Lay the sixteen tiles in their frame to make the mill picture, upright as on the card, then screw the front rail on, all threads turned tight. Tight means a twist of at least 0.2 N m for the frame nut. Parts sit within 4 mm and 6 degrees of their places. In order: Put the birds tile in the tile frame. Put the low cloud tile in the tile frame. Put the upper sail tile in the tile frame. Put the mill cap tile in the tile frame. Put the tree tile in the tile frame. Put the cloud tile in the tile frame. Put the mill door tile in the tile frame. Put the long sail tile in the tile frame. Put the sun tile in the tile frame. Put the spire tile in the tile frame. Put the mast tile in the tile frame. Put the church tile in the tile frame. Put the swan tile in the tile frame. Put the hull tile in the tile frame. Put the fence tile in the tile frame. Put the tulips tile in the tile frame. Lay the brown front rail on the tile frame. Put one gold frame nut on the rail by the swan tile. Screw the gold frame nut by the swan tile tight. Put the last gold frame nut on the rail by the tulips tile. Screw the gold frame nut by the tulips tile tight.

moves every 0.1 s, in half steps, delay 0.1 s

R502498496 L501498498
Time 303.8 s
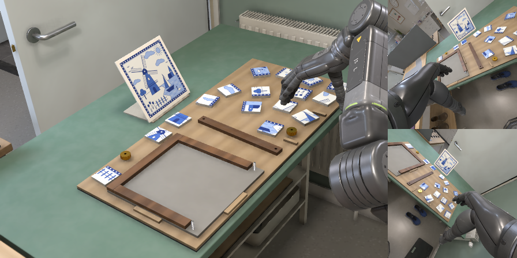C534 R607632570500600500413500549096t515488623i521606624m504606625r487607622l472604602e687634573 L550652501500600500588500452096t515512623i521394624m504394625r487393622l472396602e556636418

hold
Li501500500r500511501l500502501
L502498496i502500500m501500500r500542494l502524507
Li502500500m502500500r502564467l506554496
Lr503552448l507562468
Lr502523455l504538454
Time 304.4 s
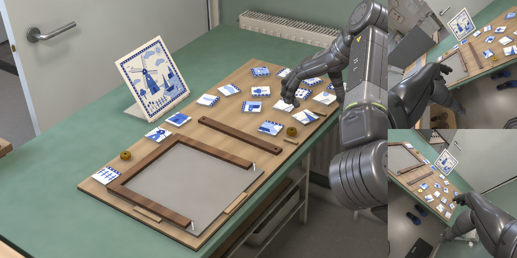C534 R607632570500600500413500549096t515488623i521606624m504606625r487607622l472604602e687634573 L550652501500600500588500452096t515512623i523395624m505394625r488436614l474422609e556636418

Lr501503475l502512463
Ll500499483
Lr500500498
R501498498 L501500498r500500498
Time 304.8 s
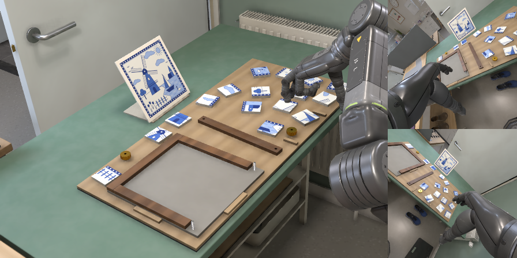C534 R607632570500600500413500549096t515488623i521606624m504606625r487607622l472604602e687634573 L550652500500600500587500452096t515512623i523394624m506394625r490460568l478461562e556636418

Lr500500499
R499500497e504494502 Ll501500499e499496497
Re507490503
Re509486504 Le501486494
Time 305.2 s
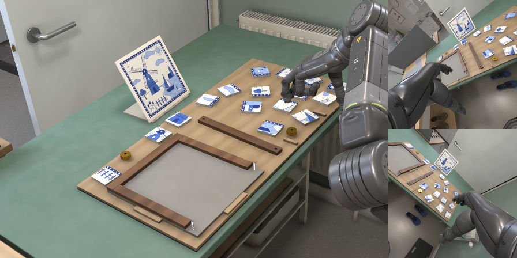C534 R607633570500600500413500549096t515488623i521606624m504606625r487607622l472604602e687633574 L550652501500600500587500452096t515512623i523394624m506394625r490460566l478461560e556636418

Re508486506 L499500497e499486493
Re511484505 L499502497e499484493
Re515480506 Le500482491
R501500498e515478505 Le500478489
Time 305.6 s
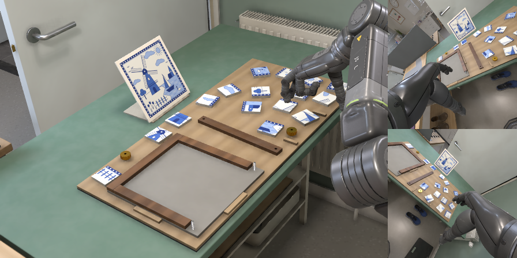C534 R607632570500600500413500549096t515488623i521606624m504606625r487607622l472604602e689630574 L549652501500600500587500452096t515512623i523394624m506394625r490460566l479461560e556633416

Re517474505 Le502476490
Re517472505 Le502474490
Re517470505 Le502472490
Re517468505 Le503470488
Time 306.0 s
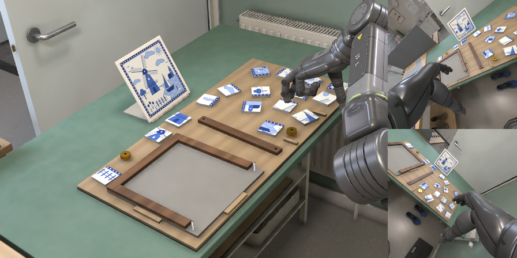C534 R607633570500600500413500549096t515488623i521606624m504606625r487607622l472604602e693626575 L550652500500600500588500452096t515512623i523394624m506394625r490460566l479461560e556629414

Re518466503 Le505468489
Re518464503 Le505466489
Re518464503 Le504466491
Re517464505 L499500497e504466491
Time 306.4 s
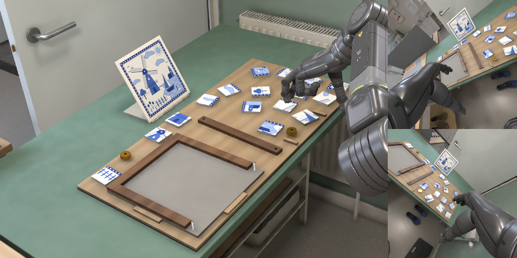C534 R607633570500600500413500549096t515488623i521606624m504606625r487607622l472604602e696619576 L550652501500600500587500452096t515512623i523394624m506394625r490460566l479461560e557622412

Re516464503 Le503468493
Re514464502 Le502470494
Re514466502 Le502470494
Re514466504 Le502468494
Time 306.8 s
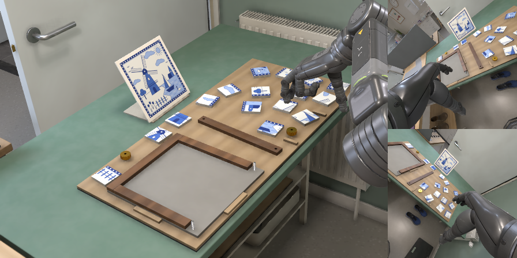C534 R607633570500600500413500549096t515488623i521606624m504606625r487607622l472604602e700612576 L549652501500600500588500452096t515512623i523394624m506394625r490460566l479461560e558616411

Re512464503 Le502468494
Re512464503 Le502466494
Re512464503 L502498496e502468496
Re509464504 Le502468496
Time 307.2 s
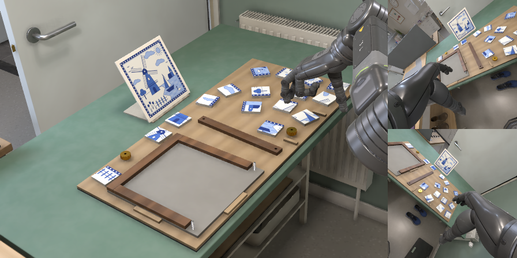C534 R607633570500600500413500549096t515488623i521606624m504606625r487607622l472604602e702605577 L550652501500600500587500451096t515512623i523394624m506394625r490460566l479461560e558610410

Re509462504 Le501468498
Re507462503 L501498498e503466499
Re507464503 Le500468500
R502496496e506464502 Le500470500
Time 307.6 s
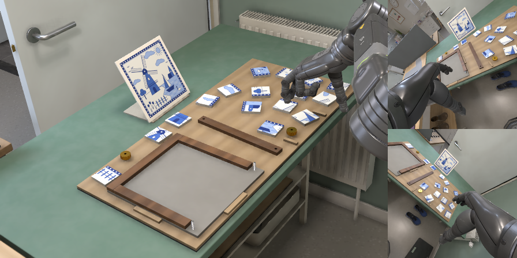C534 R607633570500600500413500549096t515488623i521606624m504606625r487607622l472604602e704598578 L550652500500600500587500452096t515512623i523394624m506394625r490460566l479461560e559604409

Re505464504 Le500470500
Re505464504 Le499470502
Re502464505 Le499470502
Re502464505 L501496498e499470502
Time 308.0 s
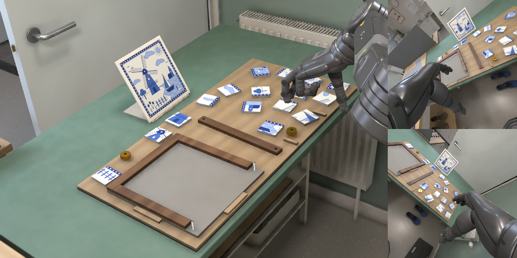C534 R607632570500600500413500549096t515488623i521606624m504606625r487607622l472604602e705591578 L550652500500600500588500452096t515512623i523394624m506394625r490460566l479461560e559598410

Re502466505 Le498472504
Re500470504 Le497476503
R501496498e500476504 Le497482503
Re499480502 Le497484501
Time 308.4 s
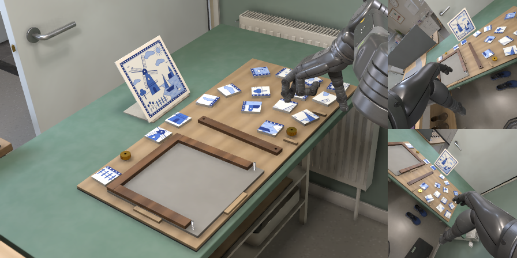C534 R607633570500600500413500549096t515488623i521606624m504606625r487607622l472604602e705585579 L550652501500600500587500452096t515512623i523394624m506394625r490460566l479461560e558592410

Re499484502 Le499486502
Re499486502 Le499488502
hold
Re499490502 Le498494499
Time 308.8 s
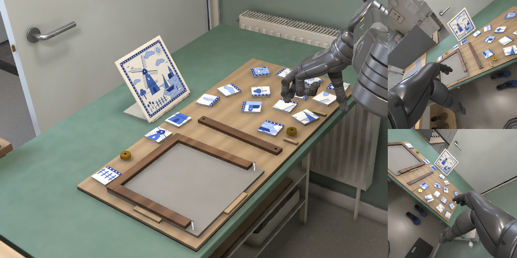C534 R607632570500600500413500549096t515488623i521606624m504606625r487607622l472604602e705581580 L550652501500600500587500452096t515512623i523394624m506394625r490460566l479461560e558590411

hold
hold
hold
hold
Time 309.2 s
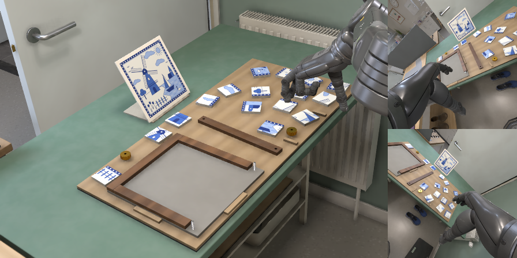C534 R607632570500600500413500549096t515488623i521606624m504606625r487607622l472604602e705580580 L550652501500600500587500452096t515512623i523394624m506394625r490460566l479461560e558589411

hold
B502500498
B509498489
B519495476
B530491462
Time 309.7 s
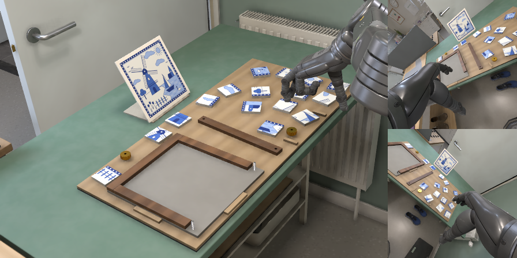C534 R608632571500600500413500550096t515488623i521606624m504606625r487607622l472604602e705580580 L550652502500600500587500451096t515512623i523394624m506394625r490460566l479461560e556589413

L492502508 B540488450
B549486440
B554484432
B558482427
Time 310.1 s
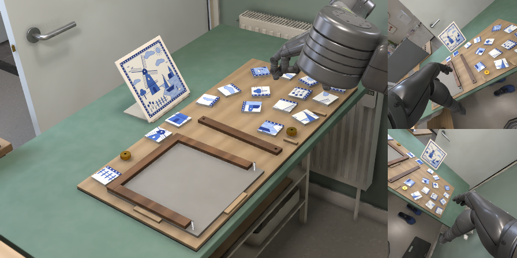C534 R612632590500600500421500561096t515488623i521606624m504606625r487607622l472604602e710580585 L545652529500600500580500439096t515512623i523394624m506394625r490460566l479461560e540589440

B558482425
B558482426
B555483430
B551485436
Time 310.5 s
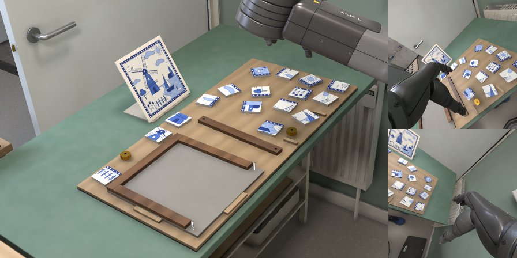C534 R624632617500600500436500576096t515488623i521606624m504606625r487607622l472604602e719580592 L546652572500600500565500424096t515512623i523394624m506394625r490460566l479461560e522589485

B543487445
B535490455
B525493468
B514496482
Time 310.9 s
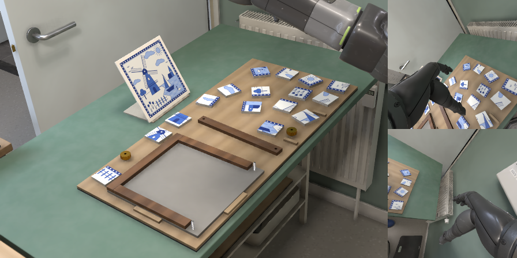C534 R637633637500600499449500586096t515488623i521606624m504606625r487607622l472604602e728580595 L553652605500600499551499414096t515512623i523394624m506394625r490460566l479461560e515589523

hold
hold
hold
hold
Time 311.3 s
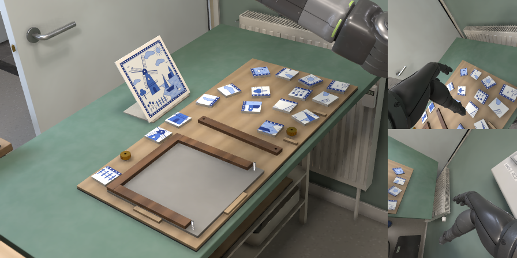C534 R641632639500600500452500588096t515488623i521606624m504606625r487607622l472604602e729580595 L556652610500600500548500413096t515512623i523394624m506394625r490460566l479461560e515589530

hold
hold
hold
hold
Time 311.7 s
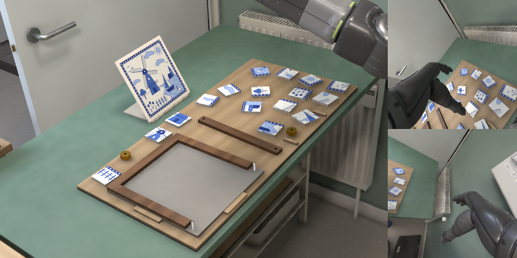C534 R641632639500600500452500588096t515488623i521606624m504606625r487607622l472604602e729580596 L555652610500600500549500413096t515512623i523394624m506394625r490460566l479461560e515589530

hold
L508512497500496500500t500498501i501505501m500502500
R499498497 L522530501502490501500t500493501i501511501m500508500
L542562503500482500500t500489501i500514501m500512500
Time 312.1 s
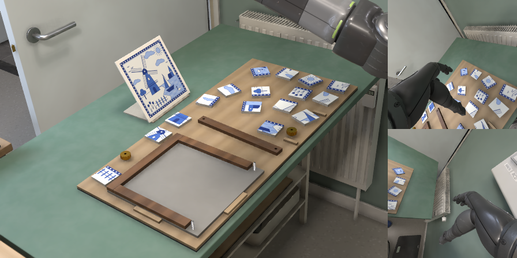C534 R641632639500600500452500588096t515488623i521606624m504606625r487607622l472604602e729580596 L556653610500600500549500413096t515512623i523396625m506394625r490460566l479461560e515589531

L559586506500476500500t500488501i500512500m500512500
L574606506500470500500t500488500i500509500m500512500e562546592
L582618507502466501500t500494500i500504500m500505500e575558598
L585622506502464501500t500495500i500503500m500505500e587572596
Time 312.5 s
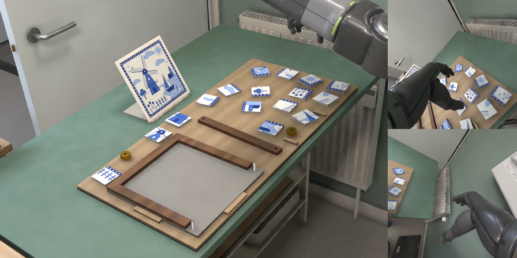C534 R641632640500600500452500588096t515488623i521606624m504606625r487607622l472604602e729580596 L566668612500600500561500421073t515498625i524412625m506408625r490460566l479461560e522595544

L583622505500462500500t500496500m500502500e592584585
Re500500500 L578612506500464500500t500486500i500507500m500507500r500500498l500500498
L570600504500470500500t500498500i500501500m500501500r500500499l500501500e582598553
L555570504503478499500t500488499i500506500m500507499r500500498l500500499e555592528
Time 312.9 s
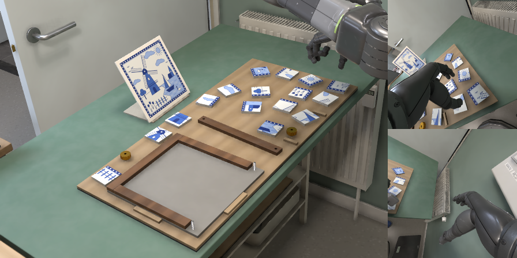C534 R641633640500600500452500588096t515488623i521606624m504606625r487607622l472604602e729581596 L582692613500600499579500438061t515491625i524416626m506414625r490460566l479461559e540611561

L536558498501484498500t500505500i500497500m501499500r500500501l500500501e532590512
L515526500
L505510498
L500498500502500501500m500499500
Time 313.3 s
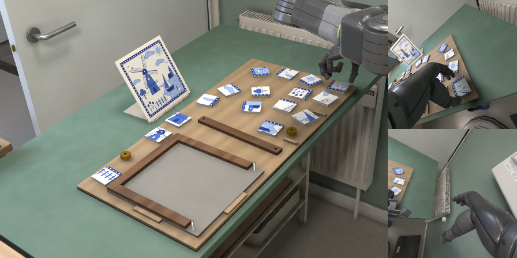C534 R641633640500600500452500588096t515488623i521606624m504606625r487607622l472604602e728580596 L590704614500600500585499448057t515488625i524416626m507416625r490460566l479461559e548626565

L499498497
L499498497
L497502501
L495510507e503518499
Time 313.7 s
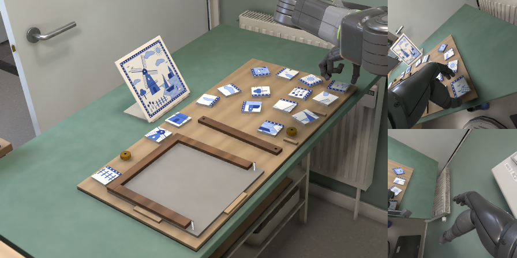C534 R641632639500600500452500588096t515488623i521606624m504606625r487607622l472604602e729580596 L590704614500600500585500448061t515491625i524415626m507415625r490460566l479461559e548626565

L494516508e502530496
L496518505e502532496
L497518501e502528496
L501520498e505528498
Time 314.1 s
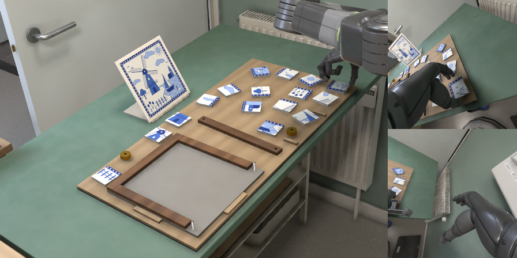C534 R641632640500600500452500588096t515488623i521606624m504606625r487607622l472604602e729580596 L590706616500600500585500448061t515491625i524415626m507415625r490460566l479461559e548630564

L501516498t500495500i500505500m500505500e502528494
L499510497e501526494
L499504497m500505500e500518496
Lt500496500i500504500m500504500e501510498
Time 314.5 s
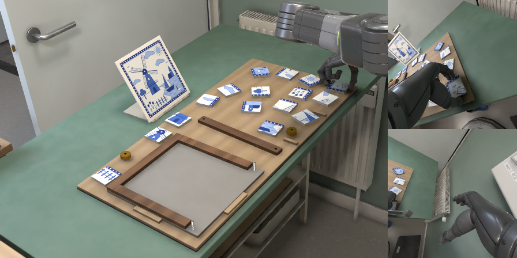C534 R641632640500600500452500588096t515488623i521606624m504606625r487607622l472604602e729580596 L590710616500600500585500448055t515488625i524418626m507418625r490460566l479461559e548635563

Li500502500m500502500
Lt500488499i499505500m500505499r500500498l500499498
Lt501481497i499509499m500508498r500500497l501500497
Lt501480497m499509498l501500497
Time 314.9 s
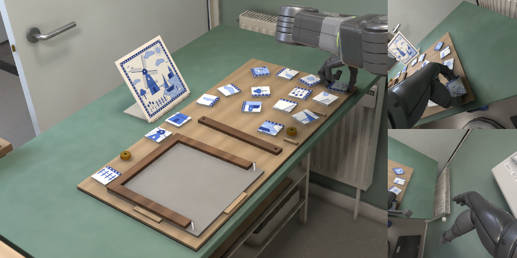C534 R641632640500600500452500588096t515488623i521606624m504606625r487607622l472604602e729580596 L590710616500600500585500448051t515486625i523420626m507420625r490460565l478461558e548636563

Lt501479496i499512498m499511497r500500497l501499498
L498498495t501480497r500500497l501500498
L498496495t501481497i499511499m500511498l500500498
Lt501482497i500510499m500510498r500500497l500500498
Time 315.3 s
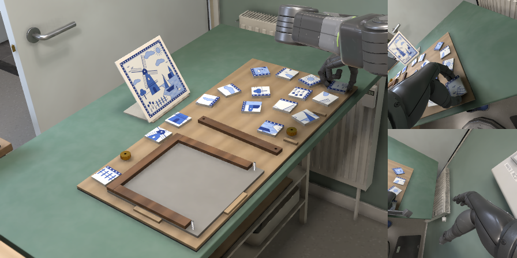C534 R641632640500600500452500588096t515488623i521606624m504606625r487607622l472604602e729580596 L590710616500600500585500448049t515486625i523421625m506421625r490460561l479460555e548636563

Lt501483497i500509499m500509499l500500498
Lt501485498i500508499m500508499r500499497l500499498
Lt501486498i499507499m500507499l500499498
L499496497t501487498i499506499
L499486497t501488499m500506499r499499499l500499499
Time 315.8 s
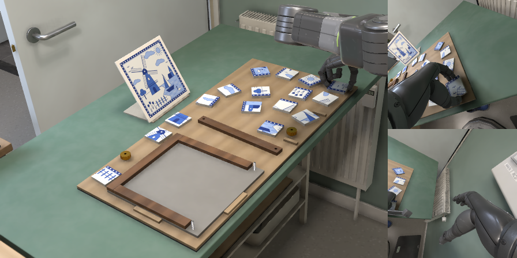C534 R641632640500600500452500588096t515488623i521606624m504606625r487607622l472604602e729580596 L590710616500600500585500448050t515486624i524421625m506421625r490459558l479459552e548636563

L497472497l500499499
L486456487t500489499m500506499r500499499
L470444474t500493499i500505500r500499499
L442446453t500495499i500503500e430464470
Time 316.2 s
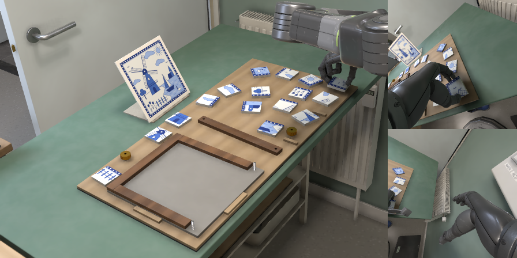C534 R641632640500600500452500588096t515488623i521606624m504606625r487607622l472604602e729580596 L588704615500600500585500448043t515482624i523424625m507424625r490458557l478458551e546634562

L418458434500502500500t500497500m500503500r500499501l501501501e411464453
L395478420t500497500i500501500m500501500r500500503l501501502e396468433
L384490411500504500500t500498500r500501504l501501503e394472417
L381498407r500501504l500501503
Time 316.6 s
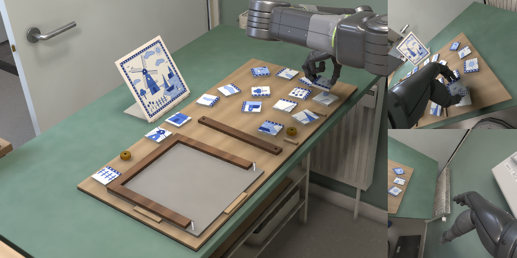C534 R641632639500600500452500588096t515488623i521606624m504606625r487607622l472604602e729580596 L572698602500600501585500447042t515482625i523425625m507425625r490458558l479459553e530628554

L381498407t500503500i500497500m500497500r500501504l500501504
L387498409497502501500e414482382
L424498439e444482417
L466498472r500500502l500500502
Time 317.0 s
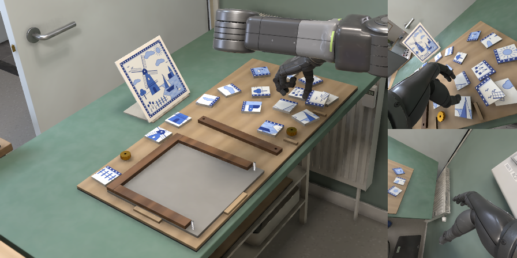C534 R641632639500600500452500588096t515488623i521606624m504606625r487607622l472604602e729580596 L550698585500600500584500446045t515483624i523423625m507423625r490459563l479460557e511624533

L497500497500500500500r500500502
Lr500500502l500500502
Lr500500502
Lr500501501
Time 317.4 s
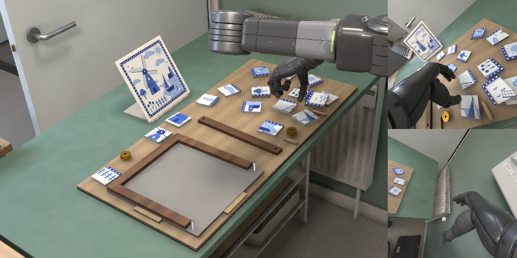C534 R641632640500600500452500588096t515488623i521606624m504606625r487607622l472604602e729580596 L548698583500600500584500445046t515484624i523422625m507422625r490459565l478460559e508623528

hold
L501498498500504500500t500504500i500496500m500496500
L506498501500512500500t500508500i500492500m500493500
L513500506501526498500i500493500m500493500
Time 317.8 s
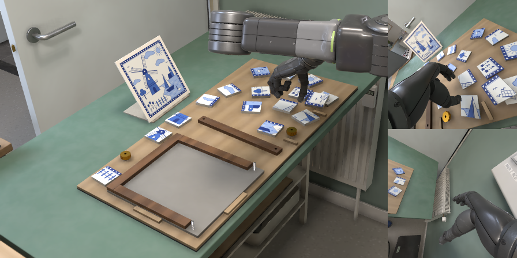C534 R641632639500600500452500588096t515488623i521606624m504606625r487607622l472604602e729580596 L548698583500600500583500444050t515485624i523420625m507420625r490460566l478460559e508623528

L524500510501546498500
L531500514500564500500e493484486
L540498517502576501500e491476485
L544498519502584501500e490474483
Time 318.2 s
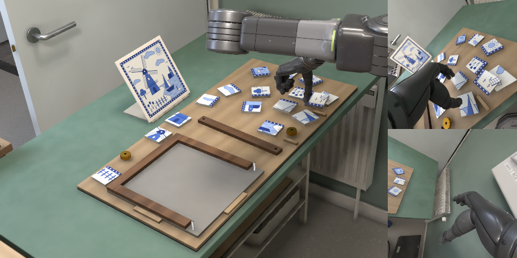C534 R641632639500600500452500588096t515488623i521606624m504606625r487607622l472604602e729580596 L553698586500600500561500421061t515491624i523415625m507415625r490460566l478460559e507621526

L546498520501588498500e494476484
L546498520501588498500e496474489
L545498522501590498500e500466500
L546498520501586498500e509458515
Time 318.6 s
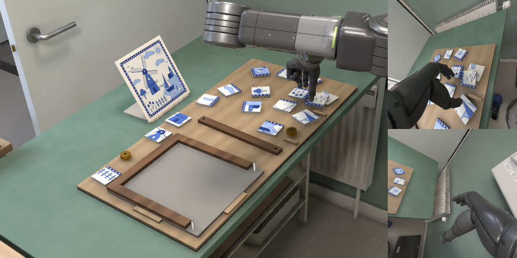C534 R641632639500600500452500588096t515488623i521606624m504606625r487607622l472604602e729580596 L562698590500600500507500400062t515491624i523415625m507415625r490460566l478460559e506616524

L542500518500580500500e515454526
L537502516500570500500e518470529
L527506514501552498500e514488523
L518506510503534499500e510496517
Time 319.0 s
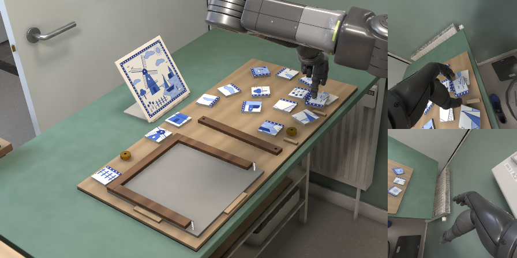C534 R641632639500600500452500588096t515488623i521606624m504606625r487607622l472604602e729580596 L570699594500600499457499410062t515491624i523415625m507415625r490460566l478460559e508609528

L506506502503516499500e505498509
hold
L499498497
L499498497500500500500
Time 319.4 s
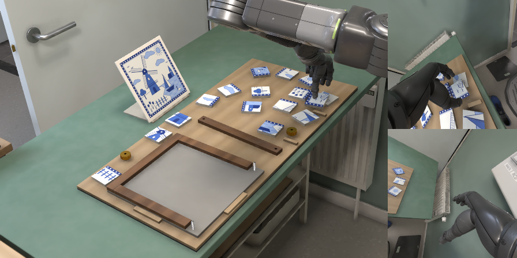C534 R641632640500600500452500588096t515488623i521606624m504606625r487607622l472604602e729580596 L572700595500600501448501415062t515491624i523415625m507415625r490460566l478460559e510608531

hold
hold
L497500497505500493500
L494504493513502484500
L492514488521502476500
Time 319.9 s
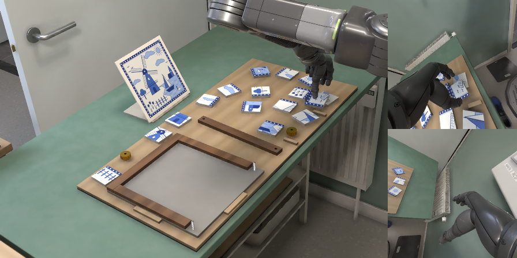C534 R641632640500600500452500588096t515488623i521606624m504606625r487607622l472604602e729580596 L572700595503600502448503415062t515491624i523415625m507415625r490460566l478460559e509609530

L490522487526500474500
L491526490520498480500
L495524496511498490500
L503520503
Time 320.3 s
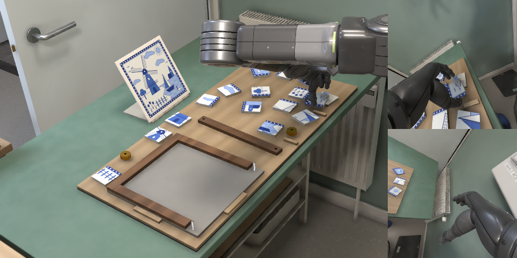C534 R640632639500600500452500588096t515488623i521606624m504606625r487607622l472604602e729580596 L571704593517597516449522417062t515491624i523415625m507415625r490460566l478460559e503624517

L507520505t500497500i500501500m500501500
L505518504t500494500i500505500m500505500
L502510501t500494500
Lt500500499i500505500m500505500
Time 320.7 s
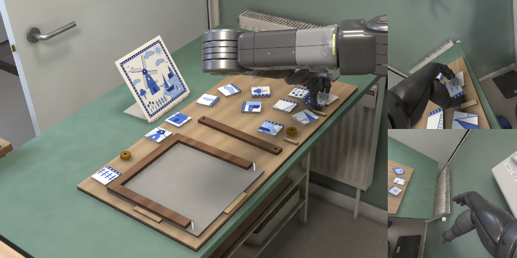C534 R641632640500600500452500588096t515488623i521606624m504606625r487607622l472604602e729580596 L572708595517597517450523417056t515488624i523417625m507417625r490460566l478460559e504629517

Lt500499500i500501500m500501500
Lt500491499i500504500m500503499r500500499l501500499
Lt501481498i500506499m499506498r500500497l501500497
Lt501479497i499509499m499508498
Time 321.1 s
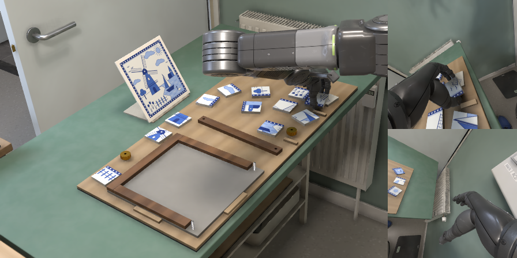C534 R641632639500600500452500588096t515488623i521606624m504606625r487607622l472604602e729580596 L571708594517597517450523417052t515486624i524419625m507420625r490460565l479460559e504630517

L501496498t502481497m500509498r500500497
L501486498t502480497i499512499m500511498r500500497l500500498
L500474500497502503500l500500498
L502466501489502510500r500500497l500499498
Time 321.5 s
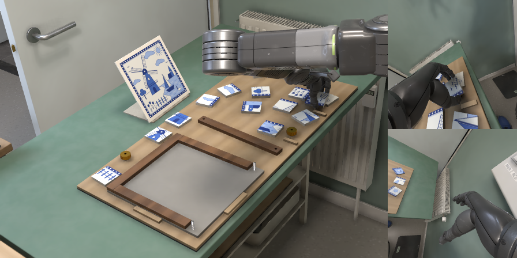C534 R641632639500600500452500588096t515488623i521606624m504606625r487607622l472604602e729580596 L572707594517597517450523417050t515485624i523420625m506421625r490460561l479460555e504629517

L506464502480502520500t501481497i499510499m500509499r500500497l500499498
L506470502475500526500t501482497i500508499m500508499l500499498
L498474499476500525500t501484498m500507499r500499498l500499498e534422558
L485478489485500515500t501485498i500507499l500499498e513454516
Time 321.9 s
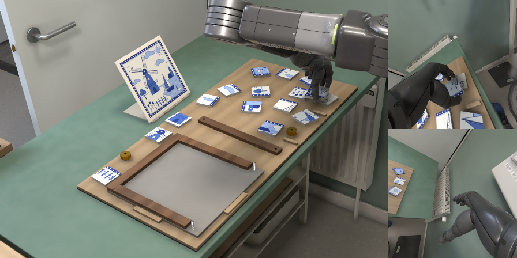C534 R641632639500600500452500588096t515488623i521606624m504606625r487607622l472604602e729580596 L572701595505600504447506415050t515485624i524420625m507421625r490460558l478459553e507615526

L464482473t501486498m499506498e486488468
L435486454499502502500i499506500m499506499r499499499e464504423
L407492438t501487499e456514391
L391494424t501486498i499507499m500506499r499499499e455522363
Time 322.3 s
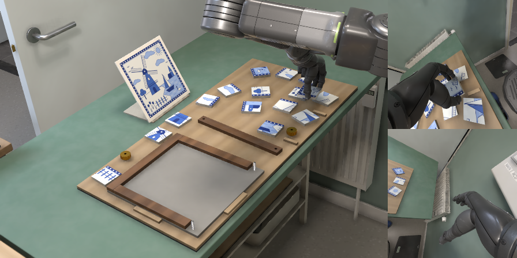C534 R641632640500600500452500588096t515488623i521606624m504606625r487607622l472604602e729580596 L563698589500600499447499415050t515486624i524420625m506421625r490459557l478458551e505609522

L383496419500502500500e466530348
L381496418500504500500e478536344
L379498417500506500500t501485498m500507499r500498499e493534355
L377498416t501484498i499508500e505526367
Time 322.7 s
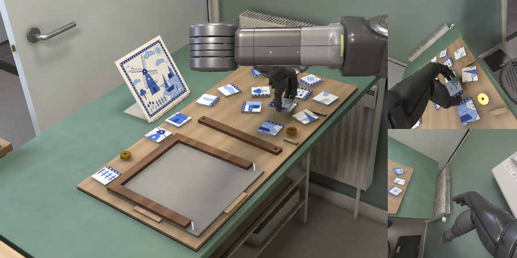C534 R641632639500600500452500588096t515488623i521606624m504606625r487607622l472604602e729580596 L541698574500600499446500416050t515486624i523420625m506420625r490458556l478458551e498615495

L378498419500504500500e513514386
L380498420500504500500m500507498e517508405
L380498420500506500500t501485498i500508499
L378500419t501486498
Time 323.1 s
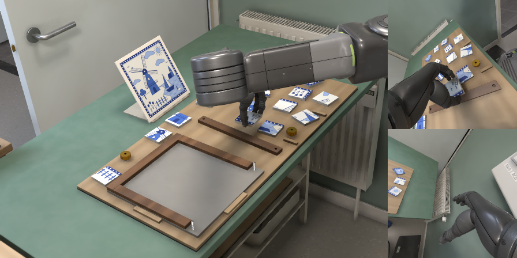C534 R641632639500600500452500588096t515488623i521606624m504606625r487607622l472604602e729580596 L517698558500600500444500417050t515485624i523420626m506421625r490457556l478458551e500618471

L377498421499504502500
L377498421499504502500i499507499m500506499
L379498422
L380498420499504502500
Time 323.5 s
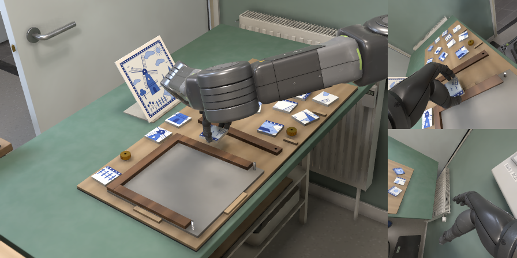C534 R640632639500600500452500588096t515488623i521606624m504606625r487607622l472604602e729580596 L494698542500600500442500419050t515486624i524420625m507421625r490457556l478458551e504619460

L378498419499504502500t501485498m500507499
L380498420
L381500422500504500500
L388504427e481504555
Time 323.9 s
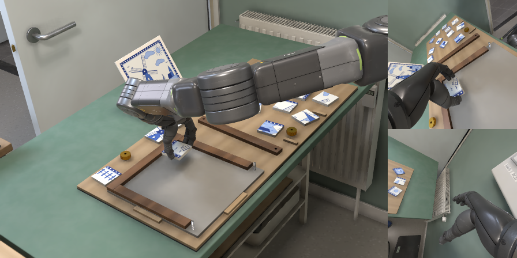C534 R640632639500600500452500588096t515488623i521606624m504606625r487607622l472604602e729580596 L470698526500600500440500420050t515486624i523420625m507421625r490457556l478458551e504620460

L403510438
L426518455498502504500
L454524469
L480516487
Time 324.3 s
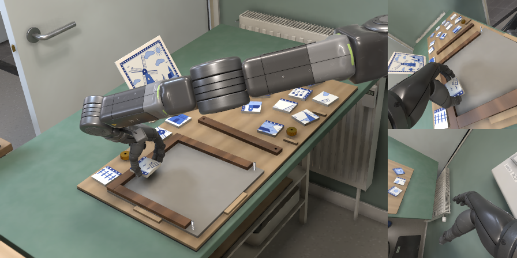C534 R640632639500600500452500588096t515488623i521606624m504606625r487607622l472604602e729580596 L453701515500600500439501421050t515486624i523420625m507421625r490457556l478458551e500622471

hold
L500498500
hold
hold
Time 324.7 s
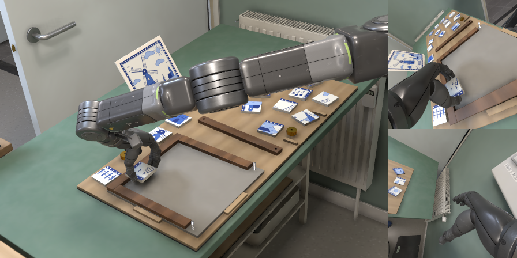C534 R640632639500600500452500588096t515488623i521606624m504606625r487607622l472604602e729580596 L451702514500600500439500421050t515486624i523420625m507421625r490457556l478458551e500624475

L502498501
hold
hold
L505496504
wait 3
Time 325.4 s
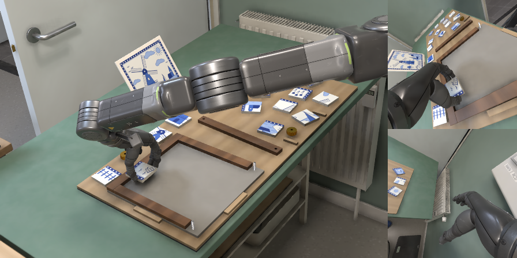C534 R640632639500600500452500588096t515488623i521606624m504606625r487607622l472604602e729580596 L451702514499600500439500421050t515486624i523420625m507421625r490457556l478458551e500624475

L503512497501502498500
L505526493501504498500e500530511
L505532493
L502524496
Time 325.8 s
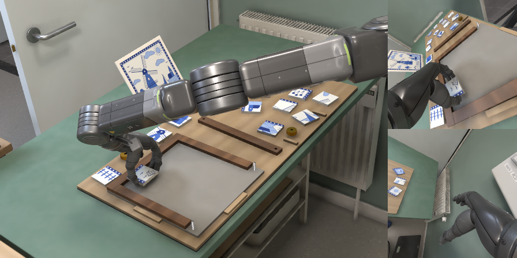C534 R640632639500600500452500588096t515488623i521606624m504606625r487607622l472604602e729580596 L452706514500600500437500422050t515486624i523420625m507421625r490457556l478458551e500627476

L498510504
L497502507t500489499i500505500m499505499
L497500507t500496500i500502500m500502500
L497500503t500501500i500499500m500499500
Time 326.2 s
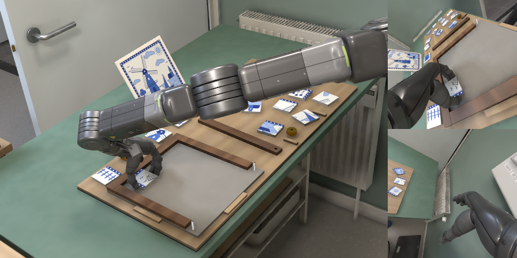C534 R640632639500600500452500588096t515488623i521606624m504606625r487607622l472604602e729580596 L451708514500600500437500422050t515486624i524420625m506420625r490457556l478458551e500630478

L499500502t500501500m500499500e501510503
L502498501497500503500t500502500i500498500m500498500e500504489
L500492504484500513500t500502500i500498500m500498500e499480471
L498486510471500522500t500503500i500497500m500497500e500460465
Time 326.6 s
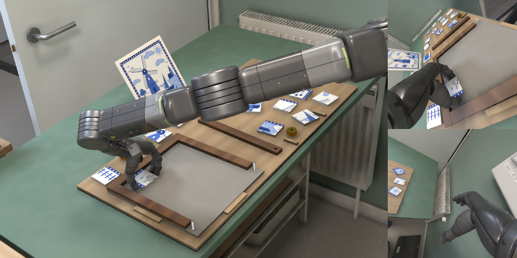C534 R640632639500600500452500588096t515488623i521606624m504606625r487607622l472604602e729580596 L451708514499600499437499422055t515488625i524418625m507418625r490457556l478458551e500631479

L495486507473500523500m500497500
L493488497482500516500i500499500
L488492486492500508500m500499500r500501502l500501501
L485496480497500503500
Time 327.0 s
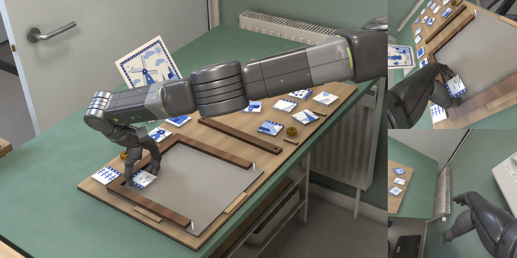C534 R641632639500600500452500588096t515488623i521606624m504606625r487607622l472604602e729580596 L449706514487598483438479424060t515491625i524416625m507415625r490457556l478458551e500626474

L484498482m500501500
L487498486i500501500r500500502l500500502
L492498492
hold
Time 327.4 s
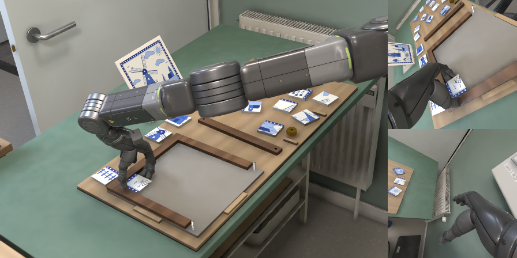C534 R640632639500600500452500588096t515488623i521606624m504606625r487607622l472604602e729580596 L446706510487598483439478424060t515491625i524415625m507415625r490458558l478459553e500626475

Lr500501501
hold
L501498498l501501500
L504498502i499502500
L508496508i499503500
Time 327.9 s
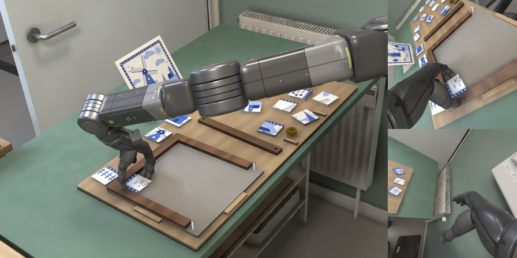C534 R640632639500600500452500588096t515488623i521606624m504606625r487607622l472604602e729580596 L446706510486598483439478424060t515491625i524415625m507415625r490459560l478460554e500626475

L510490511503500497500
L509478510512500492500i500502500
L507468514519496486500t500501500i501498500m500499500r500500502l500500502
L511464524521488483500i501497500r500500503
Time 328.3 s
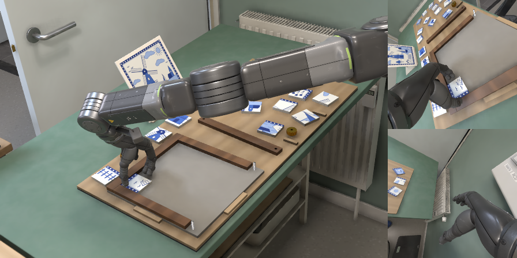C534 R640632639500600500452500588096t515488623i521606624m504606625r487607622l472604602e729580596 L447704512490599487438483423059t515491625i523418625m507416625r490459560l478460554e500626475

L524470550520474485500r500500503
L538476579516458489500l500500502
L551484605511444494500r500500502
L560490624505434498500r500500502
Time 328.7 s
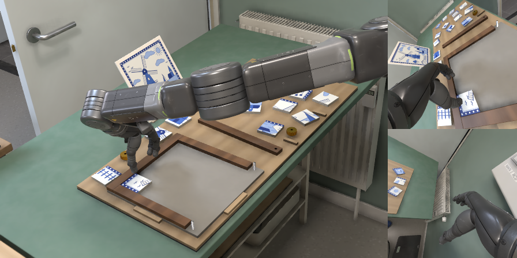C534 R640632639500600500452500588096t515488623i521606624m504606625r487607622l472604602e729580596 L452699523500600498454498411061t515491625i524415625m507415625r490459563l478460557e501625471

L563494627502432501500r500500502l501500502
L560496624502434501500
L553496614502440501500r500501501e495488511
L549498604502446501500r500501501l500501501
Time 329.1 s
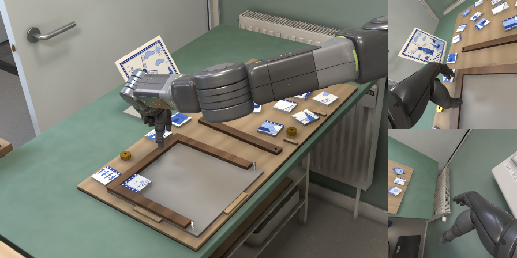C534 R640632639500600500452500588096t515488623i521606624m504606625r487607622l472604602e729580596 L463699547501600499496499400061t515492625i524415625m507415625r490459565l479460559e502622465

L544496595500450500500
L542498588500452500500
L541498586500454500500
L541498586502454501500
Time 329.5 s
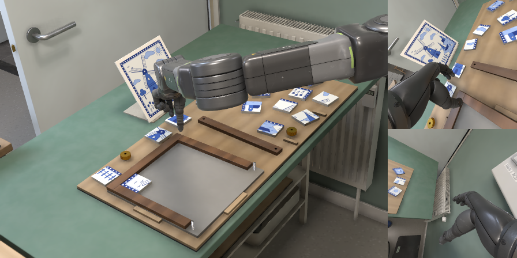C534 R640632639500600500452500588096t515488623i521606624m504606625r487607622l472604602e729580596 L471698565501600499528499404061t515492625i524415625m507415625r490460566l478461559e500621472

L539498587500454500500e493520567
L543496597502448501500e495528587
L550498611500438500500e501530614
L556500622501434503500
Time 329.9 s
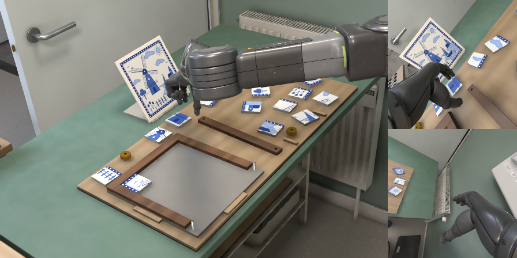C534 R640632639500600500452500588096t515488623i521606624m504606625r487607622l472604602e729580596 L480699582501600499557499418061t515492625i524415625m507415625r490460566l478461559e498624486

L555508620499436502500
L547518599499446502500
L534530572500460500500
L520530539502476501500
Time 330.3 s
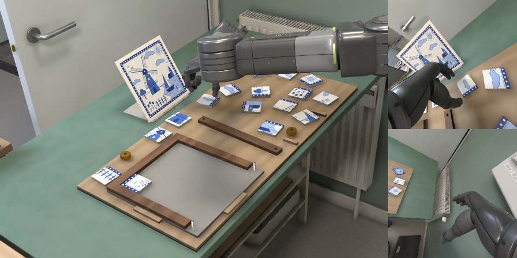C534 R641632640500600500452500588096t515488623i521606624m504606625r487607622l472604602e729580596 L489701604501600499584499446061t515492625i524415625m507415625r490460566l478461559e502629512

L509518515
hold
L500498496500500500500
hold
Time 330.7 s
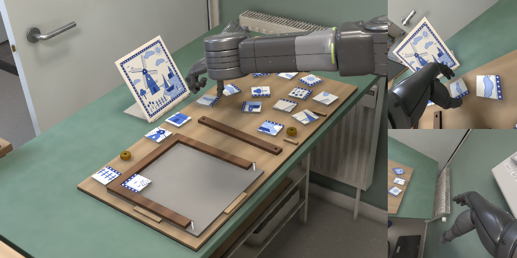C534 R641632639500600500452500588096t515488623i521606624m504606625r487607622l472604602e729580596 L491704608500600500588500452061t515492625i524415625m507415625r490460566l478461559e505632520

L500500500
L498512499
L497524497
L498528495
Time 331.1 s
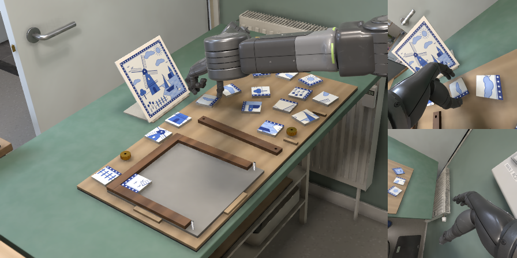C534 R641632640500600500452500588096t515488623i521606624m504606625r487607622l472604602e729580596 L491706608501600500588499452061t515492625i524415625m507415625r490460566l478461559e505633520

L500524496499500502500t500498500i500503500m499503500
L501516498t500496500i500505500m499505500
Lt500496500i500505500m500505500
L501500498t500496500i500505500m500505500
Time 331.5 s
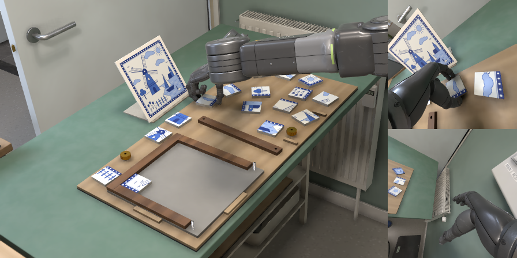C534 R640632639500600500452500588096t515488623i521606624m504606625r487607622l472604602e729580596 L490710607500600499588500452056t515489625i524418625m506418625r490460566l478461559e506635521

Lt500496500
Lt500499500i500501500m500501500
Lt500492499i499503499m500504499r500500499l501500499
Lt501484498i499507499m500508498r500500497l501500497
L501494498t501480497i499510499m500510498
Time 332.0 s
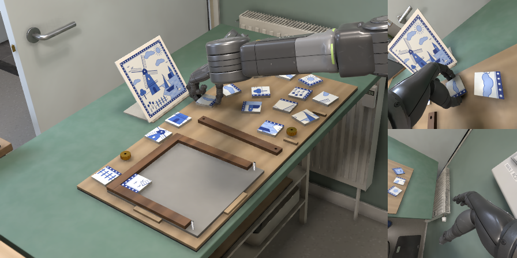C534 R641632639500600500452500588096t515488623i521606624m504606625r487607622l472604602e729580596 L491710607500600499588500452052t515487624i524421625m506420625r490460566l479461559e506635521

L499482497r500500497
L496462489500504500500t501479497i499512499m500511498r500500497l501499497e488476482
L491444474501512498500t501480497i499511499e478466460
L484440445501526498500t501481497m499510498r500500497e467460425
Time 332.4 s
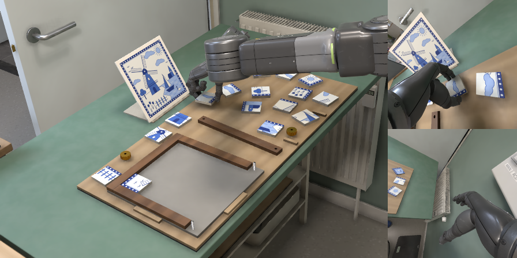C534 R640632640500600500452500588096t515488623i521606624m504606625r487607622l472604602e729580596 L490706606500600499587500450050t515486624i523422625m507422625r490460562l479461555e506634520

L476452414500540500500t501482497i500509498m499509498r500500497l500500498e464464386
L466468383500556500500t501484498i500508499m500508499l500500498e468464353
L460484365501566498500t501485498i500507499m500507499r500499497
L459494362501566498500t501486498l500499499
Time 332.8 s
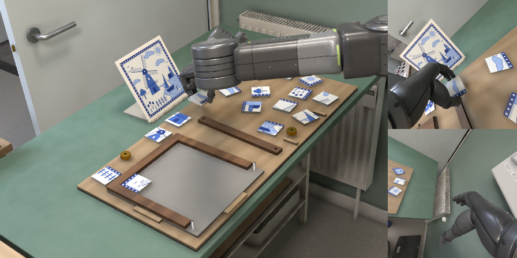C534 R641632639500600500452500588096t515488623i521606624m504606625r487607622l472604602e729580596 L485698589500600499569499428050t515487624i524422625m506422625r490460559l479460553e499627500

L463498373500560500500l500499499
L469498386500556500500t500487498i499506499m500506498r499499499
L470498398500552500500l500499499
L470498402500550500500t501487499r500498499
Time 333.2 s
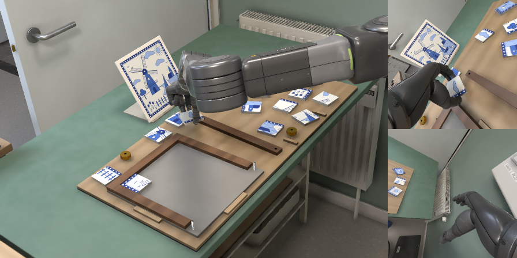C534 R640632639500600500452500588096t515488623i521606624m504606625r487607622l472604602e729580596 L479698565500600499536499407050t515487624i524422625m506422625r490459557l479459552e500622473

L470498402500550500500t501485499i499507500m500507499
L469498400500550500500t501483498i499508499
L470496398501552498500m499508498
L471498391499556497500t501484498r499499500
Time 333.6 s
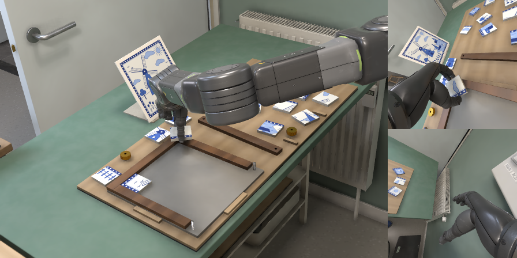C534 R640632639500600500452500588096t515488623i521606624m504606625r487607622l472604602e729580596 L472698546500600499504499400050t515487624i523422625m507421625r490457556l478458551e504621460

L467496379500562500500t501485498
L462498370500568500500i500507499m500507498
L464502371502566501500t501486498m500507499
L467508385501560498500t501485498
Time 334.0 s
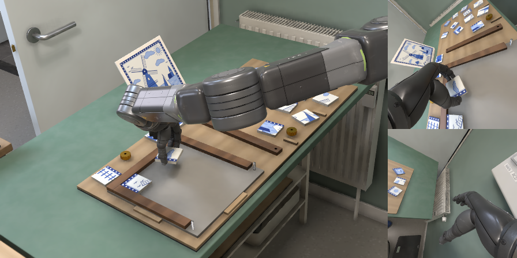C534 R640632639500600500452500588096t515488623i521606624m504606625r487607622l472604602e729580596 L466698522500600499464499407050t515487624i523422625m506422625r490457556l478458551e506620454

L476520414500546500500
L484524445498532499500
L494518473
hold
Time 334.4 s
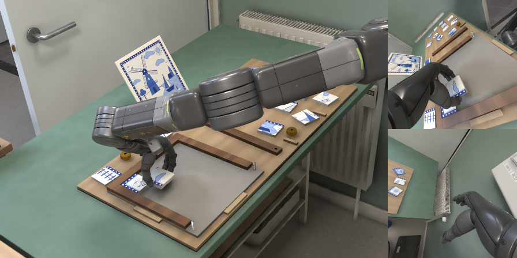C534 R640632639500600500452500588096t515488623i521606624m504606625r487607622l472604602e729580596 L461702507500600500440500420050t515487624i524422625m506422625r490457556l478458551e505621457

hold
hold
L501500503
L501512503499502502500
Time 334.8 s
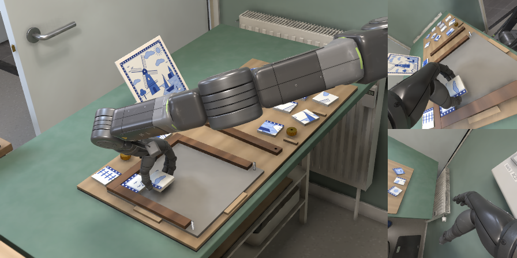C534 R640632639500600500452500588096t515488623i521606624m504606625r487607622l472604602e729580596 L461702506500600500439500420050t515487624i524422625m506422625r490457556l478458551e504622458

L501526503t501486498
L501528503
L499522502
L498510506502500501500
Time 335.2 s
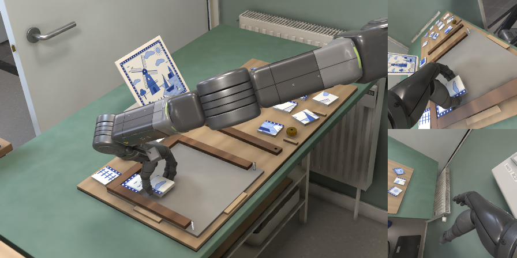C534 R640632639500600500452500588096t515488623i521606624m504606625r487607622l472604602e729580596 L461707506500600499439499421050t515487624i524422625m506422625r490457556l478458551e504623460

L497504507t500489499i500505500m500505499
L496500505t500496500i500502500m500502500
Lt500501500i500499500m500499500
Lt500501500i500499500m500499500
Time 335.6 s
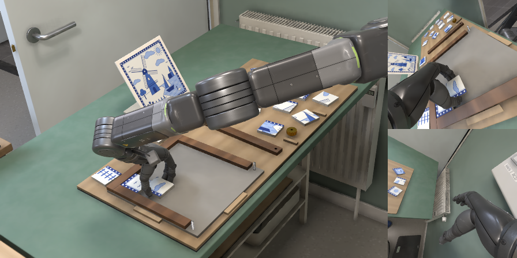C534 R640632639500600500452500588096t515488623i521606624m504606625r487607622l472604602e729580596 L460708507500600500439500421051t516488624i524421625m506421626r490457556l478458551e503624462

L502498501497500501500t499502500i500498500m500498500
L508492501484500511500t500502500i500498500m500498500
L511486500471500522500t500503500i500497500m500496500
L506486496471500522500t500502500
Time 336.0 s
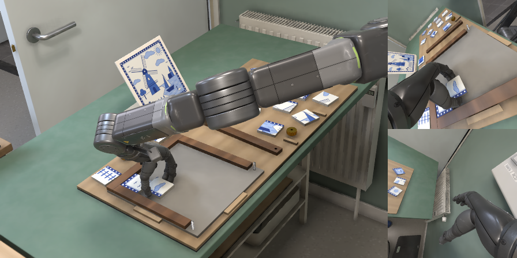C534 R640632639500600500452500588096t515488623i521606624m504606625r487607622l472604602e729580596 L460708507496600494439493421056t515490624i524419625m506419625r490457556l478458551e503623461

L497488492480500515500
L488494486490500509500r500502502l500501502
L484496482
L484498482r500501502
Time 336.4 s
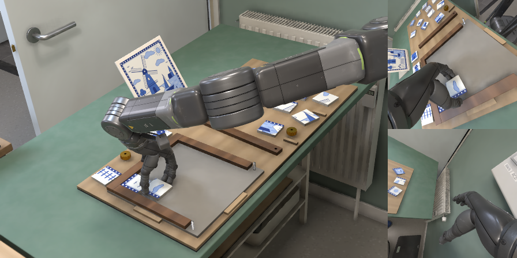C534 R641632639500600500452500588096t515488623i521606624m504606625r487607622l472604602e729580596 L459706504486597482440477423060t515492624i524417625m506416625r490458557l478459552e505621457

L487498486t500499500r500500501l501500501
L492498492r500500501
Lr500500501
L500498500500500500500i499501500
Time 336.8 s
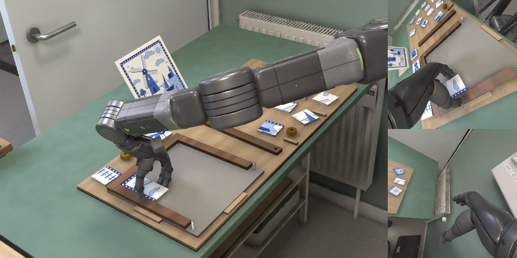C534 R640632639500600500452500588096t515488623i521606624m504606625r487607622l472604602e729580596 L457706502486597482440477423061t515491624i524415625m506415626r490458559l478459553e505621458

Li499502500
Lm500502500
L503498503
L507498509i500503500
L508490512503500497500m500503500
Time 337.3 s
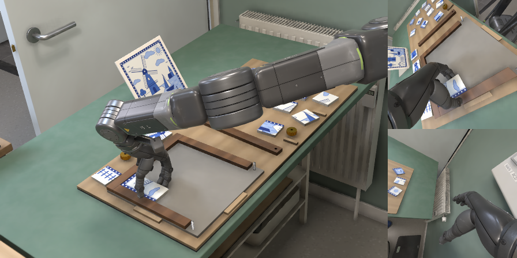C534 R640632639500600500452500588096t515488623i521606624m504606625r487607622l472604602e729580596 L457706502486597482440477423060t515491624i524415625m506415626r490458559l478459553e505621458

L509478510513500490500m500501500
L510468511519500486500t500501500i500498500m500498500r500500502l500501502
L519466517522500484500r500500503l500501504
L537470536520500485500r500499503
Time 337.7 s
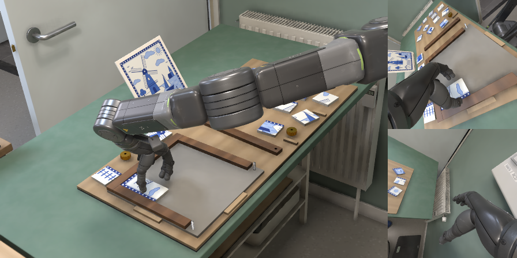C534 R640632639500600500452500588096t515488623i521606624m504606625r487607622l472604602e729580596 L459702505492599490439487422060t515491624i524417625m506416626r490458560l478460554e505621457

L559476556514498487500i500499500r500500502l501501504
L580484578509498493500r500500502
L593492593
L601496598501498498500r500500502
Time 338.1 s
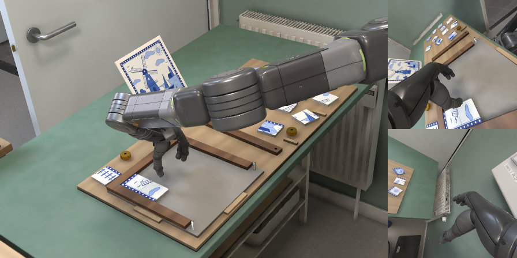C534 R640632639500600500452500588096t515488623i521606624m504606625r487607622l472604602e729580596 L470699516499600500439499420061t515492624i524415625m506415626r490458564l479461559e506620455

L604498602r500501501
L602498601501498498500r500501501
L600498600r500501501
Re500500500 L600498602502498501500e483504540
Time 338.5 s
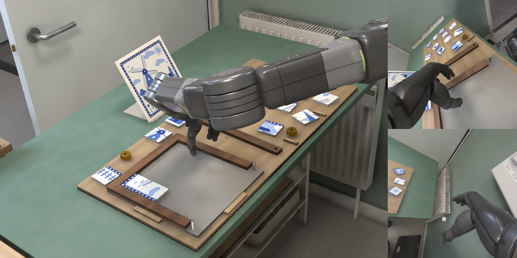C534 R640632639500600500452500588096t515488623i521606624m504606625r487607622l472604602e729580596 L490699535500600499440499420061t515492624i524415625m506415626r490459565l479461559e506620455

L602498603500498500500
L603496604500496500500
L604500602
L602500601
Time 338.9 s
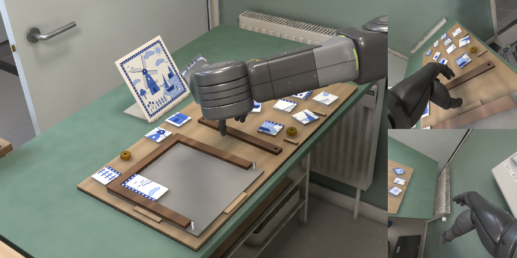C534 R640632639500600500452500588096t515488623i521606624m504606625r487607622l472604602e729580596 L509699555500600499442499419062t515492624i524415625m506415626r490459565l479461559e502621465

L600498600502498501500
L601498598e488504604
L601498598500496500500e494502611
L597502594e501504614
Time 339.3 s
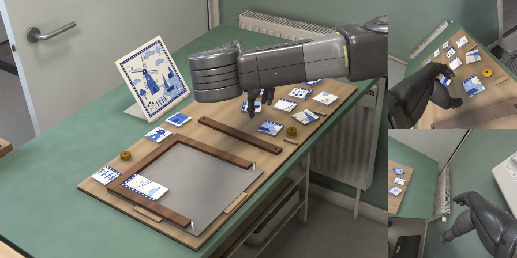C534 R640632639500600500452500588096t515488623i521606624m504606625r487607622l472604602e729580596 L529699574499600500442499418062t515492624i524415625m506415626r490459565l479461559e499623483

L590508589e509508611
L574520571503498499500e513508595
L552530551e515516572
L529530528
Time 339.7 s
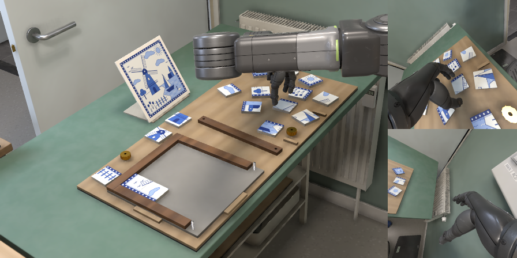C534 R641633640500600500452500588096t515488623i521606624m504606625r487607622l472604602e729580596 L545702591500600499443499418062t515492624i524415625m506415626r490459565l479461559e500624505

L513518510
hold
hold
hold
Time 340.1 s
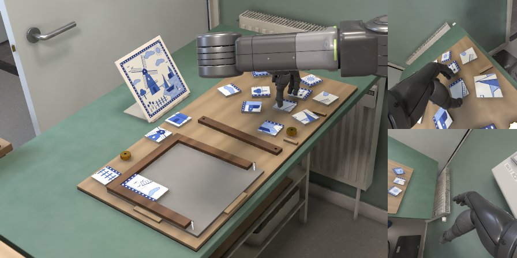C534 R641632639500600500452500588096t515488623i521606624m504606625r487607622l472604602e729580596 L548705593500600500444500417062t515492624i524415625m506415626r490459565l479461559e501627510

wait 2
L497498497
hold
L497498497
hold
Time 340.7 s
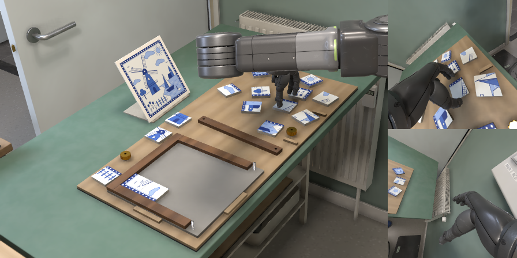C534 R641632639500600500452500588096t515488623i521606624m504606625r487607622l472604602e729580596 L547705593500600500444500417062t515492624i524415625m506415626r490459565l479461559e501627510

hold
hold
L500510500
L497522501498498499500
L497528501
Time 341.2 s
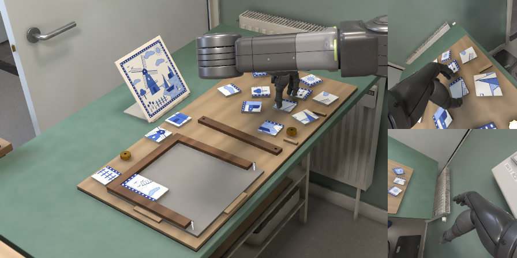C534 R641632639500600500452500588096t515488623i521606624m504606625r487607622l472604602e729580596 L547706593500600500444500417062t515492624i524415625m506415626r490459565l479461559e501627510

L500522500t500497500i500503500m500503500
L501514498t500495500i500505500m500505500
L501506498i500505500m500505500
Lt499495500i500505500m500505500
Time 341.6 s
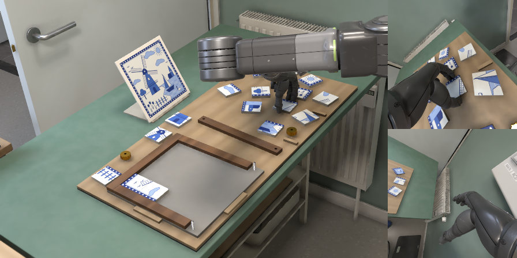C534 R641632639500600500452500588096t515488623i521606624m504606625r487607622l472604602e729580596 L547710593500600499445499417055t516489624i524419625m506418626r490459565l479461559e502629511

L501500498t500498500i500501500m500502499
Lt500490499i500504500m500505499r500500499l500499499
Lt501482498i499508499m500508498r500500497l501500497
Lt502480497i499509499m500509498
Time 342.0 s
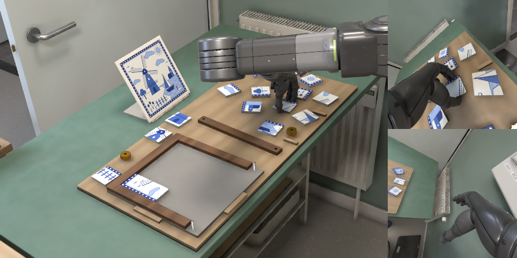C534 R641632639500600500452500588096t515488623i521606624m504606625r487607622l472604602e729580596 L547710593500600499444500417051t515487624i524420625m506420625r490459565l479461559e502630511

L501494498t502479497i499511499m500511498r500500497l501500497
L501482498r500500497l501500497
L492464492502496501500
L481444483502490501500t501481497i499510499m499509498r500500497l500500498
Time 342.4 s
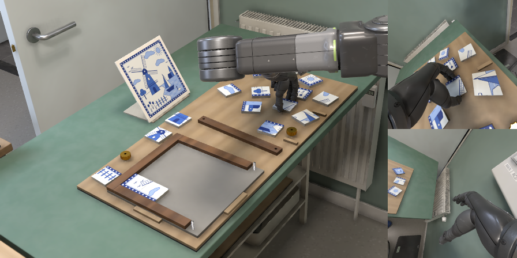C534 R641632639500600500452500588096t515488623i521606624m504606625r487607622l472604602e729580596 L547709593500600499444499417050t515486624i524421626m507421625r490460561l479461555e502629511

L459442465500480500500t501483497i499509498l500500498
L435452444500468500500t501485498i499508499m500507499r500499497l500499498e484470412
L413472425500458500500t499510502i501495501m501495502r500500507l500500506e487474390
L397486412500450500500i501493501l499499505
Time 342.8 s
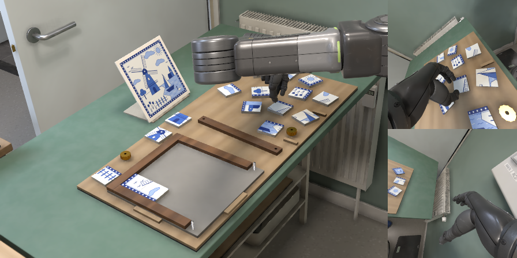C534 R641632640500600500452500588096t515488623i521606624m504606625r487607622l472604602e729580596 L538699586500600500458500409027t516471622i523429624m506429624r490459558l479460553e499624500

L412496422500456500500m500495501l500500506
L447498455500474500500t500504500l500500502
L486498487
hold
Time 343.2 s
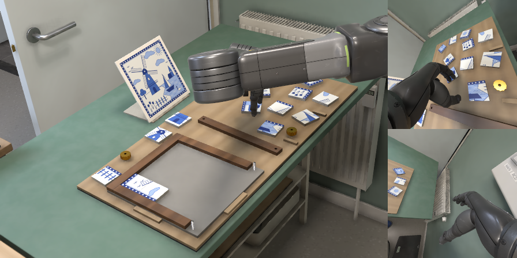C534 R640632639500600500452500588096t515488623i521606624m504606625r487607622l472604602e729580596 L524698574500600500481500402046t515483625i524423625m506423625r490460566l478461559e499622480

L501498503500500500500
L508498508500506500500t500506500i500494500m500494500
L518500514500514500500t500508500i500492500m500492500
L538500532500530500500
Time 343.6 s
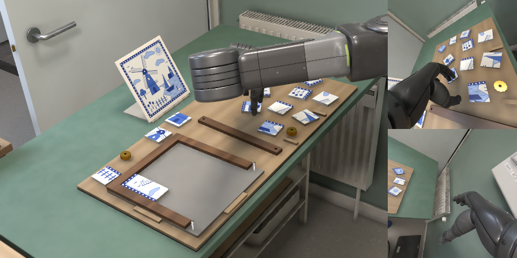C534 R641632639500600500452500588096t515488623i521606624m504606625r487607622l472604602e729580596 L524698575500600500479500402051t515486625i524420625m506420625r490460566l478461559e499622480

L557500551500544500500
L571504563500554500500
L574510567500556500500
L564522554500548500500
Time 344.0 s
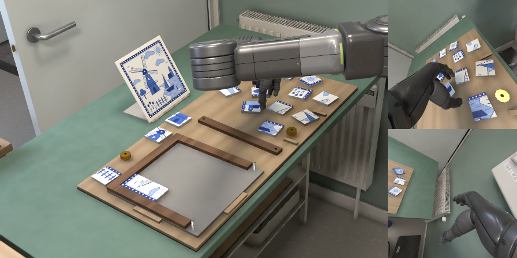C534 R641632639500600500452500588096t515488623i521606624m504606625r487607622l472604602e729580596 L535699584500600500452500412061t515491624i524415625m506415625r490460566l478461559e498623493

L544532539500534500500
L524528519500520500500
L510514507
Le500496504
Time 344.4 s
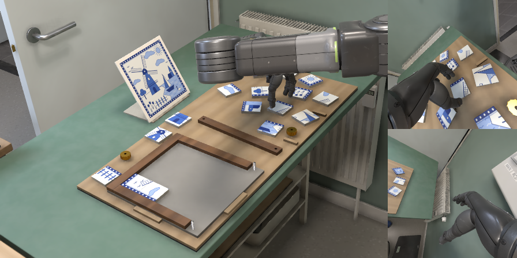C534 R641632640500600500452500588096t515488623i521606624m504606625r487607622l472604602e729580596 L543704591500600499434499425061t515491624i524415625m506415625r490460566l478461559e501628507

hold
hold
hold
L497512497503500499500
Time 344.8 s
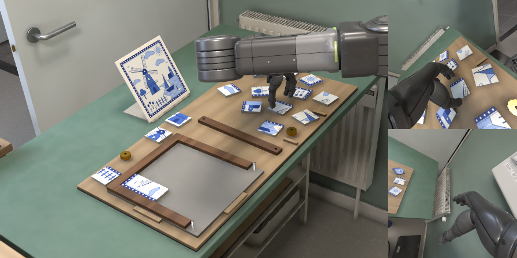C534 R641632639500600500452500588096t515488623i521606624m504606625r487607622l472604602e729580596 L543705591500600500434500425061t515491624i524415625m506415625r490460566l478461559e501627508

L496524494
L497530492503500499500
L499522497t500496500i500504500m500503500
L501516498t500494500i500506500m500505500
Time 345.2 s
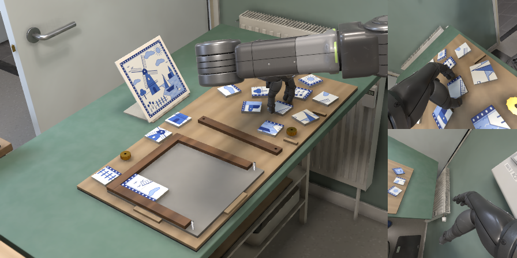C534 R641632639500600500452500588096t515488623i521606624m504606625r487607622l472604602e729580596 L543709591501600501434501425061t515491624i524415625m506415625r490460566l478461559e501630507

L500508500t500494500m500505500
Lt500495500i500501500m500505500
Li500502500m500502499
Lt500488499i499505500m500504499r500500497l501500498
Lt501480497i499509499m500507498
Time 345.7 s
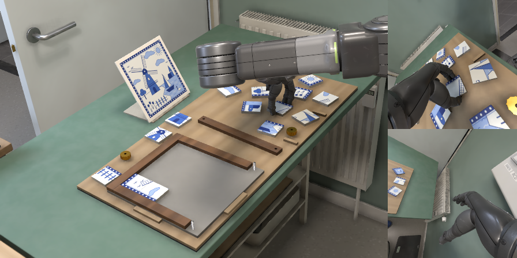C534 R641632639500600500452500588096t515488623i521606624m504606625r487607622l472604602e729580596 L543710591501600501434501425053t515487625i524419625m506420625r490460566l478461559e501631507

Lt501479496i499509499m500508498r500500497l501500497
L501494498t501478496i499511499m500510498r500500497
L503482499499500502500r500500497l500500498
L495464496499496502500t501480497r500500497l500500498
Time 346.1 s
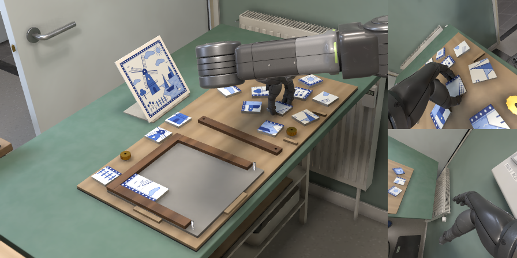C534 R641632639500600500452500588096t515488623i521606624m504606625r487607622l472604602e729580596 L543710591501600501434501425050t515485624i523421625m506420625r490460563l479461556e501631507

L483446484499490502500t501481497r500500497l500499498
L460442465500478500500t501482497m500509498l501499498e485460439
L439452445500466500500t501483498i500509499r500499497l500499498e485462413
L416468427500452500500t501484498m499508499l500499498e490470391
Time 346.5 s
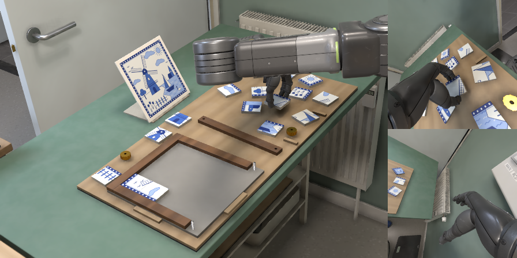C534 R641632640500600500452500588096t515488623i521606624m504606625r487607622l472604602e729580596 L539702588499600500439500421050t515485624i523421625m507421625r491460559l479460554e499626502

L404484415498446499500e498480379
L397494410499442497500t501484498i499508499m499507499r499499499l500499499
L396500409500442500500t501485498l500499499
L396500409500442500500i499507499r499499499
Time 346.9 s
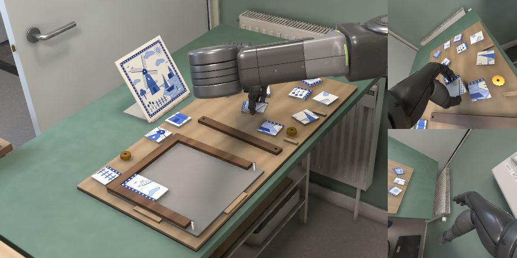C534 R640632639500600500452500588096t515488623i521606624m504606625r487607622l472604602e729580596 L522698573500600500469500405050t515486624i524421625m506421625r490459557l479459552e499621480

L395498411500442500500t501486498m500506499r500499499
L393498410500440500500
L395498411499440502500
L395498411499440502500
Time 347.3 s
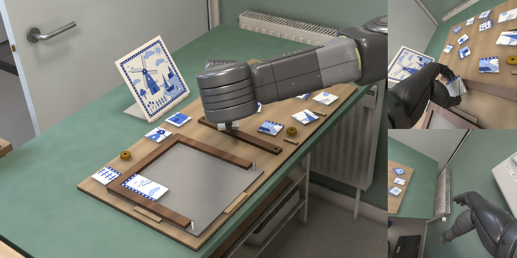C534 R641632639500600500452500588096t515488623i521606624m504606625r487607622l472604602e729580596 L501698555500600501508501400050t515486624i523421625m506420625r490458556l478458551e504620459

L395498411500440500500
L393498410500440500500t501485498i500508499m500507498r500499500
L395498411498442499500
Re500498500 L399502415498444499500e520502469
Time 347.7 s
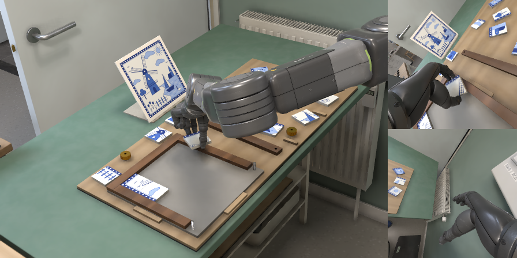C534 R641632639500600500452500588096t515488623i521606624m504606625r487607622l472604602e729580596 L481698538500600501546501411050t515486624i524421625m506420625r490458556l478458551e510618447

L407506423500448500500
L421514435499456502500
L444522454499468502500
L468522473497480501500
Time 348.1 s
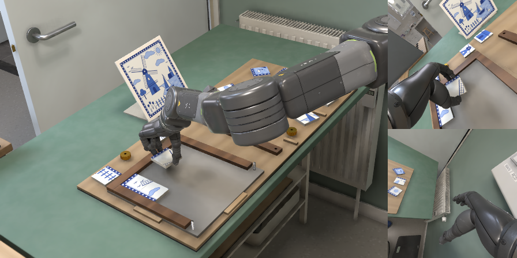C534 R640632639500600500452500588096t515488623i521606624m504606625r487607622l472604602e729580596 L463700522500600501574500433050t515486624i524421625m506421625r490457556l478458551e513618442

hold
L498502499
hold
hold
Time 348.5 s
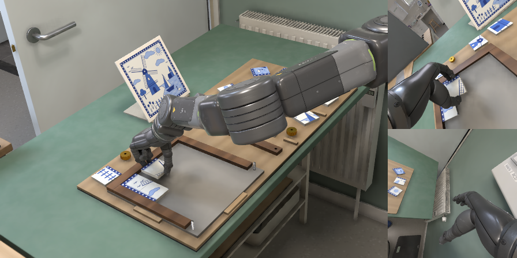C534 R640632639500600500452500588096t515488623i521606624m504606625r487607622l472604602e729580596 L459703519500600500580500439050t515486624i524421625m506421625r490457556l478458551e513619443

hold
hold
L502498505
L504498506
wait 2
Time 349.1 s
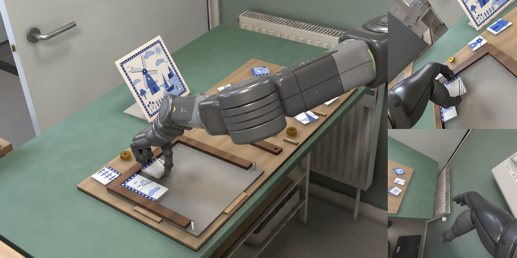C534 R640632639500600500452500588096t515488623i521606624m504606625r487607622l472604602e729580596 L459703519500600500579500439050t515486624i524421625m506421625r490457556l478458551e512619443

hold
L499510502
L499522502502498501500
L499526502
L500520500
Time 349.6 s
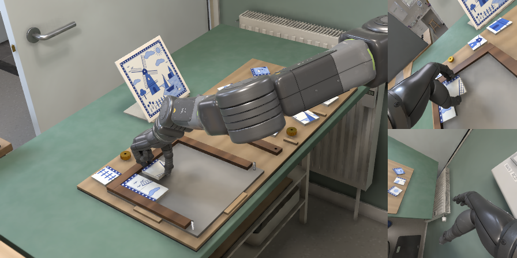C534 R640632639500600500452500588096t515488623i521606624m504606625r487607622l472604602e729580596 L459705519500600500580500440050t515486624i524421625m506421625r490457556l478458551e512619444

L498510499
L497506497t502488499i499506500m500505500
L497500497t500496500i500502500m500502500
L499500497t500501500i500499500m500499500
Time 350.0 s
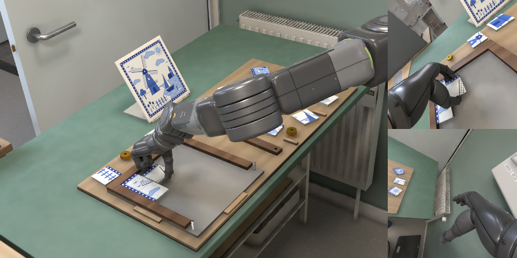C534 R640632639500600500452500588096t515488623i521606624m504606625r487607622l472604602e729580596 L458708519500600501580501440050t515486624i524421625m506420625r490457556l478458551e511619445

Lt500501500i500499500
L501498498t500502500i500498500m500498500
L504492500508500512500t500502500i500498500m500498500
Re500500500 L509488500517500525500t499503500i500497500m500497500e523510466
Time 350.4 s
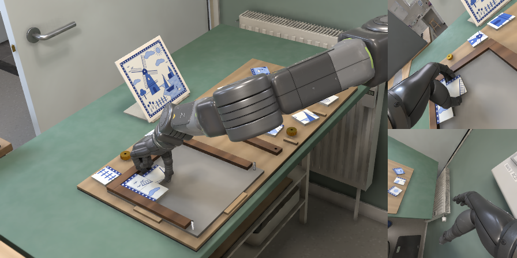C534 R640632639500600500452500588096t515488623i521606624m504606625r487607622l472604602e729580596 L458708518500600501580501440054t515488625i524419626m506419625r490457556l478458551e511619445

L511486505520500528500m500498500r500500501l500500501
L502488510519500521500t500501500r500502503l501502503
L492492514512500514500r500503504l501503504
L482496516r500503504l500501504
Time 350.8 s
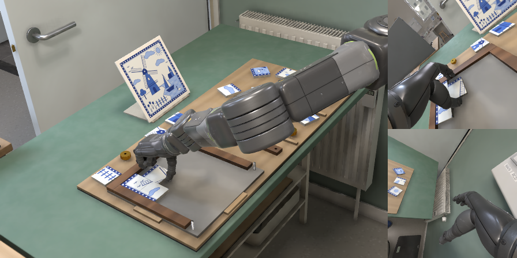C534 R641632639500600500452500588096t515488623i521606624m504606625r487607622l472604602e729580596 L459706519484598512579520441059t515491625i524416626m506416625r490458557l478459552e515621440

L479498517r500502503l500500503e482494523
L478498515r500500502l500500503e481488524
L486500512r500500502
hold
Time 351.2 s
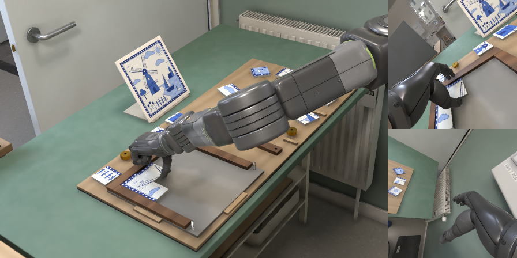C534 R640632639500600500452500588096t515488623i521606624m504606625r487607622l472604602e729580596 L455706522482597514578523442059t515491625i524416626m506416625r490461562l478460557e513621443

Lr500500502
Lt500498500r500499501
L499498502r500499501
L500498500
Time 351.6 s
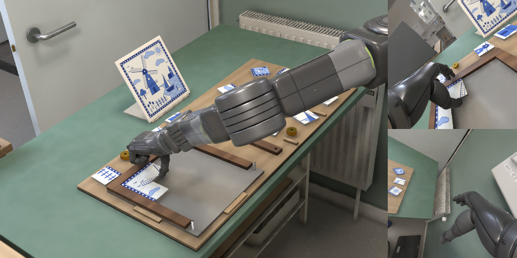C534 R641632639500600500452500588096t515488623i521606624m504606625r487607622l472604602e729580596 L454706522482597514578523442060t515492624i524416626m506416625r490460564l478460558e512620444

L506496496t500497500
L512494492498500499500
L510486491492500492500
L505474498487500484500m500501500r500500502l500500502
L501468518485500478500i500501500
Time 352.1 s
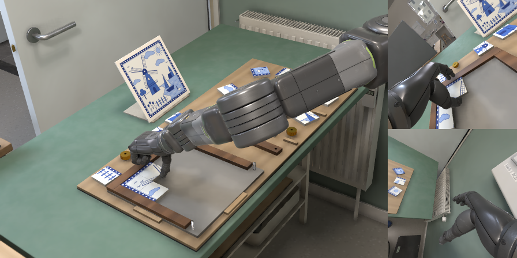C534 R640632639500600500452500588096t515488623i521606624m504606625r487607622l472604602e729580596 L455705521483598512578521441058t515489624i524416626m506416625r490460564l478460558e513620443

L500468541485502478500
L499474572486504481500
L498480600488506486500
L497488623
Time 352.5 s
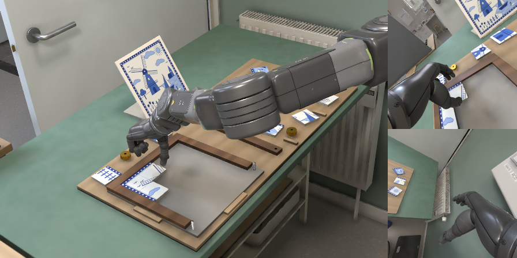C534 R641632639500600500452500588096t515488623i521606624m504606625r487607622l472604602e729580596 L456700527497600503580505440057t515489624i524417626m506417625r490460566l478461560e509618448

L497494634496504498500
L498504630500504500500
L498512615500506500500
L499524587
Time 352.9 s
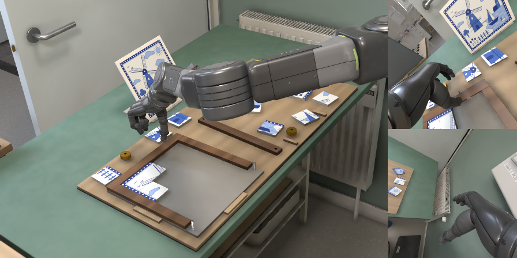C534 R640632639500600500452500588096t515488623i521606624m504606625r487607622l472604602e729580596 L455699551500600500578500437057t515489624i524417626m506417625r490460566l478461560e501621467

L501530559e491510561
L501524529
hold
hold
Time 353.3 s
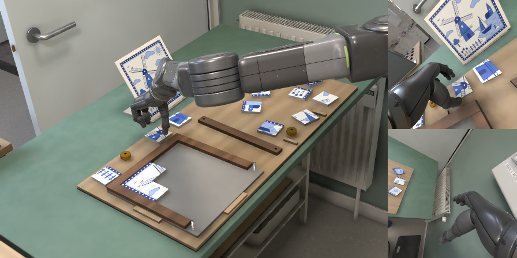C534 R640632639500600500452500588096t515488623i521606624m504606625r487607622l472604602e729580596 L455704564500600500576500436057t515489624i524417626m506417625r490460566l478461560e499624480

hold
hold
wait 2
L501498498
hold
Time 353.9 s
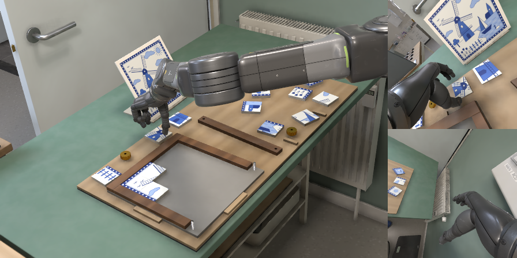C534 R640632639500600500452500588096t515488623i521606624m504606625r487607622l472604602e729580596 L455704564500600500577500436057t515489624i524417626m506417625r490460566l478461560e499624480

hold
hold
L503506499501500503500
L503512499503500503500
L503518499
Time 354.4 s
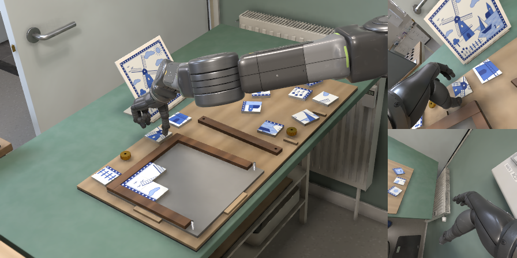C534 R640632639500600500452500588096t515488623i521606624m504606625r487607622l472604602e729580596 L455705564499600501577501436057t515489624i524417626m506417625r490460566l478461560e499624480

L503518499
L501518498
L500518500t500498500i500503500m500503500
L500514500t500495500i500505500m500505500
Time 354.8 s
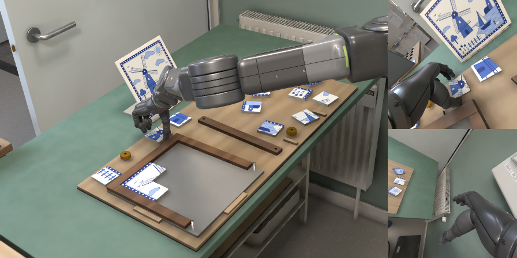C534 R640632639500600500452500588096t515488623i521606624m504606625r487607622l472604602e729580596 L455709563499600501577502436057t515489624i524417626m506417625r490460566l478461560e499626481

L502508501
Lt500496500i499502500m500502500
Lt501487499i499505500m500505499r500500497l501500498
Lt501480497i499508499m500508498
Lt502479497i499509499m500509498l501500497
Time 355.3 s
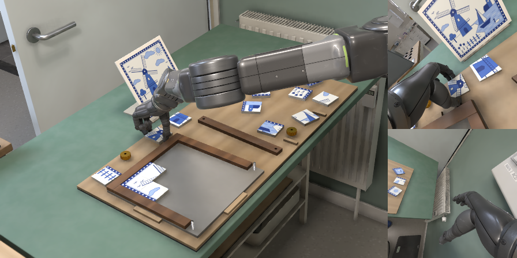C534 R641632639500600500452500588096t515488623i521606624m504606625r487607622l472604602e729580596 L455710564499600501577502436052t515487625i524420626m506420626r490460566l478461559e499626482

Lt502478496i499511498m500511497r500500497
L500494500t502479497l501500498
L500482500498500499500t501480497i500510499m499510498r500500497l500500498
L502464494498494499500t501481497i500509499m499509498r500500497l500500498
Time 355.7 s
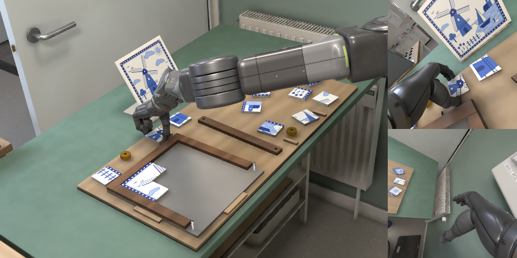C534 R640632639500600500452500588096t515488623i521606624m504606625r487607622l472604602e729580596 L455710564499600501577502436050t515486624i523421625m507421625r491460562l479460556e499626482

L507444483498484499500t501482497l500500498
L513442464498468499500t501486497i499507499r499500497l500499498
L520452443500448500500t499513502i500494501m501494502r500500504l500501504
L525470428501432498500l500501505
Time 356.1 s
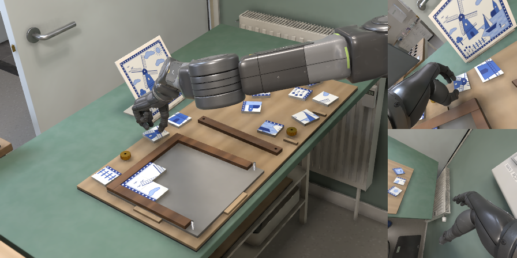C534 R640632639500600500452500588096t515488623i521606624m504606625r487607622l472604602e729580596 L456702561499600500583500444024t516469622i523430624m506430623r490460559l479460554e499624477

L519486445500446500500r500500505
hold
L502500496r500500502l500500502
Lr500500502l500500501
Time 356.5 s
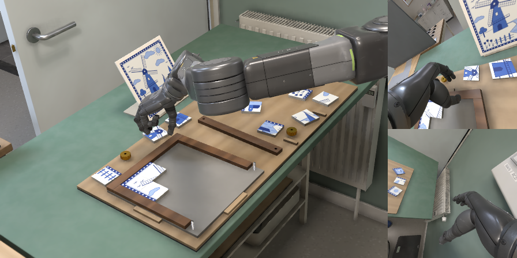C534 R641632639500600500452500588096t515488623i521606624m504606625r487607622l472604602e729580596 L459698551499600500596501474045t515483624i524423625m507423625r490460564l479461558e500623471

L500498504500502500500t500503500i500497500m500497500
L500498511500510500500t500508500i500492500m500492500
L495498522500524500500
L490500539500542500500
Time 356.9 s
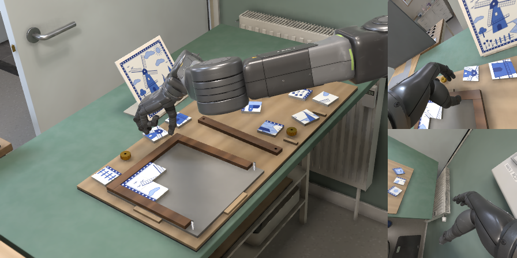C534 R640632639500600500452500588096t515488623i521606624m504606625r487607622l472604602e729580596 L459698552500600500596500472051t515486624i524420626m507420625r490460566l478461560e500623472

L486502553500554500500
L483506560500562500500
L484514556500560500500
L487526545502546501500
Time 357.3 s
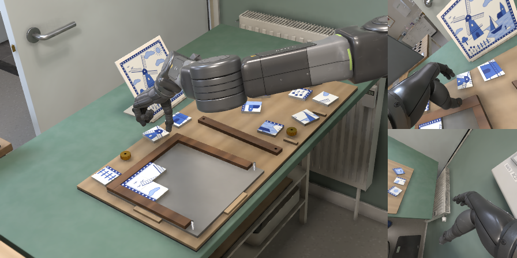C534 R640632639500600500452500588096t515488623i521606624m504606625r487607622l472604602e729580596 L456699560500600500582500442061t515491624i524415625m507415625r490460566l478461560e499623476

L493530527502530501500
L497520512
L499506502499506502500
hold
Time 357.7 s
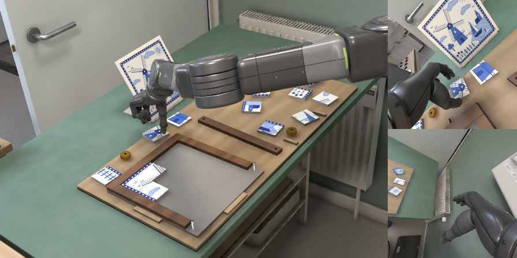C534 R640632639500600500452500588096t515488623i521606624m504606625r487607622l472604602e729580596 L454704567500600500566500425061t515491624i524415625m507415625r490460566l478461560e499626482

hold
hold
L502498501
L502502501
L503514499503500499500
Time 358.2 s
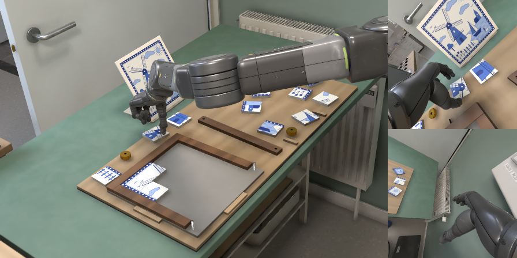C534 R640632639500600500452500588096t515488623i521606624m504606625r487607622l472604602e729580596 L454704567500600500566500425061t515491624i524415625m507415625r490460566l478461560e499626482

L503526497504500500500
L503530497
L503524499t500495500i500504500m500504500
L502512501t500494500i500505500m500505500
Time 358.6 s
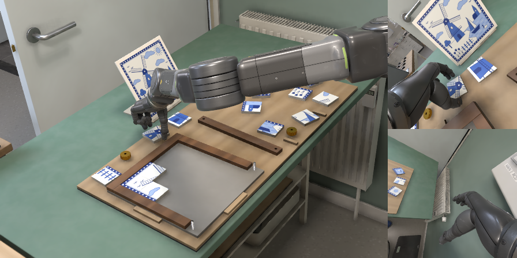C534 R640632639500600500452500588096t515488623i521606624m504606625r487607622l472604602e729580596 L454709567500600502566501425061t515491624i524415625m507415625r490460566l478461560e499627482

L502506501t500494500
Lt500499500i501500500m499500500
Lt501492500i500503500m499503500r500500499
Lt502485498i499506499m500506498r500500497l501500498
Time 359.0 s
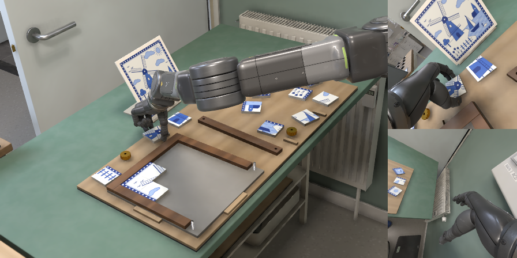C534 R641632639500600500452500588096t515488623i521606624m504606625r487607622l472604602e729580596 L454710567500600502566501425054t514488624i524419626m506419625r490460566l478461560e499628483

Lt502478497i499510499m500510498
Li499508499m500508498r500500497l501499497
L499492502t502478496i499510499m500509498r500500497
L499480502498498499500l501500497e498488499
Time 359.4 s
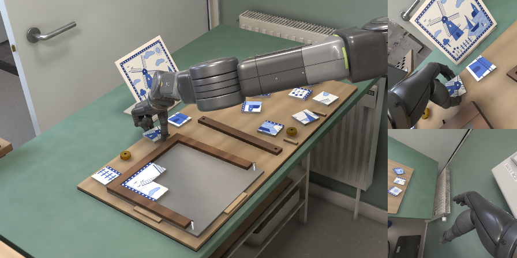C534 R641632639500600500452500588096t515488623i521606624m504606625r487607622l472604602e729580596 L454710566500600501566501425050t515486624i523421625m506421625r490460562l479461557e499628483

L502460494498492499500r500500497l500500498e498478488
L505442483498482499500t501481497i500510499l500500498
L513440464500466500500i500509499r500500497l500500498
L517454446498448499500t500483498m499509499r499499498l500499498
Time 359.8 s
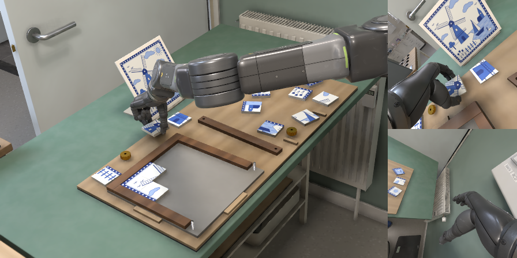C534 R640632639500600500452500588096t515488623i521606624m504606625r487607622l472604602e729580596 L455703565500600500571500430050t515485624i524421625m507421625r491460559l479460554e499625481

L523472432500432500500i499508499m499508499l500499498
L523486423500420500500t500484498r499499499
L527496418500416500500t501485498i499507499r500499499l500499499
L525498417498414499500m500507498r500499499l500499499
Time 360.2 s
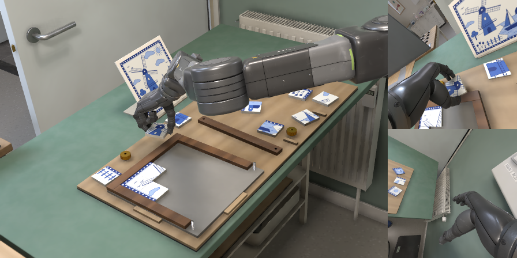C534 R640632639500600500452500588096t515488623i521606624m504606625r487607622l472604602e729580596 L459698552500600501595500468050t514486624i524421625m506421625r490459557l478459552e500623472

L527500418498414499500t501486498r500499499
L527500418498414499500r500499499
L528500416499414497500t501485498m500507499r500498499
L528500416499414497500
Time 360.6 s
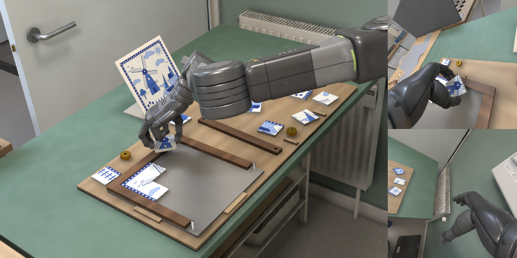C534 R640632639500600500452500588096t515488623i521606624m504606625r487607622l472604602e729580596 L464698536499600501597500524050t514486624i524421625m506421625r490458556l478459551e501623468

L525504422499420497500t501484498m500508499
L525508428496426498500
L519518441496440498500e498500504
L513524460498456499500e498496506
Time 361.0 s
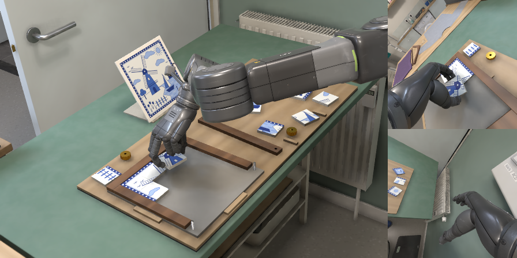C534 R640632639500600500452500588096t515488623i521606624m504606625r487607622l472604602e729580596 L468699521500600501572500569050t514486624i524421625m506421625r490457556l478458551e502623466

L509522480501476498500e498498506
Le499500502
hold
L500496500498500499500
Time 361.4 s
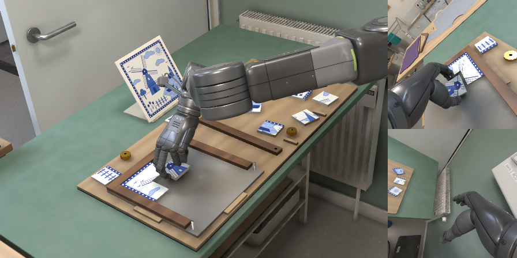C534 R640632639500600500452500588096t515488623i521606624m504606625r487607622l472604602e729580596 L469703517500600501561499579050t514486624i524421625m506421625r490457556l478458551e501623467

Lt501485498m500507498
hold
L502502501
L499514502
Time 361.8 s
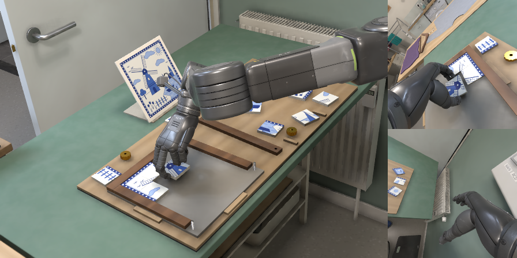C534 R640632639500600500452500588096t515488623i521606624m504606625r487607622l472604602e729580596 L469703517501600500561500579050t514486624i524421625m506421625r490457556l478458551e501623468

L497524503499498502500
L497524503
L498518504
L497510503
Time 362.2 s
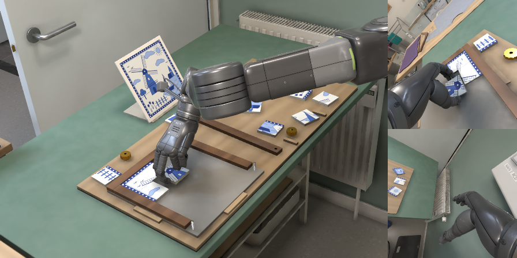C534 R640632639500600500452500588096t515488623i521606624m504606625r487607622l472604602e729580596 L469707517500600500560500580050t514486624i524421625m506421625r490457556l478458551e501624470

L496504505t501489499i500505500m500505499
L496500505t500498500i500501500m500501500
Lt500501500i500499500m500499500
Lt500501500i500499500m500499500
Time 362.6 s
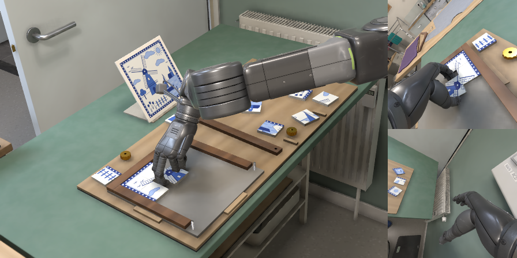C534 R641632639500600500452500588096t515488623i521606624m504606625r487607622l472604602e729580596 L468708518500600500560500580052t513487624i524420625m506420625r490457556l478458551e501625471

L504496502497500503500t501502500i500498500m500498500
L510490502481500514500t501502500i500497500m500497500
L513486501471500522500t501503500i500497500
L506488496473500521500r500501502l500501502
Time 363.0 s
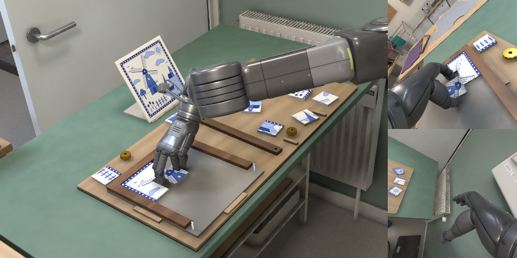C534 R640632639500600500452500588096t515488623i521606624m504606625r487607622l472604602e729580596 L469707518495600493560509579057t514489624i524418625m506417625r490457556l478458551e500625472

L496492489483500514500r500502506l500501503
L488496482491500507500t501500500r500501504l501503504
L485498480r500501502l501501505
L483498479r500500502
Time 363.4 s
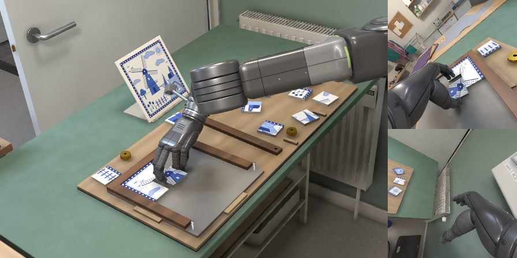C534 R641632639500600500452500588096t515488623i521606624m504606625r487607622l472604602e729580596 L467706515486597482559523578060t515491624i524416625m506416625r490458560l478461555e500627477

L487498486t500499500
L492498492r500500502l500500501
Lr500500502
hold
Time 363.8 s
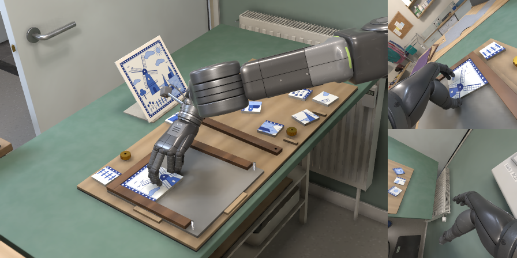C534 R640632639500600500452500588096t515488623i521606624m504606625r487607622l472604602e729580596 L465706513486597482559523578060t515492624i524416625m506416625r490459563l478461558e500626475

Lr500501501
Lr500501501
L505498504t501498500
L509496510t501497500
L510488513506500496500
L507476509513500490500t500501500i500499500m500499500r500500501l500500501
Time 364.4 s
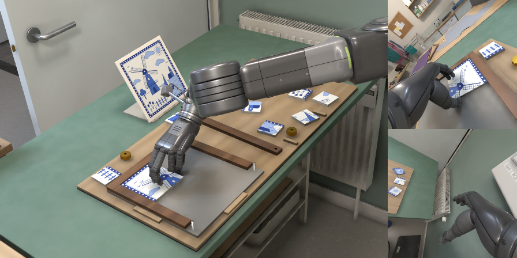C534 R640632639500600500452500588096t515488623i521606624m504606625r487607622l472604602e729580596 L466706514486597482559522578058t515490624i524416625m506416625r490460564l478461558e500627475

L510468513520502485500m500498500
L516466522522508484500i500499500r500500501
L533470549520516485500i500499500r500500501l501500501
L550478576514522488500t500501500
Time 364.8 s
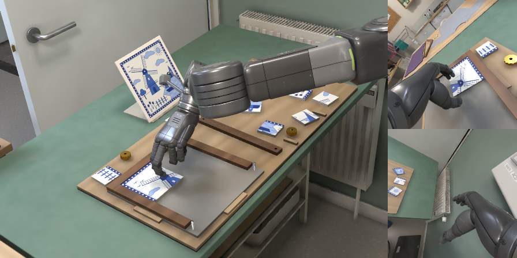C534 R640632639500600500452500588096t515488623i521606624m504606625r487607622l472604602e729580596 L468701518495600495563507578061t515491624i524415625m506415625r490460565l478461559e501624470

L567488603508528492500
L576494620502532496500
L582498627501534498500e490512598
L584498628500534500500e495510607
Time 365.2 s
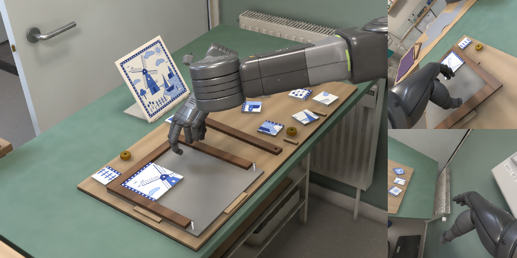C534 R640632639500600500452500588096t515488623i521606624m504606625r487607622l472604602e729580596 L481698538500600500576500565062t515491624i524415625m506415625r490460566l479461560e499625478

L582498627500536500500e501510607
L581498625500536500500e510514613
L581498625500534500500e518514615
L583498625500534500500e526510616
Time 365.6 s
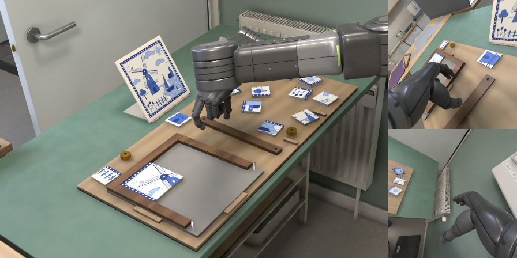C534 R640632639500600500452500588096t515488623i521606624m504606625r487607622l472604602e729580596 L497698562500600500589500545062t515491624i524415625m506415625r490460566l479461560e499627499

L582498627501536498500
L582498627503536499500
L582498627503536499500
L583500625502534501500e557502605
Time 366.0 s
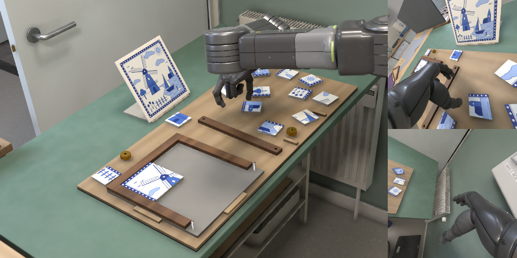C534 R641632639500600500452500588096t515488623i521606624m504606625r487607622l472604602e729580596 L512698587500600500597500523062t515491624i524415625m506415625r490460566l479461560e505630521

L576504616500532500500
L569508606502530501500
L557520584502526501500
L540532559502518501500
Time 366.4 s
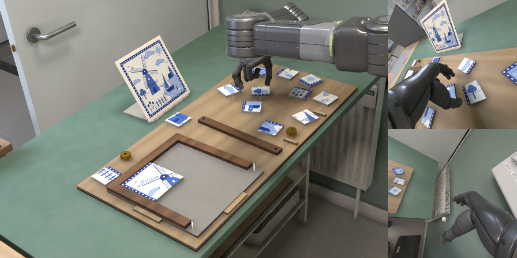C534 R641632640500600500452500588096t515488623i521606624m504606625r487607622l472604602e729580596 L527700610500600499600500502062t515491624i524415625m506415625r490460566l479461560e517631540

L520528530
L507516509503504499500
hold
hold
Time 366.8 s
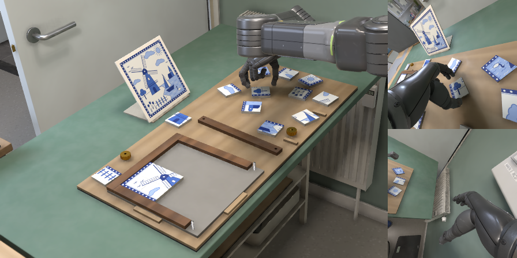C534 R641632640500600500452500588096t515488623i521606624m504606625r487607622l472604602e729580596 L531705616500600500600500496062t515491624i524415625m506415625r490460566l479461560e523634547

L499496497500500500500
hold
hold
hold
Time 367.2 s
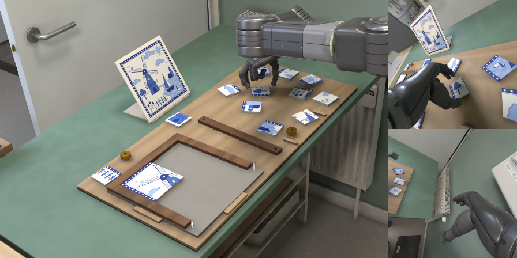C534 R641632640500600500452500588096t515488623i521606624m504606625r487607622l472604602e729580596 L531705616500600500600500496062t515491624i524415625m506415625r490460566l479461560e523634546

hold
L497498497
L496498494
hold
hold
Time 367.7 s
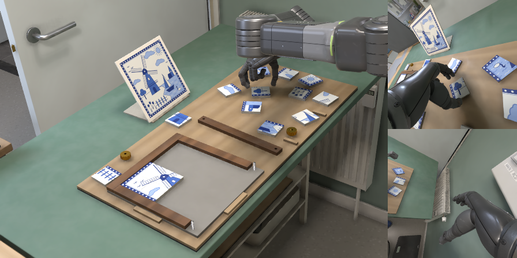C534 R641632640500600500452500588096t515488623i521606624m504606625r487607622l472604602e729580596 L531704615500600500600500496062t515491624i524415625m506415625r490460566l479461560e523634546

hold
L501512498
L503526499501500503500
L503532497
L501526498t500497500i500503500m500503500
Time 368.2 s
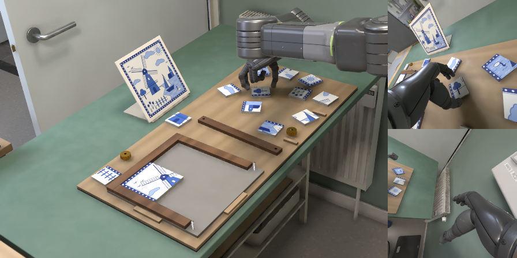C534 R641632640500600500452500588096t515488623i521606624m504606625r487607622l472604602e729580596 L531707615499600500600501496062t515491624i524415625m506415625r490460566l479461560e523636546

L497516497t500495500i500505500m500505500
Lt500495500i500505500m500505500
L500502496t500495500i500505500m500505500
hold
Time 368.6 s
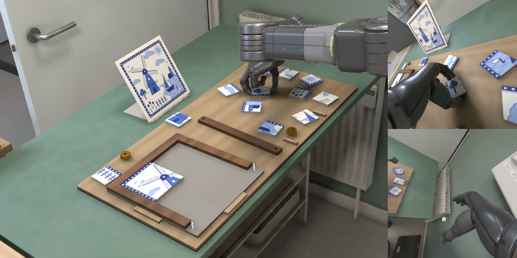C534 R641632640500600500452500588096t515488623i521606624m504606625r487607622l472604602e729580596 L531710616499600500600501496056t515490624i524419625m506419625r490460566l479461560e524638546

hold
Lt500495500
Lt501487499i499505499m500505499r500500498l500500498
L499496497t501479497i499509499m500509498r500500497e501490503
L497484497500500500500t501478497i499509499l501500497
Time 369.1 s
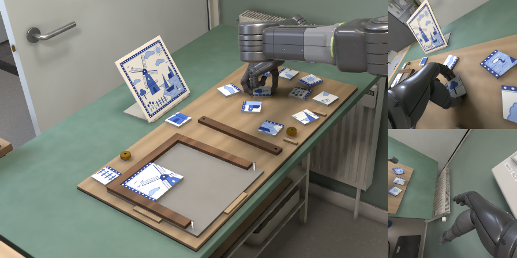C534 R641632639500600500452500588096t515488623i521606624m504606625r487607622l472604602e729580596 L531710615499600500600501496051t515488624i524422625m506422625r490460565l479461559e524638546

L493464491499500497500t501478497i499511499m499510498r500500497
L487444475499502497500t501480497r500500497l501500497
L475440448501508498500t501481497i499510499
L460452415500512500500t501483498i500509499m500508498r500500497l500500498
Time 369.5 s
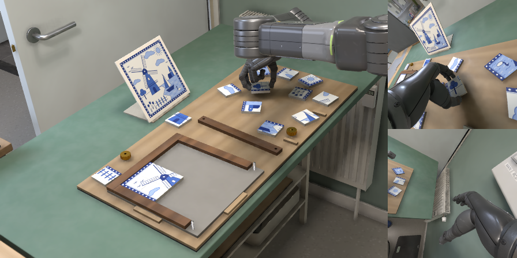C534 R641633640500600500452500588096t515488623i521606624m504606625r487607622l472604602e729580596 L530704613500600500600500495050t515487624i523422625m506422625r491460561l480461555e522634545

L446470387500516500500t500484498i500508499l500500498e420468393
L437484368500518500500t500486498m500507499r500499497l500500498e422472373
L434494360500520500500i499507499l500499498e431478357
L433498358500520500500t501487499m500506499r499499498e444482343
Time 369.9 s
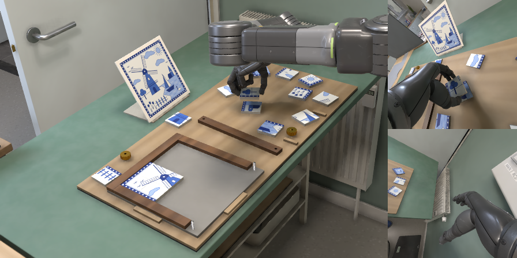C534 R641632639500600500452500588096t515488623i521606624m504606625r487607622l472604602e729580596 L520698592500600500599500484050t515487624i524422625m506422625r491460558l479461553e507628526

L435500358500520500500i499506499r499499499l500499499e459480334
L433498358500520500500t501488499r499499499l500499499e476480324
L434498360498520499500t501487499r500499499e494480319
L432498360498518499500e514482316
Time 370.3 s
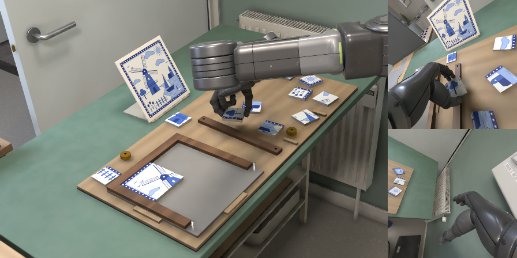C534 R640632639500600500452500588096t515488623i521606624m504606625r487607622l472604602e729580596 L507698565500600501596500471050t515487624i523422625m506422625r490458557l479459552e498624494

L433500358498518499500t501486498i500507499r500498499l500499499e535480314
L433500358500518500500
L436498361500520500500t501485498m500507498
L435498363500520500500
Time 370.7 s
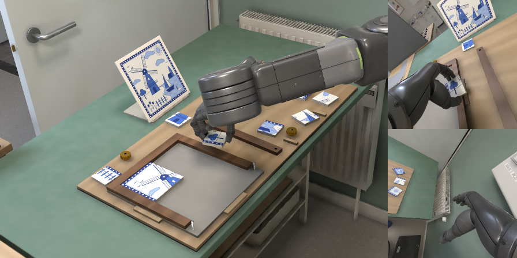C534 R640632639500600500452500588096t515488623i521606624m504606625r487607622l472604602e729580596 L494699538500600500591500459050t515487624i524422625m506422625r490457556l478458551e504621459

L433498362500518500500
L431498361500518500500t501486499
L437502368500518500500e581468418
L440506376500518500500e563460445
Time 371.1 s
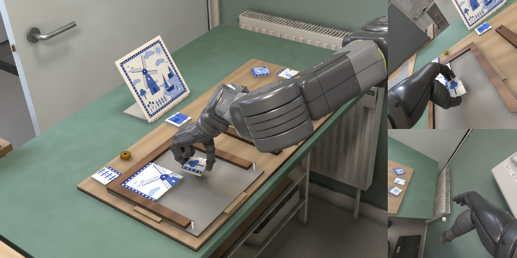C534 R641632639500600500452500588096t515488623i521606624m504606625r487607622l472604602e729580596 L482699511501600500585499448050t515487624i524422625m507422625r490457556l478458551e521615433

L452514401501516503500
L463520429501512503500
L477520462
L489512484
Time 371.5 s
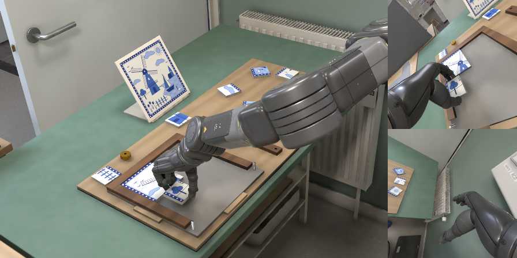C534 R641632639500600500452500588096t515488623i521606624m504606625r487607622l472604602e729580596 L473702493500600501580501440050t515488625i524422625m507422625r490457556l478458551e529609426

hold
hold
hold
hold
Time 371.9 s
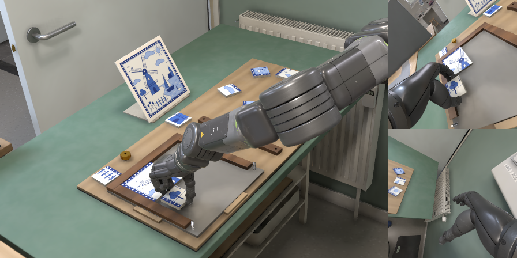C534 R640632639500600500452500588096t515488623i521606624m504606625r487607622l472604602e729580596 L472703491500600501580500440050t515488625i524422625m507422625r490457556l478458551e529608426

hold
L502500505
L503500508
L503500508498502499500
hold
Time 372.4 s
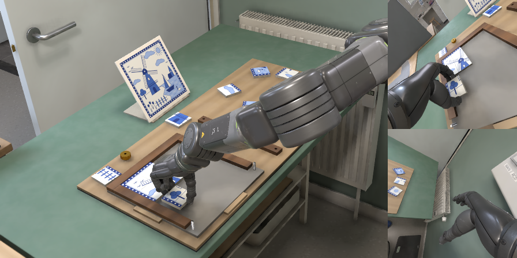C534 R641632639500600500452500588096t515488623i521606624m504606625r487607622l472604602e729580596 L473703492500600501580500440050t515488625i524422625m507422625r490457556l478458551e529608426

hold
hold
L498508504
L498518504
L498522504
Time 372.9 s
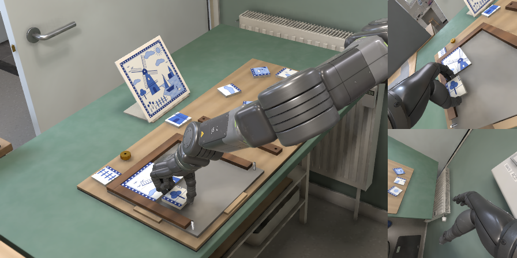C534 R641632639500600500452500588096t515488623i521606624m504606625r487607622l472604602e729580596 L473704492500600500579500439050t515488625i524422625m507422625r490457556l478458551e528608427

L498518504
L496512498499498502500
L495506496t501488499i500505500m499505499
Lt500496500i500502500m500502500
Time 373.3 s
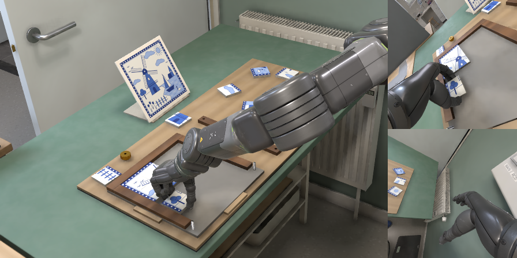C534 R640632639500600500452500588096t515488623i521606624m504606625r487607622l472604602e729580596 L472708492500600500579500439050t515488625i524422625m507422625r490457556l478458551e527611428

L498498499t500501500i500499500m500499500
L498498499500500500500t500501500i500499500m500499500
L500498500501500503500t500502500i500498500m500498500
L505492498512500514500t500502500i500498500m500498500
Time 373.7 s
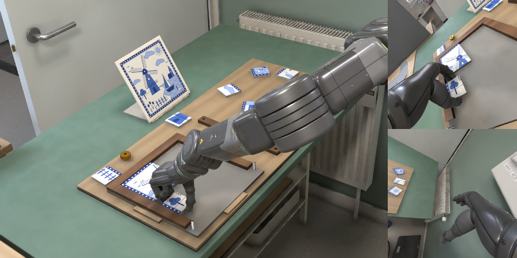C534 R641632639500600500452500588096t515488623i521606624m504606625r487607622l472604602e729580595 L471708491500600500580500440053t515489625i524421625m507421625r490457556l478458551e527611427

L512486498521500527500t500503500i500497500m500497500
Re502500501 L507486503523500527500t500501500i500497500m500497500r500501502l500501501e572572449
L500490511517500521500r500502504l500501503e547558472
L487496516t500499500r500504505l501502506
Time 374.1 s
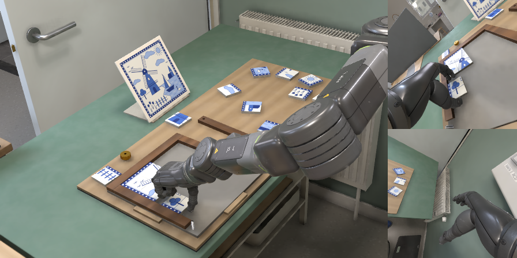C534 R640632639500600500452500588096t515488623i521606624m504606625r487607622l472604602e729580596 L472706491487599511579517441059t515492625i524418625m507418625r490457556l478458551e537621420

L479498519502500505500m500499500r500502506l501501504
L477500518
L481498514t500499500r500499503l500500502
L488498508r500500502
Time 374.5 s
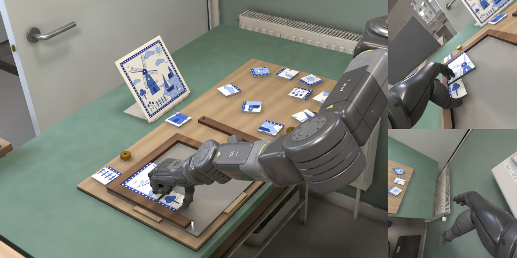C534 R640632639500600500452500588096t515488623i521606624m504606625r487607622l472604602e729580596 L469706494482597514578523441059t515491625i524417625m507417625r490460563l479460556e537625420

Lt500499500
L499498502
Lt499497500l500501501
hold
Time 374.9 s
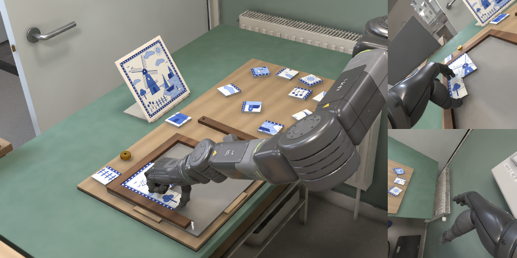C534 R641632639500600500452500588096t515488623i521606624m504606625r487607622l472604602e729580596 L467706495482597514578523441060t515492625i524417625m507416625r490460564l478460557e536625421

L502498501t499496500
L508496497l501500500
L510490491497500497500
L508480492492500488500
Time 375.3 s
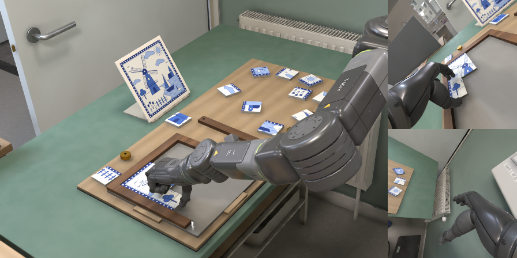C534 R641632639500600500452500588096t515488623i521606624m504606625r487607622l472604602e729580596 L468706494482597514578523441058t514490625i524417625m507416625r490460565l479461558e536624421

L507472505486502481500t501502500i499498500m500498500r500500501l500500501
L507468529483502479500
L514472558483504479500
L525478589486508483500t500502500i500499500
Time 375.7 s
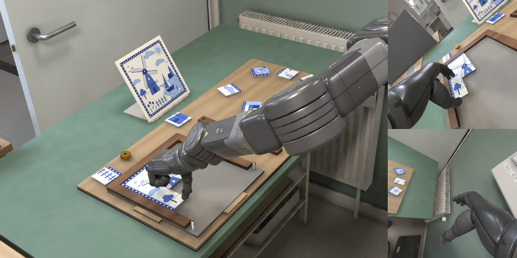C534 R641632639500600500452500588096t515488623i521606624m504606625r487607622l472604602e729580596 L470700496493600505579509439060t515490625i523416625m507415625r490460565l479461559e530611425

L534486613492512488500t500501500
L539492632495514496500
L542496640498514499500r500500501
L544496645500514500500
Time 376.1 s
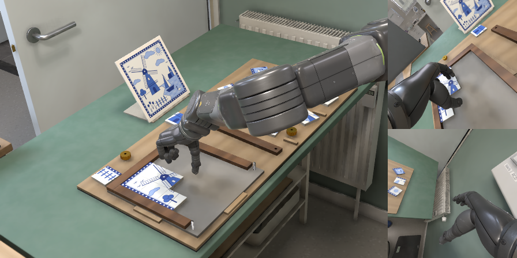C534 R641632639500600500452500588096t515488623i521606624m504606625r487607622l472604602e729580596 L476698517500600500574500433062t515491625i523415625m507415625r490460565l479461559e519610435

L542496645500512500500
L542498645500512500500
L544498645500514500500
L544498645502514501500
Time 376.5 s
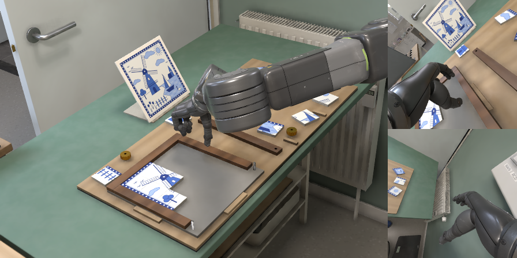C534 R640632639500600500452500588096t515488623i521606624m504606625r487607622l472604602e729580596 L484698545500600500568500427062t515491625i523415625m507415625r490460566l479461559e507619452

L544498645501514503500e463536621
L544498645501514503500
L543496643500514500500
L545498644500514500500
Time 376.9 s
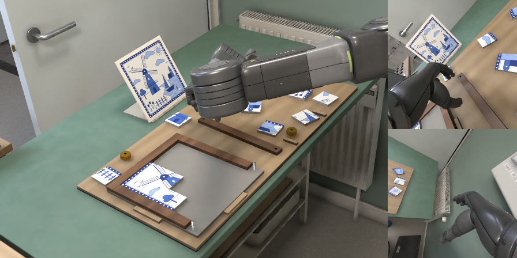C534 R640632639500600500452500588096t515488623i521606624m504606625r487607622l472604602e729580596 L493698573500600500561500421062t515491625i523415625m507415625r490460566l479461559e500626475

L543498643500514500500
L544498641502514501500
L543500638502512501500e523514628
L540508629502512501500
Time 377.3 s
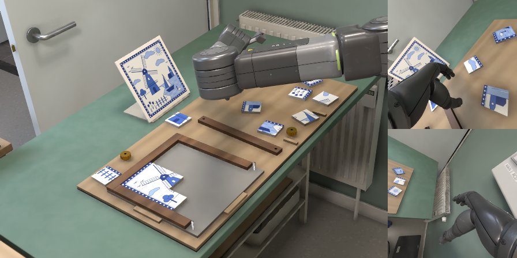C534 R640632639500600500452500588096t515488623i521606624m504606625r487607622l472604602e729580596 L501698600500600500554500416062t515491625i523415625m507415625r490460566l479461559e500632500

L533516606502510501500
L524528576502508501500
L514530543
L505520518
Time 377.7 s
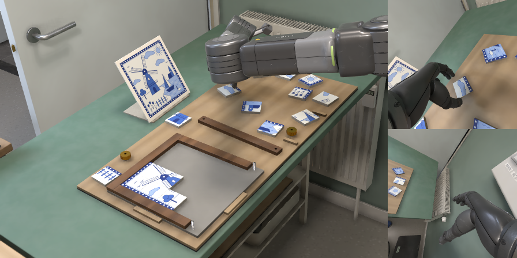C534 R641633640500600500452500588096t515488623i521606624m504606625r487607622l472604602e729580596 L507702620500600500548500412062t515491625i523415625m507415625r490460566l479461559e506635521

hold
hold
L499498497500500500500
hold
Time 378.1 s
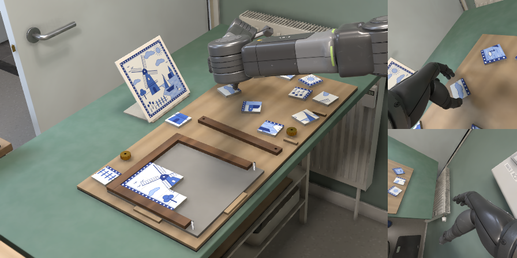C534 R641632639500600500452500588096t515488623i521606624m504606625r487607622l472604602e729580596 L507704621500600500548500412062t515491625i523415625m507415625r490460566l479461559e508636523

hold
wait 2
L500496496
L499496493
hold
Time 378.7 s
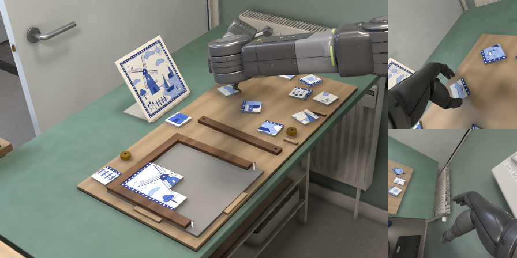C534 R641632639500600500452500588096t515488623i521606624m504606625r487607622l472604602e729580596 L507704621500600500548500412062t515491625i523415625m507415625r490460566l479461559e508636523

hold
hold
L502514496502500501500
L504528495504502502500
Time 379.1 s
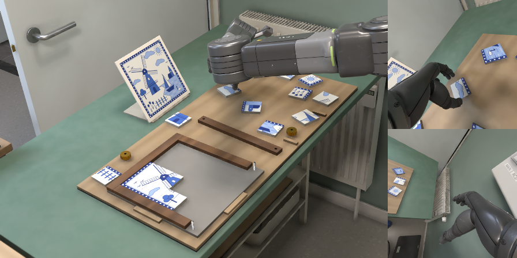C534 R641632639500600500452500588096t515488623i521606624m504606625r487607622l472604602e729580596 L507704621500600500548500412062t515491625i523415625m507415625r490460566l479461559e508636523

L504534495
L502524496t500498500i500503500m500503500
L502514496t500496500i500505500m500505500
L501506498t500496500
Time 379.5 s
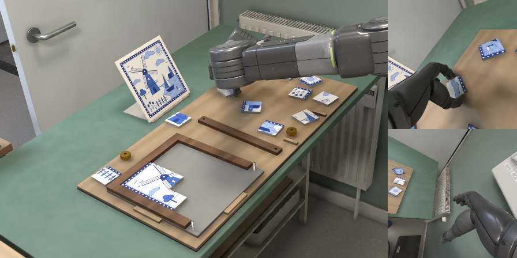C534 R641632639500600500452500588096t515488623i521606624m504606625r487607622l472604602e729580596 L507710620499600501547502412060t515491625i523416625m507416625r490460566l479461559e508639523

Lt500496500i500505500m500505500
L501502498t500496500
hold
Lt500499500
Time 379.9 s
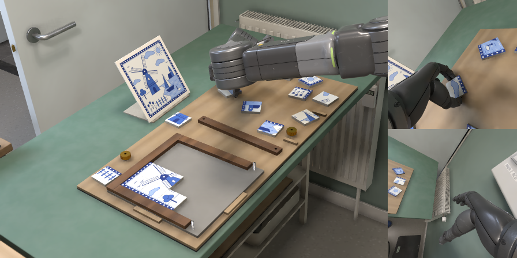C534 R641632639500600500452500588096t515488623i521606624m504606625r487607622l472604602e729580596 L507710620499600501547502412053t515490625i523421625m507421625r490460566l479461559e508640523

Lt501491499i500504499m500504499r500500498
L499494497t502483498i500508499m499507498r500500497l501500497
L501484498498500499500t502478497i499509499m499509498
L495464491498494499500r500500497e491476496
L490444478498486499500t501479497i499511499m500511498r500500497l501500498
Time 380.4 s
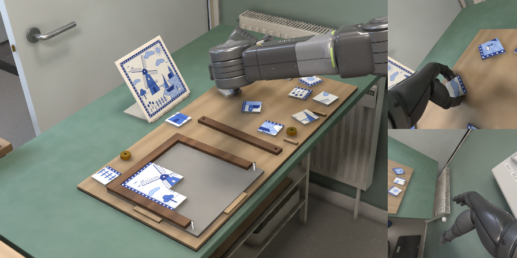C534 R641632639500600500452500588096t515488623i521606624m504606625r487607622l472604602e729580596 L507709620500600500547500412050t515487624i523422625m506422625r490460563l479461557e508639523

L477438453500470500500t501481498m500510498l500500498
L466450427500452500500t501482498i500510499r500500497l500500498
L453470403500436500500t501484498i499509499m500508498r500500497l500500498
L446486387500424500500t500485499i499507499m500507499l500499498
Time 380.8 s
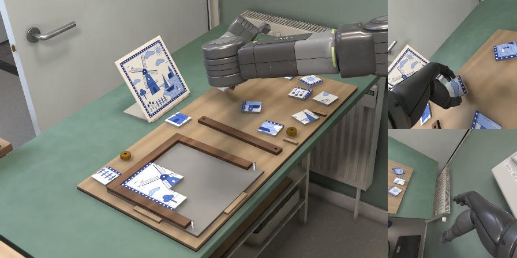C534 R641632639500600500452500588096t515488623i521606624m504606625r487607622l472604602e729580596 L503699611500600500566500425043t515483624i524426625m506426625r490460560l479461554e504634517

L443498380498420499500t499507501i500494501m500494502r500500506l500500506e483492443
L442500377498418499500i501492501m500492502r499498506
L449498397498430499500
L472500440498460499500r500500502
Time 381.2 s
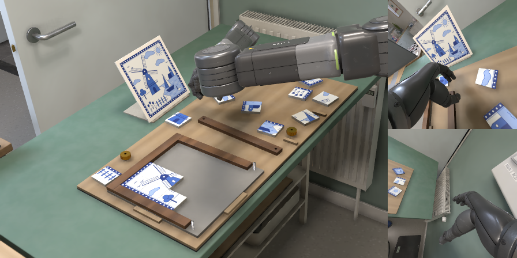C534 R640632639500600500452500588096t515488623i521606624m504606625r487607622l472604602e729580596 L492698588500600501595500468043t515482624i523424626m506424625r490460564l479461559e501633505

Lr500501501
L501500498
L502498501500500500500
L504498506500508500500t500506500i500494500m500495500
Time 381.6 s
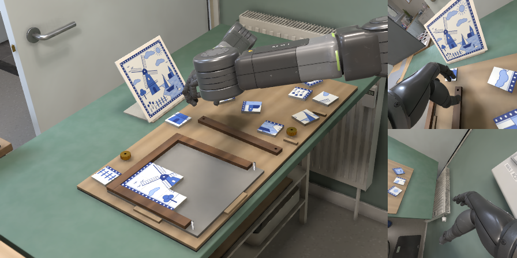C534 R641632639500600500452500588096t515488623i521606624m504606625r487607622l472604602e729580596 L490698584500600500598500479046t515484624i524423626m506422625r490460566l479461560e500633502

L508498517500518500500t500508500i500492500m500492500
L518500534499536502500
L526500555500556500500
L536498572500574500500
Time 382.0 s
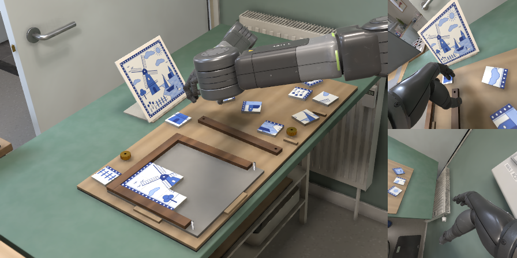C534 R640632639500600500452500588096t515488623i521606624m504606625r487607622l472604602e729580596 L492698588500600500593500463060t514491624i524415626m506415625r490460566l479461560e501633502

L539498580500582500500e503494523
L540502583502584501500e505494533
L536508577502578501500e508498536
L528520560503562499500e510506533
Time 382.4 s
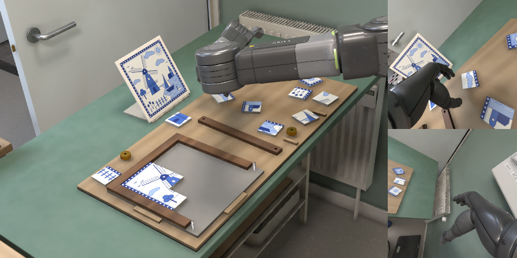C534 R641632639500600500452500588096t515488623i521606624m504606625r487607622l472604602e729580596 L499699603500600499562499421061t514491624i524415626m506415625r490460566l479461560e501632507

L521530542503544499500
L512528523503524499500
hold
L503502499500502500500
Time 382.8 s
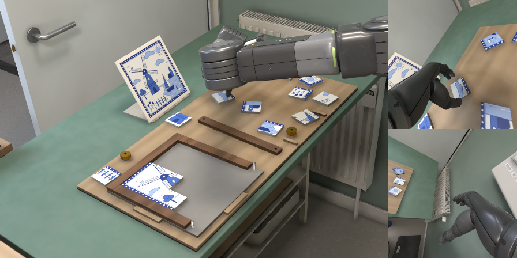C534 R640632640500600500452500588096t515488623i521606624m504606625r487607622l472604602e729580596 L502704611500600500539500408061t514491624i524415626m506415625r490460566l479461560e503634513

L500498496500500500500
hold
hold
L501512498502500501500
L501526498504500502500
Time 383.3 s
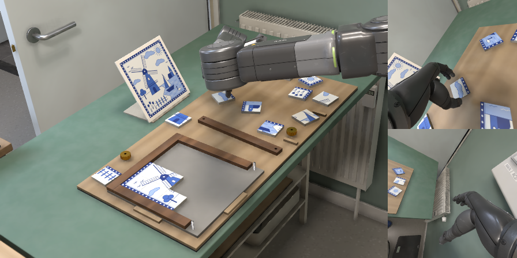C534 R641632639500600500452500588096t515488623i521606624m504606625r487607622l472604602e729580596 L502704611500600500538500408061t514491624i524415626m506415625r490460566l479461560e503634513

L502532496
L501524498t501496500i500502500m500503500
L501514498t501493500i500504500m500505500
L501506498i500504500m500505500
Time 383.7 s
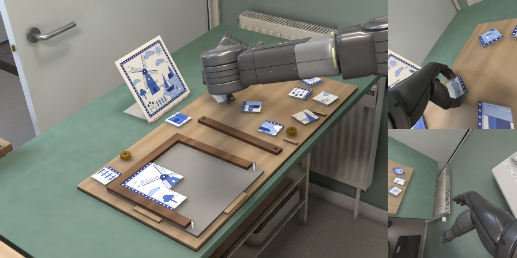C534 R641632639500600500452500588096t515488623i521606624m504606625r487607622l472604602e729580596 L502710611499600501538502408061t515491624i524415626m506415625r490460566l479461560e504637513

Li500505500m500505500
Lt500499500i500501500m500501500
Lt500492499i500503499m500504499r500500499l500500499
Lt501484498i499507499m500507498r500500497l500500497
Lt501479497i499509499m500509498l501500497
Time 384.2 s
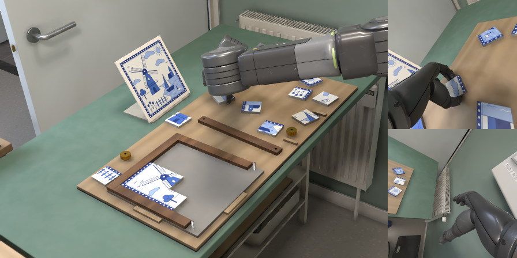C534 R641632639500600500452500588096t515488623i521606624m504606625r487607622l472604602e729580596 L503710611499600501538502408052t515487624i524419626m506419626r490460566l479461560e504638513

L500492500r500500497
L500480500498500499500t502478496i499510499m500510498r500500497l501499497
L500474500m500511498
L498480499t501480497r500500497
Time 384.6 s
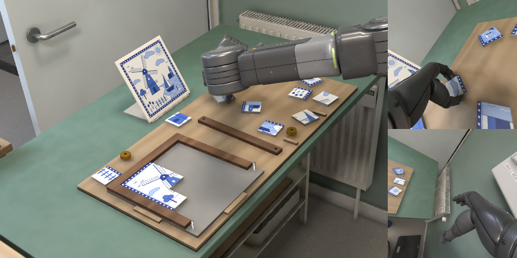C534 R641632639500600500452500588096t515488623i521606624m504606625r487607622l472604602e729580596 L503709611500600501538501408050t515485624i523420625m506420625r490460562l479460556e504637513

L501490498t501481497m500510498r500499497l500500498
Lt501482497i500510499l500500498
Lt501483497i500509499m499509498r500499498l500500498
Lt501485498i500508500m499508499r500499498l500499498
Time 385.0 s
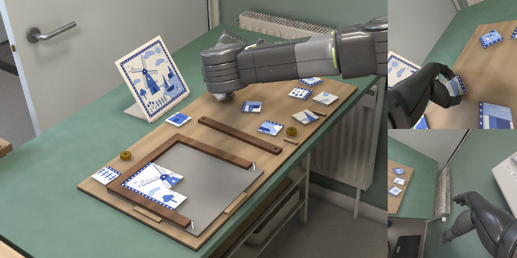C534 R641632639500600500452500588096t515488623i521606624m504606625r487607622l472604602e729580596 L503707611500600500538500408050t515485624i524420625m507420625r490459558l479460553e504636513

hold
Lt501486498i499507499r500499499
Lr500499499l500499499
Lt501487498m500507498
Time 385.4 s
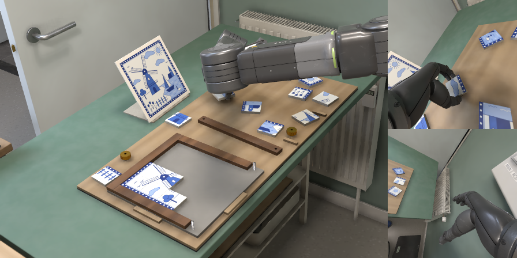C534 R640632639500600500452500588096t515488623i521606624m504606625r487607622l472604602e729580596 L502707611500600500538500408050t515485624i524420626m506420626r490458557l478459552e504636513

L500496496i500506499r499499499
L495476487500492500500
L488454473500480500500t500484498i500507500m500507499
L476448450500460500500t500482497i499508499m500508498e484474461
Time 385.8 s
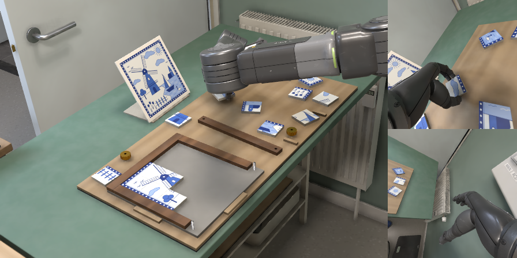C534 R640632640500600500452500588096t515488623i521606624m504606625r487607622l472604602e729580596 L502706610500600500539500408050t515486624i524420625m506421625r490457556l478458551e503636512

L466460427500442500500e484478452
L457478407500428500500i499508499
L453490397498420499500t501483498
L448498393498414499500
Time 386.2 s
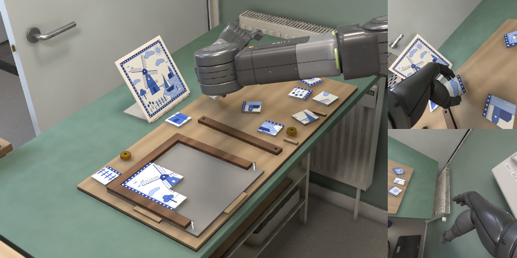C534 R641632639500600500452500588096t515488623i521606624m504606625r487607622l472604602e729580596 L496699598500600501568501427050t515485624i524421625m506420625r489457556l478458551e501632503

L447500390498412499500
L447500390500412500500
L449500391500414500500e497494466
L449500391498412499500t502484498i500507500m500508499e497492471
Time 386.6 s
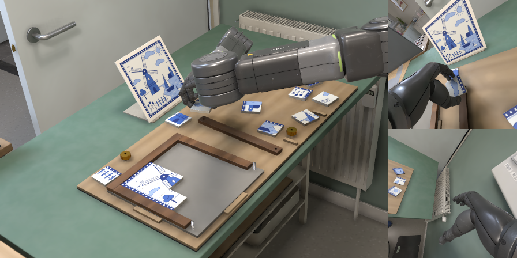C534 R640632639500600500452500588096t515488623i521606624m504606625r487607622l472604602e729580596 L486698578500600501597500475050t515486624i524421625m506420625r489457556l478458551e500632494

L449500391498412499500e499494473
L447500390498412499500e499498471
L450500393498414499500t501485498i499507499e500496470
L452504399498418499500t501486498m500507498
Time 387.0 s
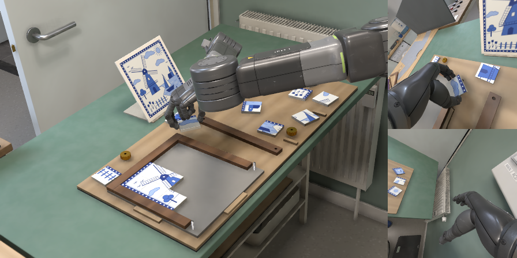C534 R640632639500600500452500588096t515488623i521606624m504606625r487607622l472604602e729580596 L476698557500600501595500532050t515486624i524420626m506420626r489457556l478458551e499631488

L459510408498426499500
L467518429498444499500
L478524451498460499500
L489518476500480500500t501485498
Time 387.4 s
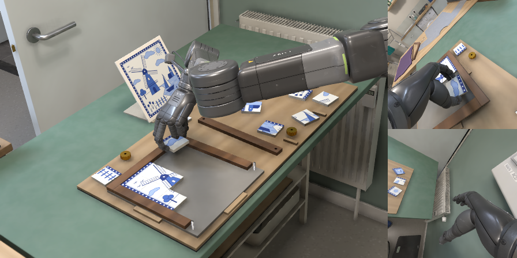C534 R640632639500600500452500588096t515488623i521606624m504606625r487607622l472604602e729580596 L468700539500600500568500573050t515486624i524420625m507420625r489457556l478458551e499631483

L498508490500492500500t501484498m499508499
hold
L502498501
hold
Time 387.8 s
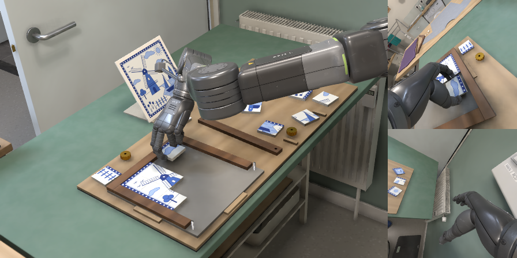C534 R640632639500600500452500588096t515488623i521606624m504606625r487607622l472604602e729580596 L467703536500600500561500579050t515486624i524420625m506420625r489457556l478458551e500632483

L502504501t500485498m500507498
L501514503
L501524503
L501524503
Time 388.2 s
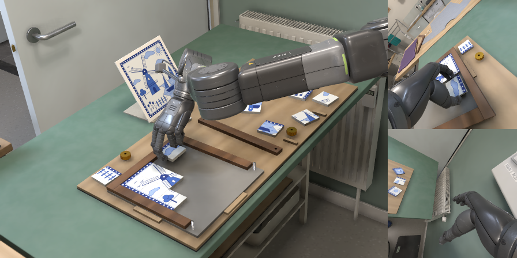C534 R640632639500600500452500588096t515488623i521606624m504606625r487607622l472604602e729580596 L467704536500600500561500579050t515486624i523420625m506420625r489457556l478458551e500633484

L499516502
L496508505
L496502505t500492499i500504500m500504499
L497500503t500499500i500501500m500501500
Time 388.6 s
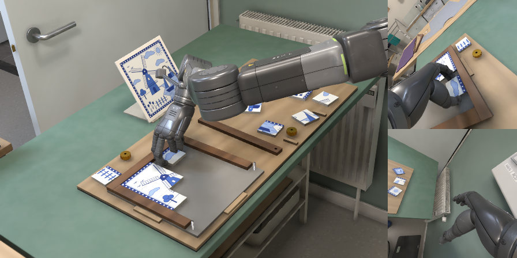C534 R640632639500600500452500588096t515488623i521606624m504606625r487607622l472604602e729580596 L466708537500600500561500579050t515486624i523420625m506420625r489457556l478458551e500634485

Lt500501500i500499500m500499500
Lt501501500i500498500m500498500
L504496502493500506500t501501500i500497500m500498500
L510490502478500516500t501502500i500497500m500497500
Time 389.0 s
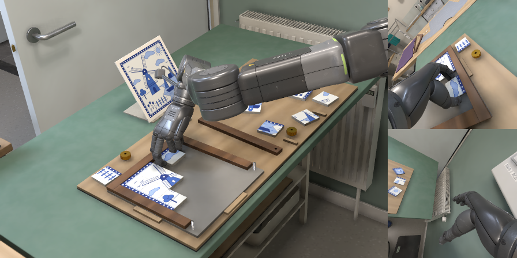C534 R641632639500600500452500588096t515488623i521606624m504606625r487607622l472604602e729580596 L466708537500600500561500579054t514488624i523419625m506419625r489457556l478458551e500634486

L511486500471500522500t500503500
L504486495474500519500i500499500r500501502l500501501
L493490486484500513500r500502506l501502505
L486496481r500501504l500501503
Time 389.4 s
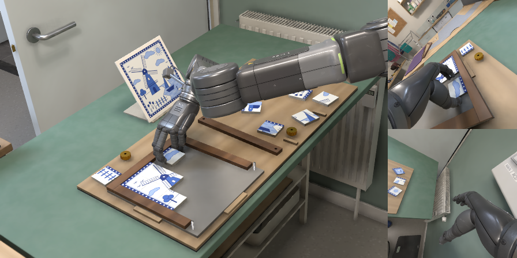C534 R640632639500600500452500588096t515488623i521606624m504606625r487607622l472604602e729580596 L466706537489598485560518578059t515490624i524416625m506416625r490458556l478458551e500636491

L484498478r500501503l501502505
L483500479r500500502l501501504
L488498486l501501503
L494498493t500499500r500500502
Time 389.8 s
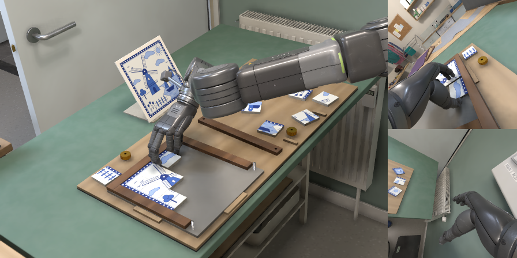C534 R640632639500600500452500588096t515488623i521606624m504606625r487607622l472604602e729580596 L463706533486597482560522577060t515491624i524416625m506416625r490459561l478461557e500636490

Lr500500502e498490499
hold
hold
Lt501498500
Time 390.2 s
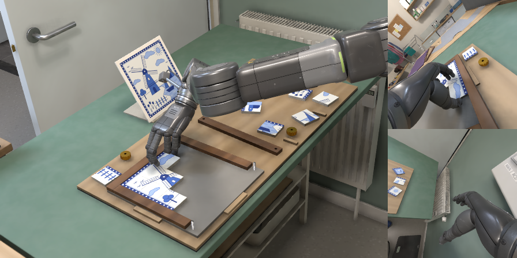C534 R641632639500600500452500588096t515488623i521606624m504606625r487607622l472604602e729580596 L463706532486597482560522577060t515492624i524416625m506416625r490459563l479461558e500635490

L500498500t501497500
L505498504
L509494510
L510486511507500494500
L507474509516500489500t500502500i500499500m500499500r500500501l500500501
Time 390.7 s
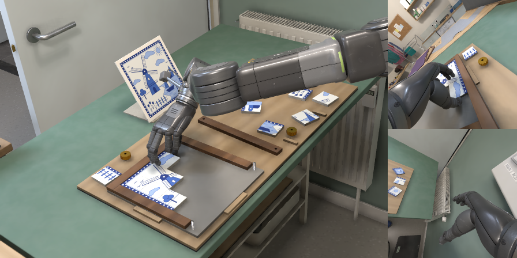C534 R640632639500600500452500588096t515488623i521606624m504606625r487607622l472604602e729580596 L463706533487597482560522577058t515489624i524416625m506416625r490459564l479461558e500635490

L503466514522500485500
L502466525522502484500r500500502
L506472551517502486500i500499500l501500501
L510478578514504488500
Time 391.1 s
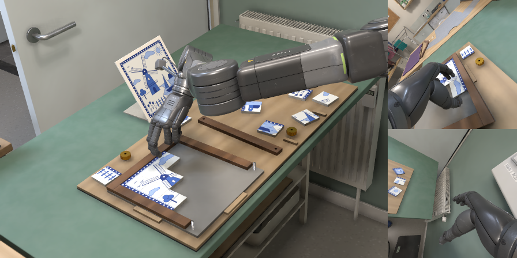C534 R640632639500600500452500588096t515488623i521606624m504606625r487607622l472604602e729580596 L464700537496600495562506578061t515491624i524415625m506415625r490459565l478461559e499632487

L512488603
L513494615503504497500
L516498620500504500500
L514498619500506500500e528510617
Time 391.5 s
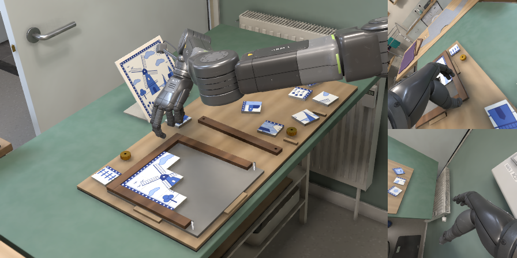C534 R640632639500600500452500588096t515488623i521606624m504606625r487607622l472604602e729580596 L466698557500600500564500577061t515491624i524415625m506415625r490459566l479461560e500634500

L513504610e535506615
L513510601502504501500e541506607
L511524575
L508532552
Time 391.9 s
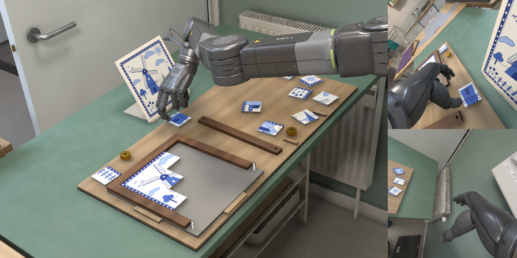C534 R640632640500600500452500588096t515488623i521606624m504606625r487607622l472604602e729580596 L469700578501600500566500575061t515491624i524415625m506415625r490459566l479461560e507636521

L503526523
L501512507
hold
hold
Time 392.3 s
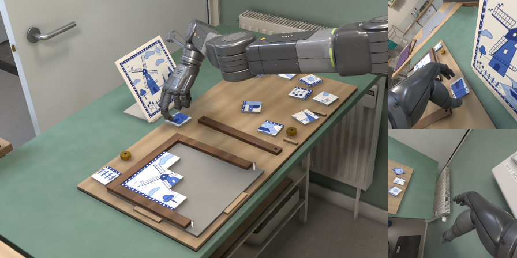C534 R641632639500600500452500588096t515488623i521606624m504606625r487607622l472604602e729580596 L470704583500600500566500575061t515491624i524415625m506415625r490459566l479461560e512638530

L499498497500502500500
hold
hold
hold
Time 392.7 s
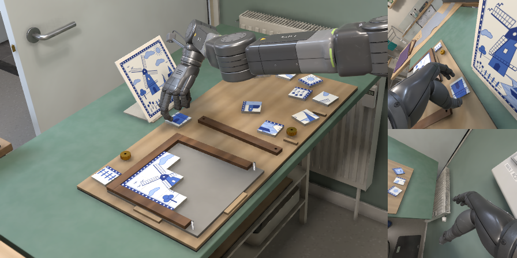C534 R641632639500600500452500588096t515488623i521606624m504606625r487607622l472604602e729580596 L469704583500600500567500575061t515491624i524415625m506415625r490459566l479461560e512638530

L501510498499498502500
L499524497498498504500
L501530498
L501524498t500497500i500503500m500503500
L501514498t500495500i500505500m500505500
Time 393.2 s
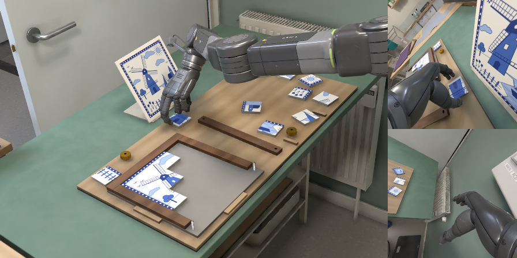C534 R641632639500600500452500588096t515488623i521606624m504606625r487607622l472604602e729580596 L469708583499600499566501575061t515491624i524415625m506415625r490459566l479461560e513640531

L501508498
Lt500495500i500505500m500505500
Lt500497500i500501500m500501500
Lt500489499i500504499m500504499r500500498l500500498
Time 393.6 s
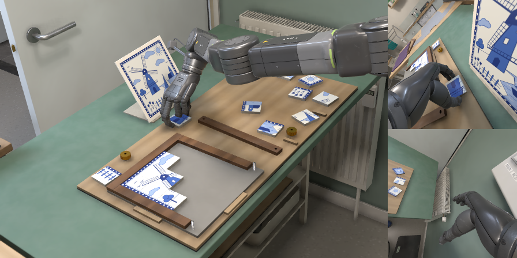C534 R641632639500600500452500588096t515488623i521606624m504606625r487607622l472604602e729580596 L469710583499600499566501575053t515488624i524420626m506420625r490459566l479461560e514641532

Lt501482497i499508499m500507498r500500497
Lt501479497i499509499m500509498l501500497
L500492496t501479497i499510499m500510498r500500497
L500478496503500499500i499511499m500511498r500500497l501499497
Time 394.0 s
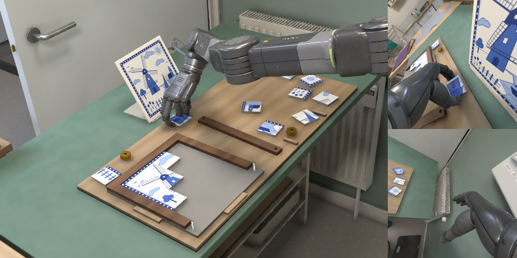C534 R641632640500600500452500588096t515488623i521606624m504606625r487607622l472604602e729580596 L469710583499600499566501575050t515486624i523421625m506421625r490459563l479461557e514641532

L499474497
L499480497i500510499m500510498r500500497l500500498
Lt501482497i500509499m500509498l500500498
Lt501483497i500508499m500508498r500499497l500500498
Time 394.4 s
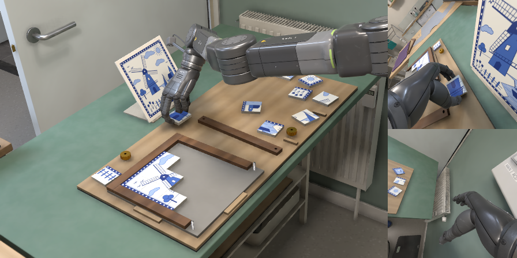C534 R640632639500600500452500588096t515488623i521606624m504606625r487607622l472604602e729580596 L469707583500600500566500575050t515486624i524421625m506421625r490459560l479460554e512640530

Lt501485498m500508499l500499498
Li499507499m500507499r500499498
Lt501486498r500499498l500499499
L502484494500506500500l500499499
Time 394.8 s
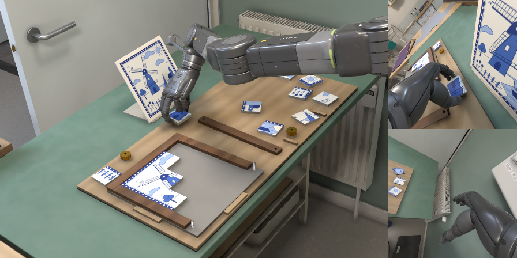C534 R641632639500600500452500588096t515488623i521606624m504606625r487607622l472604602e729580596 L469707583500600500566500575050t515486624i524421625m507421625r490459557l479459552e512640530

L503462488500516500500r500499499
L501448477500532500500
L504454467500552500500e452466414
L507472453500570500500
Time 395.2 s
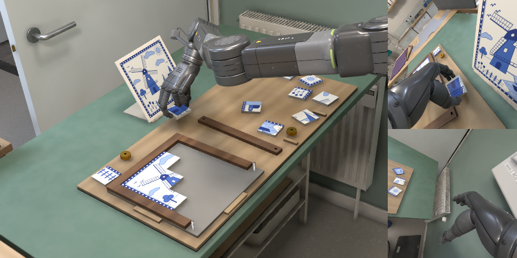C534 R641632640500600500452500588096t515488623i521606624m504606625r487607622l472604602e729580596 L469701581499600500576500565050t515486624i524421625m507421625r490458556l478459551e508637524

L508486447500584500500
L509496443500590500500
L509498443500592500500
L511498444500590500500
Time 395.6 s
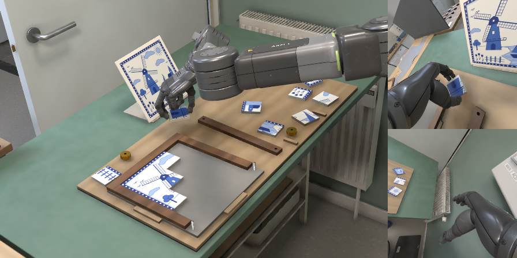C534 R640632639500600500452500588096t515488623i521606624m504606625r487607622l472604602e729580596 L471698571499600500599501516050t515486624i524421625m507421625r490458556l478459551e500632501

L511498444500592500500
L511498444500592500500
L509496445500592500500
L508498447500588500500
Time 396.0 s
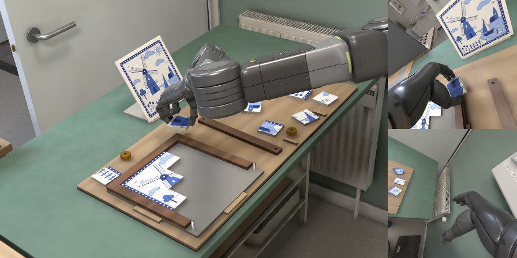C534 R640632639500600500452500588096t515488623i521606624m504606625r487607622l472604602e729580596 L473698560499600500590501456050t515486624i524421625m507421625r490458556l478459551e500627476

L508498451501584498500
L509498454499578497500
L505498459500568500500
L505498463500562500500
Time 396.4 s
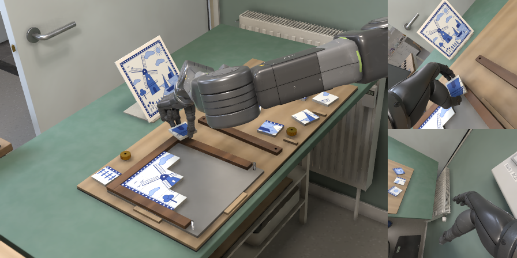C534 R640632639500600500452500588096t515488623i521606624m504606625r487607622l472604602e729580596 L474698551500600500554500416050t515486624i524421625m507421625r490458556l478459551e504622460

L504498465500560500500
L504498467500560500500
L504498467500560500500
L506498466500562500500
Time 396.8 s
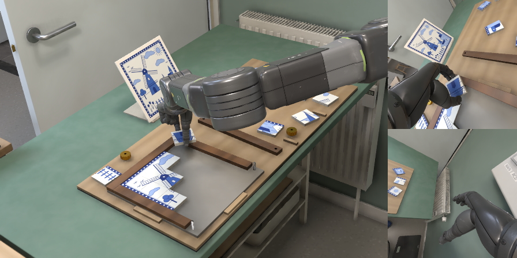C534 R640632639500600500452500588096t515488623i521606624m504606625r487607622l472604602e729580596 L475698544500600500518500402050t515486624i524421625m507421625r490458556l478459551e506620455

L509498460500570500500
L511498455500580500500
L511496450500590500500
L511496450500592500500
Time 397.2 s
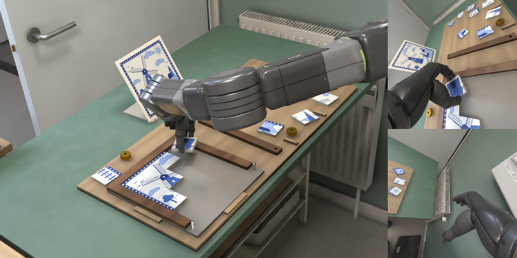C534 R640632639500600500452500588096t515488623i521606624m504606625r487607622l472604602e729580596 L476698535499600499471499404050t515486624i524421625m507421625r490458556l478459551e506620454

L510498448500594500500
L510500448500592500500
L509500445500594500500e485506535
L510500446498594499500
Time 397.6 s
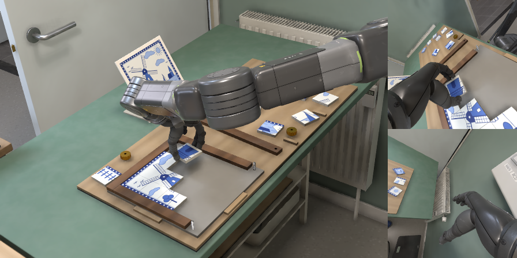C534 R640632639500600500452500588096t515488623i521606624m504606625r487607622l472604602e729580596 L478698525499600501422500438050t515486624i524421625m507421625r490458556l478459551e504622459

L509496445497594501500
L510498446497592501500
L509498445497592501500
L510500446497592501500
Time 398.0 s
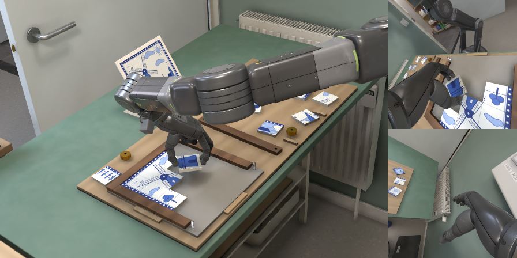C534 R640632639500600500452500588096t515488623i521606624m504606625r487607622l472604602e729580596 L479698515500600501400500494050t515486624i524421625m507421625r490458556l478459551e502623464

L510504448497588501500t502485498m499508498
L507508453497580501500
L505516463497564501500
L505524474499544502500
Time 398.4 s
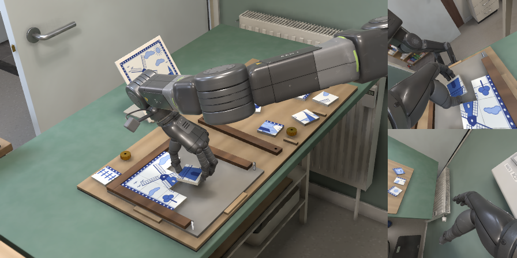C534 R640632639500600500452500588096t515488623i521606624m504606625r487607622l472604602e729580596 L481699505500600501412500548050t516486624i524421625m506421625r490458556l478459551e502623464

L504520486499524502500t500484498
hold
hold
L502498501
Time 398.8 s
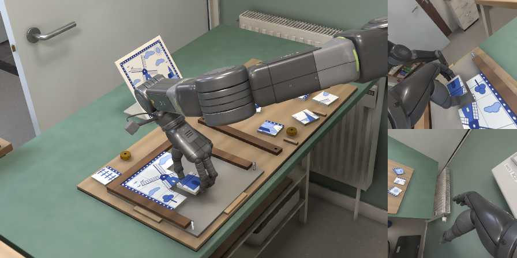C534 R640632639500600500452500588096t515488623i521606624m504606625r487607622l472604602e729580596 L481703502499600500421499561050t516486624i524421625m506421625r490458556l478459551e502623464

hold
hold
hold
L501498503
L503498503
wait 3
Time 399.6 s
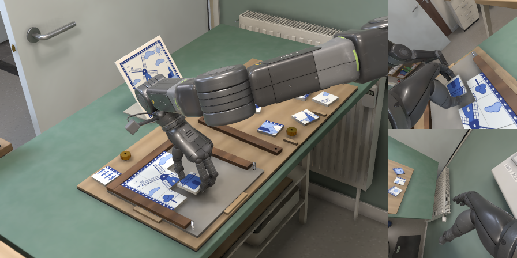C534 R640632639500600500452500588096t515488623i521606624m504606625r487607622l472604602e729580596 L481703503499600500421499561050t516486624i524421625m506421625r490458556l478459551e502623464

L498510499499502497500
L496522498499504497500
L496526498
L498520499t499484498
L497510497
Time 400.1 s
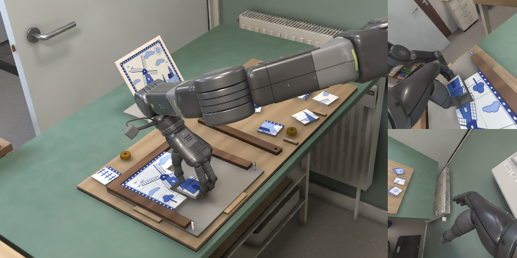C534 R640632639500600500452500588096t515488623i521606624m504606625r487607622l472604602e729580596 L481706502501600500422501562050t516486624i524421625m506421625r490458556l478459551e502625466

L498504495t499488499i500505500m500506499
L498500495t501496500i500502500m500502500
Lt501500500i500499500m500499500
Lt501501500i500498500m500499500
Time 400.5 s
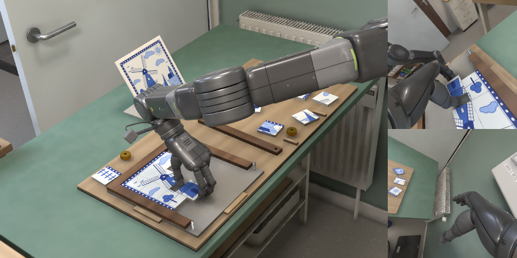C534 R640632639500600500452500588096t515488623i521606624m504606625r487607622l472604602e729580596 L480708501501600500422500562051t515487624i524421625m506421625r490458556l478459551e502625466

L502496501501500503500t501502500i500498500m500498500
L506492501513500516500t501502500i500497500m500498500
L510486502522500529500t501503500m500497500
L507486505522500529500t500502500r500501502l500501501
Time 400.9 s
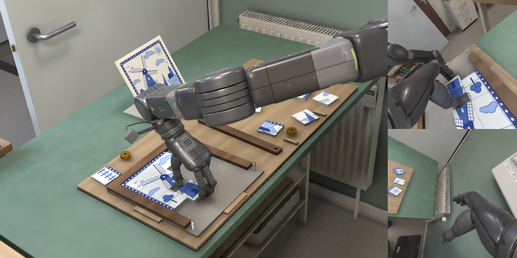C534 R640632639500600500452500588096t515488623i521606624m504606625r487607622l472604602e729580596 L480708502497600502422497562055t516489624i524418625m506419625r490458556l478459551e502624464

L498488510516500518500r500500503
L487494516509500508500r500501503l501502505
L479496517
L479500517r500500502
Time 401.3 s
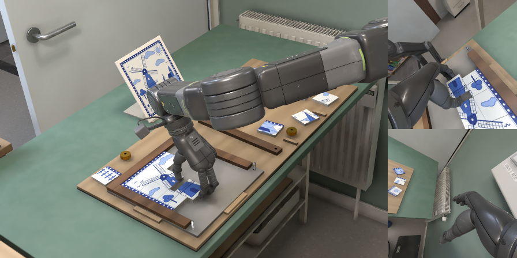C534 R641632639500600500452500588096t515488623i521606624m504606625r487607622l472604602e729580596 L479706503483598514423478560059t516491624i524417625m506416625r490458559l478460553e505621457

L482500512r500500502l500500502
L490498509
Lr500500502
hold
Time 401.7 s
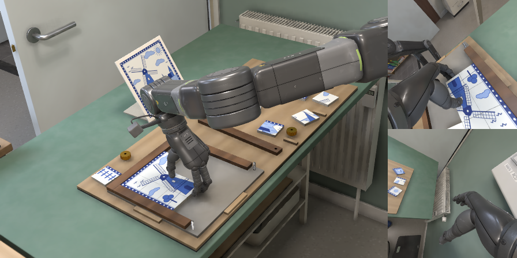C534 R640632639500600500452500588096t515488623i521606624m504606625r487607622l472604602e729580596 L476706506483598514423478560060t516491624i524415625m506416625r490459561l478461557e504622459

Lr500501501
Lm501502500r500501501
L503498499i500502500
L509498493
L512490492495500496500
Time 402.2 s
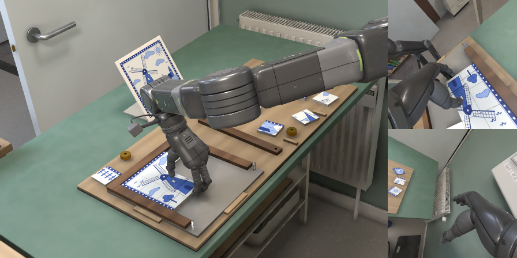C534 R640632639500600500452500588096t515488623i521606624m504606625r487607622l472604602e729580596 L476706506483597514423478560061t516491624i524415625m506415626r490460563l478461557e504622459

L511480494490500489500
L513470506486498483500t499501500i500498500m500498500r500500502l500500501
L520466520483494479500l500500502
L538468543485484480500e484504543
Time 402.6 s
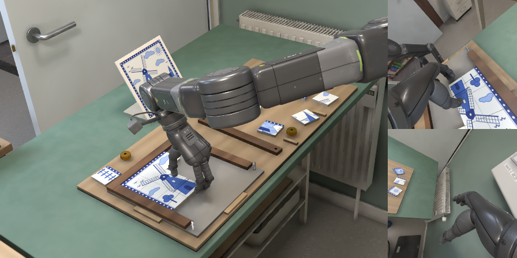C534 R640632639500600500452500588096t515488623i521606624m504606625r487607622l472604602e729580596 L478703504489599509422485561059t516491624i524417625m507417625r490460563l478461557e504622460

L563476566488472482500r500500501
L586484588492462488500
L604492597496458494500
L611496605499456497500l501500501
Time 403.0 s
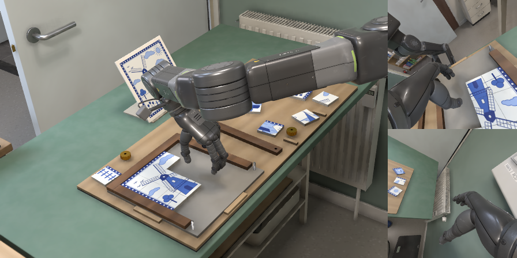C534 R640632639500600500452500588096t515488623i521606624m504606625r487607622l472604602e729580596 L489699515500600500412500548062t515492625i524415625m507415625r490460565l478461559e501623468

L615498607500454500500r500500501
L614498608502452501500
L616498609502452501500
L614498608503452499500e494510550
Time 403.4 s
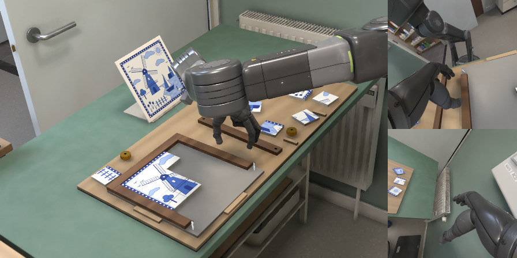C534 R640632639500600500452500588096t515488623i521606624m504606625r487607622l472604602e729580596 L510698535500600499402500520062t515492625i524415625m507415625r490460566l479461560e500625475

L613498608503452499500e494506559
L613498608503452499500
L613500608503452499500
L614500610503452499500
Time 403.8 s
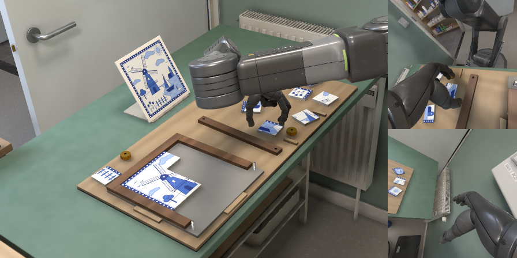C534 R641632639500600500452500588096t515488623i521606624m504606625r487607622l472604602e729580596 L532698556500600499401500489062t515492625i524415625m507415625r490460566l479461560e499627485

L614498610502452501500
L615498611502452501500e513508601
L616498609502452501500e520504609
L608502603504454500500e528500610
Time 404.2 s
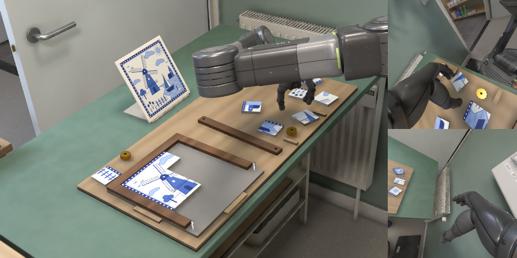C534 R641632639500600500452500588096t515488623i521606624m504606625r487607622l472604602e729580596 L553698577500600498409499459062t515492625i524415625m507415625r490460566l479461560e500630503

L602508597504458500500
L583518580504466500500
L560530559503474499500
L533530534503484499500
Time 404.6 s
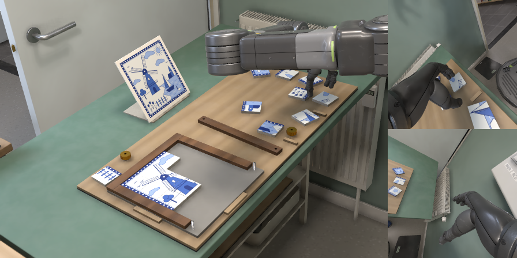C534 R641632640500600500452500588096t515488623i521606624m504606625r487607622l472604602e729580596 L573700596500600499424499435062t515492625i524415625m507415625r490460566l479461560e507631523

L513518514
L504504502
hold
hold
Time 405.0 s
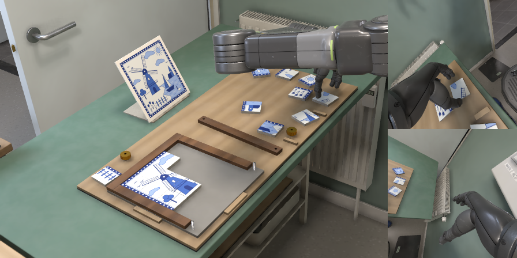C534 R641632640500600500452500588096t515488623i521606624m504606625r487607622l472604602e729580596 L577704600501600499428500430062t515492625i524415625m507415625r490460566l479461560e510634528

hold
hold
L497498497
L495498496
hold
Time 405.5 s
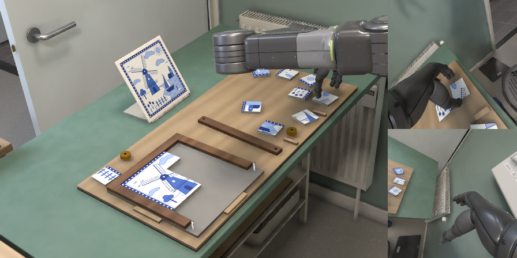C534 R641632640500600500452500588096t515488623i521606624m504606625r487607622l472604602e729580596 L577704600501600500428500430062t515492625i524415625m507415625r490460566l479461560e510634528

hold
hold
L499514497502500501500
L499528497
L499534497503498499500
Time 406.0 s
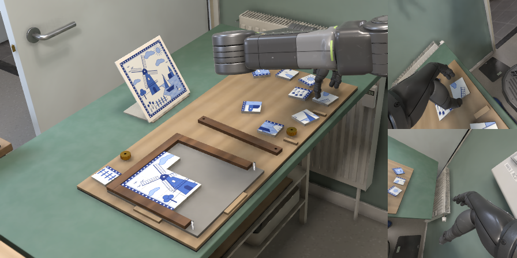C534 R641632639500600500452500588096t515488623i521606624m504606625r487607622l472604602e729580596 L577705600501600500428500430062t515492625i524415625m507415625r490460566l479461560e509635528

L499524497t500497500i500503500m500503500
L499514497t500495500i500505500m500505500
L499508497i500505500m500505500
Lt500496500i500505500m500505500
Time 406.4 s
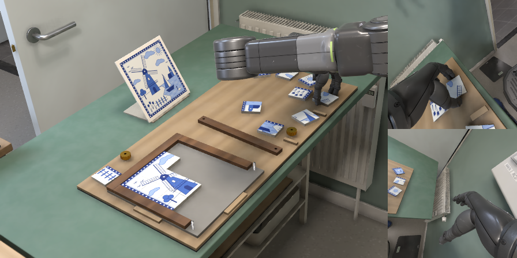C534 R641632639500600500452500588096t515488623i521606624m504606625r487607622l472604602e729580596 L577710600501600501429502430057t515490625i524417625m507417625r490460566l479461560e510638527

Lt500496500
hold
Lt501493500i500502500m500503499r500500499l500500499
Lt501485498i499506499m499506498r500500497l500500497
L499494497t501478497i499509499m499509498
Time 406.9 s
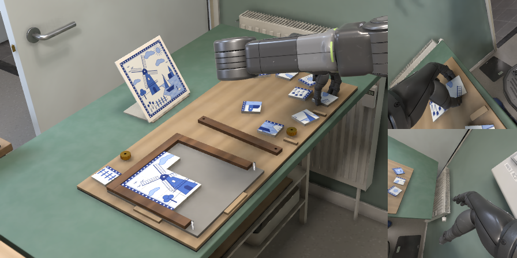C534 R641632639500600500452500588096t515488623i521606624m504606625r487607622l472604602e729580596 L577710600501600501429501430052t515489625i524421625m507421625r490460566l479461559e510638527

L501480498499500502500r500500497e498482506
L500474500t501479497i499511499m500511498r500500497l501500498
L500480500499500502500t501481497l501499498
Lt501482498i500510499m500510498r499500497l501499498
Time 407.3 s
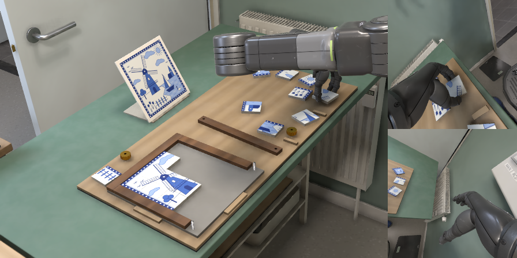C534 R641632640500600500452500588096t515488623i521606624m504606625r487607622l472604602e729580596 L577708600500600500429500430044t515483624i523424625m506424625r491460562l479461556e510636528

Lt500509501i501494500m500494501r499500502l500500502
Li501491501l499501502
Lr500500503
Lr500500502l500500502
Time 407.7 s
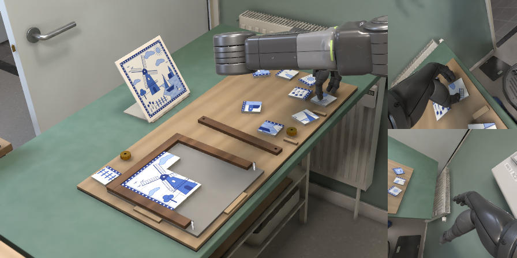C534 R641632639500600500452500588096t515488623i521606624m504606625r487607622l472604602e729580596 L577707600500600500429500430042t515481624i524424625m506424625r490460563l478461557e510635528

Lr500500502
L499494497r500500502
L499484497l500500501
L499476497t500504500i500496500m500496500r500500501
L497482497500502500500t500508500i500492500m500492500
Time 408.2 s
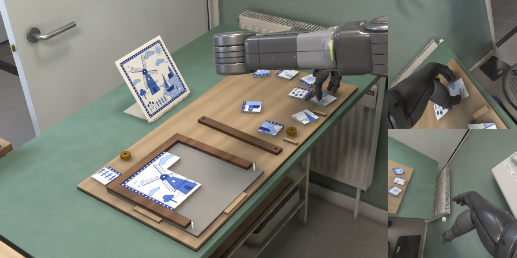C534 R641632639500600500452500588096t515488623i521606624m504606625r487607622l472604602e729580596 L577706600500600500429500430046t515484624i524423625m506423625r490460565l478461559e510635528

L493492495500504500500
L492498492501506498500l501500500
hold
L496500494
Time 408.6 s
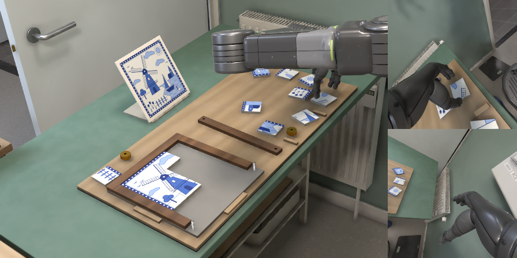C534 R641632639500600500452500588096t515488623i521606624m504606625r487607622l472604602e729580596 L576704599500600500427500431061t515491624i524415625m506415625r490460566l478461559e509634527

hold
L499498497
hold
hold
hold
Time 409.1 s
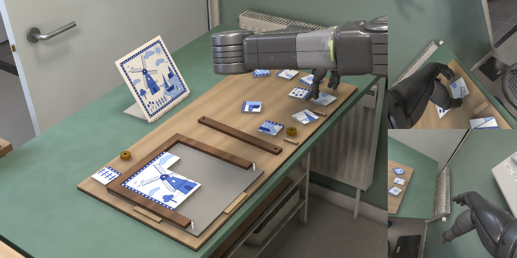C534 R641632639500600500452500588096t515488623i521606624m504606625r487607622l472604602e729580596 L576704599500600501427501432061t515492624i524415625m506415625r490460566l479461559e509634527

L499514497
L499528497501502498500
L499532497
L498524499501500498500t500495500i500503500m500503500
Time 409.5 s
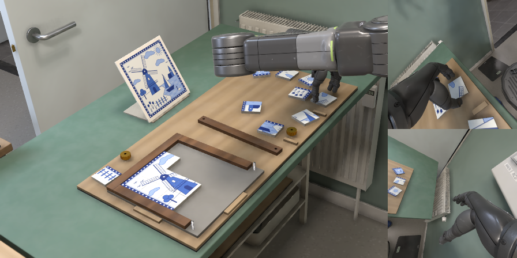C534 R641632639500600500452500588096t515488623i521606624m504606625r487607622l472604602e729580596 L576708599501600501426501432061t515492624i524415625m506415625r490460566l479461559e509635527

L501514498t500493500i500505500m500505500
L499508497i500505500
Lt500496500i500505500m500505500
Li500501500m500501500
Lt500492500i500502500m500502500r500500498l500500498
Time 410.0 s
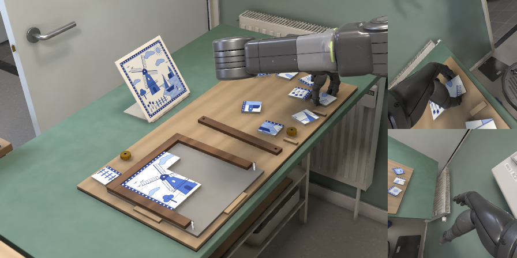C534 R641632639500600500452500588096t515488623i521606624m504606625r487607622l472604602e729580596 L576710599501600501427501432052t515487624i524420625m506420625r490460566l479461559e510637527

Lt501488499i500504499m500504499r500500497
Ll501500497
L500494500500500500500t500488498i499506499m500506499r500500497
L500480500499500502500r500500497l501499498
L500474500498500504500t500488499l500500498
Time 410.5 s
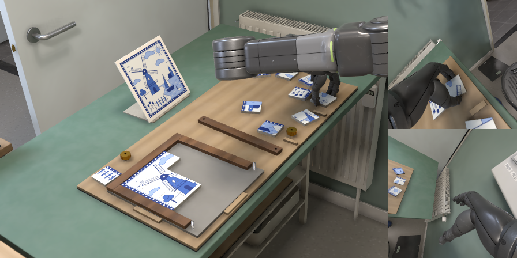C534 R641632639500600500452500588096t515488623i521606624m504606625r487607622l472604602e729580596 L575710599501600500427501432051t515485624i524420625m506420625r490460563l479461556e510637527

L501480498499500502500r500500497l500500498
hold
Lt501488499r500499497l500499498
hold
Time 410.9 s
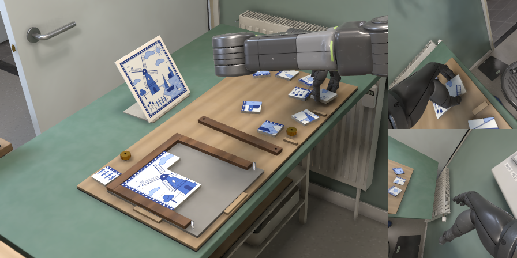C534 R641632639500600500452500588096t515488623i521606624m504606625r487607622l472604602e729580596 L576707599500600500427500432051t515485624i523420625m506420625r490460559l479460554e509636527

L495494496
L483474488m500506499r500499498l500499498
L466452477500498500500
L440448457e464462437
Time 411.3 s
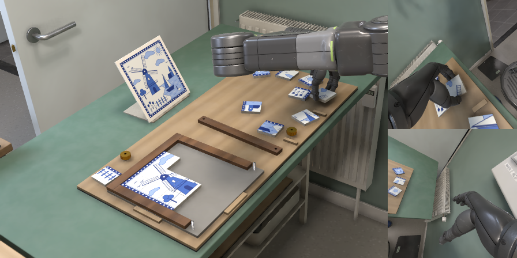C534 R641632640500600500452500588096t515488623i521606624m504606625r487607622l472604602e729580596 L574705598500600500427500432050t515485625i523420625m506420625r490459557l478459552e509635526

L414462437500496500500r499498499e459466408
L391480420500496500500e459474382
L381490412498494499500e467482370
L377496407498494499500e477484366
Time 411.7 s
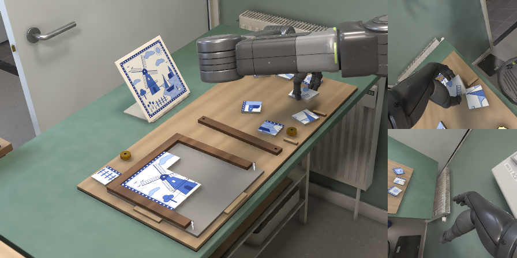C534 R641632639500600500452500588096t515488623i521606624m504606625r487607622l472604602e729580596 L557698586500600500429500430050t515485625i523420625m506420625r490457556l478458551e501629510

L378498410500494500500e489486369
L377498412500494500500e499484377
L377498412500494500500e507484388
L377498412500494500500e513484399
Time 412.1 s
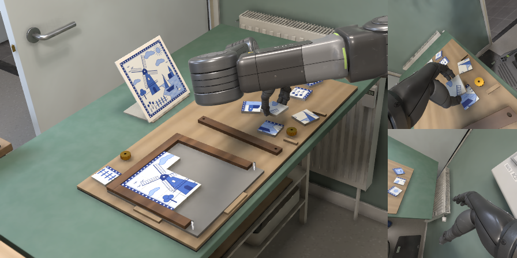C534 R641632639500600500452500588096t515488623i521606624m504606625r487607622l472604602e729580596 L533698569500600500432500427050t515485625i523420625m506420625r490457556l478458551e499626484

L375498411499494502500
L375500411497494501500
L375500411
L377498412500496500500
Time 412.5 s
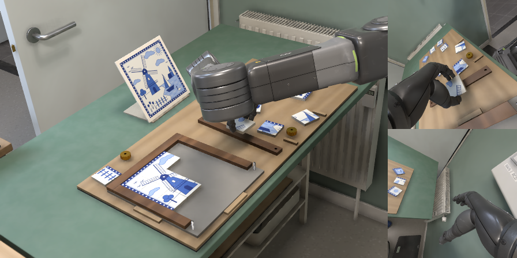C534 R641632639500600500452500588096t515488623i521606624m504606625r487607622l472604602e729580596 L509698551500600500435500424050t515485625i523420625m506420625r490457556l478458551e502623466

L378498414500494500500
L386504420499494502500
L398510428499496502500
L424518445499498502500
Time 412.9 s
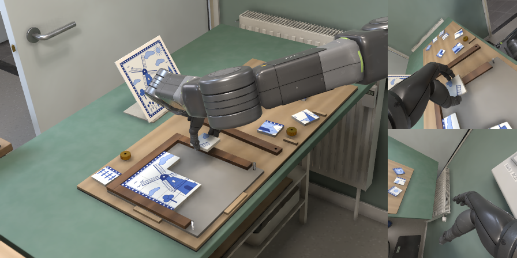C534 R640632639500600500452500588096t515488623i521606624m504606625r487607622l472604602e729580596 L487699535500600500438500422050t515485625i523420625m506420625r490457556l478458551e504621458

L448522464
L475518483
L492508494499498502500
hold
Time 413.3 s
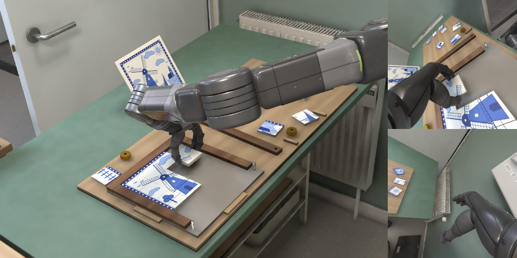C534 R640632639500600500452500588096t515488623i521606624m504606625r487607622l472604602e729580596 L477702528500600500438500421050t515485625i523420625m506420625r490457556l478458551e504622459

hold
hold
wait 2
L503498503
L505498504
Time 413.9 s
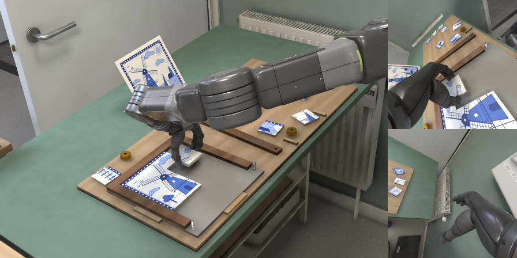C534 R640632639500600500452500588096t515488623i521606624m504606625r487607622l472604602e729580596 L477702528499600500439500421050t515485625i523420625m506420625r490457556l478458551e504622458

hold
hold
hold
L501510498499500497500
L501524498
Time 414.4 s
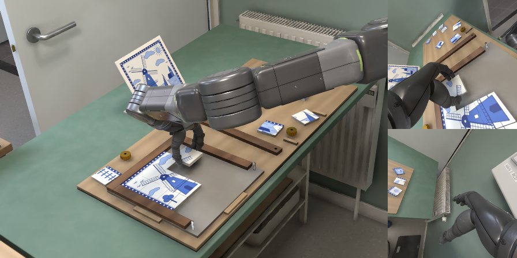C534 R640632639500600500452500588096t515488623i521606624m504606625r487607622l472604602e729580596 L478702529499600500439499421050t515485625i523420625m506420625r490457556l478458551e504622459

L501528498
L500522500
L497512503
L495506507t501491499i500505500m500505499
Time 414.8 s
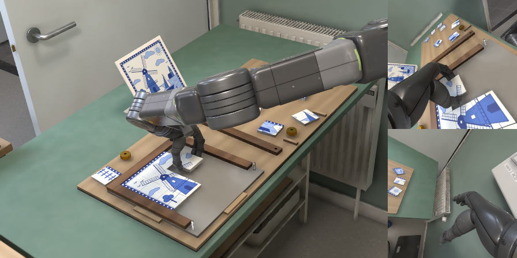C534 R640632639500600500452500588096t515488623i521606624m504606625r487607622l472604602e729580596 L477707528501600499439500421050t515485625i523420625m506420625r490457556l478458551e504623460

Lt500497500i500502500m500502500
L498498504t500501500i500499500m500499500
Lt499501500i500499500m500498500
L502496501499500502500t499502500i500498500m500498500
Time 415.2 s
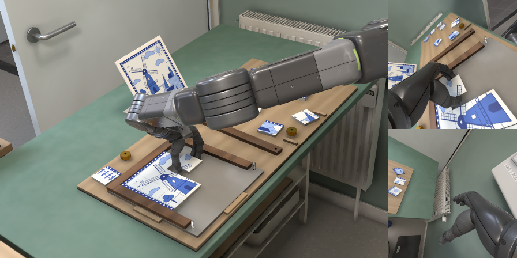C534 R640632639500600500452500588096t515488623i521606624m504606625r487607622l472604602e729580596 L477708529501600499439500421052t516487625i524419625m506419625r490457556l478458551e503624462

L508492501484502511500t499502500i500497500m500497500
L510486502471502522500t500502500m500498500
L506486501473500523500t500503500i500499500m500499500r500502502l500501502
L497488492481500518500t500502500r500501504l500501503
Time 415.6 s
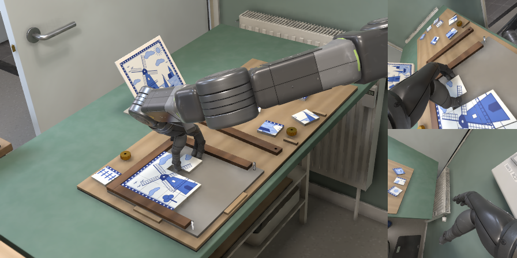C534 R640632639500600500452500588096t515488623i521606624m504606625r487607622l472604602e729580596 L477707529494599490438489422057t515489625i524416625m506416625r490457556l478458551e503623461

L490494483r501503505l501503504
L485496480497500503500r500501506l501501505
L484500482l501501504
L487500486r500500502
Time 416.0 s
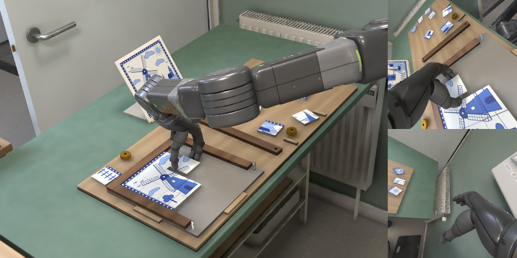C534 R641632639500600500452500588096t515488623i521606624m504606625r487607622l472604602e729580596 L475706526486597482440478423059t515490625i524416625m506416625r490460561l478461555e504622460

L491498492r500500501
L497498497
hold
hold
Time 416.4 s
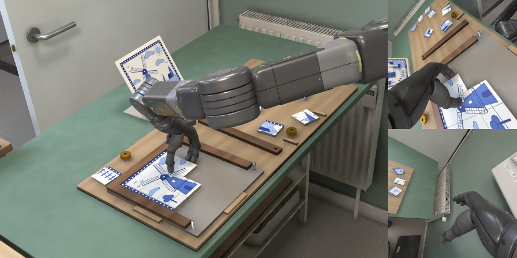C534 R640632639500600500452500588096t515488623i521606624m504606625r487607622l472604602e729580596 L473706524487597482440478423060t515490625i524415625m507415625r490460564l479461558e504622460

Li500502500m500502500
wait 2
L504498506
L509494510501500498500i499503500m499502500
L510484513507500494500i499503501m499502500
L509474510516500489500t500501499i500499500m500499500r500500501l500500501
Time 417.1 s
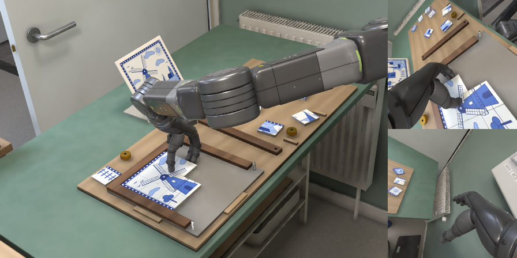C534 R640632639500600500452500588096t515488623i521606624m504606625r487607622l472604602e729580596 L474706525487598482440478423059t515490625i524417625m506417625r490460564l479461558e504622460

L513466514522496485500t500501500i500497500m500498500
L525466524522490484500t500501500r500500502l500500501
L547472548517482486500
L567480571513476490500
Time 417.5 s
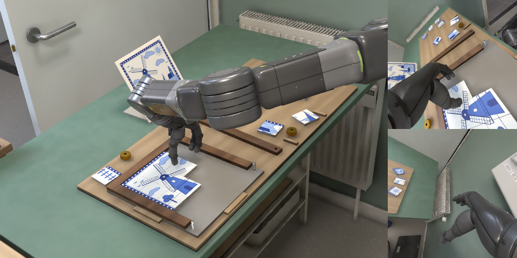C534 R640632639500600500452500588096t515488623i521606624m504606625r487607622l472604602e729580596 L477701528495600494441492420061t515492624i523415625m506415625r490460565l478461559e505621458

L586490589507470494500l501500501
L593494597503466499500
L600498602500466500500e488504528
L599496604502466501500e482504542
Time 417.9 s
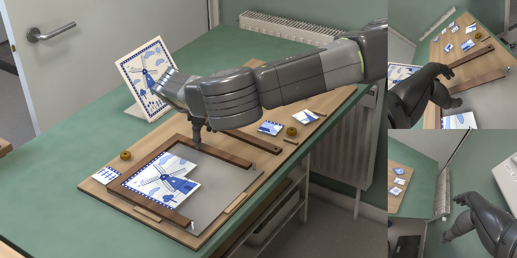C534 R640632639500600500452500588096t515488623i521606624m504606625r487607622l472604602e729580596 L491698543500600499457499410062t515492625i523415625m506415625r490460566l479461560e505621458

L599498604503464499500
L598498601501464498500
L595496598500464500500
L592496599500466500500
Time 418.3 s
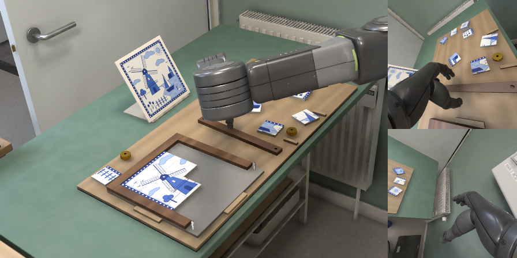C534 R640632639500600500452500588096t515488623i521606624m504606625r487607622l472604602e729580596 L510698563501600499478499402062t515492625i523415625m506415625r490460566l479461560e501623468

L593498601502464501500
L595500602500464500500
L597498603500462500500
L597498603502462501500e520538644
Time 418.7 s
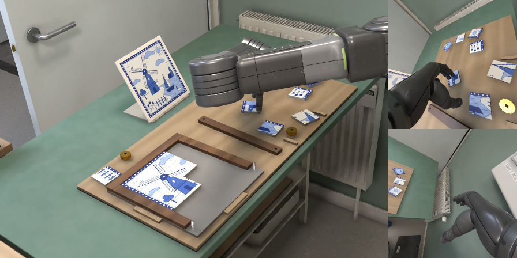C534 R641632639500600500452500588096t515488623i521606624m504606625r487607622l472604602e729580596 L528698582500600499500499400062t515492625i523415625m506415625r490460566l479461560e499628489

L597496603502462501500
L596498600502464501500
L598498601500464500500
L599500599500464500500e580528642
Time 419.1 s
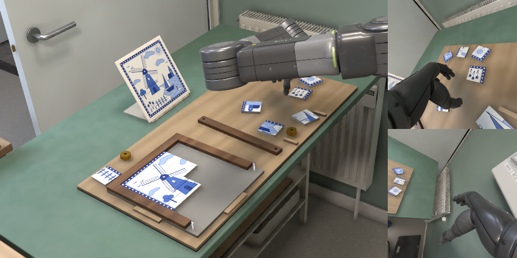C534 R641632639500600500452500588096t515488623i521606624m504606625r487607622l472604602e729580596 L547698603500600499524499403062t515492625i523415625m506415625r490460566l479461560e505636517

L594502595500466500500e590522630
L585510585502470501500e592520610
L567522566502478501500
L546530546502484501500
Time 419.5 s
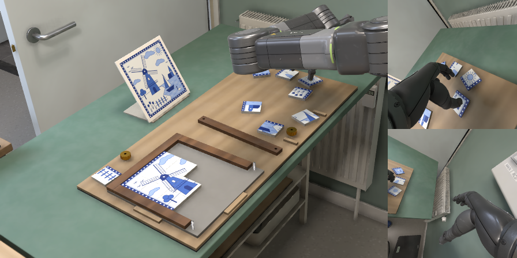C534 R641633640500600500452500588096t515488623i521606624m504606625r487607622l472604602e729580596 L565699621501600499546499411062t515492625i523415625m506415625r490460566l479461560e521641542

L522526520
L508512506
hold
L499498497
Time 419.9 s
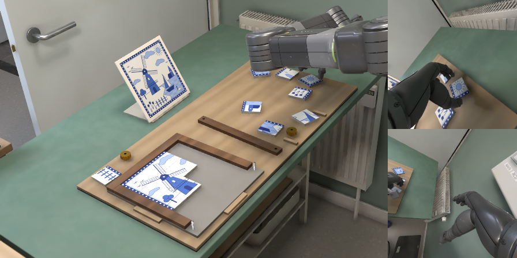C534 R641632640500600500452500588096t515488623i521606624m504606625r487607622l472604602e729580596 L571704628500600499552499415062t515492625i523415625m506415625r490460566l479461560e530644549

L499498497500500500500
L499504497
L499518497504498502500
L497530497
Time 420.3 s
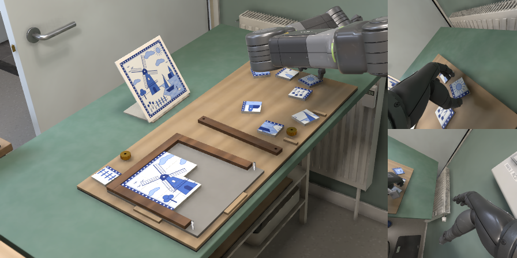C534 R641632640500600500452500588096t515488623i521606624m504606625r487607622l472604602e729580596 L571704628500600499552499415062t515492625i523415625m506415625r490460566l479461560e530644549

L498532495
L497522497502500501500t500496500i500505500m500504500
L499512497t500495500m500505500
L499504497i500505500
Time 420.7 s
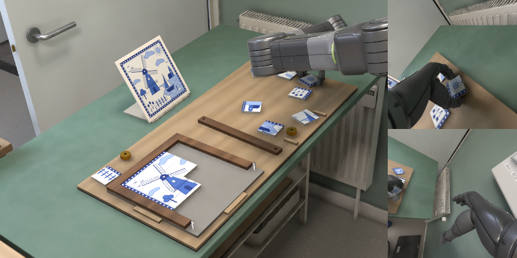C534 R641632640500600500452500588096t515488623i521606624m504606625r487607622l472604602e729580596 L571710628499600501552501415060t515491625i523416625m506416625r490460566l479461560e531648548

Lt500496500i500504500m500504500
Lt500496500
Lt500496500
hold
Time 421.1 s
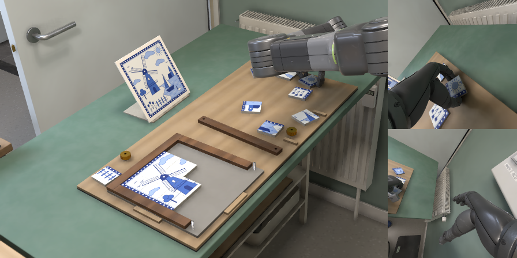C534 R641632639500600500452500588096t515488623i521606624m504606625r487607622l472604602e729580596 L571710628499600501552501415053t515489625i523421625m506421625r490460566l479461560e531648548

Lt501491499i500503499m500503499r500500498l500500498
L496490498500500500500t501487499i500505500m500505499r500500497
L496478498498500499500l501500497
L498474499t501487499i500506500m500506499r500500497
L501484498498500499500i500507499m500507499r500500497l501499497
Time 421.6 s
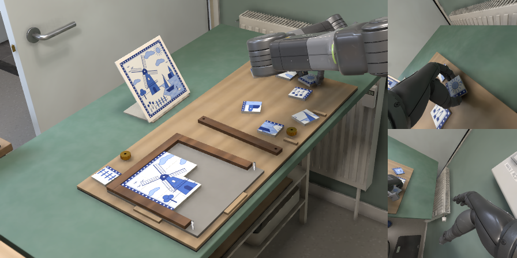C534 R641632640500600500452500588096t515488623i521606624m504606625r487607622l472604602e729580596 L571708628500600501552501415051t515487624i524421626m506421625r490460563l479461557e530647548

hold
L499496497r500500497l500500498
Ll500500498
Lr500499497l500500498
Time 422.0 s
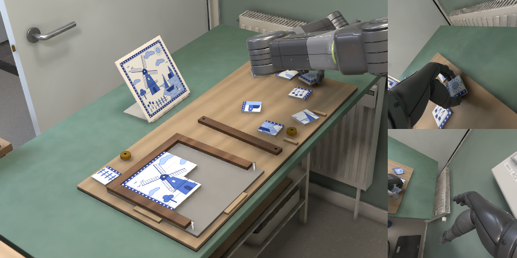C534 R641632640500600500452500588096t515488623i521606624m504606625r487607622l472604602e729580596 L571707628500600500552500415050t515487624i524422625m506422625r490460560l479460554e530647548

hold
L498498495r500499498l500499498
hold
L498498495
Lr499499499l500499499
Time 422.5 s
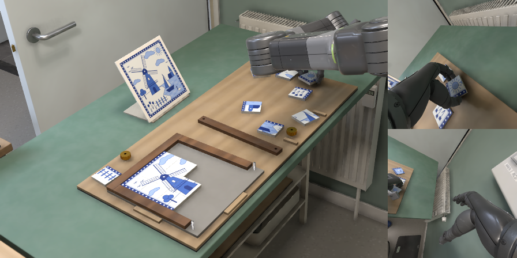C534 R641632640500600500452500588096t515488623i521606624m504606625r487607622l472604602e729580596 L570707627500600500552500415050t515487624i524422625m506422625r490459557l479459552e530647548

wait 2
L487474486500510500500r500498499e476478490
L471452472500524500500e448462469
L443446449500544500500e416452433
L425462431501562498500e400456398
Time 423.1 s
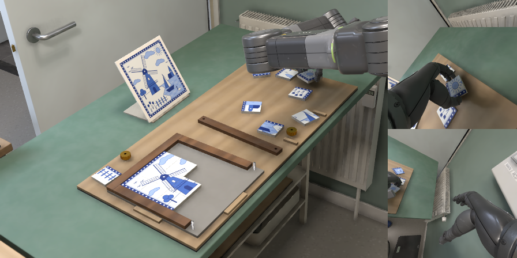C534 R641633640500600500452500588096t515488623i521606624m504606625r487607622l472604602e729580596 L568703625500600500547500412050t515487624i524422625m506422625r490457556l478458551e526643545

L406478411500576500500e396454368
L399490406500584500500e410448361
L407496412500578500500e432438379
L421498426501568498500
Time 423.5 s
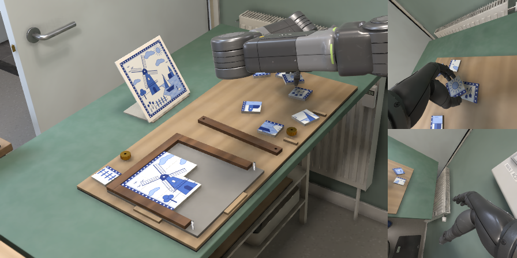C534 R640632639500600500452500588096t515488623i521606624m504606625r487607622l472604602e729580596 L552699610499600499503499400050t515487624i524422625m506422625r490457556l478458551e507634523

L432496436499560497500
L432498440498556499500
L434498441500554500500
L435498439500554500500e491500446
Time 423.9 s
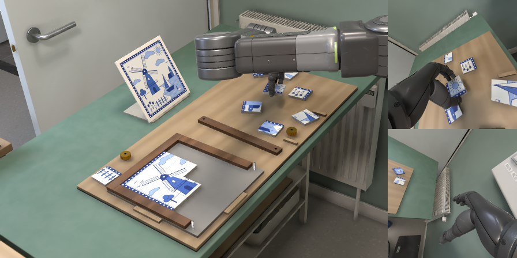C534 R641632639500600500452500588096t515488623i521606624m504606625r487607622l472604602e729580596 L538698597500600499462499408050t515487624i524422625m506422625r490457556l478458551e500626507

L430498435500560500500e494506449
L422498429500568500500e497512457
L413500419501576498500e498512469
L407498412501582498500
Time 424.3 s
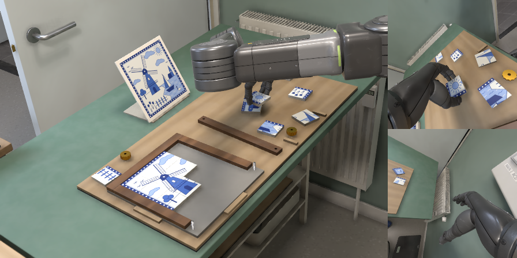C534 R641632639500600500452500588096t515488623i521606624m504606625r487607622l472604602e729580596 L524699585499600500430499429050t515487624i524422625m506422625r490457556l478458551e499627497

L399498406500588500500
L396498403500592500500
L394498402498592499500e502500525
L395498400497592501500e501496527
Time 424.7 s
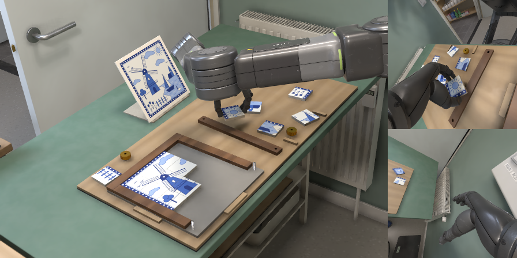C534 R640632639500600500452500588096t515488623i521606624m504606625r487607622l472604602e729580596 L505698567500600501403500477050t515487625i524422625m506422625r490457556l478458551e499628495

L394500402497592501500e504494526
L404506409497586501500e502498525
L415510420497576503500
L435518439498558504500
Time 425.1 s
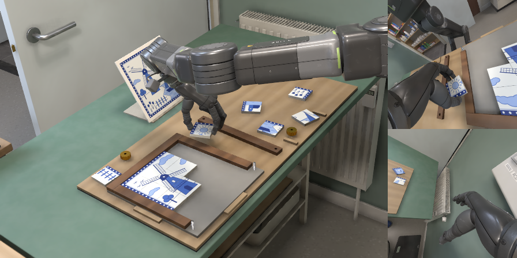C534 R640632639500600500452500588096t515488623i521606624m504606625r487607622l472604602e729580596 L486699549501600501406501535050t515487625i524422625m506422625r490457556l478458551e499628499

L457522459498538504500
L478516480497520503500
L492506492
hold
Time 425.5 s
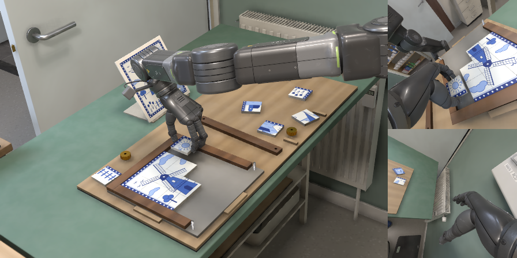C534 R640632639500600500452500588096t515488623i521606624m504606625r487607622l472604602e729580596 L476703540501600501420500560050t515487625i524422625m506422625r490457556l478458551e500629501

L503498499
hold
L502502501508500497500
L501508503518500488500
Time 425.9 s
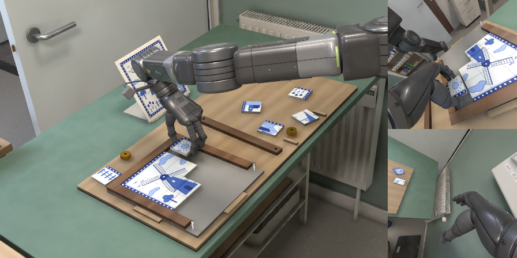C534 R640632639500600500452500588096t515488623i521606624m504606625r487607622l472604602e729580596 L476703540500600500421500561050t515487624i524422625m506422625r490457556l478458551e500629501

L500514500523498482500
L499514497523498482500
L496510494516500487500
L495504491509500495500
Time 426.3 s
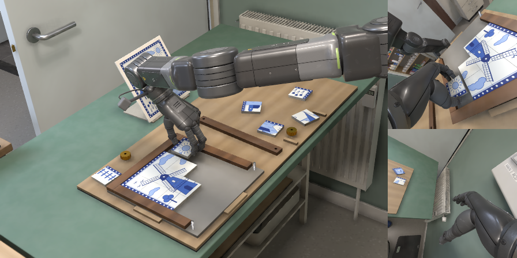C534 R640632639500600500452500588096t515488623i521606624m504606625r487607622l472604602e729580596 L476705541510599512420500560050t515487624i524422625m506422625r490457556l478458551e500631499

L497502492499500502500
L500502496493500506500
L503504499486500512500
L504506502478500516500t501488499i499506500
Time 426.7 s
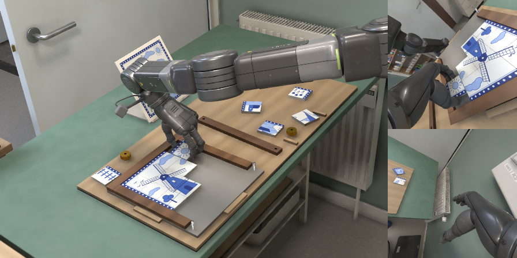C534 R640632639500600500452500588096t515488623i521606624m504606625r487607622l472604602e729580596 L475707540511598514420500560050t515487624i524422625m506422625r490457556l478458551e500632499

L505506504477500518500t501494500i499503500m500503500
L504504502484500513500t501500500i501500500m501500500
L504502502492500508500t500501500i501499500m500499500
Lt500501500i500498500m500498500
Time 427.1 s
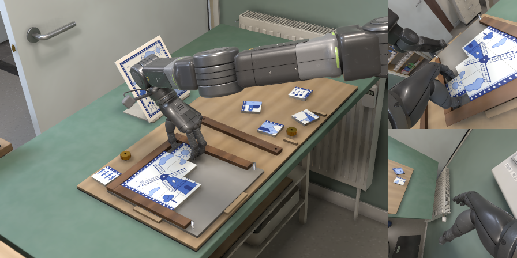C534 R640632639500600500452500588096t515488623i521606624m504606625r487607622l472604602e729580596 L475708540501600501420500560052t515488625i524422626m506421626r490457556l478458551e500632502

L504494500507500509500t500502500i500498500m500497500
L505488498518500523500t500503500i500497500m500496500e490468432
L503484499524500530500i500497500m500496500
L497486503520500524500t500501500i500497500r500502502l500501502
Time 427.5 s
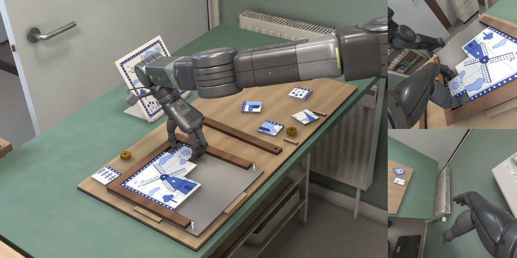C534 R640632639500600500452500588096t515488623i521606624m504606625r487607622l472604602e729580596 L475708540493600505421492560057t515491625i524419626m506418626r490457556l478458551e499630497

L490492509512500514500t500499500r500501504l500501503
L483496514
L481498518r500500503
L482498516l500500502
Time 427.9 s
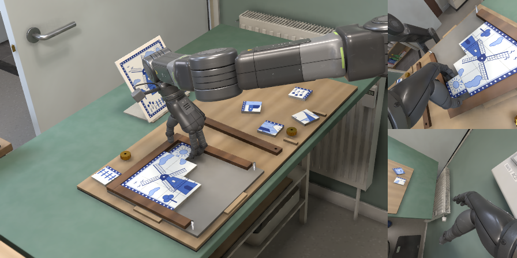C534 R641632639500600500452500588096t515488623i521606624m504606625r487607622l472604602e729580596 L473706542482597514423477559060t515491625i524416626m506416625r490458559l478459553e499627491

L489498510
Lr500501501
L500498500r500501501l501500501
hold
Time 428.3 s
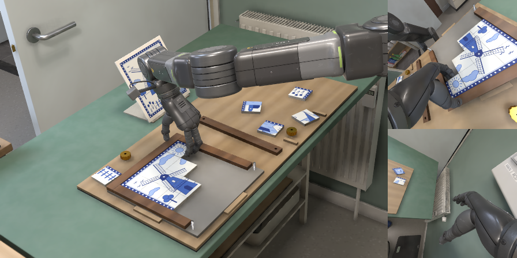C534 R640632639500600500452500588096t515488623i521606624m504606625r487607622l472604602e729580596 L471706544482597514422477559061t515491625i524415626m506415625r490458561l478460555e499628494

Li499502500m500502500l501501501
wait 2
L503498497
L509498493i500502500
L513490490495500496500
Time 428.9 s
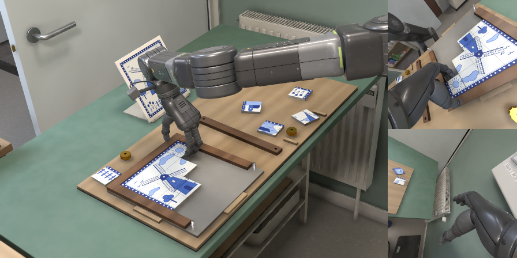C534 R640632639500600500452500588096t515488623i521606624m504606625r487607622l472604602e729580596 L471706544482597514423477559060t515491625i523416626m506416626r490459562l479460556e499628494

L511478494490500487500t500501500i500499500m500499500r500500501
L511468505486496481500i500498500m500498500r500500502l500500502
L517466521484490478500
L535470546485480480500r500500502
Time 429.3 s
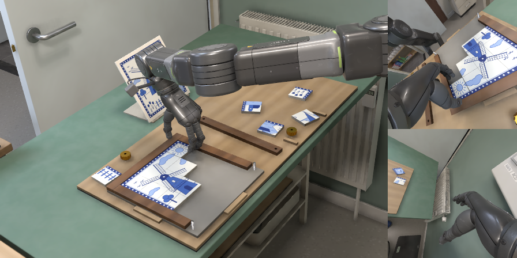C534 R640632639500600500452500588096t515488623i521606624m504606625r487607622l472604602e729580596 L473702543490599508420488559061t514491625i523416626m506415626r490459563l479461557e499627496

L555476570490470483500r500500502l500500502
L575486589494462489500e512506553
L587494601498454495500e510504543
L593496608500452500500r500501501e509504539
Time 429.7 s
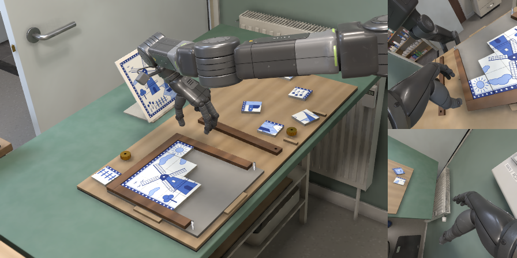C534 R640632639500600500452500588096t515488623i521606624m504606625r487607622l472604602e729580596 L485699557500600500409500541062t514492625i523415626m506415626r490459565l478461559e501629507

L595496609500450500500e511508535
L595496609500450500500e513508536
L594498610502448501500e512510532
L594498610502450501500e515508535
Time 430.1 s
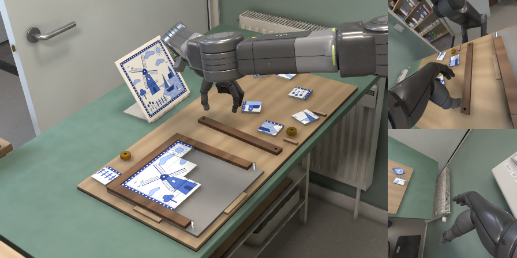C534 R640632639500600500452500588096t515488623i521606624m504606625r487607622l472604602e729580596 L502698578500600499400500510062t514492625i523415626m506415626r490460566l478461560e503630515

L595498609503450499500e517510542
L595498609503450499500e520506544
L594498610502450501500e524504545
L594500610502450501500e528502551
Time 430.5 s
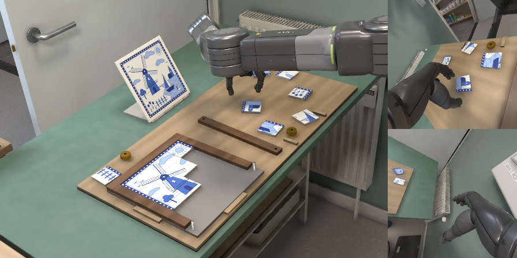C534 R640632639500600500452500588096t515488623i521606624m504606625r487607622l472604602e729580596 L520698599500600499403500477062t514492625i523415626m506415626r490460566l478461560e507632523

L594498610504450502500e531500555
L592496610504448502500e536496557
L593498608504450502500e544496565
L588502604502452501500e553496569
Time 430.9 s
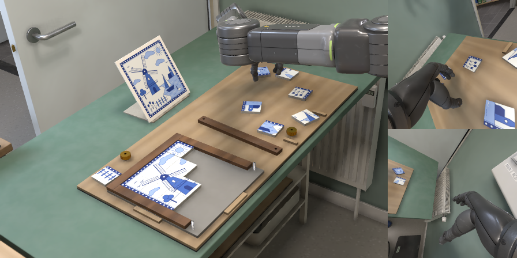C534 R641632639500600500452500588096t515488623i521606624m504606625r487607622l472604602e729580596 L538699621500600499416499446062t514492625i523415626m506415626r490460566l478461560e513632535

L582510597502456501500e559498569
L564518578504464502500e554504556
L546530555504474502500e545514541
L524530530504484502500e530516526
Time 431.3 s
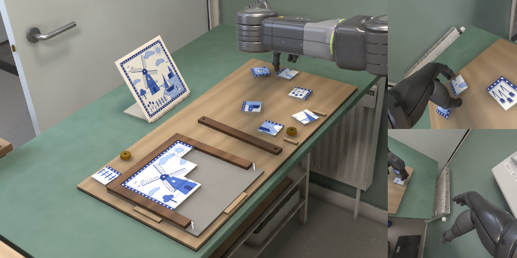C534 R641632640500600500452500588096t515488623i521606624m504606625r487607622l472604602e729580596 L553701638500600499433499426062t514492625i523415626m506415626r490460566l478461560e524631547

hold
L499502502
hold
hold
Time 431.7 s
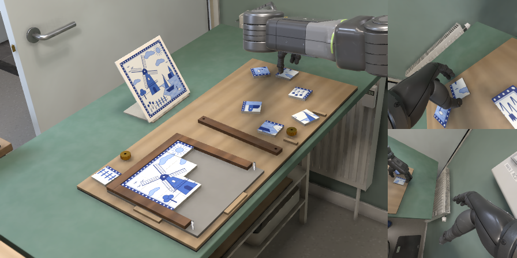C534 R641632639500600500452500588096t515488623i521606624m504606625r487607622l472604602e729580596 L555704641499600500437500422062t514492625i523415626m506415626r490460566l478461560e527633551

L497512497501500498500
L495526496502500496500
L496532494
L497524497503500497500t501498500i500502500m500503500
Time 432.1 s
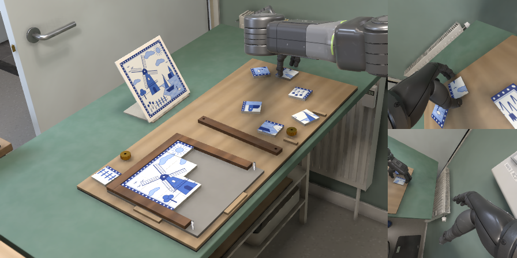C534 R641632640500600500452500588096t515488623i521606624m504606625r487607622l472604602e729580596 L554708641501600501437501422062t514492625i523415626m506415626r490460566l478461560e528635550

L499514497t501496500i500505500m500505500
L499506497m500505500
Lt500496500i500505500m500505500
Lt500496500
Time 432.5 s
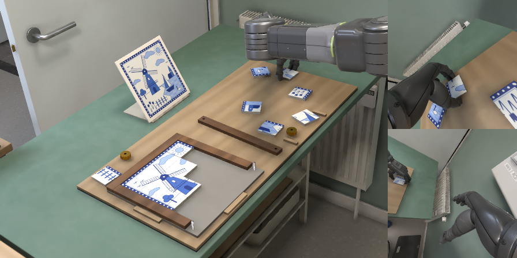C534 R641632639500600500452500588096t515488623i521606624m504606625r487607622l472604602e729580596 L554710641501600502437502422056t515490625i523419626m506419626r490460566l478461560e528638550

Lt500496500
Lt500495500
Lt500496500i500502500m500502500
L501494498500500500500t500491500i500504500m500504499r500499498l501500498
L501480498497500501500t500487499i500506499m500506498r500500497
L501474498r500500497l501500497
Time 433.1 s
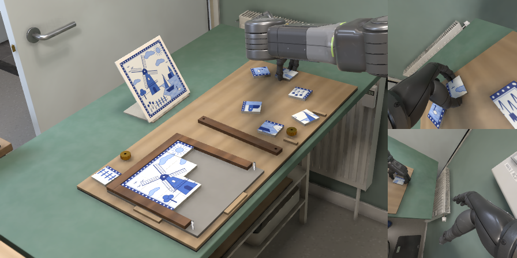C534 R641632640500600500452500588096t515488623i521606624m504606625r487607622l472604602e729580596 L554710641501600501437502422052t515489625i524422626m506422626r490460566l478461559e528638550

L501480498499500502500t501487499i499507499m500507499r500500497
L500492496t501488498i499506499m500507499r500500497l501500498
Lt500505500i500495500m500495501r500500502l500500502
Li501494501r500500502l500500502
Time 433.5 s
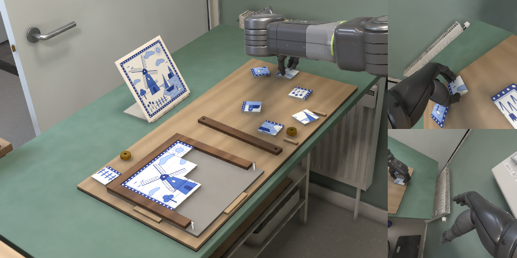C534 R641632640500600500452500588096t515488623i521606624m504606625r487607622l472604602e729580596 L554707641500600500437500422033t516477624i523429625m506429624r490460562l479461556e528636550

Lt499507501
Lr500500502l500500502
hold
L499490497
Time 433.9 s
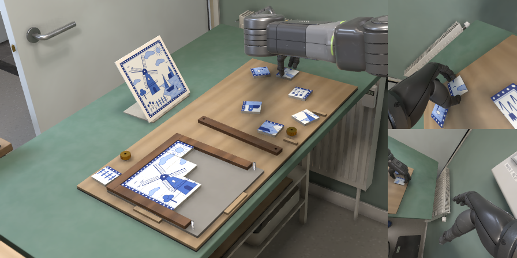C534 R641632640500600500452500588096t515488623i521606624m504606625r487607622l472604602e729580596 L554707641500600500437500422046t515484624i524423626m506422625r490460565l479461559e528636550

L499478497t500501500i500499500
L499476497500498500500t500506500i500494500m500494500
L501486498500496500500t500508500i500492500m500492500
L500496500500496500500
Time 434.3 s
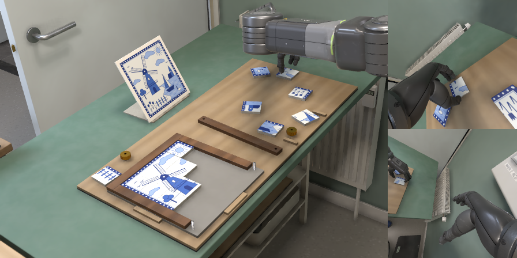C534 R641632640500600500452500588096t515488623i521606624m504606625r487607622l472604602e729580596 L554704641500600500438500422052t515487624i524419626m506419625r490460566l479461560e527634550

L502498501500496500500
L502498501500496500500
hold
hold
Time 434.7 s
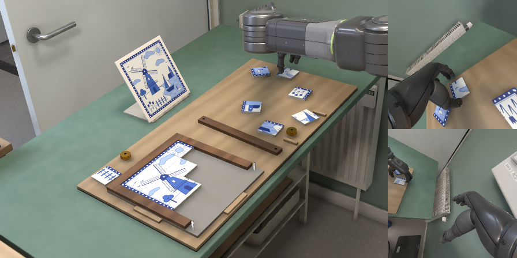C534 R641632640500600500452500588096t515488623i521606624m504606625r487607622l472604602e729580596 L555704641500600500440500420062t515492624i524415626m506415625r490460566l479461560e527634550

L499510497503500499500
L499524497505500498500
L497530497
L497524497
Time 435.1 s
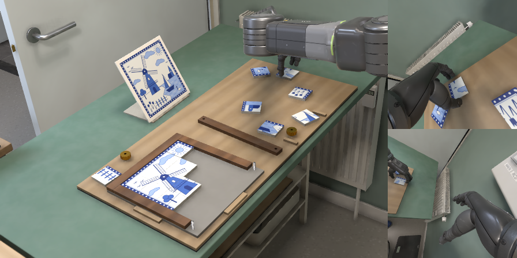C534 R641632640500600500452500588096t515488623i521606624m504606625r487607622l472604602e729580596 L555707641501600501440502420062t515492624i524415626m506415625r490460566l479461560e527635550

L499516497
Lt500495500i500502500m500503500
L501500498t500493500i500505500m500505500
hold
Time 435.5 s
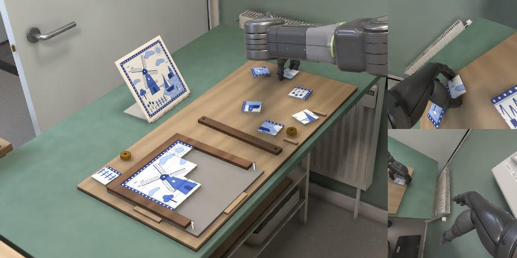C534 R641632640500600500452500588096t515488623i521606624m504606625r487607622l472604602e729580596 L555710641501600502440502420060t515490624i524416626m506416625r490460566l479461560e528638550

Lt500495500i500505500m500505500
Lt500498500i500501500m500501500
Lt501492500i499503500m500502500r500500499l500500499
Lt501486498i499505499m500504499r500500497l500500497
Lt501485498i499506499m500505499l501500497
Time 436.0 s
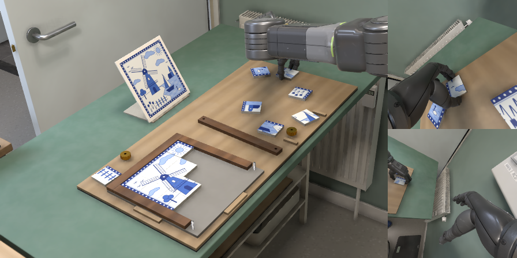C534 R641632640500600500452500588096t515488623i521606624m504606625r487607622l472604602e729580596 L555710641501600502440502420052t515487625i524420626m506420625r490460565l479461559e528638550

Lt501484498i500508499m500507499r500500497
Lm500508499r500500497l501499498
Ll500500498
Lr500500497l500500498
Lr500500497l500500498
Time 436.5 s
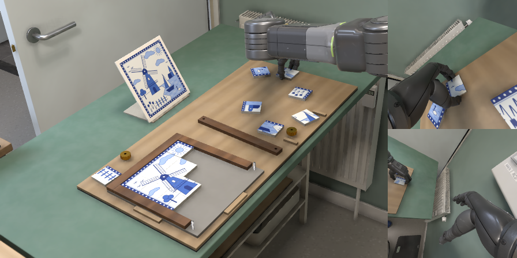C534 R641632640500600500452500588096t515488623i521606624m504606625r487607622l472604602e729580596 L555710641501600502440502420050t515486624i524421625m507420625r491460561l479460555e528638550

hold
L499492497500500500500r499499498l500499498
L499480497497500501500
L499474497
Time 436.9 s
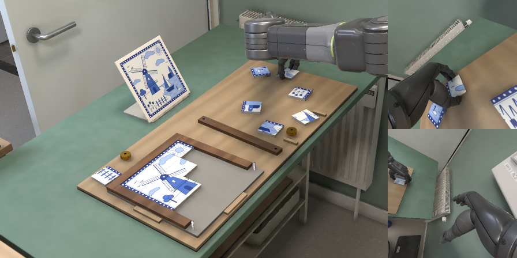C534 R641632640500600500452500588096t515488623i521606624m504606625r487607622l472604602e729580596 L555710641501600501440501420050t515486624i524421625m507420625r490460558l479460553e528638550

L501480498499500502500r500499499l500499498
L499490497
L499496497
Lr500498499
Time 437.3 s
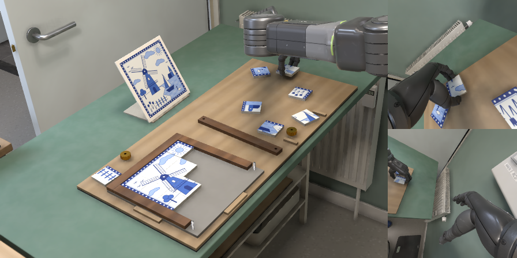C534 R641632640500600500452500588096t515488623i521606624m504606625r487607622l472604602e729580596 L555707641500600500440500420050t515486624i524421625m507420625r490459557l478458551e528636550

L498494495
L490474483500506500500
L479452467500514500500e465470474
L461448439500524500500e447470455
L446460413500534500500e438482436
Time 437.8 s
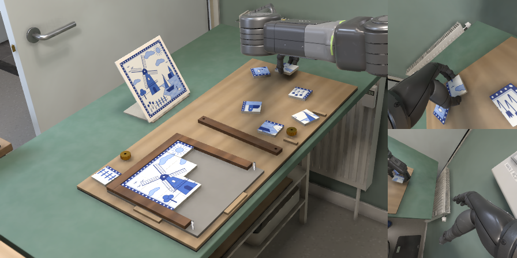C534 R641633640500600500452500588096t515488623i521606624m504606625r487607622l472604602e729580596 L553703639500600500437500422050t515486624i524421625m507420625r490457556l478458551e524633548

L434480391500544500500e437500425
L427492381498550499500e444506419
L423498375498552499500e450506419
L421498374498552499500e456504420
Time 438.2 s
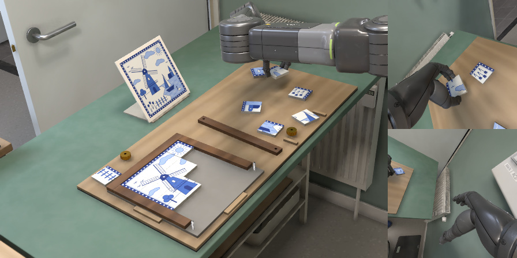C534 R641632639500600500452500588096t515488623i521606624m504606625r487607622l472604602e729580596 L542698620499600501419500441050t515486624i524421625m507420625r490457556l478458551e512631534

L423498375499552497500e464502423
L425500376498552499500e469498430
L425500376500552500500e473492432
L423500375498552499500
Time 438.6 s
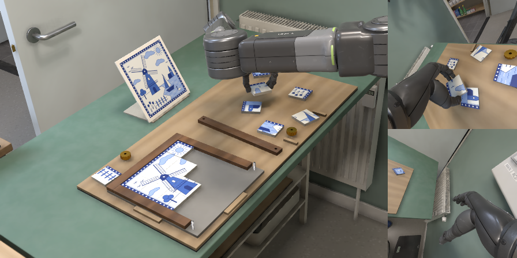C534 R641632639500600500452500588096t515488623i521606624m504606625r487607622l472604602e729580596 L527698597500600501404500472050t515486624i524421625m507420625r490457556l478458551e505631519

L421498374498552499500
L423500375498552499500
L422500373499554502500
L423500375497552501500e489488445
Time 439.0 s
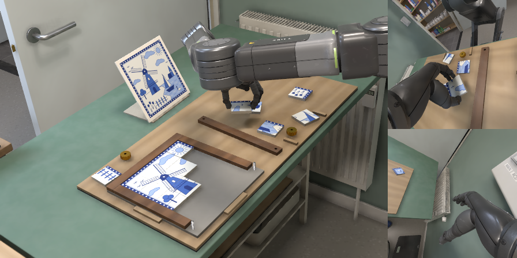C534 R640632639500600500452500588096t515488623i521606624m504606625r487607622l472604602e729580596 L512698573500600501400500506050t515486624i524421625m507420625r490457556l478458551e501630506

L423500375497552501500e491482446
L424500378498552499500
L430504385500548500500
L436510396497544501500
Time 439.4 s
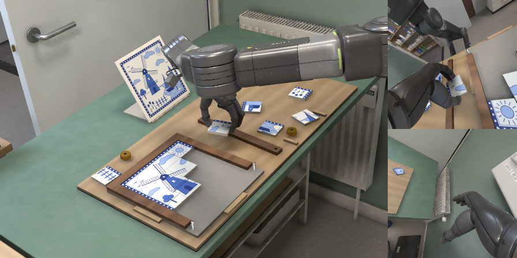C534 R640632639500600500452500588096t515488623i521606624m504606625r487607622l472604602e729580596 L498698550500600501408500539050t515486624i524421625m507420625r490457556l478458551e499627494

L452520420497534501500
L467524446497524501500
L483518473
L494508489
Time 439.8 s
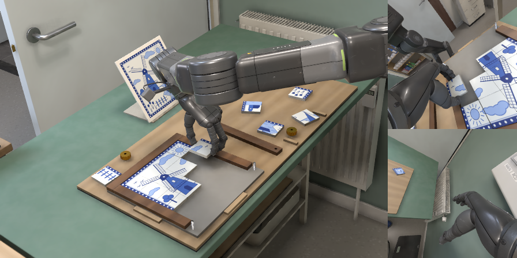C534 R640632639500600500452500588096t515488623i521606624m504606625r487607622l472604602e729580596 L488702534500600501420500560050t515486624i524421625m507420625r490457556l478458551e499627487

hold
L503498499500500500500
hold
L502500501506500496500
L500506500516500487500
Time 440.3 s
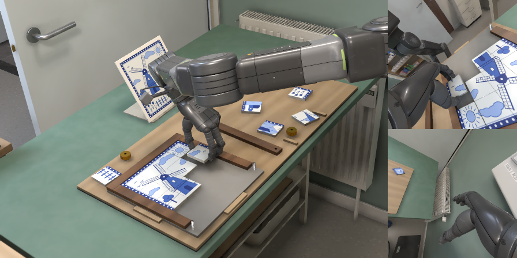C534 R640632639500600500452500588096t515488623i521606624m504606625r487607622l472604602e729580596 L487703532500600500421500561050t515486624i524421625m507420625r490457556l478458551e499628487

L498512499523500482500
L497514497523500482500
L497510497516500487500
L496506494
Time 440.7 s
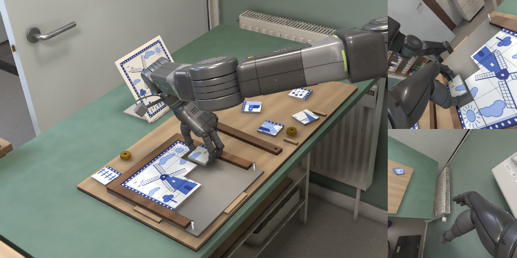C534 R640632639500600500452500588096t515488623i521606624m504606625r487607622l472604602e729580596 L487705532510599512421500561050t515486624i524421625m507420625r490457556l478458551e499629484

L496502494502500501500
L498502495496500505500
L502502501487500510500
L505506504478500516500e497494527
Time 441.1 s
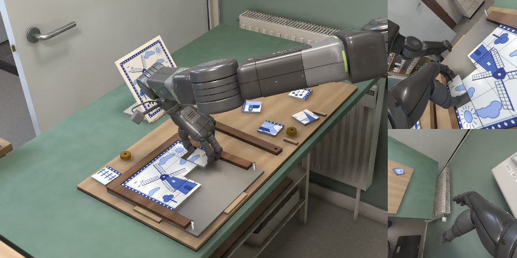C534 R640632639500600500452500588096t515488623i521606624m504606625r487607622l472604602e729580596 L486706532511598515421500561050t515486624i524421625m507420625r490457556l478458551e499629483

L505508504477500518500t501492499i500504500m500504499
L503506503483500514500t501500500i501500500m500501500
L504502502491500507500t500501500i500499500m500499500
Lt500501500i500498500m500498500
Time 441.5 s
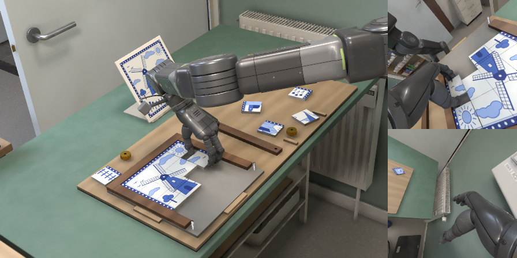C534 R640632639500600500452500588096t515488623i521606624m504606625r487607622l472604602e729581596 L486708532501600502421500561051t514486624i524420625m507420625r490457556l478458551e499629488

L504494500505500509500t500501500i499498500m500497500
L506488496518500523500t500502500i500497500m500497500
L503484497524500530500t500503500
L498486499520500524500r500500501l500500501
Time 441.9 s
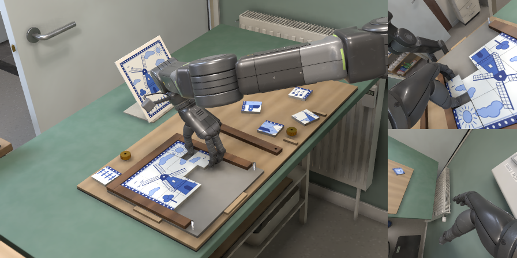C534 R640632639500600500452500588096t515488623i521606624m504606625r487607622l472604602e729580596 L486708532494600505421493561056t514488624i524418625m507417625r490457556l478458551e499628484

L490492509512500514500r500502504l500501503
L482496516r500501503
L481498518
L482498516r500500502l500500502
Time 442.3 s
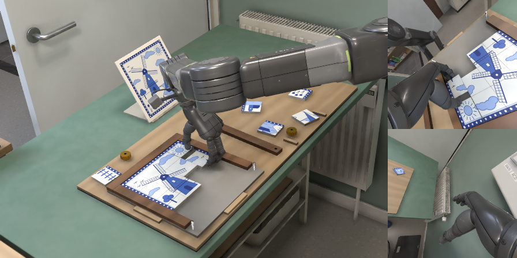C534 R641632639500600500452500588096t515488623i521606624m504606625r487607622l472604602e729580596 L484706533482597514423478559059t514491624i524416625m507416625r490459559l478459553e499626479

L487498510
hold
Lr500501502l501500501
Li499501500
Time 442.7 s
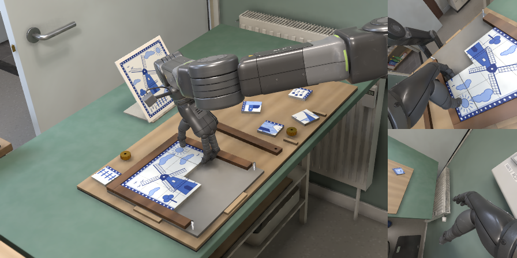C534 R640632639500600500452500588096t515488623i521606624m504606625r487607622l472604602e729580596 L482706536483598514423478560060t514491624i524415625m507415625r490458561l478459555e499626481

Ll501501501
Li499502500m500502500
Li500502500
L501500503
Li500502500
hold
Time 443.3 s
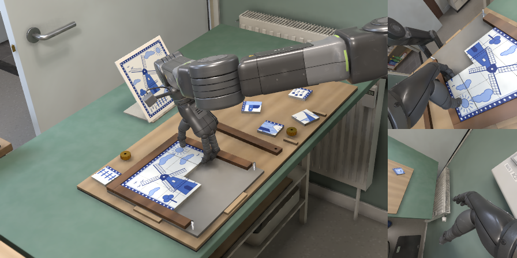C534 R641632639500600500452500588096t515488623i521606624m504606625r487607622l472604602e729580596 L482706536483598514423478559060t514491624i524415625m507415625r490459562l479460556e499626481

hold
L505498498m499502500
L511496494i500503500
L512484492494500493500
L511474496487500486500t501501500i500498500m500498500r500500501l500500501
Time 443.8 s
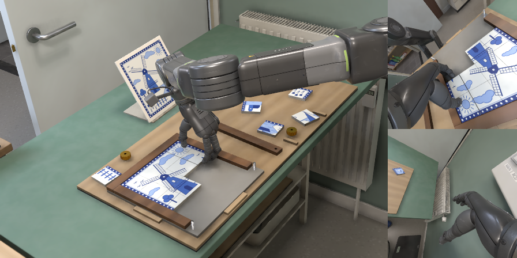C534 R640632639500600500452500588096t515488623i521606624m504606625r487607622l472604602e729580596 L483706535483598514423478559058t514491624i524418625m506417625r490459562l479460556e499626481

L517466507485502480500r500500502l500500502
L531468520483504479500
L560472537486508483500r500500502l500500502
L587480551488512486500r500500502
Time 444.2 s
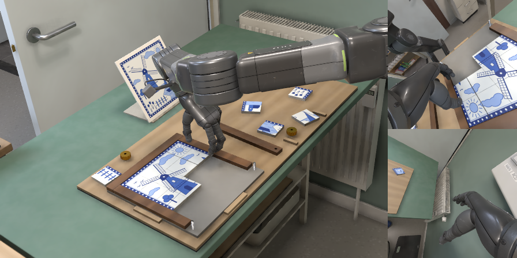C534 R640632639500600500452500588096t515488623i521606624m504606625r487607622l472604602e729580596 L487700536495600504422494562061t515491624i524415625m506415625r490460564l479460558e499626486

L610488563494516493500e502502551
L621494568497516497500l500501501e504504556
L627498570500516500500e507508564
L627500568500516500500e511514570
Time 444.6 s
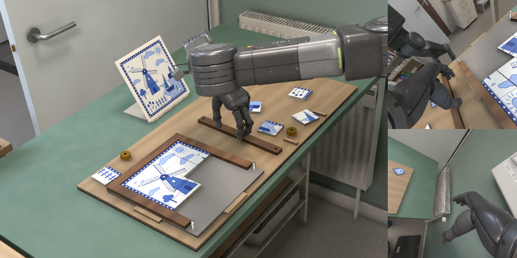C534 R640632639500600500452500588096t515488623i521606624m504606625r487607622l472604602e729580596 L508698549500600500428500570061t515492624i524415625m506415625r490460566l478461559e499627496

L627498568500516500500e516512583
L627498570501516498500e523512593
L627498570501516498500e530514596
L623498568501516498500e540518600
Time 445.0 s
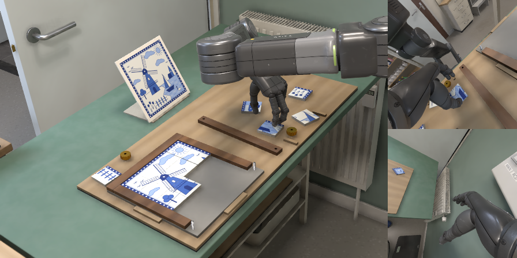C534 R641632639500600500452500588096t515488623i521606624m504606625r487607622l472604602e729580596 L533698562500600500437500577061t515492624i524415625m506415625r490460566l478461560e502630511

L618504564500516500500e547518599
L604512556500514500500e549518589
L578526540500510500500
L553534528503508499500
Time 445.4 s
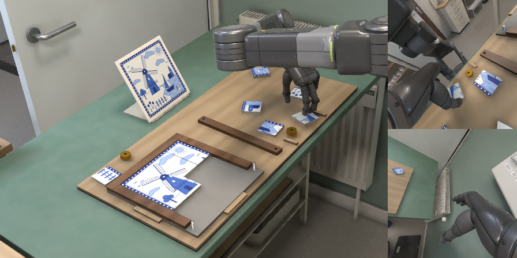C534 R641632640500600500452500588096t515488623i521606624m504606625r487607622l472604602e729580596 L554700574500600499445500583061t515492624i524415625m506415625r490460566l478461560e510633530

L525526513
hold
hold
hold
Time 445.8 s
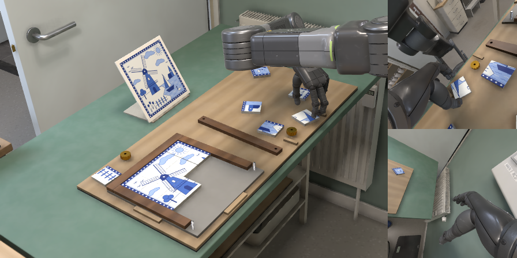C534 R641632640500600500452500588096t515488623i521606624m504606625r487607622l472604602e729580596 L559704577500600500447500585061t515492624i524415625m506415625r490460566l478461560e515636536

hold
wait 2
L500498496
hold
hold
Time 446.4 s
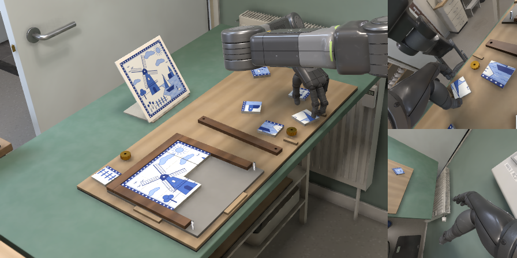C534 R641632640500600500452500588096t515488623i521606624m504606625r487607622l472604602e729580596 L559704577500600500447500585061t515492624i524415625m506415625r490460566l478461560e515636536

L499498497
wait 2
L495512496496500498500
L493526495494498498500
L495532496
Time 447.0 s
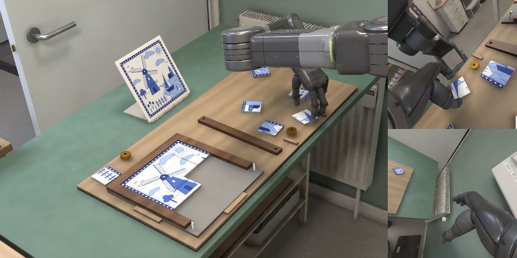C534 R641632639500600500452500588096t515488623i521606624m504606625r487607622l472604602e729580596 L559706577500600499447501585061t515492624i524415625m506415625r490460566l478461560e515636536

L497526497
L499516497
L499508497t500497500i500503500m500503500
Lt500495500i500505500m500505500
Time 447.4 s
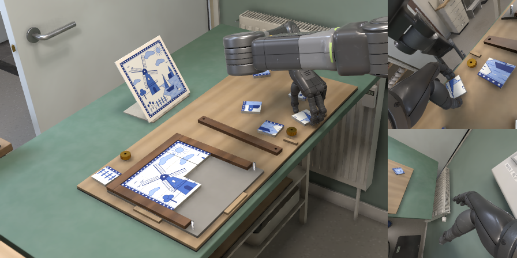C534 R641632640500600500452500588096t515488623i521606624m504606625r487607622l472604602e729580596 L559710577501600498446502584061t515492624i524415625m506415625r490460566l478461560e516640536

Lt500494500i500505500
Li500505500m500505500
Lt500495500
Lt499500500
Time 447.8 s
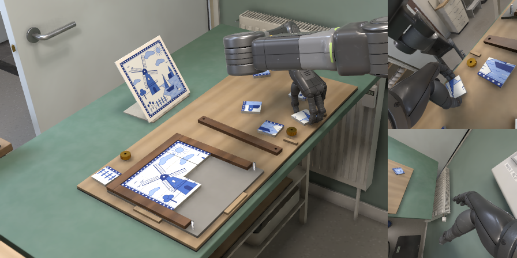C534 R641632640500600500452500588096t515488623i521606624m504606625r487607622l472604602e729580596 L558710577501600498446502584053t515489624i524421625m506421626r490460566l478461560e516640536

Lt500494500
Lt500488499i500504500m500504499r500500497l501499498
Lt501483498i499506499m500506498
Ll501499497
Lt501484498i499508499m500508498r500500497
Ll500500498
Lr500500497l500500498
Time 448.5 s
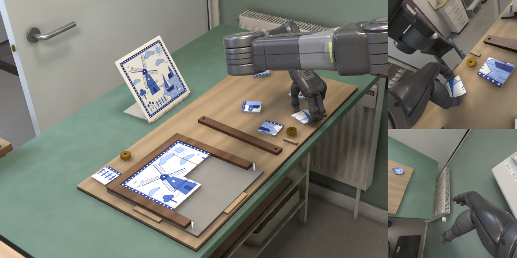C534 R641632640500600500452500588096t515488623i521606624m504606625r487607622l472604602e729580596 L558710577501600498446502584050t515487624i523422625m506422625r490460562l479460556e516640536

Lr500500497l500500498
L501492498
L502480496502500501500m500507499r500499497l500499498
L501474498504500502500
L499482497
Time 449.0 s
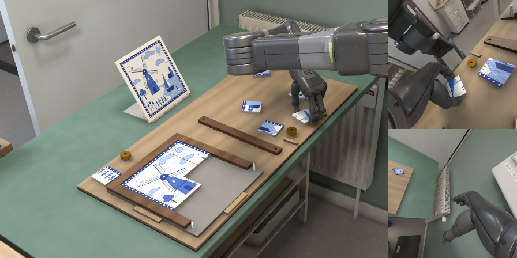C534 R641632640500600500452500588096t515488623i521606624m504606625r487607622l472604602e729580596 L559709577501600498446502584050t515487624i523422625m506422625r491459559l479460554e516639536

L499492497r499499498l500499498
hold
hold
L488474488e486480487
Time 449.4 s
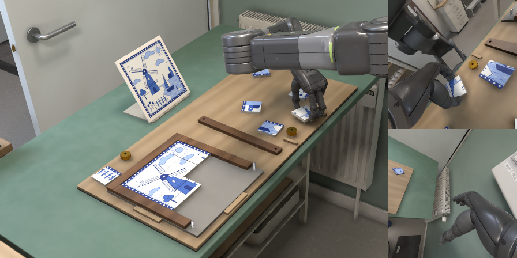C534 R641632639500600500452500588096t515488623i521606624m504606625r487607622l472604602e729580596 L559707577500600499446500584050t515487624i523422625m506422625r490458556l478458551e515638535

L474452475500496500500e473470471
L448448454500492500500e456464442
L431462433500490500500e449472417
L412480416500488500500e448478399
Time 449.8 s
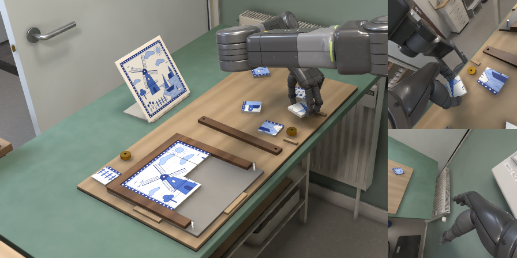C534 R641632640500600500452500588096t515488623i521606624m504606625r487607622l472604602e729580596 L554701573500600500444500583050t515487624i523422625m506422625r490458556l478458551e511634530

L404490410500486500500e453484386
L400498409500486500500e462484386
L403498408500486500500e471482385
L403498408500486500500e480482389
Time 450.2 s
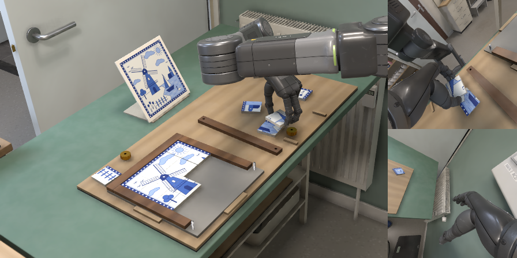C534 R641632639500600500452500588096t515488623i521606624m504606625r487607622l472604602e729580596 L536698556500600500437500578050t515487624i523422625m506422625r490458556l478458551e501630509

L401498407498486499500e488482392
L401500407498486499500e495484400
L400500409499486502500e501484407
L402498410499486502500e506486415
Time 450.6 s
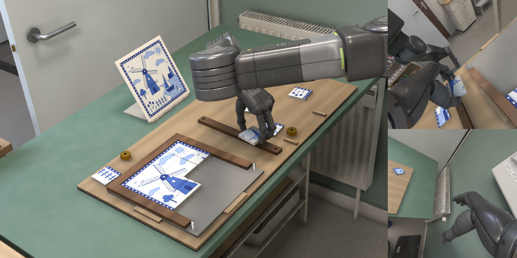C534 R641632639500600500452500588096t515488623i521606624m504606625r487607622l472604602e729580596 L517698539501600500430501572050t515487624i523422625m506422625r490458556l478458551e499626488

L404498410499486502500e509486423
L408502415500486500500e510488437
L417510425500488500500
L438518443497492501500
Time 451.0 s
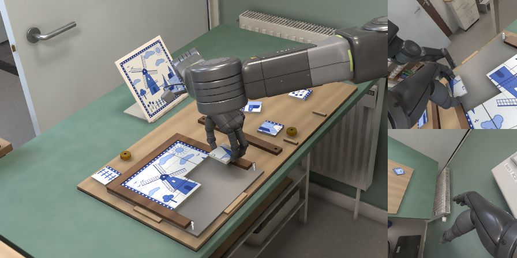C534 R640632639500600500452500588096t515488623i521606624m504606625r487607622l472604602e729580596 L499698521500600500424500564050t515487624i523422625m506422625r490458556l478458551e500624472

L459524463497494501500
L481518483
hold
L500498500
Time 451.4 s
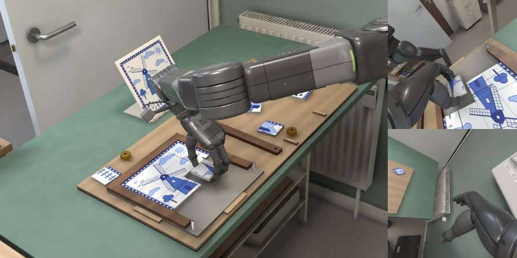C534 R640632639500600500452500588096t515488623i521606624m504606625r487607622l472604602e729580596 L489703513501600500421501561050t515487624i523422625m506422625r490458556l478458551e501624469

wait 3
L502498501
L503498503
L505498504
hold
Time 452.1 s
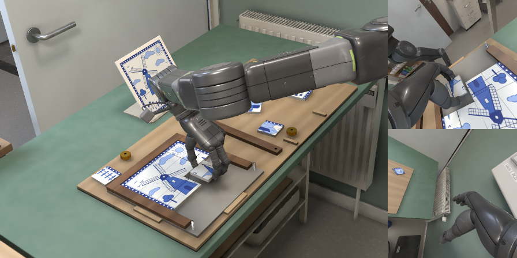C534 R640632639500600500452500588096t515488623i521606624m504606625r487607622l472604602e729580596 L489703513500600499421501561050t515487624i523422625m506422625r490458556l478458551e501624469

hold
hold
L500510500502498501500
L498522499
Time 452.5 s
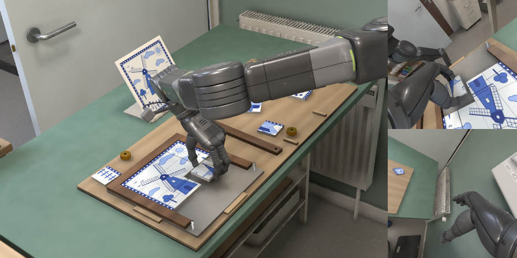C534 R640632639500600500452500588096t515488623i521606624m504606625r487607622l472604602e729580596 L490703513500600499421501561050t515487624i523422625m506422625r490458556l478458551e501624469

L499526497
L499520497
L499512497
L497506497t501489499i500505499m500505499r500499500
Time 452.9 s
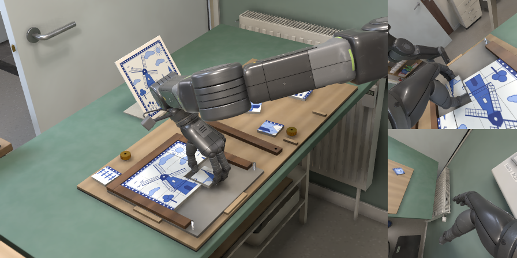C534 R640632639500600500452500588096t515488623i521606624m504606625r487607622l472604602e729580596 L489708513500600500420500560050t515487624i523422625m506422625r490458556l478458551e501625470

L498500495t500496500i500502500m500502500
Lt500501500i500499500m500499500r500501500
L499498497t500501500i500499500m500499500r500501500
L500498500503500503500t501502500i500498500m500498500
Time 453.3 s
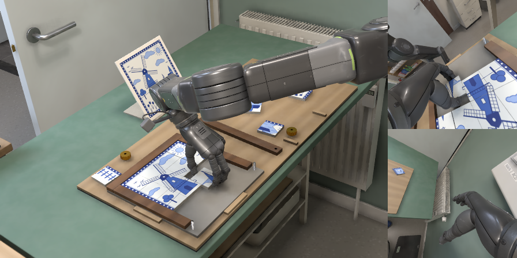C534 R641632639500600500452500588096t515488623i521606624m504606625r487607622l472604602e729580596 L489708512500600500420500560053t514489624i523421625m506421626r490458556l478458551e501625470

L506492502513500516500t501502500i500497500m500498500
L509486504522500529500t501503500i500497500m500497500
L506486507522500529500t500501500
L498488510515500520500i500498500m500497500r500501504l500501501
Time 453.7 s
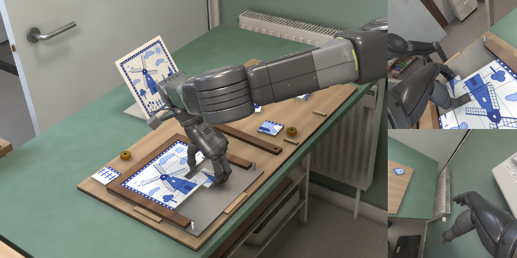C534 R640632639500600500452500588096t515488623i521606624m504606625r487607622l472604602e729580596 L489707513488599509421485560058t515491624i524418625m506418626r490459556l478458551e502623465

L487494516t500499500r500501503l501502505
L479498517
L478500516500500500500r500500502
L482498512
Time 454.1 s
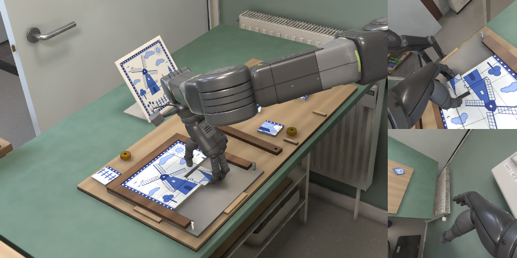C534 R641632639500600500452500588096t515488623i521606624m504606625r487607622l472604602e729580596 L486706515482597514422477559060t515491624i524416625m506416626r490460559l479460555e503622462

L491498507r500500502l500500501
L497498503r500500502
Lm500502500
hold
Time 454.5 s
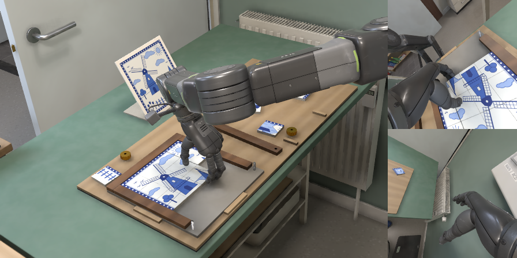C534 R641632639500600500452500588096t515488623i521606624m504606625r487607622l472604602e729580596 L484706516482597514422477559061t515491624i524415625m506415626r490460562l478460556e502623464

Li500502500
L503498499m500502499
L509496493m500503499
L512490492497500497500i500502500
L509480493492500488500m500501500
L508470506486494481500t500501500i500498500m500498500r500500502l500500501
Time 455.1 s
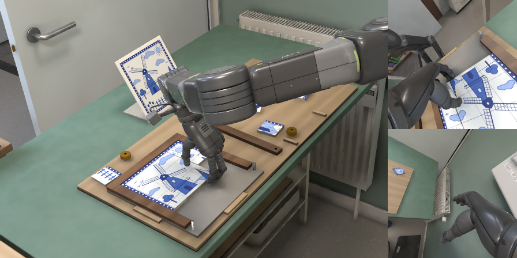C534 R640632639500600500452500588096t515488623i521606624m504606625r487607622l472604602e729580596 L485705515483598513422478559059t515491624i524417625m506417625r490460562l478460557e503622463

L510466522484486478500l500500502
L518470545485470478500r500500502
L529476569490452483500r500500502
L541484592494434489500r500500502l501500501e490506548
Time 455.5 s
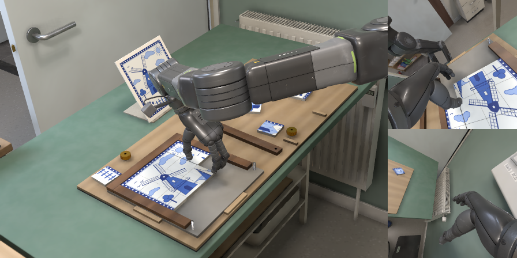C534 R640632639500600500452500588096t515488623i521606624m504606625r487607622l472604602e729580596 L488700518495600504415494553061t515491624i524415625m506415625r490460564l478460558e501624469

L551492605498424495500e493502536
L552496612501418498500
L556498613501416498500
L556496613503416499500
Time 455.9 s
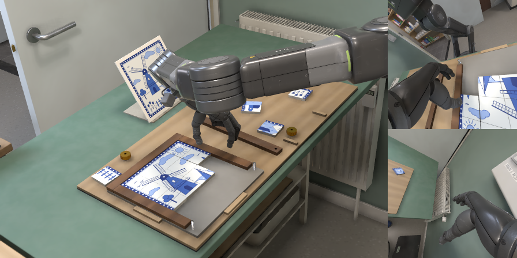C534 R640632639500600500452500588096t515488623i521606624m504606625r487607622l472604602e729580596 L496698537500600500400500508061t515491624i524415625m506415625r490460566l479460559e499625477

L556498613502416501500
L553498614502416501500
L553500614502414501500e498496521
L554498613502416501500
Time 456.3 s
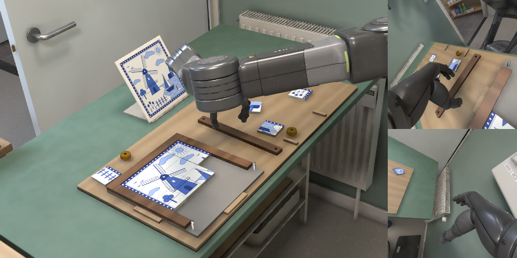C534 R640632639500600500452500588096t515488623i521606624m504606625r487607622l472604602e729580596 L506698559500600499411499454061t515491624i524415625m506415625r490460566l479460559e499626481

L552498606502420501500
L548500599502426501500e497486547
L542504588504434502500e499482558
L539510582504440502500e501482564
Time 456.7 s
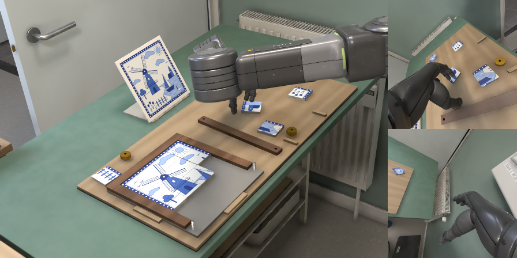C534 R641632639500600500452500588096t515488623i521606624m504606625r487607622l472604602e729580596 L516698580500600499447499415061t515491624i524415625m506415625r490460566l479460559e498625488

L533520564504452502500
L525530548502464501500
L515526526502480501500
hold
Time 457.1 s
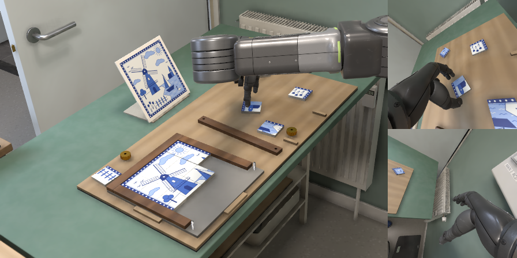C534 R641632639500600500452500588096t515488623i521606624m504606625r487607622l472604602e729580596 L522702593500600500477500403061t515491624i524415625m506415625r490460566l479460559e499623500

hold
hold
hold
hold
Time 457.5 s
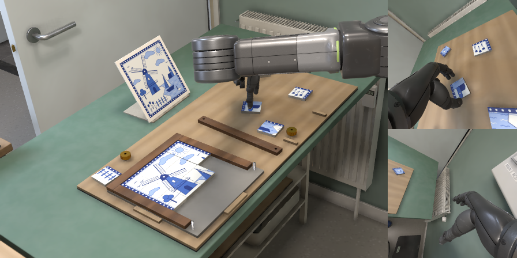C534 R640632639500600500452500588096t515488623i521606624m504606625r487607622l472604602e729580596 L523704594500600500481500402061t515491624i524415625m506415625r490460566l479460559e499625502

L499498497
hold
hold
L501498498
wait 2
L501514498503498499500
L503528499503498497500
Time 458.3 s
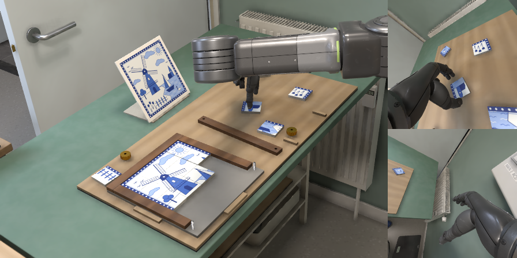C534 R641632639500600500452500588096t515488623i521606624m504606625r487607622l472604602e729580596 L522704594500600500481500402061t515491624i524415625m506415625r490460566l479460559e499624501

L503534497
L501526498
L498516499
L501508498t500497500i500503500m500502500
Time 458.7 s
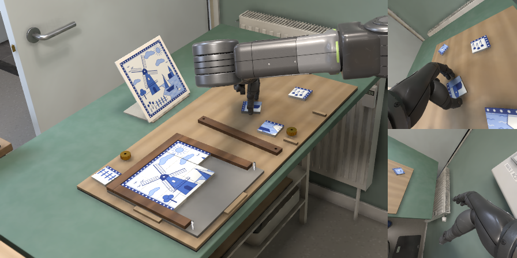C534 R641632639500600500452500588096t515488623i521606624m504606625r487607622l472604602e729580596 L523709594501600502482502402061t515491624i524415625m506415625r490460566l479460559e500627502

Lt500495500i500505500m500505500
L501500498i500505500
Lt500495500i500505500m500505500
Lt500495500
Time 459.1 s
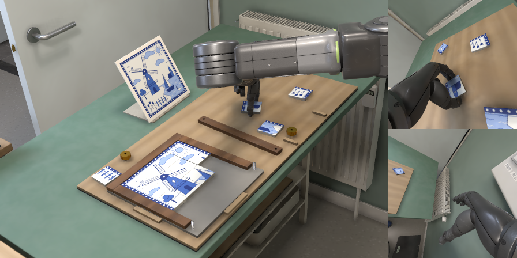C534 R641632639500600500452500588096t515488623i521606624m504606625r487607622l472604602e729580596 L523710594501600502482502402057t515491624i524419625m506419625r490460566l479460559e500628502

Lt500495500
Lt500497500
Lt501491500i500503500m500503500r500500499l500500499
Lt501485499i500506499m500505499r500500497l500500497
Lt501483498m500505499
Lt501483498i499507499m500506499r500500497
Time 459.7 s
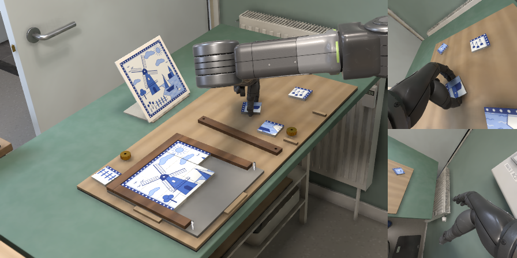C534 R641632639500600500452500588096t515488623i521606624m504606625r487607622l472604602e729580596 L523710594501600501482501402052t515489624i524423625m506422625r490460565l479460558e500628502

Li499507499m500507499r500500497l501500498
Li499508499l501499498
Lr500500497l500499498
Lr500500497l500500498
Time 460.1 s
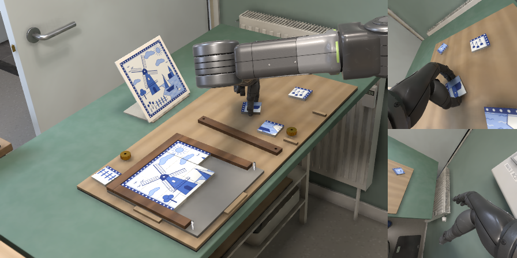C534 R641632639500600500452500588096t515488623i521606624m504606625r487607622l472604602e729580596 L523710594501600501482501402050t515488624i524423625m506423625r490460561l479460555e500628502

hold
L500492500500500500500r500499497l500499498
L500480500497500501500
L500474500
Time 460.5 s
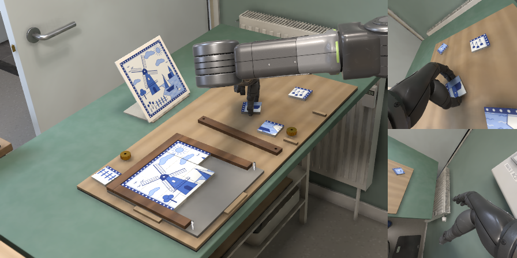C534 R641632639500600500452500588096t515488623i521606624m504606625r487607622l472604602e729580596 L523710594501600501482501402050t515488624i524423625m506423625r490459558l479459552e500628502

hold
L501492498r499499499l500500499
hold
hold
L497474488500510500500i500507499r500498499
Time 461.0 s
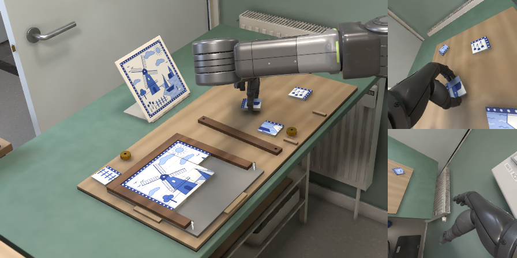C534 R641632639500600500452500588096t515488623i521606624m504606625r487607622l472604602e729580596 L523707594500600500482500402050t515488624i524423625m506423625r490458556l478459551e499626502

L491452474500522500500
L483450453500536500500
L479464438500548500500
L474480423500562500500
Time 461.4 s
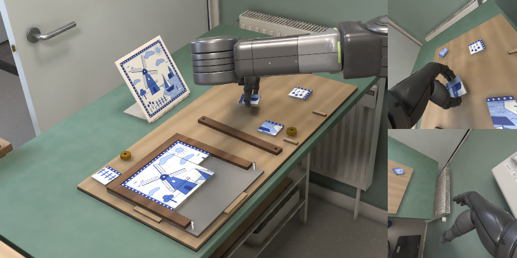C534 R641632639500600500452500588096t515488623i521606624m504606625r487607622l472604602e729580596 L521701590500600500470500405050t515488624i524423625m506423625r490457555l478459551e499623497

L472488414500572500500
L468496403500580500500t501486498
L467498401501584498500
L464500397500586500500t501486499
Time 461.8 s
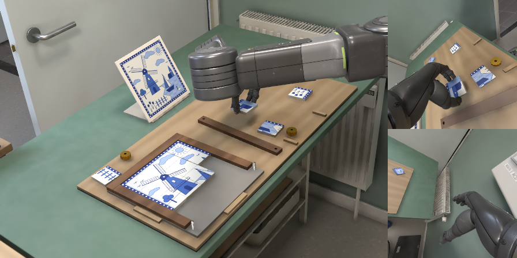C534 R640632639500600500452500588096t515488623i521606624m504606625r487607622l472604602e729580596 L516698574500600500432500426050t515488624i524423625m506423625r490457555l478459551e498625486

L464500397500586500500
L465500400500586500500
L465500400498586499500
L464500397497586501500
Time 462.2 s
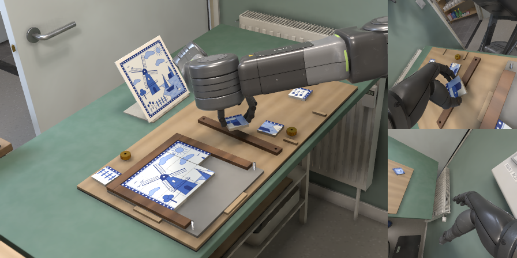C534 R640632639500600500452500588096t515488623i521606624m504606625r487607622l472604602e729580596 L509698555500600501403501474050t515488624i524423625m506423625r490457555l478459551e499626481

L465502395497586503500
L465504400497584503500e501490487
L468508408497578501500
L473514425497564501500
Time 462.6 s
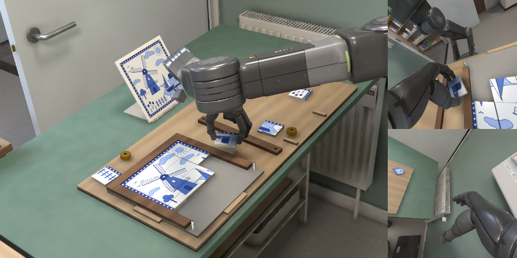C534 R640632639500600500452500588096t515488623i521606624m504606625r487607622l472604602e729580596 L502699536501600501404500529050t515488624i524423625m506423625r490457555l478459551e499625478

L481526444497546501500
L488524467499528502500t501487499i499506500m500506499
hold
L499502497499504502500
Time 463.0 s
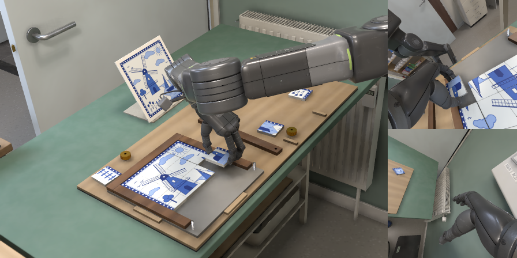C534 R640632639500600500452500588096t515488623i521606624m504606625r487607622l472604602e729580596 L498702524501600500419500559050t515488624i524423625m506423625r490457555l478459551e500625475

Lm500506498
Lt501488499
Li499506499m500505498
Lt500489499i499505499m500505499
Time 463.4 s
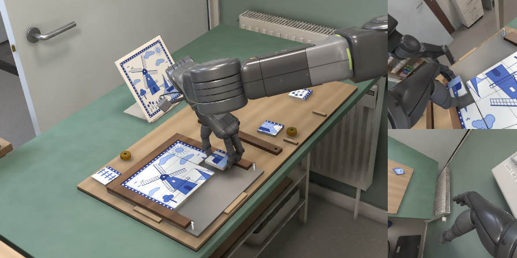C534 R640632639500600500452500588096t515488623i521606624m504606625r487607622l472604602e729580596 L498703524500600500421500561050t515488624i524423626m506423625r490457555l478459551e500625475

hold
L501500503t500487499i500506499m500506499
Lt501486498i500507499
Lt501485498m500507498
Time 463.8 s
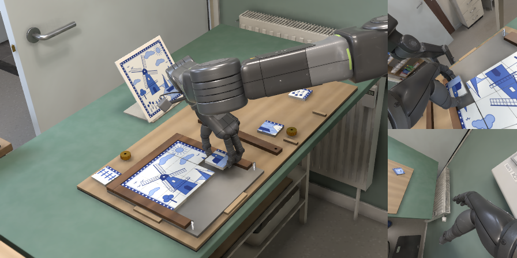C534 R640632639500600500452500588096t515488623i521606624m504606625r487607622l472604602e729580596 L498703524500600500420500561050t515488624i523423625m506422625r490457555l478459551e500625476

hold
hold
L498502495510498491500
L496508494520498485500
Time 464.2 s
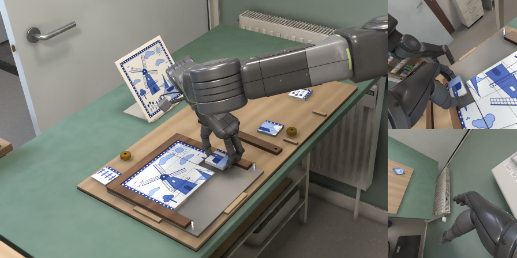C534 R640632639500600500452500588096t515488623i521606624m504606625r487607622l472604602e729580596 L498703524500600500420500561050t515488624i524423625m507423625r490457555l478459551e500625476

L495512491525498483500
L496514494522500484500t501486499
L496508494
L496504494
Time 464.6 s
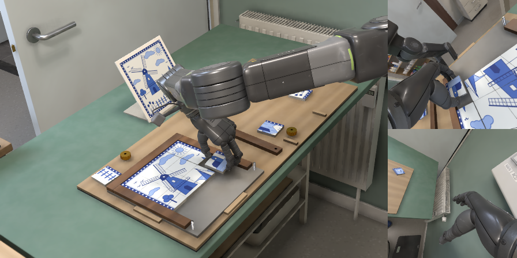C534 R640632639500600500452500588096t515488623i521606624m504606625r487607622l472604602e729580596 L498705523510598514420500560050t515488624i524423625m507423625r490457555l478459551e500625472

L497500497497500503500
L499502497491500507500
L502504501483500514500
L503508503477500518500t502489499i499505499m499505499
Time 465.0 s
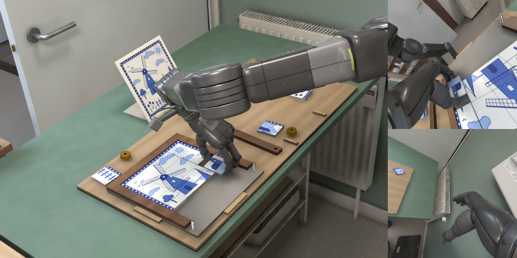C534 R640632639500600500452500588096t515488623i521606624m504606625r487607622l472604602e729580596 L497706523511599514420500560050t514488624i524423625m507423625r490457555l478459551e500626472

L503508503479500517500t501496500i500502500m500502500
L501506503486500512500t501500500i500499500m500499500
L502500501t500501500i500499500m501499500
L502498501498500504500t501502500i500498500m500498500
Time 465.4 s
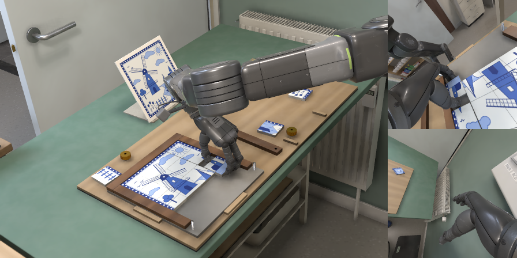C534 R641632639500600500452500588096t515488623i521606624m504606625r487607622l472604602e729580596 L497708523501600501420500560052t514489624i524422625m506422625r490457555l478459551e500627476

L504492500511500516500t501502500i500497500m500498500
L504486500520500528500t501503500i500497500m500497500
L501484503523500527500t500501500i500496500m500497500r500501501l500500501
L495488507515500520500r500501502
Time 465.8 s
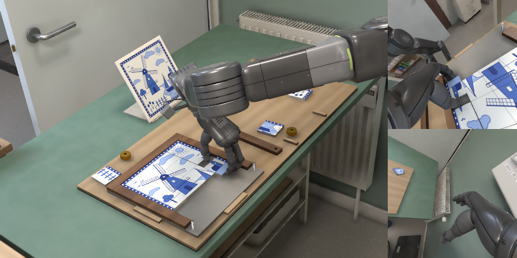C534 R640632639500600500452500588096t515488623i521606624m504606625r487607622l472604602e729580596 L497707523491599506421489560057t515491624i524419625m506419625r490457555l478459551e500625471

L486496513509500510500
L481498518503500503500l500501501
L479500517
L484498513
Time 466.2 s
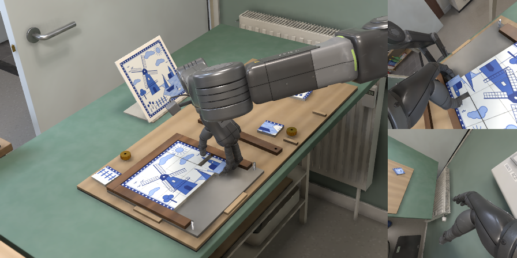C534 R641632639500600500452500588096t515488623i521606624m504606625r487607622l472604602e729580596 L494706525482597514422477558060t515492624i524417625m506417625r490458557l478459552e501624469

L491498507l501500500
hold
hold
hold
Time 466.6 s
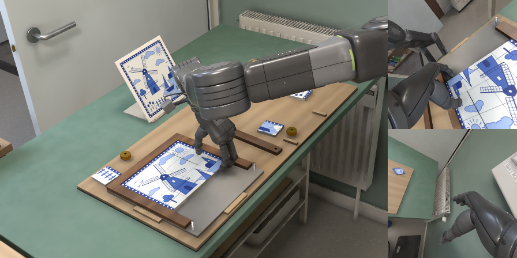C534 R640632639500600500452500588096t515488623i521606624m504606625r487607622l472604602e729580596 L492706527482598513422478559061t515492624i524416625m507416625r490458557l478459552e501624471

hold
L505498498
L511496494
L512486492494500493500m500502500
L508474497487498484500t500501500i500499500m500499500r500500502l500500502
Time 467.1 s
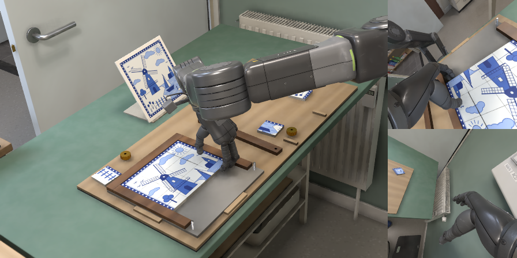C534 R640632639500600500452500588096t515488623i521606624m504606625r487607622l472604602e729580596 L493706526482598513422478559060t515492624i524416625m506417625r490458557l478459552e501624470

L507466514484492478500m500498500r500500504
L510468537485480478500t501500500r500501504l500501505e489502556
L520474570489464480500i500499500r500500504
L529480595491448485500m500499500r500500502l500500503
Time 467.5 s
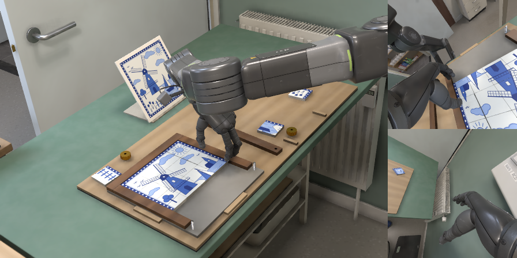C534 R640632639500600500452500588096t515488623i521606624m504606625r487607622l472604602e729580596 L496700530495600503415494553062t515492624i524415625m507415625r490458561l478460556e500625475

L538488619495436491500r500500502l500500502
L544494630499430497500r500500502
L546498635500426500500l501501502e501510557
L546498635502424501500r500501501l501500501e502508555
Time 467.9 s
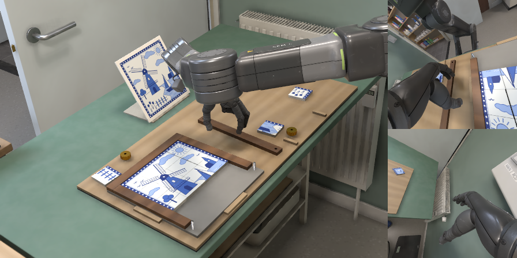C534 R640632639500600500452500588096t515488623i521606624m504606625r487607622l472604602e729580596 L503698552500600499401500514062t515492624i524415625m507415625r490458564l478460559e499627489

L546498635502422501500r500501501l501500501e504506552
L546496635502424501500e506506551
L548498636502422501500r500501501e507504553
L546498635502424501500e510502557
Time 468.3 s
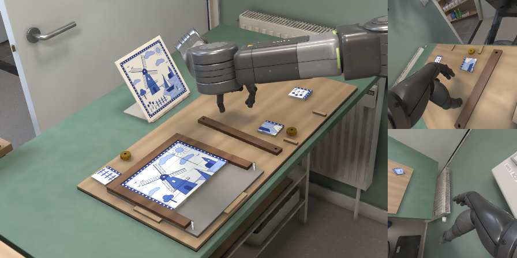C534 R640632639500600500452500588096t515488623i521606624m504606625r487607622l472604602e729580596 L511698578501600499407500464062t515492624i524415625m507415625r490459565l479461560e499629500

L546498635502424501500e513498565
L543498636502424501500e518492573
L545498637501422503500e524482580
L546498635503424503500e533472590
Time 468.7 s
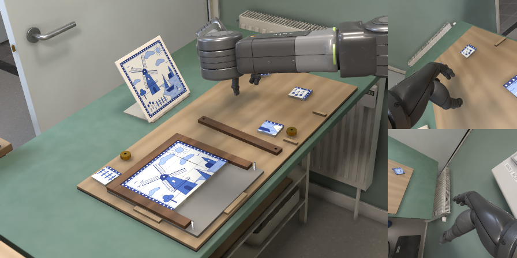C534 R640632639500600500452500588096t515488623i521606624m504606625r487607622l472604602e729580596 L520698605501600498436499423062t515492624i524415625m507415625r490460566l479461560e502628513

L547498634503424503500e545464607
L545498633504426502500e562458618
L542504625502430501500
L537512612503438503500
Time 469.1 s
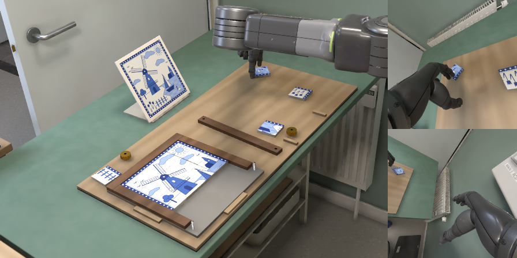C534 R641632639500600500452500588096t515488623i521606624m504606625r487607622l472604602e729580596 L529699631501600499481499402062t515492624i524415625m507415625r490460566l479461560e511622533

L529524584503452503500
L519530556503466503500
L506524527
hold
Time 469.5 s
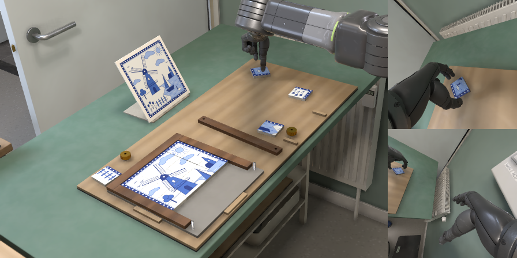C534 R641633640500600500452500588096t515488623i521606624m504606625r487607622l472604602e729580595 L534703646501600499510499401062t515492624i524415625m507415625r490460566l479461560e525622550

L496500498502498501500
hold
hold
hold
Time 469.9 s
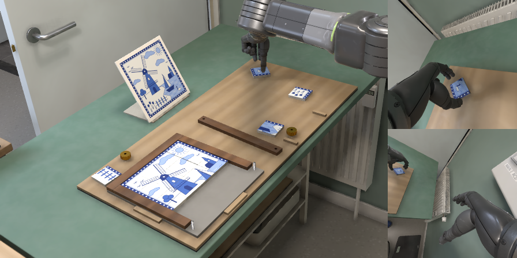C534 R641632639500600500452500588096t515488623i521606624m504606625r487607622l472604602e729580595 L534704647500600500512500401062t515492624i524415625m507415625r490460566l479461560e527623552

hold
hold
L498500495
hold
hold
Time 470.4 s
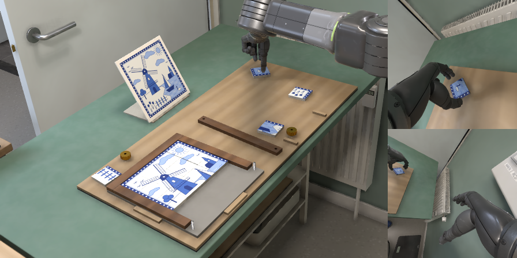C534 R641632640500600500452500588096t515488623i521606624m504606625r487607622l472604602e729580595 L534704647500600500512500401062t515492624i524415625m507415625r490460566l479461560e527623552

hold
L499512497502502501500
L500524496
L500532496
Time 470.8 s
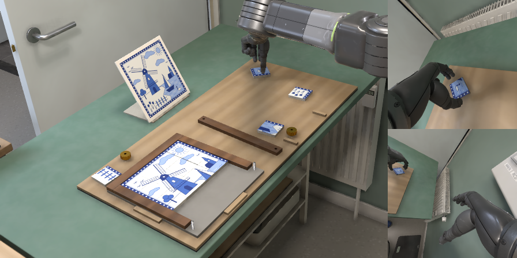C534 R641632640500600500452500588096t515488623i521606624m504606625r487607622l472604602e729580595 L534706647500600501511501401062t515492624i524415625m507415625r490460566l479461560e526623552

L499524497502500501500
L499516497
Lt500497500i500503500m500503500
L499500497t500495500i500505500m500505500
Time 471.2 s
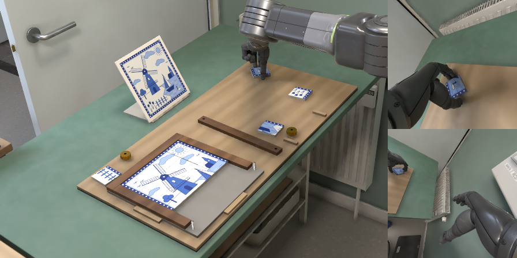C534 R641632640500600500452500588096t515488623i521606624m504606625r487607622l472604602e729580595 L533710647500600501511501401062t515492624i524415625m507415625r490460566l479461560e527627552

Li500505500
Lt500495500i500505500m500505500
hold
Lt500495500
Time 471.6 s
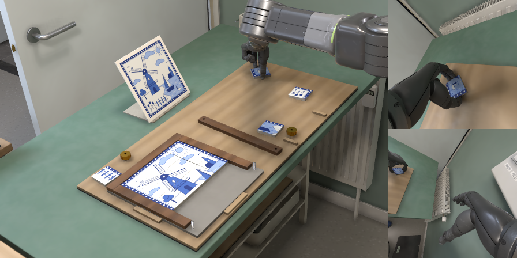C534 R641632639500600500452500588096t515488623i521606624m504606625r487607622l472604602e729580595 L533710646500600501511501401054t515489624i524420625m506420625r490460566l479461560e527627552

Lt500497500m500501500
Lt500491500i500503500m500503500r500500498l500500498
Lt500485499i499506500m500506499r500500497
Lt501484498i499507499l501500497
Lt501483498i499508499m500507498r500500497
Lm499508498r500500497l501500498
Ll500500498
Lr500500497l500500498
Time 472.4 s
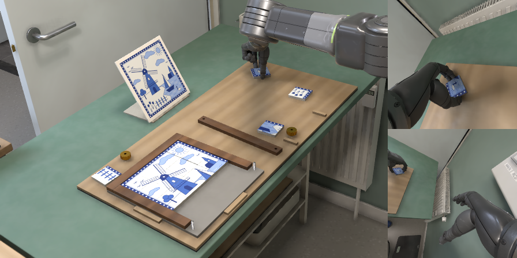C534 R641632640500600500452500588096t515488623i521606624m504606625r487607622l472604602e729580596 L534710646500600501511501401050t515488625i523422625m506422625r490460561l479460556e527627552

hold
Lm500507499r500499497l500499498
L499492497
L499478497498500499500
L498472499t501485498r499499498l500499498
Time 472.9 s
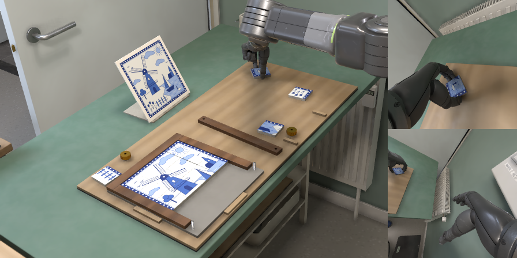C534 R641633640500600500452500588096t515488623i521606624m504606625r487607622l472604602e729580596 L534710646500600501511501401050t515488625i523422625m506422625r491459558l479459553e527627552

L500478500498500499500
Lt501486498i500507499m500506498
Lr500498499
hold
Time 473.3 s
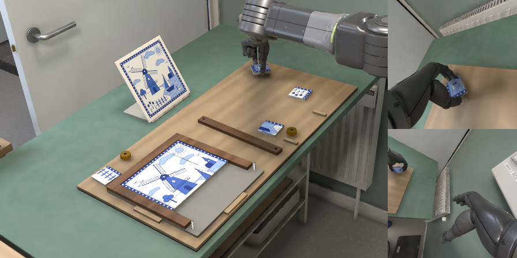C534 R641632640500600500452500588096t515488623i521606624m504606625r487607622l472604602e729580595 L534707647500600500511500401050t515488624i524422625m506422625r490459556l478459552e527625552

L498494495500498500500t500487499m500506499
L494474480500490500500e488462493
L490454458500480500500t501485499e468444473
L482448427500464500500e448436449
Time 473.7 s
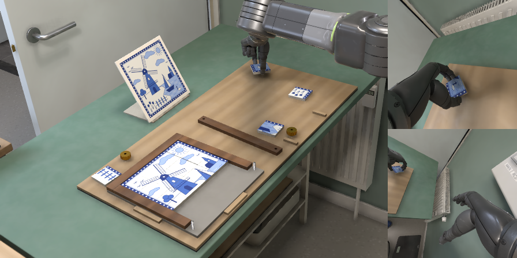C534 R641632640500600500452500588096t515488623i521606624m504606625r487607622l472604602e729580595 L533705645500600499515499401050t515488624i524423625m506422625r490457556l478459551e526623551

L475462397500450500500e439450434
L468480373500438500500e440466426
L464490358500428500500t501487498e444476423
L462496351500424500500e450486424
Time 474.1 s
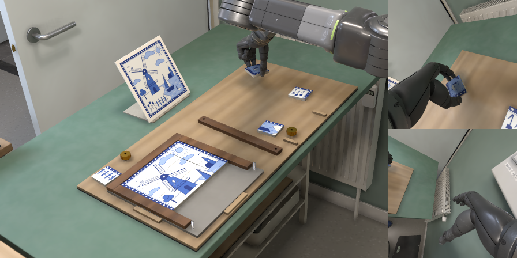C534 R641632639500600500452500588096t515488623i521606624m504606625r487607622l472604602e729580596 L528698625500600500547500412050t515487625i524422625m506422625r490457556l478459551e515613540

L461496348500420500500e459492430
L462500346498420499500e464498432
L463500344498422499500e466500428
L461500344496422498500e470504428
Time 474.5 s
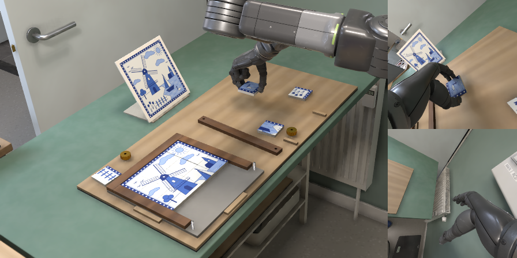C534 R641632639500600500452500588096t515488623i521606624m504606625r487607622l472604602e729580596 L521698597500600501584501446050t515488624i524422625m506422625r490457556l478459551e507611526

L462500346496422498500e471520422
L462502346496422500500e472528414
L463500344497422501500
L462498346497422501500t502486499i499507499
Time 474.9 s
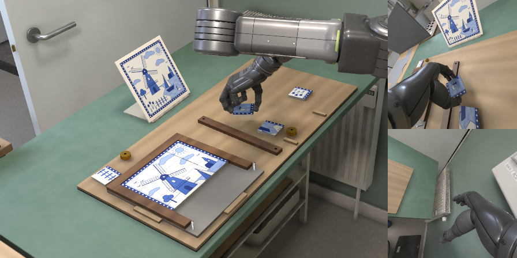C534 R641633639500600500452500588096t515488623i521606624m504606625r487607622l472604602e729580596 L514698568500600501600500494050t515488624i524422625m506422625r490457556l478459551e501614510

L462500346496422498500
L463502344496422498500
L464502347496422498500
L466504357498426499500
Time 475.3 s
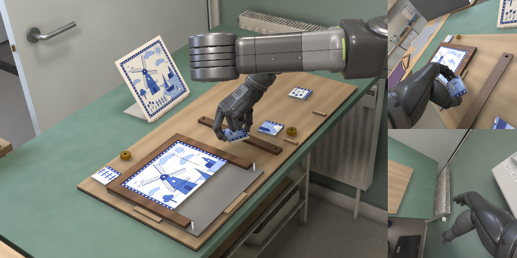C534 R641632639500600500452500588096t515488623i521606624m504606625r487607622l472604602e729580596 L507698539500600501590500543050t516488624i524422625m506422625r490457556l478459551e498617490

L470510369498432499500
L476518400498448499500
L484524432498464499500
L492520464498482499500
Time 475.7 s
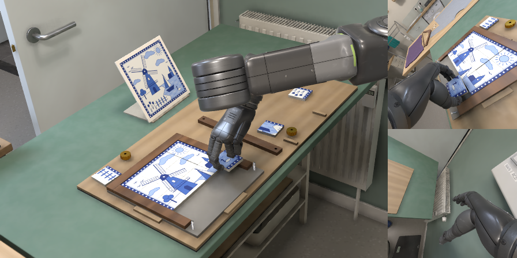C534 R641632639500600500452500588096t515488623i521606624m504606625r487607622l472604602e729580596 L501700516500600501565499576050t516488624i524422625m506422625r490457556l478459551e501620469

hold
hold
hold
Lt500486498
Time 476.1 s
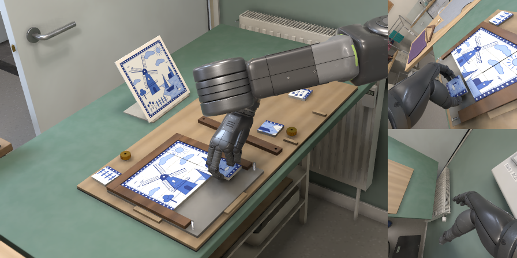C534 R641632639500600500452500588096t515488623i521606624m504606625r487607622l472604602e729580596 L501702513500600500561500579050t516488624i524422625m506422625r490457556l478459551e502620466

hold
L500498504
L502498505
hold
hold
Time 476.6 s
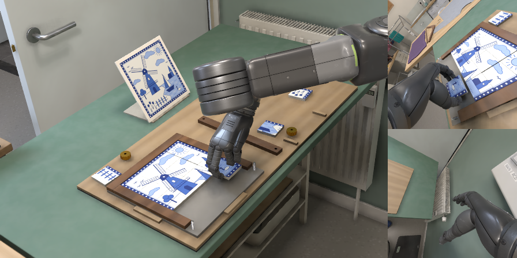C534 R641632639500600500452500588096t515488623i521606624m504606625r487607622l472604602e729580596 L501702514500600500562500579050t515488624i524422625m506422625r490457556l478459551e501620467

hold
L503512499500498500500
L503526499
L502530501
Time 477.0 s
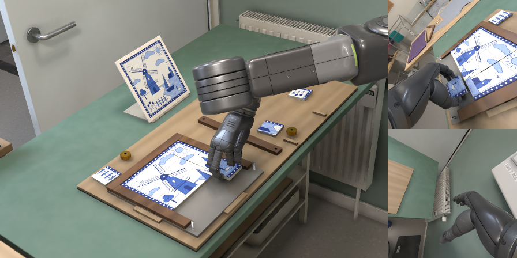C534 R641632639500600500452500588096t515488623i521606624m504606625r487607622l472604602e729580596 L501704514500600500561500579050t515488624i524422625m506422625r490457556l478459551e501620467

L499522502
L497512503
L494504504t500490499i500505499m500505499
L495500507t500497500i500502500m500502500
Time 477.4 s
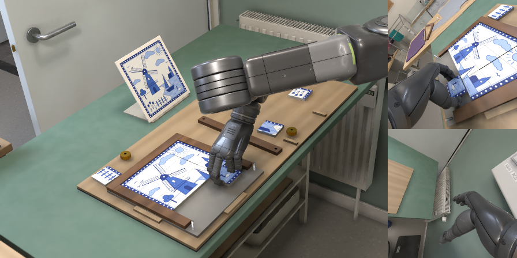C534 R640632639500600500452500588096t515488623i521606624m504606625r487607622l472604602e729580596 L501708514500600500561500579050t515488624i524422625m506422625r490457556l478459551e501621470

Lt500501500i500499500m500499500
Lt501501500i500498500
L500498500503500499500t501501500i500498500m500498500
L502492496514500488500t501502500i500498500m500497500
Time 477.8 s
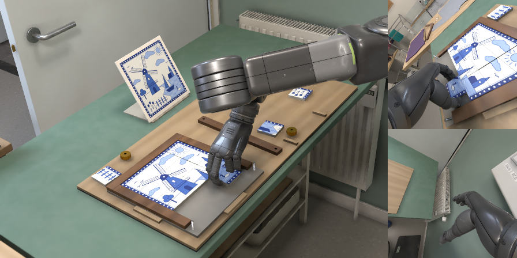C534 R641632639500600500452500588096t515488623i521606624m504606625r487607622l472604602e729580596 L500708515500600500561500579054t515490624i524421625m506421625r490457556l478459551e501621470

L503486493527500479500t500503500i500497500m500497500
L506486496528500480500t500502500i500497500m500497500r500501501l500501501
L509490504522500485500t499500500i500497500r500501502l500501504
L513494516t500499500r500502506l500501503
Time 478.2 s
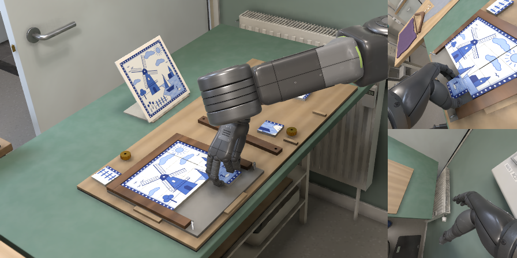C534 R641632639500600500452500588096t515488623i521606624m504606625r487607622l472604602e729580596 L501706514511598515560481578059t515492624i524417625m506417625r490458556l478459552e504620459

L514498523m500499500r500500504
L515500526r500500504l500500502
L513500521r500500502
L508498512
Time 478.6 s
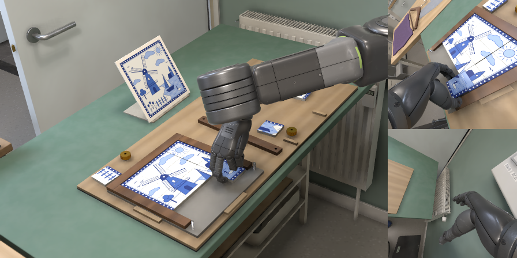C534 R641632639500600500452500588096t515488623i521606624m504606625r487607622l472604602e729580596 L504706518513598518559478578060t515491624i524416625m506416625r490458562l478460555e504620460

L503498503501500498500r500501501l501500501
Li500501500r500501501
Li500502500m500502500
Ll500501501
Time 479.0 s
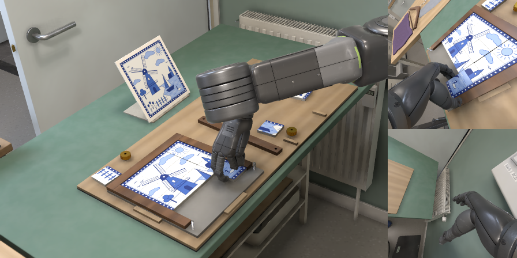C534 R640632639500600500452500588096t515488623i521606624m504606625r487607622l472604602e729580596 L504706519514597518559477577060t515491624i524415625m507415625r490460563l479460557e503620461

L498498499
L494498493
L491490490496500505500
L493480491487500510500r500500501
L501470503480504515500t500501500i500498500m500498500r500500502l501500501
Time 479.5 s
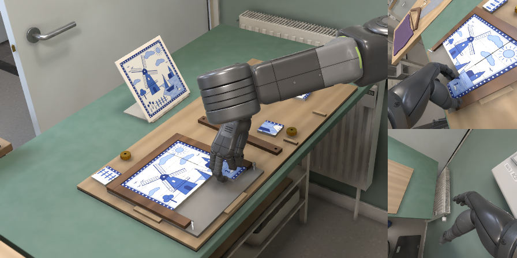C534 R641632639500600500452500588096t515488623i521606624m504606625r487607622l472604602e729580596 L503705518512598516559480578059t515491624i524417625m506417625r490460563l478461557e504620460

L511466520479514517500l501500502
L524470541482532516500
L537478560486550513500r500500501l500500501
L550486576492566509500e484498593
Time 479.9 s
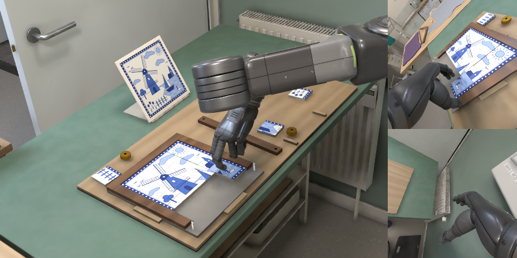C534 R641632639500600500452500588096t515488623i521606624m504606625r487607622l472604602e729580596 L506699522503600503571496570061t515491624i524415625m507415625r490460565l479461559e501620469

L558494588496578505500e486492592
L560496593499584502500
L561498596500586500500
L560500593500584500500
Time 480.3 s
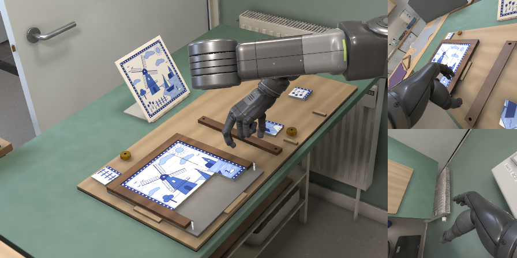C534 R641632639500600500452500588096t515488623i521606624m504606625r487607622l472604602e729580596 L516698538500600499597500526062t515492624i524415625m507415625r490460566l479461559e498620486

L559500595501584498500e503492564
L559504591501582498500e505492559
L553508584503576499500e505492548
L544520569502564501500e506502542
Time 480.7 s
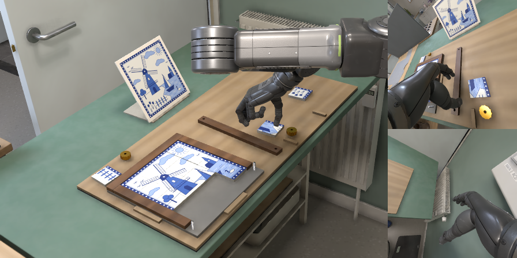C534 R641632639500600500452500588096t515488623i521606624m504606625r487607622l472604602e729580596 L527699556500600499596500471062t515492624i524415625m507415625r490460566l479461559e499619500

L531530550502546501500e506506535
L519532528501526498500
L506518511501512498500
hold
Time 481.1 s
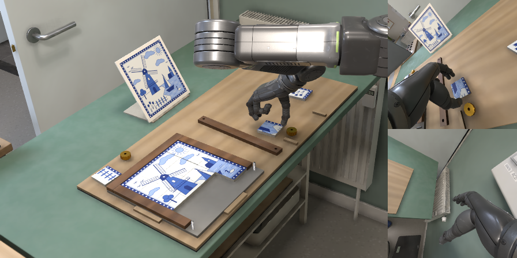C534 R641632639500600500452500588096t515488623i521606624m504606625r487607622l472604602e729580596 L533704566500600499584500446062t515492624i524415625m507415625r490460566l479461559e500620507

hold
hold
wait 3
L499500497
hold
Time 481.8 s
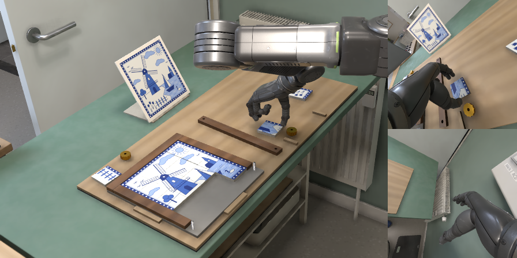C534 R641632639500600500452500588096t515488623i521606624m504606625r487607622l472604602e729580596 L533704566500600500584500445062t515492624i524415625m506415625r490460566l479461559e500620507

hold
hold
L503512499502500501500e501520498
L503524499503500503500e500536496
L503530499
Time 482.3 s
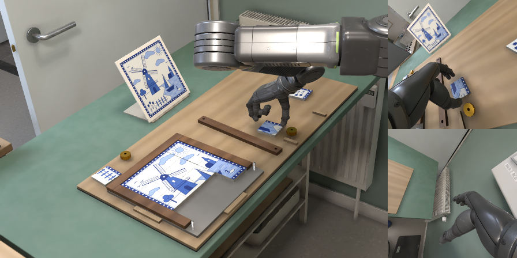C534 R641632639500600500452500588096t515488623i521606624m504606625r487607622l472604602e729580596 L533705565500600500584500445062t515492624i524415625m507415625r490460566l479461559e500621507

L500522500
L500514500
L501508498t500496500i500503500m500503500
Lt500494500i500505500m500505500
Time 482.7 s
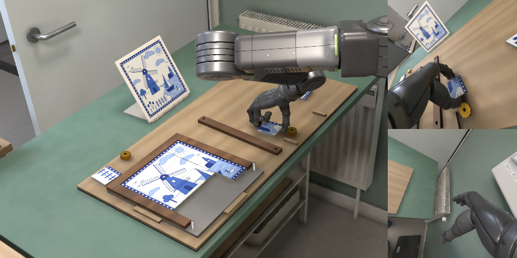C534 R641632639500600500452500588096t515488623i521606624m504606625r487607622l472604602e729580596 L533710565498600501584502445062t515492624i524415625m506415625r490460566l479461559e500626507

Li500505500m500505500
Lt500495500i500505500m500505500
Lt500499500i500501500m500501500
L497500501t500494500i500502500m500502499r500500499
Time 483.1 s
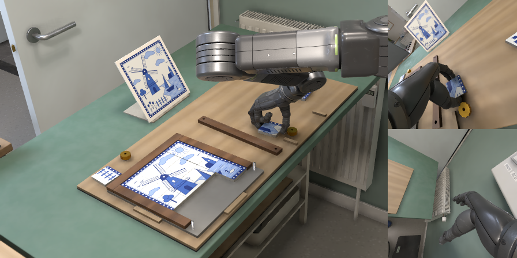C534 R641632639500600500452500588096t515488623i521606624m504606625r487607622l472604602e729580596 L534710565499600501584502445054t515489624i524420625m506420626r490460566l479461559e500626507

Lt501488499i499504500m500504499r500500497l500500497
Lt501484498i499506499m500506498l501500497
Lr500500497
Lt501485498i500508499m500508499r500500497l501499498
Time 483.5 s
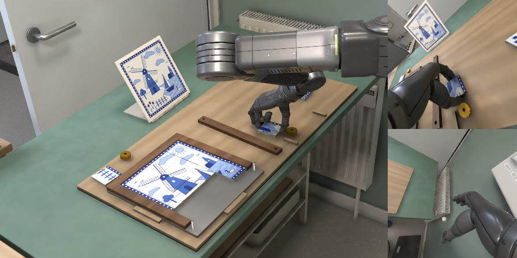C534 R641632639500600500452500588096t515488623i521606624m504606625r487607622l472604602e729580596 L533710565499600501584502445051t515487624i523421625m507421625r490460563l479461557e500626507

Ll500500498
Lr500500497l500500498
Lr500500497l500500498
hold
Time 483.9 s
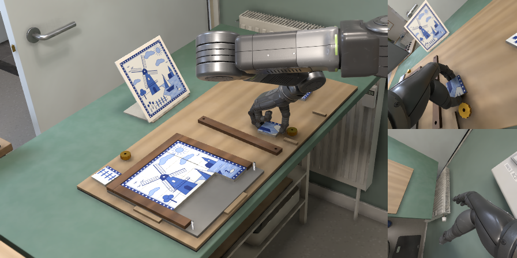C534 R641632639500600500452500588096t515488623i521606624m504606625r487607622l472604602e729580596 L533710565499600501584502445050t515487624i524422625m507422625r490460560l479461554e500626507

L500492500t501484498r500499498l500499498
L500480500499500497500
L500474500
L499482497499500497500r499499498l500499499
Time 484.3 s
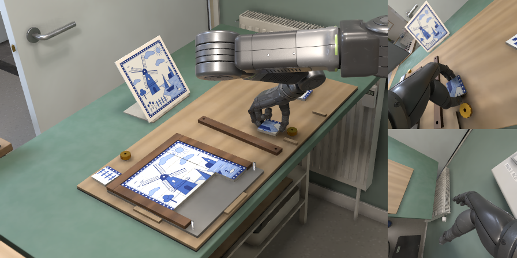C534 R641632639500600500452500588096t515488623i521606624m504606625r487607622l472604602e729580596 L533708566499600500584501445050t515487624i524422625m507421625r491459558l479459552e500626507

hold
L501498498
Lr500498499l500499499
L498494499
L483474495500508500500
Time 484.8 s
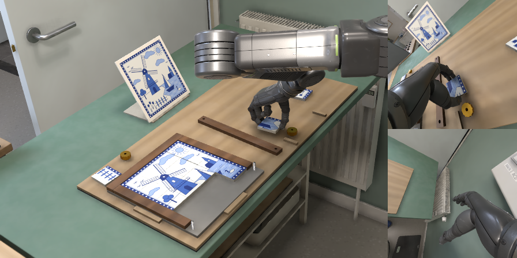C534 R641632639500600500452500588096t515488623i521606624m504606625r487607622l472604602e729580596 L533707565500600500584500445050t515487624i524422625m507421625r490458556l478458551e500624506

L462454486500520500500
L433452469500538500500e490470358
L411464455500554500500e502480314
L405480443500560500500
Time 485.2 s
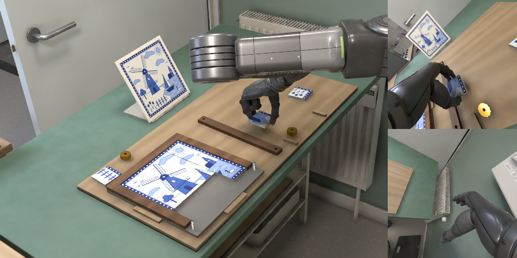C534 R641632640500600500452500588096t515488623i521606624m504606625r487607622l472604602e729580596 L525700562500600499573499432050t515487624i524422625m507421625r490457556l478458551e498620492

L411490440500562500500
L421496440500560500500
L439498445502554501500
L451498448502548501500
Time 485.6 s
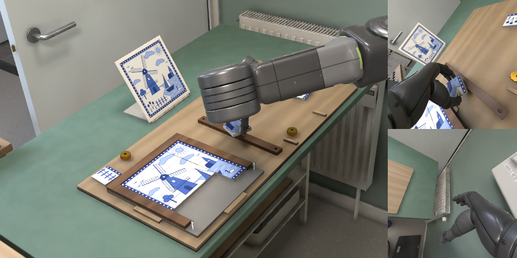C534 R640632639500600500452500588096t515488623i521606624m504606625r487607622l472604602e729580596 L508698550501600499541499409050t515487624i524422625m507421625r490457556l478458551e504619459

L455498448500546500500
L458498445500546500500e528496451
L465498441500546500500e525494458
L470498439502546501500e521496466
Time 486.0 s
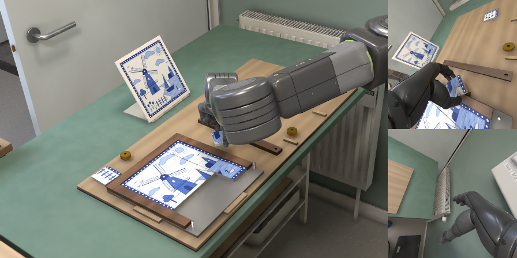C534 R641632639500600500452500588096t515488623i521606624m504606625r487607622l472604602e729580596 L500698540501600500512500401050t515487624i524422625m507421625r490457556l478458551e511621446

L472500433500548500500
L477498422500554500500
L480496411500560500500
L489502399502564501500
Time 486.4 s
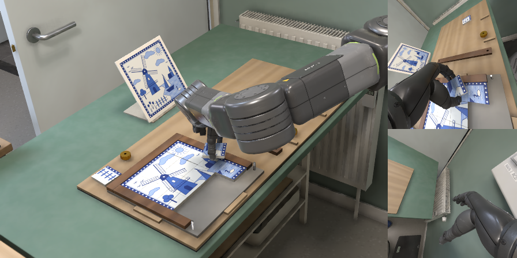C534 R641632639500600500452500588096t515488623i521606624m504606625r487607622l472604602e729580596 L494698526500600500480500402050t515487624i524422625m507421625r490457556l478458551e515620439

L494506393502564501500
L502516405500554500500
L504524430498540499500
L504522460498524499500
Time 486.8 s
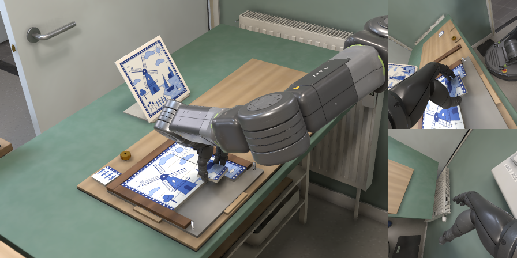C534 R641632639500600500452500588096t515488623i521606624m504606625r487607622l472604602e729580596 L493700507500600501445501416050t515487624i524422625m507421625r490457556l478458551e520622434

hold
L501502498
hold
hold
hold
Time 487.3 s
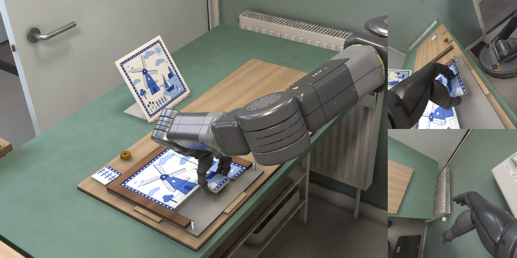C534 R641632639500600500452500588096t515488623i521606624m504606625r487607622l472604602e729580596 L493703503500600500439501420050t515487624i524422625m507421625r490457556l478458551e520622434

hold
L502498505
hold
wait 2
L498510504
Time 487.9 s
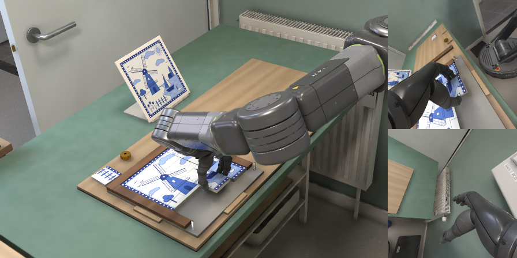C534 R640632639500600500452500588096t515488623i521606624m504606625r487607622l472604602e729580596 L494703503500600500439500420050t515487624i524422625m507421625r490457556l478458551e520622434

L497522503497500501500
L497526503
L497522503
L496512505
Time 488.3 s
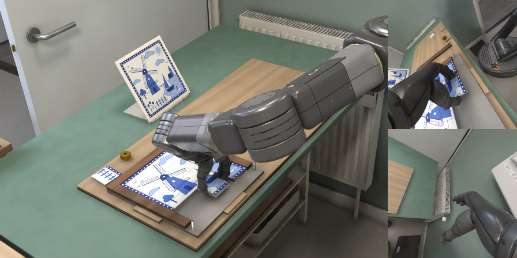C534 R640632639500600500452500588096t515488623i521606624m504606625r487607622l472604602e729580596 L493707503500600499439499420050t515487624i524422625m507421625r490457556l478458551e519622435

L495506507t501488499i499505500m499506499
Lt500496500i500502500m500502500
L498498506t500501500i500499500m500499500
Lt500501500i500499500
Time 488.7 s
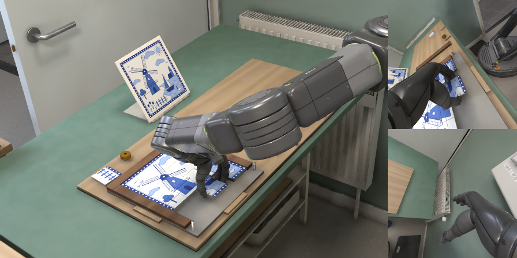C534 R641632639500600500452500588096t515488623i521606624m504606625r487607622l472604602e729580596 L492708504500600499439499420051t515488624i524421625m507421626r490457556l478458551e517622437

L499496502503500499500t500502500i500498500m500498500
L502492494516500487500t500502500i500498500m500497500e508512492
L502488490529500478500t500503500i500497500m500497500e511518490
L504488495529500478500t500502500i500497500m500497500r500501501l500501501
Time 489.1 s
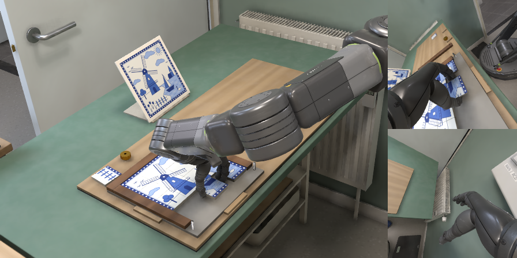C534 R640632639500600500452500588096t515488623i521606624m504606625r487607622l472604602e729580596 L492707504505600505440507421056t515490624i524419625m507418626r490457556l478458551e518622437

L508490508520500485500t499500500r500502504l500502503
L514494519t500499500l501502505
L516496524503500497500r500503504l501501503
L516498524t500499500r500502503
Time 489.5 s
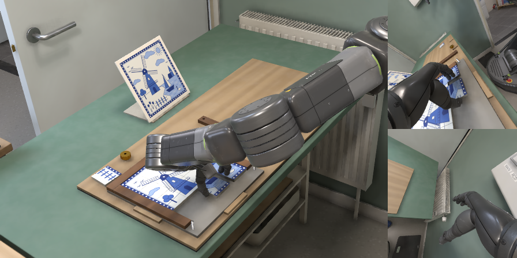C534 R640632639500600500452500588096t515488623i521606624m504606625r487607622l472604602e729580596 L494706505514598517441522422060t515491624i524416625m507416626r490459559l478460554e518624437

L514500519r500500502l500500502
L508500512r500500502l500501502
Ll500500502
L501498503r500500502
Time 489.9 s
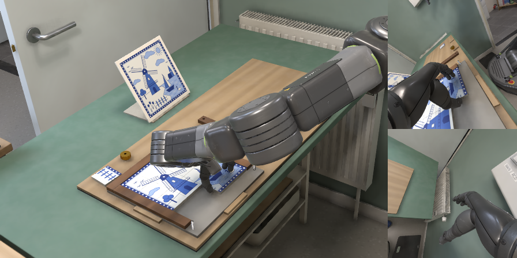C534 R641632639500600500452500588096t515488623i521606624m504606625r487607622l472604602e729580596 L496706508514597518441522422060t515491624i524416625m507416626r490460563l478460557e517624437

Lr500499501l501500501
hold
L498498499t500498500
L494496493
L491490492494500504500
L494480493487500510500r500500501
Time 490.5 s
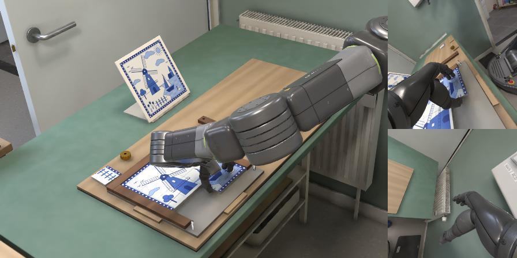C534 R640632639500600500452500588096t515488623i521606624m504606625r487607622l472604602e729580596 L496706508514597518441523423059t515490624i524416625m507416626r490460564l479460558e517624437

L494470499481496514500t500502500i500498500m500498500l500500501
L491466505478486516500r500500502
L477470512478468515500
L461476516483448510500l500501501
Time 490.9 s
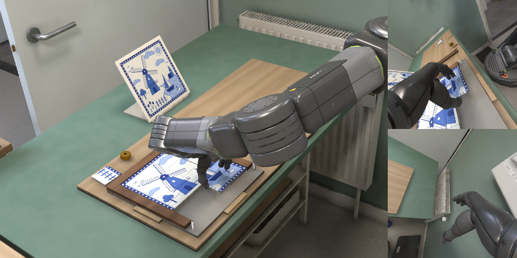C534 R640632639500600500452500588096t515488623i521606624m504606625r487607622l472604602e729580596 L494701506506600508442509419061t515491624i524415625m507415626r490460565l479460558e520623434

L447486516489430506500
L437492519495418502500
L433498519499412502500
L431498518500410500500e497488501
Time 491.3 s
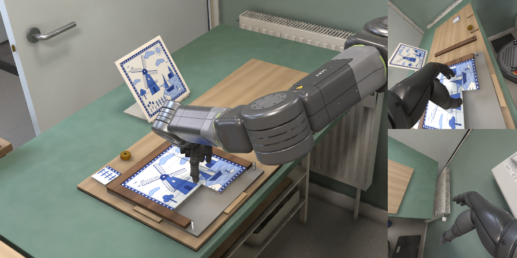C534 R641632639500600500452500588096t515488623i521606624m504606625r487607622l472604602e729580596 L484698509500600499480499402062t515492624i524415625m507414626r490460566l479461559e522620432

L434498517500414500500
L442498518500424500500
L449500517502432501500
L452500516499436502500
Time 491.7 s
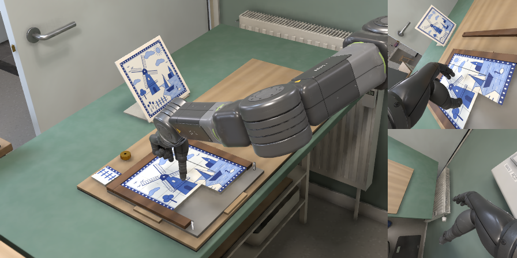C534 R641632639500600500452500588096t515488623i521606624m504606625r487607622l472604602e729580596 L471698512500600499536499407062t515492624i524415625m507414626r490460566l479461559e520617433

L452498514499436502500e484502517
L450498515500434500500e480514522
L443498515500426500500e474518530
L434498517499418502500e462514547
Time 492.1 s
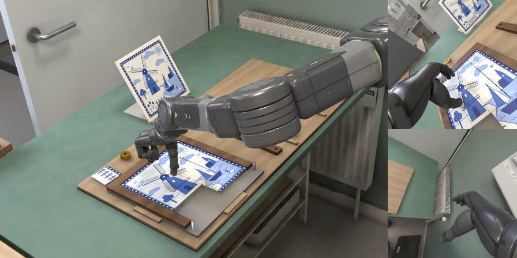C534 R641632639500600500452500588096t515488623i521606624m504606625r487607622l472604602e729580596 L462699514501600499571499429062t515492624i524415625m507414626r490460566l479461559e517617438

L428498519499410502500
L428498521499408502500
L430496520499408502500
L430498520499408502500
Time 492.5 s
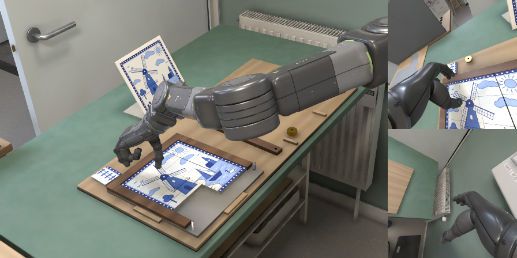C534 R640632639500600500452500588096t515488623i521606624m504606625r487607622l472604602e729580596 L449698517501600500597499477062t515492624i524415625m507414626r490460566l479461559e509619448

L431498518499408502500e457510610
L433500519500410500500e462508623
L436504518498416499500e469512633
L443512515498424499500e481520629
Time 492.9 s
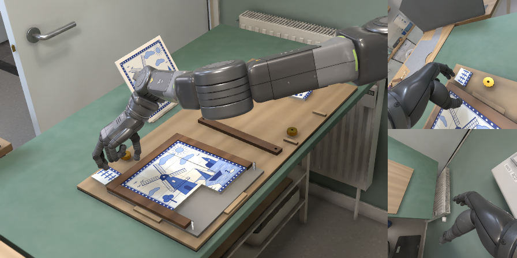C534 R640632639500600500452500588096t515488623i521606624m504606625r487607622l472604602e729580596 L435698521500600500593500537062t515492624i524415625m507414626r490460566l479461559e501621469

L458524512497440501500e492528614
L473530508499458502500
L488526503499478502500
hold
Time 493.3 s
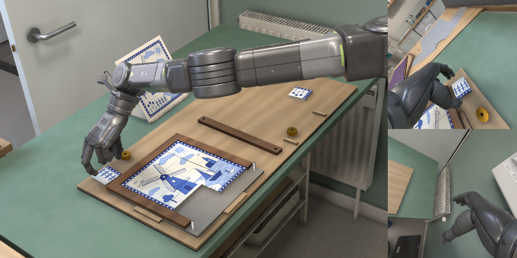C534 R640632639500600500452500588096t515488623i521606624m504606625r487607622l472604602e729580596 L426703523500600500570500571062t515492624i524415625m507414626r490460566l479461559e498626490

hold
hold
hold
L500498500
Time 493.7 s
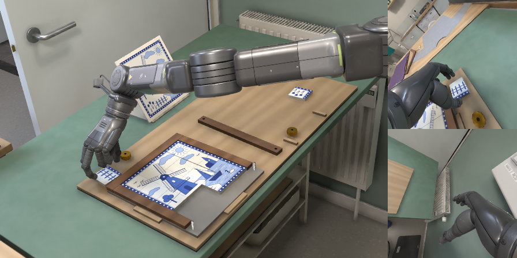C534 R640632639500600500452500588096t515488623i521606624m504606625r487607622l472604602e729580596 L426704523500600499567501574062t515492624i524415625m507414626r490460566l479461559e499627493

L500500500
L503510499
L503522497
L503526499499500502500
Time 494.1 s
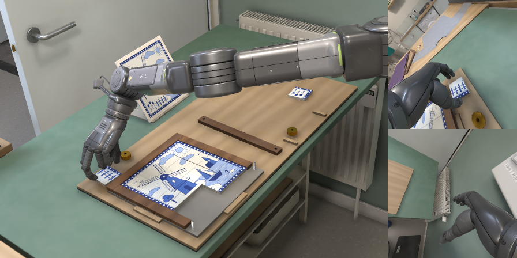C534 R640632639500600500452500588096t515488623i521606624m504606625r487607622l472604602e729580596 L426706523500600499567501574062t515492624i524415625m507414626r490460566l479461559e499628494

L503524499
L502514501
L503508499t500497500i500502500m499502500
Lt500494500i500505500m499505500
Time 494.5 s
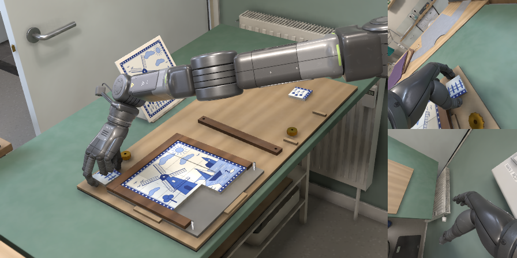C534 R640632639500600500452500588096t515488623i521606624m504606625r487607622l472604602e729580596 L426710523499600499567502574062t515492624i524415625m507414626r490460566l479461559e499630495

L503500499
Li500505500m500505500
Lt500495500i500504500m500505500
hold
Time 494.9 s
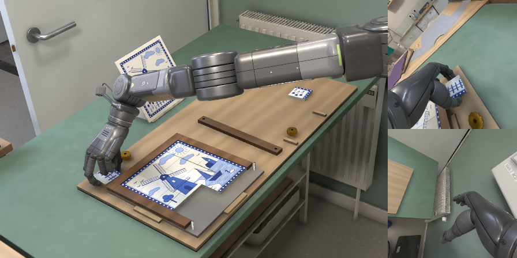C534 R641632639500600500452500588096t515488623i521606624m504606625r487607622l472604602e729580596 L426710523499600499567501574054t515489624i524420625m506419626r490460566l479461559e499631495

Lt499500500i499500500
Lt500494500i499502500
Lt500488499i499505499m500504499r500500497l501499498
Lt501483498i500507499m500506498
Ll501500497
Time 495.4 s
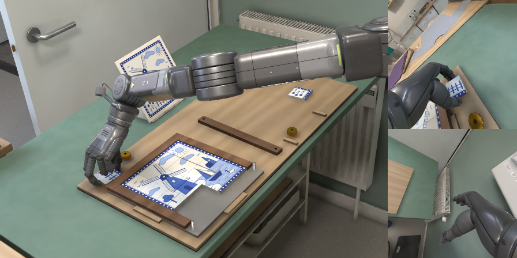C534 R640632639500600500452500588096t515488623i521606624m504606625r487607622l472604602e729580596 L426710523499600499567501574052t515489624i523422625m506421626r490460565l479461559e499631495

Lt501483498i500508499m500507498r500500497l500500497
Lt501484498i499508499m500507499
Lr500500497l500500498
Lr500500497l500499498
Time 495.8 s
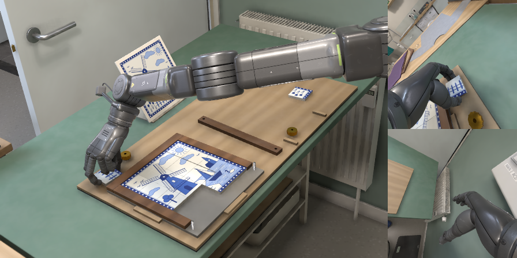C534 R641632639500600500452500588096t515488623i521606624m504606625r487607622l472604602e729580596 L426710523499600500567501574050t515488624i524422625m506422625r491460561l479461555e499631495

hold
L501494498498500499500r500499497l500499498
L499480497501500498500
L501474498
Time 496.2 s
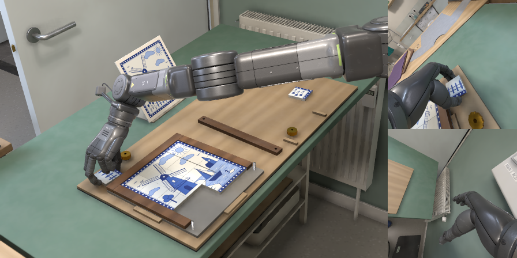C534 R640632639500600500452500588096t515488623i521606624m504606625r487607622l472604602e729580596 L426710523499600499567501574050t515487624i524422625m506422625r491459558l479459553e499631495

L501478498r499499499l500499498
hold
hold
Lr500498499
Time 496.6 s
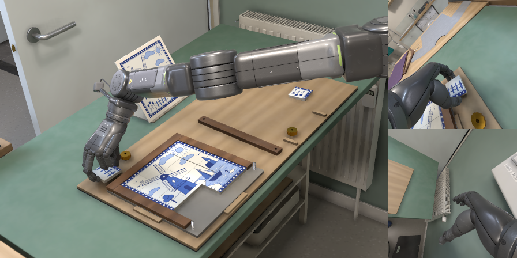C534 R640632639500600500452500588096t515488623i521606624m504606625r487607622l472604602e729580596 L426707523500600500567500574050t515487624i524422625m506422625r490458556l478458551e499629494

hold
hold
L503496499
hold
hold
L503496499
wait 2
L518472493500510500500
L535452485500522500500
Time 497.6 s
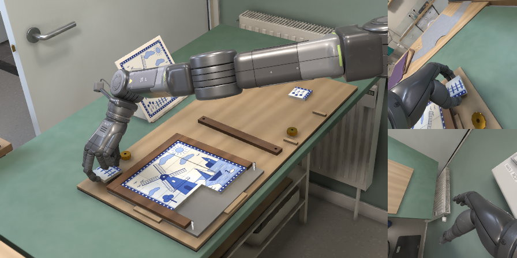C534 R640632639500600500452500588096t515488623i521606624m504606625r487607622l472604602e729580596 L426707523500600500568500574050t515487624i524422625m506422625r490457556l478458551e499629493

L558448471500536500500
L577462464501548498500
L597478453501562498500
L614488447501574498500
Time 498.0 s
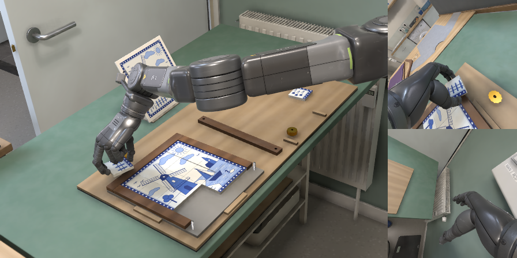C534 R640632639500600500452500588096t515488623i521606624m504606625r487607622l472604602e729580596 L437699517500600500584500554050t515487624i524422625m506422625r490457556l478458551e500622473

L629494443500584500500
L634496442502586501500e588484348
L634498442501586498500e600484360
L632500442501586498500
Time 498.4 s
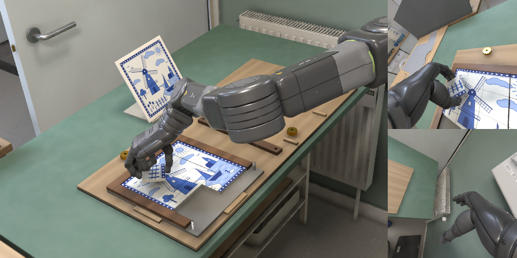C534 R640632639500600500452500588096t515488623i521606624m504606625r487607622l472604602e729580596 L461698506499600500600501503050t515487624i524422625m506422625r490457556l478458551e512618444

L626502446501584498500t502485498
L618508449501578498500
L594516460501562498500
L567524470501544498500
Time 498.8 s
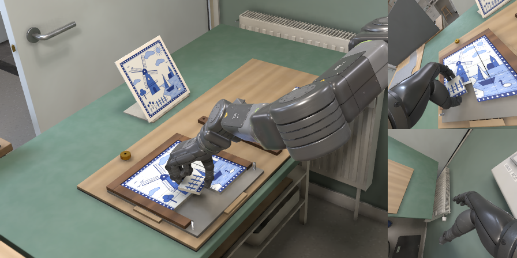C534 R641632639500600500452500588096t515488623i521606624m504606625r487607622l472604602e729580596 L484699496500600500588500453050t516487624i524422625m506422625r490457556l478458551e532612423

L538524484500526500500
L516514494500512500500
hold
hold
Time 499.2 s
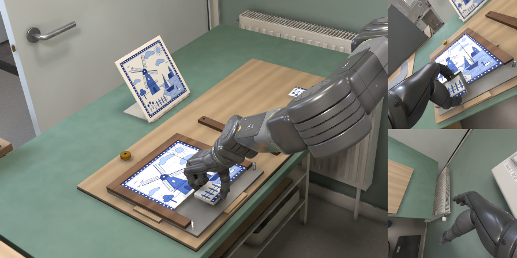C534 R641632639500600500452500588096t515488623i521606624m504606625r487607622l472604602e729580596 L491702493500600500579501439050t516487624i524422625m506422625r490457556l478458551e538609420

L499498502
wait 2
L498500504
L496500505
hold
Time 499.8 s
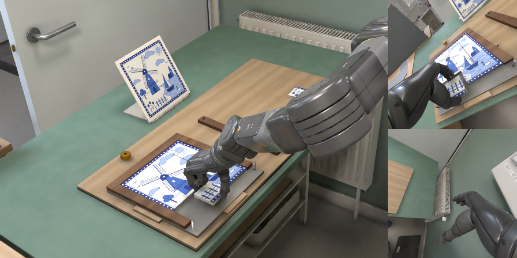C534 R641632639500600500452500588096t515488623i521606624m504606625r487607622l472604602e729580596 L491702493500600500579500439050t516487624i524422625m506422625r490457556l478458551e538608420

hold
Lt500485499i500507500m500506499
hold
L501502503
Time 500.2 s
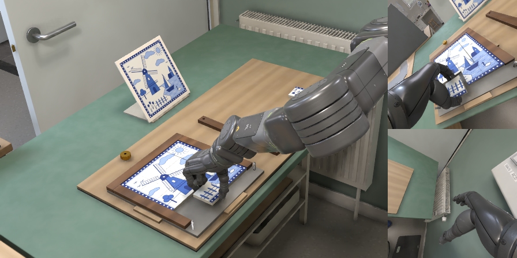C534 R641632639500600500452500588096t515488623i521606624m504606625r487607622l472604602e729580596 L491702493500600500579500439050t516487624i524422625m506422625r490457556l478458551e537609420

L502512505t500486499i499507499
L501524507498500499500t500488499i499506499m500506499
L501526507t501489499m500505499
L502520505t501490499i499505499
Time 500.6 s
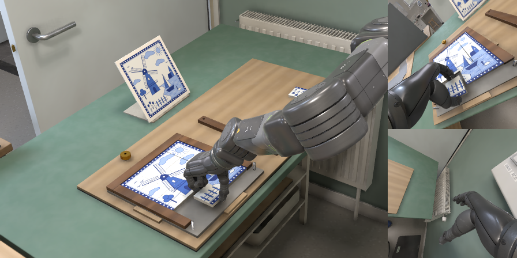C534 R641632639500600500452500588096t515488623i521606624m504606625r487607622l472604602e729580596 L491705493500600500579500439050t515487625i524422626m506422626r490457556l478458551e536611421

L504510506
L506504507t500492499i500504499m500503499
L505502509t500498500i500501500m500501500
Lt500501500i500499500m500499500
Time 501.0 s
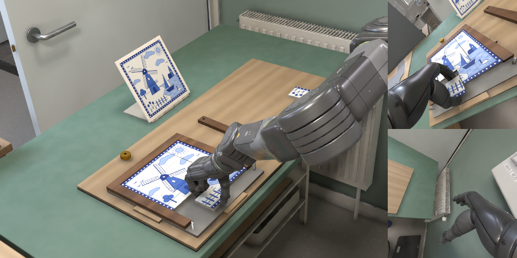C534 R641632639500600500452500588096t515488623i521606624m504606625r487607622l472604602e729580596 L491708494500600500579500439051t515488625i524422625m507422626r490457556l478458551e535613421

Lt500501500i500499500m500498500
L500496500503500503500t500502500i500498500m500498500
L501490492513500516500t500502500i500497500m500497500
L501484487522500529500t500503500i500496500m500497500
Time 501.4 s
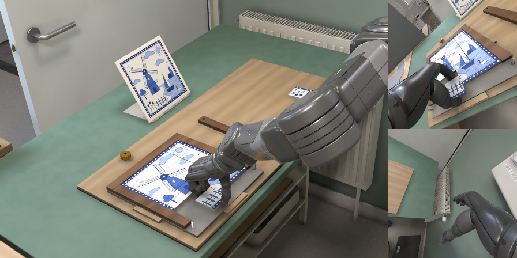C534 R641632639500600500452500588096t515488623i521606624m504606625r487607622l472604602e729580596 L492708494500600500579500439055t515490625i524420625m507420626r490457556l478458551e535614421

L498486495522500529500i500496500m500496500r500501501l500500501
L493492506515500520500t501500500i500498500m500498500r500502504l500501503
L485498515t500499500r500501503l501503504
L478500521t500498500r500502506l501502505
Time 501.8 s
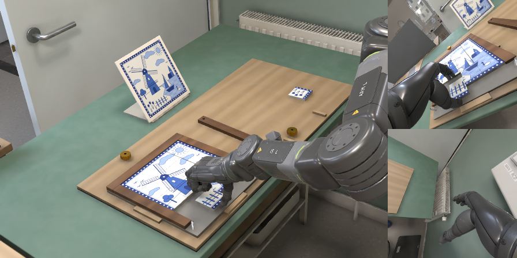C534 R641632638500600500452500588096t515488623i521606624m504606625r487607622l472604602e729580596 L491706494483598513577521440061t515492625i524416625m507416626r490458557l478459552e550625414

L478500521
L484498517r500501504l500500503
hold
hold
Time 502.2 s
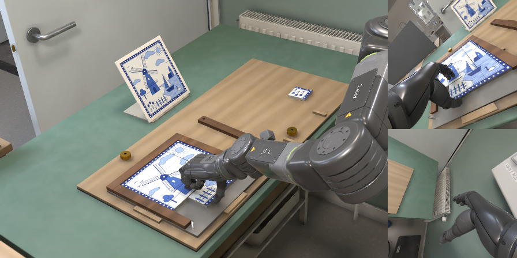C534 R640632639500600500452500588096t515488623i521606624m504606625r487607622l472604602e729580596 L487706497483598513577522440060t515491625i524416625m507416626r490460563l479461557e546626415

L499498502r500500501
hold
hold
hold
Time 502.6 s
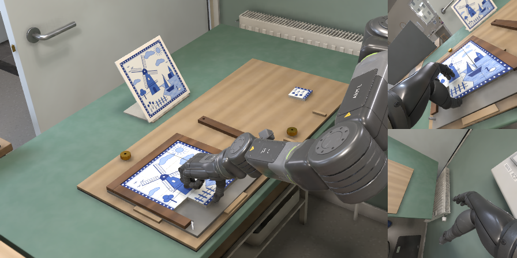C534 R641632639500600500452500588096t515488623i521606624m504606625r487607622l472604602e729580596 L487706497483598513577522441060t515491625i524416625m507416626r490460564l478461558e546626416

L505498498
L511494494
L512486492494500493500
L508474497487502486500t500501500i500499500m500499500r500500501l500500501
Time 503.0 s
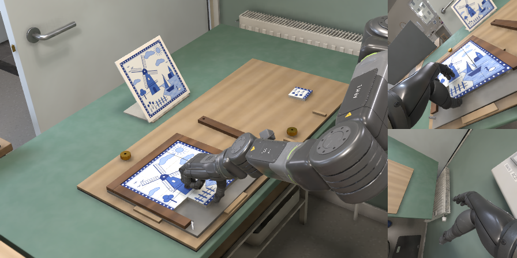C534 R641632639500600500452500588096t515488623i521606624m504606625r487607622l472604602e729580596 L488706496483598513577522441059t515491625i524416625m507416626r490460564l478461558e547626415

L511468516483510479500e438412532
L518470538483520479500r500500501l501500502e431414544
L536476568486534483500i500499500r500500501e426430555
L555484594488548488500e423454562
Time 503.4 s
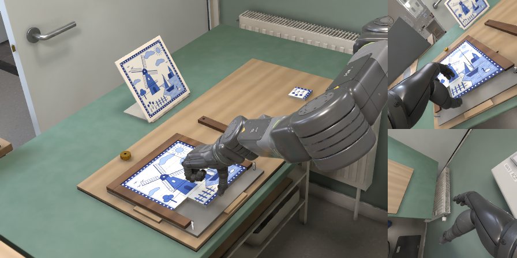C534 R641632639500600500452500588096t515488623i521606624m504606625r487607622l472604602e729580596 L490700498494600505575508435061t515491625i524415625m507415626r490460565l478461559e538611420

L571490613492560494500e424486565
L578496623496566498500e425510568
L580498628500566500500e426528570
L581498631501562498500
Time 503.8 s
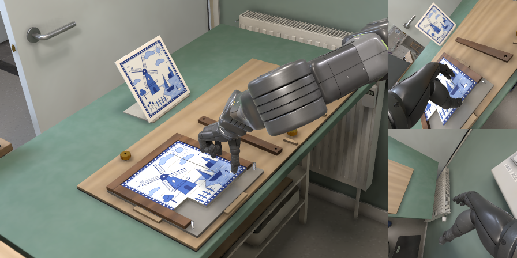C534 R641632639500600500452500588096t515488623i521606624m504606625r487607622l472604602e729580596 L502698517500600499547499412061t515491625i524415625m507415626r490460566l479461560e523606432

L581498629501558498500
L581500631500556500500
L581500629502552501500
L581498631502548501500
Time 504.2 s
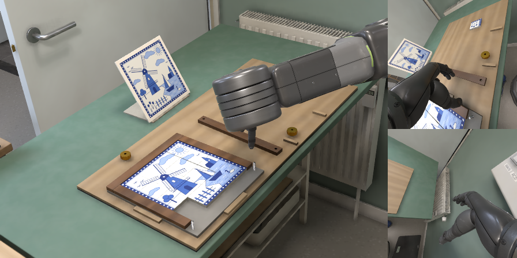C534 R641632639500600500452500588096t515488623i521606624m504606625r487607622l472604602e729580596 L518699542500600499509499400061t515491625i524415625m507415626r490460566l479461560e509617449

L581496629500546500500e458566632
L581498629500544500500
L580498628500540500500
L580498626501536498500
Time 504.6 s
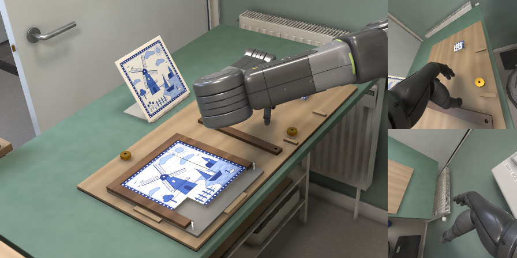C534 R641632639500600500452500588096t515488623i521606624m504606625r487607622l472604602e729580596 L534698567500600499477499403061t515491625i524415625m507415626r490460566l479461560e500630474

L581496629503532499500
L582500627502530501500
L577506618502526501500e533524641
L570514605500522500500e540518624
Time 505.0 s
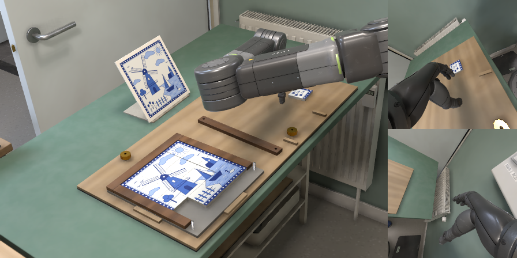C534 R641632639500600500452500588096t515488623i521606624m504606625r487607622l472604602e729580596 L549699592500600499456499410061t515491625i524415625m507415626r490460566l479461560e502638503

L551524579502514501500
L534532552503508499500
L516526522503504499500
hold
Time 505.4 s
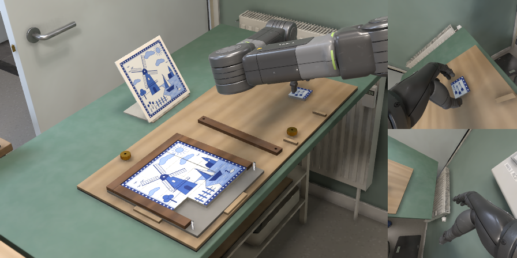C534 R641633640500600500452500588096t515488623i521606624m504606625r487607622l472604602e729580596 L560703609500600499446499416061t515491625i524415625m507415626r490460566l479461560e509642522

hold
hold
hold
hold
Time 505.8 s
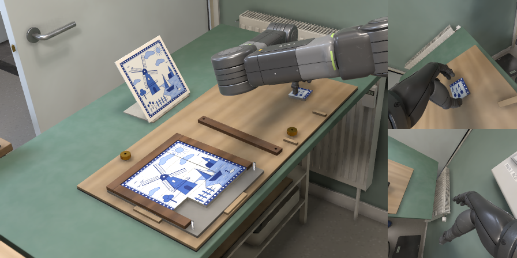C534 R641632639500600500452500588096t515488623i521606624m504606625r487607622l472604602e729580596 L560705610500600500446500416061t515491625i524415625m507415626r490460566l479461560e510643523

hold
L500498496
hold
hold
hold
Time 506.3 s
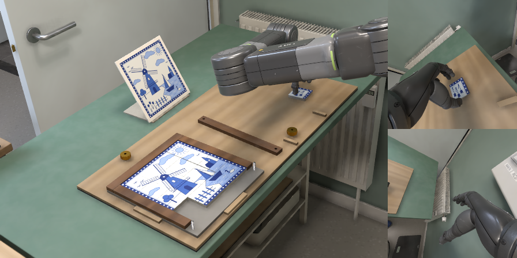C534 R641632639500600500452500588096t515488623i521606624m504606625r487607622l472604602e729580596 L560705609500600500446500416061t515491625i524415625m507415626r490460566l479461560e509643523

L497510497
L497522497503500499500
L497528497
L497524497
L499516497
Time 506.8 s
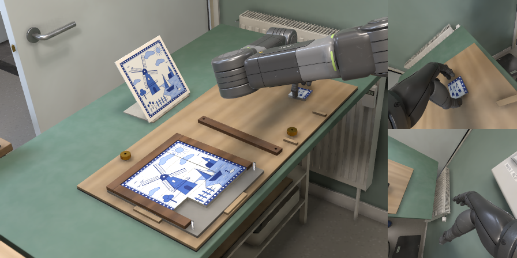C534 R641632639500600500452500588096t515488623i521606624m504606625r487607622l472604602e729580596 L560708609501600501446501416061t515491625i524415625m507415626r490460566l479461560e510645522

Lt500498500i500503500m500503500
L501502498t500496500i500505500m500505500
Li500505500m500505500
Lt500496500i500505500m500505500
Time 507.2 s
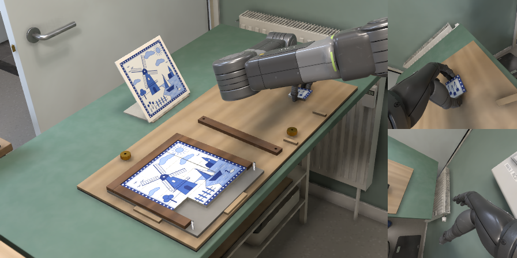C534 R641632639500600500452500588096t515488623i521606624m504606625r487607622l472604602e729580596 L560710609501600501446501416058t515490625i524417625m507418626r490460566l479461560e510646522

Lt500496500
Lt500496500
Lt500497500m500502499
Lt501491500i500503500m500504499r500500498l500500498
Lt501486498i499506499m500506498r500500497l500500497
Lt501484498i499506499m500506498
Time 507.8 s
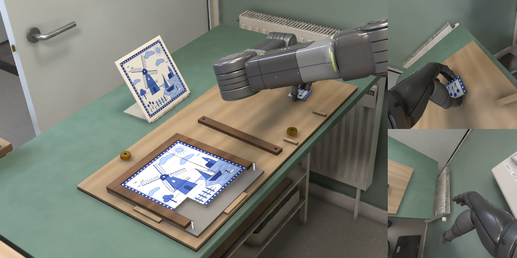C534 R641632639500600500452500588096t515488623i521606624m504606625r487607622l472604602e729580596 L560710609501600501446501416053t515490625i524422625m507422625r490460566l479461559e510646522

Lt501484498i499508499m499508498r500500497l501500497
Lr500500497
Ll501499498
Lr500500497l500500498
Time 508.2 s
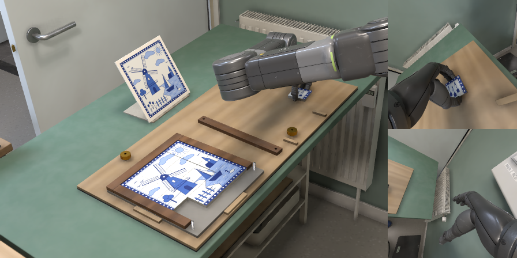C534 R641632639500600500452500588096t515488623i521606624m504606625r487607622l472604602e729580596 L560711609501600501446501416050t515488624i523422625m506423625r490460562l479461556e510646522

hold
Lt500484498r500499497l500500498
L499490497
L501478498499500502500
L500472500r499499498l500499499
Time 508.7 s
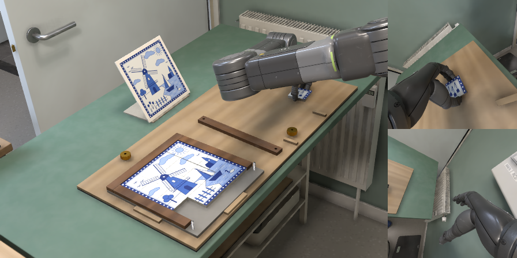C534 R641632639500600500452500588096t515488623i521606624m504606625r487607622l472604602e729580596 L560710609501600501446501416050t515488624i523423625m506423625r491459558l479461553e510646522

hold
hold
L499498497r500498499l500499499
hold
L498494495
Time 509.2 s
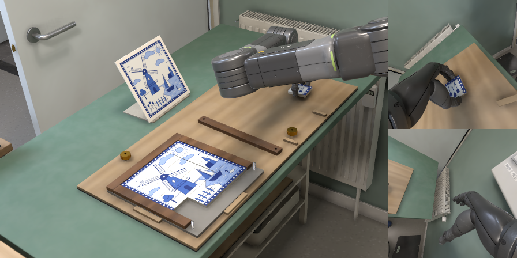C534 R641632639500600500452500588096t515488623i521606624m504606625r487607622l472604602e729580596 L560707609500600500446500416050t515488624i523423625m506423625r490457556l478459551e510645522

L490474483500504500500
L480452465500512500500
L462450436500524500500
L446462409500534500500
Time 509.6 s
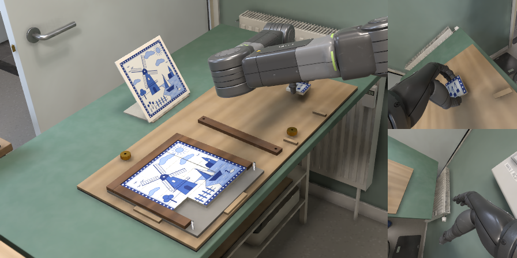C534 R641632640500600500452500588096t515488623i521606624m504606625r487607622l472604602e729580596 L558702605500600500442500419050t515488624i523423625m506423625r490457556l478459551e508642519

L430480385498542499500
L423490375498546499500e471474391
L420496367498548499500e479474388
L420498367500550500500e487474394
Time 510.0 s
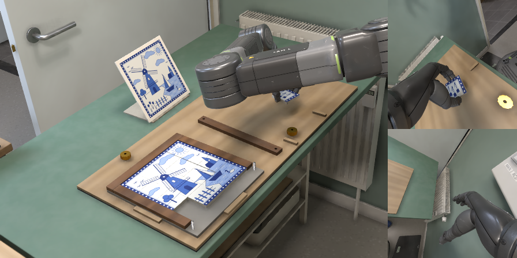C534 R641632639500600500452500588096t515488623i521606624m504606625r487607622l472604602e729580596 L545698584500600500422500438050t515488624i523423625m506423625r490457556l478459551e501637502

L424500369500550500500e495476402
L419500369498550499500e500474410
L421500370498548499500
L419500369498548499500
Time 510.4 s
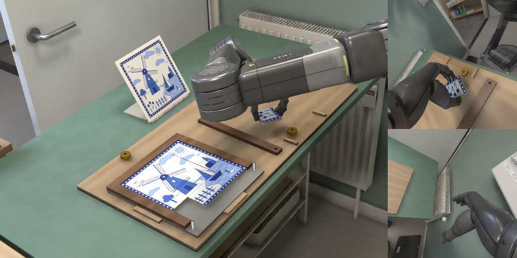C534 R641632639500600500452500588096t515488623i521606624m504606625r487607622l472604602e729580596 L530698559500600500406500466050t515488624i523423625m506423625r490457556l478459551e500632482

L422500368498550499500
L421500370498550499500
L420500367497550501500
L419500369497550501500
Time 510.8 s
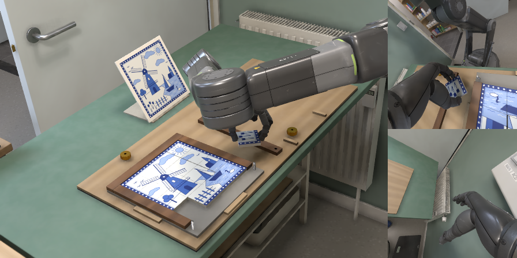C534 R640632639500600500452500588096t515488623i521606624m504606625r487607622l472604602e729580596 L515698534500600501400500497050t515488624i523423625m506423625r490457556l478459551e502627467

L420500367497550501500
L419500369498548499500
L419500369497548501500
L419500369497548501500t500485498m501507499
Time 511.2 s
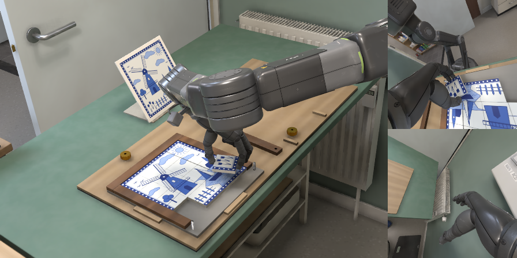C534 R640632639500600500452500588096t515488623i521606624m504606625r487607622l472604602e729580596 L500698509500600501404500529050t515488624i523423625m506423625r490457556l478459551e505622457

L426504379497546501500
L436510392497542501500
L451518418497532501500
L466524442497522501500
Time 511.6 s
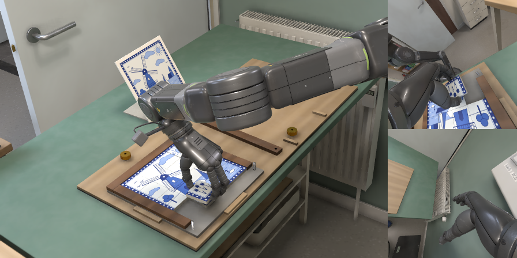C534 R640632639500600500452500588096t515488623i521606624m504606625r487607622l472604602e729580596 L486699487500600501417500555050t514488624i523423625m507422625r490457556l478459551e508617451

L481518472t501487499i500507499m499507499
hold
hold
Lt501487499i499506499m500506499
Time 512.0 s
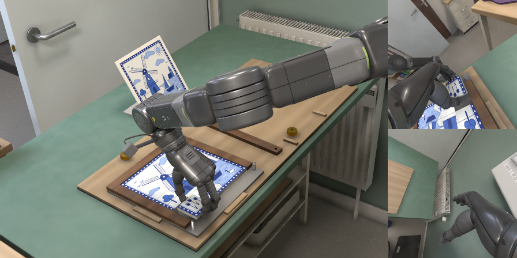C534 R640632639500600500452500588096t515488623i521606624m504606625r487607622l472604602e729580596 L483702481500600500420500561050t514488624i524423625m506423626r490457556l478459551e508617450

Lt501488499
L502498501500502500500
L501500503499502502500
L504508506490500509500
L505514509480500515500
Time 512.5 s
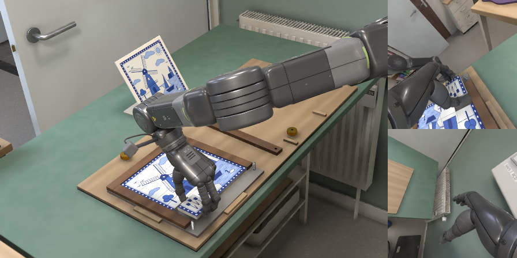C534 R640632639500600500452500588096t515488623i521606624m504606625r487607622l472604602e729580596 L483703481500600500421500561050t514488624i524423625m507422626r490457556l478459551e508617450

L507516509477500518500
L506514507479500517500
L508508508
L508504508
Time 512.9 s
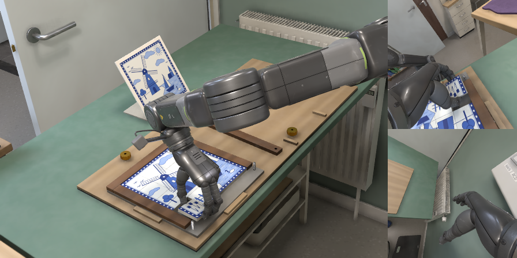C534 R640632639500600500452500588096t515488623i521606624m504606625r487607622l472604602e729580596 L483706482489599487421500561050t514488624i524423625m507422626r490457556l478459551e507620453

L506502507503500497500t502487499
L503504503508500492500
L500504500517500486500
L496506498523500482500t500490499i500505500m499505499
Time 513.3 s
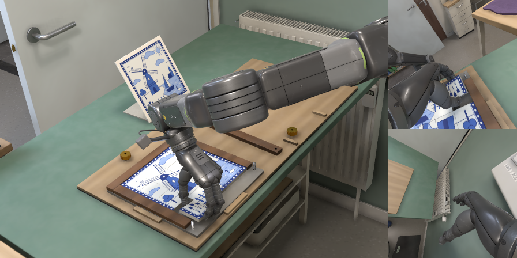C534 R640632639500600500452500588096t515488623i521606624m504606625r487607622l472604602e729580596 L484707483490599487421500561050t515488624i524423625m507423626r490457556l478459551e506620454

L496506498522500485500t499497500i500502500m500502500
L498504499513500490500t499501500i500499500m500499500
L501500498t499501500m500498500
L501498498504500502500t500501500i500498500m500497500
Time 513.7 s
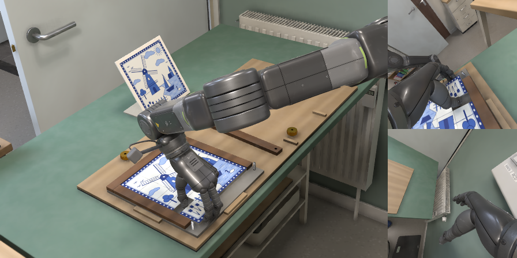C534 R640632639500600500452500588096t515488623i521606624m504606625r487607622l472604602e729580596 L484708483499600500421500561052t515489625i524422625m507422626r490457556l478459551e507619453

L503492499513500516500t500502500i500497500m500497500
L503486499520500528500t500503500i500497500m500496500e529460447
L501486503522500529500t500502500m500496500
L494490508515500520500t499500500i500498500m500496500r500501502l500501501
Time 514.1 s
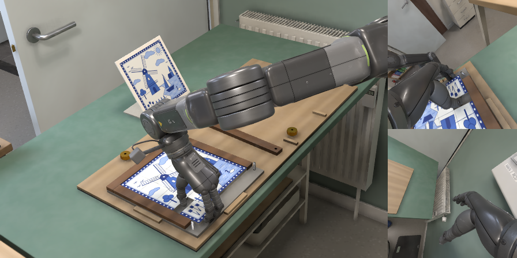C534 R640632639500600500452500588096t515488623i521606624m504606625r487607622l472604602e729580596 L483707483491599507421489561057t515492625i524419625m507419625r490457556l478459551e509615448

L486494513t500499500m500498500l500501502
L480496520503500503500
L480498520r500501502
L482498516l501500501
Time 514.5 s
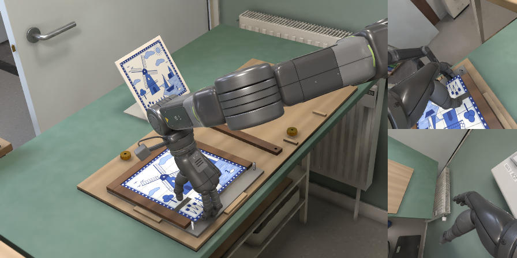C534 R641632639500600500452500588096t515488623i521606624m504606625r487607622l472604602e729580596 L481706485482597514423477560060t515492624i524417625m507416625r490458558l478460552e511614445

hold
hold
hold
hold
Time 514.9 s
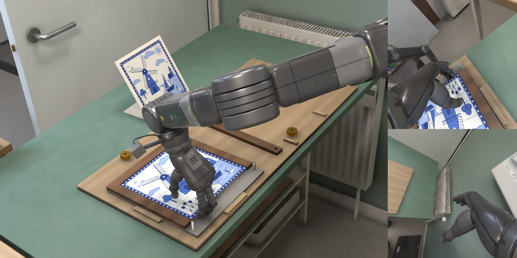C534 R640632639500600500452500588096t515488623i521606624m504606625r487607622l472604602e729580596 L479706486482597514423477560061t515491624i524416625m507415625r490458559l479460553e510615447

Li499502500
hold
Lm500501500
L505498498
L511494494498500499500
L511484494493500491500i500502500
L509474500487498484500t500497500i500503500m500503500r500501507l500501506
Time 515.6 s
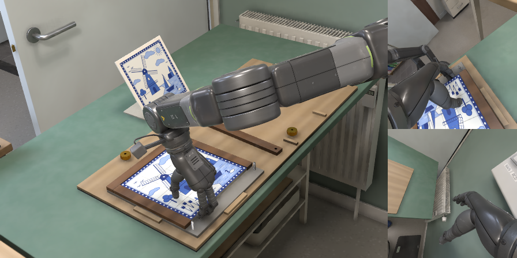C534 R640632639500600500452500588096t515488623i521606624m504606625r487607622l472604602e729580596 L479706486482597514423477560060t515491624i523417625m507416625r490458559l479460553e511614446

L506468516485492478500t500492500i501508500m500508500
L510468537485482478500t500488500i501511500m500512500
L521472568488466482500t500489500i500505500m500507500
L530480592491452485500t500496500i500505500m500506500
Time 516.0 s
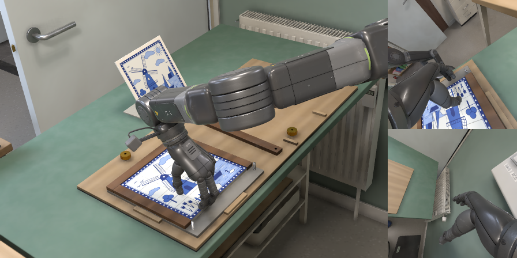C534 R641632639500600500452500588096t515488623i521606624m504606625r487607622l472604602e729580596 L481701488494600505418492557046t515485625i524424625m507423626r490460566l478461559e508617450

L540490613495438491500t500497500
L544494624497432497500i500502500
L547496629500428500500t500493499i499504500m500504499r500500498l501500499
L548498632500428500500t500499500i500501500m500501500r500501500l501500500
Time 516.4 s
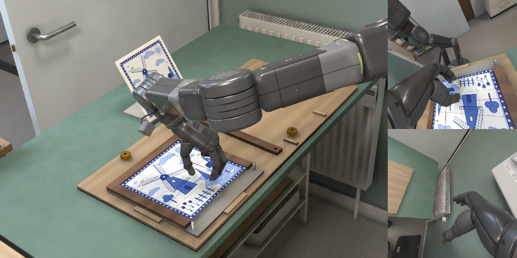C534 R640632639500600500452500588096t515488623i521606624m504606625r487607622l472604602e729580596 L488698507500600500403500523035t515479625i524429625m507429626r490459566l478461559e504623459

L548498630502428501500
L548498632502426501500t500502500i500498500m500498500r500500501l500500501e492510529
L548498630502426501500i500499500e493508527
L547500629503428499500e492506529
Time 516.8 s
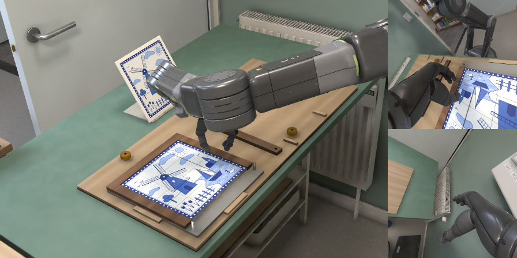C534 R640632639500600500452500588096t515488623i521606624m504606625r487607622l472604602e729580596 L497698532500600499403499475032t515477624i524430625m507430625r490460566l479461559e502626465

L545506622502432501500e493514532
L540512609502438501500
L532524582502454501500
L521534557504468502500
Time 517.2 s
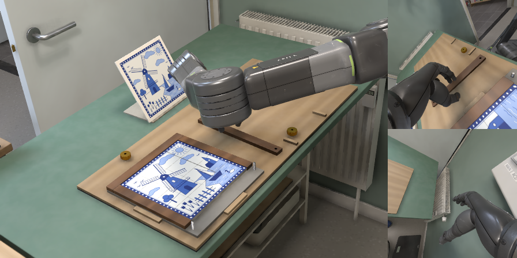C534 R640632639500600500452500588096t515488623i521606624m504606625r487607622l472604602e729580595 L505699555500600499423500436033t515477624i524429625m507429625r490460566l479461560e501629472

L510526528502484501500
hold
L500502500502498501500
hold
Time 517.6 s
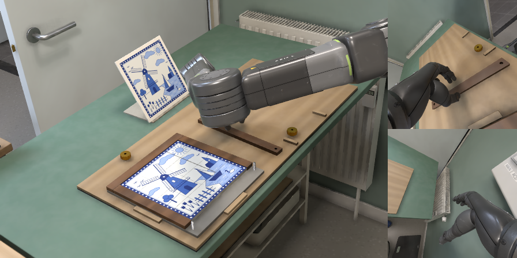C534 R640632639500600500452500588096t515488623i521606624m504606625r487607622l472604602e729580596 L508704563501600500434500425033t515477624i524429625m507429625r490460566l479461560e500631476

L501498498
hold
L498500499
L496506498499500502500
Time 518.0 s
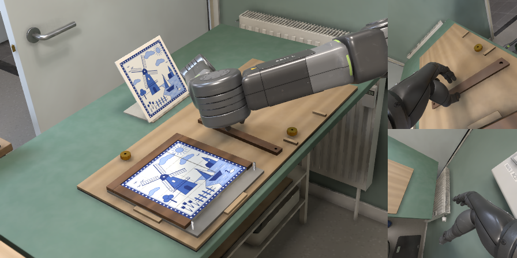C534 R640632639500600500452500588096t515488623i521606624m504606625r487607622l472604602e729580596 L508704563500600500434500425033t515477624i524429625m507429625r490460566l479461560e500631475

L494512498
L498516499
L500518500
L502520501
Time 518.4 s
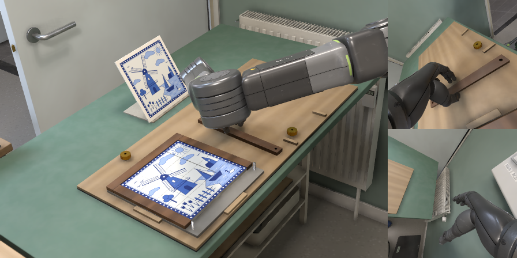C534 R640632639500600500452500588096t515488623i521606624m504606625r487607622l472604602e729580596 L507707563499600500434500425033t515477624i524429625m507429625r490460566l479461560e501632475

L500518500
L500512500
L500506500t500495500i500505500m500505500
hold
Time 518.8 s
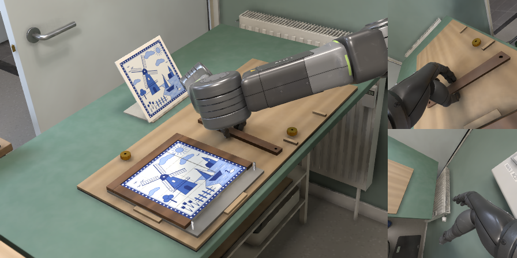C534 R640632639500600500452500588096t515488623i521606624m504606625r487607622l472604602e729580596 L507710563499600500434500425033t515477624i524429625m507429625r490460566l479461560e501633476

Li500505500m500505500
Lt500496500i500505500m500505500
Lm500505500
Lt500493499i499504499m499503499
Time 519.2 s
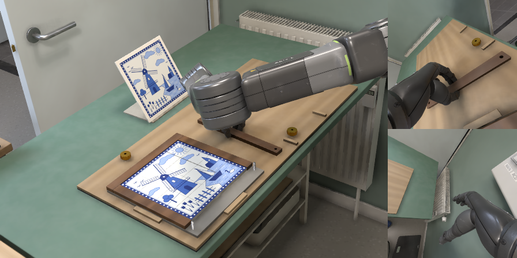C534 R640632639500600500452500588096t515488623i521606624m504606625r487607622l472604602e729580596 L507710563499600500434500425023t515473624i524435626m507435625r490460566l479461560e501634477

Lt502477492i498510496m499509495r500500497l500500498
Lt504463484i497517493m499515492
Lt504466485i498516494r500500497l501500497
Li498518494m499516493r500500497l501499497
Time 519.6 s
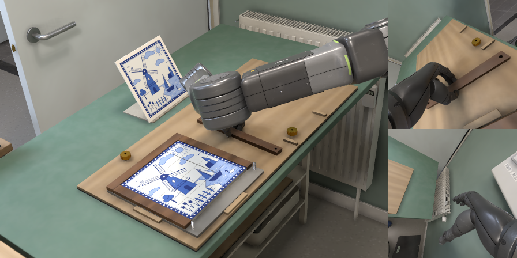C534 R640632639500600500452500588096t515488623i521606624m504606625r487607622l472604602e729580596 L507710563499600500434500425019t515470624i523436625m506436624r490460564l479461558e501634477

Lt504468486r500500497
Lt503470487i498517494m499515494r500500497l500500498
Lt503472488i498516494r500500497l500500498
Lt503474490i498515495m500513495l500500498
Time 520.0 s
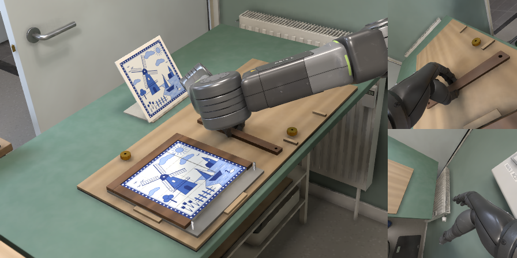C534 R640632639500600500452500588096t515488623i521606624m504606625r487607622l472604602e729580596 L507710563499600500434500425019t515470624i523436625m506436625r491460560l479460555e501634477

Lt502476491i499514495m500512495r500499497l500499498
L502498501t502477492i499513496l500499498
hold
Lt502478493m499511496r499499499l500499498
Li498512497
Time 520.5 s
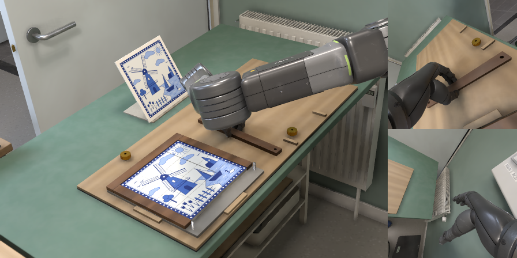C534 R640632639500600500452500588096t515488623i521606624m504606625r487607622l472604602e729580596 L507710563499600500434500425019t515471624i524436625m507436625r491459557l479459552e501634477

Lt502478493i498511497m499510496r499499499
Lr500499499
L502494501t502479493m500509496r500498499
L502476501t502480493
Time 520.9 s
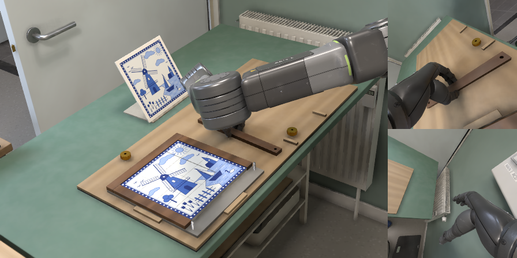C534 R640632639500600500452500588096t515488623i521606624m504606625r487607622l472604602e729580596 L507710563499600500434500425020t515471624i523436626m506436625r490458556l478458551e501634477

L501456498500498500500r500499500
L498446484500488500500t502479493
L496448463500476500500t502478492m499510496
L491460431500456500500
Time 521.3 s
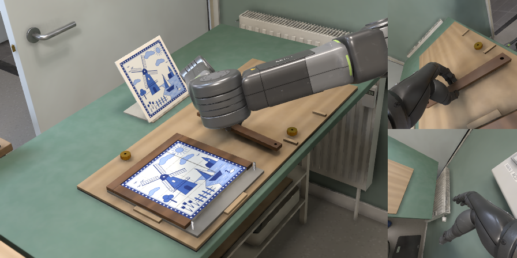C534 R640632639500600500452500588096t515488623i521606624m504606625r487607622l472604602e729580596 L507704562499600500436500423020t515471624i523436626m507436625r490457556l478458551e501631474

L486472402500436500500
L482486375500420500500
L481492368500412500500i499512496
L483498373501416498500t502477492e567422396
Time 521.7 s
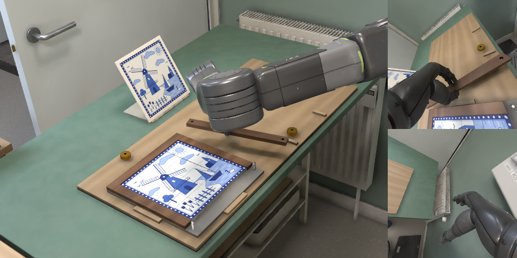C534 R640632639500600500452500588096t515488623i521606624m504606625r487607622l472604602e729580596 L505698546499600500469499405020t515471624i523436626m506436625r490457556l478458551e506620454

L486498387501422498500e566440418
L486498391501426498500e572458420
L484496391500424500500e581480418
L481496387500422500500e595506411
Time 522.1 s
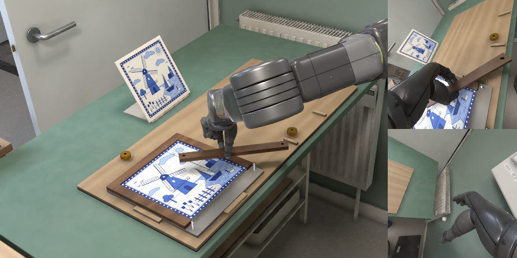C534 R641632639500600500452500588096t515488623i521606624m504606625r487607622l472604602e729581595 L502698522499600500521500402019t515471624i524436625m506436625r490457556l478458551e519607436

L480500389500422500500
L483504393500426500500
L487508414500442500500t503478493
L492510444498460499500
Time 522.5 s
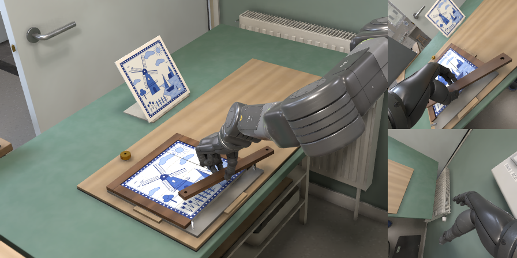C534 R641632639500600500452500588096t515488623i521606624m504606625r487607622l472604602e729580596 L498698500499600500566501425019t515471624i524437625m506436625r490457556l478458551e539610419

L494508473498480499500
L496502494498492499500
hold
hold
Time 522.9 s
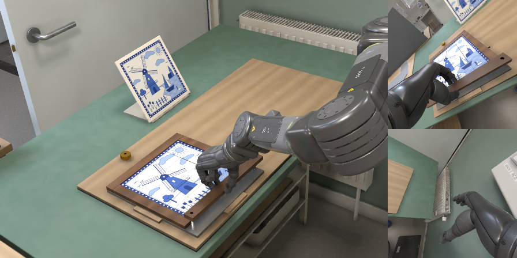C534 R641632639500600500452500588096t515488623i521606624m504606625r487607622l472604602e729580596 L497700492500600500579500439020t515471624i524437625m506436625r490457556l478458551e545613415

hold
hold
hold
L498498504
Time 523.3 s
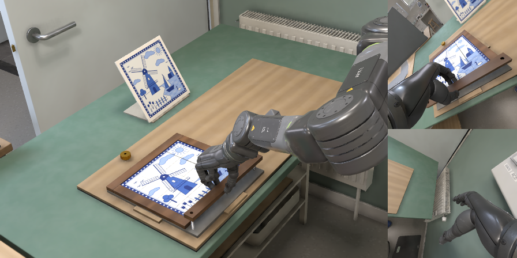C534 R641632639500600500452500588096t515488623i521606624m504606625r487607622l472604602e729580596 L497700492500600500579500439020t515471624i524437625m506436625r490457556l478458551e545613416

hold
hold
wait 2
L500498500500496500500
L500500500500494500500
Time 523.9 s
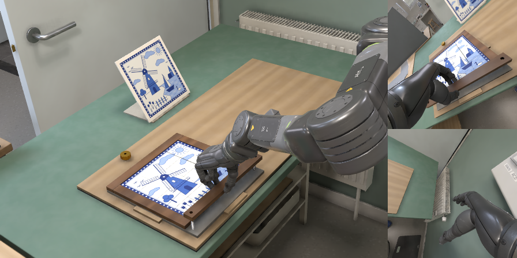C534 R641632639500600500452500588096t515488623i521606624m504606625r487607622l472604602e729580596 L497700493500600500579500439020t515471624i524437625m506436625r490457556l478458551e545613416

L500504500
L501508503500498500500
L499510502
L499510502
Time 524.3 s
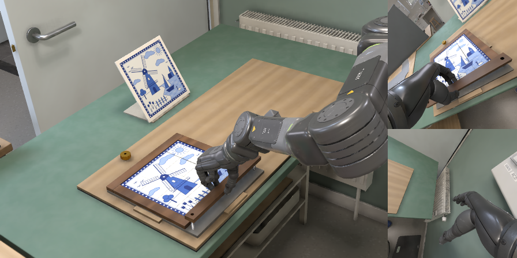C534 R641632639500600500452500588096t515488623i521606624m504606625r487607622l472604602e729580596 L497701492500600500581500441020t515471624i524437625m506436625r490457556l478458551e546615415

L499508502
L501508503
L501508503
L499510502
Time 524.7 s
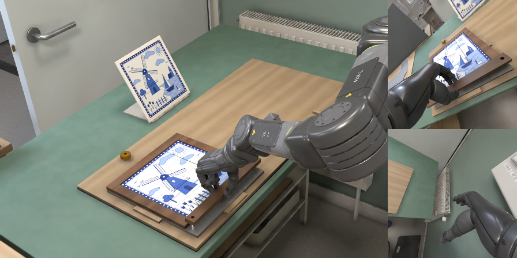C534 R641632639500600500452500588096t515488623i521606624m504606625r487607622l472604602e729580596 L497703492500600500581500441020t515471624i524437625m506436625r490457556l478458551e545616415

L499510502
L499510502
L499498502t504476492m500509497
hold
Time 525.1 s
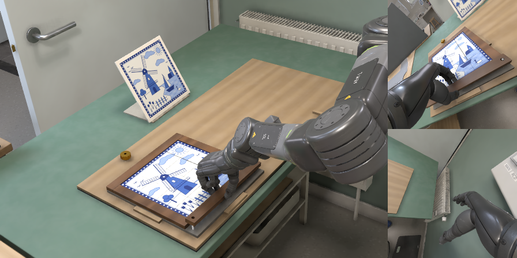C534 R641632639500600500452500588096t515488623i521606624m504606625r487607622l472604602e729580596 L497704492499600500581501441019t515472624i524437625m506437624r490457556l478458551e545617416

hold
hold
hold
hold
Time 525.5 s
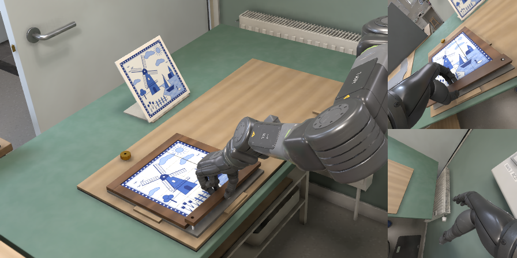C534 R641632639500600500452500588096t515488623i521606624m504606625r487607622l472604602e729580596 L497704492500600500581500441020t515471624i524437625m507436625r490457556l478458551e545617416

L501492503
L501488503
L501484503
L500484500t503478492
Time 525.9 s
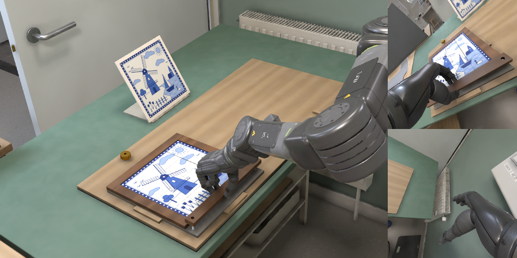C534 R641632639500600500452500588096t515488623i521606624m504606625r487607622l472604602e729580596 L497703493500600500581500441020t515471624i524437625m507436625r490457556l478458551e545616416

L499486502
L499490502
hold
hold
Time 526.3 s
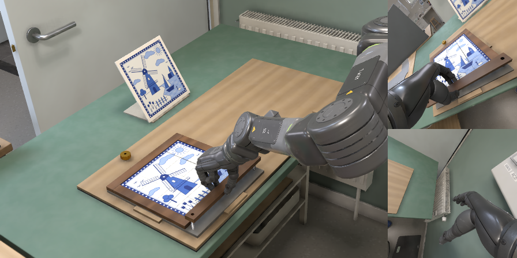C534 R641632639500600500452500588096t515488623i521606624m504606625r487607622l472604602e729580596 L497701492500600500581500441020t515471624i524437625m507436625r490457556l478458551e545614415

hold
L501498503
hold
L501500503
L501506503
L501510503
L498508504
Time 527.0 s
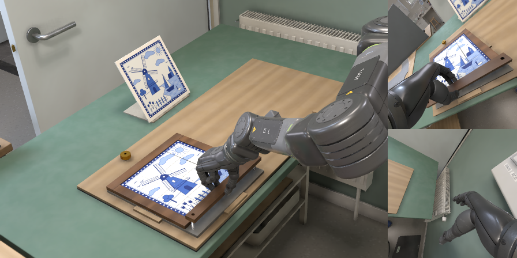C534 R641632639500600500452500588096t515488623i521606624m504606625r487607622l472604602e729580596 L497701493500600500581500441020t515471624i524437625m507436625r490457556l478458551e545615415

L498508504
L499508502
L499510502
L499498502
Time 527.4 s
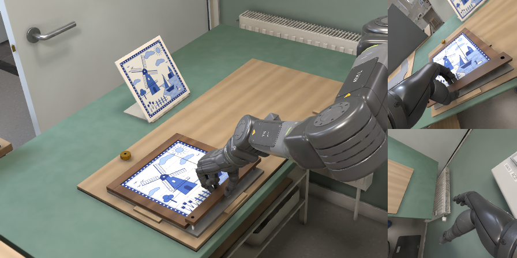C534 R641632639500600500452500588096t515488623i521606624m504606625r487607622l472604602e729580596 L497703493500600500581500441020t515471624i524437625m507436625r490457556l478458551e545616416

hold
L501492503
hold
hold
hold
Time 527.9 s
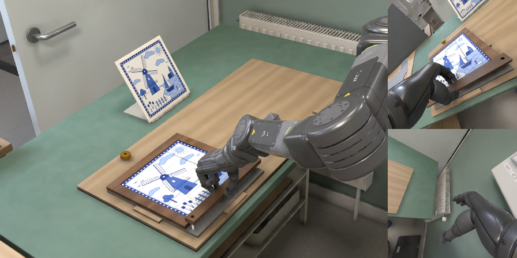C534 R641632639500600500452500588096t515488623i521606624m504606625r487607622l472604602e729580596 L497703493500600500581500441020t515471624i524437625m507436625r490457556l478458551e545616416

L499496502
L499492502
L501490503
L501492503
L501494503
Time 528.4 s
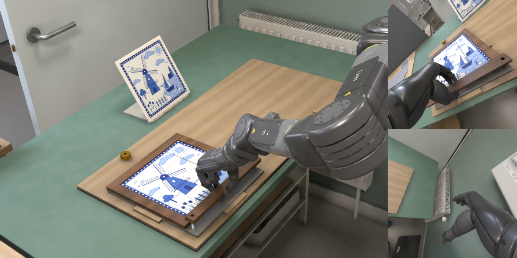C534 R641632639500600500452500588096t515488623i521606624m504606625r487607622l472604602e729580596 L497702493500600500581500441020t515471624i524437625m507436625r490457556l478458551e545615416

L499494502
hold
hold
hold
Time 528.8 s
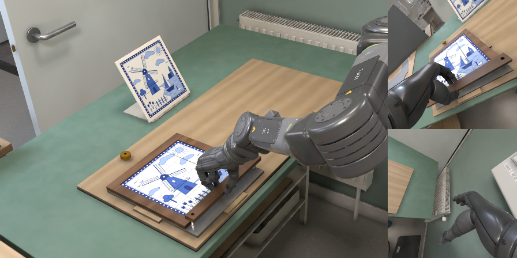C534 R641632639500600500452500588096t515488623i521606624m504606625r487607622l472604602e729580596 L497701493500600500581500441020t515471624i524437625m507436625r490457556l478458551e545614416

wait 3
L500502500
L500504500
L499506502
L499506502
L501508503
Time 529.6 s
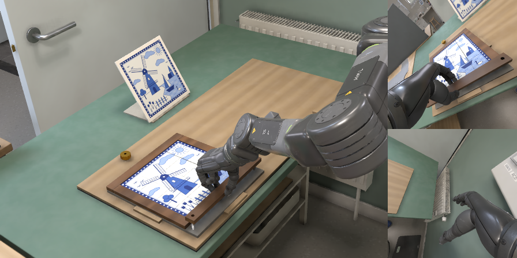C534 R641632639500600500452500588096t515488623i521606624m504606625r487607622l472604602e729580596 L497702492500600500581500441020t515471624i524437625m507436625r490457556l478458551e545615416

L501510503
L498510504
L499510502
L501510503t504478493i497512496
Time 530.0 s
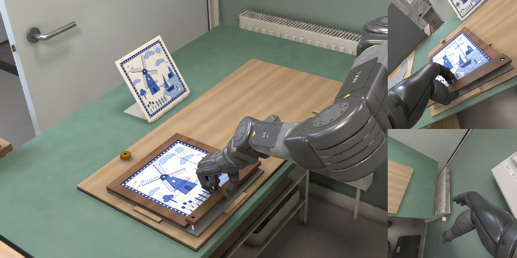C534 R641632639500600500452500588096t515488623i521606624m504606625r487607622l472604602e729580596 L497704492500600500581500441020t515471624i524437625m507436625r490457556l478458551e544616416

L501510503
hold
hold
hold
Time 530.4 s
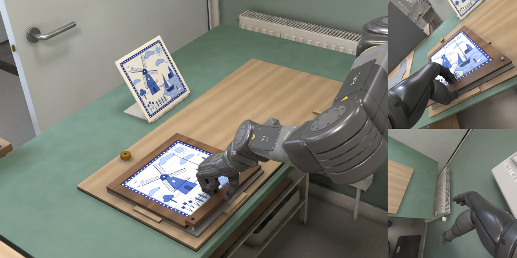C534 R641632639500600500452500588096t515488623i521606624m504606625r487607622l472604602e729580596 L497706493500600500581500441020t515471624i523436625m507436625r490457556l478458551e544618416

hold
L502500501t503482495i499509497m499508497
Lt501494499i500503499m500503499
Lt500501500i500499500m500499500
Lt500501500i500499500m500499500
Lt500502500i500498500m500498500
Lt500502500i500498500m500498500
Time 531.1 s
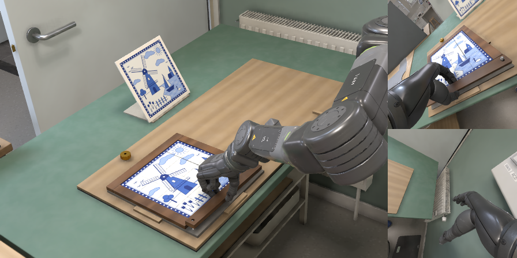C534 R641632639500600500452500588096t515488623i521606624m504606625r487607622l472604602e729580596 L497706492500600500581500441024t515473624i523434626m507434625r490457556l478458551e544618416

Lt500503500i499497500m500497500
L499498502i500498500r500501501l500500501
Lr500502503l500502504
L499498502i501499500r500504504l501503504
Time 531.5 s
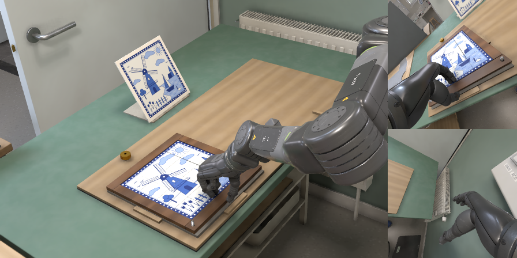C534 R641632639500600500452500588096t515488623i521606624m504606625r487607622l472604602e729580596 L497706492500600500581500441029t515475624i523431626m507431625r490457556l478458551e544618416

Lr500502506l500501504
Ll500500502
Lr500500503l500500502
Lr500500502
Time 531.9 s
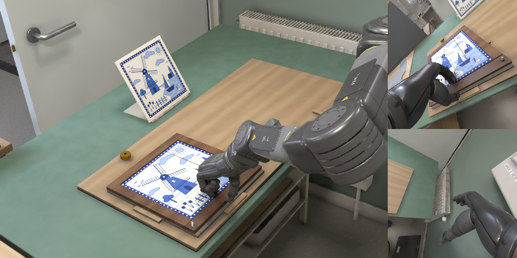C534 R641632639500600500452500588096t515488623i521606624m504606625r487607622l472604602e729580596 L497706492500600500581500441030t515476624i523431626m507431625r490460563l478460556e544618416

Lr500500502l501500502
Lr500500502
L499492502r500500502l500500502
L501482503l500500502
L492472508t500503500i500497500m500497500
L479466519500502500500
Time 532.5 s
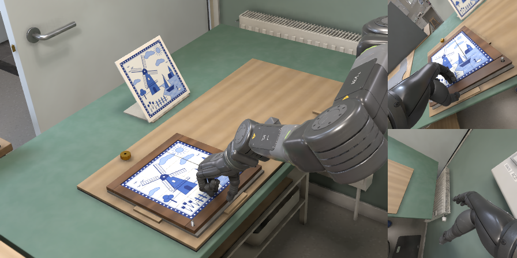C534 R641632639500600500452500588096t515488623i521606624m504606625r487607622l472604602e729580596 L497705492500600500581500441030t515476624i523431626m507431625r490460566l478461559e544617416

L455470537500506500500
L431476559500510500500
L407486579500512500500e408502561
L391492590500514500500e402512575
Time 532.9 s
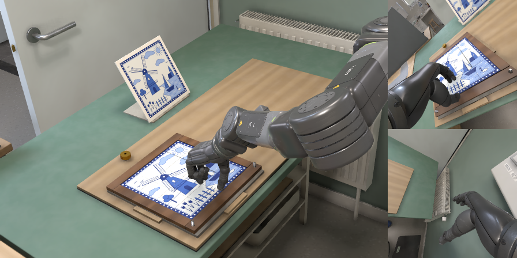C534 R641632639500600500452500588096t515488623i521606624m504606625r487607622l472604602e729580596 L490699498500600500579500438036t515479624i523428626m507428626r490460566l478461559e536613420

L383496595500514500500
L382496597499514502500
L383498600499514502500
L384498598499514502500
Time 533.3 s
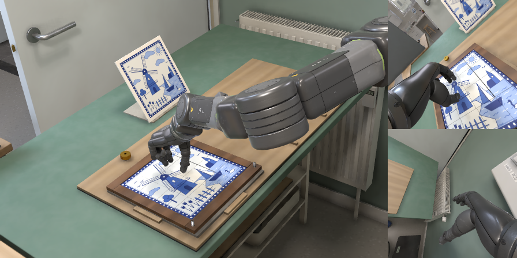C534 R640632639500600500452500588096t515488623i521606624m504606625r487607622l472604602e729580596 L468698516501600500573500431036t515479624i523428626m507428626r490460566l478461559e517615437

L384500596501514503500
L392504588501514503500
L413514571501512503500
L437524549499508502500
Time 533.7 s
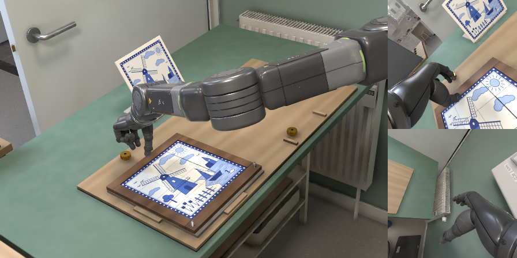C534 R640632639500600500452500588096t515488623i521606624m504606625r487607622l472604602e729580596 L446699534500600500566500425036t515479624i523428626m507428626r490460566l478461559e504621458

L464522528499504502500
L484512511
hold
hold
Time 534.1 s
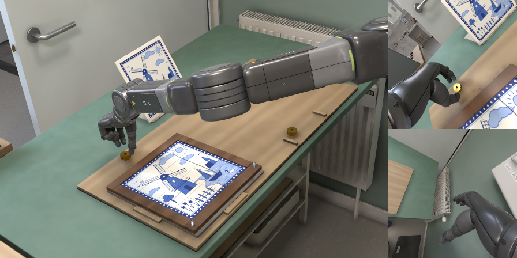C534 R640632639500600500452500588096t515488623i521606624m504606625r487607622l472604602e729580596 L437703542500600500563500422036t515479624i523428626m507428626r490460566l478461559e501625470

hold
hold
hold
hold
L503498499
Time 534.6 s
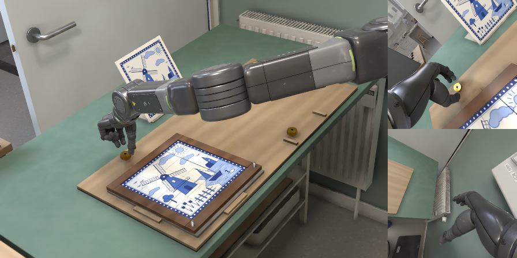C534 R640632639500600500452500588096t515488623i521606624m504606625r487607622l472604602e729580596 L437703541500600500563500422036t515479624i523428626m507428626r490460566l478461559e501625470

hold
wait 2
L497504503
L493512506
L495520507
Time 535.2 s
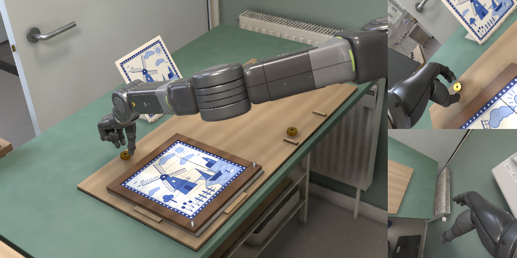C534 R640632639500600500452500588096t515488623i521606624m504606625r487607622l472604602e729580596 L437704541500600500563500422036t515479624i523428626m507428626r490460566l478461559e501625470

L498520504
L500518500500500500500
L502516501
L502512501e498500510
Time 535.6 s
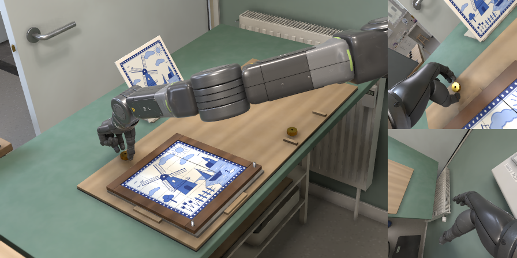C534 R640632639500600500452500588096t515488623i521606624m504606625r487607622l472604602e729580596 L436708542500600500563500422036t515479624i523428626m507428626r490460566l478461559e500627473

L502506501t500497500i500504500m500503500
Lt500494500i500506500m500506500
hold
Lt500495500i500506500m500506500
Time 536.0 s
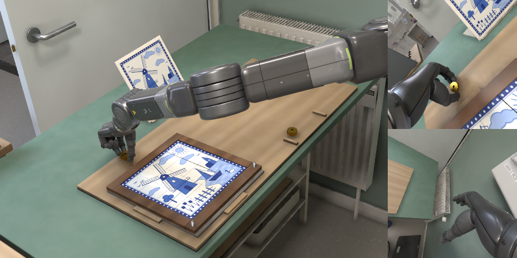C534 R640632639500600500452500588096t515488623i521606624m504606625r487607622l472604602e729580596 L436710542500600500563500422028t515475624i523432626m507432626r490460566l478461559e500627474

Lt500496500i500505500m500505500
Lt500496500
Lt501494499i500503499m499503499
Lt502481494i499509497m499509496r500499498l500500498
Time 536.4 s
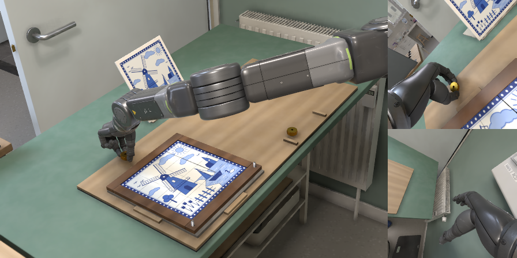C534 R640632639500600500452500588096t515488623i521606624m504606625r487607622l472604602e729580596 L436710542500600500563500422021t515472625i524436626m507436626r490460566l478461559e500627474

Lt503473490i498513495m499513494r500500497l501500497
Lt502478492i498510496m500511495
Lt502480493i498511496m500512495r500500497l501499498
Lt501482494i499510497m500511495r500500497l500500498
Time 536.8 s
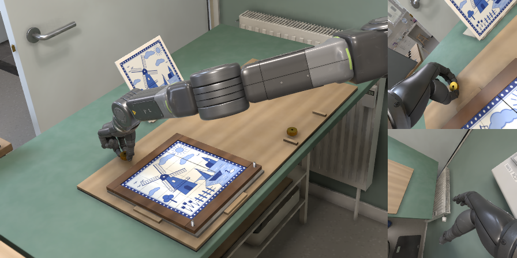C534 R640632639500600500452500588096t515488623i521606624m504606625r487607622l472604602e729580596 L436710542500600500563500422017t515470624i523438625m506436625r490460563l479460557e500627474

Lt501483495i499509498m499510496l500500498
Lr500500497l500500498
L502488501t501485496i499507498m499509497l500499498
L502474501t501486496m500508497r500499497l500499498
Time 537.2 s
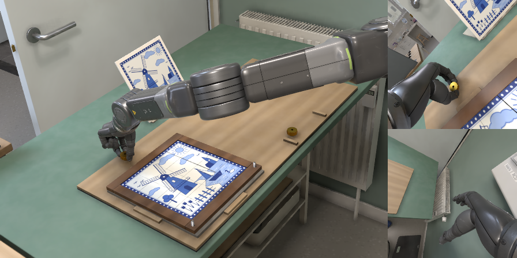C534 R640632639500600500452500588096t515488623i521606624m504606625r487607622l472604602e729580596 L436710542500600500563500422018t515470624i524438625m506436625r490460560l479460554e500627474

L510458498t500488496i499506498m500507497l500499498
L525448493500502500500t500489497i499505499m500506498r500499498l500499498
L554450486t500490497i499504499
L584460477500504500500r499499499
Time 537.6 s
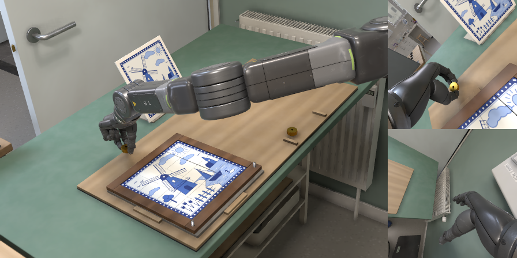C534 R640632639500600500452500588096t515488623i521606624m504606625r487607622l472604602e729580596 L439702541500600500562500422018t515471624i524439625m506436626r490459557l478459552e501624470

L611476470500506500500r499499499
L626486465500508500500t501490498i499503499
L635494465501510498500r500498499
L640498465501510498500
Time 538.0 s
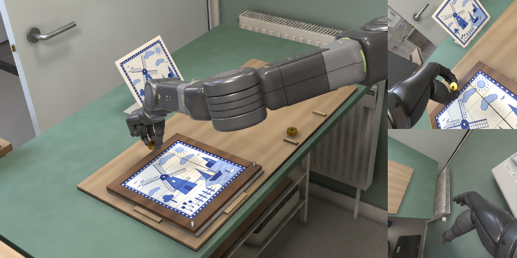C534 R640632639500600500452500588096t515488623i521606624m504606625r487607622l472604602e729580596 L459698535499600500559500419018t515471624i524439625m506436626r490458556l478458551e506620454

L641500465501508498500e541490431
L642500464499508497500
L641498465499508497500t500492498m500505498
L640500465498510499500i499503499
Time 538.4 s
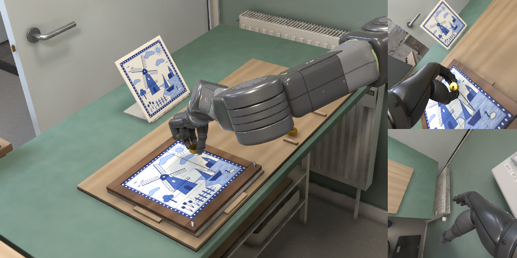C534 R640632639500600500452500588096t515488623i521606624m504606625r487607622l472604602e729580596 L486698528500600501555501416018t515471624i524438625m506436626r490457556l478458551e515617440

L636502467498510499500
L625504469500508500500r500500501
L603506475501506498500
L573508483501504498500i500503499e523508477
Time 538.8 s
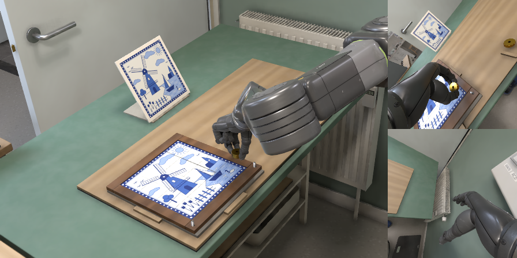C534 R641632639500600500452500588096t515488623i521606624m504606625r487607622l472604602e729580596 L511698522499600500550501413019t515471624i523438625m506436626r490457556l478458551e523615431

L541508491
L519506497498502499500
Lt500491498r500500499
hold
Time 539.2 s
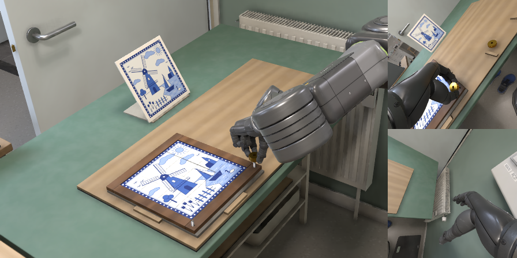C534 R641632639500600500452500588096t515488623i521606624m504606625r487607622l472604602e729580596 L519700520500600500548501413019t515471624i524438625m506436626r490457557l478458551e526616428

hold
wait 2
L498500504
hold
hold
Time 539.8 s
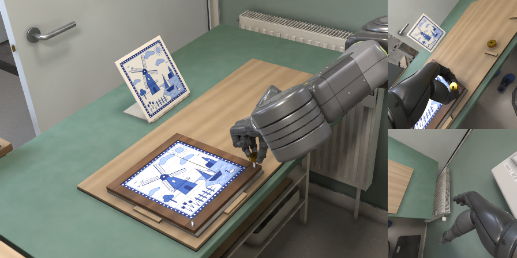C534 R641632639500600500452500588096t515488623i521606624m504606625r487607622l472604602e729580596 L519700520500600500548500412019t515471624i524438625m507436626r490457556l478458551e526616428

hold
L499500502
L498502504
L499504506
L499504506
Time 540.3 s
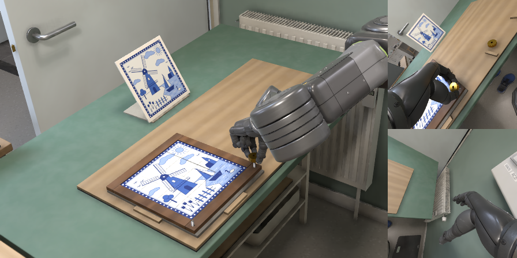C534 R641632639500600500452500588096t515488623i521606624m504606625r487607622l472604602e729580596 L519700520500600500548500412019t515471624i524438625m506436626r490457556l478458551e525616428

L500506504
L499506502
L501508503
L500508500
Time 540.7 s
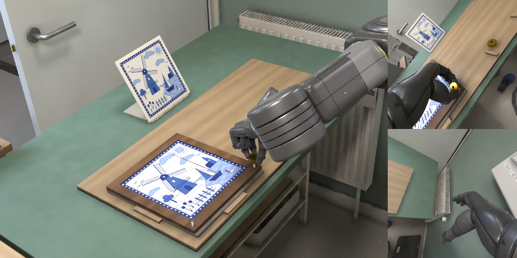C534 R641632639500600500452500588096t515488623i521606624m504606625r487607622l472604602e729580596 L519701521500600500548500412019t515471624i524438625m507436626r490457556l478458551e524617429

L500508500
L499508502
L499508502
L499506502
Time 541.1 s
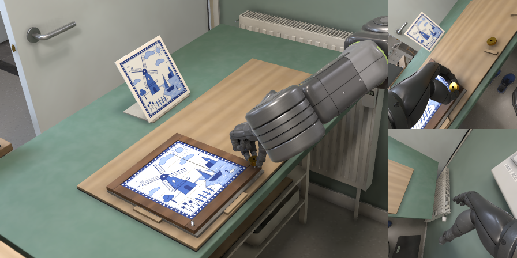C534 R641632639500600500452500588096t515488623i521606624m504606625r487607622l472604602e729580596 L519703520500600500548500412019t515471624i524438625m507436626r490457556l478458551e524617430

L499504502
L499502502
hold
hold
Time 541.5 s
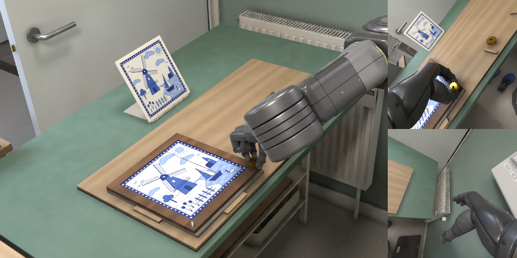C534 R641632639500600500452500588096t515488623i521606624m504606625r487607622l472604602e729580596 L519704520500600500548500412019t515471624i524438625m507436625r490457556l478458551e523618430

L500500500498524499500
L500500500498546499500
L500500500500550500500
L499500502501542498500
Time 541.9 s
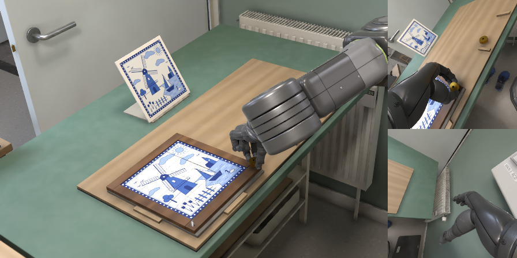C534 R641632639500600500452500588096t515488623i521606624m504606625r487607622l472604602e729580596 L519704520500600499531499405018t515471624i524438625m507436625r490457556l478458551e523615431

L500500500501534498500
L500500500500532500500e486472518
L500500500500532500500e487480520
L500500500500534500500
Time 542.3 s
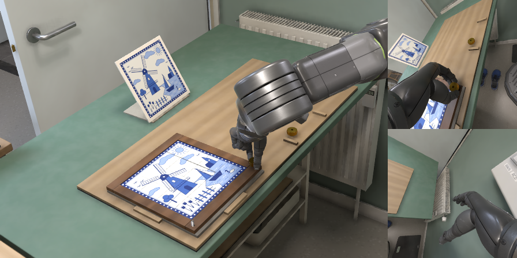C534 R641632639500600500452500588096t515488623i521606624m504606625r487607622l472604602e729580596 L519704520500600500509500400018t515471624i524438625m507436625r490457556l478458551e520608435

L500500500500534500500
L499500502499534502500e485482520
L499500502500534500500
L499500502500536500500
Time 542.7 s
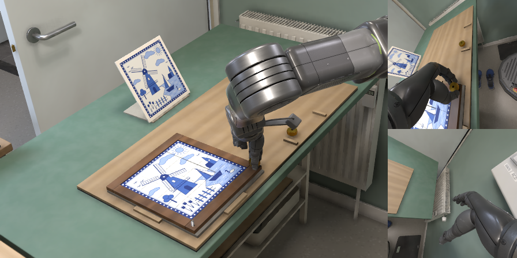C534 R641632639500600500452500588096t515488623i521606624m504606625r487607622l472604602e729580596 L519704520500600500487499401018t516471625i524438625m507436625r490457556l478458551e517604440

L500500500500538500500
L500500500500540500500t498491497
L500500500500538500500
L499500502500548500500
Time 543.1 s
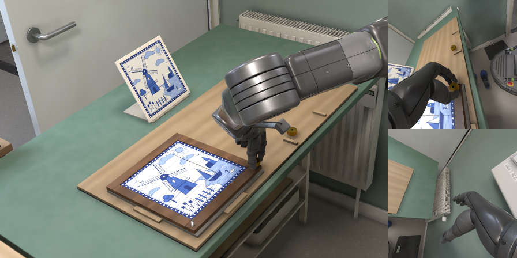C534 R641632639500600500452500588096t515488623i521606624m504606625r487607622l472604602e729580596 L519704520500600500463500407018t515471624i524438625m506436625r490457556l478458551e516607439

L499500502500574500500t499489497i499504499m500507498
L499500502500602500500t500486496i499505498m500508497
L497500501500618500500i499506499
L497500501500622500500i499505499
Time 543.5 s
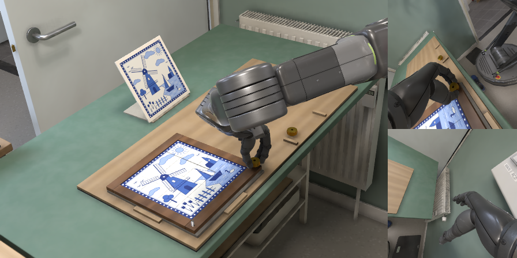C534 R641632639500600500452500588096t515488623i521606624m504606625r487607622l472604602e729580596 L519704520500600500422500438018t515471624i524439625m507436625r490457556l478458551e512613444

L497500501500620500500
L497500501500620500500t499487496
L499500502499622502500e469540582
L499500502499620502500t499488497i499504499m499506498
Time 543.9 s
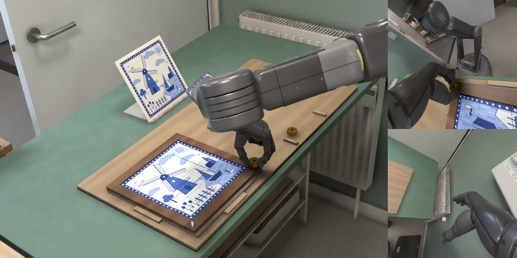C534 R640632639500600500452500588096t515488623i521606624m504606625r487607622l472604602e729580596 L518704520501600501401501513018t515471624i524439625m507436625r490457556l478458551e505622457

L498500504499622502500
L499500502499622502500t499489497
L498500504501622503500m500506498e489518561
L499500502501622503500
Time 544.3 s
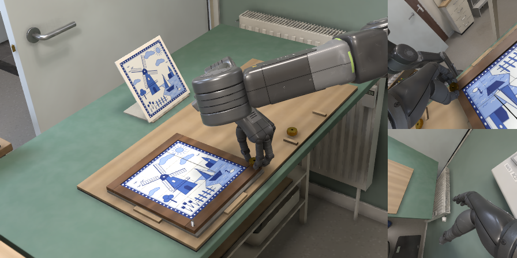C534 R640632639500600500452500588096t515488623i521606624m504606625r487607622l472604602e729580596 L518704520501600500440501580018t515471624i523438626m506436625r490457556l478458551e501628471

L501500503501622503500i499503499
L501500503501614503500t500493498i500502499m500504498
L501500503500594500500t500498500i500501500m500501500
L501500503500562500500t500501500i500499500m500499500
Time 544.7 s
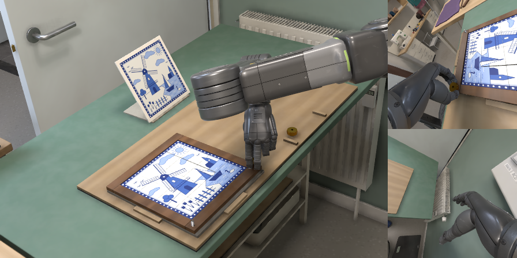C534 R641632639500600500452500588096t515488623i521606624m504606625r487607622l472604602e729580596 L518704520500600500513500599019t515471624i523438625m506436625r490457556l478458551e500630479

L504500502500510500500t500501500m500499500
L504500502500460500500t499502500i500498500m500498500e498494504
L502500501500416500500t500503500i500498500m500498500
L500498500500392500500t500505500i500493500m500495500r500501502l500501501
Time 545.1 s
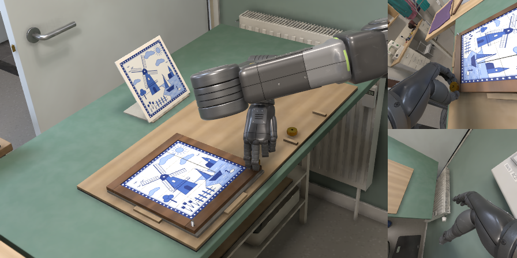C534 R641632639500600500452500588096t515488623i521606624m504606625r487607622l472604602e729580596 L518705521501600500513500599023t515473624i524435626m506434626r490457556l478458551e500631480

L500498500500382500500t500503500i500493499r500500504l500501503
L500498500500380500500r500501505l500501503
L500498500500382500500i500499500r500503505l501502506
L499498497500378500500r500503504l500500503
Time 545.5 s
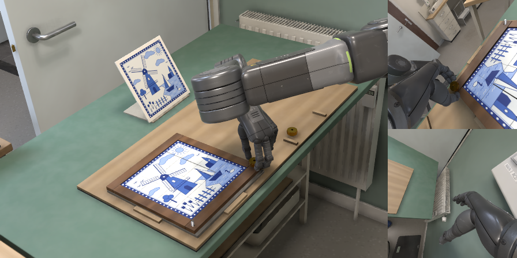C534 R641632639500600500452500588096t515488623i521606624m504606625r487607622l472604602e729580596 L518705521500600500441500580032t515476624i524428625m506429626r490458560l478460554e500629475

L499498497500378500500r500502503l500500503
L499498497500380500500i500501500m500501500r500500502l500500502
L501498498500382500500r500500502l501501503
L501498498500380500500l501500501
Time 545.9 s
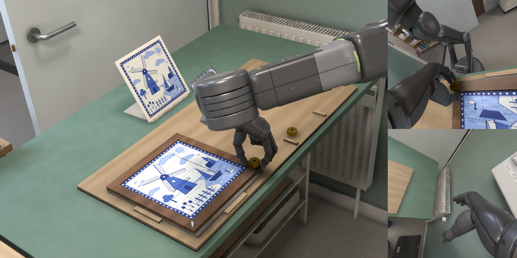C534 R640632639500600500452500588096t515488623i521606624m504606625r487607622l472604602e729580596 L518704520500600499401500513032t515476624i524430626m506430626r490460564l478460558e503625462

L503498499502382501500r500500502l501500501
L501500498502380501500e542450422
L503500499502380501500
L503498499502388501500
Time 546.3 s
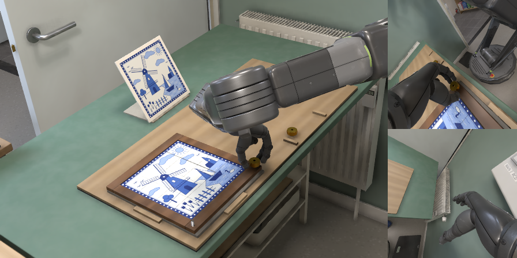C534 R641632639500600500452500588096t515488623i521606624m504606625r487607622l472604602e729580596 L518705520500600499421499438031t515476624i524430625m506430626r490460566l479461560e510616448

L504498500502416501500
L504498502500442500500e519476476
L501500503500458500500
L501498503500462500500
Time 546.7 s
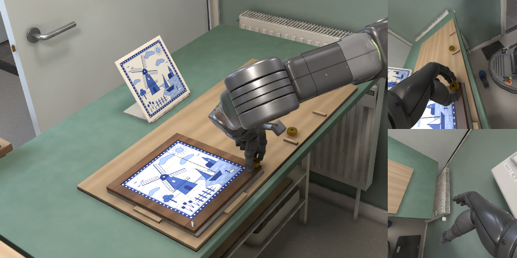C534 R641632639500600500452500588096t515488623i521606624m504606625r487607622l472604602e729580596 L518704520500600499464500407031t515476624i524430625m506430626r490460566l479461560e516609440

L502500501500462500500
L502498501500462500500
L502498501500466500500e497474512
L504498502501472498500
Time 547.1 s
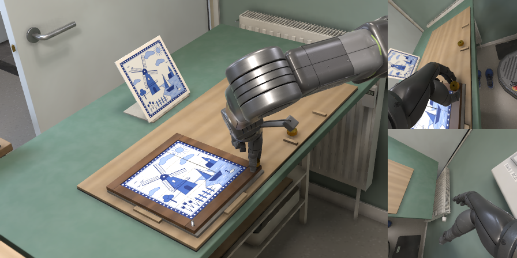C534 R641632639500600500452500588096t515488623i521606624m504606625r487607622l472604602e729580596 L518705520500600500488500401031t515476624i524430625m506430626r490460566l479461560e517605439

L501498503500474500500
L498498504500472500500
L499498502500472500500e516522474
L500500500500474500500
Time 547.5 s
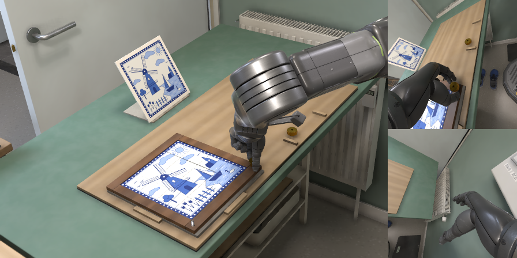C534 R641632639500600500452500588096t515488623i521606624m504606625r487607622l472604602e729580596 L519704520500600500506500400031t515476624i524430625m506430626r490460566l479461560e518606437

L499500502500474500500
L498498504500474500500e509520489
L499498502500470500500t500497500i500503500m500504500
L502500501498460499500t500495500i500505500m500506500
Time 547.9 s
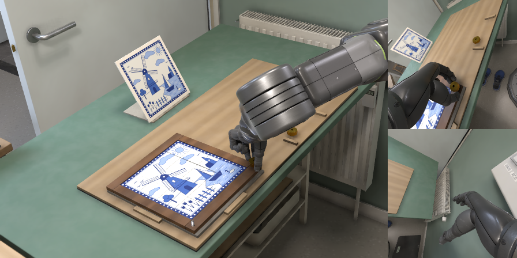C534 R641632639500600500452500588096t515488623i521606624m504606625r487607622l472604602e729580596 L518704520500600500524500403031t515476624i524430625m506430626r490460566l479461560e521610434

L499498502500454500500t500495500i500505500m500506500
L501498503500486500500t500495500i500506500m500504500
L499498502500524500500t501495498i500503499m500504498r500499499
L499500502498538499500t502484495i499507498m500508496r500500497l500500498
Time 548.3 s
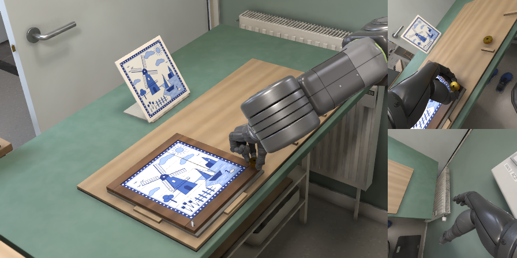C534 R641632639500600500452500588096t515488623i521606624m504606625r487607622l472604602e729580596 L519704520500600500540500408021t515472625i524435626m506435626r490460566l479461560e522614432

L499500502500528500500t502480493i498510496m500511495
L501498503500518500500t501483494i498509497m500509496r500500497l500500497
L501498503500514500500t501482495i499510497m499509497r500500497
L501498503500512500500r500500497l501500498
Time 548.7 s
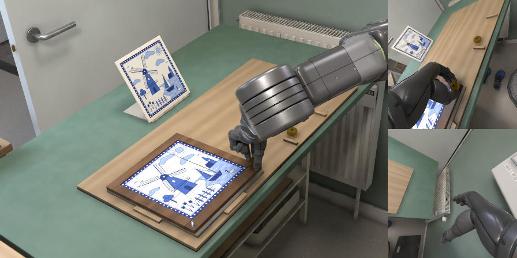C534 R640632639500600500452500588096t515488623i521606624m504606625r487607622l472604602e729580596 L518705520500600500522500403018t516470623i523436625m507437625r490460563l479461557e521610434

L501498503500512500500t501482494r500500497l501499498
L502498501500514500500t500483495m500508497r500500497l501499498
L502498501500514500500t500485495i498509497m500507497l500500498
L501498503500514500500t500486496i498508498r500499497l500500498
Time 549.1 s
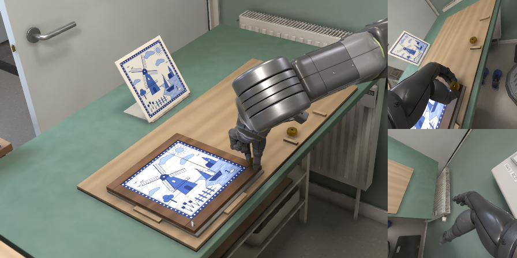C534 R641632639500600500452500588096t515488623i521606624m504606625r487607622l472604602e729580596 L518705520500600500514500401018t515469624i524436625m506437625r491460560l479460554e519607436

L501498503500512500500i499509498l500500498
L502498501500512500500t500488496i499507498m500506497l500499498
L502498501500514500500m500505498r499499499
L502498501500514500500t500489497r499499499
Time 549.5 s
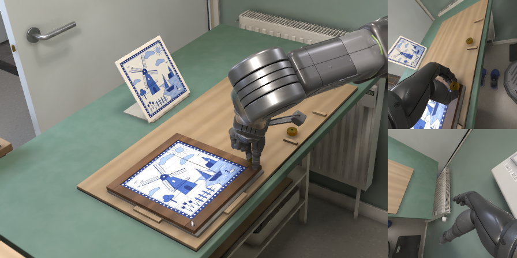C534 R641632639500600500452500588096t515488623i521606624m504606625r487607622l472604602e729580596 L518704520500600500505500400018t515470624i524436625m506437625r491459557l479459552e518605438

L502498501500514500500t500487497i499508498m500506498r499499499l500499499
L500498500500512500500t501483495i499510497m500508497r500498499
L499498497500512500500t500487496i499507498m500506497
L499498497500512500500t501488497
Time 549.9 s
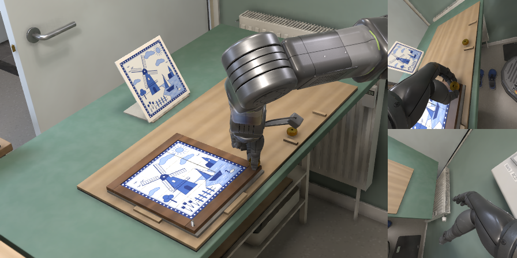C534 R640632639500600500452500588096t515488623i521606624m504606625r487607622l472604602e729580596 L518704520500600500497500400018t515469624i524436625m506437625r490458556l478458551e515600442

L500498500500514500500
L496498500499514502500t500487496i499510497m500508497e474442580
L497498501499516502500t500484495i499511497m500509497e474442600
L501498503500518500500i499512496
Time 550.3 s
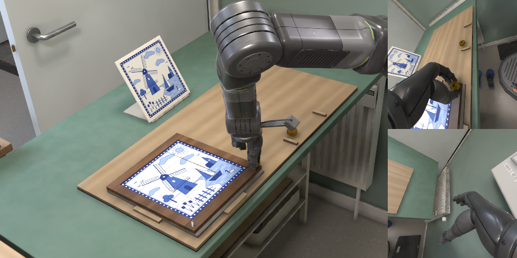C534 R641632639500600500452500588096t515488623i521606624m504606625r487607622l472604602e729580596 L518704520500600500488500401018t515469624i524435625m506437625r490457556l478458551e511592453

L503500503500518500500
L504500502501518498500t500488496i498509497m500506497
L502498501500516500500t501491497i499506498m500504498
L502498501500518500500t502489497e496490535
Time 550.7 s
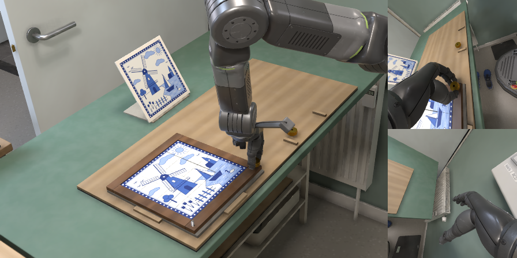C534 R640632639500600500452500588096t515488623i521606624m504606625r487607622l472604602e729580596 L518705520500600500476500403017t514470624i524436625m506438625r490457556l478458551e508585467

L502498501500518500500i499507498
L502498501500518500500t502487496
L502498501500516500500i498508498m500505498e496494524
L502498501500516500500t502484495i499509498m500506498
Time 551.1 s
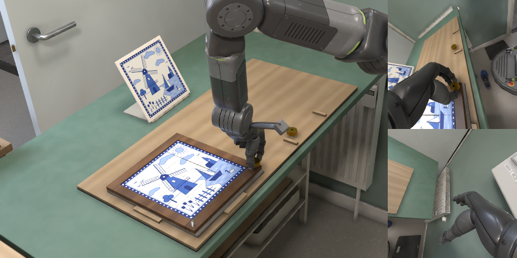C534 R640632639500600500452500588096t515488623i521606624m504606625r487607622l472604602e729580595 L518705520500600500465500406018t514470624i524436625m506438625r490457556l478458551e507583474

L502498501500516500500t501486496i499508498m500505498
L503498499500518500500
L500498500500522500500t502484495i498509497m500506498
L500498500500552500500t503483495i498510497m500507498
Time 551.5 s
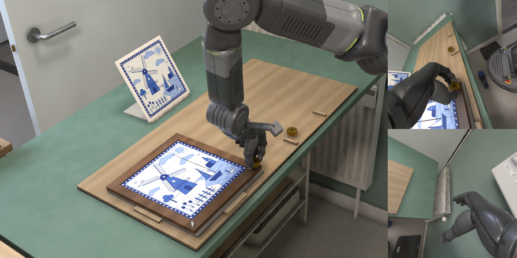C534 R640632639500600500452500588096t515488623i521606624m504606625r487607622l472604602e729580596 L518704520500600500454500411017t514469624i524436625m506438625r490457556l478458551e507582479

L502498501500586500500t502485495m500506498
L502500501500612500500t501489497i499508498m500504498e502504612
L504500502500620500500t501490497e502514577
L502498501500620500500t501488497e499518543
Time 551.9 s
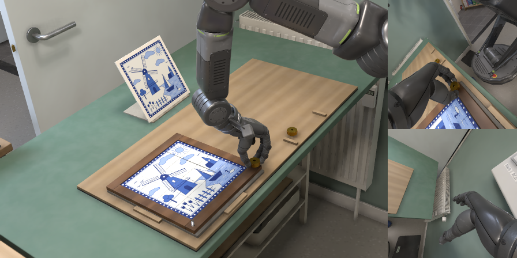C534 R640632639500600500452500588096t515488623i521606624m504606625r487607622l472604602e729580596 L518705521500600500413500450018t514470624i523436625m506438625r490457556l478458551e507582497

L501498498500620500500t502485496m500504499e495522531
L501498498500620500500t502483495i499509497m500505498e492526523
L501500498500620500500t502482495e492524518
L501500498500620500500t502484495e492526514
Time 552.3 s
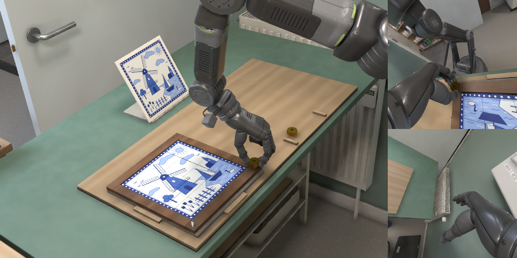C534 R640632639500600500452500588096t515488623i521606624m504606625r487607622l472604602e729580595 L518705521501600500404501527017t514470624i524436625m506438625r490457556l478458551e506585504

L499498497500620500500e493526512
L499500497501620503500e495522515
L499500497501620503500e498518521
L498498499502620501500e502512525
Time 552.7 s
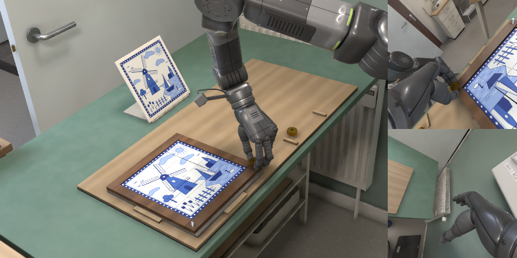C534 R641632639500600500452500588096t515488623i521606624m504606625r487607622l472604602e729580596 L519705521501600500452500588017t514470624i524436625m506438625r490457556l478458551e505590506

L498500499500618500500t502488497i499507498m500504499e504508526
L498500499500602500500t501495499i499503499m500502499e499512513
L497498501501580503500t500501500i500499500m500499500e500508509
L497500501502546501500t500501500i500499500
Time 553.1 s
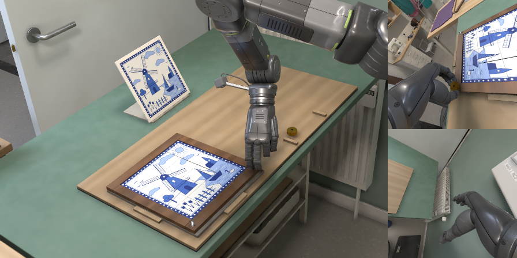C534 R641632639500600500452500588096t515488623i521606624m504606625r487607622l472604602e729580596 L519704520501600499522500597019t515470624i524435625m506438625r490457556l478458551e505592510

L497500501t500502500i500499500m500498500
L499498502500504500500t500502500i500498500m500498500
Lt500504500i500496500m500496500
hold
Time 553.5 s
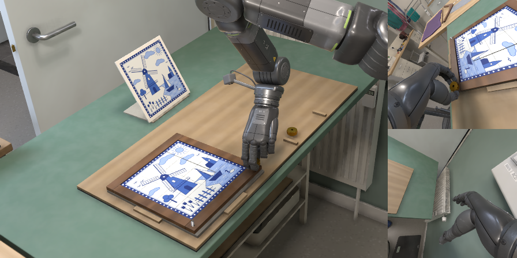C534 R641632639500600500452500588096t515488623i521606624m504606625r487607622l472604602e729580595 L519705521500600500536500593024t515473624i524433625m506435625r490457556l478458551e505593511

Li500499500m500497499
L499500497500488500500m500499500
L499500497500466500500m500498500r500501502l500501501
L499500497500438500500i500499500r500502506l501502505
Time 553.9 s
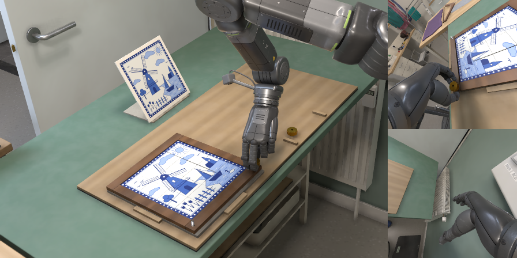C534 R641632639500600500452500588096t515488623i521606624m504606625r487607622l472604602e729580595 L518705521500600500532500595029t514475624i524431625m506432625r490457556l478458551e505593511

L498498499500410500500t500501500i500499500r500501505l500501504
L498498499500390500500m501499500r500501503l500501503
L498498499500382500500r500500502l501502503
L500500500500380500500l501502503
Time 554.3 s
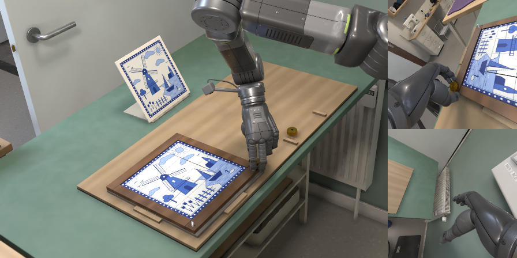C534 R641632639500600500452500588096t515488623i521606624m504606625r487607622l472604602e729580595 L518705521500600500472500596031t514476624i524430625m506430625r490459561l478460555e502595503

L500500500501382498500t501500500r500500502e487532405
L501498498501380498500r500500502
L499498497500380500500l500499501
L499498497500394500500r500500502
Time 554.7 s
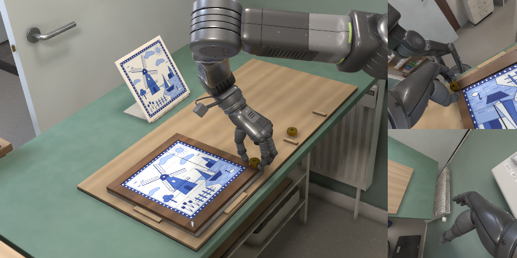C534 R640632639500600500452500588096t515488623i521606624m504606625r487607622l472604602e729580596 L518705521500600500411500546031t515476624i524430625m507430625r490459564l479462558e500601486

L501500498500420500500l500499501
L503498499500440500500l500500501e514534421
L502498501500450500500r500501501e519544421
L502498501500454500500e519532436
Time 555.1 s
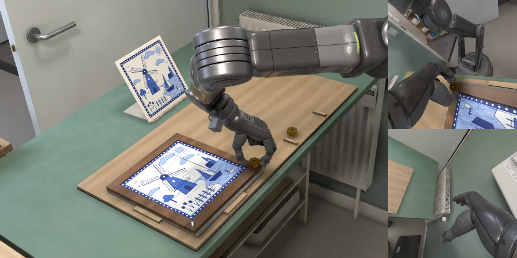C534 R641632639500600500452500588096t515488623i521606624m504606625r487607622l472604602e729580596 L518705520500600500400500495031t515476624i524430625m507430625r490459565l479461559e502606467

L503500503500450500500e513484471
L503498503500438500500e508430506
L500498500500426500500
L499498497499414502500
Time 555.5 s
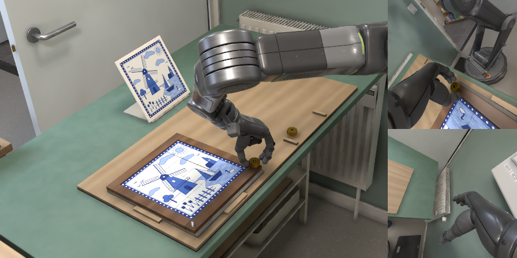C534 R640632639500600500452500588096t515488623i521606624m504606625r487607622l472604602e729580595 L519705521501600500409501459031t515476624i524430625m507430625r490460566l479461559e505605460

L499498497500400500500
L499500497500386500500
L499500497500380500500
L501500498498380499500
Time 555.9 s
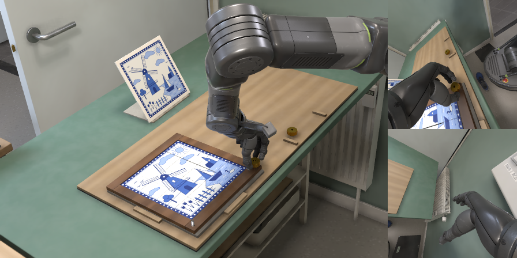C534 R641632639500600500452500588096t515488623i521606624m504606625r487607622l472604602e729580595 L518704521500600501455501411031t515476624i524430625m507430625r490460566l479461559e509594457

L501500498498380499500
L503502499498390499500t500496500i500505500m500504500e517540451
L502500501499410502500
L499498502499448502500i500505500m500504500
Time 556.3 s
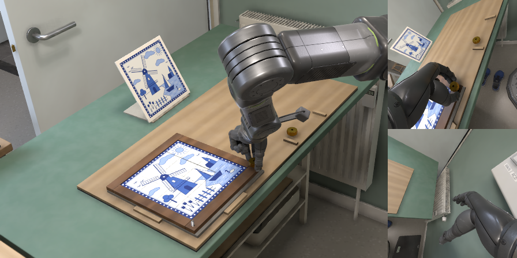C534 R641632639500600500452500588096t515488623i521606624m504606625r487607622l472604602e729580596 L519705520501600500529500404027t515474624i524432625m507432625r490460566l479461559e514598445

L497498503499500502500t500497500i500504500m500505500
L497500501499550502500t500497500i500501500m500499500
L497500501499586502500t500497500
L497500501500604500500t501489497i499507498m499506498r500500499l500500499
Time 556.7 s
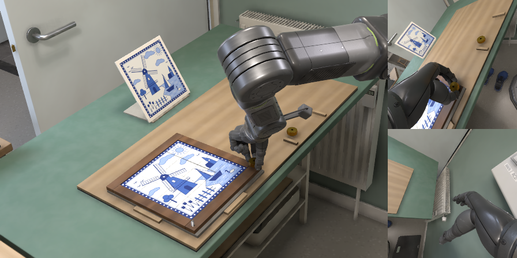C534 R641632639500600500452500588096t515488623i521606624m504606625r487607622l472604602e729580596 L519705520500600500524500403022t515472624i524435626m507434625r490460566l479461559e514599445

L497498503500614500500t502476491i498514495m499514495r500500497l501500498e473468567
L498498504502618501500t503468486i497518494m499518493l501500497
L498498504500622500500t501470487i497516494m500514494r500500497
L498498504500618500500t501472489i498515495r500500497l501500497
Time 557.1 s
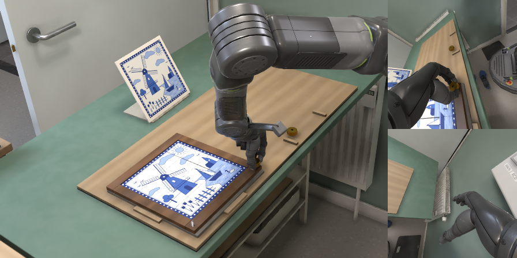C534 R641632639500600500452500588096t515488623i521606624m504606625r487607622l472604602e729580596 L519705520500600500452500412017t517469624i523438625m506437624r490460563l479461557e510594455

L498498504500612500500t500474490i498514496m500511496r500500497
L498498504500602500500t499477491i499512496m499510496r500500497l500499498
L498498504500594500500t499481493i498509497m499508497r500500497l500500498e478552532
L497498503500588500500t498485495i499507498m499506498l500500498
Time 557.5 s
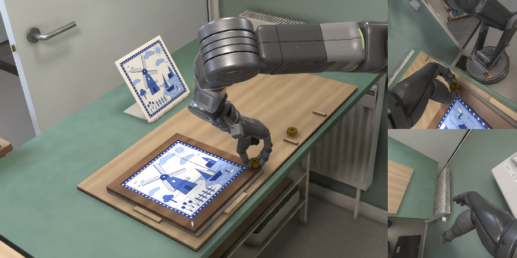C534 R640632639500600500452500588096t515488623i521606624m504606625r487607622l472604602e729580595 L518705520500600500406500466017t517470624i524438625m506437625r491460560l479461554e505601462

L498498504500584500500t498489496i499506498m500505498r499499498l500499498
L498498504500594500500t498490497i499506498
L500498504502608501500r499499499l500499499
L500498504502618501500t499487497i498507498m500507498r500499499l500499499
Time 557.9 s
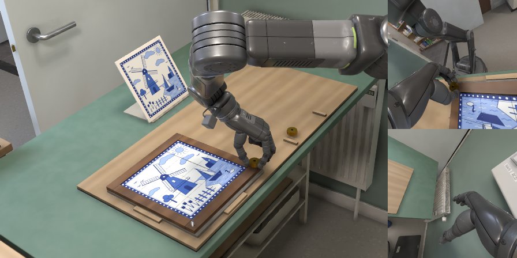C534 R641632639500600500452500588096t515488623i521606624m504606625r487607622l472604602e729580595 L518705520501600500403501526018t516470624i524437625m506436625r490459558l479460552e501603475

L500498504502620501500t499484495i498508497m500508497
L501498503500618500500t500483495r500499499l500499499
L503498503500620500500t499484495r500499499
L504498502500622500500i499509498e516480574
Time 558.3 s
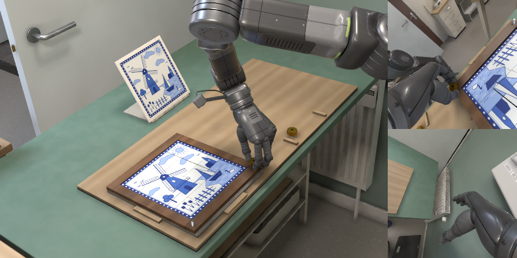C534 R640632639500600500452500588096t515488623i521606624m504606625r487607622l472604602e729580596 L518705520501600500450501586018t516470624i523437625m506436625r490458557l478459551e501597496

L504498502502620501500t499486495i499507498m500507497
L502498501502604501500t500494498i500503499m500503499e515486546
L503498499502580501500t500501500i499500500m500499500
L503498499502530501500i500499500
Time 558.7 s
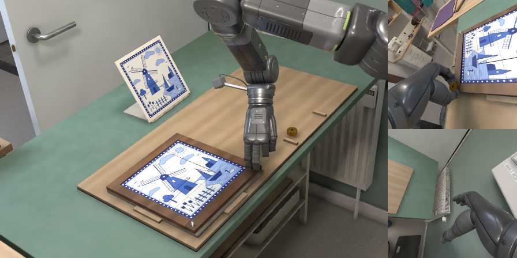C534 R641632639500600500452500588096t515488623i521606624m504606625r487607622l472604602e729580595 L518705521501600499521500598019t516470624i524437625m506435625r490458556l478458551e504594509

L500498500502480501500t499502500i499498500m500498500
L500500500500430500500t499502500i500498500m500498500
L498500499500400500500t500504500i500497500m500496500
L498498499500382500500t500503500i500497499
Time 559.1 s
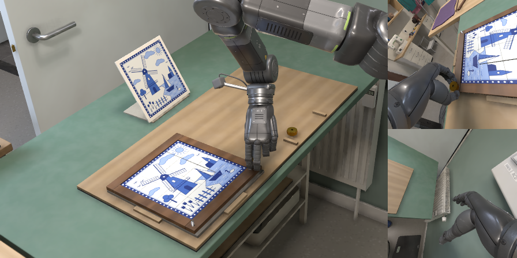C534 R641632639500600500452500588096t515488623i521606624m504606625r487607622l472604602e729580595 L519705521500600500504500600024t516473624i524434626m506433625r490458556l478458551e504594508

L498498499500380500500
L499498497500380500500t500501500r500501502l500501501
L499498497500382500500i500499500r500502506l501503503e489532399
L501498498500380500500i500499501r500500505l501502505
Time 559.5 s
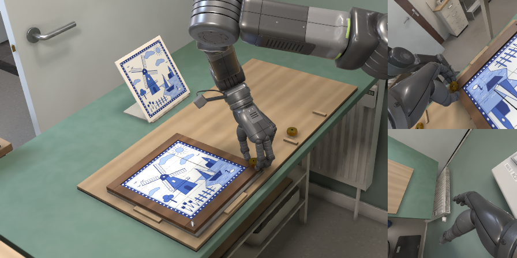C534 R641632639500600500452500588096t515488623i521606624m504606625r487607622l472604602e729580595 L518705521500600500431500572029t516475624i524431625m506430625r490459557l478459551e501598494

L501498498501382498500t499501501r500501503
L501500498501402498500r500500502l500500502
L500500500500428500500r500500502l500500502
L500498500499444502500r500500502e518538418
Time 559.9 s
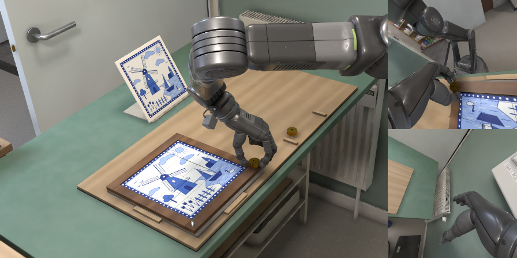C534 R640632639500600500452500588096t515488623i521606624m504606625r487607622l472604602e729580596 L518705520501600500400501508031t515476625i524430626m506430625r490460562l479461556e501605473

L502498501500450500500r500500502l500500502e519536430
L506500502501448498500r500500502l500500502e516504453
L504498502500440500500r500500502e510452491
L500496500499430502500r500500502l501500502e511426505
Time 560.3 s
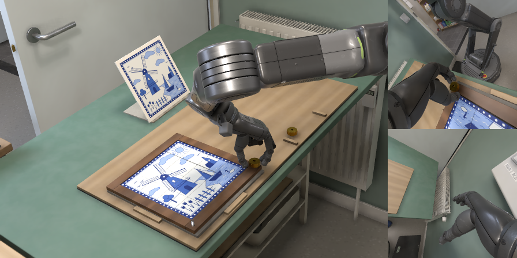C534 R640632639500600500452500588096t515488623i521606624m504606625r487607622l472604602e729580595 L519705520501600500404501473031t515476625i524430626m506430625r490459565l478461558e504610460

L498498499499422502500
L500500500500408500500
L501500498500394500500
L499500497500382500500
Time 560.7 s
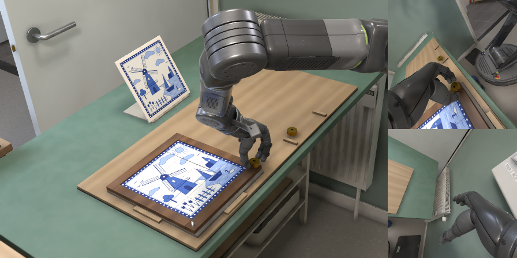C534 R641632639500600500452500588096t515488623i521606624m504606625r487607622l472604602e729580595 L518705521500600500432501426031t515476625i524430626m506430625r490460566l479461560e507597459

L500500496498380499500
L501500498498380499500
L503500499498384499500t500495500i500503500m500503500e523538442
L502500501499400502500t500493500i500506500m500505500
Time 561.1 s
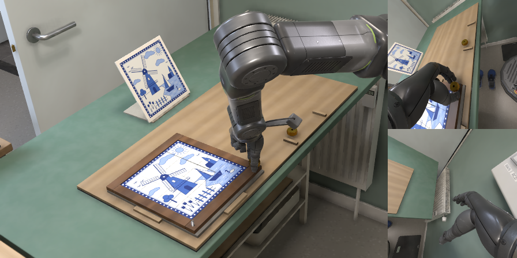C534 R641632639500600500452500588096t515488623i521606624m504606625r487607622l472604602e729580595 L518705520501600500506500400031t515476625i524430626m506430625r490460566l479461560e512595449

L499498502499426502500m500505500
L499498502499456502500i500505500m500505500
Lt501493498i500503499m500502499r500500499l500500499
L497500501t502485495i499506498m500505497r500500497l500500497
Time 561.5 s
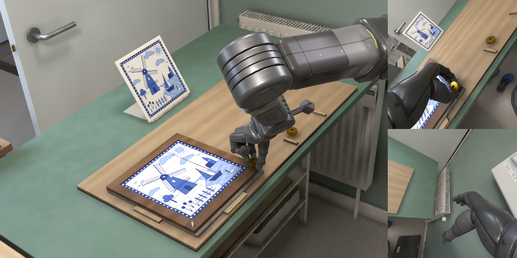C534 R641632639500600500452500588096t515488623i521606624m504606625r487607622l472604602e729580595 L519705520500600500548500412021t514472625i524435626m506435626r490460566l479461560e514601444

Lt502483494m499506497
Lt502488496i499504498m500504498r500500497l501500497
L498498504500514500500t502483494i499507497m499507497r500500497l501499497
L497498503500536500500t502480493i499509497m500508497
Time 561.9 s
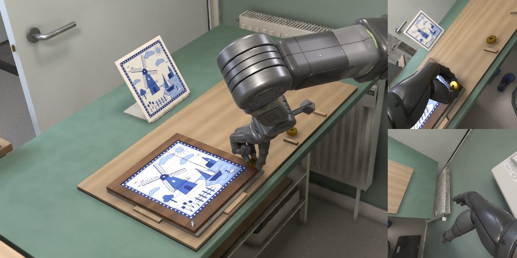C534 R641632639500600500452500588096t515488623i521606624m504606625r487607622l472604602e729580595 L519705520500600500548500412019t515469624i524436625m506435625r490460563l479461557e513602445

L497498503500562500500t502476491i498511497m500510496r500500497l500500498
L497498503500582500500t502473489i498513496m500511495r500500497l500500498
L497498503500594500500m499511496l500500498
L498498504502598501500t502474490m499511496r500499497l500499498
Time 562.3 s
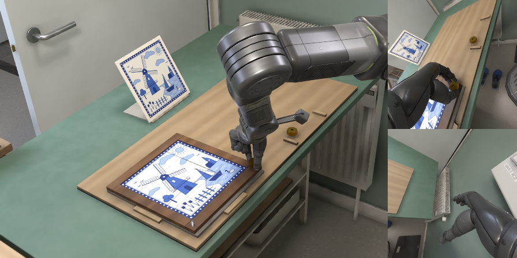C534 R641632639500600500452500588096t515488623i521606624m504606625r487607622l472604602e729580596 L519705520500600500508500400018t516469624i524436625m506436624r491460559l479460554e514598446

L498498504502596501500t501475490i498512496
L498498506500600500500t501476491m500510496r499499498l500499499
L498498506500608500500t501477492i498510497m500509497r499499499l500499499
L498498504500618500500t500478492m500508497
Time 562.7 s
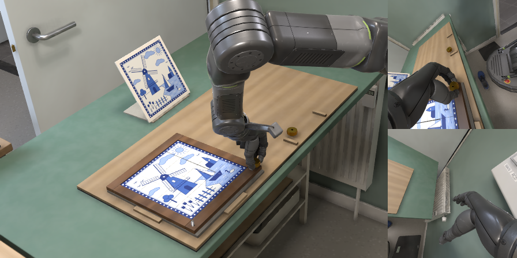C534 R641632639500600500452500588096t515488623i521606624m504606625r487607622l472604602e729580596 L518705520500600500447500415018t516469624i524436625m506436624r490459557l479459552e509593458

L498498504500622500500t500479493i498509497r500498499l500499499e471534557
L498498504500622500500t500480493m500507497e472528569
L500498504500622500500t500481493i499508497
L501498503500622500500t500482494
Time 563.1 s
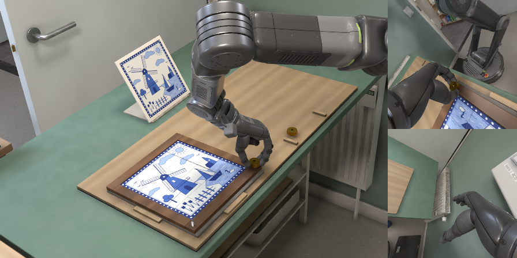C534 R640632639500600500452500588096t515488623i521606624m504606625r487607622l472604602e729580595 L518705520500600500402500479018t516469624i523436625m506435625r490457556l478458551e503597469

L503498503500622500500t500480493i499510497m500508497
L503498503500620500500t500478492i498511497m500510496
L504498502500620500500t500480493i499510497m500509496
L504498502500622500500t500478492i498511497m500510496
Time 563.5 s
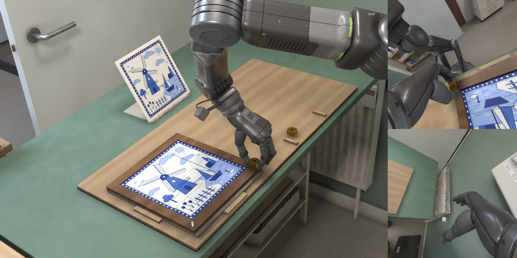C534 R640632639500600500452500588096t515488623i521606624m504606625r487607622l472604602e729580595 L518705521500600500417500555018t515469624i523436625m506435625r490457556l478458551e501596490

L504498502500622500500t500477491i498512496e518484590
L503498499500620500500
L503498497500620500500i499511497e513492549
L503498499500608500500t500488496i499505498m500505498e506502527
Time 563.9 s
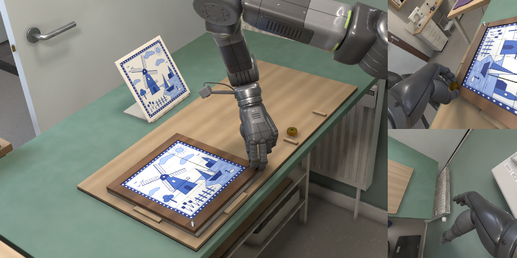C534 R640632639500600500452500588096t515488623i521606624m504606625r487607622l472604602e729580595 L518705521500600500482500598018t515469624i523436625m507435624r490457556l478458551e504592507

L503498499500590500500t501500500i500499500m500501500e503506514
Lt501501500m500499500e496506498
L501498498500494500500t500501500i500498500m500499500
L499498497500444500500t500501500i500498500m500498500
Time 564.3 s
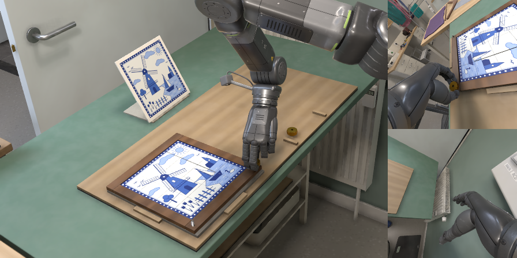C534 R641632639500600500452500588096t515488623i521606624m504606625r487607622l472604602e729580595 L519705521501600500530500595022t516471624i524435625m507434625r490457556l478458551e505593511

L498498499499406502500t500502500i500497500m500497500
L498498499499388502500t500503500m500497500
L500498500500380500500i500499500m500499500
L499500497501380498500t500503500i500499500m500499500r500501502l500501501e483530408
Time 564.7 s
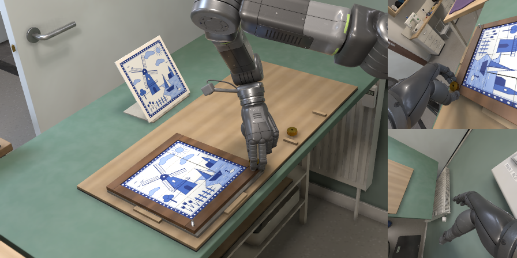C534 R641632639500600500452500588096t515488623i521606624m504606625r487607622l472604602e729580596 L518705521500600499470500595027t515473624i524432625m507431625r490457556l478458551e502596503

L499500497501382498500r500502506l501502505
L499500497500382500500t500502500r500502504l500502504
L500498500500382500500i500499500r500502506l501502506
L501498498500392500500r500501505
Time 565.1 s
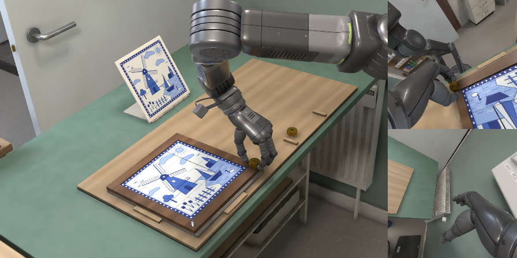C534 R640632639500600500452500588096t515488623i521606624m504606625r487607622l472604602e729580595 L518705521500600500411500545030t515476624i524431625m507430625r490459561l478460555e500601486

L501498498500416500500l501500504e515538395
L501498498500436500500l500500502
L502498501500444500500r500500501e520528428
L503500503500444500500r500500501e516490459
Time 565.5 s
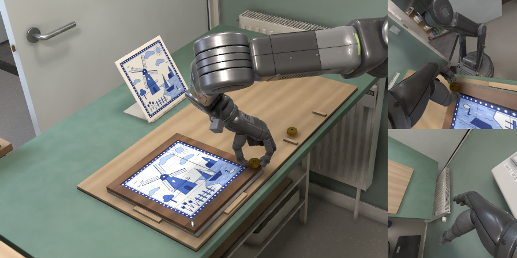C534 R640632639500600500452500588096t515488623i521606624m504606625r487607622l472604602e729580596 L518705520501600500400501491031t515476624i524430625m507430625r490460565l479461559e502608465

L503498503500436500500e512448488
L500496500500428500500
L500498500499420502500
L501500498500406500500
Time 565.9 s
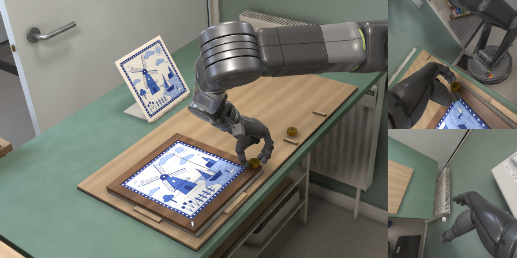C534 R641632639500600500452500588096t515488623i521606624m504606625r487607622l472604602e729580595 L518705521501600500414501449031t515476624i524430625m507430625r490460566l479461559e505602460

L501500498498392499500
L499500497498382499500
L501500498497380501500
L501500498499380502500
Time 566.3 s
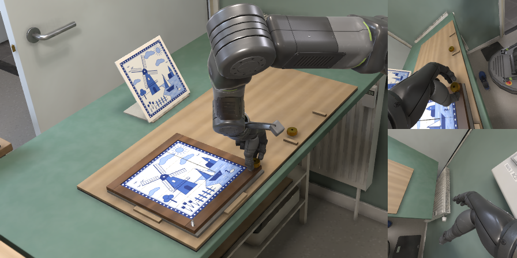C534 R641632639500600500452500588096t515488623i521606624m504606625r487607622l472604602e729580596 L518705521501600500468500405031t515476624i524430625m507430625r490460566l479461559e509594455

L501500498499384502500t500497500i500502500m500503500
L502500501500402500500t500496500i500503500m500504500
L500498500500434500500
L497500501499486502500t500496500i500503500m500504500
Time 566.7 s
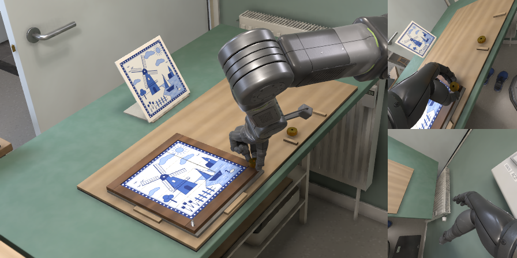C534 R641632639500600500452500588096t515488623i521606624m504606625r487607622l472604602e729580596 L519705520501600500538500407026t515473624i524432625m507433625r490460566l479461559e514600444

L497500503499536502500i500503500m500504500
L497500501499576502500t500497500i500503500m500499500
L499498502500598500500t500502500i500503500
L499498502500610500500t501487497i499505499m499506498r500500499l500500499e475460563
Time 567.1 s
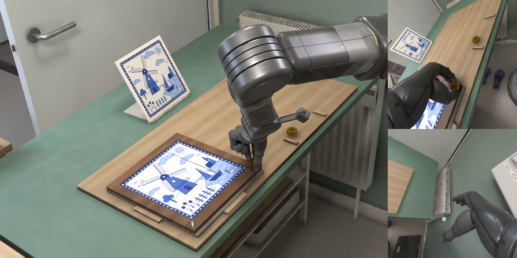C534 R641632639500600500452500588096t515488623i521606624m504606625r487607622l472604602e729580596 L518705520500600500513500401022t516471624i524434625m507434625r490460566l479461559e514599445

L498498504500614500500t502473490i498513496m499515495r500500497l501500498e470476570
L497500501500618500500t504463483i498516494m499518492l501500497
L498498504500616500500t502468486i498514495m499515493r500500497e471522553
L498498504500616500500t501470488m499515494r500500497l501500497
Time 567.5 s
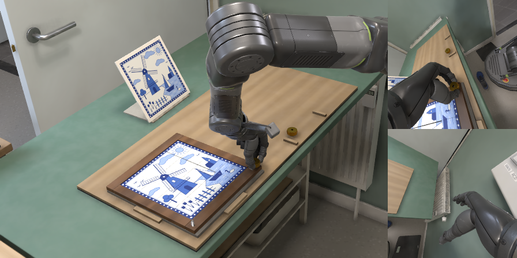C534 R641632639500600500452500588096t515488623i521606624m504606625r487607622l472604602e729580595 L518705520500600500441500419016t518469624i524437625m506437624r490460563l479461557e509594457

L499498502500610500500t499474490i498512496m500514495r500500497e474546541
L498498504500604500500t498476491i498510497m501512496r500500497l500499498
L498498504500602500500t498480493i499508498m501510496r500500497l500500498e475524568
L499498502500602500500t497483494i499506498m500509496l500500498
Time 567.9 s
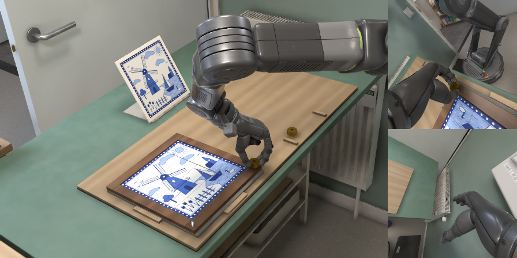C534 R640632639500600500452500588096t515488623i521606624m504606625r487607622l472604602e729580595 L518705520500600500402500479017t518469624i524437625m506437625r490460560l479461554e504601465

L501500503500608500500t497487496i499505499m499508497r500499498l500499498
L501500503500614500500t497491498i499504499m499507498r500499498
L501500503500618500500t498493498i499502499m500506498l500499499
L501500503502620501500t498491497i499503499r499499499l500499499
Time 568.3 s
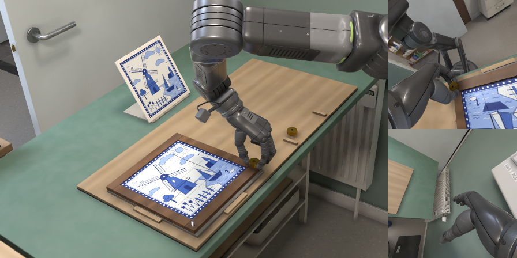C534 R640632639500600500452500588096t515488623i521606624m504606625r487607622l472604602e729580595 L518705520501600500413501549018t516470624i524437625m506436625r491459557l479460552e500599484

L501500503502620501500t498489497i499504499m500507498
L502498501502618501500t499485495i499506498m500509496r499499499l500499499
L502498501500618500500t499481494i499508498m499511496r500498499e521476577
L503500499500614500500t499486496i499506498m500508497r500499500e519482561
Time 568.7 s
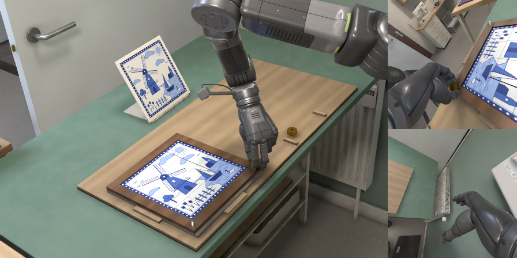C534 R641632639500600500452500588096t515488623i521606624m504606625r487607622l472604602e729580595 L518705521501600500475500597018t516470624i523437625m506436625r490458556l478459551e503594503

L503498499500596500500t500496499i500501500m500502500r500500501e509496530
L503498499502572501500t500501500i500499500m500499500l500500501
L503498499502540501500t500502500i500498500m500498500r500501500
Lt499502500i500498500m500498500
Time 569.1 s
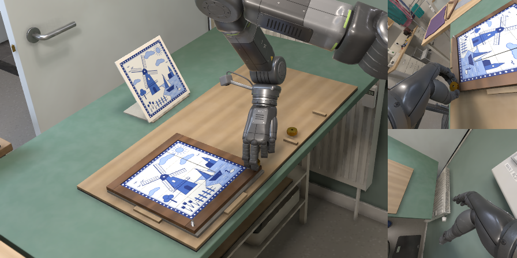C534 R641632639500600500452500588096t515488623i521606624m504606625r487607622l472604602e729580595 L518705521501600499534500594021t517471624i524435625m506435626r490458557l478458551e505593511

Lt499503500i500498500m500497500
Lt499504500i500496500m500496500
Lm500497500
Li500498500m500498500r500500503l500500501
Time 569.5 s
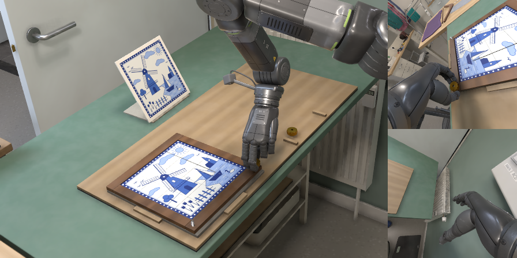C534 R641632639500600500452500588096t515488623i521606624m504606625r487607622l472604602e729580595 L519705521500600500536500593028t516474624i524432625m506431625r490459557l478458552e505592512

Lr500501504l501502505
L500498496t499501500r500501503l501501503
Lr500501505l501503504
Lr500500504l501502503
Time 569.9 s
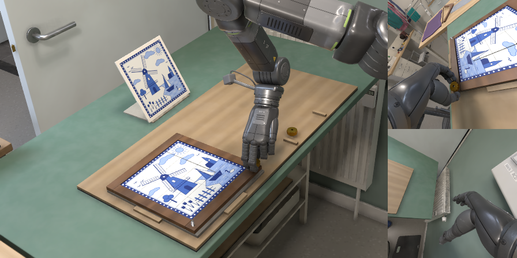C534 R641632639500600500452500588096t515488623i521606624m504606625r487607622l472604602e729580595 L519705520500600500536500593031t516476624i524430625m506430626r490460560l478460555e505592512

Lr500500504
Lr500500502l500500502
Lr500500502
L500500500500486500500
L498500499500462500500l500499501
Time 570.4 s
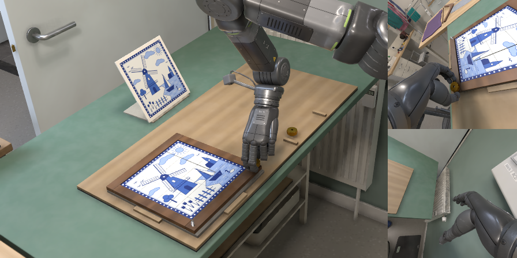C534 R641632639500600500452500588096t515488623i521606624m504606625r487607622l472604602e729580595 L519705520500600500536500593031t515476624i524430625m506430626r490460565l479462559e505592512

L498500499500432500500
L498498499500404500500e480522446
L500498500500388500500
L499500497500382500500
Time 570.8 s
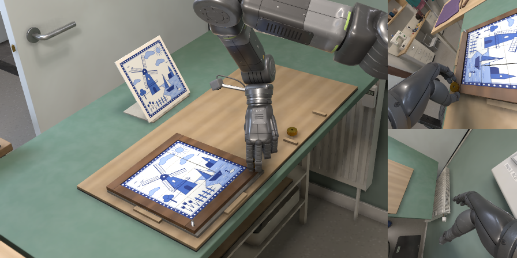C534 R641632639500600500452500588096t515488623i521606624m504606625r487607622l472604602e729580595 L518705520500600500497500600031t515476624i524430625m506430626r490460566l478461560e503594506

L499500497500382500500
L498498499500380500500
L500498500500382500500e496532389
L501498498500382500500
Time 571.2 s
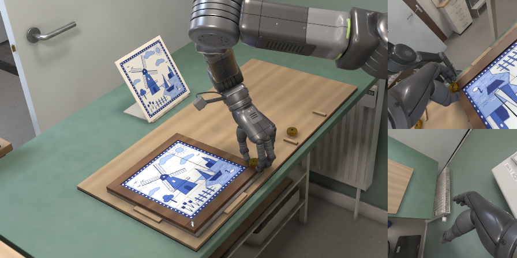C534 R640632639500600500452500588096t515488623i521606624m504606625r487607622l472604602e729580595 L518705520500600500426500568031t515476624i524430625m506430626r490460566l478461560e500599490

L501500498501394498500
L501498498502412501500
L501498498500428500500e520532413
L504498502500436500500e518502443
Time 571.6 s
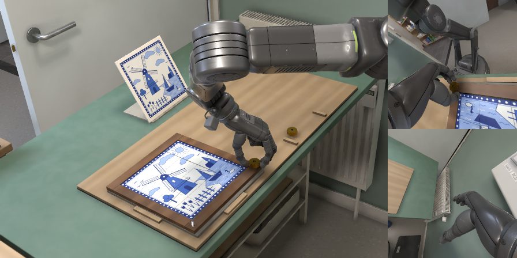C534 R640632639500600500452500588096t515488623i521606624m504606625r487607622l472604602e729580595 L518705520500600500400500503031t515476624i524430625m506430626r490460566l478461560e502606468

L503498503500430500500e513454484
L501498503500422500500
L498498499499414502500
L501500498500400500500
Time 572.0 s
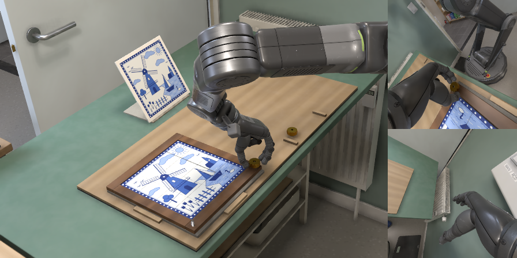C534 R641632639500600500452500588096t515488623i521606624m504606625r487607622l472604602e729580595 L518705520500600500410500457031t515476624i524430625m506430626r490460566l478461560e505601461

L501500498500390500500
L500500496500382500500
L500500496498382499500
L501500498498380499500e530524437
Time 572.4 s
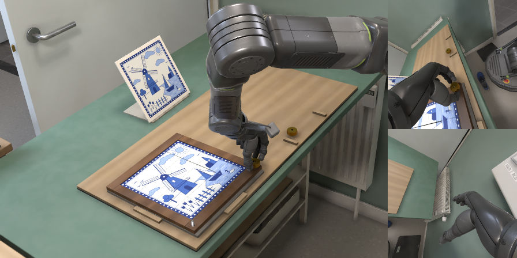C534 R641632639500600500452500588096t515488623i521606624m504606625r487607622l472604602e729580595 L518705520500600501459501409031t515476624i524430625m506430626r490460566l478461560e510594455

L502500501498384499500t500497500i500502500m500504500
L501498503499404502500t500491500i500508500m500509500
L500498500499428502500t500489500i500511500m500512500
L499500502499460502500t500496499i500501500m500502499
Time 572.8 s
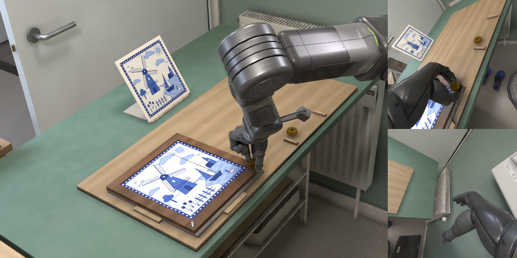C534 R641632639500600500452500588096t515488623i521606624m504606625r487607622l472604602e729580595 L519705520501600500532500405025t515473624i524433625m506433626r490460566l478461560e514599445

Lt502484494i498506497m500508495r500500498l501500498
Lt505469485i497513494m499515491r500500497
Lt506462480i497518492m499519489l501500497
Lt504471487i498514495m499516493r500500497
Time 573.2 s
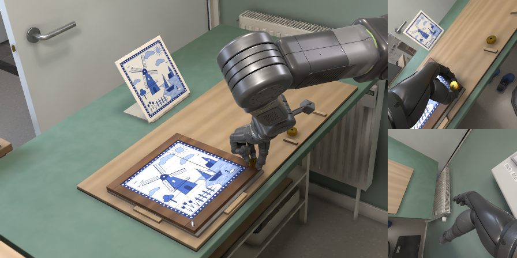C534 R641632639500600500452500588096t515488623i521606624m504606625r487607622l472604602e729580595 L519705520501600500548500412018t515469623i523435625m506435625r490460564l479461558e514601445

L497498501500516500500t501475490i498513496m499514494r500500497l501500497
L497498501500542500500t500472487i498515495m499516493r500500497
L496498498499574502500t501468484i498517494m500518492r500500497l500500498
L496498498499598502500t501466482i498518493m500519491r500500497l500500498
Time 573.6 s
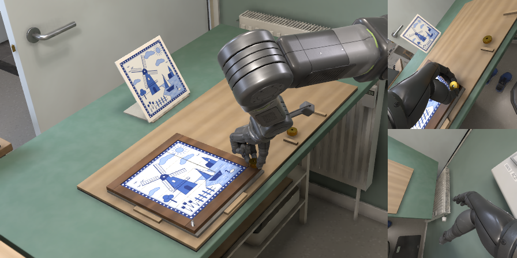C534 R641632639500600500452500588096t515488623i521606624m504606625r487607622l472604602e729580595 L519705520501600500538500408016t518467623i523436625m505436625r490460561l480461555e514600445

L496498500500600500500t501463481i498521492m500522490l500500498
L497498501500582500500r500499498l500499498
L497498501500566500500i497521492
L500498500500560500500
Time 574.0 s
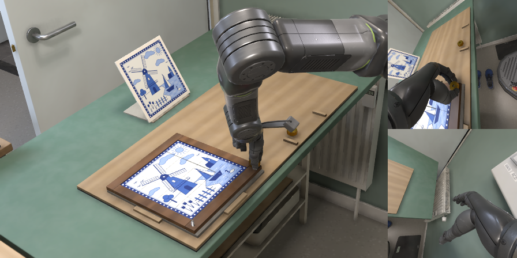C534 R641632639500600500452500588096t515488623i521606624m504606625r487607622l472604602e729580595 L518705520500600500480500402016t518467623i525437624m508435625r491460558l479460553e511594452

L500498500500558500500t500470486i496515495m497520491r499499498l500499499
L500498500500558500500t500474489i496512496m497518492e486512522
L497498501500558500500r500499499
L497498501500558500500r500498499l500499499
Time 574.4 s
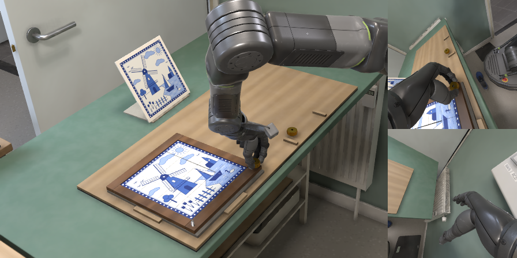C534 R641632639500600500452500588096t515488623i521606624m504606625r487607622l472604602e729580595 L518705520500600500444500417016t516467623i524437625m508435625r490459556l478459551e508593458

L497498501500556500500
L499498502500556500500t501470486i498516494m498519491
L499498502500558500500t502466484i498518493m498521490
L499498502500558500500t502462481i497520492m499523489
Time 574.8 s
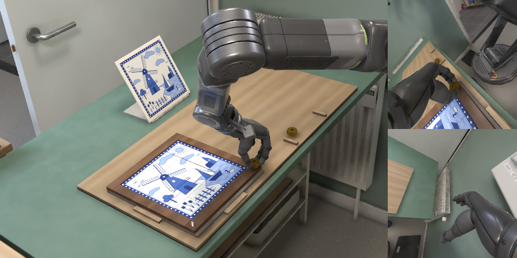C534 R641632639500600500452500588096t515488623i521606624m504606625r487607622l472604602e729580595 L518705520500600500417500444017t516467623i523436625m506435625r490457555l478458550e506598461

L499498502500558500500t501466484i497518494m500520491
L499498502500558500500t501463481i497519492m499522489
L499498502500558500500e485512539
L500498504500558500500t500463481i497519492
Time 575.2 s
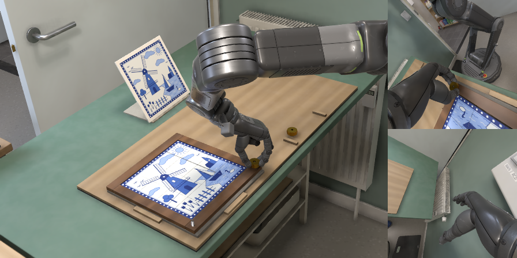C534 R641632639500600500452500588096t515488623i521606624m504606625r487607622l472604602e729580595 L518705519500600500402500480015t517467623i524437625m503436625r490457555l478458550e503605463

L501498507500556500500t498467482i497512496m506523488
L503498508500558500500
L504498506500558500500t494470483i497513494m506523487
L502498505502558501500
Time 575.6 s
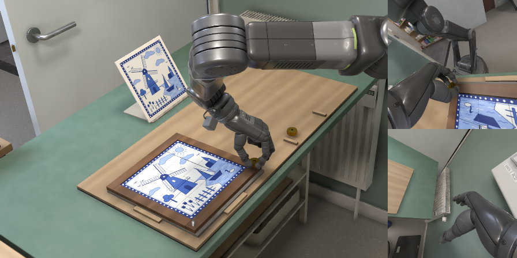C534 R640632639500600500452500588096t515488623i521606624m504606625r487607622l472604602e729580595 L518705519500600500401500517008t523462622i524441624m501437625r490457555l478458550e501603475

L503498503502558501500t490470483i497514494m503524487
L502496510502558501500t489473485i498509497m500523488
L503496512502558501500t489475486i498507497m500522489
L505496513502558501500t499470483i498510496m500522490
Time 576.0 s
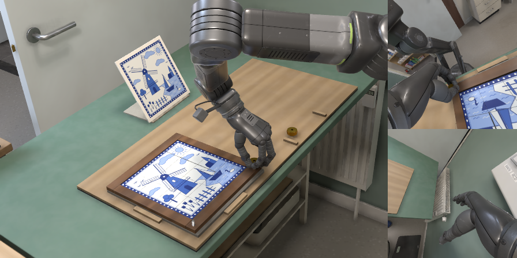C534 R640632638500600500452500588096t515488623i521606624m504606625r487607622l472604602e729580595 L518705519500600500415500553001t522458621i522448621m505437625r490457555l478458550e500600486

L508494517503556499500t499472484
L508494517502556501500
L507494514502556501500t497476487i499512495m500519491
L506496511502558501500t495480490i499511496m500517493
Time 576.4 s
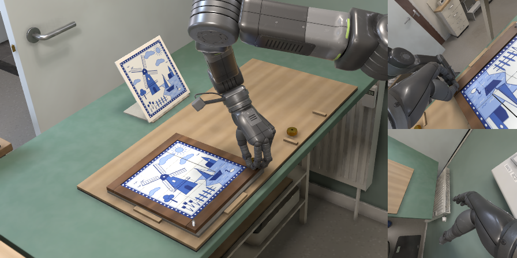C534 R640632639500600500452500588096t515488623i521606624m504606625r487607622l472604602e729580595 L518705519500600499441501581000t525454619i521445623m506441624r490457555l478458550e501597496

L506496511503558499500t494484493i499510497m499515494e508488536
L506496511503558499500t492488495i499510497m498513495
L505496513503556499500t491494498i500509497m498510496
L506496511502556501500t490500500i500507498m501507497
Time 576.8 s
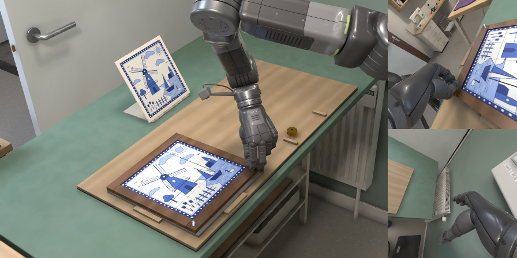C534 R640632639500600500452500588096t515488623i521606624m504606625r487607622l472604602e729580595 L518705519500600499476501597000t527449619i522442625m505444625r490457555l478458550e502595503

L508496512502558501500t489504502i500505498m501504498
L508496512503558499500t489508503i500504499m500502499
L508496512503554499500t489510504i500503499r500500501l500500501
L508496512503546499500t488512505m500501500r500500502l501501502e505494513
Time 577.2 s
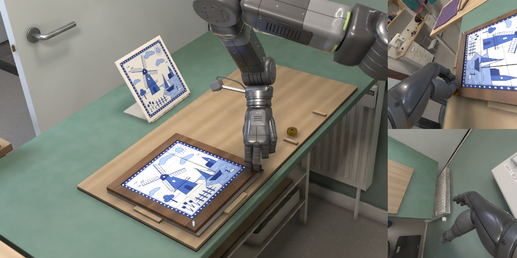C534 R640632639500600500452500588096t515488623i521606624m504606625r487607622l472604602e729580595 L518705519500600499514501599000t527448618i524440625m506445624r490457555l478458550e504593510

L510496513503532499500r500501502e500502504
Lt489512505
hold
Lr500500501
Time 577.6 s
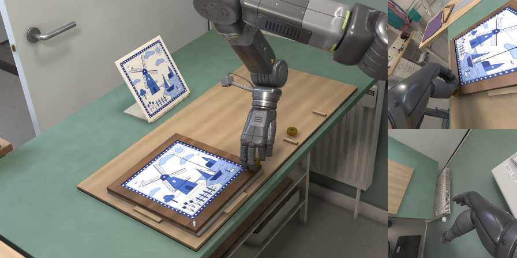C534 R640632639500600500452500588096t515488623i521606624m504606625r487607622l472604602e729580595 L517705519500600499536501593000t526446617i524439626m506444625r490458558l479459552e505593511

Li499505499l500500501
L503498503500500500500t490514506
Lr500500501
hold
Lt492512505
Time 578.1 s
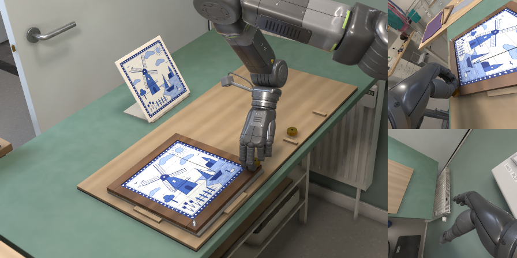C534 R640632639500600500452500588096t515488623i521606624m504606625r487607622l472604602e729580595 L517705519499600499536502593000t524448618i524439626m506445625r490458559l478459553e505593511

Li499505499
L502498501500500500500
hold
Li500505498m500500499
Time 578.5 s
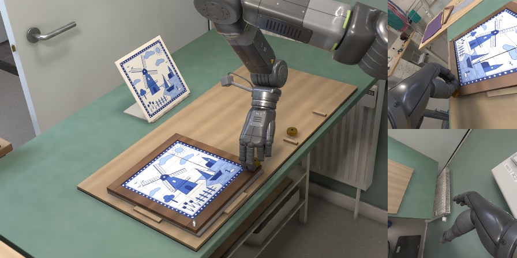C534 R640632639500600500452500588096t515488623i521606624m504606625r487607622l472604602e729580595 L516705519499600499536502593000t523448619i523439626m506445625r490458559l478459553e505593510

Lm500499500
hold
L502498501500500500500i499504499
Lt493511503
hold
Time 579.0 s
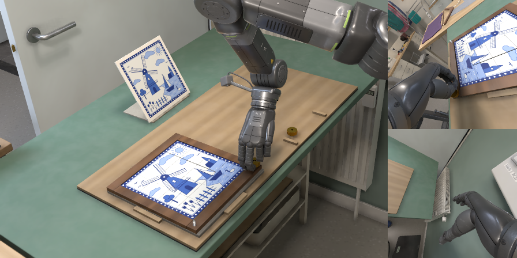C534 R640632639500600500452500588096t515488623i521606624m504606625r487607622l472604602e729580595 L516705519498600498537502593000t522450620i524440626m506445624r490458559l478459553e505593510

hold
Li500503499
hold
Lt495511504i500501500m500499500r500500501l501501501
Lt494518505i500495500m500492501r500500502l500500502
Lt494526505i500488500m500486501r499499504l501502503
Lt494528505i500487500m500485501r500502506l501502503
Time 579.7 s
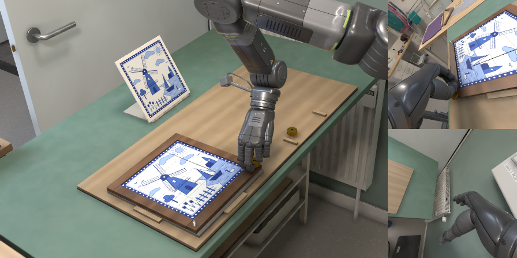C534 R640632639500600500452500588096t515488623i521606624m504606625r487607622l472604602e729580595 L515705518498600498537503593000t521451619i524440626m506443625r490458560l479460554e505593510

Lt494531505i500491500r500502504l501502503
Lt493534505r500502503l500500502
Lt492538505r500500501
Lt490541505l500500501
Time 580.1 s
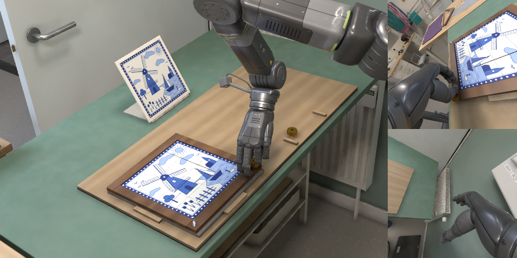C534 R640632638500600500452500588096t515488623i521606624m504606625r487607622l472604602e729580595 L515705517498600497537503593014t520457619i524428626m506428626r490460565l479462558e505593510

Lt489544504l500500501
Lt488547503
Lt488548503
Lt487546502
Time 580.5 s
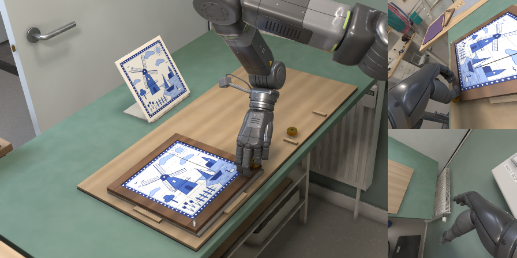C534 R640632638500600500452500588096t515488623i521606624m504606625r487607622l472604602e729580595 L514704516498600497536504593019t520462619i524428626m506428626r490460566l479461559e505592510

hold
Lt486546501
Lt486545501
Lt488540500
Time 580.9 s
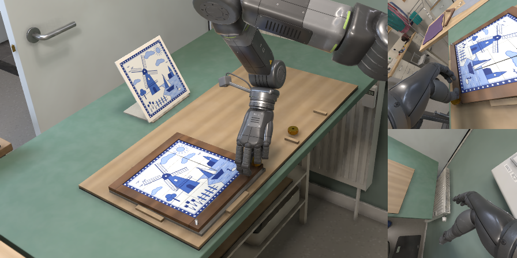C534 R640632638500600500452500588096t515488623i521606624m504606625r487607622l472604602e729580595 L515704517498600497536503593025t518468622i524428626m506428626r490460566l479461559e505592510

Lt489536499
Lt490533499
Lt490531499
Lt491529499
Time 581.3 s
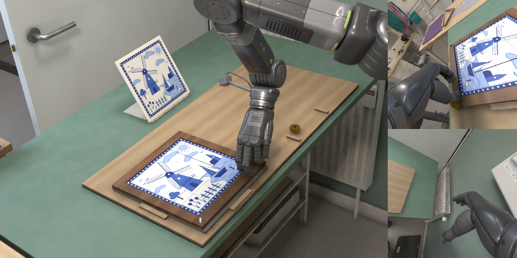C534 R640632639500600500452500588096t515488623i521606624m504606625r487607622l472604602e729580595 L515704517498600498536503593030t515473624i524428626m506428626r490460566l479461559e505592509

hold
Lt492528499
L512504507503500497500t492527500
L512502503504500495500t492526500
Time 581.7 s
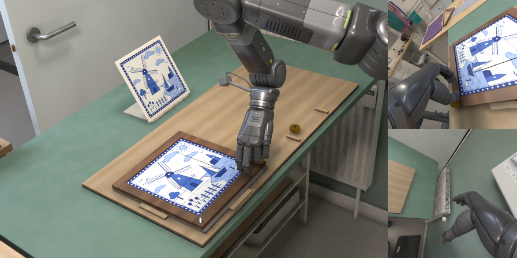C534 R640632639500600500452500588096t515488623i521606624m504606625r487607622l472604602e729580595 L515704518498600498536503593029t515472623i524428626m506428626r490460566l479461559e505592509

L505500493t492526500
L497496486502500496500t492524500
L496484485
L498470490t493516500
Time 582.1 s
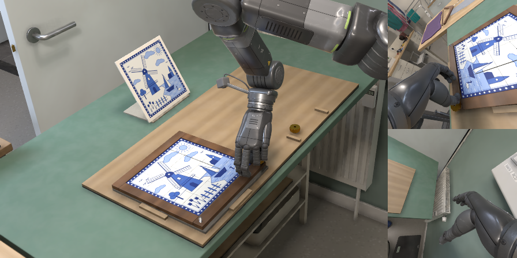C534 R640632639500600500452500588096t515488623i521606624m504606625r487607622l472604602e729580595 L514704515500600500536500593038t515481623i524428626m506428626r490460566l479461559e504592506

L502456494t494511500
L502456494t498503500
L502470496t504489501
Lt506487501
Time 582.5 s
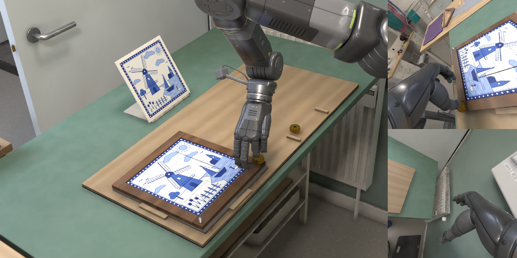C534 R641632639500600500452500588096t515488623i521606624m504606625r487607622l472604602e729580595 L514697515500600500537500593049t509492623i524428626m506428626r490460566l479461559e505587500

Lt505489501
L500498500
Lt501497500
L507498509500486500500
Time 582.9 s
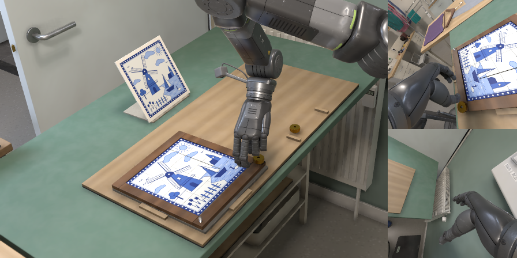C534 R641632639500600500452500588096t515488623i521606624m504606625r487607622l472604602e729580595 L514696515500600500536500593037t515480624i524428626m506428626r490460566l479461559e505586499

L521498527500464500500
L534502543500444500500
L539508552500436500500
L532518542500448500500
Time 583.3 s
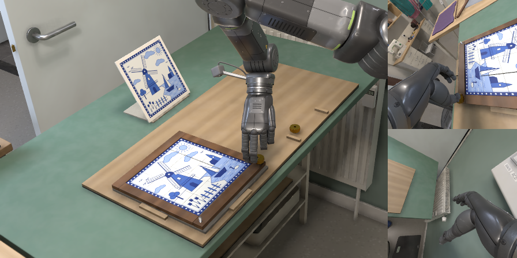C534 R641632639500600500452500588096t515488623i521606624m504606625r487607622l472604602e729580595 L518696520500600500512500599036t515479624i524428626m506428626r490460566l479461559e505587502

L518526523500470500500
L507530505
L501530498
L499524497
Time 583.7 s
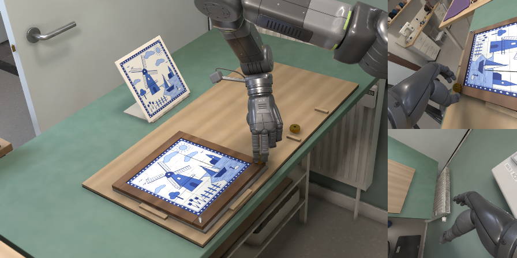C534 R641632639500600500452500588096t515488623i521606624m504606625r487607622l472604602e729580595 L521701524500600499493501600036t515479624i524428626m506428626r490460566l479461559e505592509

L498516499
L500508500t500496500i500506500m500506500
hold
Lt500496500i500506500m500506500
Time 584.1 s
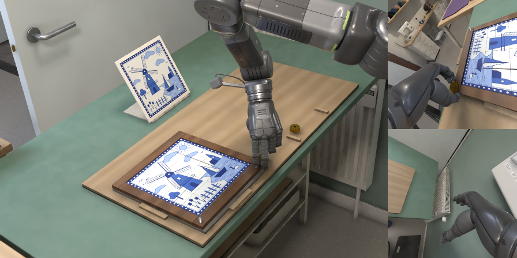C534 R641632639500600500452500588096t515488623i521606624m504606625r487607622l472604602e729580595 L521705524500600500493500600032t515477624i524430626m506430626r490460566l479461559e504594511

Lt500496500i500506500m500506500
Lt500496500i500506500m500506500
Lt500496500i500506500m500506500
Lt500495500i500501499m500500499
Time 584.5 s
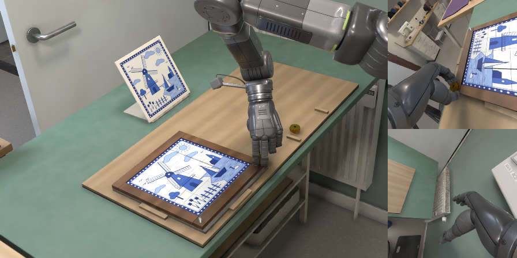C534 R641632639500600500452500588096t515488623i521606624m504606625r487607622l472604602e729580595 L521705524500600500493500600021t515473625i524437626m506437626r490460566l479461559e504594511

Lt501485496i499509497m500508496r500500499l500500499
Lt503469488i497517494m499516492r500500497l501500498
Lt505459478i496524490m499523488l501500497
L498498499t506460479r500500497
Lt507460479i496525489m500522489r500500497l501499497
Lr500500497
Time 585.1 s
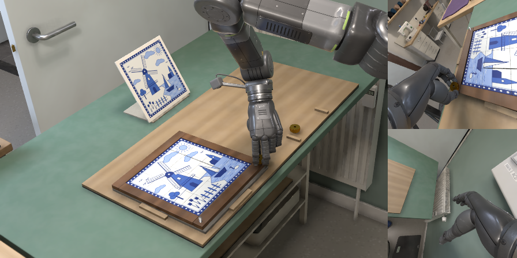C534 R641632639500600500452500588096t515488623i521606624m504606625r487607622l472604602e729580595 L521705524500600500493500600016t513469624i523437626m502439625r490460563l479461557e504594511

Lr500500497l500500498
Lr500500497l500500498
Lt508462482i492522491m495520490l500500498
Lt508466484i492521491m495518491r500499497l500499498
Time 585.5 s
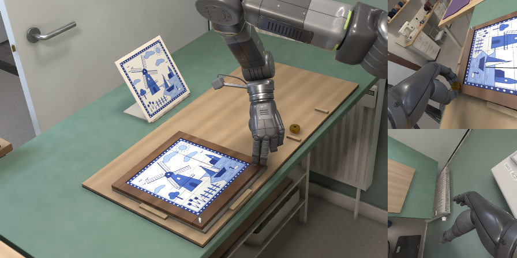C534 R641632639500600500452500588096t515488623i521606624m504606625r487607622l472604602e729580595 L522705524501600499493501600015t513469624i528439625m510439625r490460560l479461554e504595511

Lt508469486i493519492m495516492
Lt509471488i494518493l500499499
Lt510472489m497514493r499499499l500499499
Lt510473489i495518493m499513494
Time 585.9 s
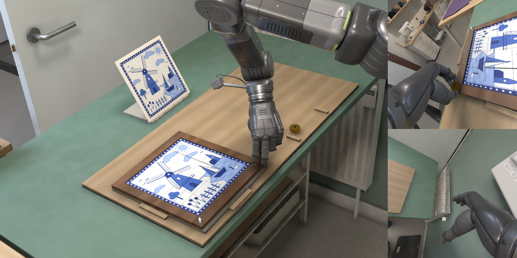C534 R641632639500600500452500588096t515488623i521606624m504606625r487607622l472604602e729580595 L522705524500600499493501600015t512469624i526438626m507440625r491459557l479460552e504594511

Lt511474490r499499499l500499499
L496498500502500501500i497517494m500512495r500498499
hold
Lt511475491
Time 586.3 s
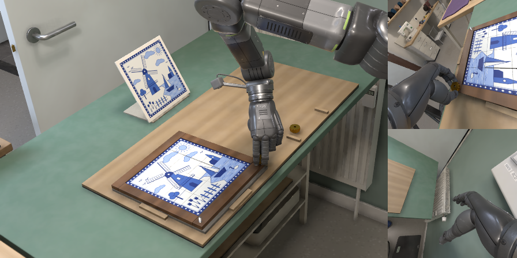C534 R641632639500600500452500588096t515488623i521606624m504606625r487607622l472604602e729580595 L522705524500600500494500600016t512469624i525438626m506440625r490457556l478458551e504594511

L496498500500506500500
L495498502500520500500t511475491m499511495
L495498502500532500500
L495498502502536501500
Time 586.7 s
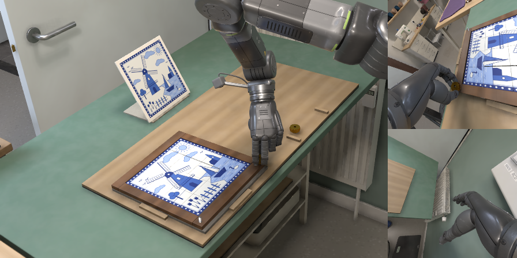C534 R641632639500600500452500588096t515488623i521606624m504606625r487607622l472604602e729580595 L522705524500600500501500600016t514470624i525438626m506441625r490457556l478458550e505594511

L495500502502536501500
L495500502502536501500e503500508
L493498501499538502500i496519493m500507496e495510496
L492498503499538502500
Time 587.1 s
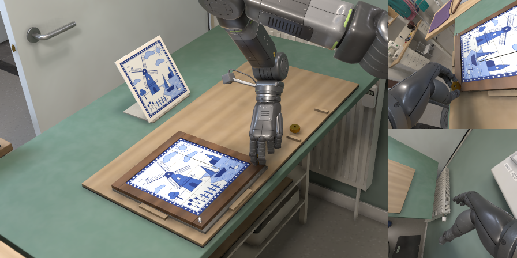C534 R641632639500600500452500588096t515488623i521606624m504606625r487607622l472604602e729580595 L522705524500600500525500597016t518470624i524437626m505443624r490457556l478458550e506593514

L492500503500532500500t504474491m501505498
L494500504502518501500t502474490i498519493
hold
L491500505t499474490m500504498
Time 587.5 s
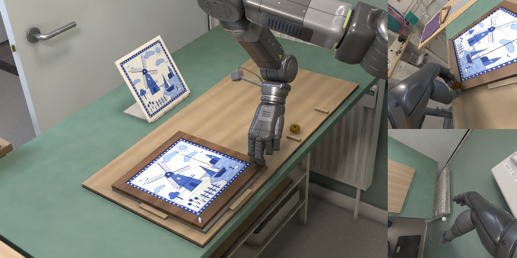C534 R641632639500600500452500588096t515488623i521606624m504606625r487607622l472604602e729580595 L522704524500600500540500591016t521471624i522436626m506444624r490457556l478458550e506594514

hold
L491500505502498501500t498474491
L491500505502486501500
L491500505502474501500t497475491m500503499
L491500505500466500500
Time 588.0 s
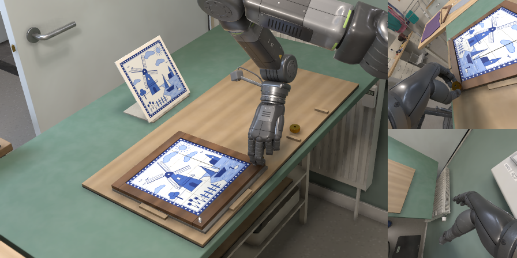C534 R641632639500600500452500588096t515488623i521606624m504606625r487607622l472604602e729580595 L522704524500600500538500593016t520471624i522436626m506443624r490457556l478458550e505594514

L491500505500464500500e490510478
L492500503500462500500
L495500502502466501500m500507497
L495500502502476501500
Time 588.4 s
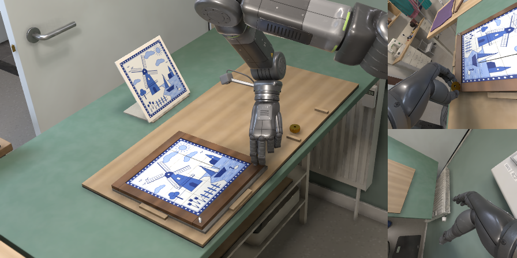C534 R641632639500600500452500588096t515488623i521606624m504606625r487607622l472604602e729580595 L522704524500600499515501599016t515470624i523437626m505441625r490457556l478458550e504596511

hold
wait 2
Lt507465484i497523490m500514494l500500501
Lt508460479i497526488m500516492
L495500502t509459479m500517492
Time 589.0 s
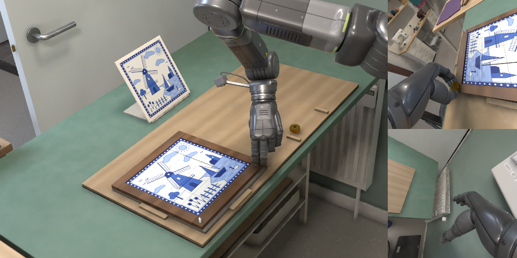C534 R641632639500600500452500588096t515488623i521606624m504606625r487607622l472604602e729580595 L522704524500600500504500600016t513470624i523437626m505441625r490457556l478458551e503596509

hold
Li501527488
hold
hold
Lt507463482i500523490m499514493
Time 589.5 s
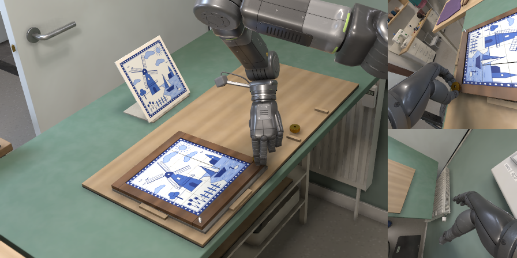C534 R641632639500600500452500588096t515488623i521606624m504606625r487607622l472604602e729580595 L522704524501600500504500600016t514470624i520437626m507441625r490457556l478458551e503596509

Lt506467485i500521492m499512494
Lt506470487i499520492m499511495
L490500502t506472489m499510496
Lt505473489i497518493m499509496
Lt505474490
Lm499508496
L492500503501508503500t506475491i498517494m499508497
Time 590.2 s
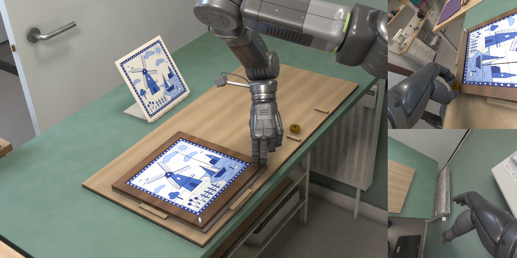C534 R641632639500600500452500588096t515488623i521606624m504606625r487607622l472604602e729580595 L522704524501600500504500600016t514470624i523437626m506441625r490457556l478458551e503596509

L492500503501520503500m499507497
L492500503502532501500t506476491
L492500503500536500500m500506498
L492500503500538500500
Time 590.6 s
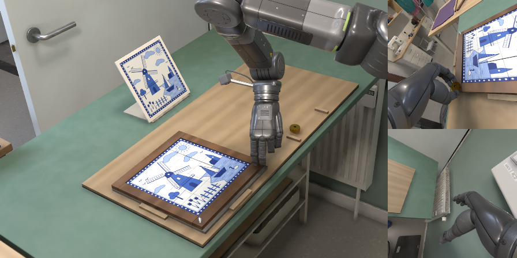C534 R641632639500600500452500588096t515488623i521606624m504606625r487607622l472604602e729580595 L522704524500600500518500598016t515470624i523437626m505441625r490457556l478458551e504596511

L492500503502538501500
L492500503502538501500t501476491m500504498
L492500503502538501500
L491500505502538501500
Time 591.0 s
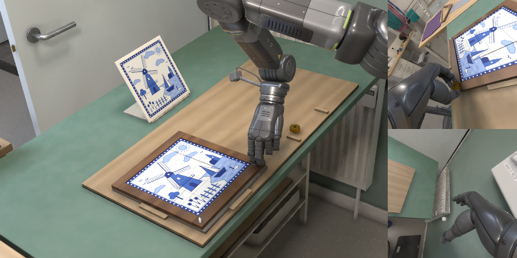C534 R641632639500600500452500588096t515488623i521606624m504606625r487607622l472604602e729580595 L522704524500600500540500592016t518470624i522436626m505443625r490457556l478458551e505594514

L491500505502538501500e501500503
L493500506502530501500t498476491i499519493m501503499e497506497
Le496506494
hold
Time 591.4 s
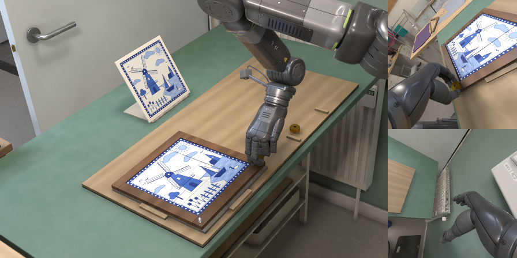C534 R641632639500600500452500588096t515488623i521606624m504606625r487607622l472604602e729580595 L522704524500600500558500581016t519470624i523436626m505442625r490457556l478458551e506594515

Lt496477492
hold
L494498504501504503500
L494498504501512503500
L494500504502522501500t495477492i496518494
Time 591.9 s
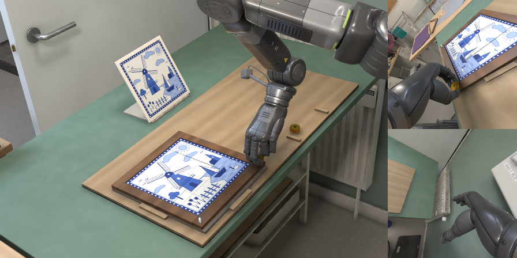C534 R641632639500600500452500588096t515488623i521606624m504606625r487607622l472604602e729580595 L522704524500600500560500580016t518470624i525437626m505441625r490457556l478458551e505594514

L494500504500528500500
L494500504502530501500e496506494
L496500505502526501500e492510488
L497500501500494500500t494476491e501498503
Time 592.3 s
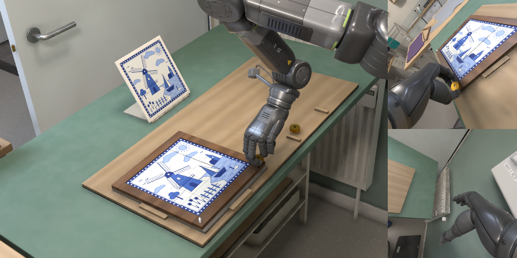C534 R641632639500600500452500588096t515488623i521606624m504606625r487607622l472604602e729580595 L522704524500600499572500570016t519470624i524436626m505441625r490457556l478458551e506594515

L497500501
Lt492477491
hold
hold
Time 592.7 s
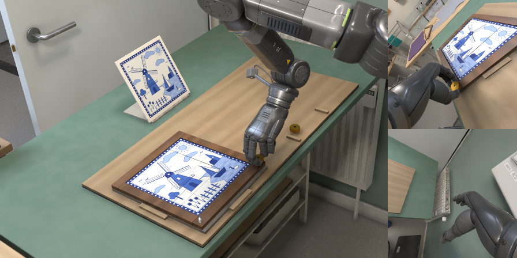C534 R641632639500600500452500588096t515488623i521606624m504606625r487607622l472604602e729580595 L522704524500600499568501573016t518470624i524436626m505441625r490457556l478458551e506594516

Lt495485495i498512496m501503499
Lt499496499i500503499m500501500
Lt500501500i500499500m500499500
Lt500501500i500498500m500498500
Lt499501500i499498500m500497500
Lt499502500i500498500m500497500
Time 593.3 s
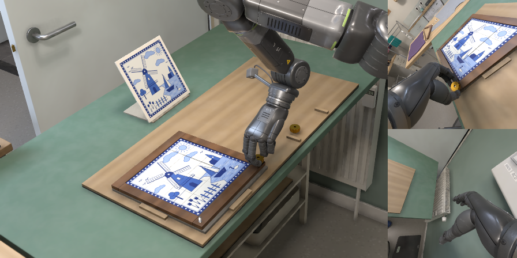C534 R641632639500600500452500588096t515488623i521606624m504606625r487607622l472604602e729580595 L522705524500600499568501573021t518473624i524434626m505439626r490457556l478458551e506594516

Lt499506500i500493500m500491500r500501502l500500501
Lt498509500i500493499m501488499r500500504l501502505
Lt498506500m501491499r500501504l500501503
Lt498501500i500499499m501497500r500502506l501502505
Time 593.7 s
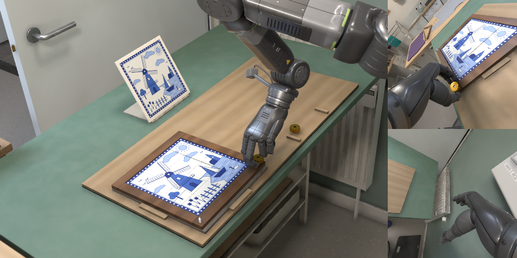C534 R641632639500600500452500588096t515488623i521606624m504606625r487607622l472604602e729580595 L521705524500600499568500573036t517479624i524428626m505428625r490457559l478459554e506594516

L501494498r500502505l501501504
L501482498502500501500r500500503
L503470499503496499500r500500502
L505470504503488499500r500500502l500500501
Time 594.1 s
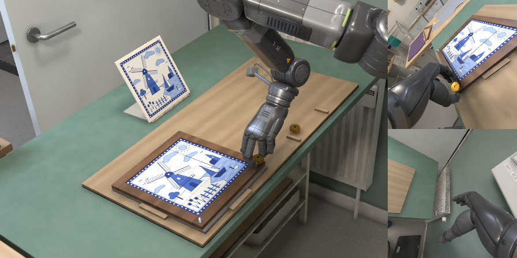C534 R641632639500600500452500588096t515488623i521606624m504606625r487607622l472604602e729580595 L521703524500600500568500573036t515479624i524428625m506427625r490459564l479461558e506593515

L508476512500476500500l500500501
L515484522500456500500r500501501
L523490532500440500500
L529496539500426500500
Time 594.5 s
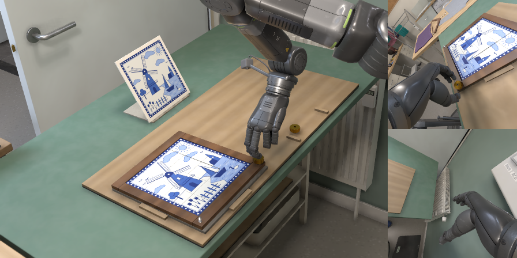C534 R641632639500600500452500588096t515488623i521606624m504606625r487607622l472604602e729580595 L524699527500600501552499585036t515479624i524428625m506427625r490459566l479461559e506590513

L529498543500420500500
L531498544501416498500
L532498542501414498500
L533498540501416498500
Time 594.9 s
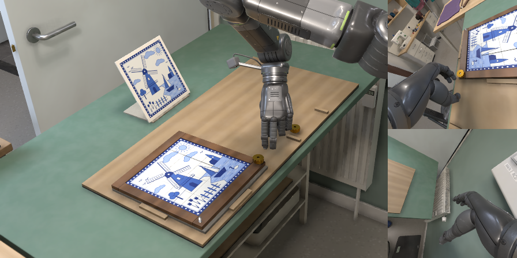C534 R641632639500600500452500588096t515488623i521606624m504606625r487607622l472604602e729580595 L530698535500600501501499600036t515479624i524428625m506427625r490460566l479461559e507593517

L530500541499416497500
L530498541501418498500
L530498541501416498500
L532498542500416500500e495502487
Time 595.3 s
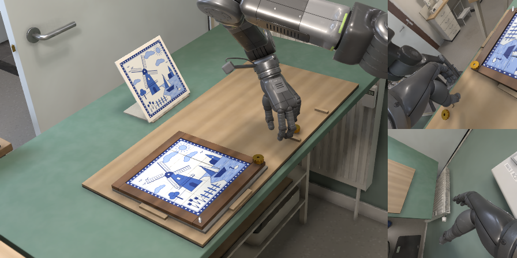C534 R641632639500600500452500588096t515488623i521606624m504606625r487607622l472604602e729580595 L536698543500600500447500585036t515479624i524428625m506427625r490460566l479461559e506596517

L532500542501416498500
L530498541501418498500
L531498540501418498500
L531498540500418500500
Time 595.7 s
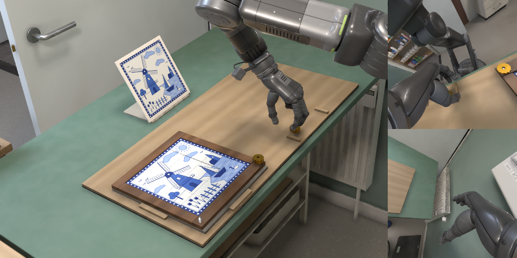C534 R641632639500600500452500588096t515488623i521606624m504606625r487607622l472604602e729580595 L542698552500600500410500544036t515479624i524428625m506427625r490460566l479461559e504597514

L533500540500418500500
L529504539503424499500
L525512533503432499500
L518522523502450501500
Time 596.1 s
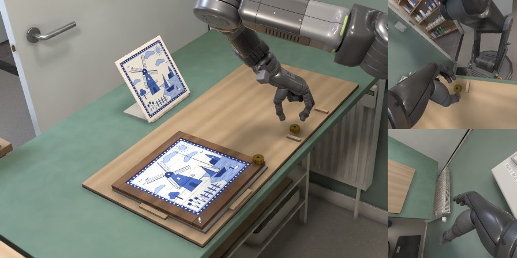C534 R641632639500600500452500588096t515488623i521606624m504606625r487607622l472604602e729580595 L547699560500600500400500493036t515479624i524428625m506427625r490460566l479461559e504597511

L512526514500468500500
L506516507
L504506502501494498500
hold
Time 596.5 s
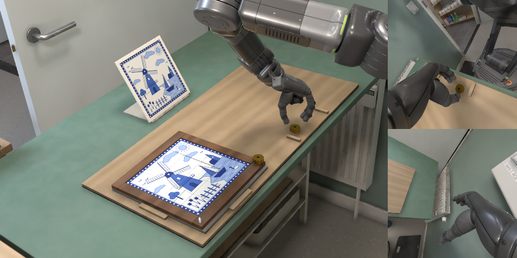C534 R641632639500600500452500588096t515488623i521606624m504606625r487607622l472604602e729580595 L549703563500600500404500473036t515479624i524428625m506427625r490460566l479461559e503598512

hold
L498506495e504494511
L496514494499502502500e507492518
L496520494e511490529
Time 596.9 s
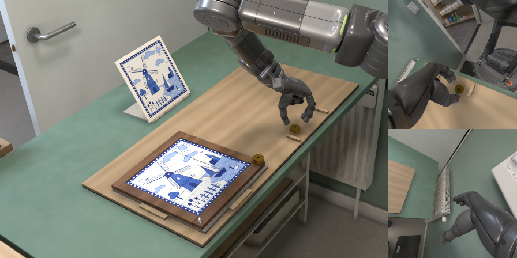C534 R641632639500600500452500588096t515488623i521606624m504606625r487607622l472604602e729580595 L550704562501600500404501473036t515479624i524428625m506427625r490460566l479461559e503598512

L499522497e514494534
L498520499e517488540
L498518499e518490538
L498512499502500501500e514492528
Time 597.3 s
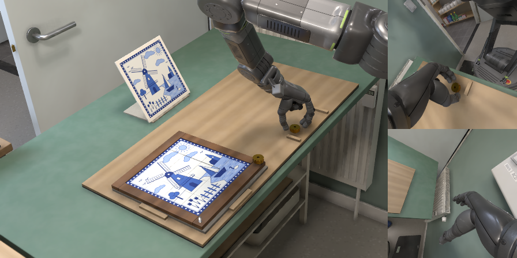C534 R641632639500600500452500588096t515488623i521606624m504606625r487607622l472604602e729580595 L549708562500600500404500473036t515479624i524428625m506427625r490460566l479461559e506597518

L501506498t500497500i500502500m500503500e510494517
L501502498t500495500i500508500m500505500
Lt500495500i500510500m500505500
Lt500495500i500505500m500505500
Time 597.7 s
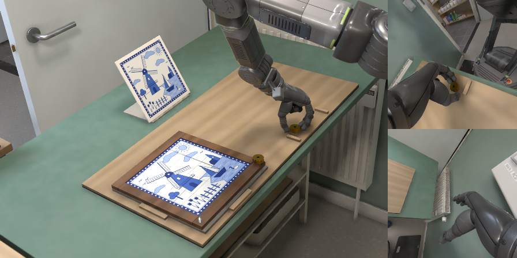C534 R641632639500600500452500588096t515488623i521606624m504606625r487607622l472604602e729580595 L549710562500600500404500473029t515475624i524432625m506431625r490460566l479461559e508595522

Lt500496500i500504500m500505500
Lt500496500m500505500
Lt500493498i499504499m500503498
Lt501481494i498509497m500508496r500500498l500500498
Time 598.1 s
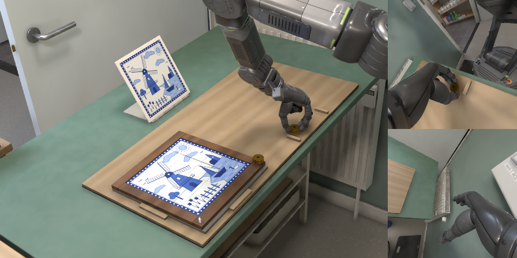C534 R641632639500600500452500588096t515488623i521606624m504606625r487607622l472604602e729580595 L549710562500600500404500473021t515472625i524437626m506436626r490460566l479461559e508596522

Lt502474490i498512496m500511495r500500497l501500497
Lt502477492i498511496
Li498512496m499512495r500500497l501499497
Lt502479493r500500497
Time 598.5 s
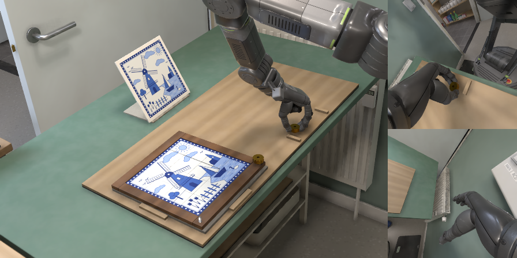C534 R641632639500600500452500588096t515488623i521606624m504606625r487607622l472604602e729580595 L549710562500600500404500473017t515469624i524438625m507436625r490460563l479461557e508596522

Lt502480493i498511497m499511496l500500498
Lt502481493i498510497m500510496r500500497l500500498
L501490498t501482494i499509497m500509497l500500498
L501474498t501484495m500508497r500499497l500499498
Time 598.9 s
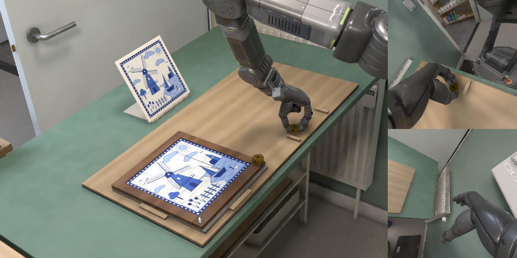C534 R641632639500600500452500588096t515488623i521606624m504606625r487607622l472604602e729580595 L549710562500600500404500473017t515470624i523438625m506436625r490460560l479460554e508596522

L495456491500494500500t501485495i499508497l500499498
L486440481500486500500t501486496m500508497
L468442458500474500500i498507498r499499499l500499499
L451452433500458500500
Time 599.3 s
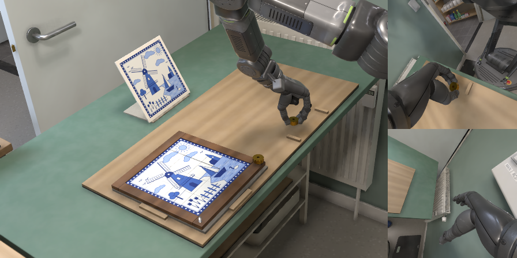C534 R641632640500600500452500588096t515488623i521606624m504606625r487607622l472604602e729580595 L547701560499600501405500468018t515470624i524438625m506436625r490459557l478459552e508589518

L434470410500444500500t501485495r500499499
L424486398500434500500
L422496392500430500500
L424500393498430499500t501486496r499499499
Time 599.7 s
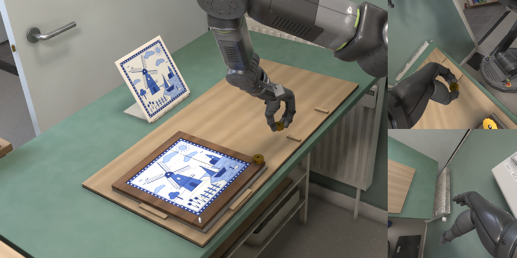C534 R641632639500600500452500588096t515488623i521606624m504606625r487607622l472604602e729580595 L535696543499600501424500435018t515470624i524438625m506436625r490458556l478458551e506583492

L426500398498432499500t501485496
L427500401498434499500e537490383
L426500400497434501500e545486395
L421498396497432501500e553488403
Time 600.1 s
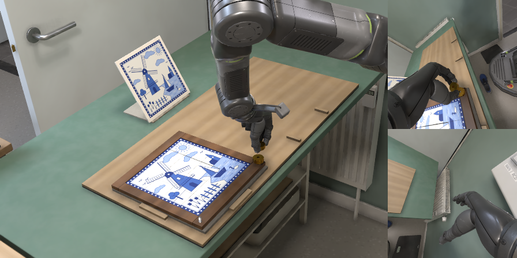C534 R641632639500600500452500588096t515488623i521606624m504606625r487607622l472604602e729580595 L521696523501600501460502408018t515470624i524438625m506436625r489458556l478458551e510583464

L417500390497428501500e559492404
L414498386499426502500
L416500387497426501500
L416498387497426501500
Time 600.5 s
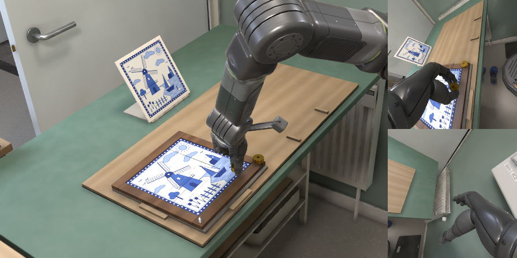C534 R641632639500600500452500588096t515488623i521606624m504606625r487607622l472604602e729580596 L506696503500600501506501400018t515470624i524438625m506436625r489458556l478458551e521582445

L419500391497428501500
L426504400500434500500t501486496i499507498m500507497r500499500
L433510412498442499500
L450516435498456499500
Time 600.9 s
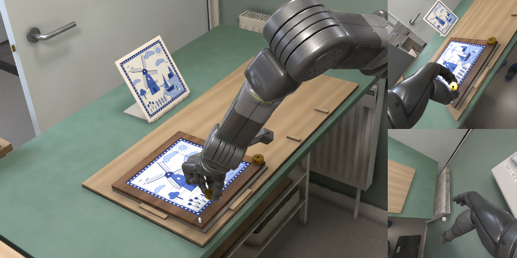C534 R641632639500600500452500588096t515488623i521606624m504606625r487607622l472604602e729580595 L491697482500600501550501414018t515470624i524438625m506436625r490457556l478458551e531584433

L465518459497470501500
L484514482
hold
hold
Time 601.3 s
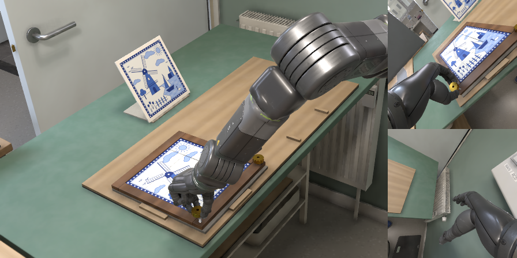C534 R640632639500600500452500588096t515488623i521606624m504606625r487607622l472604602e729580596 L485700474500600501565501424018t515470624i524438625m506436625r490457556l478458551e534588429

hold
Lt501487496
hold
L500496504
L499496506500498500500m499507498
hold
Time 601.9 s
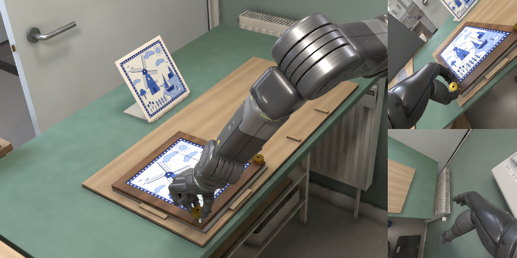C534 R641632639500600500452500588096t515488623i521606624m504606625r487607622l472604602e729580596 L485700474500600500565500424018t515470624i524438625m506436625r490457556l478458551e534589428

hold
hold
L502498501
L506502501
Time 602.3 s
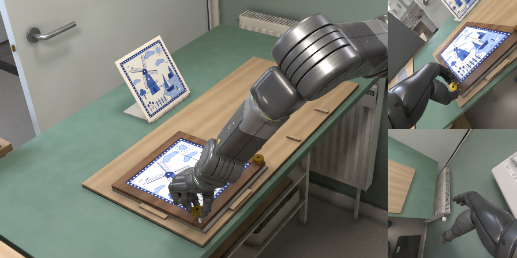C534 R641632639500600500452500588096t515488623i521606624m504606625r487607622l472604602e729580595 L485700475500600500566500424018t515470624i524438625m506436625r490457556l478458551e534589428

L506504501
L506504502
L502504501
L501506503
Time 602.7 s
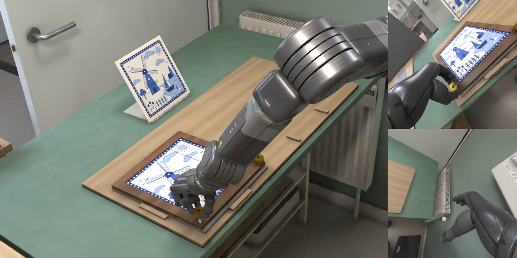C534 R641632639500600500452500588096t515488623i521606624m504606625r487607622l472604602e729580595 L485701474500600500566501424018t515470624i524438625m506436625r490457556l478458551e535590427

L499506502t500488497m500506498
L501508503
L501508503
L501508503
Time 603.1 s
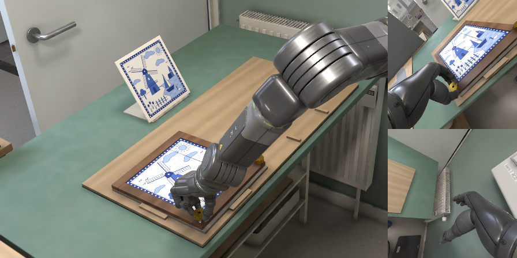C534 R641632639500600500452500588096t515488623i521606624m504606625r487607622l472604602e729580596 L485702474500600500566501424018t515470624i524438625m506436625r490457556l478458551e534591427

L499506502i499506498
L499504502t501488497
L499502502
L502500501
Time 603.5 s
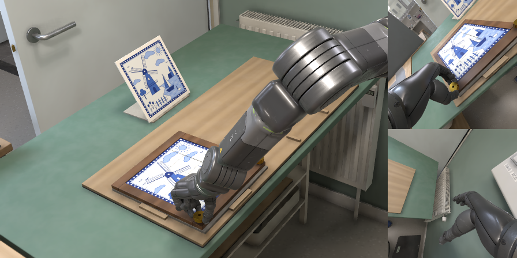C534 R641632639500600500452500588096t515488623i521606624m504606625r487607622l472604602e729580595 L485704474500600500565501424018t515470624i524439625m506436626r490457556l478458551e534593426

hold
hold
L500498500498524499500
L498498499498550499500
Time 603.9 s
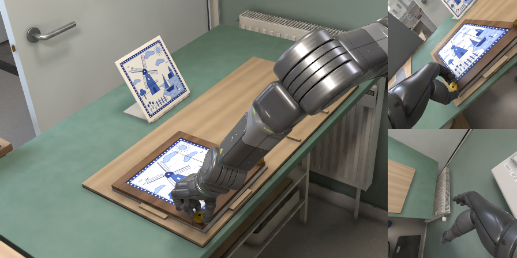C534 R641632639500600500452500588096t515488623i521606624m504606625r487607622l472604602e729580595 L485704474500600500565501424018t515470624i524438625m506436626r490457556l478458551e534593426

L497498501500582500500
L499498502500602500500t499490497e436496568
L501500503500616500500
L502500501500618500500i499506498m500505498
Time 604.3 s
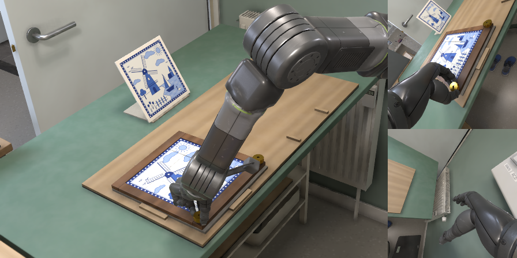C534 R641632639500600500452500588096t515488623i521606624m504606625r487607622l472604602e729580596 L485704474499600500525500403018t516470624i524438625m506436625r490457556l478458551e523589438

L500498500500618500500
L500498500498618499500t499488497
L499498502498618499500m500506497
L499498502498618499500t499487496i499506498
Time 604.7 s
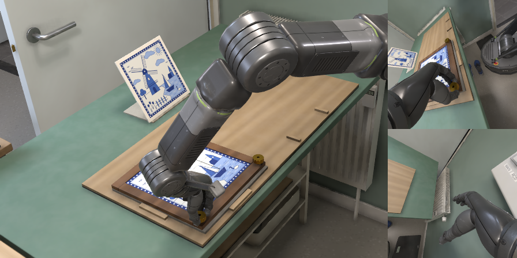C534 R640632639500600500452500588096t515488623i521606624m504606625r487607622l472604602e729580595 L485704474499600500449500414018t515471624i524438625m506436625r490457556l478458551e514595446

L499498502500616500500
L499498502500616500500
L499498502500618500500t500485496i499507498m500507497
L499498502499618502500
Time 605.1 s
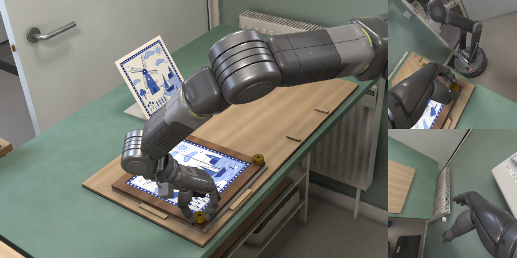C534 R640632639500600500452500588096t515488623i521606624m504606625r487607622l472604602e729580595 L485704474500600501403500475018t515470624i524438625m505436625r490457556l478458551e510603450

L498498504499618502500t500484495i499508498
L500498504499616502500
L500498504497618501500t500485496i499507498
L501498503499618502500t500486496
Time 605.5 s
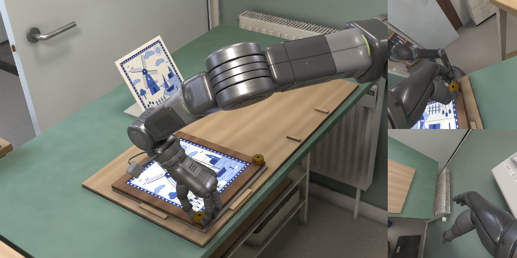C534 R640632639500600500452500588096t515488623i521606624m504606625r487607622l472604602e729580595 L485704474500600501413500550017t515470624i524439625m505436625r490457556l478458551e508607451

L501498503500618500500t500487496i498506498e503488497
L501498503500616500500t500488497m500506498
L503498503499616502500
L503498503499618502500i499506498
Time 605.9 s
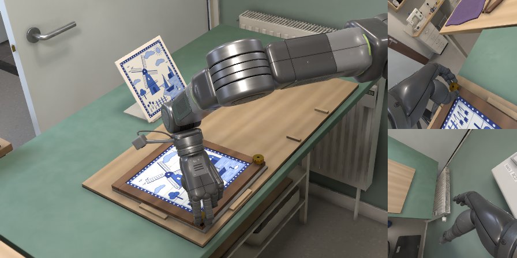C534 R640632639500600500452500588096t515488623i521606624m504606625r487607622l472604602e729580595 L484704474500600500473500596018t515470624i524438625m505436625r490457556l478458551e509605451

L503498503499618502500
L504500502500614500500t499491498i499505499m500504499
L504498502500598500500t500497499i500502499m500502499
L504498502500570500500t500501500i500499500m500499500
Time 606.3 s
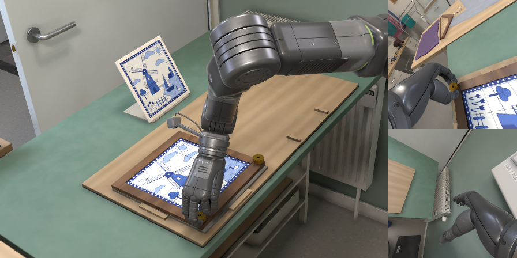C534 R641632639500600500452500588096t515488623i521606624m504606625r487607622l472604602e729580595 L485704475500600500549500587018t515470624i524438625m505436625r490457556l478458551e511595452

L502500501500518500500t500502500i500499500m500499500
L503500499500468500500t499502500i499499500m500498500
L500500500500422500500t499503500i499499500m500498500
L500498500500396500500t500505500i499494500m500495500r500501501l500501501
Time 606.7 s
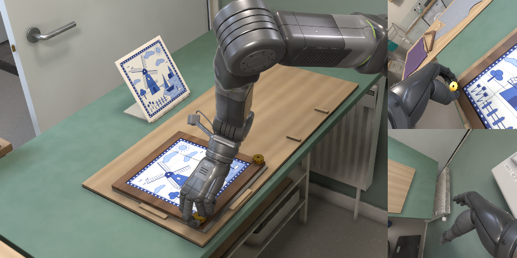C534 R641632639500600500452500588096t515488623i521606624m504606625r487607622l472604602e729580595 L485704474500600500566500575022t515472624i524436626m505434625r490457556l478458551e512591452

L499498502500384500500t500504500i500494500m500497500r500500503l500500503
L501498503500384500500m501498500r500502506l500501504
L501500503500384500500i500499500r500501503l501503504
L499498502501384498500r500503504l501502505
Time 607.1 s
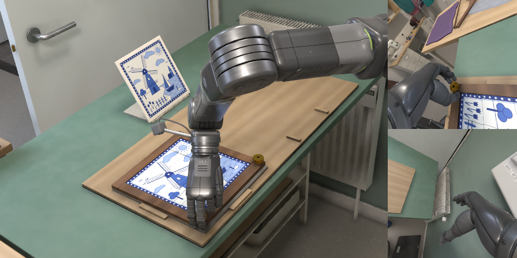C534 R640632639500600500452500588096t515488623i521606624m504606625r487607622l472604602e729580595 L485704474499600500500500600031t515476624i524430626m506430625r490458559l478459554e509601451

L499498502501382498500r500501505
L499498502501382498500
L502498501499382497500r500500502l500500502
L502498501501382498500r500500501
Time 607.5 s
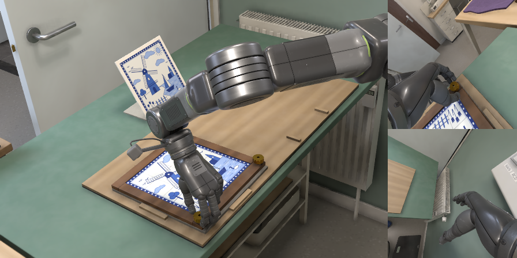C534 R640632639500600500452500588096t515488623i521606624m504606625r487607622l472604602e729580595 L485704474500600500430500571031t515477624i523430626m506430625r490460565l478461559e508608451

L502498501500384500500
L500498500500384500500
L502498501500384500500l501500500
L502496501500382500500
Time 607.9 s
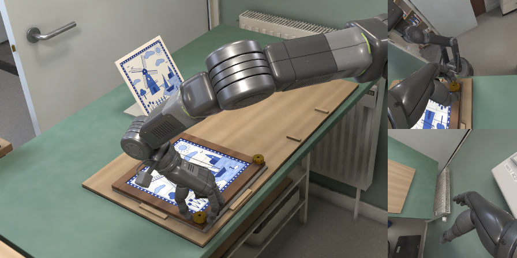C534 R640632639500600500452500588096t515488623i521606624m504606625r487607622l472604602e729580595 L485705474500600500400500501031t515477624i523430626m506430625r490460566l478461560e509606451

L502496501500384500500e522460479
L502496501502384501500
L503498503502384501500
L502496501502384501500
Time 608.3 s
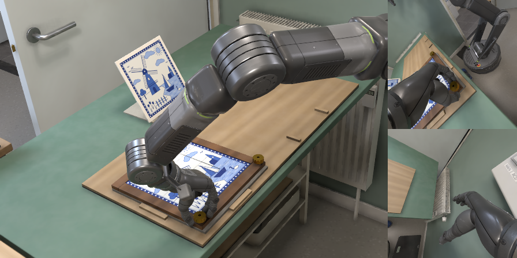C534 R640632639500600500452500588096t515488623i521606624m504606625r487607622l472604602e729580595 L485704474500600500428500430031t515477624i523430626m506430625r490460566l479461560e512599447

L503498503500384500500
L503496503500384500500
L503496503502382501500
L499496502502384501500t500497500i500504500m500503500
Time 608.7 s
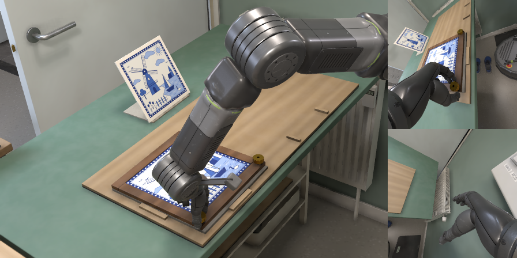C534 R640632639500600500452500588096t515488623i521606624m504606625r487607622l472604602e729580595 L485704474500600500497500400031t515477624i523430626m506430625r490460566l479461560e519590442

L502498501500402500500t500495500i500506500m500505500
L504498502500432500500t500495500m500505500
L501498503500482500500t500495500i500505500m500505500
L497498503499530502500t499500500i500502500m500501500
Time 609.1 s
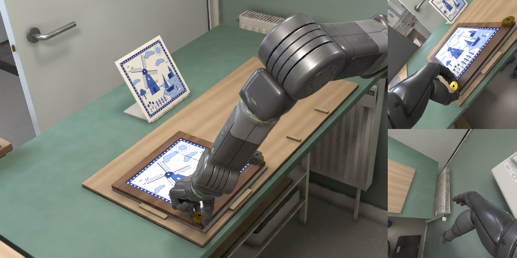C534 R641632639500600500452500588096t515488623i521606624m504606625r487607622l472604602e729580595 L485704474500600500559500419023t515473624i523434626m506434626r490460566l479461560e531591430

L497500503497576501500t500492498i500506498m500505498r500500499l500500499
L498500504498602499500t501483494i499510496m499508496r500500497l500500497
L501500503499616497500t502479493i498511496m499509496l501500497
L504500502501618498500r500500497e454534541
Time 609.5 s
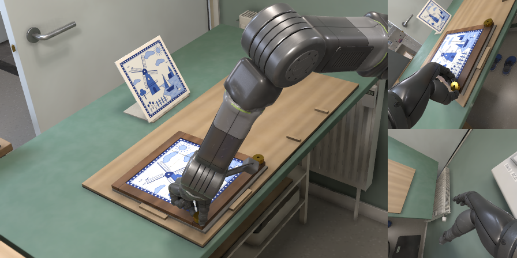C534 R640632639500600500452500588096t515488623i521606624m504606625r487607622l472604602e729580596 L485704474499600500525500403019t515471624i524436625m506438624r490460565l479461559e522588440

L504498502500618500500t503479493i498512496r500500497l501499497
L504498502500618500500
L502498501500618500500r500500497
L502500501500618500500r500499497l500500498
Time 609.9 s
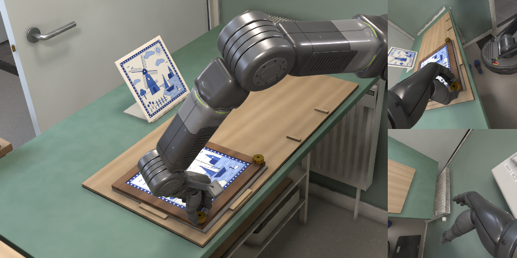C534 R640632639500600500452500588096t515488623i521606624m504606625r487607622l472604602e729580595 L485704474499600500449500414017t515470624i523436625m505439624r490460561l479460555e514595447

L502500501498616499500t502481493l500500498
L502498501497616501500t502483494i499510497m501505498r500499497l500500498
L502498501497616501500t502481494i499511497m500506498l500499498
L502498501499618502500t503482494m500506498r500499498
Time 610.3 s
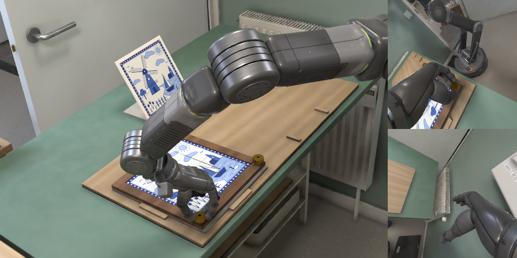C534 R640632639500600500452500588096t515488623i521606624m504606625r487607622l472604602e729580595 L485704474500600500403500474017t514470624i524436625m506438624r490459558l479460553e509603450

L502500501500618500500
L500500500499618502500r500498499l500499499
L500498500499616502500t502483495i498510497m500505498
L500498500499616502500t502484495
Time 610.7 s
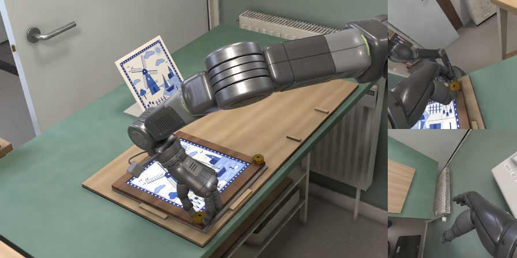C534 R640632639500600500452500588096t515488623i521606624m504606625r487607622l472604602e729580595 L485704475500600501414500550017t515470624i524436625m506438624r490458556l478459551e508607452

L500500500499618502500t502485495r499499500e503486499
L500500500499618502500m500504498
L500498500499618502500
L500498500499616502500
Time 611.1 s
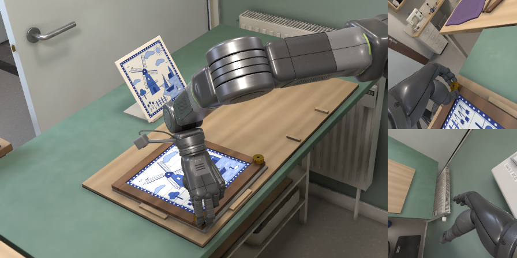C534 R641632639500600500452500588096t515488623i521606624m504606625r487607622l472604602e729580595 L485704474500600500474500597017t514470624i524436625m506438624r490457556l478458551e509604452

L499500502500618500500t503482495i498511497m500505498
L499500502500614500500t502486496i499508498m500504499
L499498502500596500500t501495499i500503499m500501499
L499498502502572501500t500501500i500499500m500499500
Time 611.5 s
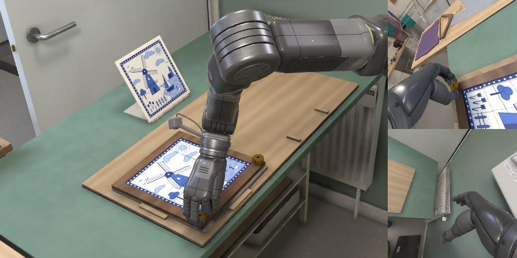C534 R641632639500600500452500588096t515488623i521606624m504606625r487607622l472604602e729580595 L485704474500600500550500587017t514470624i524436625m506438624r490457556l478458551e511594453

L499500502502540501500t500502500m500499500
L499500502500518500500t500502500i500499500m500498500
Lt500502500i500498500m500498500
Lt500504500i500496500m500496500
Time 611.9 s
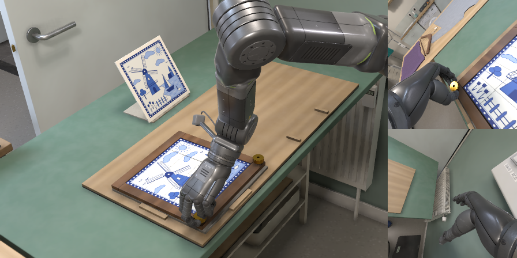C534 R641632639500600500452500588096t515488623i521606624m504606625r487607622l472604602e729580595 L485705474500600500576500565022t515472624i524434626m506436624r490457556l478458551e512588454

Lt500503500
Lr500501501l500500501
L499498502499486502500t500501500m500498500r500502503l500501504
L499498502499464502500m500498501r501504505l501503504
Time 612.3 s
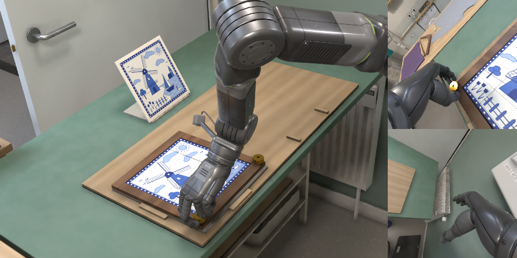C534 R641632639500600500452500588096t515488623i521606624m504606625r487607622l472604602e729580595 L485705474500600500576500565029t514475624i524430626m506432624r490457556l478458551e512588454

L499498502500436500500t500501501r500502506l501501504
L499498502500408500500
L498498504500392500500m501499500l500500502
L500498504500384500500r500500502l500500502
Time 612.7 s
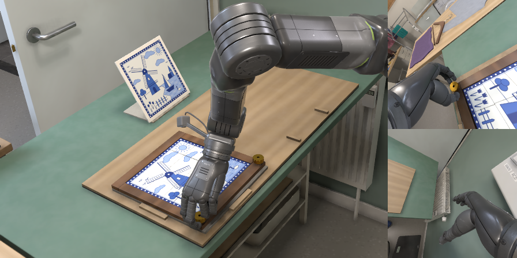C534 R641632639500600500452500588096t515488623i521606624m504606625r487607622l472604602e729580595 L485704474500600500547500588031t514476624i524430626m506430625r490460562l478460556e511594453

L501498503501382498500r500500502
L502500501501382498500r500500502l500500502
L500500500501384498500r500500502
L500498500501384498500
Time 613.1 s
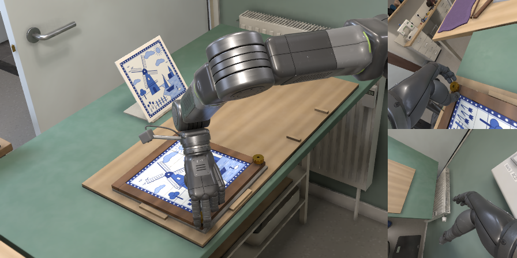C534 R640632639500600500452500588096t515488623i521606624m504606625r487607622l472604602e729580595 L485704474499600500471500596031t514476625i524430626m507430625r490460565l478460558e508604452

L502498501501384498500l501500501
L502498501500382500500
L501498503500382500500
L499496502500384500500l500501501
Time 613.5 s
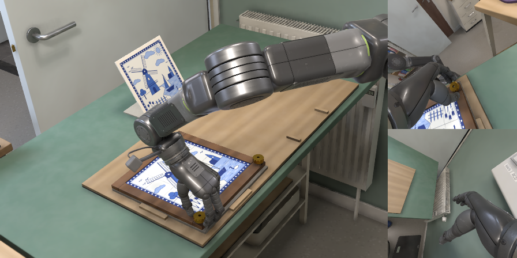C534 R640632639500600500452500588096t515488623i521606624m504606625r487607622l472604602e729580595 L485705474500600500412500548031t514476625i524430626m507430625r490460566l479460559e508607452

L500496500501384498500
L502498501501384498500
L502498501500382500500
L503498503500382500500
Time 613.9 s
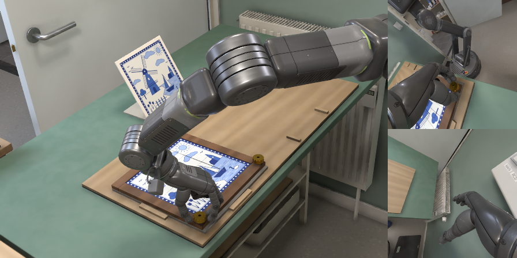C534 R640632639500600500452500588096t515488623i521606624m504606625r487607622l472604602e729580595 L485705474500600500404500472031t514476625i524430626m507430625r490460566l478461560e509603451

L504496502502384501500e526458476
L504496502502384501500
L504496502502382501500
L501496503500382500500
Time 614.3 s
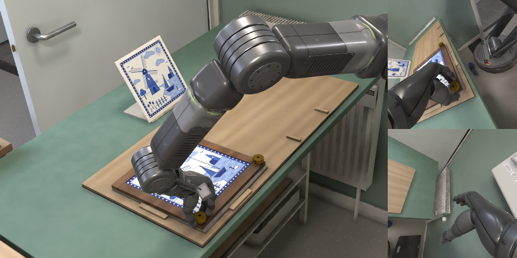C534 R640632639500600500452500588096t515488623i521606624m504606625r487607622l472604602e729580595 L485705474500600500451500413031t514476625i524430626m507430625r490460566l478461560e514595447

L501498503502384501500
L500496504502384501500
L503498503500394500500t501494500i500506500m500505500
L502498501500414500500
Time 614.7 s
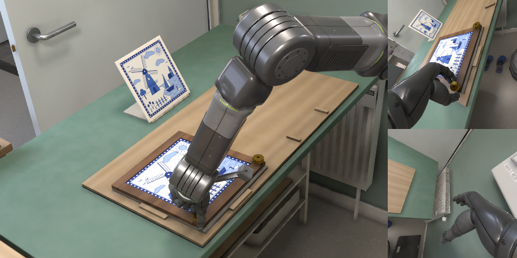C534 R640632639500600500452500588096t515488623i521606624m504606625r487607622l472604602e729580595 L485704474500600501527501404031t514476625i524430626m507430625r490460566l478461560e522588439

L504498502t501494499i500506499m500505500
L501498503500506500500t500499499i500502499m500502500
L497498503497554501500t500493498i499505499m499503499r500500499l501500499
L496500505497590501500t501486496i498509498m499507497r500500497l501500497
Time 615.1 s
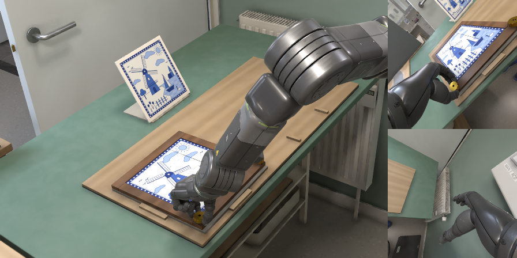C534 R641632638500600500452500588096t515488623i521606624m504606625r487607622l472604602e729580595 L485704474499600501559501419022t515470624i524434626m507433626r490460566l478461560e530590431

L500500504500608500500t502478492i498513496m499510495
L501500503501616498500t501477492m500509496r500500497l501500497
L501500503501618498500t501477492r500500497l501499497e458538536
L501498503500618500500
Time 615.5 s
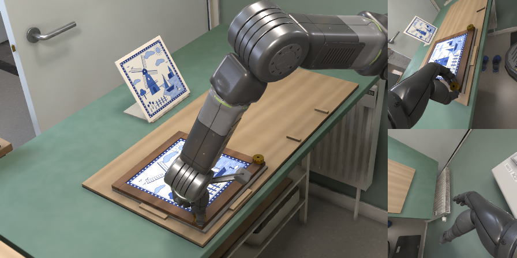C534 R640632639500600500452500588096t515488623i521606624m504606625r487607622l472604602e729580596 L485704474499600500498500400018t516469624i524437625m506436624r490460563l479461557e518589444

L501498503500618500500r500500497l500500498
L501500503500618500500r500499497l500500498
L501500503500618500500
L501498503499616502500r500499497l500499498
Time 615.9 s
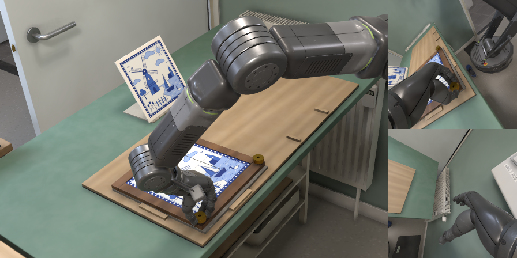C534 R640632639500600500452500588096t515488623i521606624m504606625r487607622l472604602e729580595 L485705474500600501427500431018t515469624i524437625m506436624r490460560l479461554e511598449

L503498503499618502500
L503500503497616501500
L501500503498616499500i498510497m500508497r500499499l500499499
L501498503500616500500
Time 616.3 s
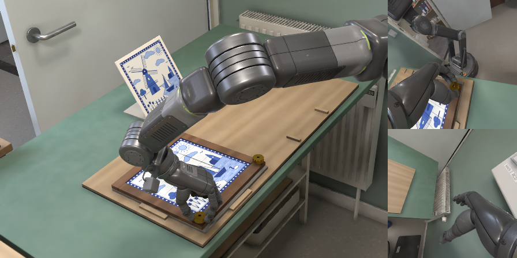C534 R640632639500600500452500588096t515488623i521606624m504606625r487607622l472604602e729580595 L485705474500600500400500502018t515469624i524437625m506436624r490459557l479460552e509605452

L502498501500618500500
L504500502499618502500t502479493r499499499l500499499
L504500502499618502500
L502498501499616502500e505476498
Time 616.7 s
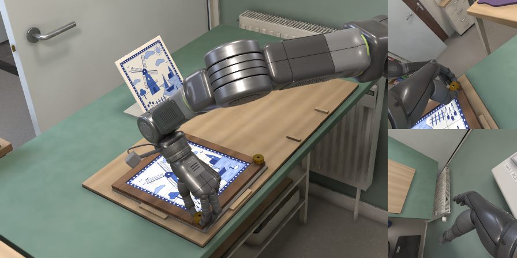C534 R640632639500600500452500588096t515488623i521606624m504606625r487607622l472604602e729580595 L485705474500600500430500572018t515469624i524437625m506436624r490458556l478459551e508607453

L502498501500616500500
L502500501500618500500
L502500501499618502500
L502498501499618502500t501480493m500507497r500499500
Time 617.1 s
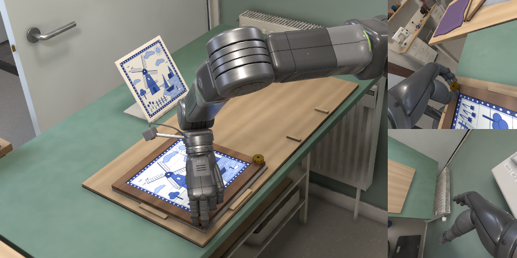C534 R641632639500600500452500588096t515488623i521606624m504606625r487607622l472604602e729580595 L485705475500600500501500600018t515469624i524437625m506436624r490458556l478458551e509600453

L502498501500608500500t501489497i499506499m500504499
L500500500500588500500t500499500i500501500m500501500r500501500
L500500500500550500500t500501500i500499500m500499500r500501500
L500500500500500500500t500502500m500499500
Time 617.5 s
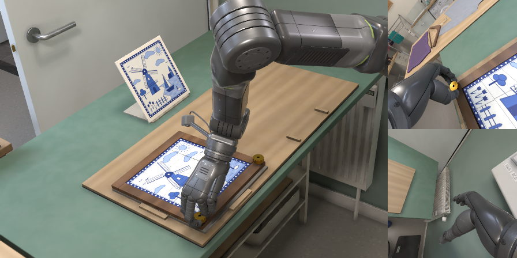C534 R641632639500600500452500588096t515488623i521606624m504606625r487607622l472604602e729580595 L485705474500600500566500575019t515470624i524436626m506435625r490457556l478458551e511590455

L499500502500450500500t499502500i500498500m500498500
L498498504502410501500t499502500i500498500m500497500
L499498502500390500500t500503500i500496500m500497500
L499498502500382500500t500503500m500499500l500500501
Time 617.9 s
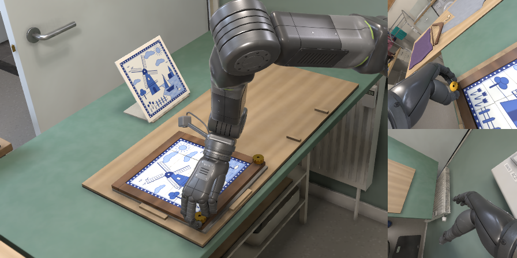C534 R641632639500600500452500588096t515488623i521606624m504606625r487607622l472604602e729580595 L485705474500600500549500587024t515472624i524433626m506433625r490458556l478458551e510593454

L499500502498384499500m500499500r500500503l500501501
L499498502501384498500t500502500r500501504l501503503
L501498503501382498500m500499500r500501507l501501503
L501498503500382500500l501501506
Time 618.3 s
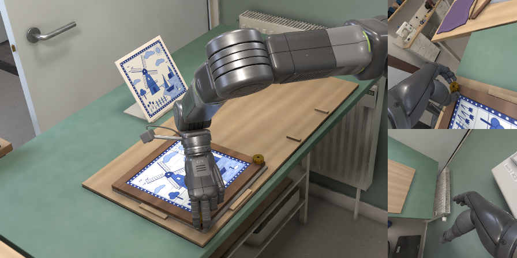C534 R640632639500600500452500588096t515488623i521606624m504606625r487607622l472604602e729580595 L485705474500600500474500596029t515475624i524430626m506431625r490459558l478459552e508603453

L502498501500384500500r500501504
L500498500501382498500m500499500r500500502l500501504
L500498500501384498500r500500502l500500502
L502498501501384498500r500500502
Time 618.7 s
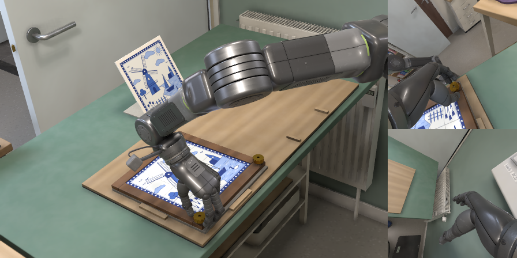C534 R640632639500600500452500588096t515488623i521606624m504606625r487607622l472604602e729580595 L485705474500600500413500549031t515476624i524430626m506431625r490460564l478461558e508607452

L502498501500384500500l501500501
L501496503500382500500
L501496503500382500500
L501496503502382501500
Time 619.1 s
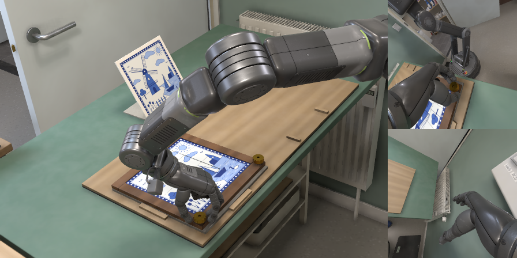C534 R640632639500600500452500588096t515488623i521606624m504606625r487607622l472604602e729580595 L485705474500600500403500474031t515476624i524430626m506430625r490460566l479461559e509603451

L502498501502382501500
L504498502502382501500
L504498502500384500500
L503496503500384500500e540460463
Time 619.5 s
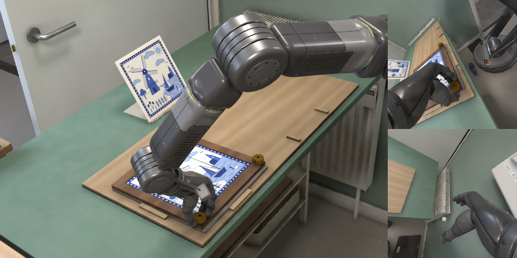C534 R640632639500600500452500588096t515488623i521606624m504606625r487607622l472604602e729580595 L485705474500600500450500413031t515476624i524430626m506430625r490460566l479461559e513595449

L501496503500384500500
L501496503502386501500
L502498501502394501500t500496500i500506499m500503500
L502498501500414500500m500504500
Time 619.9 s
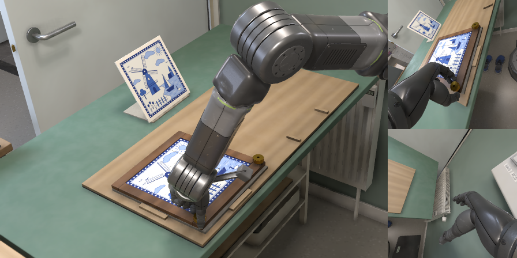C534 R640632639500600500452500588096t515488623i521606624m504606625r487607622l472604602e729580595 L485705474500600500525500403031t515476624i524430626m506430625r490460566l479461559e521588441

L503498503500438500500t500496500i499506500
L503498503498468499500t500496500i499501500m500504500
L501498503500488500500t500496500i499499500m500504500
Lt500499500i500502500m501500500
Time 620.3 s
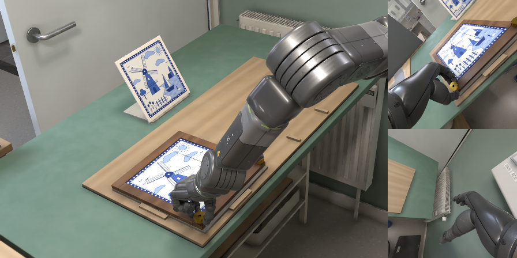C534 R641632639500600500452500588096t515488623i521606624m504606625r487607622l472604602e729580595 L485705474500600501565500424022t515472624i524435626m506434625r490460566l479461559e533592428

Lt501492498i499506499m500504499r500500498l500500499
Lt501484495i499510498m500507497r500500497l500500497
Lt501483494i499510497m499508497
Lt501484495m500508497r500500497l501500497
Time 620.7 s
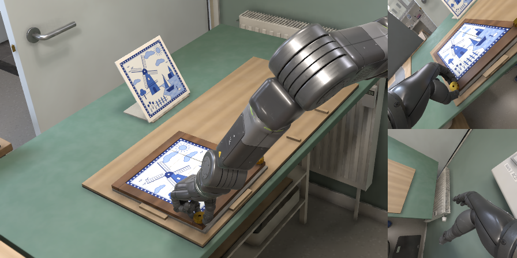C534 R641632639500600500452500588096t515488623i521606624m504606625r487607622l472604602e729580596 L485705474500600501565500424019t515470624i523436626m506435625r490460564l479461558e533592427

Lr500500497l501499498
Ll501499498
L499498502t500486496r500500497l500500498
hold
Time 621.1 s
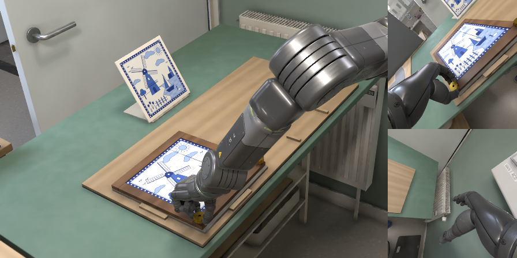C534 R641632639500600500452500588096t515488623i521606624m504606625r487607622l472604602e729580595 L485705474500600501565501424018t516469624i524436625m507435625r490460560l479460554e533592427

Lr500499497l500500498
Lt501485495l500499498
L497498501497518501500t500486496r500499498
L497498501499540502500t501484495i498510497m499508497r500499498l500499499
L497500501499568502500t500481494i498511497m499509497l500499499
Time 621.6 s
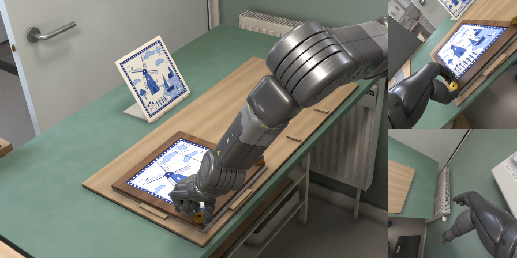C534 R641632639500600500452500588096t515488623i521606624m504606625r487607622l472604602e729580595 L485705474499600500560500420018t516469624i524436625m507435625r490459557l479459552e532592429

L497498503500590500500r500499499
L499500502498604499500m500508497r499498499
L499500502499614497500t499482494i498510497m500507497
L499500502501618498500t499484494i498509497m500506497
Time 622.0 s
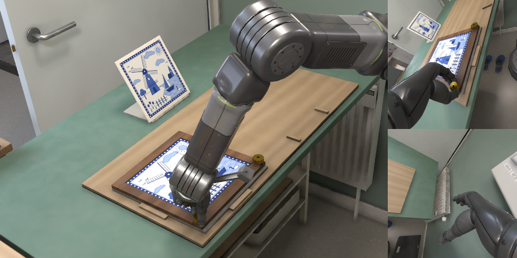C534 R641632639500600500452500588096t515488623i521606624m504606625r487607622l472604602e729580596 L485705474499600500506500400018t517470624i524437625m506436625r490457556l478458551e519588443

L499500502500620500500t499485495
L499500502500618500500t499486496i499508498m500505498
L499498502498620499500t499483495i499509497m500506498
L501498503498618499500t499482494i499510497m500507497
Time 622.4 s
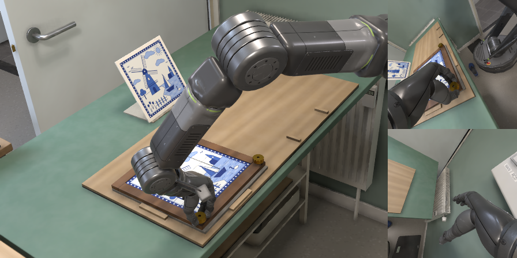C534 R641632639500600500452500588096t515488623i521606624m504606625r487607622l472604602e729580595 L485705474500600501434500425018t516470624i524437625m506436625r490457556l478458551e512595449

L501500503500618500500t500482494
L501500503500618500500
L501498503500620500500
L501498503499620502500
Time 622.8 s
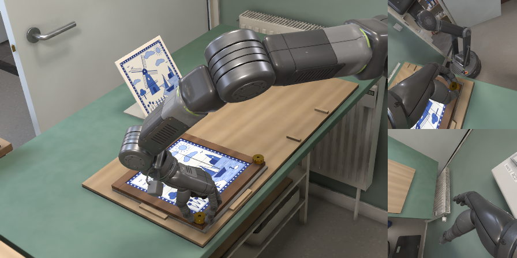C534 R640632639500600500452500588096t515488623i521606624m504606625r487607622l472604602e729580595 L485705474500600501400500493018t515469624i524438625m507436625r490457556l478458551e509603452

L503498503499620502500
L503498503499620502500
L503498503498618499500e501500498
L504498502498618499500
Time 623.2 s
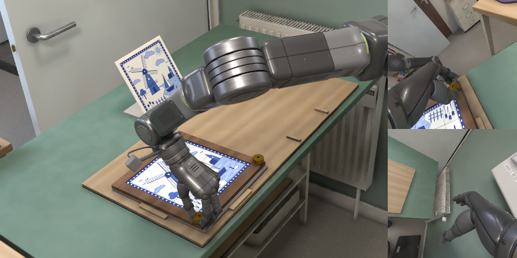C534 R640632639500600500452500588096t515488623i521606624m504606625r487607622l472604602e729580595 L485705474500600501425499566018t515470624i524438625m507436624r490457556l478458551e507606453

L504498502500618500500
L504498502499616502500
L504498500499618502500
L503498499500618500500
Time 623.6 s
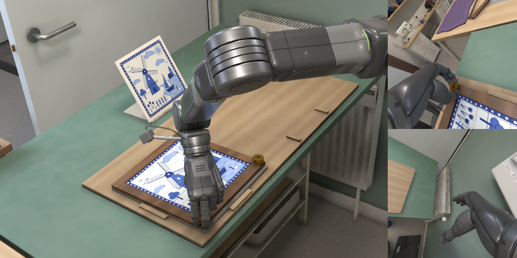C534 R640632639500600500452500588096t515488623i521606624m504606625r487607622l472604602e729580595 L485705474500600500493500600018t515470624i524438625m507436624r490457556l478458551e508602454

L503498499500616500500
L503498499500606500500t501491498i499504499m500504499
L503498499500586500500t500499500i500499500m500500501
L503498499t500501500m500499500
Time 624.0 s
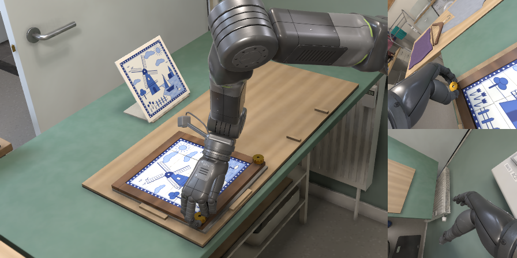C534 R641632639500600500452500588096t515488623i521606624m504606625r487607622l472604602e729580595 L485705474500600500562500578019t515470624i524437625m507435625r490457556l478458551e510591456

L503498499500494500500t499501500i500499500m500498500
L500500500500444500500t499502499i500499499m500498499
L497500501500408500500t499502500i500498500m500497500
L499498502500390500500t500504500i500496500m500497500
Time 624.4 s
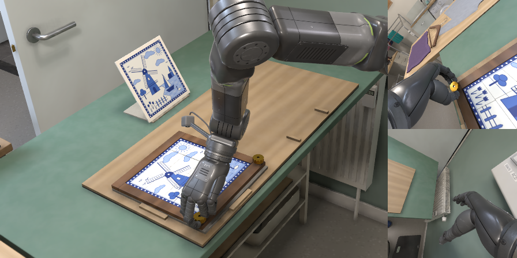C534 R641632639500600500452500588096t515488623i521606624m504606625r487607622l472604602e729580595 L485705474500600500555500584023t515473624i525435625m507433625r490457556l478458551e510590456

L499498502500384500500t500503500m500499500
L501498503498382499500
L501500503499382497500i500498500m500499500r500501502l500500503
L501498503501382498500i499499500r500502506l500501504
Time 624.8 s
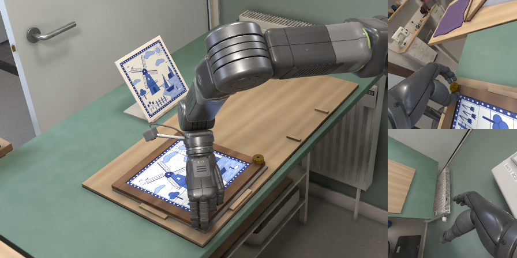C534 R640632639500600500452500588096t515488623i521606624m504606625r487607622l472604602e729580595 L485705474499600500481500598029t515476624i525431625m507431625r490457556l478458551e508600454

L500498500500382500500r500501504l501502506
L500498500500384500500r500501506l501501503
L502498501501384498500r500501505l500500502
L502498501501382498500l500500502
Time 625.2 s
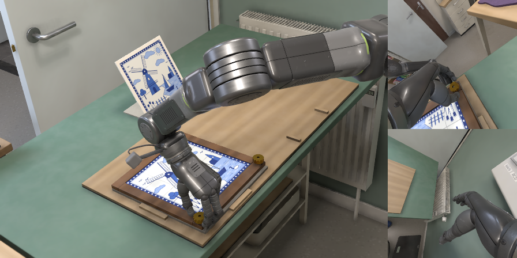C534 R640632639500600500452500588096t515488623i521606624m504606625r487607622l472604602e729580595 L485705474500600500417500556030t515476624i524430625m507430625r490459562l478460557e507606453

L499498502500384500500
L502498501500384500500r500500501
L502496501500382500500
L502496501502382501500l501500501
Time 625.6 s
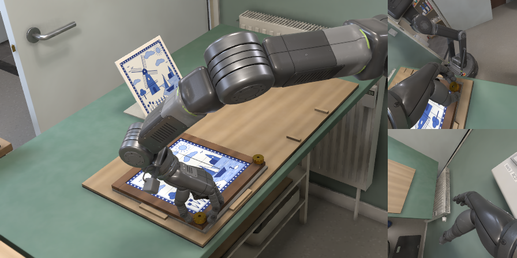C534 R640632639500600500452500588096t515488623i521606624m504606625r487607622l472604602e729580595 L485705474500600500402500482030t515476624i524430625m507430625r490460565l478460558e508604452

L501498503502382501500
L501498503502384501500l501501501
L504496502500384500500
L504496502500384500500e532460470
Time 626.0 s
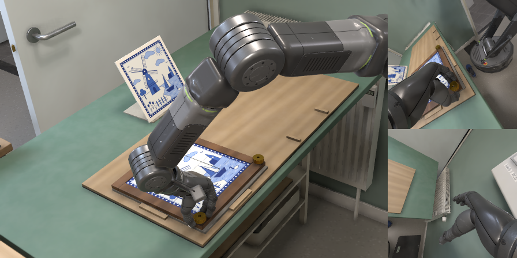C534 R640632639500600500452500588096t515488623i521606624m504606625r487607622l472604602e729580595 L485705474500600500443500418030t515476624i524430625m507430625r490460566l479461559e511596450

L503496503502382501500
L500498504502382501500
L501496503502384501500
L502498501500398500500t500496501i500505500m500504501
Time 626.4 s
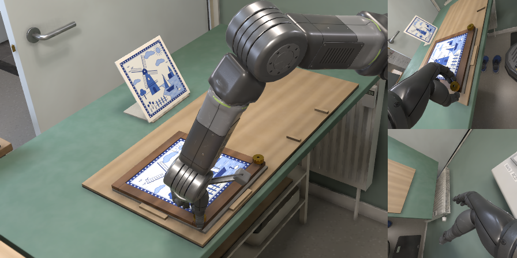C534 R641632639500600500452500588096t515488623i521606624m504606625r487607622l472604602e729580595 L485705474500600500518500402030t515476624i524430625m507430625r490460566l479461559e518589444

L502496501500418500500t500491501i500511500m500510501
L502498501500442500500t500489500i500511500m500511500
L503498503500468500500t500497499i500502499m499501499
L501500503498488499500t502489496i499504497m499503496r500500498l500500498
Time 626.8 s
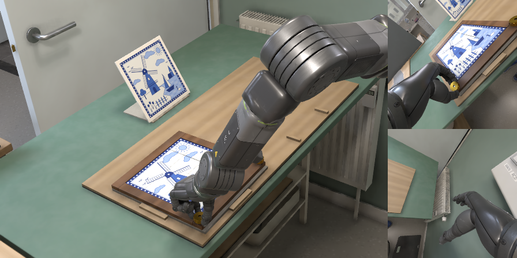C534 R641632639500600500452500588096t515488623i521606624m504606625r487607622l472604602e729580595 L485705474500600501564501423020t514471625i524436627m507436627r490460566l479461559e530590431

Lt504481493i498508496m499508495r500500497
Lt504480492i498511496m500511495l501500497
Lt504479493i498513497m500512496r500500497
Li498513496r500500497l501499497
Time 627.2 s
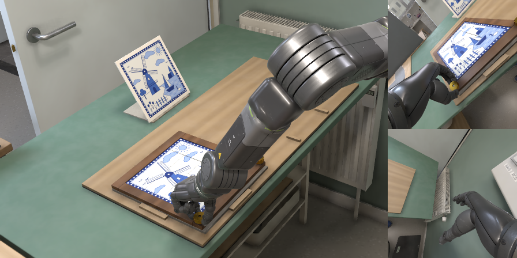C534 R640632639500600500452500588096t515488623i521606624m504606625r487607622l472604602e729580596 L485705474500600500566500425018t514469623i524435625m506436625r490460563l479461557e532592428

Lt503485495i498511497m499508497
L500496504t503486496i498509498m499507498r500500497l500500498
Ll500500498
Lr500499497l500500498
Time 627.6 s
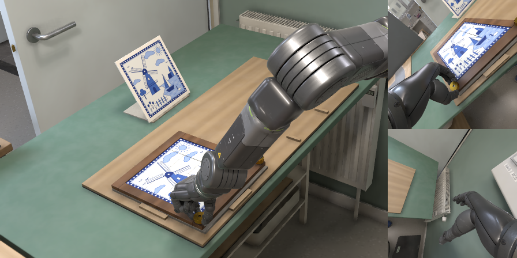C534 R641632639500600500452500588096t515488623i521606624m504606625r487607622l472604602e729580596 L485705474500600500566500424018t515470624i524436626m506436625r490460560l479460554e532592428

hold
Lt503484495i499509497m500506497r500499498l500499498
hold
L500496504500510500500
L500496504500522500500r500499499l500499499
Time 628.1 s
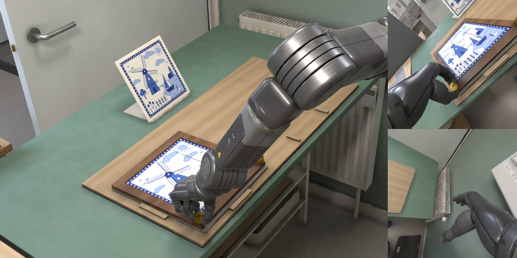C534 R640632639500600500452500588096t515488623i521606624m504606625r487607622l472604602e729580595 L485705474500600500565500424018t515470624i524436625m506437625r490459557l478459551e532592428

L500496504500542500500
L500496504500560500500
L500498504500580500500t500484495r499498499
L502498505500594500500t500483494
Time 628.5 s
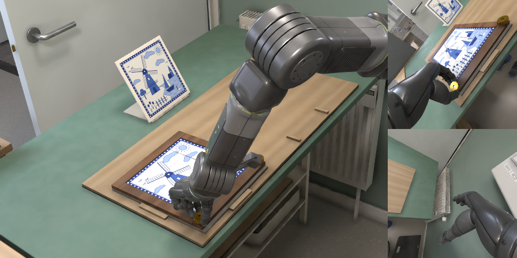C534 R640632639500600500452500588096t515488623i521606624m504606625r487607622l472604602e729580596 L485705474500600500545500411018t516470624i524436625m506438624r490458556l478458551e524587438

L503496503500602500500i498509497m500504499
L501496503500604500500t501480493i498510496m500505498
L501498503500602500500t501483494i498509497
L501496503500598500500t501481494i499510497m500506498
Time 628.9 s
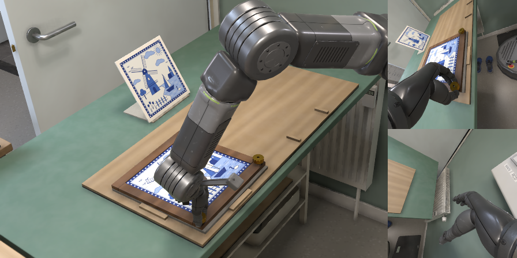C534 R640632639500600500452500588096t515488623i521606624m504606625r487607622l472604602e729580595 L485705474500600500482500402018t515470624i524436625m506437625r490457556l478458550e515590448

L501496503500592500500t501479493i498512497m500507498
L501496503500588500500t501481494i499511497m500506498
L502496501500580500500t501484495i498510497m500505498
L502498501498576499500t500485496i499509497m500504499
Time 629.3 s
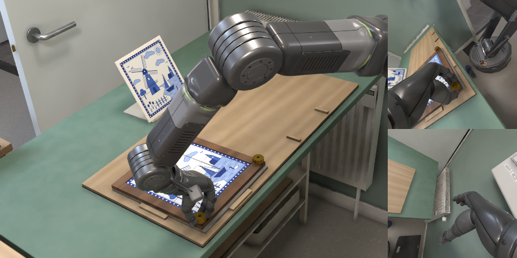C534 R640632639500600500452500588096t515488623i521606624m504606625r487607622l472604602e729580595 L485705474500600501428500431018t515470624i524436626m506438625r490457556l478458550e510597452

L502498501497574501500
L502498501499572502500m500504498
L502498501500570500500
L500498500500568500500t500483494i498511496m500505498
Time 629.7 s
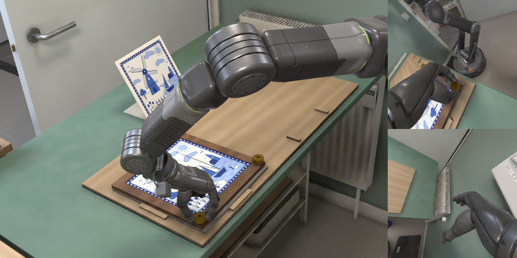C534 R640632639500600500452500588096t515488623i521606624m504606625r487607622l472604602e729580595 L485705475500600500403500474018t515470624i524436626m506438625r490457556l478458550e508601453

L500498500498558499500t500480493i498513496m500505498
L501496498499540502500t500478492i498514495m500506497
L501496498499528502500
L500498500500494500500i498515495m500506498
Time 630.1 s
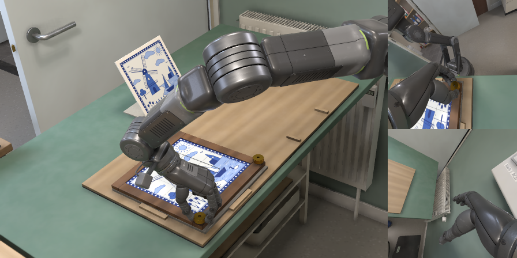C534 R640632639500600500452500588096t515488623i521606624m504606625r487607622l472604602e729580595 L485705475500600500401500511017t516469624i523435626m506439624r490457556l478458550e508605454

Lt498479492
hold
L502498501
hold
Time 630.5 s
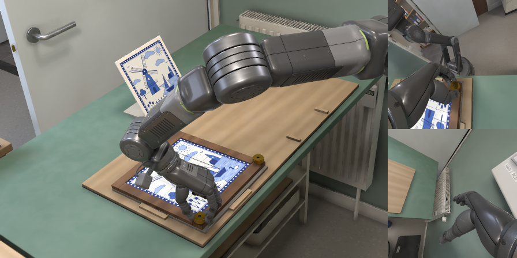C534 R640632639500600500452500588096t515488623i521606624m504606625r487607622l472604602e729580595 L485705475501600501400501509017t515469624i523435625m506438625r490457556l478458550e508605454

L502498501500502500500
L502498496499512502500
L502498494499522502500
L502496494497532501500
L502498496497534501500
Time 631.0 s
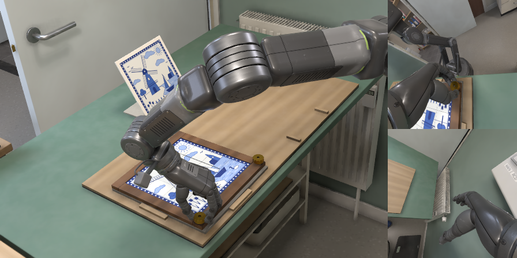C534 R640632639500600500452500588096t515488623i521606624m504606625r487607622l472604602e729580595 L485705475500600501401500515017t515469624i523435625m506439624r490457556l478458550e507604454

L500498496497528501500
L500498496500520500500
L500498496500516500500t497479492m501504498
L500498496500514500500
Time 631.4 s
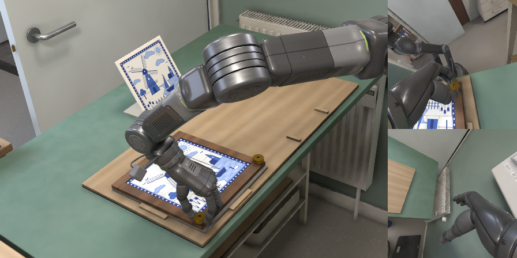C534 R641632639500600500452500588096t515488623i521606624m504606625r487607622l472604602e729580595 L485705475500600500405500532017t516469624i523435625m505439624r490457556l478458550e507605454

L500498496497516501500
L502498496497518501500
L501498498500526500500t496480492i499514495m501507497
L501498498500532500500
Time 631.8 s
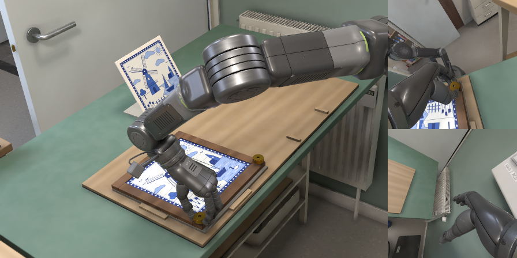C534 R640632639500600500452500588096t515488623i521606624m504606625r487607622l472604602e729580595 L485705475500600500409500541017t516469624i523435625m506438625r490457556l478458550e507605454

L502498496500528500500
L500498496499522502500
L499496497499516502500t495479492i498513496m500506498
L499496497498516499500
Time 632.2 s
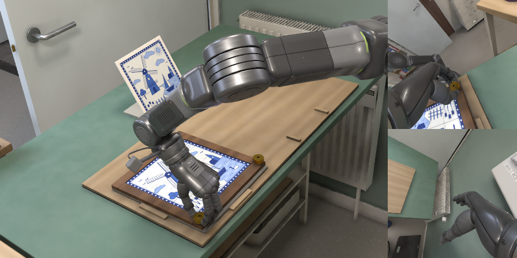C534 R640632639500600500452500588096t515488623i521606624m504606625r487607622l472604602e729580595 L485705475500600500417500555017t516469624i524436625m506438624r490457556l478458550e507605454

L503500503501496498500i498510497m500509497
hold
hold
L505498504
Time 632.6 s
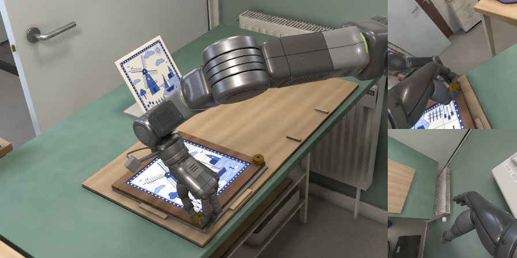C534 R640632639500600500452500588096t515488623i521606624m504606625r487607622l472604602e729580595 L484705474500600500417500556017t514469623i524439624m506436625r490457556l478458550e507606454

hold
L505498504502504501500
L506498507502512501500
L506498507502522501500
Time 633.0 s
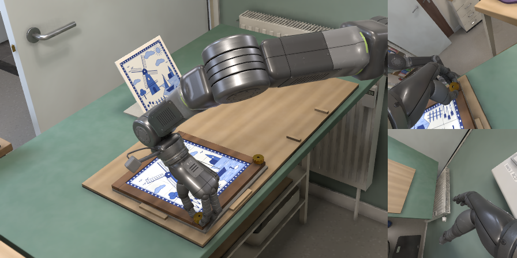C534 R640632639500600500452500588096t515488623i521606624m504606625r487607622l472604602e729580595 L485705474500600500417500556017t514469623i524438625m506436625r490457556l478458550e507605454

L506498507500530500500
L506498507500536500500
L504498506500538500500
L504498506502534501500
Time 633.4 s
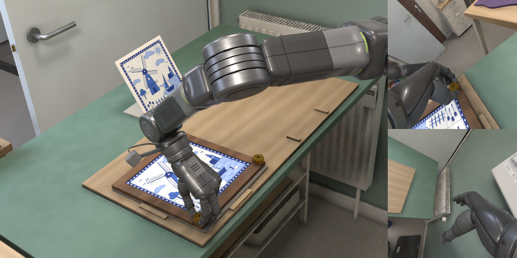C534 R640632639500600500452500588096t515488623i521606624m504606625r487607622l472604602e729580595 L485705474500600500428500570017t516470624i524438625m506437625r490457556l478458550e507605454

L504498506502526501500
L505498504500518500500
L503498503500514500500t497481494i498512496m500507497
L501500503500514500500t501481494i498513496
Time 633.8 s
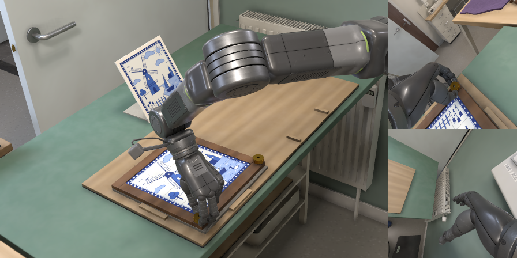C534 R641632639500600500452500588096t515488623i521606624m504606625r487607622l472604602e729580595 L485705475500600500442500581017t511469623i524436625m506438625r490457556l478458550e507604455

L501498503500514500500t502480494
L501498503500516500500
L501498503500524500500t502480493i497514495
L499500502502532501500
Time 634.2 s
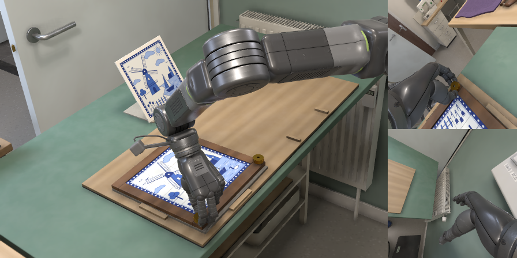C534 R641632639500600500452500588096t515488623i521606624m504606625r487607622l472604602e729580595 L485705475500600500449500586017t512469624i525436625m506438625r490457556l478458550e507603455

L499500502502536501500
L499498502499536502500
L499500502499536502500
L499500502500532500500
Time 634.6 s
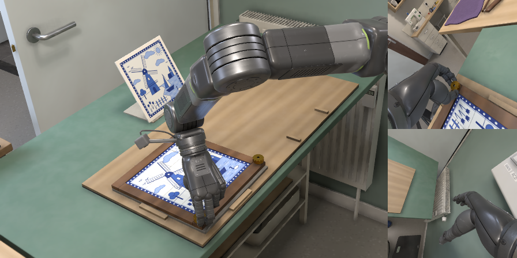C534 R641632639500600500452500588096t515488623i521606624m504606625r487607622l472604602e729580595 L485705475500600501468499595017t515469624i523434625m506438625r490457556l478458550e507601456

L499498502500520500500
hold
Lt504483494i497517494m500504498
hold
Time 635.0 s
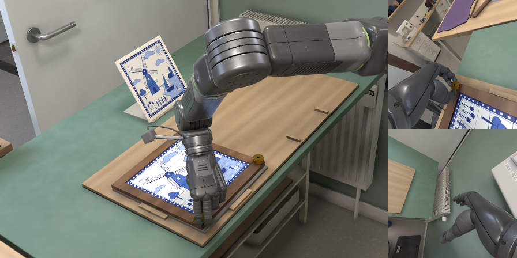C534 R641632639500600500452500588096t515488623i521606624m504606625r487607622l472604602e729580595 L486705475500600501482499598014t509466622i524434625m506440624r490457556l478458550e508599456

L499498502500500500500t507484494
hold
hold
hold
L499498502500500500500t508483495i498518494
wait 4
Lt505490497i498510497m500501500
Lt500499500i500501500m500501500
Lt500501500i500499500m500499500
Lt500502500i500499500m500498500
Lt501502500i500498500m500497500
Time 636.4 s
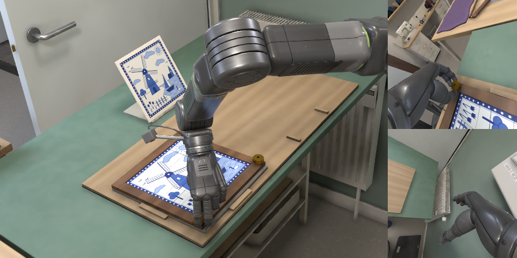C534 R641632639500600500452500588096t515488623i521606624m504606625r487607622l472604602e729580595 L486705475500600501483499599016t510468623i525433626m506440624r490457556l478458550e508599456

Lt501503500i500498500m500497500
Lt502507500i499494499m500491500r500501502l500501501
Lt503507501i499495500m500490501r500502506l501502505
Lt503506501i499498500m500491501r500502504l501501504
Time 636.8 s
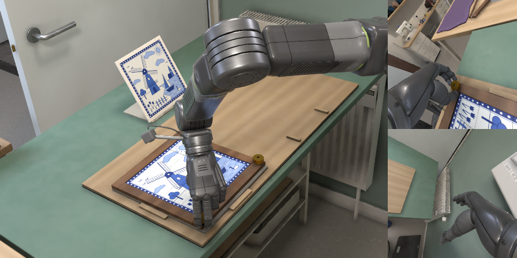C534 R641632639500600500452500588096t515488623i521606624m504606625r487607622l472604602e729580595 L486705475500600501483499598023t511471623i525430625m506435624r490457556l478459551e508599456

Lm500497501r501503504l501501506
L500498500500490500500i500502500r501502504
L494498499500470500500t501501500m500501500l500501504
L489498500498442499500r500500502l500500502
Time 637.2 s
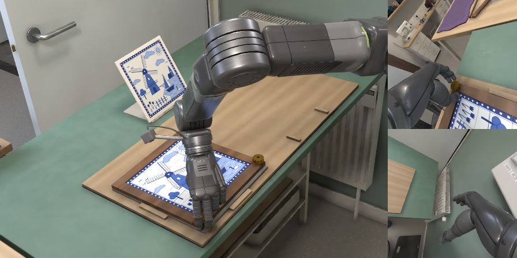C534 R640632639500600500452500588096t515488623i521606624m504606625r487607622l472604602e729580595 L486705475500600501481499598034t514477624i524428625m506428625r490460562l479460557e507599456

L491498500498416499500r499500502
L496498500500398500500
L500498500500390500500
L500498500500390500500r500499501
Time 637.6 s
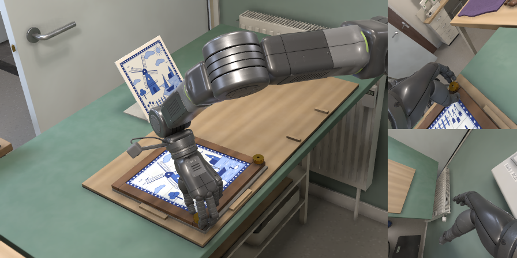C534 R640632639500600500452500588096t515488623i521606624m504606625r487607622l472604602e729580595 L484705474500600500436500577034t515478624i524429625m506428625r490461565l478461559e507605455

L502498501500390500500
L499498502500398500500
L499496502500418500500
L501498503502444501500
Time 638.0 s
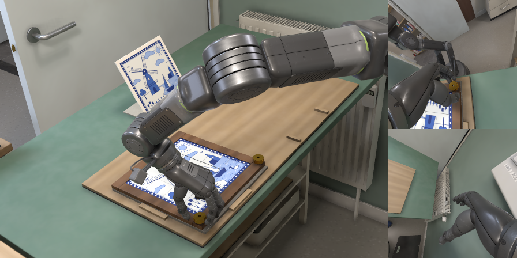C534 R640632639500600500452500588096t515488623i521606624m504606625r487607622l472604602e729580595 L484705474500600499401500515034t515478624i524429625m506428625r490460566l478461559e507605454

L502498501502470501500
hold
hold
hold
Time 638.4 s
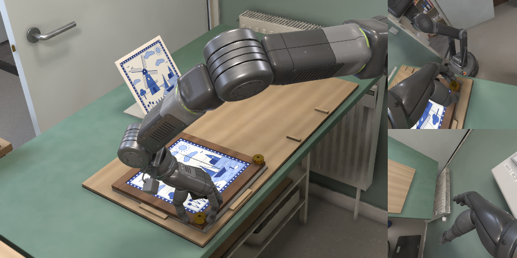C534 R640632639500600500452500588096t515488623i521606624m504606625r487607622l472604602e729580595 L484705474500600500401500489034t515478624i524429625m506428625r490460566l478461559e508603453

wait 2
L504498502
hold
L504498502
hold
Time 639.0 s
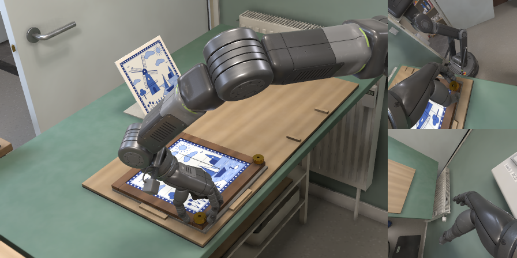C534 R640632639500600500452500588096t515488623i521606624m504606625r487607622l472604602e729580595 L484705474500600500401500490034t515478624i524429625m506428625r490460566l478461559e508603453

hold
L502498501
hold
L504496502498500499500
L506496502t500499500i500502500m500502500
Lt500496500i500505500m500505500
hold
Lt500496500i500505500m500505500
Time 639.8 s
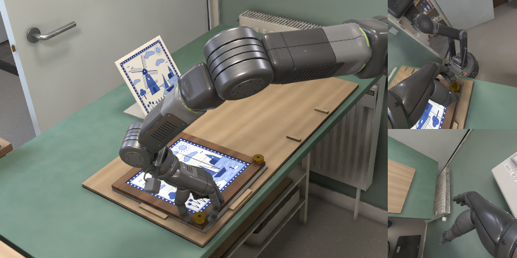C534 R640632639500600500452500588096t515488623i521606624m504606625r487607622l472604602e729580595 L485705474500600500401500490031t515476624i524431625m506430625r490460566l478461559e508603454

Lt500496500i500505500m500505500
Li500505500
Lt500499500i500505500m500505500
Lt500497499i499502499m500501499
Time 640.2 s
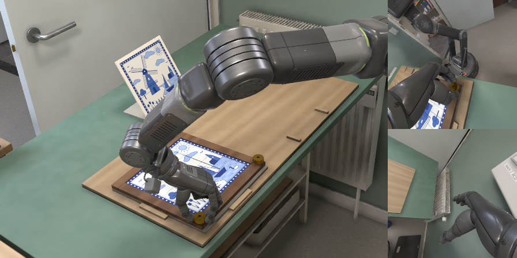C534 R640632639500600500452500588096t515488623i521606624m504606625r487607622l472604602e729580595 L485705474500600500401500490021t515473624i524437626m506436625r490460566l478461559e508603454

Lt501488497i499505498m500505498r500500498l501500499
Lt502479494i498509497m500508496r500500497l501500497
L499498502500502500500t502476492i498511496m500511495
L501498503500508500500i498512496m500512495r500500497
L501498503500516500500r500500497l500500498
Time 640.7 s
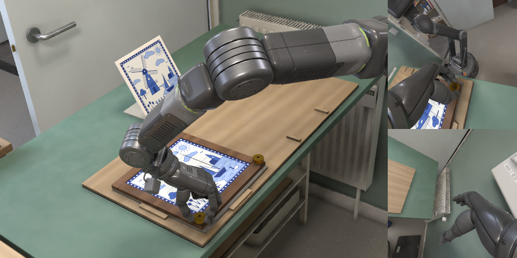C534 R640632639500600500452500588096t515488623i521606624m504606625r487607622l472604602e729580595 L485705474500600500400500490018t516470624i524438625m506437625r490460563l479460557e508603454

L502496501500524500500l500500498
L502496501500532500500r500500497l500499498
L500498500500536500500
L500498500500538500500t498477492i498513496m499510496r500499497l500499498
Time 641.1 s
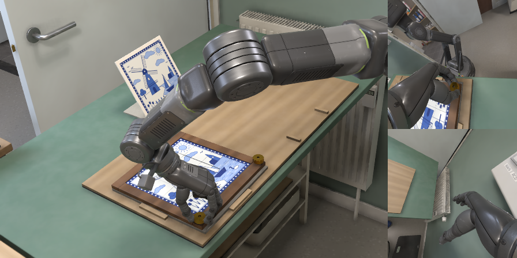C534 R640632639500600500452500588096t515488623i521606624m504606625r487607622l472604602e729580595 L485705474500600500400500507017t519470624i524438625m506438625r490460560l479460554e508604454

L500498500500536500500
L500498500498538499500t495478492l500499498
L500498500500538500500
L501498503500538500500t494478492r500499499l500499498
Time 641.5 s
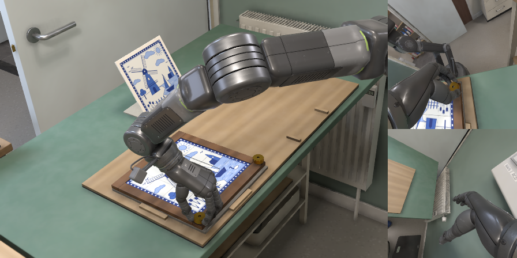C534 R640632639500600500452500588096t515488623i521606624m504606625r487607622l472604602e729580595 L485705474501600500405501531016t520470624i524438625m505438625r490459557l478459552e507605454

L501498503500536500500
L502498501499532502500
L500498500499520502500r499499499
L501498498500510500500
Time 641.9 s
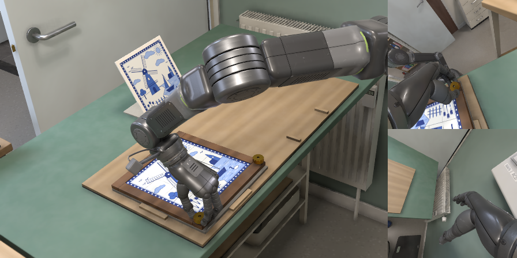C534 R641632639500600500452500588096t515488623i521606624m504606625r487607622l472604602e729580595 L485705474500600500414500551016t517469624i524437626m505439624r490458557l478458551e507606454

hold
hold
L500498500t495479492m501508497r500499500
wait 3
Lt495481493i498513495m501507497
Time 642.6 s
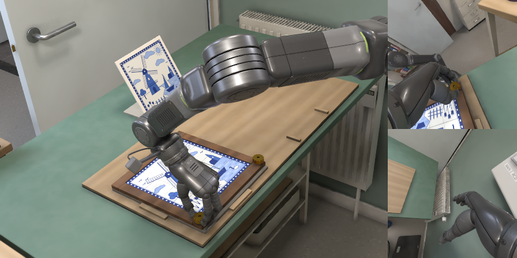C534 R641632639500600500452500588096t515488623i521606624m504606625r487607622l472604602e729580595 L485705475501600500415500553016t517470624i525437626m505439625r490457556l478458550e507606454

Lt497491498i499506499m501503499
Lt500501500i499500500m500499500
Lt500501500i499499500
Lt500501500i500498500m500498500
Lt500501500i500498500m500498500
Lt500503500i500496500m500497500
Lt499508500i500492500m500491500r500502503l500502504
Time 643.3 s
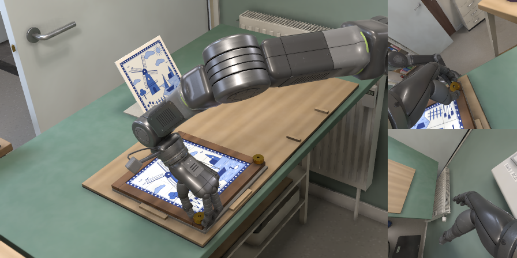C534 R640632639500600500452500588096t515488623i521606624m504606625r487607622l472604602e729580595 L485705474500600500415500553022t517472624i525435626m505436625r490457556l478458550e507605454

Lt498507500i500494499m501490499r500502506l501503504
Lt498504500m501494500r500500505l500501504
Lm501499500r500500503l500500502
Li499500500r500500502l500500502
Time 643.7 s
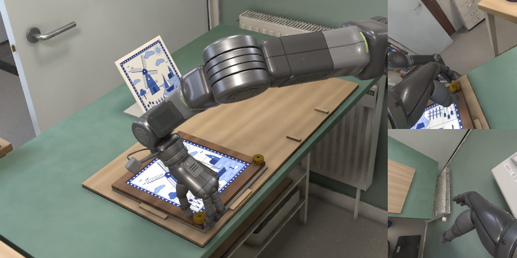C534 R640632639500600500452500588096t515488623i521606624m504606625r487607622l472604602e729580595 L485705474500600500415500553037t516479624i524428625m505427625r490459561l478460554e507605454

Lr500500502
L502488501r500500502l501500502
L502470501t500501500i500498500m500498500r500500502
L497412501499506502500t500507500i500493500m500493500r500500502l500500502
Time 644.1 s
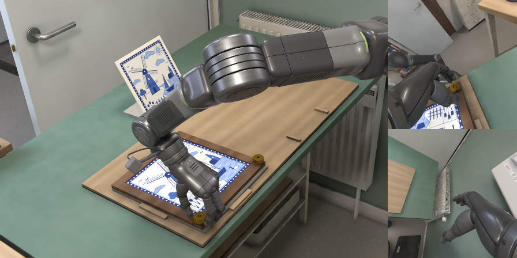C534 R640632639500600500452500588096t515488623i521606624m504606625r487607622l472604602e729580595 L485704474500600500415500553036t515479624i523428625m506428625r490459564l478460557e507605454

L492344503499516502500t500512500i500487500m500488500l500500502
L485324504499530502500t500515500i500485500m500485500r500501501
L481356505498546499500r500501501
L472418505499560497500i500495500l501501501
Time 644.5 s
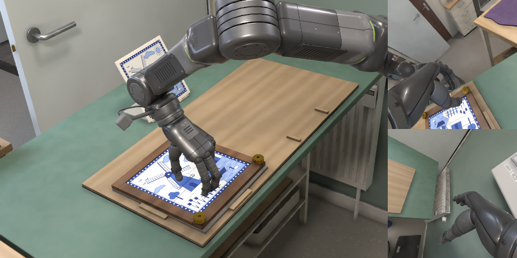C534 R641632639500600500452500588096t515488623i521606624m504606625r487607622l472604602e729580595 L483678475499600500423499564063t515492624i524413625m506414625r490459565l478460559e512586456

L463464506499568497500
L460492507500568500500
L465500506500564500500
L473500506500550500500
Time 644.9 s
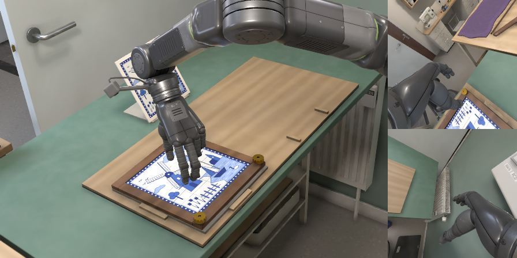C534 R640632639500600500452500588096t515488623i521606624m504606625r487607622l472604602e729580595 L476671475500600500457500590070t515495624i524411625m506411625r490460566l479461560e515581457

L483498504500536500500
L492496503499520502500
hold
L499498502
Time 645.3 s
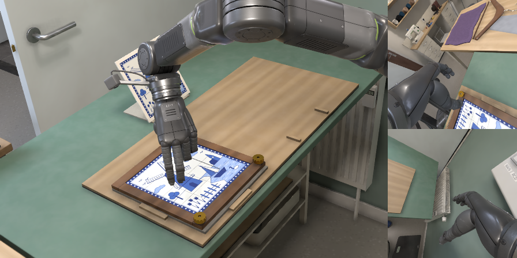C534 R641632639500600500452500588096t515488623i521606624m504606625r487607622l472604602e729580595 L473670476500600500478500598070t515495624i524411625m506410625r490460566l479461560e515580457

hold
hold
hold
hold
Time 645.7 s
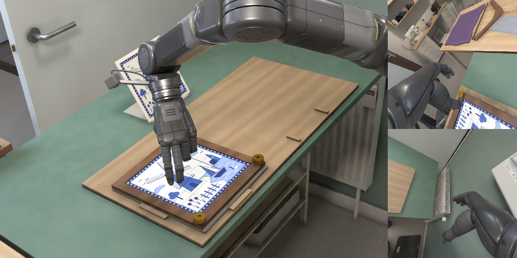C534 R640632639500600500452500588096t515488623i521606624m504606625r487607622l472604602e729580595 L473671476500600500478500598070t515495624i524411625m506410625r490460566l479461560e515580457

hold
hold
hold
hold
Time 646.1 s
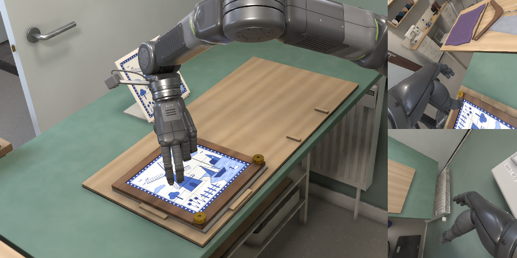C534 R640632639500600500452500588096t515488623i521606624m504606625r487607622l472604602e729580595 L473671476500600500478500598070t515495624i524411625m506410625r490460566l479461560e515580457

done
